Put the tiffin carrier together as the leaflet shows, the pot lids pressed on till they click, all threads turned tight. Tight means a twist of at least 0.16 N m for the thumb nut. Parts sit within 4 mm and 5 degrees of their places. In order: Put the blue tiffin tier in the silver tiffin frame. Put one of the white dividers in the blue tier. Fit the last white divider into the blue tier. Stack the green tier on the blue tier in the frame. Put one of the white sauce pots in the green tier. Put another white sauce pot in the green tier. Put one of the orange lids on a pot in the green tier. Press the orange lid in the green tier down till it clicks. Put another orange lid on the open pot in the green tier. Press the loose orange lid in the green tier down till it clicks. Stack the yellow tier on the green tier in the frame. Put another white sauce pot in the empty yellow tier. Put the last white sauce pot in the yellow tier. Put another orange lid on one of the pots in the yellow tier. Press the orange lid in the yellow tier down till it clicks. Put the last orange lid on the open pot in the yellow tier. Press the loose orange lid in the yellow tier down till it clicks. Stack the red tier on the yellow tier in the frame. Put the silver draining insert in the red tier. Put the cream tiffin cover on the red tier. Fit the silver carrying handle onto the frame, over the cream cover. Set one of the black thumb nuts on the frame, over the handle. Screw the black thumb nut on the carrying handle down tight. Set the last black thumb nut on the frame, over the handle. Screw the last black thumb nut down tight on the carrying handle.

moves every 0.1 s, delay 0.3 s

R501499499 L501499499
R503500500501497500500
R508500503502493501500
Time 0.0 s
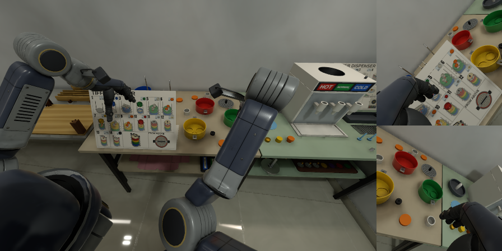C544 R546584337500600500536500593096t515488623i521606624m504606625r487607622l472604602e502585270 L444575352500600500464500407096t515512623i521394624m504394625r487393622l472396602e389573288 E521544

R512501506503490501500
R515501508504487501500
R517501509505484501500
R518501510505483502500 L500499498
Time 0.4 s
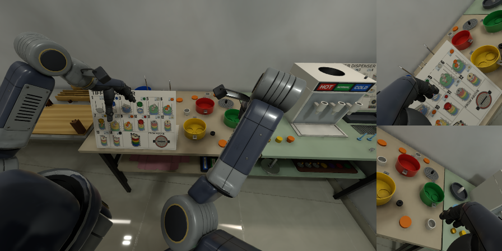C544 R548584339499600502529499596096t515488623i521606624m504606625r487607622l472604602e504584271 L444575353500600500464500407096t515512623i521394624m504394625r487393622l472396602e389573289 E521544

R518501510505483502500
R518501510505484501500
R518501510505484501500e519490517
R518501510505483502500
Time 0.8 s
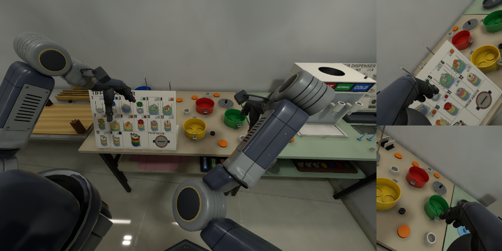C544 R556585344496600508502492600096t515488623i521606624m504606625r487607622l472604602e511582279 L444575352500600500464500407096t515512623i521394624m504394625r487393622l472396602e389573288 E521544

R519501510505483502500
R519501510506483502500
R519501510506484501500
R519501510505484501500
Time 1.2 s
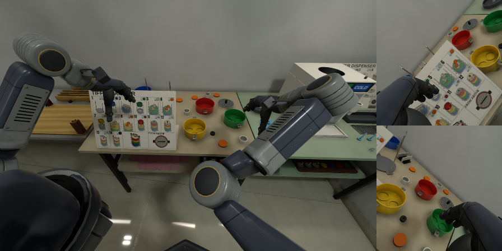C544 R562586349491599513481485597096t515488623i521606624m504606625r487607622l472604602e518578285 L444575352500600500464500407096t515512623i521394624m504394625r487393622l472396602e389573288 E521544

R518501511505483502500
R518501511505483502500
R519501510505484501500e532488510
R519501510505484501500e536488509
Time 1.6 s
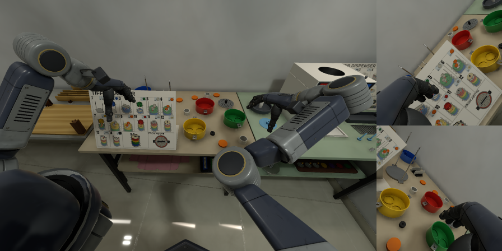C544 R571587355484597518454476586096t515488623i521606624m504606625r487607622l472604602e534574293 L444575352500600500464500407096t515512623i521394624m504394625r487393622l472396602e389573288 E521544

R517500509505484502500
R516501509505486501500
R513501507504489501500
R510500505503491501500
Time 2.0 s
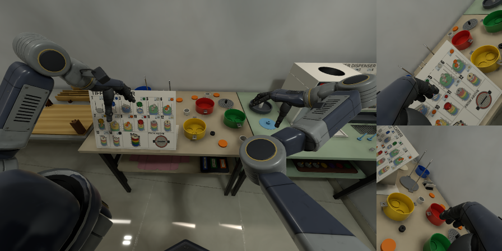C544 R579587360477595520435470570096t515488623i521606624m504606625r487607622l472604602e550570297 L444575352500600500464500407096t515512623i521394624m504394625r487393622l472396602e389573288 E521544

R506499502502494501500
R503499500
hold
hold
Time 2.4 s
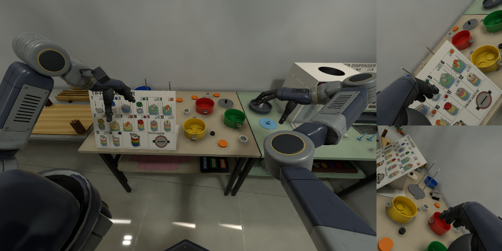C544 R583588363473594521426466558096t515488623i521606624m504606625r487607622l472604602e560568297 L444575352500600500464500407096t515512623i521394624m504394625r487393622l472396602e389573288 E521544

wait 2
R501500498
R501500497
hold
R500499498
hold
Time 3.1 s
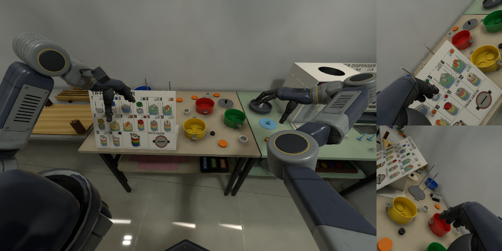C544 R583588363473594521426466558096t515488623i521606624m504606625r487607622l472604602e560568297 L444575352500600500464500407096t515512623i521394624m504394625r487393622l472396602e389573288 E521544

hold
R501497499 L501497499
R501491499e501491500 L501491499e500492501
R500484498e500483500 L501484498e500484501
R500478498e500479500 L500477498e500479502
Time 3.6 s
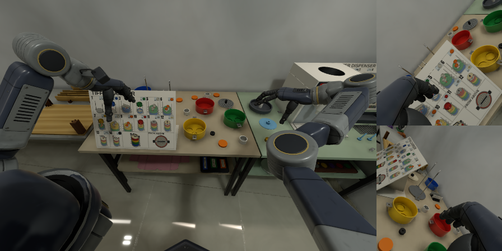C544 R583587363473594521426466558096t515488623i521606624m504606625r487607622l472604602e560567297 L444575352500600500464500407096t515512623i521394624m504394625r487393622l472396602e389572288 E521544

R500479498e502482500 L500478498e501481503
R501479498e502482500 L501479498e501481502
R501480499e501481500 L501481499e501481501
R501481499e501480500 L501481499e500481501
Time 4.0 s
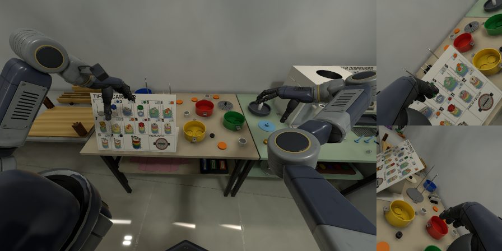C544 R583586363473594521426466558096t515488623i521606624m504606625r487607622l472604602e560566297 L444573352500600500464500407096t515512623i521394624m504394625r487393622l472396602e389571289 E521544

R500483498e501483500 L501482498e500483501
R500482498e501484500 L500482498e501483501
R500481499e501482500 L500481499e501482501
R501481499e501480500 L501481499e501481501
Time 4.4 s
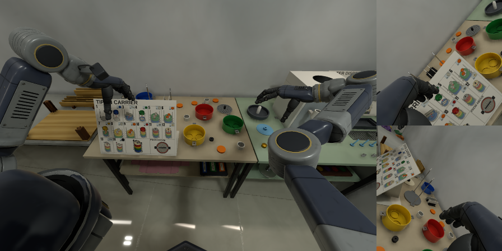C544 R583585363473594521426466558096t515488623i521606624m504606625r487607622l472604602e560566297 L444573352500600500464500407096t515512623i521394624m504394625r487393622l472396602e389571289 E521544

R501481498e501480500 L501481498e500481500
R501484498e501483500 L501484498e500483499
R500491498e500489500 L501490498e500490499
hold
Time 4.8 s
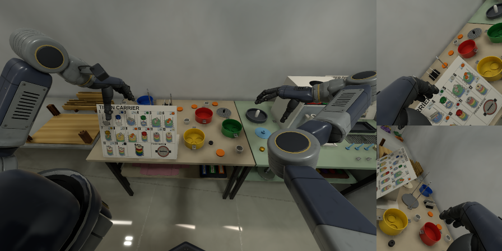C544 R583586363473594521426466558096t515488623i521606624m504606625r487607622l472604602e560566297 L444573352500600500464500407096t515512623i521394624m504394625r487393622l472396602e389572288 E521544

L500499499
hold
hold
hold
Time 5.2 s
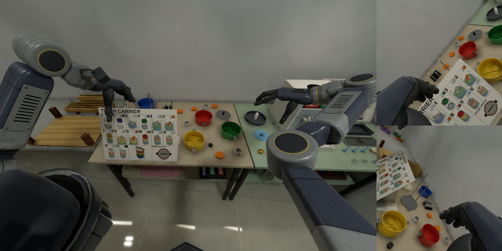C544 R583588363473594521426466558096t515488623i521606624m504606625r487607622l472604602e560567297 L444575352500600500464500407096t515512623i521394624m504394625r487393622l472396602e389573288 E521544

B501502500
B503507499
B506515498
B510522498
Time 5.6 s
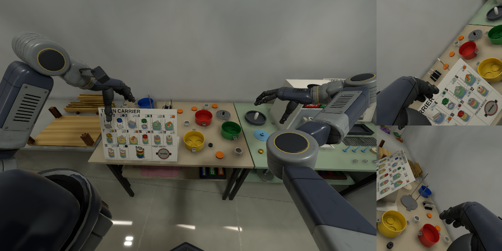C544 R583587363473594521426466558096t515488623i521606624m504606625r487607622l472604602e560567297 L444574352500600500464500407096t515512623i521394624m504394625r487393622l472396602e389572288 E521544

B513529497
B516535497
B519541496
B521546495
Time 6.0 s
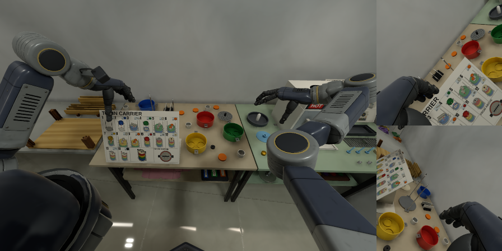C544 R583587363473594521426466558096t515488623i521606624m504606625r487607622l472604602e559567298 L444574353500600500464500407096t515512623i521394624m504394625r487393622l472396602e388572289 E521544

B523551494
B524555494
B526558494
B527560494
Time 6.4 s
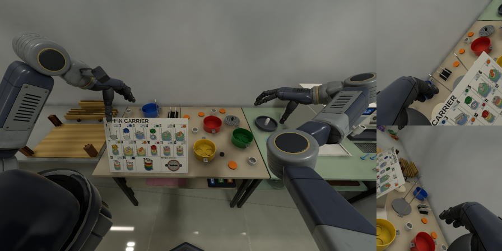C544 R583587363473594521426466558096t515488623i521606624m504606625r487607622l472604602e559567298 L444574352500600500464500407096t515512623i521394624m504394625r487393622l472396602e388572288 E521544

B528562494
B528563494
B528562494
B527561494
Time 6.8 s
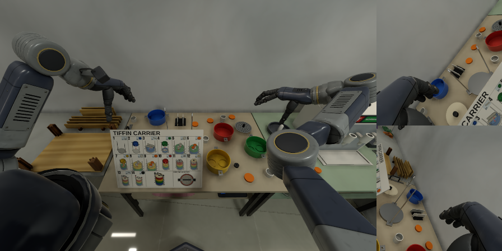C544 R583587363473594521426466558096t515488623i521606624m504606625r487607622l472604602e562567295 L444575352500600500464500407096t515512623i521394624m504394625r487393622l472396602e391572285 E521544

B526559494
B525557494
B524553494
B522549495
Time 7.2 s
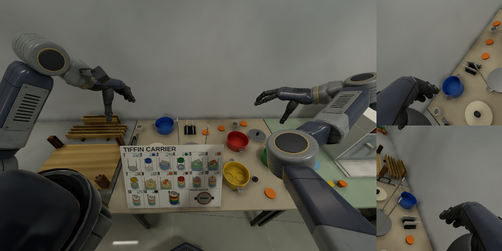C544 R583587363473594521426466558096t515488623i521606624m504606625r487607622l472604602e562567294 L444575352500600500464500407096t515512623i521394624m504394625r487393622l472396602e392572285 E521544

L502499498 B520544495
B517538496
B514532497
B512526498
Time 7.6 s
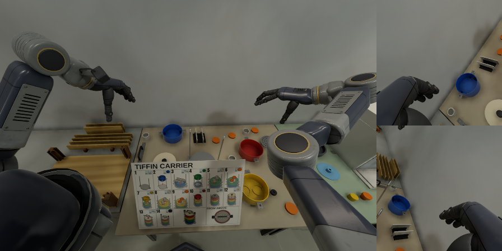C544 R583587363473594521426466558096t515488623i521606624m504606625r487607622l472604602e562567295 L444575352500600499464500407096t515512623i521394624m504394625r487393622l472396602e391572285 E521544

B509519498
B505511498
hold
hold
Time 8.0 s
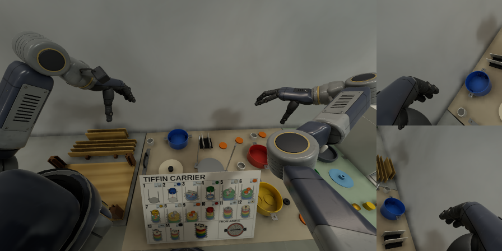C544 R583587362473594521426466558096t515488623i521606624m504606625r487607622l472604602e561567297 L444575352500600500464500407096t515512623i521394624m504394625r487393622l472396602e390572287 E521544

hold
hold
hold
hold
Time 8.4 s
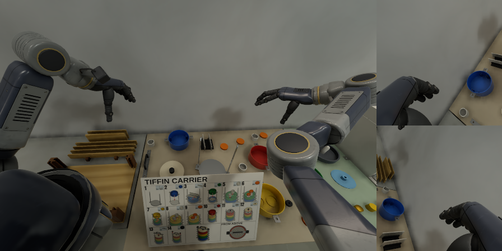C544 R583587363473594521426466558096t515488623i521606624m504606625r487607622l472604602e560567297 L444574352500600500464500407096t515512623i521394624m504394625r487393622l472396602e389572288 E521544

hold
hold
hold
L507510502501500500500t500492501i500508501m500508500r500508500l500506503
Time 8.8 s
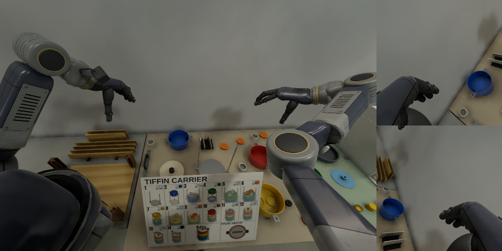C544 R583587363473594521426466558096t515488623i521606624m504606625r487607622l472604602e560567297 L444575352500600500464500407096t515512623i521394624m504394625r487393622l472396602e389572288 E521544

L513522507502500499500t500489501i500512501m500512500r500512500l500509505
L519532511503500499500t500488501i500513501m500512500r500512500
R500500499 L523537513504499499500t500488500i500511500m500512500r500512500l501506503
L525540513504499499500t500488500i500511500m500512500r500512500l501509503e510526503
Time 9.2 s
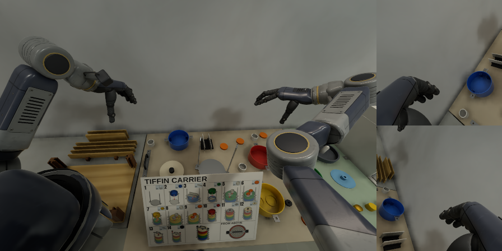C544 R583587363473594521426466558096t515488623i521606624m504606625r487607622l472604602e560567297 L446579354501600501464501407089t515505624i521402626m504401625r488400622l472401605e390576289 E521544

L526541513504500499500t500488500i500511500m500512500r500512500l500510502e511525503
L527541513504500499500t500488500i500511500m500512500r500512500l500511501e513526504
L526542513503499499500t500489500i500512500m500512500r500512500l500512500e515526505
L526542514503499499500t500490500i500505500m500505500r500505500l500511500e516525504
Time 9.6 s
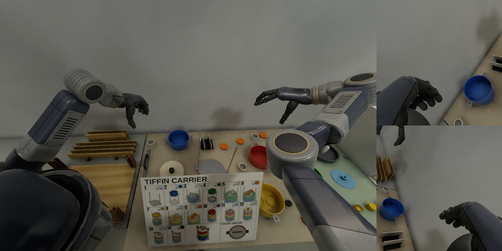C544 R583588363473594521426466558096t515488623i521606624m504606625r487607622l472604602e560567297 L455595360502600505465506407063t515492624i521415626m504414625r488414622l473410609e393585290 E521544

L525542515503500499500t500498500i500505500m500505500r500505500l500505500e517525504
L524542516503499499500t500498500m500503500r500503500l500503500e518524504
L523542516503499499500t500497499i500504499m500502499e519522504
L522542517t501484497i500509498m500504499e520520505
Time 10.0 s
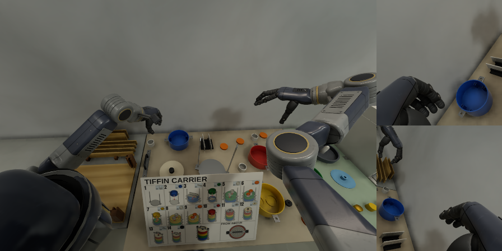C544 R583587363473594521426466558096t515488623i521606624m504606625r487607622l472604602e559567297 L468616368504599510465511407038t515479624i521426626m504426625r488425622l472425609e401599292 E521544

L521543518502499500500t500496500i500503500m500501500l500501500e521518506
L520543518t501489498i500506499m500504500e521517506
L519542517502499499500t499507502i500495501m500499501e521515506
L516540515e519513506
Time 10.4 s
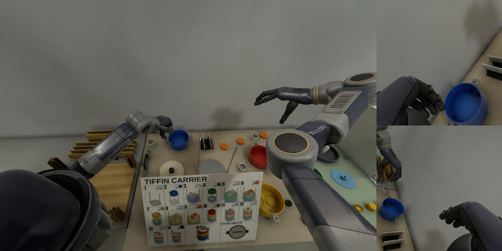C544 R583587363473594521426466558096t515488623i521606624m504606625r487607622l472604602e559567297 L478635376504599513466513407023t516470623i521434624m504430625r488428622l472426609e410608294 E521544

L512536512501498500500t499508501e517511505
L507529507m500499500e512509501
L503522502e508507498
L501512499e504504498
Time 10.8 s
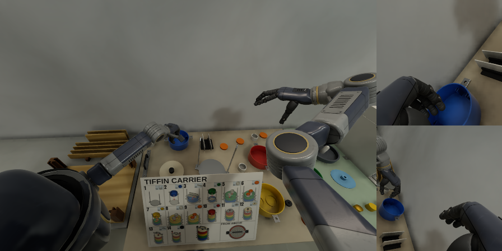C544 R583587363473594521426466558096t515488623i521606624m504606625r487607622l472604602e559567297 L485653383505599514468515406032t515476625i521430625m504429626r488428622l472426609e418613296 E521544

L500503499
hold
hold
hold
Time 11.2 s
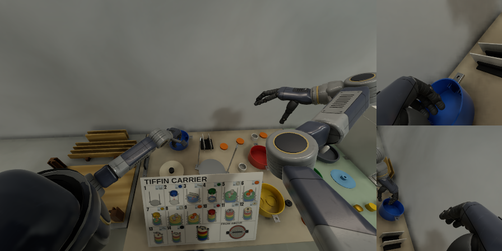C544 R583587363473594521426466558096t515488623i521606624m504606625r487607622l472604602e559567297 L486660384504599515468515406033t515477624i521429625m504429625r488428622l472426609e420615295 E521544

hold
hold
L500498498
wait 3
L500507499
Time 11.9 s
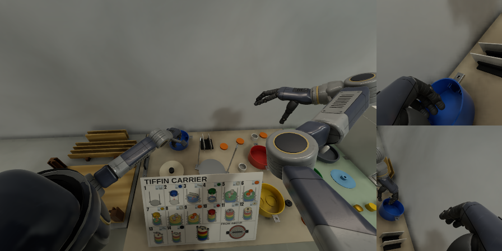C544 R583587363473594521426466558096t515488623i521606624m504606625r487607622l472604602e559567297 L486659384505599515469515406033t515477624i521429625m504429625r488428622l472426609e420615295 E521544

L500515499501501499500
L500519499
L499518500
L500517499
L501515499
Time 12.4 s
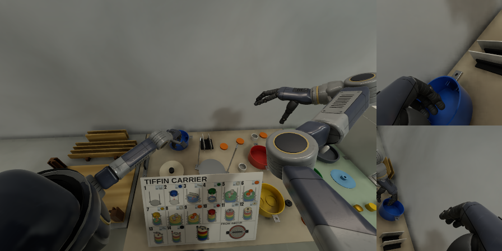C544 R583587363473594521426466558096t515488623i521606624m504606625r487607622l472604602e559567297 L486663383505599515468516407033t515477624i521429625m504429625r488428622l472426609e420616294 E521544

L501509499
hold
hold
hold
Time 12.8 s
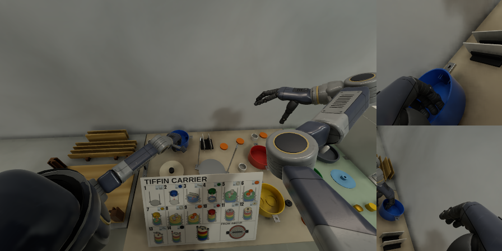C544 R583587363473594521426466558096t515488623i521606624m504606625r487607622l472604602e559567297 L486671384506599515468516407033t515477624i521429625m504429625r488428622l472426609e422619292 E521544

Lt500495500i500505500m500505500r500505500l500505500
hold
Li500505500m500505500r500505500l500505500
Lt500496500i500505500m500505500r500505500l500505500
Li500505500m500505500r500505500l500505500
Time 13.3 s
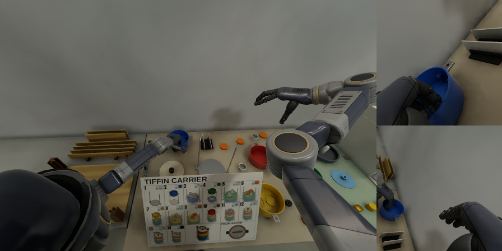C544 R583587363473594521426466558096t515488623i521606624m504606625r487607622l472604602e559567297 L486672384506599515468516407026t515474624i521433625m504433625r488432622l472430609e423619292 E521544

Lt500497500i500505500m500505500r500505500l500505500
Lt500497500i500506500m500506500r500505500l500505500
Lt500496500i500506500m500505500r500505500l500505500
Lt500496500i500506500m500506500r500505500l500505500
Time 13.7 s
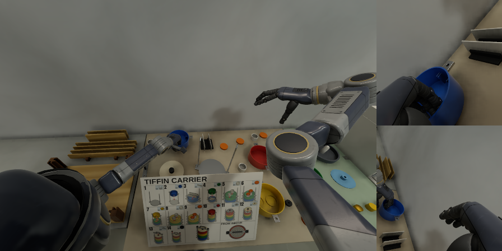C544 R583587363473594521426466558096t515488623i521606624m504606625r487607622l472604602e559567297 L486671384506599515468516407018t515470624i521438626m504438626r488437622l472435609e423619292 E521544

Lt500496500i500506500m500506500r500505500l500505500
Lt500496500i500506500m500506500r500505500l500505500
Lt500499500i500503500m500502500r500506500l501501500
Lt501485495i499508496m500503498r500506500l501502499
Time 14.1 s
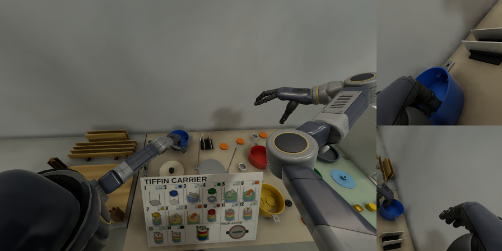C544 R583587363473594521426466558096t515488623i521606624m504606625r487607622l472604602e559567297 L486671384506599515468516407006t515466624i521445626m504445626r488444622l472442609e423619292 E521544

Lt503470486i499516491m500506495l501502499
Lt503472487i499513493
Lm500503498r501505498l500501500
L500494499t502470485i495517491m501503498r501507497l499502500
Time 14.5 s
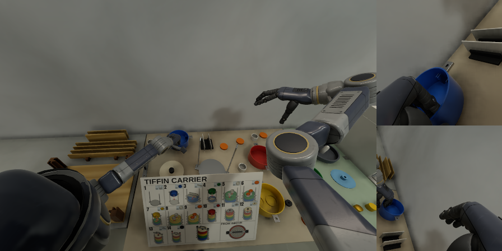C544 R583587363473594521426466558096t515488623i521606624m504606625r487607622l472604602e559567297 L486672384505599515468516407000t515464624i522449626m504451624r487450622l473444609e423619292 E521544

L500485499t502470485i497520490m501505498e495494505
L500478499t502473487i498519491
L500476498t501473487i498520490r501504498l500502499
L500479498t501471485i498521489
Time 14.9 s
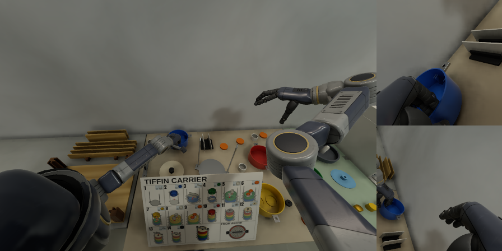C544 R583587363473594521426466558096t515488623i521606624m504606625r487607622l472604602e559567297 L486669384505599515468516407000t517461623i521447626m504451623r487452622l473445609e421618293 E521544

Lt502467482i497523488m500506497
Lt503463478i498525486m500507496r501505497
Lt503462477i498526485m501508495
L501498499t503460476i498529485m501510495r502507497
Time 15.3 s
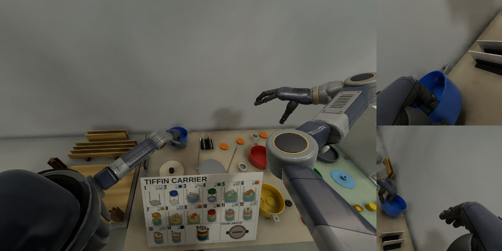C544 R583587363473594521426466558096t515488623i521606624m504606625r487607622l472604602e559567297 L486662383506599515468516407000t517461623i520447625m504451623r487452622l473446608e420616294 E521544

L504492496501501500500
L510482491501503500500
L516471486500504499500
L521461484500506499500e496489513
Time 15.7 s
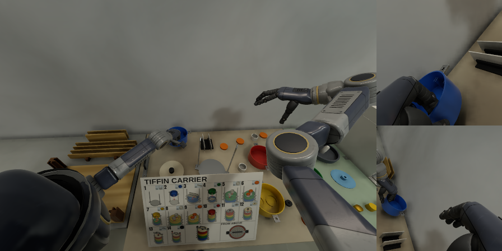C544 R583587363473594521426466558096t515488623i521606624m504606625r487607622l472604602e559567297 L486661383506599515467516407000t518461623i521447626m508452623r488453622l473446608e420616294 E521544

L524456483501507499500e496485517
L525453483502508499500e498484519
L524452483501508499500e500484520
L524452482501508499500e502482522
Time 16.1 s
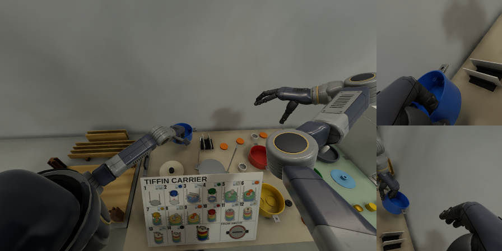C544 R583587363473594521426466558096t515488623i521606624m504606625r487607622l472604602e559567297 L495645377508599515460517410000t518461623i521448626m508453623r489454622l473447608e418612298 E521544

L523453481502508499500e503481522
L523453479502509499500t501460476r500505497e504480522
L522454477502509499500e506479522
L522456474503509499500e507479521
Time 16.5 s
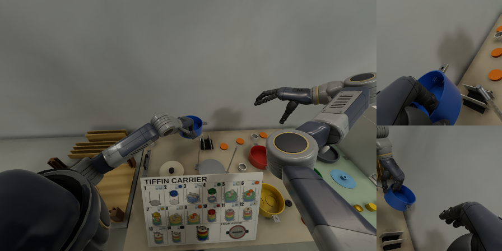C544 R583587363473594521426466558096t515488623i521606624m504606625r487607622l472604602e559567297 L504627370511598515451519415000t518461623i521448626m507453623r489454622l473447608e418607305 E521544

L521460469503510499500
L521466464503510500500m498510494r502506497
L520478460503509500500
L518492457503509500500
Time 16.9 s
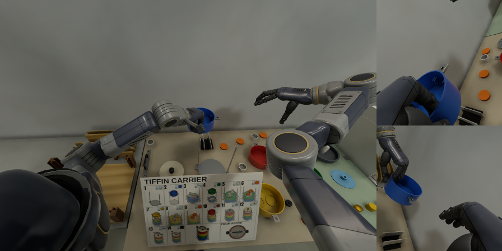C544 R583587363473594521426466558096t515488623i521606624m504606625r487607622l472604602e559567297 L515606358515597517438523425000t518461623i521448626m507453623r487454621l473447608e421596316 E521544

L516504461503509500500m501508495e507504502
L514511468502508500500e506507499
L511515478501505500500e504512496
L507519488501503499500t501461477i498528484r500505497e500513491
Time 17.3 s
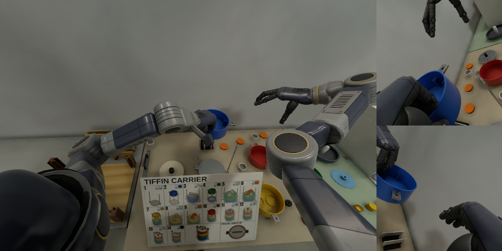C544 R583587363473594521426466558096t515488623i521606624m504606625r487607622l472604602e559567297 L523601341517597519428526435000t517461623i520448626m503453623r489454621l473447608e425594319 E521544

L503521495501502499500
L500522498
L499517499r502506497
L500508499
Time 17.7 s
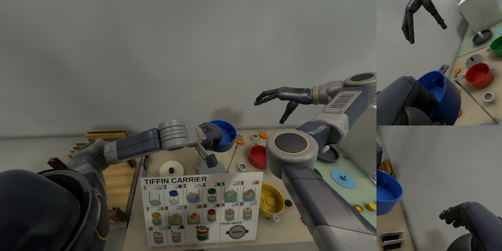C544 R583587363473594521426466558096t515488623i521606624m504606625r487607622l472604602e559567297 L526609335519596519425527440000t517461623i521448626m503453623r488454621l473447608e426598317 E521544

hold
hold
Lt500461477r501505497
L500498499499500501500
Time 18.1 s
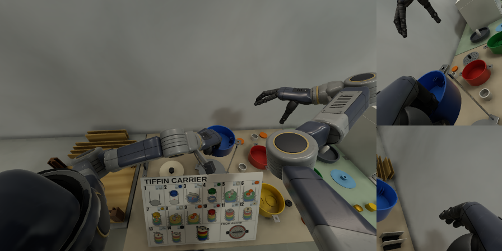C544 R583587363473594521426466558096t515488623i521606624m504606625r487607622l472604602e559567297 L526615335519596519425527440000t517461623i521448626m503453623r488453621l473447608e424603313 E521544

L501498500497500501500
L502500500497500501500
L501502499
L500503499
L500504499
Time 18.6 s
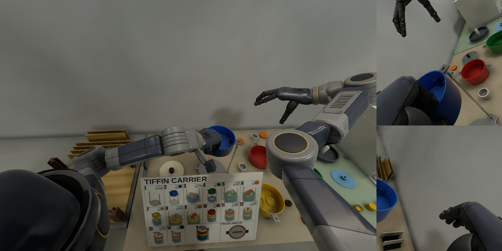C544 R583587363473594521426466558096t515488623i521606624m504606625r487607622l472604602e559567297 L527615336518597517424525439000t517461623i521448626m503453623r489453621l473447608e425602314 E521544

L500504499t499461477m502509494r500504497
L500503499
L500503499
L500504499
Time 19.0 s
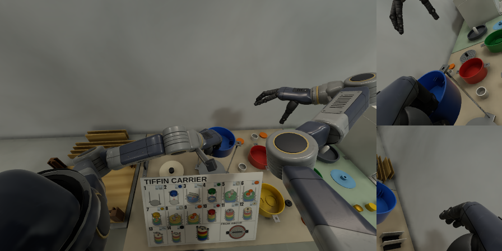C544 R583587363473594521426466558096t515488623i521606624m504606625r487607622l472604602e559567297 L527617336517597515424523439000t517461623i521448626m503453623r489453621l473447608e425603313 E521544

L500504498
L500503498
L500502499
Lt498461477l501501500
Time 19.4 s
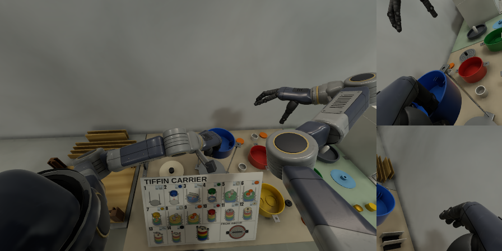C544 R583587363473594521426466558096t515488623i521606624m504606625r487607622l472604602e559567297 L527618336517597515424523439000t516461623i521448626m507452623r488453621l473447608e425604312 E521544

hold
hold
L499506499500502500500
L498513500500505500500e490500493
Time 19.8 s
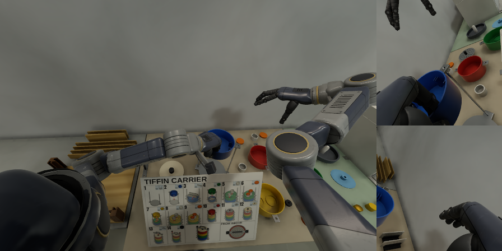C544 R583587363473594521426466558096t515488623i521606624m504606625r487607622l472604602e559567297 L527620336517597516424523439000t516461623i521448626m507452623r488453621l474447608e425605311 E521544

L495513502501510500500e484494493
L493509503501514500500e480488496
L492507504500516500500t498462478m499510494r500502499l499500500
L491507506500518500500
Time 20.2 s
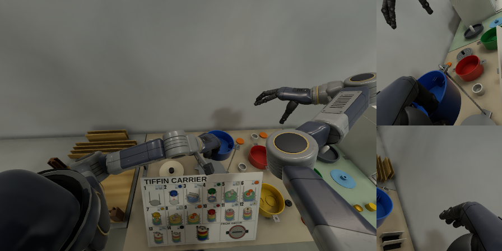C544 R583587363473594521426466558096t515488623i521606624m504606625r487607622l472604602e559567297 L527623336518597515422523441000t516461623i521448626m507452623r488453620l474447608e422605310 E521544

L491507507500519500500i497530483l497498501
L493507508499519500500m501508496
L495507509499519500500
L496508508499519500500t497462478r501502499l494495503
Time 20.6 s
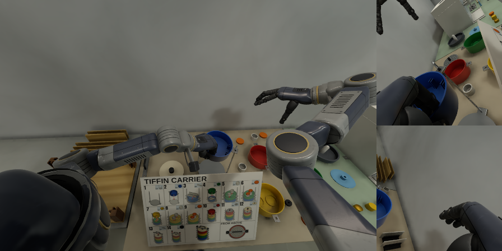C544 R583587363473594521426466558096t515488623i521606624m504606625r487607622l472604602e559567297 L523627338520597511409523464000t517461623i520446626m503453622r488455620l476450607e413596310 E521544

L497509508498519500500m498509494l492494503
L498511508498520500500t497461477l489492504e512502509
L499511509498521500500
L497510509499521501500t494462478m499506497l497501500
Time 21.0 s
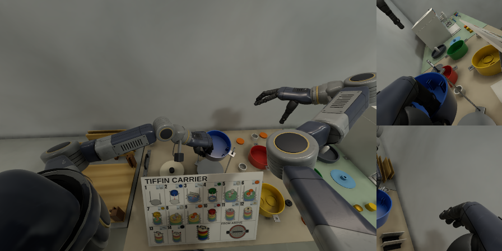C544 R583587363473594521426466558096t515488623i521606624m504606625r487607622l472604602e560567298 L521628342523597507403523489000t518461623i521446626m507454622r488455619l480454605e412592312 E521544

L497512511499520501500m500504498l503504499
L497514513500519501500t500461475i497529485
L497516515500519502500
L499518516500519502500r499497502
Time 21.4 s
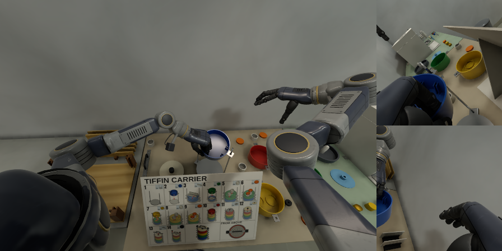C544 R583587363473594521426466558096t515488623i521606624m504606625r487607622l472604602e560567298 L520630346524597498404524517000t523458623i521445627m506456621r489457619l470447609e418593316 E521544

L501519515500517502500e527495517
L504520513499515503500t494465477r499493505
L506521511499512503500
L507521509499509503500
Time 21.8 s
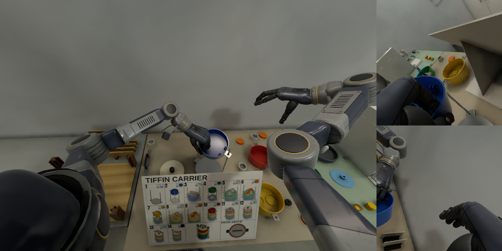C544 R583587364473594521426466558096t515488623i521606624m504606625r487607622l472604602e561567299 L519632350524597493413525542000t529455621i521447626m505459619r490462613l474450608e427591323 E521544

Lm500499502r498490508
hold
L507521503
hold
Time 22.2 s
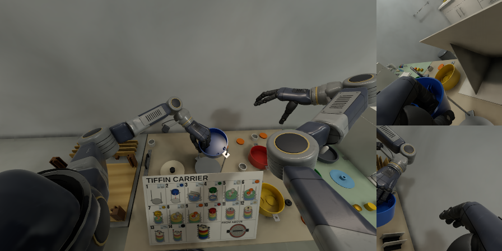C544 R583587364473594521426466558096t515488623i521606624m504606625r487607622l472604602e561568299 L519632353523597491420524556000t531454620i521448626m505461617r490464611l474450608e433590327 E521544

hold
L506518501497496503500
L506514500497492504500
L505511499497489504500
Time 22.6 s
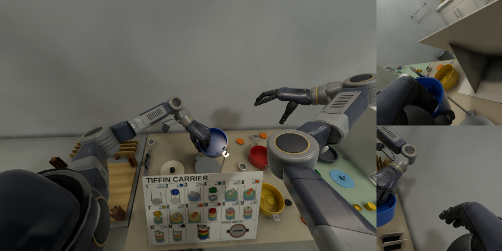C544 R583587364473594521426466558096t515488623i521606624m504606625r487607622l472604602e561567299 L519632353523597491421524556000t532454620i521449625m505461617r490464611l474450608e433590327 E521544

L503508499497488503500
L502505497497488503500e489501494
L501503497498488503500e489498495
L499500496498488502500
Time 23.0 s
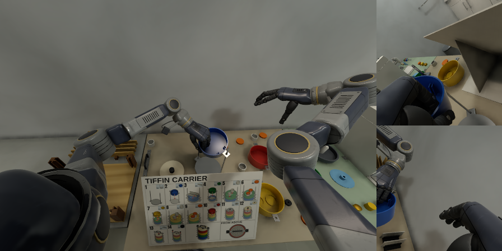C544 R583587364473594521426466558096t515488623i521606624m504606625r487607622l472604602e560567298 L519631352523597494413523544000t531454620i521449625m505461618r490461613l474450608e427591322 E521544

L499498496497489502500t492468479m500501499r499495504
L499497496497490502500
L499494497499491501500t492470480i498527485m500504497
L499495498500494501500
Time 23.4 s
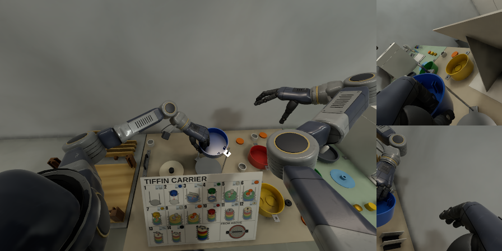C544 R583587363473594521426466558096t515488623i521606624m504606625r487607622l472604602e560567297 L518631350522597496407522531000t531452620i521448626m505459620r489457617l474450608e421591319 E521544

hold
Lt492472482m500505496
hold
R500500499 L500499500500498500500
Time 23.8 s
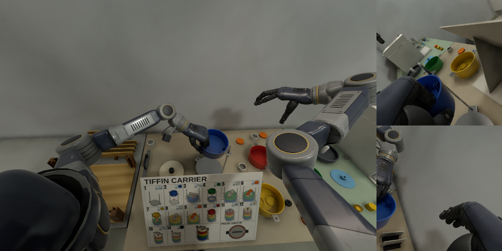C544 R583587363473594521426466558096t515488623i521606624m504606625r487607622l472604602e559567297 L517629349521598497405522522000t531451619i520448626m505458620r488455619l474449609e418590317 E521544

L500499499497498499500
L499499497495498498500
L499499497494498498500
L499499498494498498500
L500498498494498498500
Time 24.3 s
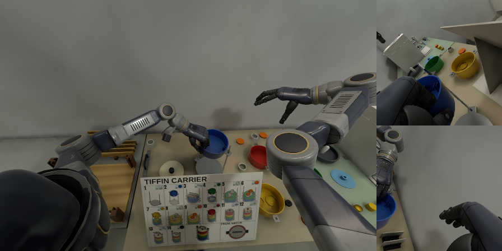C544 R583587363473594521426466558096t515488623i521606624m504606625r487607622l472604602e559567297 L517629348522597494405523520000t531451619i520449625m505458620r488455619l474449609e418592316 E521544

L500498497495498498500i499526486m500506496l499501500
L499498498497498498500
L499498499
hold
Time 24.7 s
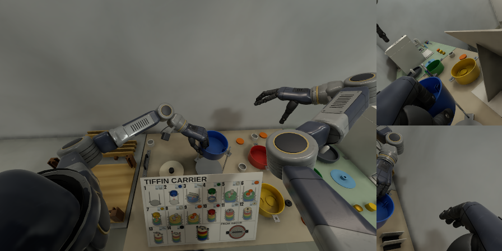C544 R583587363473594521426466558096t515488623i521606624m504606625r487607622l472604602e559567297 L517629347525596486405527516000t531451619i520449625m505459619r488455619l474449609e418593315 E521544

hold
L500500500499500497500e500502499
L500502499499500495500t491473483l499502500
L499503499498499494500
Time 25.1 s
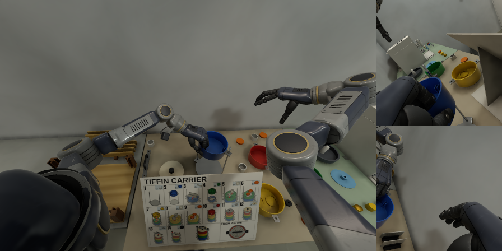C544 R583587363473594521426466558096t515488623i521606624m504606625r487607622l472604602e559567297 L517629346526595484405529515000t531451619i520449625m505459619r488455619l473449609e418594315 E521544

L499504499498499494500
L499509499499499496500
L499513499l500502499
L499515500
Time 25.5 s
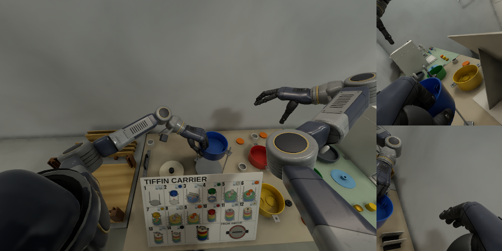C544 R583587363473594521426466558096t515488623i521606624m504606625r487607622l472604602e559567297 L518631346533592482408536514000t531451619i520449625m505459619r488455619l473450609e418597313 E521544

L499516500
L499516500m500506495
L498515500e503504499
L499509500e502501501
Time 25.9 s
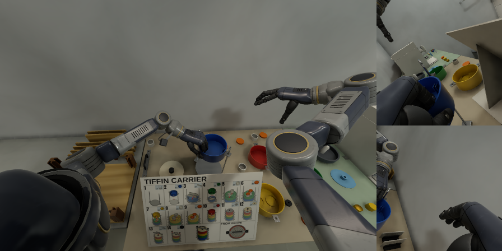C544 R583587363473594521426466558096t515488623i521606624m504606625r487607622l472604602e559567297 L518636346535592482408538514000t531451619i520449625m505459620r488455619l473451609e419601311 E521544

hold
hold
hold
L500499499499500500500
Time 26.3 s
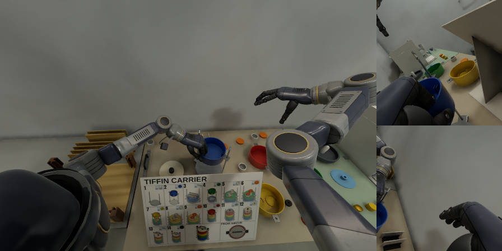C544 R583587363473594521426466558096t515488623i521606624m504606625r487607622l472604602e559567297 L518641346535592481408537514000t531451619i520449625m505459619r488455619l473451608e420602310 E521544

L500502499499501501500
L500510500
L500519499
L499525499
L499527499e508509497
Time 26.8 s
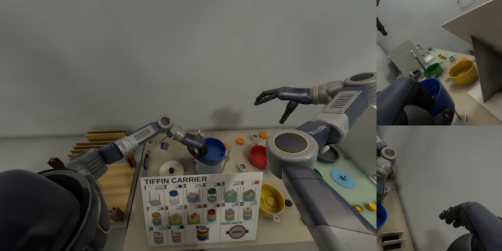C544 R583587363473594521426466558096t515488623i521606624m504606625r487607622l472604602e559567297 L518643346533592480408537515000t531451619i520449625m505460619r488455619l473451608e421603311 E521544

L499527499e508508498
L499527499e509509498
L499527499t491474484l499500500e510509498
L499526499e511509499
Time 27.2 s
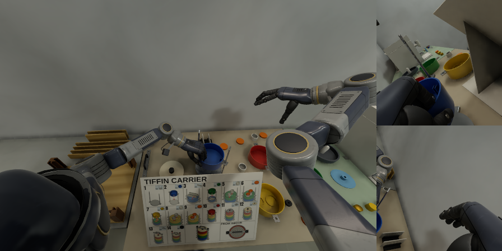C544 R583587363473594521426466558096t515488623i521606624m504606625r487607622l472604602e559567297 L518654346533592480408537515000t531451619i520449625m505460619r488455619l473452608e423606309 E521544

L500522499e510507499
L500517499e509506500
L499509499e505503501
hold
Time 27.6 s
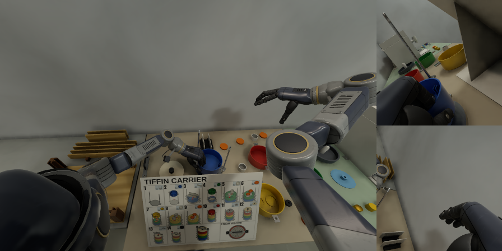C544 R583587363473594521426466558096t515488623i521606624m504606625r487607622l472604602e559567297 L517667346533592480408537515000t531451619i520449625m505460618r488455619l473451608e428611307 E521544

L500499499
L500499499
L500499499500500499500
L500500499
L500501499500501498500
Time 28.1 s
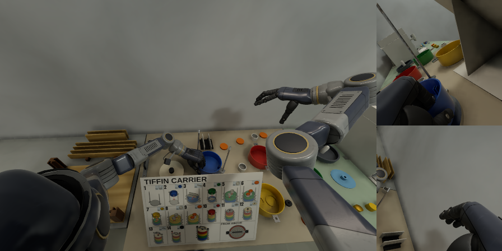C544 R583587363473594521426466558096t515488623i521606624m504606625r487607622l472604602e559567297 L517670346533592480408536515000t531451619i520449625m505460618r488455619l473451608e429612307 E521544

L500502499
L500503499
L500503499500500500500
L500502499
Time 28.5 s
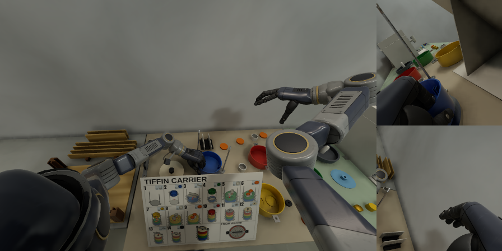C544 R583587363473594521426466558096t515488623i521606624m504606625r487607622l472604602e559567297 L518671346535592479409538517000t531451619i520449625m505460618r488455619l472452608e430612307 E521544

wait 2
L500500499t495487493i500513494m500503498
Lt500501500i500501500m500501500
Lt500501500i500499500m500498500r500498500l500498500
Lt499502500i499498500m500497500r500497500l500497500
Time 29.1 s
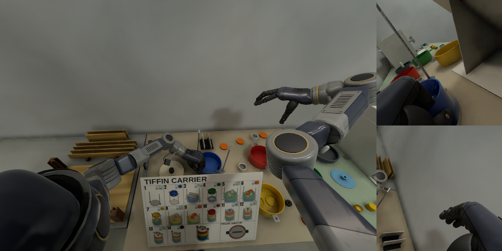C544 R583587363473594521426466558096t515488623i521606624m504606625r487607622l472604602e559567297 L518672346534592479409538517000t531451619i520449625m505460618r488455619l472452608e431612308 E521544

Lt498503500i499497499m500495500r500495500l499495500
Lt494511502i500487500m500487503r499488501l499489501
Lt490522505i501481500m500484505r499483502l500486501
Lt485523504i501486499m500482505r499486502l500488501
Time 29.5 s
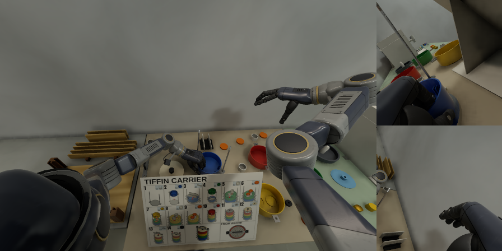C544 R583587363473594521426466558096t515488623i521606624m504606625r487607622l472604602e559567297 L518672346535592479409538517000t532453619i520447626m505458618r488452618l473449608e431612308 E521544

Lt489513503i501495500m499486504r500490502l500491500
Lt493502501i501501500m499491502l500494500
Lm499495501r500497501
hold
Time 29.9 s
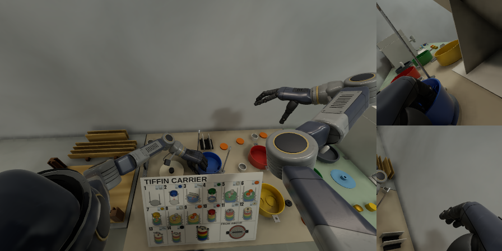C544 R583587363473594521426466558096t515488623i521606624m504606625r487607622l472604602e559567297 L518672346535592479409538517025t520475624i520430625m505439623r487436620l472435609e431613307 E521544

L500495499
L501488499t498498499
L501482499
L500480499t499500500
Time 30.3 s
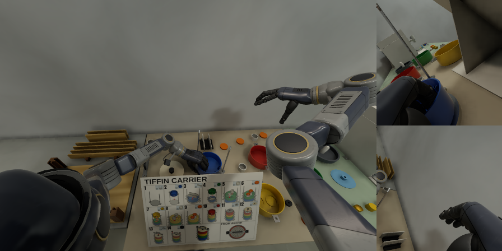C544 R583587363473594521426466558096t515488623i521606624m504606625r487607622l472604602e559567297 L518671346535592479409538516029t516476625i521432625m504432625r487432622l472430609e431612307 E521544

L500480499
L500480499e494492505
L500485499
L500493499
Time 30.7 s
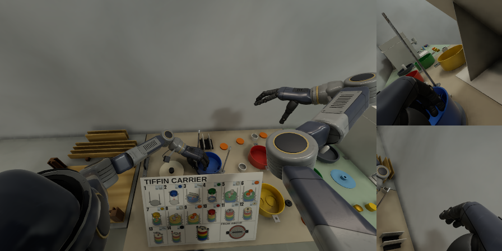C544 R583587363473594521426466558096t515488623i521606624m504606625r487607622l472604602e559567297 L518663346535592479409538517028t515475624i521432625m504432625r487432622l472430609e428611308 E521544

hold
hold
hold
L500499498
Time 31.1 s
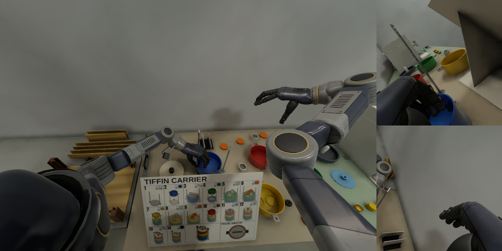C544 R583587363473594521426466558096t515488623i521606624m504606625r487607622l472604602e559567297 L518659346535591479409538517028t515475624i521432625m504432625r487432622l472430609e426609309 E521544

hold
Lt500504501i500495502m500497501r500501500
Lt500515502i501483503m500488502r501512493l501505499
Lt500528501i502474501m501475502r502524476l505522488
Lt501532498i502470497m502468500r502526457l507531469
Lt501523496i502479496m502474498r503514454l505522458
Lr501504473l501508467
Lm501494499l500500482
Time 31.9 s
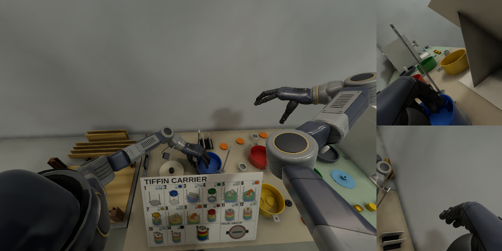C544 R583587363473594521426466558096t515488623i521606624m504606625r487607622l472604602e559567297 L518659346535591479409538517068t515495627i522410628m504414627r488452605l475446603e426609308 E521544

Lr500500498
Lr500499497l501500496
Ll500500498
Lr500500498
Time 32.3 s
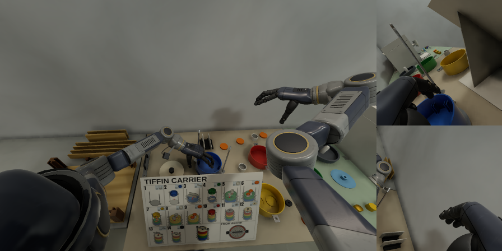C544 R583587363473594521426466558096t515488623i521606624m504606625r487607622l472604602e559567297 L518659346535591479409538517096t515511623i524395624m506394625r490460569l478461564e426609308 E521544

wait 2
L498488498502499502500t500487502i500511501m500507500
L495476498504499504500t500482502i500516501m500512500
L485469501508497506500t500484501i500514501m500512500
L476466505511496508500t499488500i500512500m500512500e471477498
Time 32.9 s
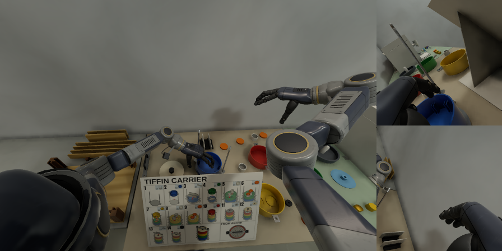C544 R583587363473594521426466558096t515488623i521606624m504606625r487607622l472604602e559567297 L518659346534592480409538516096t515511623i524395624m506394625r490460566l479461560e425608308 E521544

L471465512511495508500t499487500i500512500m500512500e472472500
L470466520510494507500t500484500i500511500m500512500e477472501
L472468526509493506500i500512500m500512500e483474503
L473470530507492506500t500490500i500512500m500512500
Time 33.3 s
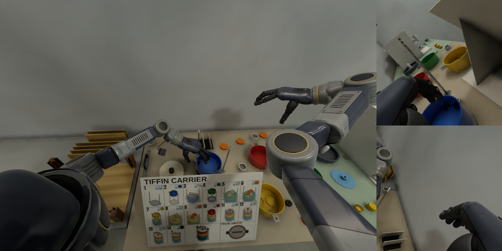C544 R583587363473594521426466558096t515488623i521606624m504606625r487607622l472604602e559567297 L511647347527596491405528516069t515493624i524412626m506407625r490460566l479461560e417602308 E521544

L475471533505491504500t500491500i500512500m500512500
L475472535503491503500t500492500i500505500m500512500
L476474536501490502500t500497500i500505500m500505500e499478510
L477475538500490501500t500498500m500506500
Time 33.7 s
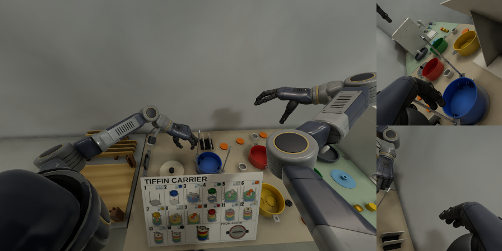C544 R583587363473594521426466558096t515488623i521606624m504606625r487607622l472604602e559567297 L498633359517598507402517509038t515478625i524427625m506423625r490460566l479461560e408590308 E521544

L477476539498489501500t500496499i499504499m500502499
L478477539496489500500t501485496i499507498m500507498r500500498l500500498
L479478537495489499500t500499500i500501500m500502500r499500500l501500500
L481481532494490499500t500504501i501498501
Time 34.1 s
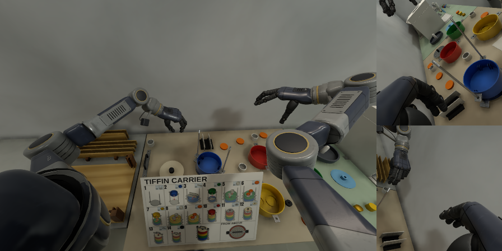C544 R583587363473594521426466558096t515488623i521606624m504606625r487607622l472604602e559567297 L487622376513599511401514495022t515471625i524435626m506433626r490460566l479461560e407582312 E521544

L484484525494492499500r500500501l500500501e513482514
L488486517495493499500m500499500e511485512
L494491508t500501500
L499497501
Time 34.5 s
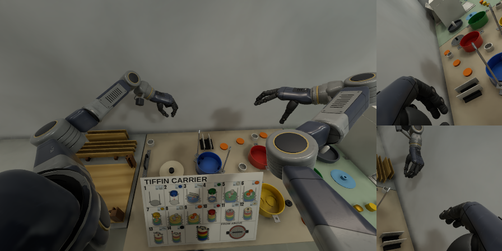C544 R583587363473594521426466558096t515488623i521606624m504606625r487607622l472604602e559567297 L477612394513599504404513476016t515468624i524437625m506437625r490460566l479461560e413573319 E521544

hold
hold
hold
hold
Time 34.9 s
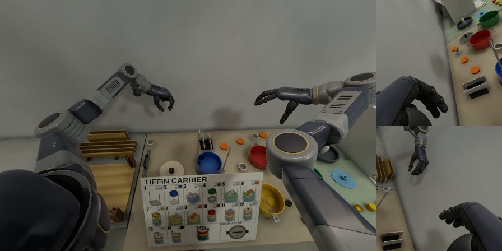C544 R583587363473594521426466558096t515488623i521606624m504606625r487607622l472604602e559567297 L474610397513599501405513471019t515470624i524436626m506436625r490460566l478461560e415571321 E521544

L501500498
hold
L500500498
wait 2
B500500499
B500499490
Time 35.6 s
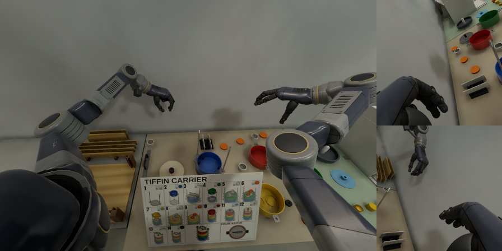C544 R583587363473594521426466558096t515488623i521606624m504606625r487607622l472604602e559567297 L474610397513599501405513471019t515470624i524436626m506436625r490460566l478461560e414572321 E521544

B499498474
B498497457
B498497445
B498497439
B498496441
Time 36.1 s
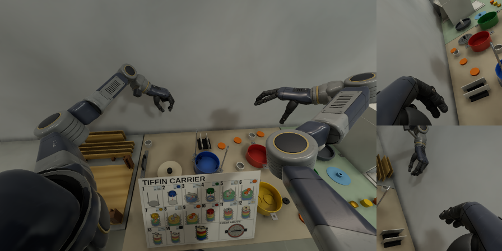C544 R583587363473594521426466558096t515488623i521606624m504606625r487607622l472604602e560567297 L474610397514599501405513471019t515470624i524436626m506436625r490460566l478461560e415572320 E521544

B498497449
B498498463
B499499480
hold
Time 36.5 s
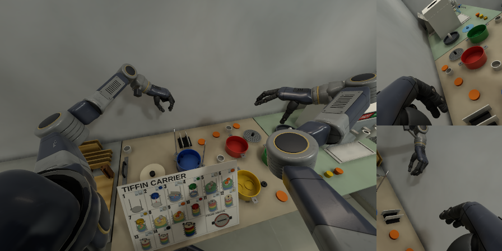C544 R583587363473594521426466558096t515488623i521606624m504606625r487607622l472604602e559567297 L474610397513599501405513471019t515470624i524436626m506436625r490460566l478461560e414572320 E521544

hold
hold
hold
hold
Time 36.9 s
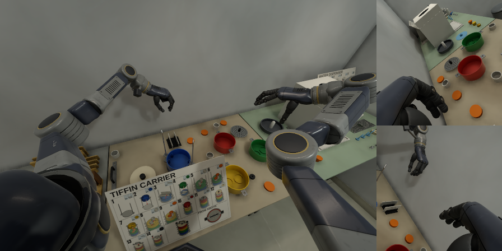C544 R582587363473594521426466558096t515488623i521606624m504606625r487607622l472604602e559567297 L474610397513599501405513471019t515470624i524436626m506436625r490460566l478461560e414572321 E521544

hold
hold
hold
R500500498
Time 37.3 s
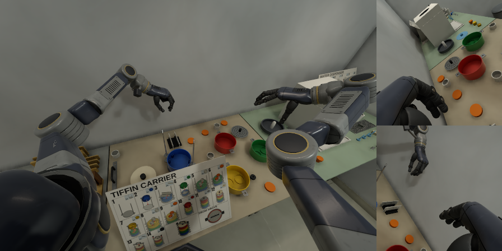C544 R583587363473594521426466558096t515488623i521606624m504606625r487607622l472604602e559567297 L474610397513599501405513471019t515470624i524436626m506436625r490460566l478461560e414572320 E521544

R501504498e502505500 L501504498e503505502
R501512498e502512500 L501511498e503512502
R501519499e502518500 L501518498e503519502
R500524499e502522500 L501524499e503522501
R500521499e502520500 L501521499e502520502
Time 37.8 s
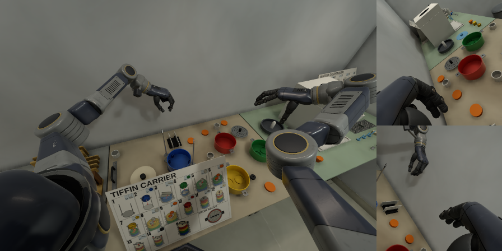C544 R583587363473594521426466558096t515488623i521606624m504606625r487607622l472604602e559567297 L474610397513599501405513471019t515470624i524436626m506436625r490460566l478461560e414572321 E521544

R500518498e502519500 L500518498e502519502
R500517498e502519500 L500517498e502519502
R501520498e502521500 L500519498e502521502
R501521498e502521500 L501520499e503522502
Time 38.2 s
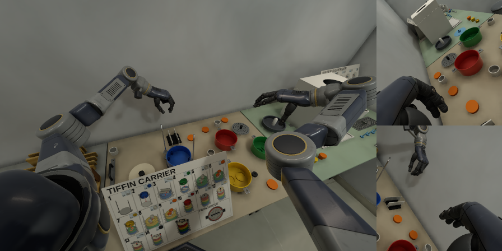C544 R583589363473594521426466558096t515488623i521606624m504606625r487607622l472604602e559568297 L474612397513599501405513471019t515470624i524436626m506436625r490460566l478461560e415573320 E521544

R501521498e502521500 L501520499e503521502
R500517499e502519500 L501517498e502519502
R500510498e503514500 L500510498e502514502
hold
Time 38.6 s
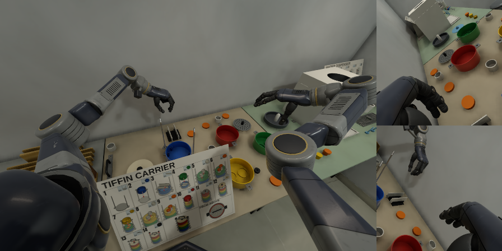C544 R583589363473594521426466558096t515488623i521606624m504606625r487607622l472604602e559569297 L474611397513599501405513471019t515470624i524436626m506436625r490460566l478461560e415574321 E521544

R501499498
hold
hold
hold
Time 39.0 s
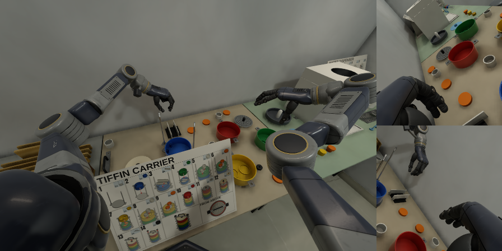C544 R583587363473594521426466558096t515488623i521606624m504606625r487607622l472604602e559567297 L474610397513599501405513471019t515470624i524436626m506436625r490460566l478461560e415572321 E521544

Le501496502
Le499488502
L501499498e498480502
Le498478500
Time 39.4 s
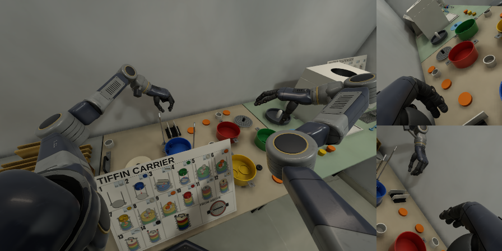C544 R583588363473594521426466558096t515488623i521606624m504606625r487607622l472604602e560567297 L474610397513599501405513471019t515470624i524436626m506436625r490460566l478461560e414571321 E521544

Le500479501
Re502500500 Le502479502
Le504480503
Le506479504
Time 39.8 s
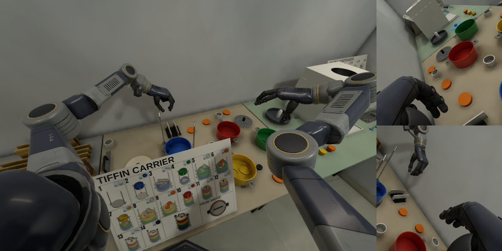C544 R583587363473594521426466558096t515488623i521606624m504606625r487607622l472604602e560567297 L474610397513599501405513471019t515470624i524436626m506436625r490460566l478461560e413564321 E521544

Le505484502
hold
hold
L500501499
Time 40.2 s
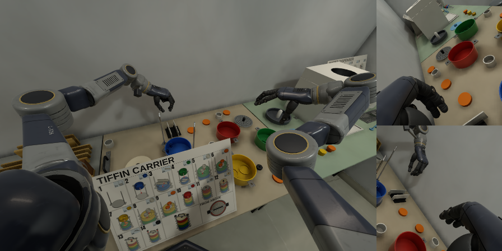C544 R583587363473594521426466558096t515488623i521606624m504606625r487607622l472604602e560567297 L474610397513599501405513471019t515470624i524436626m506436625r490460566l478461560e414553321 E521544

L500511499
L501523499e502521503
L501534499e503527504
L501540499e506526505
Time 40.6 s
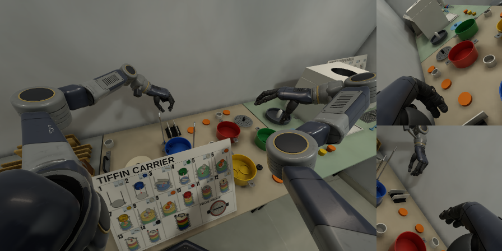C544 R583587363473594521426466558096t515488623i521606624m504606625r487607622l472604602e560567297 L474611397513599501405513471019t515470624i524436626m506436625r490460566l478461560e414553321 E521544

L501539499500501500500
L501535499
L501529498
L500522499
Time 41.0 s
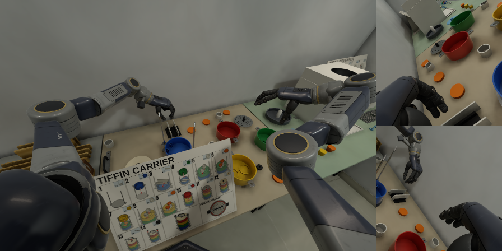C544 R583588363473594521426466558096t515488623i521606624m504606625r487607622l472604602e560568297 L474629398514599501405513472019t515470624i524436626m506436625r490460566l478461560e415566322 E521544

L500511499
hold
L501498498
hold
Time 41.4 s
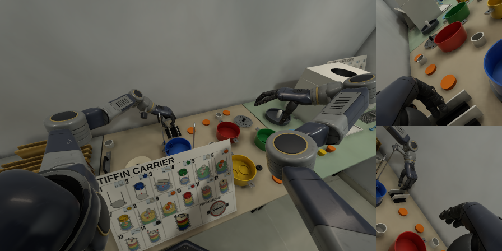C544 R583588363473594521426466558096t515488623i521606624m504606625r487607622l472604602e559568297 L474639398514599501405513472019t515470624i524436626m506436625r490460566l478461560e417572322 E521544

L500500499
L501506499
L502513498e505506502
L501515498501499500500
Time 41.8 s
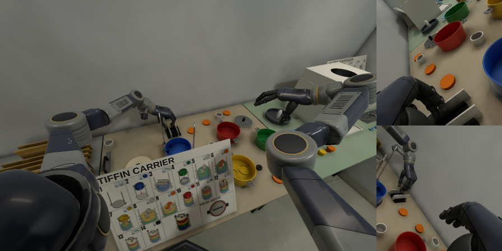C544 R583588363473594521426466558096t515488623i521606624m504606625r487607622l472604602e559568297 L474639398513599501405513472019t515470624i524436626m506436625r490460566l478461560e417573322 E521544

L500513499
L500507499
hold
hold
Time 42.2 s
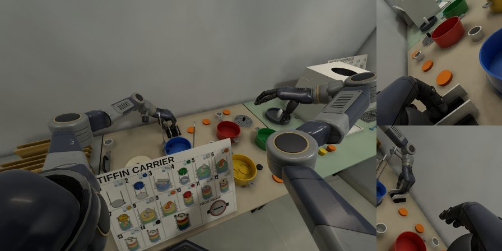C544 R583587363473594521426466558096t515488623i521606624m504606625r487607622l472604602e560567297 L475645397514599502405513471019t515470624i524436626m506436625r490460566l478461560e418575322 E521544

L501499498
Lt500496500i500505500m500504500
Lt500495500i500506500m500505500
Lt500495500i499506500
Lt500495500i499506500m500505500
Lt500496500i500506500m500505500
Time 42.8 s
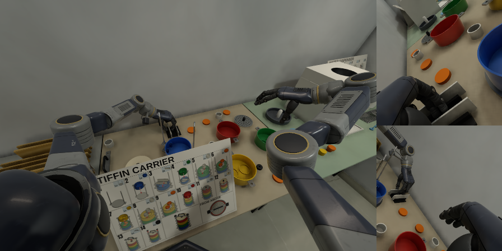C544 R583587363473594521426466558096t515488623i521606624m504606625r487607622l472604602e560567297 L475645398513599502405513471015t515468624i524438626m506438625r490460566l478461560e418575322 E521544

Lt500496500i500506500m500505500
Lt500495500i500505499m500505500
Lt500499500i500503499m500501500
Lt502482493i497510496m499507496r500500498l500500499
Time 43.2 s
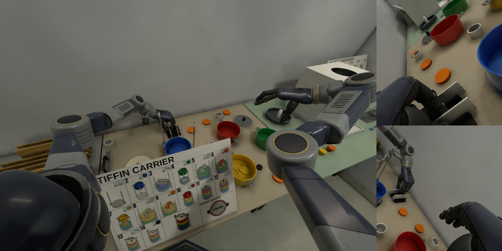C544 R583587363473594521426466558096t515488623i521606624m504606625r487607622l472604602e560567297 L475645398514599502405513471004t515463624i524445626m506443625r490460566l478461560e418575323 E521544

Lt504465481i495518491m499514490r500500497l501500497
L501498499t507456471i493524487m498520487
L501491499t507458472r500500497l501499497
L501483499i494525487r500500497l501499497
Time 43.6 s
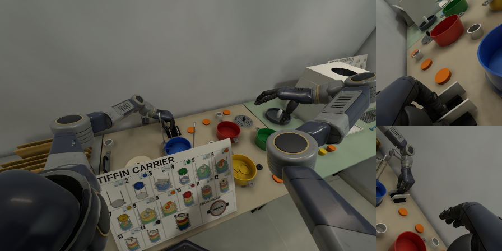C544 R583587363473594521426466558096t515488623i521606624m504606625r487607622l472604602e560567297 L475645398513599502405513471000t515460624i524447626m506447625r490460565l478461559e418575323 E521544

L500478498t506459473r500500497
L500479498m498520487r500500497l500500498
L501487498
Li493525486r500499497l500500498e503495503
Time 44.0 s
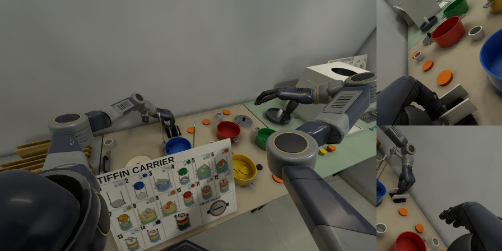C544 R583587363473594521426466558096t515488623i521606624m504606625r487607622l472604602e560567297 L475642398513599502405513471000t516459623i524448626m506447624r490460562l479460556e418574322 E521544

L500499499
hold
L501497498r499499499l500499499
L501488498500498501500
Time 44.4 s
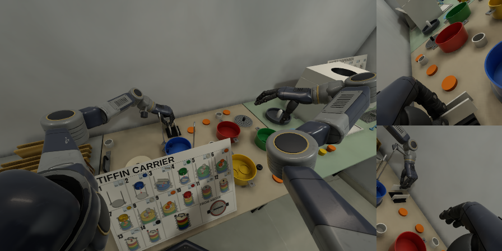C544 R583587363473594521426466558096t515488623i521606624m504606625r487607622l472604602e560567297 L475637398513599502405513471000t515459623i524448626m506447624r491460558l479460553e416570322 E521544

L501479497500495502500
L501477496501493502500r500499499l500499499
L502478494501493502500
Re502500500 L502479494500492502500e494478496
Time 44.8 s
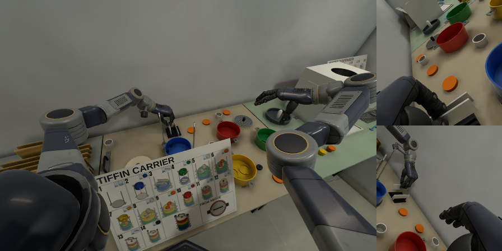C544 R583587363473594521426466558096t515488623i521606624m504606625r487607622l472604602e560567297 L475634397513599502406513469000t515459623i524448626m506447624r490459557l478459552e414567321 E521544

L503481494500492502500e496478497
L502488496e498486497
hold
hold
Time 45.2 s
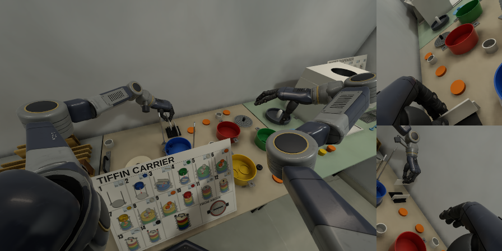C544 R583587363473594521426466558096t515488623i521606624m504606625r487607622l472604602e560567297 L475625396509599504409510460000t515459623i524448626m506447624r490458556l478458551e411559319 E521544

hold
hold
hold
L501498498
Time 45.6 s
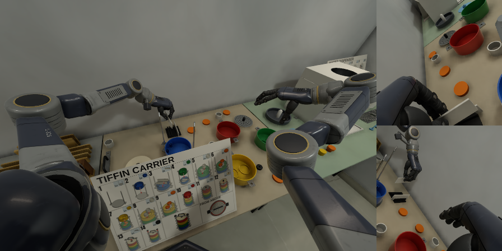C544 R583587363473594521426466558096t515488623i521606624m504606625r487607622l472604602e559567297 L475623395508600504411509456000t515459623i524448626m506447624r490458556l478458551e410556318 E521544

L501498499
hold
L500498499
hold
hold
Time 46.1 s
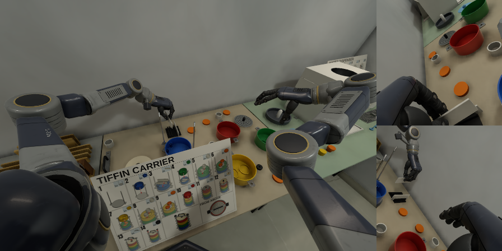C544 R583587363473594521426466558096t515488623i521606624m504606625r487607622l472604602e560567297 L476622395508600504411509456000t515459623i524448626m506447624r490458556l478458551e410556318 E521544

Le500506500
L501499499e498518499
Le497525498
Re502499500 Le499527498
Le500533497
Le503532498
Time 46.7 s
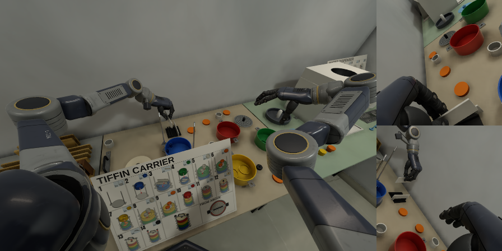C544 R583587363473594521426466558096t515488623i521606624m504606625r487607622l472604602e559567297 L476622395508600504410509456000t515459623i524448626m506447624r490458556l478458551e410559318 E521544

Lt506459474i493526486m498519488r500499500e505527499
Le507525500
hold
hold
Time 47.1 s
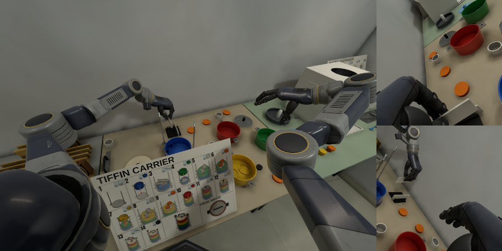C544 R583587363473594521426466558096t515488623i521606624m504606625r487607622l472604602e559567297 L475622395509600504411509456000t515459623i524448626m506447624r490458556l478458551e410574316 E521544

hold
L506492492499495500500
L513485484498491501500
L519478478498487501500
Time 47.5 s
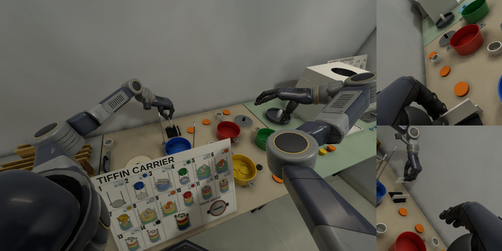C544 R583587363473594521426466558096t515488623i521606624m504606625r487607622l472604602e559567297 L476622395508600504411509456000t515459624i524448626m506447624r490457556l478458551e410577316 E521544

L523474474499484501500
L526475469499483500500
L526481466499482499500e495471498
L523494464499482499500e495474498
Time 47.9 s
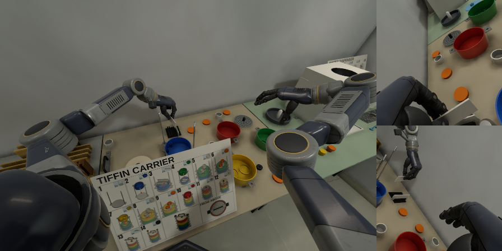C544 R583587363473594521426466558096t515488623i521606624m504606625r487607622l472604602e560567297 L482615389507600503418507443000t515459624i524448626m506447624r490457556l478458551e406570314 E521544

L518507464500482498500e497487498
L510520466501482497500
L503528471502483496500
L497529481502485495500
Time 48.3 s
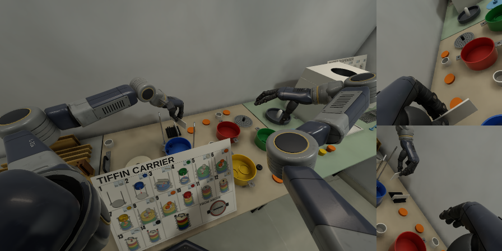C544 R583587363473594521426466558096t515488623i521606624m504606625r487607622l472604602e559567297 L491610376506600504434507426000t515459624i524448626m506447624r490457556l478458551e404561313 E521544

L495527490502487496500
L496525496502492498500
L499522498501497499500e503517498
L500513499
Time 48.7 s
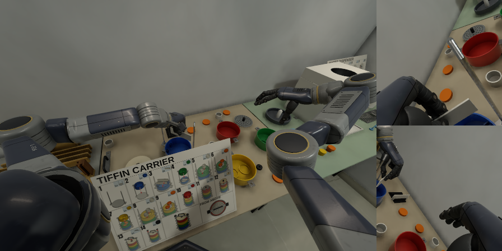C544 R583587363473594521426466558096t515488623i521606624m504606625r487607622l472604602e559567297 L493621365510599508454512412000t515459624i524448626m506447624r490457556l478458551e401568309 E521544

hold
hold
hold
hold
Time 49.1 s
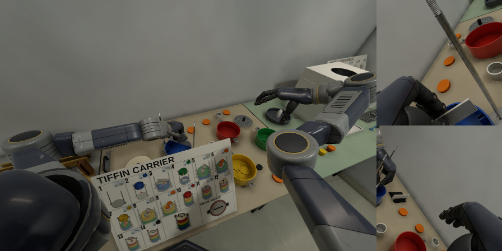C544 R583587363473594521426466558096t515488623i521606624m504606625r487607622l472604602e559567297 L492630364512599511462514409000t515459624i524448626m506447624r490457556l478458551e401576307 E521544

L500500499500499500500t505460474i493526485m498519489
L500503498500498500500
L500510498
L500515499
L500511499
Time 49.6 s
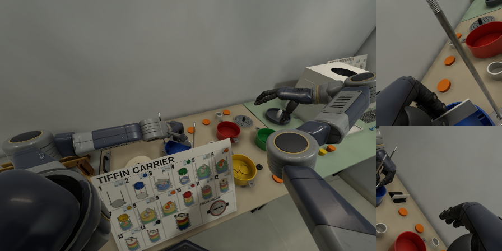C544 R583587363473594521426466558096t515488623i521606624m504606625r487607622l472604602e559567297 L492630364512599511463514408000t515459623i524448626m506447625r490457556l478458551e401576307 E521544

hold
hold
hold
L501500498501497500500
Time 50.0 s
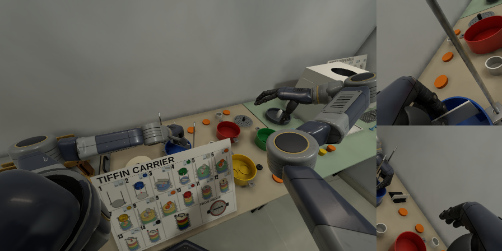C544 R583587363473594521426466558096t515488623i521606624m504606625r487607622l472604602e560567297 L492635364512599511463514408000t515459623i524449626m506447625r490457556l478458551e402580306 E521544

L501501498501495500500
L501502499501496500500
L501502499
L501503499
L500503499
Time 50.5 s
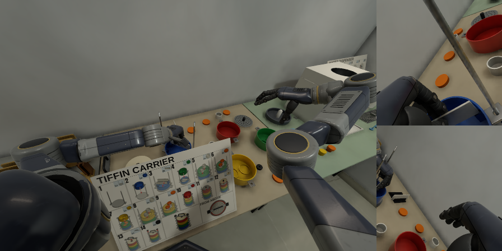C544 R583587363473594521426466558096t515488623i521606624m504606625r487607622l472604602e560567297 L492635363511599512467515407000t515459623i524449626m506447625r490457556l478458551e402582306 E521544

L500504499
hold
hold
L500502499
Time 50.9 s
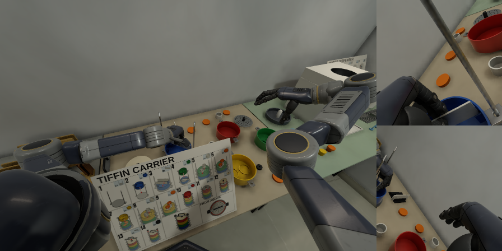C544 R583587363473594521426466558096t515488623i521606624m504606625r487607622l472604602e560567297 L492636364511599513468516407000t515459623i524449626m506447625r490457556l478458551e403584306 E521544

L499500499
L499500499500498500500
L500500498500496499500
hold
L501500498500499500500
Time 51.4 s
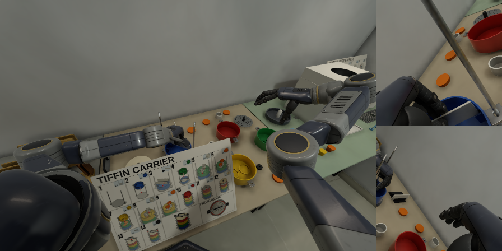C544 R583587363473594521426466558096t515488623i521606624m504606625r487607622l472604602e560567297 L492636364511599513468516406000t515459623i524449626m506447625r490457556l478458551e403584306 E521544

L500500499
hold
Lt507460474m498520487
L501500499499499500500
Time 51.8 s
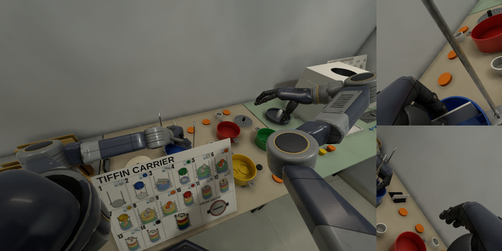C544 R583587363473594521426466558096t515488623i521606624m504606625r487607622l472604602e560567297 L492636364511598513472516405000t514459623i524449625m506447625r490457556l478458551e403585306 E521544

hold
hold
L500501499500499499500
L500502499e500499501
L500502499e501498502
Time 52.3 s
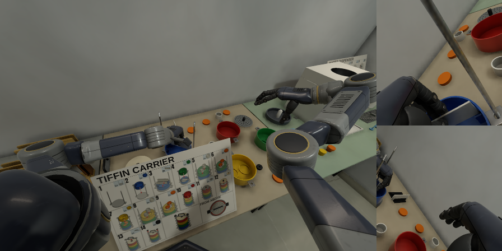C544 R583587363473594521426466558096t515488623i521606624m504606625r487607622l472604602e559567297 L492636363511599512473515405000t515459623i524449625m506447625r490457556l478458551e404585306 E521544

L500501499
hold
hold
hold
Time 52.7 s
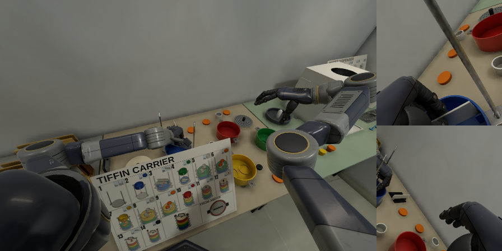C544 R583587363473594521426466558096t515488623i521606624m504606625r487607622l472604602e559567297 L492637364512599512473515405000t515459623i524449625m506447625r490457556l478458551e404585306 E521544

L500505499500501501500
L501511499501501502500
L501513499
L501511498501500501500
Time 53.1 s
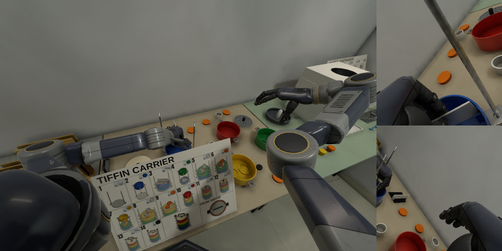C544 R583587363473594521426466558096t515488623i521606624m504606625r487607622l472604602e559567297 L492638364511599512473515405000t515459623i524449625m506447625r490457556l478458551e404586306 E521544

L500506498501500501500
hold
L500500499
hold
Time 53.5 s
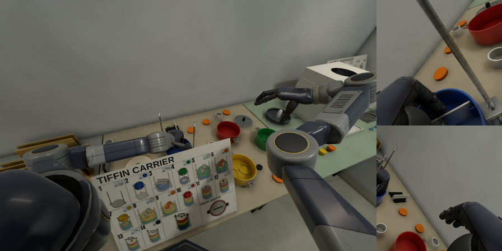C544 R583587363473594521426466558096t515488623i521606624m504606625r487607622l472604602e559567297 L492643363509599514472516405000t515459623i524449625m506447625r490457556l478458551e405589306 E521544

Lt505468483i494520490m499515491
Lt502488496i498507497m500506497
Lt500501500i500499500m500499500
Lt500502500i500498500m500498500
Lt500503500i500497500m500497500
Lt500503500i500496500m500496500
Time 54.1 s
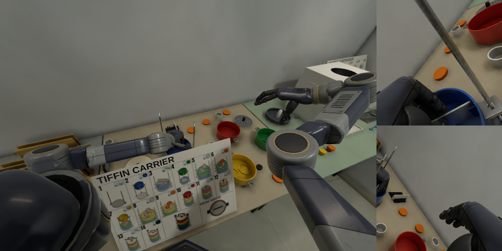C544 R583587363473594521426466558096t515488623i521606624m504606625r487607622l472604602e560567297 L492643364509599514472516405000t515460624i524449626m506447625r490457556l478458551e405589306 E521544

Lt500507500i499491500m500494500r500501502l500502504
Lt500505500i500493500r500502506l500501503
Lr500501504l501502506
Ll500500503
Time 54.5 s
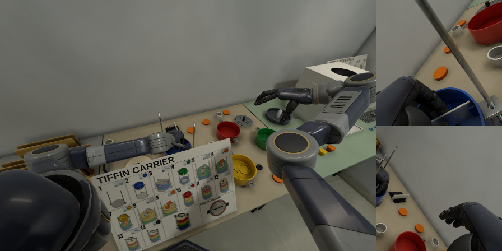C544 R583587363473594521426466558096t515488623i521606624m504606625r487607622l472604602e559567297 L492643363509599514472516405006t515464624i524444626m506442625r490457556l478458551e405589306 E521544

L500498499r500500502l500500503
L500489499l500500502
L500480499r500500502
L501476499r500500502e500484508
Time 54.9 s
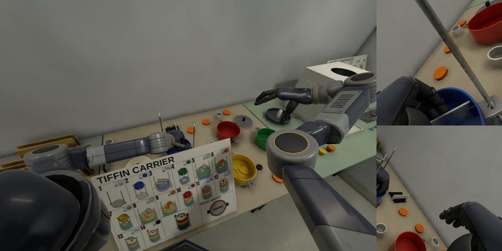C544 R583587363473594521426466558096t515488623i521606624m504606625r487607622l472604602e559567297 L492643364509599514472516405015t515468624i524438626m506439625r490459561l478460556e405589306 E521544

L501477499r500500502l501500501
L501485499r500500502
hold
L500499499r500501501
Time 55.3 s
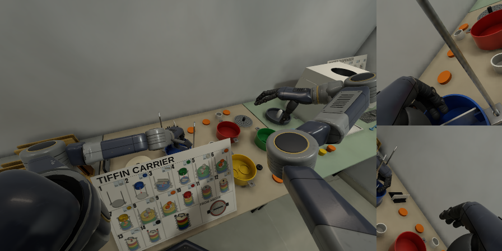C544 R583587363473594521426466558096t515488623i521606624m504606625r487607622l472604602e560567297 L492635364509599514472516405015t515468624i524438626m506438625r490459564l478460558e404583308 E521544

Lr500501501
hold
hold
hold
L500500499
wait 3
L500499499
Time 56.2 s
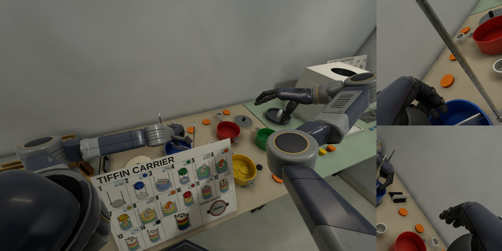C544 R583587363473594521426466558096t515488623i521606624m504606625r487607622l472604602e559567297 L492633364509599514472516405015t515468624i524438626m506438625r490460566l479460559e404583308 E521544

Ri501500500r500492501l500499501
Ri502500500m501500500r500462496l502480507
Ri502500500m502500500r502437471l505448498
Rm502500500r502447450l507438471
Rr502474451l505459452
Rr501495473l502486464
Rl500501485
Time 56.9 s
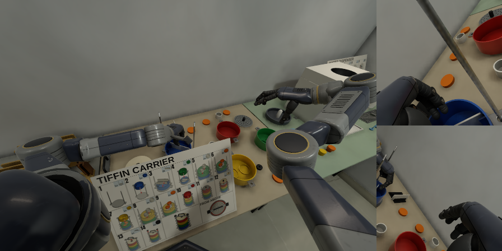C544 R583587363473594521426466558096t515488623i523605624m505606625r488553606l475566607e559567297 L492633364509599514472516405015t515468624i524438626m506438625r490460566l479460559e404583308 E521544

Rr500500498l501500497
R505502493500501500500t500508501i501489501m500492500r500500498l501500496 L501493499500501500500
R513505484499502500500t500512501i501485501m500488500 L504481500501504500500
R522508475499503499500t500512501i500487500m500488500 L509471502502508499500
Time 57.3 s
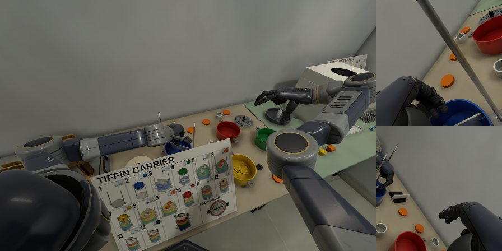C544 R583587363473594521426466558096t515488623i523606624m506606625r490540568l478539563e559567297 L492633364509599514472516405015t515468624i524438626m506438625r490460566l479460559e404583308 E521544

R529510469499504499500t500512500i500489500m500488500e507502499 L516467504502512498500e501474510
R532512466498504499500t500513500i500488500m500488500e504478502 L522464505503515498500e504472512
R533513463497504499500t500513500i500487500m500488500e507462502 L527461506504517497500e507472513
R533514461497504499500t500512500i500488500m500488500 L529460505503518497500
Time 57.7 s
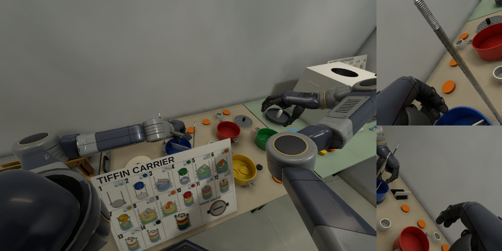C544 R590590355475594521428467561077t515500624i524590625m506594625r490540566l479539560e561569297 L494624365511598514464517408015t515468624i524438626m506438625r490460566l479460559e403575310 E521544

R534515460497504499500t500511500i500488500m500488500 L532460502503518498500
R535515460497504498500t500510500i500488500m500488500e523475495 L535461499504518498500
R535514461497504498500t500509500i500495500m500488500e527480494 L536464495503518497500
R535514461497504498500t500510500i500495500m500495500e530486492 L536467490503518497500
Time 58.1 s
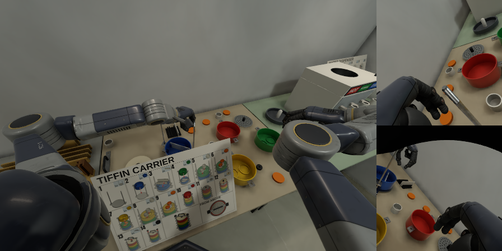C544 R604597339477595519432470567047t515515624i524575625m506579625r490540566l479539560e566558297 L506607367519597515443523421015t515468624i524438626m506438625r490460566l479460559e407563316 E521544

R535515461497504498500t500503500i500497500m500495500e531488490 L537472483503519498500
R535515461497505498500t500504500e533487487 L537479475503519498500
R534514461497504498500t500506499i499496499m500496499e534485484 L536485468503518498500
R534514460497504498500t500501500i500499500m500499500e535486481 L533490462502518499500
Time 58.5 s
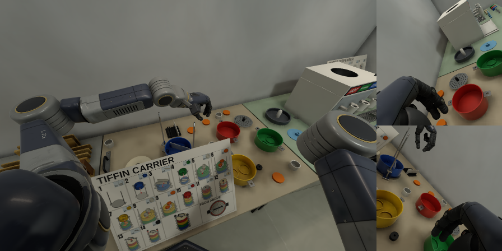C544 R618603324480596517436474572026t515525625i524567625m506567625r490540566l479539560e574551295 L520594366525596514426528438015t515468624i524438626m506438625r490460566l479460559e412558321 E521544

R534514460497504498500t500501500e535493480 L531492459502518499500
R534513461498504497500i500501500e533503481 L529492462502518499500
R534514461498504497500i500501500e531510481 L528487469502517498500
R533513462497504498500e528514481 L526484477501515499500
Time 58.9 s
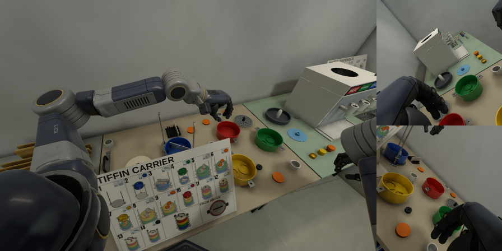C544 R635610305484598514441479578018t515530624i523562625m506564625r490540566l479539560e593545285 L538586350530595509412532466015t515468624i524438626m506438625r490460566l479460559e423557327 E521544

R530512465497503498500e527514480 L522484484501512499500
R526510470498503498500e523512481 L515487490501508499500
R520508475498502498500e517509484 L506493496
R513505483499502498500
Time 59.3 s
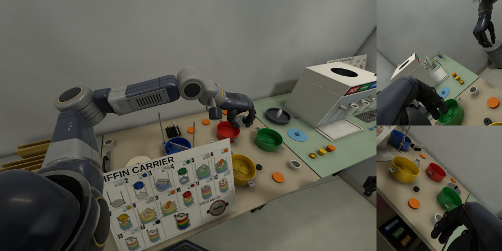C544 R648616291487598512444483581019t515530624i524563625m506564625r490540566l479539560e603548279 L549581339533594504407534487015t515468624i524438626m506438625r490460566l479460559e431557331 E521544

R505502492
hold
hold
hold
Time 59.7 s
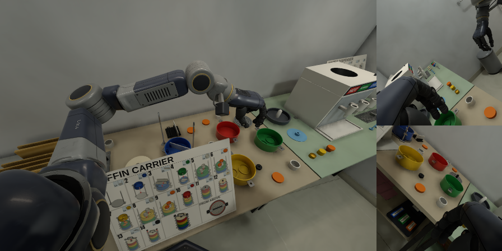C544 R658620280490599510447486584019t515530624i524564625m506564625r490540566l479539560e611552272 L553578336534594503406534494015t515468624i524438626m506438625r490460566l479460559e435557333 E521544

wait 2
R498498500 L498499499
hold
R498498500
L498500499
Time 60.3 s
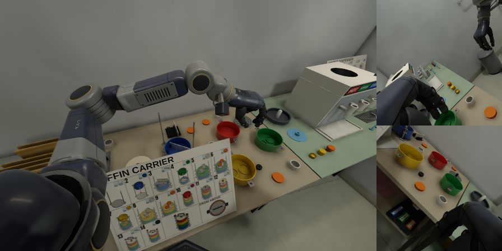C544 R658620279490599510447486584019t515530624i524564625m506564625r490540566l479539560e611552272 L553578336534594502406534494015t515468624i524438626m506438625r490460566l479460559e435557333 E521544

hold
hold
B500499502
B500498508
B500495516
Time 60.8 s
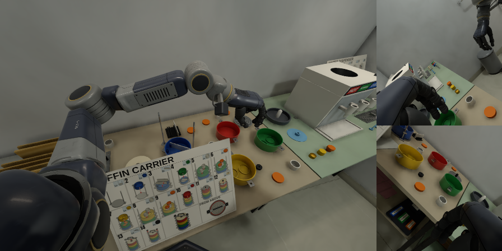C544 R658620280491599510447486584019t515530624i524564625m506564625r490540566l479539560e611552272 L553578336534594502406534494015t515468624i524438626m506438625r490460566l479460559e435557332 E521544

B500493524
B500491531
B500489537
B501487543
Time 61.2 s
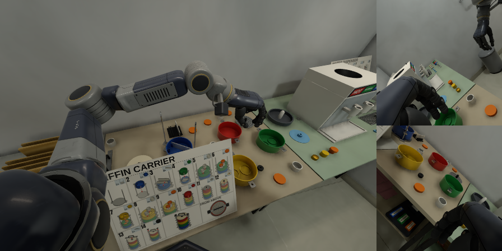C544 R658620280491599510447486584019t515530624i524564625m506564625r490540566l479539560e611552272 L553578336534594502406534494015t515468624i524438626m506438625r490460566l479460559e435557332 E521544

B501485550
B501483556
B500482561
L499499499 B501481566
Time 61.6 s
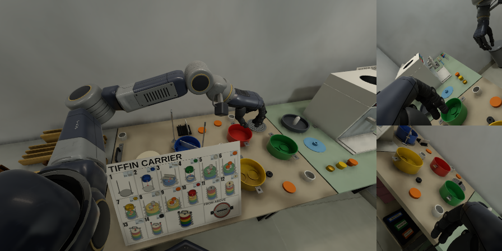C544 R658620280491599510447486584019t515530624i524564625m506564625r490540566l479539560e611552274 L553578336534594503406534494015t515468624i524438626m506438625r490460566l479460559e434557331 E521544

B501479570
B501478574
B501477577
B502476580
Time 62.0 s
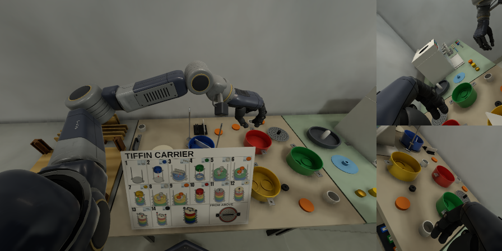C544 R658620280490599510447486584019t515530624i524564625m506564625r490540566l479539560e611552272 L553578336534594502406534494015t515468624i524438626m506438625r490460566l479460559e435557333 E521544

B502476581
B502476582
B502476583
B502476583
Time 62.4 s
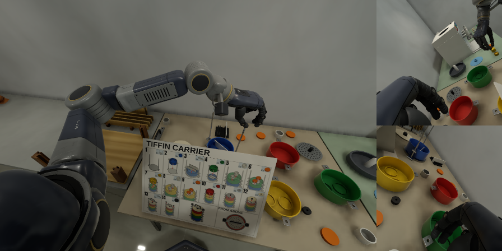C544 R658620280490599510447486584019t515530624i524564625m506564625r490540566l479539560e611552272 L553578336534594502406534494015t515468624i524438626m506438625r490460566l479460559e435557333 E521544

B501476581
B501476579
B501477577
B502478575
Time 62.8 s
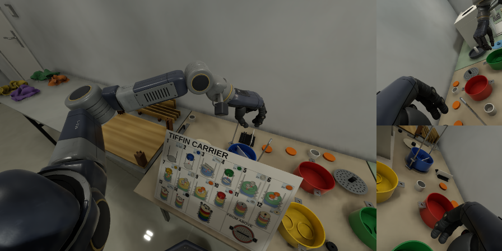C544 R658620280490599510447486584019t515530624i524564625m506564625r490540566l479539560e611552275 L553578336534594502406534493015t515468624i524438626m506438625r490460566l479460559e433557330 E521544

B501479571
B501480567
B501482562
B501483557
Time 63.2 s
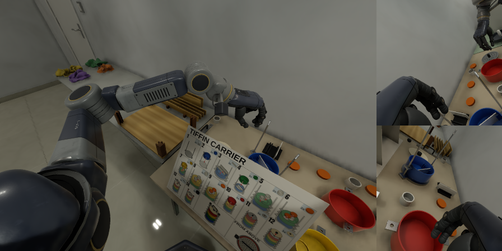C544 R658620280490599510447486584019t515530624i524564625m506564625r490540566l479539560e611552275 L553578336534594502406534494015t515468624i524438626m506438625r490460566l479460559e433557330 E521544

B500485551
B500487545
B501489538
B501491532
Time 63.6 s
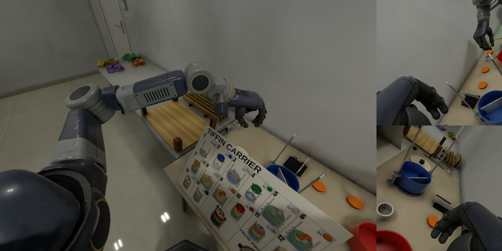C544 R658620280490599510447487584019t515530624i524564625m506564625r490540566l479539560e611552274 L553578336534594502406534494015t515468624i524438626m506438625r490460566l479460559e434557331 E521544

B500493525
B500495517
B500497509
hold
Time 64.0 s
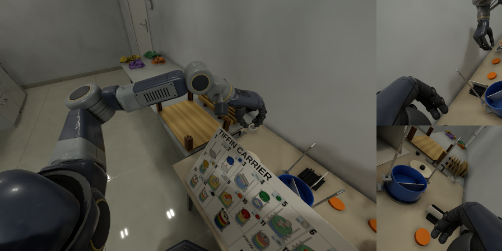C544 R658620280490599510447487584019t515530624i524564625m506564625r490540566l479539560e611552272 L553578336534594502406534494015t515468624i524438626m506438625r490460566l479460559e435557333 E521544

hold
hold
E487501
E461504
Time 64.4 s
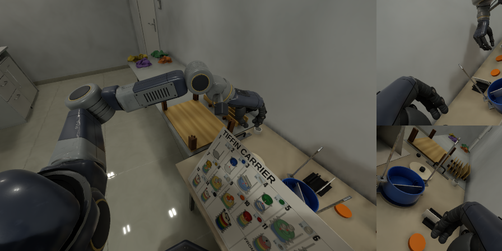C544 R658620280490599510447487584019t515530624i524564625m506564625r490540566l479539560e611552272 L553578336534594502406534494015t515468624i524438626m506438625r490460566l479460559e435557332 E521544

E427507
E396509
E376511
E370512
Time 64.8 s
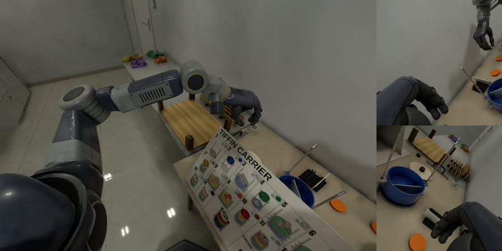C544 R653620294490599509440486579019t515530624i524564625m506564625r490540566l479539560e607552282 L543578341534594506407534485015t515468624i524438626m506438625r490460566l479460559e426557326 E516544

E379511
E403509
E438505
hold
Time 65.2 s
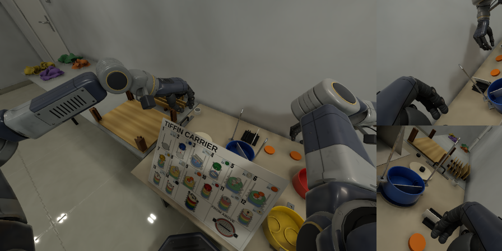C547 R611619354487599504411486544019t515530624i524564625m506564625r490540566l479539560e574551323 L491577348528594520423534446015t515468624i524438626m506438625r490460566l479460559e392556284 E490547

hold
hold
hold
hold
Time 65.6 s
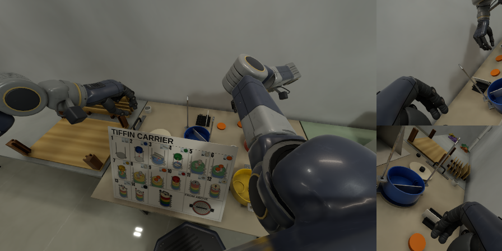C548 R564618383486599499402486512019t515530624i524564625m506564625r490540566l479539560e540551342 L453577338520594528445534424015t515468624i524438626m506438625r490460566l479460559e381556245 E471548

hold
R489503502
R477507505501499499500
R467509508501498499500
R462509510501498500500
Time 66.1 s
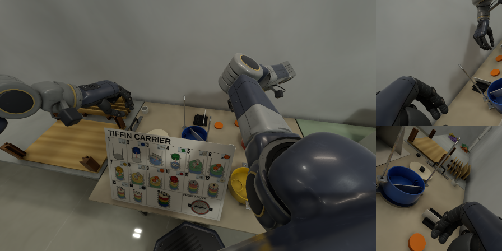C549 R560619385486599499402486511019t515530624i524564625m506564625r490540566l479539560e537551343 L452577337519594528446534423015t515468624i524438626m506438625r490460566l479460559e381556243 E470548

R458510512e478501496
R457511513
R459511515
R464512516500501500500
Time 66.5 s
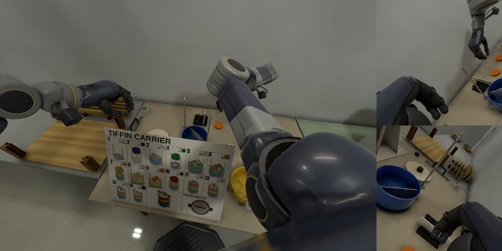C549 R544624389487599499401487508019t515530624i524564625m506564625r490540566l479539560e528552341 L452577337519594528446534423015t515468624i524438626m506438625r490460566l479460559e381556243 E470548

R472514513
R481517509500502500500
R490518504
R497518500
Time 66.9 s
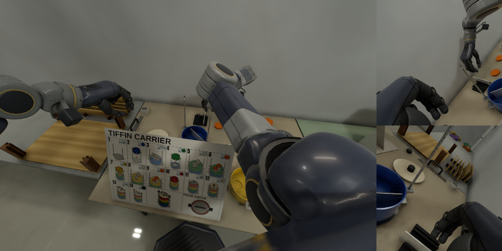C549 R530629396487599499401487509019t515530624i524564625m506564625r490540566l479539560e522555340 L452577337520594528446534423015t515468624i524438626m506438625r490460566l479460559e381556243 E470548

R500511499
Re504501502
R500499499500500500500
hold
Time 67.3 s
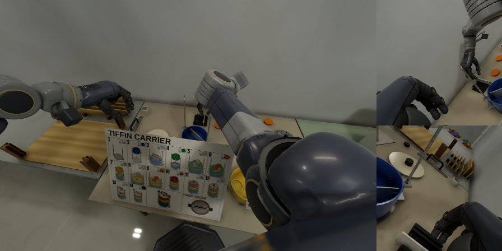C549 R526637397487599499401487511019t515530624i524564625m506564625r490540566l479539560e522561340 L452577337520594528446534423015t515468624i524438626m506438625r490460566l479460559e381556243 E470548

R500499499
R501506498500501500500
R501513497
R500516498500501501500
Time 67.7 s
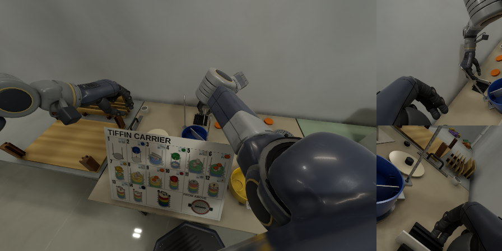C549 R526636398487599499401487511019t515530624i524564625m506564626r490540566l479539560e522559341 L452576337520594528446534423015t515468624i524438626m506438625r490460566l479460559e381555243 E470548

R500514499
R500508499
hold
hold
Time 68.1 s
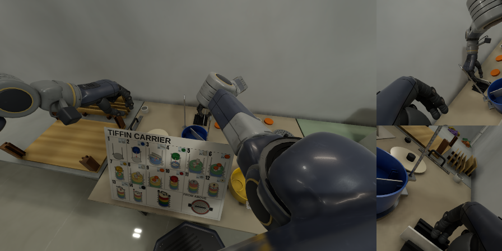C549 R526642397486599499402486512019t515530624i524564625m506564625r490540566l479539560e523563341 L452576337520594528446534423015t515468624i524438626m506438625r490460566l479460559e381555243 E470548

hold
Rt500505500i500495500m500495500
hold
Rt500505500i500495500m500494500
Rt500505500i500495500m500494500
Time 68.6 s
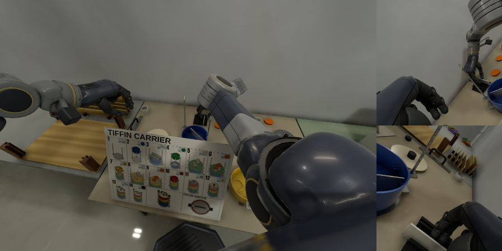C549 R526643397486599499402486512017t515531624i524563625m506563626r490540566l479539560e524564341 L452576337520594528446534423015t515468624i524438626m506438625r490460566l479460559e381555243 E470548

Rt500504500i500495500m500494500
Rt500505500i500495500m500494500
Rt500505500i500494500m500495500
Rt501508498i499496499m500496498
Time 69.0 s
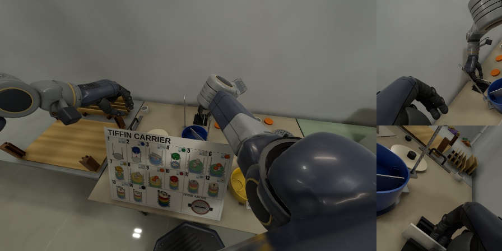C549 R526643397486599499402486512004t515537625i524556626m506555626r490540566l479539560e524564341 L452576337520594528446534423015t515468624i524438626m506438625r490460566l479460559e381555243 E470548

Rt503525488i497488494m499489492r500501498l500500498
Rt506540476i495481489m498481487r500500497l501500497
R500495499t507543471i494478487m498479485r500500497
R500487499i494477487m498478486r500500497l501500497
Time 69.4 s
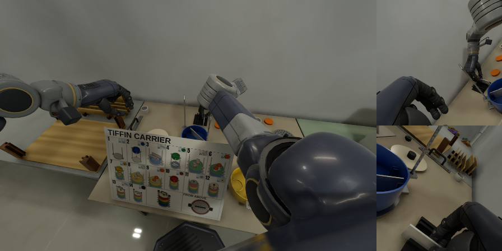C549 R526643397486599499402486512000t515540625i524553626m506552625r490540565l479539560e524564341 L452576337520594528446534423015t515468624i524438626m506438625r490460566l479460559e381555243 E470548

R500481498t506541473r500500497
R500479498i494477488r500500497l500500497e498485500
R500483499r500500497e499487500
R500491499e499496500
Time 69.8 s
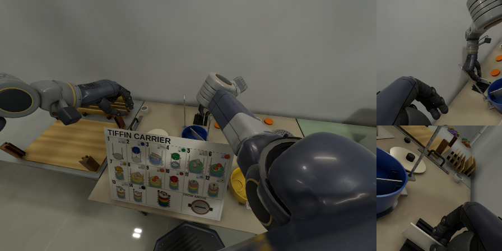C549 R526640397486599499402486512000t516542623i524553625m506552625r490540562l479539556e523563340 L452576337520594528446534423015t515468624i524438626m506438625r490460566l479460559e381555243 E470548

Rr500501498l500501498
hold
hold
R500497499r500501499l500501499 L500497498
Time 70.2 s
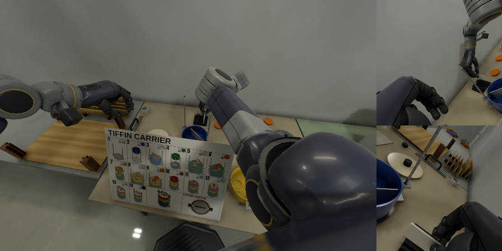C549 R526635397486599499402486512000t516542623i523553625m506552625r490540559l479539554e522559340 L452576337520594528446534423015t515468624i524438626m506438625r490460566l479460559e381556243 E470548

R500491499e501493500 L500491498e500493501
R500483499e501484500 L500483499e500484501
R500477498r499501499l500501499e501478500 L500477499e500478501
R501473498e500476500 L501474498e501477502
R500472499e499477500 L500473498e501477502
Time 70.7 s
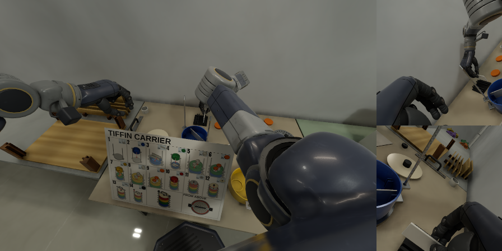C549 R526635397486599499402486512000t516542623i523553625m506552625r490541557l478540552e522559340 L452576337520594528446534423015t515468624i524438626m506438625r490460566l479460559e381556243 E470548

R500475499r500501499e500479500 L500476499e501478502
R500478499e500480500 L500478499e500480501
R500482499e502482500 L500482499e500482501
R500489499e502488501 L500489498e500487500
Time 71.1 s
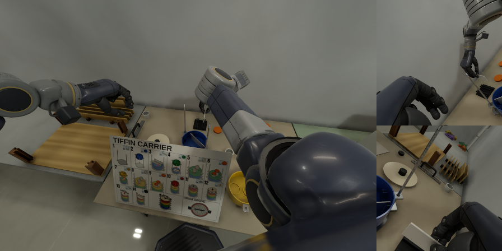C549 R526634397486599499402486512000t516542623i523553625m506552625r490542556l478541551e522558340 L452575337519594528446534423015t515468624i524438626m506438625r490460566l479460559e381555243 E470548

hold
hold
hold
L500499499
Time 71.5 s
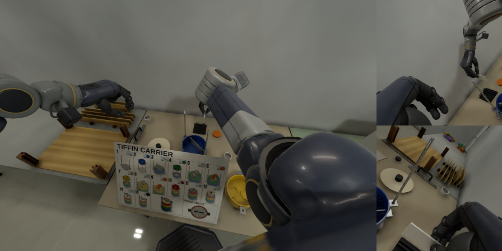C548 R526635397486599499402486512000t516542623i523553625m506552625r490543556l478541551e522559340 L452576337519594528446534423015t515468624i524438626m506438625r490460566l479460559e381556243 E470548

hold
R500494497
R500487495500498500500
R499482489500495501500
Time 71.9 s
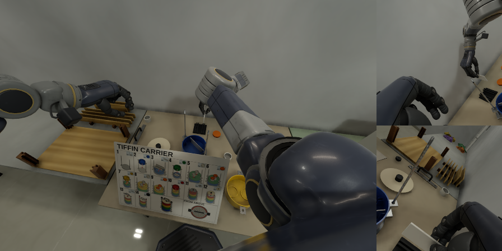C549 R526635397486599499402486512000t516542623i523553625m506552625r490543556l478541551e522559340 L452576337520594528446534423015t515468624i524438626m506438625r490460566l479460559e381555243 E470548

R497481479500491502500
R495483469499488502500
R492485461499485502500e481488492
R488489457500483502500e477490490
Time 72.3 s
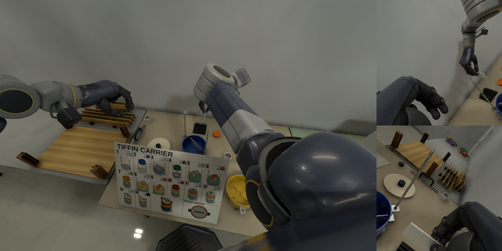C549 R526630394485599498401485507000t516542623i523553625m506552625r490543556l478541551e520556340 L452576337520594528446534423015t515468624i524438626m506438625r490460566l479460559e381555243 E470548

R485493457500482502500e477491489
R484499459500482501500e479489488
R482505462500481500500e480492488
R481512465500481500500
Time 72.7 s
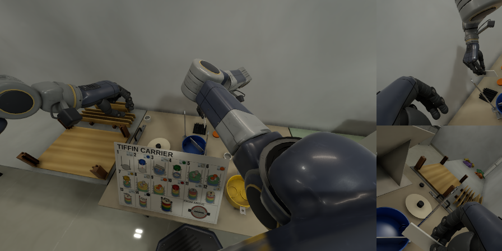C549 R521624375483598494403482481000t516542623i523553625m506552625r490543556l478541551e509550335 L452577337520594528446534423015t515468624i524438626m506438625r490460566l479460559e381556243 E470548

R480517470500482499500
R481523476500482498500
R484527482500482498500
R488527489500484499500
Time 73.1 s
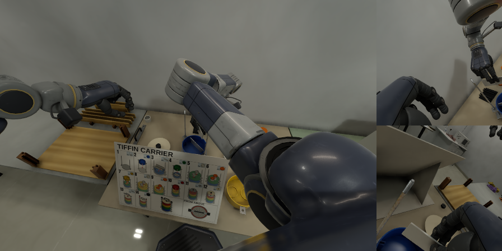C548 R514628362485598491411482458000t516542623i523553625m506552625r490543556l478541551e502549331 L452577337520594528446534423015t515468624i524438626m506438625r490460566l479460559e381556243 E470548

R492525494500487499500t505540474e497518499
R496523497500491499500e502515502
R499522499500496499500
R501517499
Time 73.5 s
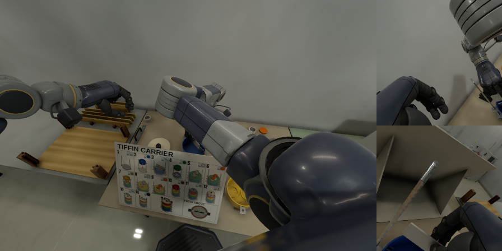C548 R507639355490599488424485437000t516542623i523553625m506552625r490543556l478541551e495557326 L452577337520594528446534423015t515468624i524438626m506438625r490460566l479460559e381556243 E470548

hold
hold
R500499499
hold
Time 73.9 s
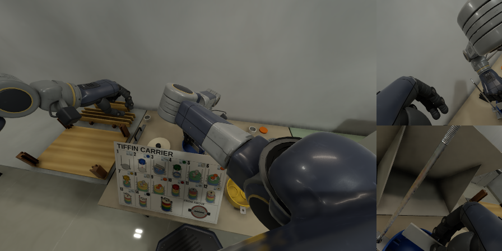C549 R507647355492599487428485433000t515542623i523553625m506552625r490543556l478541551e495562327 L452576337520594528446534423015t515468624i524438626m506438625r490460566l479460559e381555243 E470548

hold
R501500500
R501502500
R501506499
R500510499500500501500
R500511499
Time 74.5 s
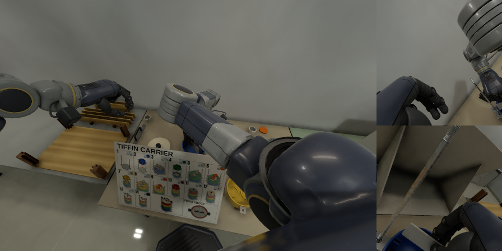C548 R507648355492599487428485433000t515542623i523553625m506552625r490543556l478541551e496563327 L452576337520594528446534423015t515468624i524438626m506438625r490460566l479460559e381555243 E470548

R501509499
R501505499
hold
hold
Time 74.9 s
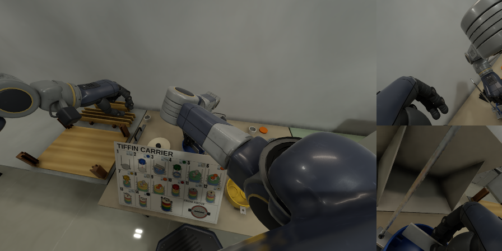C548 R507651355491599487428485433000t515542623i523553625m506552625r490543556l478541551e497565328 L452576337520594528446534423015t515468624i524438626m506438625r490460566l479460559e381555243 E470548

hold
R500500499501499499500
R500502500
R500502499
R501502499
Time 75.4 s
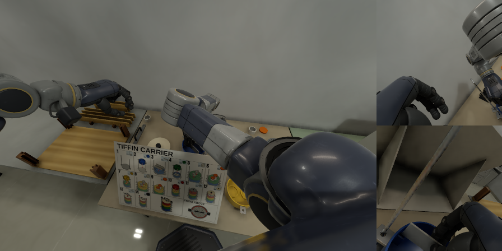C548 R507653355491599487428485433000t515542623i523553625m506552625r490543556l478541551e497566327 L452576337520594528446534423015t515468624i524438626m506438625r490460566l479460559e381555243 E470548

R501503499
R501503499
hold
R500500499
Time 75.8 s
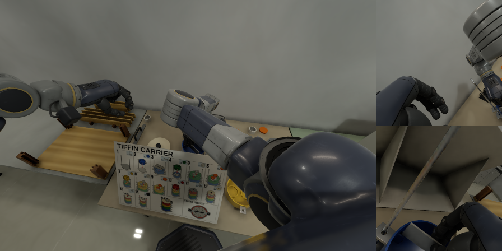C548 R507654355492599488428486432000t515542623i523553625m506552625r490543556l478541551e497567327 L452576337520594528446534423015t515468624i524438626m506438625r490460566l479460559e381555243 E470548

hold
hold
R500505499
R500511499499500499500
R501513499e507508503
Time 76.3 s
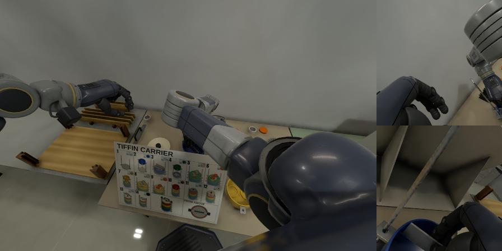C548 R507655355492599488428486432000t515542623i523553625m506552625r490543556l478541551e497568327 L452576337520594528446534423015t515468624i524438626m506438625r490460566l479460559e381555243 E470548

R501512499e506506502
R501507499
hold
R500500499
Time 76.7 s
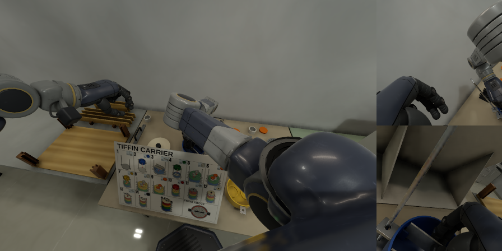C549 R507659355493599487428486432000t515542623i523553625m506552625r490543556l478541551e498571328 L452576337520594528446534423015t515468624i524438626m506438625r490460566l479460559e381555243 E470548

hold
Rt503532483i496482491m498484491
Rt501511496i499494498m499494498
Rt500499500i500501500m500501500
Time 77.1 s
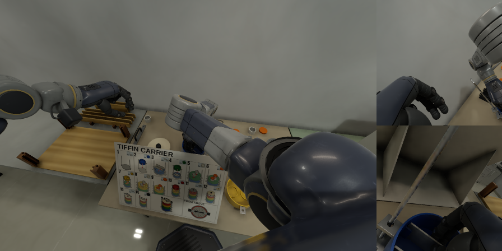C548 R507661355493599487428486432000t515541623i523553625m507552625r490543556l478541551e499572328 L452577337520594528446534423015t515468624i524438626m506438625r490460566l479460559e381556243 E470548

Rt500498500i500502500m500502500
Rt500498500i500503500m500503500
Rt500497500i500504500m500504500
Rt500493500i500506500m500507500r500500503l500500503
Rt500494500r500499504l500499503
Rr500498507l501498506
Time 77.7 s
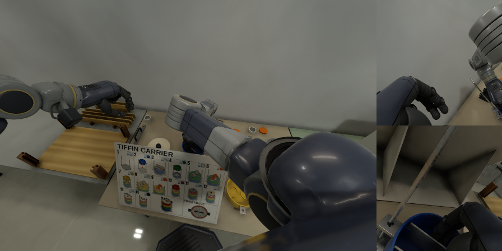C548 R507662355493599487428486432002t515538624i523556625m507555625r490543556l478541551e499572328 L452577337520594528446534423015t515468624i524438626m506438625r490460566l479460559e381556243 E470548

Rr500499504l501499503
R500498499r500500504l500500503
R500489500r500500502l500500502
R501480500r500500502
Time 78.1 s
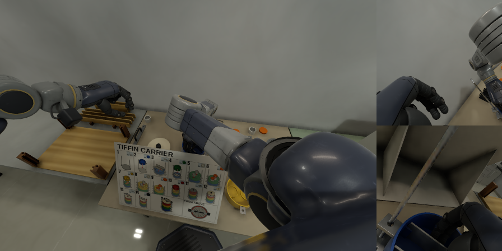C548 R507662355493599487428486432014t515532624i523562625m507561625r490541560l478540555e499572328 L452577337520594528446534423015t515468624i524438626m506438625r490460566l479460559e381556243 E470548

R501476499r500500502
R500477498l501500501
R500485498r500499501
Rr500499501
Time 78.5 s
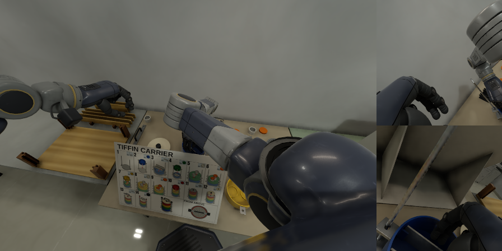C549 R507656355493599487428486432015t515532624i523562626m507562625r490541564l478540558e497568327 L452577337520594528446534423015t515468624i524438626m506438625r490460566l479460559e381556243 E470548

Rl500499501
hold
hold
hold
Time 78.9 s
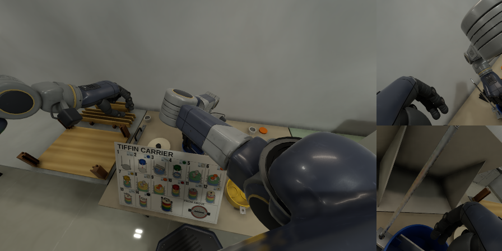C548 R507651355493599487428486432015t515532624i523562626m507562625r490540566l479540559e496566327 L452577337520594528446534423015t515468624i524438626m506438625r490460566l479460559e381556243 E470548

hold
R501500500
Re503497502
hold
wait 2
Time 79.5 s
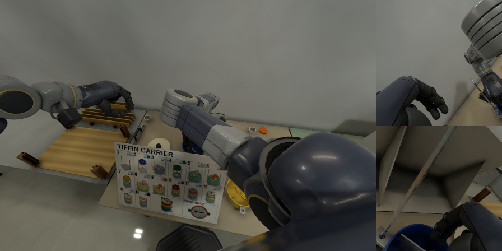C548 R507651355493599487428486432015t515532624i523562626m507562625r490540566l478539560e496566327 L452577337520594528446534423015t515468624i524438626m506438625r490460566l479460559e381556243 E470548

Rt500499501i501502501
Rt499490503i501513503m500507502r500499505l501500501
Rt499474503i500528502m499522503r499502525l501498514
Rt500463500i498536499m498533502r497527550l499510538
Rt501467496i497530496m498532499r497556549l493542546
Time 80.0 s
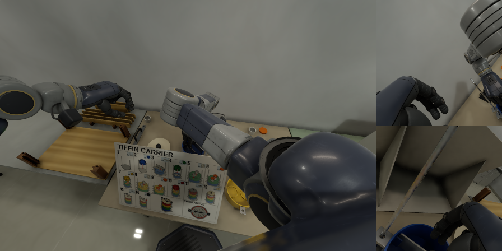C548 R507652355493599487428486432020t515529625i524566627m507563626r490540567l479539560e496566327 L452577337520594528446534423015t515468624i524438626m506438625r490460566l479460559e381556243 E470548

Rm498523497r499557529l492562528
Rm499513497r500540506l494551506
Rr500519498l499528494
Rr500510498l500510495
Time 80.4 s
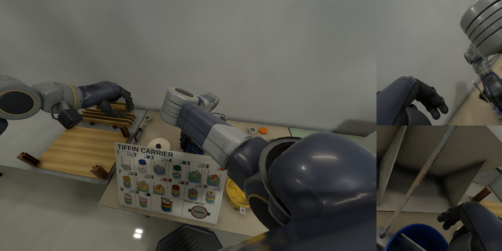C548 R507652355493599487428486432096t515491624i522604625m505600627r487587624l473575609e496566327 L452577337520594528446534423015t515468624i524438626m506438625r490460566l479460559e381556243 E470548

Rt500499500l500505497
hold
hold
hold
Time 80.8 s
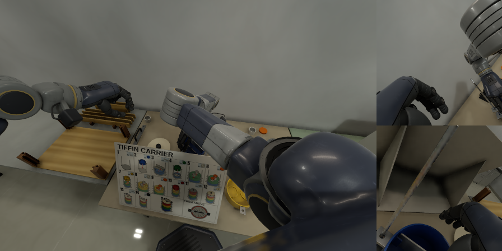C548 R507652355493599487428486432096t515488623i521605624m504606625r487606622l472601604e496566327 L452577337520594528446534423015t515468624i524438626m506438625r490460566l479460559e381556243 E470548

R501489498500501498500t500508501i500492501m500491500r500491500l500492504 L489500493500499500500
R503478498500501496500t500512501i500488501m500488500r500488500l500489505 L476501487500497500500
R510475499501502493500t500512501i500487500m500488500r500488500l500489504 L464502481500495500500
R518478501502503490500t500513500i500489500m500488500r500488500l500489502 L458503478500495500500e491512465
R523483510501504488500t500513500i500488500m500488500r500488500l500487501e502493503 L455503477500495500500e493512462
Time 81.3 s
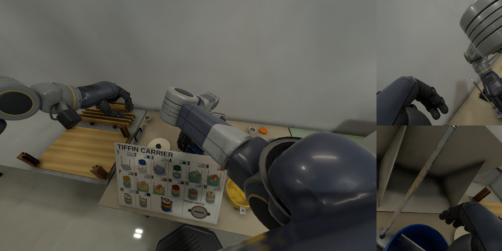C549 R507650355494599487427487433096t515489624i521603625m504604625r488605622l472600605e495565326 L450577336519594528447534423015t515468624i524438626m506438625r490460566l479460559e380557241 E470548

R525489520500504487500t500513500i500488500m500488500r500488500l500487500e511498509 L454503478500494500500e495514461
R523494528500505486500t500512500i500489500m500488500r500488500l500490500 L455503478500494500500e498512463
R518498532499505486500t500511500i500489500m500488500r500488500l500495500 L455504477499495500500e500513465
R513499530499504487500t500509500i500495500m500495500r500495500 L454503477499494500500e502513468
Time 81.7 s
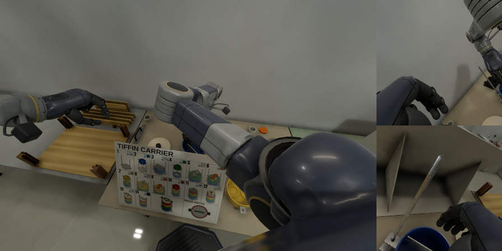C548 R514640357507599489424498436066t515506624i521586626m504587625r488588622l472583609e494559326 L432578328517594530453535419015t515468624i524438626m506438625r490460566l479460559e377561226 E470548

R509499526499504488500t500502500i500495500m500495500r500495500 L454504478500494500500e504513473
R506498520499503490500t500503500i500498500 L458503479500495501500e504510477
R505497514500502493500t500508498i500494499m500497499 L462502481499495501500e504508481
R504498506500502497500t500502500i500499500m500499500 L470502484499496500500e503505487
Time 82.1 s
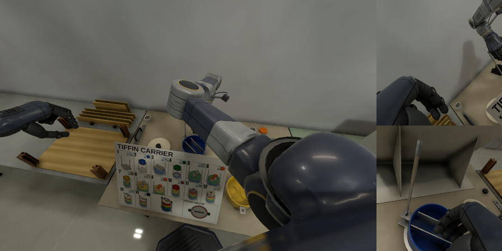C549 R523639371529595485420515441038t515521624i521573626m504574625r488575622l472574609e504563332 L409580317515594531462535414015t515468624i524438626m506438625r490460566l479460559e377569206 E470548

R502499501500501499500i500501500 L478502488500497500500e502502492
L488501493
hold
L501499500
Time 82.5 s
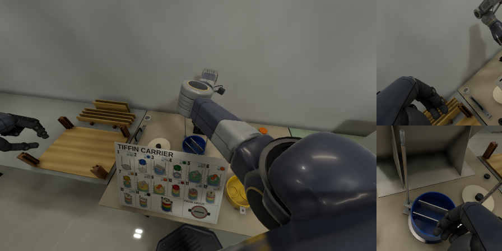C548 R525638377537592483420522444030t515525624i521569625m504571625r488572622l472574609e507564335 L393581310512594532467534412015t515468624i524438626m506438625r490460566l479460559e379571199 E470548

hold
hold
hold
hold
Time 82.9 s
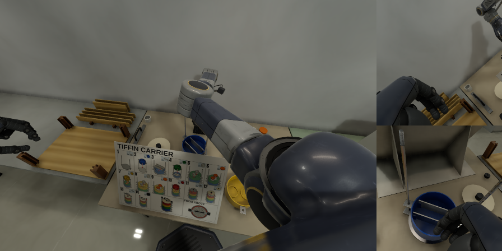C548 R525637377537591483420522444033t515523624i521571625m504571625r488572622l472574609e507564335 L391581309512594532468535412015t515468624i524438626m506438625r490460566l479460559e379571199 E470548

L502499499
hold
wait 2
B500500498
B502500489
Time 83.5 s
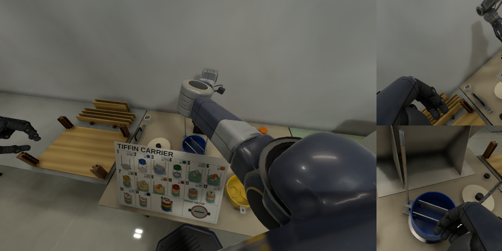C548 R525637377537591483420522444033t515523624i521571625m504571625r488572622l472574609e507564334 L391581309512594532468534412015t515468624i524438626m506438625r490460566l479460559e379571199 E470548

B503501477
B505502464
B506502453
B508502444
B508503437
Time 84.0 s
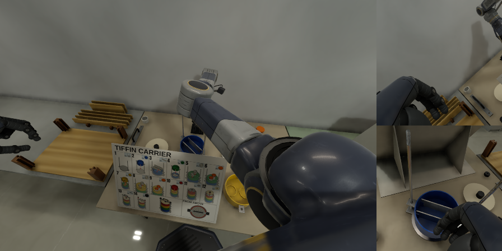C548 R525637377537591483420522444033t515523624i521571625m504571625r488572622l472574609e507564335 L391581309512594532468535412015t515468624i524438626m506438625r490460566l479460559e379571199 E470548

L502499500 B509503431
B510503426
B510503424
B510503425
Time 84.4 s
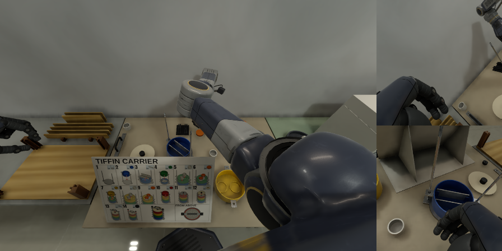C548 R525637377537591483420522444033t515523624i521571625m504571625r488572622l472574609e507564334 L391581309512594532468534412015t515468624i524438626m506438625r490460566l479460559e379571199 E470548

B510502427
B509502432
B508502438
B507502446
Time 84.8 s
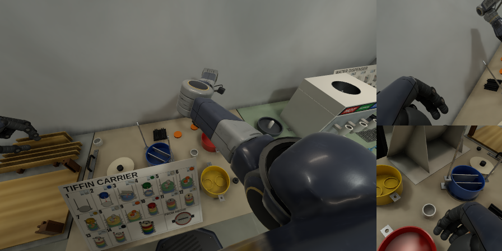C548 R525637377537591483420522444033t515523624i521571625m504571625r488572622l472574609e510564335 L391581309512594532468534412015t515468624i524438626m506438625r490460566l479460559e378571203 E470548

B506502456
B504502467
B503501479
B501500491
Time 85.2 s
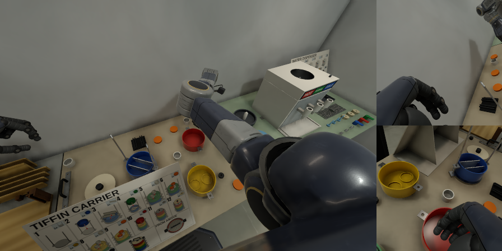C549 R525637377537592483420522444033t515523624i521571625m504571625r488572622l472574609e508564334 L391581309512594532468534412015t515468624i524438626m506438625r490460566l479460559e378571201 E470548

hold
hold
hold
hold
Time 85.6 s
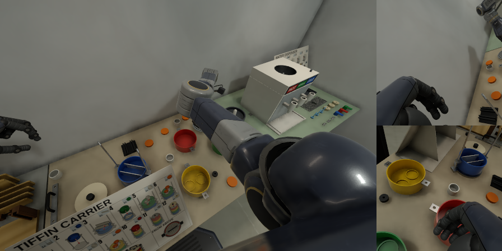C549 R525637377537592483420522444033t515523624i521571625m504571625r488572622l472574609e507564334 L391581309512594532468534412015t515468624i524438626m506438625r490460566l479460559e379571198 E470548

hold
hold
hold
hold
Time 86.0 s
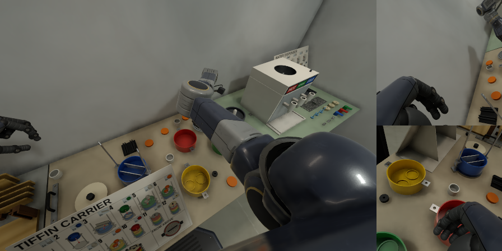C548 R525637377537591483420522444033t515523624i521571625m504571625r488572622l472574609e507564335 L391581309512594532468534412015t515468624i524438626m506438625r490460566l479460559e379571199 E470548

R501499499
R502499501501501500500
R505498504502502500500
R507497506503502500500e504505502
R509496508503502501500e506506501
R511495509504503501500e508505504
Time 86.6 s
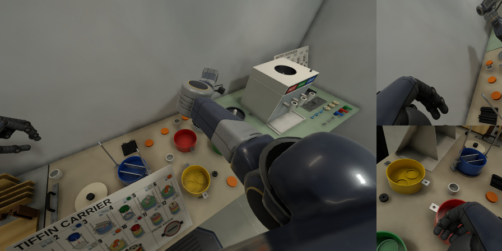C548 R526637377537592484420522445033t515523624i521571625m504571625r488572622l472574609e507564335 L391581309512594532468534412015t515468624i524438626m506438625r490460566l479460559e379571199 E470548

R513494511505504500500e509504505
R515493513506505500500e510506505
R516491515507505501500e511507504
R517490517508504501500e512507504
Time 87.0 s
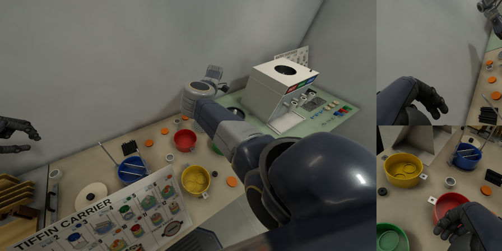C548 R530635382535593487417525450033t515523624i521571625m504571625r488572622l472574609e509566335 L391581309512594532468534412015t515468624i524438626m506438625r490460566l479460559e379571199 E470548

R519489518508504500500e514507504
R520488518508504500500e515507504
R520487518509504500500e515509504
R520486518510503500500e516509505
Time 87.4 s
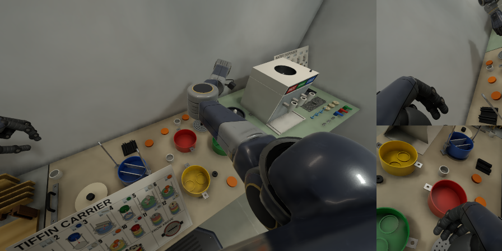C548 R538631391534594496414530460033t515523624i521571625m504571625r488572622l472574609e515569338 L391581309512594532468534412015t515468624i524438626m506438625r490460566l479460559e379571199 E470548

R519485517510502501500e517509504
R518485517509502501500e519509502
R518486516509501500500e520509503
R517487515509500500500e521511502
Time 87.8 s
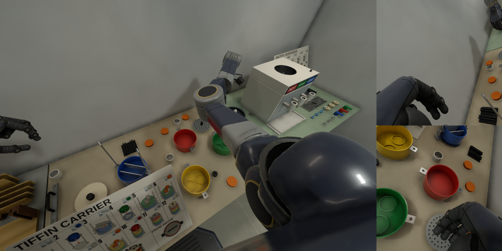C548 R545626398534594506412534468033t515523624i521571625m504571625r488572622l472574609e520571339 L391581309512594532468534412015t515468624i524438626m506438625r490460566l479460559e379571199 E470548

R515487513508499500500e522510502
R513489511507498500500e522509501
R511491509506497500500e522508500
R509493507505497500500e522508499
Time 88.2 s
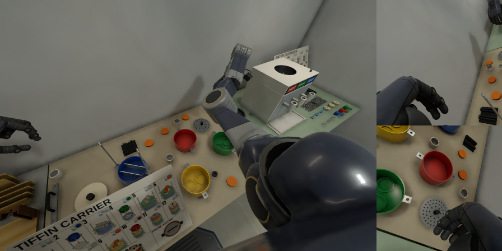C548 R553619407534592519411538473033t515523624i521571625m504571625r488572622l472574609e531577340 L391581309512594532468534412015t515468624i524438626m506438625r490460566l479460559e379571199 E470548

R507496504504496501500e523508499
R506499502503496501500e524509498
R505502500502495501500e524508498
R504505498500495502500e523506496
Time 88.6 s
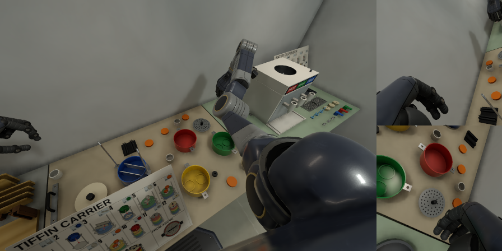C548 R557616410533591526413540473033t515523624i521571625m504571625r488572622l472574609e538580340 L391581309512594532468534412015t515468624i524438626m506438625r490460566l479460559e379571199 E470548

R503507495499495502500e522505497
R503509493498496502500e521505496
R502512491497496502500e521505495
R502514489496496503500e520504495
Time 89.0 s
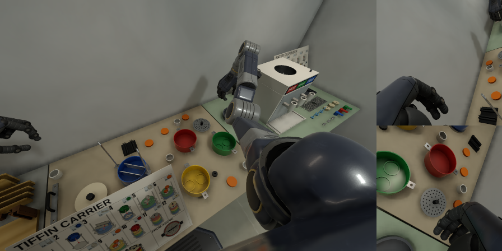C548 R558618411530591529414539467033t515523624i521571625m504571625r488572622l472574609e548583339 L391581309512594532468534412015t515468624i524438626m506438625r490460566l479460559e379571199 E470548

R502515488495496503500e519502494
R502515487495497503500e517502495
R502515486495498503500e515503494
R502515486495498503500e514502494
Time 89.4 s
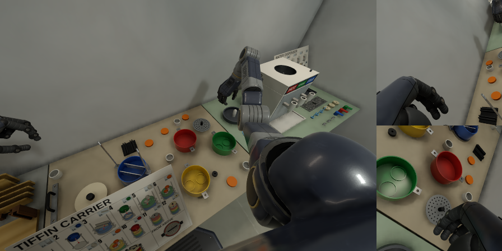C548 R559624407525593526415534460033t515523624i521571625m504571625r488572622l472574609e557586336 L391581309512594532468534412015t515468624i524438626m506438625r490460566l479460559e379571199 E470548

R503514486495498503500e513501495
R503514485494499503500e512501495
R502513486495499503500e511501496
R502511487495500503500e509500496
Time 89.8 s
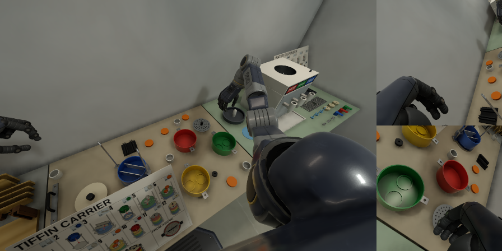C548 R560631401520596520415527454033t515523624i521571625m504571625r488572622l472574609e565588333 L391581309512594532468534412015t515468624i524438626m506438625r490460566l479460559e379571199 E470548

R502509488496500503500e507500497
R502508489496500502500e505500497
R501506491497500501500e504500498
R501504493498500501500e503500499
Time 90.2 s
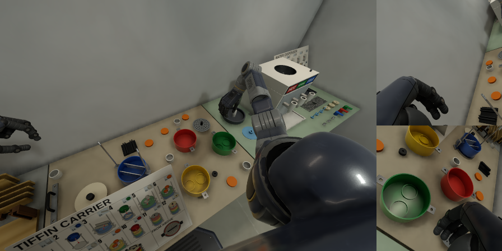C548 R560637395516598512415520452033t515523624i521571625m504571625r488572622l472574609e570589331 L391581309512594532468534412015t515468624i524438626m506438625r490460566l479460559e378571199 E470548

R501503495499500501500e502499500
R501501497499500501500
R500500498
hold
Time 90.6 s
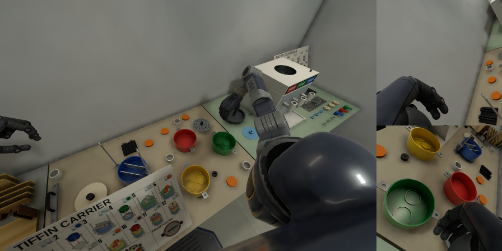C548 R561640392514599508415516451033t515523624i521571625m504571625r488572622l472574609e572589330 L391581309512594532468534412015t515468624i524438626m506438625r490460566l479460559e379571199 E470548

hold
R501499497
R504501488499502503500
R507502477498505506500
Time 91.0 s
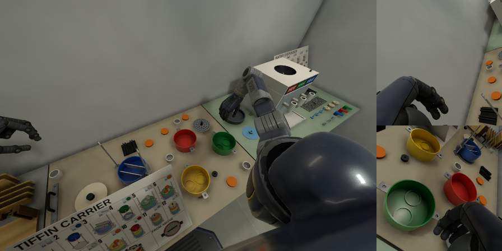C548 R561640391514599507414515451033t515523624i521571625m504571625r488572622l472574609e573589329 L391581309512594532468534412015t515468624i524438626m506438625r490460566l479460559e379571199 E470548

R510501467496508509500
R511499461496509511500
R511503462496509511500e519523467
R510508466495508510500e519515469
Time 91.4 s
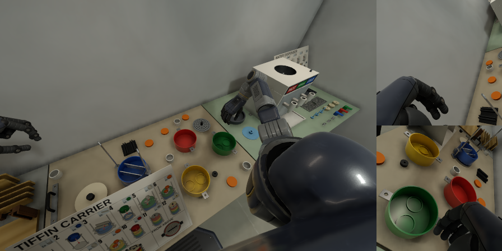C548 R563641385508600505411509455033t515523624i521571625m504571625r488572622l472574609e576594325 L391581309512594532468534412015t515468624i524438626m506438625r490460566l479460559e379571199 E470548

R508517475495507509500e515509477
R505524485496506508500e510505484
R502525493498504506500e503503493
R501521498499502503500
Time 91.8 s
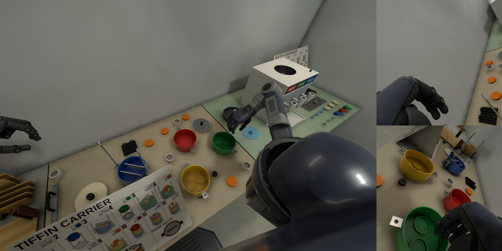C548 R567644369491600497406490468033t515523624i521571625m504571625r488572622l472574609e585605309 L391581309512594532468534412015t515468624i524438626m506438625r490460566l479460559e378571199 E470548

R500512499
hold
hold
hold
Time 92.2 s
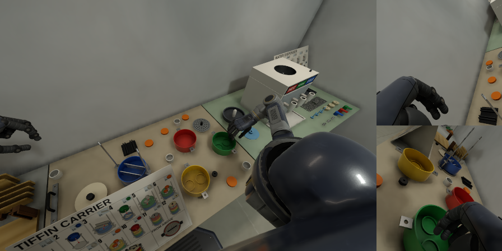C548 R567653367485599495405484472033t515523624i521571625m504571625r488572622l472574609e586606306 L391581309512594532468534412015t515468624i524438626m506438625r490460566l479460559e378571199 E470548

hold
hold
R500507500
R500515500501501500500
R500519499
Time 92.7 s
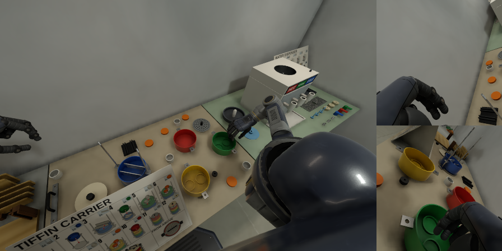C548 R567653367485599495405484472033t515523624i521571625m504571625r488572622l472574609e586606307 L391581309512594532468534412015t515468624i524438626m506438625r490460566l479460559e378571199 E470548

R501518499
R500517499
R500515499
R500509499
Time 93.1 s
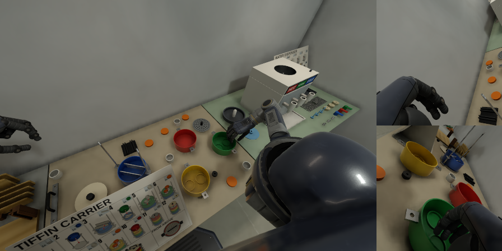C548 R567661367485599496405484473033t515523624i521571625m504571625r488572622l472574609e584607307 L391581309512594532468534412015t515468624i524438626m506438625r490460566l479460559e378571199 E470548

hold
hold
hold
Rt500505500i500495500m500495500r500495500l500495500
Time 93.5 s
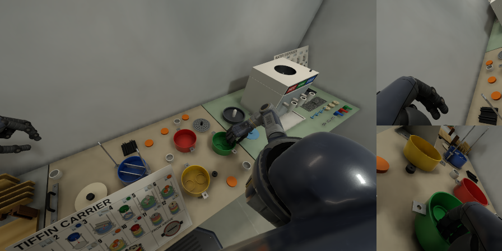C548 R567665367485599496405485473033t515523624i521571625m504571625r488572622l472574609e583608308 L391581309512594532468534412015t515468624i524438626m506438625r490460566l479460559e378571199 E470548

hold
Rt500505500i500495500m500495500r500495500l500495500
Rt500504500i500495500m500495500r500495500l501495500
Rt500504500i500495500m500495500r500495500l501494500
Rt500504500i500495500m500495500r500495500l500495500
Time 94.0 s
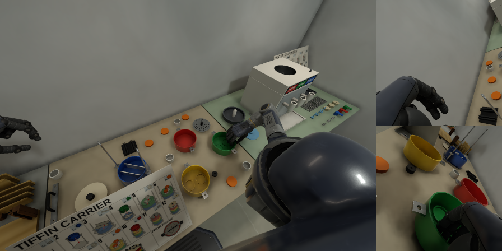C548 R567665367485599496405485473025t515527624i521567625m504567625r488567622l472570609e583608307 L391581309512594532468534412015t515468624i524438626m506438625r490460566l479460559e378571199 E470548

Rt500504500i500495500m500495500r500495500l500495500
Rt500504500i500495500m500495500r500495500l500495500
Rt499504500i500495500m500495500r500495500l500494500
Rt499504500i500494500m500495500r500495500l500494500
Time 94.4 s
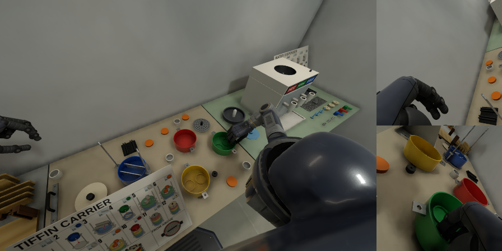C548 R567665367485599496405485473013t516532624i521560626m504560625r488561622l472563609e583608307 L391581309512594532468534412015t515468624i524438626m506438625r490460566l479460559e378571199 E470548

Rt500505500i500494500m500495500r500495500l500499500
Rt500500499i500495500m500495500r500495500
Rt502517494i499491496m500497498r500495500l501498499
Rt504530486i498484492m500494496
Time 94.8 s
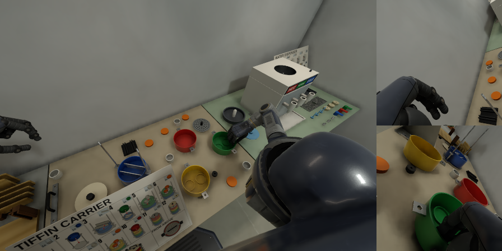C548 R567665367485599496405485473003t515536625i521554626m504554626r488555622l472557610e583608308 L391581309512594532468534412015t515468624i524438626m506438625r490460566l479460559e378571199 E470548

R500495499t502524490i499489494m500497497l500498500
R500485499t502524489i499486493r501495498
R500478499t502526487i500482491m501496497r501494497l500498500
R500475499t502527486i499480490m501494497l501497499
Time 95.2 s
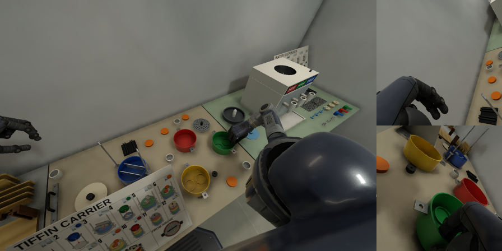C548 R567665367485599496405485473000t516540623i520554626m504551624r488551622l473557609e583608307 L391581309512594532468534412015t515468624i524438626m506438625r490460566l479460559e378571199 E470548

R500480499t503531483i500477488m500493496l500497499
R500490499t503535480i498475487m500493496r501495497
Rt503538476i497473485m500492495r501494497
hold
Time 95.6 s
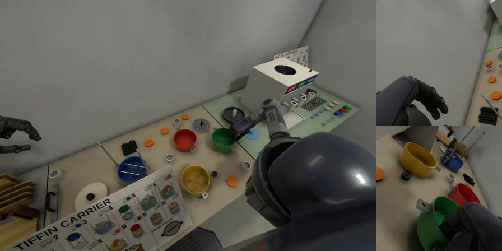C548 R567656367485599496405485473000t518541623i522555625m505550623r488549622l473555609e585607306 L391581309512594532468534412015t515468624i524438626m506438625r490460566l479460559e378571199 E470548

Rt502537476l500498500
R494496497499499502500t502537477m502493496
R483490495498497504500e499500501
R472485493497495505500
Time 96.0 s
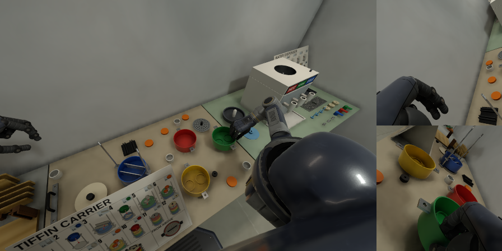C548 R567655367485599496405485473000t518542623i521555625m503550623r488549621l473554609e585607306 L391581309512594532468534412015t515468624i524438626m506438625r490460566l479460559e378571199 E470548

R464480491496494507500t501537477l500497499e495503502
R458477490496494508500e499499503
R457474489496493507500e504492505
R457472489496492507500e506488508
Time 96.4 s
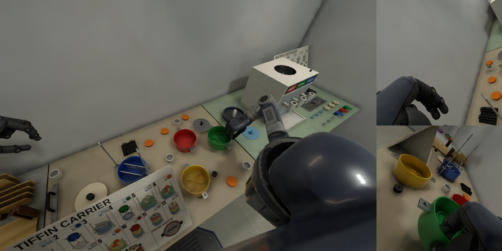C548 R558651365480598492408479469000t518542623i521555625m506550623r488548621l473554609e584608306 L391581309512594532468534412015t515468624i524438626m506438625r490460566l479460559e378571199 E470548

R457472490497492507500e506485511
R457471491498492507500e502487513
R458469491499492506500t500537477m499493496e494492515
R458469491499492505500e488495516
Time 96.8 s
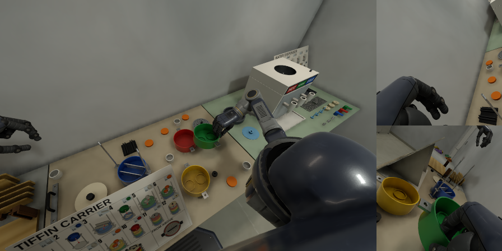C548 R536638360471594482415466459000t518542623i521555625m506550623r488548621l473553609e586604309 L391581309512594532468534412015t515468624i524438626m506438625r490460566l479460559e378571199 E470548

R458469492500491505500e485494518
R458469491501491505500e483493520
R458469491501491504500t499536478e482491520
R458469491502491503500e479489522
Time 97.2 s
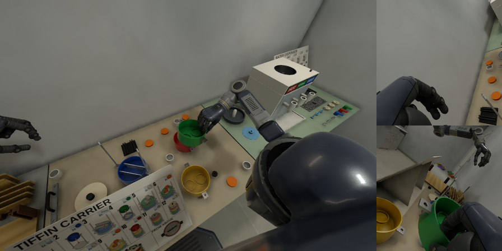C548 R520627356468592478423461450000t518542623i521555625m504550623r488548621l473553609e584601314 L391581309512594532468534412015t515468624i524438626m506438625r490460566l479460559e378571199 E470548

R457470490502490502500e476487523
R456472488502490502500e473485524
R455474488503490501500e470484523
R454477487504490500500e466483522
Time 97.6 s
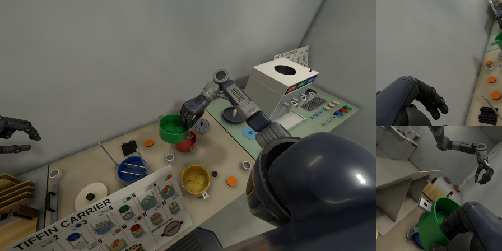C548 R501613353467591475433459439000t518541623i521555625m504550623r488548621l473553609e576597323 L391581309512594532468534412015t515468624i524438626m506438625r490460566l479460559e379571199 E470548

R453480486504490500500e463481520
R452483484504489499500t498536478i498472484m501494497e459480518
R452486483504489498500e454480515
R453490483504489498500e452480511
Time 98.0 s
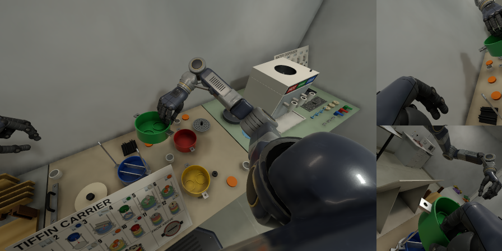C548 R478602347472593475445463425000t518541623i521555625m504550623r488548621l473553609e559588335 L391581309512594532468534412015t515468624i524438626m506438625r490460566l479460559e379571199 E470548

R457495483505489498500e453480507
R464499484505491497500e458483503
R472501488504493498500t497536478e465487500
R482506492502495499500
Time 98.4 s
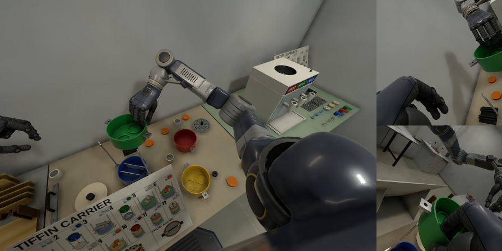C548 R458598340481595477457470415000t517541623i521555625m505550623r488548621l473553609e539579340 L391581309512594532468534412015t515468624i524438626m506438625r490460566l479460559e379571199 E470548

R492513496501497499500
R498519498
R501521499
R502516499t496535478l500498499
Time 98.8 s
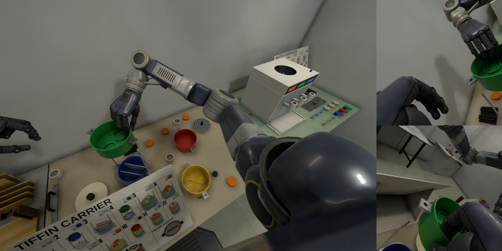C548 R449600336486597479464475410000t517541623i521555625m505550623r488548621l473553609e529575340 L391581309512594532468534412015t515468624i524438626m506438625r490460566l479460559e379571199 E470548

R502507500
hold
hold
hold
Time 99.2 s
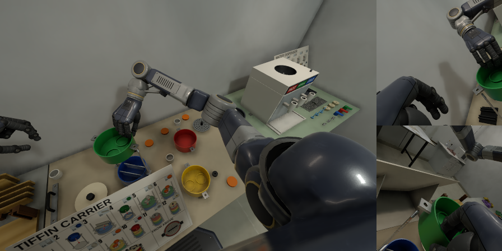C548 R448608336486597479464476410000t517541623i521555625m505550623r488548621l473553609e528580339 L391581309512594532468534412015t515468624i524438626m506438625r490460566l479460559e379571199 E470548

hold
hold
R503499500
hold
R502499499
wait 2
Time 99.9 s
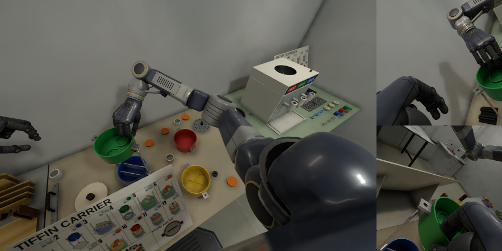C548 R449608336486597479464476410000t517541623i521555625m505550623r488548621l473553609e528580339 L391581309512594532468534412015t515468624i524438626m506438625r490460566l479460559e379571199 E470548

R501499499500499500500
R501500499500497500500
R501501499500497500500
R501503499
R501504500
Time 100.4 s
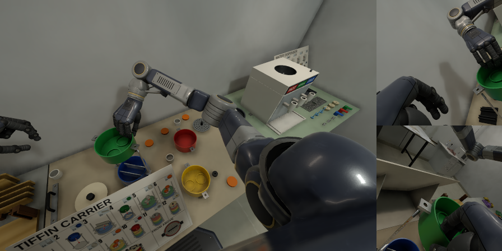C548 R448608336487597479465476410000t517541623i521555625m505550623r488548621l473553609e527579339 L391581309512594532468534412015t515468624i524438626m506438625r490460566l479460559e379571199 E470548

R502505500
R502505499
R502504499
R502504499
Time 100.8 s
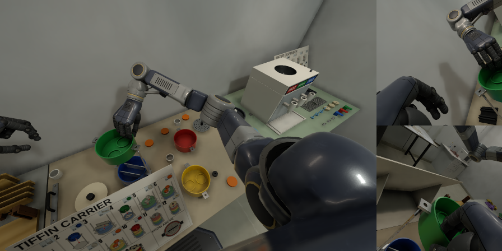C548 R448610336487597479467476409000t517541623i521555625m505550623r488548621l473553609e527580339 L391581309512594532468534412015t515468624i524438626m506438625r490460566l479460559e379571199 E470548

R501504500
R501503500
hold
hold
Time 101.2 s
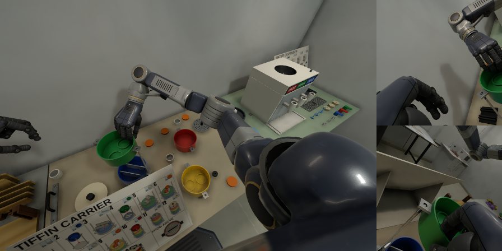C548 R449612336487597479467476409000t517541623i521555625m505550623r488548621l473553609e527581338 L391581309512594532468534412015t515468624i524438626m506438625r490460566l479460559e379571199 E470548

hold
R502500499
R502503499
R502511500e499501500
R501519500
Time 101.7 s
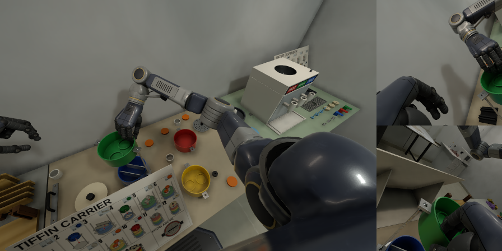C548 R448614336487597479467476409000t517541623i521555625m505550623r488548621l473553609e527582338 L391581309512594532468534412015t515468624i524438626m506438625r490460566l479460559e379571199 E470548

R501524499
R502527499500499501500
R502527500
R501527499500500500500
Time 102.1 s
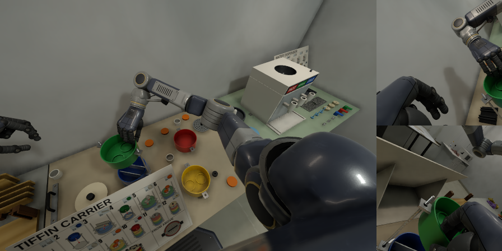C548 R448621336487597479467476409000t517541623i521555625m505550623r488548621l473553609e527584337 L391581309512594532468534412015t515468624i524438626m506438625r490460566l479460559e379571199 E470548

R501528499
R502528499e495506496
R502527499
R502525500
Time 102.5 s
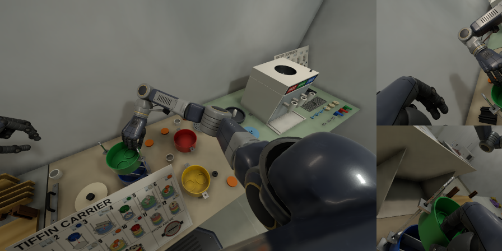C548 R448633336487597479467476409000t517541623i521555625m505550623r488548621l473553609e526588335 L391581309512594532468534412015t515468624i524438626m506438625r490460566l479460559e379571199 E470548

R501523500
R501517499
R501509499
hold
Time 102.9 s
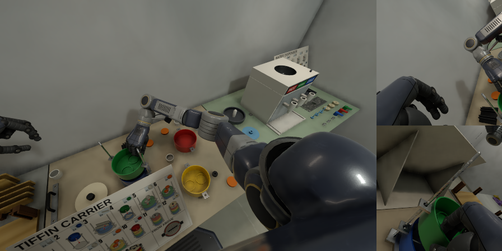C548 R449646336488597479467476409000t517541623i521555625m505550623r488548621l473553609e523593333 L391581309512594532468534412015t515468624i524438626m506438625r490460566l479460559e379571199 E470548

hold
hold
R502499499
R502500499
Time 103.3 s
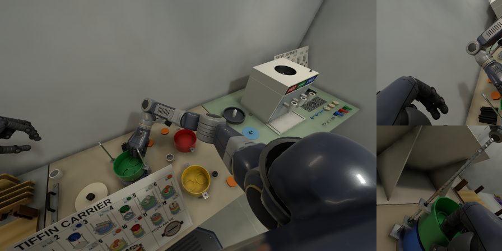C548 R448649336488597479467476409000t517541623i521555625m505550623r488548621l473553609e523593332 L391581309512594532468534412015t515468624i524438626m506438625r490460566l479460559e379571199 E470548

R501502499
R501502499
R501502499t496535479r501495497l501497499
R502502500
R502502500
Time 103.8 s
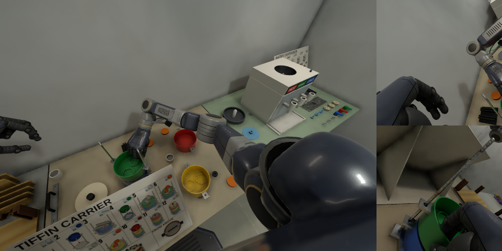C548 R449650336488597479467476409000t517541623i521555625m505550623r488548621l473553609e523594332 L391581309512594532468534412015t515468624i524438626m506438625r490460566l479460559e379571199 E470548

hold
hold
Rt497519491i499485493m500497498r500498499l500499500
R501500499t500501500i500499500m500499500r500500501l500501500
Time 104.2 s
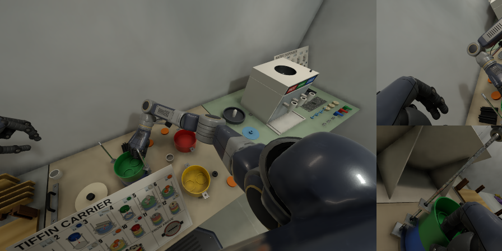C548 R449651336487597479467476409000t517541623i521555625m505550623r488548621l473552608e522594332 L391581309512594532468534412015t515468624i524438626m506438625r490460566l479460559e379571199 E470548

Rt500498500i500501500m500502500r500502500l500502500
Rt500497500i501503500m500503500r500503500l500503500
Rt499497500i500503500m500504500r500504499l500504500
Rt499492501i500507500m500509501r500512500l499509500
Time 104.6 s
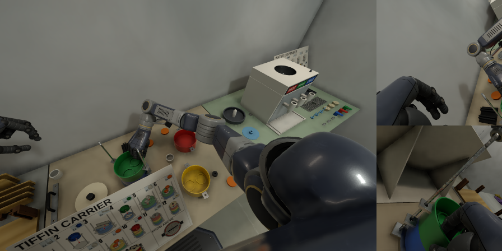C548 R448651336487597479467476409000t517540623i520556626m505550623r488548621l473553609e522594332 L391581309512594532468534412015t515468624i524438626m506438625r490460566l479460559e379571199 E470548

Rt498488501i500511500m500513502r500516501l498513501
Ri501508500m499512502l499512501
Rr499508501
hold
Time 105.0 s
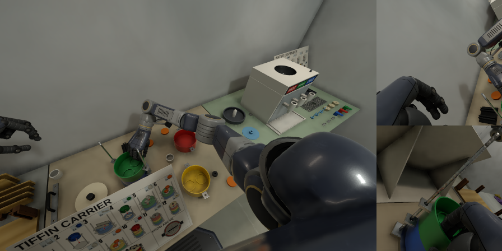C548 R448651336487597479467476409015t516532624i520564626m505560624r488560621l473563609e522594331 L391581309512594532468534412015t515468624i524438626m506438625r490460566l479460559e379571199 E470548

hold
Rm500501500
R502495499
R502488499
R501482500
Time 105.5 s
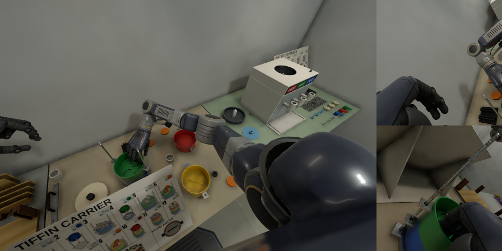C548 R448651336487597479467476409027t515526624i521568626m504567625r487568622l473570610e522594332 L391581309512594532468534412015t515468624i524438626m506438625r490460566l479460559e379571199 E470548

R501479499
R502479499e504491506
R502480499
R501485499
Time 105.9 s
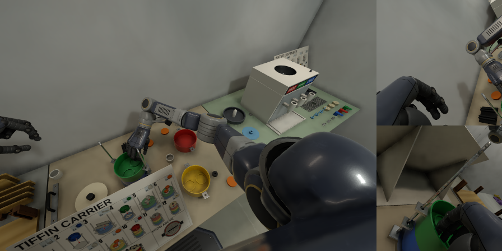C548 R448646336487597479467476409027t515526624i521568626m504568625r487568622l473570610e524593333 L391581309512594532468534412015t515468624i524438626m506438625r490460566l479460559e379571199 E470548

hold
hold
hold
hold
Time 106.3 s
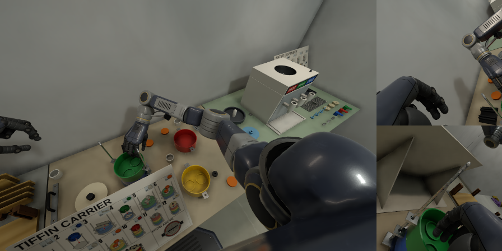C548 R449639336487597479467476409027t515526624i521568626m504568625r487568622l473570610e525590334 L391581309512594532468534412015t515468624i524438626m506438625r490460566l479460559e379571199 E470548

hold
Lt500504501i499494501m500503498
Lt500518503i498479503m499514486
R501499500 Lt500533502i497466501m499520467
Lt501537498i495465497m500512459
Lt501527496i494477495m501503467
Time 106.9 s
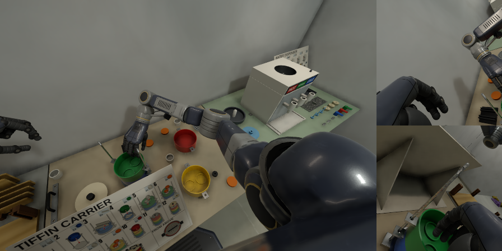C548 R449639336487597479467476409027t515526624i521568626m504568625r487568622l473570610e525590334 L391581309512594532468534412022t515474625i523430627m505444621r490460566l479460559e379571199 E470548

R502499499 Li494489496m501499483
Lm501500493
hold
hold
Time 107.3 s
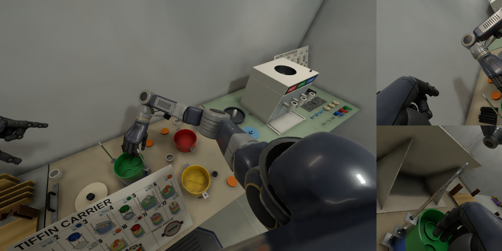C548 R448638336487597479467476409027t515526624i521568626m504568625r487568622l473570610e525590334 L391581309512594532468534412068t515509624i518396625m506456579r490460566l479460559e379571199 E470548

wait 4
R502491499501502500500 L495509501500500504500t500496501i500504501
R504482500501505499500 L488521504500500507500t500485501i500517502
R508479503501510498500 L482530506500501510500t500484501i500518502
R512480507501514497500 L479535506499501512500t499487500i500514500e501510504
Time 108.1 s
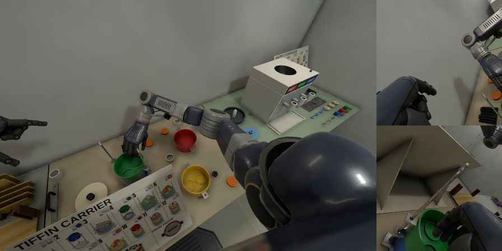C548 R449638336487597479467476409027t515526624i521568626m504568625r487568622l473570610e526590335 L391582309511594532468534412071t515512623i515394623m506457575r490460566l479460559e379572199 E470548

R515483511501516497500 L477538507499501513500t499496500i500504500e501509504
R516486514501517497500 L474539507500500513500t500478499i501521499m500500497r500500498l500500499e502512506
R516489515502517497500 L473539507500500513500t500489500i500508500m500500499r499500500l500501500e503515506
R515490515502516496500 L473539507499501513500t502478497i502519497m500500497r500499498l500500498e503515507
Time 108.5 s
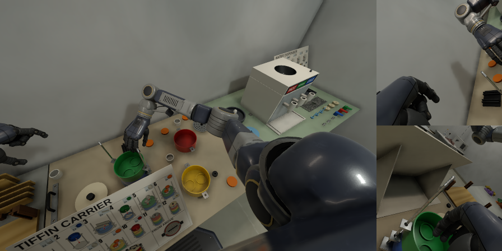C548 R452629339488598483451479415027t515526624i521568626m504568625r487568622l473570610e537590336 L382596312497595531462528412045t515495624i515413625m506457575r490460566l479460559e380577201 E470548

R515491515502516496500 L474539507499501512500t500509500i499490500m500500501r500500501l500500501e503515510
R515492516502516496500 L474540507500501512500e503514510
R516492515502517496500 L473540507500501512500i499487501m500500502
R516493514503517496500e520494500 L474540507500501512500
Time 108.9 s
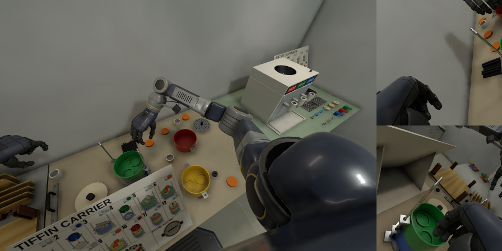C548 R458625345489599488433484428027t515526624i521568626m504568625r487568622l473570610e545590337 L370611315481593531457521412023t515480624i516427625m506457573r490460565l479461559e381582203 E470548

R515493513503516496500e518492500 L475540506500500511500
R514493513502515496500 L475540506499500511500
R513494512503514496500 L475540506499501511500
R512494510503513496500 L477540506500501510500
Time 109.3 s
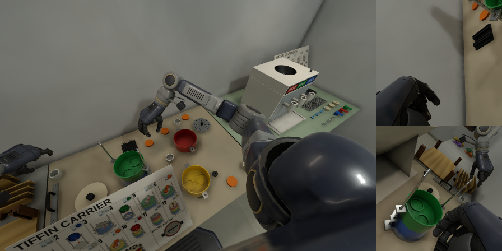C548 R464622352493600494416491447027t515526624i521568626m504568625r487568622l473570610e554588336 L357629318466589531453512413039t515490624i515416625m506457574r490460566l479461559e382588207 E470548

R509495507502511497500 L482536505500501509500e507514517
R506496505501508498500 L487531503500501508500e506511515
R504497502501504499500 L492525502
L498520500500500502500
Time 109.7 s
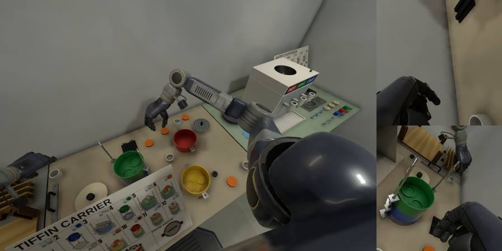C548 R470620358499600499406498467027t515526624i521568626m504568625r487568622l473570610e561586336 L346647321453583531450504413040t515491624i515416625m506457574r490460566l479461559e386596214 E470548

L500511499
hold
hold
hold
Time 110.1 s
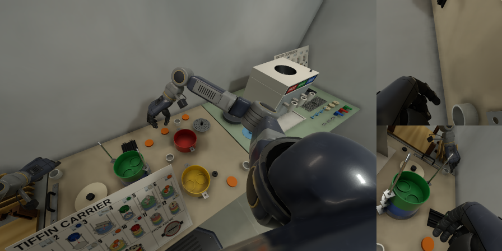C548 R472618359500600500403500474027t515526624i521568626m504568625r487568622l473570610e563585335 L341660322447579531449500414040t515491624i515416625m506457574r490460566l479461559e389601219 E470548

L501499499
hold
R500500499
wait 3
L501506500501500500500
L501513500
L502515500
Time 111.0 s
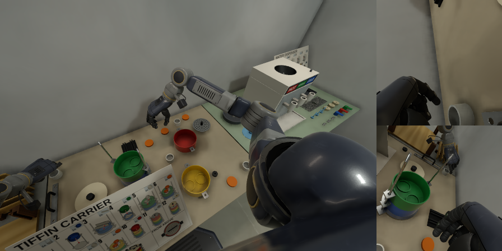C548 R471619359500600500404500474027t515526624i521568626m504568625r487568622l473570610e563585336 L341660323447579531449500414040t515491624i515416625m506457574r490460566l479461559e389601219 E470548

L501512500
L501507499
hold
L501499499
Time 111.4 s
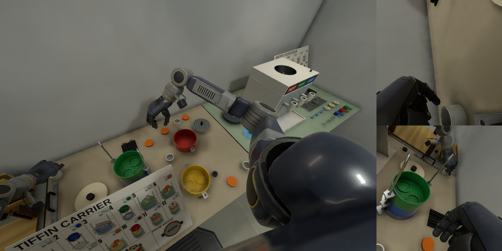C548 R471619359500600500404500474027t515526624i521568626m504568625r487568622l473570610e563585336 L341665323447579531449500414040t515491624i515416625m506457574r490460566l479461559e391604221 E470548

hold
Lt500494500i500505500
Lt500493500
Li500505500
Lt500496500i500505500
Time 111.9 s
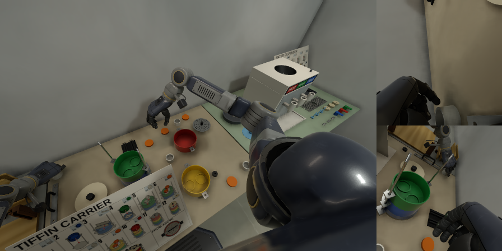C548 R471619359500600500404500474027t515526624i521568626m504568625r487568622l473570610e563585336 L341667323447579531449500414040t515491624i515416625m506457574r490460566l479461559e392605222 E470548

Lt500497500i500505500
Lt500497500i500505500
Lt500496500i500505500
Lt500496500i500505500
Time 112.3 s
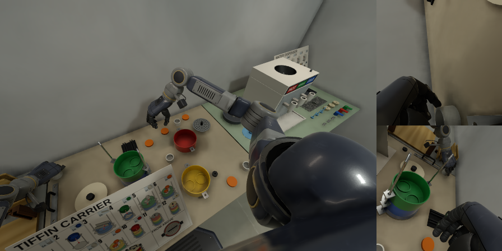C548 R471619359500600500404500474027t515526624i521568626m504568625r487568622l473570610e563585336 L341667323447579531449500414028t515483624i515424625m506457574r490460566l479461559e392605222 E470548

Lt500496500i500505500
hold
Lt501491498i501509498m500500497r500500498l500500498
Lt502486497i502514497r500500497l501500497
L501498499t501486497m500500497
L501491499t501484497i502514497m500500497r500500497l501499497
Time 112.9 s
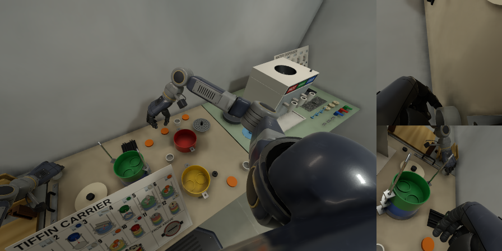C548 R471619359500600500404500474027t515526624i521568626m504568625r487568622l473570610e563585336 L341667323447579531449500414024t515481625i515428626m506457574r490460566l479461559e392605222 E470548

L501483499t501485497m500500497r500500497
L501479499m500500497l500500498e492489494
L501480499m500500497r500500497l500500498
L500487500
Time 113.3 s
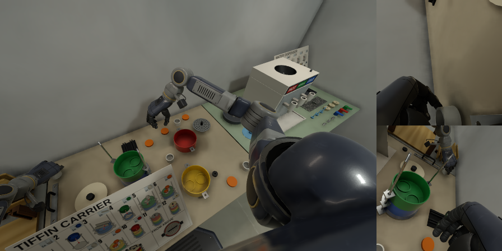C548 R471619359500600500404500474027t515526624i521568626m504568625r487568622l473570610e563585335 L341665323447579531449500414022t515480624i516429625m506456570r490460562l479460556e391604221 E470548

Lm500500497r500499497l500499498
hold
hold
L501498499m500499498r499499499l500499498
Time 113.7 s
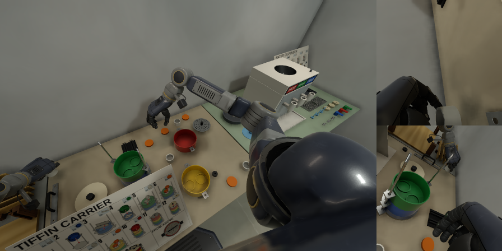C548 R471619359500600500404500474027t515526624i521568626m504568625r487568622l473570610e563585336 L341658323447579531450500414022t515480624i516429625m506456566r490460559l479460553e389601219 E470548

Le494490500
Le489481500
L501499499m500499499r500499499e488479502
Le489480504
Le491480504
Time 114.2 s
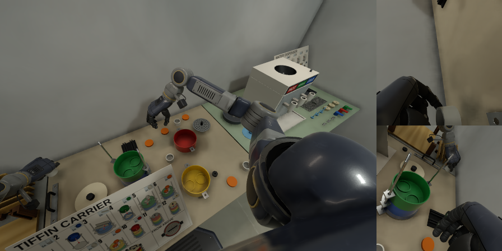C548 R471619359500600500404500474027t515526624i521568626m504568625r487568622l473570610e563585336 L341658323447579531449500414023t515480624i516429625m506455563r490459557l478458551e386596218 E470548

Le492481506
Le493482507
Le494483508
Le495485508
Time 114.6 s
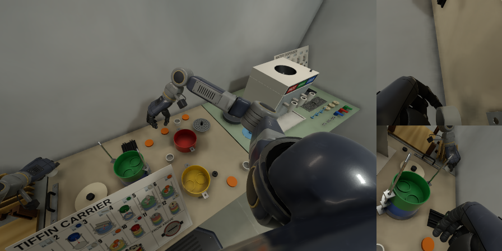C548 R471619359500600500404500474027t515526624i521568626m504568625r487568622l473570610e563585335 L341658323447579531450500414023t515480624i516429625m506455562r490458556l478458551e382588219 E470548

Le496486509
Le497488509
hold
hold
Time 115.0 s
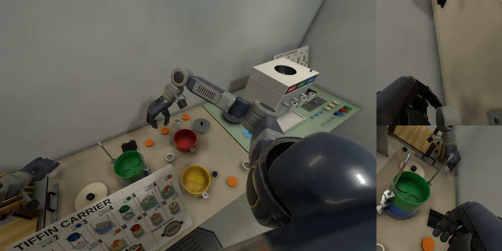C548 R471619359500600500404500474027t515526624i521568626m504568625r487568622l473570610e563585336 L341658323447579531449500414023t515480624i516429625m506455562r490458556l478458551e380582221 E470548

hold
L503490498500502500500
L508481496499505501500e497490492
L516477492499510501500e497491484
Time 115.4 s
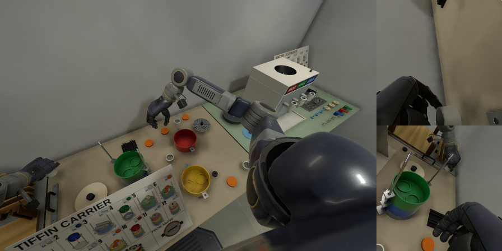C548 R471619359500600500404500474027t515526624i521568626m504568625r487568622l473570610e563585335 L341658323447579531449500414023t515480624i516429625m506455562r490458556l478458551e379578223 E470548

L523477489498514501500e498491480
L529477487498516501500e497488483
L533476487498518501500
L537476486497519501500
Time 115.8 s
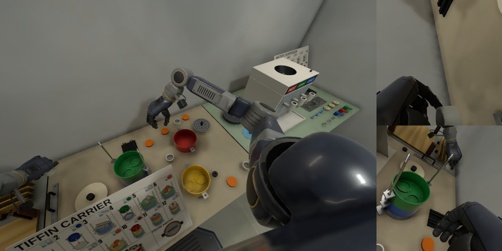C548 R471619359500600500404500474027t515526624i521568626m504568625r487568622l473570610e563585335 L346651321450579536440499420023t515480624i516429625m506455562r490458556l478458551e377574216 E470548

L540476487497518500500
L543477488498518500500e499482491
L545478489498518500500e499481495
Re500498501 L546478491498518499500e500485497
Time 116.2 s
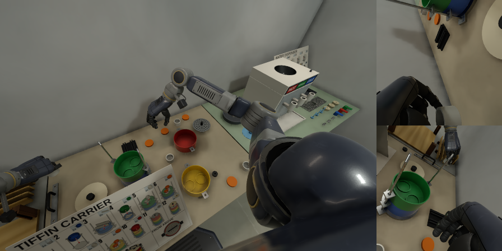C548 R471619359500600500404500474027t515526624i521568626m504568625r487568622l473570610e563585336 L359642316458579544423495436023t515480624i516429625m506455562r490458556l478458551e377568210 E470548

L548479493498517498500t503485498r500499500e499489500
L549481495499516498500e500489503
L550484498499515499500e499492508
L550487503500514499500e499493516
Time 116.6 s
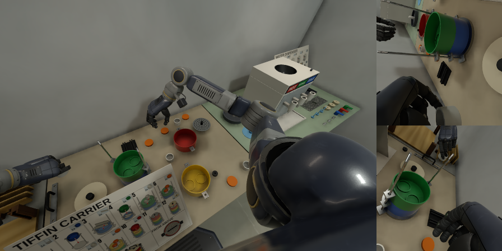C548 R471618359500600500404500474027t515526624i521568626m504568625r487568622l473570610e563584336 L382631311473581552408493462023t515480624i516429625m506455562r490458556l478458551e377558206 E470548

L550490507500513498500t500485497e499495522
L550494512500512498500e499501528
L549497517501512498500e499505532
L547504522502511497500e501511539
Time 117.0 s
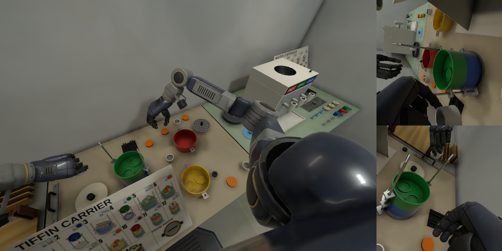C548 R471618359500600500403500474027t515526624i521568626m504568625r487568622l473570610e563584336 L404624312486582556401495484023t517480625i516429625m506455562r490457556l478458551e376554211 E470548

L543509526502509497500e503515541
L538513527502508497500e506521539
L532517526503507498500e508525534
L523520520503505498500e509526527
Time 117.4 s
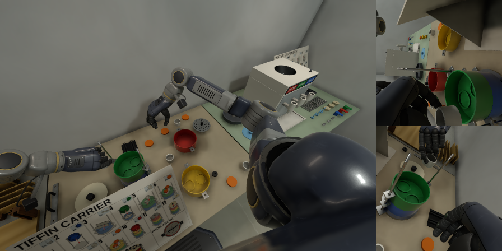C548 R471619359500600500404500474027t515526624i521568626m504568625r487568622l473570610e563584336 L423625319498581558400498499023t516480625i516429625m506455562r490457556l478458551e376557222 E470548

L514522512502504498500e508524518
L506524505
L502524500
L500524499
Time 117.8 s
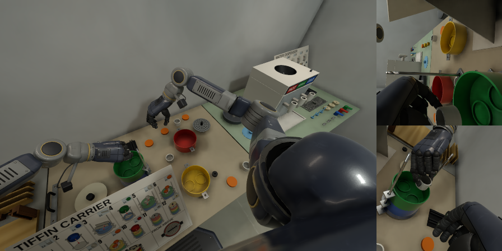C549 R471619359500600500404500474027t515526624i521568626m504568625r487568622l473570610e563584335 L438634331508579560401502511023t516480625i516429625m506455562r490457556l478458551e380569238 E470548

L500522499
L500513499
hold
hold
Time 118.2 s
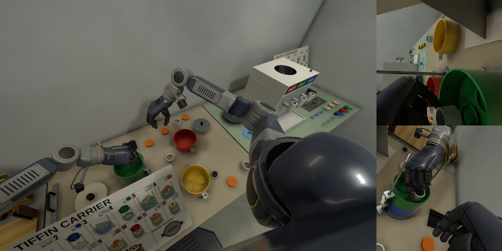C548 R471619359500600500404500474027t515526624i521568626m504568625r487568622l473570610e563584336 L439644332509579561401502512023t516480625i516429625m506455562r490457556l478458551e382577239 E470548

hold
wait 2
L500500499501500501500
L500502500502500503500e500496503
L501503500
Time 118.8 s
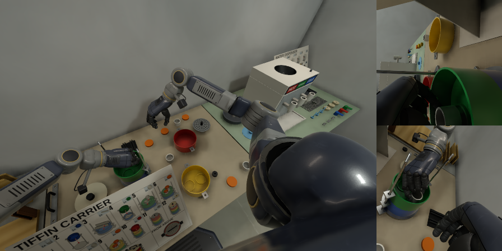C548 R471619359500600500404500474027t515526624i521568626m504568625r487568622l473570610e563584336 L439646332509579561401502512023t516480625i516429625m506455562r490457556l478458551e382578239 E470548

L501503500
L500504499
L500504499
L500504499
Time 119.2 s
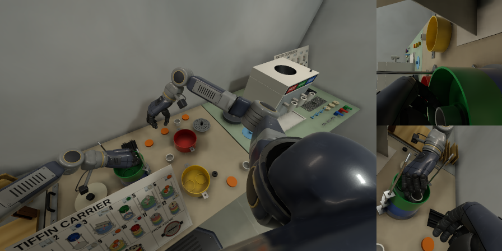C548 R471619359500600500404500474027t515526624i521568626m504568625r487568622l473570610e563584336 L439647332507578562401499512023t516480625i516429625m506455562r490457556l478458551e382577240 E470548

L501503499
L501502499
hold
hold
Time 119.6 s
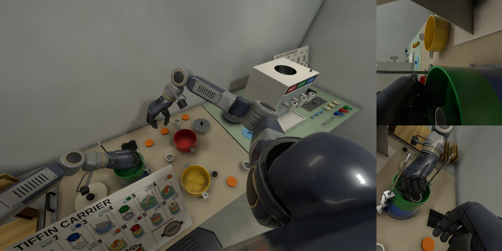C548 R471619359500600500404500474027t515526624i521568626m504568625r487568622l473570610e563584336 L439649332507578562401499512023t516480625i516429625m506455562r490457556l478458551e383579240 E470548

hold
L500499499t500493499i500508499
Lt500501500i500501500
Lt500502500i500499500
Lt500502500i501497500
Lt500503500i500496500
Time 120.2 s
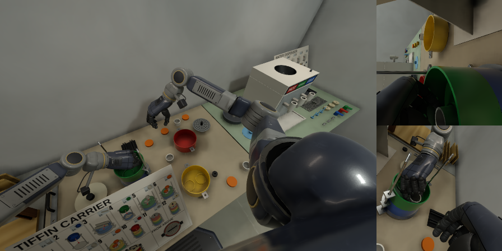C548 R471619359500600500404500474027t515526624i521568626m504568625r487568622l473570610e563584336 L439650332507578562401499512024t516480625i515428626m506455562r490457556l478458551e383579240 E470548

Lt500504500i500495500m500501503r500501502l500501501
Lt500502500m500501506r500500504l501502505
Lr500501503l500501504
Li499500500m500500506r500502506l501502504
Lm500500506r500502505l500501504
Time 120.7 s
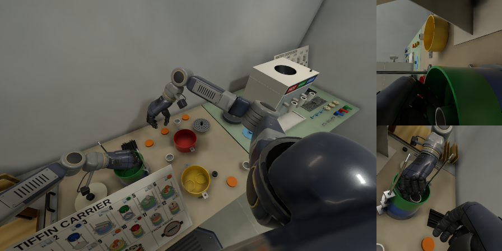C548 R471619359500600500404500474027t515526624i521568626m504568625r487568622l473570610e563584336 L439650332507578562401499512031t516485625i516423626m506455564r490458557l478459551e383579240 E470548

L500494499m500501505r500501505l501501504
L500485499r500500502
L501477499r500500502l500500502e496483501
L501475499m500500501l500500501e496481501
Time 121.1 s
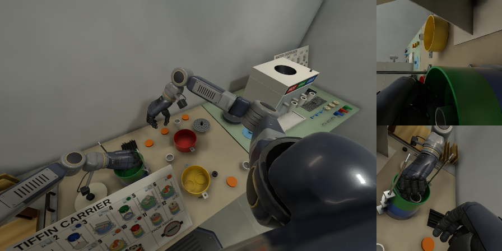C548 R471619359500600500404500474027t515526624i521568626m504568625r487568622l473570610e563584336 L439650332507578562401499512031t516485625i515422626m506456571r490460563l479461556e383579240 E470548

L501481499
L500491499
hold
hold
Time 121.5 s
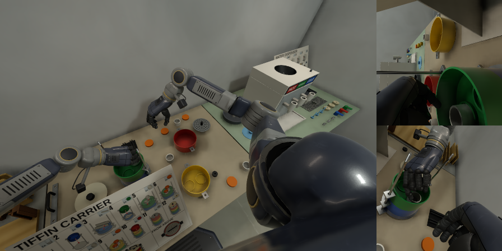C548 R471619359500600500404500474027t515526624i521568626m504568625r487568622l473570610e563584336 L439641332507578562401499512030t516485625i515422626m506457574r490460566l479461560e381572240 E470548

hold
hold
R502491490499498502500 L501490499t499506500i500493500
R504482481498496505500 L501480499
R505475473498495507500 L500474498e498483501
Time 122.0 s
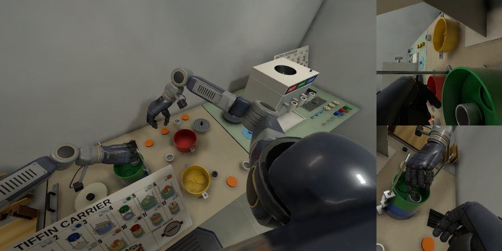C548 R471619359500600500404500474027t515526624i521568626m504568625r487568622l473570610e563584336 L439639332507578562401499512030t516485625i515422626m506457574r490460566l479461560e381572240 E470548

R505470468497494508500 L500473498e498482500
R506468465496494508500 L500475499e499483501
R506467464496493508500 L501481500e500488502
R506467464496493509500 L501490500e500496501
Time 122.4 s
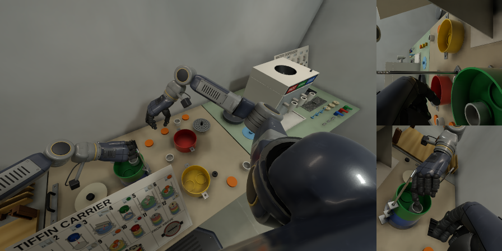C549 R472612352494600498405494469027t515526624i521568626m504568625r487568622l473570610e566585334 L439632332507578562401499512039t515490625i515416626m506457574r490460566l479461560e380567239 E470548

R505467465496493509500 L501496499
R505470468496493508500
R505474471496494507500e502500498
R504479476497495505500 L500500499
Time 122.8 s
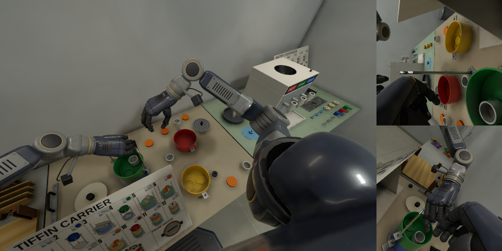C548 R474597337482598491410480460027t515526624i521568626m504568625r487568622l473570610e570587332 L439624332507578562401499512039t515490625i515416626m506457574r490460566l479461560e379561239 E470548

R503484482498497504500
R501491490
R500497496499499501500
hold
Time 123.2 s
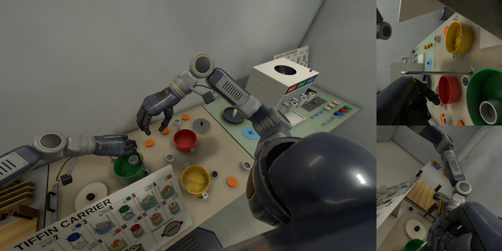C548 R476586324472595485417468454027t515526624i521568626m504568625r487568622l473570610e572588331 L439624332507578562401499512039t515490625i515416626m506457574r490460566l479461560e379561239 E470548

hold
R501499499
R501495499e500494501 L500495499e500496501
R500488499e500487501 L500487499e500489501
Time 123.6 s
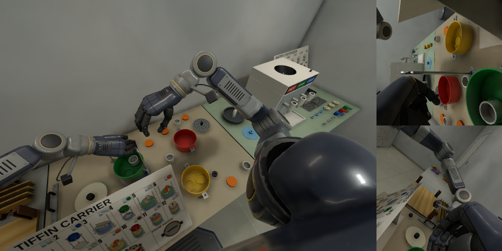C548 R476584322471594483419466453027t515526624i521568626m504568625r487568622l473570610e572588330 L439624332507578562401499512039t515490625i515416626m506457574r490460566l479461560e379561239 E470548

R500480499e499481501 L501479499e500482501
R501474499e498477502 L501474498e500479501
R501476499e498478502 L500476498e500479501
R500481499e499481501 L500480499e500482501
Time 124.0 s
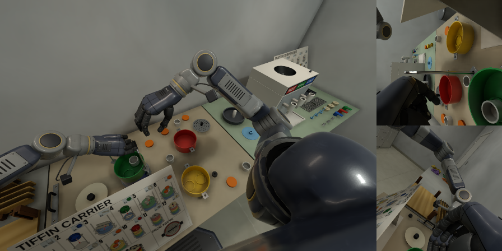C549 R476583322471594483419466453027t515526624i521568626m504568625r487568622l473570610e572587331 L439624332507578562401499512039t515490625i515416626m506457574r490460566l479461560e379561239 E470548

R500482499e499482500 L500482500e501484502
R500480499e499481500 L501481499e501483502
R500481498e499481499 L501482499e501482501
R501487498e501485498 L500487498e501485502
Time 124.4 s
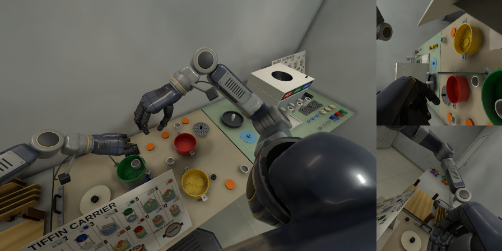C548 R476582322471594483419466453027t515526624i521568626m504568625r487568622l473570610e572585331 L438622332507578562401499512039t515490625i515416626m506457574r490460566l479461560e379559239 E470548

hold
L501499499
hold
hold
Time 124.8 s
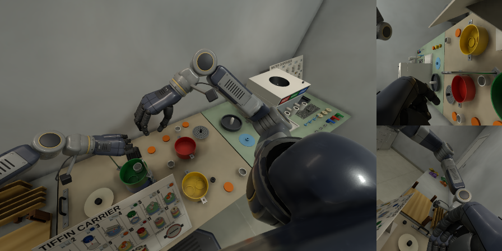C548 R476583322471594483419466453027t515526624i521568626m504568625r487568622l473570610e572587331 L439624332507578562401499512039t515490625i515416626m506457574r490460566l479461560e379561239 E470548

hold
B500499499
B500494492
B501484480
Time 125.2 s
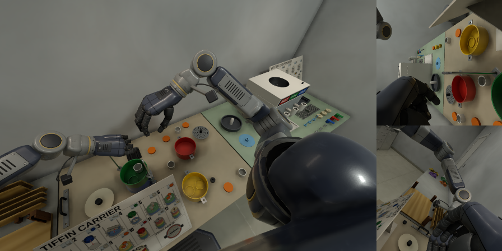C548 R476584322471594483419466453027t515526624i521568626m504568625r487568622l473570610e572588330 L439624332507578562401499512039t515490625i515416626m506457574r490460566l479461560e379561239 E470548

B501474468
B500465457
B500457446
B500451438
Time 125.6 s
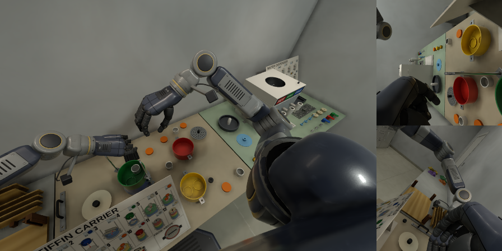C548 R476583322471594483418467453027t515526624i521568626m504568625r487568622l473570610e577588332 L439624333507578563401500512039t515490625i515416626m506457574r490460566l479461560e383561243 E470548

R502499498 B500446432
L500499498 B499442427
B499440424
B498440424
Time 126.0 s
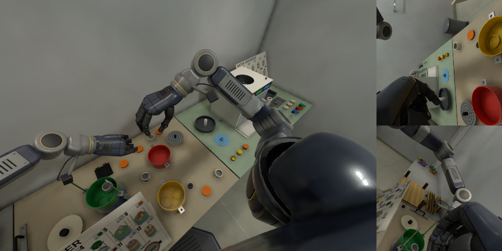C549 R476584322471594482419466453027t515526624i521568626m504568625r487568622l473570610e578588330 L439624332507578562401499512039t515490625i515416626m506457574r490460566l479461560e383561244 E470548

B499442426
B499444430
B499449435
B500455443
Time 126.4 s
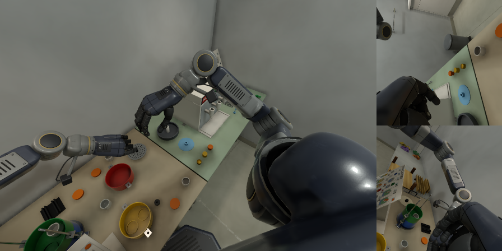C549 R476584321471594482419466453027t515526624i521568626m504568625r487568622l473570610e573587330 L439624332507578562401499512039t515490625i515416626m506457574r490460566l479461560e380561238 E470548

B500462452
B500470462
B501480474
B501490486
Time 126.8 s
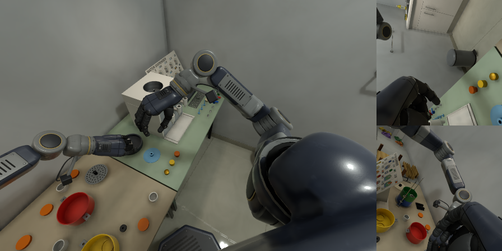C549 R476584321470594482419465453027t515526624i521568626m504568625r487568622l473570610e571588330 L438624331506578562401499512039t515490625i515416626m506457574r490460566l479461560e378561238 E470548

hold
hold
hold
hold
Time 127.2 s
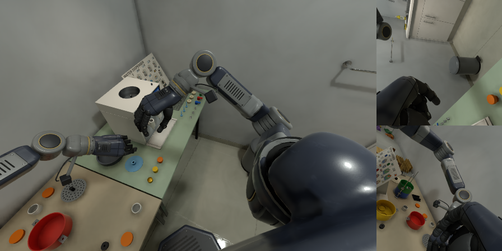C549 R475583321470594482419465453027t515526624i521568626m504568625r487568622l473570610e570587330 L438624331506578562401499512039t515490625i515415626m506457574r490460566l479461560e378561237 E470548

hold
hold
hold
hold
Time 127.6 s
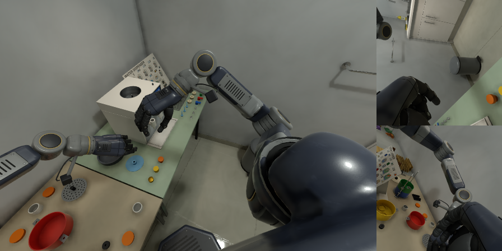C548 R476583322471594483419466453027t515526624i521568626m504568625r487568622l473570610e573588331 L439624332507578562401499512039t515490625i515415626m506457574r490460566l479461560e380561239 E470548

hold
E506500
E525499
E553498
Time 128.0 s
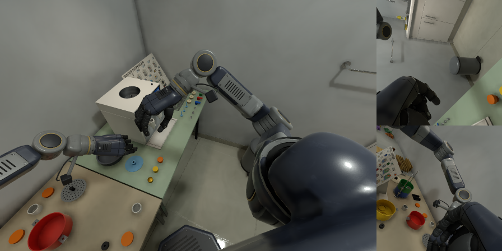C548 R476583322471594483419466453027t515526624i521568626m504568625r487568622l473570610e572588330 L439624332507578562401499512039t515490625i515415626m506457574r490460566l479461560e379561239 E470548

E584497
E613496
E636495
E652494
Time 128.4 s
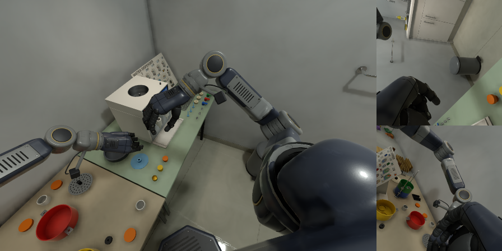C548 R484584324469594485415466461027t515526624i521568626m504568625r487568622l473570610e581588324 L448624337512578561402499521039t515490625i515415626m506457574r490460566l479461560e381561250 E475548

E658494
E656494
E644495
E624495
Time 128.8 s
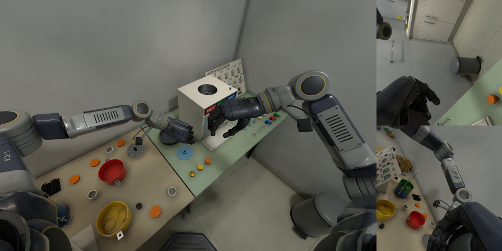C547 R542584316466594506408466519027t515526624i521568626m504568625r487568622l473570610e620588259 L521625349546578542433499575039t515490625i515415626m506457574r490460566l479461560e415561318 E511547

E596496
E564498
hold
hold
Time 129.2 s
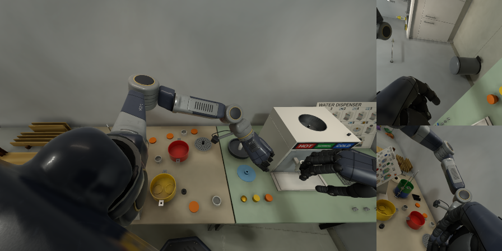C546 R581584282475594523432466565027t515526624i521568626m504568625r487568622l473570610e617588192 L580625321561578511483499599039t515490625i515415626m506457574r490460566l479461560e474562351 E543545

hold
hold
hold
hold
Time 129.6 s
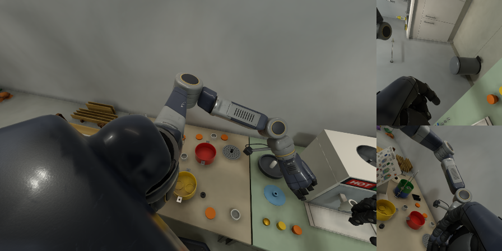C545 R590585264481594528447466578027t515526624i521568626m504568625r487568622l473570610e606589168 L598625302562578498505499600039t515490625i515415626m506457574r490460566l479461560e500562354 E556545

hold
Le499507500
Le495521500
Le496531498
Le496534496
Le497534494
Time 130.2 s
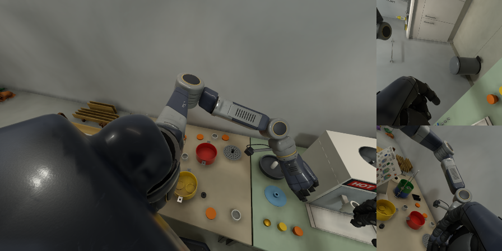C545 R590585263481594528448466578027t515526624i521568626m504568625r487568622l473570610e605589168 L598625301562578497505499600039t515490625i515415626m506457574r490460566l479461560e500566354 E556545

Le497535492
Le498535490
Le500529490
hold
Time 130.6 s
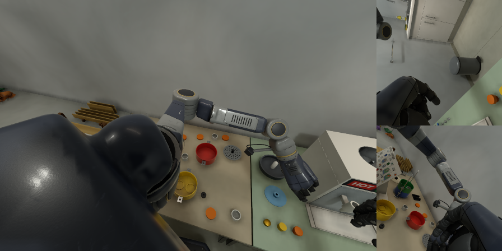C545 R590585263481594528448466578027t515526624i521568626m504568625r487568622l473570610e605589168 L598625301562578497505499600039t515490625i515415626m506457574r490460566l479461560e498577353 E556545

hold
L499500499500499500500
L496502498500495500500
L493505497500491501500
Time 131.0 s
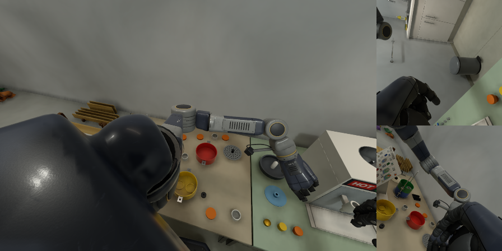C545 R590584263481594528448466578027t515526624i521568626m504568625r487568622l473570610e605588168 L598625301562578497505499600039t515490625i515415626m506457574r490460566l479461560e497588349 E556545

L491507497500486502500
L489509497500483502500
L488509496500482502500
L487508494500482502500
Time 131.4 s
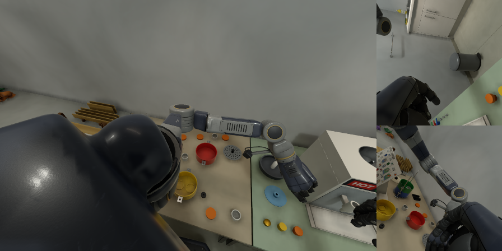C545 R590584263481594528448466578027t515526624i521568626m504568625r487568622l473570610e605588168 L597626301562579502498499600039t515490625i515415626m506457574r490460566l479461560e495588350 E556545

L486507492501482502500
L485506491501481502500
L485503489500481502500
L486501488500481501500
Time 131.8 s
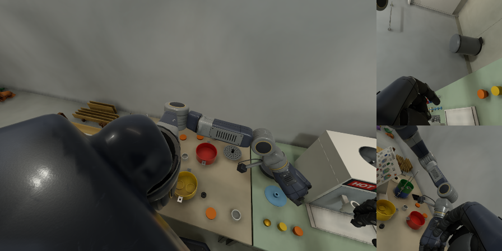C545 R590584263481594528448466578027t515526624i521568626m504568625r487568622l473570610e605588168 L592630300557581518472499596039t515490625i515415626m506457574r490460566l479461560e490587351 E556545

L488499487501481501500
L489498486501481502500
L489500485502480502500
L489503486502480501500
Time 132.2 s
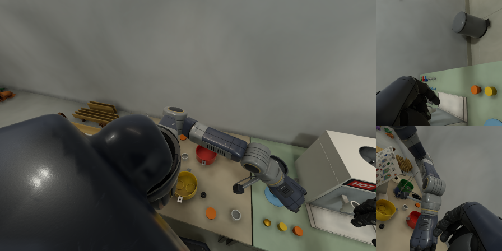C545 R590584263481594528448466578027t515526624i521568626m504568625r487568622l473570610e605588168 L586632296547582533446497584039t515490625i515415626m506457574r490460566l479461560e488593349 E556545

L488507489501481500500
L488512492502481501500
L488516495502481501500
L488518497502481501500
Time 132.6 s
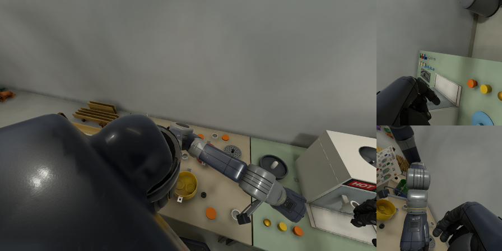C545 R590584263481594528448466578027t515526624i521568626m504568625r487568622l473570610e605588168 L580633290533582546424494565039t515490625i515415626m506457574r490460566l479461560e494605340 E556545

L489519499502481500500
L489520500502482500500
L489521501502482500500
L488523502502481500500
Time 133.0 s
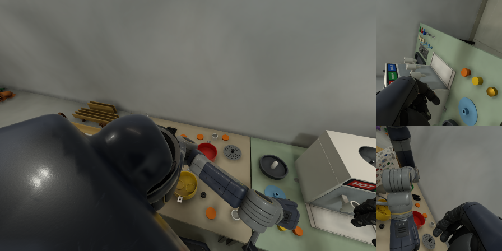C545 R590584263481594528448466578027t515526624i521568626m504568625r487568622l473570610e605588168 L575639288517581556409492540039t515490625i515415626m506457574r490460566l479461560e497615331 E556545

L488524503502481500500
L488525504502482499500
L487526504502482498500
L487528505502481498500e494509485
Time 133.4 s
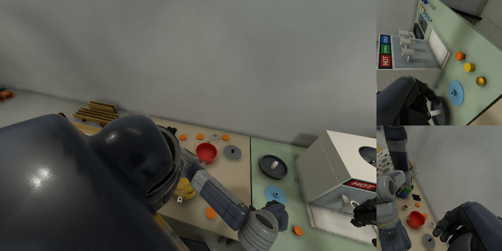C545 R590584263481594528448466578027t515526624i521568626m504568625r487568622l473570610e605588168 L570649289501580560401491513039t515490625i515415626m506457574r490460566l479461560e497622322 E556545

L486530506501482498500
L486531506501482497500
L486531506501483496500
L488530505501486496500
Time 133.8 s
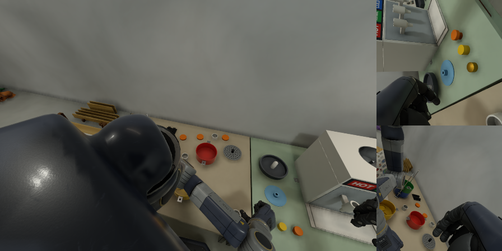C545 R590584263481594528448466578027t515526624i521568626m504568625r487568622l473570610e605589168 L563662291483578560402494481039t515490625i515415626m506457574r490460566l479461560e493627313 E556545

L492527504500491497500
L496523502500496498500
L498514501
L499504500
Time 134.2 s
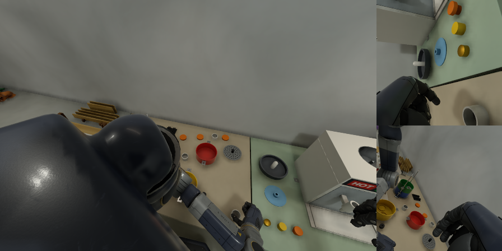C545 R590585263481594528448466578027t515526624i521568626m504568625r487568622l473570610e605589168 L558676294474578556409499459039t515490625i515415626m506457574r490460566l479461560e489630307 E556545

hold
hold
L499506500
L500513500
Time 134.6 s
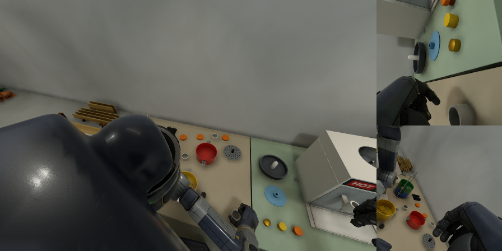C545 R590585263481594528448466578027t515526624i521568626m504568625r487568622l473570610e605589168 L557681294474579556410500457039t515490625i515415626m506457574r490460566l479461560e489631307 E556545

L499515500
L499513500
L499508500500499500500
hold
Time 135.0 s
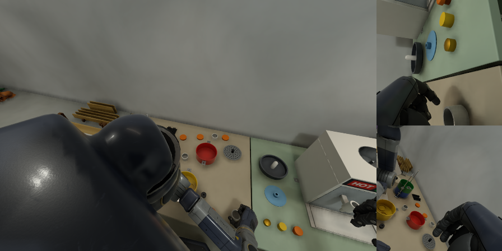C545 R590585263481594528448466578027t515526624i521568626m504568625r487568622l473570610e605589168 L557685294474579556410500457039t515490625i515415626m506457574r490460566l479461560e489631306 E556545

hold
hold
hold
hold
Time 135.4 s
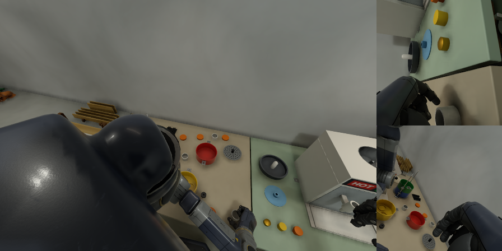C545 R590585263481594528448466578027t515526624i521568626m504568625r487568622l473570610e605589168 L557688294473579555410500456039t515490625i515415626m506457574r490460566l479461560e489631305 E556545

L499500501
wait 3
Lt500494500i500504500
hold
Li500504500
Lt500496500i500505500
Li500505500
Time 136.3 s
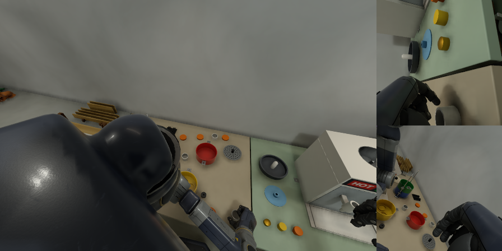C545 R590585263481594528448466578027t515526624i521568626m504568625r487568622l473570610e605589168 L557688294473579555410500456036t515488625i515417626m506457574r490460566l479461560e489631305 E556545

Lt500497500i500505500
Lt500496500i500506500
Lt500496500i500506500
Lt500495500i500506500
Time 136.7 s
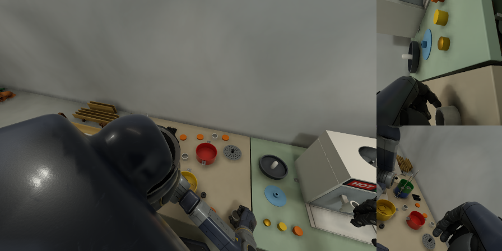C545 R590585263481594528448466578027t515526624i521568626m504568625r487568622l473570610e605589168 L557688294473579555410500456028t514483625i515424626m506457574r490460566l479461560e489631305 E556545

Lt501497499i501504499
Lt501491498i501509498m500500498r500500498l500499498
Lt502486497i502514497m500500497r500500497l501500497
L499495500t501485497i502515497m500500497l501500497
L499487500t501485497m500500497r500500497l501499497
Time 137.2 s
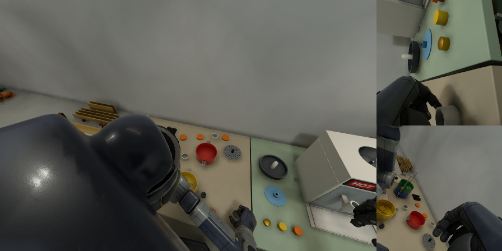C545 R590585263481594528448466578027t515526624i521568626m504568625r487568622l473570610e605589168 L557688294473579555410500456024t515481625i515428626m506457574r490460566l479461559e489631305 E556545

L499481500m500500497r500500497l501500498
L499479501m500500497l500500498
L499484500m500500497r500500497l500500498
hold
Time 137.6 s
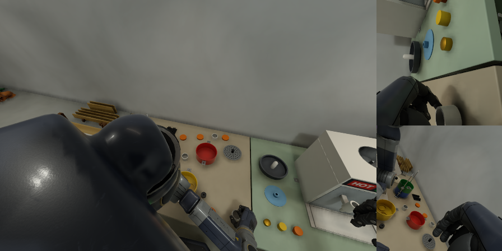C545 R590585263481594528448466578027t515526624i521568626m504568625r487568622l473570610e605589168 L557685294473579555410500456022t515479624i516429626m507456571r490460563l479461556e489631305 E556545

L499498500m500500497r500499497l500499498
hold
Lm500500497r500499498l500499498
L498493501499499500500
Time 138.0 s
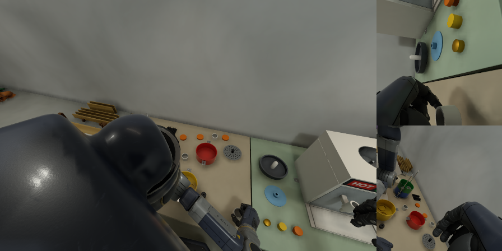C545 R590585263481594528448466578027t515526624i521568626m504568625r487568622l473570610e605589168 L558679294473579555410500456022t515479624i516428626m507456567r490460559l479460553e489631306 E556545

L497480503499496500500
L494468509499492499500m500499499r499499499l500499499
L490461516498488499500
L487458523497485499500e490503493
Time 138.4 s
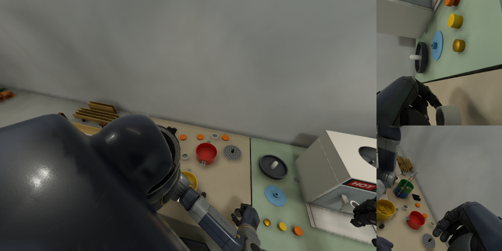C545 R590585263481594528448466578027t515526624i521568626m504568625r487568622l473570610e605589168 L557677295472579554411500455022t515479624i516428626m507456564r490459557l479459551e489631307 E556545

L484457527497484499500e485507480
L482459529497485500500e487508473
L482463529498486500500e494506477
L484469526499487500500e501504482
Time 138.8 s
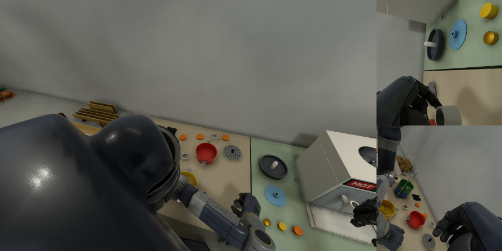C545 R590585263481594528448466578027t515526624i521568626m504568625r487568622l473570610e605589168 L553660302464582545421499439022t515479624i516428626m507455563r490458556l478458551e485632303 E556545

L487478519499491500500e503503484
L490486514500494501500e502503486
L491488512500495501500e503502487
L492488511500495500500e504501487
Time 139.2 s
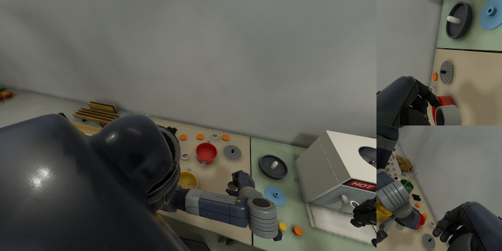C545 R590585263481594528448466578027t515526624i521568626m504568625r487568622l473570610e606589168 L546645313456583534435496424022t515479624i516428626m507455563r490458556l478458551e484634294 E556545

L492488512500495500500e506501488
L491488513500494500500e507501488
L490488513499494500500e508500488
L489487514499494500500e509500489
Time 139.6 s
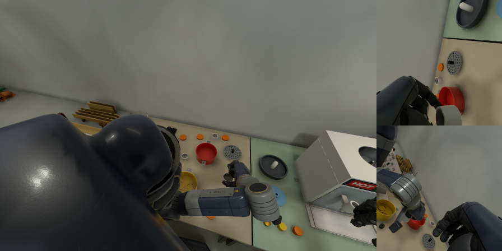C545 R590585263481594528448466578027t515526624i521568626m504568625r487568622l473570610e605589168 L542639318453583529441495419022t515479624i516428626m507455563r490458556l478458551e485635288 E556545

L488487514500494500500e510500490
L488487514500494500500e512499491
L486485517499493501500e516498492
L479479526499490501500e523496493
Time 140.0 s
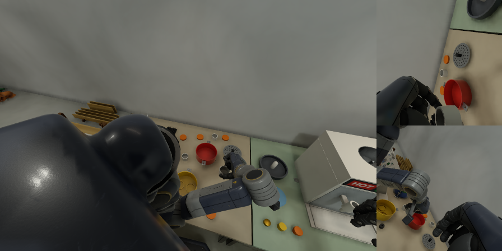C545 R590585263481594528448466578027t515526624i521568626m504568625r487568622l473570610e605589168 L539635323451584525447494415022t515479624i516428626m507455563r490458556l478458551e488635284 E556545

L471474533499486501500e530495496
L467474535499485501500e533493502
L465476535499486501500e535490503
L463478535500486502500e538487502
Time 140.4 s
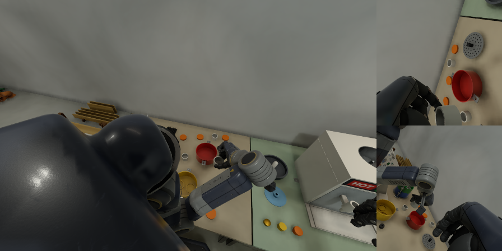C545 R590585263481594528448466578027t515526624i521568626m504568625r487568622l473570610e605589168 L532628331448583518458493410022t515479624i516428626m507455563r490458556l478458551e495634281 E556545

L461481534500486502500e541484503
L459484533500487502500e541480507
L457487532500487502500e533481515
L456491531501487502500e522484525
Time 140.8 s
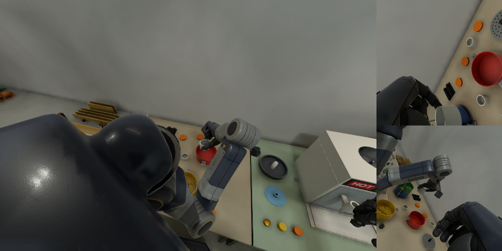C545 R590585263481594528448466578027t515526624i521568626m504568625r487568622l473570610e605589168 L515616348444583502481490402022t515479624i516428626m507455563r490458556l478458551e515628282 E556545

L454494531501487502500e512488531
L453497531501487502500
L453501529501487502500
L453507527502488503500
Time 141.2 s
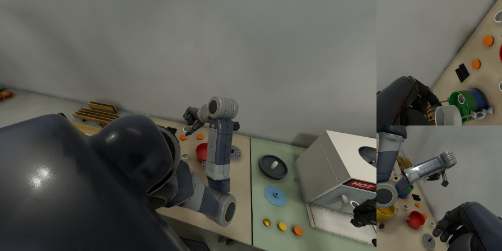C545 R590584263481594528448466578027t515526624i521568626m504568625r487568622l473570610e605588168 L497611361443581490501488401022t515479624i516428626m507455563r490458556l478458551e526620292 E556545

L453512526502488503500
L454518524502488502500
L456523521503488502500
L459530519503488502500
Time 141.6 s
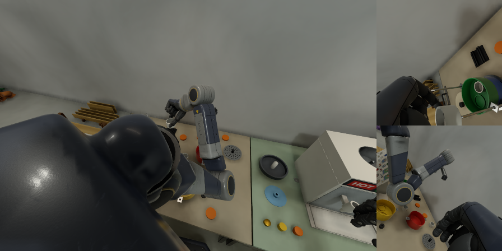C545 R590584263481594528448466578027t515526624i521568626m504568625r487568622l473570610e605589168 L477613373443579479521489403022t515479624i516428626m507455563r490458556l478458551e525618304 E556545

L463536516503488502500
L469541513504489502500
L474545511504489502500
L480549507504489502500
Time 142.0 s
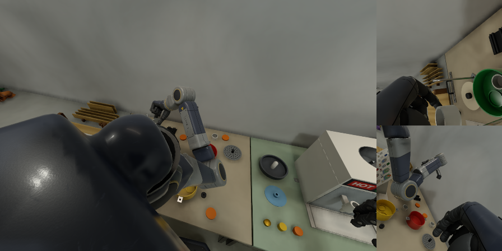C545 R590584263481594528448466578027t515526624i521568626m504568625r487568622l473570610e606589168 L459624381446579470539492408022t515479624i516428626m507455563r490458556l478458551e519619311 E556545

L487549504503490502500
L493545502503491501500
L496539501503493501500
L498532500
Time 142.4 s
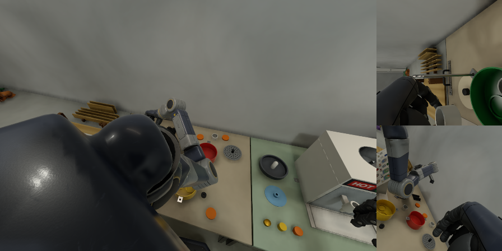C545 R590584263481594528448466578027t515526624i521568626m504568625r487568622l473570610e606589168 L449644385449578465554497416022t515479624i516428626m507455563r490458556l478458551e512623310 E556545

L499527499
L500524499
L500520499
L500510500
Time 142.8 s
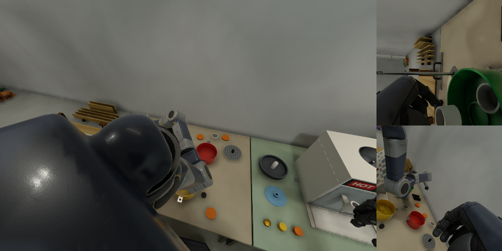C545 R590584263481594528448466578027t515526624i521568626m504568625r487568622l473570610e606589168 L447661386451579463561500421022t515479624i516428626m507455563r490458556l478458551e509625308 E556545

hold
L499499499
hold
hold
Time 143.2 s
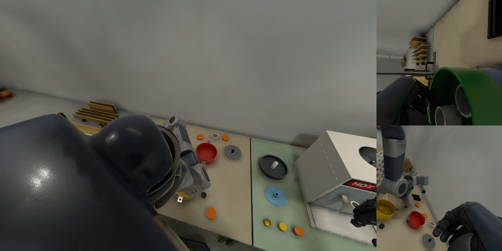C545 R590584263481594528448466578027t515526624i521568626m504568625r487568622l473570610e606589168 L448668386451579463561500420022t515479624i516428626m507455563r490458556l478458551e508626308 E556545

hold
Lt502485497i501515496r500499499
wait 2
L500500498
L500501497
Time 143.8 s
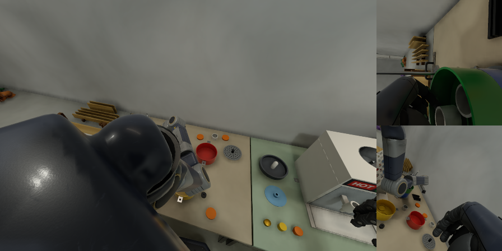C545 R590584263481594528448466578027t515526624i521568626m504568625r487568622l473570610e606589168 L448668386451579463561500420022t515479624i515429625m507455563r490458556l478458551e508626308 E556545

L500502497501499501500
L500503498
L500504499500500500500
L500504499
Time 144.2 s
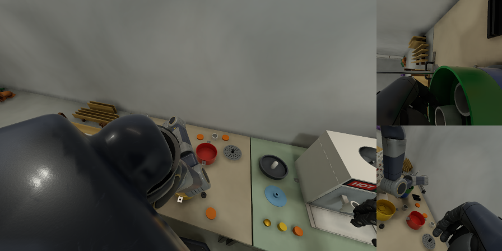C545 R590584263481594528448466578027t515526624i521568626m504568625r487568622l473570610e606589168 L448668385451579463561501421022t516480624i515429625m507455563r490457556l478458550e508626307 E556545

L500504499
L500503499
L499503500t500485497
hold
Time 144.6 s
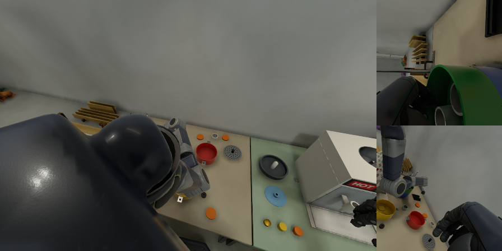C545 R590584263481594528448466578027t515526624i521568626m504568625r487568622l473570610e606589168 L448670385451579463561501421022t516480624i515429625m507455563r490457556l478458550e507626306 E556545

hold
hold
Lt500490498i501510498
Lt500498500i500502500
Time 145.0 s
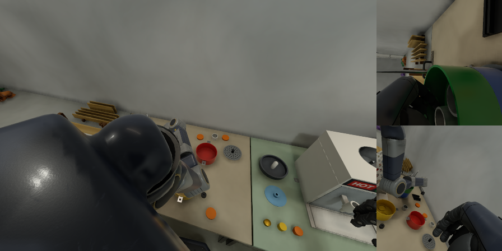C545 R590584263481594528448466578027t515526624i521568626m504568625r487568622l473570610e606589168 L448671385451579463561501421023t515480624i514429625m507455563r490457556l478458550e507626307 E556545

Lt500501500i500499500
Lt500502500i500498500
Lt500503500i500497500
Lt500504500i500497500
Lt500503500i500497500m500500501r500500501
Lt500501500m500501505r500501502l500501501
Li500498500m500502507r500502506l501502505
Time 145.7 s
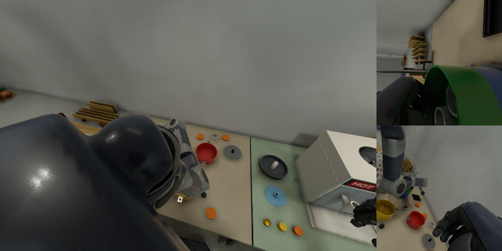C545 R590584263481594528448466578027t515526624i521568626m504568625r487568622l473570610e606589168 L448671385451579463561501421027t515482624i514426625m507455563r490457556l478458550e507626307 E556545

Lm500501507r500501504l501503505
L500496499i501499500m500500506r500501506l501501506
L500488499r500501505
L499479499l500500503
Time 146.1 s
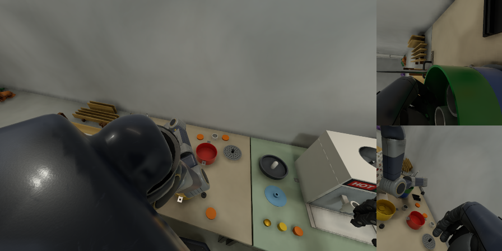C545 R590584263481594528448466578027t515526624i521568626m504568625r487568622l473570610e606589168 L448671385451579463561501421030t515485624i514423625m507457569r490459559l478460553e507626307 E556545

L499476499m500500501r500500502
L500479499r500500501l500500501e507496503
L500488499l500500501
hold
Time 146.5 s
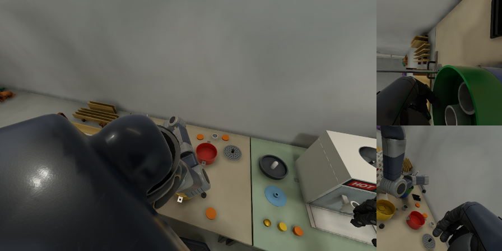C545 R590584263481594528448466578027t515526624i521568626m504568625r487568622l473570610e606589168 L448664385451579463561501421030t515484624i515422625m507457574r490460565l479461559e508626307 E556545

hold
L501493501t500502500i500498500
L504487503500501500500t500509500i500491500
L512488507501502499500
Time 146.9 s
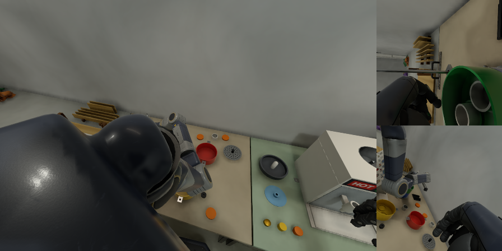C545 R590584263481594528448466578027t515526624i521568626m504568625r487568622l473570610e606589168 L448661385451579463561501421030t515484624i515422625m507457574r490460566l478461559e510625307 E556545

L521494511502503498500
L530497516502504497500
L537499519503505497500
L541501520503506496500
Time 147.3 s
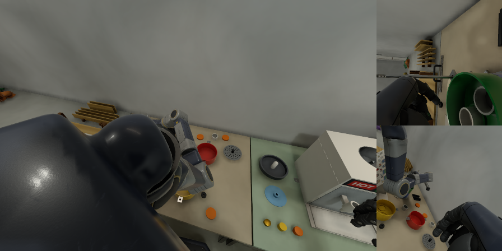C545 R590584263481594528448466578027t515526624i521568626m504568625r487568622l473570610e606589168 L453657388451580466559502419042t515493624i515414625m507457574r490460566l478461559e512624309 E556545

L543503519503507495500
L544506518503508494500e512492502
L545508517503508494500
L544510515503508493500
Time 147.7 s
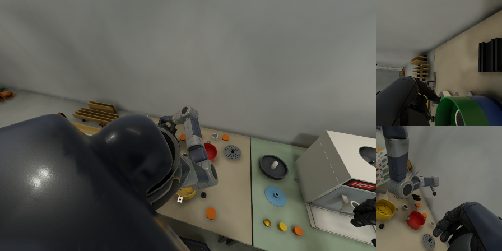C545 R590584263481594528448466578027t515526624i521568626m504568625r487568622l473570610e605589168 L469657396452583472553502415043t515493624i515413625m507457574r490460566l478461559e514622310 E556545

L543513514503508493500
L543515513503509492500
L542518512503510491500
L541520512503510491500
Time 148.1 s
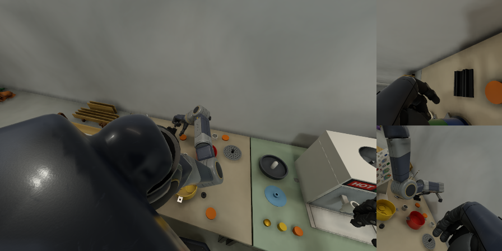C545 R590585263481594528448466578027t515526624i521568626m504568625r487568622l473570610e605589168 L491662405458589482541501409043t515493624i515413625m507457574r490460566l478461559e519618311 E556545

L540521513503510490500
L536521512503510490500e503495505
L531521511503509491500e502495506
L524520509503508492500
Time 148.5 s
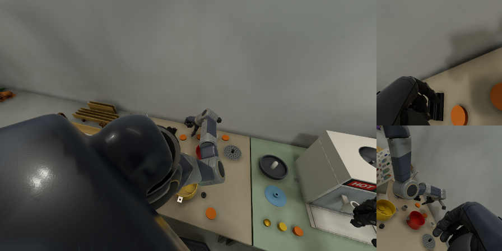C545 R590585263481594528448466578027t515526624i521568626m504568625r487568622l473570610e605589168 L510671411469595492526500404043t515493624i515413625m507457574r490460566l478461559e520617312 E556545

L517517506502506493500
L509517503501504495500
L502516501
L499510499
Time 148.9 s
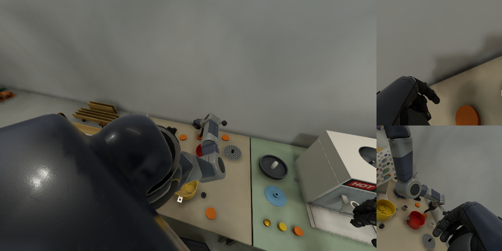C545 R590585263481594528448466578027t515526624i521568626m504568625r487568622l473570610e605589168 L521680415478598498516501401043t515493624i515413625m507457574r490460566l478461559e521616314 E556545

L499503499
hold
hold
L500505498
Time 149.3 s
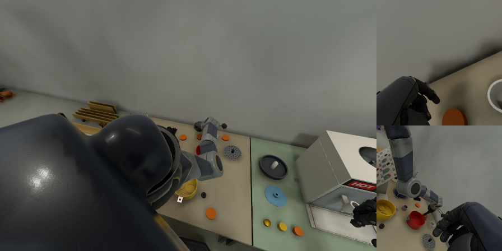C545 R590585263481594528448466578027t515526624i521568626m504568625r487568622l473570610e605589168 L523685416481598499513501401043t515493624i515413625m507457574r490460566l478461559e519616316 E556545

L501511497
L500512498
L499510498
L499506499
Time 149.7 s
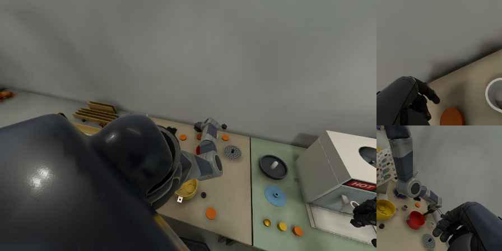C545 R590585263481594528448466578027t515526624i521568626m504568625r487568622l473570610e605589168 L523687415481598498513501401043t515493624i515413625m507457574r490460566l478461559e519616316 E556545

hold
hold
Lt501500500
Lt501495500i500504500
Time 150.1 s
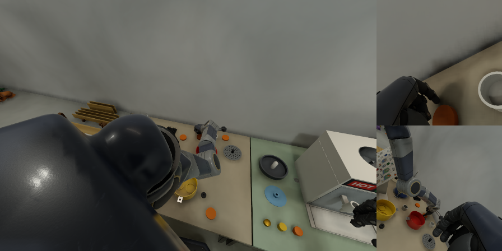C545 R590585263481594528448466578027t515526624i521568626m504568625r487568622l473570610e605589168 L524691415481598499514501401044t514494624i515413625m507457574r490460566l478461559e517616318 E556545

Lt501494500i500505500
L499499499501500500500i500505500
Li500505500
Lt501496500i500505500
Li500505500
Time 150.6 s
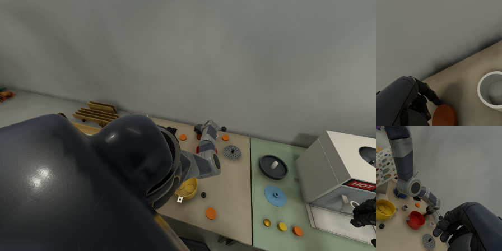C545 R590585263481594528448466578027t515526624i521568626m504568625r487568622l473570610e605589168 L524691415481598498514501401039t514491624i515417625m507457574r490460566l478461559e517616318 E556545

L499500499t501496500i500505500
Lt501496500i500505500
Lt500495500i500505500
Li500505500
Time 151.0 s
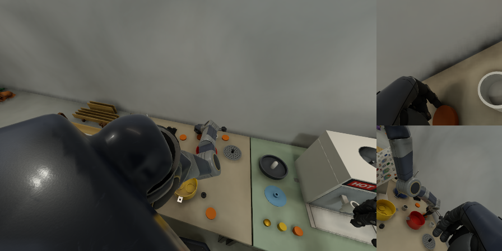C545 R590585263481594528448466578027t515526624i521568626m504568625r487568622l473570610e605589168 L524691415481598499513502401033t515488624i515424625m507457574r490460566l478461559e517616317 E556545

Lt500495500i500504499
Lt501489499i501509498m500500498r500500498l501500498
L499499500t502484498i502513497m500500497r500500497
L499492500m500500497l501499497
L499484500t501483498i501514497m500500497r500500497
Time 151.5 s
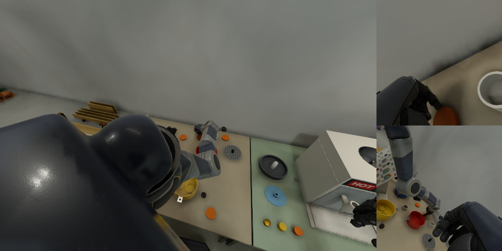C545 R590585263481594528448466578027t515526624i521568626m504568625r487568622l473570610e605589168 L524691415481598499513502401030t515487624i515427626m507457574r490460566l478461559e517616317 E556545

L499479499t501484498m500500497r500500497l501500498
L499479498m500500497l500500498
L499487499m500500497r500500497l500500498
hold
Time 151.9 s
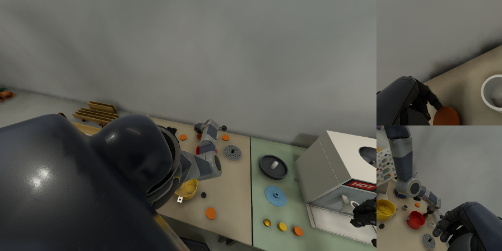C545 R590585263481594528448466578027t515526624i521568626m504568625r487568622l473570610e605589168 L524688415481598499513502401029t515486624i516428625m507457570r490460563l479460556e518616316 E556545

Lt500484498m500500497r500499497l500499498
hold
L497498499
L488494495501498501500m500499498r500499498l500499498
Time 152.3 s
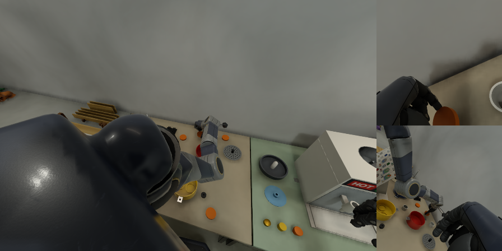C545 R590585263481594528448466578027t515526624i521568626m504568625r487568622l473570610e605589168 L523682415481598499513502401029t515486624i515428625m507457567r490460559l479460554e519617314 E556545

L476490491501495501500
L465485488501493501500e499509484
L460480486502492501500m500499499r499498499e499509483
L458476485502491501500
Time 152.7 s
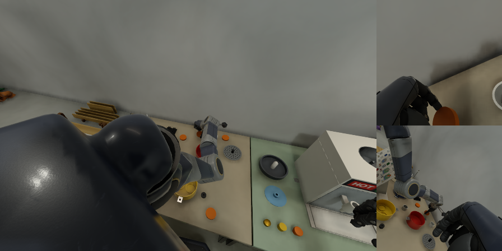C545 R590585263481594528448466578027t515526624i521568626m504568625r487568622l473570610e605589168 L520681414480598499516503401029t514486624i515428625m507456564r490459557l478459552e519619311 E556545

L457473485501491501500
L458471485500491500500
L458471485500491500500
L457474485500491499500
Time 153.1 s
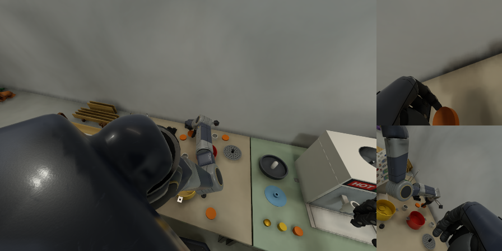C545 R590584263481594528448466578027t515526624i521568626m504568625r487568622l473570610e605589168 L505673409479598500526505404029t514486624i515428625m507455563r490457556l478458551e518622305 E556545

L454478484499491499500
L453484484499491499500e497500505
L454491485498492499500e497499507
L460497487498493499500
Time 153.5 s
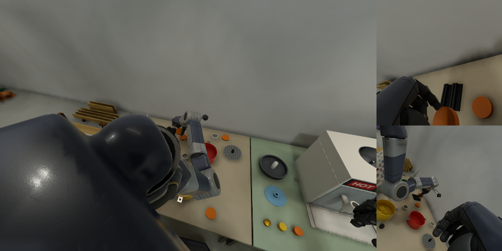C545 R590585263481594528448466578027t515526624i521568626m504568625r487568622l473570610e605589168 L487661403480598498539506408029t514486624i515428625m507455562r490457556l478458551e516624303 E556545

L466501489499494499500
L477507493499496499500
L486511495
L493516497500499500500
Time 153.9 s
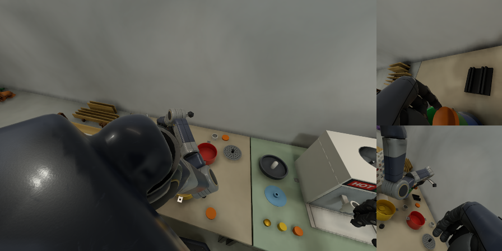C545 R590584263481594528448466578027t515526624i521568626m504568625r487568622l473570610e606589168 L467657396483598493550503414029t514486624i515428625m507455562r490457556l478458551e514624305 E556545

L498519499
L500512500
L499504499500500500500
hold
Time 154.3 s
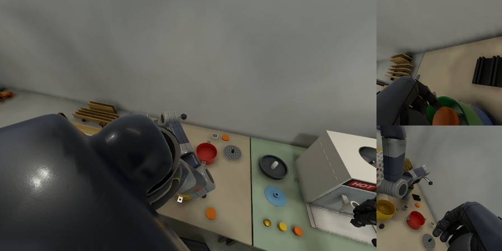C545 R590585263481594528448466578027t515526624i521568626m504568625r487568622l473570610e606589168 L460661394484598491554501416029t514486624i515428625m507455562r490457556l478458551e511625305 E556545

hold
hold
L500500499499500499500
L500502499
L500503499499500499500
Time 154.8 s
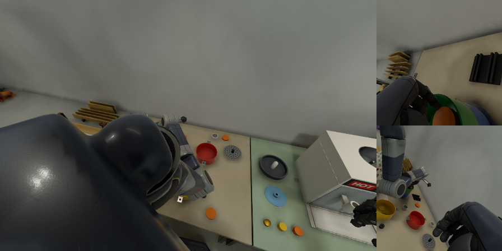C545 R590585263481594528448466578027t515526624i521568626m504568625r487568622l473570610e606589168 L460665394484598491554501416029t514486624i515428625m507455562r490457556l478458551e510626304 E556545

L499504499
L499504499
L499504499
L500504499
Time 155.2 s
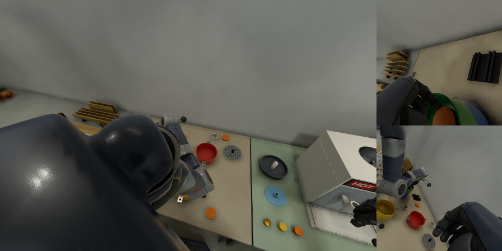C545 R590585263481594528448466578027t515526624i521568626m504568625r487568622l473570610e606589168 L461666394485598490554499416029t514486624i515428625m507455562r490457556l478458551e510626305 E556545

L500504499
hold
hold
L499500500
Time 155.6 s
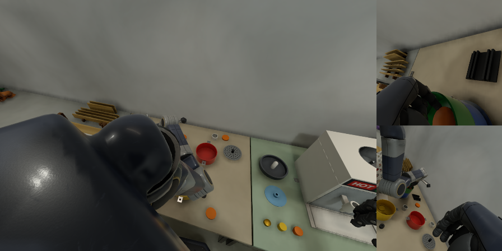C545 R590585263481594528448466578027t515526624i521568626m504568625r487568622l473570610e606589168 L461668394485598490554499416029t514486624i515428625m507455562r490457556l478458551e510626305 E556545

hold
Lt500488498i502510498
Lt500496500i501504500
Lt500501500i500499500
Lt500502500i499498500
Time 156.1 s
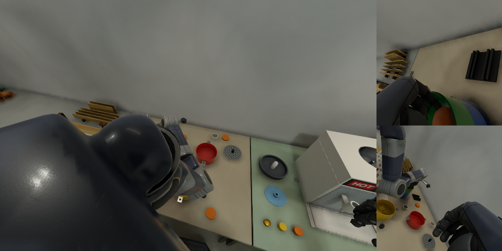C545 R590585263481594528448466578027t515526624i521568626m504568625r487568622l473570610e606589168 L461668394485598490554499416030t514486624i515428625m507455562r490457556l478458551e510626305 E556545

Lt500503500i499497500
Lt500504500i500497500
hold
Lt501499500i501496500m500501505r500502504l500502504
L499499499t501497500m500502507r500501504l500501503
L500495498i500497500m500502507r500502507l501502506
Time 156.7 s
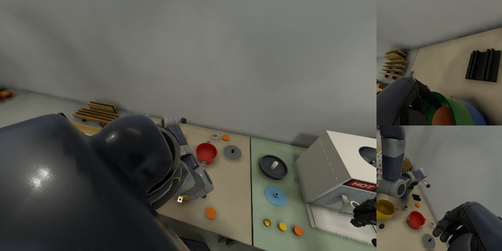C545 R590585263481594528448466578027t515526624i521568626m504568625r487568622l473570610e606589168 L461668394485598490554499416036t514490624i514423625m507455562r490457556l478458551e510626305 E556545

L500492498501500500500i500498500m500500505
L500490498m500500504r500501504l501501504
L500491497
Lm500500502r500500502l500500502
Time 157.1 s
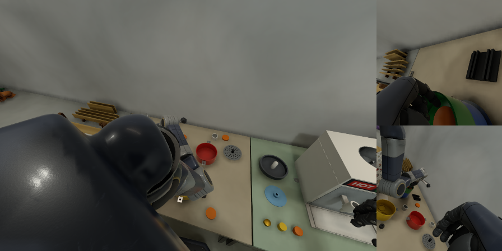C545 R590585263481594528448466578027t515526624i521568626m504568625r487568622l473570610e606589168 L461667394485598490554500416035t515488624i515420625m507457570r490459562l479461557e510626304 E556545

L500498499r500500502
Lm500500501
hold
Lt500496500i500504500
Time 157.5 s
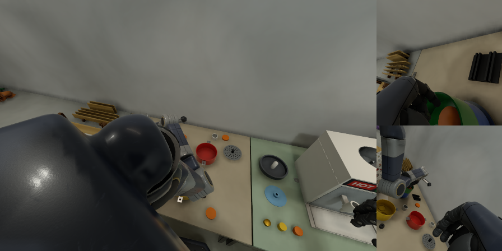C545 R590585263481594528448466578027t515526624i521568626m504568625r487568622l473570610e606589168 L461664393485598491554500416035t515488624i515419625m507457574r490460566l478461560e510626304 E556545

Lt500488500i500512500
Lt500488500i500512500
Lt500489500i500512500
Lt500490500i501512500
Lt500490500i500508500
Lt500494500i500505500
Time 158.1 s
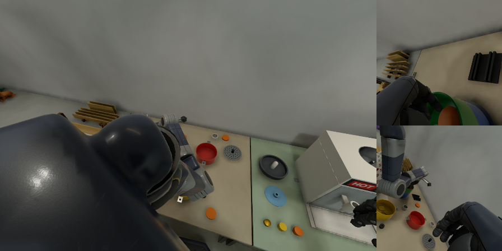C545 R590585263481594528448466578027t515526624i521568626m504568625r487568622l473570610e606589168 L461664393485598491554500416017t515476624i515432625m507457574r490460566l478461560e510626304 E556545

Lt500496500i500503500
Lt501497499i501505499
L499502499t501486495i502515495m500500498r500500498l501500498
L499505499t500496499i501504499m500499500r501500500l501500500
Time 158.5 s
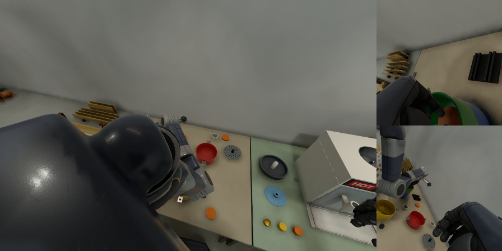C545 R590585263481594528448466578027t515526624i521568626m504568625r487568622l473570610e606589168 L461664393485598491554500416004t515467625i516440626m507457574r490460566l478461560e510626304 E556545

L500506500t501490497i502508497m500500498r500500498l500500498
L500506500t501492497i501507497m500500497r500500497l501500497
L499507499t500505502i499493502m500500501r500500501l500500501
L499510499i498491503r500500502l500500502
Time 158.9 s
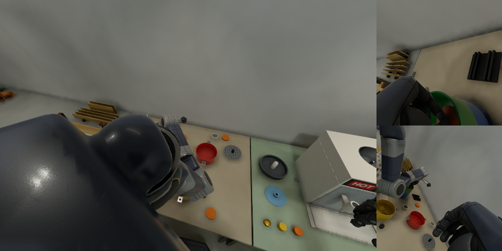C545 R590585263481594528448466578027t515526624i521568626m504568625r487568622l473570610e606589168 L461666393485598491554500416000t515461623i517448624m507456573r490460565l479461559e510626304 E556545

L499512499t500507503i498489503l500500502
L498514498t500507502i498489503r500500501l500500501
L498515498t500508503i498489503
L498516499t501510503i498488503
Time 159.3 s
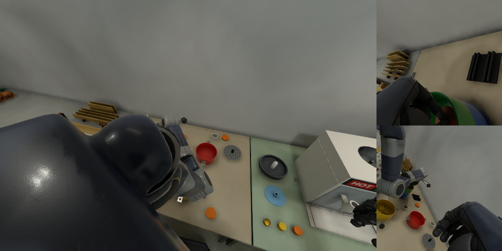C545 R590585264481594528448466578027t515526624i521568626m504568625r487568622l473570610e605589169 L461667394485599492554501416000t515460623i517447624m507457573r490460565l479461559e510627304 E556545

L498517499t501511503i498487503
Lt501512503i498487503
Lt502513503i498486503
Lt502514503
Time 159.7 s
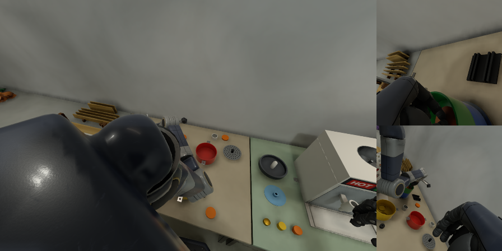C545 R590585264481594529448465578027t515526624i521568626m504568625r487568622l473570610e605589170 L461667395485599493554502416000t514460623i516445624m507456574r490460566l479461560e509627305 E556545

Lt502515503i497485503
Lt502516504i497484504
L498516498t503516504i497483504
L498511498t503517504i497482504
L498504498t503518503i497481503
L497498498t503517503i497482503
L498493498
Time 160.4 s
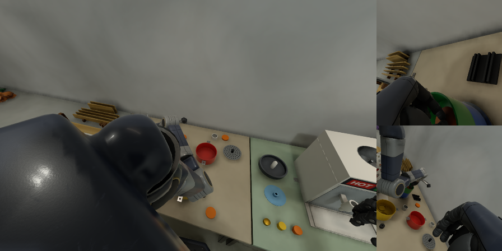C545 R590585264481594528448466578027t515526624i521568626m504568625r487568622l473570610e605589170 L461666395485599492554502416000t514461624i516445625m507456574r490460566l479461560e510627305 E556545

L499493499t501503500i500497500
L499495499t499490498i502511498
Lt498488498i502514498
Lt498490498i501511498
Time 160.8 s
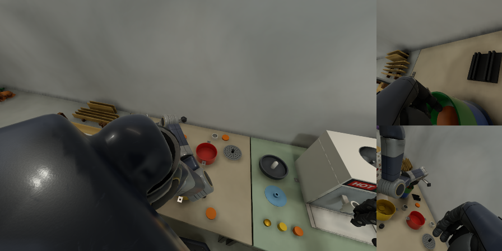C545 R590584263481594528448466578027t515526624i521568626m504568625r487568622l473570610e606588168 L461665393485598490554500416021t517478627i514427628m507456574r490460566l479461560e510626303 E556545

L500499500t499501499i500499499
L501491500500502502500t500512499i500487499
L504482501499505504500t500521500i500479500
L511480505498509506500t500522500i500478500
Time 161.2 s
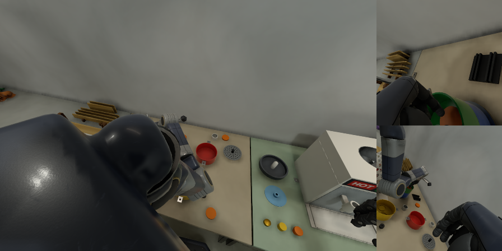C545 R590584263481594528448466578027t515526624i521568626m504568625r487568622l473570610e606588168 L461664393485598491554500416005t515468625i515440626m507456574r490460566l479461560e510626304 E556545

L519484510498512508500
L524492515498514509500t500508500
L527500518498515509500
L528506518498515509500
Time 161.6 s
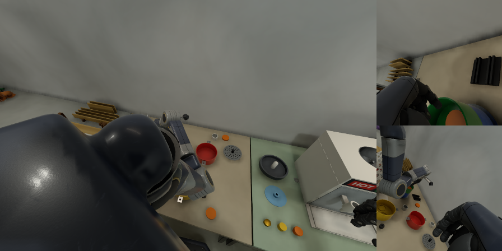C545 R590584263481594528448466578027t515526624i521568626m504568625r487568622l473570610e606589168 L463658394479597490547502412032t515485625i515420626m507456574r490460566l479461560e511626305 E556545

L527511517498515509500
L525516516499516508500
L524520515499516508500
L523523513499515508500
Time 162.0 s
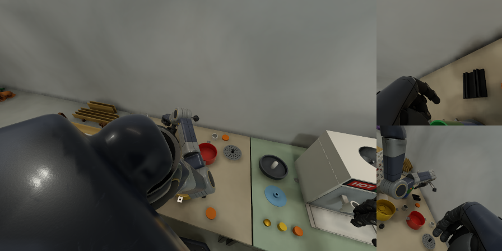C545 R590584263481594528448466578027t515526624i521568626m504568625r487568622l473570610e606589168 L474657402464593494526504404044t515493625i515414626m507456574r490460566l479461560e512625305 E556545

L522524512500515508500
L520527510500516508500
L517528509500516508500
L513528506501514507500
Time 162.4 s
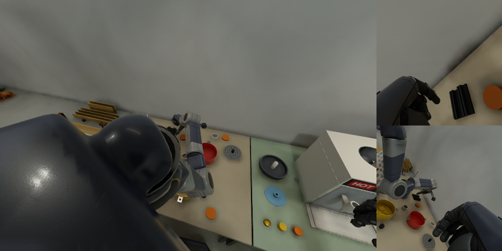C545 R590584263481594528448466578027t515526624i521568626m504568625r487568622l473570610e605589168 L486666410450587503500503400044t515494625i515414626m507456574r490460566l479461560e510626305 E556545

L509526503501512506500
L504524501500508503500e499500501
L501520500500503501500
L501511499501501500500
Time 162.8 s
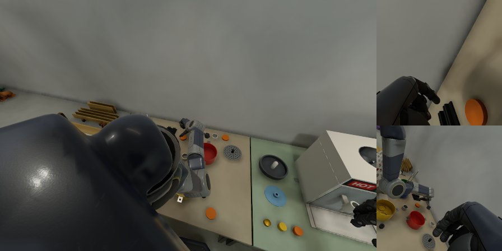C545 R590584263481594528448466578027t515526624i521568626m504568625r487568622l473570610e605589168 L493677414443581514479502402044t515493625i515414626m507456574r490460566l479461560e508627304 E556545

hold
L499499499
hold
L499500499
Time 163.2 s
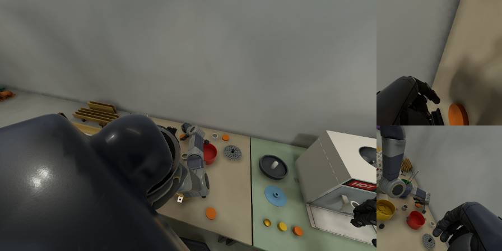C545 R590584263481594528448466578027t515526624i521568626m504568625r487568622l473570610e605589168 L494685414441579518472501404044t515493625i515414626m507456574r490460566l479461560e508627305 E556545

L498505499
L498511499499500500500
L499512500
L500510500
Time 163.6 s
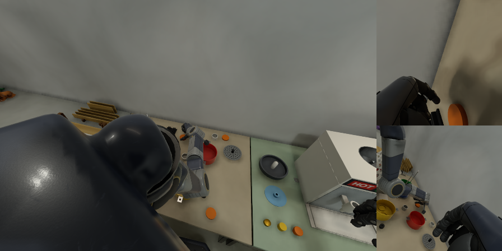C545 R590584263481594528448466578027t515526624i521568626m504568625r487568622l473570610e605589168 L494686414441579519472502404044t515493625i515414626m507456574r490460566l479461560e508627305 E556545

L499506499
hold
hold
Lt500496500i500503500
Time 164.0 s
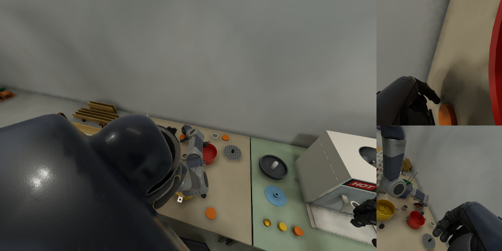C545 R590584263481594528448466578027t515526624i521568626m504568625r487568622l473570610e605589168 L494691414441579518472501404044t515494625i515414626m507456574r490460566l479461560e507626306 E556545

Li500504500
Lt500496500i500504500
Lt500496500i499504500
Li500505500
Lt501497500
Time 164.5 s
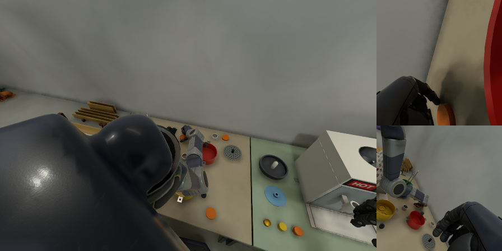C545 R590584263481594528448466578027t515526624i521568626m504568625r487568622l473570610e605589168 L494691414441579518472501404039t515491625i515417626m507456574r490460566l479461560e507627306 E556545

Lt500497500i500505500
Lt501496500i500505500
Li500505500
Lt501500500i500503500
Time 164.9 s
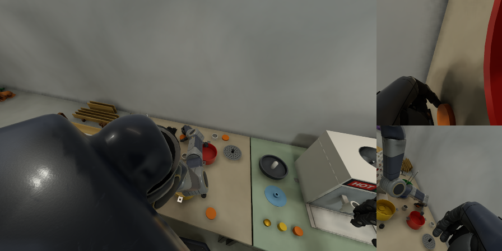C545 R590584263481594528448466578027t515526624i521568626m504568625r487568622l473570610e605589168 L494691414441579518472501404033t514487625i515422626m507456574r490460566l479461560e507627306 E556545

Lt501495499i501505499l500500499
Lt501489499i501510498m500500497r500500497l501500498
L499498499t501484498i501514497l501500497
L499491500m500500497r500500497
L500483500t501484498i502515497m500500497r500500497l501500497
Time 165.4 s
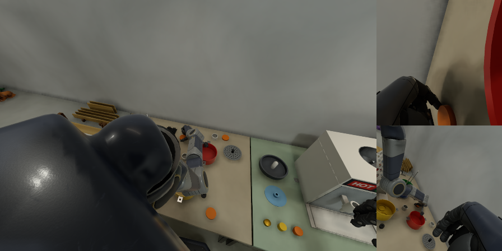C545 R590584263481594528448466578027t515526624i521568626m504568625r487568622l473570610e605589168 L494691414441579518472501404030t515486624i515426625m507456574r490460566l478461559e507627306 E556545

L500480499i502515497m500500497r500500497
L499481499m500500497r500500497l500500498
L499487499m500500497r500500497l500500498
hold
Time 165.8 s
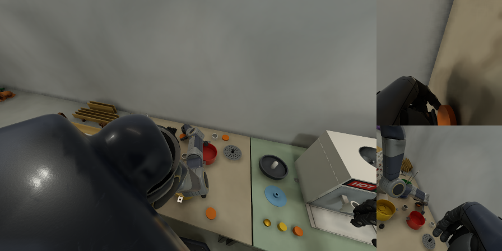C545 R590584263481594528448466578027t515526624i521568626m504568625r487568622l473570610e605589168 L494686414441579518472501404028t515485624i515426625m507456570r491460562l479461556e508627305 E556545

Lm500500497r499499498l500499498
hold
R499499499
R499495499e500495501 L499495499m500499498r500499499l500499499e502494501
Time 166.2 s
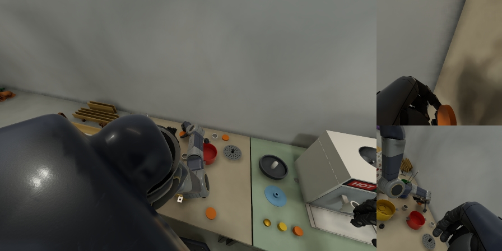C545 R590584263481594528448466578027t515526624i521568626m504568625r487568622l473570610e605589168 L494682414441579518472501404028t515485624i515426625m507456565r490460558l479460553e508627304 E556545

R499487499e500488501 L499487499e502487501
R499480499e501481501 L500479500e501481501
R499475499e502477502 L499474499r500499499l500499499e500480500
R499476499e501478502 L499475499e500479500
R499478499e501479501 L499478499e501479501
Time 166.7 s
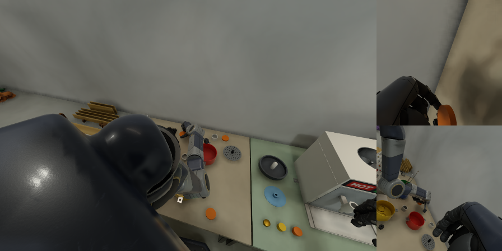C545 R590584263481594528448466578027t515526624i521568626m504568625r487568622l473570610e605588168 L494682414441579518472501404029t515485624i515426625m507455563r490459557l478459552e508627304 E556545

R499480499e500480500 L499480500e501479501
R499480499e500480500 L500480500e500480501
R499482499e499482500 L499482499e500480501
R499488499e498486500 L499488499e500481501
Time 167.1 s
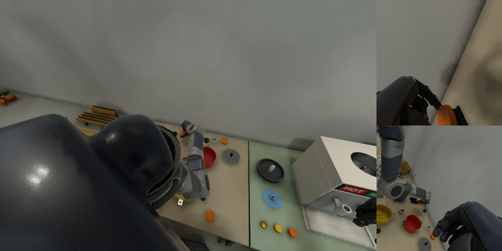C545 R590583263481594528448466578027t515526624i521568626m504568625r487568622l473570610e606586168 L494681414441579518472501404029t515485624i515426625m507455563r490458556l478458551e508626304 E556545

L499495499
hold
hold
hold
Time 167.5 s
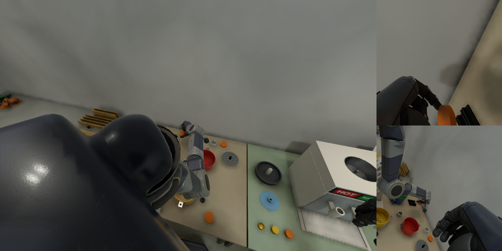C545 R590585263481594528448466578027t515526624i521568626m504568625r487568622l473570610e605589168 L494682414441579518472501404029t515485624i515426625m507455563r490458556l478458551e508627304 E556545

hold
L492498495500495500500
L484497490500491500500
L478496487500487500500
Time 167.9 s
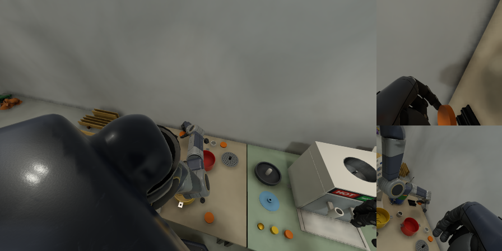C545 R590585263481594528448466578027t515526624i521568626m504568625r487568622l473570610e605589168 L494682414441579518472501404029t515485624i515426625m507455563r490458556l478458551e508627304 E556545

R499499499 L473495484499484501500
L471493483499483501500
L470492482500483500500
L469489482500482500500
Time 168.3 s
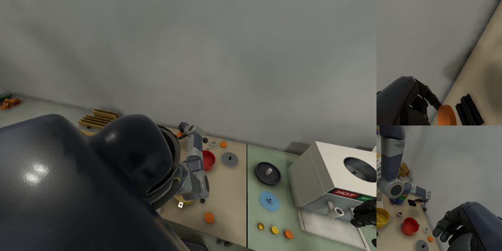C545 R590585263481594528448466578027t515526624i521568626m504568625r487568622l473570610e605589168 L488681411439579510484501401029t515485624i515426625m507455563r490458556l478458551e508627303 E556545

L468487482500482500500
L468486482500482500500
L468487481500482501500
L467489481500482500500e503497505
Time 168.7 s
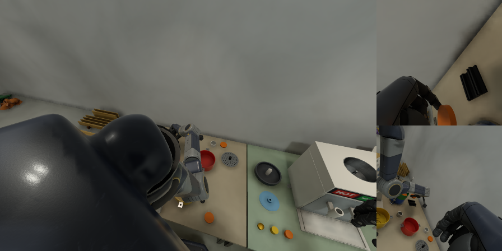C545 R590584263481594528448466578027t515526624i521568626m504568625r487568622l473570610e605589168 L475678403439579494510500401029t515485624i515426625m507455563r490458556l478458551e507628302 E556545

L467493480500482500500t500485497r500499499
L468501480500483500500
L471510482501484500500
L479517487501487499500
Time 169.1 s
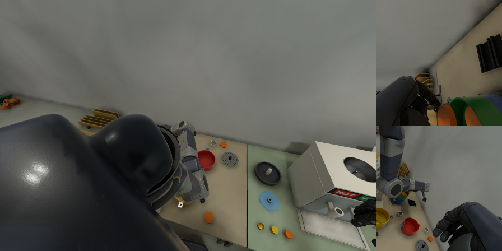C545 R590584263481594528448466578027t515526624i521568626m504568625r487568622l473570610e606589168 L461673394443579478537501407029t515485624i515426625m507455563r490458556l478458551e507628303 E556545

L487521493501491500500
L494523497500495500500
L498521498
L500512499
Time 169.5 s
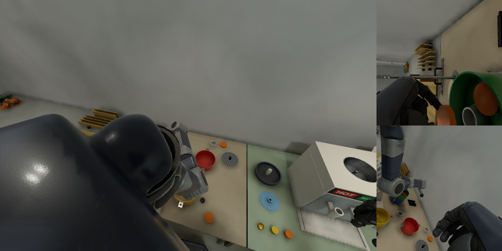C545 R590584263481594528448466578027t515526624i521568626m504568625r487568622l473570610e606589168 L449678386451580465559501419029t514484624i515426625m507455563r490457556l478458551e505627307 E556545

hold
hold
hold
L499500499
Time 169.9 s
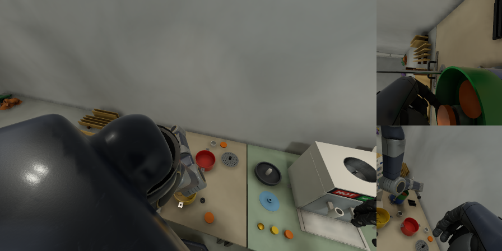C545 R590584263481594528448466578027t515526624i521568626m504568625r487568622l473570610e606589168 L448685385452579463562501421029t514484624i515426625m507455563r490457556l478458551e504627308 E556545

L499501500501500500500
L499503500
L500504499
L500504499
L499504499
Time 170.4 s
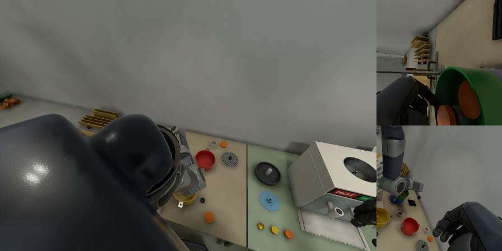C545 R590584263481594528448466578027t515526624i521568626m504568625r487568622l473570610e606589168 L448685386452580464561502421029t514484624i515426625m507455563r490457556l478458551e504627308 E556545

L499504499
L499505499
L499504499
hold
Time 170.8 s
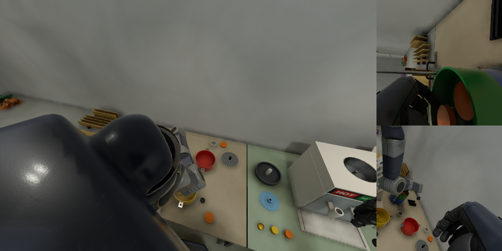C545 R590584263481594528448466578027t515526624i521568626m504568625r487568622l473570610e606589168 L448688386452580464561502421029t514484624i515426625m507455563r490457556l478458551e504627308 E556545

Lt502485498
hold
hold
Lt501492499i501508499
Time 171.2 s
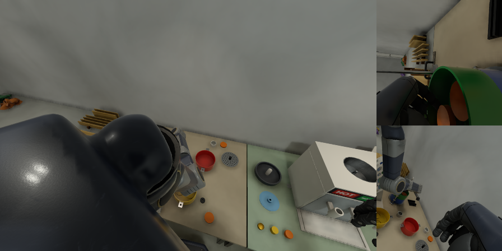C545 R590584263481594528448466578027t515526624i521568626m504568625r487568622l473570610e606589168 L448689386452580464561502421029t514484624i515426625m507455563r490457556l478458551e503627309 E556545

Lt499500500i500500501
Lt500502500i500498500
Lt500503500i500498500
Lt500504500i500497499
Li500497500
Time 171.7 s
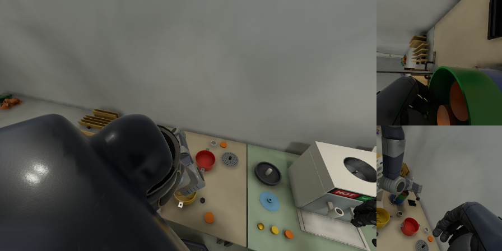C545 R590584263481594528448466578027t515526624i521568626m504568625r487568622l473570610e606589168 L448689385452580464561502421030t514485624i515425626m507455563r490457556l478458551e503627308 E556545

Lt501500500i500496500m500501503r500502502l500501502
Lm500501507r500501503l500501503
L500497499m500501508r500502507l501503504
L501493499m500500506l501501505
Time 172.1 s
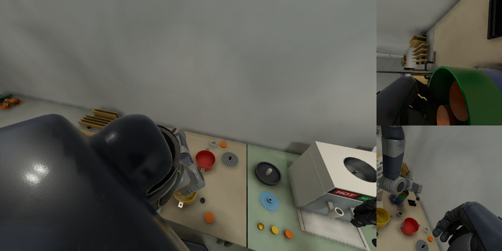C545 R590584263481594528448466578027t515526624i521568626m504568625r487568622l473570610e606589168 L448689385452580464561502421036t514489624i515422625m507455563r490457556l478458551e503627308 E556545

L501491499499500500500m499500505
L500490499499500499500r500500502l500500503
L500492499499500499500m500500502r500500502
Lr500500502l500500502
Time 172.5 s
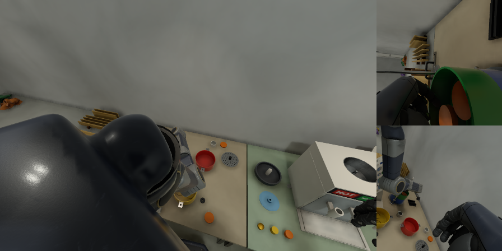C545 R590584263481594528448466578027t515526624i521568626m504568625r487568622l473570610e606589168 L448687385452579463561501421035t515488624i515420625m506457572r490460563l479461557e504627308 E556545

Lr500500502
hold
hold
Lt500491500i500508500
Lt500488500i500512500
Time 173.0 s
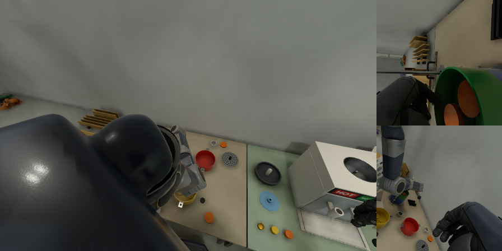C545 R590584263481594528448466578027t515526624i521568626m504568625r487568622l473570610e606589168 L448685385452580463561500421035t515488624i515420625m506457574r490460566l478461559e504627308 E556545

Lt500488500i500512500
Lt500490500i500513500
Lt500491500i501512500
Lt500491500i500506500
Lt501497499i501506498
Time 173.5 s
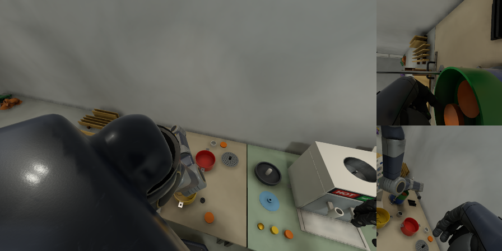C545 R590584263481594528448466578027t515526624i521568626m504568625r487568622l473570610e606589168 L449685385452580463561500421017t515476624i515431626m507457574r490460566l478461559e504627308 E556545

Lt502483494i504520492m500500498r500500498l501500499
Lt500497500i500501500m500500501r500500501l501500500
Lt501488496i501510496m500500499r500500499l500500499
Lt502484494i502514494m500500497r500500497l500500497
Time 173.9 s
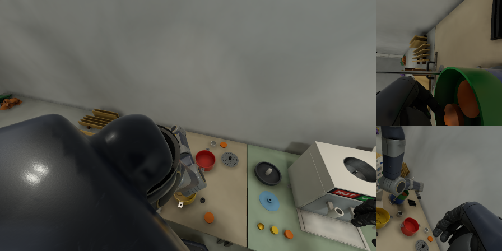C545 R590584263481594528448466578027t515526624i521568626m504568625r487568622l473570610e606589168 L449685385452580463561500421004t515468624i516441625m507457574r490460566l478461559e504627308 E556545

L500501499t500501501i500498501m499500500r500500501l500500501
L500504499t499504502i499496502m500500499r500500499l500500499
L499506499t500505502i499492502m500500502r500500502l500500502
L499506499i499494502m500500502r500500501
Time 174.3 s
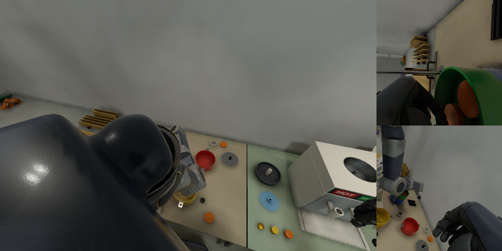C545 R590584263481594528448466578027t515526624i521568626m504568625r487568622l473570610e606589168 L449685385452580463561500421000t516460622i517450623m507456572r490460564l479460558e504627308 E556545

L499507499t500502501
L499509499i499494502
L499512499i499492502
L499513499t501503501
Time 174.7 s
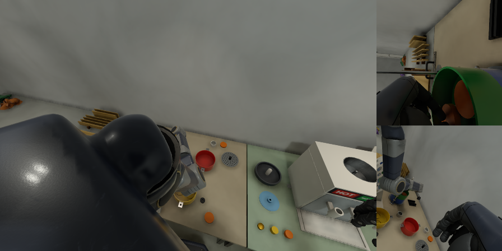C545 R590585263481594528448466578027t515526624i521568626m504568625r487568622l473570610e605589168 L448687386452579463561500421000t515463623i517446624m506457574r490460565l479461559e504627309 E556545

L499514499i498491502
L499514499t502504502i498490503
L499515499t503504501i498489503
Lt503504501i498488503
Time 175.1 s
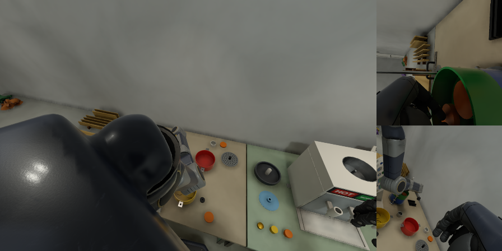C545 R590585264481594529448466578027t515526624i521568626m504568625r487568622l473570610e605589169 L448687387451579463561501421000t513463624i516446624m506456575r490460566l479461559e503627311 E556545

Li498487503
Lt504504501i498486503
Li498485504
Lt504505501i497484504
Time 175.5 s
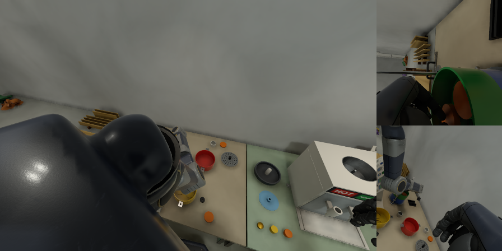C545 R590585264481594529448465578027t515526624i521568626m504568625r487568622l473570610e605589170 L448687387451579463561502421000t513464624i516446624m506456575r490460566l479461559e503627312 E556545

L498509498i498483504
L498498498t505505502i498482504
L496487498498499498500i498482504
L494477495497497499500i499493501
L492469488496496500500t498497499i500508498
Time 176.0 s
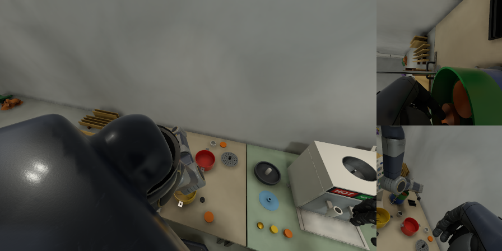C545 R590585264481594528448466578027t515526624i521568626m504568625r487568622l473570610e605589170 L449687387451579463561501421002t515465624i516441626m506456575r490460566l479461559e503627311 E556545

L489463481496496500500i501512498
L489461478t497497499i501510498
L493464478501501500500i501505499
L496470480503503500500
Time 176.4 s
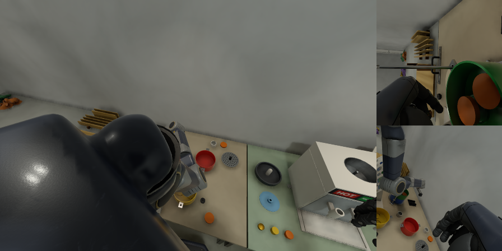C545 R590584263481594528448466578027t515526624i521568626m504568625r487568622l473570610e606588167 L446676382454578457565496424007t517467625i515434627m506456575r490460566l479461559e505627307 E556545

L498476482504504500500t500499500
L500484487503503500500e496505482
L500493494
hold
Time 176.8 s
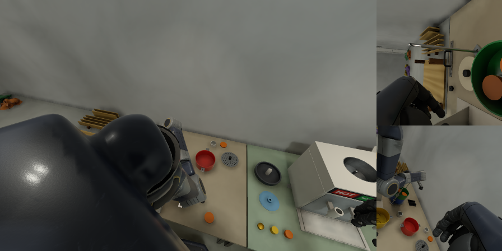C545 R590584263481594528448466578027t515526624i521568626m504568625r487568622l473570610e606589168 L444660372453579461562499422002t515466625i516441626m506456575r490460566l479461559e503631297 E556545

hold
hold
hold
hold
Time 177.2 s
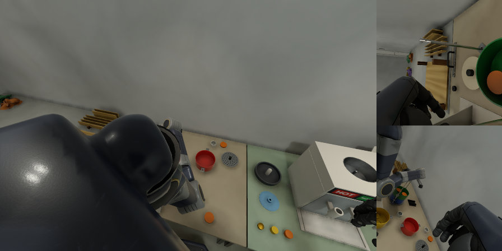C545 R590585263481594528448466578027t515526624i521568626m504568625r487568622l473570610e606589168 L444659371452580463561500421001t515465625i516441626m506456575r490460566l479461559e503631295 E556545

L499500499
hold
hold
Lt500501500i500498500
Lt499511502i500486503m500500509r500501505l500501501
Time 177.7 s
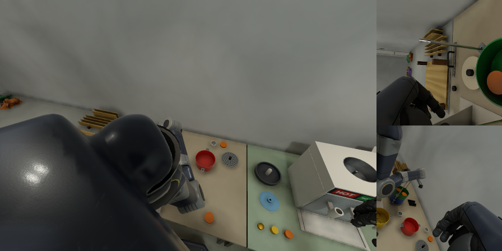C545 R590585263481594528448466578027t515526624i521568626m504568625r487568622l473570610e606589168 L444659371452580462562500421001t515465625i516441626m506456575r490460566l479461559e503631295 E556545

Lt499528502i500471502m498487533r499498527l502503513
L499500499t500540499i503463499m498459547r497473550l499491538
Lt501536496i505467496m498445539r496446550l493459547
Lm500455517r497437527l491438530
Lm500473502r500464506l494446505
Lm500488499r501482498l499474494
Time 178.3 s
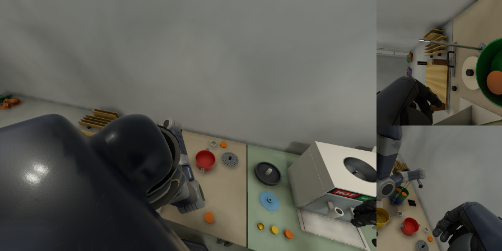C545 R590585263481594528448466578027t515526624i521568626m504568625r487568622l473570610e606589168 L444659371452579462562500421046t514490627i516414628m504444608r489458595l480464576e503631295 E556545

Lr501492499l501490495
hold
Lm500499500
hold
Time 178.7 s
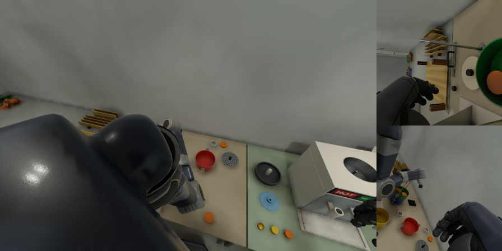C545 R590585263481594528448466578027t515526624i521568626m504568625r487568622l473570610e606589168 L444659371452580462562500421096t515511623i521394624m504396625r487399622l472402606e503631295 E556545

hold
L501492498502500500500t500494501i500505501m500503500r500503500l500502501
L504483496503501500500t500483501i500515501m500511500r500511500l500508504
L513480491505501499500t500483501i500515501m500512500r500511500l500508504
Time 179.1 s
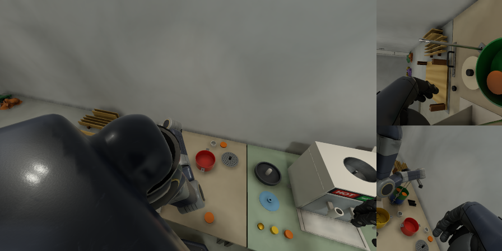C545 R590585263481594528448466578027t515526624i521568626m504568625r487568622l473570610e606589168 L444659371452579463562500421096t515512623i521394624m504394625r488393622l472396603e503631295 E556545

L522481486508501499500t500485500i500512500m500512500r500510499
L531482482510502499500t500486500i500512500m500512500r500511500l500506503
L538484478511502498500t500485500i500512500m500512500r500511500l500510503
L542489476510501497500t500487500i500512500m500512500r500512500l500517502
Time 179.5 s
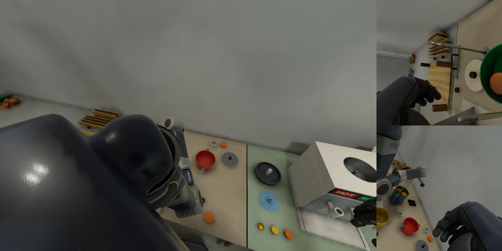C545 R590585263481594528448466578027t515526624i521568626m504568625r487568622l473570610e606589168 L448653369453582468561504421074t515496624i521409625m504405625r488404622l472404606e502632292 E556545

L544494475510501496500t500496500i500511500m500512500r500512500l500514501
L544500475509501495500t500499500i500505500m500511500r500512500l500510500
L544506474508501495500t500499500i501504500m500505500r500505500
L542511473508500495500m500504500r500505500l500504500
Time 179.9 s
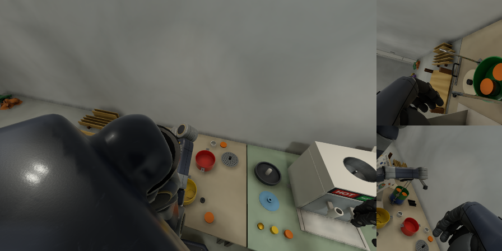C545 R590585263481594528448466578027t515526624i521568626m504568625r487568622l473570610e606589168 L468647359455588486558517421041t515479624i520425625m504421625r488419622l472421609e482635277 E556545

L540515472508500494500t500498500
L537520472507499493500t500497500i500503500
L534524471506499493500t501487497i499508498m500504499
L531528471505499493500t500498500i500502500m500501500
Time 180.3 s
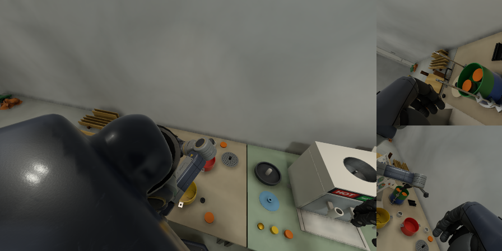C545 R590585263481594528448466578027t515526624i521568626m504568625r487568622l473570610e606589168 L487651348461592498558523422035t515479624i521429625m504428625r488427622l472426609e468634276 E556545

L527532471504498493500t499502500i500497500m500499500
L524535472504497492500t499506502i500495501
L520537473504497492500
L516540474503497492500
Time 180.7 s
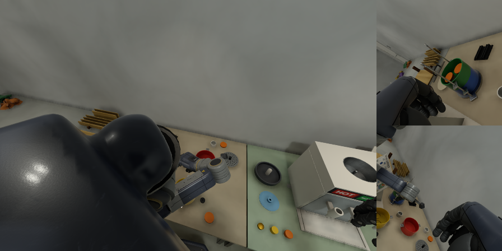C545 R590585263481594528448466578027t515526624i521568626m504568625r487568622l473570610e606589168 L501663336470595506562524425028t515474623i521432625m504430625r488428622l472427609e463633279 E556545

L512541476502497491500
L507539481502497492500
L503536486501497493500
L501530492500497495500
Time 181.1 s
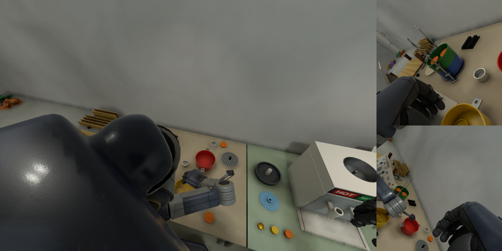C545 R590585263481594528448466578027t515526624i521568626m504568625r487568622l473570610e606589168 L509678326480597510567521429033t515477625i521429625m504429625r488428622l472427609e462632280 E556545

L500523497
L500512500
L499503500500500499500
hold
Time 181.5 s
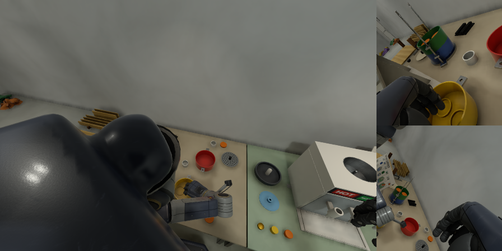C545 R590585263481594528448466578027t515526624i521568626m504568625r487568622l473570610e606589168 L511693321488599511572517432033t515477625i521429625m504429625r488428622l472427609e462632280 E556545

hold
hold
hold
L499508501
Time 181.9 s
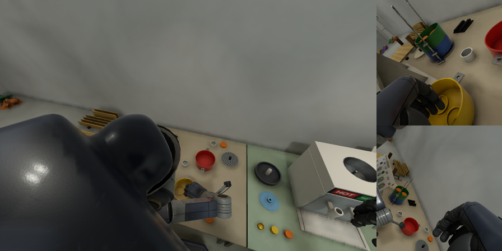C545 R590585263481594528448466578027t515526624i521568626m504568625r487568622l473570610e606589168 L511695321488599511572516432033t515477625i521429625m504429625r488428622l472427609e462632280 E556545

L500515501499500500500
L500518500
L500518500
L499516500
L499514500
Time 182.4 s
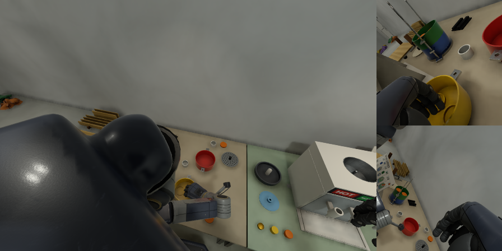C545 R590585263481594528448466578027t515526624i521568626m504568625r487568622l473570610e606589168 L511701321488599510572516432033t515477625i521429625m504429625r488428622l472427609e464633280 E556545

L499509499
hold
hold
hold
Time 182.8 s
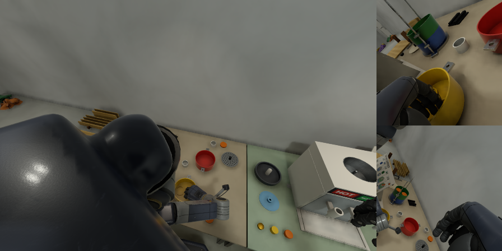C545 R590585263481594528448466578027t515526624i521568626m504568625r487568622l473570610e606589168 L511707321488599510572516432033t515477625i521429625m504429625r488428622l472427609e465633280 E556545

Lt500493500i500505500m500505500r500505500l500505500
hold
Lt500494500i500505500r500506500l501505500
Lt500495500i500505500m500505500r500506500l501506500
Lt500495500i500505500r500506500l500506500
Lt500495500i500505500m500505500r500506500l500506500
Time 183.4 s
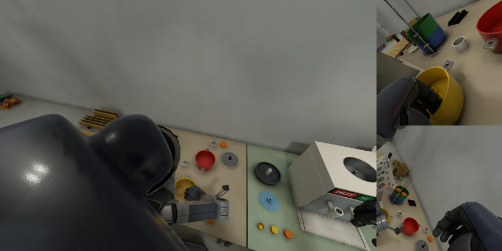C545 R590585263481594528448466578027t515526624i521568626m504568625r487568622l473570610e606589168 L511707321488599510572516432023t515471625i521434625m504433625r488433622l472431609e465633280 E556545

Lt500495500i500505500m500505500r500506500l500506500
Lt500495500i500505500m500505500r500506500l500506500
Lt500494500i500505500m500505500r500506500l500506500
Lt500500499i500506500m500505500r500506500l500506500
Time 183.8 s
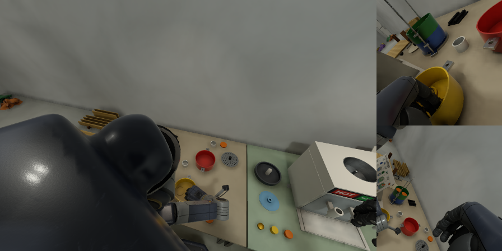C545 R590585263481594528448466578027t515526624i521568626m504568625r487568622l473570610e606589168 L511707321488599510572516432012t515466625i521439625m504438625r488440622l472438610e465633280 E556545

Li500506500m500505500l500500499
Li500501499m500505500
Lt500490497i500505498m500501499r500503500l500501499
Lt503473489i499513494m500504497l500501500
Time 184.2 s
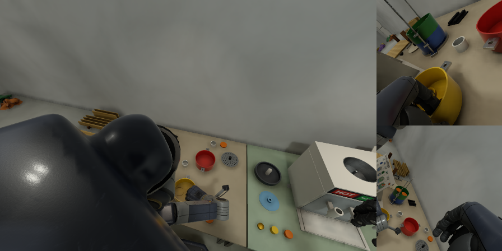C545 R590585263481594528448466578027t515526624i521568626m504568625r487568622l473570610e606589168 L511707321488599510572516432004t515464625i521445626m504445625r488447622l472445610e465633280 E556545

Lt503470488i499515494m500505497
Lt502477490m500503498r501505498l501501500
L499494500t502474488i498518492m501503498r501507497l501502499
L499485500t502470485i498521490m501505497r501507496
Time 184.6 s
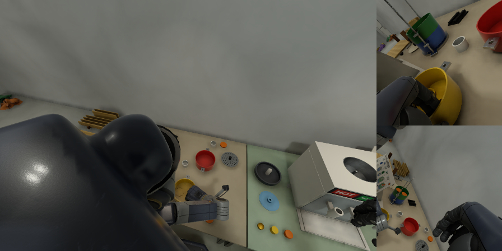C545 R590585263481594528448466578027t515526624i521568626m504568625r487568622l473570610e606589168 L511707321488599510572516432000t516460623i521446626m504449623r487450623l472444609e465633280 E556545

L499479500t502470484r501506497e494499504
L499476500t503469484i501524489m500506498
L499481500t503466480i501526487m500506497r501505498
L499491500t504462477i500528485m500508496r501506497
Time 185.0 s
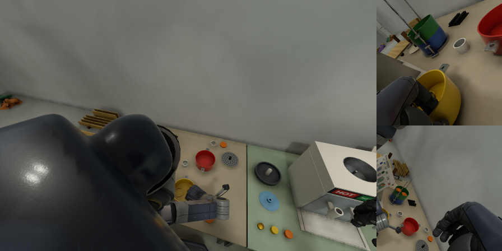C545 R590585263481594528448466578027t515526624i521568626m504568625r487568622l473570610e605589168 L511704321488599510572515432000t516459623i519445626m504449623r487451622l473445608e464633280 E556545

Lt504460474i499529484m501508495r501507496
hold
Lr502506497
L500492501501499501500t502461475
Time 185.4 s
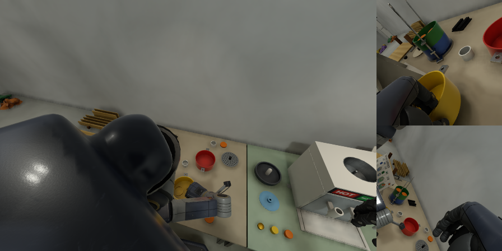C545 R590584263481594528448466578027t515526624i521568626m504568625r487568622l473570610e606589168 L511696321489599510572515432000t517459623i520445626m503450623r487452622l473445608e462632281 E556545

L500480503501498503500
L502469510501496506500
L505464521502494509500
L507462530502493510500
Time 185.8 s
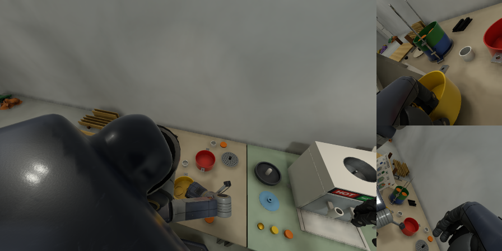C545 R590584263481594528448466578027t515526624i521568626m504568625r487568622l473570610e606589168 L511695321488599511572516433000t518458623i521445626m505450623r488452622l474445608e462632281 E556545

L506461535503493509500
L504462537503492508500
L500463537503492508500e544500498
L496463538503492506500
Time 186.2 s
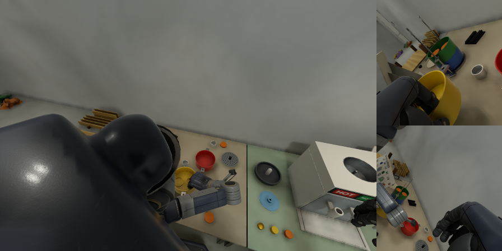C545 R590584263481594528448466578027t515526624i521568626m504568625r487568622l473570610e606589168 L513678332475596511575527440000t518458623i521445626m505450623r488451622l474445608e477635279 E556545

L493464537503493505500t501461476r501507496l501501500
L488465539504492504500
L484466539504492503500
L479468538503492501500
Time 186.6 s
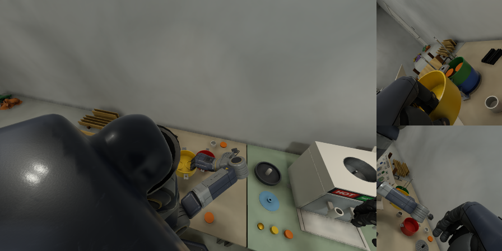C545 R590584263481594528448466578027t515526624i521568626m504568625r487568622l473570610e605589168 L513662348464593510579536451000t518458623i521445626m505450623r488451622l474445608e495634280 E556545

L474471537503492500500
L469475536503491499500
L465478535503491498500
L461482534502491497500t500461476
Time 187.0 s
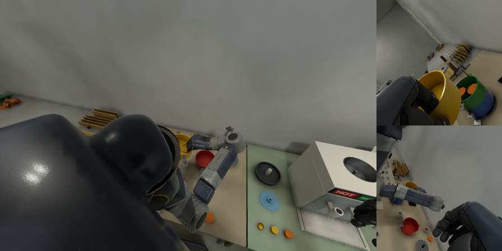C545 R590585263481594528448466578027t515526624i521568626m504568625r487568622l473570610e605589168 L506649363460591508583540461000t518458623i521445626m505450623r488452621l474445608e505632285 E556545

L458487533502491496500
L458492530502491495500
L458497527501491494500
L462501523500492494500
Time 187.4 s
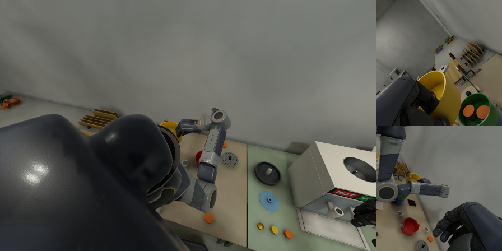C545 R590584263481594528448466578027t515526624i521568626m504568625r487568622l473570610e605589168 L492640378462593505589538475000t518459623i521445626m505450623r488452621l474445608e513627297 E556545

L470504517500494495500
L480509511501496496500t499462477
L490515505501498498500
L496519501501499499500
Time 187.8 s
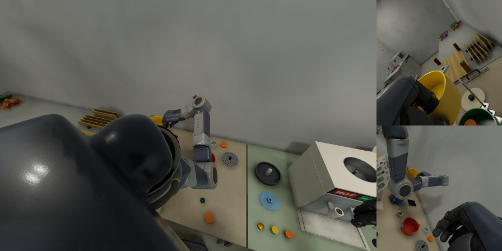C545 R590584263481594528448466578027t515526624i521568626m504568625r487568622l473570610e605589168 L473638391471596500595528489000t518458623i521445626m505450623r488452621l474445608e515620313 E556545

L499522499
L500517498
L500507499
L500500499
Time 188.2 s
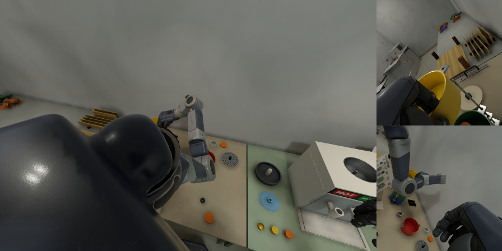C545 R590584263481594528448466578027t515526624i521568626m504568625r487568622l473570610e605589168 L469646394475597500597525492000t517459623i521445626m505450623r488452621l474445608e513621314 E556545

hold
hold
hold
Lt498462477
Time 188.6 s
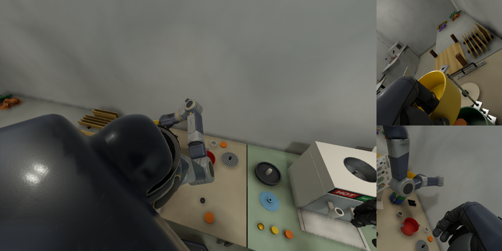C545 R590584263481594528448466578027t515526624i521568626m504568625r487568622l473570610e605589168 L469649394475597500597525492000t517459623i521445626m505450623r488452621l474445608e512621313 E556545

hold
L499498499
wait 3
L500499498
L501501498
L501502498500499501500t497463478l500501499
L500504498
L499504499
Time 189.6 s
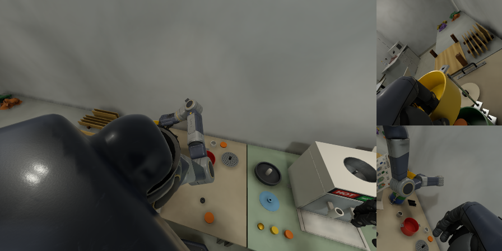C545 R590584263481594528448466578027t515526624i521568626m504568625r487568622l473570610e605589168 L469649393475597500597525492000t517459623i521445626m505450623r488452621l474445608e512621313 E556545

L499505499
L499504499
L500504499
L500504499
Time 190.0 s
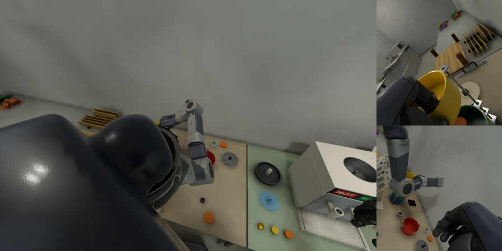C545 R590584263481594528448466578027t515526624i521568626m504568625r487568622l473570610e605589168 L469651393474597500596526493000t517459623i521446626m505450623r488452621l474445608e512621313 E556545

L499505499
L499503499
hold
L500499499
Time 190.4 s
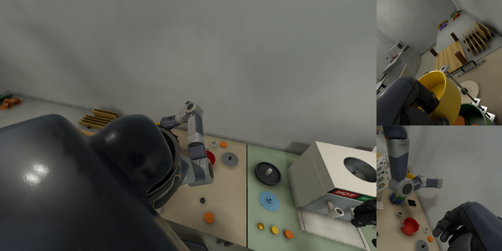C545 R590584263481594528448466578027t515526624i521568626m504568625r487568622l473570610e605589168 L469654393474597500596526493000t517459623i521446626m505450623r488452621l474445608e511622313 E556545

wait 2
L499499499500501500500
L499502499501501500500
L500511499
L500519499
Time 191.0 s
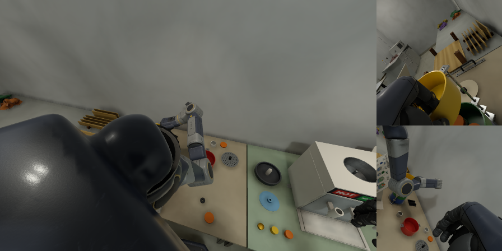C545 R590584263481594528448466578027t515526624i521568626m504568625r487568622l473570610e605589168 L469655393474597500596526493000t517459623i521446626m505450623r488452621l474445608e511622312 E556545

L499524499
L499527499e499500500
L499528499
L500527499
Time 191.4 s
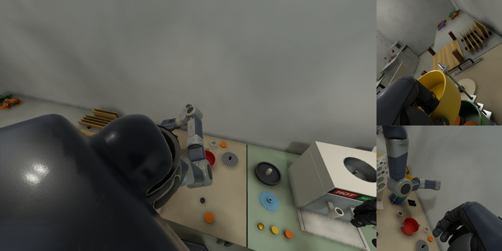C545 R590584263481594528448466578027t515526624i521568626m504568625r487568622l473570610e605589168 L469661393475597501596525492000t517459623i521446626m505450623r488452621l474446608e510623311 E556545

L499523499
L500517499
L500509499
hold
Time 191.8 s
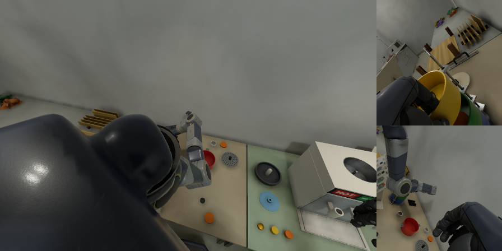C545 R590585263481594528448466578027t515526624i521568626m504568625r487568622l473570610e605589168 L469672393474597501596525492000t517459623i521446626m505450623r488452621l474446608e509623311 E556545

hold
hold
L499499499500500499500
L498500500
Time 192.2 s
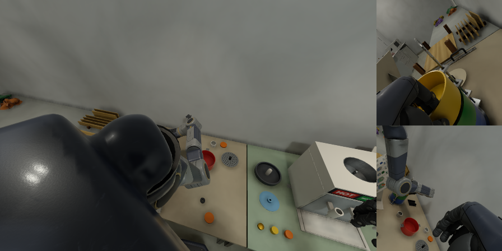C545 R590585263481594528448466578027t515526624i521568626m504568625r487568622l473570610e605589168 L469677393475597501596525492000t517459623i521446626m505450623r488452621l474446608e508623312 E556545

L498501500500499499500
L499502499
L499503499
L500503499
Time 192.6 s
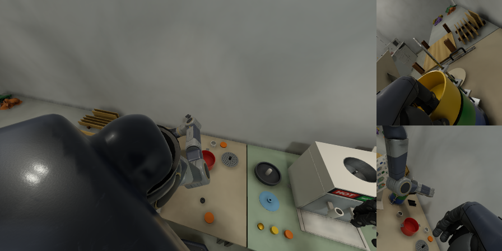C545 R590585263481594528448466578027t515526624i521568626m504568625r487568622l473570610e605589168 L469678394476597501597524493000t517459623i521446626m505450623r488452621l474446608e508623313 E556545

L500501499
hold
hold
L499500499t497480491i499516493m500504498r500503499
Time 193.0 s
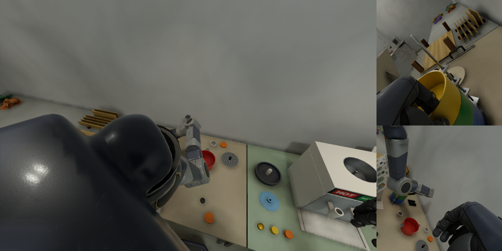C545 R590585263481594528448466578027t515526624i521568626m504568625r487568622l473570610e605589168 L469679394476597501597524493000t517459623i521446626m505450623r488452621l474446608e508623313 E556545

Lt500501500i500501500m500501500r500501500
Lt500501500i500499500m500498500r500498500l500498500
Lt500502500i499497500m500497500r500497500l499497500
Lt499502500i500496500m500496500r500495500l500495500
Lt499508500i500491499m500491501r501491500l499491501
Lt498514500i500488499m500487501r500487500l499489501
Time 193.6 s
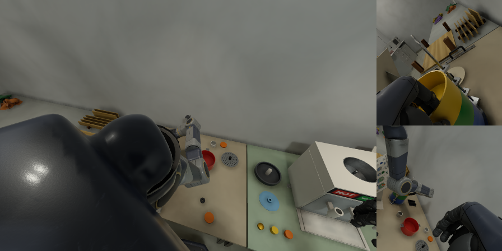C545 R590585263481594528448466578027t515526624i521568626m504568625r487568622l473570610e605589168 L469679394476597501597524493000t518462624i521444626m505449623r488450622l475445608e508623313 E556545

Lt498510500i500491499m499488501r500490499l499491501
Li500496500m499492501r499490500l499494501
hold
L500495499
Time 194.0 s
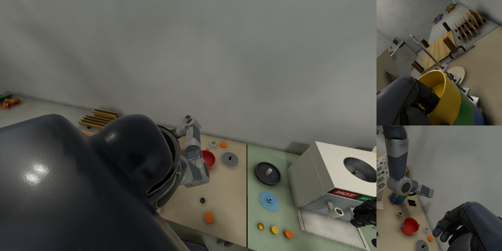C545 R590585263481594528448466578027t515526624i521568626m504568625r487568622l473570610e605589168 L469680394476597501597524493021t516471624i521434625m505438624r488439622l473434609e508623313 E556545

L500488499
L499482499
L499480499
L499480499
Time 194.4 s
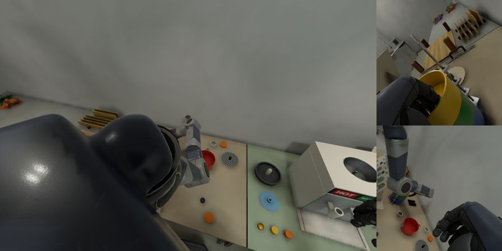C545 R590585263481594528448466578027t515526624i521568626m504568625r487568622l473570610e605589168 L469678393476597501597524493027t515474624i521432625m504433625r487432622l473430609e508623313 E556545

L500480499
L500485499
L499493500
hold
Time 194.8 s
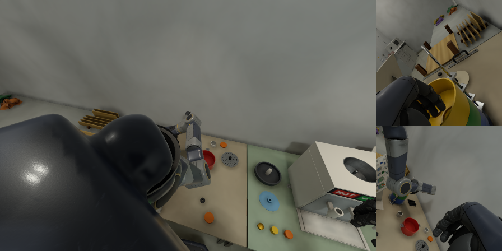C545 R590585263481594528448466578027t515526624i521568626m504568625r487568622l473570610e605589168 L469670393476597501597524493027t515474624i521432625m504432625r487432622l473430609e509623312 E556545

hold
hold
hold
hold
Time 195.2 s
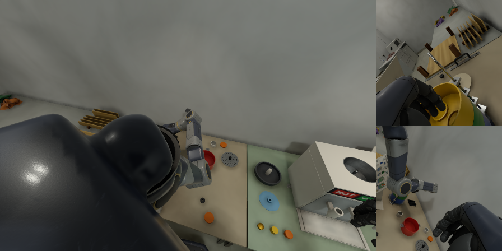C545 R590585263481594528448466578027t515526624i521568626m504568625r487568622l473570610e605589168 L469667394476597501597524493027t515474624i521432625m504432625r487432622l473430609e510623312 E556545

Lt499504501i499495501m500503498r500501500
Lt500515502i498482502m501516486r501512493l501505498
Lt500528501i496470500m501523469r502525476l504521488
Lt500532498i495470497m502518458r502527455l507531470
Lt500524497i496480496m501508466r502516458l505523459
Lm501502484r501503471l502509465
Lm500501494l500501483
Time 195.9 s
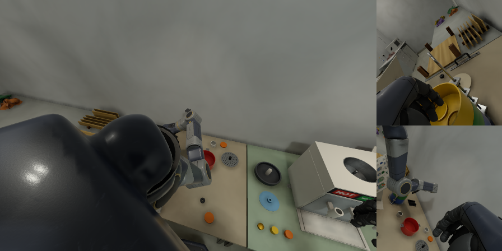C545 R590585263481594528448466578027t515526624i521568626m504568625r487568622l473570610e605589168 L469667394476597501597524493042t515488626i519414628m505449610r488446613l474438606e510623312 E556545

Lm500500497r500499496
Lr500500498l500500498
Lr500499499
hold
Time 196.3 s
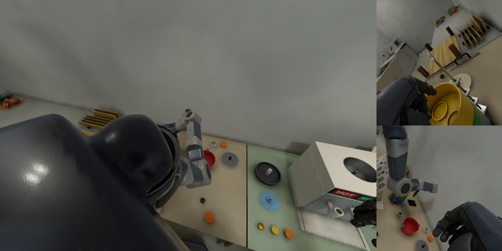C545 R590585263481594528448466578027t515526624i521568626m504568625r487568622l473570610e605589168 L469667394476597501597524493072t515512623i515394624m506457576r490460568l479462563e510623312 E556545

Ll500500498
L500498499t500497501i500508502
L501492498500501499500t500489502i500517502
L504486496499503499500t500489501i500516501
L512489490498505499500t500487500i500512500
L522495484498508498500t500490500i500504500
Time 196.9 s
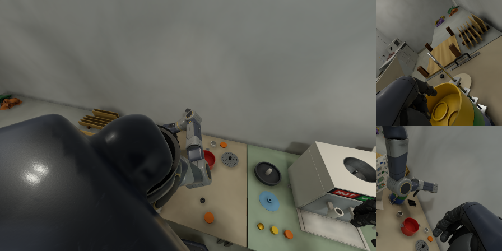C545 R590585263481594528448466578027t515526624i521568626m504568625r487568622l473570610e605589168 L469666393476597501597524493068t515511623i515399625m506457575r490459566l478461560e510623312 E556545

L530506479496510497500t500496500
L536516477495512496500t500490500i500514499m500500499r500500499l500499499e501509473
L534527477494513496500t500498500i500502500m501500500l501500500
L530536479493514495500i500501500m501500500
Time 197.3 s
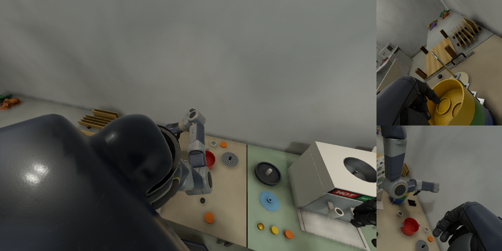C545 R590585263481594528448466578027t515526624i521568626m504568625r487568622l473570610e605589168 L479664387479598499596520481045t515495625i515414626m506457574r490459566l478461560e510626303 E556545

L524542481492514495500t500501500i500494500m500500501
L519545482492514495500t500499500m499500500
L513544486492512495500
L508541490493510495500
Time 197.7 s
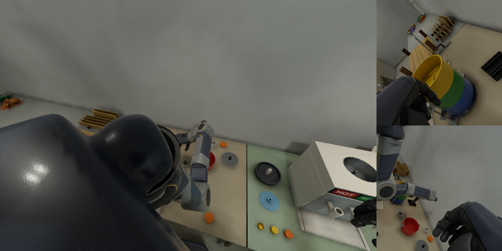C545 R590585263481594528448466578027t515526624i521568626m504568625r487568622l473570610e605589168 L491676379484599494592512462040t515492625i515418626m507457574r490459566l479461560e508629295 E556545

L504534495495507496500
L501526498497504498500
L499514500
L499504500
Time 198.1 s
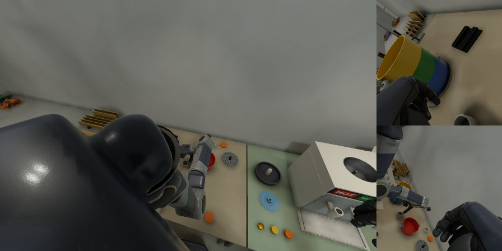C545 R590584263481594528448466578027t515526624i521568626m504568625r487568622l473570610e605589168 L497697373489598485584501445040t515491625i515416625m506457574r490459566l479461560e504632291 E556545

hold
hold
L499507499
L500515499500501500500
L500516499
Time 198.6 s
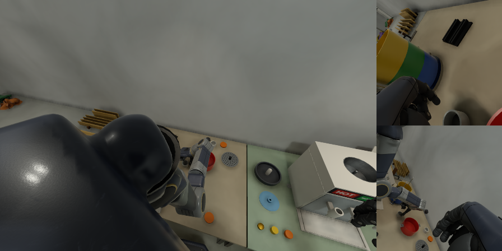C545 R590585263481594528448466578027t515526624i521568626m504568625r487568622l473570610e605589168 L497701373489598484583500444040t515491625i515416625m506457574r490459566l479461560e504631292 E556545

L499514499
L499508500
hold
hold
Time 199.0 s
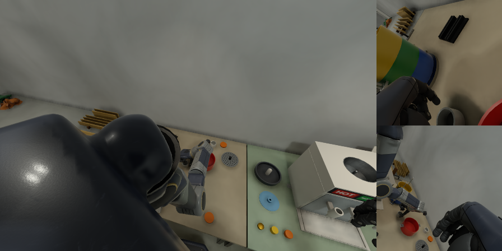C545 R590585263481594528448466578027t515526624i521568626m504568625r487568622l473570610e605589168 L497706373489598484582500443040t515491625i515416625m506457574r490459566l479461560e504631293 E556545

hold
L499500499t500496500i500505500
hold
Lt500496500i500505500
Lt500497500i500505500
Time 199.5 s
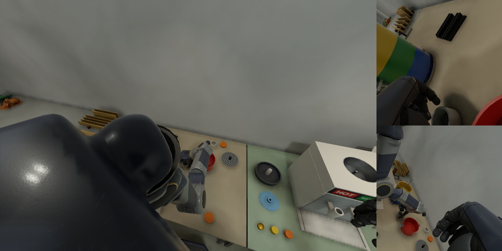C545 R590585263481594528448466578027t515526624i521568626m504568625r487568622l473570610e605589168 L497708373489598484582500443040t515491625i515416625m506457574r490459566l479461560e504631294 E556545

Lt500497500i500505500
Lt500497500i500505500
Lt500496500i500505500
Lt500496500i500505500
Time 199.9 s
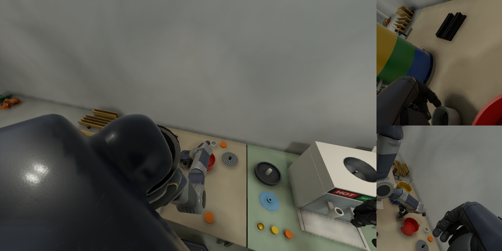C545 R590585263481594528448466578027t515526624i521568626m504568625r487568622l473570610e605589168 L497708373489598484582500443032t515486625i515423625m506457574r490459566l479461560e504631294 E556545

Lt500495500i500505500
Lt500495500i500505500
Lt500496499i500504499
Lt501491498i501509498m500500498r500500498l500499498
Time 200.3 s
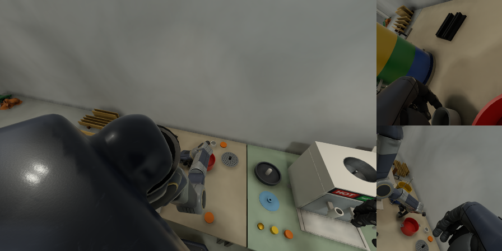C545 R590585263481594528448466578027t515526624i521568626m504568625r487568622l473570610e605589168 L497708373489598484582500443025t515482625i515428626m506457574r490459566l479461560e504631294 E556545

Lt501486497i501514496m501500497r500500497l500500497
Lt501486497m501500497
L499495499t501485498i502514497m500500497r500500497l501500497
L499487499t501485497i502514497m500500497r500500497
L499481499m500500497l501499498
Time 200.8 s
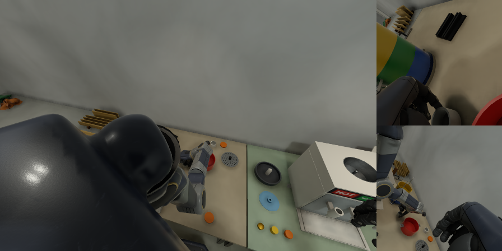C545 R590585263481594528448466578027t515526624i521568626m504568625r487568622l473570610e605589168 L497708373489598484582500443023t515481624i515429625m506457572r490459564l479461558e504631294 E556545

L499479500m500500497r499500497l500500498
L500484500
Lm500500497r500499497l500500498
L499498499
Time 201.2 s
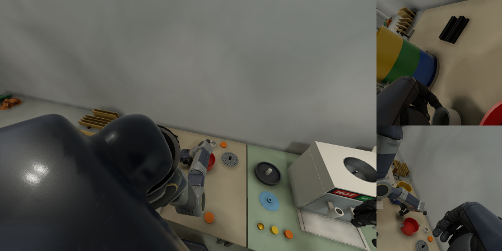C545 R590585263481594528448466578027t515526624i521568626m504568625r487568622l473570610e605589168 L497702373489598484582500443022t515480624i515429625m507457568r491460560l480460555e503632291 E556545

hold
Lm500499498r499499498l500499499
hold
hold
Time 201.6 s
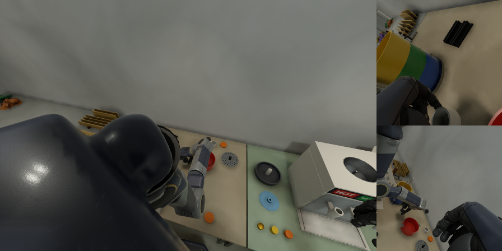C545 R590585263481594528448466578027t515526624i521568626m504568625r487568622l473570610e605589168 L497699373489598484582500443022t515480624i515429625m506457565r490459558l479460552e503632291 E556545

L499500500m500499499r500498499l500499499
L499501501
hold
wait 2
L498485500502501499500
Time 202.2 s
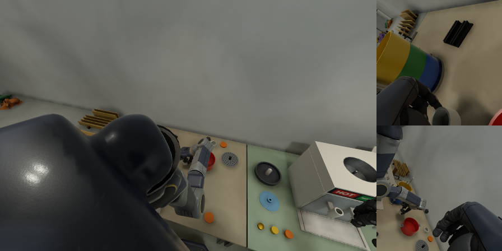C545 R590585263481594528448466578027t515526624i521568626m504568625r487568622l473570610e605589168 L497700373489598484582500443023t515480624i515429625m506455563r490457556l478459551e503632291 E556545

L496471501504502498500
L489463504506505498500
L482459509507507498500
L477457513507508498500t500486498
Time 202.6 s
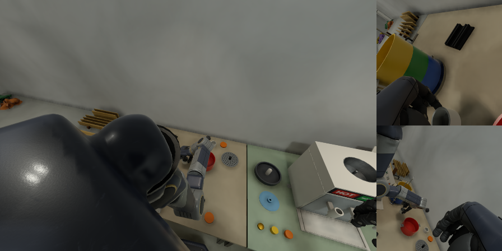C545 R590585263481594528448466578027t515526624i521568626m504568625r487568622l473570610e605589168 L496693374490599487582500442023t515480624i515429625m506455563r490457556l478459551e501632289 E556545

L473458516505508499500
L471459517502509500500
L470461517500510501500
L466467518499510502500
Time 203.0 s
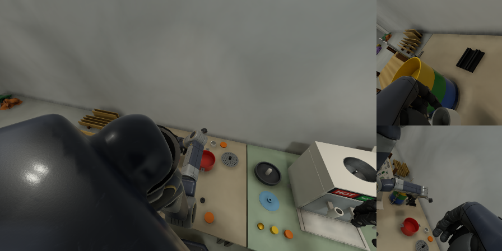C545 R590584263481594528448466578027t515526624i521568626m504568625r487568622l473570610e606589168 L487675380492600498574504433023t515480624i515429625m506455563r490457556l478459551e496634286 E556545

L462476519497510503500e516493524
L462489518495509503500
L466500516494508503500
L474508513495507503500
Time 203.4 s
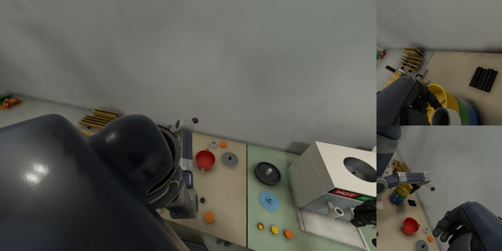C545 R590585263481594528448466578027t515526624i521568626m504568625r487568622l473570610e605589168 L475662387490599498565505424023t515480625i515429625m506455563r490457556l478459551e498633290 E556545

L484513509496505503500
L492519503
L497523500499501501500
L499524498
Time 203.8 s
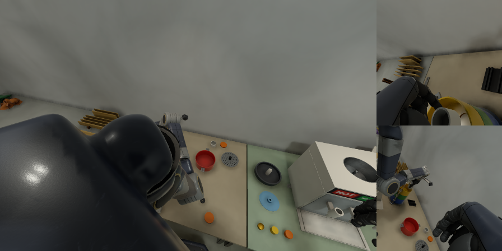C545 R590585263481594528448466578027t515526624i521568626m504568625r487568622l473570610e606589168 L461664393485598490555500417023t514480625i515429625m506455563r490457556l478459551e502629302 E556545

L500521499
L500513499
hold
hold
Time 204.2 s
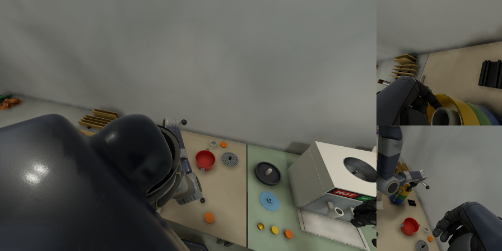C545 R590585263481594528448466578027t515526624i521568626m504568625r487568622l473570610e606589168 L461673394484598489554499416023t514480625i515429625m506455563r490457556l478459551e501630302 E556545

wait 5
L500500499501500499500
L500501499501500498500
L500502499501500498500
L499503499
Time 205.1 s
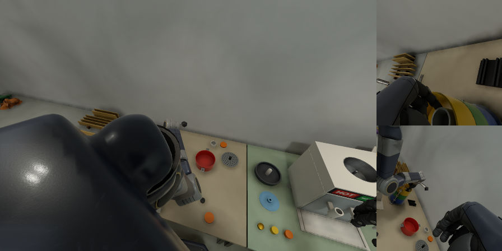C545 R590585263481594528448466578027t515526624i521568626m504568625r487568622l473570610e606589168 L461675394484598489554500416023t514480625i515429625m506455563r490457556l478459551e500630301 E556545

L499505499
L499505499
L500505499
L500504499
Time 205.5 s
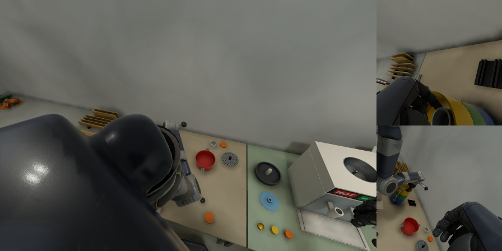C545 R590585263481594528448466578027t515526624i521568626m504568625r487568622l473570610e606589168 L461676394486599490554500416023t514480625i515429625m506455563r490457556l478459551e500631300 E556545

L499503499
hold
hold
hold
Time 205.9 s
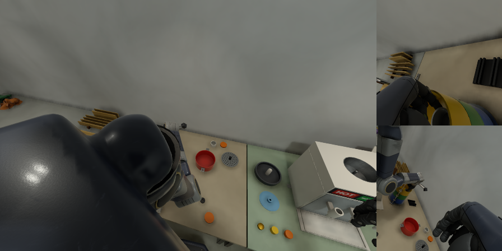C545 R590585263481594528448466578027t515526624i521568626m504568625r487568622l473570610e606589168 L461678394486599490555500416023t514480625i515429625m506455563r490457556l478459551e500631300 E556545

Lt501493499i501507499
Lt499500500i500501500
Lt500502500i500499500
Lt500503500i500497500
Lt500503500i500496500
Lt500503500i500495500m500501503r500501502l500501501
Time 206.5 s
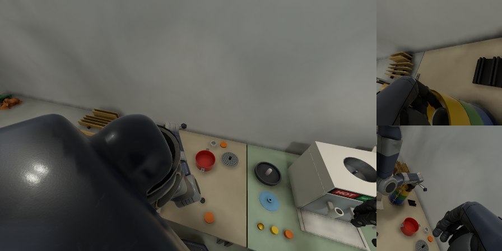C545 R590585263481594528448466578027t515526624i521568626m504568625r487568622l473570610e606589168 L461679393486599490554500416025t514482625i515428625m506455563r490457556l478459551e500631300 E556545

Lt501502500m500501507r500504504l501502505
Lt501500500i500497500m500502507r500501505l500501504
Lm500501507r500501503l500501503
Lm500500505r500499504l501501504
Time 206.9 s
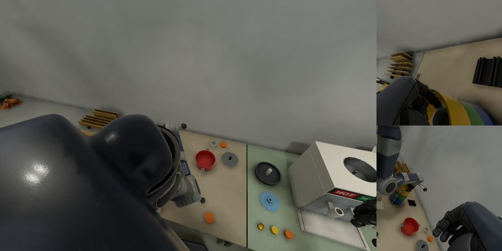C545 R590585263481594528448466578027t515526624i521568626m504568625r487568622l473570610e606589168 L461679393486599490554500416030t514485625i515424625m506456564r490457557l478459551e500631300 E556545

L500495500i500499500l501501504
L500485499r500499503l501500504
L500478499m500500501r500500502l500500502
L499475499
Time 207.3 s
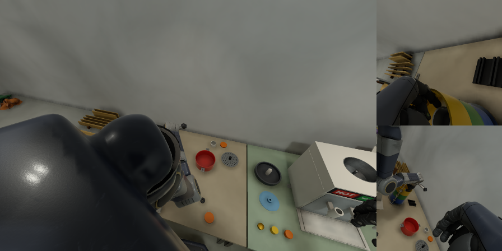C545 R590585263481594528448466578027t515526624i521568626m504568625r487568622l473570610e606589168 L461678394486599490555500416031t515485625i515422625m506457573r490459563l479461558e500631300 E556545

L499480499r500501501
Lr500501501
L499498500
Li500501500r500501501
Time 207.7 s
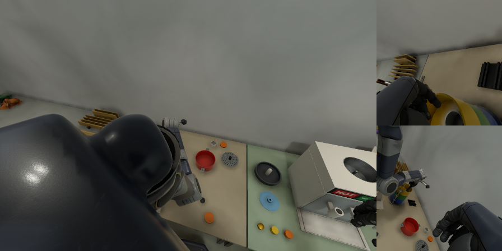C545 R590585263481594528448466578027t515526624i521568626m504568625r487568622l473570610e606589168 L461669393486599491554500416031t515485625i515422625m506457574r490459565l478461560e501630301 E556545

hold
hold
L502490499500501501500t500504500i500496500
L507481500500504502500t500506500i500493500
L518479503500507503500
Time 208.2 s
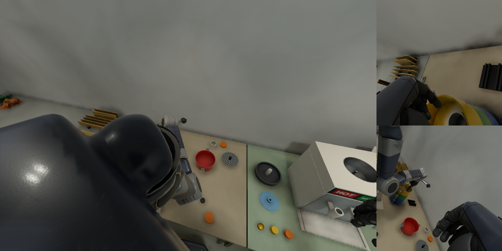C545 R590585263481594528448466578027t515526624i521568626m504568625r487568622l473570610e606589168 L461668394486599490554500416030t515485625i515422625m506457574r490460566l478461560e501630301 E556545

L529482505499510505500
L539485508499513507500
L546488511500516508500
L550492511500516508500
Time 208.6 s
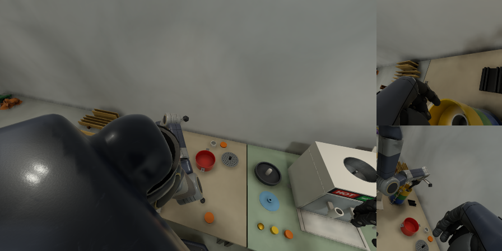C545 R590585263481594528448466578027t515526624i521568626m504568625r487568622l473570610e606589168 L467661395481598491548501412039t515490625i515416625m506457574r490460566l479461560e503630301 E556545

L550495510499516507500
L546497509499515506500
L540497507500513506500
L532497505501511505500
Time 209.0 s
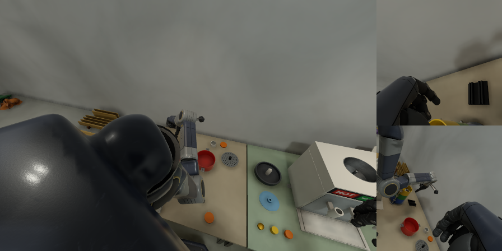C545 R590585263481594528448466578027t515526624i521568626m504568625r487568622l473570610e605589168 L484657399470595496529505404039t515490625i515416625m506457574r490460566l479461560e504629300 E556545

L524497504501509503500
L512498502
L503499500500501500500
hold
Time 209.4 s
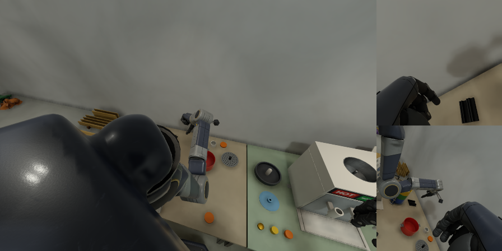C545 R590585263481594528448466578027t515526624i521568626m504568625r487568622l473570610e605589168 L503655403460592503507507400039t515490625i515416625m506457574r490460566l479461560e508628301 E556545

hold
hold
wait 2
L498500499
hold
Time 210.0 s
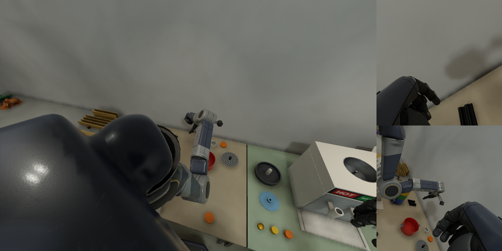C545 R590585263481594528448466578027t515526624i521568626m504568625r487568622l473570610e605589168 L505655403460591504505507400039t515490625i515416625m506457574r490460566l479461560e508628301 E556545

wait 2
R499501499 L500501500
R499505499e500506501 L500505500e504504500
R499512499e501512501 L499511499e504512500
R499517499e501518501 L499517499e502519500
R499522500e500522501 L499522499e500521500
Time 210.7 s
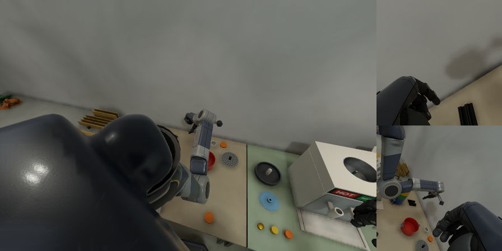C545 R590585263481594528448466578027t515526624i521568626m504568625r487568622l473570610e605590168 L505656403460591504505507400039t515490625i515416625m506457574r490460566l479461560e508628301 E556545

R499526500e498525500 L499526500e499521500
R499524499e499523500 L499524500e499520500
R499520499e500520500 L499520499e500520500
R499519499e501520501 L499519499e501520500
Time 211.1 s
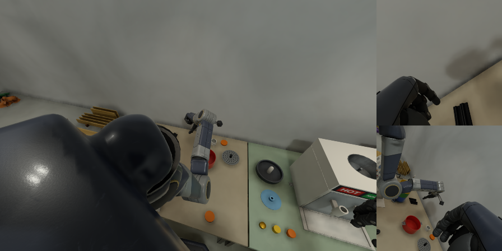C545 R590586263481594528448466578027t515526624i521568626m504568625r487568622l473570610e605591168 L505656403460591504505507400039t515490625i515416625m506457574r490460566l479461560e508629301 E556545

R499519499e500521501 L499520499e501520500
R499520499e500520501 L499520499e500520501
R499520499e500520501 L500520499e500520501
R499519499e501520501 L499519500e501520501
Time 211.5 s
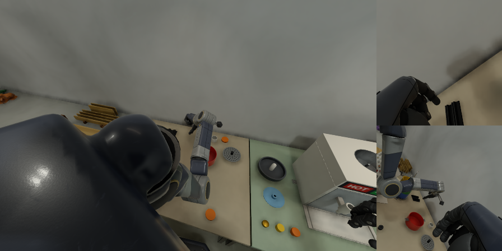C545 R590586263481594528448466578027t515526624i521568626m504568625r487568622l473570610e605590168 L505657403460591504505507400039t515490625i515416625m506457574r490460566l479461560e508628301 E556545

R499520500e501520501 L499519500e501520501
R499519500e501519501 L499518499e501520501
R499519499e501520501 L499519499e501520500
R499519499e500520501 L499520499e501520501
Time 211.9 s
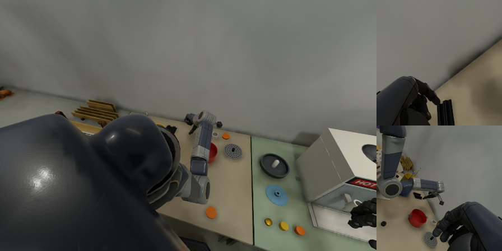C545 R590586263481594528448466578027t515526624i521568626m504568625r487568622l473570610e605590168 L505657403459591504505506400039t515490625i515416625m506457574r490460566l479461560e508628301 E556545

R499518499e501519501 L500518500e501520501
R499514499e503516501 L500514500e502519502
R499508499e502510501 L499508499e501513501
hold
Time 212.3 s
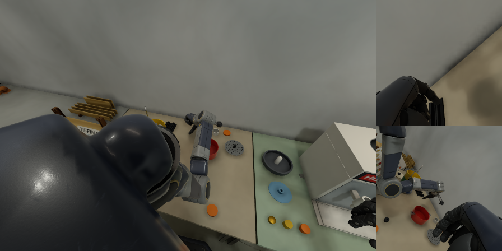C545 R590586263481594528448466578027t515526624i521568626m504568625r487568622l473570610e605591168 L505657403460591504505506400039t515490625i515416625m506457574r490460566l479461560e508629301 E556545

hold
hold
hold
hold
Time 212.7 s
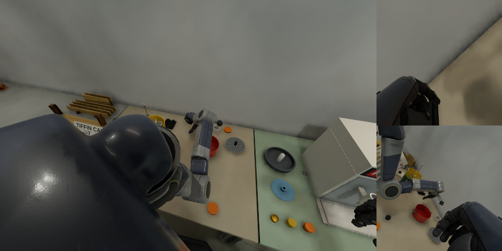C545 R590584263481594528448466578027t515526624i521568626m504568625r487568622l473570610e605588168 L505655403460591504505507400039t515490625i515416625m506457574r490460566l479461560e509628301 E556545

R499500500 L513500501500504502500
L528500503501509505500
L540499505501512507500
L546497506500514508500
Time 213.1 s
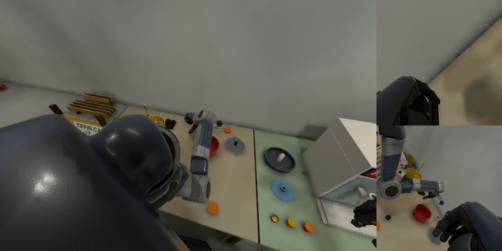C545 R590584263481594528448466578027t515526624i521568626m504568625r487568622l473570610e606589168 L507655404459591505502507400039t515490625i515416625m506457574r490460566l479461560e509628301 E556545

L549494510500515508500
L548492514500516507500
L547494514500516507500
L544499512500516507500
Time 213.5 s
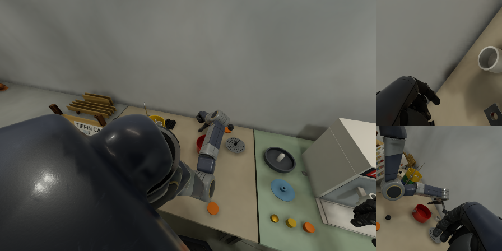C545 R590585263481594528448466578027t515526624i521568626m504568625r487568622l473570610e605589168 L526654407450585515481506402039t515490625i515416625m506457574r490460566l479461560e514624304 E556545

L536508506499514506500
L526515501499511504500
L514520499499507502500
L504520500500504501500
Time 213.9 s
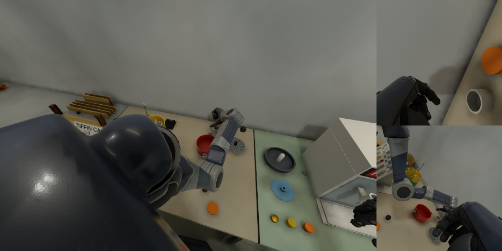C545 R590585263481594528448466578027t515526624i521568626m504568625r487568622l473570610e605589168 L543653413446580525461502408039t515490625i515415625m506457574r490460566l479461560e519620309 E556545

L500513500
hold
hold
hold
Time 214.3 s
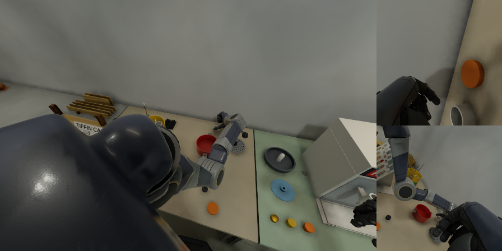C545 R590585263481594528448466578027t515526624i521568626m504568625r487568622l473570610e605589168 L549661413445578529452500412039t515490625i515415625m506457574r490460566l479461560e520618311 E556545

hold
L498506500
L498513500500499499500
L499515499
L500513499
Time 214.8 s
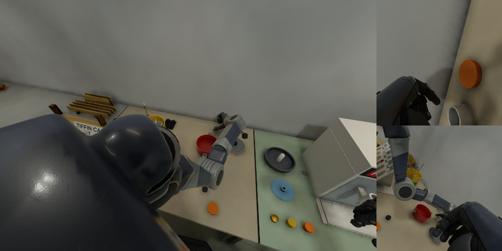C545 R590585263481594528448466578027t515526624i521568626m504568625r487568622l473570610e605589168 L549662413446579530452500412039t515490625i515415625m506457574r490460566l479461560e519619311 E556545

L499507499
hold
hold
hold
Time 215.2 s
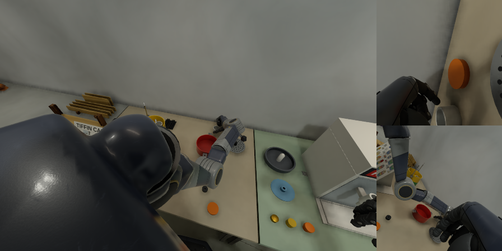C545 R590585263481594528448466578027t515526624i521568626m504568625r487568622l473570610e605589168 L549668413446579529453500412039t515490625i515415625m506457574r490460566l479461560e519619311 E556545

L499500500t500495500i500504500
Lt500494500i500505500
Li500505500
Lt500496500i500505500
Lt500497500i500505500
Lt500497500i500505500
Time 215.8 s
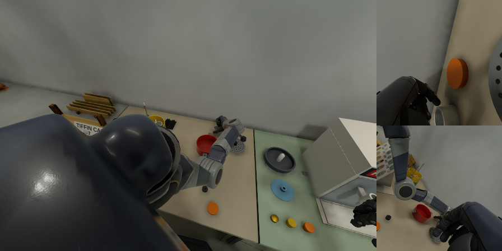C545 R590585263481594528448466578027t515526624i521568626m504568625r487568622l473570610e605589168 L549668413446579529453500412033t515486625i515419625m506457574r490460566l479461560e519619312 E556545

Lt500496500i500505500
Lt500496500i500505500
L499499499t500495500i500505500
Lt500497499i500503499
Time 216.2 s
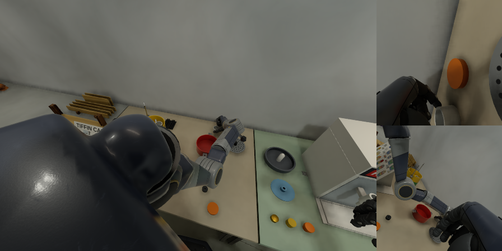C545 R590585263481594528448466578027t515526624i521568626m504568625r487568622l473570610e605589168 L549668413446579529453500412027t515483625i515424625m506457574r490460566l479461560e519619312 E556545

Lt501491498i501509498m500500498r500499498l500499498
Lt501486497i502514497m500500497r500500497l501500497
L499498499t501486497m500500497r500500497l501499497
L499491500t501485497i502515497m500500497r500500497l501499497
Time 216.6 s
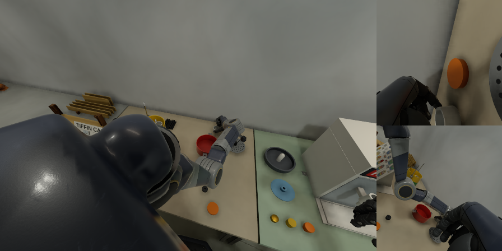C545 R590585263481594528448466578027t515526624i521568626m504568625r487568622l473570610e605589168 L549668413446579529453500412023t515480624i515428625m506457574r490460566l478461559e519619311 E556545

L499483500m500500497r500500497
L499479499m500500497r500500497l500500498
L499481499m500500497r500500497l500500498
L500488499
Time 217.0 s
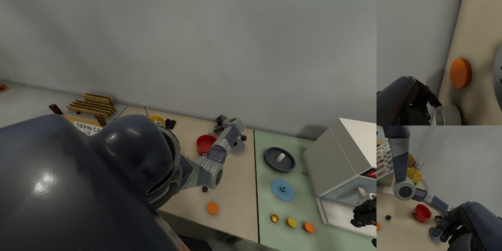C545 R590585263481594528448466578027t515526624i521568626m504568625r487568622l473570610e605589168 L549665413446579529453500412022t515479624i516428625m507456570r490460562l479460555e519619311 E556545

Li501514497m500500497r500499497l500499498
hold
Lm500500497l500499498
L498498500m500499498r499499499
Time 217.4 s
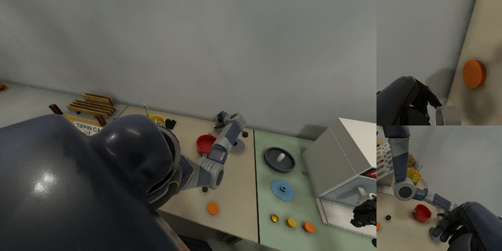C545 R590585263481594528448466578027t515526624i521568626m504568625r487568622l473570610e605589168 L549660413446579529453500412022t515479624i515428625m507456566r490460559l479460553e519618311 E556545

L496492499500499500500
L493486498500497500500
L484484495500494500500m500499499r500499499e503500496
L474485493500490500500e501503494
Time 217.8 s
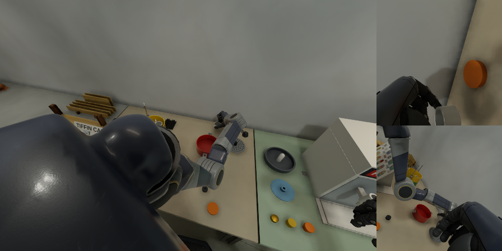C545 R590585263481594528448466578027t515526624i521568626m504568625r487568622l473570610e605589168 L548659413446579529453500412022t515479624i515428625m507456564r490459557l478459551e519618311 E556545

L464484491500486500500
L457481490500484500500
L455478489501483500500
L453478488501483500500
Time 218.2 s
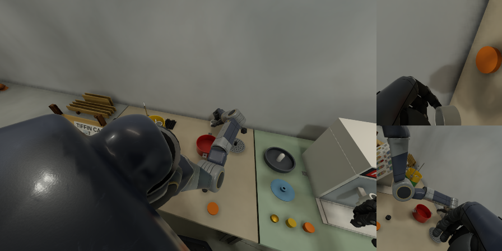C545 R590585263481594528448466578027t515526624i521568626m504568625r487568622l473570610e605588168 L540652411443579523464500407023t515479624i515428625m506455563r490458556l478459551e520619309 E556545

L453476489500483500500
L454475489500483500500
L455475488500484500500
L454475488500484501500
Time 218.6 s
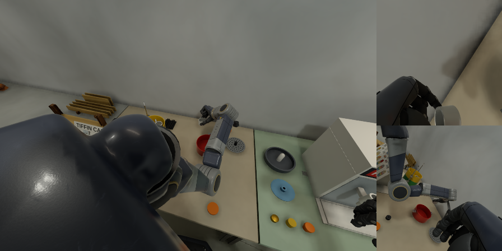C545 R590584263481594528448466578027t515526624i521568626m504568625r487568622l473570610e605588168 L518642405440579507491502400023t515479624i515428625m506455563r490458556l478459551e516622307 E556545

L455475488500484500500
L454475488500484500500
L454476488499485500500
L453477488499486501500
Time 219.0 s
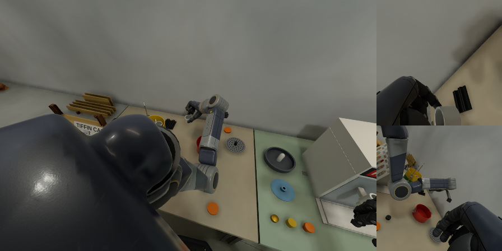C545 R590584263481594528448466578027t515526624i521568626m504568625r487568622l473570610e605588168 L498631399440580492516502401023t515479624i515428625m506455563r490458556l478459551e515622309 E556545

L452480487500486501500e499494512
L451485487500485500500
L450490487500486500500
L450496487500487501500
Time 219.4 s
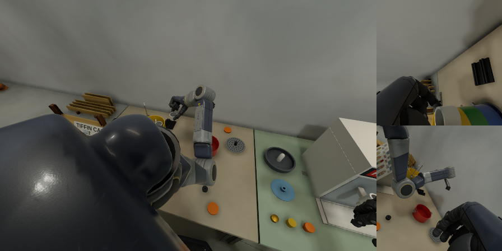C545 R590584263481594528448466578027t515526624i521568626m504568625r487568622l473570610e606589168 L480622394443579480535502406023t515479624i515428625m506455563r490458556l478459551e514620313 E556545

L454503489500488501500
L461509491500490501500
L472512493500493501500
L482515495500495500500
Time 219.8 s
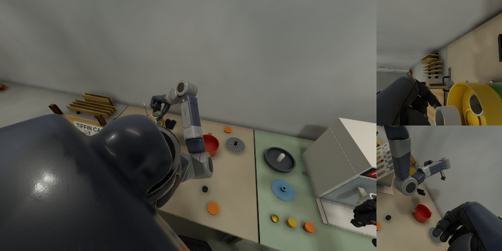C545 R590584263481594528448466578027t515526624i521568626m504568625r487568622l473570610e606589168 L457619388449579467555502417023t515479624i515428625m506455563r490458556l478459551e510619319 E556545

L492519498500497500500
L497523499
L499523499
L500521499
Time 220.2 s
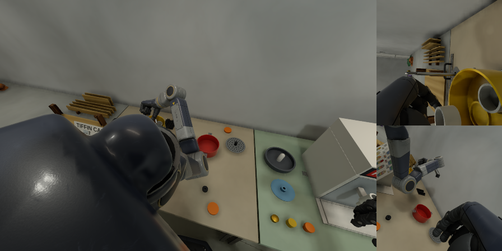C545 R590584263481594528448466578027t515526624i521568626m504568625r487568622l473570610e606589168 L448626386451579463562501422023t515479624i515428625m506455563r490458556l478459551e507621318 E556545

L500513499
hold
hold
hold
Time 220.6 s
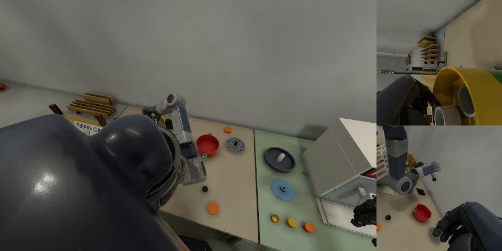C545 R590584263481594528448466578027t515526624i521568626m504568625r487568622l473570610e606589168 L448635385451579463562502422023t515479624i515428625m506455563r490458556l478459551e505624314 E556545

hold
hold
L500499500
hold
L500499499
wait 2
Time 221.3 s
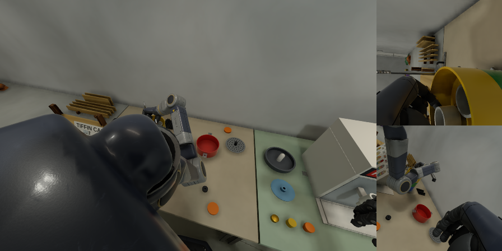C545 R590584263481594528448466578027t515526624i521568626m504568625r487568622l473570610e606589168 L448635386451579463562502422023t515479624i515428625m506455563r490458556l478459551e505624314 E556545

hold
L499500499
L499502498500500499500
L499504498
L499504499t500486497r500499500
L499504499
L499505499
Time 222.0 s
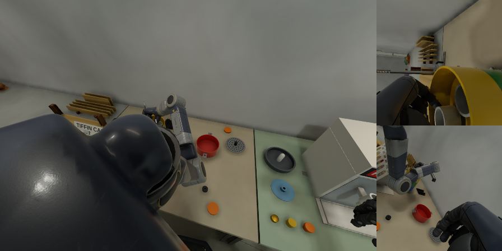C545 R590584263481594528448466578027t515526624i521568626m504568625r487568622l473570610e606589168 L448636385452579463562501422023t515479624i515428625m506455563r490458556l478459551e505624314 E556545

L500505499
L500504499
hold
L499500499
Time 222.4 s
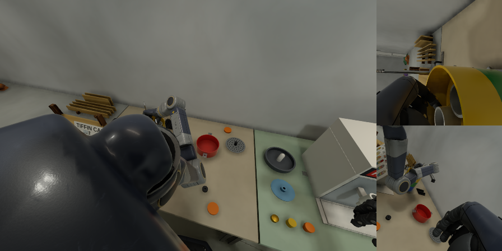C545 R590584263481594528448466578027t515526624i521568626m504568625r487568622l473570610e606589168 L448638385452579463562501422023t514479624i515428625m506455563r490457556l478459551e505624313 E556545

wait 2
Lt501493499i501507499
Lt500501500i500501500
Lt500502500i500499500
Lt500502500i500497500
Lt500503500i500496500
hold
Li500498500m500501503r500501502l500501501
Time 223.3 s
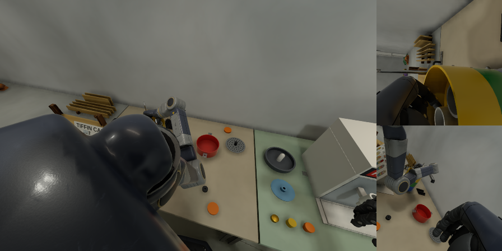C545 R590584263481594528448466578027t515526624i521568626m504568625r487568622l473570610e606589168 L448639385452579463562501422027t514482624i515426625m506455563r490457556l478459551e505625313 E556545

Lt501501500i500498500m500502507r500502504l500501503
L499494500m500502507r500502507l501503504
L499485499m500501507l501501505
L500478499m500500505
L500475499r500500502l500500503
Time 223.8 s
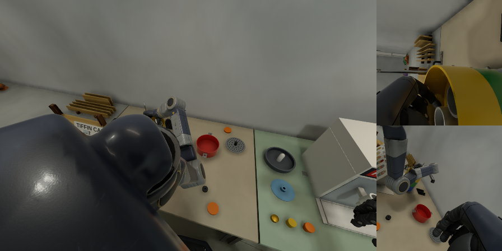C545 R590584263481594528448466578027t515526624i521568626m504568625r487568622l473570610e606589168 L448638385452579463562501422030t515484624i515422625m507457569r490459560l478460554e505624313 E556545

L499480499m500499502r500500502
L499491499l500500502
hold
Lr500501501
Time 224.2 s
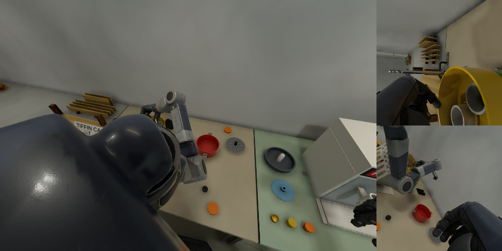C545 R590584263481594528448466578027t515526624i521568626m504568625r487568622l473570610e606589168 L448629385452579463562501422030t515484624i515422625m506457573r490459564l479461558e506622317 E556545

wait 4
L499500499
hold
hold
L502492500500501500500t500504500i500496500
L506486501500503499500t500509500i500491500
L516485505500506497500
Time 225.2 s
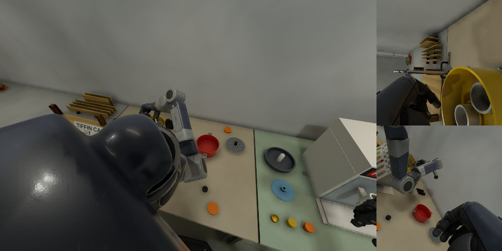C545 R590584263481594528448466578027t515526624i521568626m504568625r487568622l473570610e606589168 L448629385452579463562501422030t515484624i515422625m506456574r490460566l478461559e506622317 E556545

L527487509500510496500
L538490513501513496500
L545494515501515495500e516494497
L548499516500516494500
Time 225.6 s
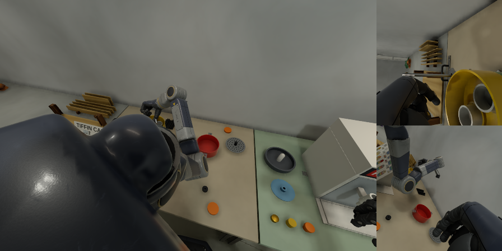C545 R590584263481594528448466578027t515526624i521568626m504568625r487568622l473570610e606589168 L453624387452581466557499418042t515492624i515414625m506456574r490460566l478461559e509620318 E556545

L549504516500516494500
L549508515501516494500
L549512514501516494500
L548515513500516494500
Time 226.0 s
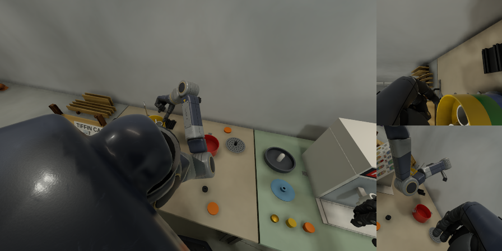C545 R590584263481594528448466578027t515526624i521568626m504568625r487568622l473570610e606589168 L471622394451584476539497408043t515493624i515413625m506456574r490460566l478461559e514618317 E556545

L547518512500516494500
L547519511501516493500
L547520510501516493500
L546521509500516494500
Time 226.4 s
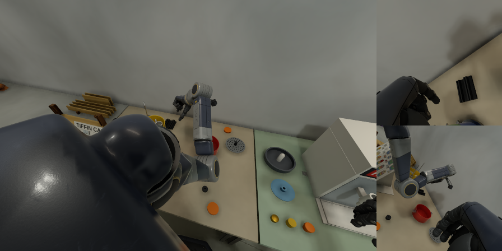C545 R590584263481594528448466578027t515526624i521568626m504568625r487568622l473570610e605589168 L495628401455588489512494401043t515493624i515413625m506456574r490460566l479461559e518618314 E556545

L546522508500516494500
L546522508500516494500
L547522507500516494500
L547522506500516494500
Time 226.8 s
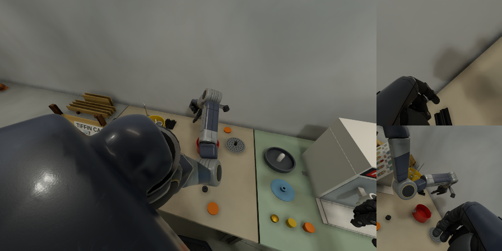C545 R590584263481594528448466578027t515526624i521568626m504568625r487568622l473570610e605589168 L517638406461592500487494401043t515493624i515413625m506456574r490460566l479461559e519619311 E556545

L547521506500515494500
L547520506500515494500e508493504
L546520505500515494500e508491506
L544519504500515494500e506490509
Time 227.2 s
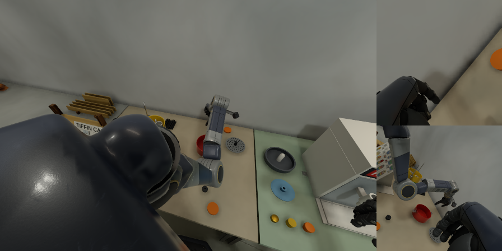C545 R590584263481594528448466578027t515526624i521568626m504568625r487568622l473570610e605589168 L535647409469595506466495406043t515493624i515413625m506456574r490460566l479461559e520618311 E556545

L539517504500513494500e505489511
L531514504500510495500
L523512503500508496500
L513514501500505498500
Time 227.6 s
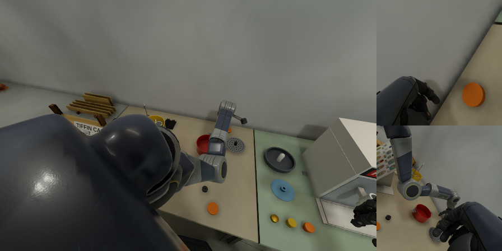C545 R590585263481594528448466578027t515526624i521568626m504568625r487568622l473570610e605589168 L559657412480597512443499418043t515493624i515413625m506456574r490460566l479461559e523613315 E556545

L504515500500502499500
L499510500
hold
L499499499
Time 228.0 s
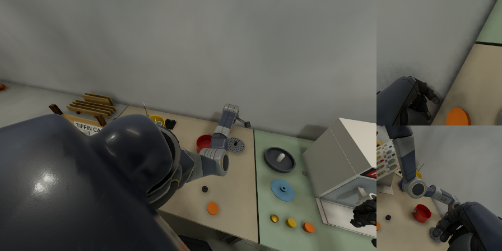C545 R590585263481594528448466578027t515526624i521568626m504568625r487568622l473570610e605589168 L568664413485598513436500424043t515493624i515413625m506456574r490460566l479461559e523611318 E556545

hold
hold
hold
hold
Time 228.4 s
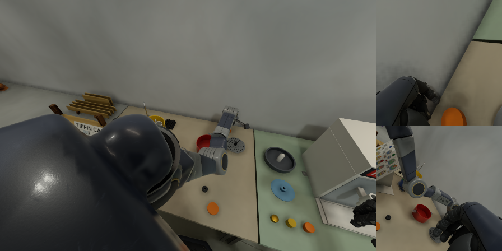C545 R590585263481594528448466578027t515526624i521568626m504568625r487568622l473570610e605589168 L568666413486598513435501424043t515493624i515413625m506456574r490460566l479461559e523611318 E556545

L499498500
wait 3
L498505499501500499500
L498511499
L498513499
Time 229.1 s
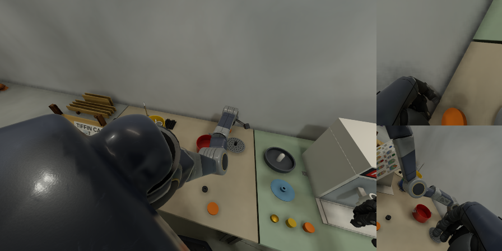C545 R590585263481594528448466578027t515526624i521568626m504568625r487568622l473570610e605589168 L568665413486598513435501424043t515493624i515413625m506456574r490460566l479461559e523611318 E556545

L499511500
hold
L499501499
hold
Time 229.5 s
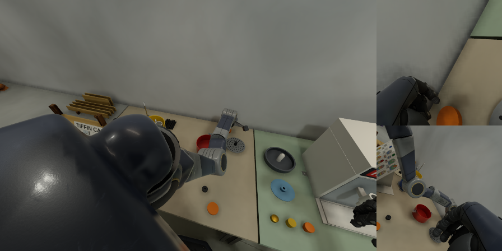C545 R590585263481594528448466578027t515526624i521568626m504568625r487568622l473570610e605589168 L568670413487598514435502424043t515493624i515413625m506456574r490460566l479461559e522612318 E556545

hold
Lt500494500i500505500
hold
Li500505500
Lt501495500i500505500
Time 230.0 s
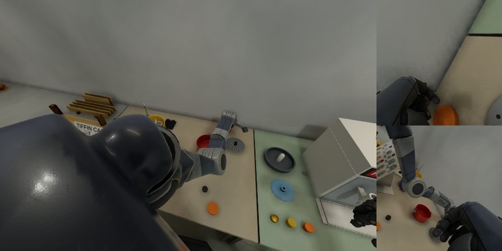C545 R590585263481594528448466578027t515526624i521568626m504568625r487568622l473570610e605589168 L568671414487598514435502424043t514493624i515413625m506456574r490460566l479461559e522612319 E556545

Li500505500
Li500505500
Lt501496500i500505500
Lt501496500i500505500
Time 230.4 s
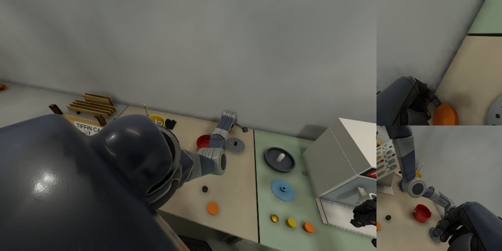C545 R590585263481594528448466578027t515526624i521568626m504568625r487568622l473570610e605589168 L568671413486598514435502424035t514489624i515420625m506456574r490460566l479461559e522612319 E556545

Lt501495500i500505500
Lt501499500i500501500
Lt501493500i501506499m500500499r500500499
Lt502488499i502511498m500500497r500500497l501500497
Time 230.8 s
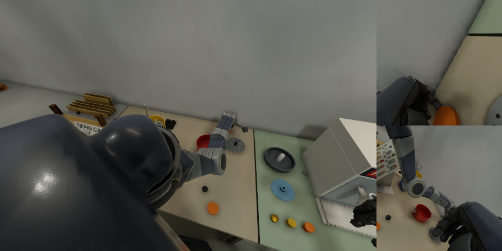C545 R590585263481594528448466578027t515526624i521568626m504568625r487568622l473570610e605589168 L568671413486598514435502424031t514487624i515425625m507456574r490460566l479461559e522612319 E556545

Lt502484498i502514497
Lm500500497r500500497
L499495500t502483498i501514497m500500497r500500497l501500498
L499488500t502484498m500500497r500500497l501500498
L499481500m500500497r500500497l500500498
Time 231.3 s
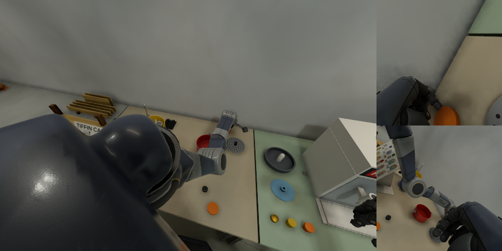C545 R590585263481594528448466578027t515526624i521568626m504568625r487568622l473570610e605589168 L568671413486598514435502424029t514486624i516428625m507456571r490460563l479461557e522612319 E556545

L499478499t501484498m500500497r500500497l500500498
L500483499
L500491499m500500497r500499498l500499498
hold
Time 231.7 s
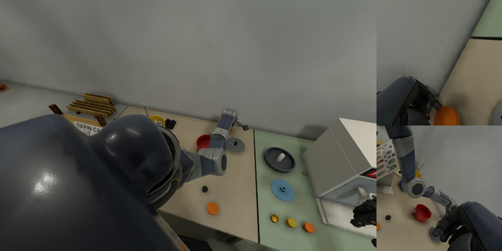C545 R590585263481594528448466578027t515526624i521568626m504568625r487568622l473570610e605589168 L567667413486598514436502424029t515485624i515427625m507456568r490460560l479461555e523612318 E556545

hold
Lm500499498r499499499l500499499
R499498499 L499498499
R499494499e500494501 L499494499e502492501
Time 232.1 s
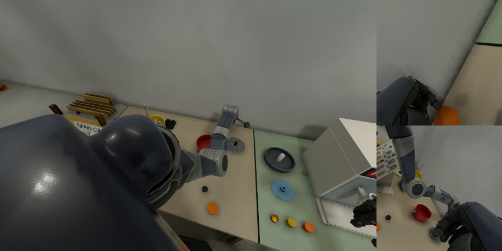C545 R590585263481594528448466578027t515526624i521568626m504568625r487568622l473570610e605589168 L568662413487598514435502424029t515485624i515427625m507456564r491460558l479460552e523612317 E556545

R499488499e500488501 L499487499r500499499l500499499e502485501
R499482499e500482501 L499480500e501479502
R499477499e501478501 L499477500e500478502
R499472499e503475502 L499472499t500484498r500498499e501477502
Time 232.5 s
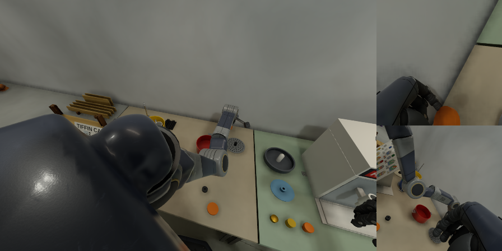C545 R590584263481594528448466578027t515526624i521568626m504568625r487568622l473570610e605589168 L568662413486598514435502424029t515485624i515427625m507455563r490459557l478459552e523612317 E556545

R499475500e502477502 L499475499e501478501
R499479500e501479501 L499479499e501478502
R499480499e500480501 L499480499e500478502
R499477499e500479501 L499477499e500477502
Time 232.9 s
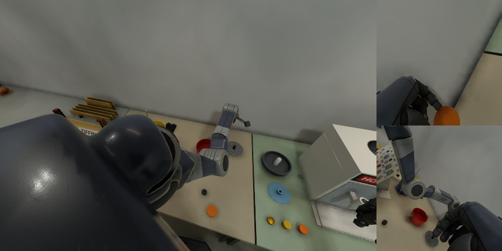C545 R590583263481594528448466578027t515526624i521568626m504568625r487568622l473570610e606587168 L568660413487598514435502424029t514485624i515427625m507455563r490457556l478458551e524611317 E556545

R498477499e500478501 L499477499e500477502
R498478499e501478501 L499477499e501477502
R499479499e500479501 L499479499e501478502
R499479499e500479501 L499479500e501478502
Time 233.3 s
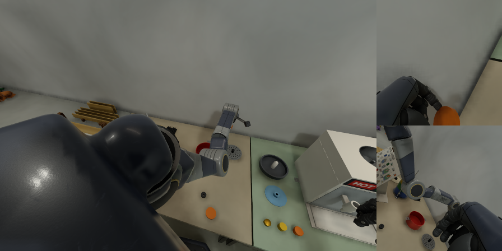C545 R590583263481594528448466578027t515526624i521568626m504568625r487568622l473570610e606589168 L568661413487598514435502424029t514485624i515427625m507455563r490457556l478458551e524613317 E556545

R499479500e500480501 L499479500e501478502
R499480500e500480501 L499479499e500478502
R499480499e500480501 L499480499e500478501
R499482499e499482500 L498482499e500478502
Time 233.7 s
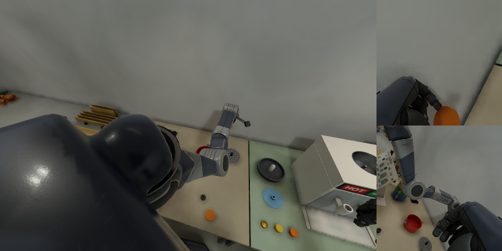C545 R590583263481594528448466578027t515526624i521568626m504568625r487568622l473570610e606589168 L568661414487598514435502424029t514485624i515427625m507455563r490457556l478458551e524612317 E556545

R499488499e498486500 L499487499e500481502
R499495499 L499494499
hold
hold
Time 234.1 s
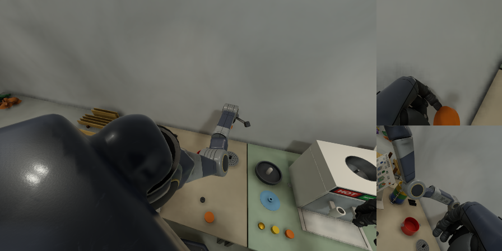C545 R590584263481594528448466578027t515526624i521568626m504568625r487568622l473570610e605589168 L568662413487598514435502424029t514485624i515427625m507455563r490457556l478458551e524611317 E556545

R499498500
hold
hold
L497493499
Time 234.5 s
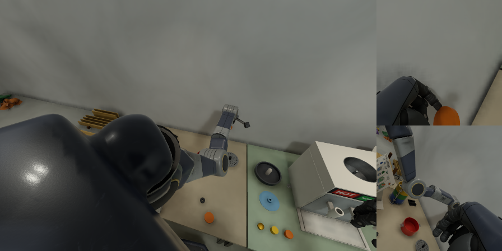C545 R590585263481594528448466578027t515526624i521568626m504568625r487568622l473570610e605589168 L568662413486598514435502424029t514485624i515427625m507455563r490457556l478458551e523612317 E556545

L493488499500498500500
L484489498501495500500
L474493497501492500500
L464496495501488501500
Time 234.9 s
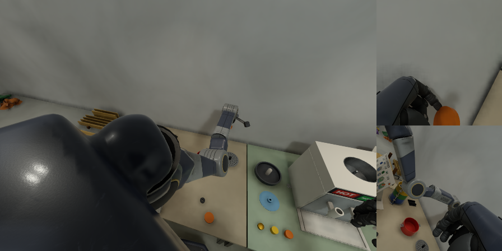C545 R590584263481594528448466578027t515526624i521568626m504568625r487568622l473570610e605589168 L566660413486598514436502423029t514485624i515427625m507455563r490457556l478458551e524612317 E556545

L455496494502485501500
L450497494502484500500
L448498494502484500500
L447498493501483500500
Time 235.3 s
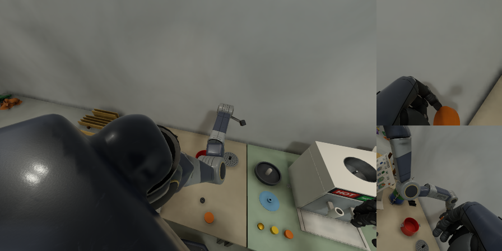C545 R590584263481594528448466578027t515526624i521568626m504568625r487568622l473570610e605589168 L552658412484598514450504413029t514485624i515427625m507455563r490457556l478458551e520618311 E556545

L447498492501483500500
L448499491501483500500
L448499491500483500500e492506490
L448499490500483500500e493505492
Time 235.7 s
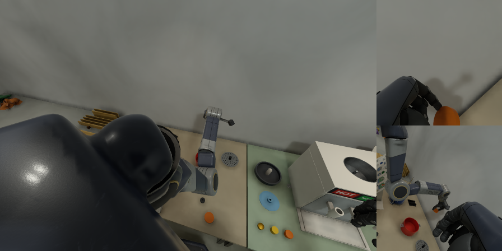C545 R590584263481594528448466578027t515526624i521568626m504568625r487568622l473570610e605589168 L532657409481598512471506404029t514485624i515427625m507455563r490457556l478458551e515623306 E556545

L449499489500483500500e492505492
L448501488500482499500e491505494
L448501487500482499500e492505495
L449503486499483499500t502484498
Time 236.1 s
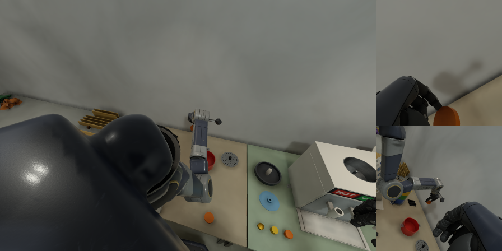C545 R590585263481594528448466578027t515526624i521568626m504568625r487568622l473570610e605589168 L509657405480598507496507400029t514485624i515427625m507455563r490457556l478458551e510627301 E556545

L449504486499483499500
L449507487499482499500
L451509489498482499500
L457510491498485499500
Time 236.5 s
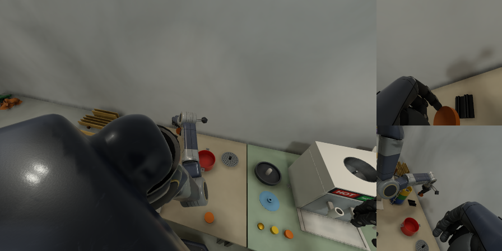C545 R590584263481594528448466578027t515526624i521568626m504568625r487568622l473570610e605589168 L486658400480598502523506403029t514485624i515427625m507455563r490457556l478458551e506629298 E556545

L463510493499487499500
L474511495499490500500
L484512497499493500500
L492516499
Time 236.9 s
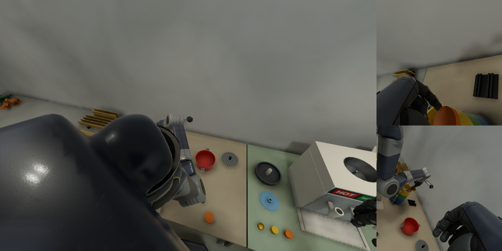C545 R590584263481594528448466578027t515526624i521568626m504568625r487568622l473570610e606589168 L467662395483598495546503412029t515485624i515427625m507455563r490457556l478458551e504630300 E556545

L497519499
L499514499
L500505499
hold
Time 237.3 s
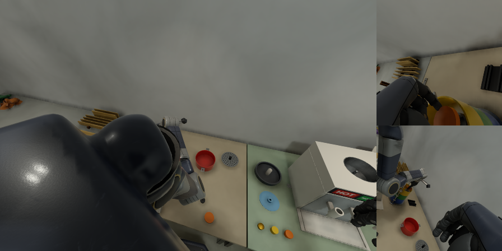C545 R590584263481594528448466578027t515526624i521568626m504568625r487568622l473570610e606589168 L460669394484598492554502416029t515485624i515427625m507455563r490457556l478458551e503629301 E556545

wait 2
L499500499
L499502499499500500500
L499504499
L500504499
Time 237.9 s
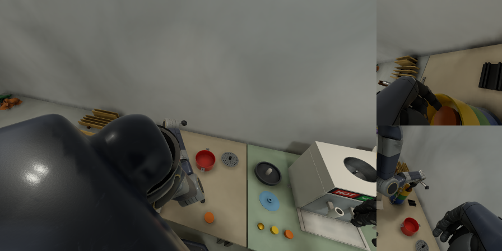C545 R590584263481594528448466578027t515526624i521568626m504568625r487568622l473570610e606589168 L461672394484598492554502416029t515485624i515427625m507455563r490457556l478458551e503630300 E556545

L500505499
L499505500
L499505500
L499504499
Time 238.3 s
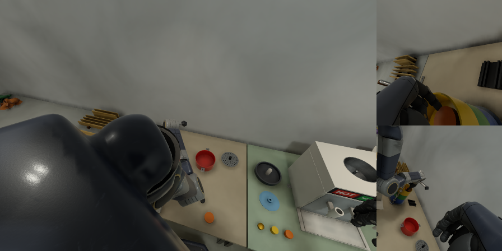C545 R590584263481594528448466578027t515526624i521568626m504568625r487568622l473570610e606589168 L461673394483598491554501416029t515485624i515427625m507455563r490457556l478458551e503630300 E556545

L499503499
hold
hold
Lt501486498i502512498
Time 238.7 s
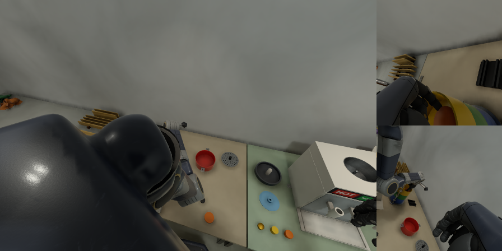C545 R590584263481594528448466578027t515526624i521568626m504568625r487568622l473570610e606589168 L461675394483598491554501416029t515485624i515427625m507455563r490457556l478458551e502630300 E556545

Lt500494499i500505499
Lt500501500i500499500
Lt500502500i500498500
Lt500503500i500497500
Lt500504500i500497500
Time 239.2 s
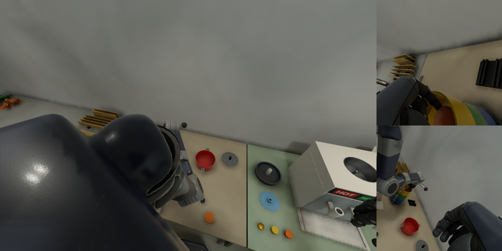C545 R590584263481594528448466578027t515526624i521568626m504568625r487568622l473570610e606589168 L461676394483598491554501416030t514486624i515427625m507455563r490457556l478458551e502630300 E556545

Li500497500
Lt500499500i500496500m500501505r500501502l500501501
Lm500502507r500502506l501502505
L500497499m500502507r500502504l500502504
L501493498499500500500m500500506r500502507l501501506
L501491498m500499505
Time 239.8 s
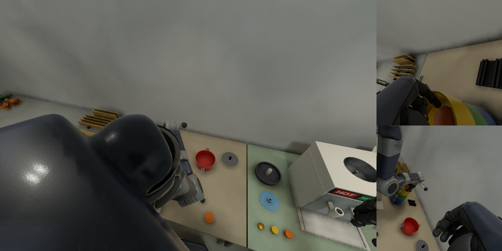C545 R590584263481594528448466578027t515526624i521568626m504568625r487568622l473570610e606589168 L461676394483598491554501416036t514489624i515420625m507456567r490458558l478459552e502630300 E556545

L501491498r500501505l501501504
L501493499l500500502
L500497499l500500501
hold
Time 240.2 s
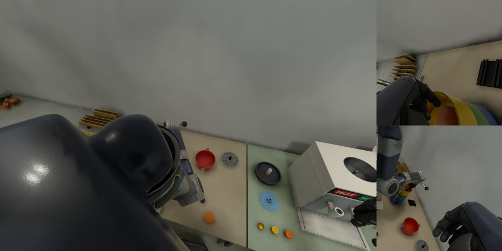C545 R590584263481594528448466578027t515526624i521568626m504568625r487568622l473570610e606589168 L461673393483598490554501416035t514488624i515420625m507456573r490460564l479460558e503630301 E556545

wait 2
Lt500497500i500502500
Lt500489500i500511500
Lt500488500i500512500
Lt500489500i500512500
Lt501490500i501512500
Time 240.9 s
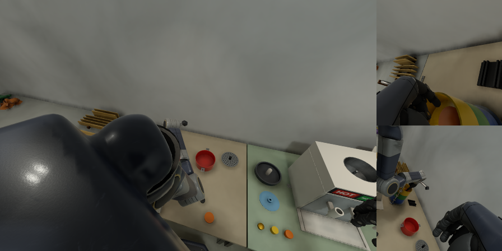C545 R590584263481594528448466578027t515526624i521568626m504568625r487568622l473570610e606589168 L461672393483598490554501416035t515487624i515420625m507456574r490460566l479461559e503630301 E556545

Lt501490500i501510500
Lt500491500i500506500
Lt500497500i500503500
Li500502500
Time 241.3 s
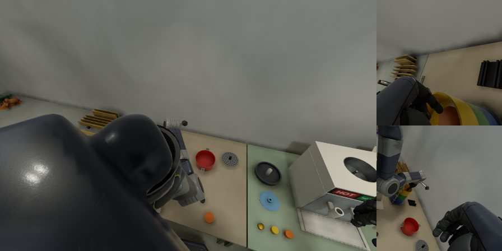C545 R590584263481594528448466578027t515526624i521568626m504568625r487568622l473570610e606589168 L461672393483598490554501416014t515474624i515435626m507456574r490460566l479461559e503630301 E556545

L499502499t501491497i502511497m500500499r500499499l500500499
L499505499t500498499i500503499m500501500r500499500l501500500
L499506499t500499500i500498500
L499506499r500500501l500500501
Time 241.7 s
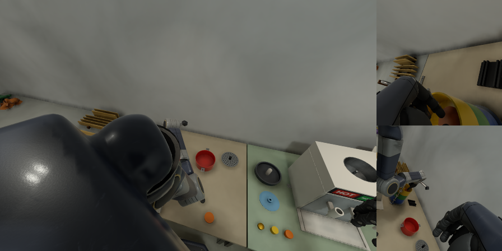C545 R590584263481594528448466578027t515526624i521568626m504568625r487568622l473570610e606589168 L461672393483598490554501416003t515467624i516442626m507456574r490460566l479461559e503630300 E556545

L499508499t499504501
L499510499t500498499i500502499m500500499r500500499l500500499
L499512499t501492497i501508497m500500497r500500497l500500497
L498513499t502486495i503514494l501500497
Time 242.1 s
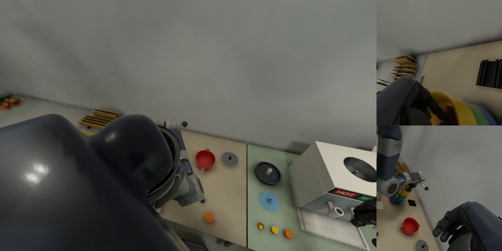C545 R590584263481594528448466578027t515526624i521568626m504568625r487568622l473570610e606589168 L461674394483598491554501416000t515463623i516445624m507457574r490459566l479461559e502630301 E556545

L498514499498500499500t503481493i503517492m500500497r500500497
L497515499m500500497r500500497l501499498
L496515500t504484494i501512494m500500497l500500498
L496516500t504486495i499510496m500500497r500500497l500500498
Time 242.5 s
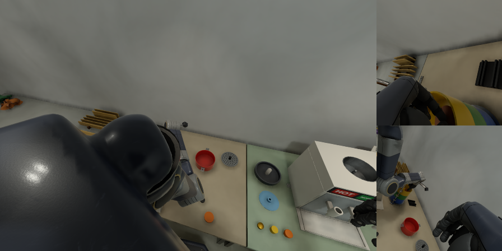C545 R590585264481594528448466578027t515526624i521568626m504568625r487568622l473570610e605589169 L462675395483598491554501416000t513461622i518451622m507457571r490460564l479461557e502630302 E556545

Lt505488496i499508497m500500497r500500497l500500498
Lt506490497i501504498m500500497l500499498
Lt506493499i500501500m500500497r500499497l500499498
Lt505496500i499497501m500500497l500499498
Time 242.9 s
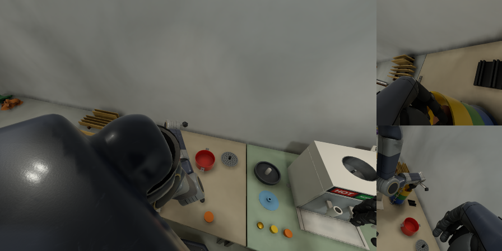C545 R590585264481594528448466578027t515526624i521568626m504568625r487568622l473570610e605589170 L462675395484598491554501416000t510460621i518454621m507457568r491460560l479460555e502630303 E556545

Lt505498501i499495502m500499498r499499498
L494510498t505500501i499494502r499499499l500499499
L494504497m500499501r499499500l500500501
L495497498r500499501
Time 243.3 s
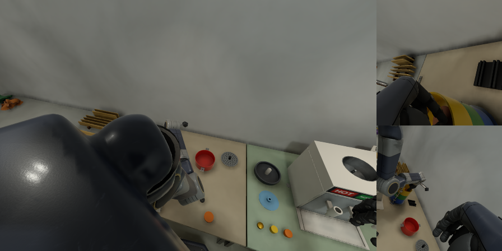C545 R590585264481594528448466578027t515526624i521568626m504568625r487568622l473570610e605589170 L462675396484598491554501416000t510460622i518453622m507457564r491459557l479459552e502630303 E556545

L497491498t503499500i499498501m500500502r500500502
L498491499r500500501
L500494499t501504501i499494502m499501509r500502508l501502507
hold
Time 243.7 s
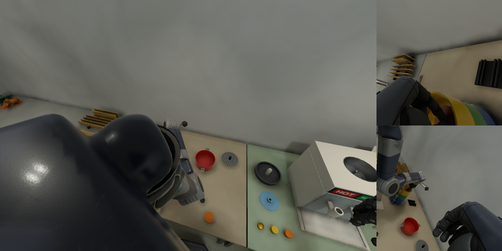C545 R590584264481594528448466578027t515526624i521568626m504568625r487568622l473570610e606588168 L461674394484598489554500416000t514461623i517448623m507455564r490458557l478459552e502630301 E556545

L500499499
hold
Lm500500501
L500496499t500509501i499491500
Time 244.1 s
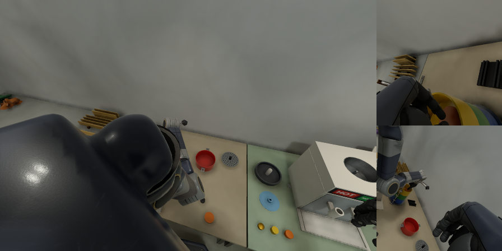C545 R590584263481594528448466578027t515526624i521568626m504568625r487568622l473570610e606588168 L461671393484598490554500416000t515464624i516442625m506457573r490460565l479461559e503630301 E556545

L502489496t500518501i499482500
L508486491499501500500t500525500i499476500
L516489484498501501500t500521500i500479500
L524492477497501501500
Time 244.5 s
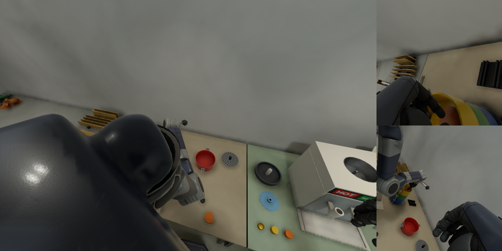C545 R590584263481594528448466578027t515526624i521568626m504568625r487568622l473570610e606588168 L461671393484598490554500416003t515466624i516440625m506456574r490460566l479461559e503630301 E556545

L530494470496502501500
L533496464496502502500
L534499461496501502500
L534502460496501502500
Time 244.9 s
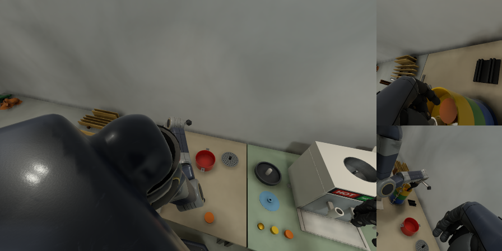C545 R590584263481594528448466578027t515526624i521568626m504568625r487568622l473570610e606589168 L470666385483598487552498415042t515492625i515414625m506456574r490460566l479461559e500632292 E556545

L533505459496501503500
L531508459495501503500
L529511458495501503500
L528514457496501504500
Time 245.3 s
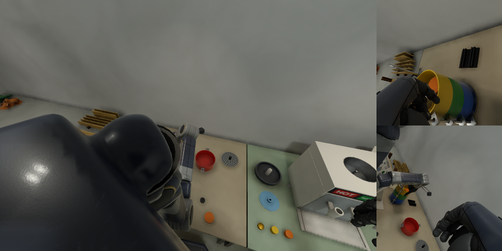C545 R590584263481594528448466578027t515526624i521568626m504568625r487568622l473570610e606588168 L483665371479596483551496414044t515493625i515413625m506456574r490460566l479461559e492635282 E556545

L526517457497501504500
L524520457497500504500
L523522457496500505500
L522524457496500505500
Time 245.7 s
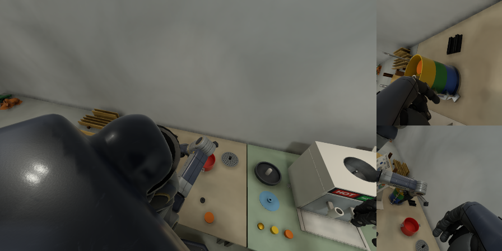C545 R590584263481594528448466578027t515526624i521568626m504568625r487568622l473570610e606588168 L498671350472594478549495413044t515493625i515413625m506456574r490460566l479461559e476635277 E556545

L522525458497499505500
L522526459497499506500
L522526460497499506500
L522526460498499506500
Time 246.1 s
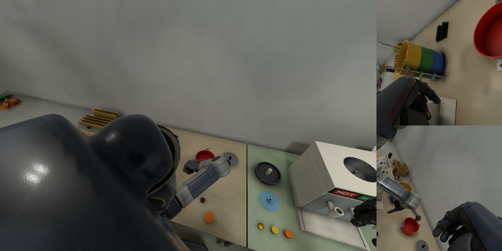C545 R590584263481594528448466578027t515526624i521568626m504568625r487568622l473570610e606589168 L506679334466591475549495413044t515493625i515413625m506456574r490460566l479461559e473634278 E556545

L524525461498499507500
L525523463498499507500
L524519467498499506500
L521516473498499505500
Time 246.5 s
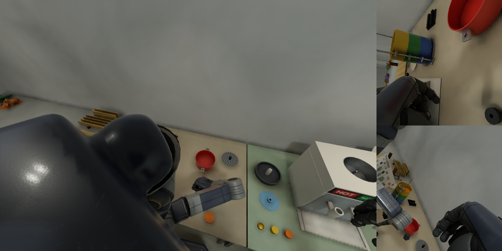C545 R590584263481594528448466578027t515526624i521568626m504568625r487568622l473570610e606589168 L517692314456585472551498414044t515493625i515413625m506456574r490460566l479461559e482635280 E556545

L518513480498499504500
R498499500 L512513488499499503500
L505516495
L500514499
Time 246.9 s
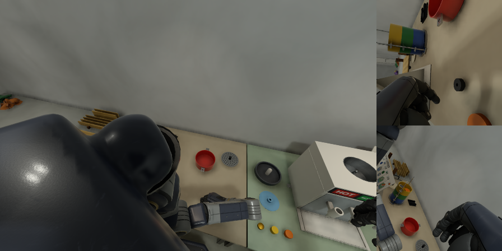C545 R590584263481594528448466578027t515526624i521568626m504568625r487568622l473570610e605589168 L526699301449581470552501414044t515493625i515413625m506456574r490460566l479461559e492635280 E556545

hold
L499501500
hold
hold
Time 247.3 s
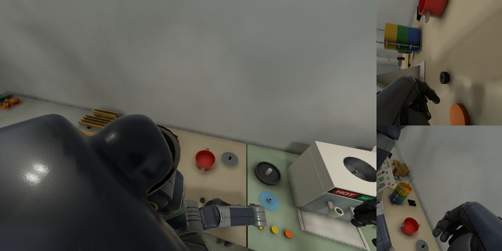C545 R590584263481594528448466578027t515526624i521568626m504568625r487568622l473570610e605588168 L529705298447579469552502415044t515493625i515413625m506456574r490460566l479461559e500633279 E556545

hold
hold
L498500501
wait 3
L499506500e506498496
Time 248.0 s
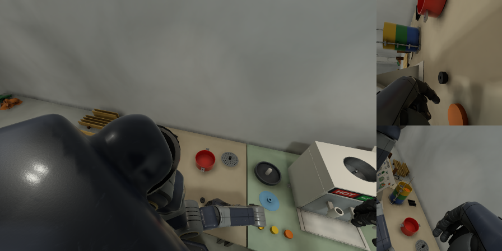C545 R590584263481594528448466578027t515526624i521568626m504568625r487568622l473570610e605589168 L529706298447579469553501415044t515493625i515413625m506456574r490460566l479461559e500633279 E556545

L499512499e509498496
L499513499
L498511500
L499506500
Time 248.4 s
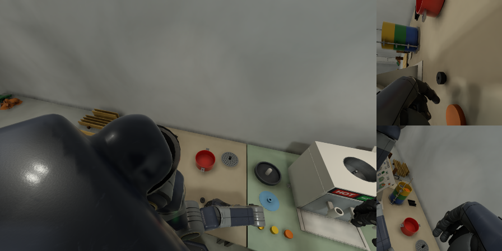C545 R590584263481594528448466578027t515526624i521568626m504568625r487568622l473570610e605589168 L529708298447579469552501415044t515493625i515413625m506456574r490460566l479461559e502633278 E556545

L499502500
hold
hold
Lt501495500i500505500
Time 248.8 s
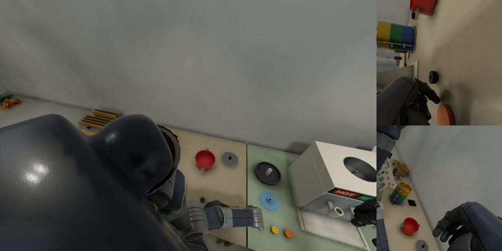C545 R590584263481594528448466578027t515526624i521568626m504568625r487568622l473570610e605588168 L529711298447579469553501415043t514493625i515413625m506456574r490460566l479461559e503632278 E556545

hold
Li500505500
Lt502496500i500505500
Li500505500
Li500505500
Lt501496500i500505500
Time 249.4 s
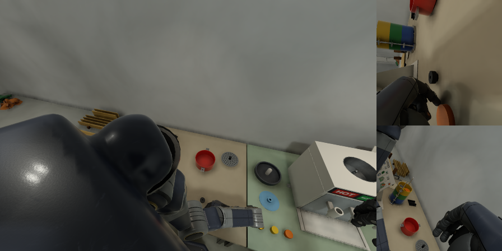C545 R590584263481594528448466578027t515526624i521568626m504568625r487568622l473570610e605588168 L529711298447579469553501415038t514490625i515418625m506456574r490460566l479461559e503632278 E556545

Lt501496500i500505500
Lt501496500i500505500
Lt501495500i500505500
Lt501497500i500503500
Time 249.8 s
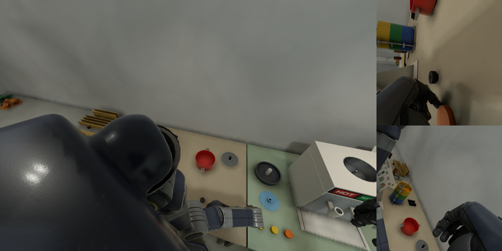C545 R590584263481594528448466578027t515526624i521568626m504568625r487568622l473570610e605588168 L529711298447579469553501415031t514487624i515425626m506457574r490460566l479461559e503632278 E556545

Lt502491499i501508498m500500498r500500499l500500499
Lt502486498i501513497m500500497r500500497l500500497
Lt502485498i501514497m500500497l501500497
L499496501t502484498i501514497m500500497r500500497
L499488501m500500497r500500497l501499497
L499482500m500500497
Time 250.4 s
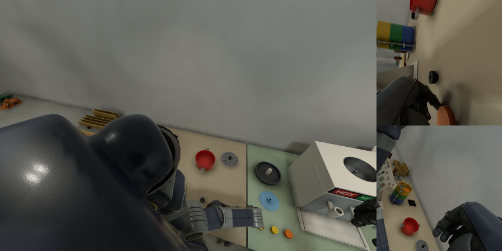C545 R590584263481594528448466578027t515526624i521568626m504568625r487568622l473570610e605588168 L529711298447579469553501415029t514485624i515427625m506457571r490460563l479461557e503632278 E556545

L499479499m500500497r500500497l500500498
L498484499m500500497r500499497l500500498
L499492500
Lt501484498m500500497r500499498l500499498
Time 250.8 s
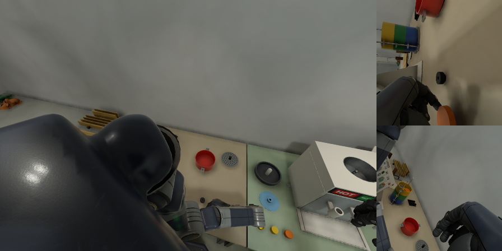C545 R590584263481594528448466578027t515526624i521568626m504568625r487568622l473570610e605588168 L529704298447579469552501415029t514485624i515427625m506456568r490460560l479460554e500633278 E556545

hold
hold
L490495510500499500500m500499498r500499499l500499499
L481489520500498499500
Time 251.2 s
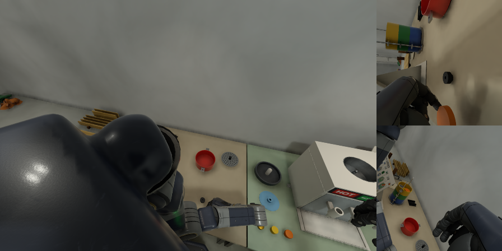C545 R590584263481594528448466578027t515526624i521568626m504568625r487568622l473570610e605588168 L529702298447579469552501415029t514485624i514427625m506456565r490459558l479460552e499633278 E556545

L474482528500498498500
L472477531500498497500t500484498r499499499
L475477528499498498500e479502496
L479480523500498499500e489500491
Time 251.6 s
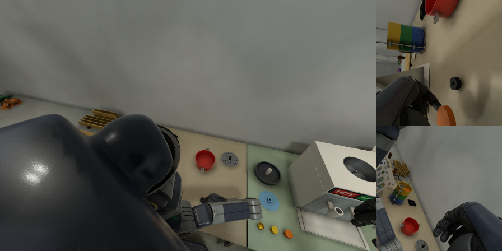C545 R590584263481594528448466578027t515526624i521568626m504568625r487568622l473570610e605588168 L524699304449579468554501416029t514485624i514427625m506456563r490458557l478459551e494634279 E556545

L482481520500499499500e492500492
L482481520500499499500e493500494
L481480521e495500495
L480479521501499499500e496499496
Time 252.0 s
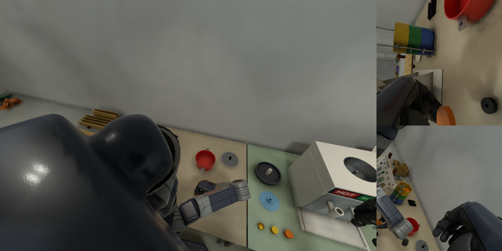C545 R590584263481594528448466578027t515526624i521568626m504568625r487568622l473570610e606588168 L514689316453581465557498418029t513485624i514427625m506455562r490458556l478459551e484635277 E556545

L477475524500498499500e497499497
L473470528500498499500e500500498
L470467530500498499500e509500494
L471467530500499499500
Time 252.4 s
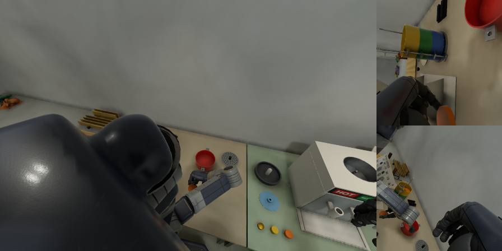C545 R590584263481594528448466578027t515526624i521568626m504568625r487568622l473570610e606589168 L506679326455582464558497419029t513485624i514427625m506455562r490458556l478459551e481635276 E556545

L470467530500499500500
L471467530500499500500
L470467531500499500500
L469468532
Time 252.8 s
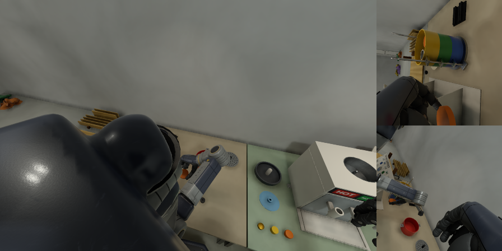C545 R590584263481594528448466578027t515526624i521568626m504568625r487568622l473570610e606588168 L495666338457582463560495420029t513485624i514427625m506455562r490458556l478459551e486635273 E556545

L469469533501500501500
L468471534501499501500
L466475535
L465480536
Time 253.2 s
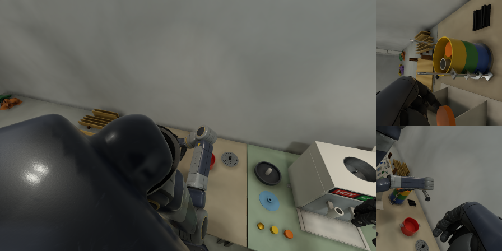C545 R590584263481594528448466578027t515526624i521568626m504568625r487568622l473570610e605588168 L482652351458582461561495421029t513485624i514427625m506455562r490458556l478459551e504632276 E556545

L464488537501501502500
L463497538e507486540
L466511535501501502500
L471525532501501502500
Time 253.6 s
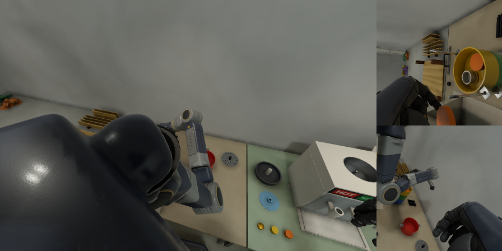C545 R590584263481594528448466578027t515526624i521568626m504568625r487568622l473570610e605588168 L465642368457581461563495422029t513485624i514427625m506455562r490458556l478459551e518625297 E556545

L476536527501501502500
L482543521501501502500
L489544514501501502500
L495540508501501502500
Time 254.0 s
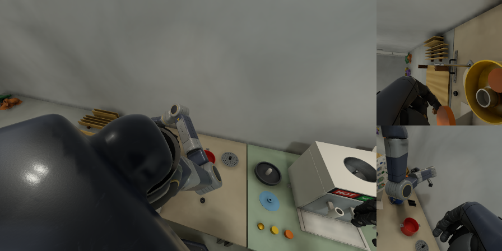C545 R590584263481594528448466578027t515526624i521568626m504568625r487568622l473570610e606589168 L453649381455580461562497422029t513485624i514427625m506455562r490458556l478459551e517622307 E556545

L498534504
L499527501
L500518500
L500507499
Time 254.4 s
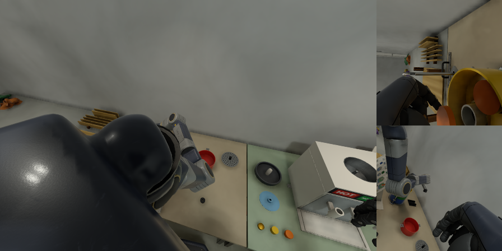C545 R590584263481594528448466578027t515526624i521568626m504568625r487568622l473570610e606588168 L448666386452579461562498422029t513485624i514427625m506455562r490458556l478459551e511623310 E556545

L500501499
hold
hold
hold
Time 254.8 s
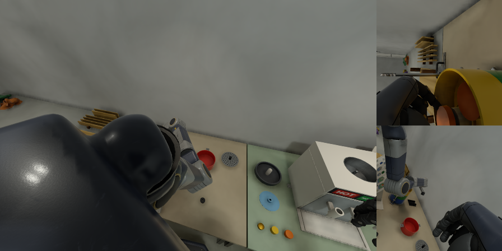C545 R590584263481594528448466578027t515526624i521568626m504568625r487568622l473570610e606588168 L448673386452579461562499421029t513485624i514427625m506455562r490458556l478459551e509624310 E556545

hold
L500499499
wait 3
L499500499501500500500
L499501498
L499503498501500500500
L499504499
L499504499
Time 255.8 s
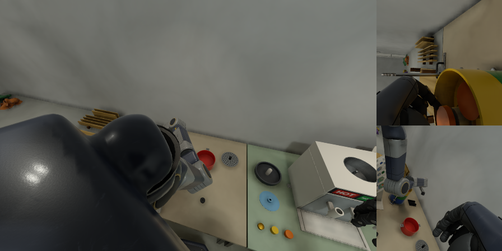C545 R590584263481594528448466578027t515526624i521568626m504568625r487568622l473570610e606588168 L448673386452579462562500421029t513485624i514427625m506455562r490458556l478459551e509625309 E556545

L499504499
L499505499
L499504499
L500503499
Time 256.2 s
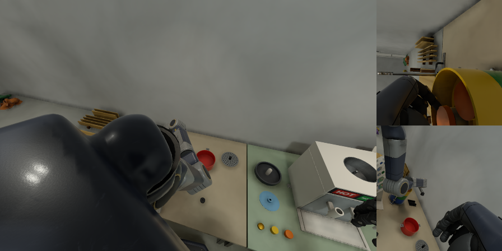C545 R590584263481594528448466578027t515526624i521568626m504568625r487568622l473570610e606588168 L448674386452579463562500421029t513485624i514427625m506455562r490458556l478459551e509625309 E556545

hold
Lt500485497i503515497
hold
Lt500485498i502514498
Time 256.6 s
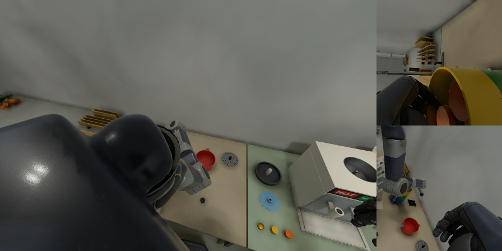C545 R590584263481594528448466578027t515526624i521568626m504568625r487568622l473570610e606588168 L448676386452579463562500421029t513485624i514427625m506455562r490458556l478459551e508625309 E556545

Lt501493500i500507499
Lt501500501i499500500
Lt501502500i499499499
Lt501503500i500497500
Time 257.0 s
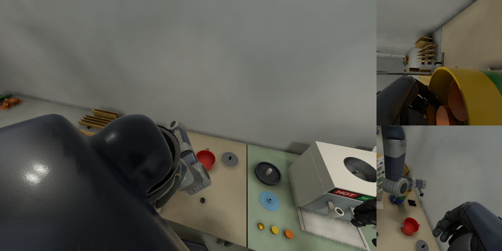C545 R590584263481594528448466578027t515526624i521568626m504568625r487568622l473570610e606588168 L448676386452579463562500421029t512485624i516427625m506455562r490458556l478459551e508625309 E556545

Lt500503500i500496500
Lt500503500
Lt501500500i500496500m500501504r500500503l500500502
Lt502499500m500502507r500501504l500501503
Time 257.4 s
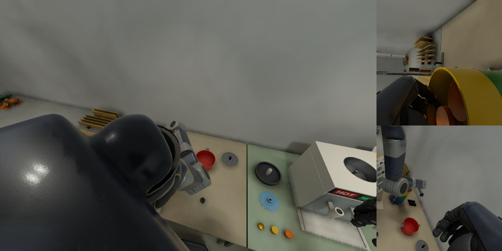C545 R590584263481594528448466578027t515526624i521568626m504568625r487568622l473570610e606588168 L448676386452579463562500421034t513488624i515424625m506455562r490458556l478459551e508625309 E556545

L499496499t502498500m500502508r500502507l501503504e504498502
L500492499m500500506l501502505
L501490499m500499505r500500504l500500503
L500490498r500500502l500500503
L500492498r500500502
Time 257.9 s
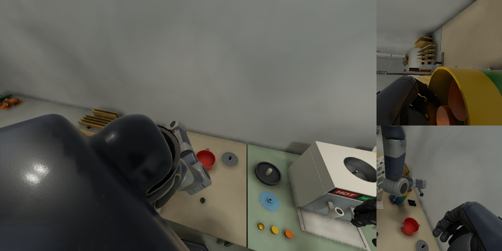C545 R590584263481594528448466578027t515526624i521568626m504568625r487568622l473570610e606588168 L448676386452579463562500421035t514489624i515420625m506458569r490459560l478460554e509625309 E556545

hold
Ll501500501
Lr500500501
Lt501499500i501501500
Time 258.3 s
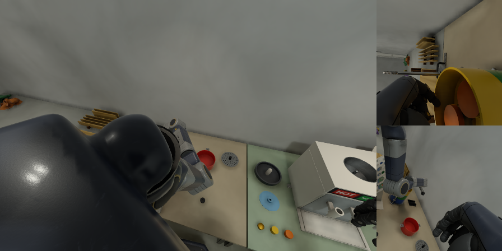C545 R590584263481594528448466578027t515526624i521568626m504568625r487568622l473570610e606588168 L449672386452579463562500421035t514488624i515420625m506457574r490459565l478461558e510624308 E556545

Lt501491500i501509500
Lt500488500i500512500
Lt500488500i500512500
Lt500489500i500511500
Lt500490500i500511500
Lt500490500i500505500
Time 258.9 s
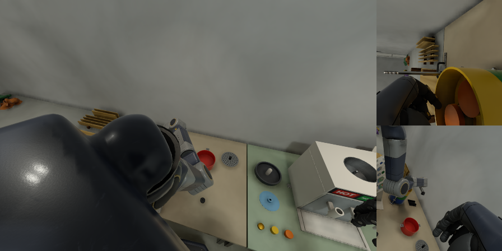C545 R590584263481594528448466578027t515526624i521568626m504568625r487568622l473570610e606588168 L449672385452579463562500421021t515479625i515429625m506457574r490459566l479461559e510624308 E556545

Lt500496500i500505500
Li500502500
L499501499t501491497i502512497m500500499r500500499l500500499
L499504499t500498499i500502499m500500501r500501500l500500501
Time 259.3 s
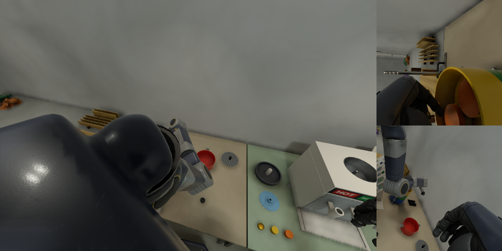C545 R590584263481594528448466578027t515526624i521568626m504568625r487568622l473570610e606588168 L449672385452579463562500421006t515468625i515439626m506457574r490459566l479461559e510624308 E556545

L499506499i500498500
L499506499t499503501m500500501r500500501l500500501
L500507499
L500509499t501496499i501503499m500500499r500500499l501500499
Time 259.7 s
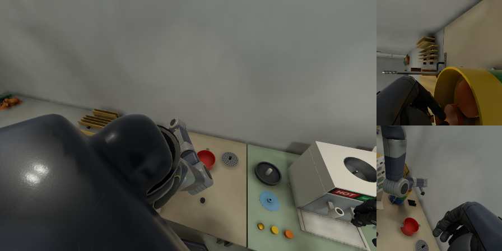C545 R590584263481594528448466578027t515526624i521568626m504568625r487568622l473570610e606588168 L449673385452579463562500421000t516462623i516446624m506457574r490460566l479461559e510625308 E556545

L500511499t502488496i502511496m500500497r500500497l501500497
L499513500t503483493i503516493
L500514499t502486495i503515494m500500497r500500497l501500497
L501515498t502491496m500500497r500500497l501500497
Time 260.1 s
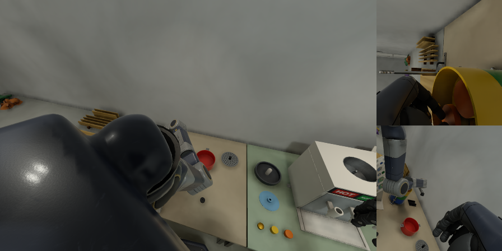C545 R590584264481594528448466578027t515526624i521568626m504568625r487568622l473570610e605589169 L448674386451579463562501421000t514463624i516444624m506456574r490460566l478461560e509625309 E556545

Li502512495m500500497
L501515498t500508503i499494503m500500502r500500502l500500503
Li499493503m500500502l500499504
L498502502500500500500i499492503m500500502
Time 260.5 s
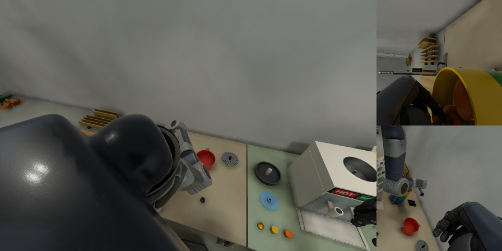C545 R590584264481594528448466578027t515526624i521568626m504568625r487568622l473570610e606589169 L448674387450579464562503421000t515457621i517447623m506456571r490460562l479461556e509625310 E556545

Lt501506502m500500502r500500502l500500502
L497503502i499493502
Li499495501m500500502
hold
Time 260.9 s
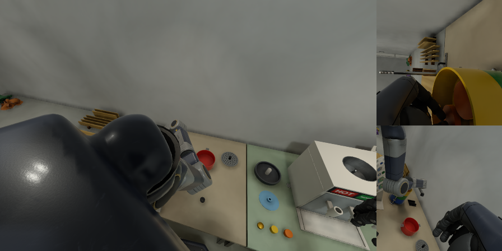C545 R590584264481594528448466578027t515526624i521568626m504568625r487568622l473570610e605588169 L448674387450579464562503421000t514463624i516442626m506456572r490460564l479460559e509625310 E556545

L498500498
L498490499
L499478500t502502500
L500468500t500500499i500502500
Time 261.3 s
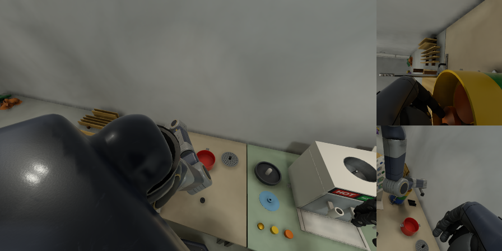C545 R590584263481594528448466578027t515526624i521568626m504568625r487568622l473570610e606588168 L448674387450579464562503421001t514465624i516441626m506456574r490460566l479461560e509625309 E556545

L499464499t500499500i501504499
L499462498t499499500
L499463499e510491508
R499500499 L499470499
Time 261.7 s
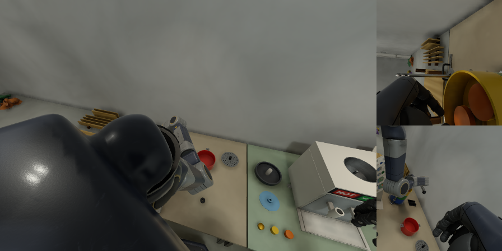C545 R590584263481594528448466578027t515526624i521568626m504568625r487568622l473570610e606588168 L448666387450579464561503421004t516466624i515438627m506456574r490460566l479461560e510624308 E556545

L499479499
L499489500
hold
L499500499
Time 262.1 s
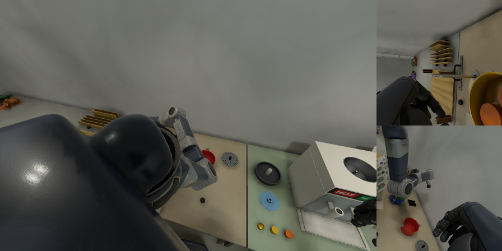C545 R590584263481594528448466578027t515526624i521568626m504568625r487568622l473570610e606589168 L448650386450579464561503421002t515465625i516442626m506456574r490460566l479461560e514621312 E556545

hold
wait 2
Lt500502501i499496501m500500502
Lt499514503i499483503m499501514r500501507l500501502
Lt500530502i502467502m498485536r499497529l502504516
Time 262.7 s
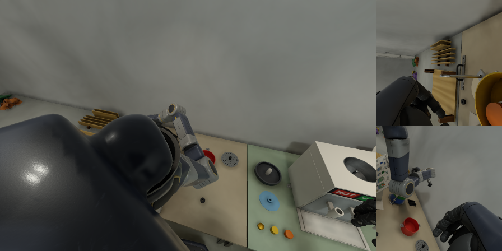C545 R590584263481594528448466578027t515526624i521568626m504568625r487568622l473570610e606589168 L448648387450579464562503421002t515465625i516442626m506456574r490460566l479461560e514621312 E556545

Lt500540498i502464498m497453546r496471552l498485541
Lt501534496i502470495m499440534r497438547l493450544
Li504483496m500459514r499442526l492437525
Lm501479501r501461504l494453503
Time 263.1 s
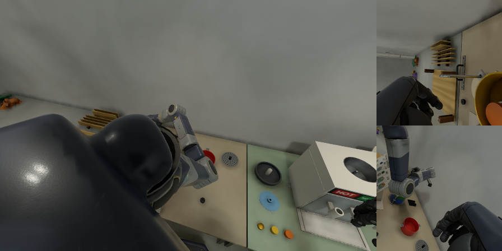C545 R590584263481594528448466578027t515526624i521568626m504568625r487568622l473570610e606589168 L448648387450579464562503421051t515492627i517411628m504442611r489457597l480464580e514621312 E556545

Lm500491500r501484498l499477493
hold
Ll501495498
Ll501499500
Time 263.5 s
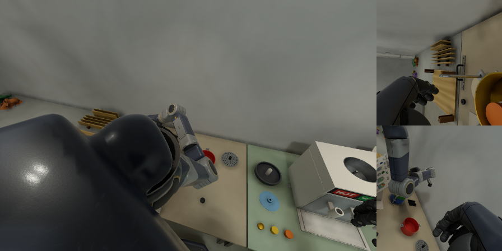C545 R590584263481594528448466578027t515526624i521568626m504568625r487568622l473570610e606589168 L448648387450579464562503421096t515512623i520394624m504398625r488398623l471402606e514621312 E556545

Ll500499500
Lt500498501i500502501m500501500r500501500l500501500
L507502499501500499500t500485502i500513502m500509500r500509500l500506503
L519507500502500498500t500483501i500516501m500512499r500512500l500510505
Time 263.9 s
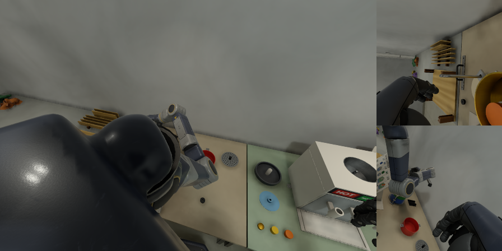C545 R590584263481594528448466578027t515526624i521568626m504568625r487568622l473570610e606589168 L448648387450579464562503421096t515512623i521394624m504393626r488393622l472397603e514621312 E556545

L532511501503499496500m500511499r500511500l500511505
L542513502504499495500t500490500i500509500m500512500r500511500l500512503
L546515498506500495500t500487500i500512500m500513500r500511500l500512501
L547518492506500495500t500486500i500512500m500512500r500511500l500511500
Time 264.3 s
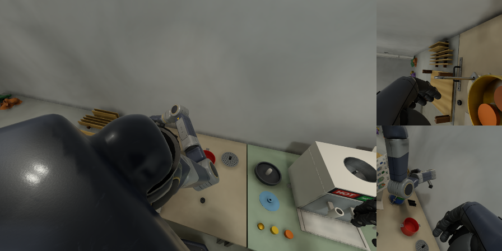C545 R590584263481594528448466578027t515526624i521568626m504568625r487568622l473570610e606589168 L454650387452581465562503421077t515498625i521408626m504403625r488403622l473406607e515621310 E556545

L546519486506500494500t500489500i500510500m500512500r500511500l500510499e505506473
L546519484506501494500t500492500m500512500r500512500l500504500e503506472
L545520483507501494500t500498500i500505500m500505500r500510500l500504500e499507472
L545520483507501493500t500498500i500505500m500505500r500505500
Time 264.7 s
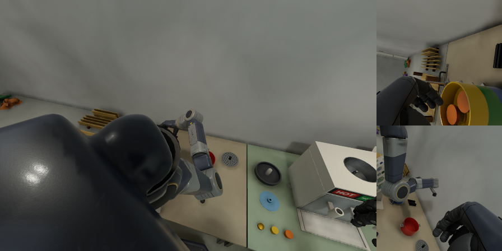C545 R590584263481594528448466578027t515526624i521568626m504568625r487568622l473570610e605589168 L474658385458587472562505422049t515484624i521421626m504418625r488417622l473421609e518623303 E556545

L545520484507501493500t500496499i500505499m500501500r500503500
L545520484507502493500t501481496i500511498m500506499
L545521484507502493500t500495499i500504499m500501500
L545521484507502492500t501487497i500507499m500505499
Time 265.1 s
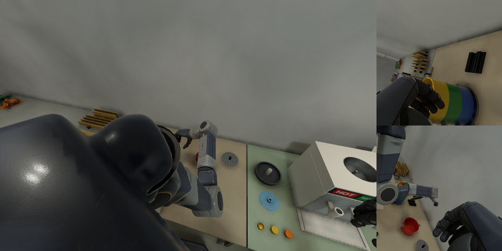C545 R590584263481594528448466578027t515526624i521568626m504568625r487568622l473570610e605589168 L498668378467593484561508421035t515478624i521429625m504427625r488428622l473426609e516627288 E556545

L546521485508503492500t499510502i500494501m500499501
L546522487509503492500
L543522488508503492500
L540520489507503493500m500499500e503499493
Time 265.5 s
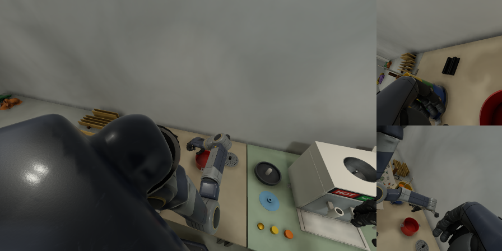C545 R590584263481594528448466578027t515526624i521568626m504568625r487568622l473570610e605589168 L518678372477597496559511420018t516467622i521435624m504431625r488429622l473426609e512629280 E556545

L534517491507503493500e505498495
L526515494506503494500
L515516497504502496500
L506518499
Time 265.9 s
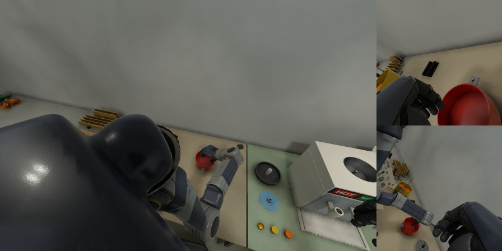C545 R590584263481594528448466578027t515526624i521568626m504568625r487568622l473570610e605588168 L535686368486599508557514419033t515477624i521429625m504429625r488429622l473426609e512629277 E556545

L501513500
hold
L499500500
hold
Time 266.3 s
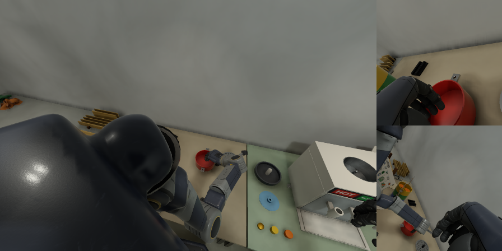C545 R590584263481594528448466578027t515526624i521568626m504568625r487568622l473570610e605589168 L541694367491599513556516419033t515477624i521429625m504429625r488429622l473426609e513629278 E556545

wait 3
L498500500
hold
hold
L499501500
L499508500
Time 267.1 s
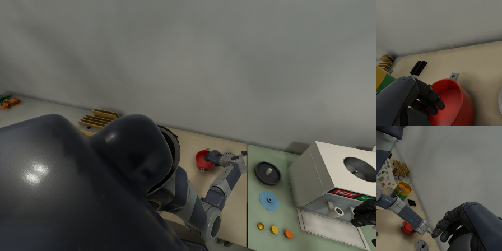C545 R590584263481594528448466578027t515526624i521568626m504568625r487568622l473570610e605589168 L541694367491599513556515419033t515477624i521429625m504429625r488429622l473426609e513629278 E556545

L499515500
L498519500
L498519500
L499518499
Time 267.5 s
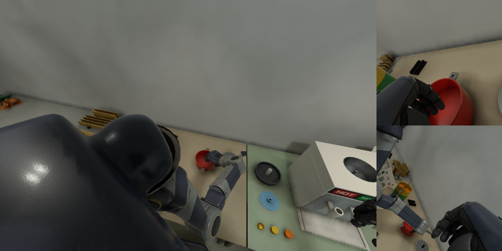C545 R590584263481594528448466578027t515526624i521568626m504568625r487568622l473570610e605589168 L541697367491599513556515419033t515477624i521429625m504429625r488429622l473426609e513629279 E556545

L500516499
L499509500
hold
hold
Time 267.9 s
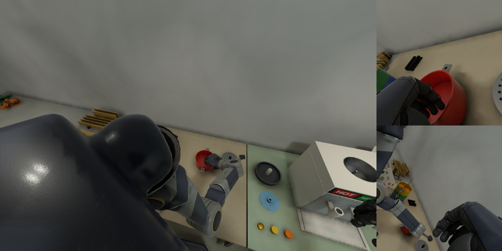C545 R590584263481594528448466578027t515526624i521568626m504568625r487568622l473570610e605589168 L541704367491599513556515419033t515477624i521429625m504429625r488429622l473426609e514628281 E556545

hold
Lt500495500i500504500m500505500r500506500l500505500
hold
Lt500495500i500505500m500505500r500506500l500505500
Lt500496500i500505500m500505500r500506500l500505500
Lt500496500i500505500m500505500r500506500l500505500
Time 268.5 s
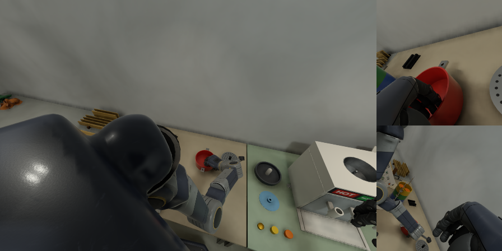C545 R590584263481594528448466578027t515526624i521568626m504568625r487568622l473570610e605589168 L541706367491599513556515419029t515475624i521431625m504431625r488432622l473429609e515628282 E556545

Lt500496500i500505500m500505500r500506500l500505500
Lt500496500i500505500m500505500r500506499l500505500
Lt500496500i500505500m500505500r500506499l500505500
Lt500496500i500505500m500505500r500506500l500505500
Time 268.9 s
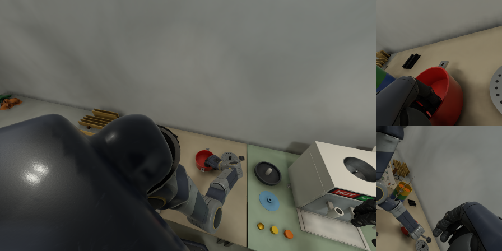C545 R590584263481594528448466578027t515526624i521568626m504568625r487568622l473570610e605589168 L541706367491599513556515419019t515470624i521436625m504437626r488438622l472434609e515628282 E556545

Lt500496500i500505500m500506500l500505500
Lt500495500i500505500m500506500r500503500l500505500
Lt500497500i500505500m500505500
Lt501491497i500504498m500502498r500503500l501501500
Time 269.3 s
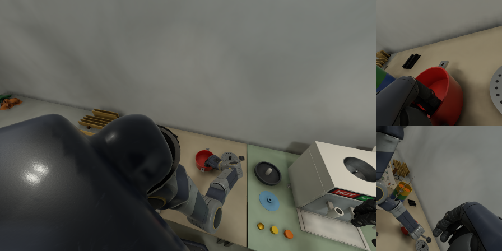C545 R590584263481594528448466578027t515526624i521568626m504568625r487568622l473570610e605589168 L541706367491599513556515419008t515466624i521442625m504443626r488446621l472441609e515628282 E556545

Lt503474488i499513494m500505496l501502499
Lt504467483i499516491m500506495l501503499
Lt503470485i499517492r501505497l500503499
L499494499i499519491m501507497r501506497
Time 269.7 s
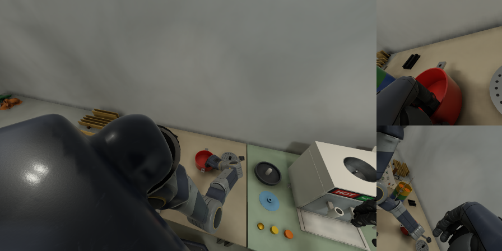C545 R590584263481594528448466578027t515526624i521568626m504568625r487568622l473570610e605589168 L541706367491599513556515419000t516462624i521446625m504449624r488450622l472444610e515628282 E556545

L499485499t502472486
L499478500r500503498
L499475500501499500500t499471485m500505498
L499481499t500467482i495521490m500506497r500503498l499502500
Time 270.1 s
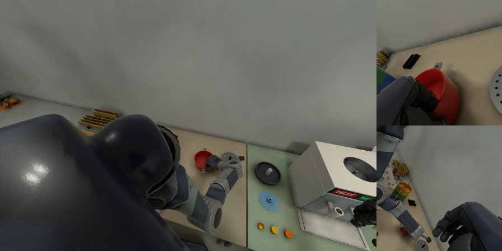C545 R590584263481594528448466578027t515526624i521568626m504568625r487568622l473570610e605589168 L541706367491599512556515419000t517459623i521446625m504451623r488451621l472446609e514628282 E556545

L499491499500500500500t500463478i495524488m500507496r501504498
L498497500t501460475i495526486m501508495r501505498l499503499
Li497527485l500503499
L499499500m501509495
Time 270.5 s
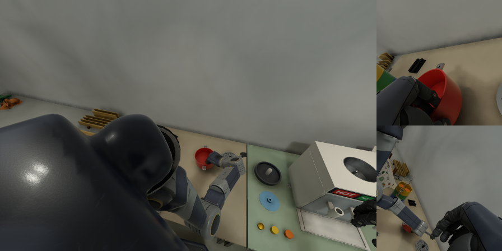C545 R590584263481594528448466578027t515526624i521568626m504568625r487568622l473570610e605589168 L541697367492599513557516419000t519459623i524446625m504452624r488451621l473445609e513629279 E556545

L494495501500499501500
L485487504499498503500
L476479508498498506500e502499499
L471471511497497507500t500462476i499528484
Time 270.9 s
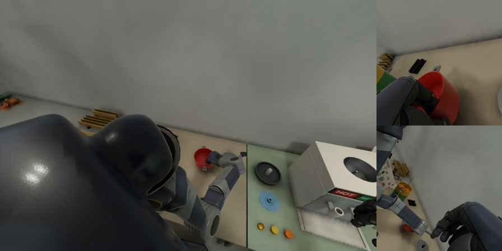C545 R590584263481594528448466578027t515526624i521568626m504568625r487568622l473570610e605589168 L541696367492599513556515419000t518458623i521446626m506452623r488453620l473448609e512629279 E556545

L469465512497495506500
L469462513498494506500
L471460515499493506500
L474459516500493506500
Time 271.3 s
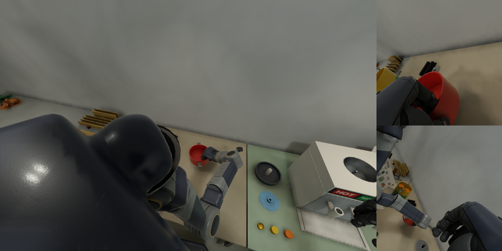C545 R590584263481594528448466578027t515526624i521568626m504568625r487568622l473570610e605589168 L532688370484598509558517420000t518458623i520446625m505452623r488453620l473448608e512629278 E556545

L475458517501492505500
L474458517501491503500e520489516
L472460517501490502500
L468462516502490502500t499462476l499501500
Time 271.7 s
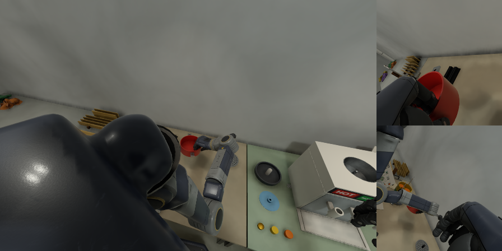C545 R590584263481594528448466578027t515526624i521568626m504568625r487568622l473570610e605589168 L519671376476597505564520426000t518458623i520446625m505452623r488453620l473448609e516627282 E556545

L464465515503489501500
L460469513503488500500
L456475510504488500500
L453480508504487499500
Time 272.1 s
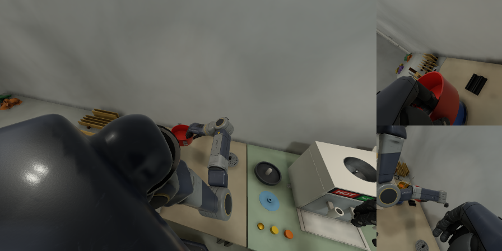C545 R590584263481594528448466578027t515526624i521568626m504568625r487568622l473570610e605589168 L507653384472596502574523437000t518458623i520446625m505452623r488453620l473448609e523623289 E556545

L453485506504487498500t498462476m500509494l501502500e502492521
L456489503504487497500
L462494501504489497500
L470498500503491498500
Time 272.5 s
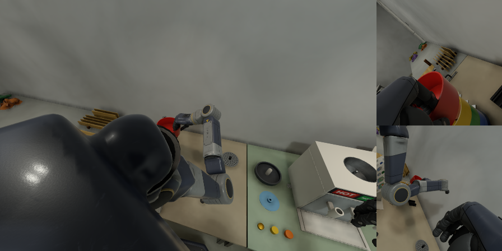C545 R590584263481594528448466578027t515526624i521568626m504568625r487568622l473570610e605588168 L486641389474596502586524455000t518458623i520446625m505452623r488453620l472448609e525618301 E556545

L480505499502494498500
L490512499501497499500t497463477i499528484l500502499
L496518499
L499520499
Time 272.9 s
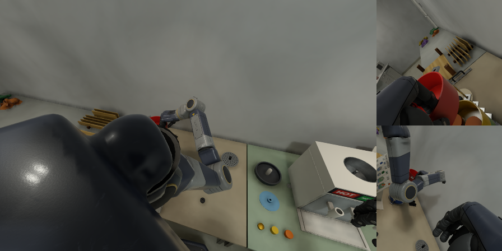C545 R590584263481594528448466578027t515526624i521568626m504568625r487568622l473570610e606589168 L471640390478597502593522470000t518458623i520446625m506452623r488453620l473449609e524617307 E556545

L500516499
L500507499
hold
Lt496463477l501501500
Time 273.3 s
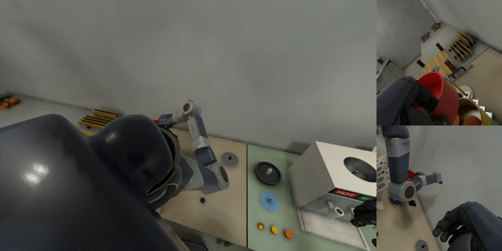C545 R590584263481594528448466578027t515526624i521568626m504568625r487568622l473570610e605589168 L469647390478598502594521472000t518458623i520446625m506452623r488454620l472450609e522619306 E556545

hold
hold
hold
hold
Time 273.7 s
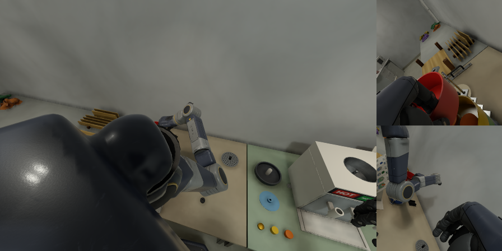C545 R590584263481594528448466578027t515526624i521568626m504568625r487568622l473570610e606589168 L470649390478598502594521472000t518458623i520446625m506452623r488454620l473450609e522620305 E556545

hold
L500499499500502501500t495463477r500502499
L501498499501505501500
L501499499501506501500
L500499498500505500500
L499499499500503500500
L499499499
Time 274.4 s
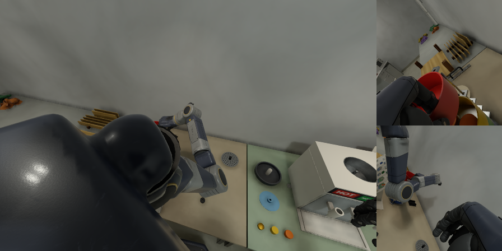C545 R590584263481594528448466578027t515526624i521568626m504568625r487568622l473570610e605589168 L470649390478597504592522468000t518458623i520446625m506452623r488454620l473450609e521621302 E556545

hold
Lt495463477r501503499l500502499
Li498529483
hold
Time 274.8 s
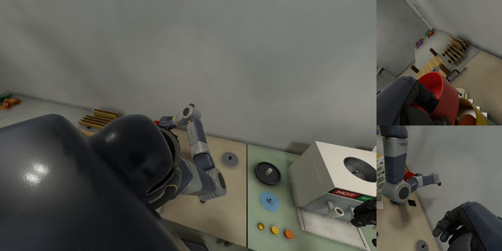C545 R590584263481594528448466578027t515526624i521568626m504568625r487568622l473570610e606589168 L470649390478597505591522464000t518458623i520446625m506452623r488454620l473450609e520622302 E556545

hold
L499500499
hold
hold
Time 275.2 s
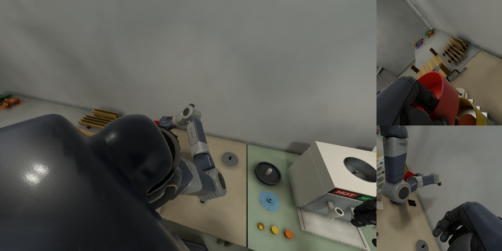C545 R590584263481594528448466578027t515526624i521568626m504568625r487568622l473570610e605589168 L470649390478597505591522464000t518459623i521446625m506452623r488454621l473450609e520622302 E556545

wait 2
L499500498
L499502498499500500500
L499503499
L499504500
L499505499
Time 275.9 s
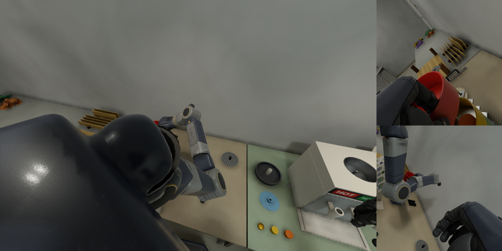C545 R590584263481594528448466578027t515526624i521568626m504568625r487568622l473570610e605589168 L470650390478597505591522464000t518459623i521446625m506452623r488454621l473450609e520622301 E556545

L499505499
L499504499
L499504499e502499500
L500504499
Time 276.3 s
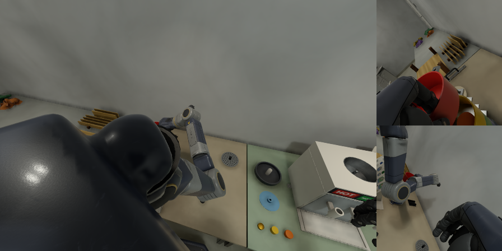C545 R590584263481594528448466578027t515526624i521568626m504568625r487568622l473570610e605589168 L470652390478598504591522464000t518459623i521446625m506452623r488454621l473450609e520622301 E556545

L500503500
L499501499
Ll501502499
hold
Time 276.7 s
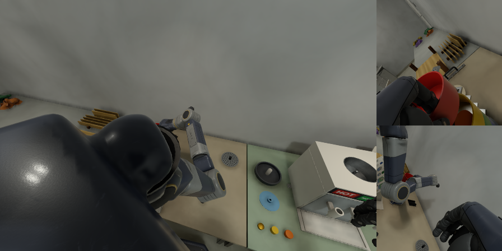C545 R590584263481594528448466578027t515526624i521568626m504568625r487568622l473570610e606589168 L470654390478598504591522464000t518459623i521446625m506452623r488454621l473450609e520622301 E556545

hold
L500500500501500500500
L500503500
L499511499
L499518499
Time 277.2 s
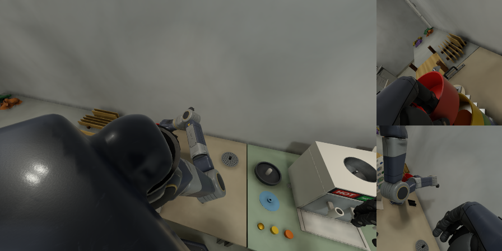C545 R590584263481594528448466578027t515526624i521568626m504568625r487568622l473570610e606588168 L470655390478598505591522464000t518459623i521446625m506452623r488454621l473450609e519623301 E556545

L499520499
L499517499
L499509499
hold
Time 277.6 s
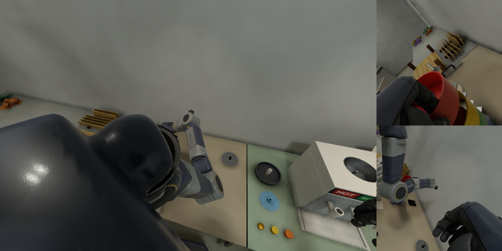C545 R590584263481594528448466578027t515526624i521568626m504568625r487568622l473570610e606589168 L470662390478598505591522464000t518459623i521446625m506452623r488454621l473450609e517624300 E556545

L500499499
hold
hold
hold
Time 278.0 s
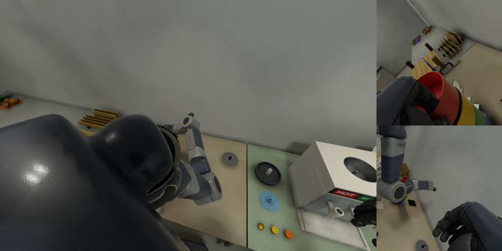C545 R590584263481594528448466578027t515526624i521568626m504568625r487568622l473570610e606589168 L470664390478598505591522464000t518459623i521446625m506452623r488454621l473450609e517624299 E556545

hold
L499501500500499500500
L499502500
L499503499
L499503499
L499503499
L499502499
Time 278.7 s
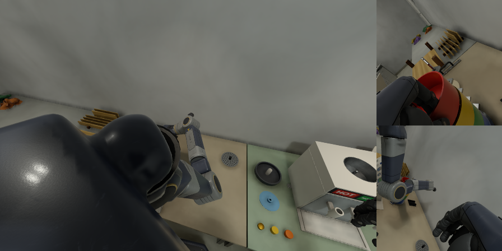C545 R590584263481594528448466578027t515526624i521568626m504568625r487568622l473570610e606589168 L470665390479598505591522465000t518459623i521446625m506452623r488454621l473450609e517624300 E556545

hold
hold
Lt496480491i499516493m499505497r500502499l500501500
Lt500499500i500501500m500501500r500501500l500501500
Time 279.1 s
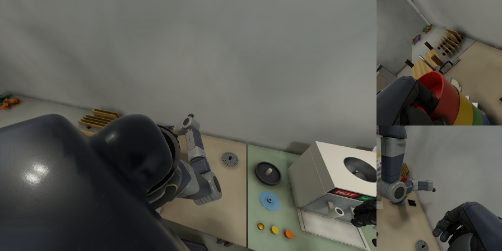C545 R590584263481594528448466578027t515526624i521568626m504568625r487568622l473570610e606589168 L470667390479598505591522465000t518459623i521446625m506452623r488454621l473450609e516625300 E556545

Lt500501500i500498500m500498500r500498500l500499500
Lt499502500i499497500m501497500r500497500l500498500
Lt499503500i500496500m501496500r500495500l499496500
Lt498508500i500493500m501490501r500492500l499487500
Lt497514500i500487499m500485501r500481501l499484500
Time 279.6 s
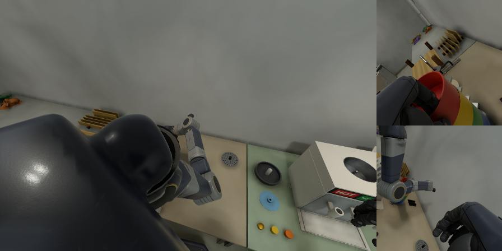C545 R590584263481594528448466578027t515526624i521568626m504568625r487568622l473570610e606589168 L470667390479598505591522465000t519461624i521444626m506451624r488453621l474449609e516625300 E556545

Lt497510500i500491500m498489501r500484501
Li500495500m498491501l500492500
Lr500496500
hold
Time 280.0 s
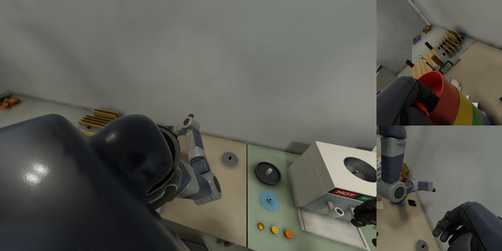C545 R590584263481594528448466578027t515526624i521568626m504568625r487568622l473570610e606589168 L470667390478598505591522465014t518468624i521437625m507441624r488443621l473438609e516625300 E556545

hold
L499496499m499500500
L499488499
L500482500
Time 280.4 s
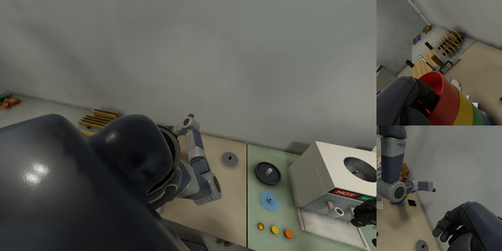C545 R590584263481594528448466578027t515526624i521568626m504568625r487568622l473570610e606589168 L470667390478598505591522465027t515474624i521432625m505432625r488432622l473430609e516625300 E556545

L500480500
L499480499
L499481499e508494504
L499485499
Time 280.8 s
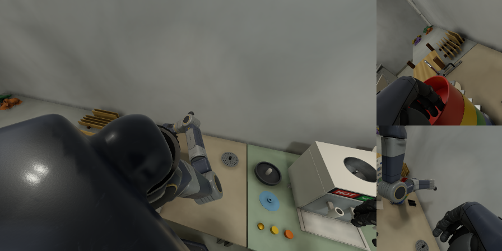C545 R590584263481594528448466578027t515526624i521568626m504568625r487568622l473570610e606588168 L470661390478598505591522465027t515474624i521432625m504432625r488432622l473430609e517624300 E556545

hold
hold
hold
hold
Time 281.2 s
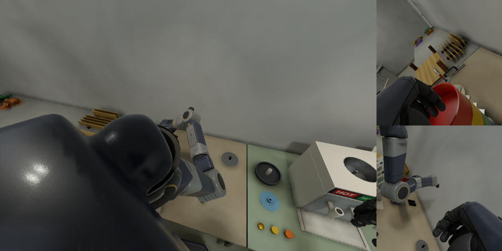C545 R590584263481594528448466578027t515526624i521568626m504568625r487568622l473570610e605589168 L470654390478598505591522465027t515474624i521432625m504432625r488432622l473430609e520622301 E556545

hold
Lt499504501i500495501m500497500r500501500
Lt499515502i501482502m501488502r500512493l501505499
L499499500t500528501i502474501m501475502r501525476l504520489
Lt500532498i502470497m502468500r502527455l506530471
Lt501524497i502479497m502474498r501516458l505524457
Lr501503474l502510467
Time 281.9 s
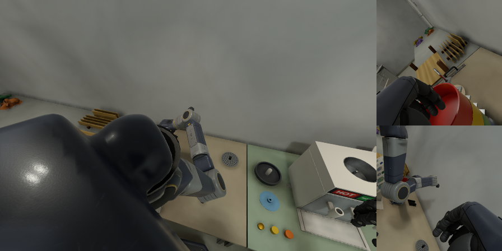C545 R590584263481594528448466578027t515526624i521568626m504568625r487568622l473570610e605589168 L470655390478598505591522465046t515483626i522420627m504425626r488440617l474433608e520622301 E556545

Lt500505499m501494499r500497490l500502483
Lr500498495l501500496
Ll501500498
Ll501500498
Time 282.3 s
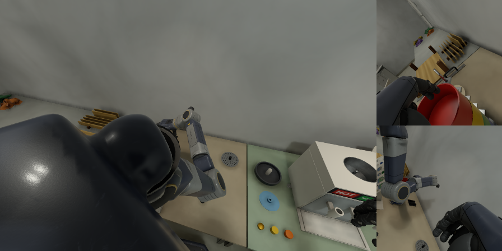C545 R590584263481594528448466578027t515526624i521568626m504568625r487568622l473570610e605589168 L470654390478598505591522465096t515512623i524394624m506395625r490461571l479461565e520622301 E556545

L500498499t500496501i500507501m500504500r500501498l500499496
L502490499499502499500t500488501i500515501m500512500
L506482499499506499500t500489501i500514501m500512500
L516481498498510499500t500487500i500512500m500512500
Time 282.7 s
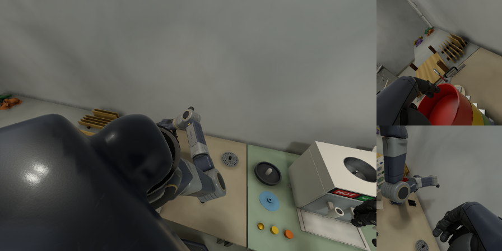C545 R590584263481594528448466578027t515526624i521568626m504568625r487568622l473570610e605589168 L470654390478598505591522465096t515512623i524394624m506394625r490459567l479462562e520622301 E556545

L527485496497513498500t500488500i500512500m500512500
L535491496497516498500t500487500i500511500m500512500
L540497496497518497500t500487500i500511500m500512500
L543502496498518497500t500488500m500512500
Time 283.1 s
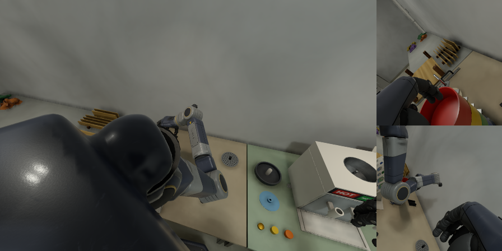C545 R590584263481594528448466578027t515526624i521568626m504568625r487568622l473570610e606589168 L477647390481598504586519452068t515496624i524414626m506410625r490460566l479461559e522622299 E556545

L544506496498517498500t500491500i500505500m500507500
L544511496498518498500t500498500i500504500m500505500
L544515497498518498500t500498500m500503500e498503486
L541517498498516498500t500497499i500503499m500503499
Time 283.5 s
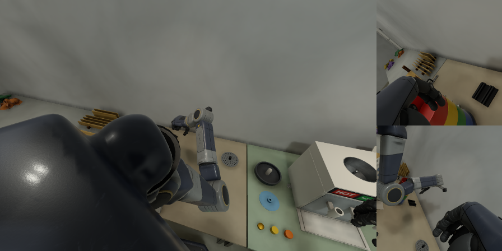C545 R590584263481594528448466578027t515526624i521568626m504568625r487568622l473570610e605589168 L494647388485599505573515433043t515482624i524424626m506424625r490460566l479461559e522623293 E556545

L537517498499514498500t501485497i499508498m500508498r500499498l500500498
L531514499500512499500t500497500i500502500m500502500r500499500l501500500
L523509499500509499500t501490498i499505499m500505499r500499498l500500499
L512504499500505499500t500507502i500496501m500496501r500500501l500500501
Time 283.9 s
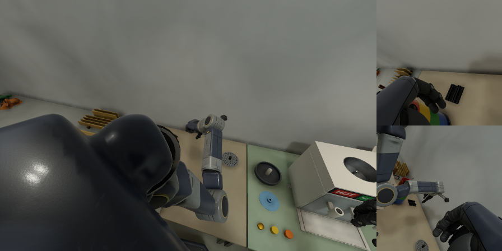C545 R590584263481594528448466578027t515526624i521568626m504568625r487568622l473570610e605589168 L515655387489599506551511415031t515476623i524430625m506429624r490460565l479461559e519625286 E556545

Lt500506501
hold
Lr500500501
hold
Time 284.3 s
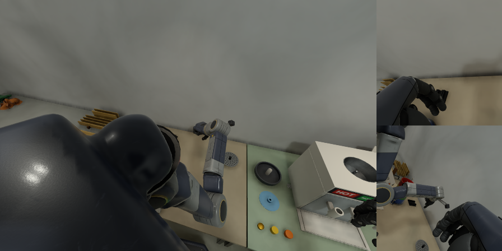C545 R590584263481594528448466578027t515526624i521568626m504568625r487568622l473570610e605589168 L522658387490599507544510411027t515473624i523431625m506431625r490460565l478461559e519626285 E556545

hold
hold
L499499501
hold
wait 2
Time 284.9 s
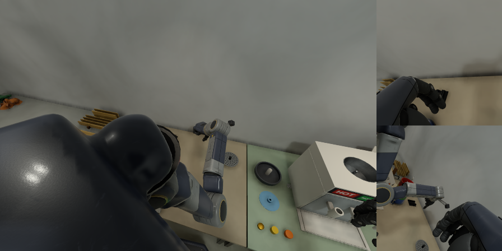C545 R590584263481594528448466578027t515526624i521568626m504568625r487568622l473570610e605589168 L522657387491599507544510411035t515478624i523429625m506428625r490460566l478461559e519626285 E556545

R499502500 L498502499
R499508500e500508501 L498508499e503507501
R498516499e501517501 L499516500e503516501
R499522499e500522501 L500522500e502521501
R499525500e499524500 L499526500e499521501
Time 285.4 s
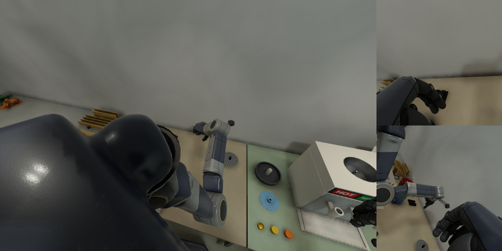C545 R590585263481594528448466578027t515526624i521568626m504568625r487568622l473570610e605589168 L521658387490599507544510411035t515478624i523429625m506428625r490460566l478461559e519626285 E556545

R499524500e499523500 L499524500e499520501
R498519499e500520501 L499520499e500519501
R498517499e501519501 L499517499e501519501
R499517499e502518501 L499516499e502519501
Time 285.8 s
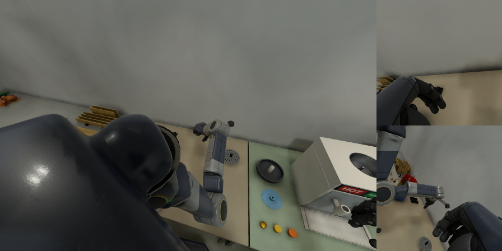C545 R590586263481594528448466578027t515526624i521568626m504568625r487568622l473570610e605590168 L521659387490599507544510411035t515478624i523429625m506428625r490460566l478461559e519626285 E556545

R499512500e503514502 L499512500e504517502
R499505500 L499505500e503509502
hold
hold
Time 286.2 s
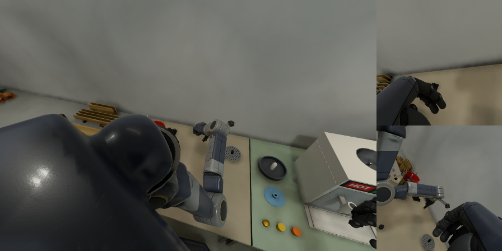C545 R590585263481594528448466578027t515526624i521568626m504568625r487568622l473570610e605589168 L522658387490599507544510411035t515478624i523429625m506428625r490460566l478461559e519625285 E556545

hold
L499501499
L502501499500501500500
L511503498499505500500
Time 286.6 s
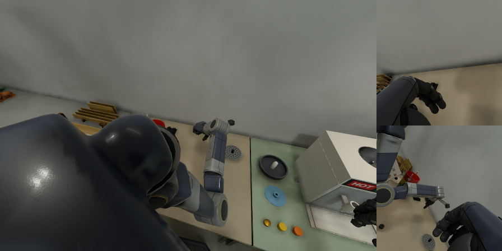C545 R590584263481594528448466578027t515526624i521568626m504568625r487568622l473570610e605588168 L522657387491599507544510411035t515478624i523429625m506428625r490460566l478461559e519625285 E556545

L522505497498509500500
L533506495498513500500
L540507494498516499500
L543507494497517499500
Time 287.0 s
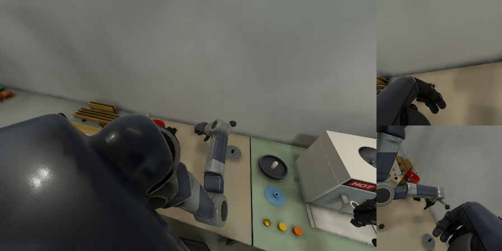C545 R590584263481594528448466578027t515526624i521568626m504568625r487568622l473570610e605589168 L527659387491599506537509408035t515478624i523429625m506428625r490460566l478461559e520625285 E556545

L546506495497518499500
L547507495497518498500
L546508496498518497500
L545512497498518497500
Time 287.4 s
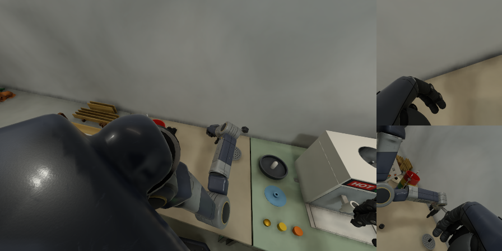C545 R590584263481594528448466578027t515526624i521568626m504568625r487568622l473570610e605589168 L543661385492600504516505401035t515478624i523429625m506428625r490460566l478461559e521625284 E556545

L542517498498517497500
L533524499498515497500e508494509
L522528500498513497500
L511527499499509498500
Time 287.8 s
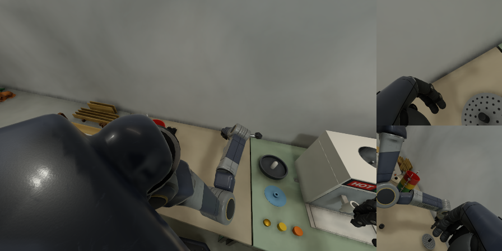C545 R590584263481594528448466578027t515526624i521568626m504568625r487568622l473570610e605589168 L566667383497600502486501401035t515478624i523429625m506428625r490460566l478461559e525622288 E556545

L502522499
L498513499500501499500
hold
hold
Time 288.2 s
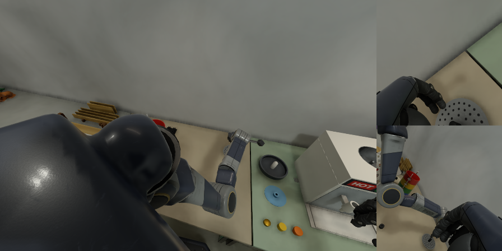C545 R590584263481594528448466578027t515526624i521568626m504568625r487568622l473570610e605589168 L573679382499600500472500404035t515478624i523429625m506428625r490460566l478461559e525621290 E556545

hold
L498506500
L498513500
L498515499
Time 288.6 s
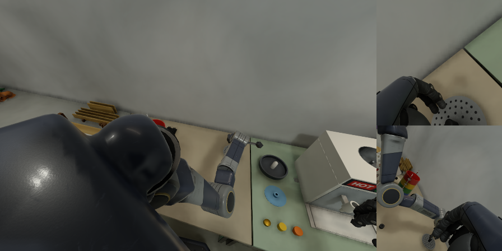C545 R590584263481594528448466578027t515526624i521568626m504568625r487568622l473570610e605589168 L573680382500600500472500404035t515478624i523429625m506428625r490460566l478461559e525621290 E556545

L498513499
L498507499
L499502499
hold
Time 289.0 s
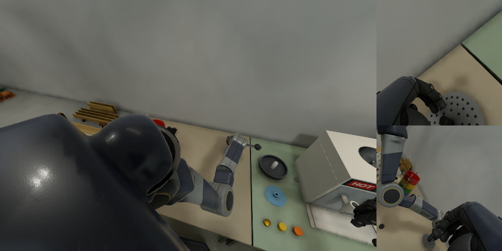C545 R590584263481594528448466578027t515526624i521568626m504568625r487568622l473570610e605589168 L572686382500600500472500404035t515478624i523429625m506428625r490460566l478461559e524622291 E556545

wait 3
L499499500t500495500i500505500m500505500
hold
Li500505500m500505500
Lt500496500i500505500m500505500
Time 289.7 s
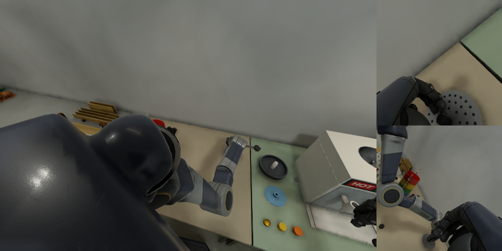C545 R590584263481594528448466578027t515526624i521568626m504568625r487568622l473570610e605589168 L572686382500600500472500404035t515478624i523429625m506428625r490460566l478461559e524622291 E556545

Li500505500m500505500
Lt500497500i500505500m500505500
Lt500496500i500505500m500505500
Li500505500m500505500
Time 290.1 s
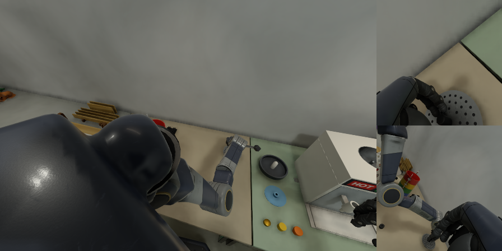C545 R590584263481594528448466578027t515526624i521568626m504568625r487568622l473570610e605589168 L572686382500600500472500404022t515472624i523436625m506435625r490460566l478461559e524622291 E556545

Lt500496500i500505500m500505500
Lt500496500i500506500m500505500
Lt500501500i500500499m500505500
Lt500497499i500503499m500501499
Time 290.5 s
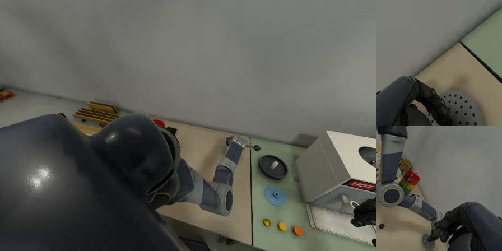C545 R590584263481594528448466578027t515526624i521568626m504568625r487568622l473570610e605589168 L572686382500600500472500404012t515468624i524442626m506442625r490460566l478461559e524622291 E556545

Lt500491497i499504498m500502498r500500498l501500499
Lt501487497i499505499m500503498r500500497l501500497
L499496500t501489497
L499489500i499505498r500500497l501500497
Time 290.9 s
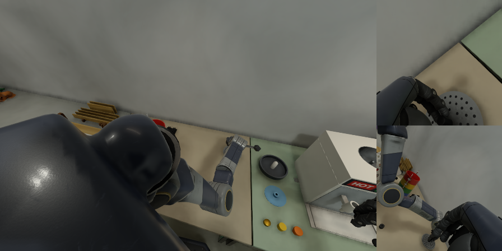C545 R590584263481594528448466578027t515526624i521568626m504568625r487568622l473570610e605589168 L572686382500600500472500404010t515468624i524443625m506444625r490460566l479461559e524622291 E556545

L499483500i499506498m499505498r500500497
L499481500l500500498
L499485499t501490497i499506498m499505497r500500497l500500498
Lt501488496i498507497m500506497l500500498
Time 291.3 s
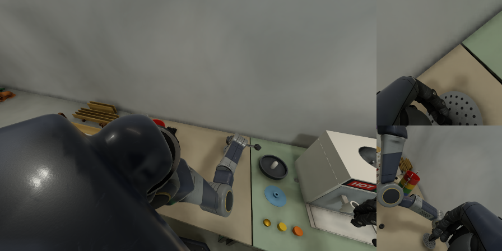C545 R590584263481594528448466578027t515526624i521568626m504568625r487568622l473570610e605589168 L572683382500600500472500404008t515466624i524443626m507443625r490460562l479461556e524622291 E556545

L499498500t502487496i498508497r500499497l500499498
Ll500499498
Lr500499498
L500493499500501500500r500499498l500499499
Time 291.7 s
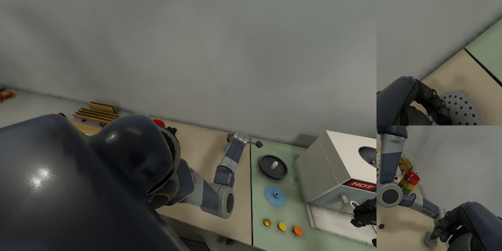C545 R590584263481594528448466578027t515526624i521568626m504568625r487568622l473570610e605589168 L572679382500600500472500404008t515466624i524444625m506444625r490460559l479460553e524622290 E556545

L501481497500504500500
L503470492499508500500
L506464486499511500500r499498499l500499499e505497493
L509460480499514501500
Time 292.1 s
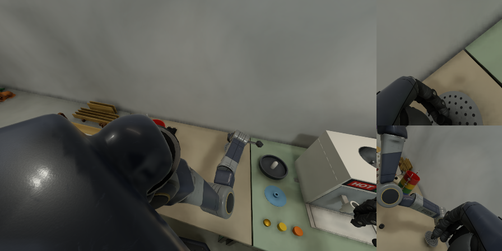C545 R590584263481594528448466578027t515526624i521568626m504568625r487568622l473570610e605589168 L573675382500600500470500405008t515466624i524444625m506444625r490459556l478459552e524622289 E556545

L511457476499515501500
L512456475498515500500
L512457474498515499500
L510457474499515499500
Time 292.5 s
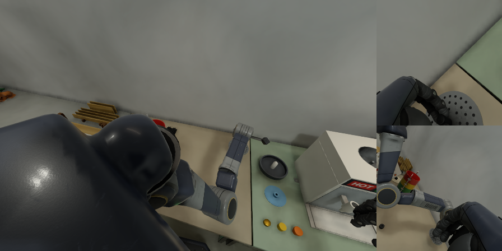C545 R590584263481594528448466578027t515526624i521568626m504568625r487568622l473570610e605589168 L576661375499600499454498411008t515466624i524444625m506444625r490457556l478458551e525621287 E556545

L509457474499514500500
L509456473499513499500
L508456473499512499500e515488496
L507458475500512499500e515487496
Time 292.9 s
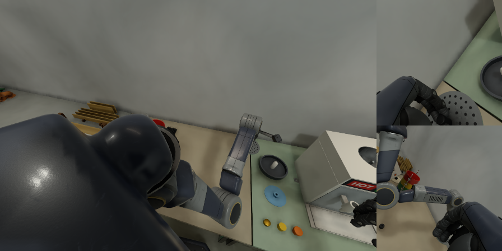C545 R590585263481594528448466578027t515526624i521568626m504568625r487568622l473570610e605589168 L581642364499600498435498424008t516466624i524444625m506444625r489457556l478458551e528620284 E556545

L506462478500511499500e513488498
L504468481500508499500e512489500
L503474485500506499500e510491499
L502483491500504499500
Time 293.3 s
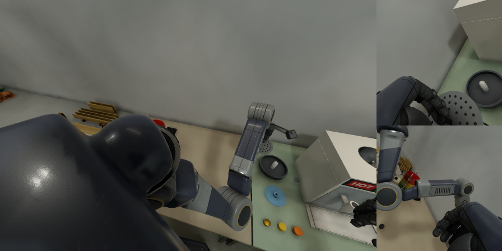C545 R590585263481594528448466578027t515526624i521568626m504568625r487568622l473570610e605589168 L585624353500600498422499437008t516466624i524444625m506444625r489457556l478458551e533616283 E556545

L500492496500502499500
hold
hold
hold
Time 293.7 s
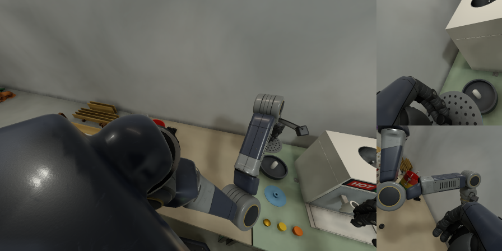C545 R590584263481594528448466578027t515526624i521568626m504568625r487568622l473570610e605589168 L587614347502600499417501444008t516466624i524444625m506444625r489457556l478458551e537612283 E556545

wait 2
B498504502
B495511505
B491519509
L495499503 B488527512
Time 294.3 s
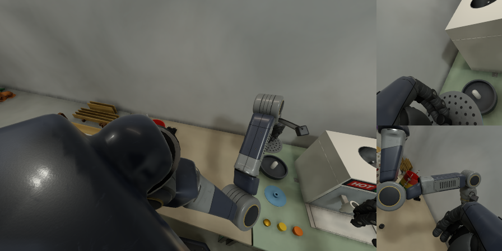C545 R590585263481594528448466578027t515526624i521568626m504568625r487568622l473570610e605589168 L587614347502600498417500444008t516466624i524444625m506444625r489457556l478458551e536612283 E556545

B484535516
B481541519
B479546521
B477551523
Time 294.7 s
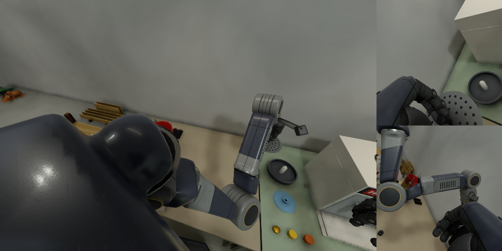C545 R589585264481594528448466578027t515526624i521568626m504568625r487568622l473570610e604588169 L586614348502600498417500444008t516466624i524444625m506444625r489457556l478458551e536612283 E556545

B474555525
B472558527
B471560528
B470562529
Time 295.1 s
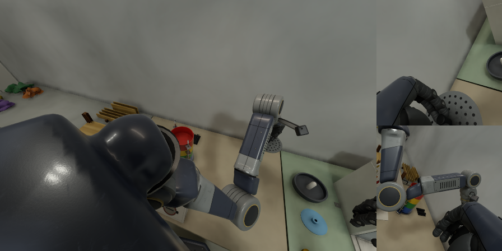C545 R590585263481594528448466578027t515526624i521568626m504568625r487568622l473570610e607589165 L586614347502600498417500444008t516466624i524444625m506444625r489457556l478458551e540612281 E556545

B470562529
B471562528
B472560527
B473558527
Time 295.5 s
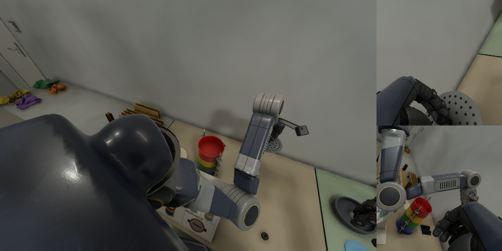C545 R590584263481594528448466578027t515526624i521568626m504568625r487568622l473570610e605589168 L587614347502600498417501444008t516466624i524444625m506444625r489457556l478458551e537612282 E556545

B474554525
B476549523
B479544520
B483539518
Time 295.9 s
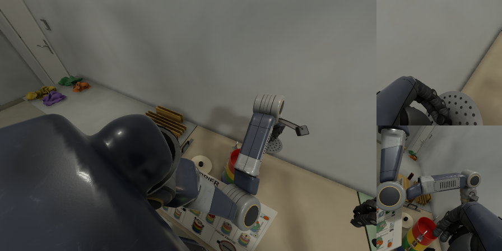C545 R590584263481594528448466578027t515526624i521568626m504568625r487568622l473570610e605589167 L587614347502600498417501444008t516466624i524444625m506444625r489457556l478458551e537612282 E556545

B486532515
B489524511
B492517508
B496510504
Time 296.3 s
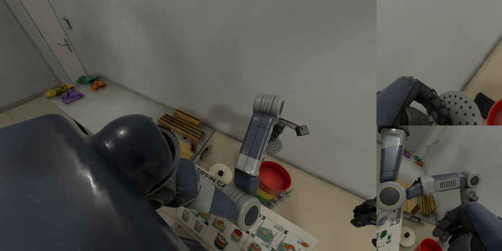C545 R590584263481594528448466578027t515526624i521568626m504568625r487568622l473570610e607589166 L587614347502600498417501444008t516466624i524444625m506444625r489457556l478458551e540612281 E556545

hold
hold
hold
hold
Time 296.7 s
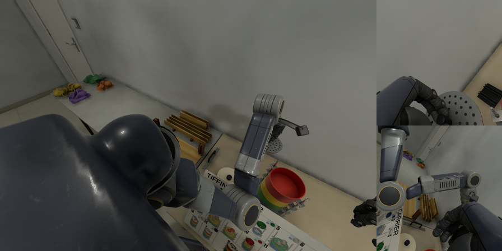C545 R590584263481594528448466578027t515526624i521568626m504568625r487568622l473570610e606589167 L587614347502600498417501444008t516466624i524444625m506444625r489457556l478458551e538612282 E556545

hold
hold
hold
hold
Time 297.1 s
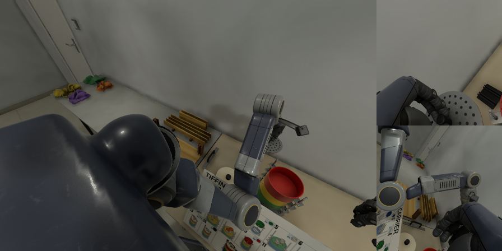C545 R590585263481594528448466578027t515526624i521568626m504568625r487568622l473570610e605589168 L587614347502600498417501444008t516466624i524444625m506444625r489457556l478458551e537612283 E556545

hold
L503500490500505500500
L506500480501510501500
L509499471501514501500
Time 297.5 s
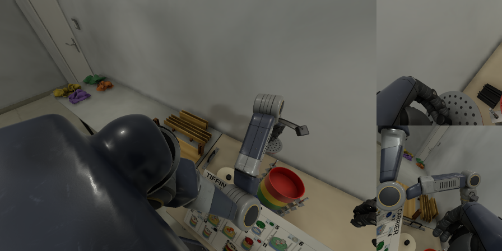C545 R590584263481594528448466578027t515526624i521568626m504568625r487568622l473570610e605589168 L587614347502600498417501444008t516466624i524444625m506444625r489457556l478458551e537612283 E556545

L511498466501516500500
L513498463500518500500
L513499463499519500500
L513502464499519500500
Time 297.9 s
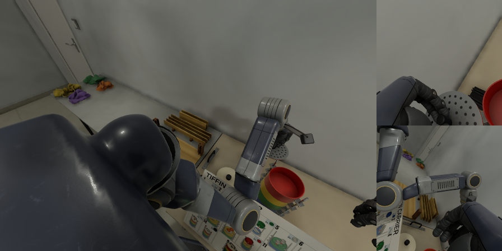C545 R590584263481594528448466578027t515526624i521568626m504568625r487568622l473570610e605589168 L591614335501600499408500461008t516466624i524444625m506444625r489457556l478458551e536613279 E556545

L512507465499518499500e497502489
L511514470498518498500
L509520478498517498500
L505523488498513499500
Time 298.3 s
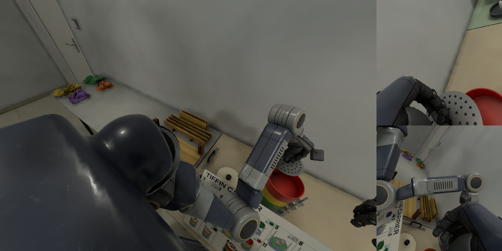C545 R590584263481594528448466578027t515526624i521568626m504568625r487568622l473570610e605589168 L597616319500600499401500488008t516466624i524444625m506444625r489457556l478458551e534614275 E556545

L501524496499508499500
L499524500499504499500
L498522500
L498512500
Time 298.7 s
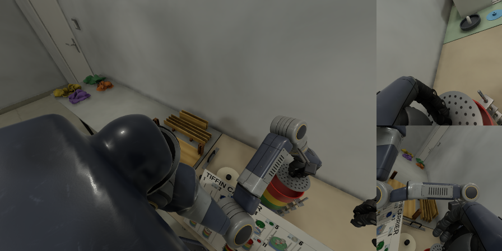C545 R590584263481594528448466578027t515526624i521568626m504568625r487568622l473570610e605589168 L601624313501600496400501508008t516466624i524444625m506444625r489457556l478458551e532616275 E556545

hold
hold
hold
hold
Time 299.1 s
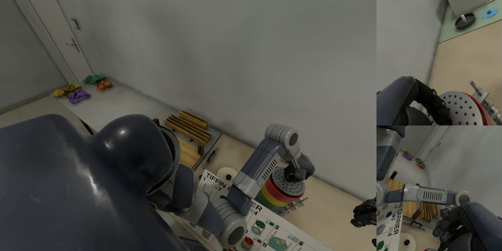C545 R590584263481594528448466578027t515526624i521568626m504568625r487568622l473570610e605589168 L601632313502600495401502510008t516466624i524444625m506444625r489457556l478458551e527620274 E556545

L499499501
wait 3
L498500500501500499500
L498503500502500499500
L498509500
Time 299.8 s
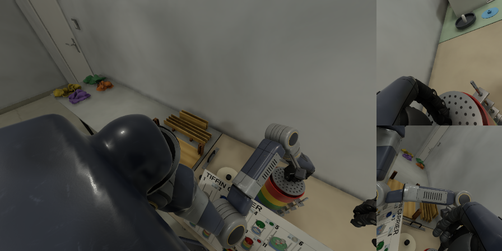C545 R590584263481594528448466578027t515526624i521568626m504568625r487568622l473570610e605589168 L601632313502600495400502510008t516466624i524444625m506444625r489457556l478458551e527620275 E556545

L498515500
L499520500
L499521500
L499518500e494504497
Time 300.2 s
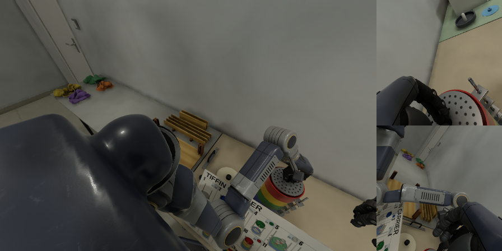C545 R590584263481594528448466578027t515526624i521568626m504568625r487568622l473570610e605589168 L601635313502600497401503510008t516466624i524444625m506444625r489457556l478458551e526621274 E556545

L498514500
L498507500
hold
hold
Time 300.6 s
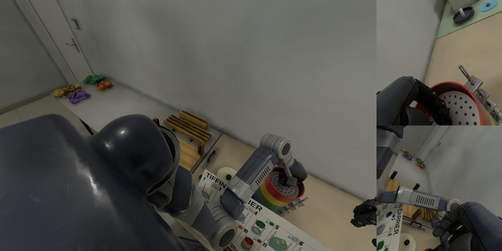C545 R590584263481594528448466578027t515526624i521568626m504568625r487568622l473570610e605588168 L601644313502600497401503510008t516466624i524444625m506444625r489457556l478458551e521624273 E556545

L499500500t501489497i499506498m500504498
Lt500496499i500502499m500502499
Lt500501500i500499500m500499500
Lt500502500i500498500m500498500
Lt500503500i499497500m500497500
Lt500504500i500496500m500496500
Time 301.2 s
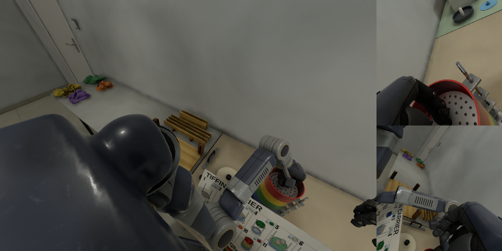C545 R590584263481594528448466578027t515526624i521568626m504568625r487568622l473570610e605589168 L601644313503600497401503510009t515467624i524443625m507443625r489457556l478458551e521624273 E556545

Lt500508500i500489500m500489500r500502504l501502503
Lt500505500i500491500m500491500r500501504l500501503
Lr500502507l501502506
Lr500500504l500501503
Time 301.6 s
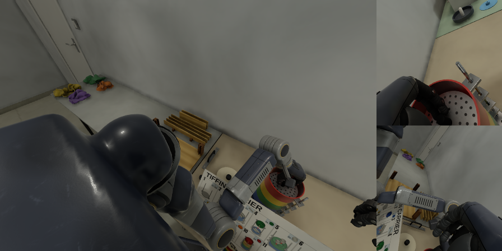C545 R590584263481594528448466578027t515526624i521568626m504568625r487568622l473570610e605589168 L601645313502600497401503510020t515472624i524437625m507438625r490457556l478458551e521624273 E556545

L498498500r500500504l501502503
L498489500r500500502l501501503
L499480500r500500502
L499476501r500500502
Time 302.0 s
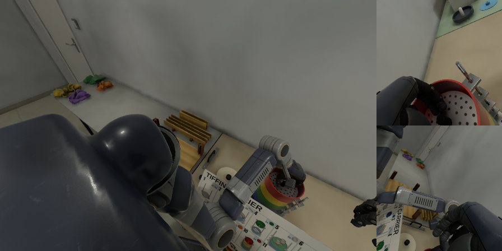C545 R590584263481594528448466578027t515526624i521568626m504568625r487568622l473570610e605589168 L601644313502600497401503510029t515475624i524431625m507431625r490459563l478461556e521624273 E556545

L499477501
L499485500r500501501
Ll500500501
hold
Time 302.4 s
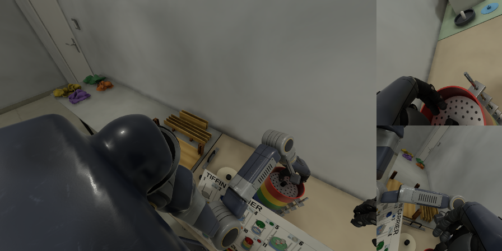C545 R590584263481594528448466578027t515526624i521568626m504568625r487568622l473570610e605588168 L600636313502600497401503510029t515475624i524431625m507431625r490459565l479461559e524622274 E556545

hold
E492501
E469504
E436509
E404514
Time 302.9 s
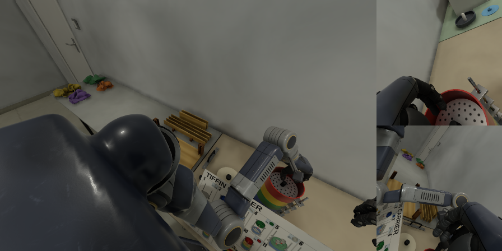C545 R590584264480594528447466578027t515526624i521568626m504568625r487568622l473570610e606588169 L600634314502600497400503509029t515475624i524431625m507431625r490460566l478461560e525621274 E556545

L498499500 E381517
E373518
E382517
E406514
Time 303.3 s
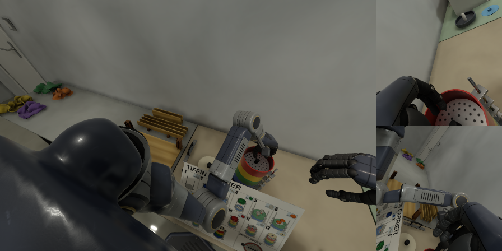C548 R577584287473594522428466560027t515526624i521568626m504568625r487568622l473570610e619588200 L573633338503600498402503481029t515475624i524431625m507431625r490460566l478461560e512620280 E540547

E441509
hold
hold
hold
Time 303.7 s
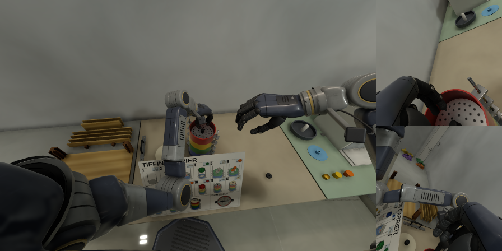C552 R540582318466594506408466517027t515526624i521568626m504568625r487568622l473570610e619586263 L512632360504600500424503435029t515475624i524431625m507431625r490460566l478461560e488619279 E510552

hold
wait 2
L497493498501501501500t500504500i500497500m500496500
L494486496t500512500i500489500m500488500
L487485490501503501500
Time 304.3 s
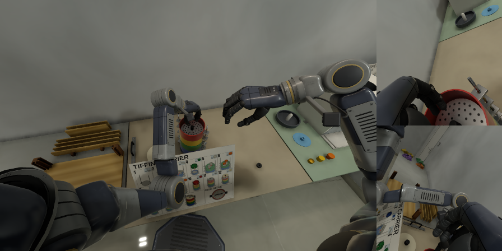C552 R537582320466594504407466513027t515526624i521568626m504568625r487568622l473570610e618586267 L507632361504600500426503433029t515475624i524431625m507431625r490460566l478461560e486619279 E508552

L478488484502506502500
L468491478503509503500
L462493473502510503500e489506497
L459498470501510503500e488507496
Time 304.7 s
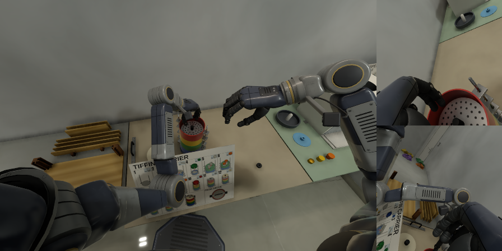C552 R537582320466594504407466513027t515526624i521568626m504568625r487568622l473570610e618586267 L503627358502600502424502435049t515485624i524421625m507421625r490460566l478461560e485619280 E508552

L459502470500511502500
L465505474499510501500
L473505480499507501500e482508497
L477505483499506501500e464513495
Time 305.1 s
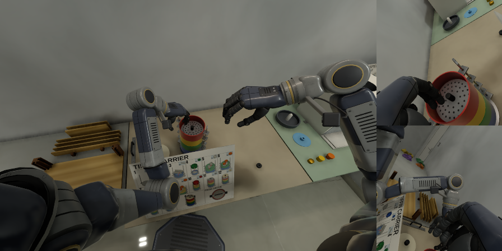C552 R537582320466594504407466513027t515526624i521568626m504568625r487568622l473570610e618586267 L487625347498600505415501447052t515487624i524420625m507419625r490460566l478461560e479623278 E508552

L478505483499506500500e449514493
L479505484498506499500e450511492
L481503485498505499500e457506493
L483502486498504499500e462503493
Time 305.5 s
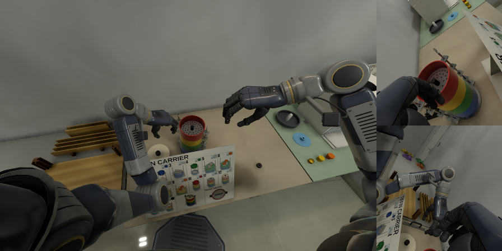C552 R537582320466594504407466513027t515526624i521568626m504568625r487568622l473570610e618586267 L476627339497600505410500456052t515487624i524420625m507419625r490460566l478461560e470627276 E508552

L483501487498504499500e464501493
L482500487498505499500e465499493
L483500488498505499500e469498493
L489500492e482498496
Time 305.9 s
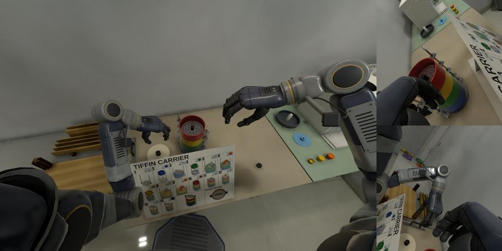C552 R537582320466594504407466513027t515526624i521568626m504568625r487568622l473570610e618586267 L468628332499600502407500464052t515487624i524420625m507419625r490460566l478461560e447630271 E508552

hold
L500500499
hold
hold
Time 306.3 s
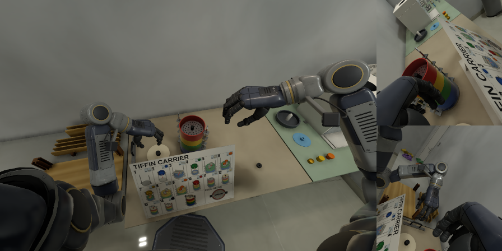C552 R537582320466594505407466513027t515526624i521568626m504568625r487568622l473570610e618586267 L462629328500600500405500469052t515487624i524420625m507419625r490460566l478461560e439630269 E508552

hold
Le494499500
Le487498499
Le482496498
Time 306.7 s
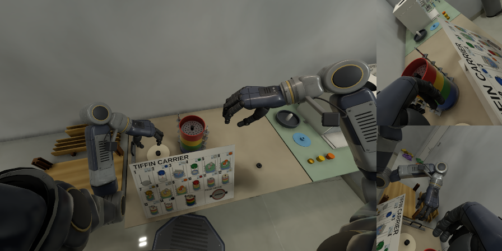C552 R537582320466594504407466513027t515526624i521568626m504568625r487568622l473570610e618586267 L462629328500600500405500469052t515487624i524420625m507419625r490460566l478461560e438630269 E508552

Le480495497
Le479494497
Le478493498
Le477492497
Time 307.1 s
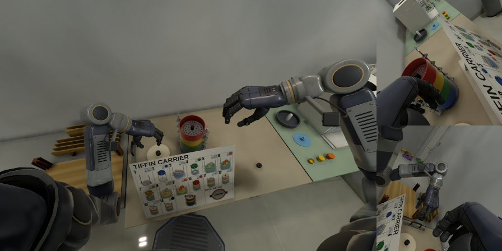C552 R537582320466594504407466513027t515526624i521568626m504568625r487568622l473570610e618586267 L462629328500600500405500469052t515487624i524420625m507419625r490460566l478461560e432628268 E508552

Le475490497
L500499499e473488497
Le471485498
Le470483498
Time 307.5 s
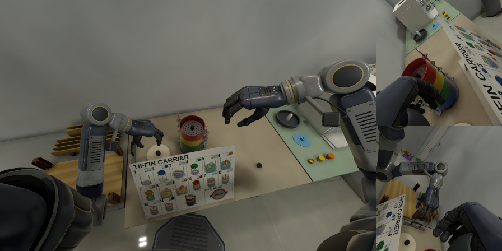C552 R537582320466594504407466513027t515526624i521568626m504568625r487568622l473570610e618586267 L462629328500600500405500469052t515487624i524420625m507419625r490460566l478461560e421625266 E508552

Le471481498
Le481486499
hold
hold
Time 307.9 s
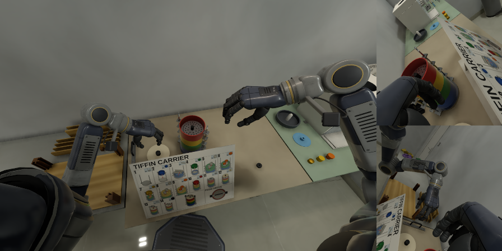C552 R537582320466594504407466513027t515526624i521568626m504568625r487568622l473570610e618586268 L462629328499600500405500469052t515487624i524420625m507419625r490460566l478461560e409618265 E508552

L499512504499500499500
L498525511
L497535516499500499500
L496542519
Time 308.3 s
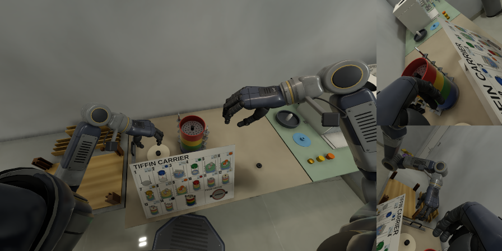C552 R537582320466594504407466513027t515526624i521568626m504568625r487568622l473570610e618586267 L462629328500600500405500469052t515487624i524420625m507419625r490460566l478461560e407617265 E508552

L496545522e507504503
L496546523e505502507
L494546521e505502508
L494546519e506502508
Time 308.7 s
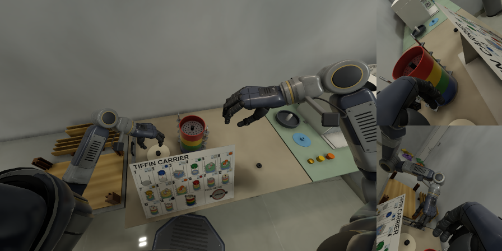C552 R537582320466594504407466513027t515526624i521568626m504568625r487568622l473570610e618586267 L461646336501600498405501469052t515487624i524420625m507419625r490460566l478461560e411620264 E508552

L496543515502500501500e507503507
L497539509e507503505
L499532504
L499524501
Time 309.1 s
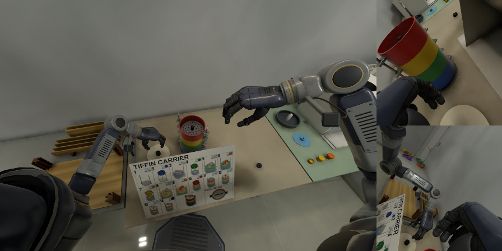C552 R537582320466594505407466513027t515526624i521568626m504568625r487568622l473570610e618586267 L459664345501600498405500469052t515487624i524420625m507419625r490460566l478461560e413620267 E508552

L500513499
hold
hold
hold
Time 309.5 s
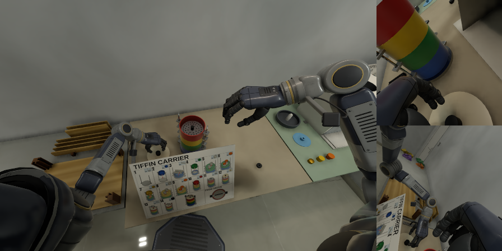C552 R537582320466594505407466513027t515526624i521568626m504568625r487568622l473570610e618586267 L458679347500600499405500470052t515487624i524420625m507419625r490460566l478461560e416622269 E508552

hold
hold
hold
L501499499
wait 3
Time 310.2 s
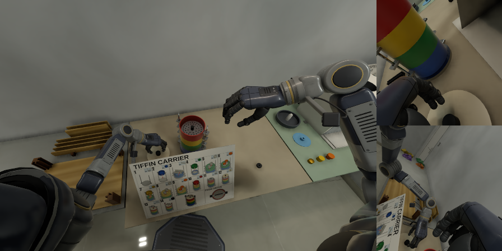C552 R537582320466594504407466513027t515526624i521568626m504568625r487568622l473570610e618586267 L458680347500600499405500469052t515487624i524420625m507419625r490460566l478461560e417622268 E508552

L500506499501500500500
L500513499
L500515499
L500513499
L500508499
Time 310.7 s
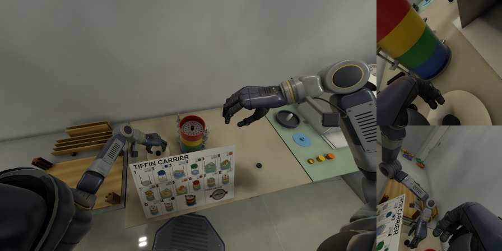C552 R537582320466594504407466513027t515526624i521568626m504568625r487568622l473570610e618586267 L459682347500600500405500469052t515487624i524420625m507419625r490460566l478461560e417623268 E508552

hold
hold
hold
Lt500494500i500505500m500505500
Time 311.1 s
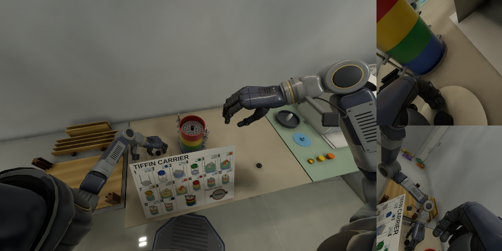C552 R537582320466594504407466513027t515526624i521568626m504568625r487568622l473570610e618586267 L459687347500600500405500470052t515487624i524420625m507419625r490460566l478461560e418623268 E508552

hold
Li500505500m500505500
Lt500496500i500505500m500505500
Lt500496500i500505500m500505500
Li500505500m500505500
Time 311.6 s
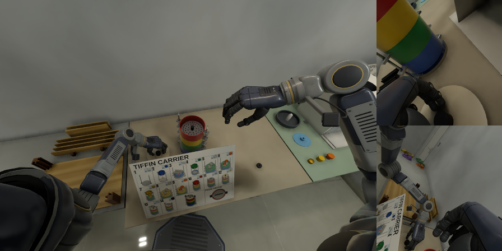C552 R537582320466594504407466513027t515526624i521568626m504568625r487568622l473570610e618586267 L459687347500600500405500469043t515482624i524424625m507424625r490460566l478461560e418623268 E508552

Lt500496500i500505500m500505500
Lt500496500i500505500m500505500
Lt500496500i500505500m500505500
Lt500496500i500506500m500505500
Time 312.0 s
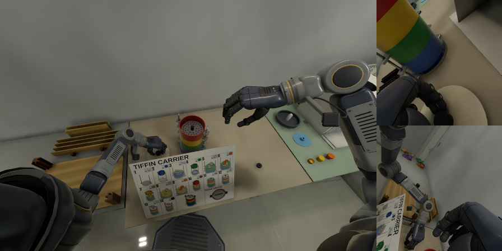C552 R537582320466594504407466513027t515526624i521568626m504568625r487568622l473570610e618586267 L459687347500600500405500469034t515479624i524430625m507430625r490460566l478461560e418623268 E508552

Lt500495500i500506500m500505500
Li500501500m500505500
Lt500499500i500502500m500501500
Lt500491497i499506498m500503498r500500499l500499499
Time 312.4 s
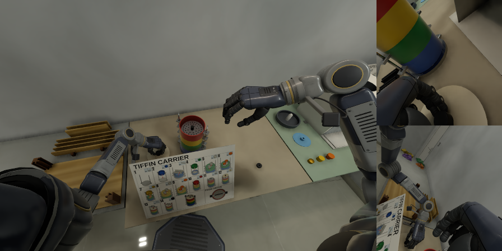C552 R537582320466594504407466513027t515526624i521568626m504568625r487568622l473570610e618586267 L459687347500600500405500469023t515475625i524437626m507436625r490460566l478461560e418623268 E508552

Lt501483495i498510497m499507497r500500497l501500497
Lt502477493i498512496m499510496l501499497
L500495499m499509496r500500497
L500489499i498512496m500509496r500500497l501499497
L500484499
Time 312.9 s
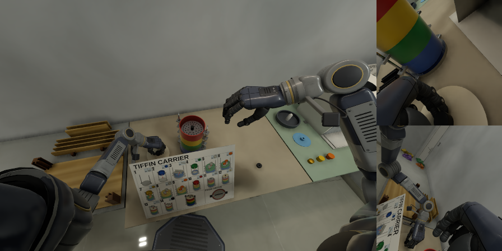C552 R537582320466594504407466513027t515526624i521568626m504568625r487568622l473570610e618586267 L459687347500600500405500469020t515473624i524438626m506438625r490460563l479461557e418623268 E508552

L500481499r500500497l500500498
L500485499r500499497l500500498
hold
L499498499r500499497l500499498
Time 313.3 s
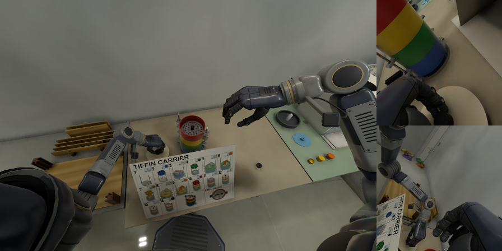C552 R537582320466594504407466513027t515526624i521568626m504568625r487568622l473570610e618586267 L459681347500600500405500469020t515473624i524438626m506438625r490460560l479460555e417623268 E508552

hold
hold
L501486499501500501500r500499499l500499499e494497501
L502472499e491495501
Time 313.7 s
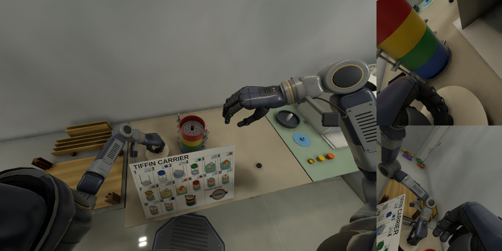C552 R537582320466594504407466513027t515526624i521568626m504568625r487568622l473570610e618586267 L459679347500600500405500469020t515473624i524438626m506438625r490459557l478459552e417623268 E508552

L504462499502500501500e492495502
L508456499e492494504
L512453498502500501500e491492509
L515452499502501501500
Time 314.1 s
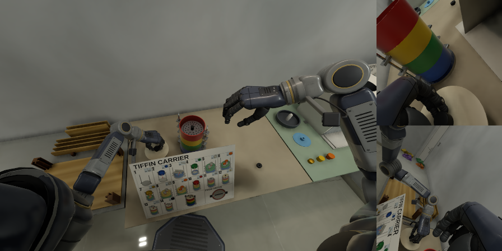C552 R537582320466594504407466513027t515526624i521568626m504568625r487568622l473570610e618586267 L459671347499600501405500469020t515473624i524438626m506438625r490458556l478458551e415621268 E508552

L517452500
L520453501500501500500
L521454503500501500500
L522454505500502500500e495478534
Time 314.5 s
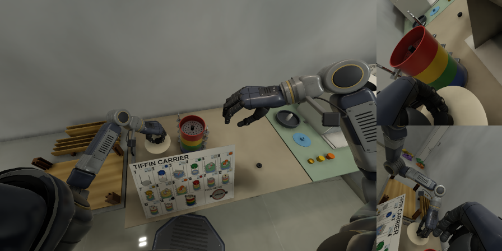C552 R537582320466594504407466513027t515526624i521568626m504568625r487568622l473570610e618586267 L464650348498600505405499470020t515473624i524438626m506438625r490458556l478458551e412618271 E508552

L525456508e498475538
L528459510500502500500e504474540
L533465512499502499500e511475540
L538472514499502499500
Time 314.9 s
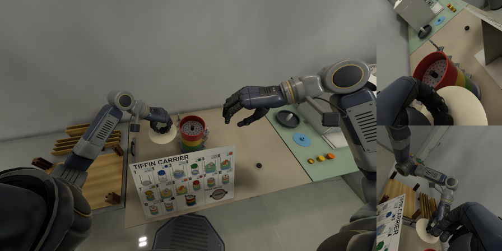C552 R537582320466594504407466513027t515526624i521568626m504568625r487568622l473570610e618586267 L474630350497600505404499472020t515473624i524438626m506438625r490458556l478458551e409611283 E508552

L542482515498502499500
L543491514498502499500
L538499511498502499500
L532504508499502499500
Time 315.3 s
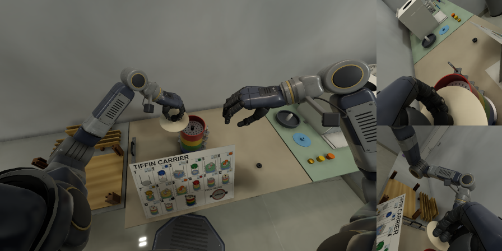C552 R537582320466594504407466513027t515526624i521568626m504568625r487568622l473570610e618586267 L490617356498600503403499475020t515473624i524438626m506438625r490458556l478458551e413600301 E508552

L522508505499501499500
L513512502500501499500
L505518500500501499500t503478493r500499499e503505498
L501522499
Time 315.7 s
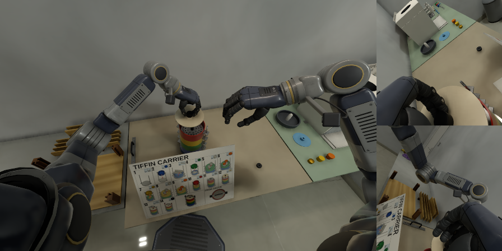C552 R537582320466594504407466513027t515526624i521568626m504568625r487568622l473570610e618586267 L506618360499600499402499478020t515473624i524438626m506438625r490458556l478458551e426595312 E508552

L499522499
L498520499
L499512499
hold
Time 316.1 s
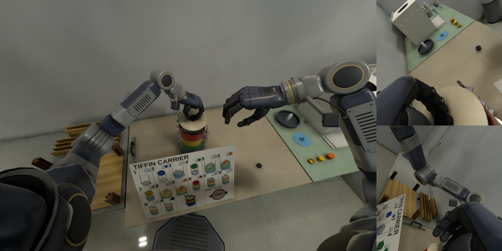C552 R537582320466594505407466513027t515526624i521568626m504568625r487568622l473570610e618586267 L508627361500600499402500479020t515473624i524438626m506438625r490457556l478458551e427599310 E508552

hold
hold
L499500499
L499501498
L499502498
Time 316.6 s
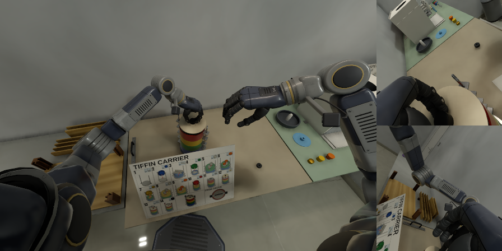C552 R537582320466594504407466513027t515526624i521568626m504568625r487568622l473570610e618586267 L508630361500600499402500479020t515473624i524438626m506438625r490457556l478458551e427600309 E508552

L499503499
L499503499
L499503499
L499504499
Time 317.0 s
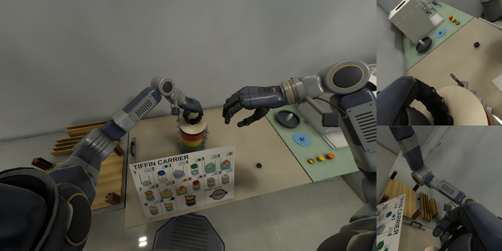C552 R537582320466594504407466513027t515526624i521568626m504568625r487568622l473570610e618586267 L508631361500600499402500479020t515473624i524438626m506438625r490457556l478458551e427601308 E508552

L500504499
L500504498
L500504498
L499503499
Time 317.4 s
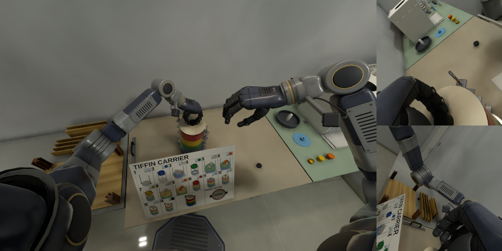C552 R537582320466594504407466513027t515526624i521568626m504568625r487568622l473570610e618586267 L508633361500600499402500479020t515473624i524438626m506438625r490457556l478458551e427602307 E508552

hold
hold
Lt502489497i499506498m500504498
Lt501500500i500501500m500501500
Lt500501500i500498500m500499500
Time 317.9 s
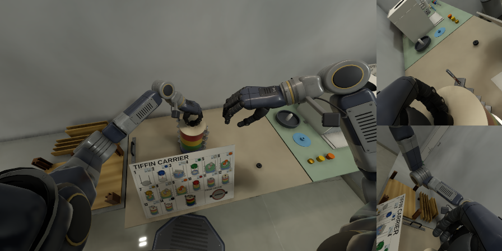C552 R537582320466594505407466513027t515526624i521568626m504568625r487568622l473570610e618586267 L508634361500600499402500479020t515473624i524438626m506438625r490457556l478458551e428602307 E508552

Lt500502500i500497500m500497500
Lt500503500i500496500m500496500
Lt500507500i500489500m500490500r500501502l500501501
Lt499511500i500485500m500489500r500503503l500500503
Lt499511499i499485499r500502506l501502505
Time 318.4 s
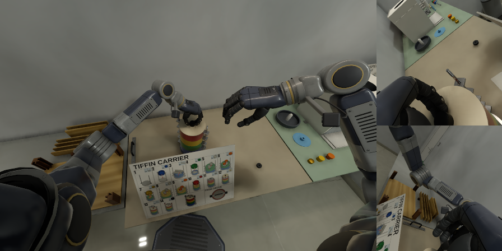C552 R537582320466594504407466513027t515526624i521568626m504568625r487568622l473570610e618586267 L508634361500600499402500479025t516476624i524436625m507436625r490457556l478458551e428602307 E508552

Lt499506499i499489499r500501504l500501503
Lt500499500l501502504
L500496499t500496501i500502501m500498501r500500502
L500488499i500505501l501501503
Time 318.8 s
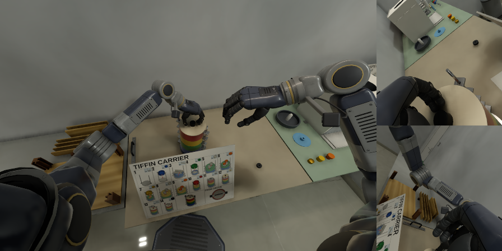C552 R537582320466594504407466513027t515526624i521568626m504568625r487568622l473570610e618586267 L508635361500600499402500479048t515486624i524421625m507425625r490460560l478460555e428602307 E508552

L500482499i500506500r500500502
L499481499t500499500i500503500r500500502l500500502
L499485499r500500502
L500492499r500500502
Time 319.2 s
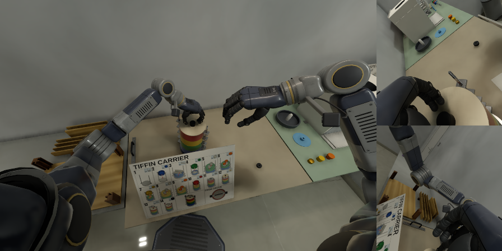C552 R537582320466594504407466513027t515526624i521568626m504568625r487568622l473570610e618586267 L508630361500600499402500479045t515483625i523422625m507424626r490460563l479461558e427601308 E508552

L500498499
hold
hold
hold
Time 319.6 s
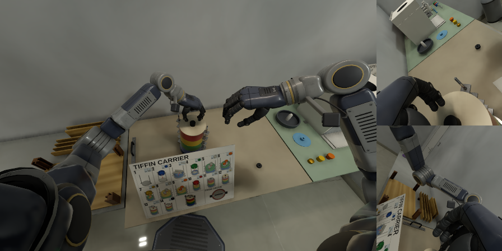C552 R537582320466594504407466513027t515526624i521568626m504568625r487568622l473570610e618586267 L508627361500600499402500479044t515483625i523423625m507424626r490460565l479461560e427599309 E508552

hold
L499500498
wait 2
L499499499
hold
R500500500 L499498499t500496500i500504500m500505500
R506504505499503497500 L497494499t500495500i500505500e497494503
R513510511498506494500 L493490499i500505500
R518515517497509492500 L484493498500501501500t500495499i500502500m500503499l500500499
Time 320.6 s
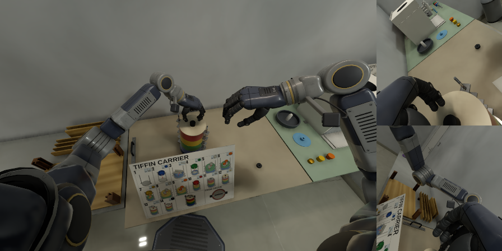C552 R537582320466594505407466513027t515526624i521568626m504568625r487568622l473570610e618586267 L507627361500600499402500479043t515482625i523424625m507424626r490460566l479461560e427599309 E508552

R522518521497511490500 L474500497t500499500m500501500l501500500
R524519523497512488500 L464506497500502502500
R525519524497512488500e504486503 L457509496500502502500
R523518523497511489500e503487504 L454512495500502502500
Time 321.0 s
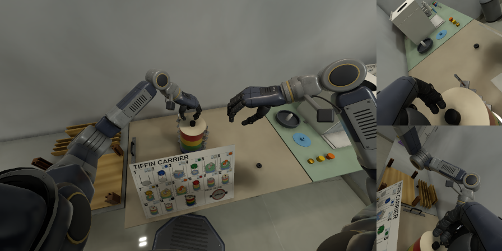C552 R544588326476597504406475524027t515526624i521568626m504568625r487568622l473570610e619585267 L502624360499600499402499480033t515477624i523429625m507429625r490460566l478461559e425598309 E508552

R520516520497509490500e501488506 L452515494500501502500
R516513516498507492500 L453518493500501502500
R512509511499506494500 L455522493
R506505505 L457526493500501501500e486510476
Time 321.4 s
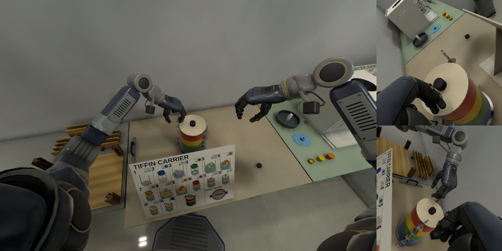C552 R556597337495600501409495542027t515526624i521568626m504568625r487568622l473570610e621578268 L481630359496600499402496482034t515478625i523429625m507429626r490460566l479461560e414602299 E508552

R502501501500501499500 L458528493e488509477
L459529494e492509478
L459529495e495508480
L459529496500499500500e495506483
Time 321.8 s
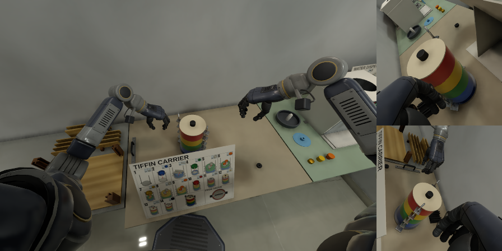C552 R560600341500600500412500547027t515526624i521568626m504568625r487568622l473570610e621577269 L464639356495600500402495483034t515478625i523429625m507429626r490460566l479461560e409606290 E508552

L459529496500499499500e496504485
L458528497500499499500e497502489
L458527497500499499500e497501492
L461525497500498498500e497500496
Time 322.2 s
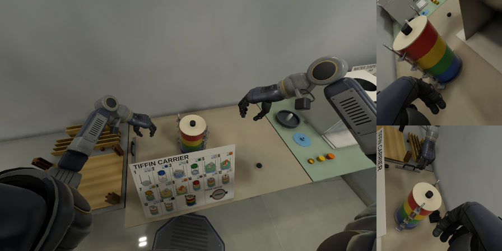C552 R560600341500600500412500547027t515526624i521568626m504568625r487568622l473570610e621577270 L444654355496600500402496482034t515478625i523429625m507429626r490460566l479461560e406610279 E508552

L464523498500498498500e497498499
L471520498500499499500
L479517498500499499500
L488517499
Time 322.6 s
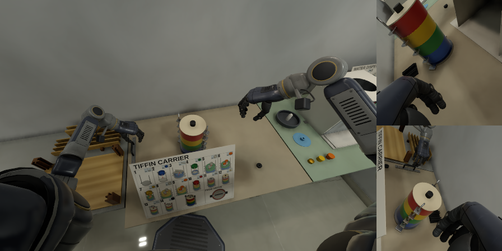C552 R560600341500600500412500547027t515526624i521568626m504568625r487568622l473570610e621577270 L426666354499600499402499480034t515478625i523429625m507429626r490460566l479461560e405611276 E508552

L496517499
L500510499
hold
hold
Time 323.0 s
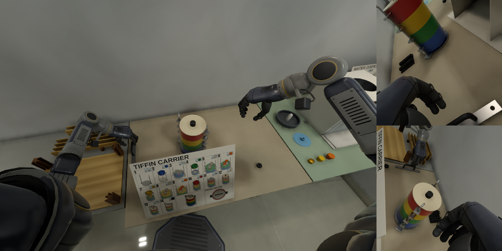C552 R560600341500600500412500547027t515526624i521568626m504568625r487568622l473570610e621577270 L420673354500600499402500479034t515478625i523429625m507429626r490460566l479461560e405610278 E508552

hold
hold
L501500499
L502499499
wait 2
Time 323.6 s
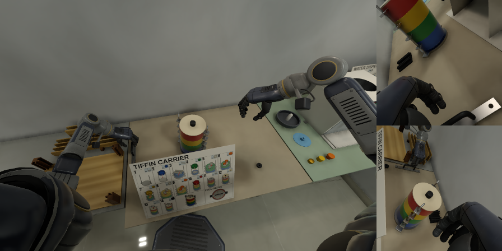C552 R560600341500600500412500547027t515526624i521568626m504568625r487568622l473570610e621577270 L420675354500600499402500479034t515478625i523429625m507429626r490460566l479461560e405611278 E508552

hold
L500506500501500500500
L500512502
L500514501
L499512500
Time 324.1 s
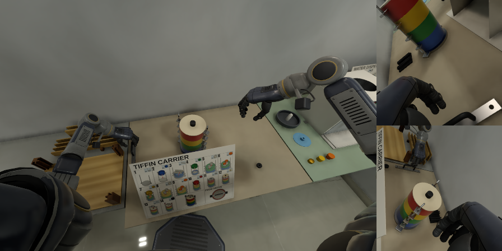C552 R560600341500600500412500547027t515526624i521568626m504568625r487568622l473570610e621577270 L421674354500600499402500479034t515478625i523429625m507429626r490460566l479461560e406611278 E508552

L500507499
hold
hold
hold
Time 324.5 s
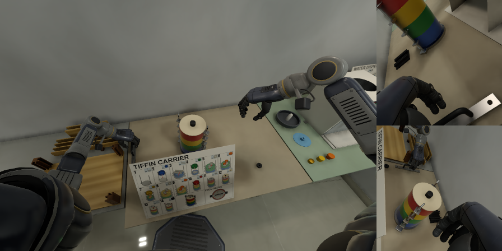C552 R560600341500600500412500547027t515526624i521568626m504568625r487568622l473570610e621577269 L420681354500600500402500479034t515478625i523429625m507429626r490460566l479461560e407611280 E508552

Lt500496500i500504500m500505500
Lt500495500i500505500
Lt500495500m500506500
Lt500495500i500505500m500506500
Lt500495500i500505500m500506500
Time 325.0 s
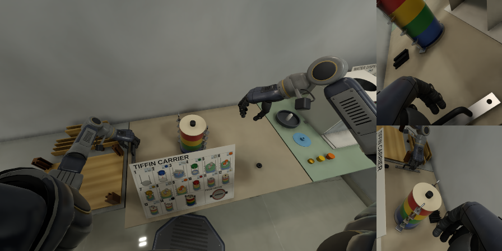C552 R560600341500600500412500547027t515526624i521568626m504568625r487568622l473570610e621577270 L421681354500600500402500479032t515477625i523429625m507430626r490460566l479461560e407611280 E508552

Lt500495500i500505500m500506500
Lt500495500i500505500m500506500
Lt500495500i500505500m500506500
Lt500495500i500505500m500506500
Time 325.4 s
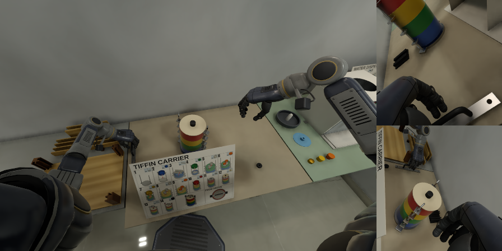C552 R560600341500600500412500547027t515526624i521568626m504568625r487568622l473570610e621577270 L421681354500600500402500479017t515470625i523437625m507439626r490460566l479461560e407611280 E508552

Lt500499500i500505500m500501499
Li500505500
Lt500497499i500503500m500503499
Lt500491498i500502499m499506499l500500499
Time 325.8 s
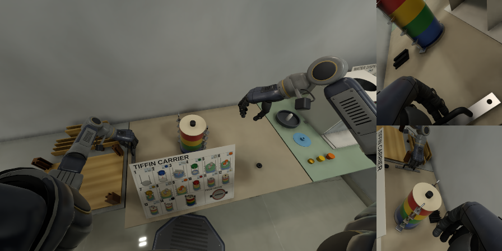C552 R560600341500600500412500547027t515526624i521568626m504568625r487568622l473570610e621577270 L421681354500600500402500479008t515466625i523442626m507444626r490460566l479461560e407611280 E508552

Lt501485496i499504498m499508498r500500497l500500498
L500498499t502482494i498506497m499508496l500500497
L500492499r500500497
L500486499i499507497m499509495r500500497l501500497
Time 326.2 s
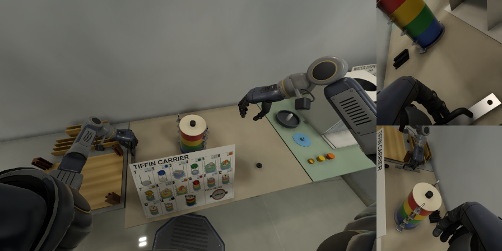C552 R560600341500600500412500547027t515526624i521568626m504568625r487568622l473570610e621577270 L421681354500600500402500479007t515466625i524445626m507445626r490460566l479461560e407611280 E508552

L500482499t501485495i499508497
L500482499r500500497l501499498
L500488499m500508496r499500497l500500498
hold
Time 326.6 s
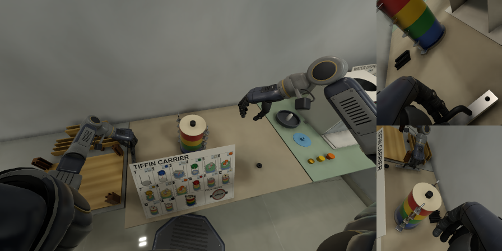C552 R560600341500600500412500547027t515526624i521568626m504568625r487568622l473570610e621577269 L420678354500600500402500479005t516464625i523444626m506445626r491460562l479461556e407611279 E508552

Lr500499497l500500498
hold
L501498499
L503491499501499499500r499499499l500499499e497498497
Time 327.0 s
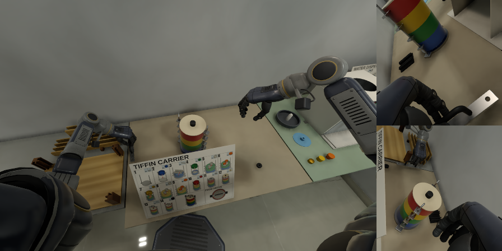C552 R560600341500600500412500547027t515526624i521568626m504568625r487568622l473570610e621577270 L420673354500600500402500479005t516464625i524444625m506445626r490460559l479461553e406611278 E508552

L506483499502497499500e496499493
L513478498503494499500
L522475498503492499500r500498499l500499499
L529470499504490498500
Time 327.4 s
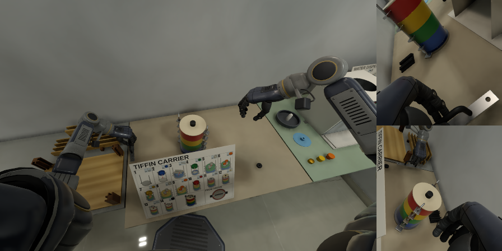C552 R560600341500600500412500547027t515526624i521568626m504568625r487568622l473570610e621577269 L421672354500600501402501478005t516464625i524444625m506445626r490459557l479460552e405611277 E508552

L534466500505488498500
L536464500504487498500
L536463500503487497500e507507492
L536463500503488497500e505504498
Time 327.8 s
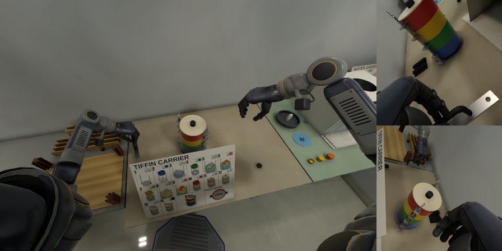C552 R560600341500600500412500547027t515526624i521568626m504568625r487568622l473570610e621577270 L432659355502600507406504465005t516464625i524444625m506445626r490457556l478459551e408616268 E508552

L536463501502488498500e504503504
L537463502501489498500e503500511
L536462503501489498500e501496517
L536463503500489498500e500492522
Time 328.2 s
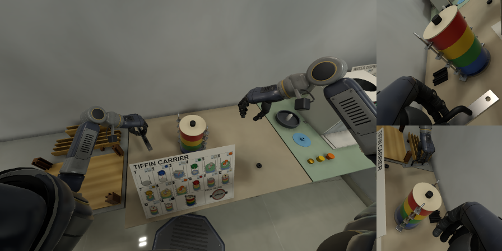C552 R560600341500600500412500547027t515526624i521568626m504568625r487568622l473570610e621577270 L447643355503599512415509448005t516464625i524444625m506445626r490457556l478459551e410619267 E508552

L536463503499490498500e500489529
L537464504499491499500e501485535
L539467505498491499500t500485495m499508497l500499500e504482540
L542471505498491499500e510480543
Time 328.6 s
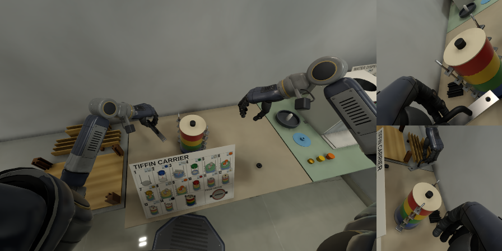C552 R560600341500600500412500547027t515526624i521568626m504568625r487568622l473570610e621577270 L463627357504599513425511435005t516464625i524444625m506445626r490457556l478459551e410615276 E508552

L545475504497491500500e516479544
L547480503496492500500e522478543
L547485502496493500500
L542489501496494501500
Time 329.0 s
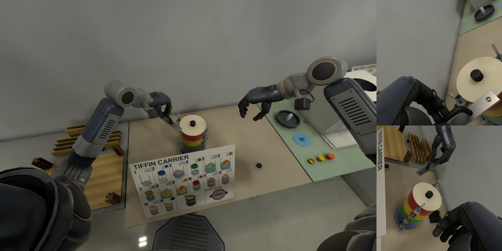C552 R560600341500600500412500547027t515526624i521568626m504568625r487568622l473570610e621577270 L481614359503599511434510425005t515464625i524444625m506445626r490457556l478458551e415607295 E508552

L536493500496495501500
L527499499497496501500
L518504499498497501500
L508511499
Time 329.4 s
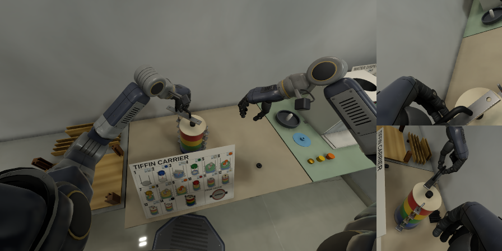C552 R560600341500600500412500547027t515526624i521568626m504568625r487568622l473570610e620577269 L500608360501600504442504419005t515464625i524444625m506445627r490457556l478458551e426599309 E508552

L501515499
L499511498
hold
hold
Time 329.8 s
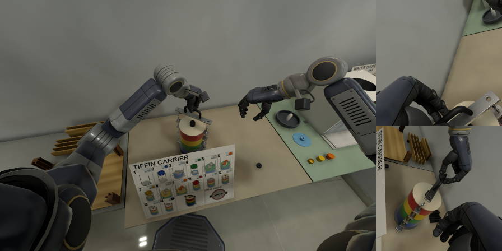C552 R560600341500600500412500547027t515526624i521568626m504568625r487568622l473570610e620577269 L507611360499600501445500416005t515464625i524444625m506445627r490457556l478458551e430600310 E508552

L499499499
hold
hold
L498499499
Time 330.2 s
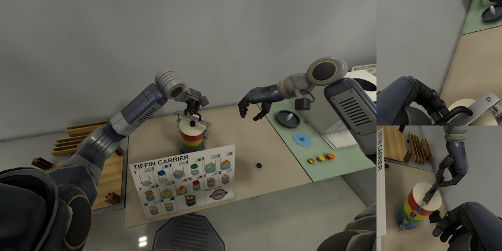C552 R560600341500600500412500547027t515526624i521568626m504568625r487568622l473570610e621577269 L507613360499600501445501417005t515464625i524444625m506445627r490457556l478458551e430600310 E508552

hold
hold
L499499499
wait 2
L499501499501499500500
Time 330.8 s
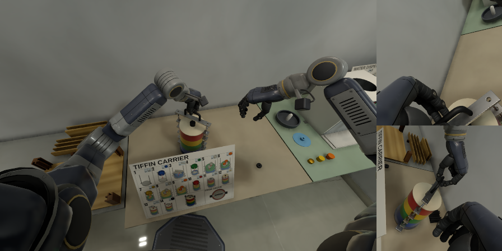C552 R560600341500600500412500547027t515526624i521568626m504568625r487568622l473570610e620577269 L507613360499600501445501417005t515464625i524444625m506445627r490457556l478458551e430600310 E508552

L500503499
L500504499502499500500
L500504499502499500500
L500502499501499500500e498499501
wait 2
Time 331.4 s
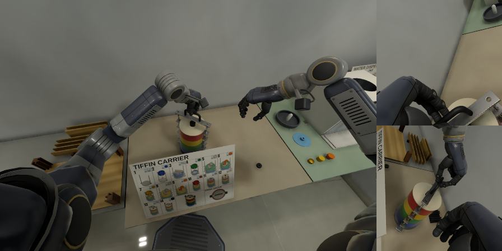C552 R560600341500600500412500547027t515526624i521568626m504568625r487568622l473570610e620577269 L507615360499600503446502416005t515464625i524444625m506445627r490457556l478458551e430602308 E508552

hold
L499499499
L498500499
hold
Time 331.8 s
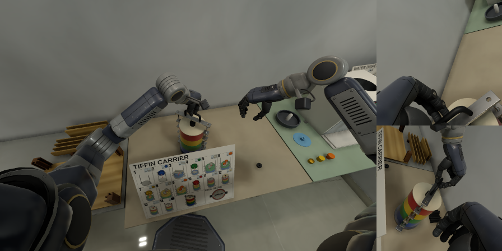C552 R560600341500600500412500547027t515526624i521568626m504568625r487568622l473570610e620577269 L507615360499600504447503415005t515464625i524444625m506445627r490457556l478458551e430601309 E508552

L499501499
L500503499
L500505499
hold
L499500499t500485495i498508497m500509495
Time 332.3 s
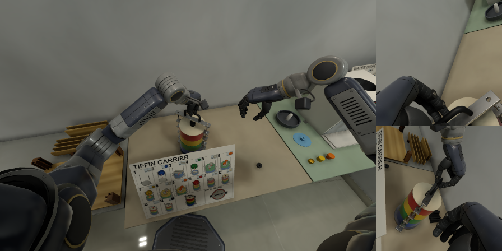C552 R560600341500600500412500547027t515526624i521568626m504568625r487568622l473570610e621577269 L507616361499600504447503415005t515464625i524444625m506445627r490457556l478458551e429602308 E508552

hold
hold
L500508498501499501500
L500515498
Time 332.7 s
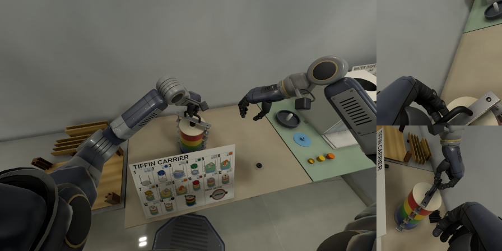C552 R560600341500600500412500547027t515526624i521568626m504568625r487568622l473570610e620577269 L507617361499600504447503415005t515464625i523444625m507445626r490457556l478458551e429602308 E508552

L500511498
hold
L499499499
hold
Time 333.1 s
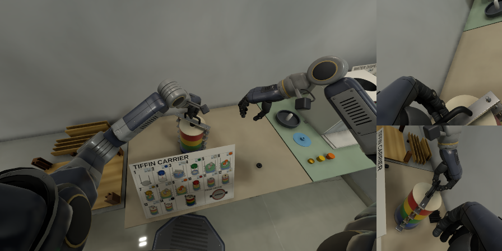C552 R560600341500600500412500547027t515526624i521568626m504568625r487568622l473570610e620577269 L507621360498600504447503415005t515464625i523444625m507445626r490457556l478458551e429604306 E508552

Lt500489496i499506497m499506497
Lt500496499i500502499m500502499
Lt500501500i500499500m500499500
Lt500502500i500497500m500498500
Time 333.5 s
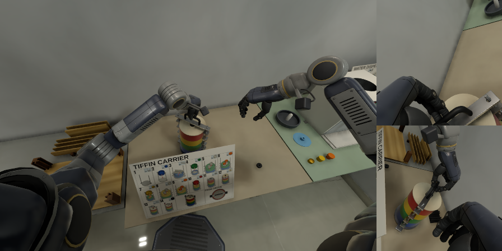C552 R560600341500600500412500547027t515526624i521568626m504568625r487568622l473570610e621577269 L507622360498600504447503415005t515464625i523444625m507445626r490457556l478458551e429604306 E508552

Lt500503500i500496500m500497500
L499500499t500504500i500496500m500496500
Lt500508499i500491500m500489499r500502504l501502503
Lt500506499l501503505
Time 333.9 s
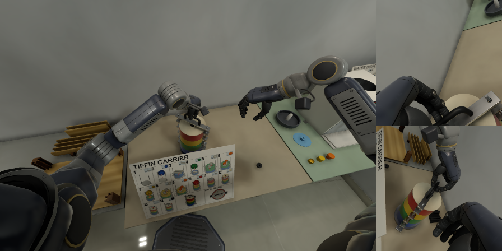C552 R560600341500600500412500547027t515526624i521568626m504568625r487568622l473570610e620577269 L507622360498600504447503415009t515467625i523443625m507443626r490457556l478458551e429604306 E508552

Lm499494499r500502507l500501503
Lt500501500r500500504l500501505
L500498499r500500504
L499491499r500500502l501501504
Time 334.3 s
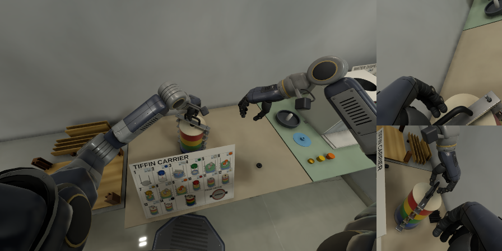C552 R560600341500600500412500547027t515526624i521568626m504568625r487568622l473570610e620577269 L507622360498600504447503415024t515473624i523435625m507434625r490458559l478460553e429604306 E508552

L499483499r500500502
L500480498
L500481498r500501501
L499488499r500501501
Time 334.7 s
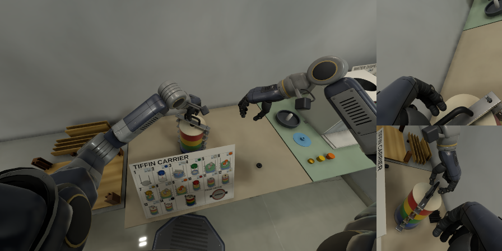C552 R560600341500600500412500547027t515526624i521568626m504568625r487568622l473570610e620577269 L507619361498600504447503415027t515474624i523433625m506433625r490459564l479461559e430603308 E508552

hold
hold
hold
Rt500499500i500502500m500499499
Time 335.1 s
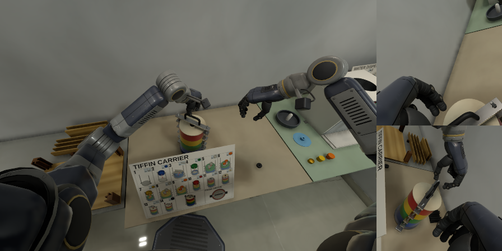C552 R560600341500600500412500547027t515526624i521568626m504568625r487568622l473570610e620577269 L507613360498600504447503415027t515474624i523433625m506433625r490460565l479461559e430600310 E508552

Rt500491502i499511502m500492494r500496497l500499499
Rt500478502i497524501m501481478r501481485l503487495
Rt500468500i495532499m501479463r503471464l506474480 L499499499
Rt500471497i495526496m501487461r503479454l506472463
Ri498515497m501495473r502492462l502482461
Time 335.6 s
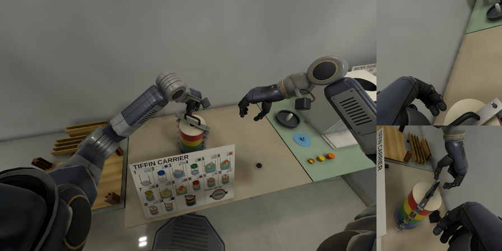C552 R560600341500600500412500547033t515521625i521575627m504562621r487565620l473569609e620577269 L507613360498600504447503415027t515474624i523433625m506433625r490460566l479461559e430600310 E508552

Ri498505499m501499486r500500483l501496472
Rr500501493l501500490
Rl501501495
R503506498500503500500t500508501i500493501 L498495498
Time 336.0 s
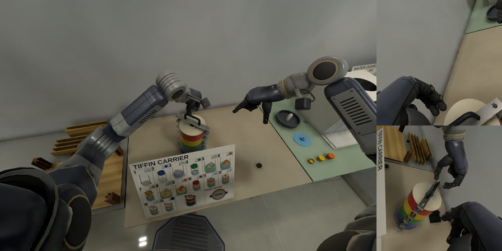C552 R560600341500600500412500547071t515489623i516606624m506544578r490540570l478538569e620577269 L507613360498600504447503415027t515474624i523433625m506433625r490460566l479461559e430600310 E508552

R509517496501508500500t500512502i500484502l500501497 L497488497501501499500
R517528494501512500500t500513501i500484501e505518475 L492485494502504498500
R523537492501515501500t500512500i500487500e504522468 L484486488503507497500
R526542491501518501500t500510500i500489500 L474490484503510495500e473510479
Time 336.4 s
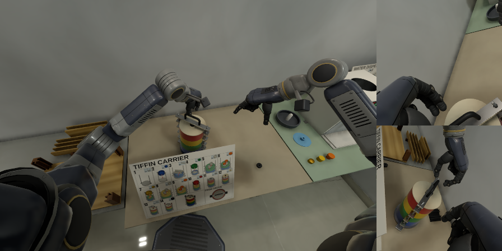C552 R562603340500600500415500552061t515495624i515597625m506544574r490540566l479539560e621579266 L507611360499600505447503415027t515474624i523433625m506433625r490460566l479461559e430600310 E508552

R527544490501519500500t500511500i500494500 L465495481504513494500e468517468
R527545490500518500500t500511500i500495500 L459500480505514494500e469523457
R526545490500518500500t500499500i500499500 L457506482505514493500
R527546491500519499500t501509499i501486499m500500499r500500498l500500499 L457511483504514493500
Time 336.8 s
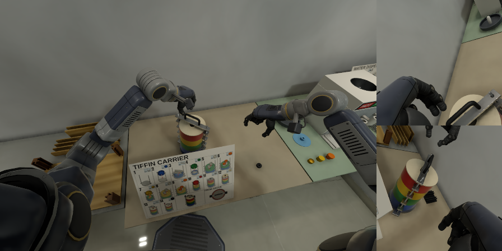C552 R571619338499600501428498570041t515507625i515583625m506544574r490540566l479539559e622587255 L498607355505599509438510423027t515474624i523433625m506433625r490460566l479461559e423602305 E508552

R527546491500519499500t500501500i500497500m500499500r500500499l501500500 L458513484504515493500
R526547491500519500500t500503500e483523473 L460513485504514494500
R525547491500519500500t499500500m500500501r500500501l500500501e482521476 L463512486504512495500
R524547492500518500500t500501500e479521481 L468509488504511495500
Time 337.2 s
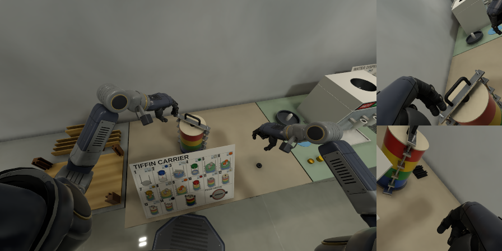C552 R585642334499600501454499589027t516516624i516573625m506544574r490540565l479539559e616602236 L479611347520597514423524441027t515474624i523433625m506433625r490460566l479461559e412616278 E508552

R523548493500518499500e477521486 L475506490503509496500
R520547494499518499500e477520491 L483503493501506498500
R514543496499517499500e477519496
R508537497500512499500 L498500499
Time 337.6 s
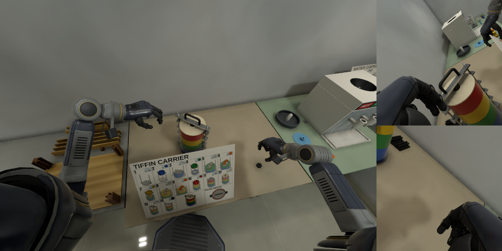C552 R596664331499600501481499598029t515516624i515577625m506544575r490540566l479539560e607612227 L465615342530594516417534456027t515474624i523433625m506433625r490460566l479461559e413621265 E508552

R504530498500507500500
R502520499
R499508499500501499500
hold
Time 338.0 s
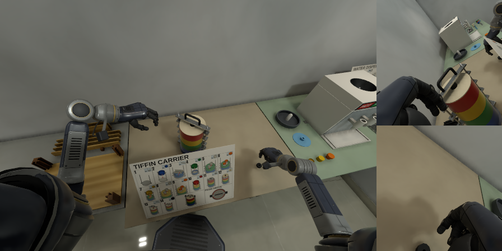C552 R601681329499600500499500600029t515517624i515577625m506544575r490540566l479539560e599618226 L464615342531594515416534458027t515474624i523433625m506433625r490460566l479461559e413621265 E508552

R500499499
hold
R500503499
R500509499
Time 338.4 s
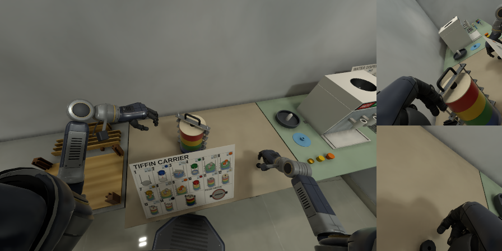C552 R601683329500600500500500600029t515517624i515577625m506544575r490540566l479539560e598619226 L464615342531594515416534458027t515474624i523433625m506433625r490460566l479461559e413621265 E508552

R499512499500500501500
R499512499
R500509499
R500504499
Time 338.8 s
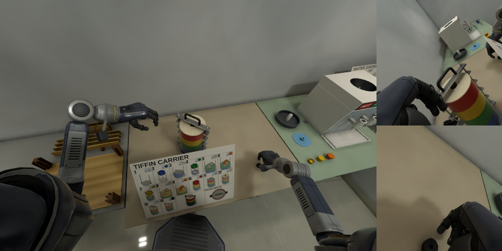C552 R601686329500600500500500600029t515517624i515577625m506544575r490540566l479539560e597620227 L464615342531594515416534458027t515474624i523433625m506433625r490460566l479461559e413621265 E508552

hold
hold
Rt500504500i500496500
Rt500505500i500495500
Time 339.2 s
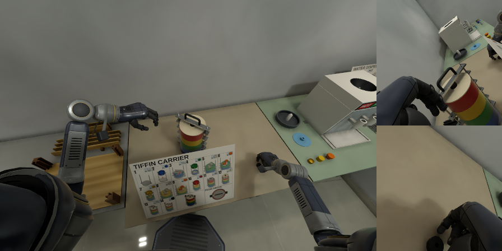C552 R601689329500600500500500600029t515517624i515577625m506544575r490540566l479539560e597620227 L464615342531594515416534458027t515474624i523433625m506433625r490460566l479461559e413621265 E508552

Rt500505500
Rt500504500i500495500
Rt500504500i500495500
Rt500504500
Rt500505500i500495500
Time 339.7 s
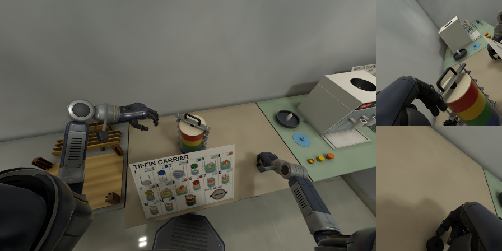C552 R601689329499600500500500600021t515522625i515572625m506544575r490540566l479539560e597620227 L464615342531594515416534458027t515474624i523433625m506433625r490460566l479461559e413621265 E508552

Rt500505500i500495500
Rt500505500i500495500
Rt500502499i500498499
Rt500506498i500494498m500500498r500500498l500500499
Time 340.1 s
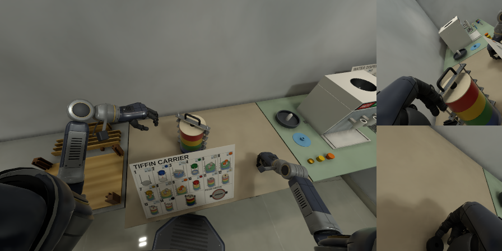C552 R601689329500600500500500600014t515526625i515567626m506544575r490540566l479539560e597620227 L464615342531594515416534458027t515474624i523433625m506433625r490460566l479461559e413621265 E508552

Rt501510497i501490497m500500497r500500497l501500497
R500498499t501512497i501489497m500500497
R500492499m500500497r500500497l501501497
R500486499m500500497r500500497l501500497
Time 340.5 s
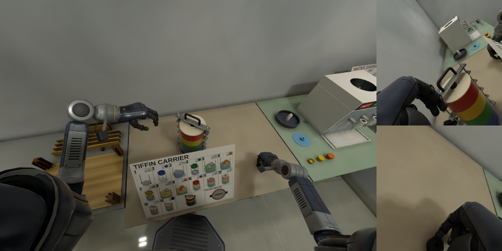C552 R601689329500600500500500600013t515527624i515566625m506544574r490540565l478539559e597620227 L464615342531594515416534458027t515474624i523433625m506433625r490460566l479461559e413621265 E508552

R500483500m500500497
R500483499m500500497r500500497l500500498
R500489499
Rm500500497r499500497l500500498
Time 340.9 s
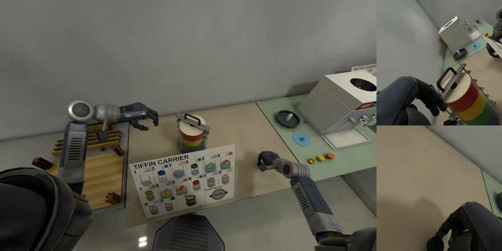C552 R601684329500600500500500600012t515528624i515565625m506544569r491540561l480539555e597620227 L464615342531594515416534458027t515474624i523433625m506433625r490460566l479461559e413621265 E508552

hold
Rm500500497r500501498l500501498
hold
Rm500501498 Lt500504501i500494502m500504498
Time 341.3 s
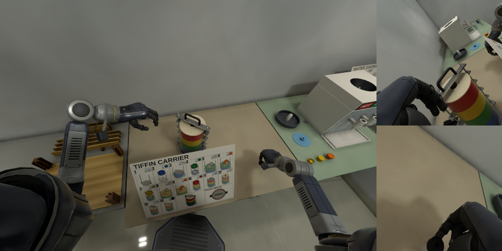C552 R601681329500600500500500600012t515528624i515565625m506544566r490540558l479540553e598619226 L464615342531594515416534458027t515474624i523433625m506433625r490460566l479461559e413621265 E508552

Rm500501498r499501499l500501499 Lt500515502i498482503m499516486
Lt500528501i495470501m499523469
Lt501532498i494470497m500519457
Rr500502499 Lt501524497i494480496m501508466
Lm501501485
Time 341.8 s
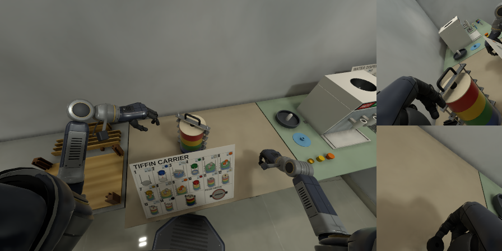C552 R601681329500600500500500600012t515528624i515565625m506545563r490541556l478541551e598619226 L464615342531594515416534458042t515488626i521414628m505449610r490460566l479461559e413621265 E508552

Lm500500495
Lm500499497
R499498499 L502500499501500499500t499497501i499504501
R497490500 L510501503502500498500t499488501i499512501
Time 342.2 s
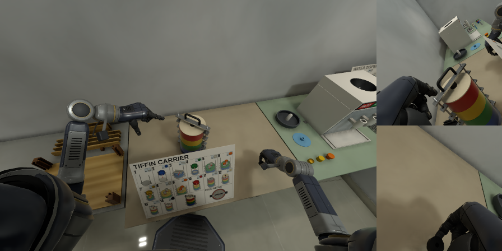C552 R601681329500600500500500600012t515528624i515565625m506545563r490543556l478542551e598619226 L464615342531594515416534458070t516512623i516396624m506457577r490460566l479461559e413621265 E508552

R494480501501501500500 L520503508504500496500t500484501i500512500
R487474504501503500500e500501501 L529504513505500494500i500509499
R478471507501504501500 L535504515505500493500t500490500i500509500
R473466511501504501500t501509498i502491498 L538507516504501493500t500487500i500513500
R470463514501504501500t500505499i501495499 L538510515503501494500t500486500i500512500e510502508
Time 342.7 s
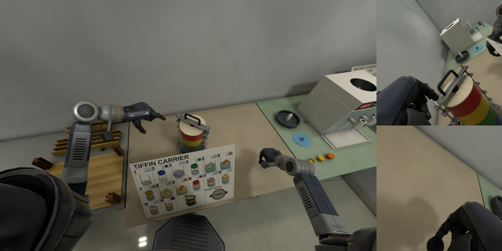C552 R599677330500600501501499600012t515528624i515565625m506545563r490543556l478542551e598619226 L468616344534592518417538459054t515501625i515408626m506456575r490460566l479461559e416622265 E508552

R468462515500504501500i501496499m500500502r500499502l500500501 L533512513502501496500t500489500i500511500
R466463514500503501500t500504499m500499503l501499502 L526514510501501498500t500491500i500512500
R464464513501502501500t501505499r500499503 L518514507500500498500t500492500i500512500
R463465512501502500500m500500502l501499502e506495533 L511514504499500499500t500491500i501513500
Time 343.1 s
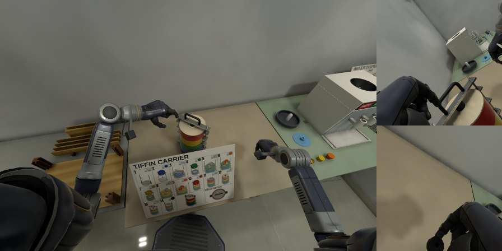C552 R588663335498600502507498600012t515528624i515566625m506545563r490543556l478542551e596621230 L485619351543588522421548462033t515486625i515421625m506456575r490460566l479461559e421624269 E508552

R461466511e507492538 L505516501t500490500i501512500
R460468511500501500500e504490541 L501516500t500489500i500506500
R459469510i500495499e501488543 L499511499t500498499i500504499
R458470509e498486545 Lt500494498i501508498m500500498r500500499l500500499
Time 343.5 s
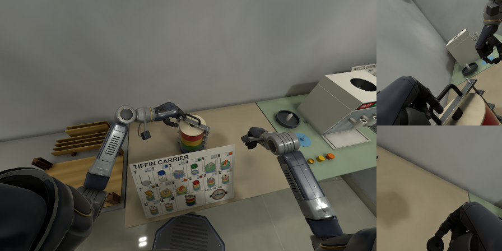C552 R571645341498600503512498599013t515528624i516566625m506544566r490542559l479540553e598619247 L494626355545587521422550463013t515474625i516437626m506456574r490460566l479461559e424625271 E508552

R456471508e494484547 Lt500498500i500501500m500501500r500500501l500500501
R456472507500499500500i501494499e489481547 Lt500495499i500504499m500500499r500500499l500499500
R456473507500498499500t501507499i501493499m500500499r500500499l500501499e485480546 Lt501491498i501507497m500500497r500500497l500499498
R457475507499498499500i501492498r500501498e481480543 L500499499t500501500i500499500m500500501r500500501l501500500
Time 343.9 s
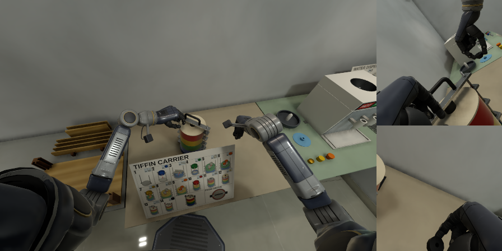C552 R555633345498600503512498599013t515528624i515566625m506544566r490542559l479540554e598615261 L494630355545587521422550463003t515468624i516444625m506456574r490460566l479461559e425626269 E508552

R462479505499498499500t502508498m500500498l500501498e480482536 Lt500498500i500501500m500500501r500500501l501500500
R467484504500498500500i501492498e481485528 Lt500499500m500500497r500499498l500500498
R475490503500498500500 Lt501494498i501506498m500500497r500500497l500500497
R483497501t500506499i500495499 Lt499502501i499495501m500500502r500500501l500500501
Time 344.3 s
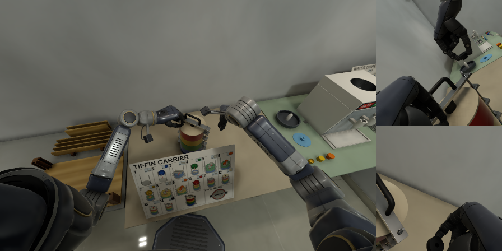C552 R534620349499600501510499599012t515528624i515565625m507544565r490542558l478541553e590604285 L494630355545587521422550463000t515463623i517447624m506457573r490460565l479461559e425626269 E508552

R492507500m500500501r500500501l500499501 Lm500500502r500500502l500500502
R498515499m500500502r500499501 Lm500500502r500500502l500500502
R501511499t501506499r500499502l501499502 Lm500500501r500500501l500500501
hold
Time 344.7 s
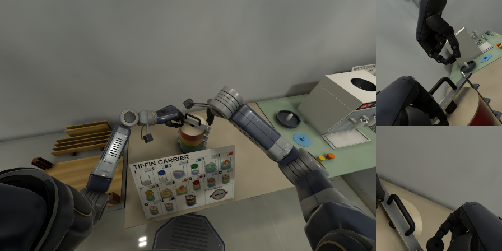C552 R525617351500600501508499600012t515528624i515566625m507544564r490543557l478541552e585601290 L494630355545587521422550463000t516461623i517448624m506457571r490460563l479461557e425626269 E508552

hold
hold
hold
hold
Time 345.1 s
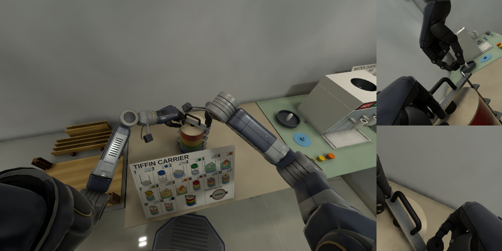C552 R524621351499600501508499600012t515528624i515566625m507544566r490542559l479540554e585604289 L494630355545587521422550463000t515464624i516443625m506456574r490460566l479461559e425626269 E508552

L501499499
hold
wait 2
R501500498
R501502497500500501500
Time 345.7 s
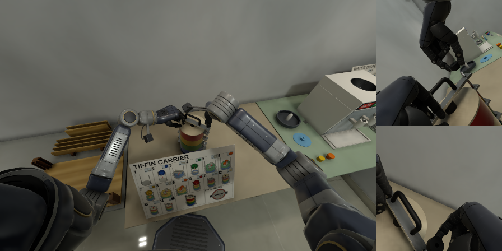C552 R524621351499600501508499600012t515528624i515566625m507544566r490542559l479540554e585604289 L494630355545587521422550463000t515464624i516443625m506456574r490460566l479461559e425626269 E508552

R501503497500500502500 L501500498
R501503498
R501504499
R501504499 L500499499
R500504499
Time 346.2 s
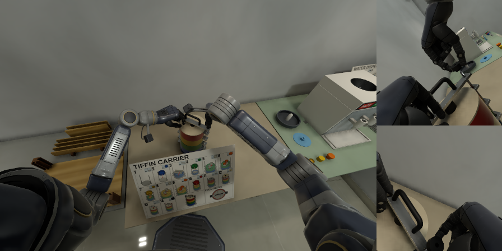C552 R524622350498600501508499600012t515528624i515566625m507544566r490542559l479540554e585605288 L494630355545587521422550463000t515464624i516443625m506456574r490460566l479461559e425626269 E508552

R500504499
R500505499
R500504499
R500504499
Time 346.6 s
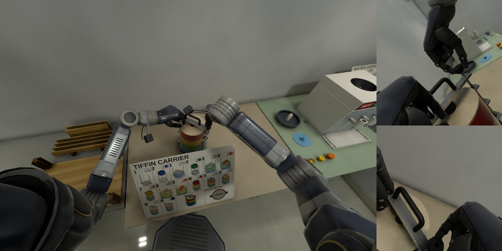C552 R524624350498600501508499600012t515528624i515566625m507544566r490542559l479540554e585606286 L494630355545587521422550463000t515464624i516443625m506456574r490460566l479461559e425626269 E508552

R501504499
R501504499
hold
hold
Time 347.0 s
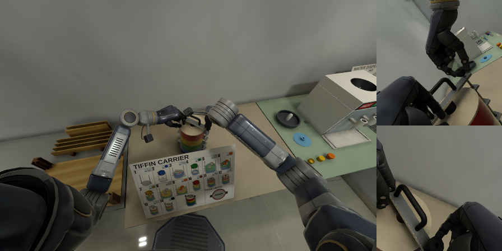C552 R524626350498600501508499600012t515528624i515566625m507544566r490542559l479540554e585607286 L494630355545587521422550463000t515464624i516443625m506456574r490460566l479461559e425626269 E508552

Rt500507498i501492498m500500501 L500501499
Rt500508498m499500500r500501499l500501499 L500508499
Rt500509498i501491498m500500499r499501498 L500516499
Rm500501498l500501498 L500516499
Rt501510498i502490498m500501498r500501498 L500513499
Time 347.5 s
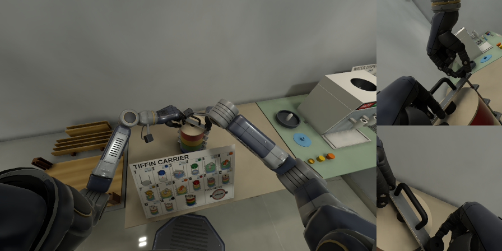C552 R525627351498600501508499600012t515528624i515566625m507544566r490542559l479540554e585607285 L494630355545587521422550463000t515464624i516443625m506456574r490460566l479461559e425626269 E508552

R500500499i502489497 L502511499t500506502
Rm500500499l500500499 L502509500t500510504
Rr500500499 L502510500t499514505i500501500
Rt501510498i502488497 L502511499t499517506
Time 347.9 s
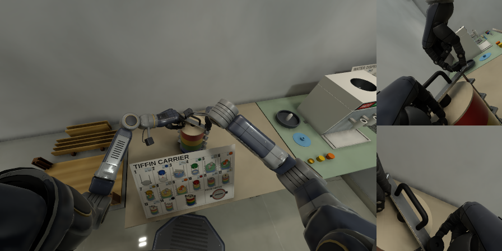C552 R525627351498600501508499600012t515529624i515566626m506545564r490543557l478541552e585607286 L494635355546586522422551463000t515454621i516442625m506456574r490460566l479461559e428627267 E508552

Ri502487497 L502511499t499521507
Ri502488497 L502511499t499524507
Rt500510497 L503511499499501501500t499528507
Lt499531507
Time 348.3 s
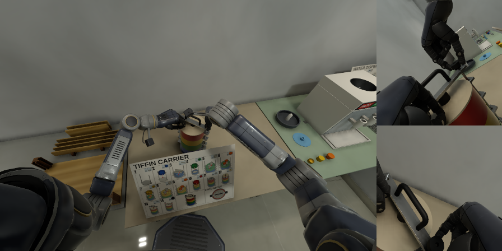C552 R525627351498600501508499600012t515529624i515566625m506545563r490543556l478541551e585607286 L494636355546586522422551463000t516450620i515440626m506456574r490460566l479461559e428627267 E508552

Lt499533507
Lt499536507
Rt501507498i501490497 L502512499t499538507
Rt500503499i500497499 L502514499t499540506
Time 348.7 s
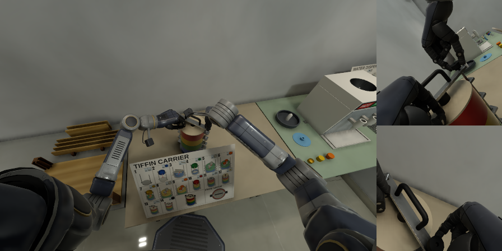C552 R525627351498600501508499600011t515529624i516566626m506545563r490543556l478541551e585607286 L494636356547586522423552463000t516451620i515440626m506456574r490460566l479461559e428628267 E508552

Rt500499500i500501500 Lt498542506
Rt500498500i500502500 Lt498545506
Rt500497500i500503500 Lt499544506
Rt500496500i500504500 Lt499545506
Rt500488500i500511500m500499505r500499502l500500503
Rt500488500i500510500m500498507r500498506l500499503
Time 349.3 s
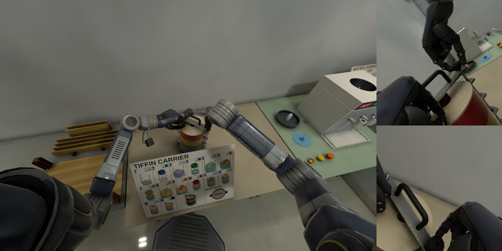C552 R524627351498600501508499600015t515527624i515569626m506545563r490543556l478541551e585607286 L494635356547585523423552463000t516453621i516441626m506456574r490460566l479461559e428628267 E508552

Rm500498508r500499504l501498506 Lt499544505
Rm500500506l500499503
Rt501498500r500498503l500500503 L501515499t500543505
Rm500501502r500498504l500500502
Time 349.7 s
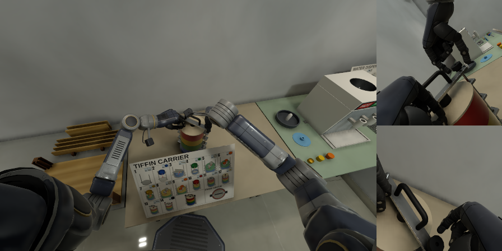C552 R524627351498600501508499600031t514515624i515580626m506543570r490541561l478540555e585607286 L494635356547585523423552463000t516454621i516442626m506456574r490460566l479461559e428628268 E508552

R500500500
R500500496m500500501r500500502
R500501491l501500501
R505501489r500501501e507502493 L501514499
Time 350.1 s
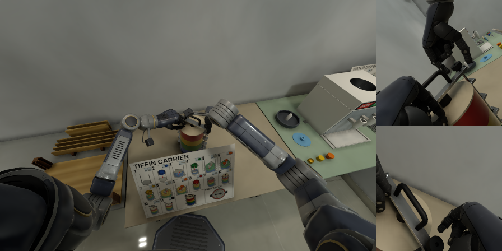C552 R524627351498600501508499600033t515513624i515580626m506544573r490539564l478540558e585607286 L494635356547585523423552463000t517454621i516442626m506456574r490460566l479461559e428627267 E508552

R510500487
R510500486l500499501
R506500485
R500500485
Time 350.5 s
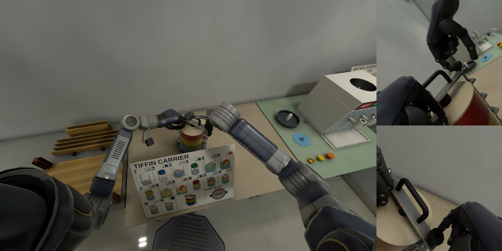C552 R527627347497600502508499600034t515513624i515581626m506544574r490540565l479540559e588609283 L494635356547585522423552463000t517455621i516442626m506456574r490460566l479461559e428627268 E508552

R494500486i500498500
R488500490
R484500494i501498500
R482501500i502498500
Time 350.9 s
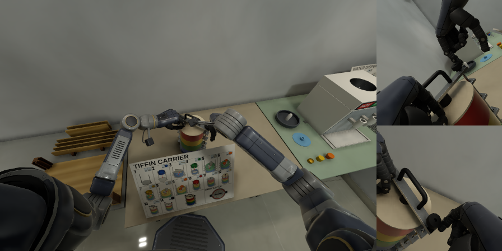C552 R527627340497600501509499600034t515513624i515582625m506544574r490540566l479539560e588611279 L494635356547585523423552463000t517455621i516442626m506456574r490460566l479461559e427627268 E508552

R482501507
R487501513i501503500
R493501517i501505500
R500501517i500507500
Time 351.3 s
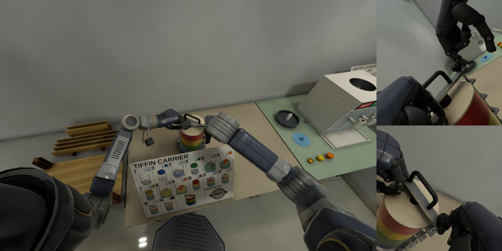C552 R521627340498600501508499600031t515513624i515575625m506544574r490540566l479539560e584611283 L494635356547585523423552463000t517455621i516442626m506456574r490460566l479461559e427627268 E508552

R507500516i500508500e504493504
R513500513i499508500 Lt499542505
R517500509i498507500
R519500502
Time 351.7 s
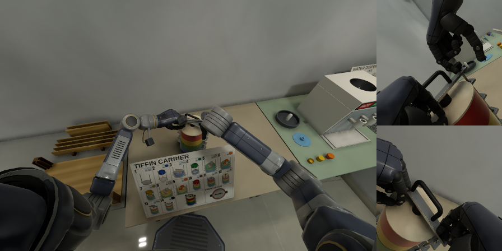C552 R520628344498600501508499600032t515513624i517577625m506544574r490540566l479539560e583610285 L494635356547585523423552463000t517455621i516442626m506456574r490460566l479461559e428627268 E508552

R516500495i498500500 Lt497542506
R511500490i500497500
R506500487i500496500
R499500486
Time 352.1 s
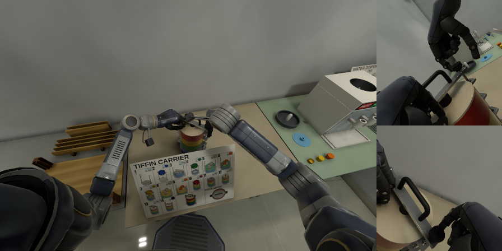C552 R527628346497600501508499600036t515513624i515585625m506544574r490540566l479539560e587610282 L494636356547585522423552463000t517456620i516442626m506456574r490460566l479461559e428627267 E508552

R493500487i500497500
R489501490
R485501494
R482501500i502497501e492496512
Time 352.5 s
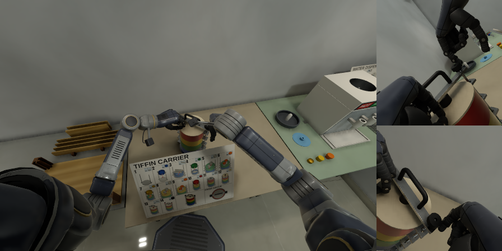C552 R527628340498600501509499600035t515513624i514582625m506544574r490540566l479539560e588612279 L494635356547585522423552463000t517456621i516442626m506456574r490460566l479461559e428627268 E508552

R483501507
R487501513i502503501
R493501516 Lt498541505
R500501517i500507500
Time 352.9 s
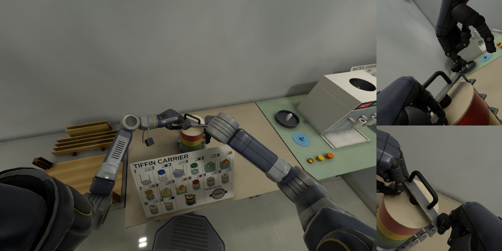C552 R521627340498600501508499600032t515513624i515575625m506544574r490540566l479539560e584611283 L494635356547585523423552463000t516456621i516442626m506456574r490460566l479461559e427627268 E508552

R507500517
R512500514i499508500
R517500509i498507500
R519500502i498505500
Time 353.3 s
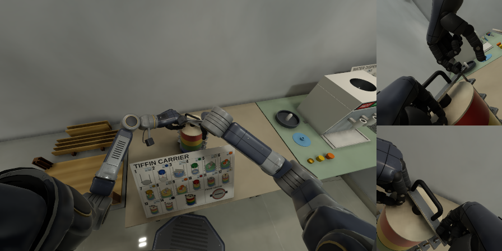C552 R520628345497600501507499600032t515513624i517577626m506544574r490540566l479539560e584609286 L494635356547585522423552463000t517455620i516442626m506456574r490460566l479461559e428627268 E508552

R516500495i498501500
R511500490i499498500e509503490
R506500487i500496500e507503491
R500501486e502504493
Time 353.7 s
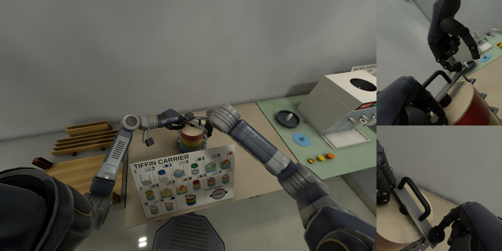C552 R526628347497600501508499600036t515513624i515585626m506544574r490540566l479539560e586609283 L494635356547585522423552463000t517456620i516442626m506456574r490460566l479461559e428627268 E508552

R494501486i500497500 Lt497540506
R489500490
R484500494i501497499 Lt498540506
R482501500
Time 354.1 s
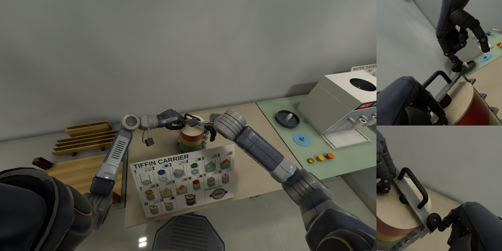C552 R527628340497600501508499600035t515513624i514582626m506544574r490540566l479539560e588612279 L494635356547585522423552463000t517456620i516442626m506456574r490460566l479461559e427627268 E508552

R483501507i502499500
R488501513i502502501 Lt498539505
R493501517i501504501
R500501518i500506501
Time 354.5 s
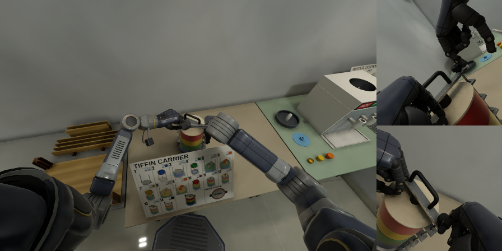C552 R522628339498600501508499600032t515513624i515576624m506544574r490540566l479539560e585612282 L494635356547585523423552463000t516456621i516442626m506456574r490460566l479461559e427627268 E508552

R507500516i499506500
R513499512i499506500 Lt498539506
R517500507i498506500e511498496
R518500501 Lt497538507
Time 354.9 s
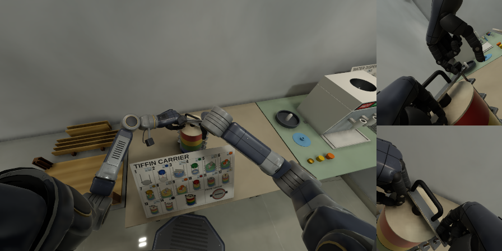C552 R520628346498600501508499600032t515513624i517577626m506544574r490540566l479539560e583609285 L494636356547585522423552463000t517455620i516442626m506456574r490460566l479461559e428627268 E508552

R516500495i498500500
R511500489i499498500
R506500486i500496500 Lt497539506
R500500486
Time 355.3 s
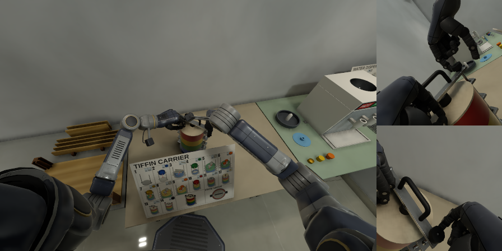C552 R526628347497600501508499600036t515513624i515584626m506544574r490540566l479539560e586609283 L494635356547585522423552463000t517455620i516442626m506456574r490460566l479461559e428627267 E508552

R494501487
R488501487i501498500 Lt497539506
R485501489
R489501493 Lt496539506
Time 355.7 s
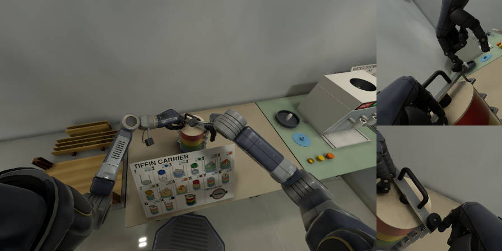C552 R527628340498600501508499600034t515513624i514581626m506544574r490540566l479539560e588612279 L494635356547585522423552463000t517455621i516442626m506456574r490460566l479461559e428627268 E508552

hold
Lt496540505
hold
Lt496541505
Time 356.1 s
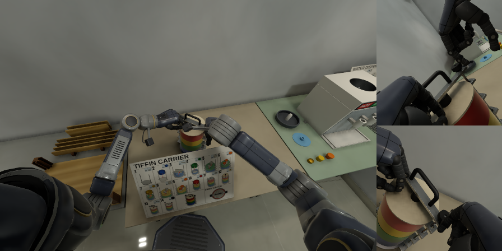C552 R523628337498600501508499600034t515513624i515580626m506544574r490540566l479539560e586613280 L494635356547585522423552463000t517455621i516442626m506456574r490460566l479461559e428627268 E508552

hold
R499500502 Lt496539506
hold
hold
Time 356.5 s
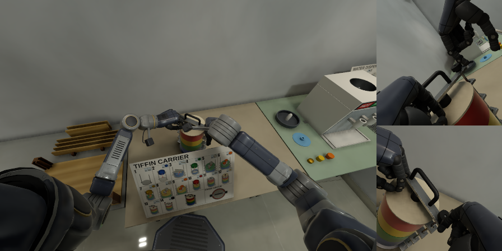C552 R523628337498600501508499600034t515513624i515580626m506544574r490540566l479539560e586613280 L494635356547586522423552463000t516456620i516442626m506456574r490460566l479461559e428627268 E508552

R500501501
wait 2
R494500506 Lt496538506
R488499511
R488499515i500503500e494491514 Lt497538506
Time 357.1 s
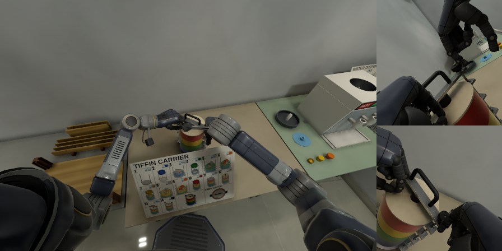C552 R523628337498600501508499600034t515513624i515580626m506544574r490540566l479539560e586613280 L494635356547586522423552463000t516456620i516442626m506456574r490460566l479461559e428627268 E508552

R493501517
R500501517i499506500 Lt497537506
R506501516i499507500
R512500513i499507500 Lt497537506
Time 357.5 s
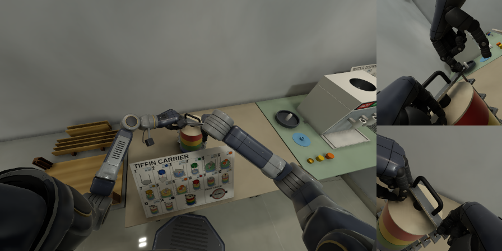C552 R519628342498600501508499600032t515513624i516576625m506544574r490540566l479539560e583611284 L494636356547586522423552463000t516456620i516442626m506456574r490460566l479461559e428628268 E508552

R516500508
R518500502i498504499 Lt498536507
R516500495i499500500
R511500490i500497500
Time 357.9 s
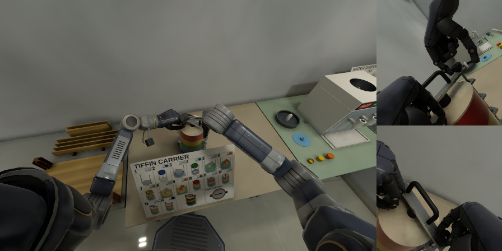C552 R523628347498600501508499600035t515513624i515583625m506544574r490540566l479539560e585609285 L494636356547585522423552463000t516455620i516442626m506456574r490460566l479461559e428627268 E508552

R506501487
R500501486e504503494 Lt497537506
R494501486i501496500
R489500489i501496500
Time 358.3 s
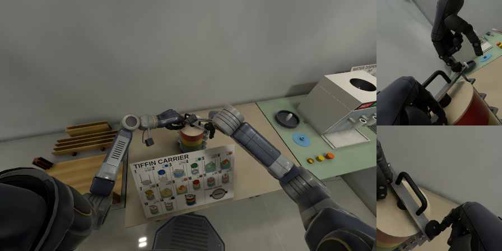C552 R528628344498600501508499600036t515513624i514583625m506544574r490540566l479539560e587612280 L494636356547586522423552463000t516455620i516442626m506456574r490460566l479461559e428627268 E508552

R484500493i502495500 Lt497538506
R481501499
R482501506 L501515500
R487501512i502503501
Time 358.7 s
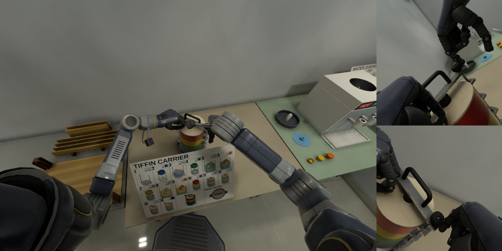C552 R524628339498600501509499600033t515513624i514578625m506544574r490540566l479539560e586612280 L494635356547586522423552463000t516455621i516442626m506456574r490460566l479461559e427627268 E508552

R493501516i501504501
R500501516i500504501
R506500515 Lt497539506
R511500512i499503500
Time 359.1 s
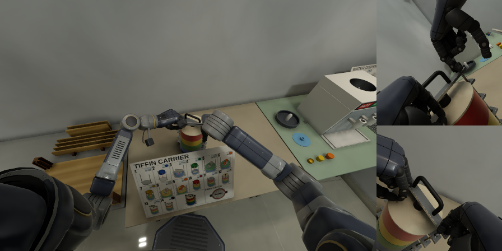C552 R519628343498600501508499600032t515513624i517577626m506544574r490540566l479539560e583610285 L494635356547585522423552463000t516455620i516442626m506456574r490460566l479461559e428627268 E508552

R515500508
R517500502i498503499e511500493
R517500495i498500499e512502490
R513500489i498499499
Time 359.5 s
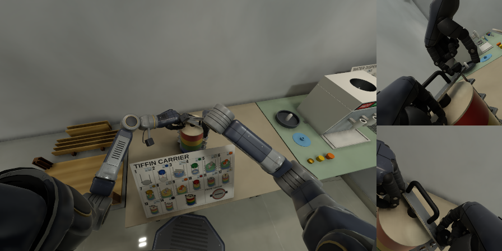C552 R522628347498600501507499600034t515513624i517581626m506544574r490540566l479539560e584609285 L494635356547585522423552463000t516455620i516442626m506456574r490460566l479461559e428627268 E508552

R507501486i499498500 Lt497540506
R500501485i499497500
R494500486i500497500
R489501489i501496500
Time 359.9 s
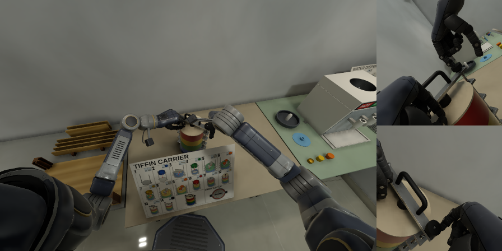C552 R528628345497600501508499600036t515513624i514584625m506544574r490540566l479539560e587610281 L494635356547585522423552463000t516455620i516442626m506456574r490460566l479461559e428627268 E508552

R485501493 Lt497540505
R482500499
R482501506 Lt497540505
R486501513i502502501
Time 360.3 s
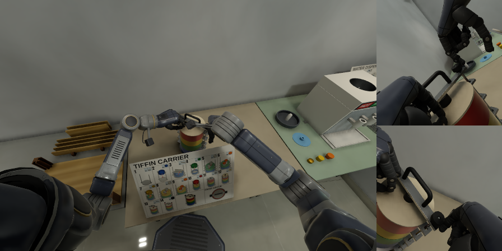C552 R525628339498600501509499600033t515513624i513579625m506544574r490540566l479539560e586613280 L494635356547586522423552463000t516456621i516442626m506456574r490460566l479461559e427627268 E508552

R492501516i502504501 Lt498539506
R499501518i501506501e500492509 Lt498539506
R506501517i500507500
R512500513i499507500 Lt498538506
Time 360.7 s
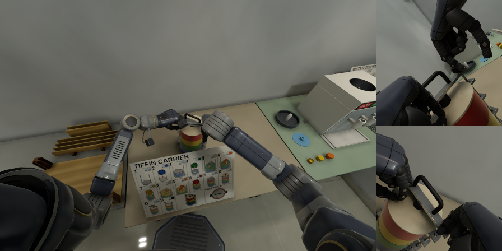C552 R519628342498600501508499600031t515513624i516575625m506544574r490540566l479539560e583611283 L494636356547585522423552463000t516456620i516442626m506456574r490460566l479461559e428627268 E508552

R516500509i498507500
R518500503i498505500
R516500496i498501499 Lt497537507
R511500490i499498500
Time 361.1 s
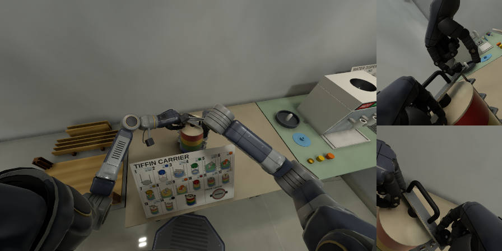C552 R522628347498600501507499600034t515513624i517582626m506544574r490540566l479539560e584609285 L494636356547585522423552463000t516455620i516442626m506456574r490460566l479461559e428627268 E508552

R506501487i500496500
R500501486
R495500486i501496500 Lt497538506
R489501489i501496500
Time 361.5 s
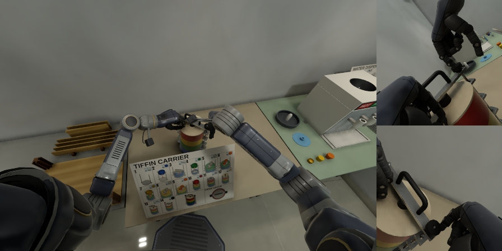C552 R528628344497600501508499600036t515513624i515584625m506544574r490540566l479539560e587612280 L494636356547586522423552463000t516455620i516442626m506456574r490460566l479461559e428627268 E508552

R484501493i501496500e494498507
R481501499
R482500507i502500500 Lt498538506
R487501513i501503500 Lt498539506
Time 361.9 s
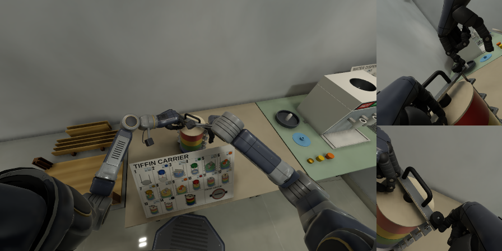C552 R524628339498600501509499600033t515513624i514578625m506544574r490540566l479539560e586613280 L494635356547586523423552463000t516455620i516442626m506456574r490460566l479461559e427627268 E508552

R493501516i501505500
R500501517i500506500
R506500517
R512500516i499507500
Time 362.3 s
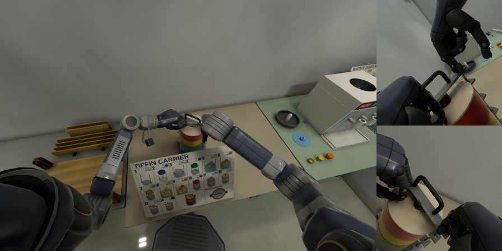C552 R519628342498600501508499600031t515513624i516576625m506544574r490540566l479539560e583611284 L494636356547585522423552463000t516455620i516442626m506456574r490460566l479461559e428627268 E508552

R515500514
R511500509i498504500 Lt498540506
Ri499500500
Ri500498500
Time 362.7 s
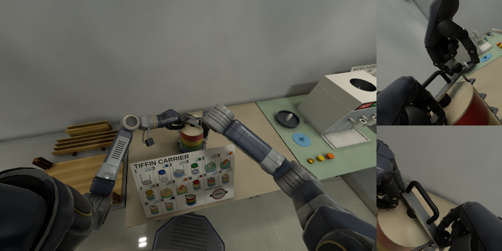C552 R522628348498600501508499600034t515513624i516581625m506544574r490540566l479539560e583610285 L494636356547585522423552463000t516455620i516442626m506456574r490460566l479461559e428627268 E508552

Ri500497500
hold
Lt497540506
R500500502500502500500t500505500i500495500
R500500504499507499500
R500500505499510498500i500496500 Lt497541505
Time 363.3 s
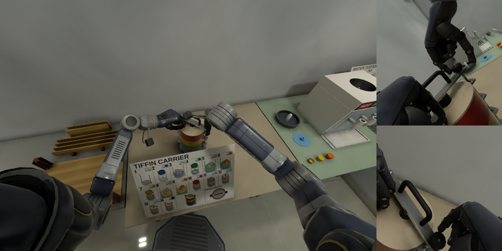C552 R524628349498600501508499600034t515513624i515580625m506544574r490540566l479539560e584609285 L494635356547585522423552463000t516455620i516442626m506456574r490460566l479461559e428627268 E508552

R500500505499511499500t500503500i500497500e493493511
R500500504500508499500t500501500i500499500e495495508
R500500502500504499500t500502500i500497500
Rt500499500i500501500 Lt497539506
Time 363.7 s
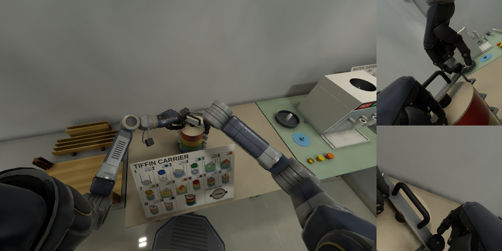C552 R524628351499600500521500598027t516518624i515575625m506544574r490540566l479539560e581607288 L494635356547585522423552463000t516455620i516442626m506456574r490460566l479461559e428627268 E508552

Rt499500500i500501500 Lt497538506
hold
Lt497537507
Lt497538507
hold
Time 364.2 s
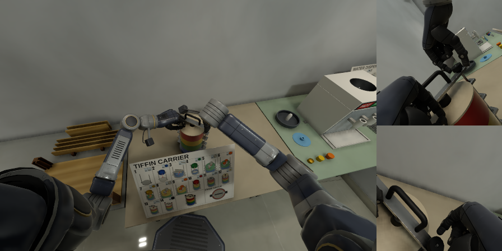C552 R524628351500600500524500597026t515518624i515575625m506544574r490540566l479539560e581607289 L494635356547586522423552463000t516455620i516442626m506456574r490460566l479461559e428627268 E508552

hold
Rt500499501i500501501m500500501
Rt500493502i501509502m499501512
Rt500482502i504516502m498513534
Rt501478500i505524499m499544547
Rt501478497i506518498m500557537
Rt500486497i505511498m502549516
Ri504506498m502527503 Lt497539506
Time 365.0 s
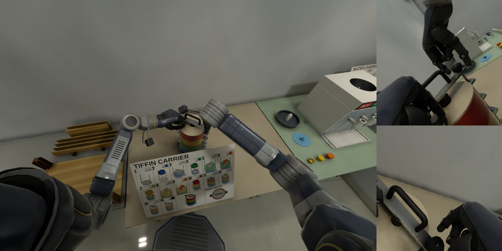C552 R524628351500600500524500597048t515506627i517588627m505548599r490540566l479539560e581607289 L494635356547585522423552463000t516455620i516442626m506456574r490460566l479461559e428627268 E508552

Ri502504499m501510499
hold
R500500500500493500500t500507501i500493500m500492500 Lt496540506
R500500500500480500500t500516502i500488501m500488500
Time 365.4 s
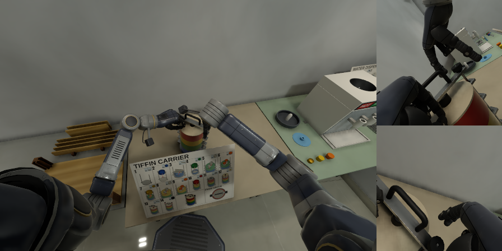C552 R524628351500600500524500597096t515489623i524603625m506604626r490540566l479539560e581607289 L494635356547585522423552463000t516455620i516442626m506456574r490460566l479461559e428627268 E508552

R501500500500471500500t500515501i500487500m500488500
R501500500500469500500t500512500i500489500m500488500
R500500501500476500500t500510500i500489500m500488500e516497492
R500500501500488500500t500512500i500488500m500488500
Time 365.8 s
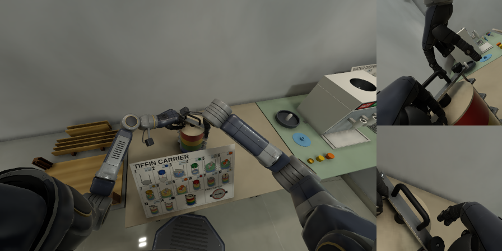C552 R524628351500600500511500599087t515495624i524597626m506598625r490540566l479539560e583607287 L494635356547585522423552463000t516455620i516442626m506456574r490460566l479461559e428627268 E508552

Rt500512500i500489500m500488500
Rt500510500i500494500m500489500 Lt496541505
Rt500502500i500495500m500495500
Rt500502500i500496500m500497500
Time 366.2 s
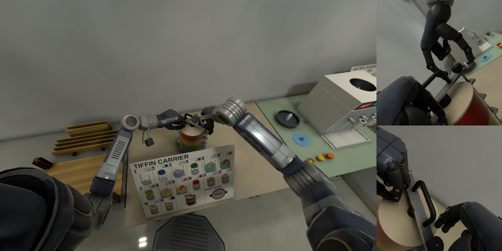C552 R524628352500600500477500597057t515511625i524582626m506583625r490540566l479539560e589607284 L494636356547586522423552463000t516455620i516442626m506456574r490460566l479461559e428627268 E508552

Rm500498499
Rt500503500i500496500m500496500 Lt497539506
Rt500505500i500494500m500495500
Rt500505500i500494500 Lt497538506
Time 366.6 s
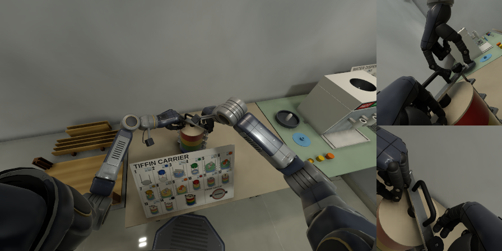C552 R524628351500600500477500597041t515518625i524574626m506574625r490540566l479539560e589607284 L494636356547585522423552463000t516456620i516442626m506456574r490460566l479461559e428627268 E508552

Rt500506500i500494500m500495500
Rt500506500i500494500m500495500
Rt500505500i500494500m500495500 Lt497537506
Rt500506500i500499500m500495500 Lt498537507
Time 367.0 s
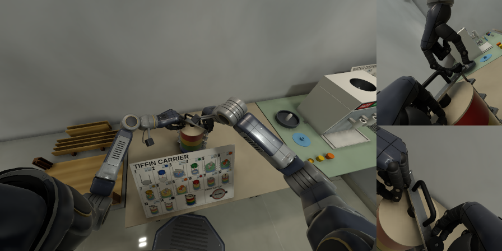C552 R524628351500600500477500597030t515523625i524568626m506569625r490540566l479539560e589607284 L494636356547586522423552463000t516456620i516442626m506456574r490460566l479461559e428627268 E508552

Rt500507498i499495499m500497499 Lt498536507
Rt501518494i498490496m499493496r500500498l500501498
Rt502522492i498487496m499490495r500500497l501500497 Lt497538506
R500500500500507500500i498488496l501501497
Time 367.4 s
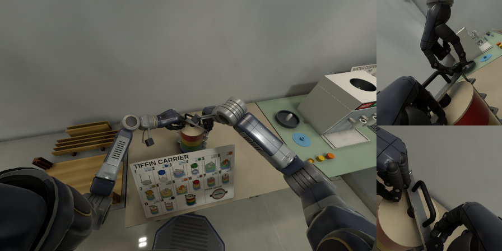C552 R524628352500600500477500597022t515528625i524564626m506564626r490540566l479539560e590607284 L494636356547586522423552463000t516455620i516442626m506456574r490460566l479461559e428627268 E508552

R500500500500520500500t502521493i498488496m500490496r500500497l501501497
R500500501500528500500r500500497
R500500501500531500500l500500498e480499513 Lt497539506
R500500500500524500500r500500497l500500498
R500500500500512500500
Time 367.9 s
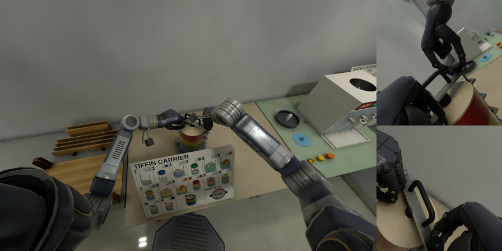C552 R524628351500600500496500600019t514530624i524563626m506564625r490540562l479540556e585608286 L494636356547586522423552463000t516455620i516442626m506456574r490460566l479461559e428627268 E508552

Rr500501497l500501498 Lt497540506
hold
hold
Rr499501499l500501498
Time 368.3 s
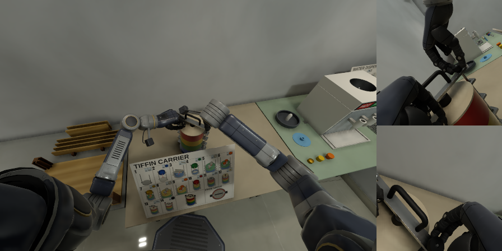C552 R524628351500600500524500597019t514530624i524563625m506564625r491540559l479540554e581607289 L494636356547585522423552463000t516455620i516442626m506456574r490460566l479461559e428627267 E508552

R500500500500507500500 Lt497541506
R500500500500519500500
R500500501500528500500t504521493r500501499
R500500501500531500500e475494514
R500500500500524500500 Lt496541505
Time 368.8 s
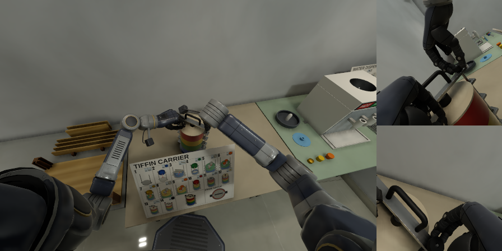C552 R524628351500600500528500596019t514530624i524563625m506564625r490542557l478542551e579607289 L494636356547585522423552463000t516455620i516442626m506456574r490460566l479461559e428627268 E508552

R500500500500511500500 Lt496542505
Rt505522493i498487496m500489496r500501500
Rt506525491i498486495m500488495
Rt506528489i497485494m500486494
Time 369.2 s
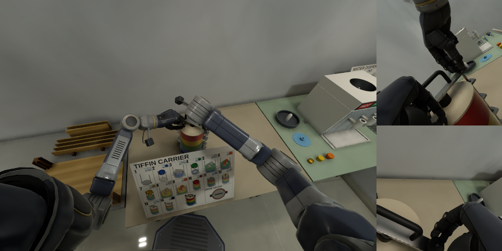C552 R524628351500600500565500576019t513530624i524563625m506564625r490542556l478542551e570606294 L494635356547585522423552463000t516455620i516442626m506456574r490460566l479461559e428627268 E508552

Rt506529488i497484494 Lt497541506
Rt505523492i497488496m499489496
Rt502508498i499496499m499496499 Lt497540506
Rt500499500i500501500m500501500
Rt500498500i500502500m501502500
Rt500497500i500503500m500503500
Rt500496500i500504500m500504500
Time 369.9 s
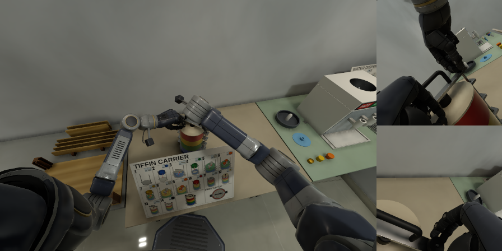C552 R524628351500600500565500576020t513529624i524563626m506564625r490543556l478542551e570606294 L494635356547585522423552463000t516456620i516442626m506456574r490460566l479461559e428627268 E508552

Rt501493500i500509500m500508500r500498503l500498504
Rt501495500i499507500m500505500r500499503l500499503
Rt501497500r500498506l501498506
Rl500499503
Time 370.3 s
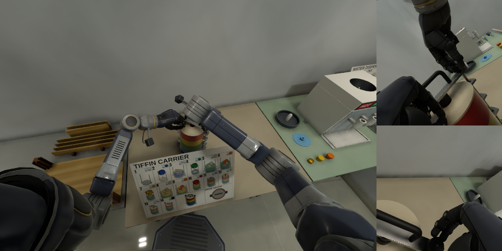C552 R524628351500600500565500576028t513525624i525567626m506568625r490543556l478542551e570606294 L494635356547585522423552463000t516456620i516442626m506456574r490460566l479461559e428627268 E508552

Rt501500500l500500502
R500500500r500500502l500500502
R500499499499497499500r500500502 Lt497539506
R500499500499483499500r500500502
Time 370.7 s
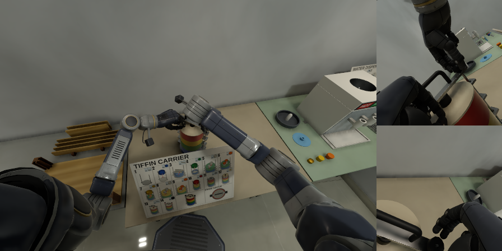C552 R524628351500600500565500576037t514521624i524573626m506573625r490541562l478539556e570606294 L494635356547585522423552463000t516456620i516442626m506456574r490460566l479461559e428627268 E508552

R500500501500467500500r500500502l501500502
R501501500500460500500e535504483
R501500499500459500500 Lt497539506
R500500500500459501500
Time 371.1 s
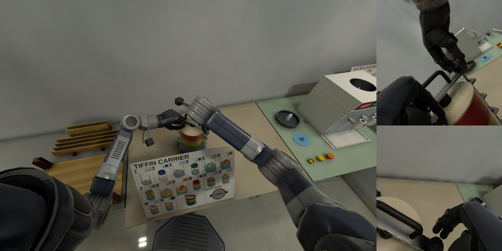C552 R524628351501600499544500590037t515521624i524573626m506573625r490541565l478539558e575607291 L494635356547585522423552463000t516455620i516442626m506456574r490460566l479461559e428627268 E508552

R500500500500461501500
R500500500500476500500e516498492
R500500501500492500500
Lt498539506
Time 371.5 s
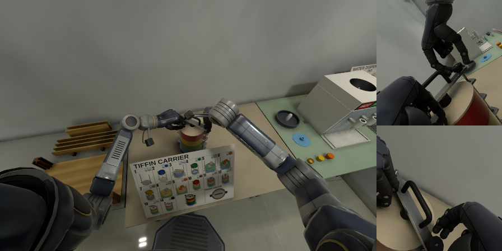C552 R524628351500600500491500600037t515521624i524573626m506573625r490541566l479539560e585607286 L494636356547585522423552463000t516455620i516442626m506456574r490460566l479461559e428627268 E508552

hold
Rt500504500i500495500m500496500
Rt500505500i500494500m500495500
Ri500494500m500495500
Rt500504500i500494500m500495500
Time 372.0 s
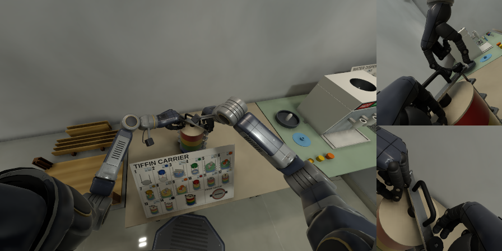C552 R524628351500600500477500597037t515521624i524573626m506572625r490541566l479539560e590607284 L494635356547585522423552463000t516455620i516442626m506456574r490460566l479461559e428627268 E508552

Rt500504500i500494500m500495500
Rt500504500i500496500m500495500 Lt497538506
Rt500499500i500498499m500499500
Rt501510497i499493498m500495498r500500499l500500499
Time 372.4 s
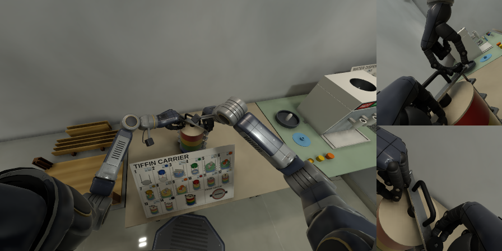C552 R524628351500600500477500597024t515527624i524565626m506566625r490541566l479539560e590607284 L494635356547585522423552463000t516455620i516442626m506456574r490460566l479461559e428627268 E508552

Rt502522493i498488496m500491495r500500497l500500497
Rt503530489i498484495m499487494
R500500500500502500500t503528489r500500497l501500497
R500500500500513500500t503528489m499487494r500500497l501501498
R499500500500525500500t502524491i497486495m500488495l501501498
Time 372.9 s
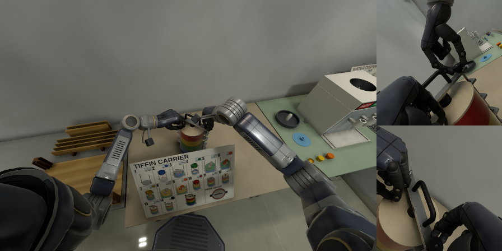C552 R524628351500600500477500597020t515529624i524563625m506563625r490541564l479539558e589607284 L494635356547585522423552463000t516455620i516442626m506456574r490460566l479461559e428627268 E508552

R499500501500530500500t502518494i497488496m501491497r500500497l500500498
R500500501500529500500t505520494i497488496l500500498e481497513
R501500500500518499500t508523492i497487495m500489495r500501497l500500498
R501500500t509526490i496486495m499487494l500501498
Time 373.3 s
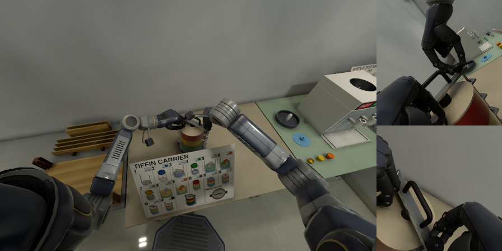C552 R524628351500600500508500600018t511530623i525562625m506563625r490541560l479540555e584608287 L494635356547585522423552463000t516455620i516442626m506456574r490460566l479461559e428627268 E508552

R501500500500501500500t510528490i496486495m499486494r499501498 Lt497538506
Rt511528489r499501498l500501499
Rt508521493i497489496m500490496r500501499
Rt503507498i499496499m500496499r501500500
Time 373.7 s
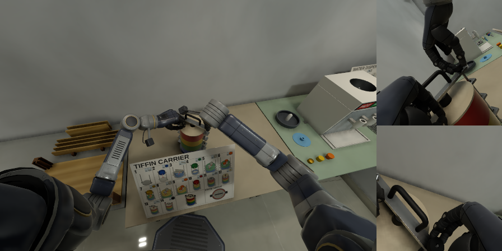C552 R524628351500600500523500597017t510530623i525561625m506563625r490542557l479541552e581607289 L494636356547585522423552463000t517455620i516442626m506456574r490460566l479461559e428627267 E508552

Rt500499500i500501500m500501500r501499501l500499501 Lt496537506
Rt500498500i500502500m500502500
Rt500497500i500503500m500503500
Rt501496500i500504500m500504500
Rt503493500i500509500m500507500r499500503l501499502 Lt497537507
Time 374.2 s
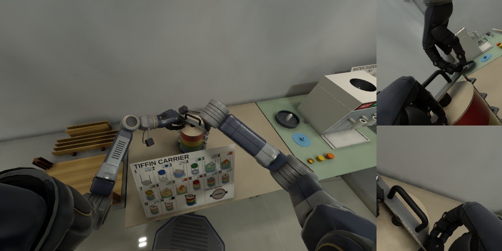C552 R524628351500600500523500597021t510528624i525563626m506565625r491541557l478541552e581607289 L494636356547586522423552463000t517455620i516442626m506456574r490460566l479461559e428628267 E508552

Rt504495501i499508500r499499504l501498503 Lt497536507
Ri499505500l500499505 L501515500
Rl500500504 Lt497537507
Rt501500500r500500502
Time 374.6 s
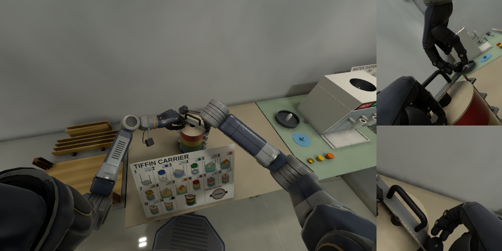C552 R524628351500600500524500597035t512522624i525572626m506571625r490541560l479539554e581607289 L494636356547586522423552463000t516455620i516442626m506456574r490460566l479461559e428628268 E508552

Rt501500500m501500500r500500502l501500502
Rr500500502 Lt496539506
Rt501500500r500500502
Rr500500502l500500501 Lt496540506
R500500501500498500500r500500502 Lt496541506
R500500501500488500500
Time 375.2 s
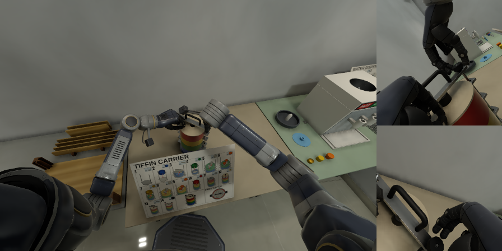C552 R524628351500600500523500597037t515521624i524573626m507572625r490540564l479539559e581607289 L494636356547585522423552463000t517454620i516442626m506456574r490460566l479461559e428628268 E508552

R500501500500476500500
R501501500499471500500 Lt495542506
R501500500500472500500
R500499501500483500500e512497495 Lt495543506
hold
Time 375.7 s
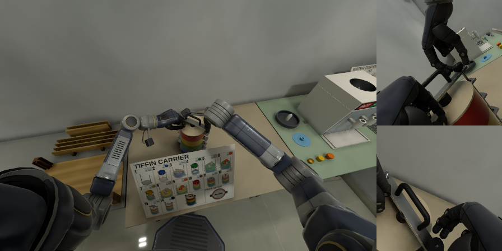C552 R524628351500600500499500600037t515521624i524573626m507572625r490540566l479539560e586608285 L494636356547585522423552463000t517454620i516442626m506456574r490460566l479461559e428628268 E508552

Lt496542505
R500501501
R500501501500500500500
hold
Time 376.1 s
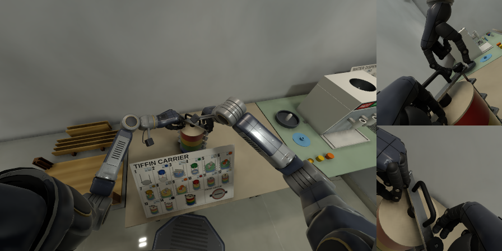C552 R524628351501600500479500598037t515521624i524573626m507572625r490540566l479539560e589607284 L494636356547585522423552463000t516455621i516442626m506456574r490460566l479461559e428628268 E508552

Rt500505500i500494500m500495500 L501514499
Lt496541506
Rt500505500i500494500m500495500
Rt500505500i500494500m500495500
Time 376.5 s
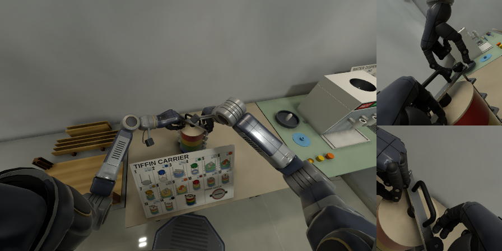C552 R524628351501600500479500598035t515522624i524572626m507571625r490540566l479539560e589607284 L494636356547585522423552463000t516455620i516442626m506456574r490460566l479461559e428628268 E508552

Rt500504500i500494500m500495500 Lt496540506
Rt500499500i500494500m500495500 Lt497540506
Rt500502500i499498500m500499500 L501515500t497539506
Rt501513497i498494498m499495498r500500499l500500499
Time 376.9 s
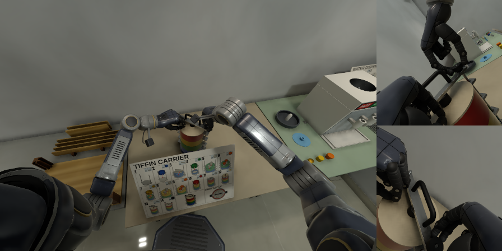C552 R524628351501600500479500598024t515527625i524565626m507565625r490540566l479539560e589607284 L494636356547585522423552463000t516455620i516442626m506456574r490460566l479461559e428628267 E508552

Rt502525492i498489496m499491496r500500497l501500497
Rt503531488i498485494m499487494 Lt497538506
R500500500500508500500r500500497
R500500501500522500500t502529488i497484494m499486493r500500497l501500497
R500500501500532500500t503529489 Lt497537507
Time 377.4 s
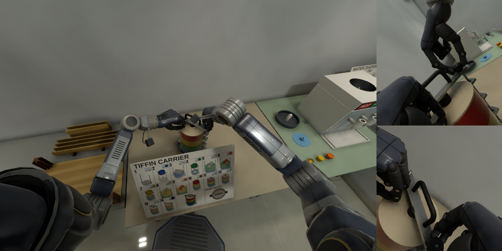C552 R524628351501600500479500598019t516529624i524562626m506563625r490540563l479539557e589607284 L494636356547585522423552463000t516455620i516442626m506456574r490460566l479461559e428628268 E508552

R501500501500535500500m499484493r500500497e477498515
R501500500500536500500t509529489i497487495r500501497l500500498 Lt497536507
R501499500500536500500 Lt497537507
R502499500500528499500t514528489r500501498l500501498
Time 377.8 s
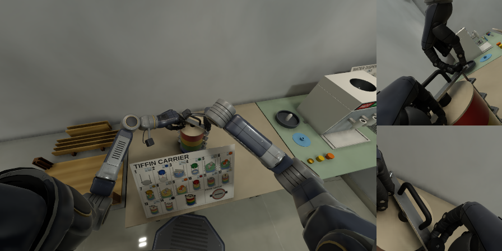C552 R524628351500600500513500599017t509530624i524560625m505564625r490540561l479539555e584608287 L494636356547585522423552463000t516455619i516442626m506456574r490460566l479461559e428628268 E508552

R502499500500514499500
R502499500500504500500t517529489r499501498 Lt497537507
hold
Rt518529489r499501499l500501499
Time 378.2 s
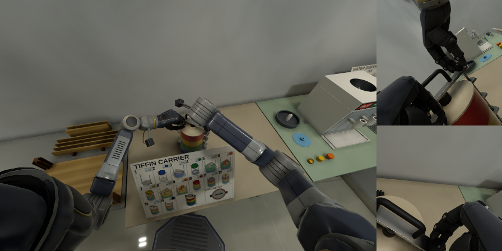C552 R524628351500600500554500584016t506531623i524559625m505564625r491541558l479540553e573606292 L494636356547585522423552463000t517454619i516442626m506456574r490460566l479461559e428627267 E508552

hold
Rt519529488i497487495r500502499l500501499 Lt497536507
hold
hold
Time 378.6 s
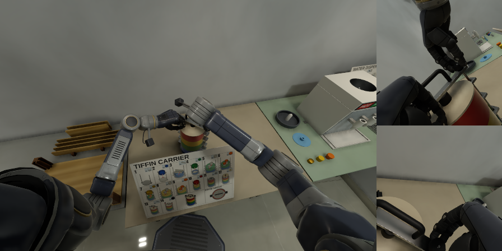C552 R524628351500600500555500583016t507530623i524559625m505564625r490542556l478541552e572606293 L494636356547585522423552463000t517454619i516442626m506456574r490460566l479461559e428628267 E508552

Rt518530488
hold
hold
hold
Rt518530487i496486494
Lt497535507
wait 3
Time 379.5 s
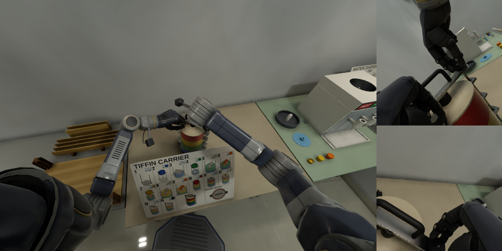C552 R524628351500600500555500583017t512530624i524559625m505564625r490543556l478541551e572606293 L494636356547585522423552463000t517454619i516442626m506456574r490460566l479461559e428628267 E508552

hold
L502514499
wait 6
Lt497535508
Rt509516496i498493498m500491497
Rt500501500i500499500m500499500
Rt500498500i500502500m500501500
R501500500t501498500i500503500m500503500 L502514499t496537507
Rt502497500i500504500m500504500
Rt502493500i500510500m500508500r500499502l500499501 Lt496538507
Rt502494500i500511500m501505500r500496503l501497503
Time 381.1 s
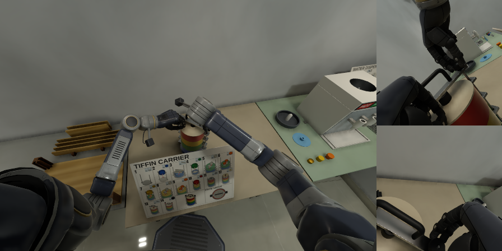C552 R524628351500600500556500583021t511527624i525561625m505565626r490543556l478541551e572606293 L494636356547585522423552463000t517453619i516442626m506456574r490460566l479461559e428628267 E508552

Rt502497500i499508500r500499505l501498505 Lt496539507
Ri499502500r500499504
Rr500501505 Lt496540507
R500496500r500499505l500501503
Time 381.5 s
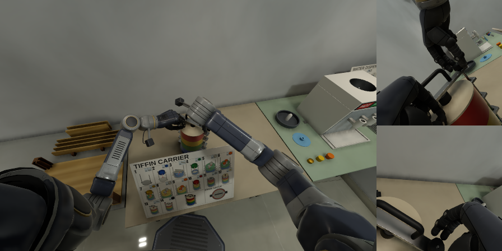C552 R524628351500600500556500583035t513521624i525570625m505572626r490541557l478540552e572606293 L494636356547585522423552463000t517453619i516442626m506456574r490460566l479461559e428628267 E508552

R500489500
R500484501m501500500r500500502l500500502e501491508 Lt496541507
R500482500r500500501l500500501
R500486500l500500501 Lt496542507
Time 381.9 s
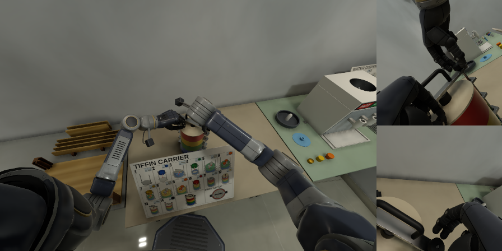C552 R524627351500600500556500583036t515521624i524572625m506572626r490540564l479539557e572605294 L494636356547585522423552463000t517453619i516442626m506456574r490460566l479461559e428628267 E508552

R500493500
Lt496543506
hold
Lt496543506
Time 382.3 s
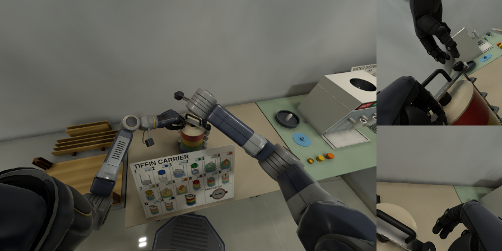C552 R524620351500600500556500583036t515521624i524572625m507572626r490540566l478540559e572602296 L494636356547585522423552463000t517453620i516442626m506456574r490460566l479461559e428628267 E508552

R500497501500499500500 L499512499t496554503i499491500
R501490500501496500500 L497506497500500503500t496562500i499482499
R503485500503492501500 L490503493500501505500t498563500i500482500
R505484500505488501500 L480507487500501506500t500558498
R508486501505485501500 L469513482500501508500t499551497i500496500
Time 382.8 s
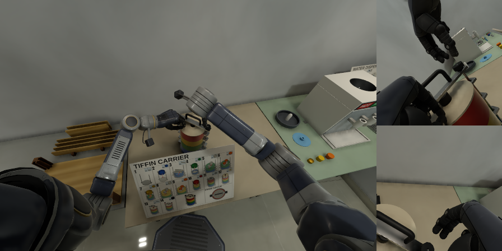C552 R524619351500600500554500584036t515521624i524572625m507572626r490540566l478540559e572602296 L494635355547585522423552463000t516457620i515438626m506456574r490460566l479461559e428628267 E508552

R511488502505484501500 L463506478501501507500t503495500
R514489502506484501500e526502486 L459507473501501509500t502474504
R516491501506484501500e527503483 L459511472500502510500t502473503
R517493502506484501500 L459514473499502510500t500484500
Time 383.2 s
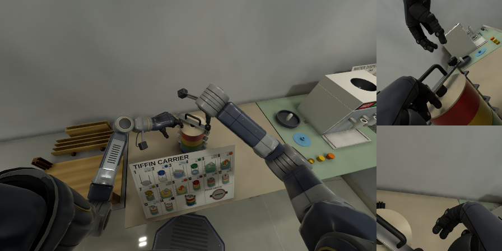C552 R527612351498600506537495593036t515521624i524572625m507572626r490540566l478540559e581602292 L484637349539589523418545464060t515514621i515423626m506456574r490460566l479461559e431629258 E508552

R517494504506483501500 L458519474498502510500t498493499e510502486
R517494504506483500500 L459524476497502510500e510502489
R518494504506484500500 L461528477495502509500e514502495
R518494503506484500500 L464532478494502509500e515502499
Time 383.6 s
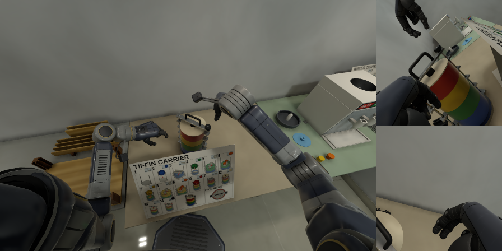C552 R533609353495599513517488598036t515521624i524572625m507572626r490540566l478540559e589603287 L467642340529593523413536466032t517486625i515423625m506456574r490460566l479461559e436631252 E508552

R518494503505484500500 L467536480494502510500e511502500
R518494503505483500500 L468538481493502510500
R518493503505483500500 L469539483492502510500
R518493503505483499500 L472538485492502509500
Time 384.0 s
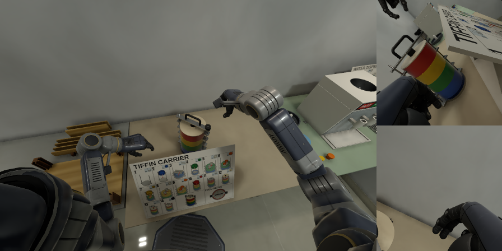C552 R541606356490597521488478597036t515521624i524572625m507572626r490540566l478540559e599606275 L449656329516597516408520467029t515484624i515423625m506456574r490460566l479461559e444633249 E508552

R518493503505484499500 L477535487492503508500
R517494502505485499500 L484530491494502506500
R515494502504485499500 L492526495496501503500
R513495502504487499500e508493497 L498519498498501502500
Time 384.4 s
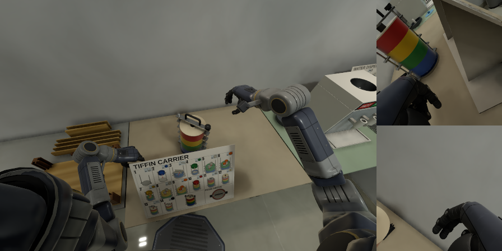C552 R549603358485596525464471589036t515521624i524572625m507572626r490540566l478540559e605605269 L435673321503600504405504468029t515484624i515423625m506456574r490460566l479461559e442632249 E508552

R511496501503490499500 L500508499
R507497500502494500500
hold
hold
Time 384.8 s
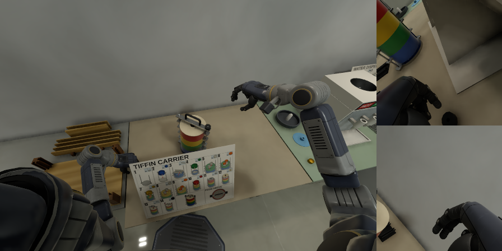C552 R555601359481594527448467579036t515521624i524572625m507572626r490540566l478540559e607603267 L432683319498600499405498470029t515484624i515423625m506456574r490460566l479461559e441632249 E508552

hold
hold
R499499498
R499499497
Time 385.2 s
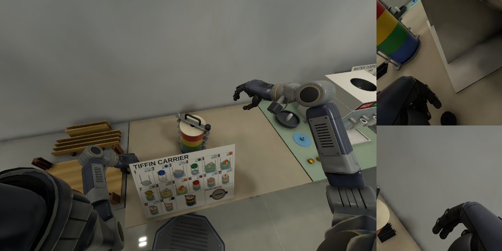C552 R556600359479594528444466575036t515521624i524572625m507572626r490540566l478540559e608603267 L432683319498600499405498470029t515484624i515423625m506456574r490460566l479461559e441632249 E508552

R500499497
hold
hold
hold
L502506500501499499500
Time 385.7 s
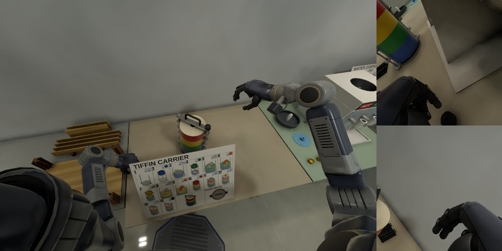C552 R556600359479594528444466575036t515521624i524572625m507572626r490540566l478540559e608603267 L432683319498600499405498470029t515484624i515423625m506456574r490460566l479461559e441632249 E508552

L503511500501499497500
L503512500
L501511500
L500507499
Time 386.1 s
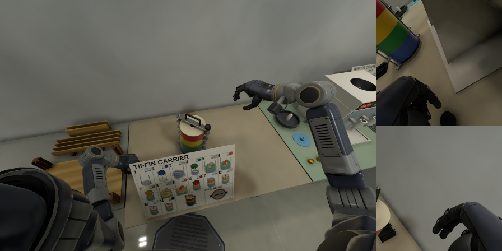C552 R556600359479594528444466575036t515521624i524572625m507572626r490540566l478540559e608603267 L433685320499600500405499469029t515484624i515423625m506456574r490460566l479461559e442632249 E508552

hold
hold
Lt500497500i500504500
Lt500496500i500505500
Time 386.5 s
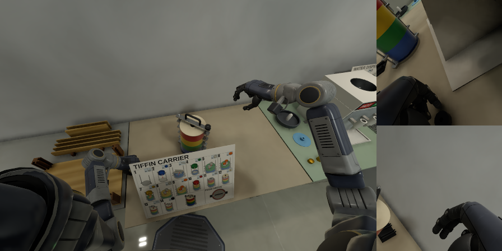C552 R556600359479594527444466575036t515521624i524572625m507572626r490540566l478540559e608603267 L433689320500600500405500469029t515484624i515423625m506456574r490460566l479461559e442632249 E508552

Li500505500
Lt500496500i500505500
Li500505500
Lt500497500i500505500
Lt500497500i500505500
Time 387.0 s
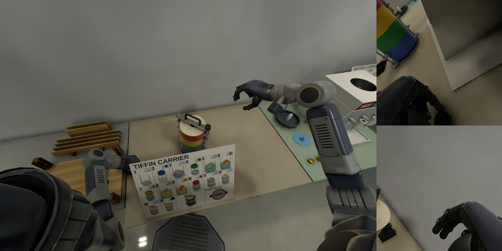C552 R556600359479594527444466575036t515521624i524572625m507572626r490540566l478540559e608603267 L433689320500600500405500469022t515480624i515428625m506457574r490460566l479461559e442632249 E508552

Lt500496500i500505500
Li500505500
Lt499496500i500505500
Lt499496500i500506500
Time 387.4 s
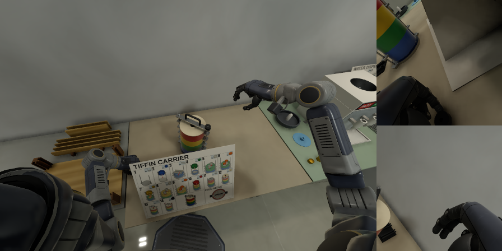C552 R556600359479594527444466575036t515521624i524572625m507572626r490540566l478540559e608603267 L433689320500600500405500469016t516476624i515434626m506457574r490460566l479461559e442632249 E508552

Lt500498500i500504499
Lt501494498i501508497m500500498r500500499l500500499
Lt502489497i502511496m500500497r500500497l501500497
L500499499m500500497
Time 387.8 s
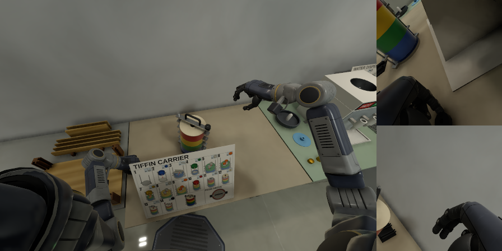C552 R556600359479594528444466575036t515521624i524572625m507572626r490540566l478540559e608603267 L433689320501600500405500469013t515474625i515437626m506457574r490460566l479461559e442632249 E508552

L500492499t501487497i502510497m500500497r500500497
L500486499m500500497r500500497l500500498
L500483499m500500497l500500498
L500483499m500500497r500500497l500500498
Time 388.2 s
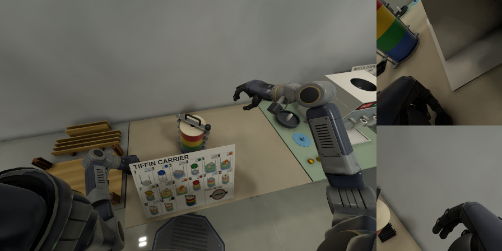C552 R556600359479594527444466576036t515521624i524572625m507572626r490540566l478540559e608603267 L433687320500600500405500469012t515474624i516438625m506456571r490460563l479461557e442632249 E508552

L500489499m500500497r500500497l500499498
hold
Lm500500497r500499498l500499498
hold
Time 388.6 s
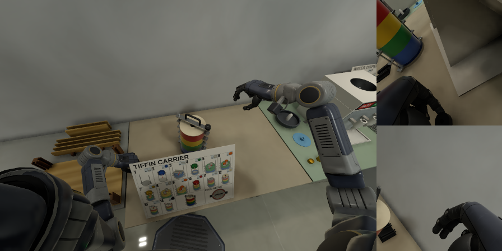C552 R556600359479594528444466575036t515521624i524572625m507572626r490540566l478540559e608603267 L433681320500600500405500469012t515474624i516438625m506456567r491460559l479460554e442632249 E508552

hold
Rt500497501i499505502m499496498 Lm500499498r499499499l500499499
Rt500487502i497516502m498483486
Rt500475500i494526500m499473469
Rt501472498i493527497m500477460 Lt502488498r500499499
Rt500479497i494518496m501489469
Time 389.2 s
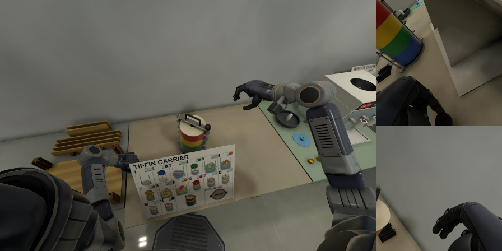C552 R556600359479594527444466575037t515521625i524573626m506571625r490540566l478540559e608603267 L433681320500600500405500469012t515474624i516438625m506456564r490459557l478459552e442632249 E508552

Rm501499482
Rt500496499m501500491
Rm500500495
hold
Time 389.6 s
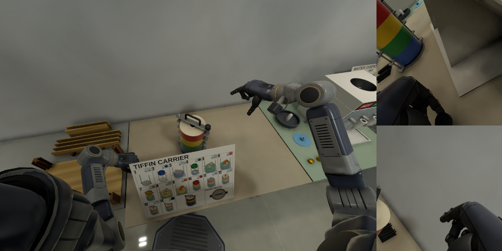C552 R556600359479594527444466575067t515491624i516603625m506543584r490540566l478540559e608603267 L433681320500600500405500469012t516474624i516438625m506455563r490458556l478458551e442632249 E508552

hold
Rm500500499
hold
hold
R498500498t500501500i500498501 L500498499
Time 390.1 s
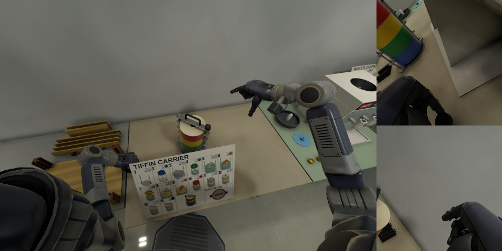C552 R556600359479594527444466575072t515487623i515606623m506544574r490540566l478540559e608603267 L433681320500600500405500469012t516474625i516438625m506455563r490458556l478458551e442632249 E508552

R489505495501504499500t500509502i500485502 L501491500501500500500
R477510491502509499500t500512502i500482502 L504484502
R465514486504513499500t500515501 L510479507501500500500
R458516483505515500500t500512500i500490500 L517476513501500500500
R453516481505516500500t500509500i500489500 L523471517502499500500
R452516481505516501500t500511500i500489500 L526467521502498500500
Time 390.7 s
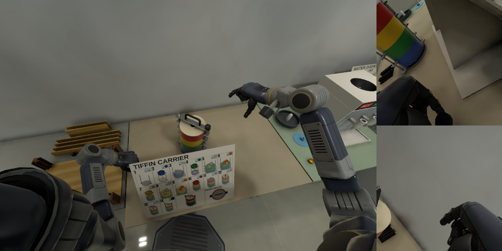C552 R550603357483594531451465580055t515497625i515590626m506544574r490540566l478540559e603609264 L434676321500600501405500469012t516474625i516438625m506455563r490458556l478458551e442632249 E508552

R452516482505515501500t500511500i500489500 L527466523501497499500
R454517483505514501500t500509500i500488500e461520497 L527465524501496499500
R457519486505513502500t500509500i500487500e466515496 L527464524502495499500
R463521491505511503500t500509500i501486500e472511497 L528464525502494499500
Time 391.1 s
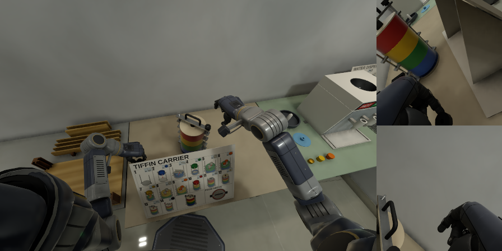C552 R532609350490591540468459586038t515509625i515579626m506544574r490540566l478540559e592619263 L443665328500600503405501468012t516474625i516438625m506455563r490458556l478458551e438632252 E508552

R475525498504509503500t500511500i500493500e480508494 L528465525501493499500
R487527504503507502500t500512500i500493500e487507489 L528465525500492499500
R495526504502504501500t500512500e492506485 L528466525500491499500
R500523501t500504498i501492498 L530466525500490499500
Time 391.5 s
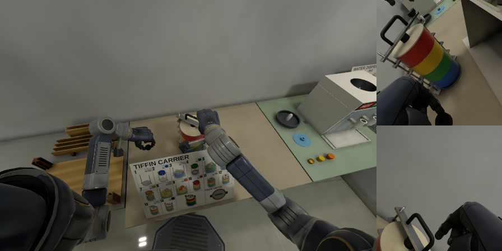C552 R513618344495588547486453587018t515521625i515564626m506544574r490540566l478540559e577626261 L456650339500600504408502461012t516474625i516438625m506455563r490458556l478458551e429629261 E508552

R502513499t501512496i502485495m500500498r500500498l501500499 L530467525500489499500
Rt500503499i500498499m501500500r499500500l501499500 L531468526500488499500
Rt501511497i501493497m500500499r500500499l501500499 L531470526499487500500
Rt501511497i501493497m500500497r500500497l500500497 L531472526499487500500
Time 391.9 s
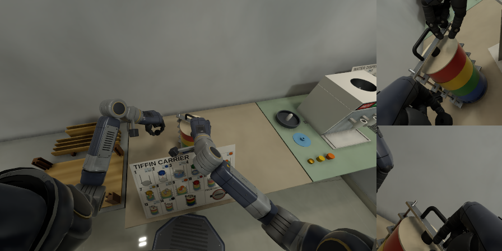C552 R509630346497587550493450586000t515534624i516555625m506544574r490540566l478540559e572629254 L470633352501600504415503448012t516474625i516438625m506455563r490458556l478458551e422621280 E508552

Rt502518493i503484492l501500497 L529476523499488499500
Rt501510497i502491496m500500497r500500497l501500497 L525481519499489499500
Rt500496502i499507502m500500503r500500502l500499502 L519488514499491500500
Ri499508502m500500504r500501503 L514496509500493500500
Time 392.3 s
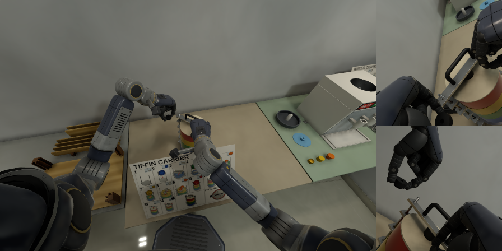C552 R509631346497587550493450586000t515540623i517550624m506544572r490540564l479539558e572629254 L481622363500600502424502435012t516474625i516438625m506455563r490458556l478458551e424614294 E508552

Rt500496501i499507502r500501503 L507507504
Ri499503501r500500502l500500502 L502515500
L500512499
hold
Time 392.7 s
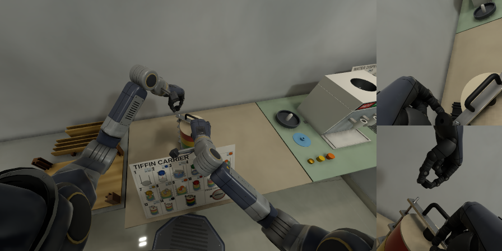C552 R509630346497587550493450586000t515538624i517555625m506544573r490540564l479539558e572629254 L490617370501600500434501425012t516474625i516438625m506455563r490458556l478458551e429608303 E508552

Rt500501501i500499500
hold
Rt500501500
hold
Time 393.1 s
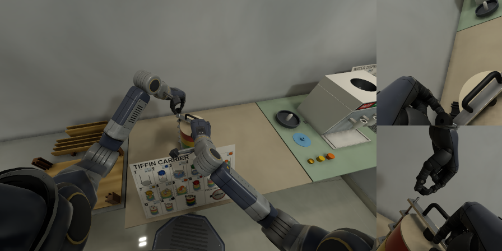C552 R509630346497587550493450586000t515536624i516558626m506544574r490540566l479539559e572629254 L491621370501600501435501424012t516474625i516438625m506455563r490458556l478458551e430610301 E508552

R501500499
hold
R501499499
R501499499
hold
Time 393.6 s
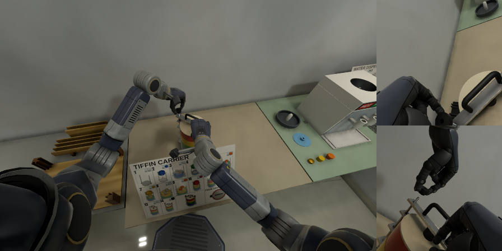C552 R509631346497587550493450586000t515537624i516557626m506544574r490540566l479539559e572629253 L491621370501600501435501424012t516474625i516438625m506455563r490458556l478458551e430610301 E508552

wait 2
L501501499499500501500
L501503499
L501504499
L500504499
L500504498t502488496i501510497r500499500
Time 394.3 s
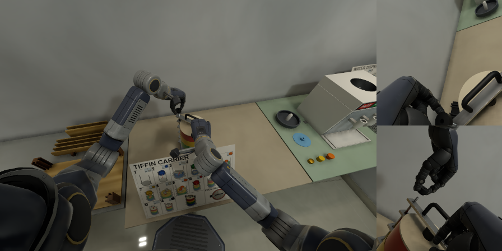C552 R510630346497587550493450586000t515537624i516557626m506544574r490540566l479539559e572629253 L491622370500600500435500424012t516474625i516438625m506455563r490458556l478458551e430610301 E508552

L500504498
L500504499
L500505499
L501505499
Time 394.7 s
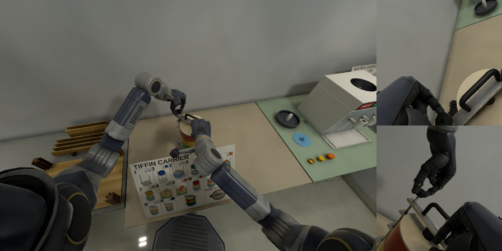C552 R510630346497587550493450586000t515537624i516557626m506544574r490540566l479539559e572629253 L491624370500600500435500424012t517473624i516437625m506455563r490457556l478458551e430611300 E508552

L501506499
L500505499
L500503499t500489498
hold
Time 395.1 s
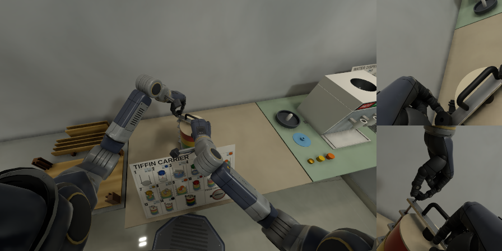C552 R509630346497587550493450586000t515537624i516557626m506544574r490540566l479539559e572629253 L491626370500600500435500424012t517473624i516437625m506455563r490457556l478458551e430612299 E508552

hold
R501504499
R501513499
R501517499
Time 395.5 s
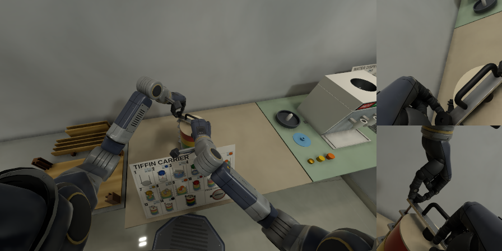C552 R510630346497587550493450586000t515537624i516557626m506544574r490540566l479539559e572629253 L491627370500600500435500424012t517473624i516437625m506455563r490457556l478458551e430612299 E508552

R501516499
R501515500t500495502
R500513501499500500500t499490503 L500500499499500500500
R500512501t499486505
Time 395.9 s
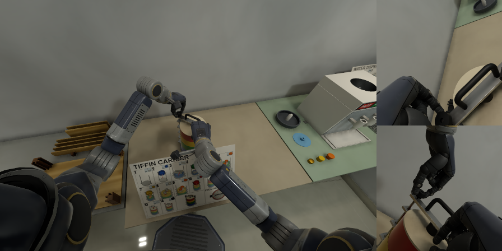C552 R510635346496586550493449586000t515543622i516557626m506544574r490540566l479539559e570631248 L491627370500600500435500424012t517472624i515437626m506455563r490457556l478458551e430612299 E508552

R501512501t499482506
R501513500t498478507
R501514500t498475507 Lt500491498
R501515501t498472507
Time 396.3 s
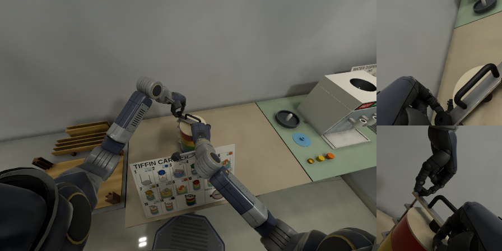C552 R510636346495586551493449586000t516550620i516560626m506544574r490540566l479539559e570631247 L491627371500600499435499424011t516472624i515436626m506455563r490457556l478458551e430612299 E508552

Rt498469508
Rt498466508
Rt498463508
Rt497460507
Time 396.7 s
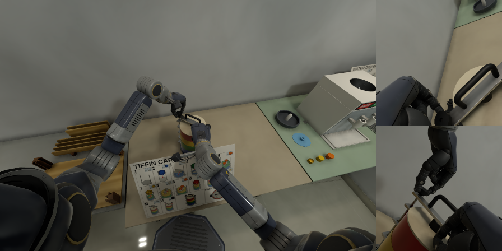C552 R510637347495585552493448585000t516550619i516560627m506544574r490540566l479539559e569631246 L491627371500600499435500424012t516472624i515436626m506455563r490457556l478458551e430612300 E508552

Rt497458507 Lt500495499i501506499
R500517501t497455506 Lt500499500i500500501
Rt497454506 Lt500502500i500499500
Rt498453506 Lt500503500i500498499
Lt500504500i500497499
Ri500498499 Lt500508500i500491499m500500502r500501502l500501501
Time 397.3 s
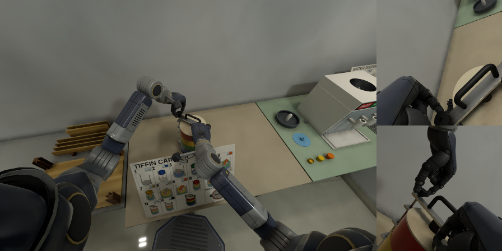C552 R510636347495585552493447585000t516548620i516559626m506544574r490540566l479539559e569631247 L491627371500600499435499424013t516472624i515434627m506455563r490457556l478458551e430612300 E508552

R501518500t499454505 Lt500512500i500486500m500501507r500500504l500502504
Li500489500m500502507r500501504l500501503
R500517500 Lt499506500m500501507r500503504l501502503
Rt498455506 Li500499500m500500505r500502504l501501504
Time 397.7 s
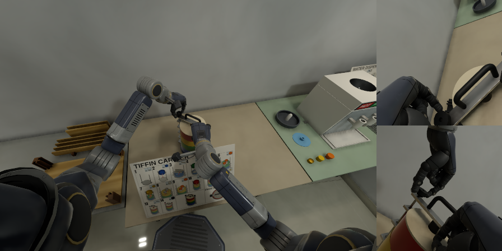C552 R510636347495585553493447585000t517547621i516559626m506544574r490540566l479539559e569631247 L491627371500600499435499424025t516481624i515425625m506456565r490458558l478459553e430612300 E508552

Lr500501505l501501504
Lm500500502l500499503
L499499498l500500502
L496499494m500500501
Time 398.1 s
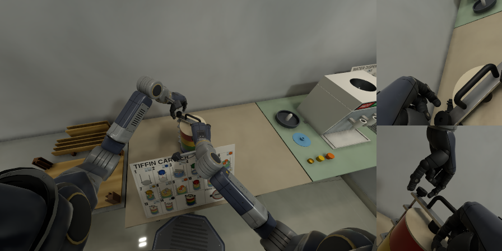C552 R510636347495585552493447585000t517546620i516558626m506544574r490540566l479539559e569631247 L491627371500600499435499424034t515487624i515419625m506457573r490460564l479461558e430612300 E508552

L495500489
L499500485e495505491
L501500483
L499500483
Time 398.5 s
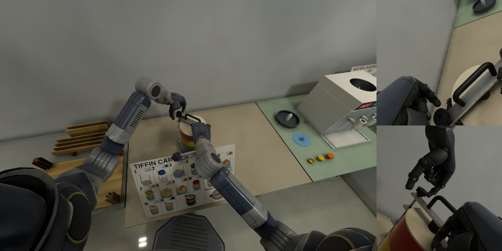C552 R510636347495585552493447585000t517546620i516558626m506544574r490540566l479539559e569631247 L490627369500600499435499424034t515487624i515420625m506457574r490460566l479461560e430613299 E508552

L494500486i500503500
L489500489
L485501495i500505500
L483500501i500506499
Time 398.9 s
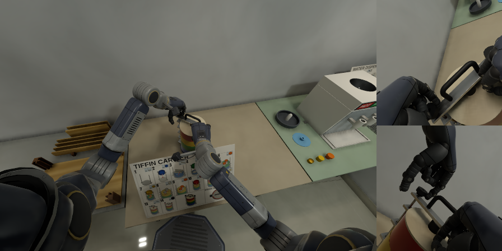C552 R510636347495585552493447585000t517546620i516558626m506544574r490540566l479539559e569631247 L489627361500600499435500424036t515487624i515416626m506457574r490460566l479461560e428616294 E508552

Rt497456506 L484500508
L487500513
L493501517i498498500
L500501518i498496501
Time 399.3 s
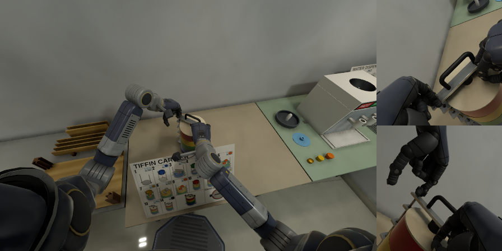C552 R510636347495585552493447585000t518546620i516558626m506544574r490540566l479539559e569631247 L484627360500600499434499425032t515487624i516423625m506457574r490460566l479461560e427617291 E508552

L508501515i498495501
Rt497456506 L513500512i499493501
L516501506i500493500
L518500500i500493500
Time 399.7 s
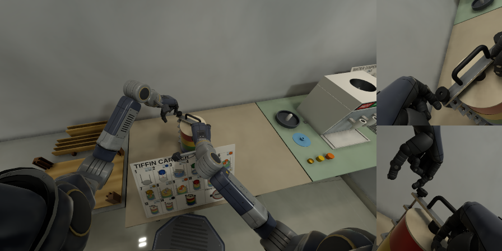C552 R510636347495585552493447585000t517546620i516558626m506544574r490540566l479539559e570631247 L482627367500600499435499424031t515487624i514425625m506457574r490460566l479461560e427615295 E508552

L517500493i501496500
L514500488i502499500
Rt496456506 L507500485i503502500
L500500484i502503500
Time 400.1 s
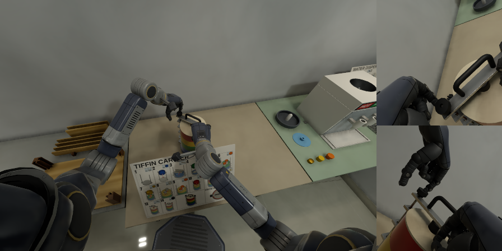C552 R510636347495585552493448585000t517546620i516558626m506544574r490540566l479539559e569631247 L488627368500600499435499424035t515487624i513416625m506457574r490460566l479461560e428614297 E508552

L494501486i501504500e494506490
L489500491i500504500
L486500496i500505500
L485500501
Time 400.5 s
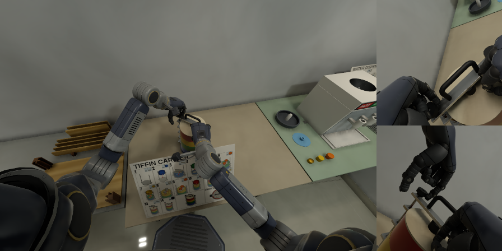C552 R510636347495585552493447585000t517546620i516558626m506544574r490540566l479539559e569631247 L489627361500600499435500424036t515487624i516416625m506457574r490460566l479461560e428616294 E508552

L485501508i499503500
Rt495456506 L488501513i498500500
L493501517
L500501518i498496500
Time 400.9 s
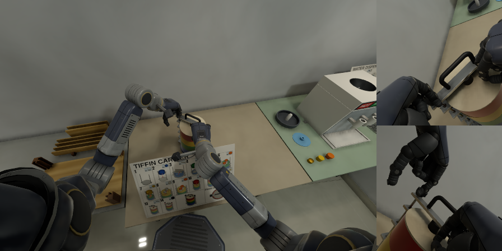C552 R510636347495585552493447585000t518546620i516558626m506544574r490540566l479539559e569631247 L483627361500600499434499425032t515487624i517423625m506457574r490460566l479461560e426617291 E508552

L508501516i498494500
L514501512i499493501
L517501506i499492501
L518500500i500493500
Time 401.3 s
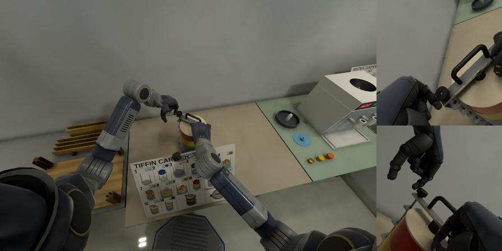C552 R510636347495585552493447585000t517546620i516558626m506544574r490540566l479539559e570631247 L482627367500600499435499424031t515487624i515425625m506457574r490460566l479461560e426614295 E508552

L517500494i501495500
L514500489i502499500
L508501486i502502500
L502501484i502505500
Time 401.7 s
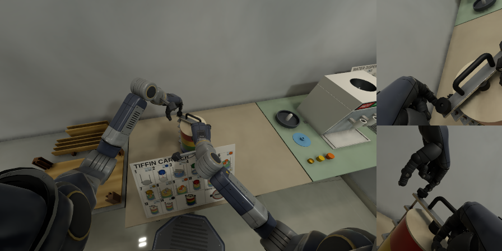C552 R510636347495585552493448585000t516545620i516558626m506544574r490540566l479539559e570631247 L488627368500600499435499424036t515486624i513415625m506457574r490460566l479461560e429614297 E508552

L494500486i501505500
L488500490i501506500
L485500496i500506500
L484500502i500507500
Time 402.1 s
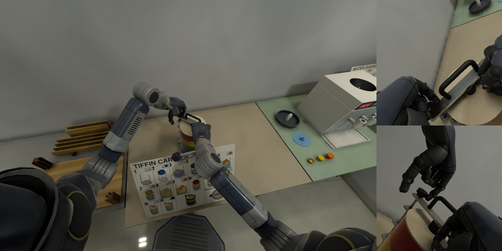C552 R510636347495585552493448585000t517545620i516558626m506544574r490540566l479539559e569631247 L489627362500600499435499424036t515487624i515415625m506457574r490460566l479461560e429616295 E508552

L485500508e492497499
L488501513i498501500
L495501516i499499500
L501500517i499497500
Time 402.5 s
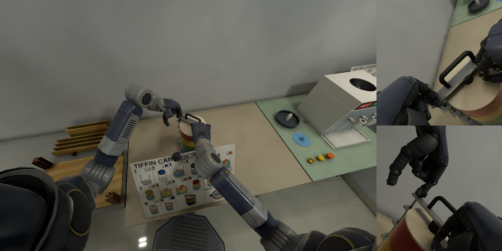C552 R510636347495585552493447585000t517545620i516558626m506544574r490540566l479539559e569631247 L484627360500600499434499424032t515487624i517423626m506457574r490460566l479461560e427618291 E508552

Rt497457506 L507501514i499496500
L513501511
L516501506i500495500
L517500500
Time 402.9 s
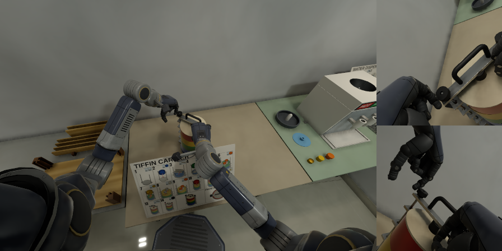C552 R510636347495585552493448585000t516545620i516558626m506544574r490540566l479539559e570631247 L482627367500600499435499424032t515487624i515423625m506457574r490460566l479461560e426614295 E508552

L516500493
L514500487i502499500
L507501484i502502500
Rt497457506 L501500483i502504500
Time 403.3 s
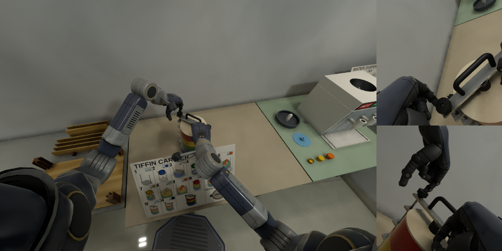C552 R510636347495585552493448585000t516545620i516558626m506544574r490540566l479539559e569631247 L488627368500600499435499424035t515487624i513416625m506457574r490460566l479461560e429614297 E508552

Rt497457506 L493500486i501505500
L488500490i500506500
Rt497457506 L484501495i500505500
L481501499
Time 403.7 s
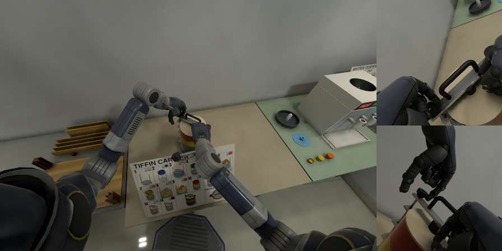C552 R510636347495585552493448585000t517545620i516558626m506544574r490540566l479539559e569631247 L490627362500600499435499424036t515487624i516416625m506457574r490460566l479461560e429616295 E508552

L484500501i499502500
L493500500i499499500
hold
hold
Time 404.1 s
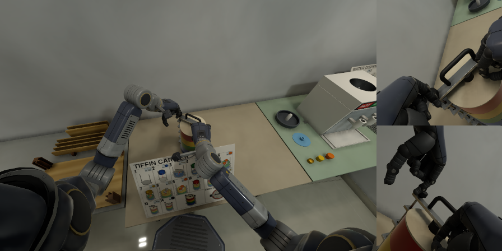C552 R510636347495585552493448585000t517545620i516558626m506544574r490540566l479539559e570631247 L482627360500600499435500424033t515487624i516422625m506457574r490460566l479461560e427618290 E508552

Li500499500
hold
hold
L501502502
L501502503
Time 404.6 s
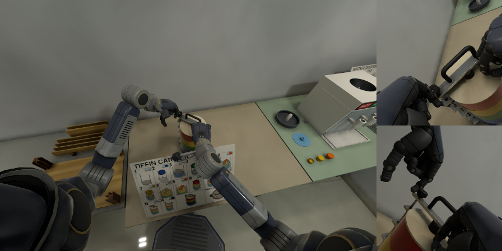C552 R510636347495585552493448585000t517545620i516558626m506544574r490540566l479539559e569631247 L482627360500600499435499424033t515487624i515420625m506457574r490460566l479461560e426618290 E508552

hold
hold
L500500500
Rt496457506
hold
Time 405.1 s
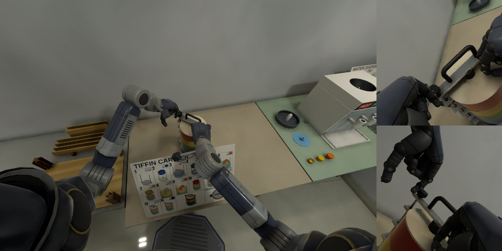C552 R510636347495585552493448585000t517545620i516558626m506544574r490540566l479539559e569631247 L482628360500600499435499424033t515487624i515420625m506457574r490460566l479461560e426618290 E508552

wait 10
Rt496457506
hold
hold
hold
Rt495457506
hold
hold
hold
hold
L500500509
L500500517e497491512
L502500519
Rt496457505 L506501517i499496500
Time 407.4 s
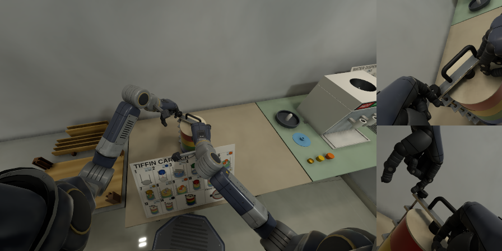C552 R510636347495585552493447585000t516545620i516558626m506544574r490540566l479539559e569631247 L482628362500600499435499424033t515487624i515420625m506457574r490460566l479461560e426618291 E508552

L511501513i499494500
L516501508
Rt497458506 L518501502i500493500
L517501495
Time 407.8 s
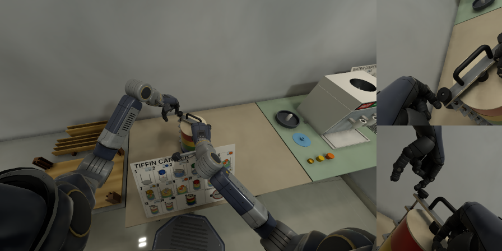C552 R510636347495585552493448585000t515545620i516558626m506544574r490540566l479539559e570631247 L484627368500600499435499424032t515487624i515423625m506457574r490460566l479461560e427614296 E508552

L514500489
Rt498459507 L509500485i502501501
Rt498460507 L503501484i502503501
L496501484i502506501
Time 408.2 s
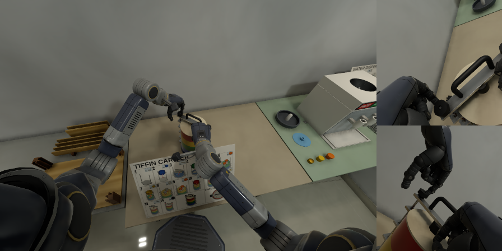C552 R510636347495585552493448585000t516545619i516558626m506544574r490540566l479539559e569631247 L489627367500600499435499424036t515487624i514414625m506457574r490460566l479461560e429614297 E508552

L490500488i501506500
L486501493i500508500
Rt497460507 L483501500i499508500
L483500506
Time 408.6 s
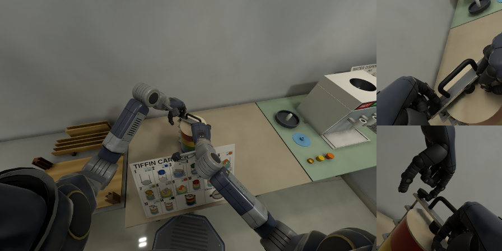C552 R510636347495585552493448585000t517546619i516558626m506544574r490540566l479539559e569631247 L489627361500600499435500424036t515487624i516415626m506457574r490460566l479461560e428617293 E508552

L488500511
L494501514i499499499
L500501516i500497499
L505501515i500497500e499492511
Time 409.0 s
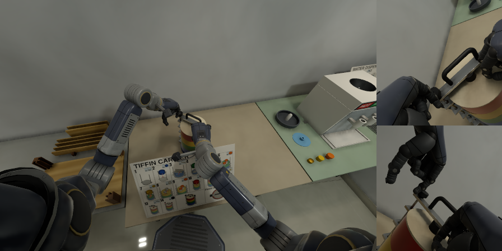C552 R510636347495585552493448585000t516546620i516558626m506544574r490540566l479539559e570631247 L482627362500600499435499424032t515487624i515423626m506457574r490460566l479461560e427617292 E508552

L511500512
Rt497459506 L515501507i500495501
L517501501i500495500
L518501495i500495500
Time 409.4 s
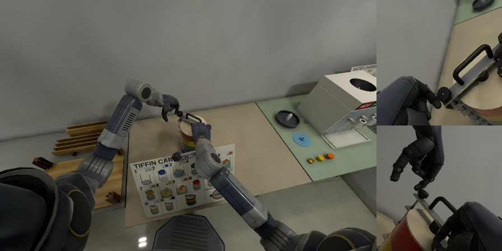C552 R510636347495585552493448585000t516546620i516558626m506544574r490540566l479539559e570631247 L483627368500600499435499424032t515487624i515423625m506457574r490460566l479461560e426615295 E508552

L516501489i501497500
L510501484i502501500
L503500483i502504500
L496500484i502507500
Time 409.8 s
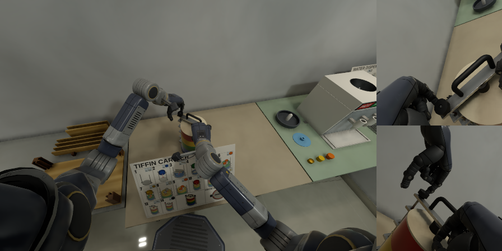C552 R510636347495585552493448585000t516546619i516558626m506544574r490540566l479539559e570631247 L489628368500600499435499424036t515487624i513415625m506457574r490460566l479461560e428613297 E508552

L490500487i501509500
L486501492i500510500
L483501499i500509500
Rt496460507 L483501505
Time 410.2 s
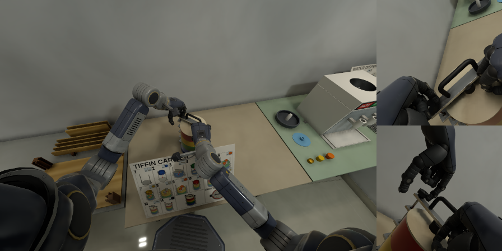C552 R510636347495585552493448585000t517546619i516558626m506544574r490540566l479539559e569631247 L489627361500600499435500424037t515487624i516414625m506457574r490460566l479461560e428616294 E508552

L488501510i499500500
L493500514i499497500
L499500515
L505500515
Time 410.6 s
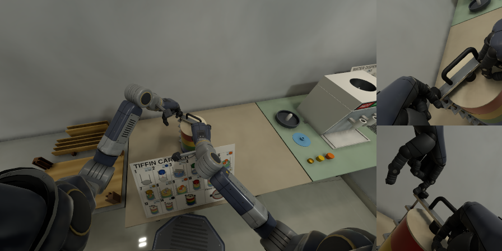C552 R510636347495585552493448585000t516546619i516558626m506544574r490540566l479539559e570631247 L483628362500600499435499424032t515487624i516424625m506457574r490460566l479461560e427617291 E508552

L511500512i500498500
L515501507
L517501501i500496500
L517501495i501496500e503499503
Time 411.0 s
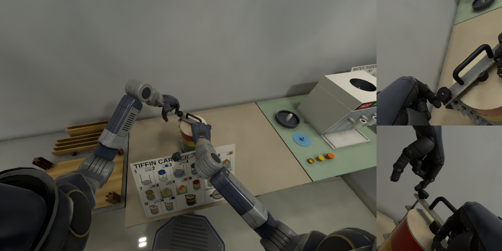C552 R510636347495585552493448585000t516546620i516558626m506544574r490540566l479539559e570631247 L484628368500600499435499424032t515487624i515423625m506457574r490460566l479461560e427614296 E508552

L515501489e501502498
L511500484e501505494
L503500482i502505501
L496501484i502507501
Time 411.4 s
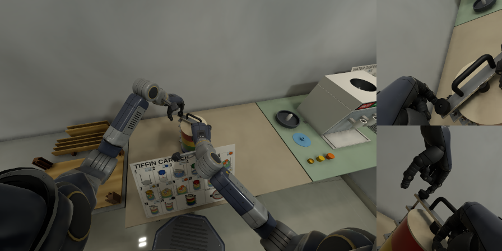C552 R510636347495585552493448585000t516546620i516558626m506544574r490540566l479539559e570631247 L489628368500600499435499424036t515487624i513415625m506457574r490460566l479461560e429613297 E508552

L489501487i501509501
L485501492i500510500
L483501499i499509499
L483501505
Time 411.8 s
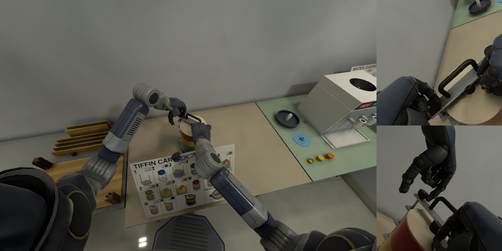C552 R509636347495585552493448585000t517546620i516558626m506544574r490540566l479539559e569631247 L489628361500600499435500424036t515487624i517416626m506457574r490460566l479461560e428617293 E508552

L488501510i499498500
Rt497459506 L493500514i499496500
L500500515
L505501514i500498500
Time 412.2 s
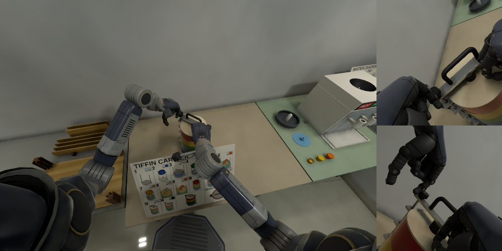C552 R510636347495585552493448585000t516546620i516558626m506544574r490540566l479539559e570631247 L482628362500600499435499424032t515487624i515424625m506457574r490460566l479461560e426617292 E508552

L510501511
R500517500 L515500508
Rt497460507 L519500503
L520500500i501497500
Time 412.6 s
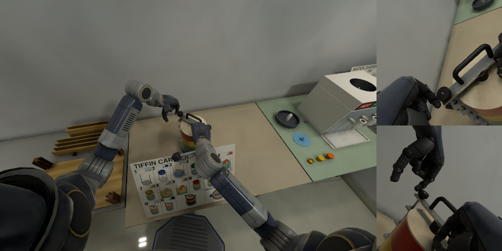C552 R510636347495585552493448585000t516546619i516558626m506544574r490540566l479539559e570631247 L483628368500600499435499424033t515487624i515422625m506457574r490460566l479461560e427615295 E508552

R501517500 L515500498
Rt498461507
Li500501500
L499501500
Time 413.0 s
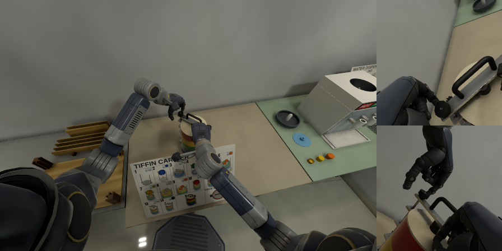C552 R510636347495585552493448585000t516546619i516558626m506544574r490540566l479539559e569631247 L490628369500600499435499424034t515486624i515418625m506457574r490460566l479461560e430613298 E508552

Rt497462507 Li500501500
hold
hold
Rt497463508
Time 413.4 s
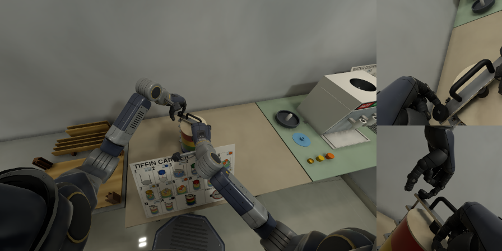C552 R510636347495585552493448585000t517546619i516558626m506544574r490540566l479539559e569631247 L490628369500600499435499424034t515487624i515419625m506457574r490460566l479461560e430613298 E508552

hold
R500517500
Rt497462507 Li500501500
L502501497
Rt497460507 L504501490
L503501485e497505492
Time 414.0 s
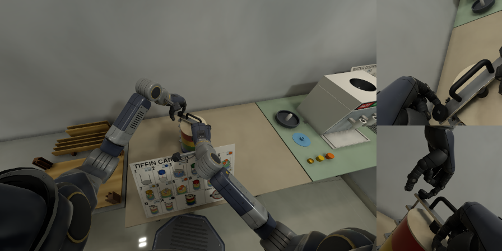C552 R510636347495585552493448585000t517547620i516558626m506544574r490540566l479539559e569631247 L490628369500600499435499424034t515487624i515419625m506457574r490460566l479461560e430613299 E508552

Rt497459507 L499501484i500503500
Rt496458506 L493500487i500504500
L488500491
Rt496457506 L485501497
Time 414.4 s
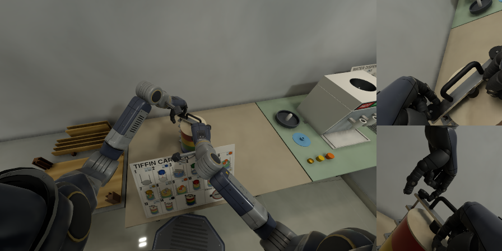C552 R510636347495585552493447585000t517547620i516558626m506544574r490540566l479539559e569631247 L491628363500600499435500424035t515487624i515418625m506457574r490460566l479461560e429615295 E508552

L484501503
Rt496457507 L485501509
Rt496456507 L489501514
L495501517i498497500
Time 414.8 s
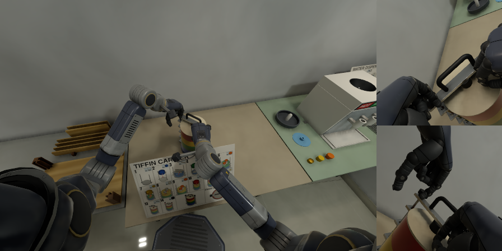C552 R510636347495585552493447585000t517547619i516558626m506544574r490540566l479539559e569631247 L486628361500600499434500425032t515487624i516422625m506457574r490460566l479461560e427617292 E508552

R501518501t496456506 L502501518i498495500
L509501515i498493501
L514501511i499493501
L517501505i500492501
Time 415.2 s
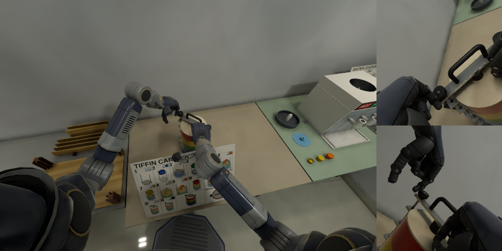C552 R510636347495585552493447585000t516546620i516558626m506544574r490540566l479539559e570631247 L483628366500600499435499424031t515487624i515426625m506457574r490460566l479461560e426616293 E508552

L518500499i501495500
L516500493i502498500
L512500488
Rt497457507 L508500484i502503499
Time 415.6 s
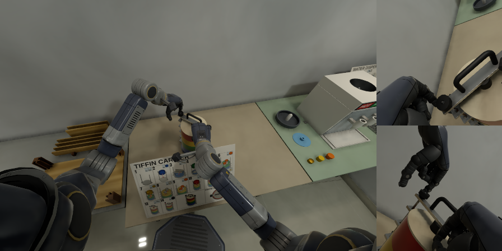C552 R510636347495585552493447585000t516546619i516558626m506544574r490540566l479539559e569631246 L487628369500600499435499424035t515487624i513417626m507457574r490460566l479461560e428614297 E508552

L503500482i502504499
L500501486i501504499
Li500502500
L500500500
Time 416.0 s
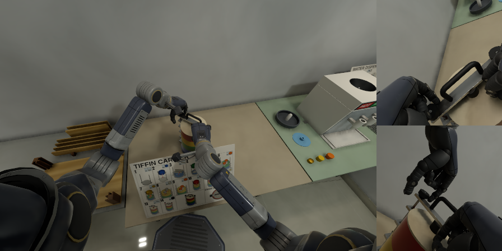C552 R510636347495585552493447585000t516546619i516558626m506544574r490540566l479539559e569631246 L492628364500600499435499424035t515487624i515417625m506457574r490460566l479461560e430615296 E508552

Le497498502
hold
hold
hold
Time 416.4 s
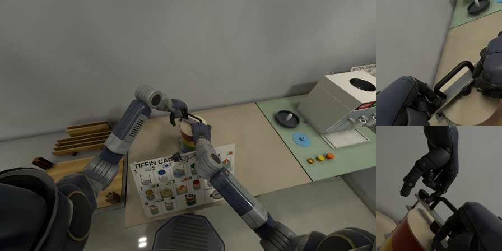C552 R510636347495585552493447585000t517546619i516558626m506544574r490540566l479539559e569631247 L492628361500600499435499424034t515487624i515420625m506457574r490460566l479461560e429616294 E508552

hold
hold
Rt497458507
hold
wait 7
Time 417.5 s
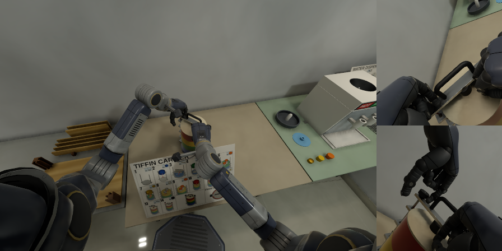C552 R510636347495585552493447585000t517546619i516558626m506544574r490540566l479539559e569631247 L492628361500600499435499424034t515487624i515420625m506457574r490460566l479461560e429616294 E508552

hold
hold
hold
Rt497459507
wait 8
L506501510t500495500i499505500
L510501519501500500500
Rt496460507 L505501524i500504500
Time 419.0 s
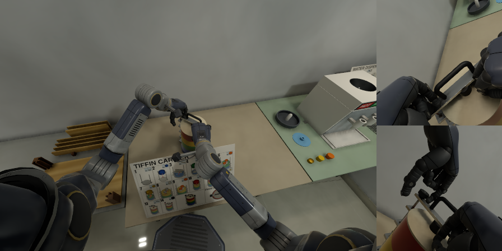C552 R510636347495585552493447585000t517547619i516558626m506544574r490540566l479539559e569631247 L492628361500600499435499424034t515487624i515420625m506457574r490460566l479461560e429616294 E508552

L496500525t501497500i501503500
L495500517t500499500i500501500
Lt500497500i500504500
Lt500501500i500499500
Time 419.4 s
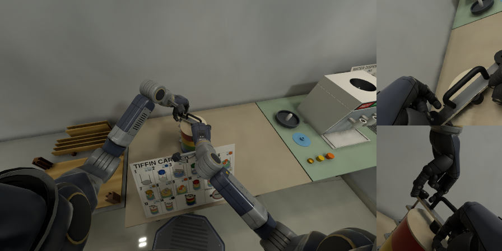C552 R510636347495585552493447585000t517547619i516558626m506544574r490540566l479539559e569631247 L493628370500600500435500424026t515482624i515425625m506457574r490460566l479461560e430612300 E508552

L500500500t500501500i500499500
Lt500501500
hold
Rt497460508
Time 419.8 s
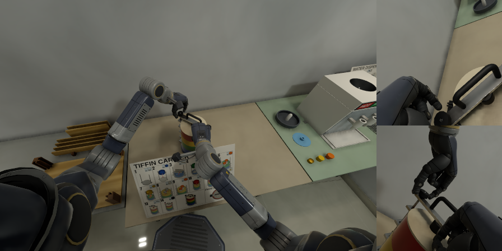C552 R510636347495585552493447585000t517547619i516558626m506544574r490540566l479539559e569631247 L493628372500600500435500424025t515481624i515426625m506457574r490460566l479461560e431612301 E508552

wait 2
Lt500501501i500498501m500500501
Lt500507502i501491502m499499512
Rt496458507 Lt500518501i504484501m498487533
Lt501522500i507476499m499456547
Rt496457506 Lt500522497i506479497m501443537
Rt496456506 Lt500515497i505487498m502451516
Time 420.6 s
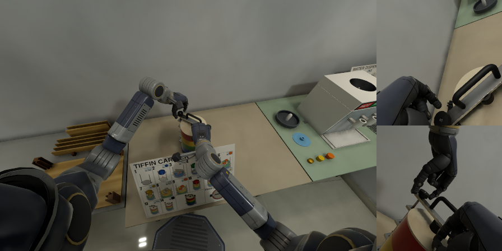C552 R510636347495585552493447585000t517548620i516558626m506544574r490540566l479539559e569631247 L493628372500600500435500424030t515484625i515421626m506457577r490460566l479461560e431612301 E508552

Rt496455506 Li503495499m501477503
Li501498500m500490499
hold
hold
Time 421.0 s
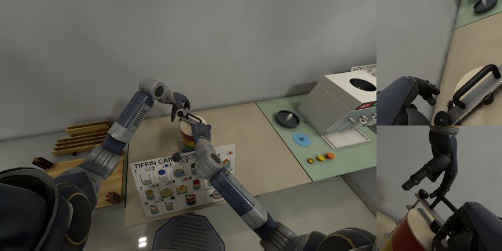C552 R510636347495585552493447585000t517547619i516558626m506544574r490540566l479539559e569631247 L493628372500600500435500424096t515510624i523395624m506399626r490460566l479461560e431612301 E508552

hold
hold
hold
L500500500500495500500t500492501i500508500m500509500
L500500500500490500500t500488501i500512500m500513500
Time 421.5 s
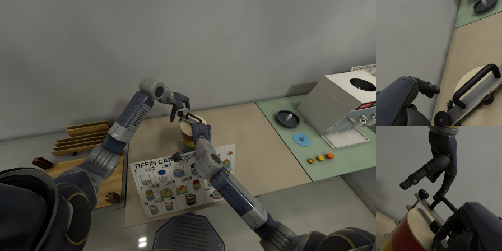C552 R510636347495585552493447585000t517547619i516558626m506544574r490540566l479539559e569631247 L493628372500600500435500424096t515513623i523396625m506394625r490460566l479461560e431612301 E508552

L501501500500493500500t500486501i500512500m500513500
Lt500487500i501511500m500512500
Lt500487500i500513500m500512500
L500500501t500487500i500512500m500512500
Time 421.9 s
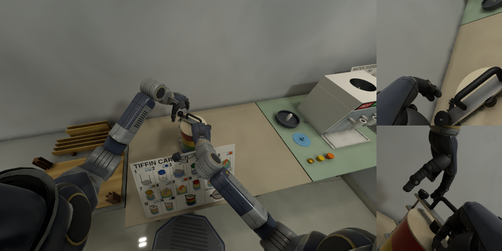C552 R510636347495585552493447585000t517547619i516558626m506544574r490540566l479539559e569631247 L493628372500600500442500419080t515501624i523407625m506406625r490460566l479461560e431613300 E508552

Lt500488500i500512500m500512500
Lt500490500i500505500m500511500
Lt500498500i500505500m500505500
Lt500498500i500503500m500503500
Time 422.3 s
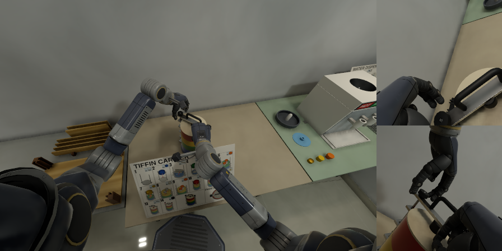C552 R510636347495585552493447585000t517547619i516558626m506544574r490540566l479539559e569631247 L493628372500600500442500419050t515486624i524422625m506420625r490460566l479461560e431613300 E508552

Lt500501500i500501500
Lt500491499i500504499m500505499r500500499l500500499
Lt500496500i500505500m500505500r500500501l501500500
Lt500496500
Lt500497501i500503501m500504501r500500501
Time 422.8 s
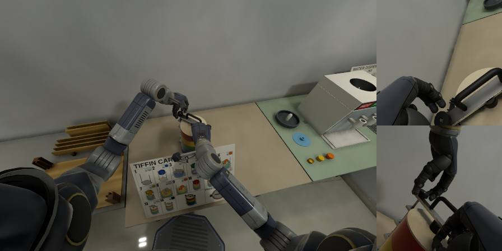C552 R510636347495585552493447585000t517547619i516558626m506544574r490540566l479539559e569631247 L493628372500600500442500419038t515480624i524427625m506428625r490460566l479461559e431613300 E508552

Lt500497500i500505500m500504500
Lt500496500i500505500m500505500
Lt500495500i500506500m500505500
Lt499500500i500505500m500505500
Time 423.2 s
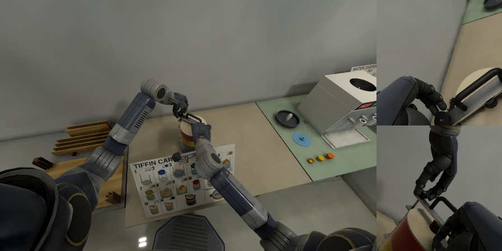C552 R510636347495585552493447585000t517547619i516558626m506544574r490540566l479539559e569631247 L493628372500600500442500419028t515475625i524432626m506433625r490460566l479461560e431613300 E508552

Lt500496499i500502499m500502499
Lt501485496i499507498m500506497r500500498l500499498
Lt503473491i498511496m500511495r500500497l500500497
Lt503470489i498514495m500513494
L500501501500512500500r500500497l500500497
L500501501500526500500t502471489i498515495m499515494r500500497
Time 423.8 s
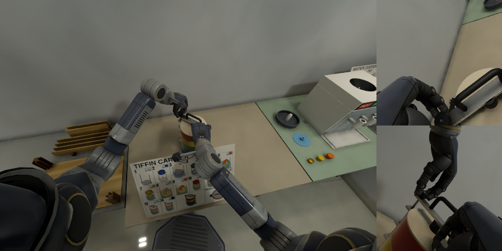C552 R510636347495585552493447585000t517547619i516558626m506544574r490540566l479539559e569631246 L493628372500600500442500419021t515473624i524437625m506437625r490460566l479461559e431613300 E508552

L500500500500533500500m499514494r500500497l501499498
L500501500500535500500t499471489r500500497l501499498
L501501500500536500500
L501501499500535500500t496471489i497517494m500512495r500499497l500500498e501479519
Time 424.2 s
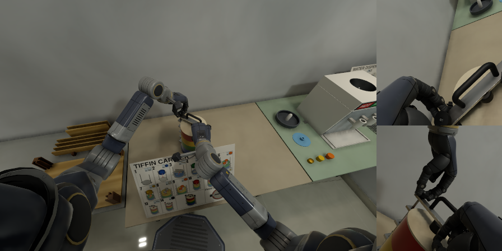C552 R510636347495585552493447585000t517547619i516558626m506544574r490540566l479539559e569631247 L493628372500600500428500431018t518471624i524438625m506438625r490460562l479461555e430611301 E508552

L501500499500524500500
L501500498500511500500m500509496l500499498
Lt494471489i497518493r499499498
hold
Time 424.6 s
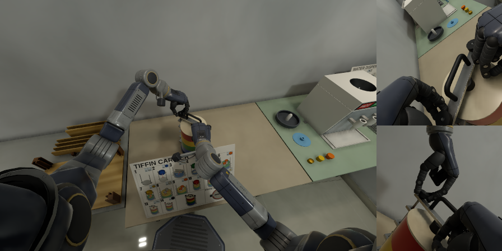C552 R510636347495585552493447585000t517546619i516558626m506544574r490540566l479539559e569631246 L493628372500600501403500476017t520471624i525436626m506441624r491460559l479460553e430604308 E508552

Rt496457507
Lt493472489r500498499l500499499
hold
Rt496457506 Lt492472489
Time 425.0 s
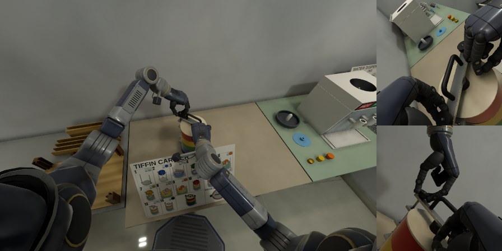C552 R510636347495585552493447585000t517546619i516558626m506544574r490540566l479539559e569631246 L493628372501600501401501485017t521471624i525437626m506441625r490458556l479459551e430602309 E508552

L500500500500500500500
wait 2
Lt491472489
Lt494473489i496516494m500508496
Lt495487496i498508498m500504498
Lt501500500i501500500m501500500
Lt500502500i501499500m500499500
Lt500503500i500498500m500497500
Lt499503500i499497500m500496500
Lt498508500i499492499m500489500r500502502l500501502
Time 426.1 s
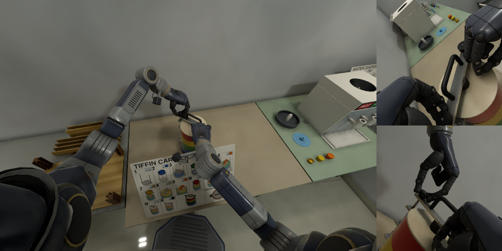C552 R510636347495585552493447585000t517547619i516558626m506544574r490540566l479539559e569631246 L493628372501600501401501484019t520471624i525435626m505440625r490457556l478458550e430602309 E508552

Lt496506500i499494499m501488500r500501504l500501503
Lt496504500m501492500r500502507l501502506
Lt497500500i499499500l500501503
Lr500500504
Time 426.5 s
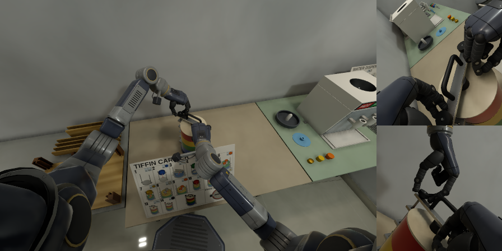C552 R510636347495585552493447585000t517547619i516558626m506544574r490540566l479539559e569631246 L493628372501600501401501485028t520476624i525431626m506435625r490457556l478458551e430602309 E508552

Rt495457507 Lm500501500r500500502l500500502
Lt499500500r500500502
Rt495458507 Lr500500502
Lr500500502l500500502
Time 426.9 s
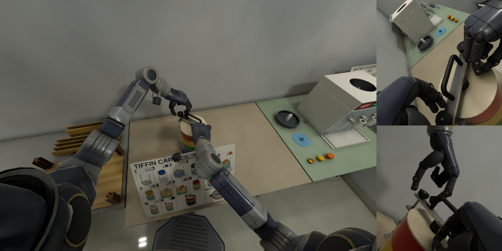C552 R510636347495585552493447585000t517547619i516558626m506544574r490540566l479539559e569631246 L493628372501600501401501485037t516479624i524427625m507427625r490459564l478460556e430602309 E508552

Lr500501501
Rt496458507 Lr500501501
Ll501501501
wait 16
Rt497459507
hold
hold
hold
hold
hold
hold
hold
hold
hold
hold
Rt497460508
hold
hold
hold
Rt496458507
hold
Rt496457507
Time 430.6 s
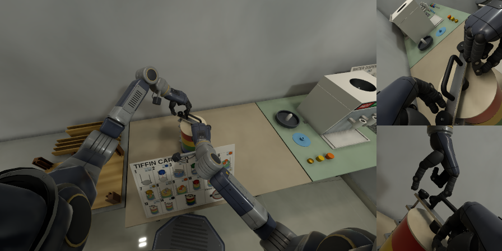C552 R510636347495585552493447585000t517548620i516558626m506544574r490540566l479539559e569631246 L493628372501600501401501485037t515479624i524427625m507428625r490460566l479461559e430602309 E508552

Rt496456506 L501501500
L501501498499500501500
Rt496455506 L500501498498490502500
L500501499499469501500
L500501499500453500500
L501500499501448500500
L501499501501458500500
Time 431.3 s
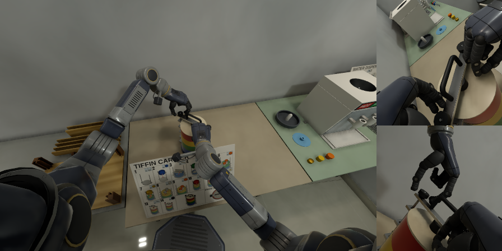C552 R510636347495585552493447585000t517547619i516558626m506544574r490540566l479539559e569631246 L493628371499600499402499479037t515479624i524427625m507428625r490460566l479461559e430603308 E508552

L501499501500478500500
hold
hold
hold
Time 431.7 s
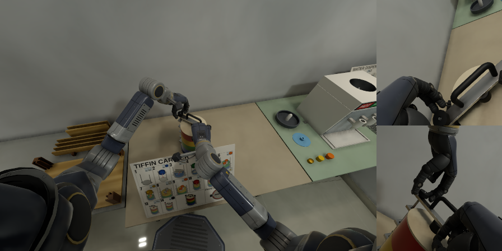C552 R510636347495585552493447585000t517547619i516558626m506544574r490540566l479539559e569631247 L493628371500600500440500420037t515479624i524427625m507428625r490460566l479461559e431612300 E508552

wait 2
Rt495455507
Lt500497500i500502500m500502500
Rt495455506 Lt500495500i500505500m500504500
Rt495456506 Lt500495500m500504500
Lt500495500i500505500m500504500
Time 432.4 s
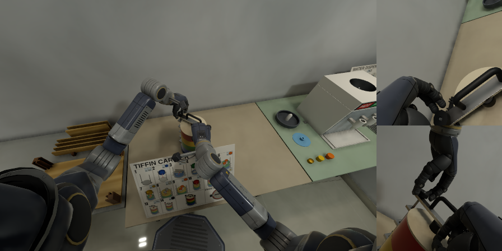C552 R510636347495585552493447585000t517547619i516558626m506544574r490540566l479539559e569631246 L493628371499600499442499419037t515479624i524427625m507428625r490460566l479461559e431612300 E508552

Rt495456506 Lt500496500i500505500m500504500
Lt500496500i500505500m500504500
Lt500496500i500505500m500499500
Lt499500500i500501500m500501500
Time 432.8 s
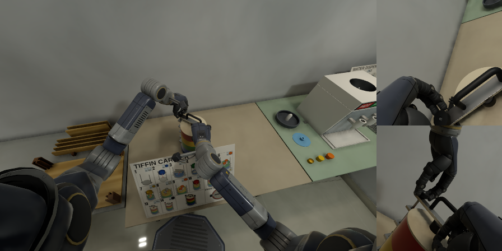C552 R510636347495585552493447585000t516547619i516558626m506544574r490540566l479539559e569631246 L493628371499600499442499419026t515473624i524433625m507432625r490460566l479461559e431612300 E508552

Lt500491497i499505498m500505498r500500499l500500499
Rt496456507 Lt502481494i498509497m499510497r500500497l500500497
L501501500500501500500t502483494
L501500500500512500500t502481494i498510497m499509497r500500497l501500497
L500500501500526500500t502480493r500500497l501499498
L500501501500533500500i499510497m500509496r500500497l501499498
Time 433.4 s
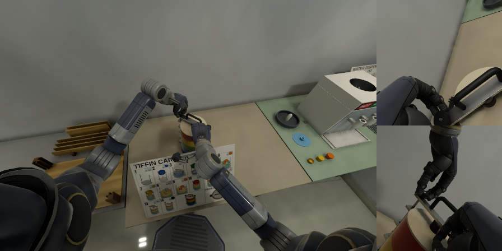C552 R510636347495585552493447585000t516547619i516558626m506544574r490540566l479539559e569631246 L493628371499600499442499419020t515470624i524436625m506434625r490460565l479461558e431612300 E508552

L500501500500535499500t499480493r500500497l500500498e494484514
L501500500499536500500t496478492i499513496m501508497r500500497l500500498
L501500500499535500500t494476491i498515495m501509497l500500498
L502500499500524499500t492475489i498517494m501509496r500499498l500499498
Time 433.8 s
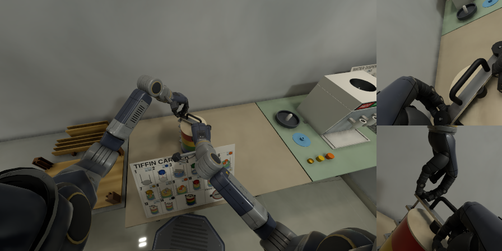C552 R510636347495585552493447585000t516547619i516558626m506544574r490540566l479539559e569631246 L493628371499600500419499441018t520469624i523436625m505436624r490460561l479460555e429609303 E508552

L501500499500510499500t491475489
L501500498500503500500t489475490m500508497r499499498l500499499
Rt497457507 Lt488475490r499499499l500499499
hold
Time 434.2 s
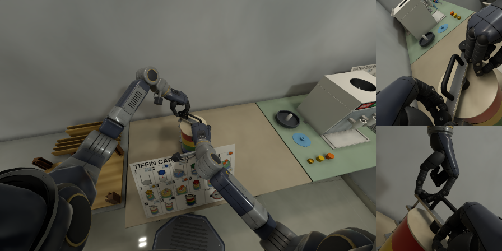C552 R510636347495585552493447585000t516546619i516558626m506544574r490540566l479539559e569631246 L493628371500600500401500484016t524468623i524435625m506438624r491460558l479460552e429602309 E508552

Lt488476489i497514495m501509496r500498499
hold
Lt487476489
hold
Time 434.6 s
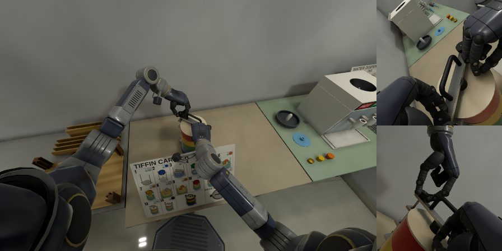C552 R510636347495585552493447585000t516546619i516558626m506544574r490540566l479539559e569631246 L493628371500600500401500484015t522467623i524437625m505437624r490458556l478458551e430602309 E508552

Lt486476490
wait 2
Lt486475489i498513496
hold
Rt497458507 L500500501
hold
Lt487476489i498512496m501512495
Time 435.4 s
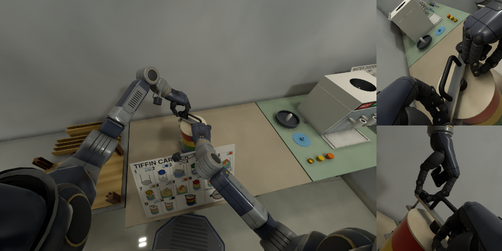C552 R510636347495585552493447585000t517546619i516558626m506544574r490540566l479539559e569631246 L493628371500600500401500484016t520467624i524438625m505436624r490457556l478458551e429602309 E508552

Rt496458507
hold
hold
hold
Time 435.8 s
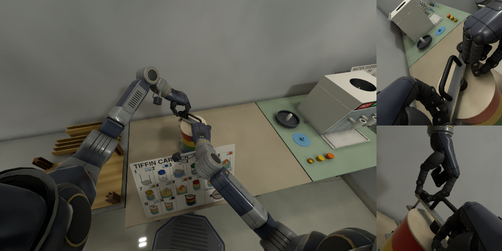C552 R510636347495585552493447585000t517546619i516558626m506544574r490540566l479539559e569631246 L493628371500600500401500484016t520467623i524438625m505435625r490457556l478458551e429602309 E508552

hold
hold
hold
Rt495458507
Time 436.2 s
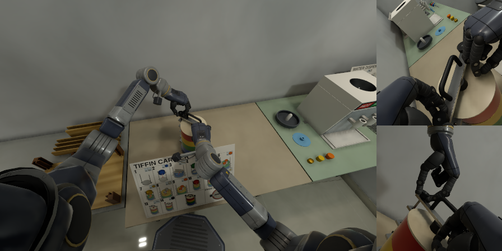C552 R510636347495585552493447585000t517546619i516558626m506544574r490540566l479539559e569631246 L493628371500600500401500484016t520467623i524438625m505435625r490457556l478458551e429602309 E508552

Rt495459507
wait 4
Rt494459507
hold
hold
Lt490478491i498511496m501514495
Lt493490497i499505499m501507498
Lt500501500i500499500m501500500
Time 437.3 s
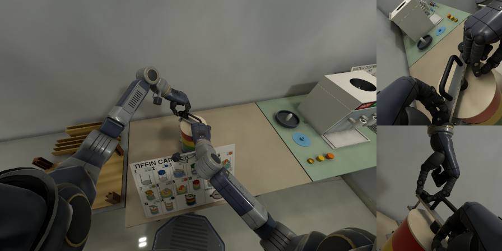C552 R509636347495585552493447585000t517547619i516558626m506544574r490540566l479539559e569631246 L493628371500600500401500484016t519467623i524438625m505434625r490457556l478458551e429602309 E508552

Lt500502500i500498500m500498500
Lt499503500i500498500m500497500
Lt498504500i500497500m500497500
Rt494460507 Lt497509500i500493500m500494500r500501502l500501501
Lt497508501i499494500m501493500r500503503l500501503
Lt497506501m502495500r500502506l501503504
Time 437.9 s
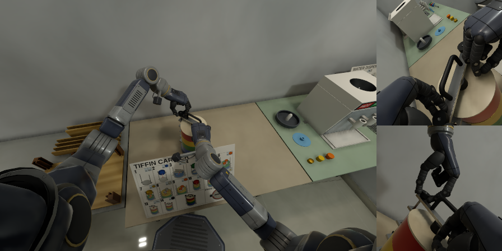C552 R510636347495585552493447585000t517547619i516558626m506544574r490540566l479539559e569631246 L493628371500600500401500485021t520469624i525435625m504432625r490457556l478458551e429602309 E508552

Rt495460507 Lm502501500r500501504l501501505
Lm501503500r500500503
L501496500t499500500m500503500r500500502l500500503
L500488500r500500502
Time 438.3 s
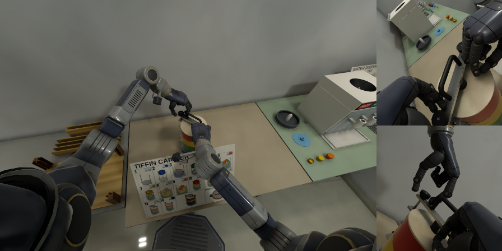C552 R510636347495585552493447585000t516547619i516558626m506544574r490540566l479539559e569631246 L493628371500600500401500485036t517477624i524428625m505425625r490460560l478460554e430602309 E508552

L500483501r500500502l500500502
L501482501r500500502
Rt496460508 L501487500r500500502
hold
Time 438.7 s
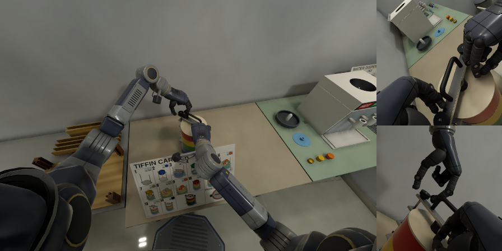C552 R510636347495585552493447585000t516547619i516558626m506544574r490540566l479539559e569631246 L493626371500600500401500485035t515478625i524428625m506428625r490460563l479461558e429601310 E508552

hold
Rt496459507
Rt496456506i500501500 Lt500501500i500499500
R501511501496500499500t496444503i499510500 L500492501t500503500i500497500m500497500
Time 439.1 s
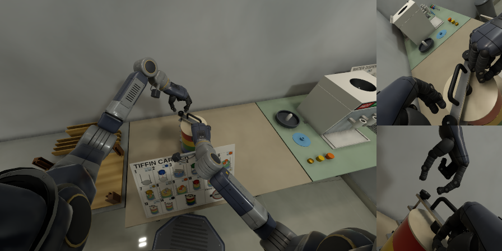C552 R510636347495585552493447585000t516547619i516558626m506544574r490540566l479539559e569631246 L493620371500600500401500485035t515478625i524428625m506428625r490460566l479461559e429599312 E508552

R501501500t497437501i500516500 L500479500i500497500
R501490496495498501500 L498471494
R503483491494496502500t495448498i500508500 L494470485
R508478487496496502500t498468496 L488475475e485498495
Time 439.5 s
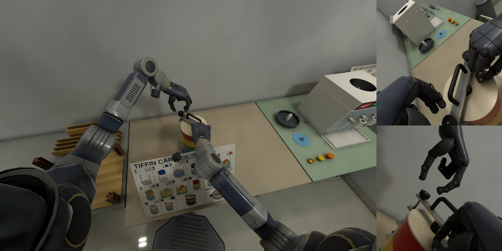C552 R510635347495586551493448585000t517541621i515563626m506544574r490540566l479539559e570631248 L493618371500600499401500485039t515480625i524426626m506426625r490460566l479461559e429597313 E508552

R516469485t502517502 L483481466
R517478485t503528503e503500491 L485489469
R514491489t502525502e497501485 L491494481
R513500492500501499500t500513500e484504475 L496497490
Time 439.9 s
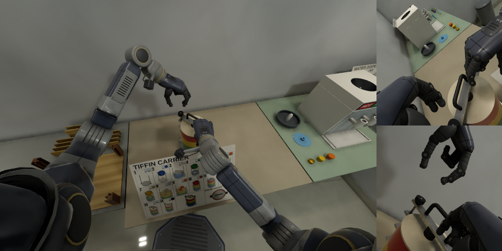C552 R511628343490588546491453588056t513488622i515574626m506544574r490540566l479539559e572630249 L489607365500600500401500485041t515481625i524425626m506425625r490460566l479461559e425595311 E508552

R512502492e465507463 L497497492
R511501492501502499500 L496497491
R512499491503503498500e431496452 L496497492
R515501488504503497500e442489455
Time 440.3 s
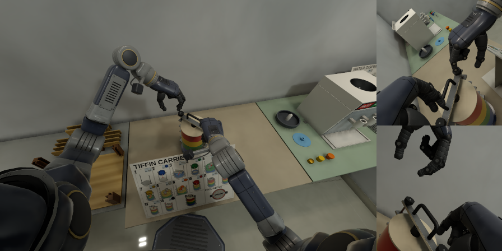C552 R518623338491588546491453588027t515517625i515575626m506544574r490540566l479539559e564633237 L485604355500600500401500485041t515481625i524425626m506425625r490460566l479461559e421598307 E508552

R512504489502502497500e470490471
R506503495
hold
hold
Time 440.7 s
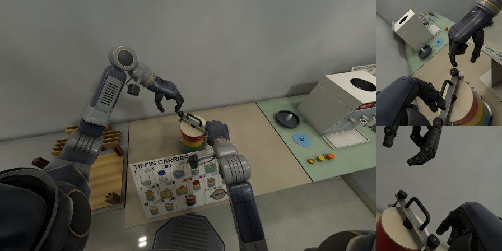C552 R525623335495587550493450586026t515518625i515575626m506544574r490540566l479539559e542629220 L484603353500600500401500485041t515481625i524425626m506425625r490460566l479461559e421599306 E508552

hold
R500500498
hold
L501499497
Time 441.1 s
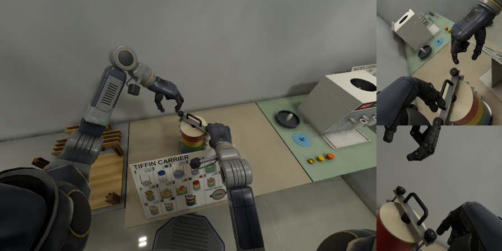C552 R525623334496587550493450586026t515518625i515575626m506544574r490540566l479539559e541629219 L484603353500600499401500485041t515481625i524425626m506425625r490460566l479461559e420599306 E508552

L501499497
hold
L500499498
hold
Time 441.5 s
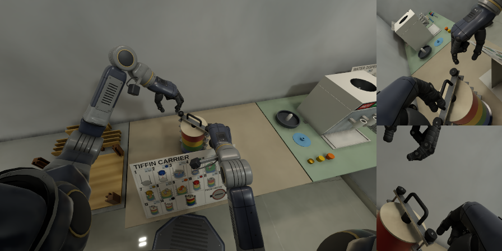C552 R525623334496587550493450586026t515518625i515575626m506544574r490540566l479539559e541629219 L484603353500600500401500485041t515481625i524425626m506425625r490460566l479461559e420599306 E508552

hold
R501493499
R501482499
R503478500
R507485499498501501500
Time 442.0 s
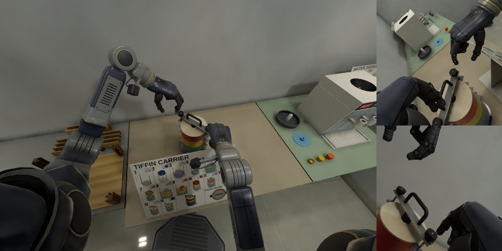C552 R525623334496587550493450586026t515518625i515575626m506544574r490540566l479539559e542630220 L483602353500600500401500485041t515481625i524425626m506425625r490460566l479461559e420599306 E508552

R509491499497501501500e551503535
R508488500e546499535
R510482502499500501500
R520475504
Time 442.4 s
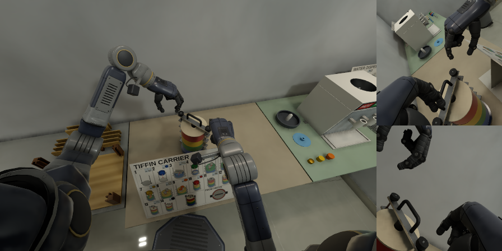C552 R527616334496588548494452587026t515518625i515575626m506544574r490540566l479539559e560633233 L483603353500600499401500485041t515481625i524425626m506425625r490460566l479461559e420599306 E508552

R527470505499500501500
R528471504500500500500
R526474503502499499500
R521479502503499498500
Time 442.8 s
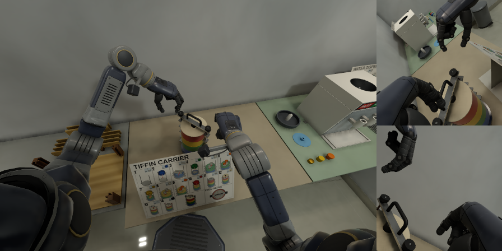C552 R532609336495588547494453588026t515518625i515575626m506544574r490540566l479539559e572631246 L483603353500600500401500485041t515481625i524425626m506425625r490460566l479461559e420599306 E508552

R514485501
R507493500502500499500
hold
R500500499500500500500
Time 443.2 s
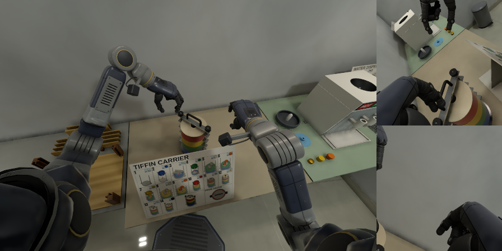C552 R543597338496587549493451587026t515518625i515575626m506544574r490540566l479539559e584625256 L483603353500600500401500485041t515481625i524425626m506425625r490460566l479461559e420599306 E508552

hold
hold
hold
R500500498
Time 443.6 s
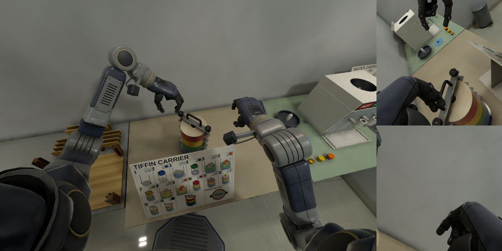C552 R545596338496587550493450586026t515518625i515575626m506544574r490540566l479539559e584625256 L483603353500600499401500485041t515481625i524425626m506425625r490460566l479461559e420599306 E508552

hold
hold
hold
hold
hold
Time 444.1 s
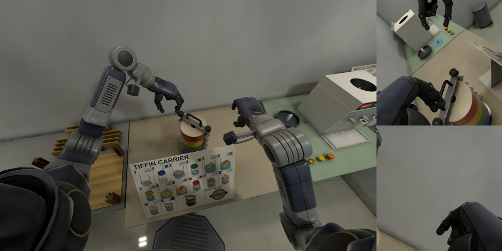C552 R544596338496587550493450586026t515518625i515575626m506544574r490540566l479539559e584625255 L483603353500600499401500485041t515481625i524425626m506425625r490460566l479461559e420599306 E508552

hold
hold
hold
hold
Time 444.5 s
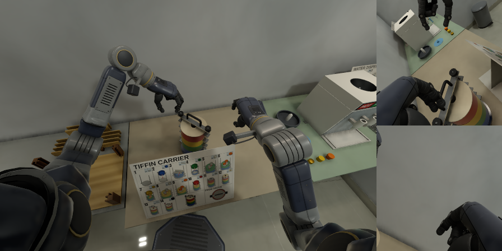C552 R544596338496587550493450586026t515518625i515575626m506544574r490540566l479539559e584625255 L483603353500600499401500485041t515481625i524425626m506425625r490460566l479461559e420599306 E508552

hold
hold
hold
hold
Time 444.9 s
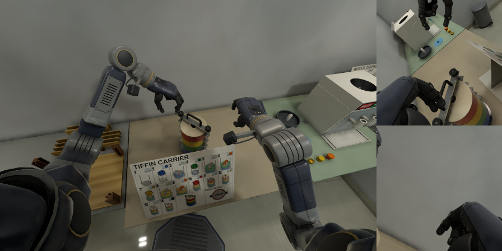C552 R544596338496587550493450586026t515518625i515575626m506544574r490540566l479539559e584625255 L483603353500600499401500485041t515481625i524425626m506425625r490460566l479461559e420599306 E508552

done
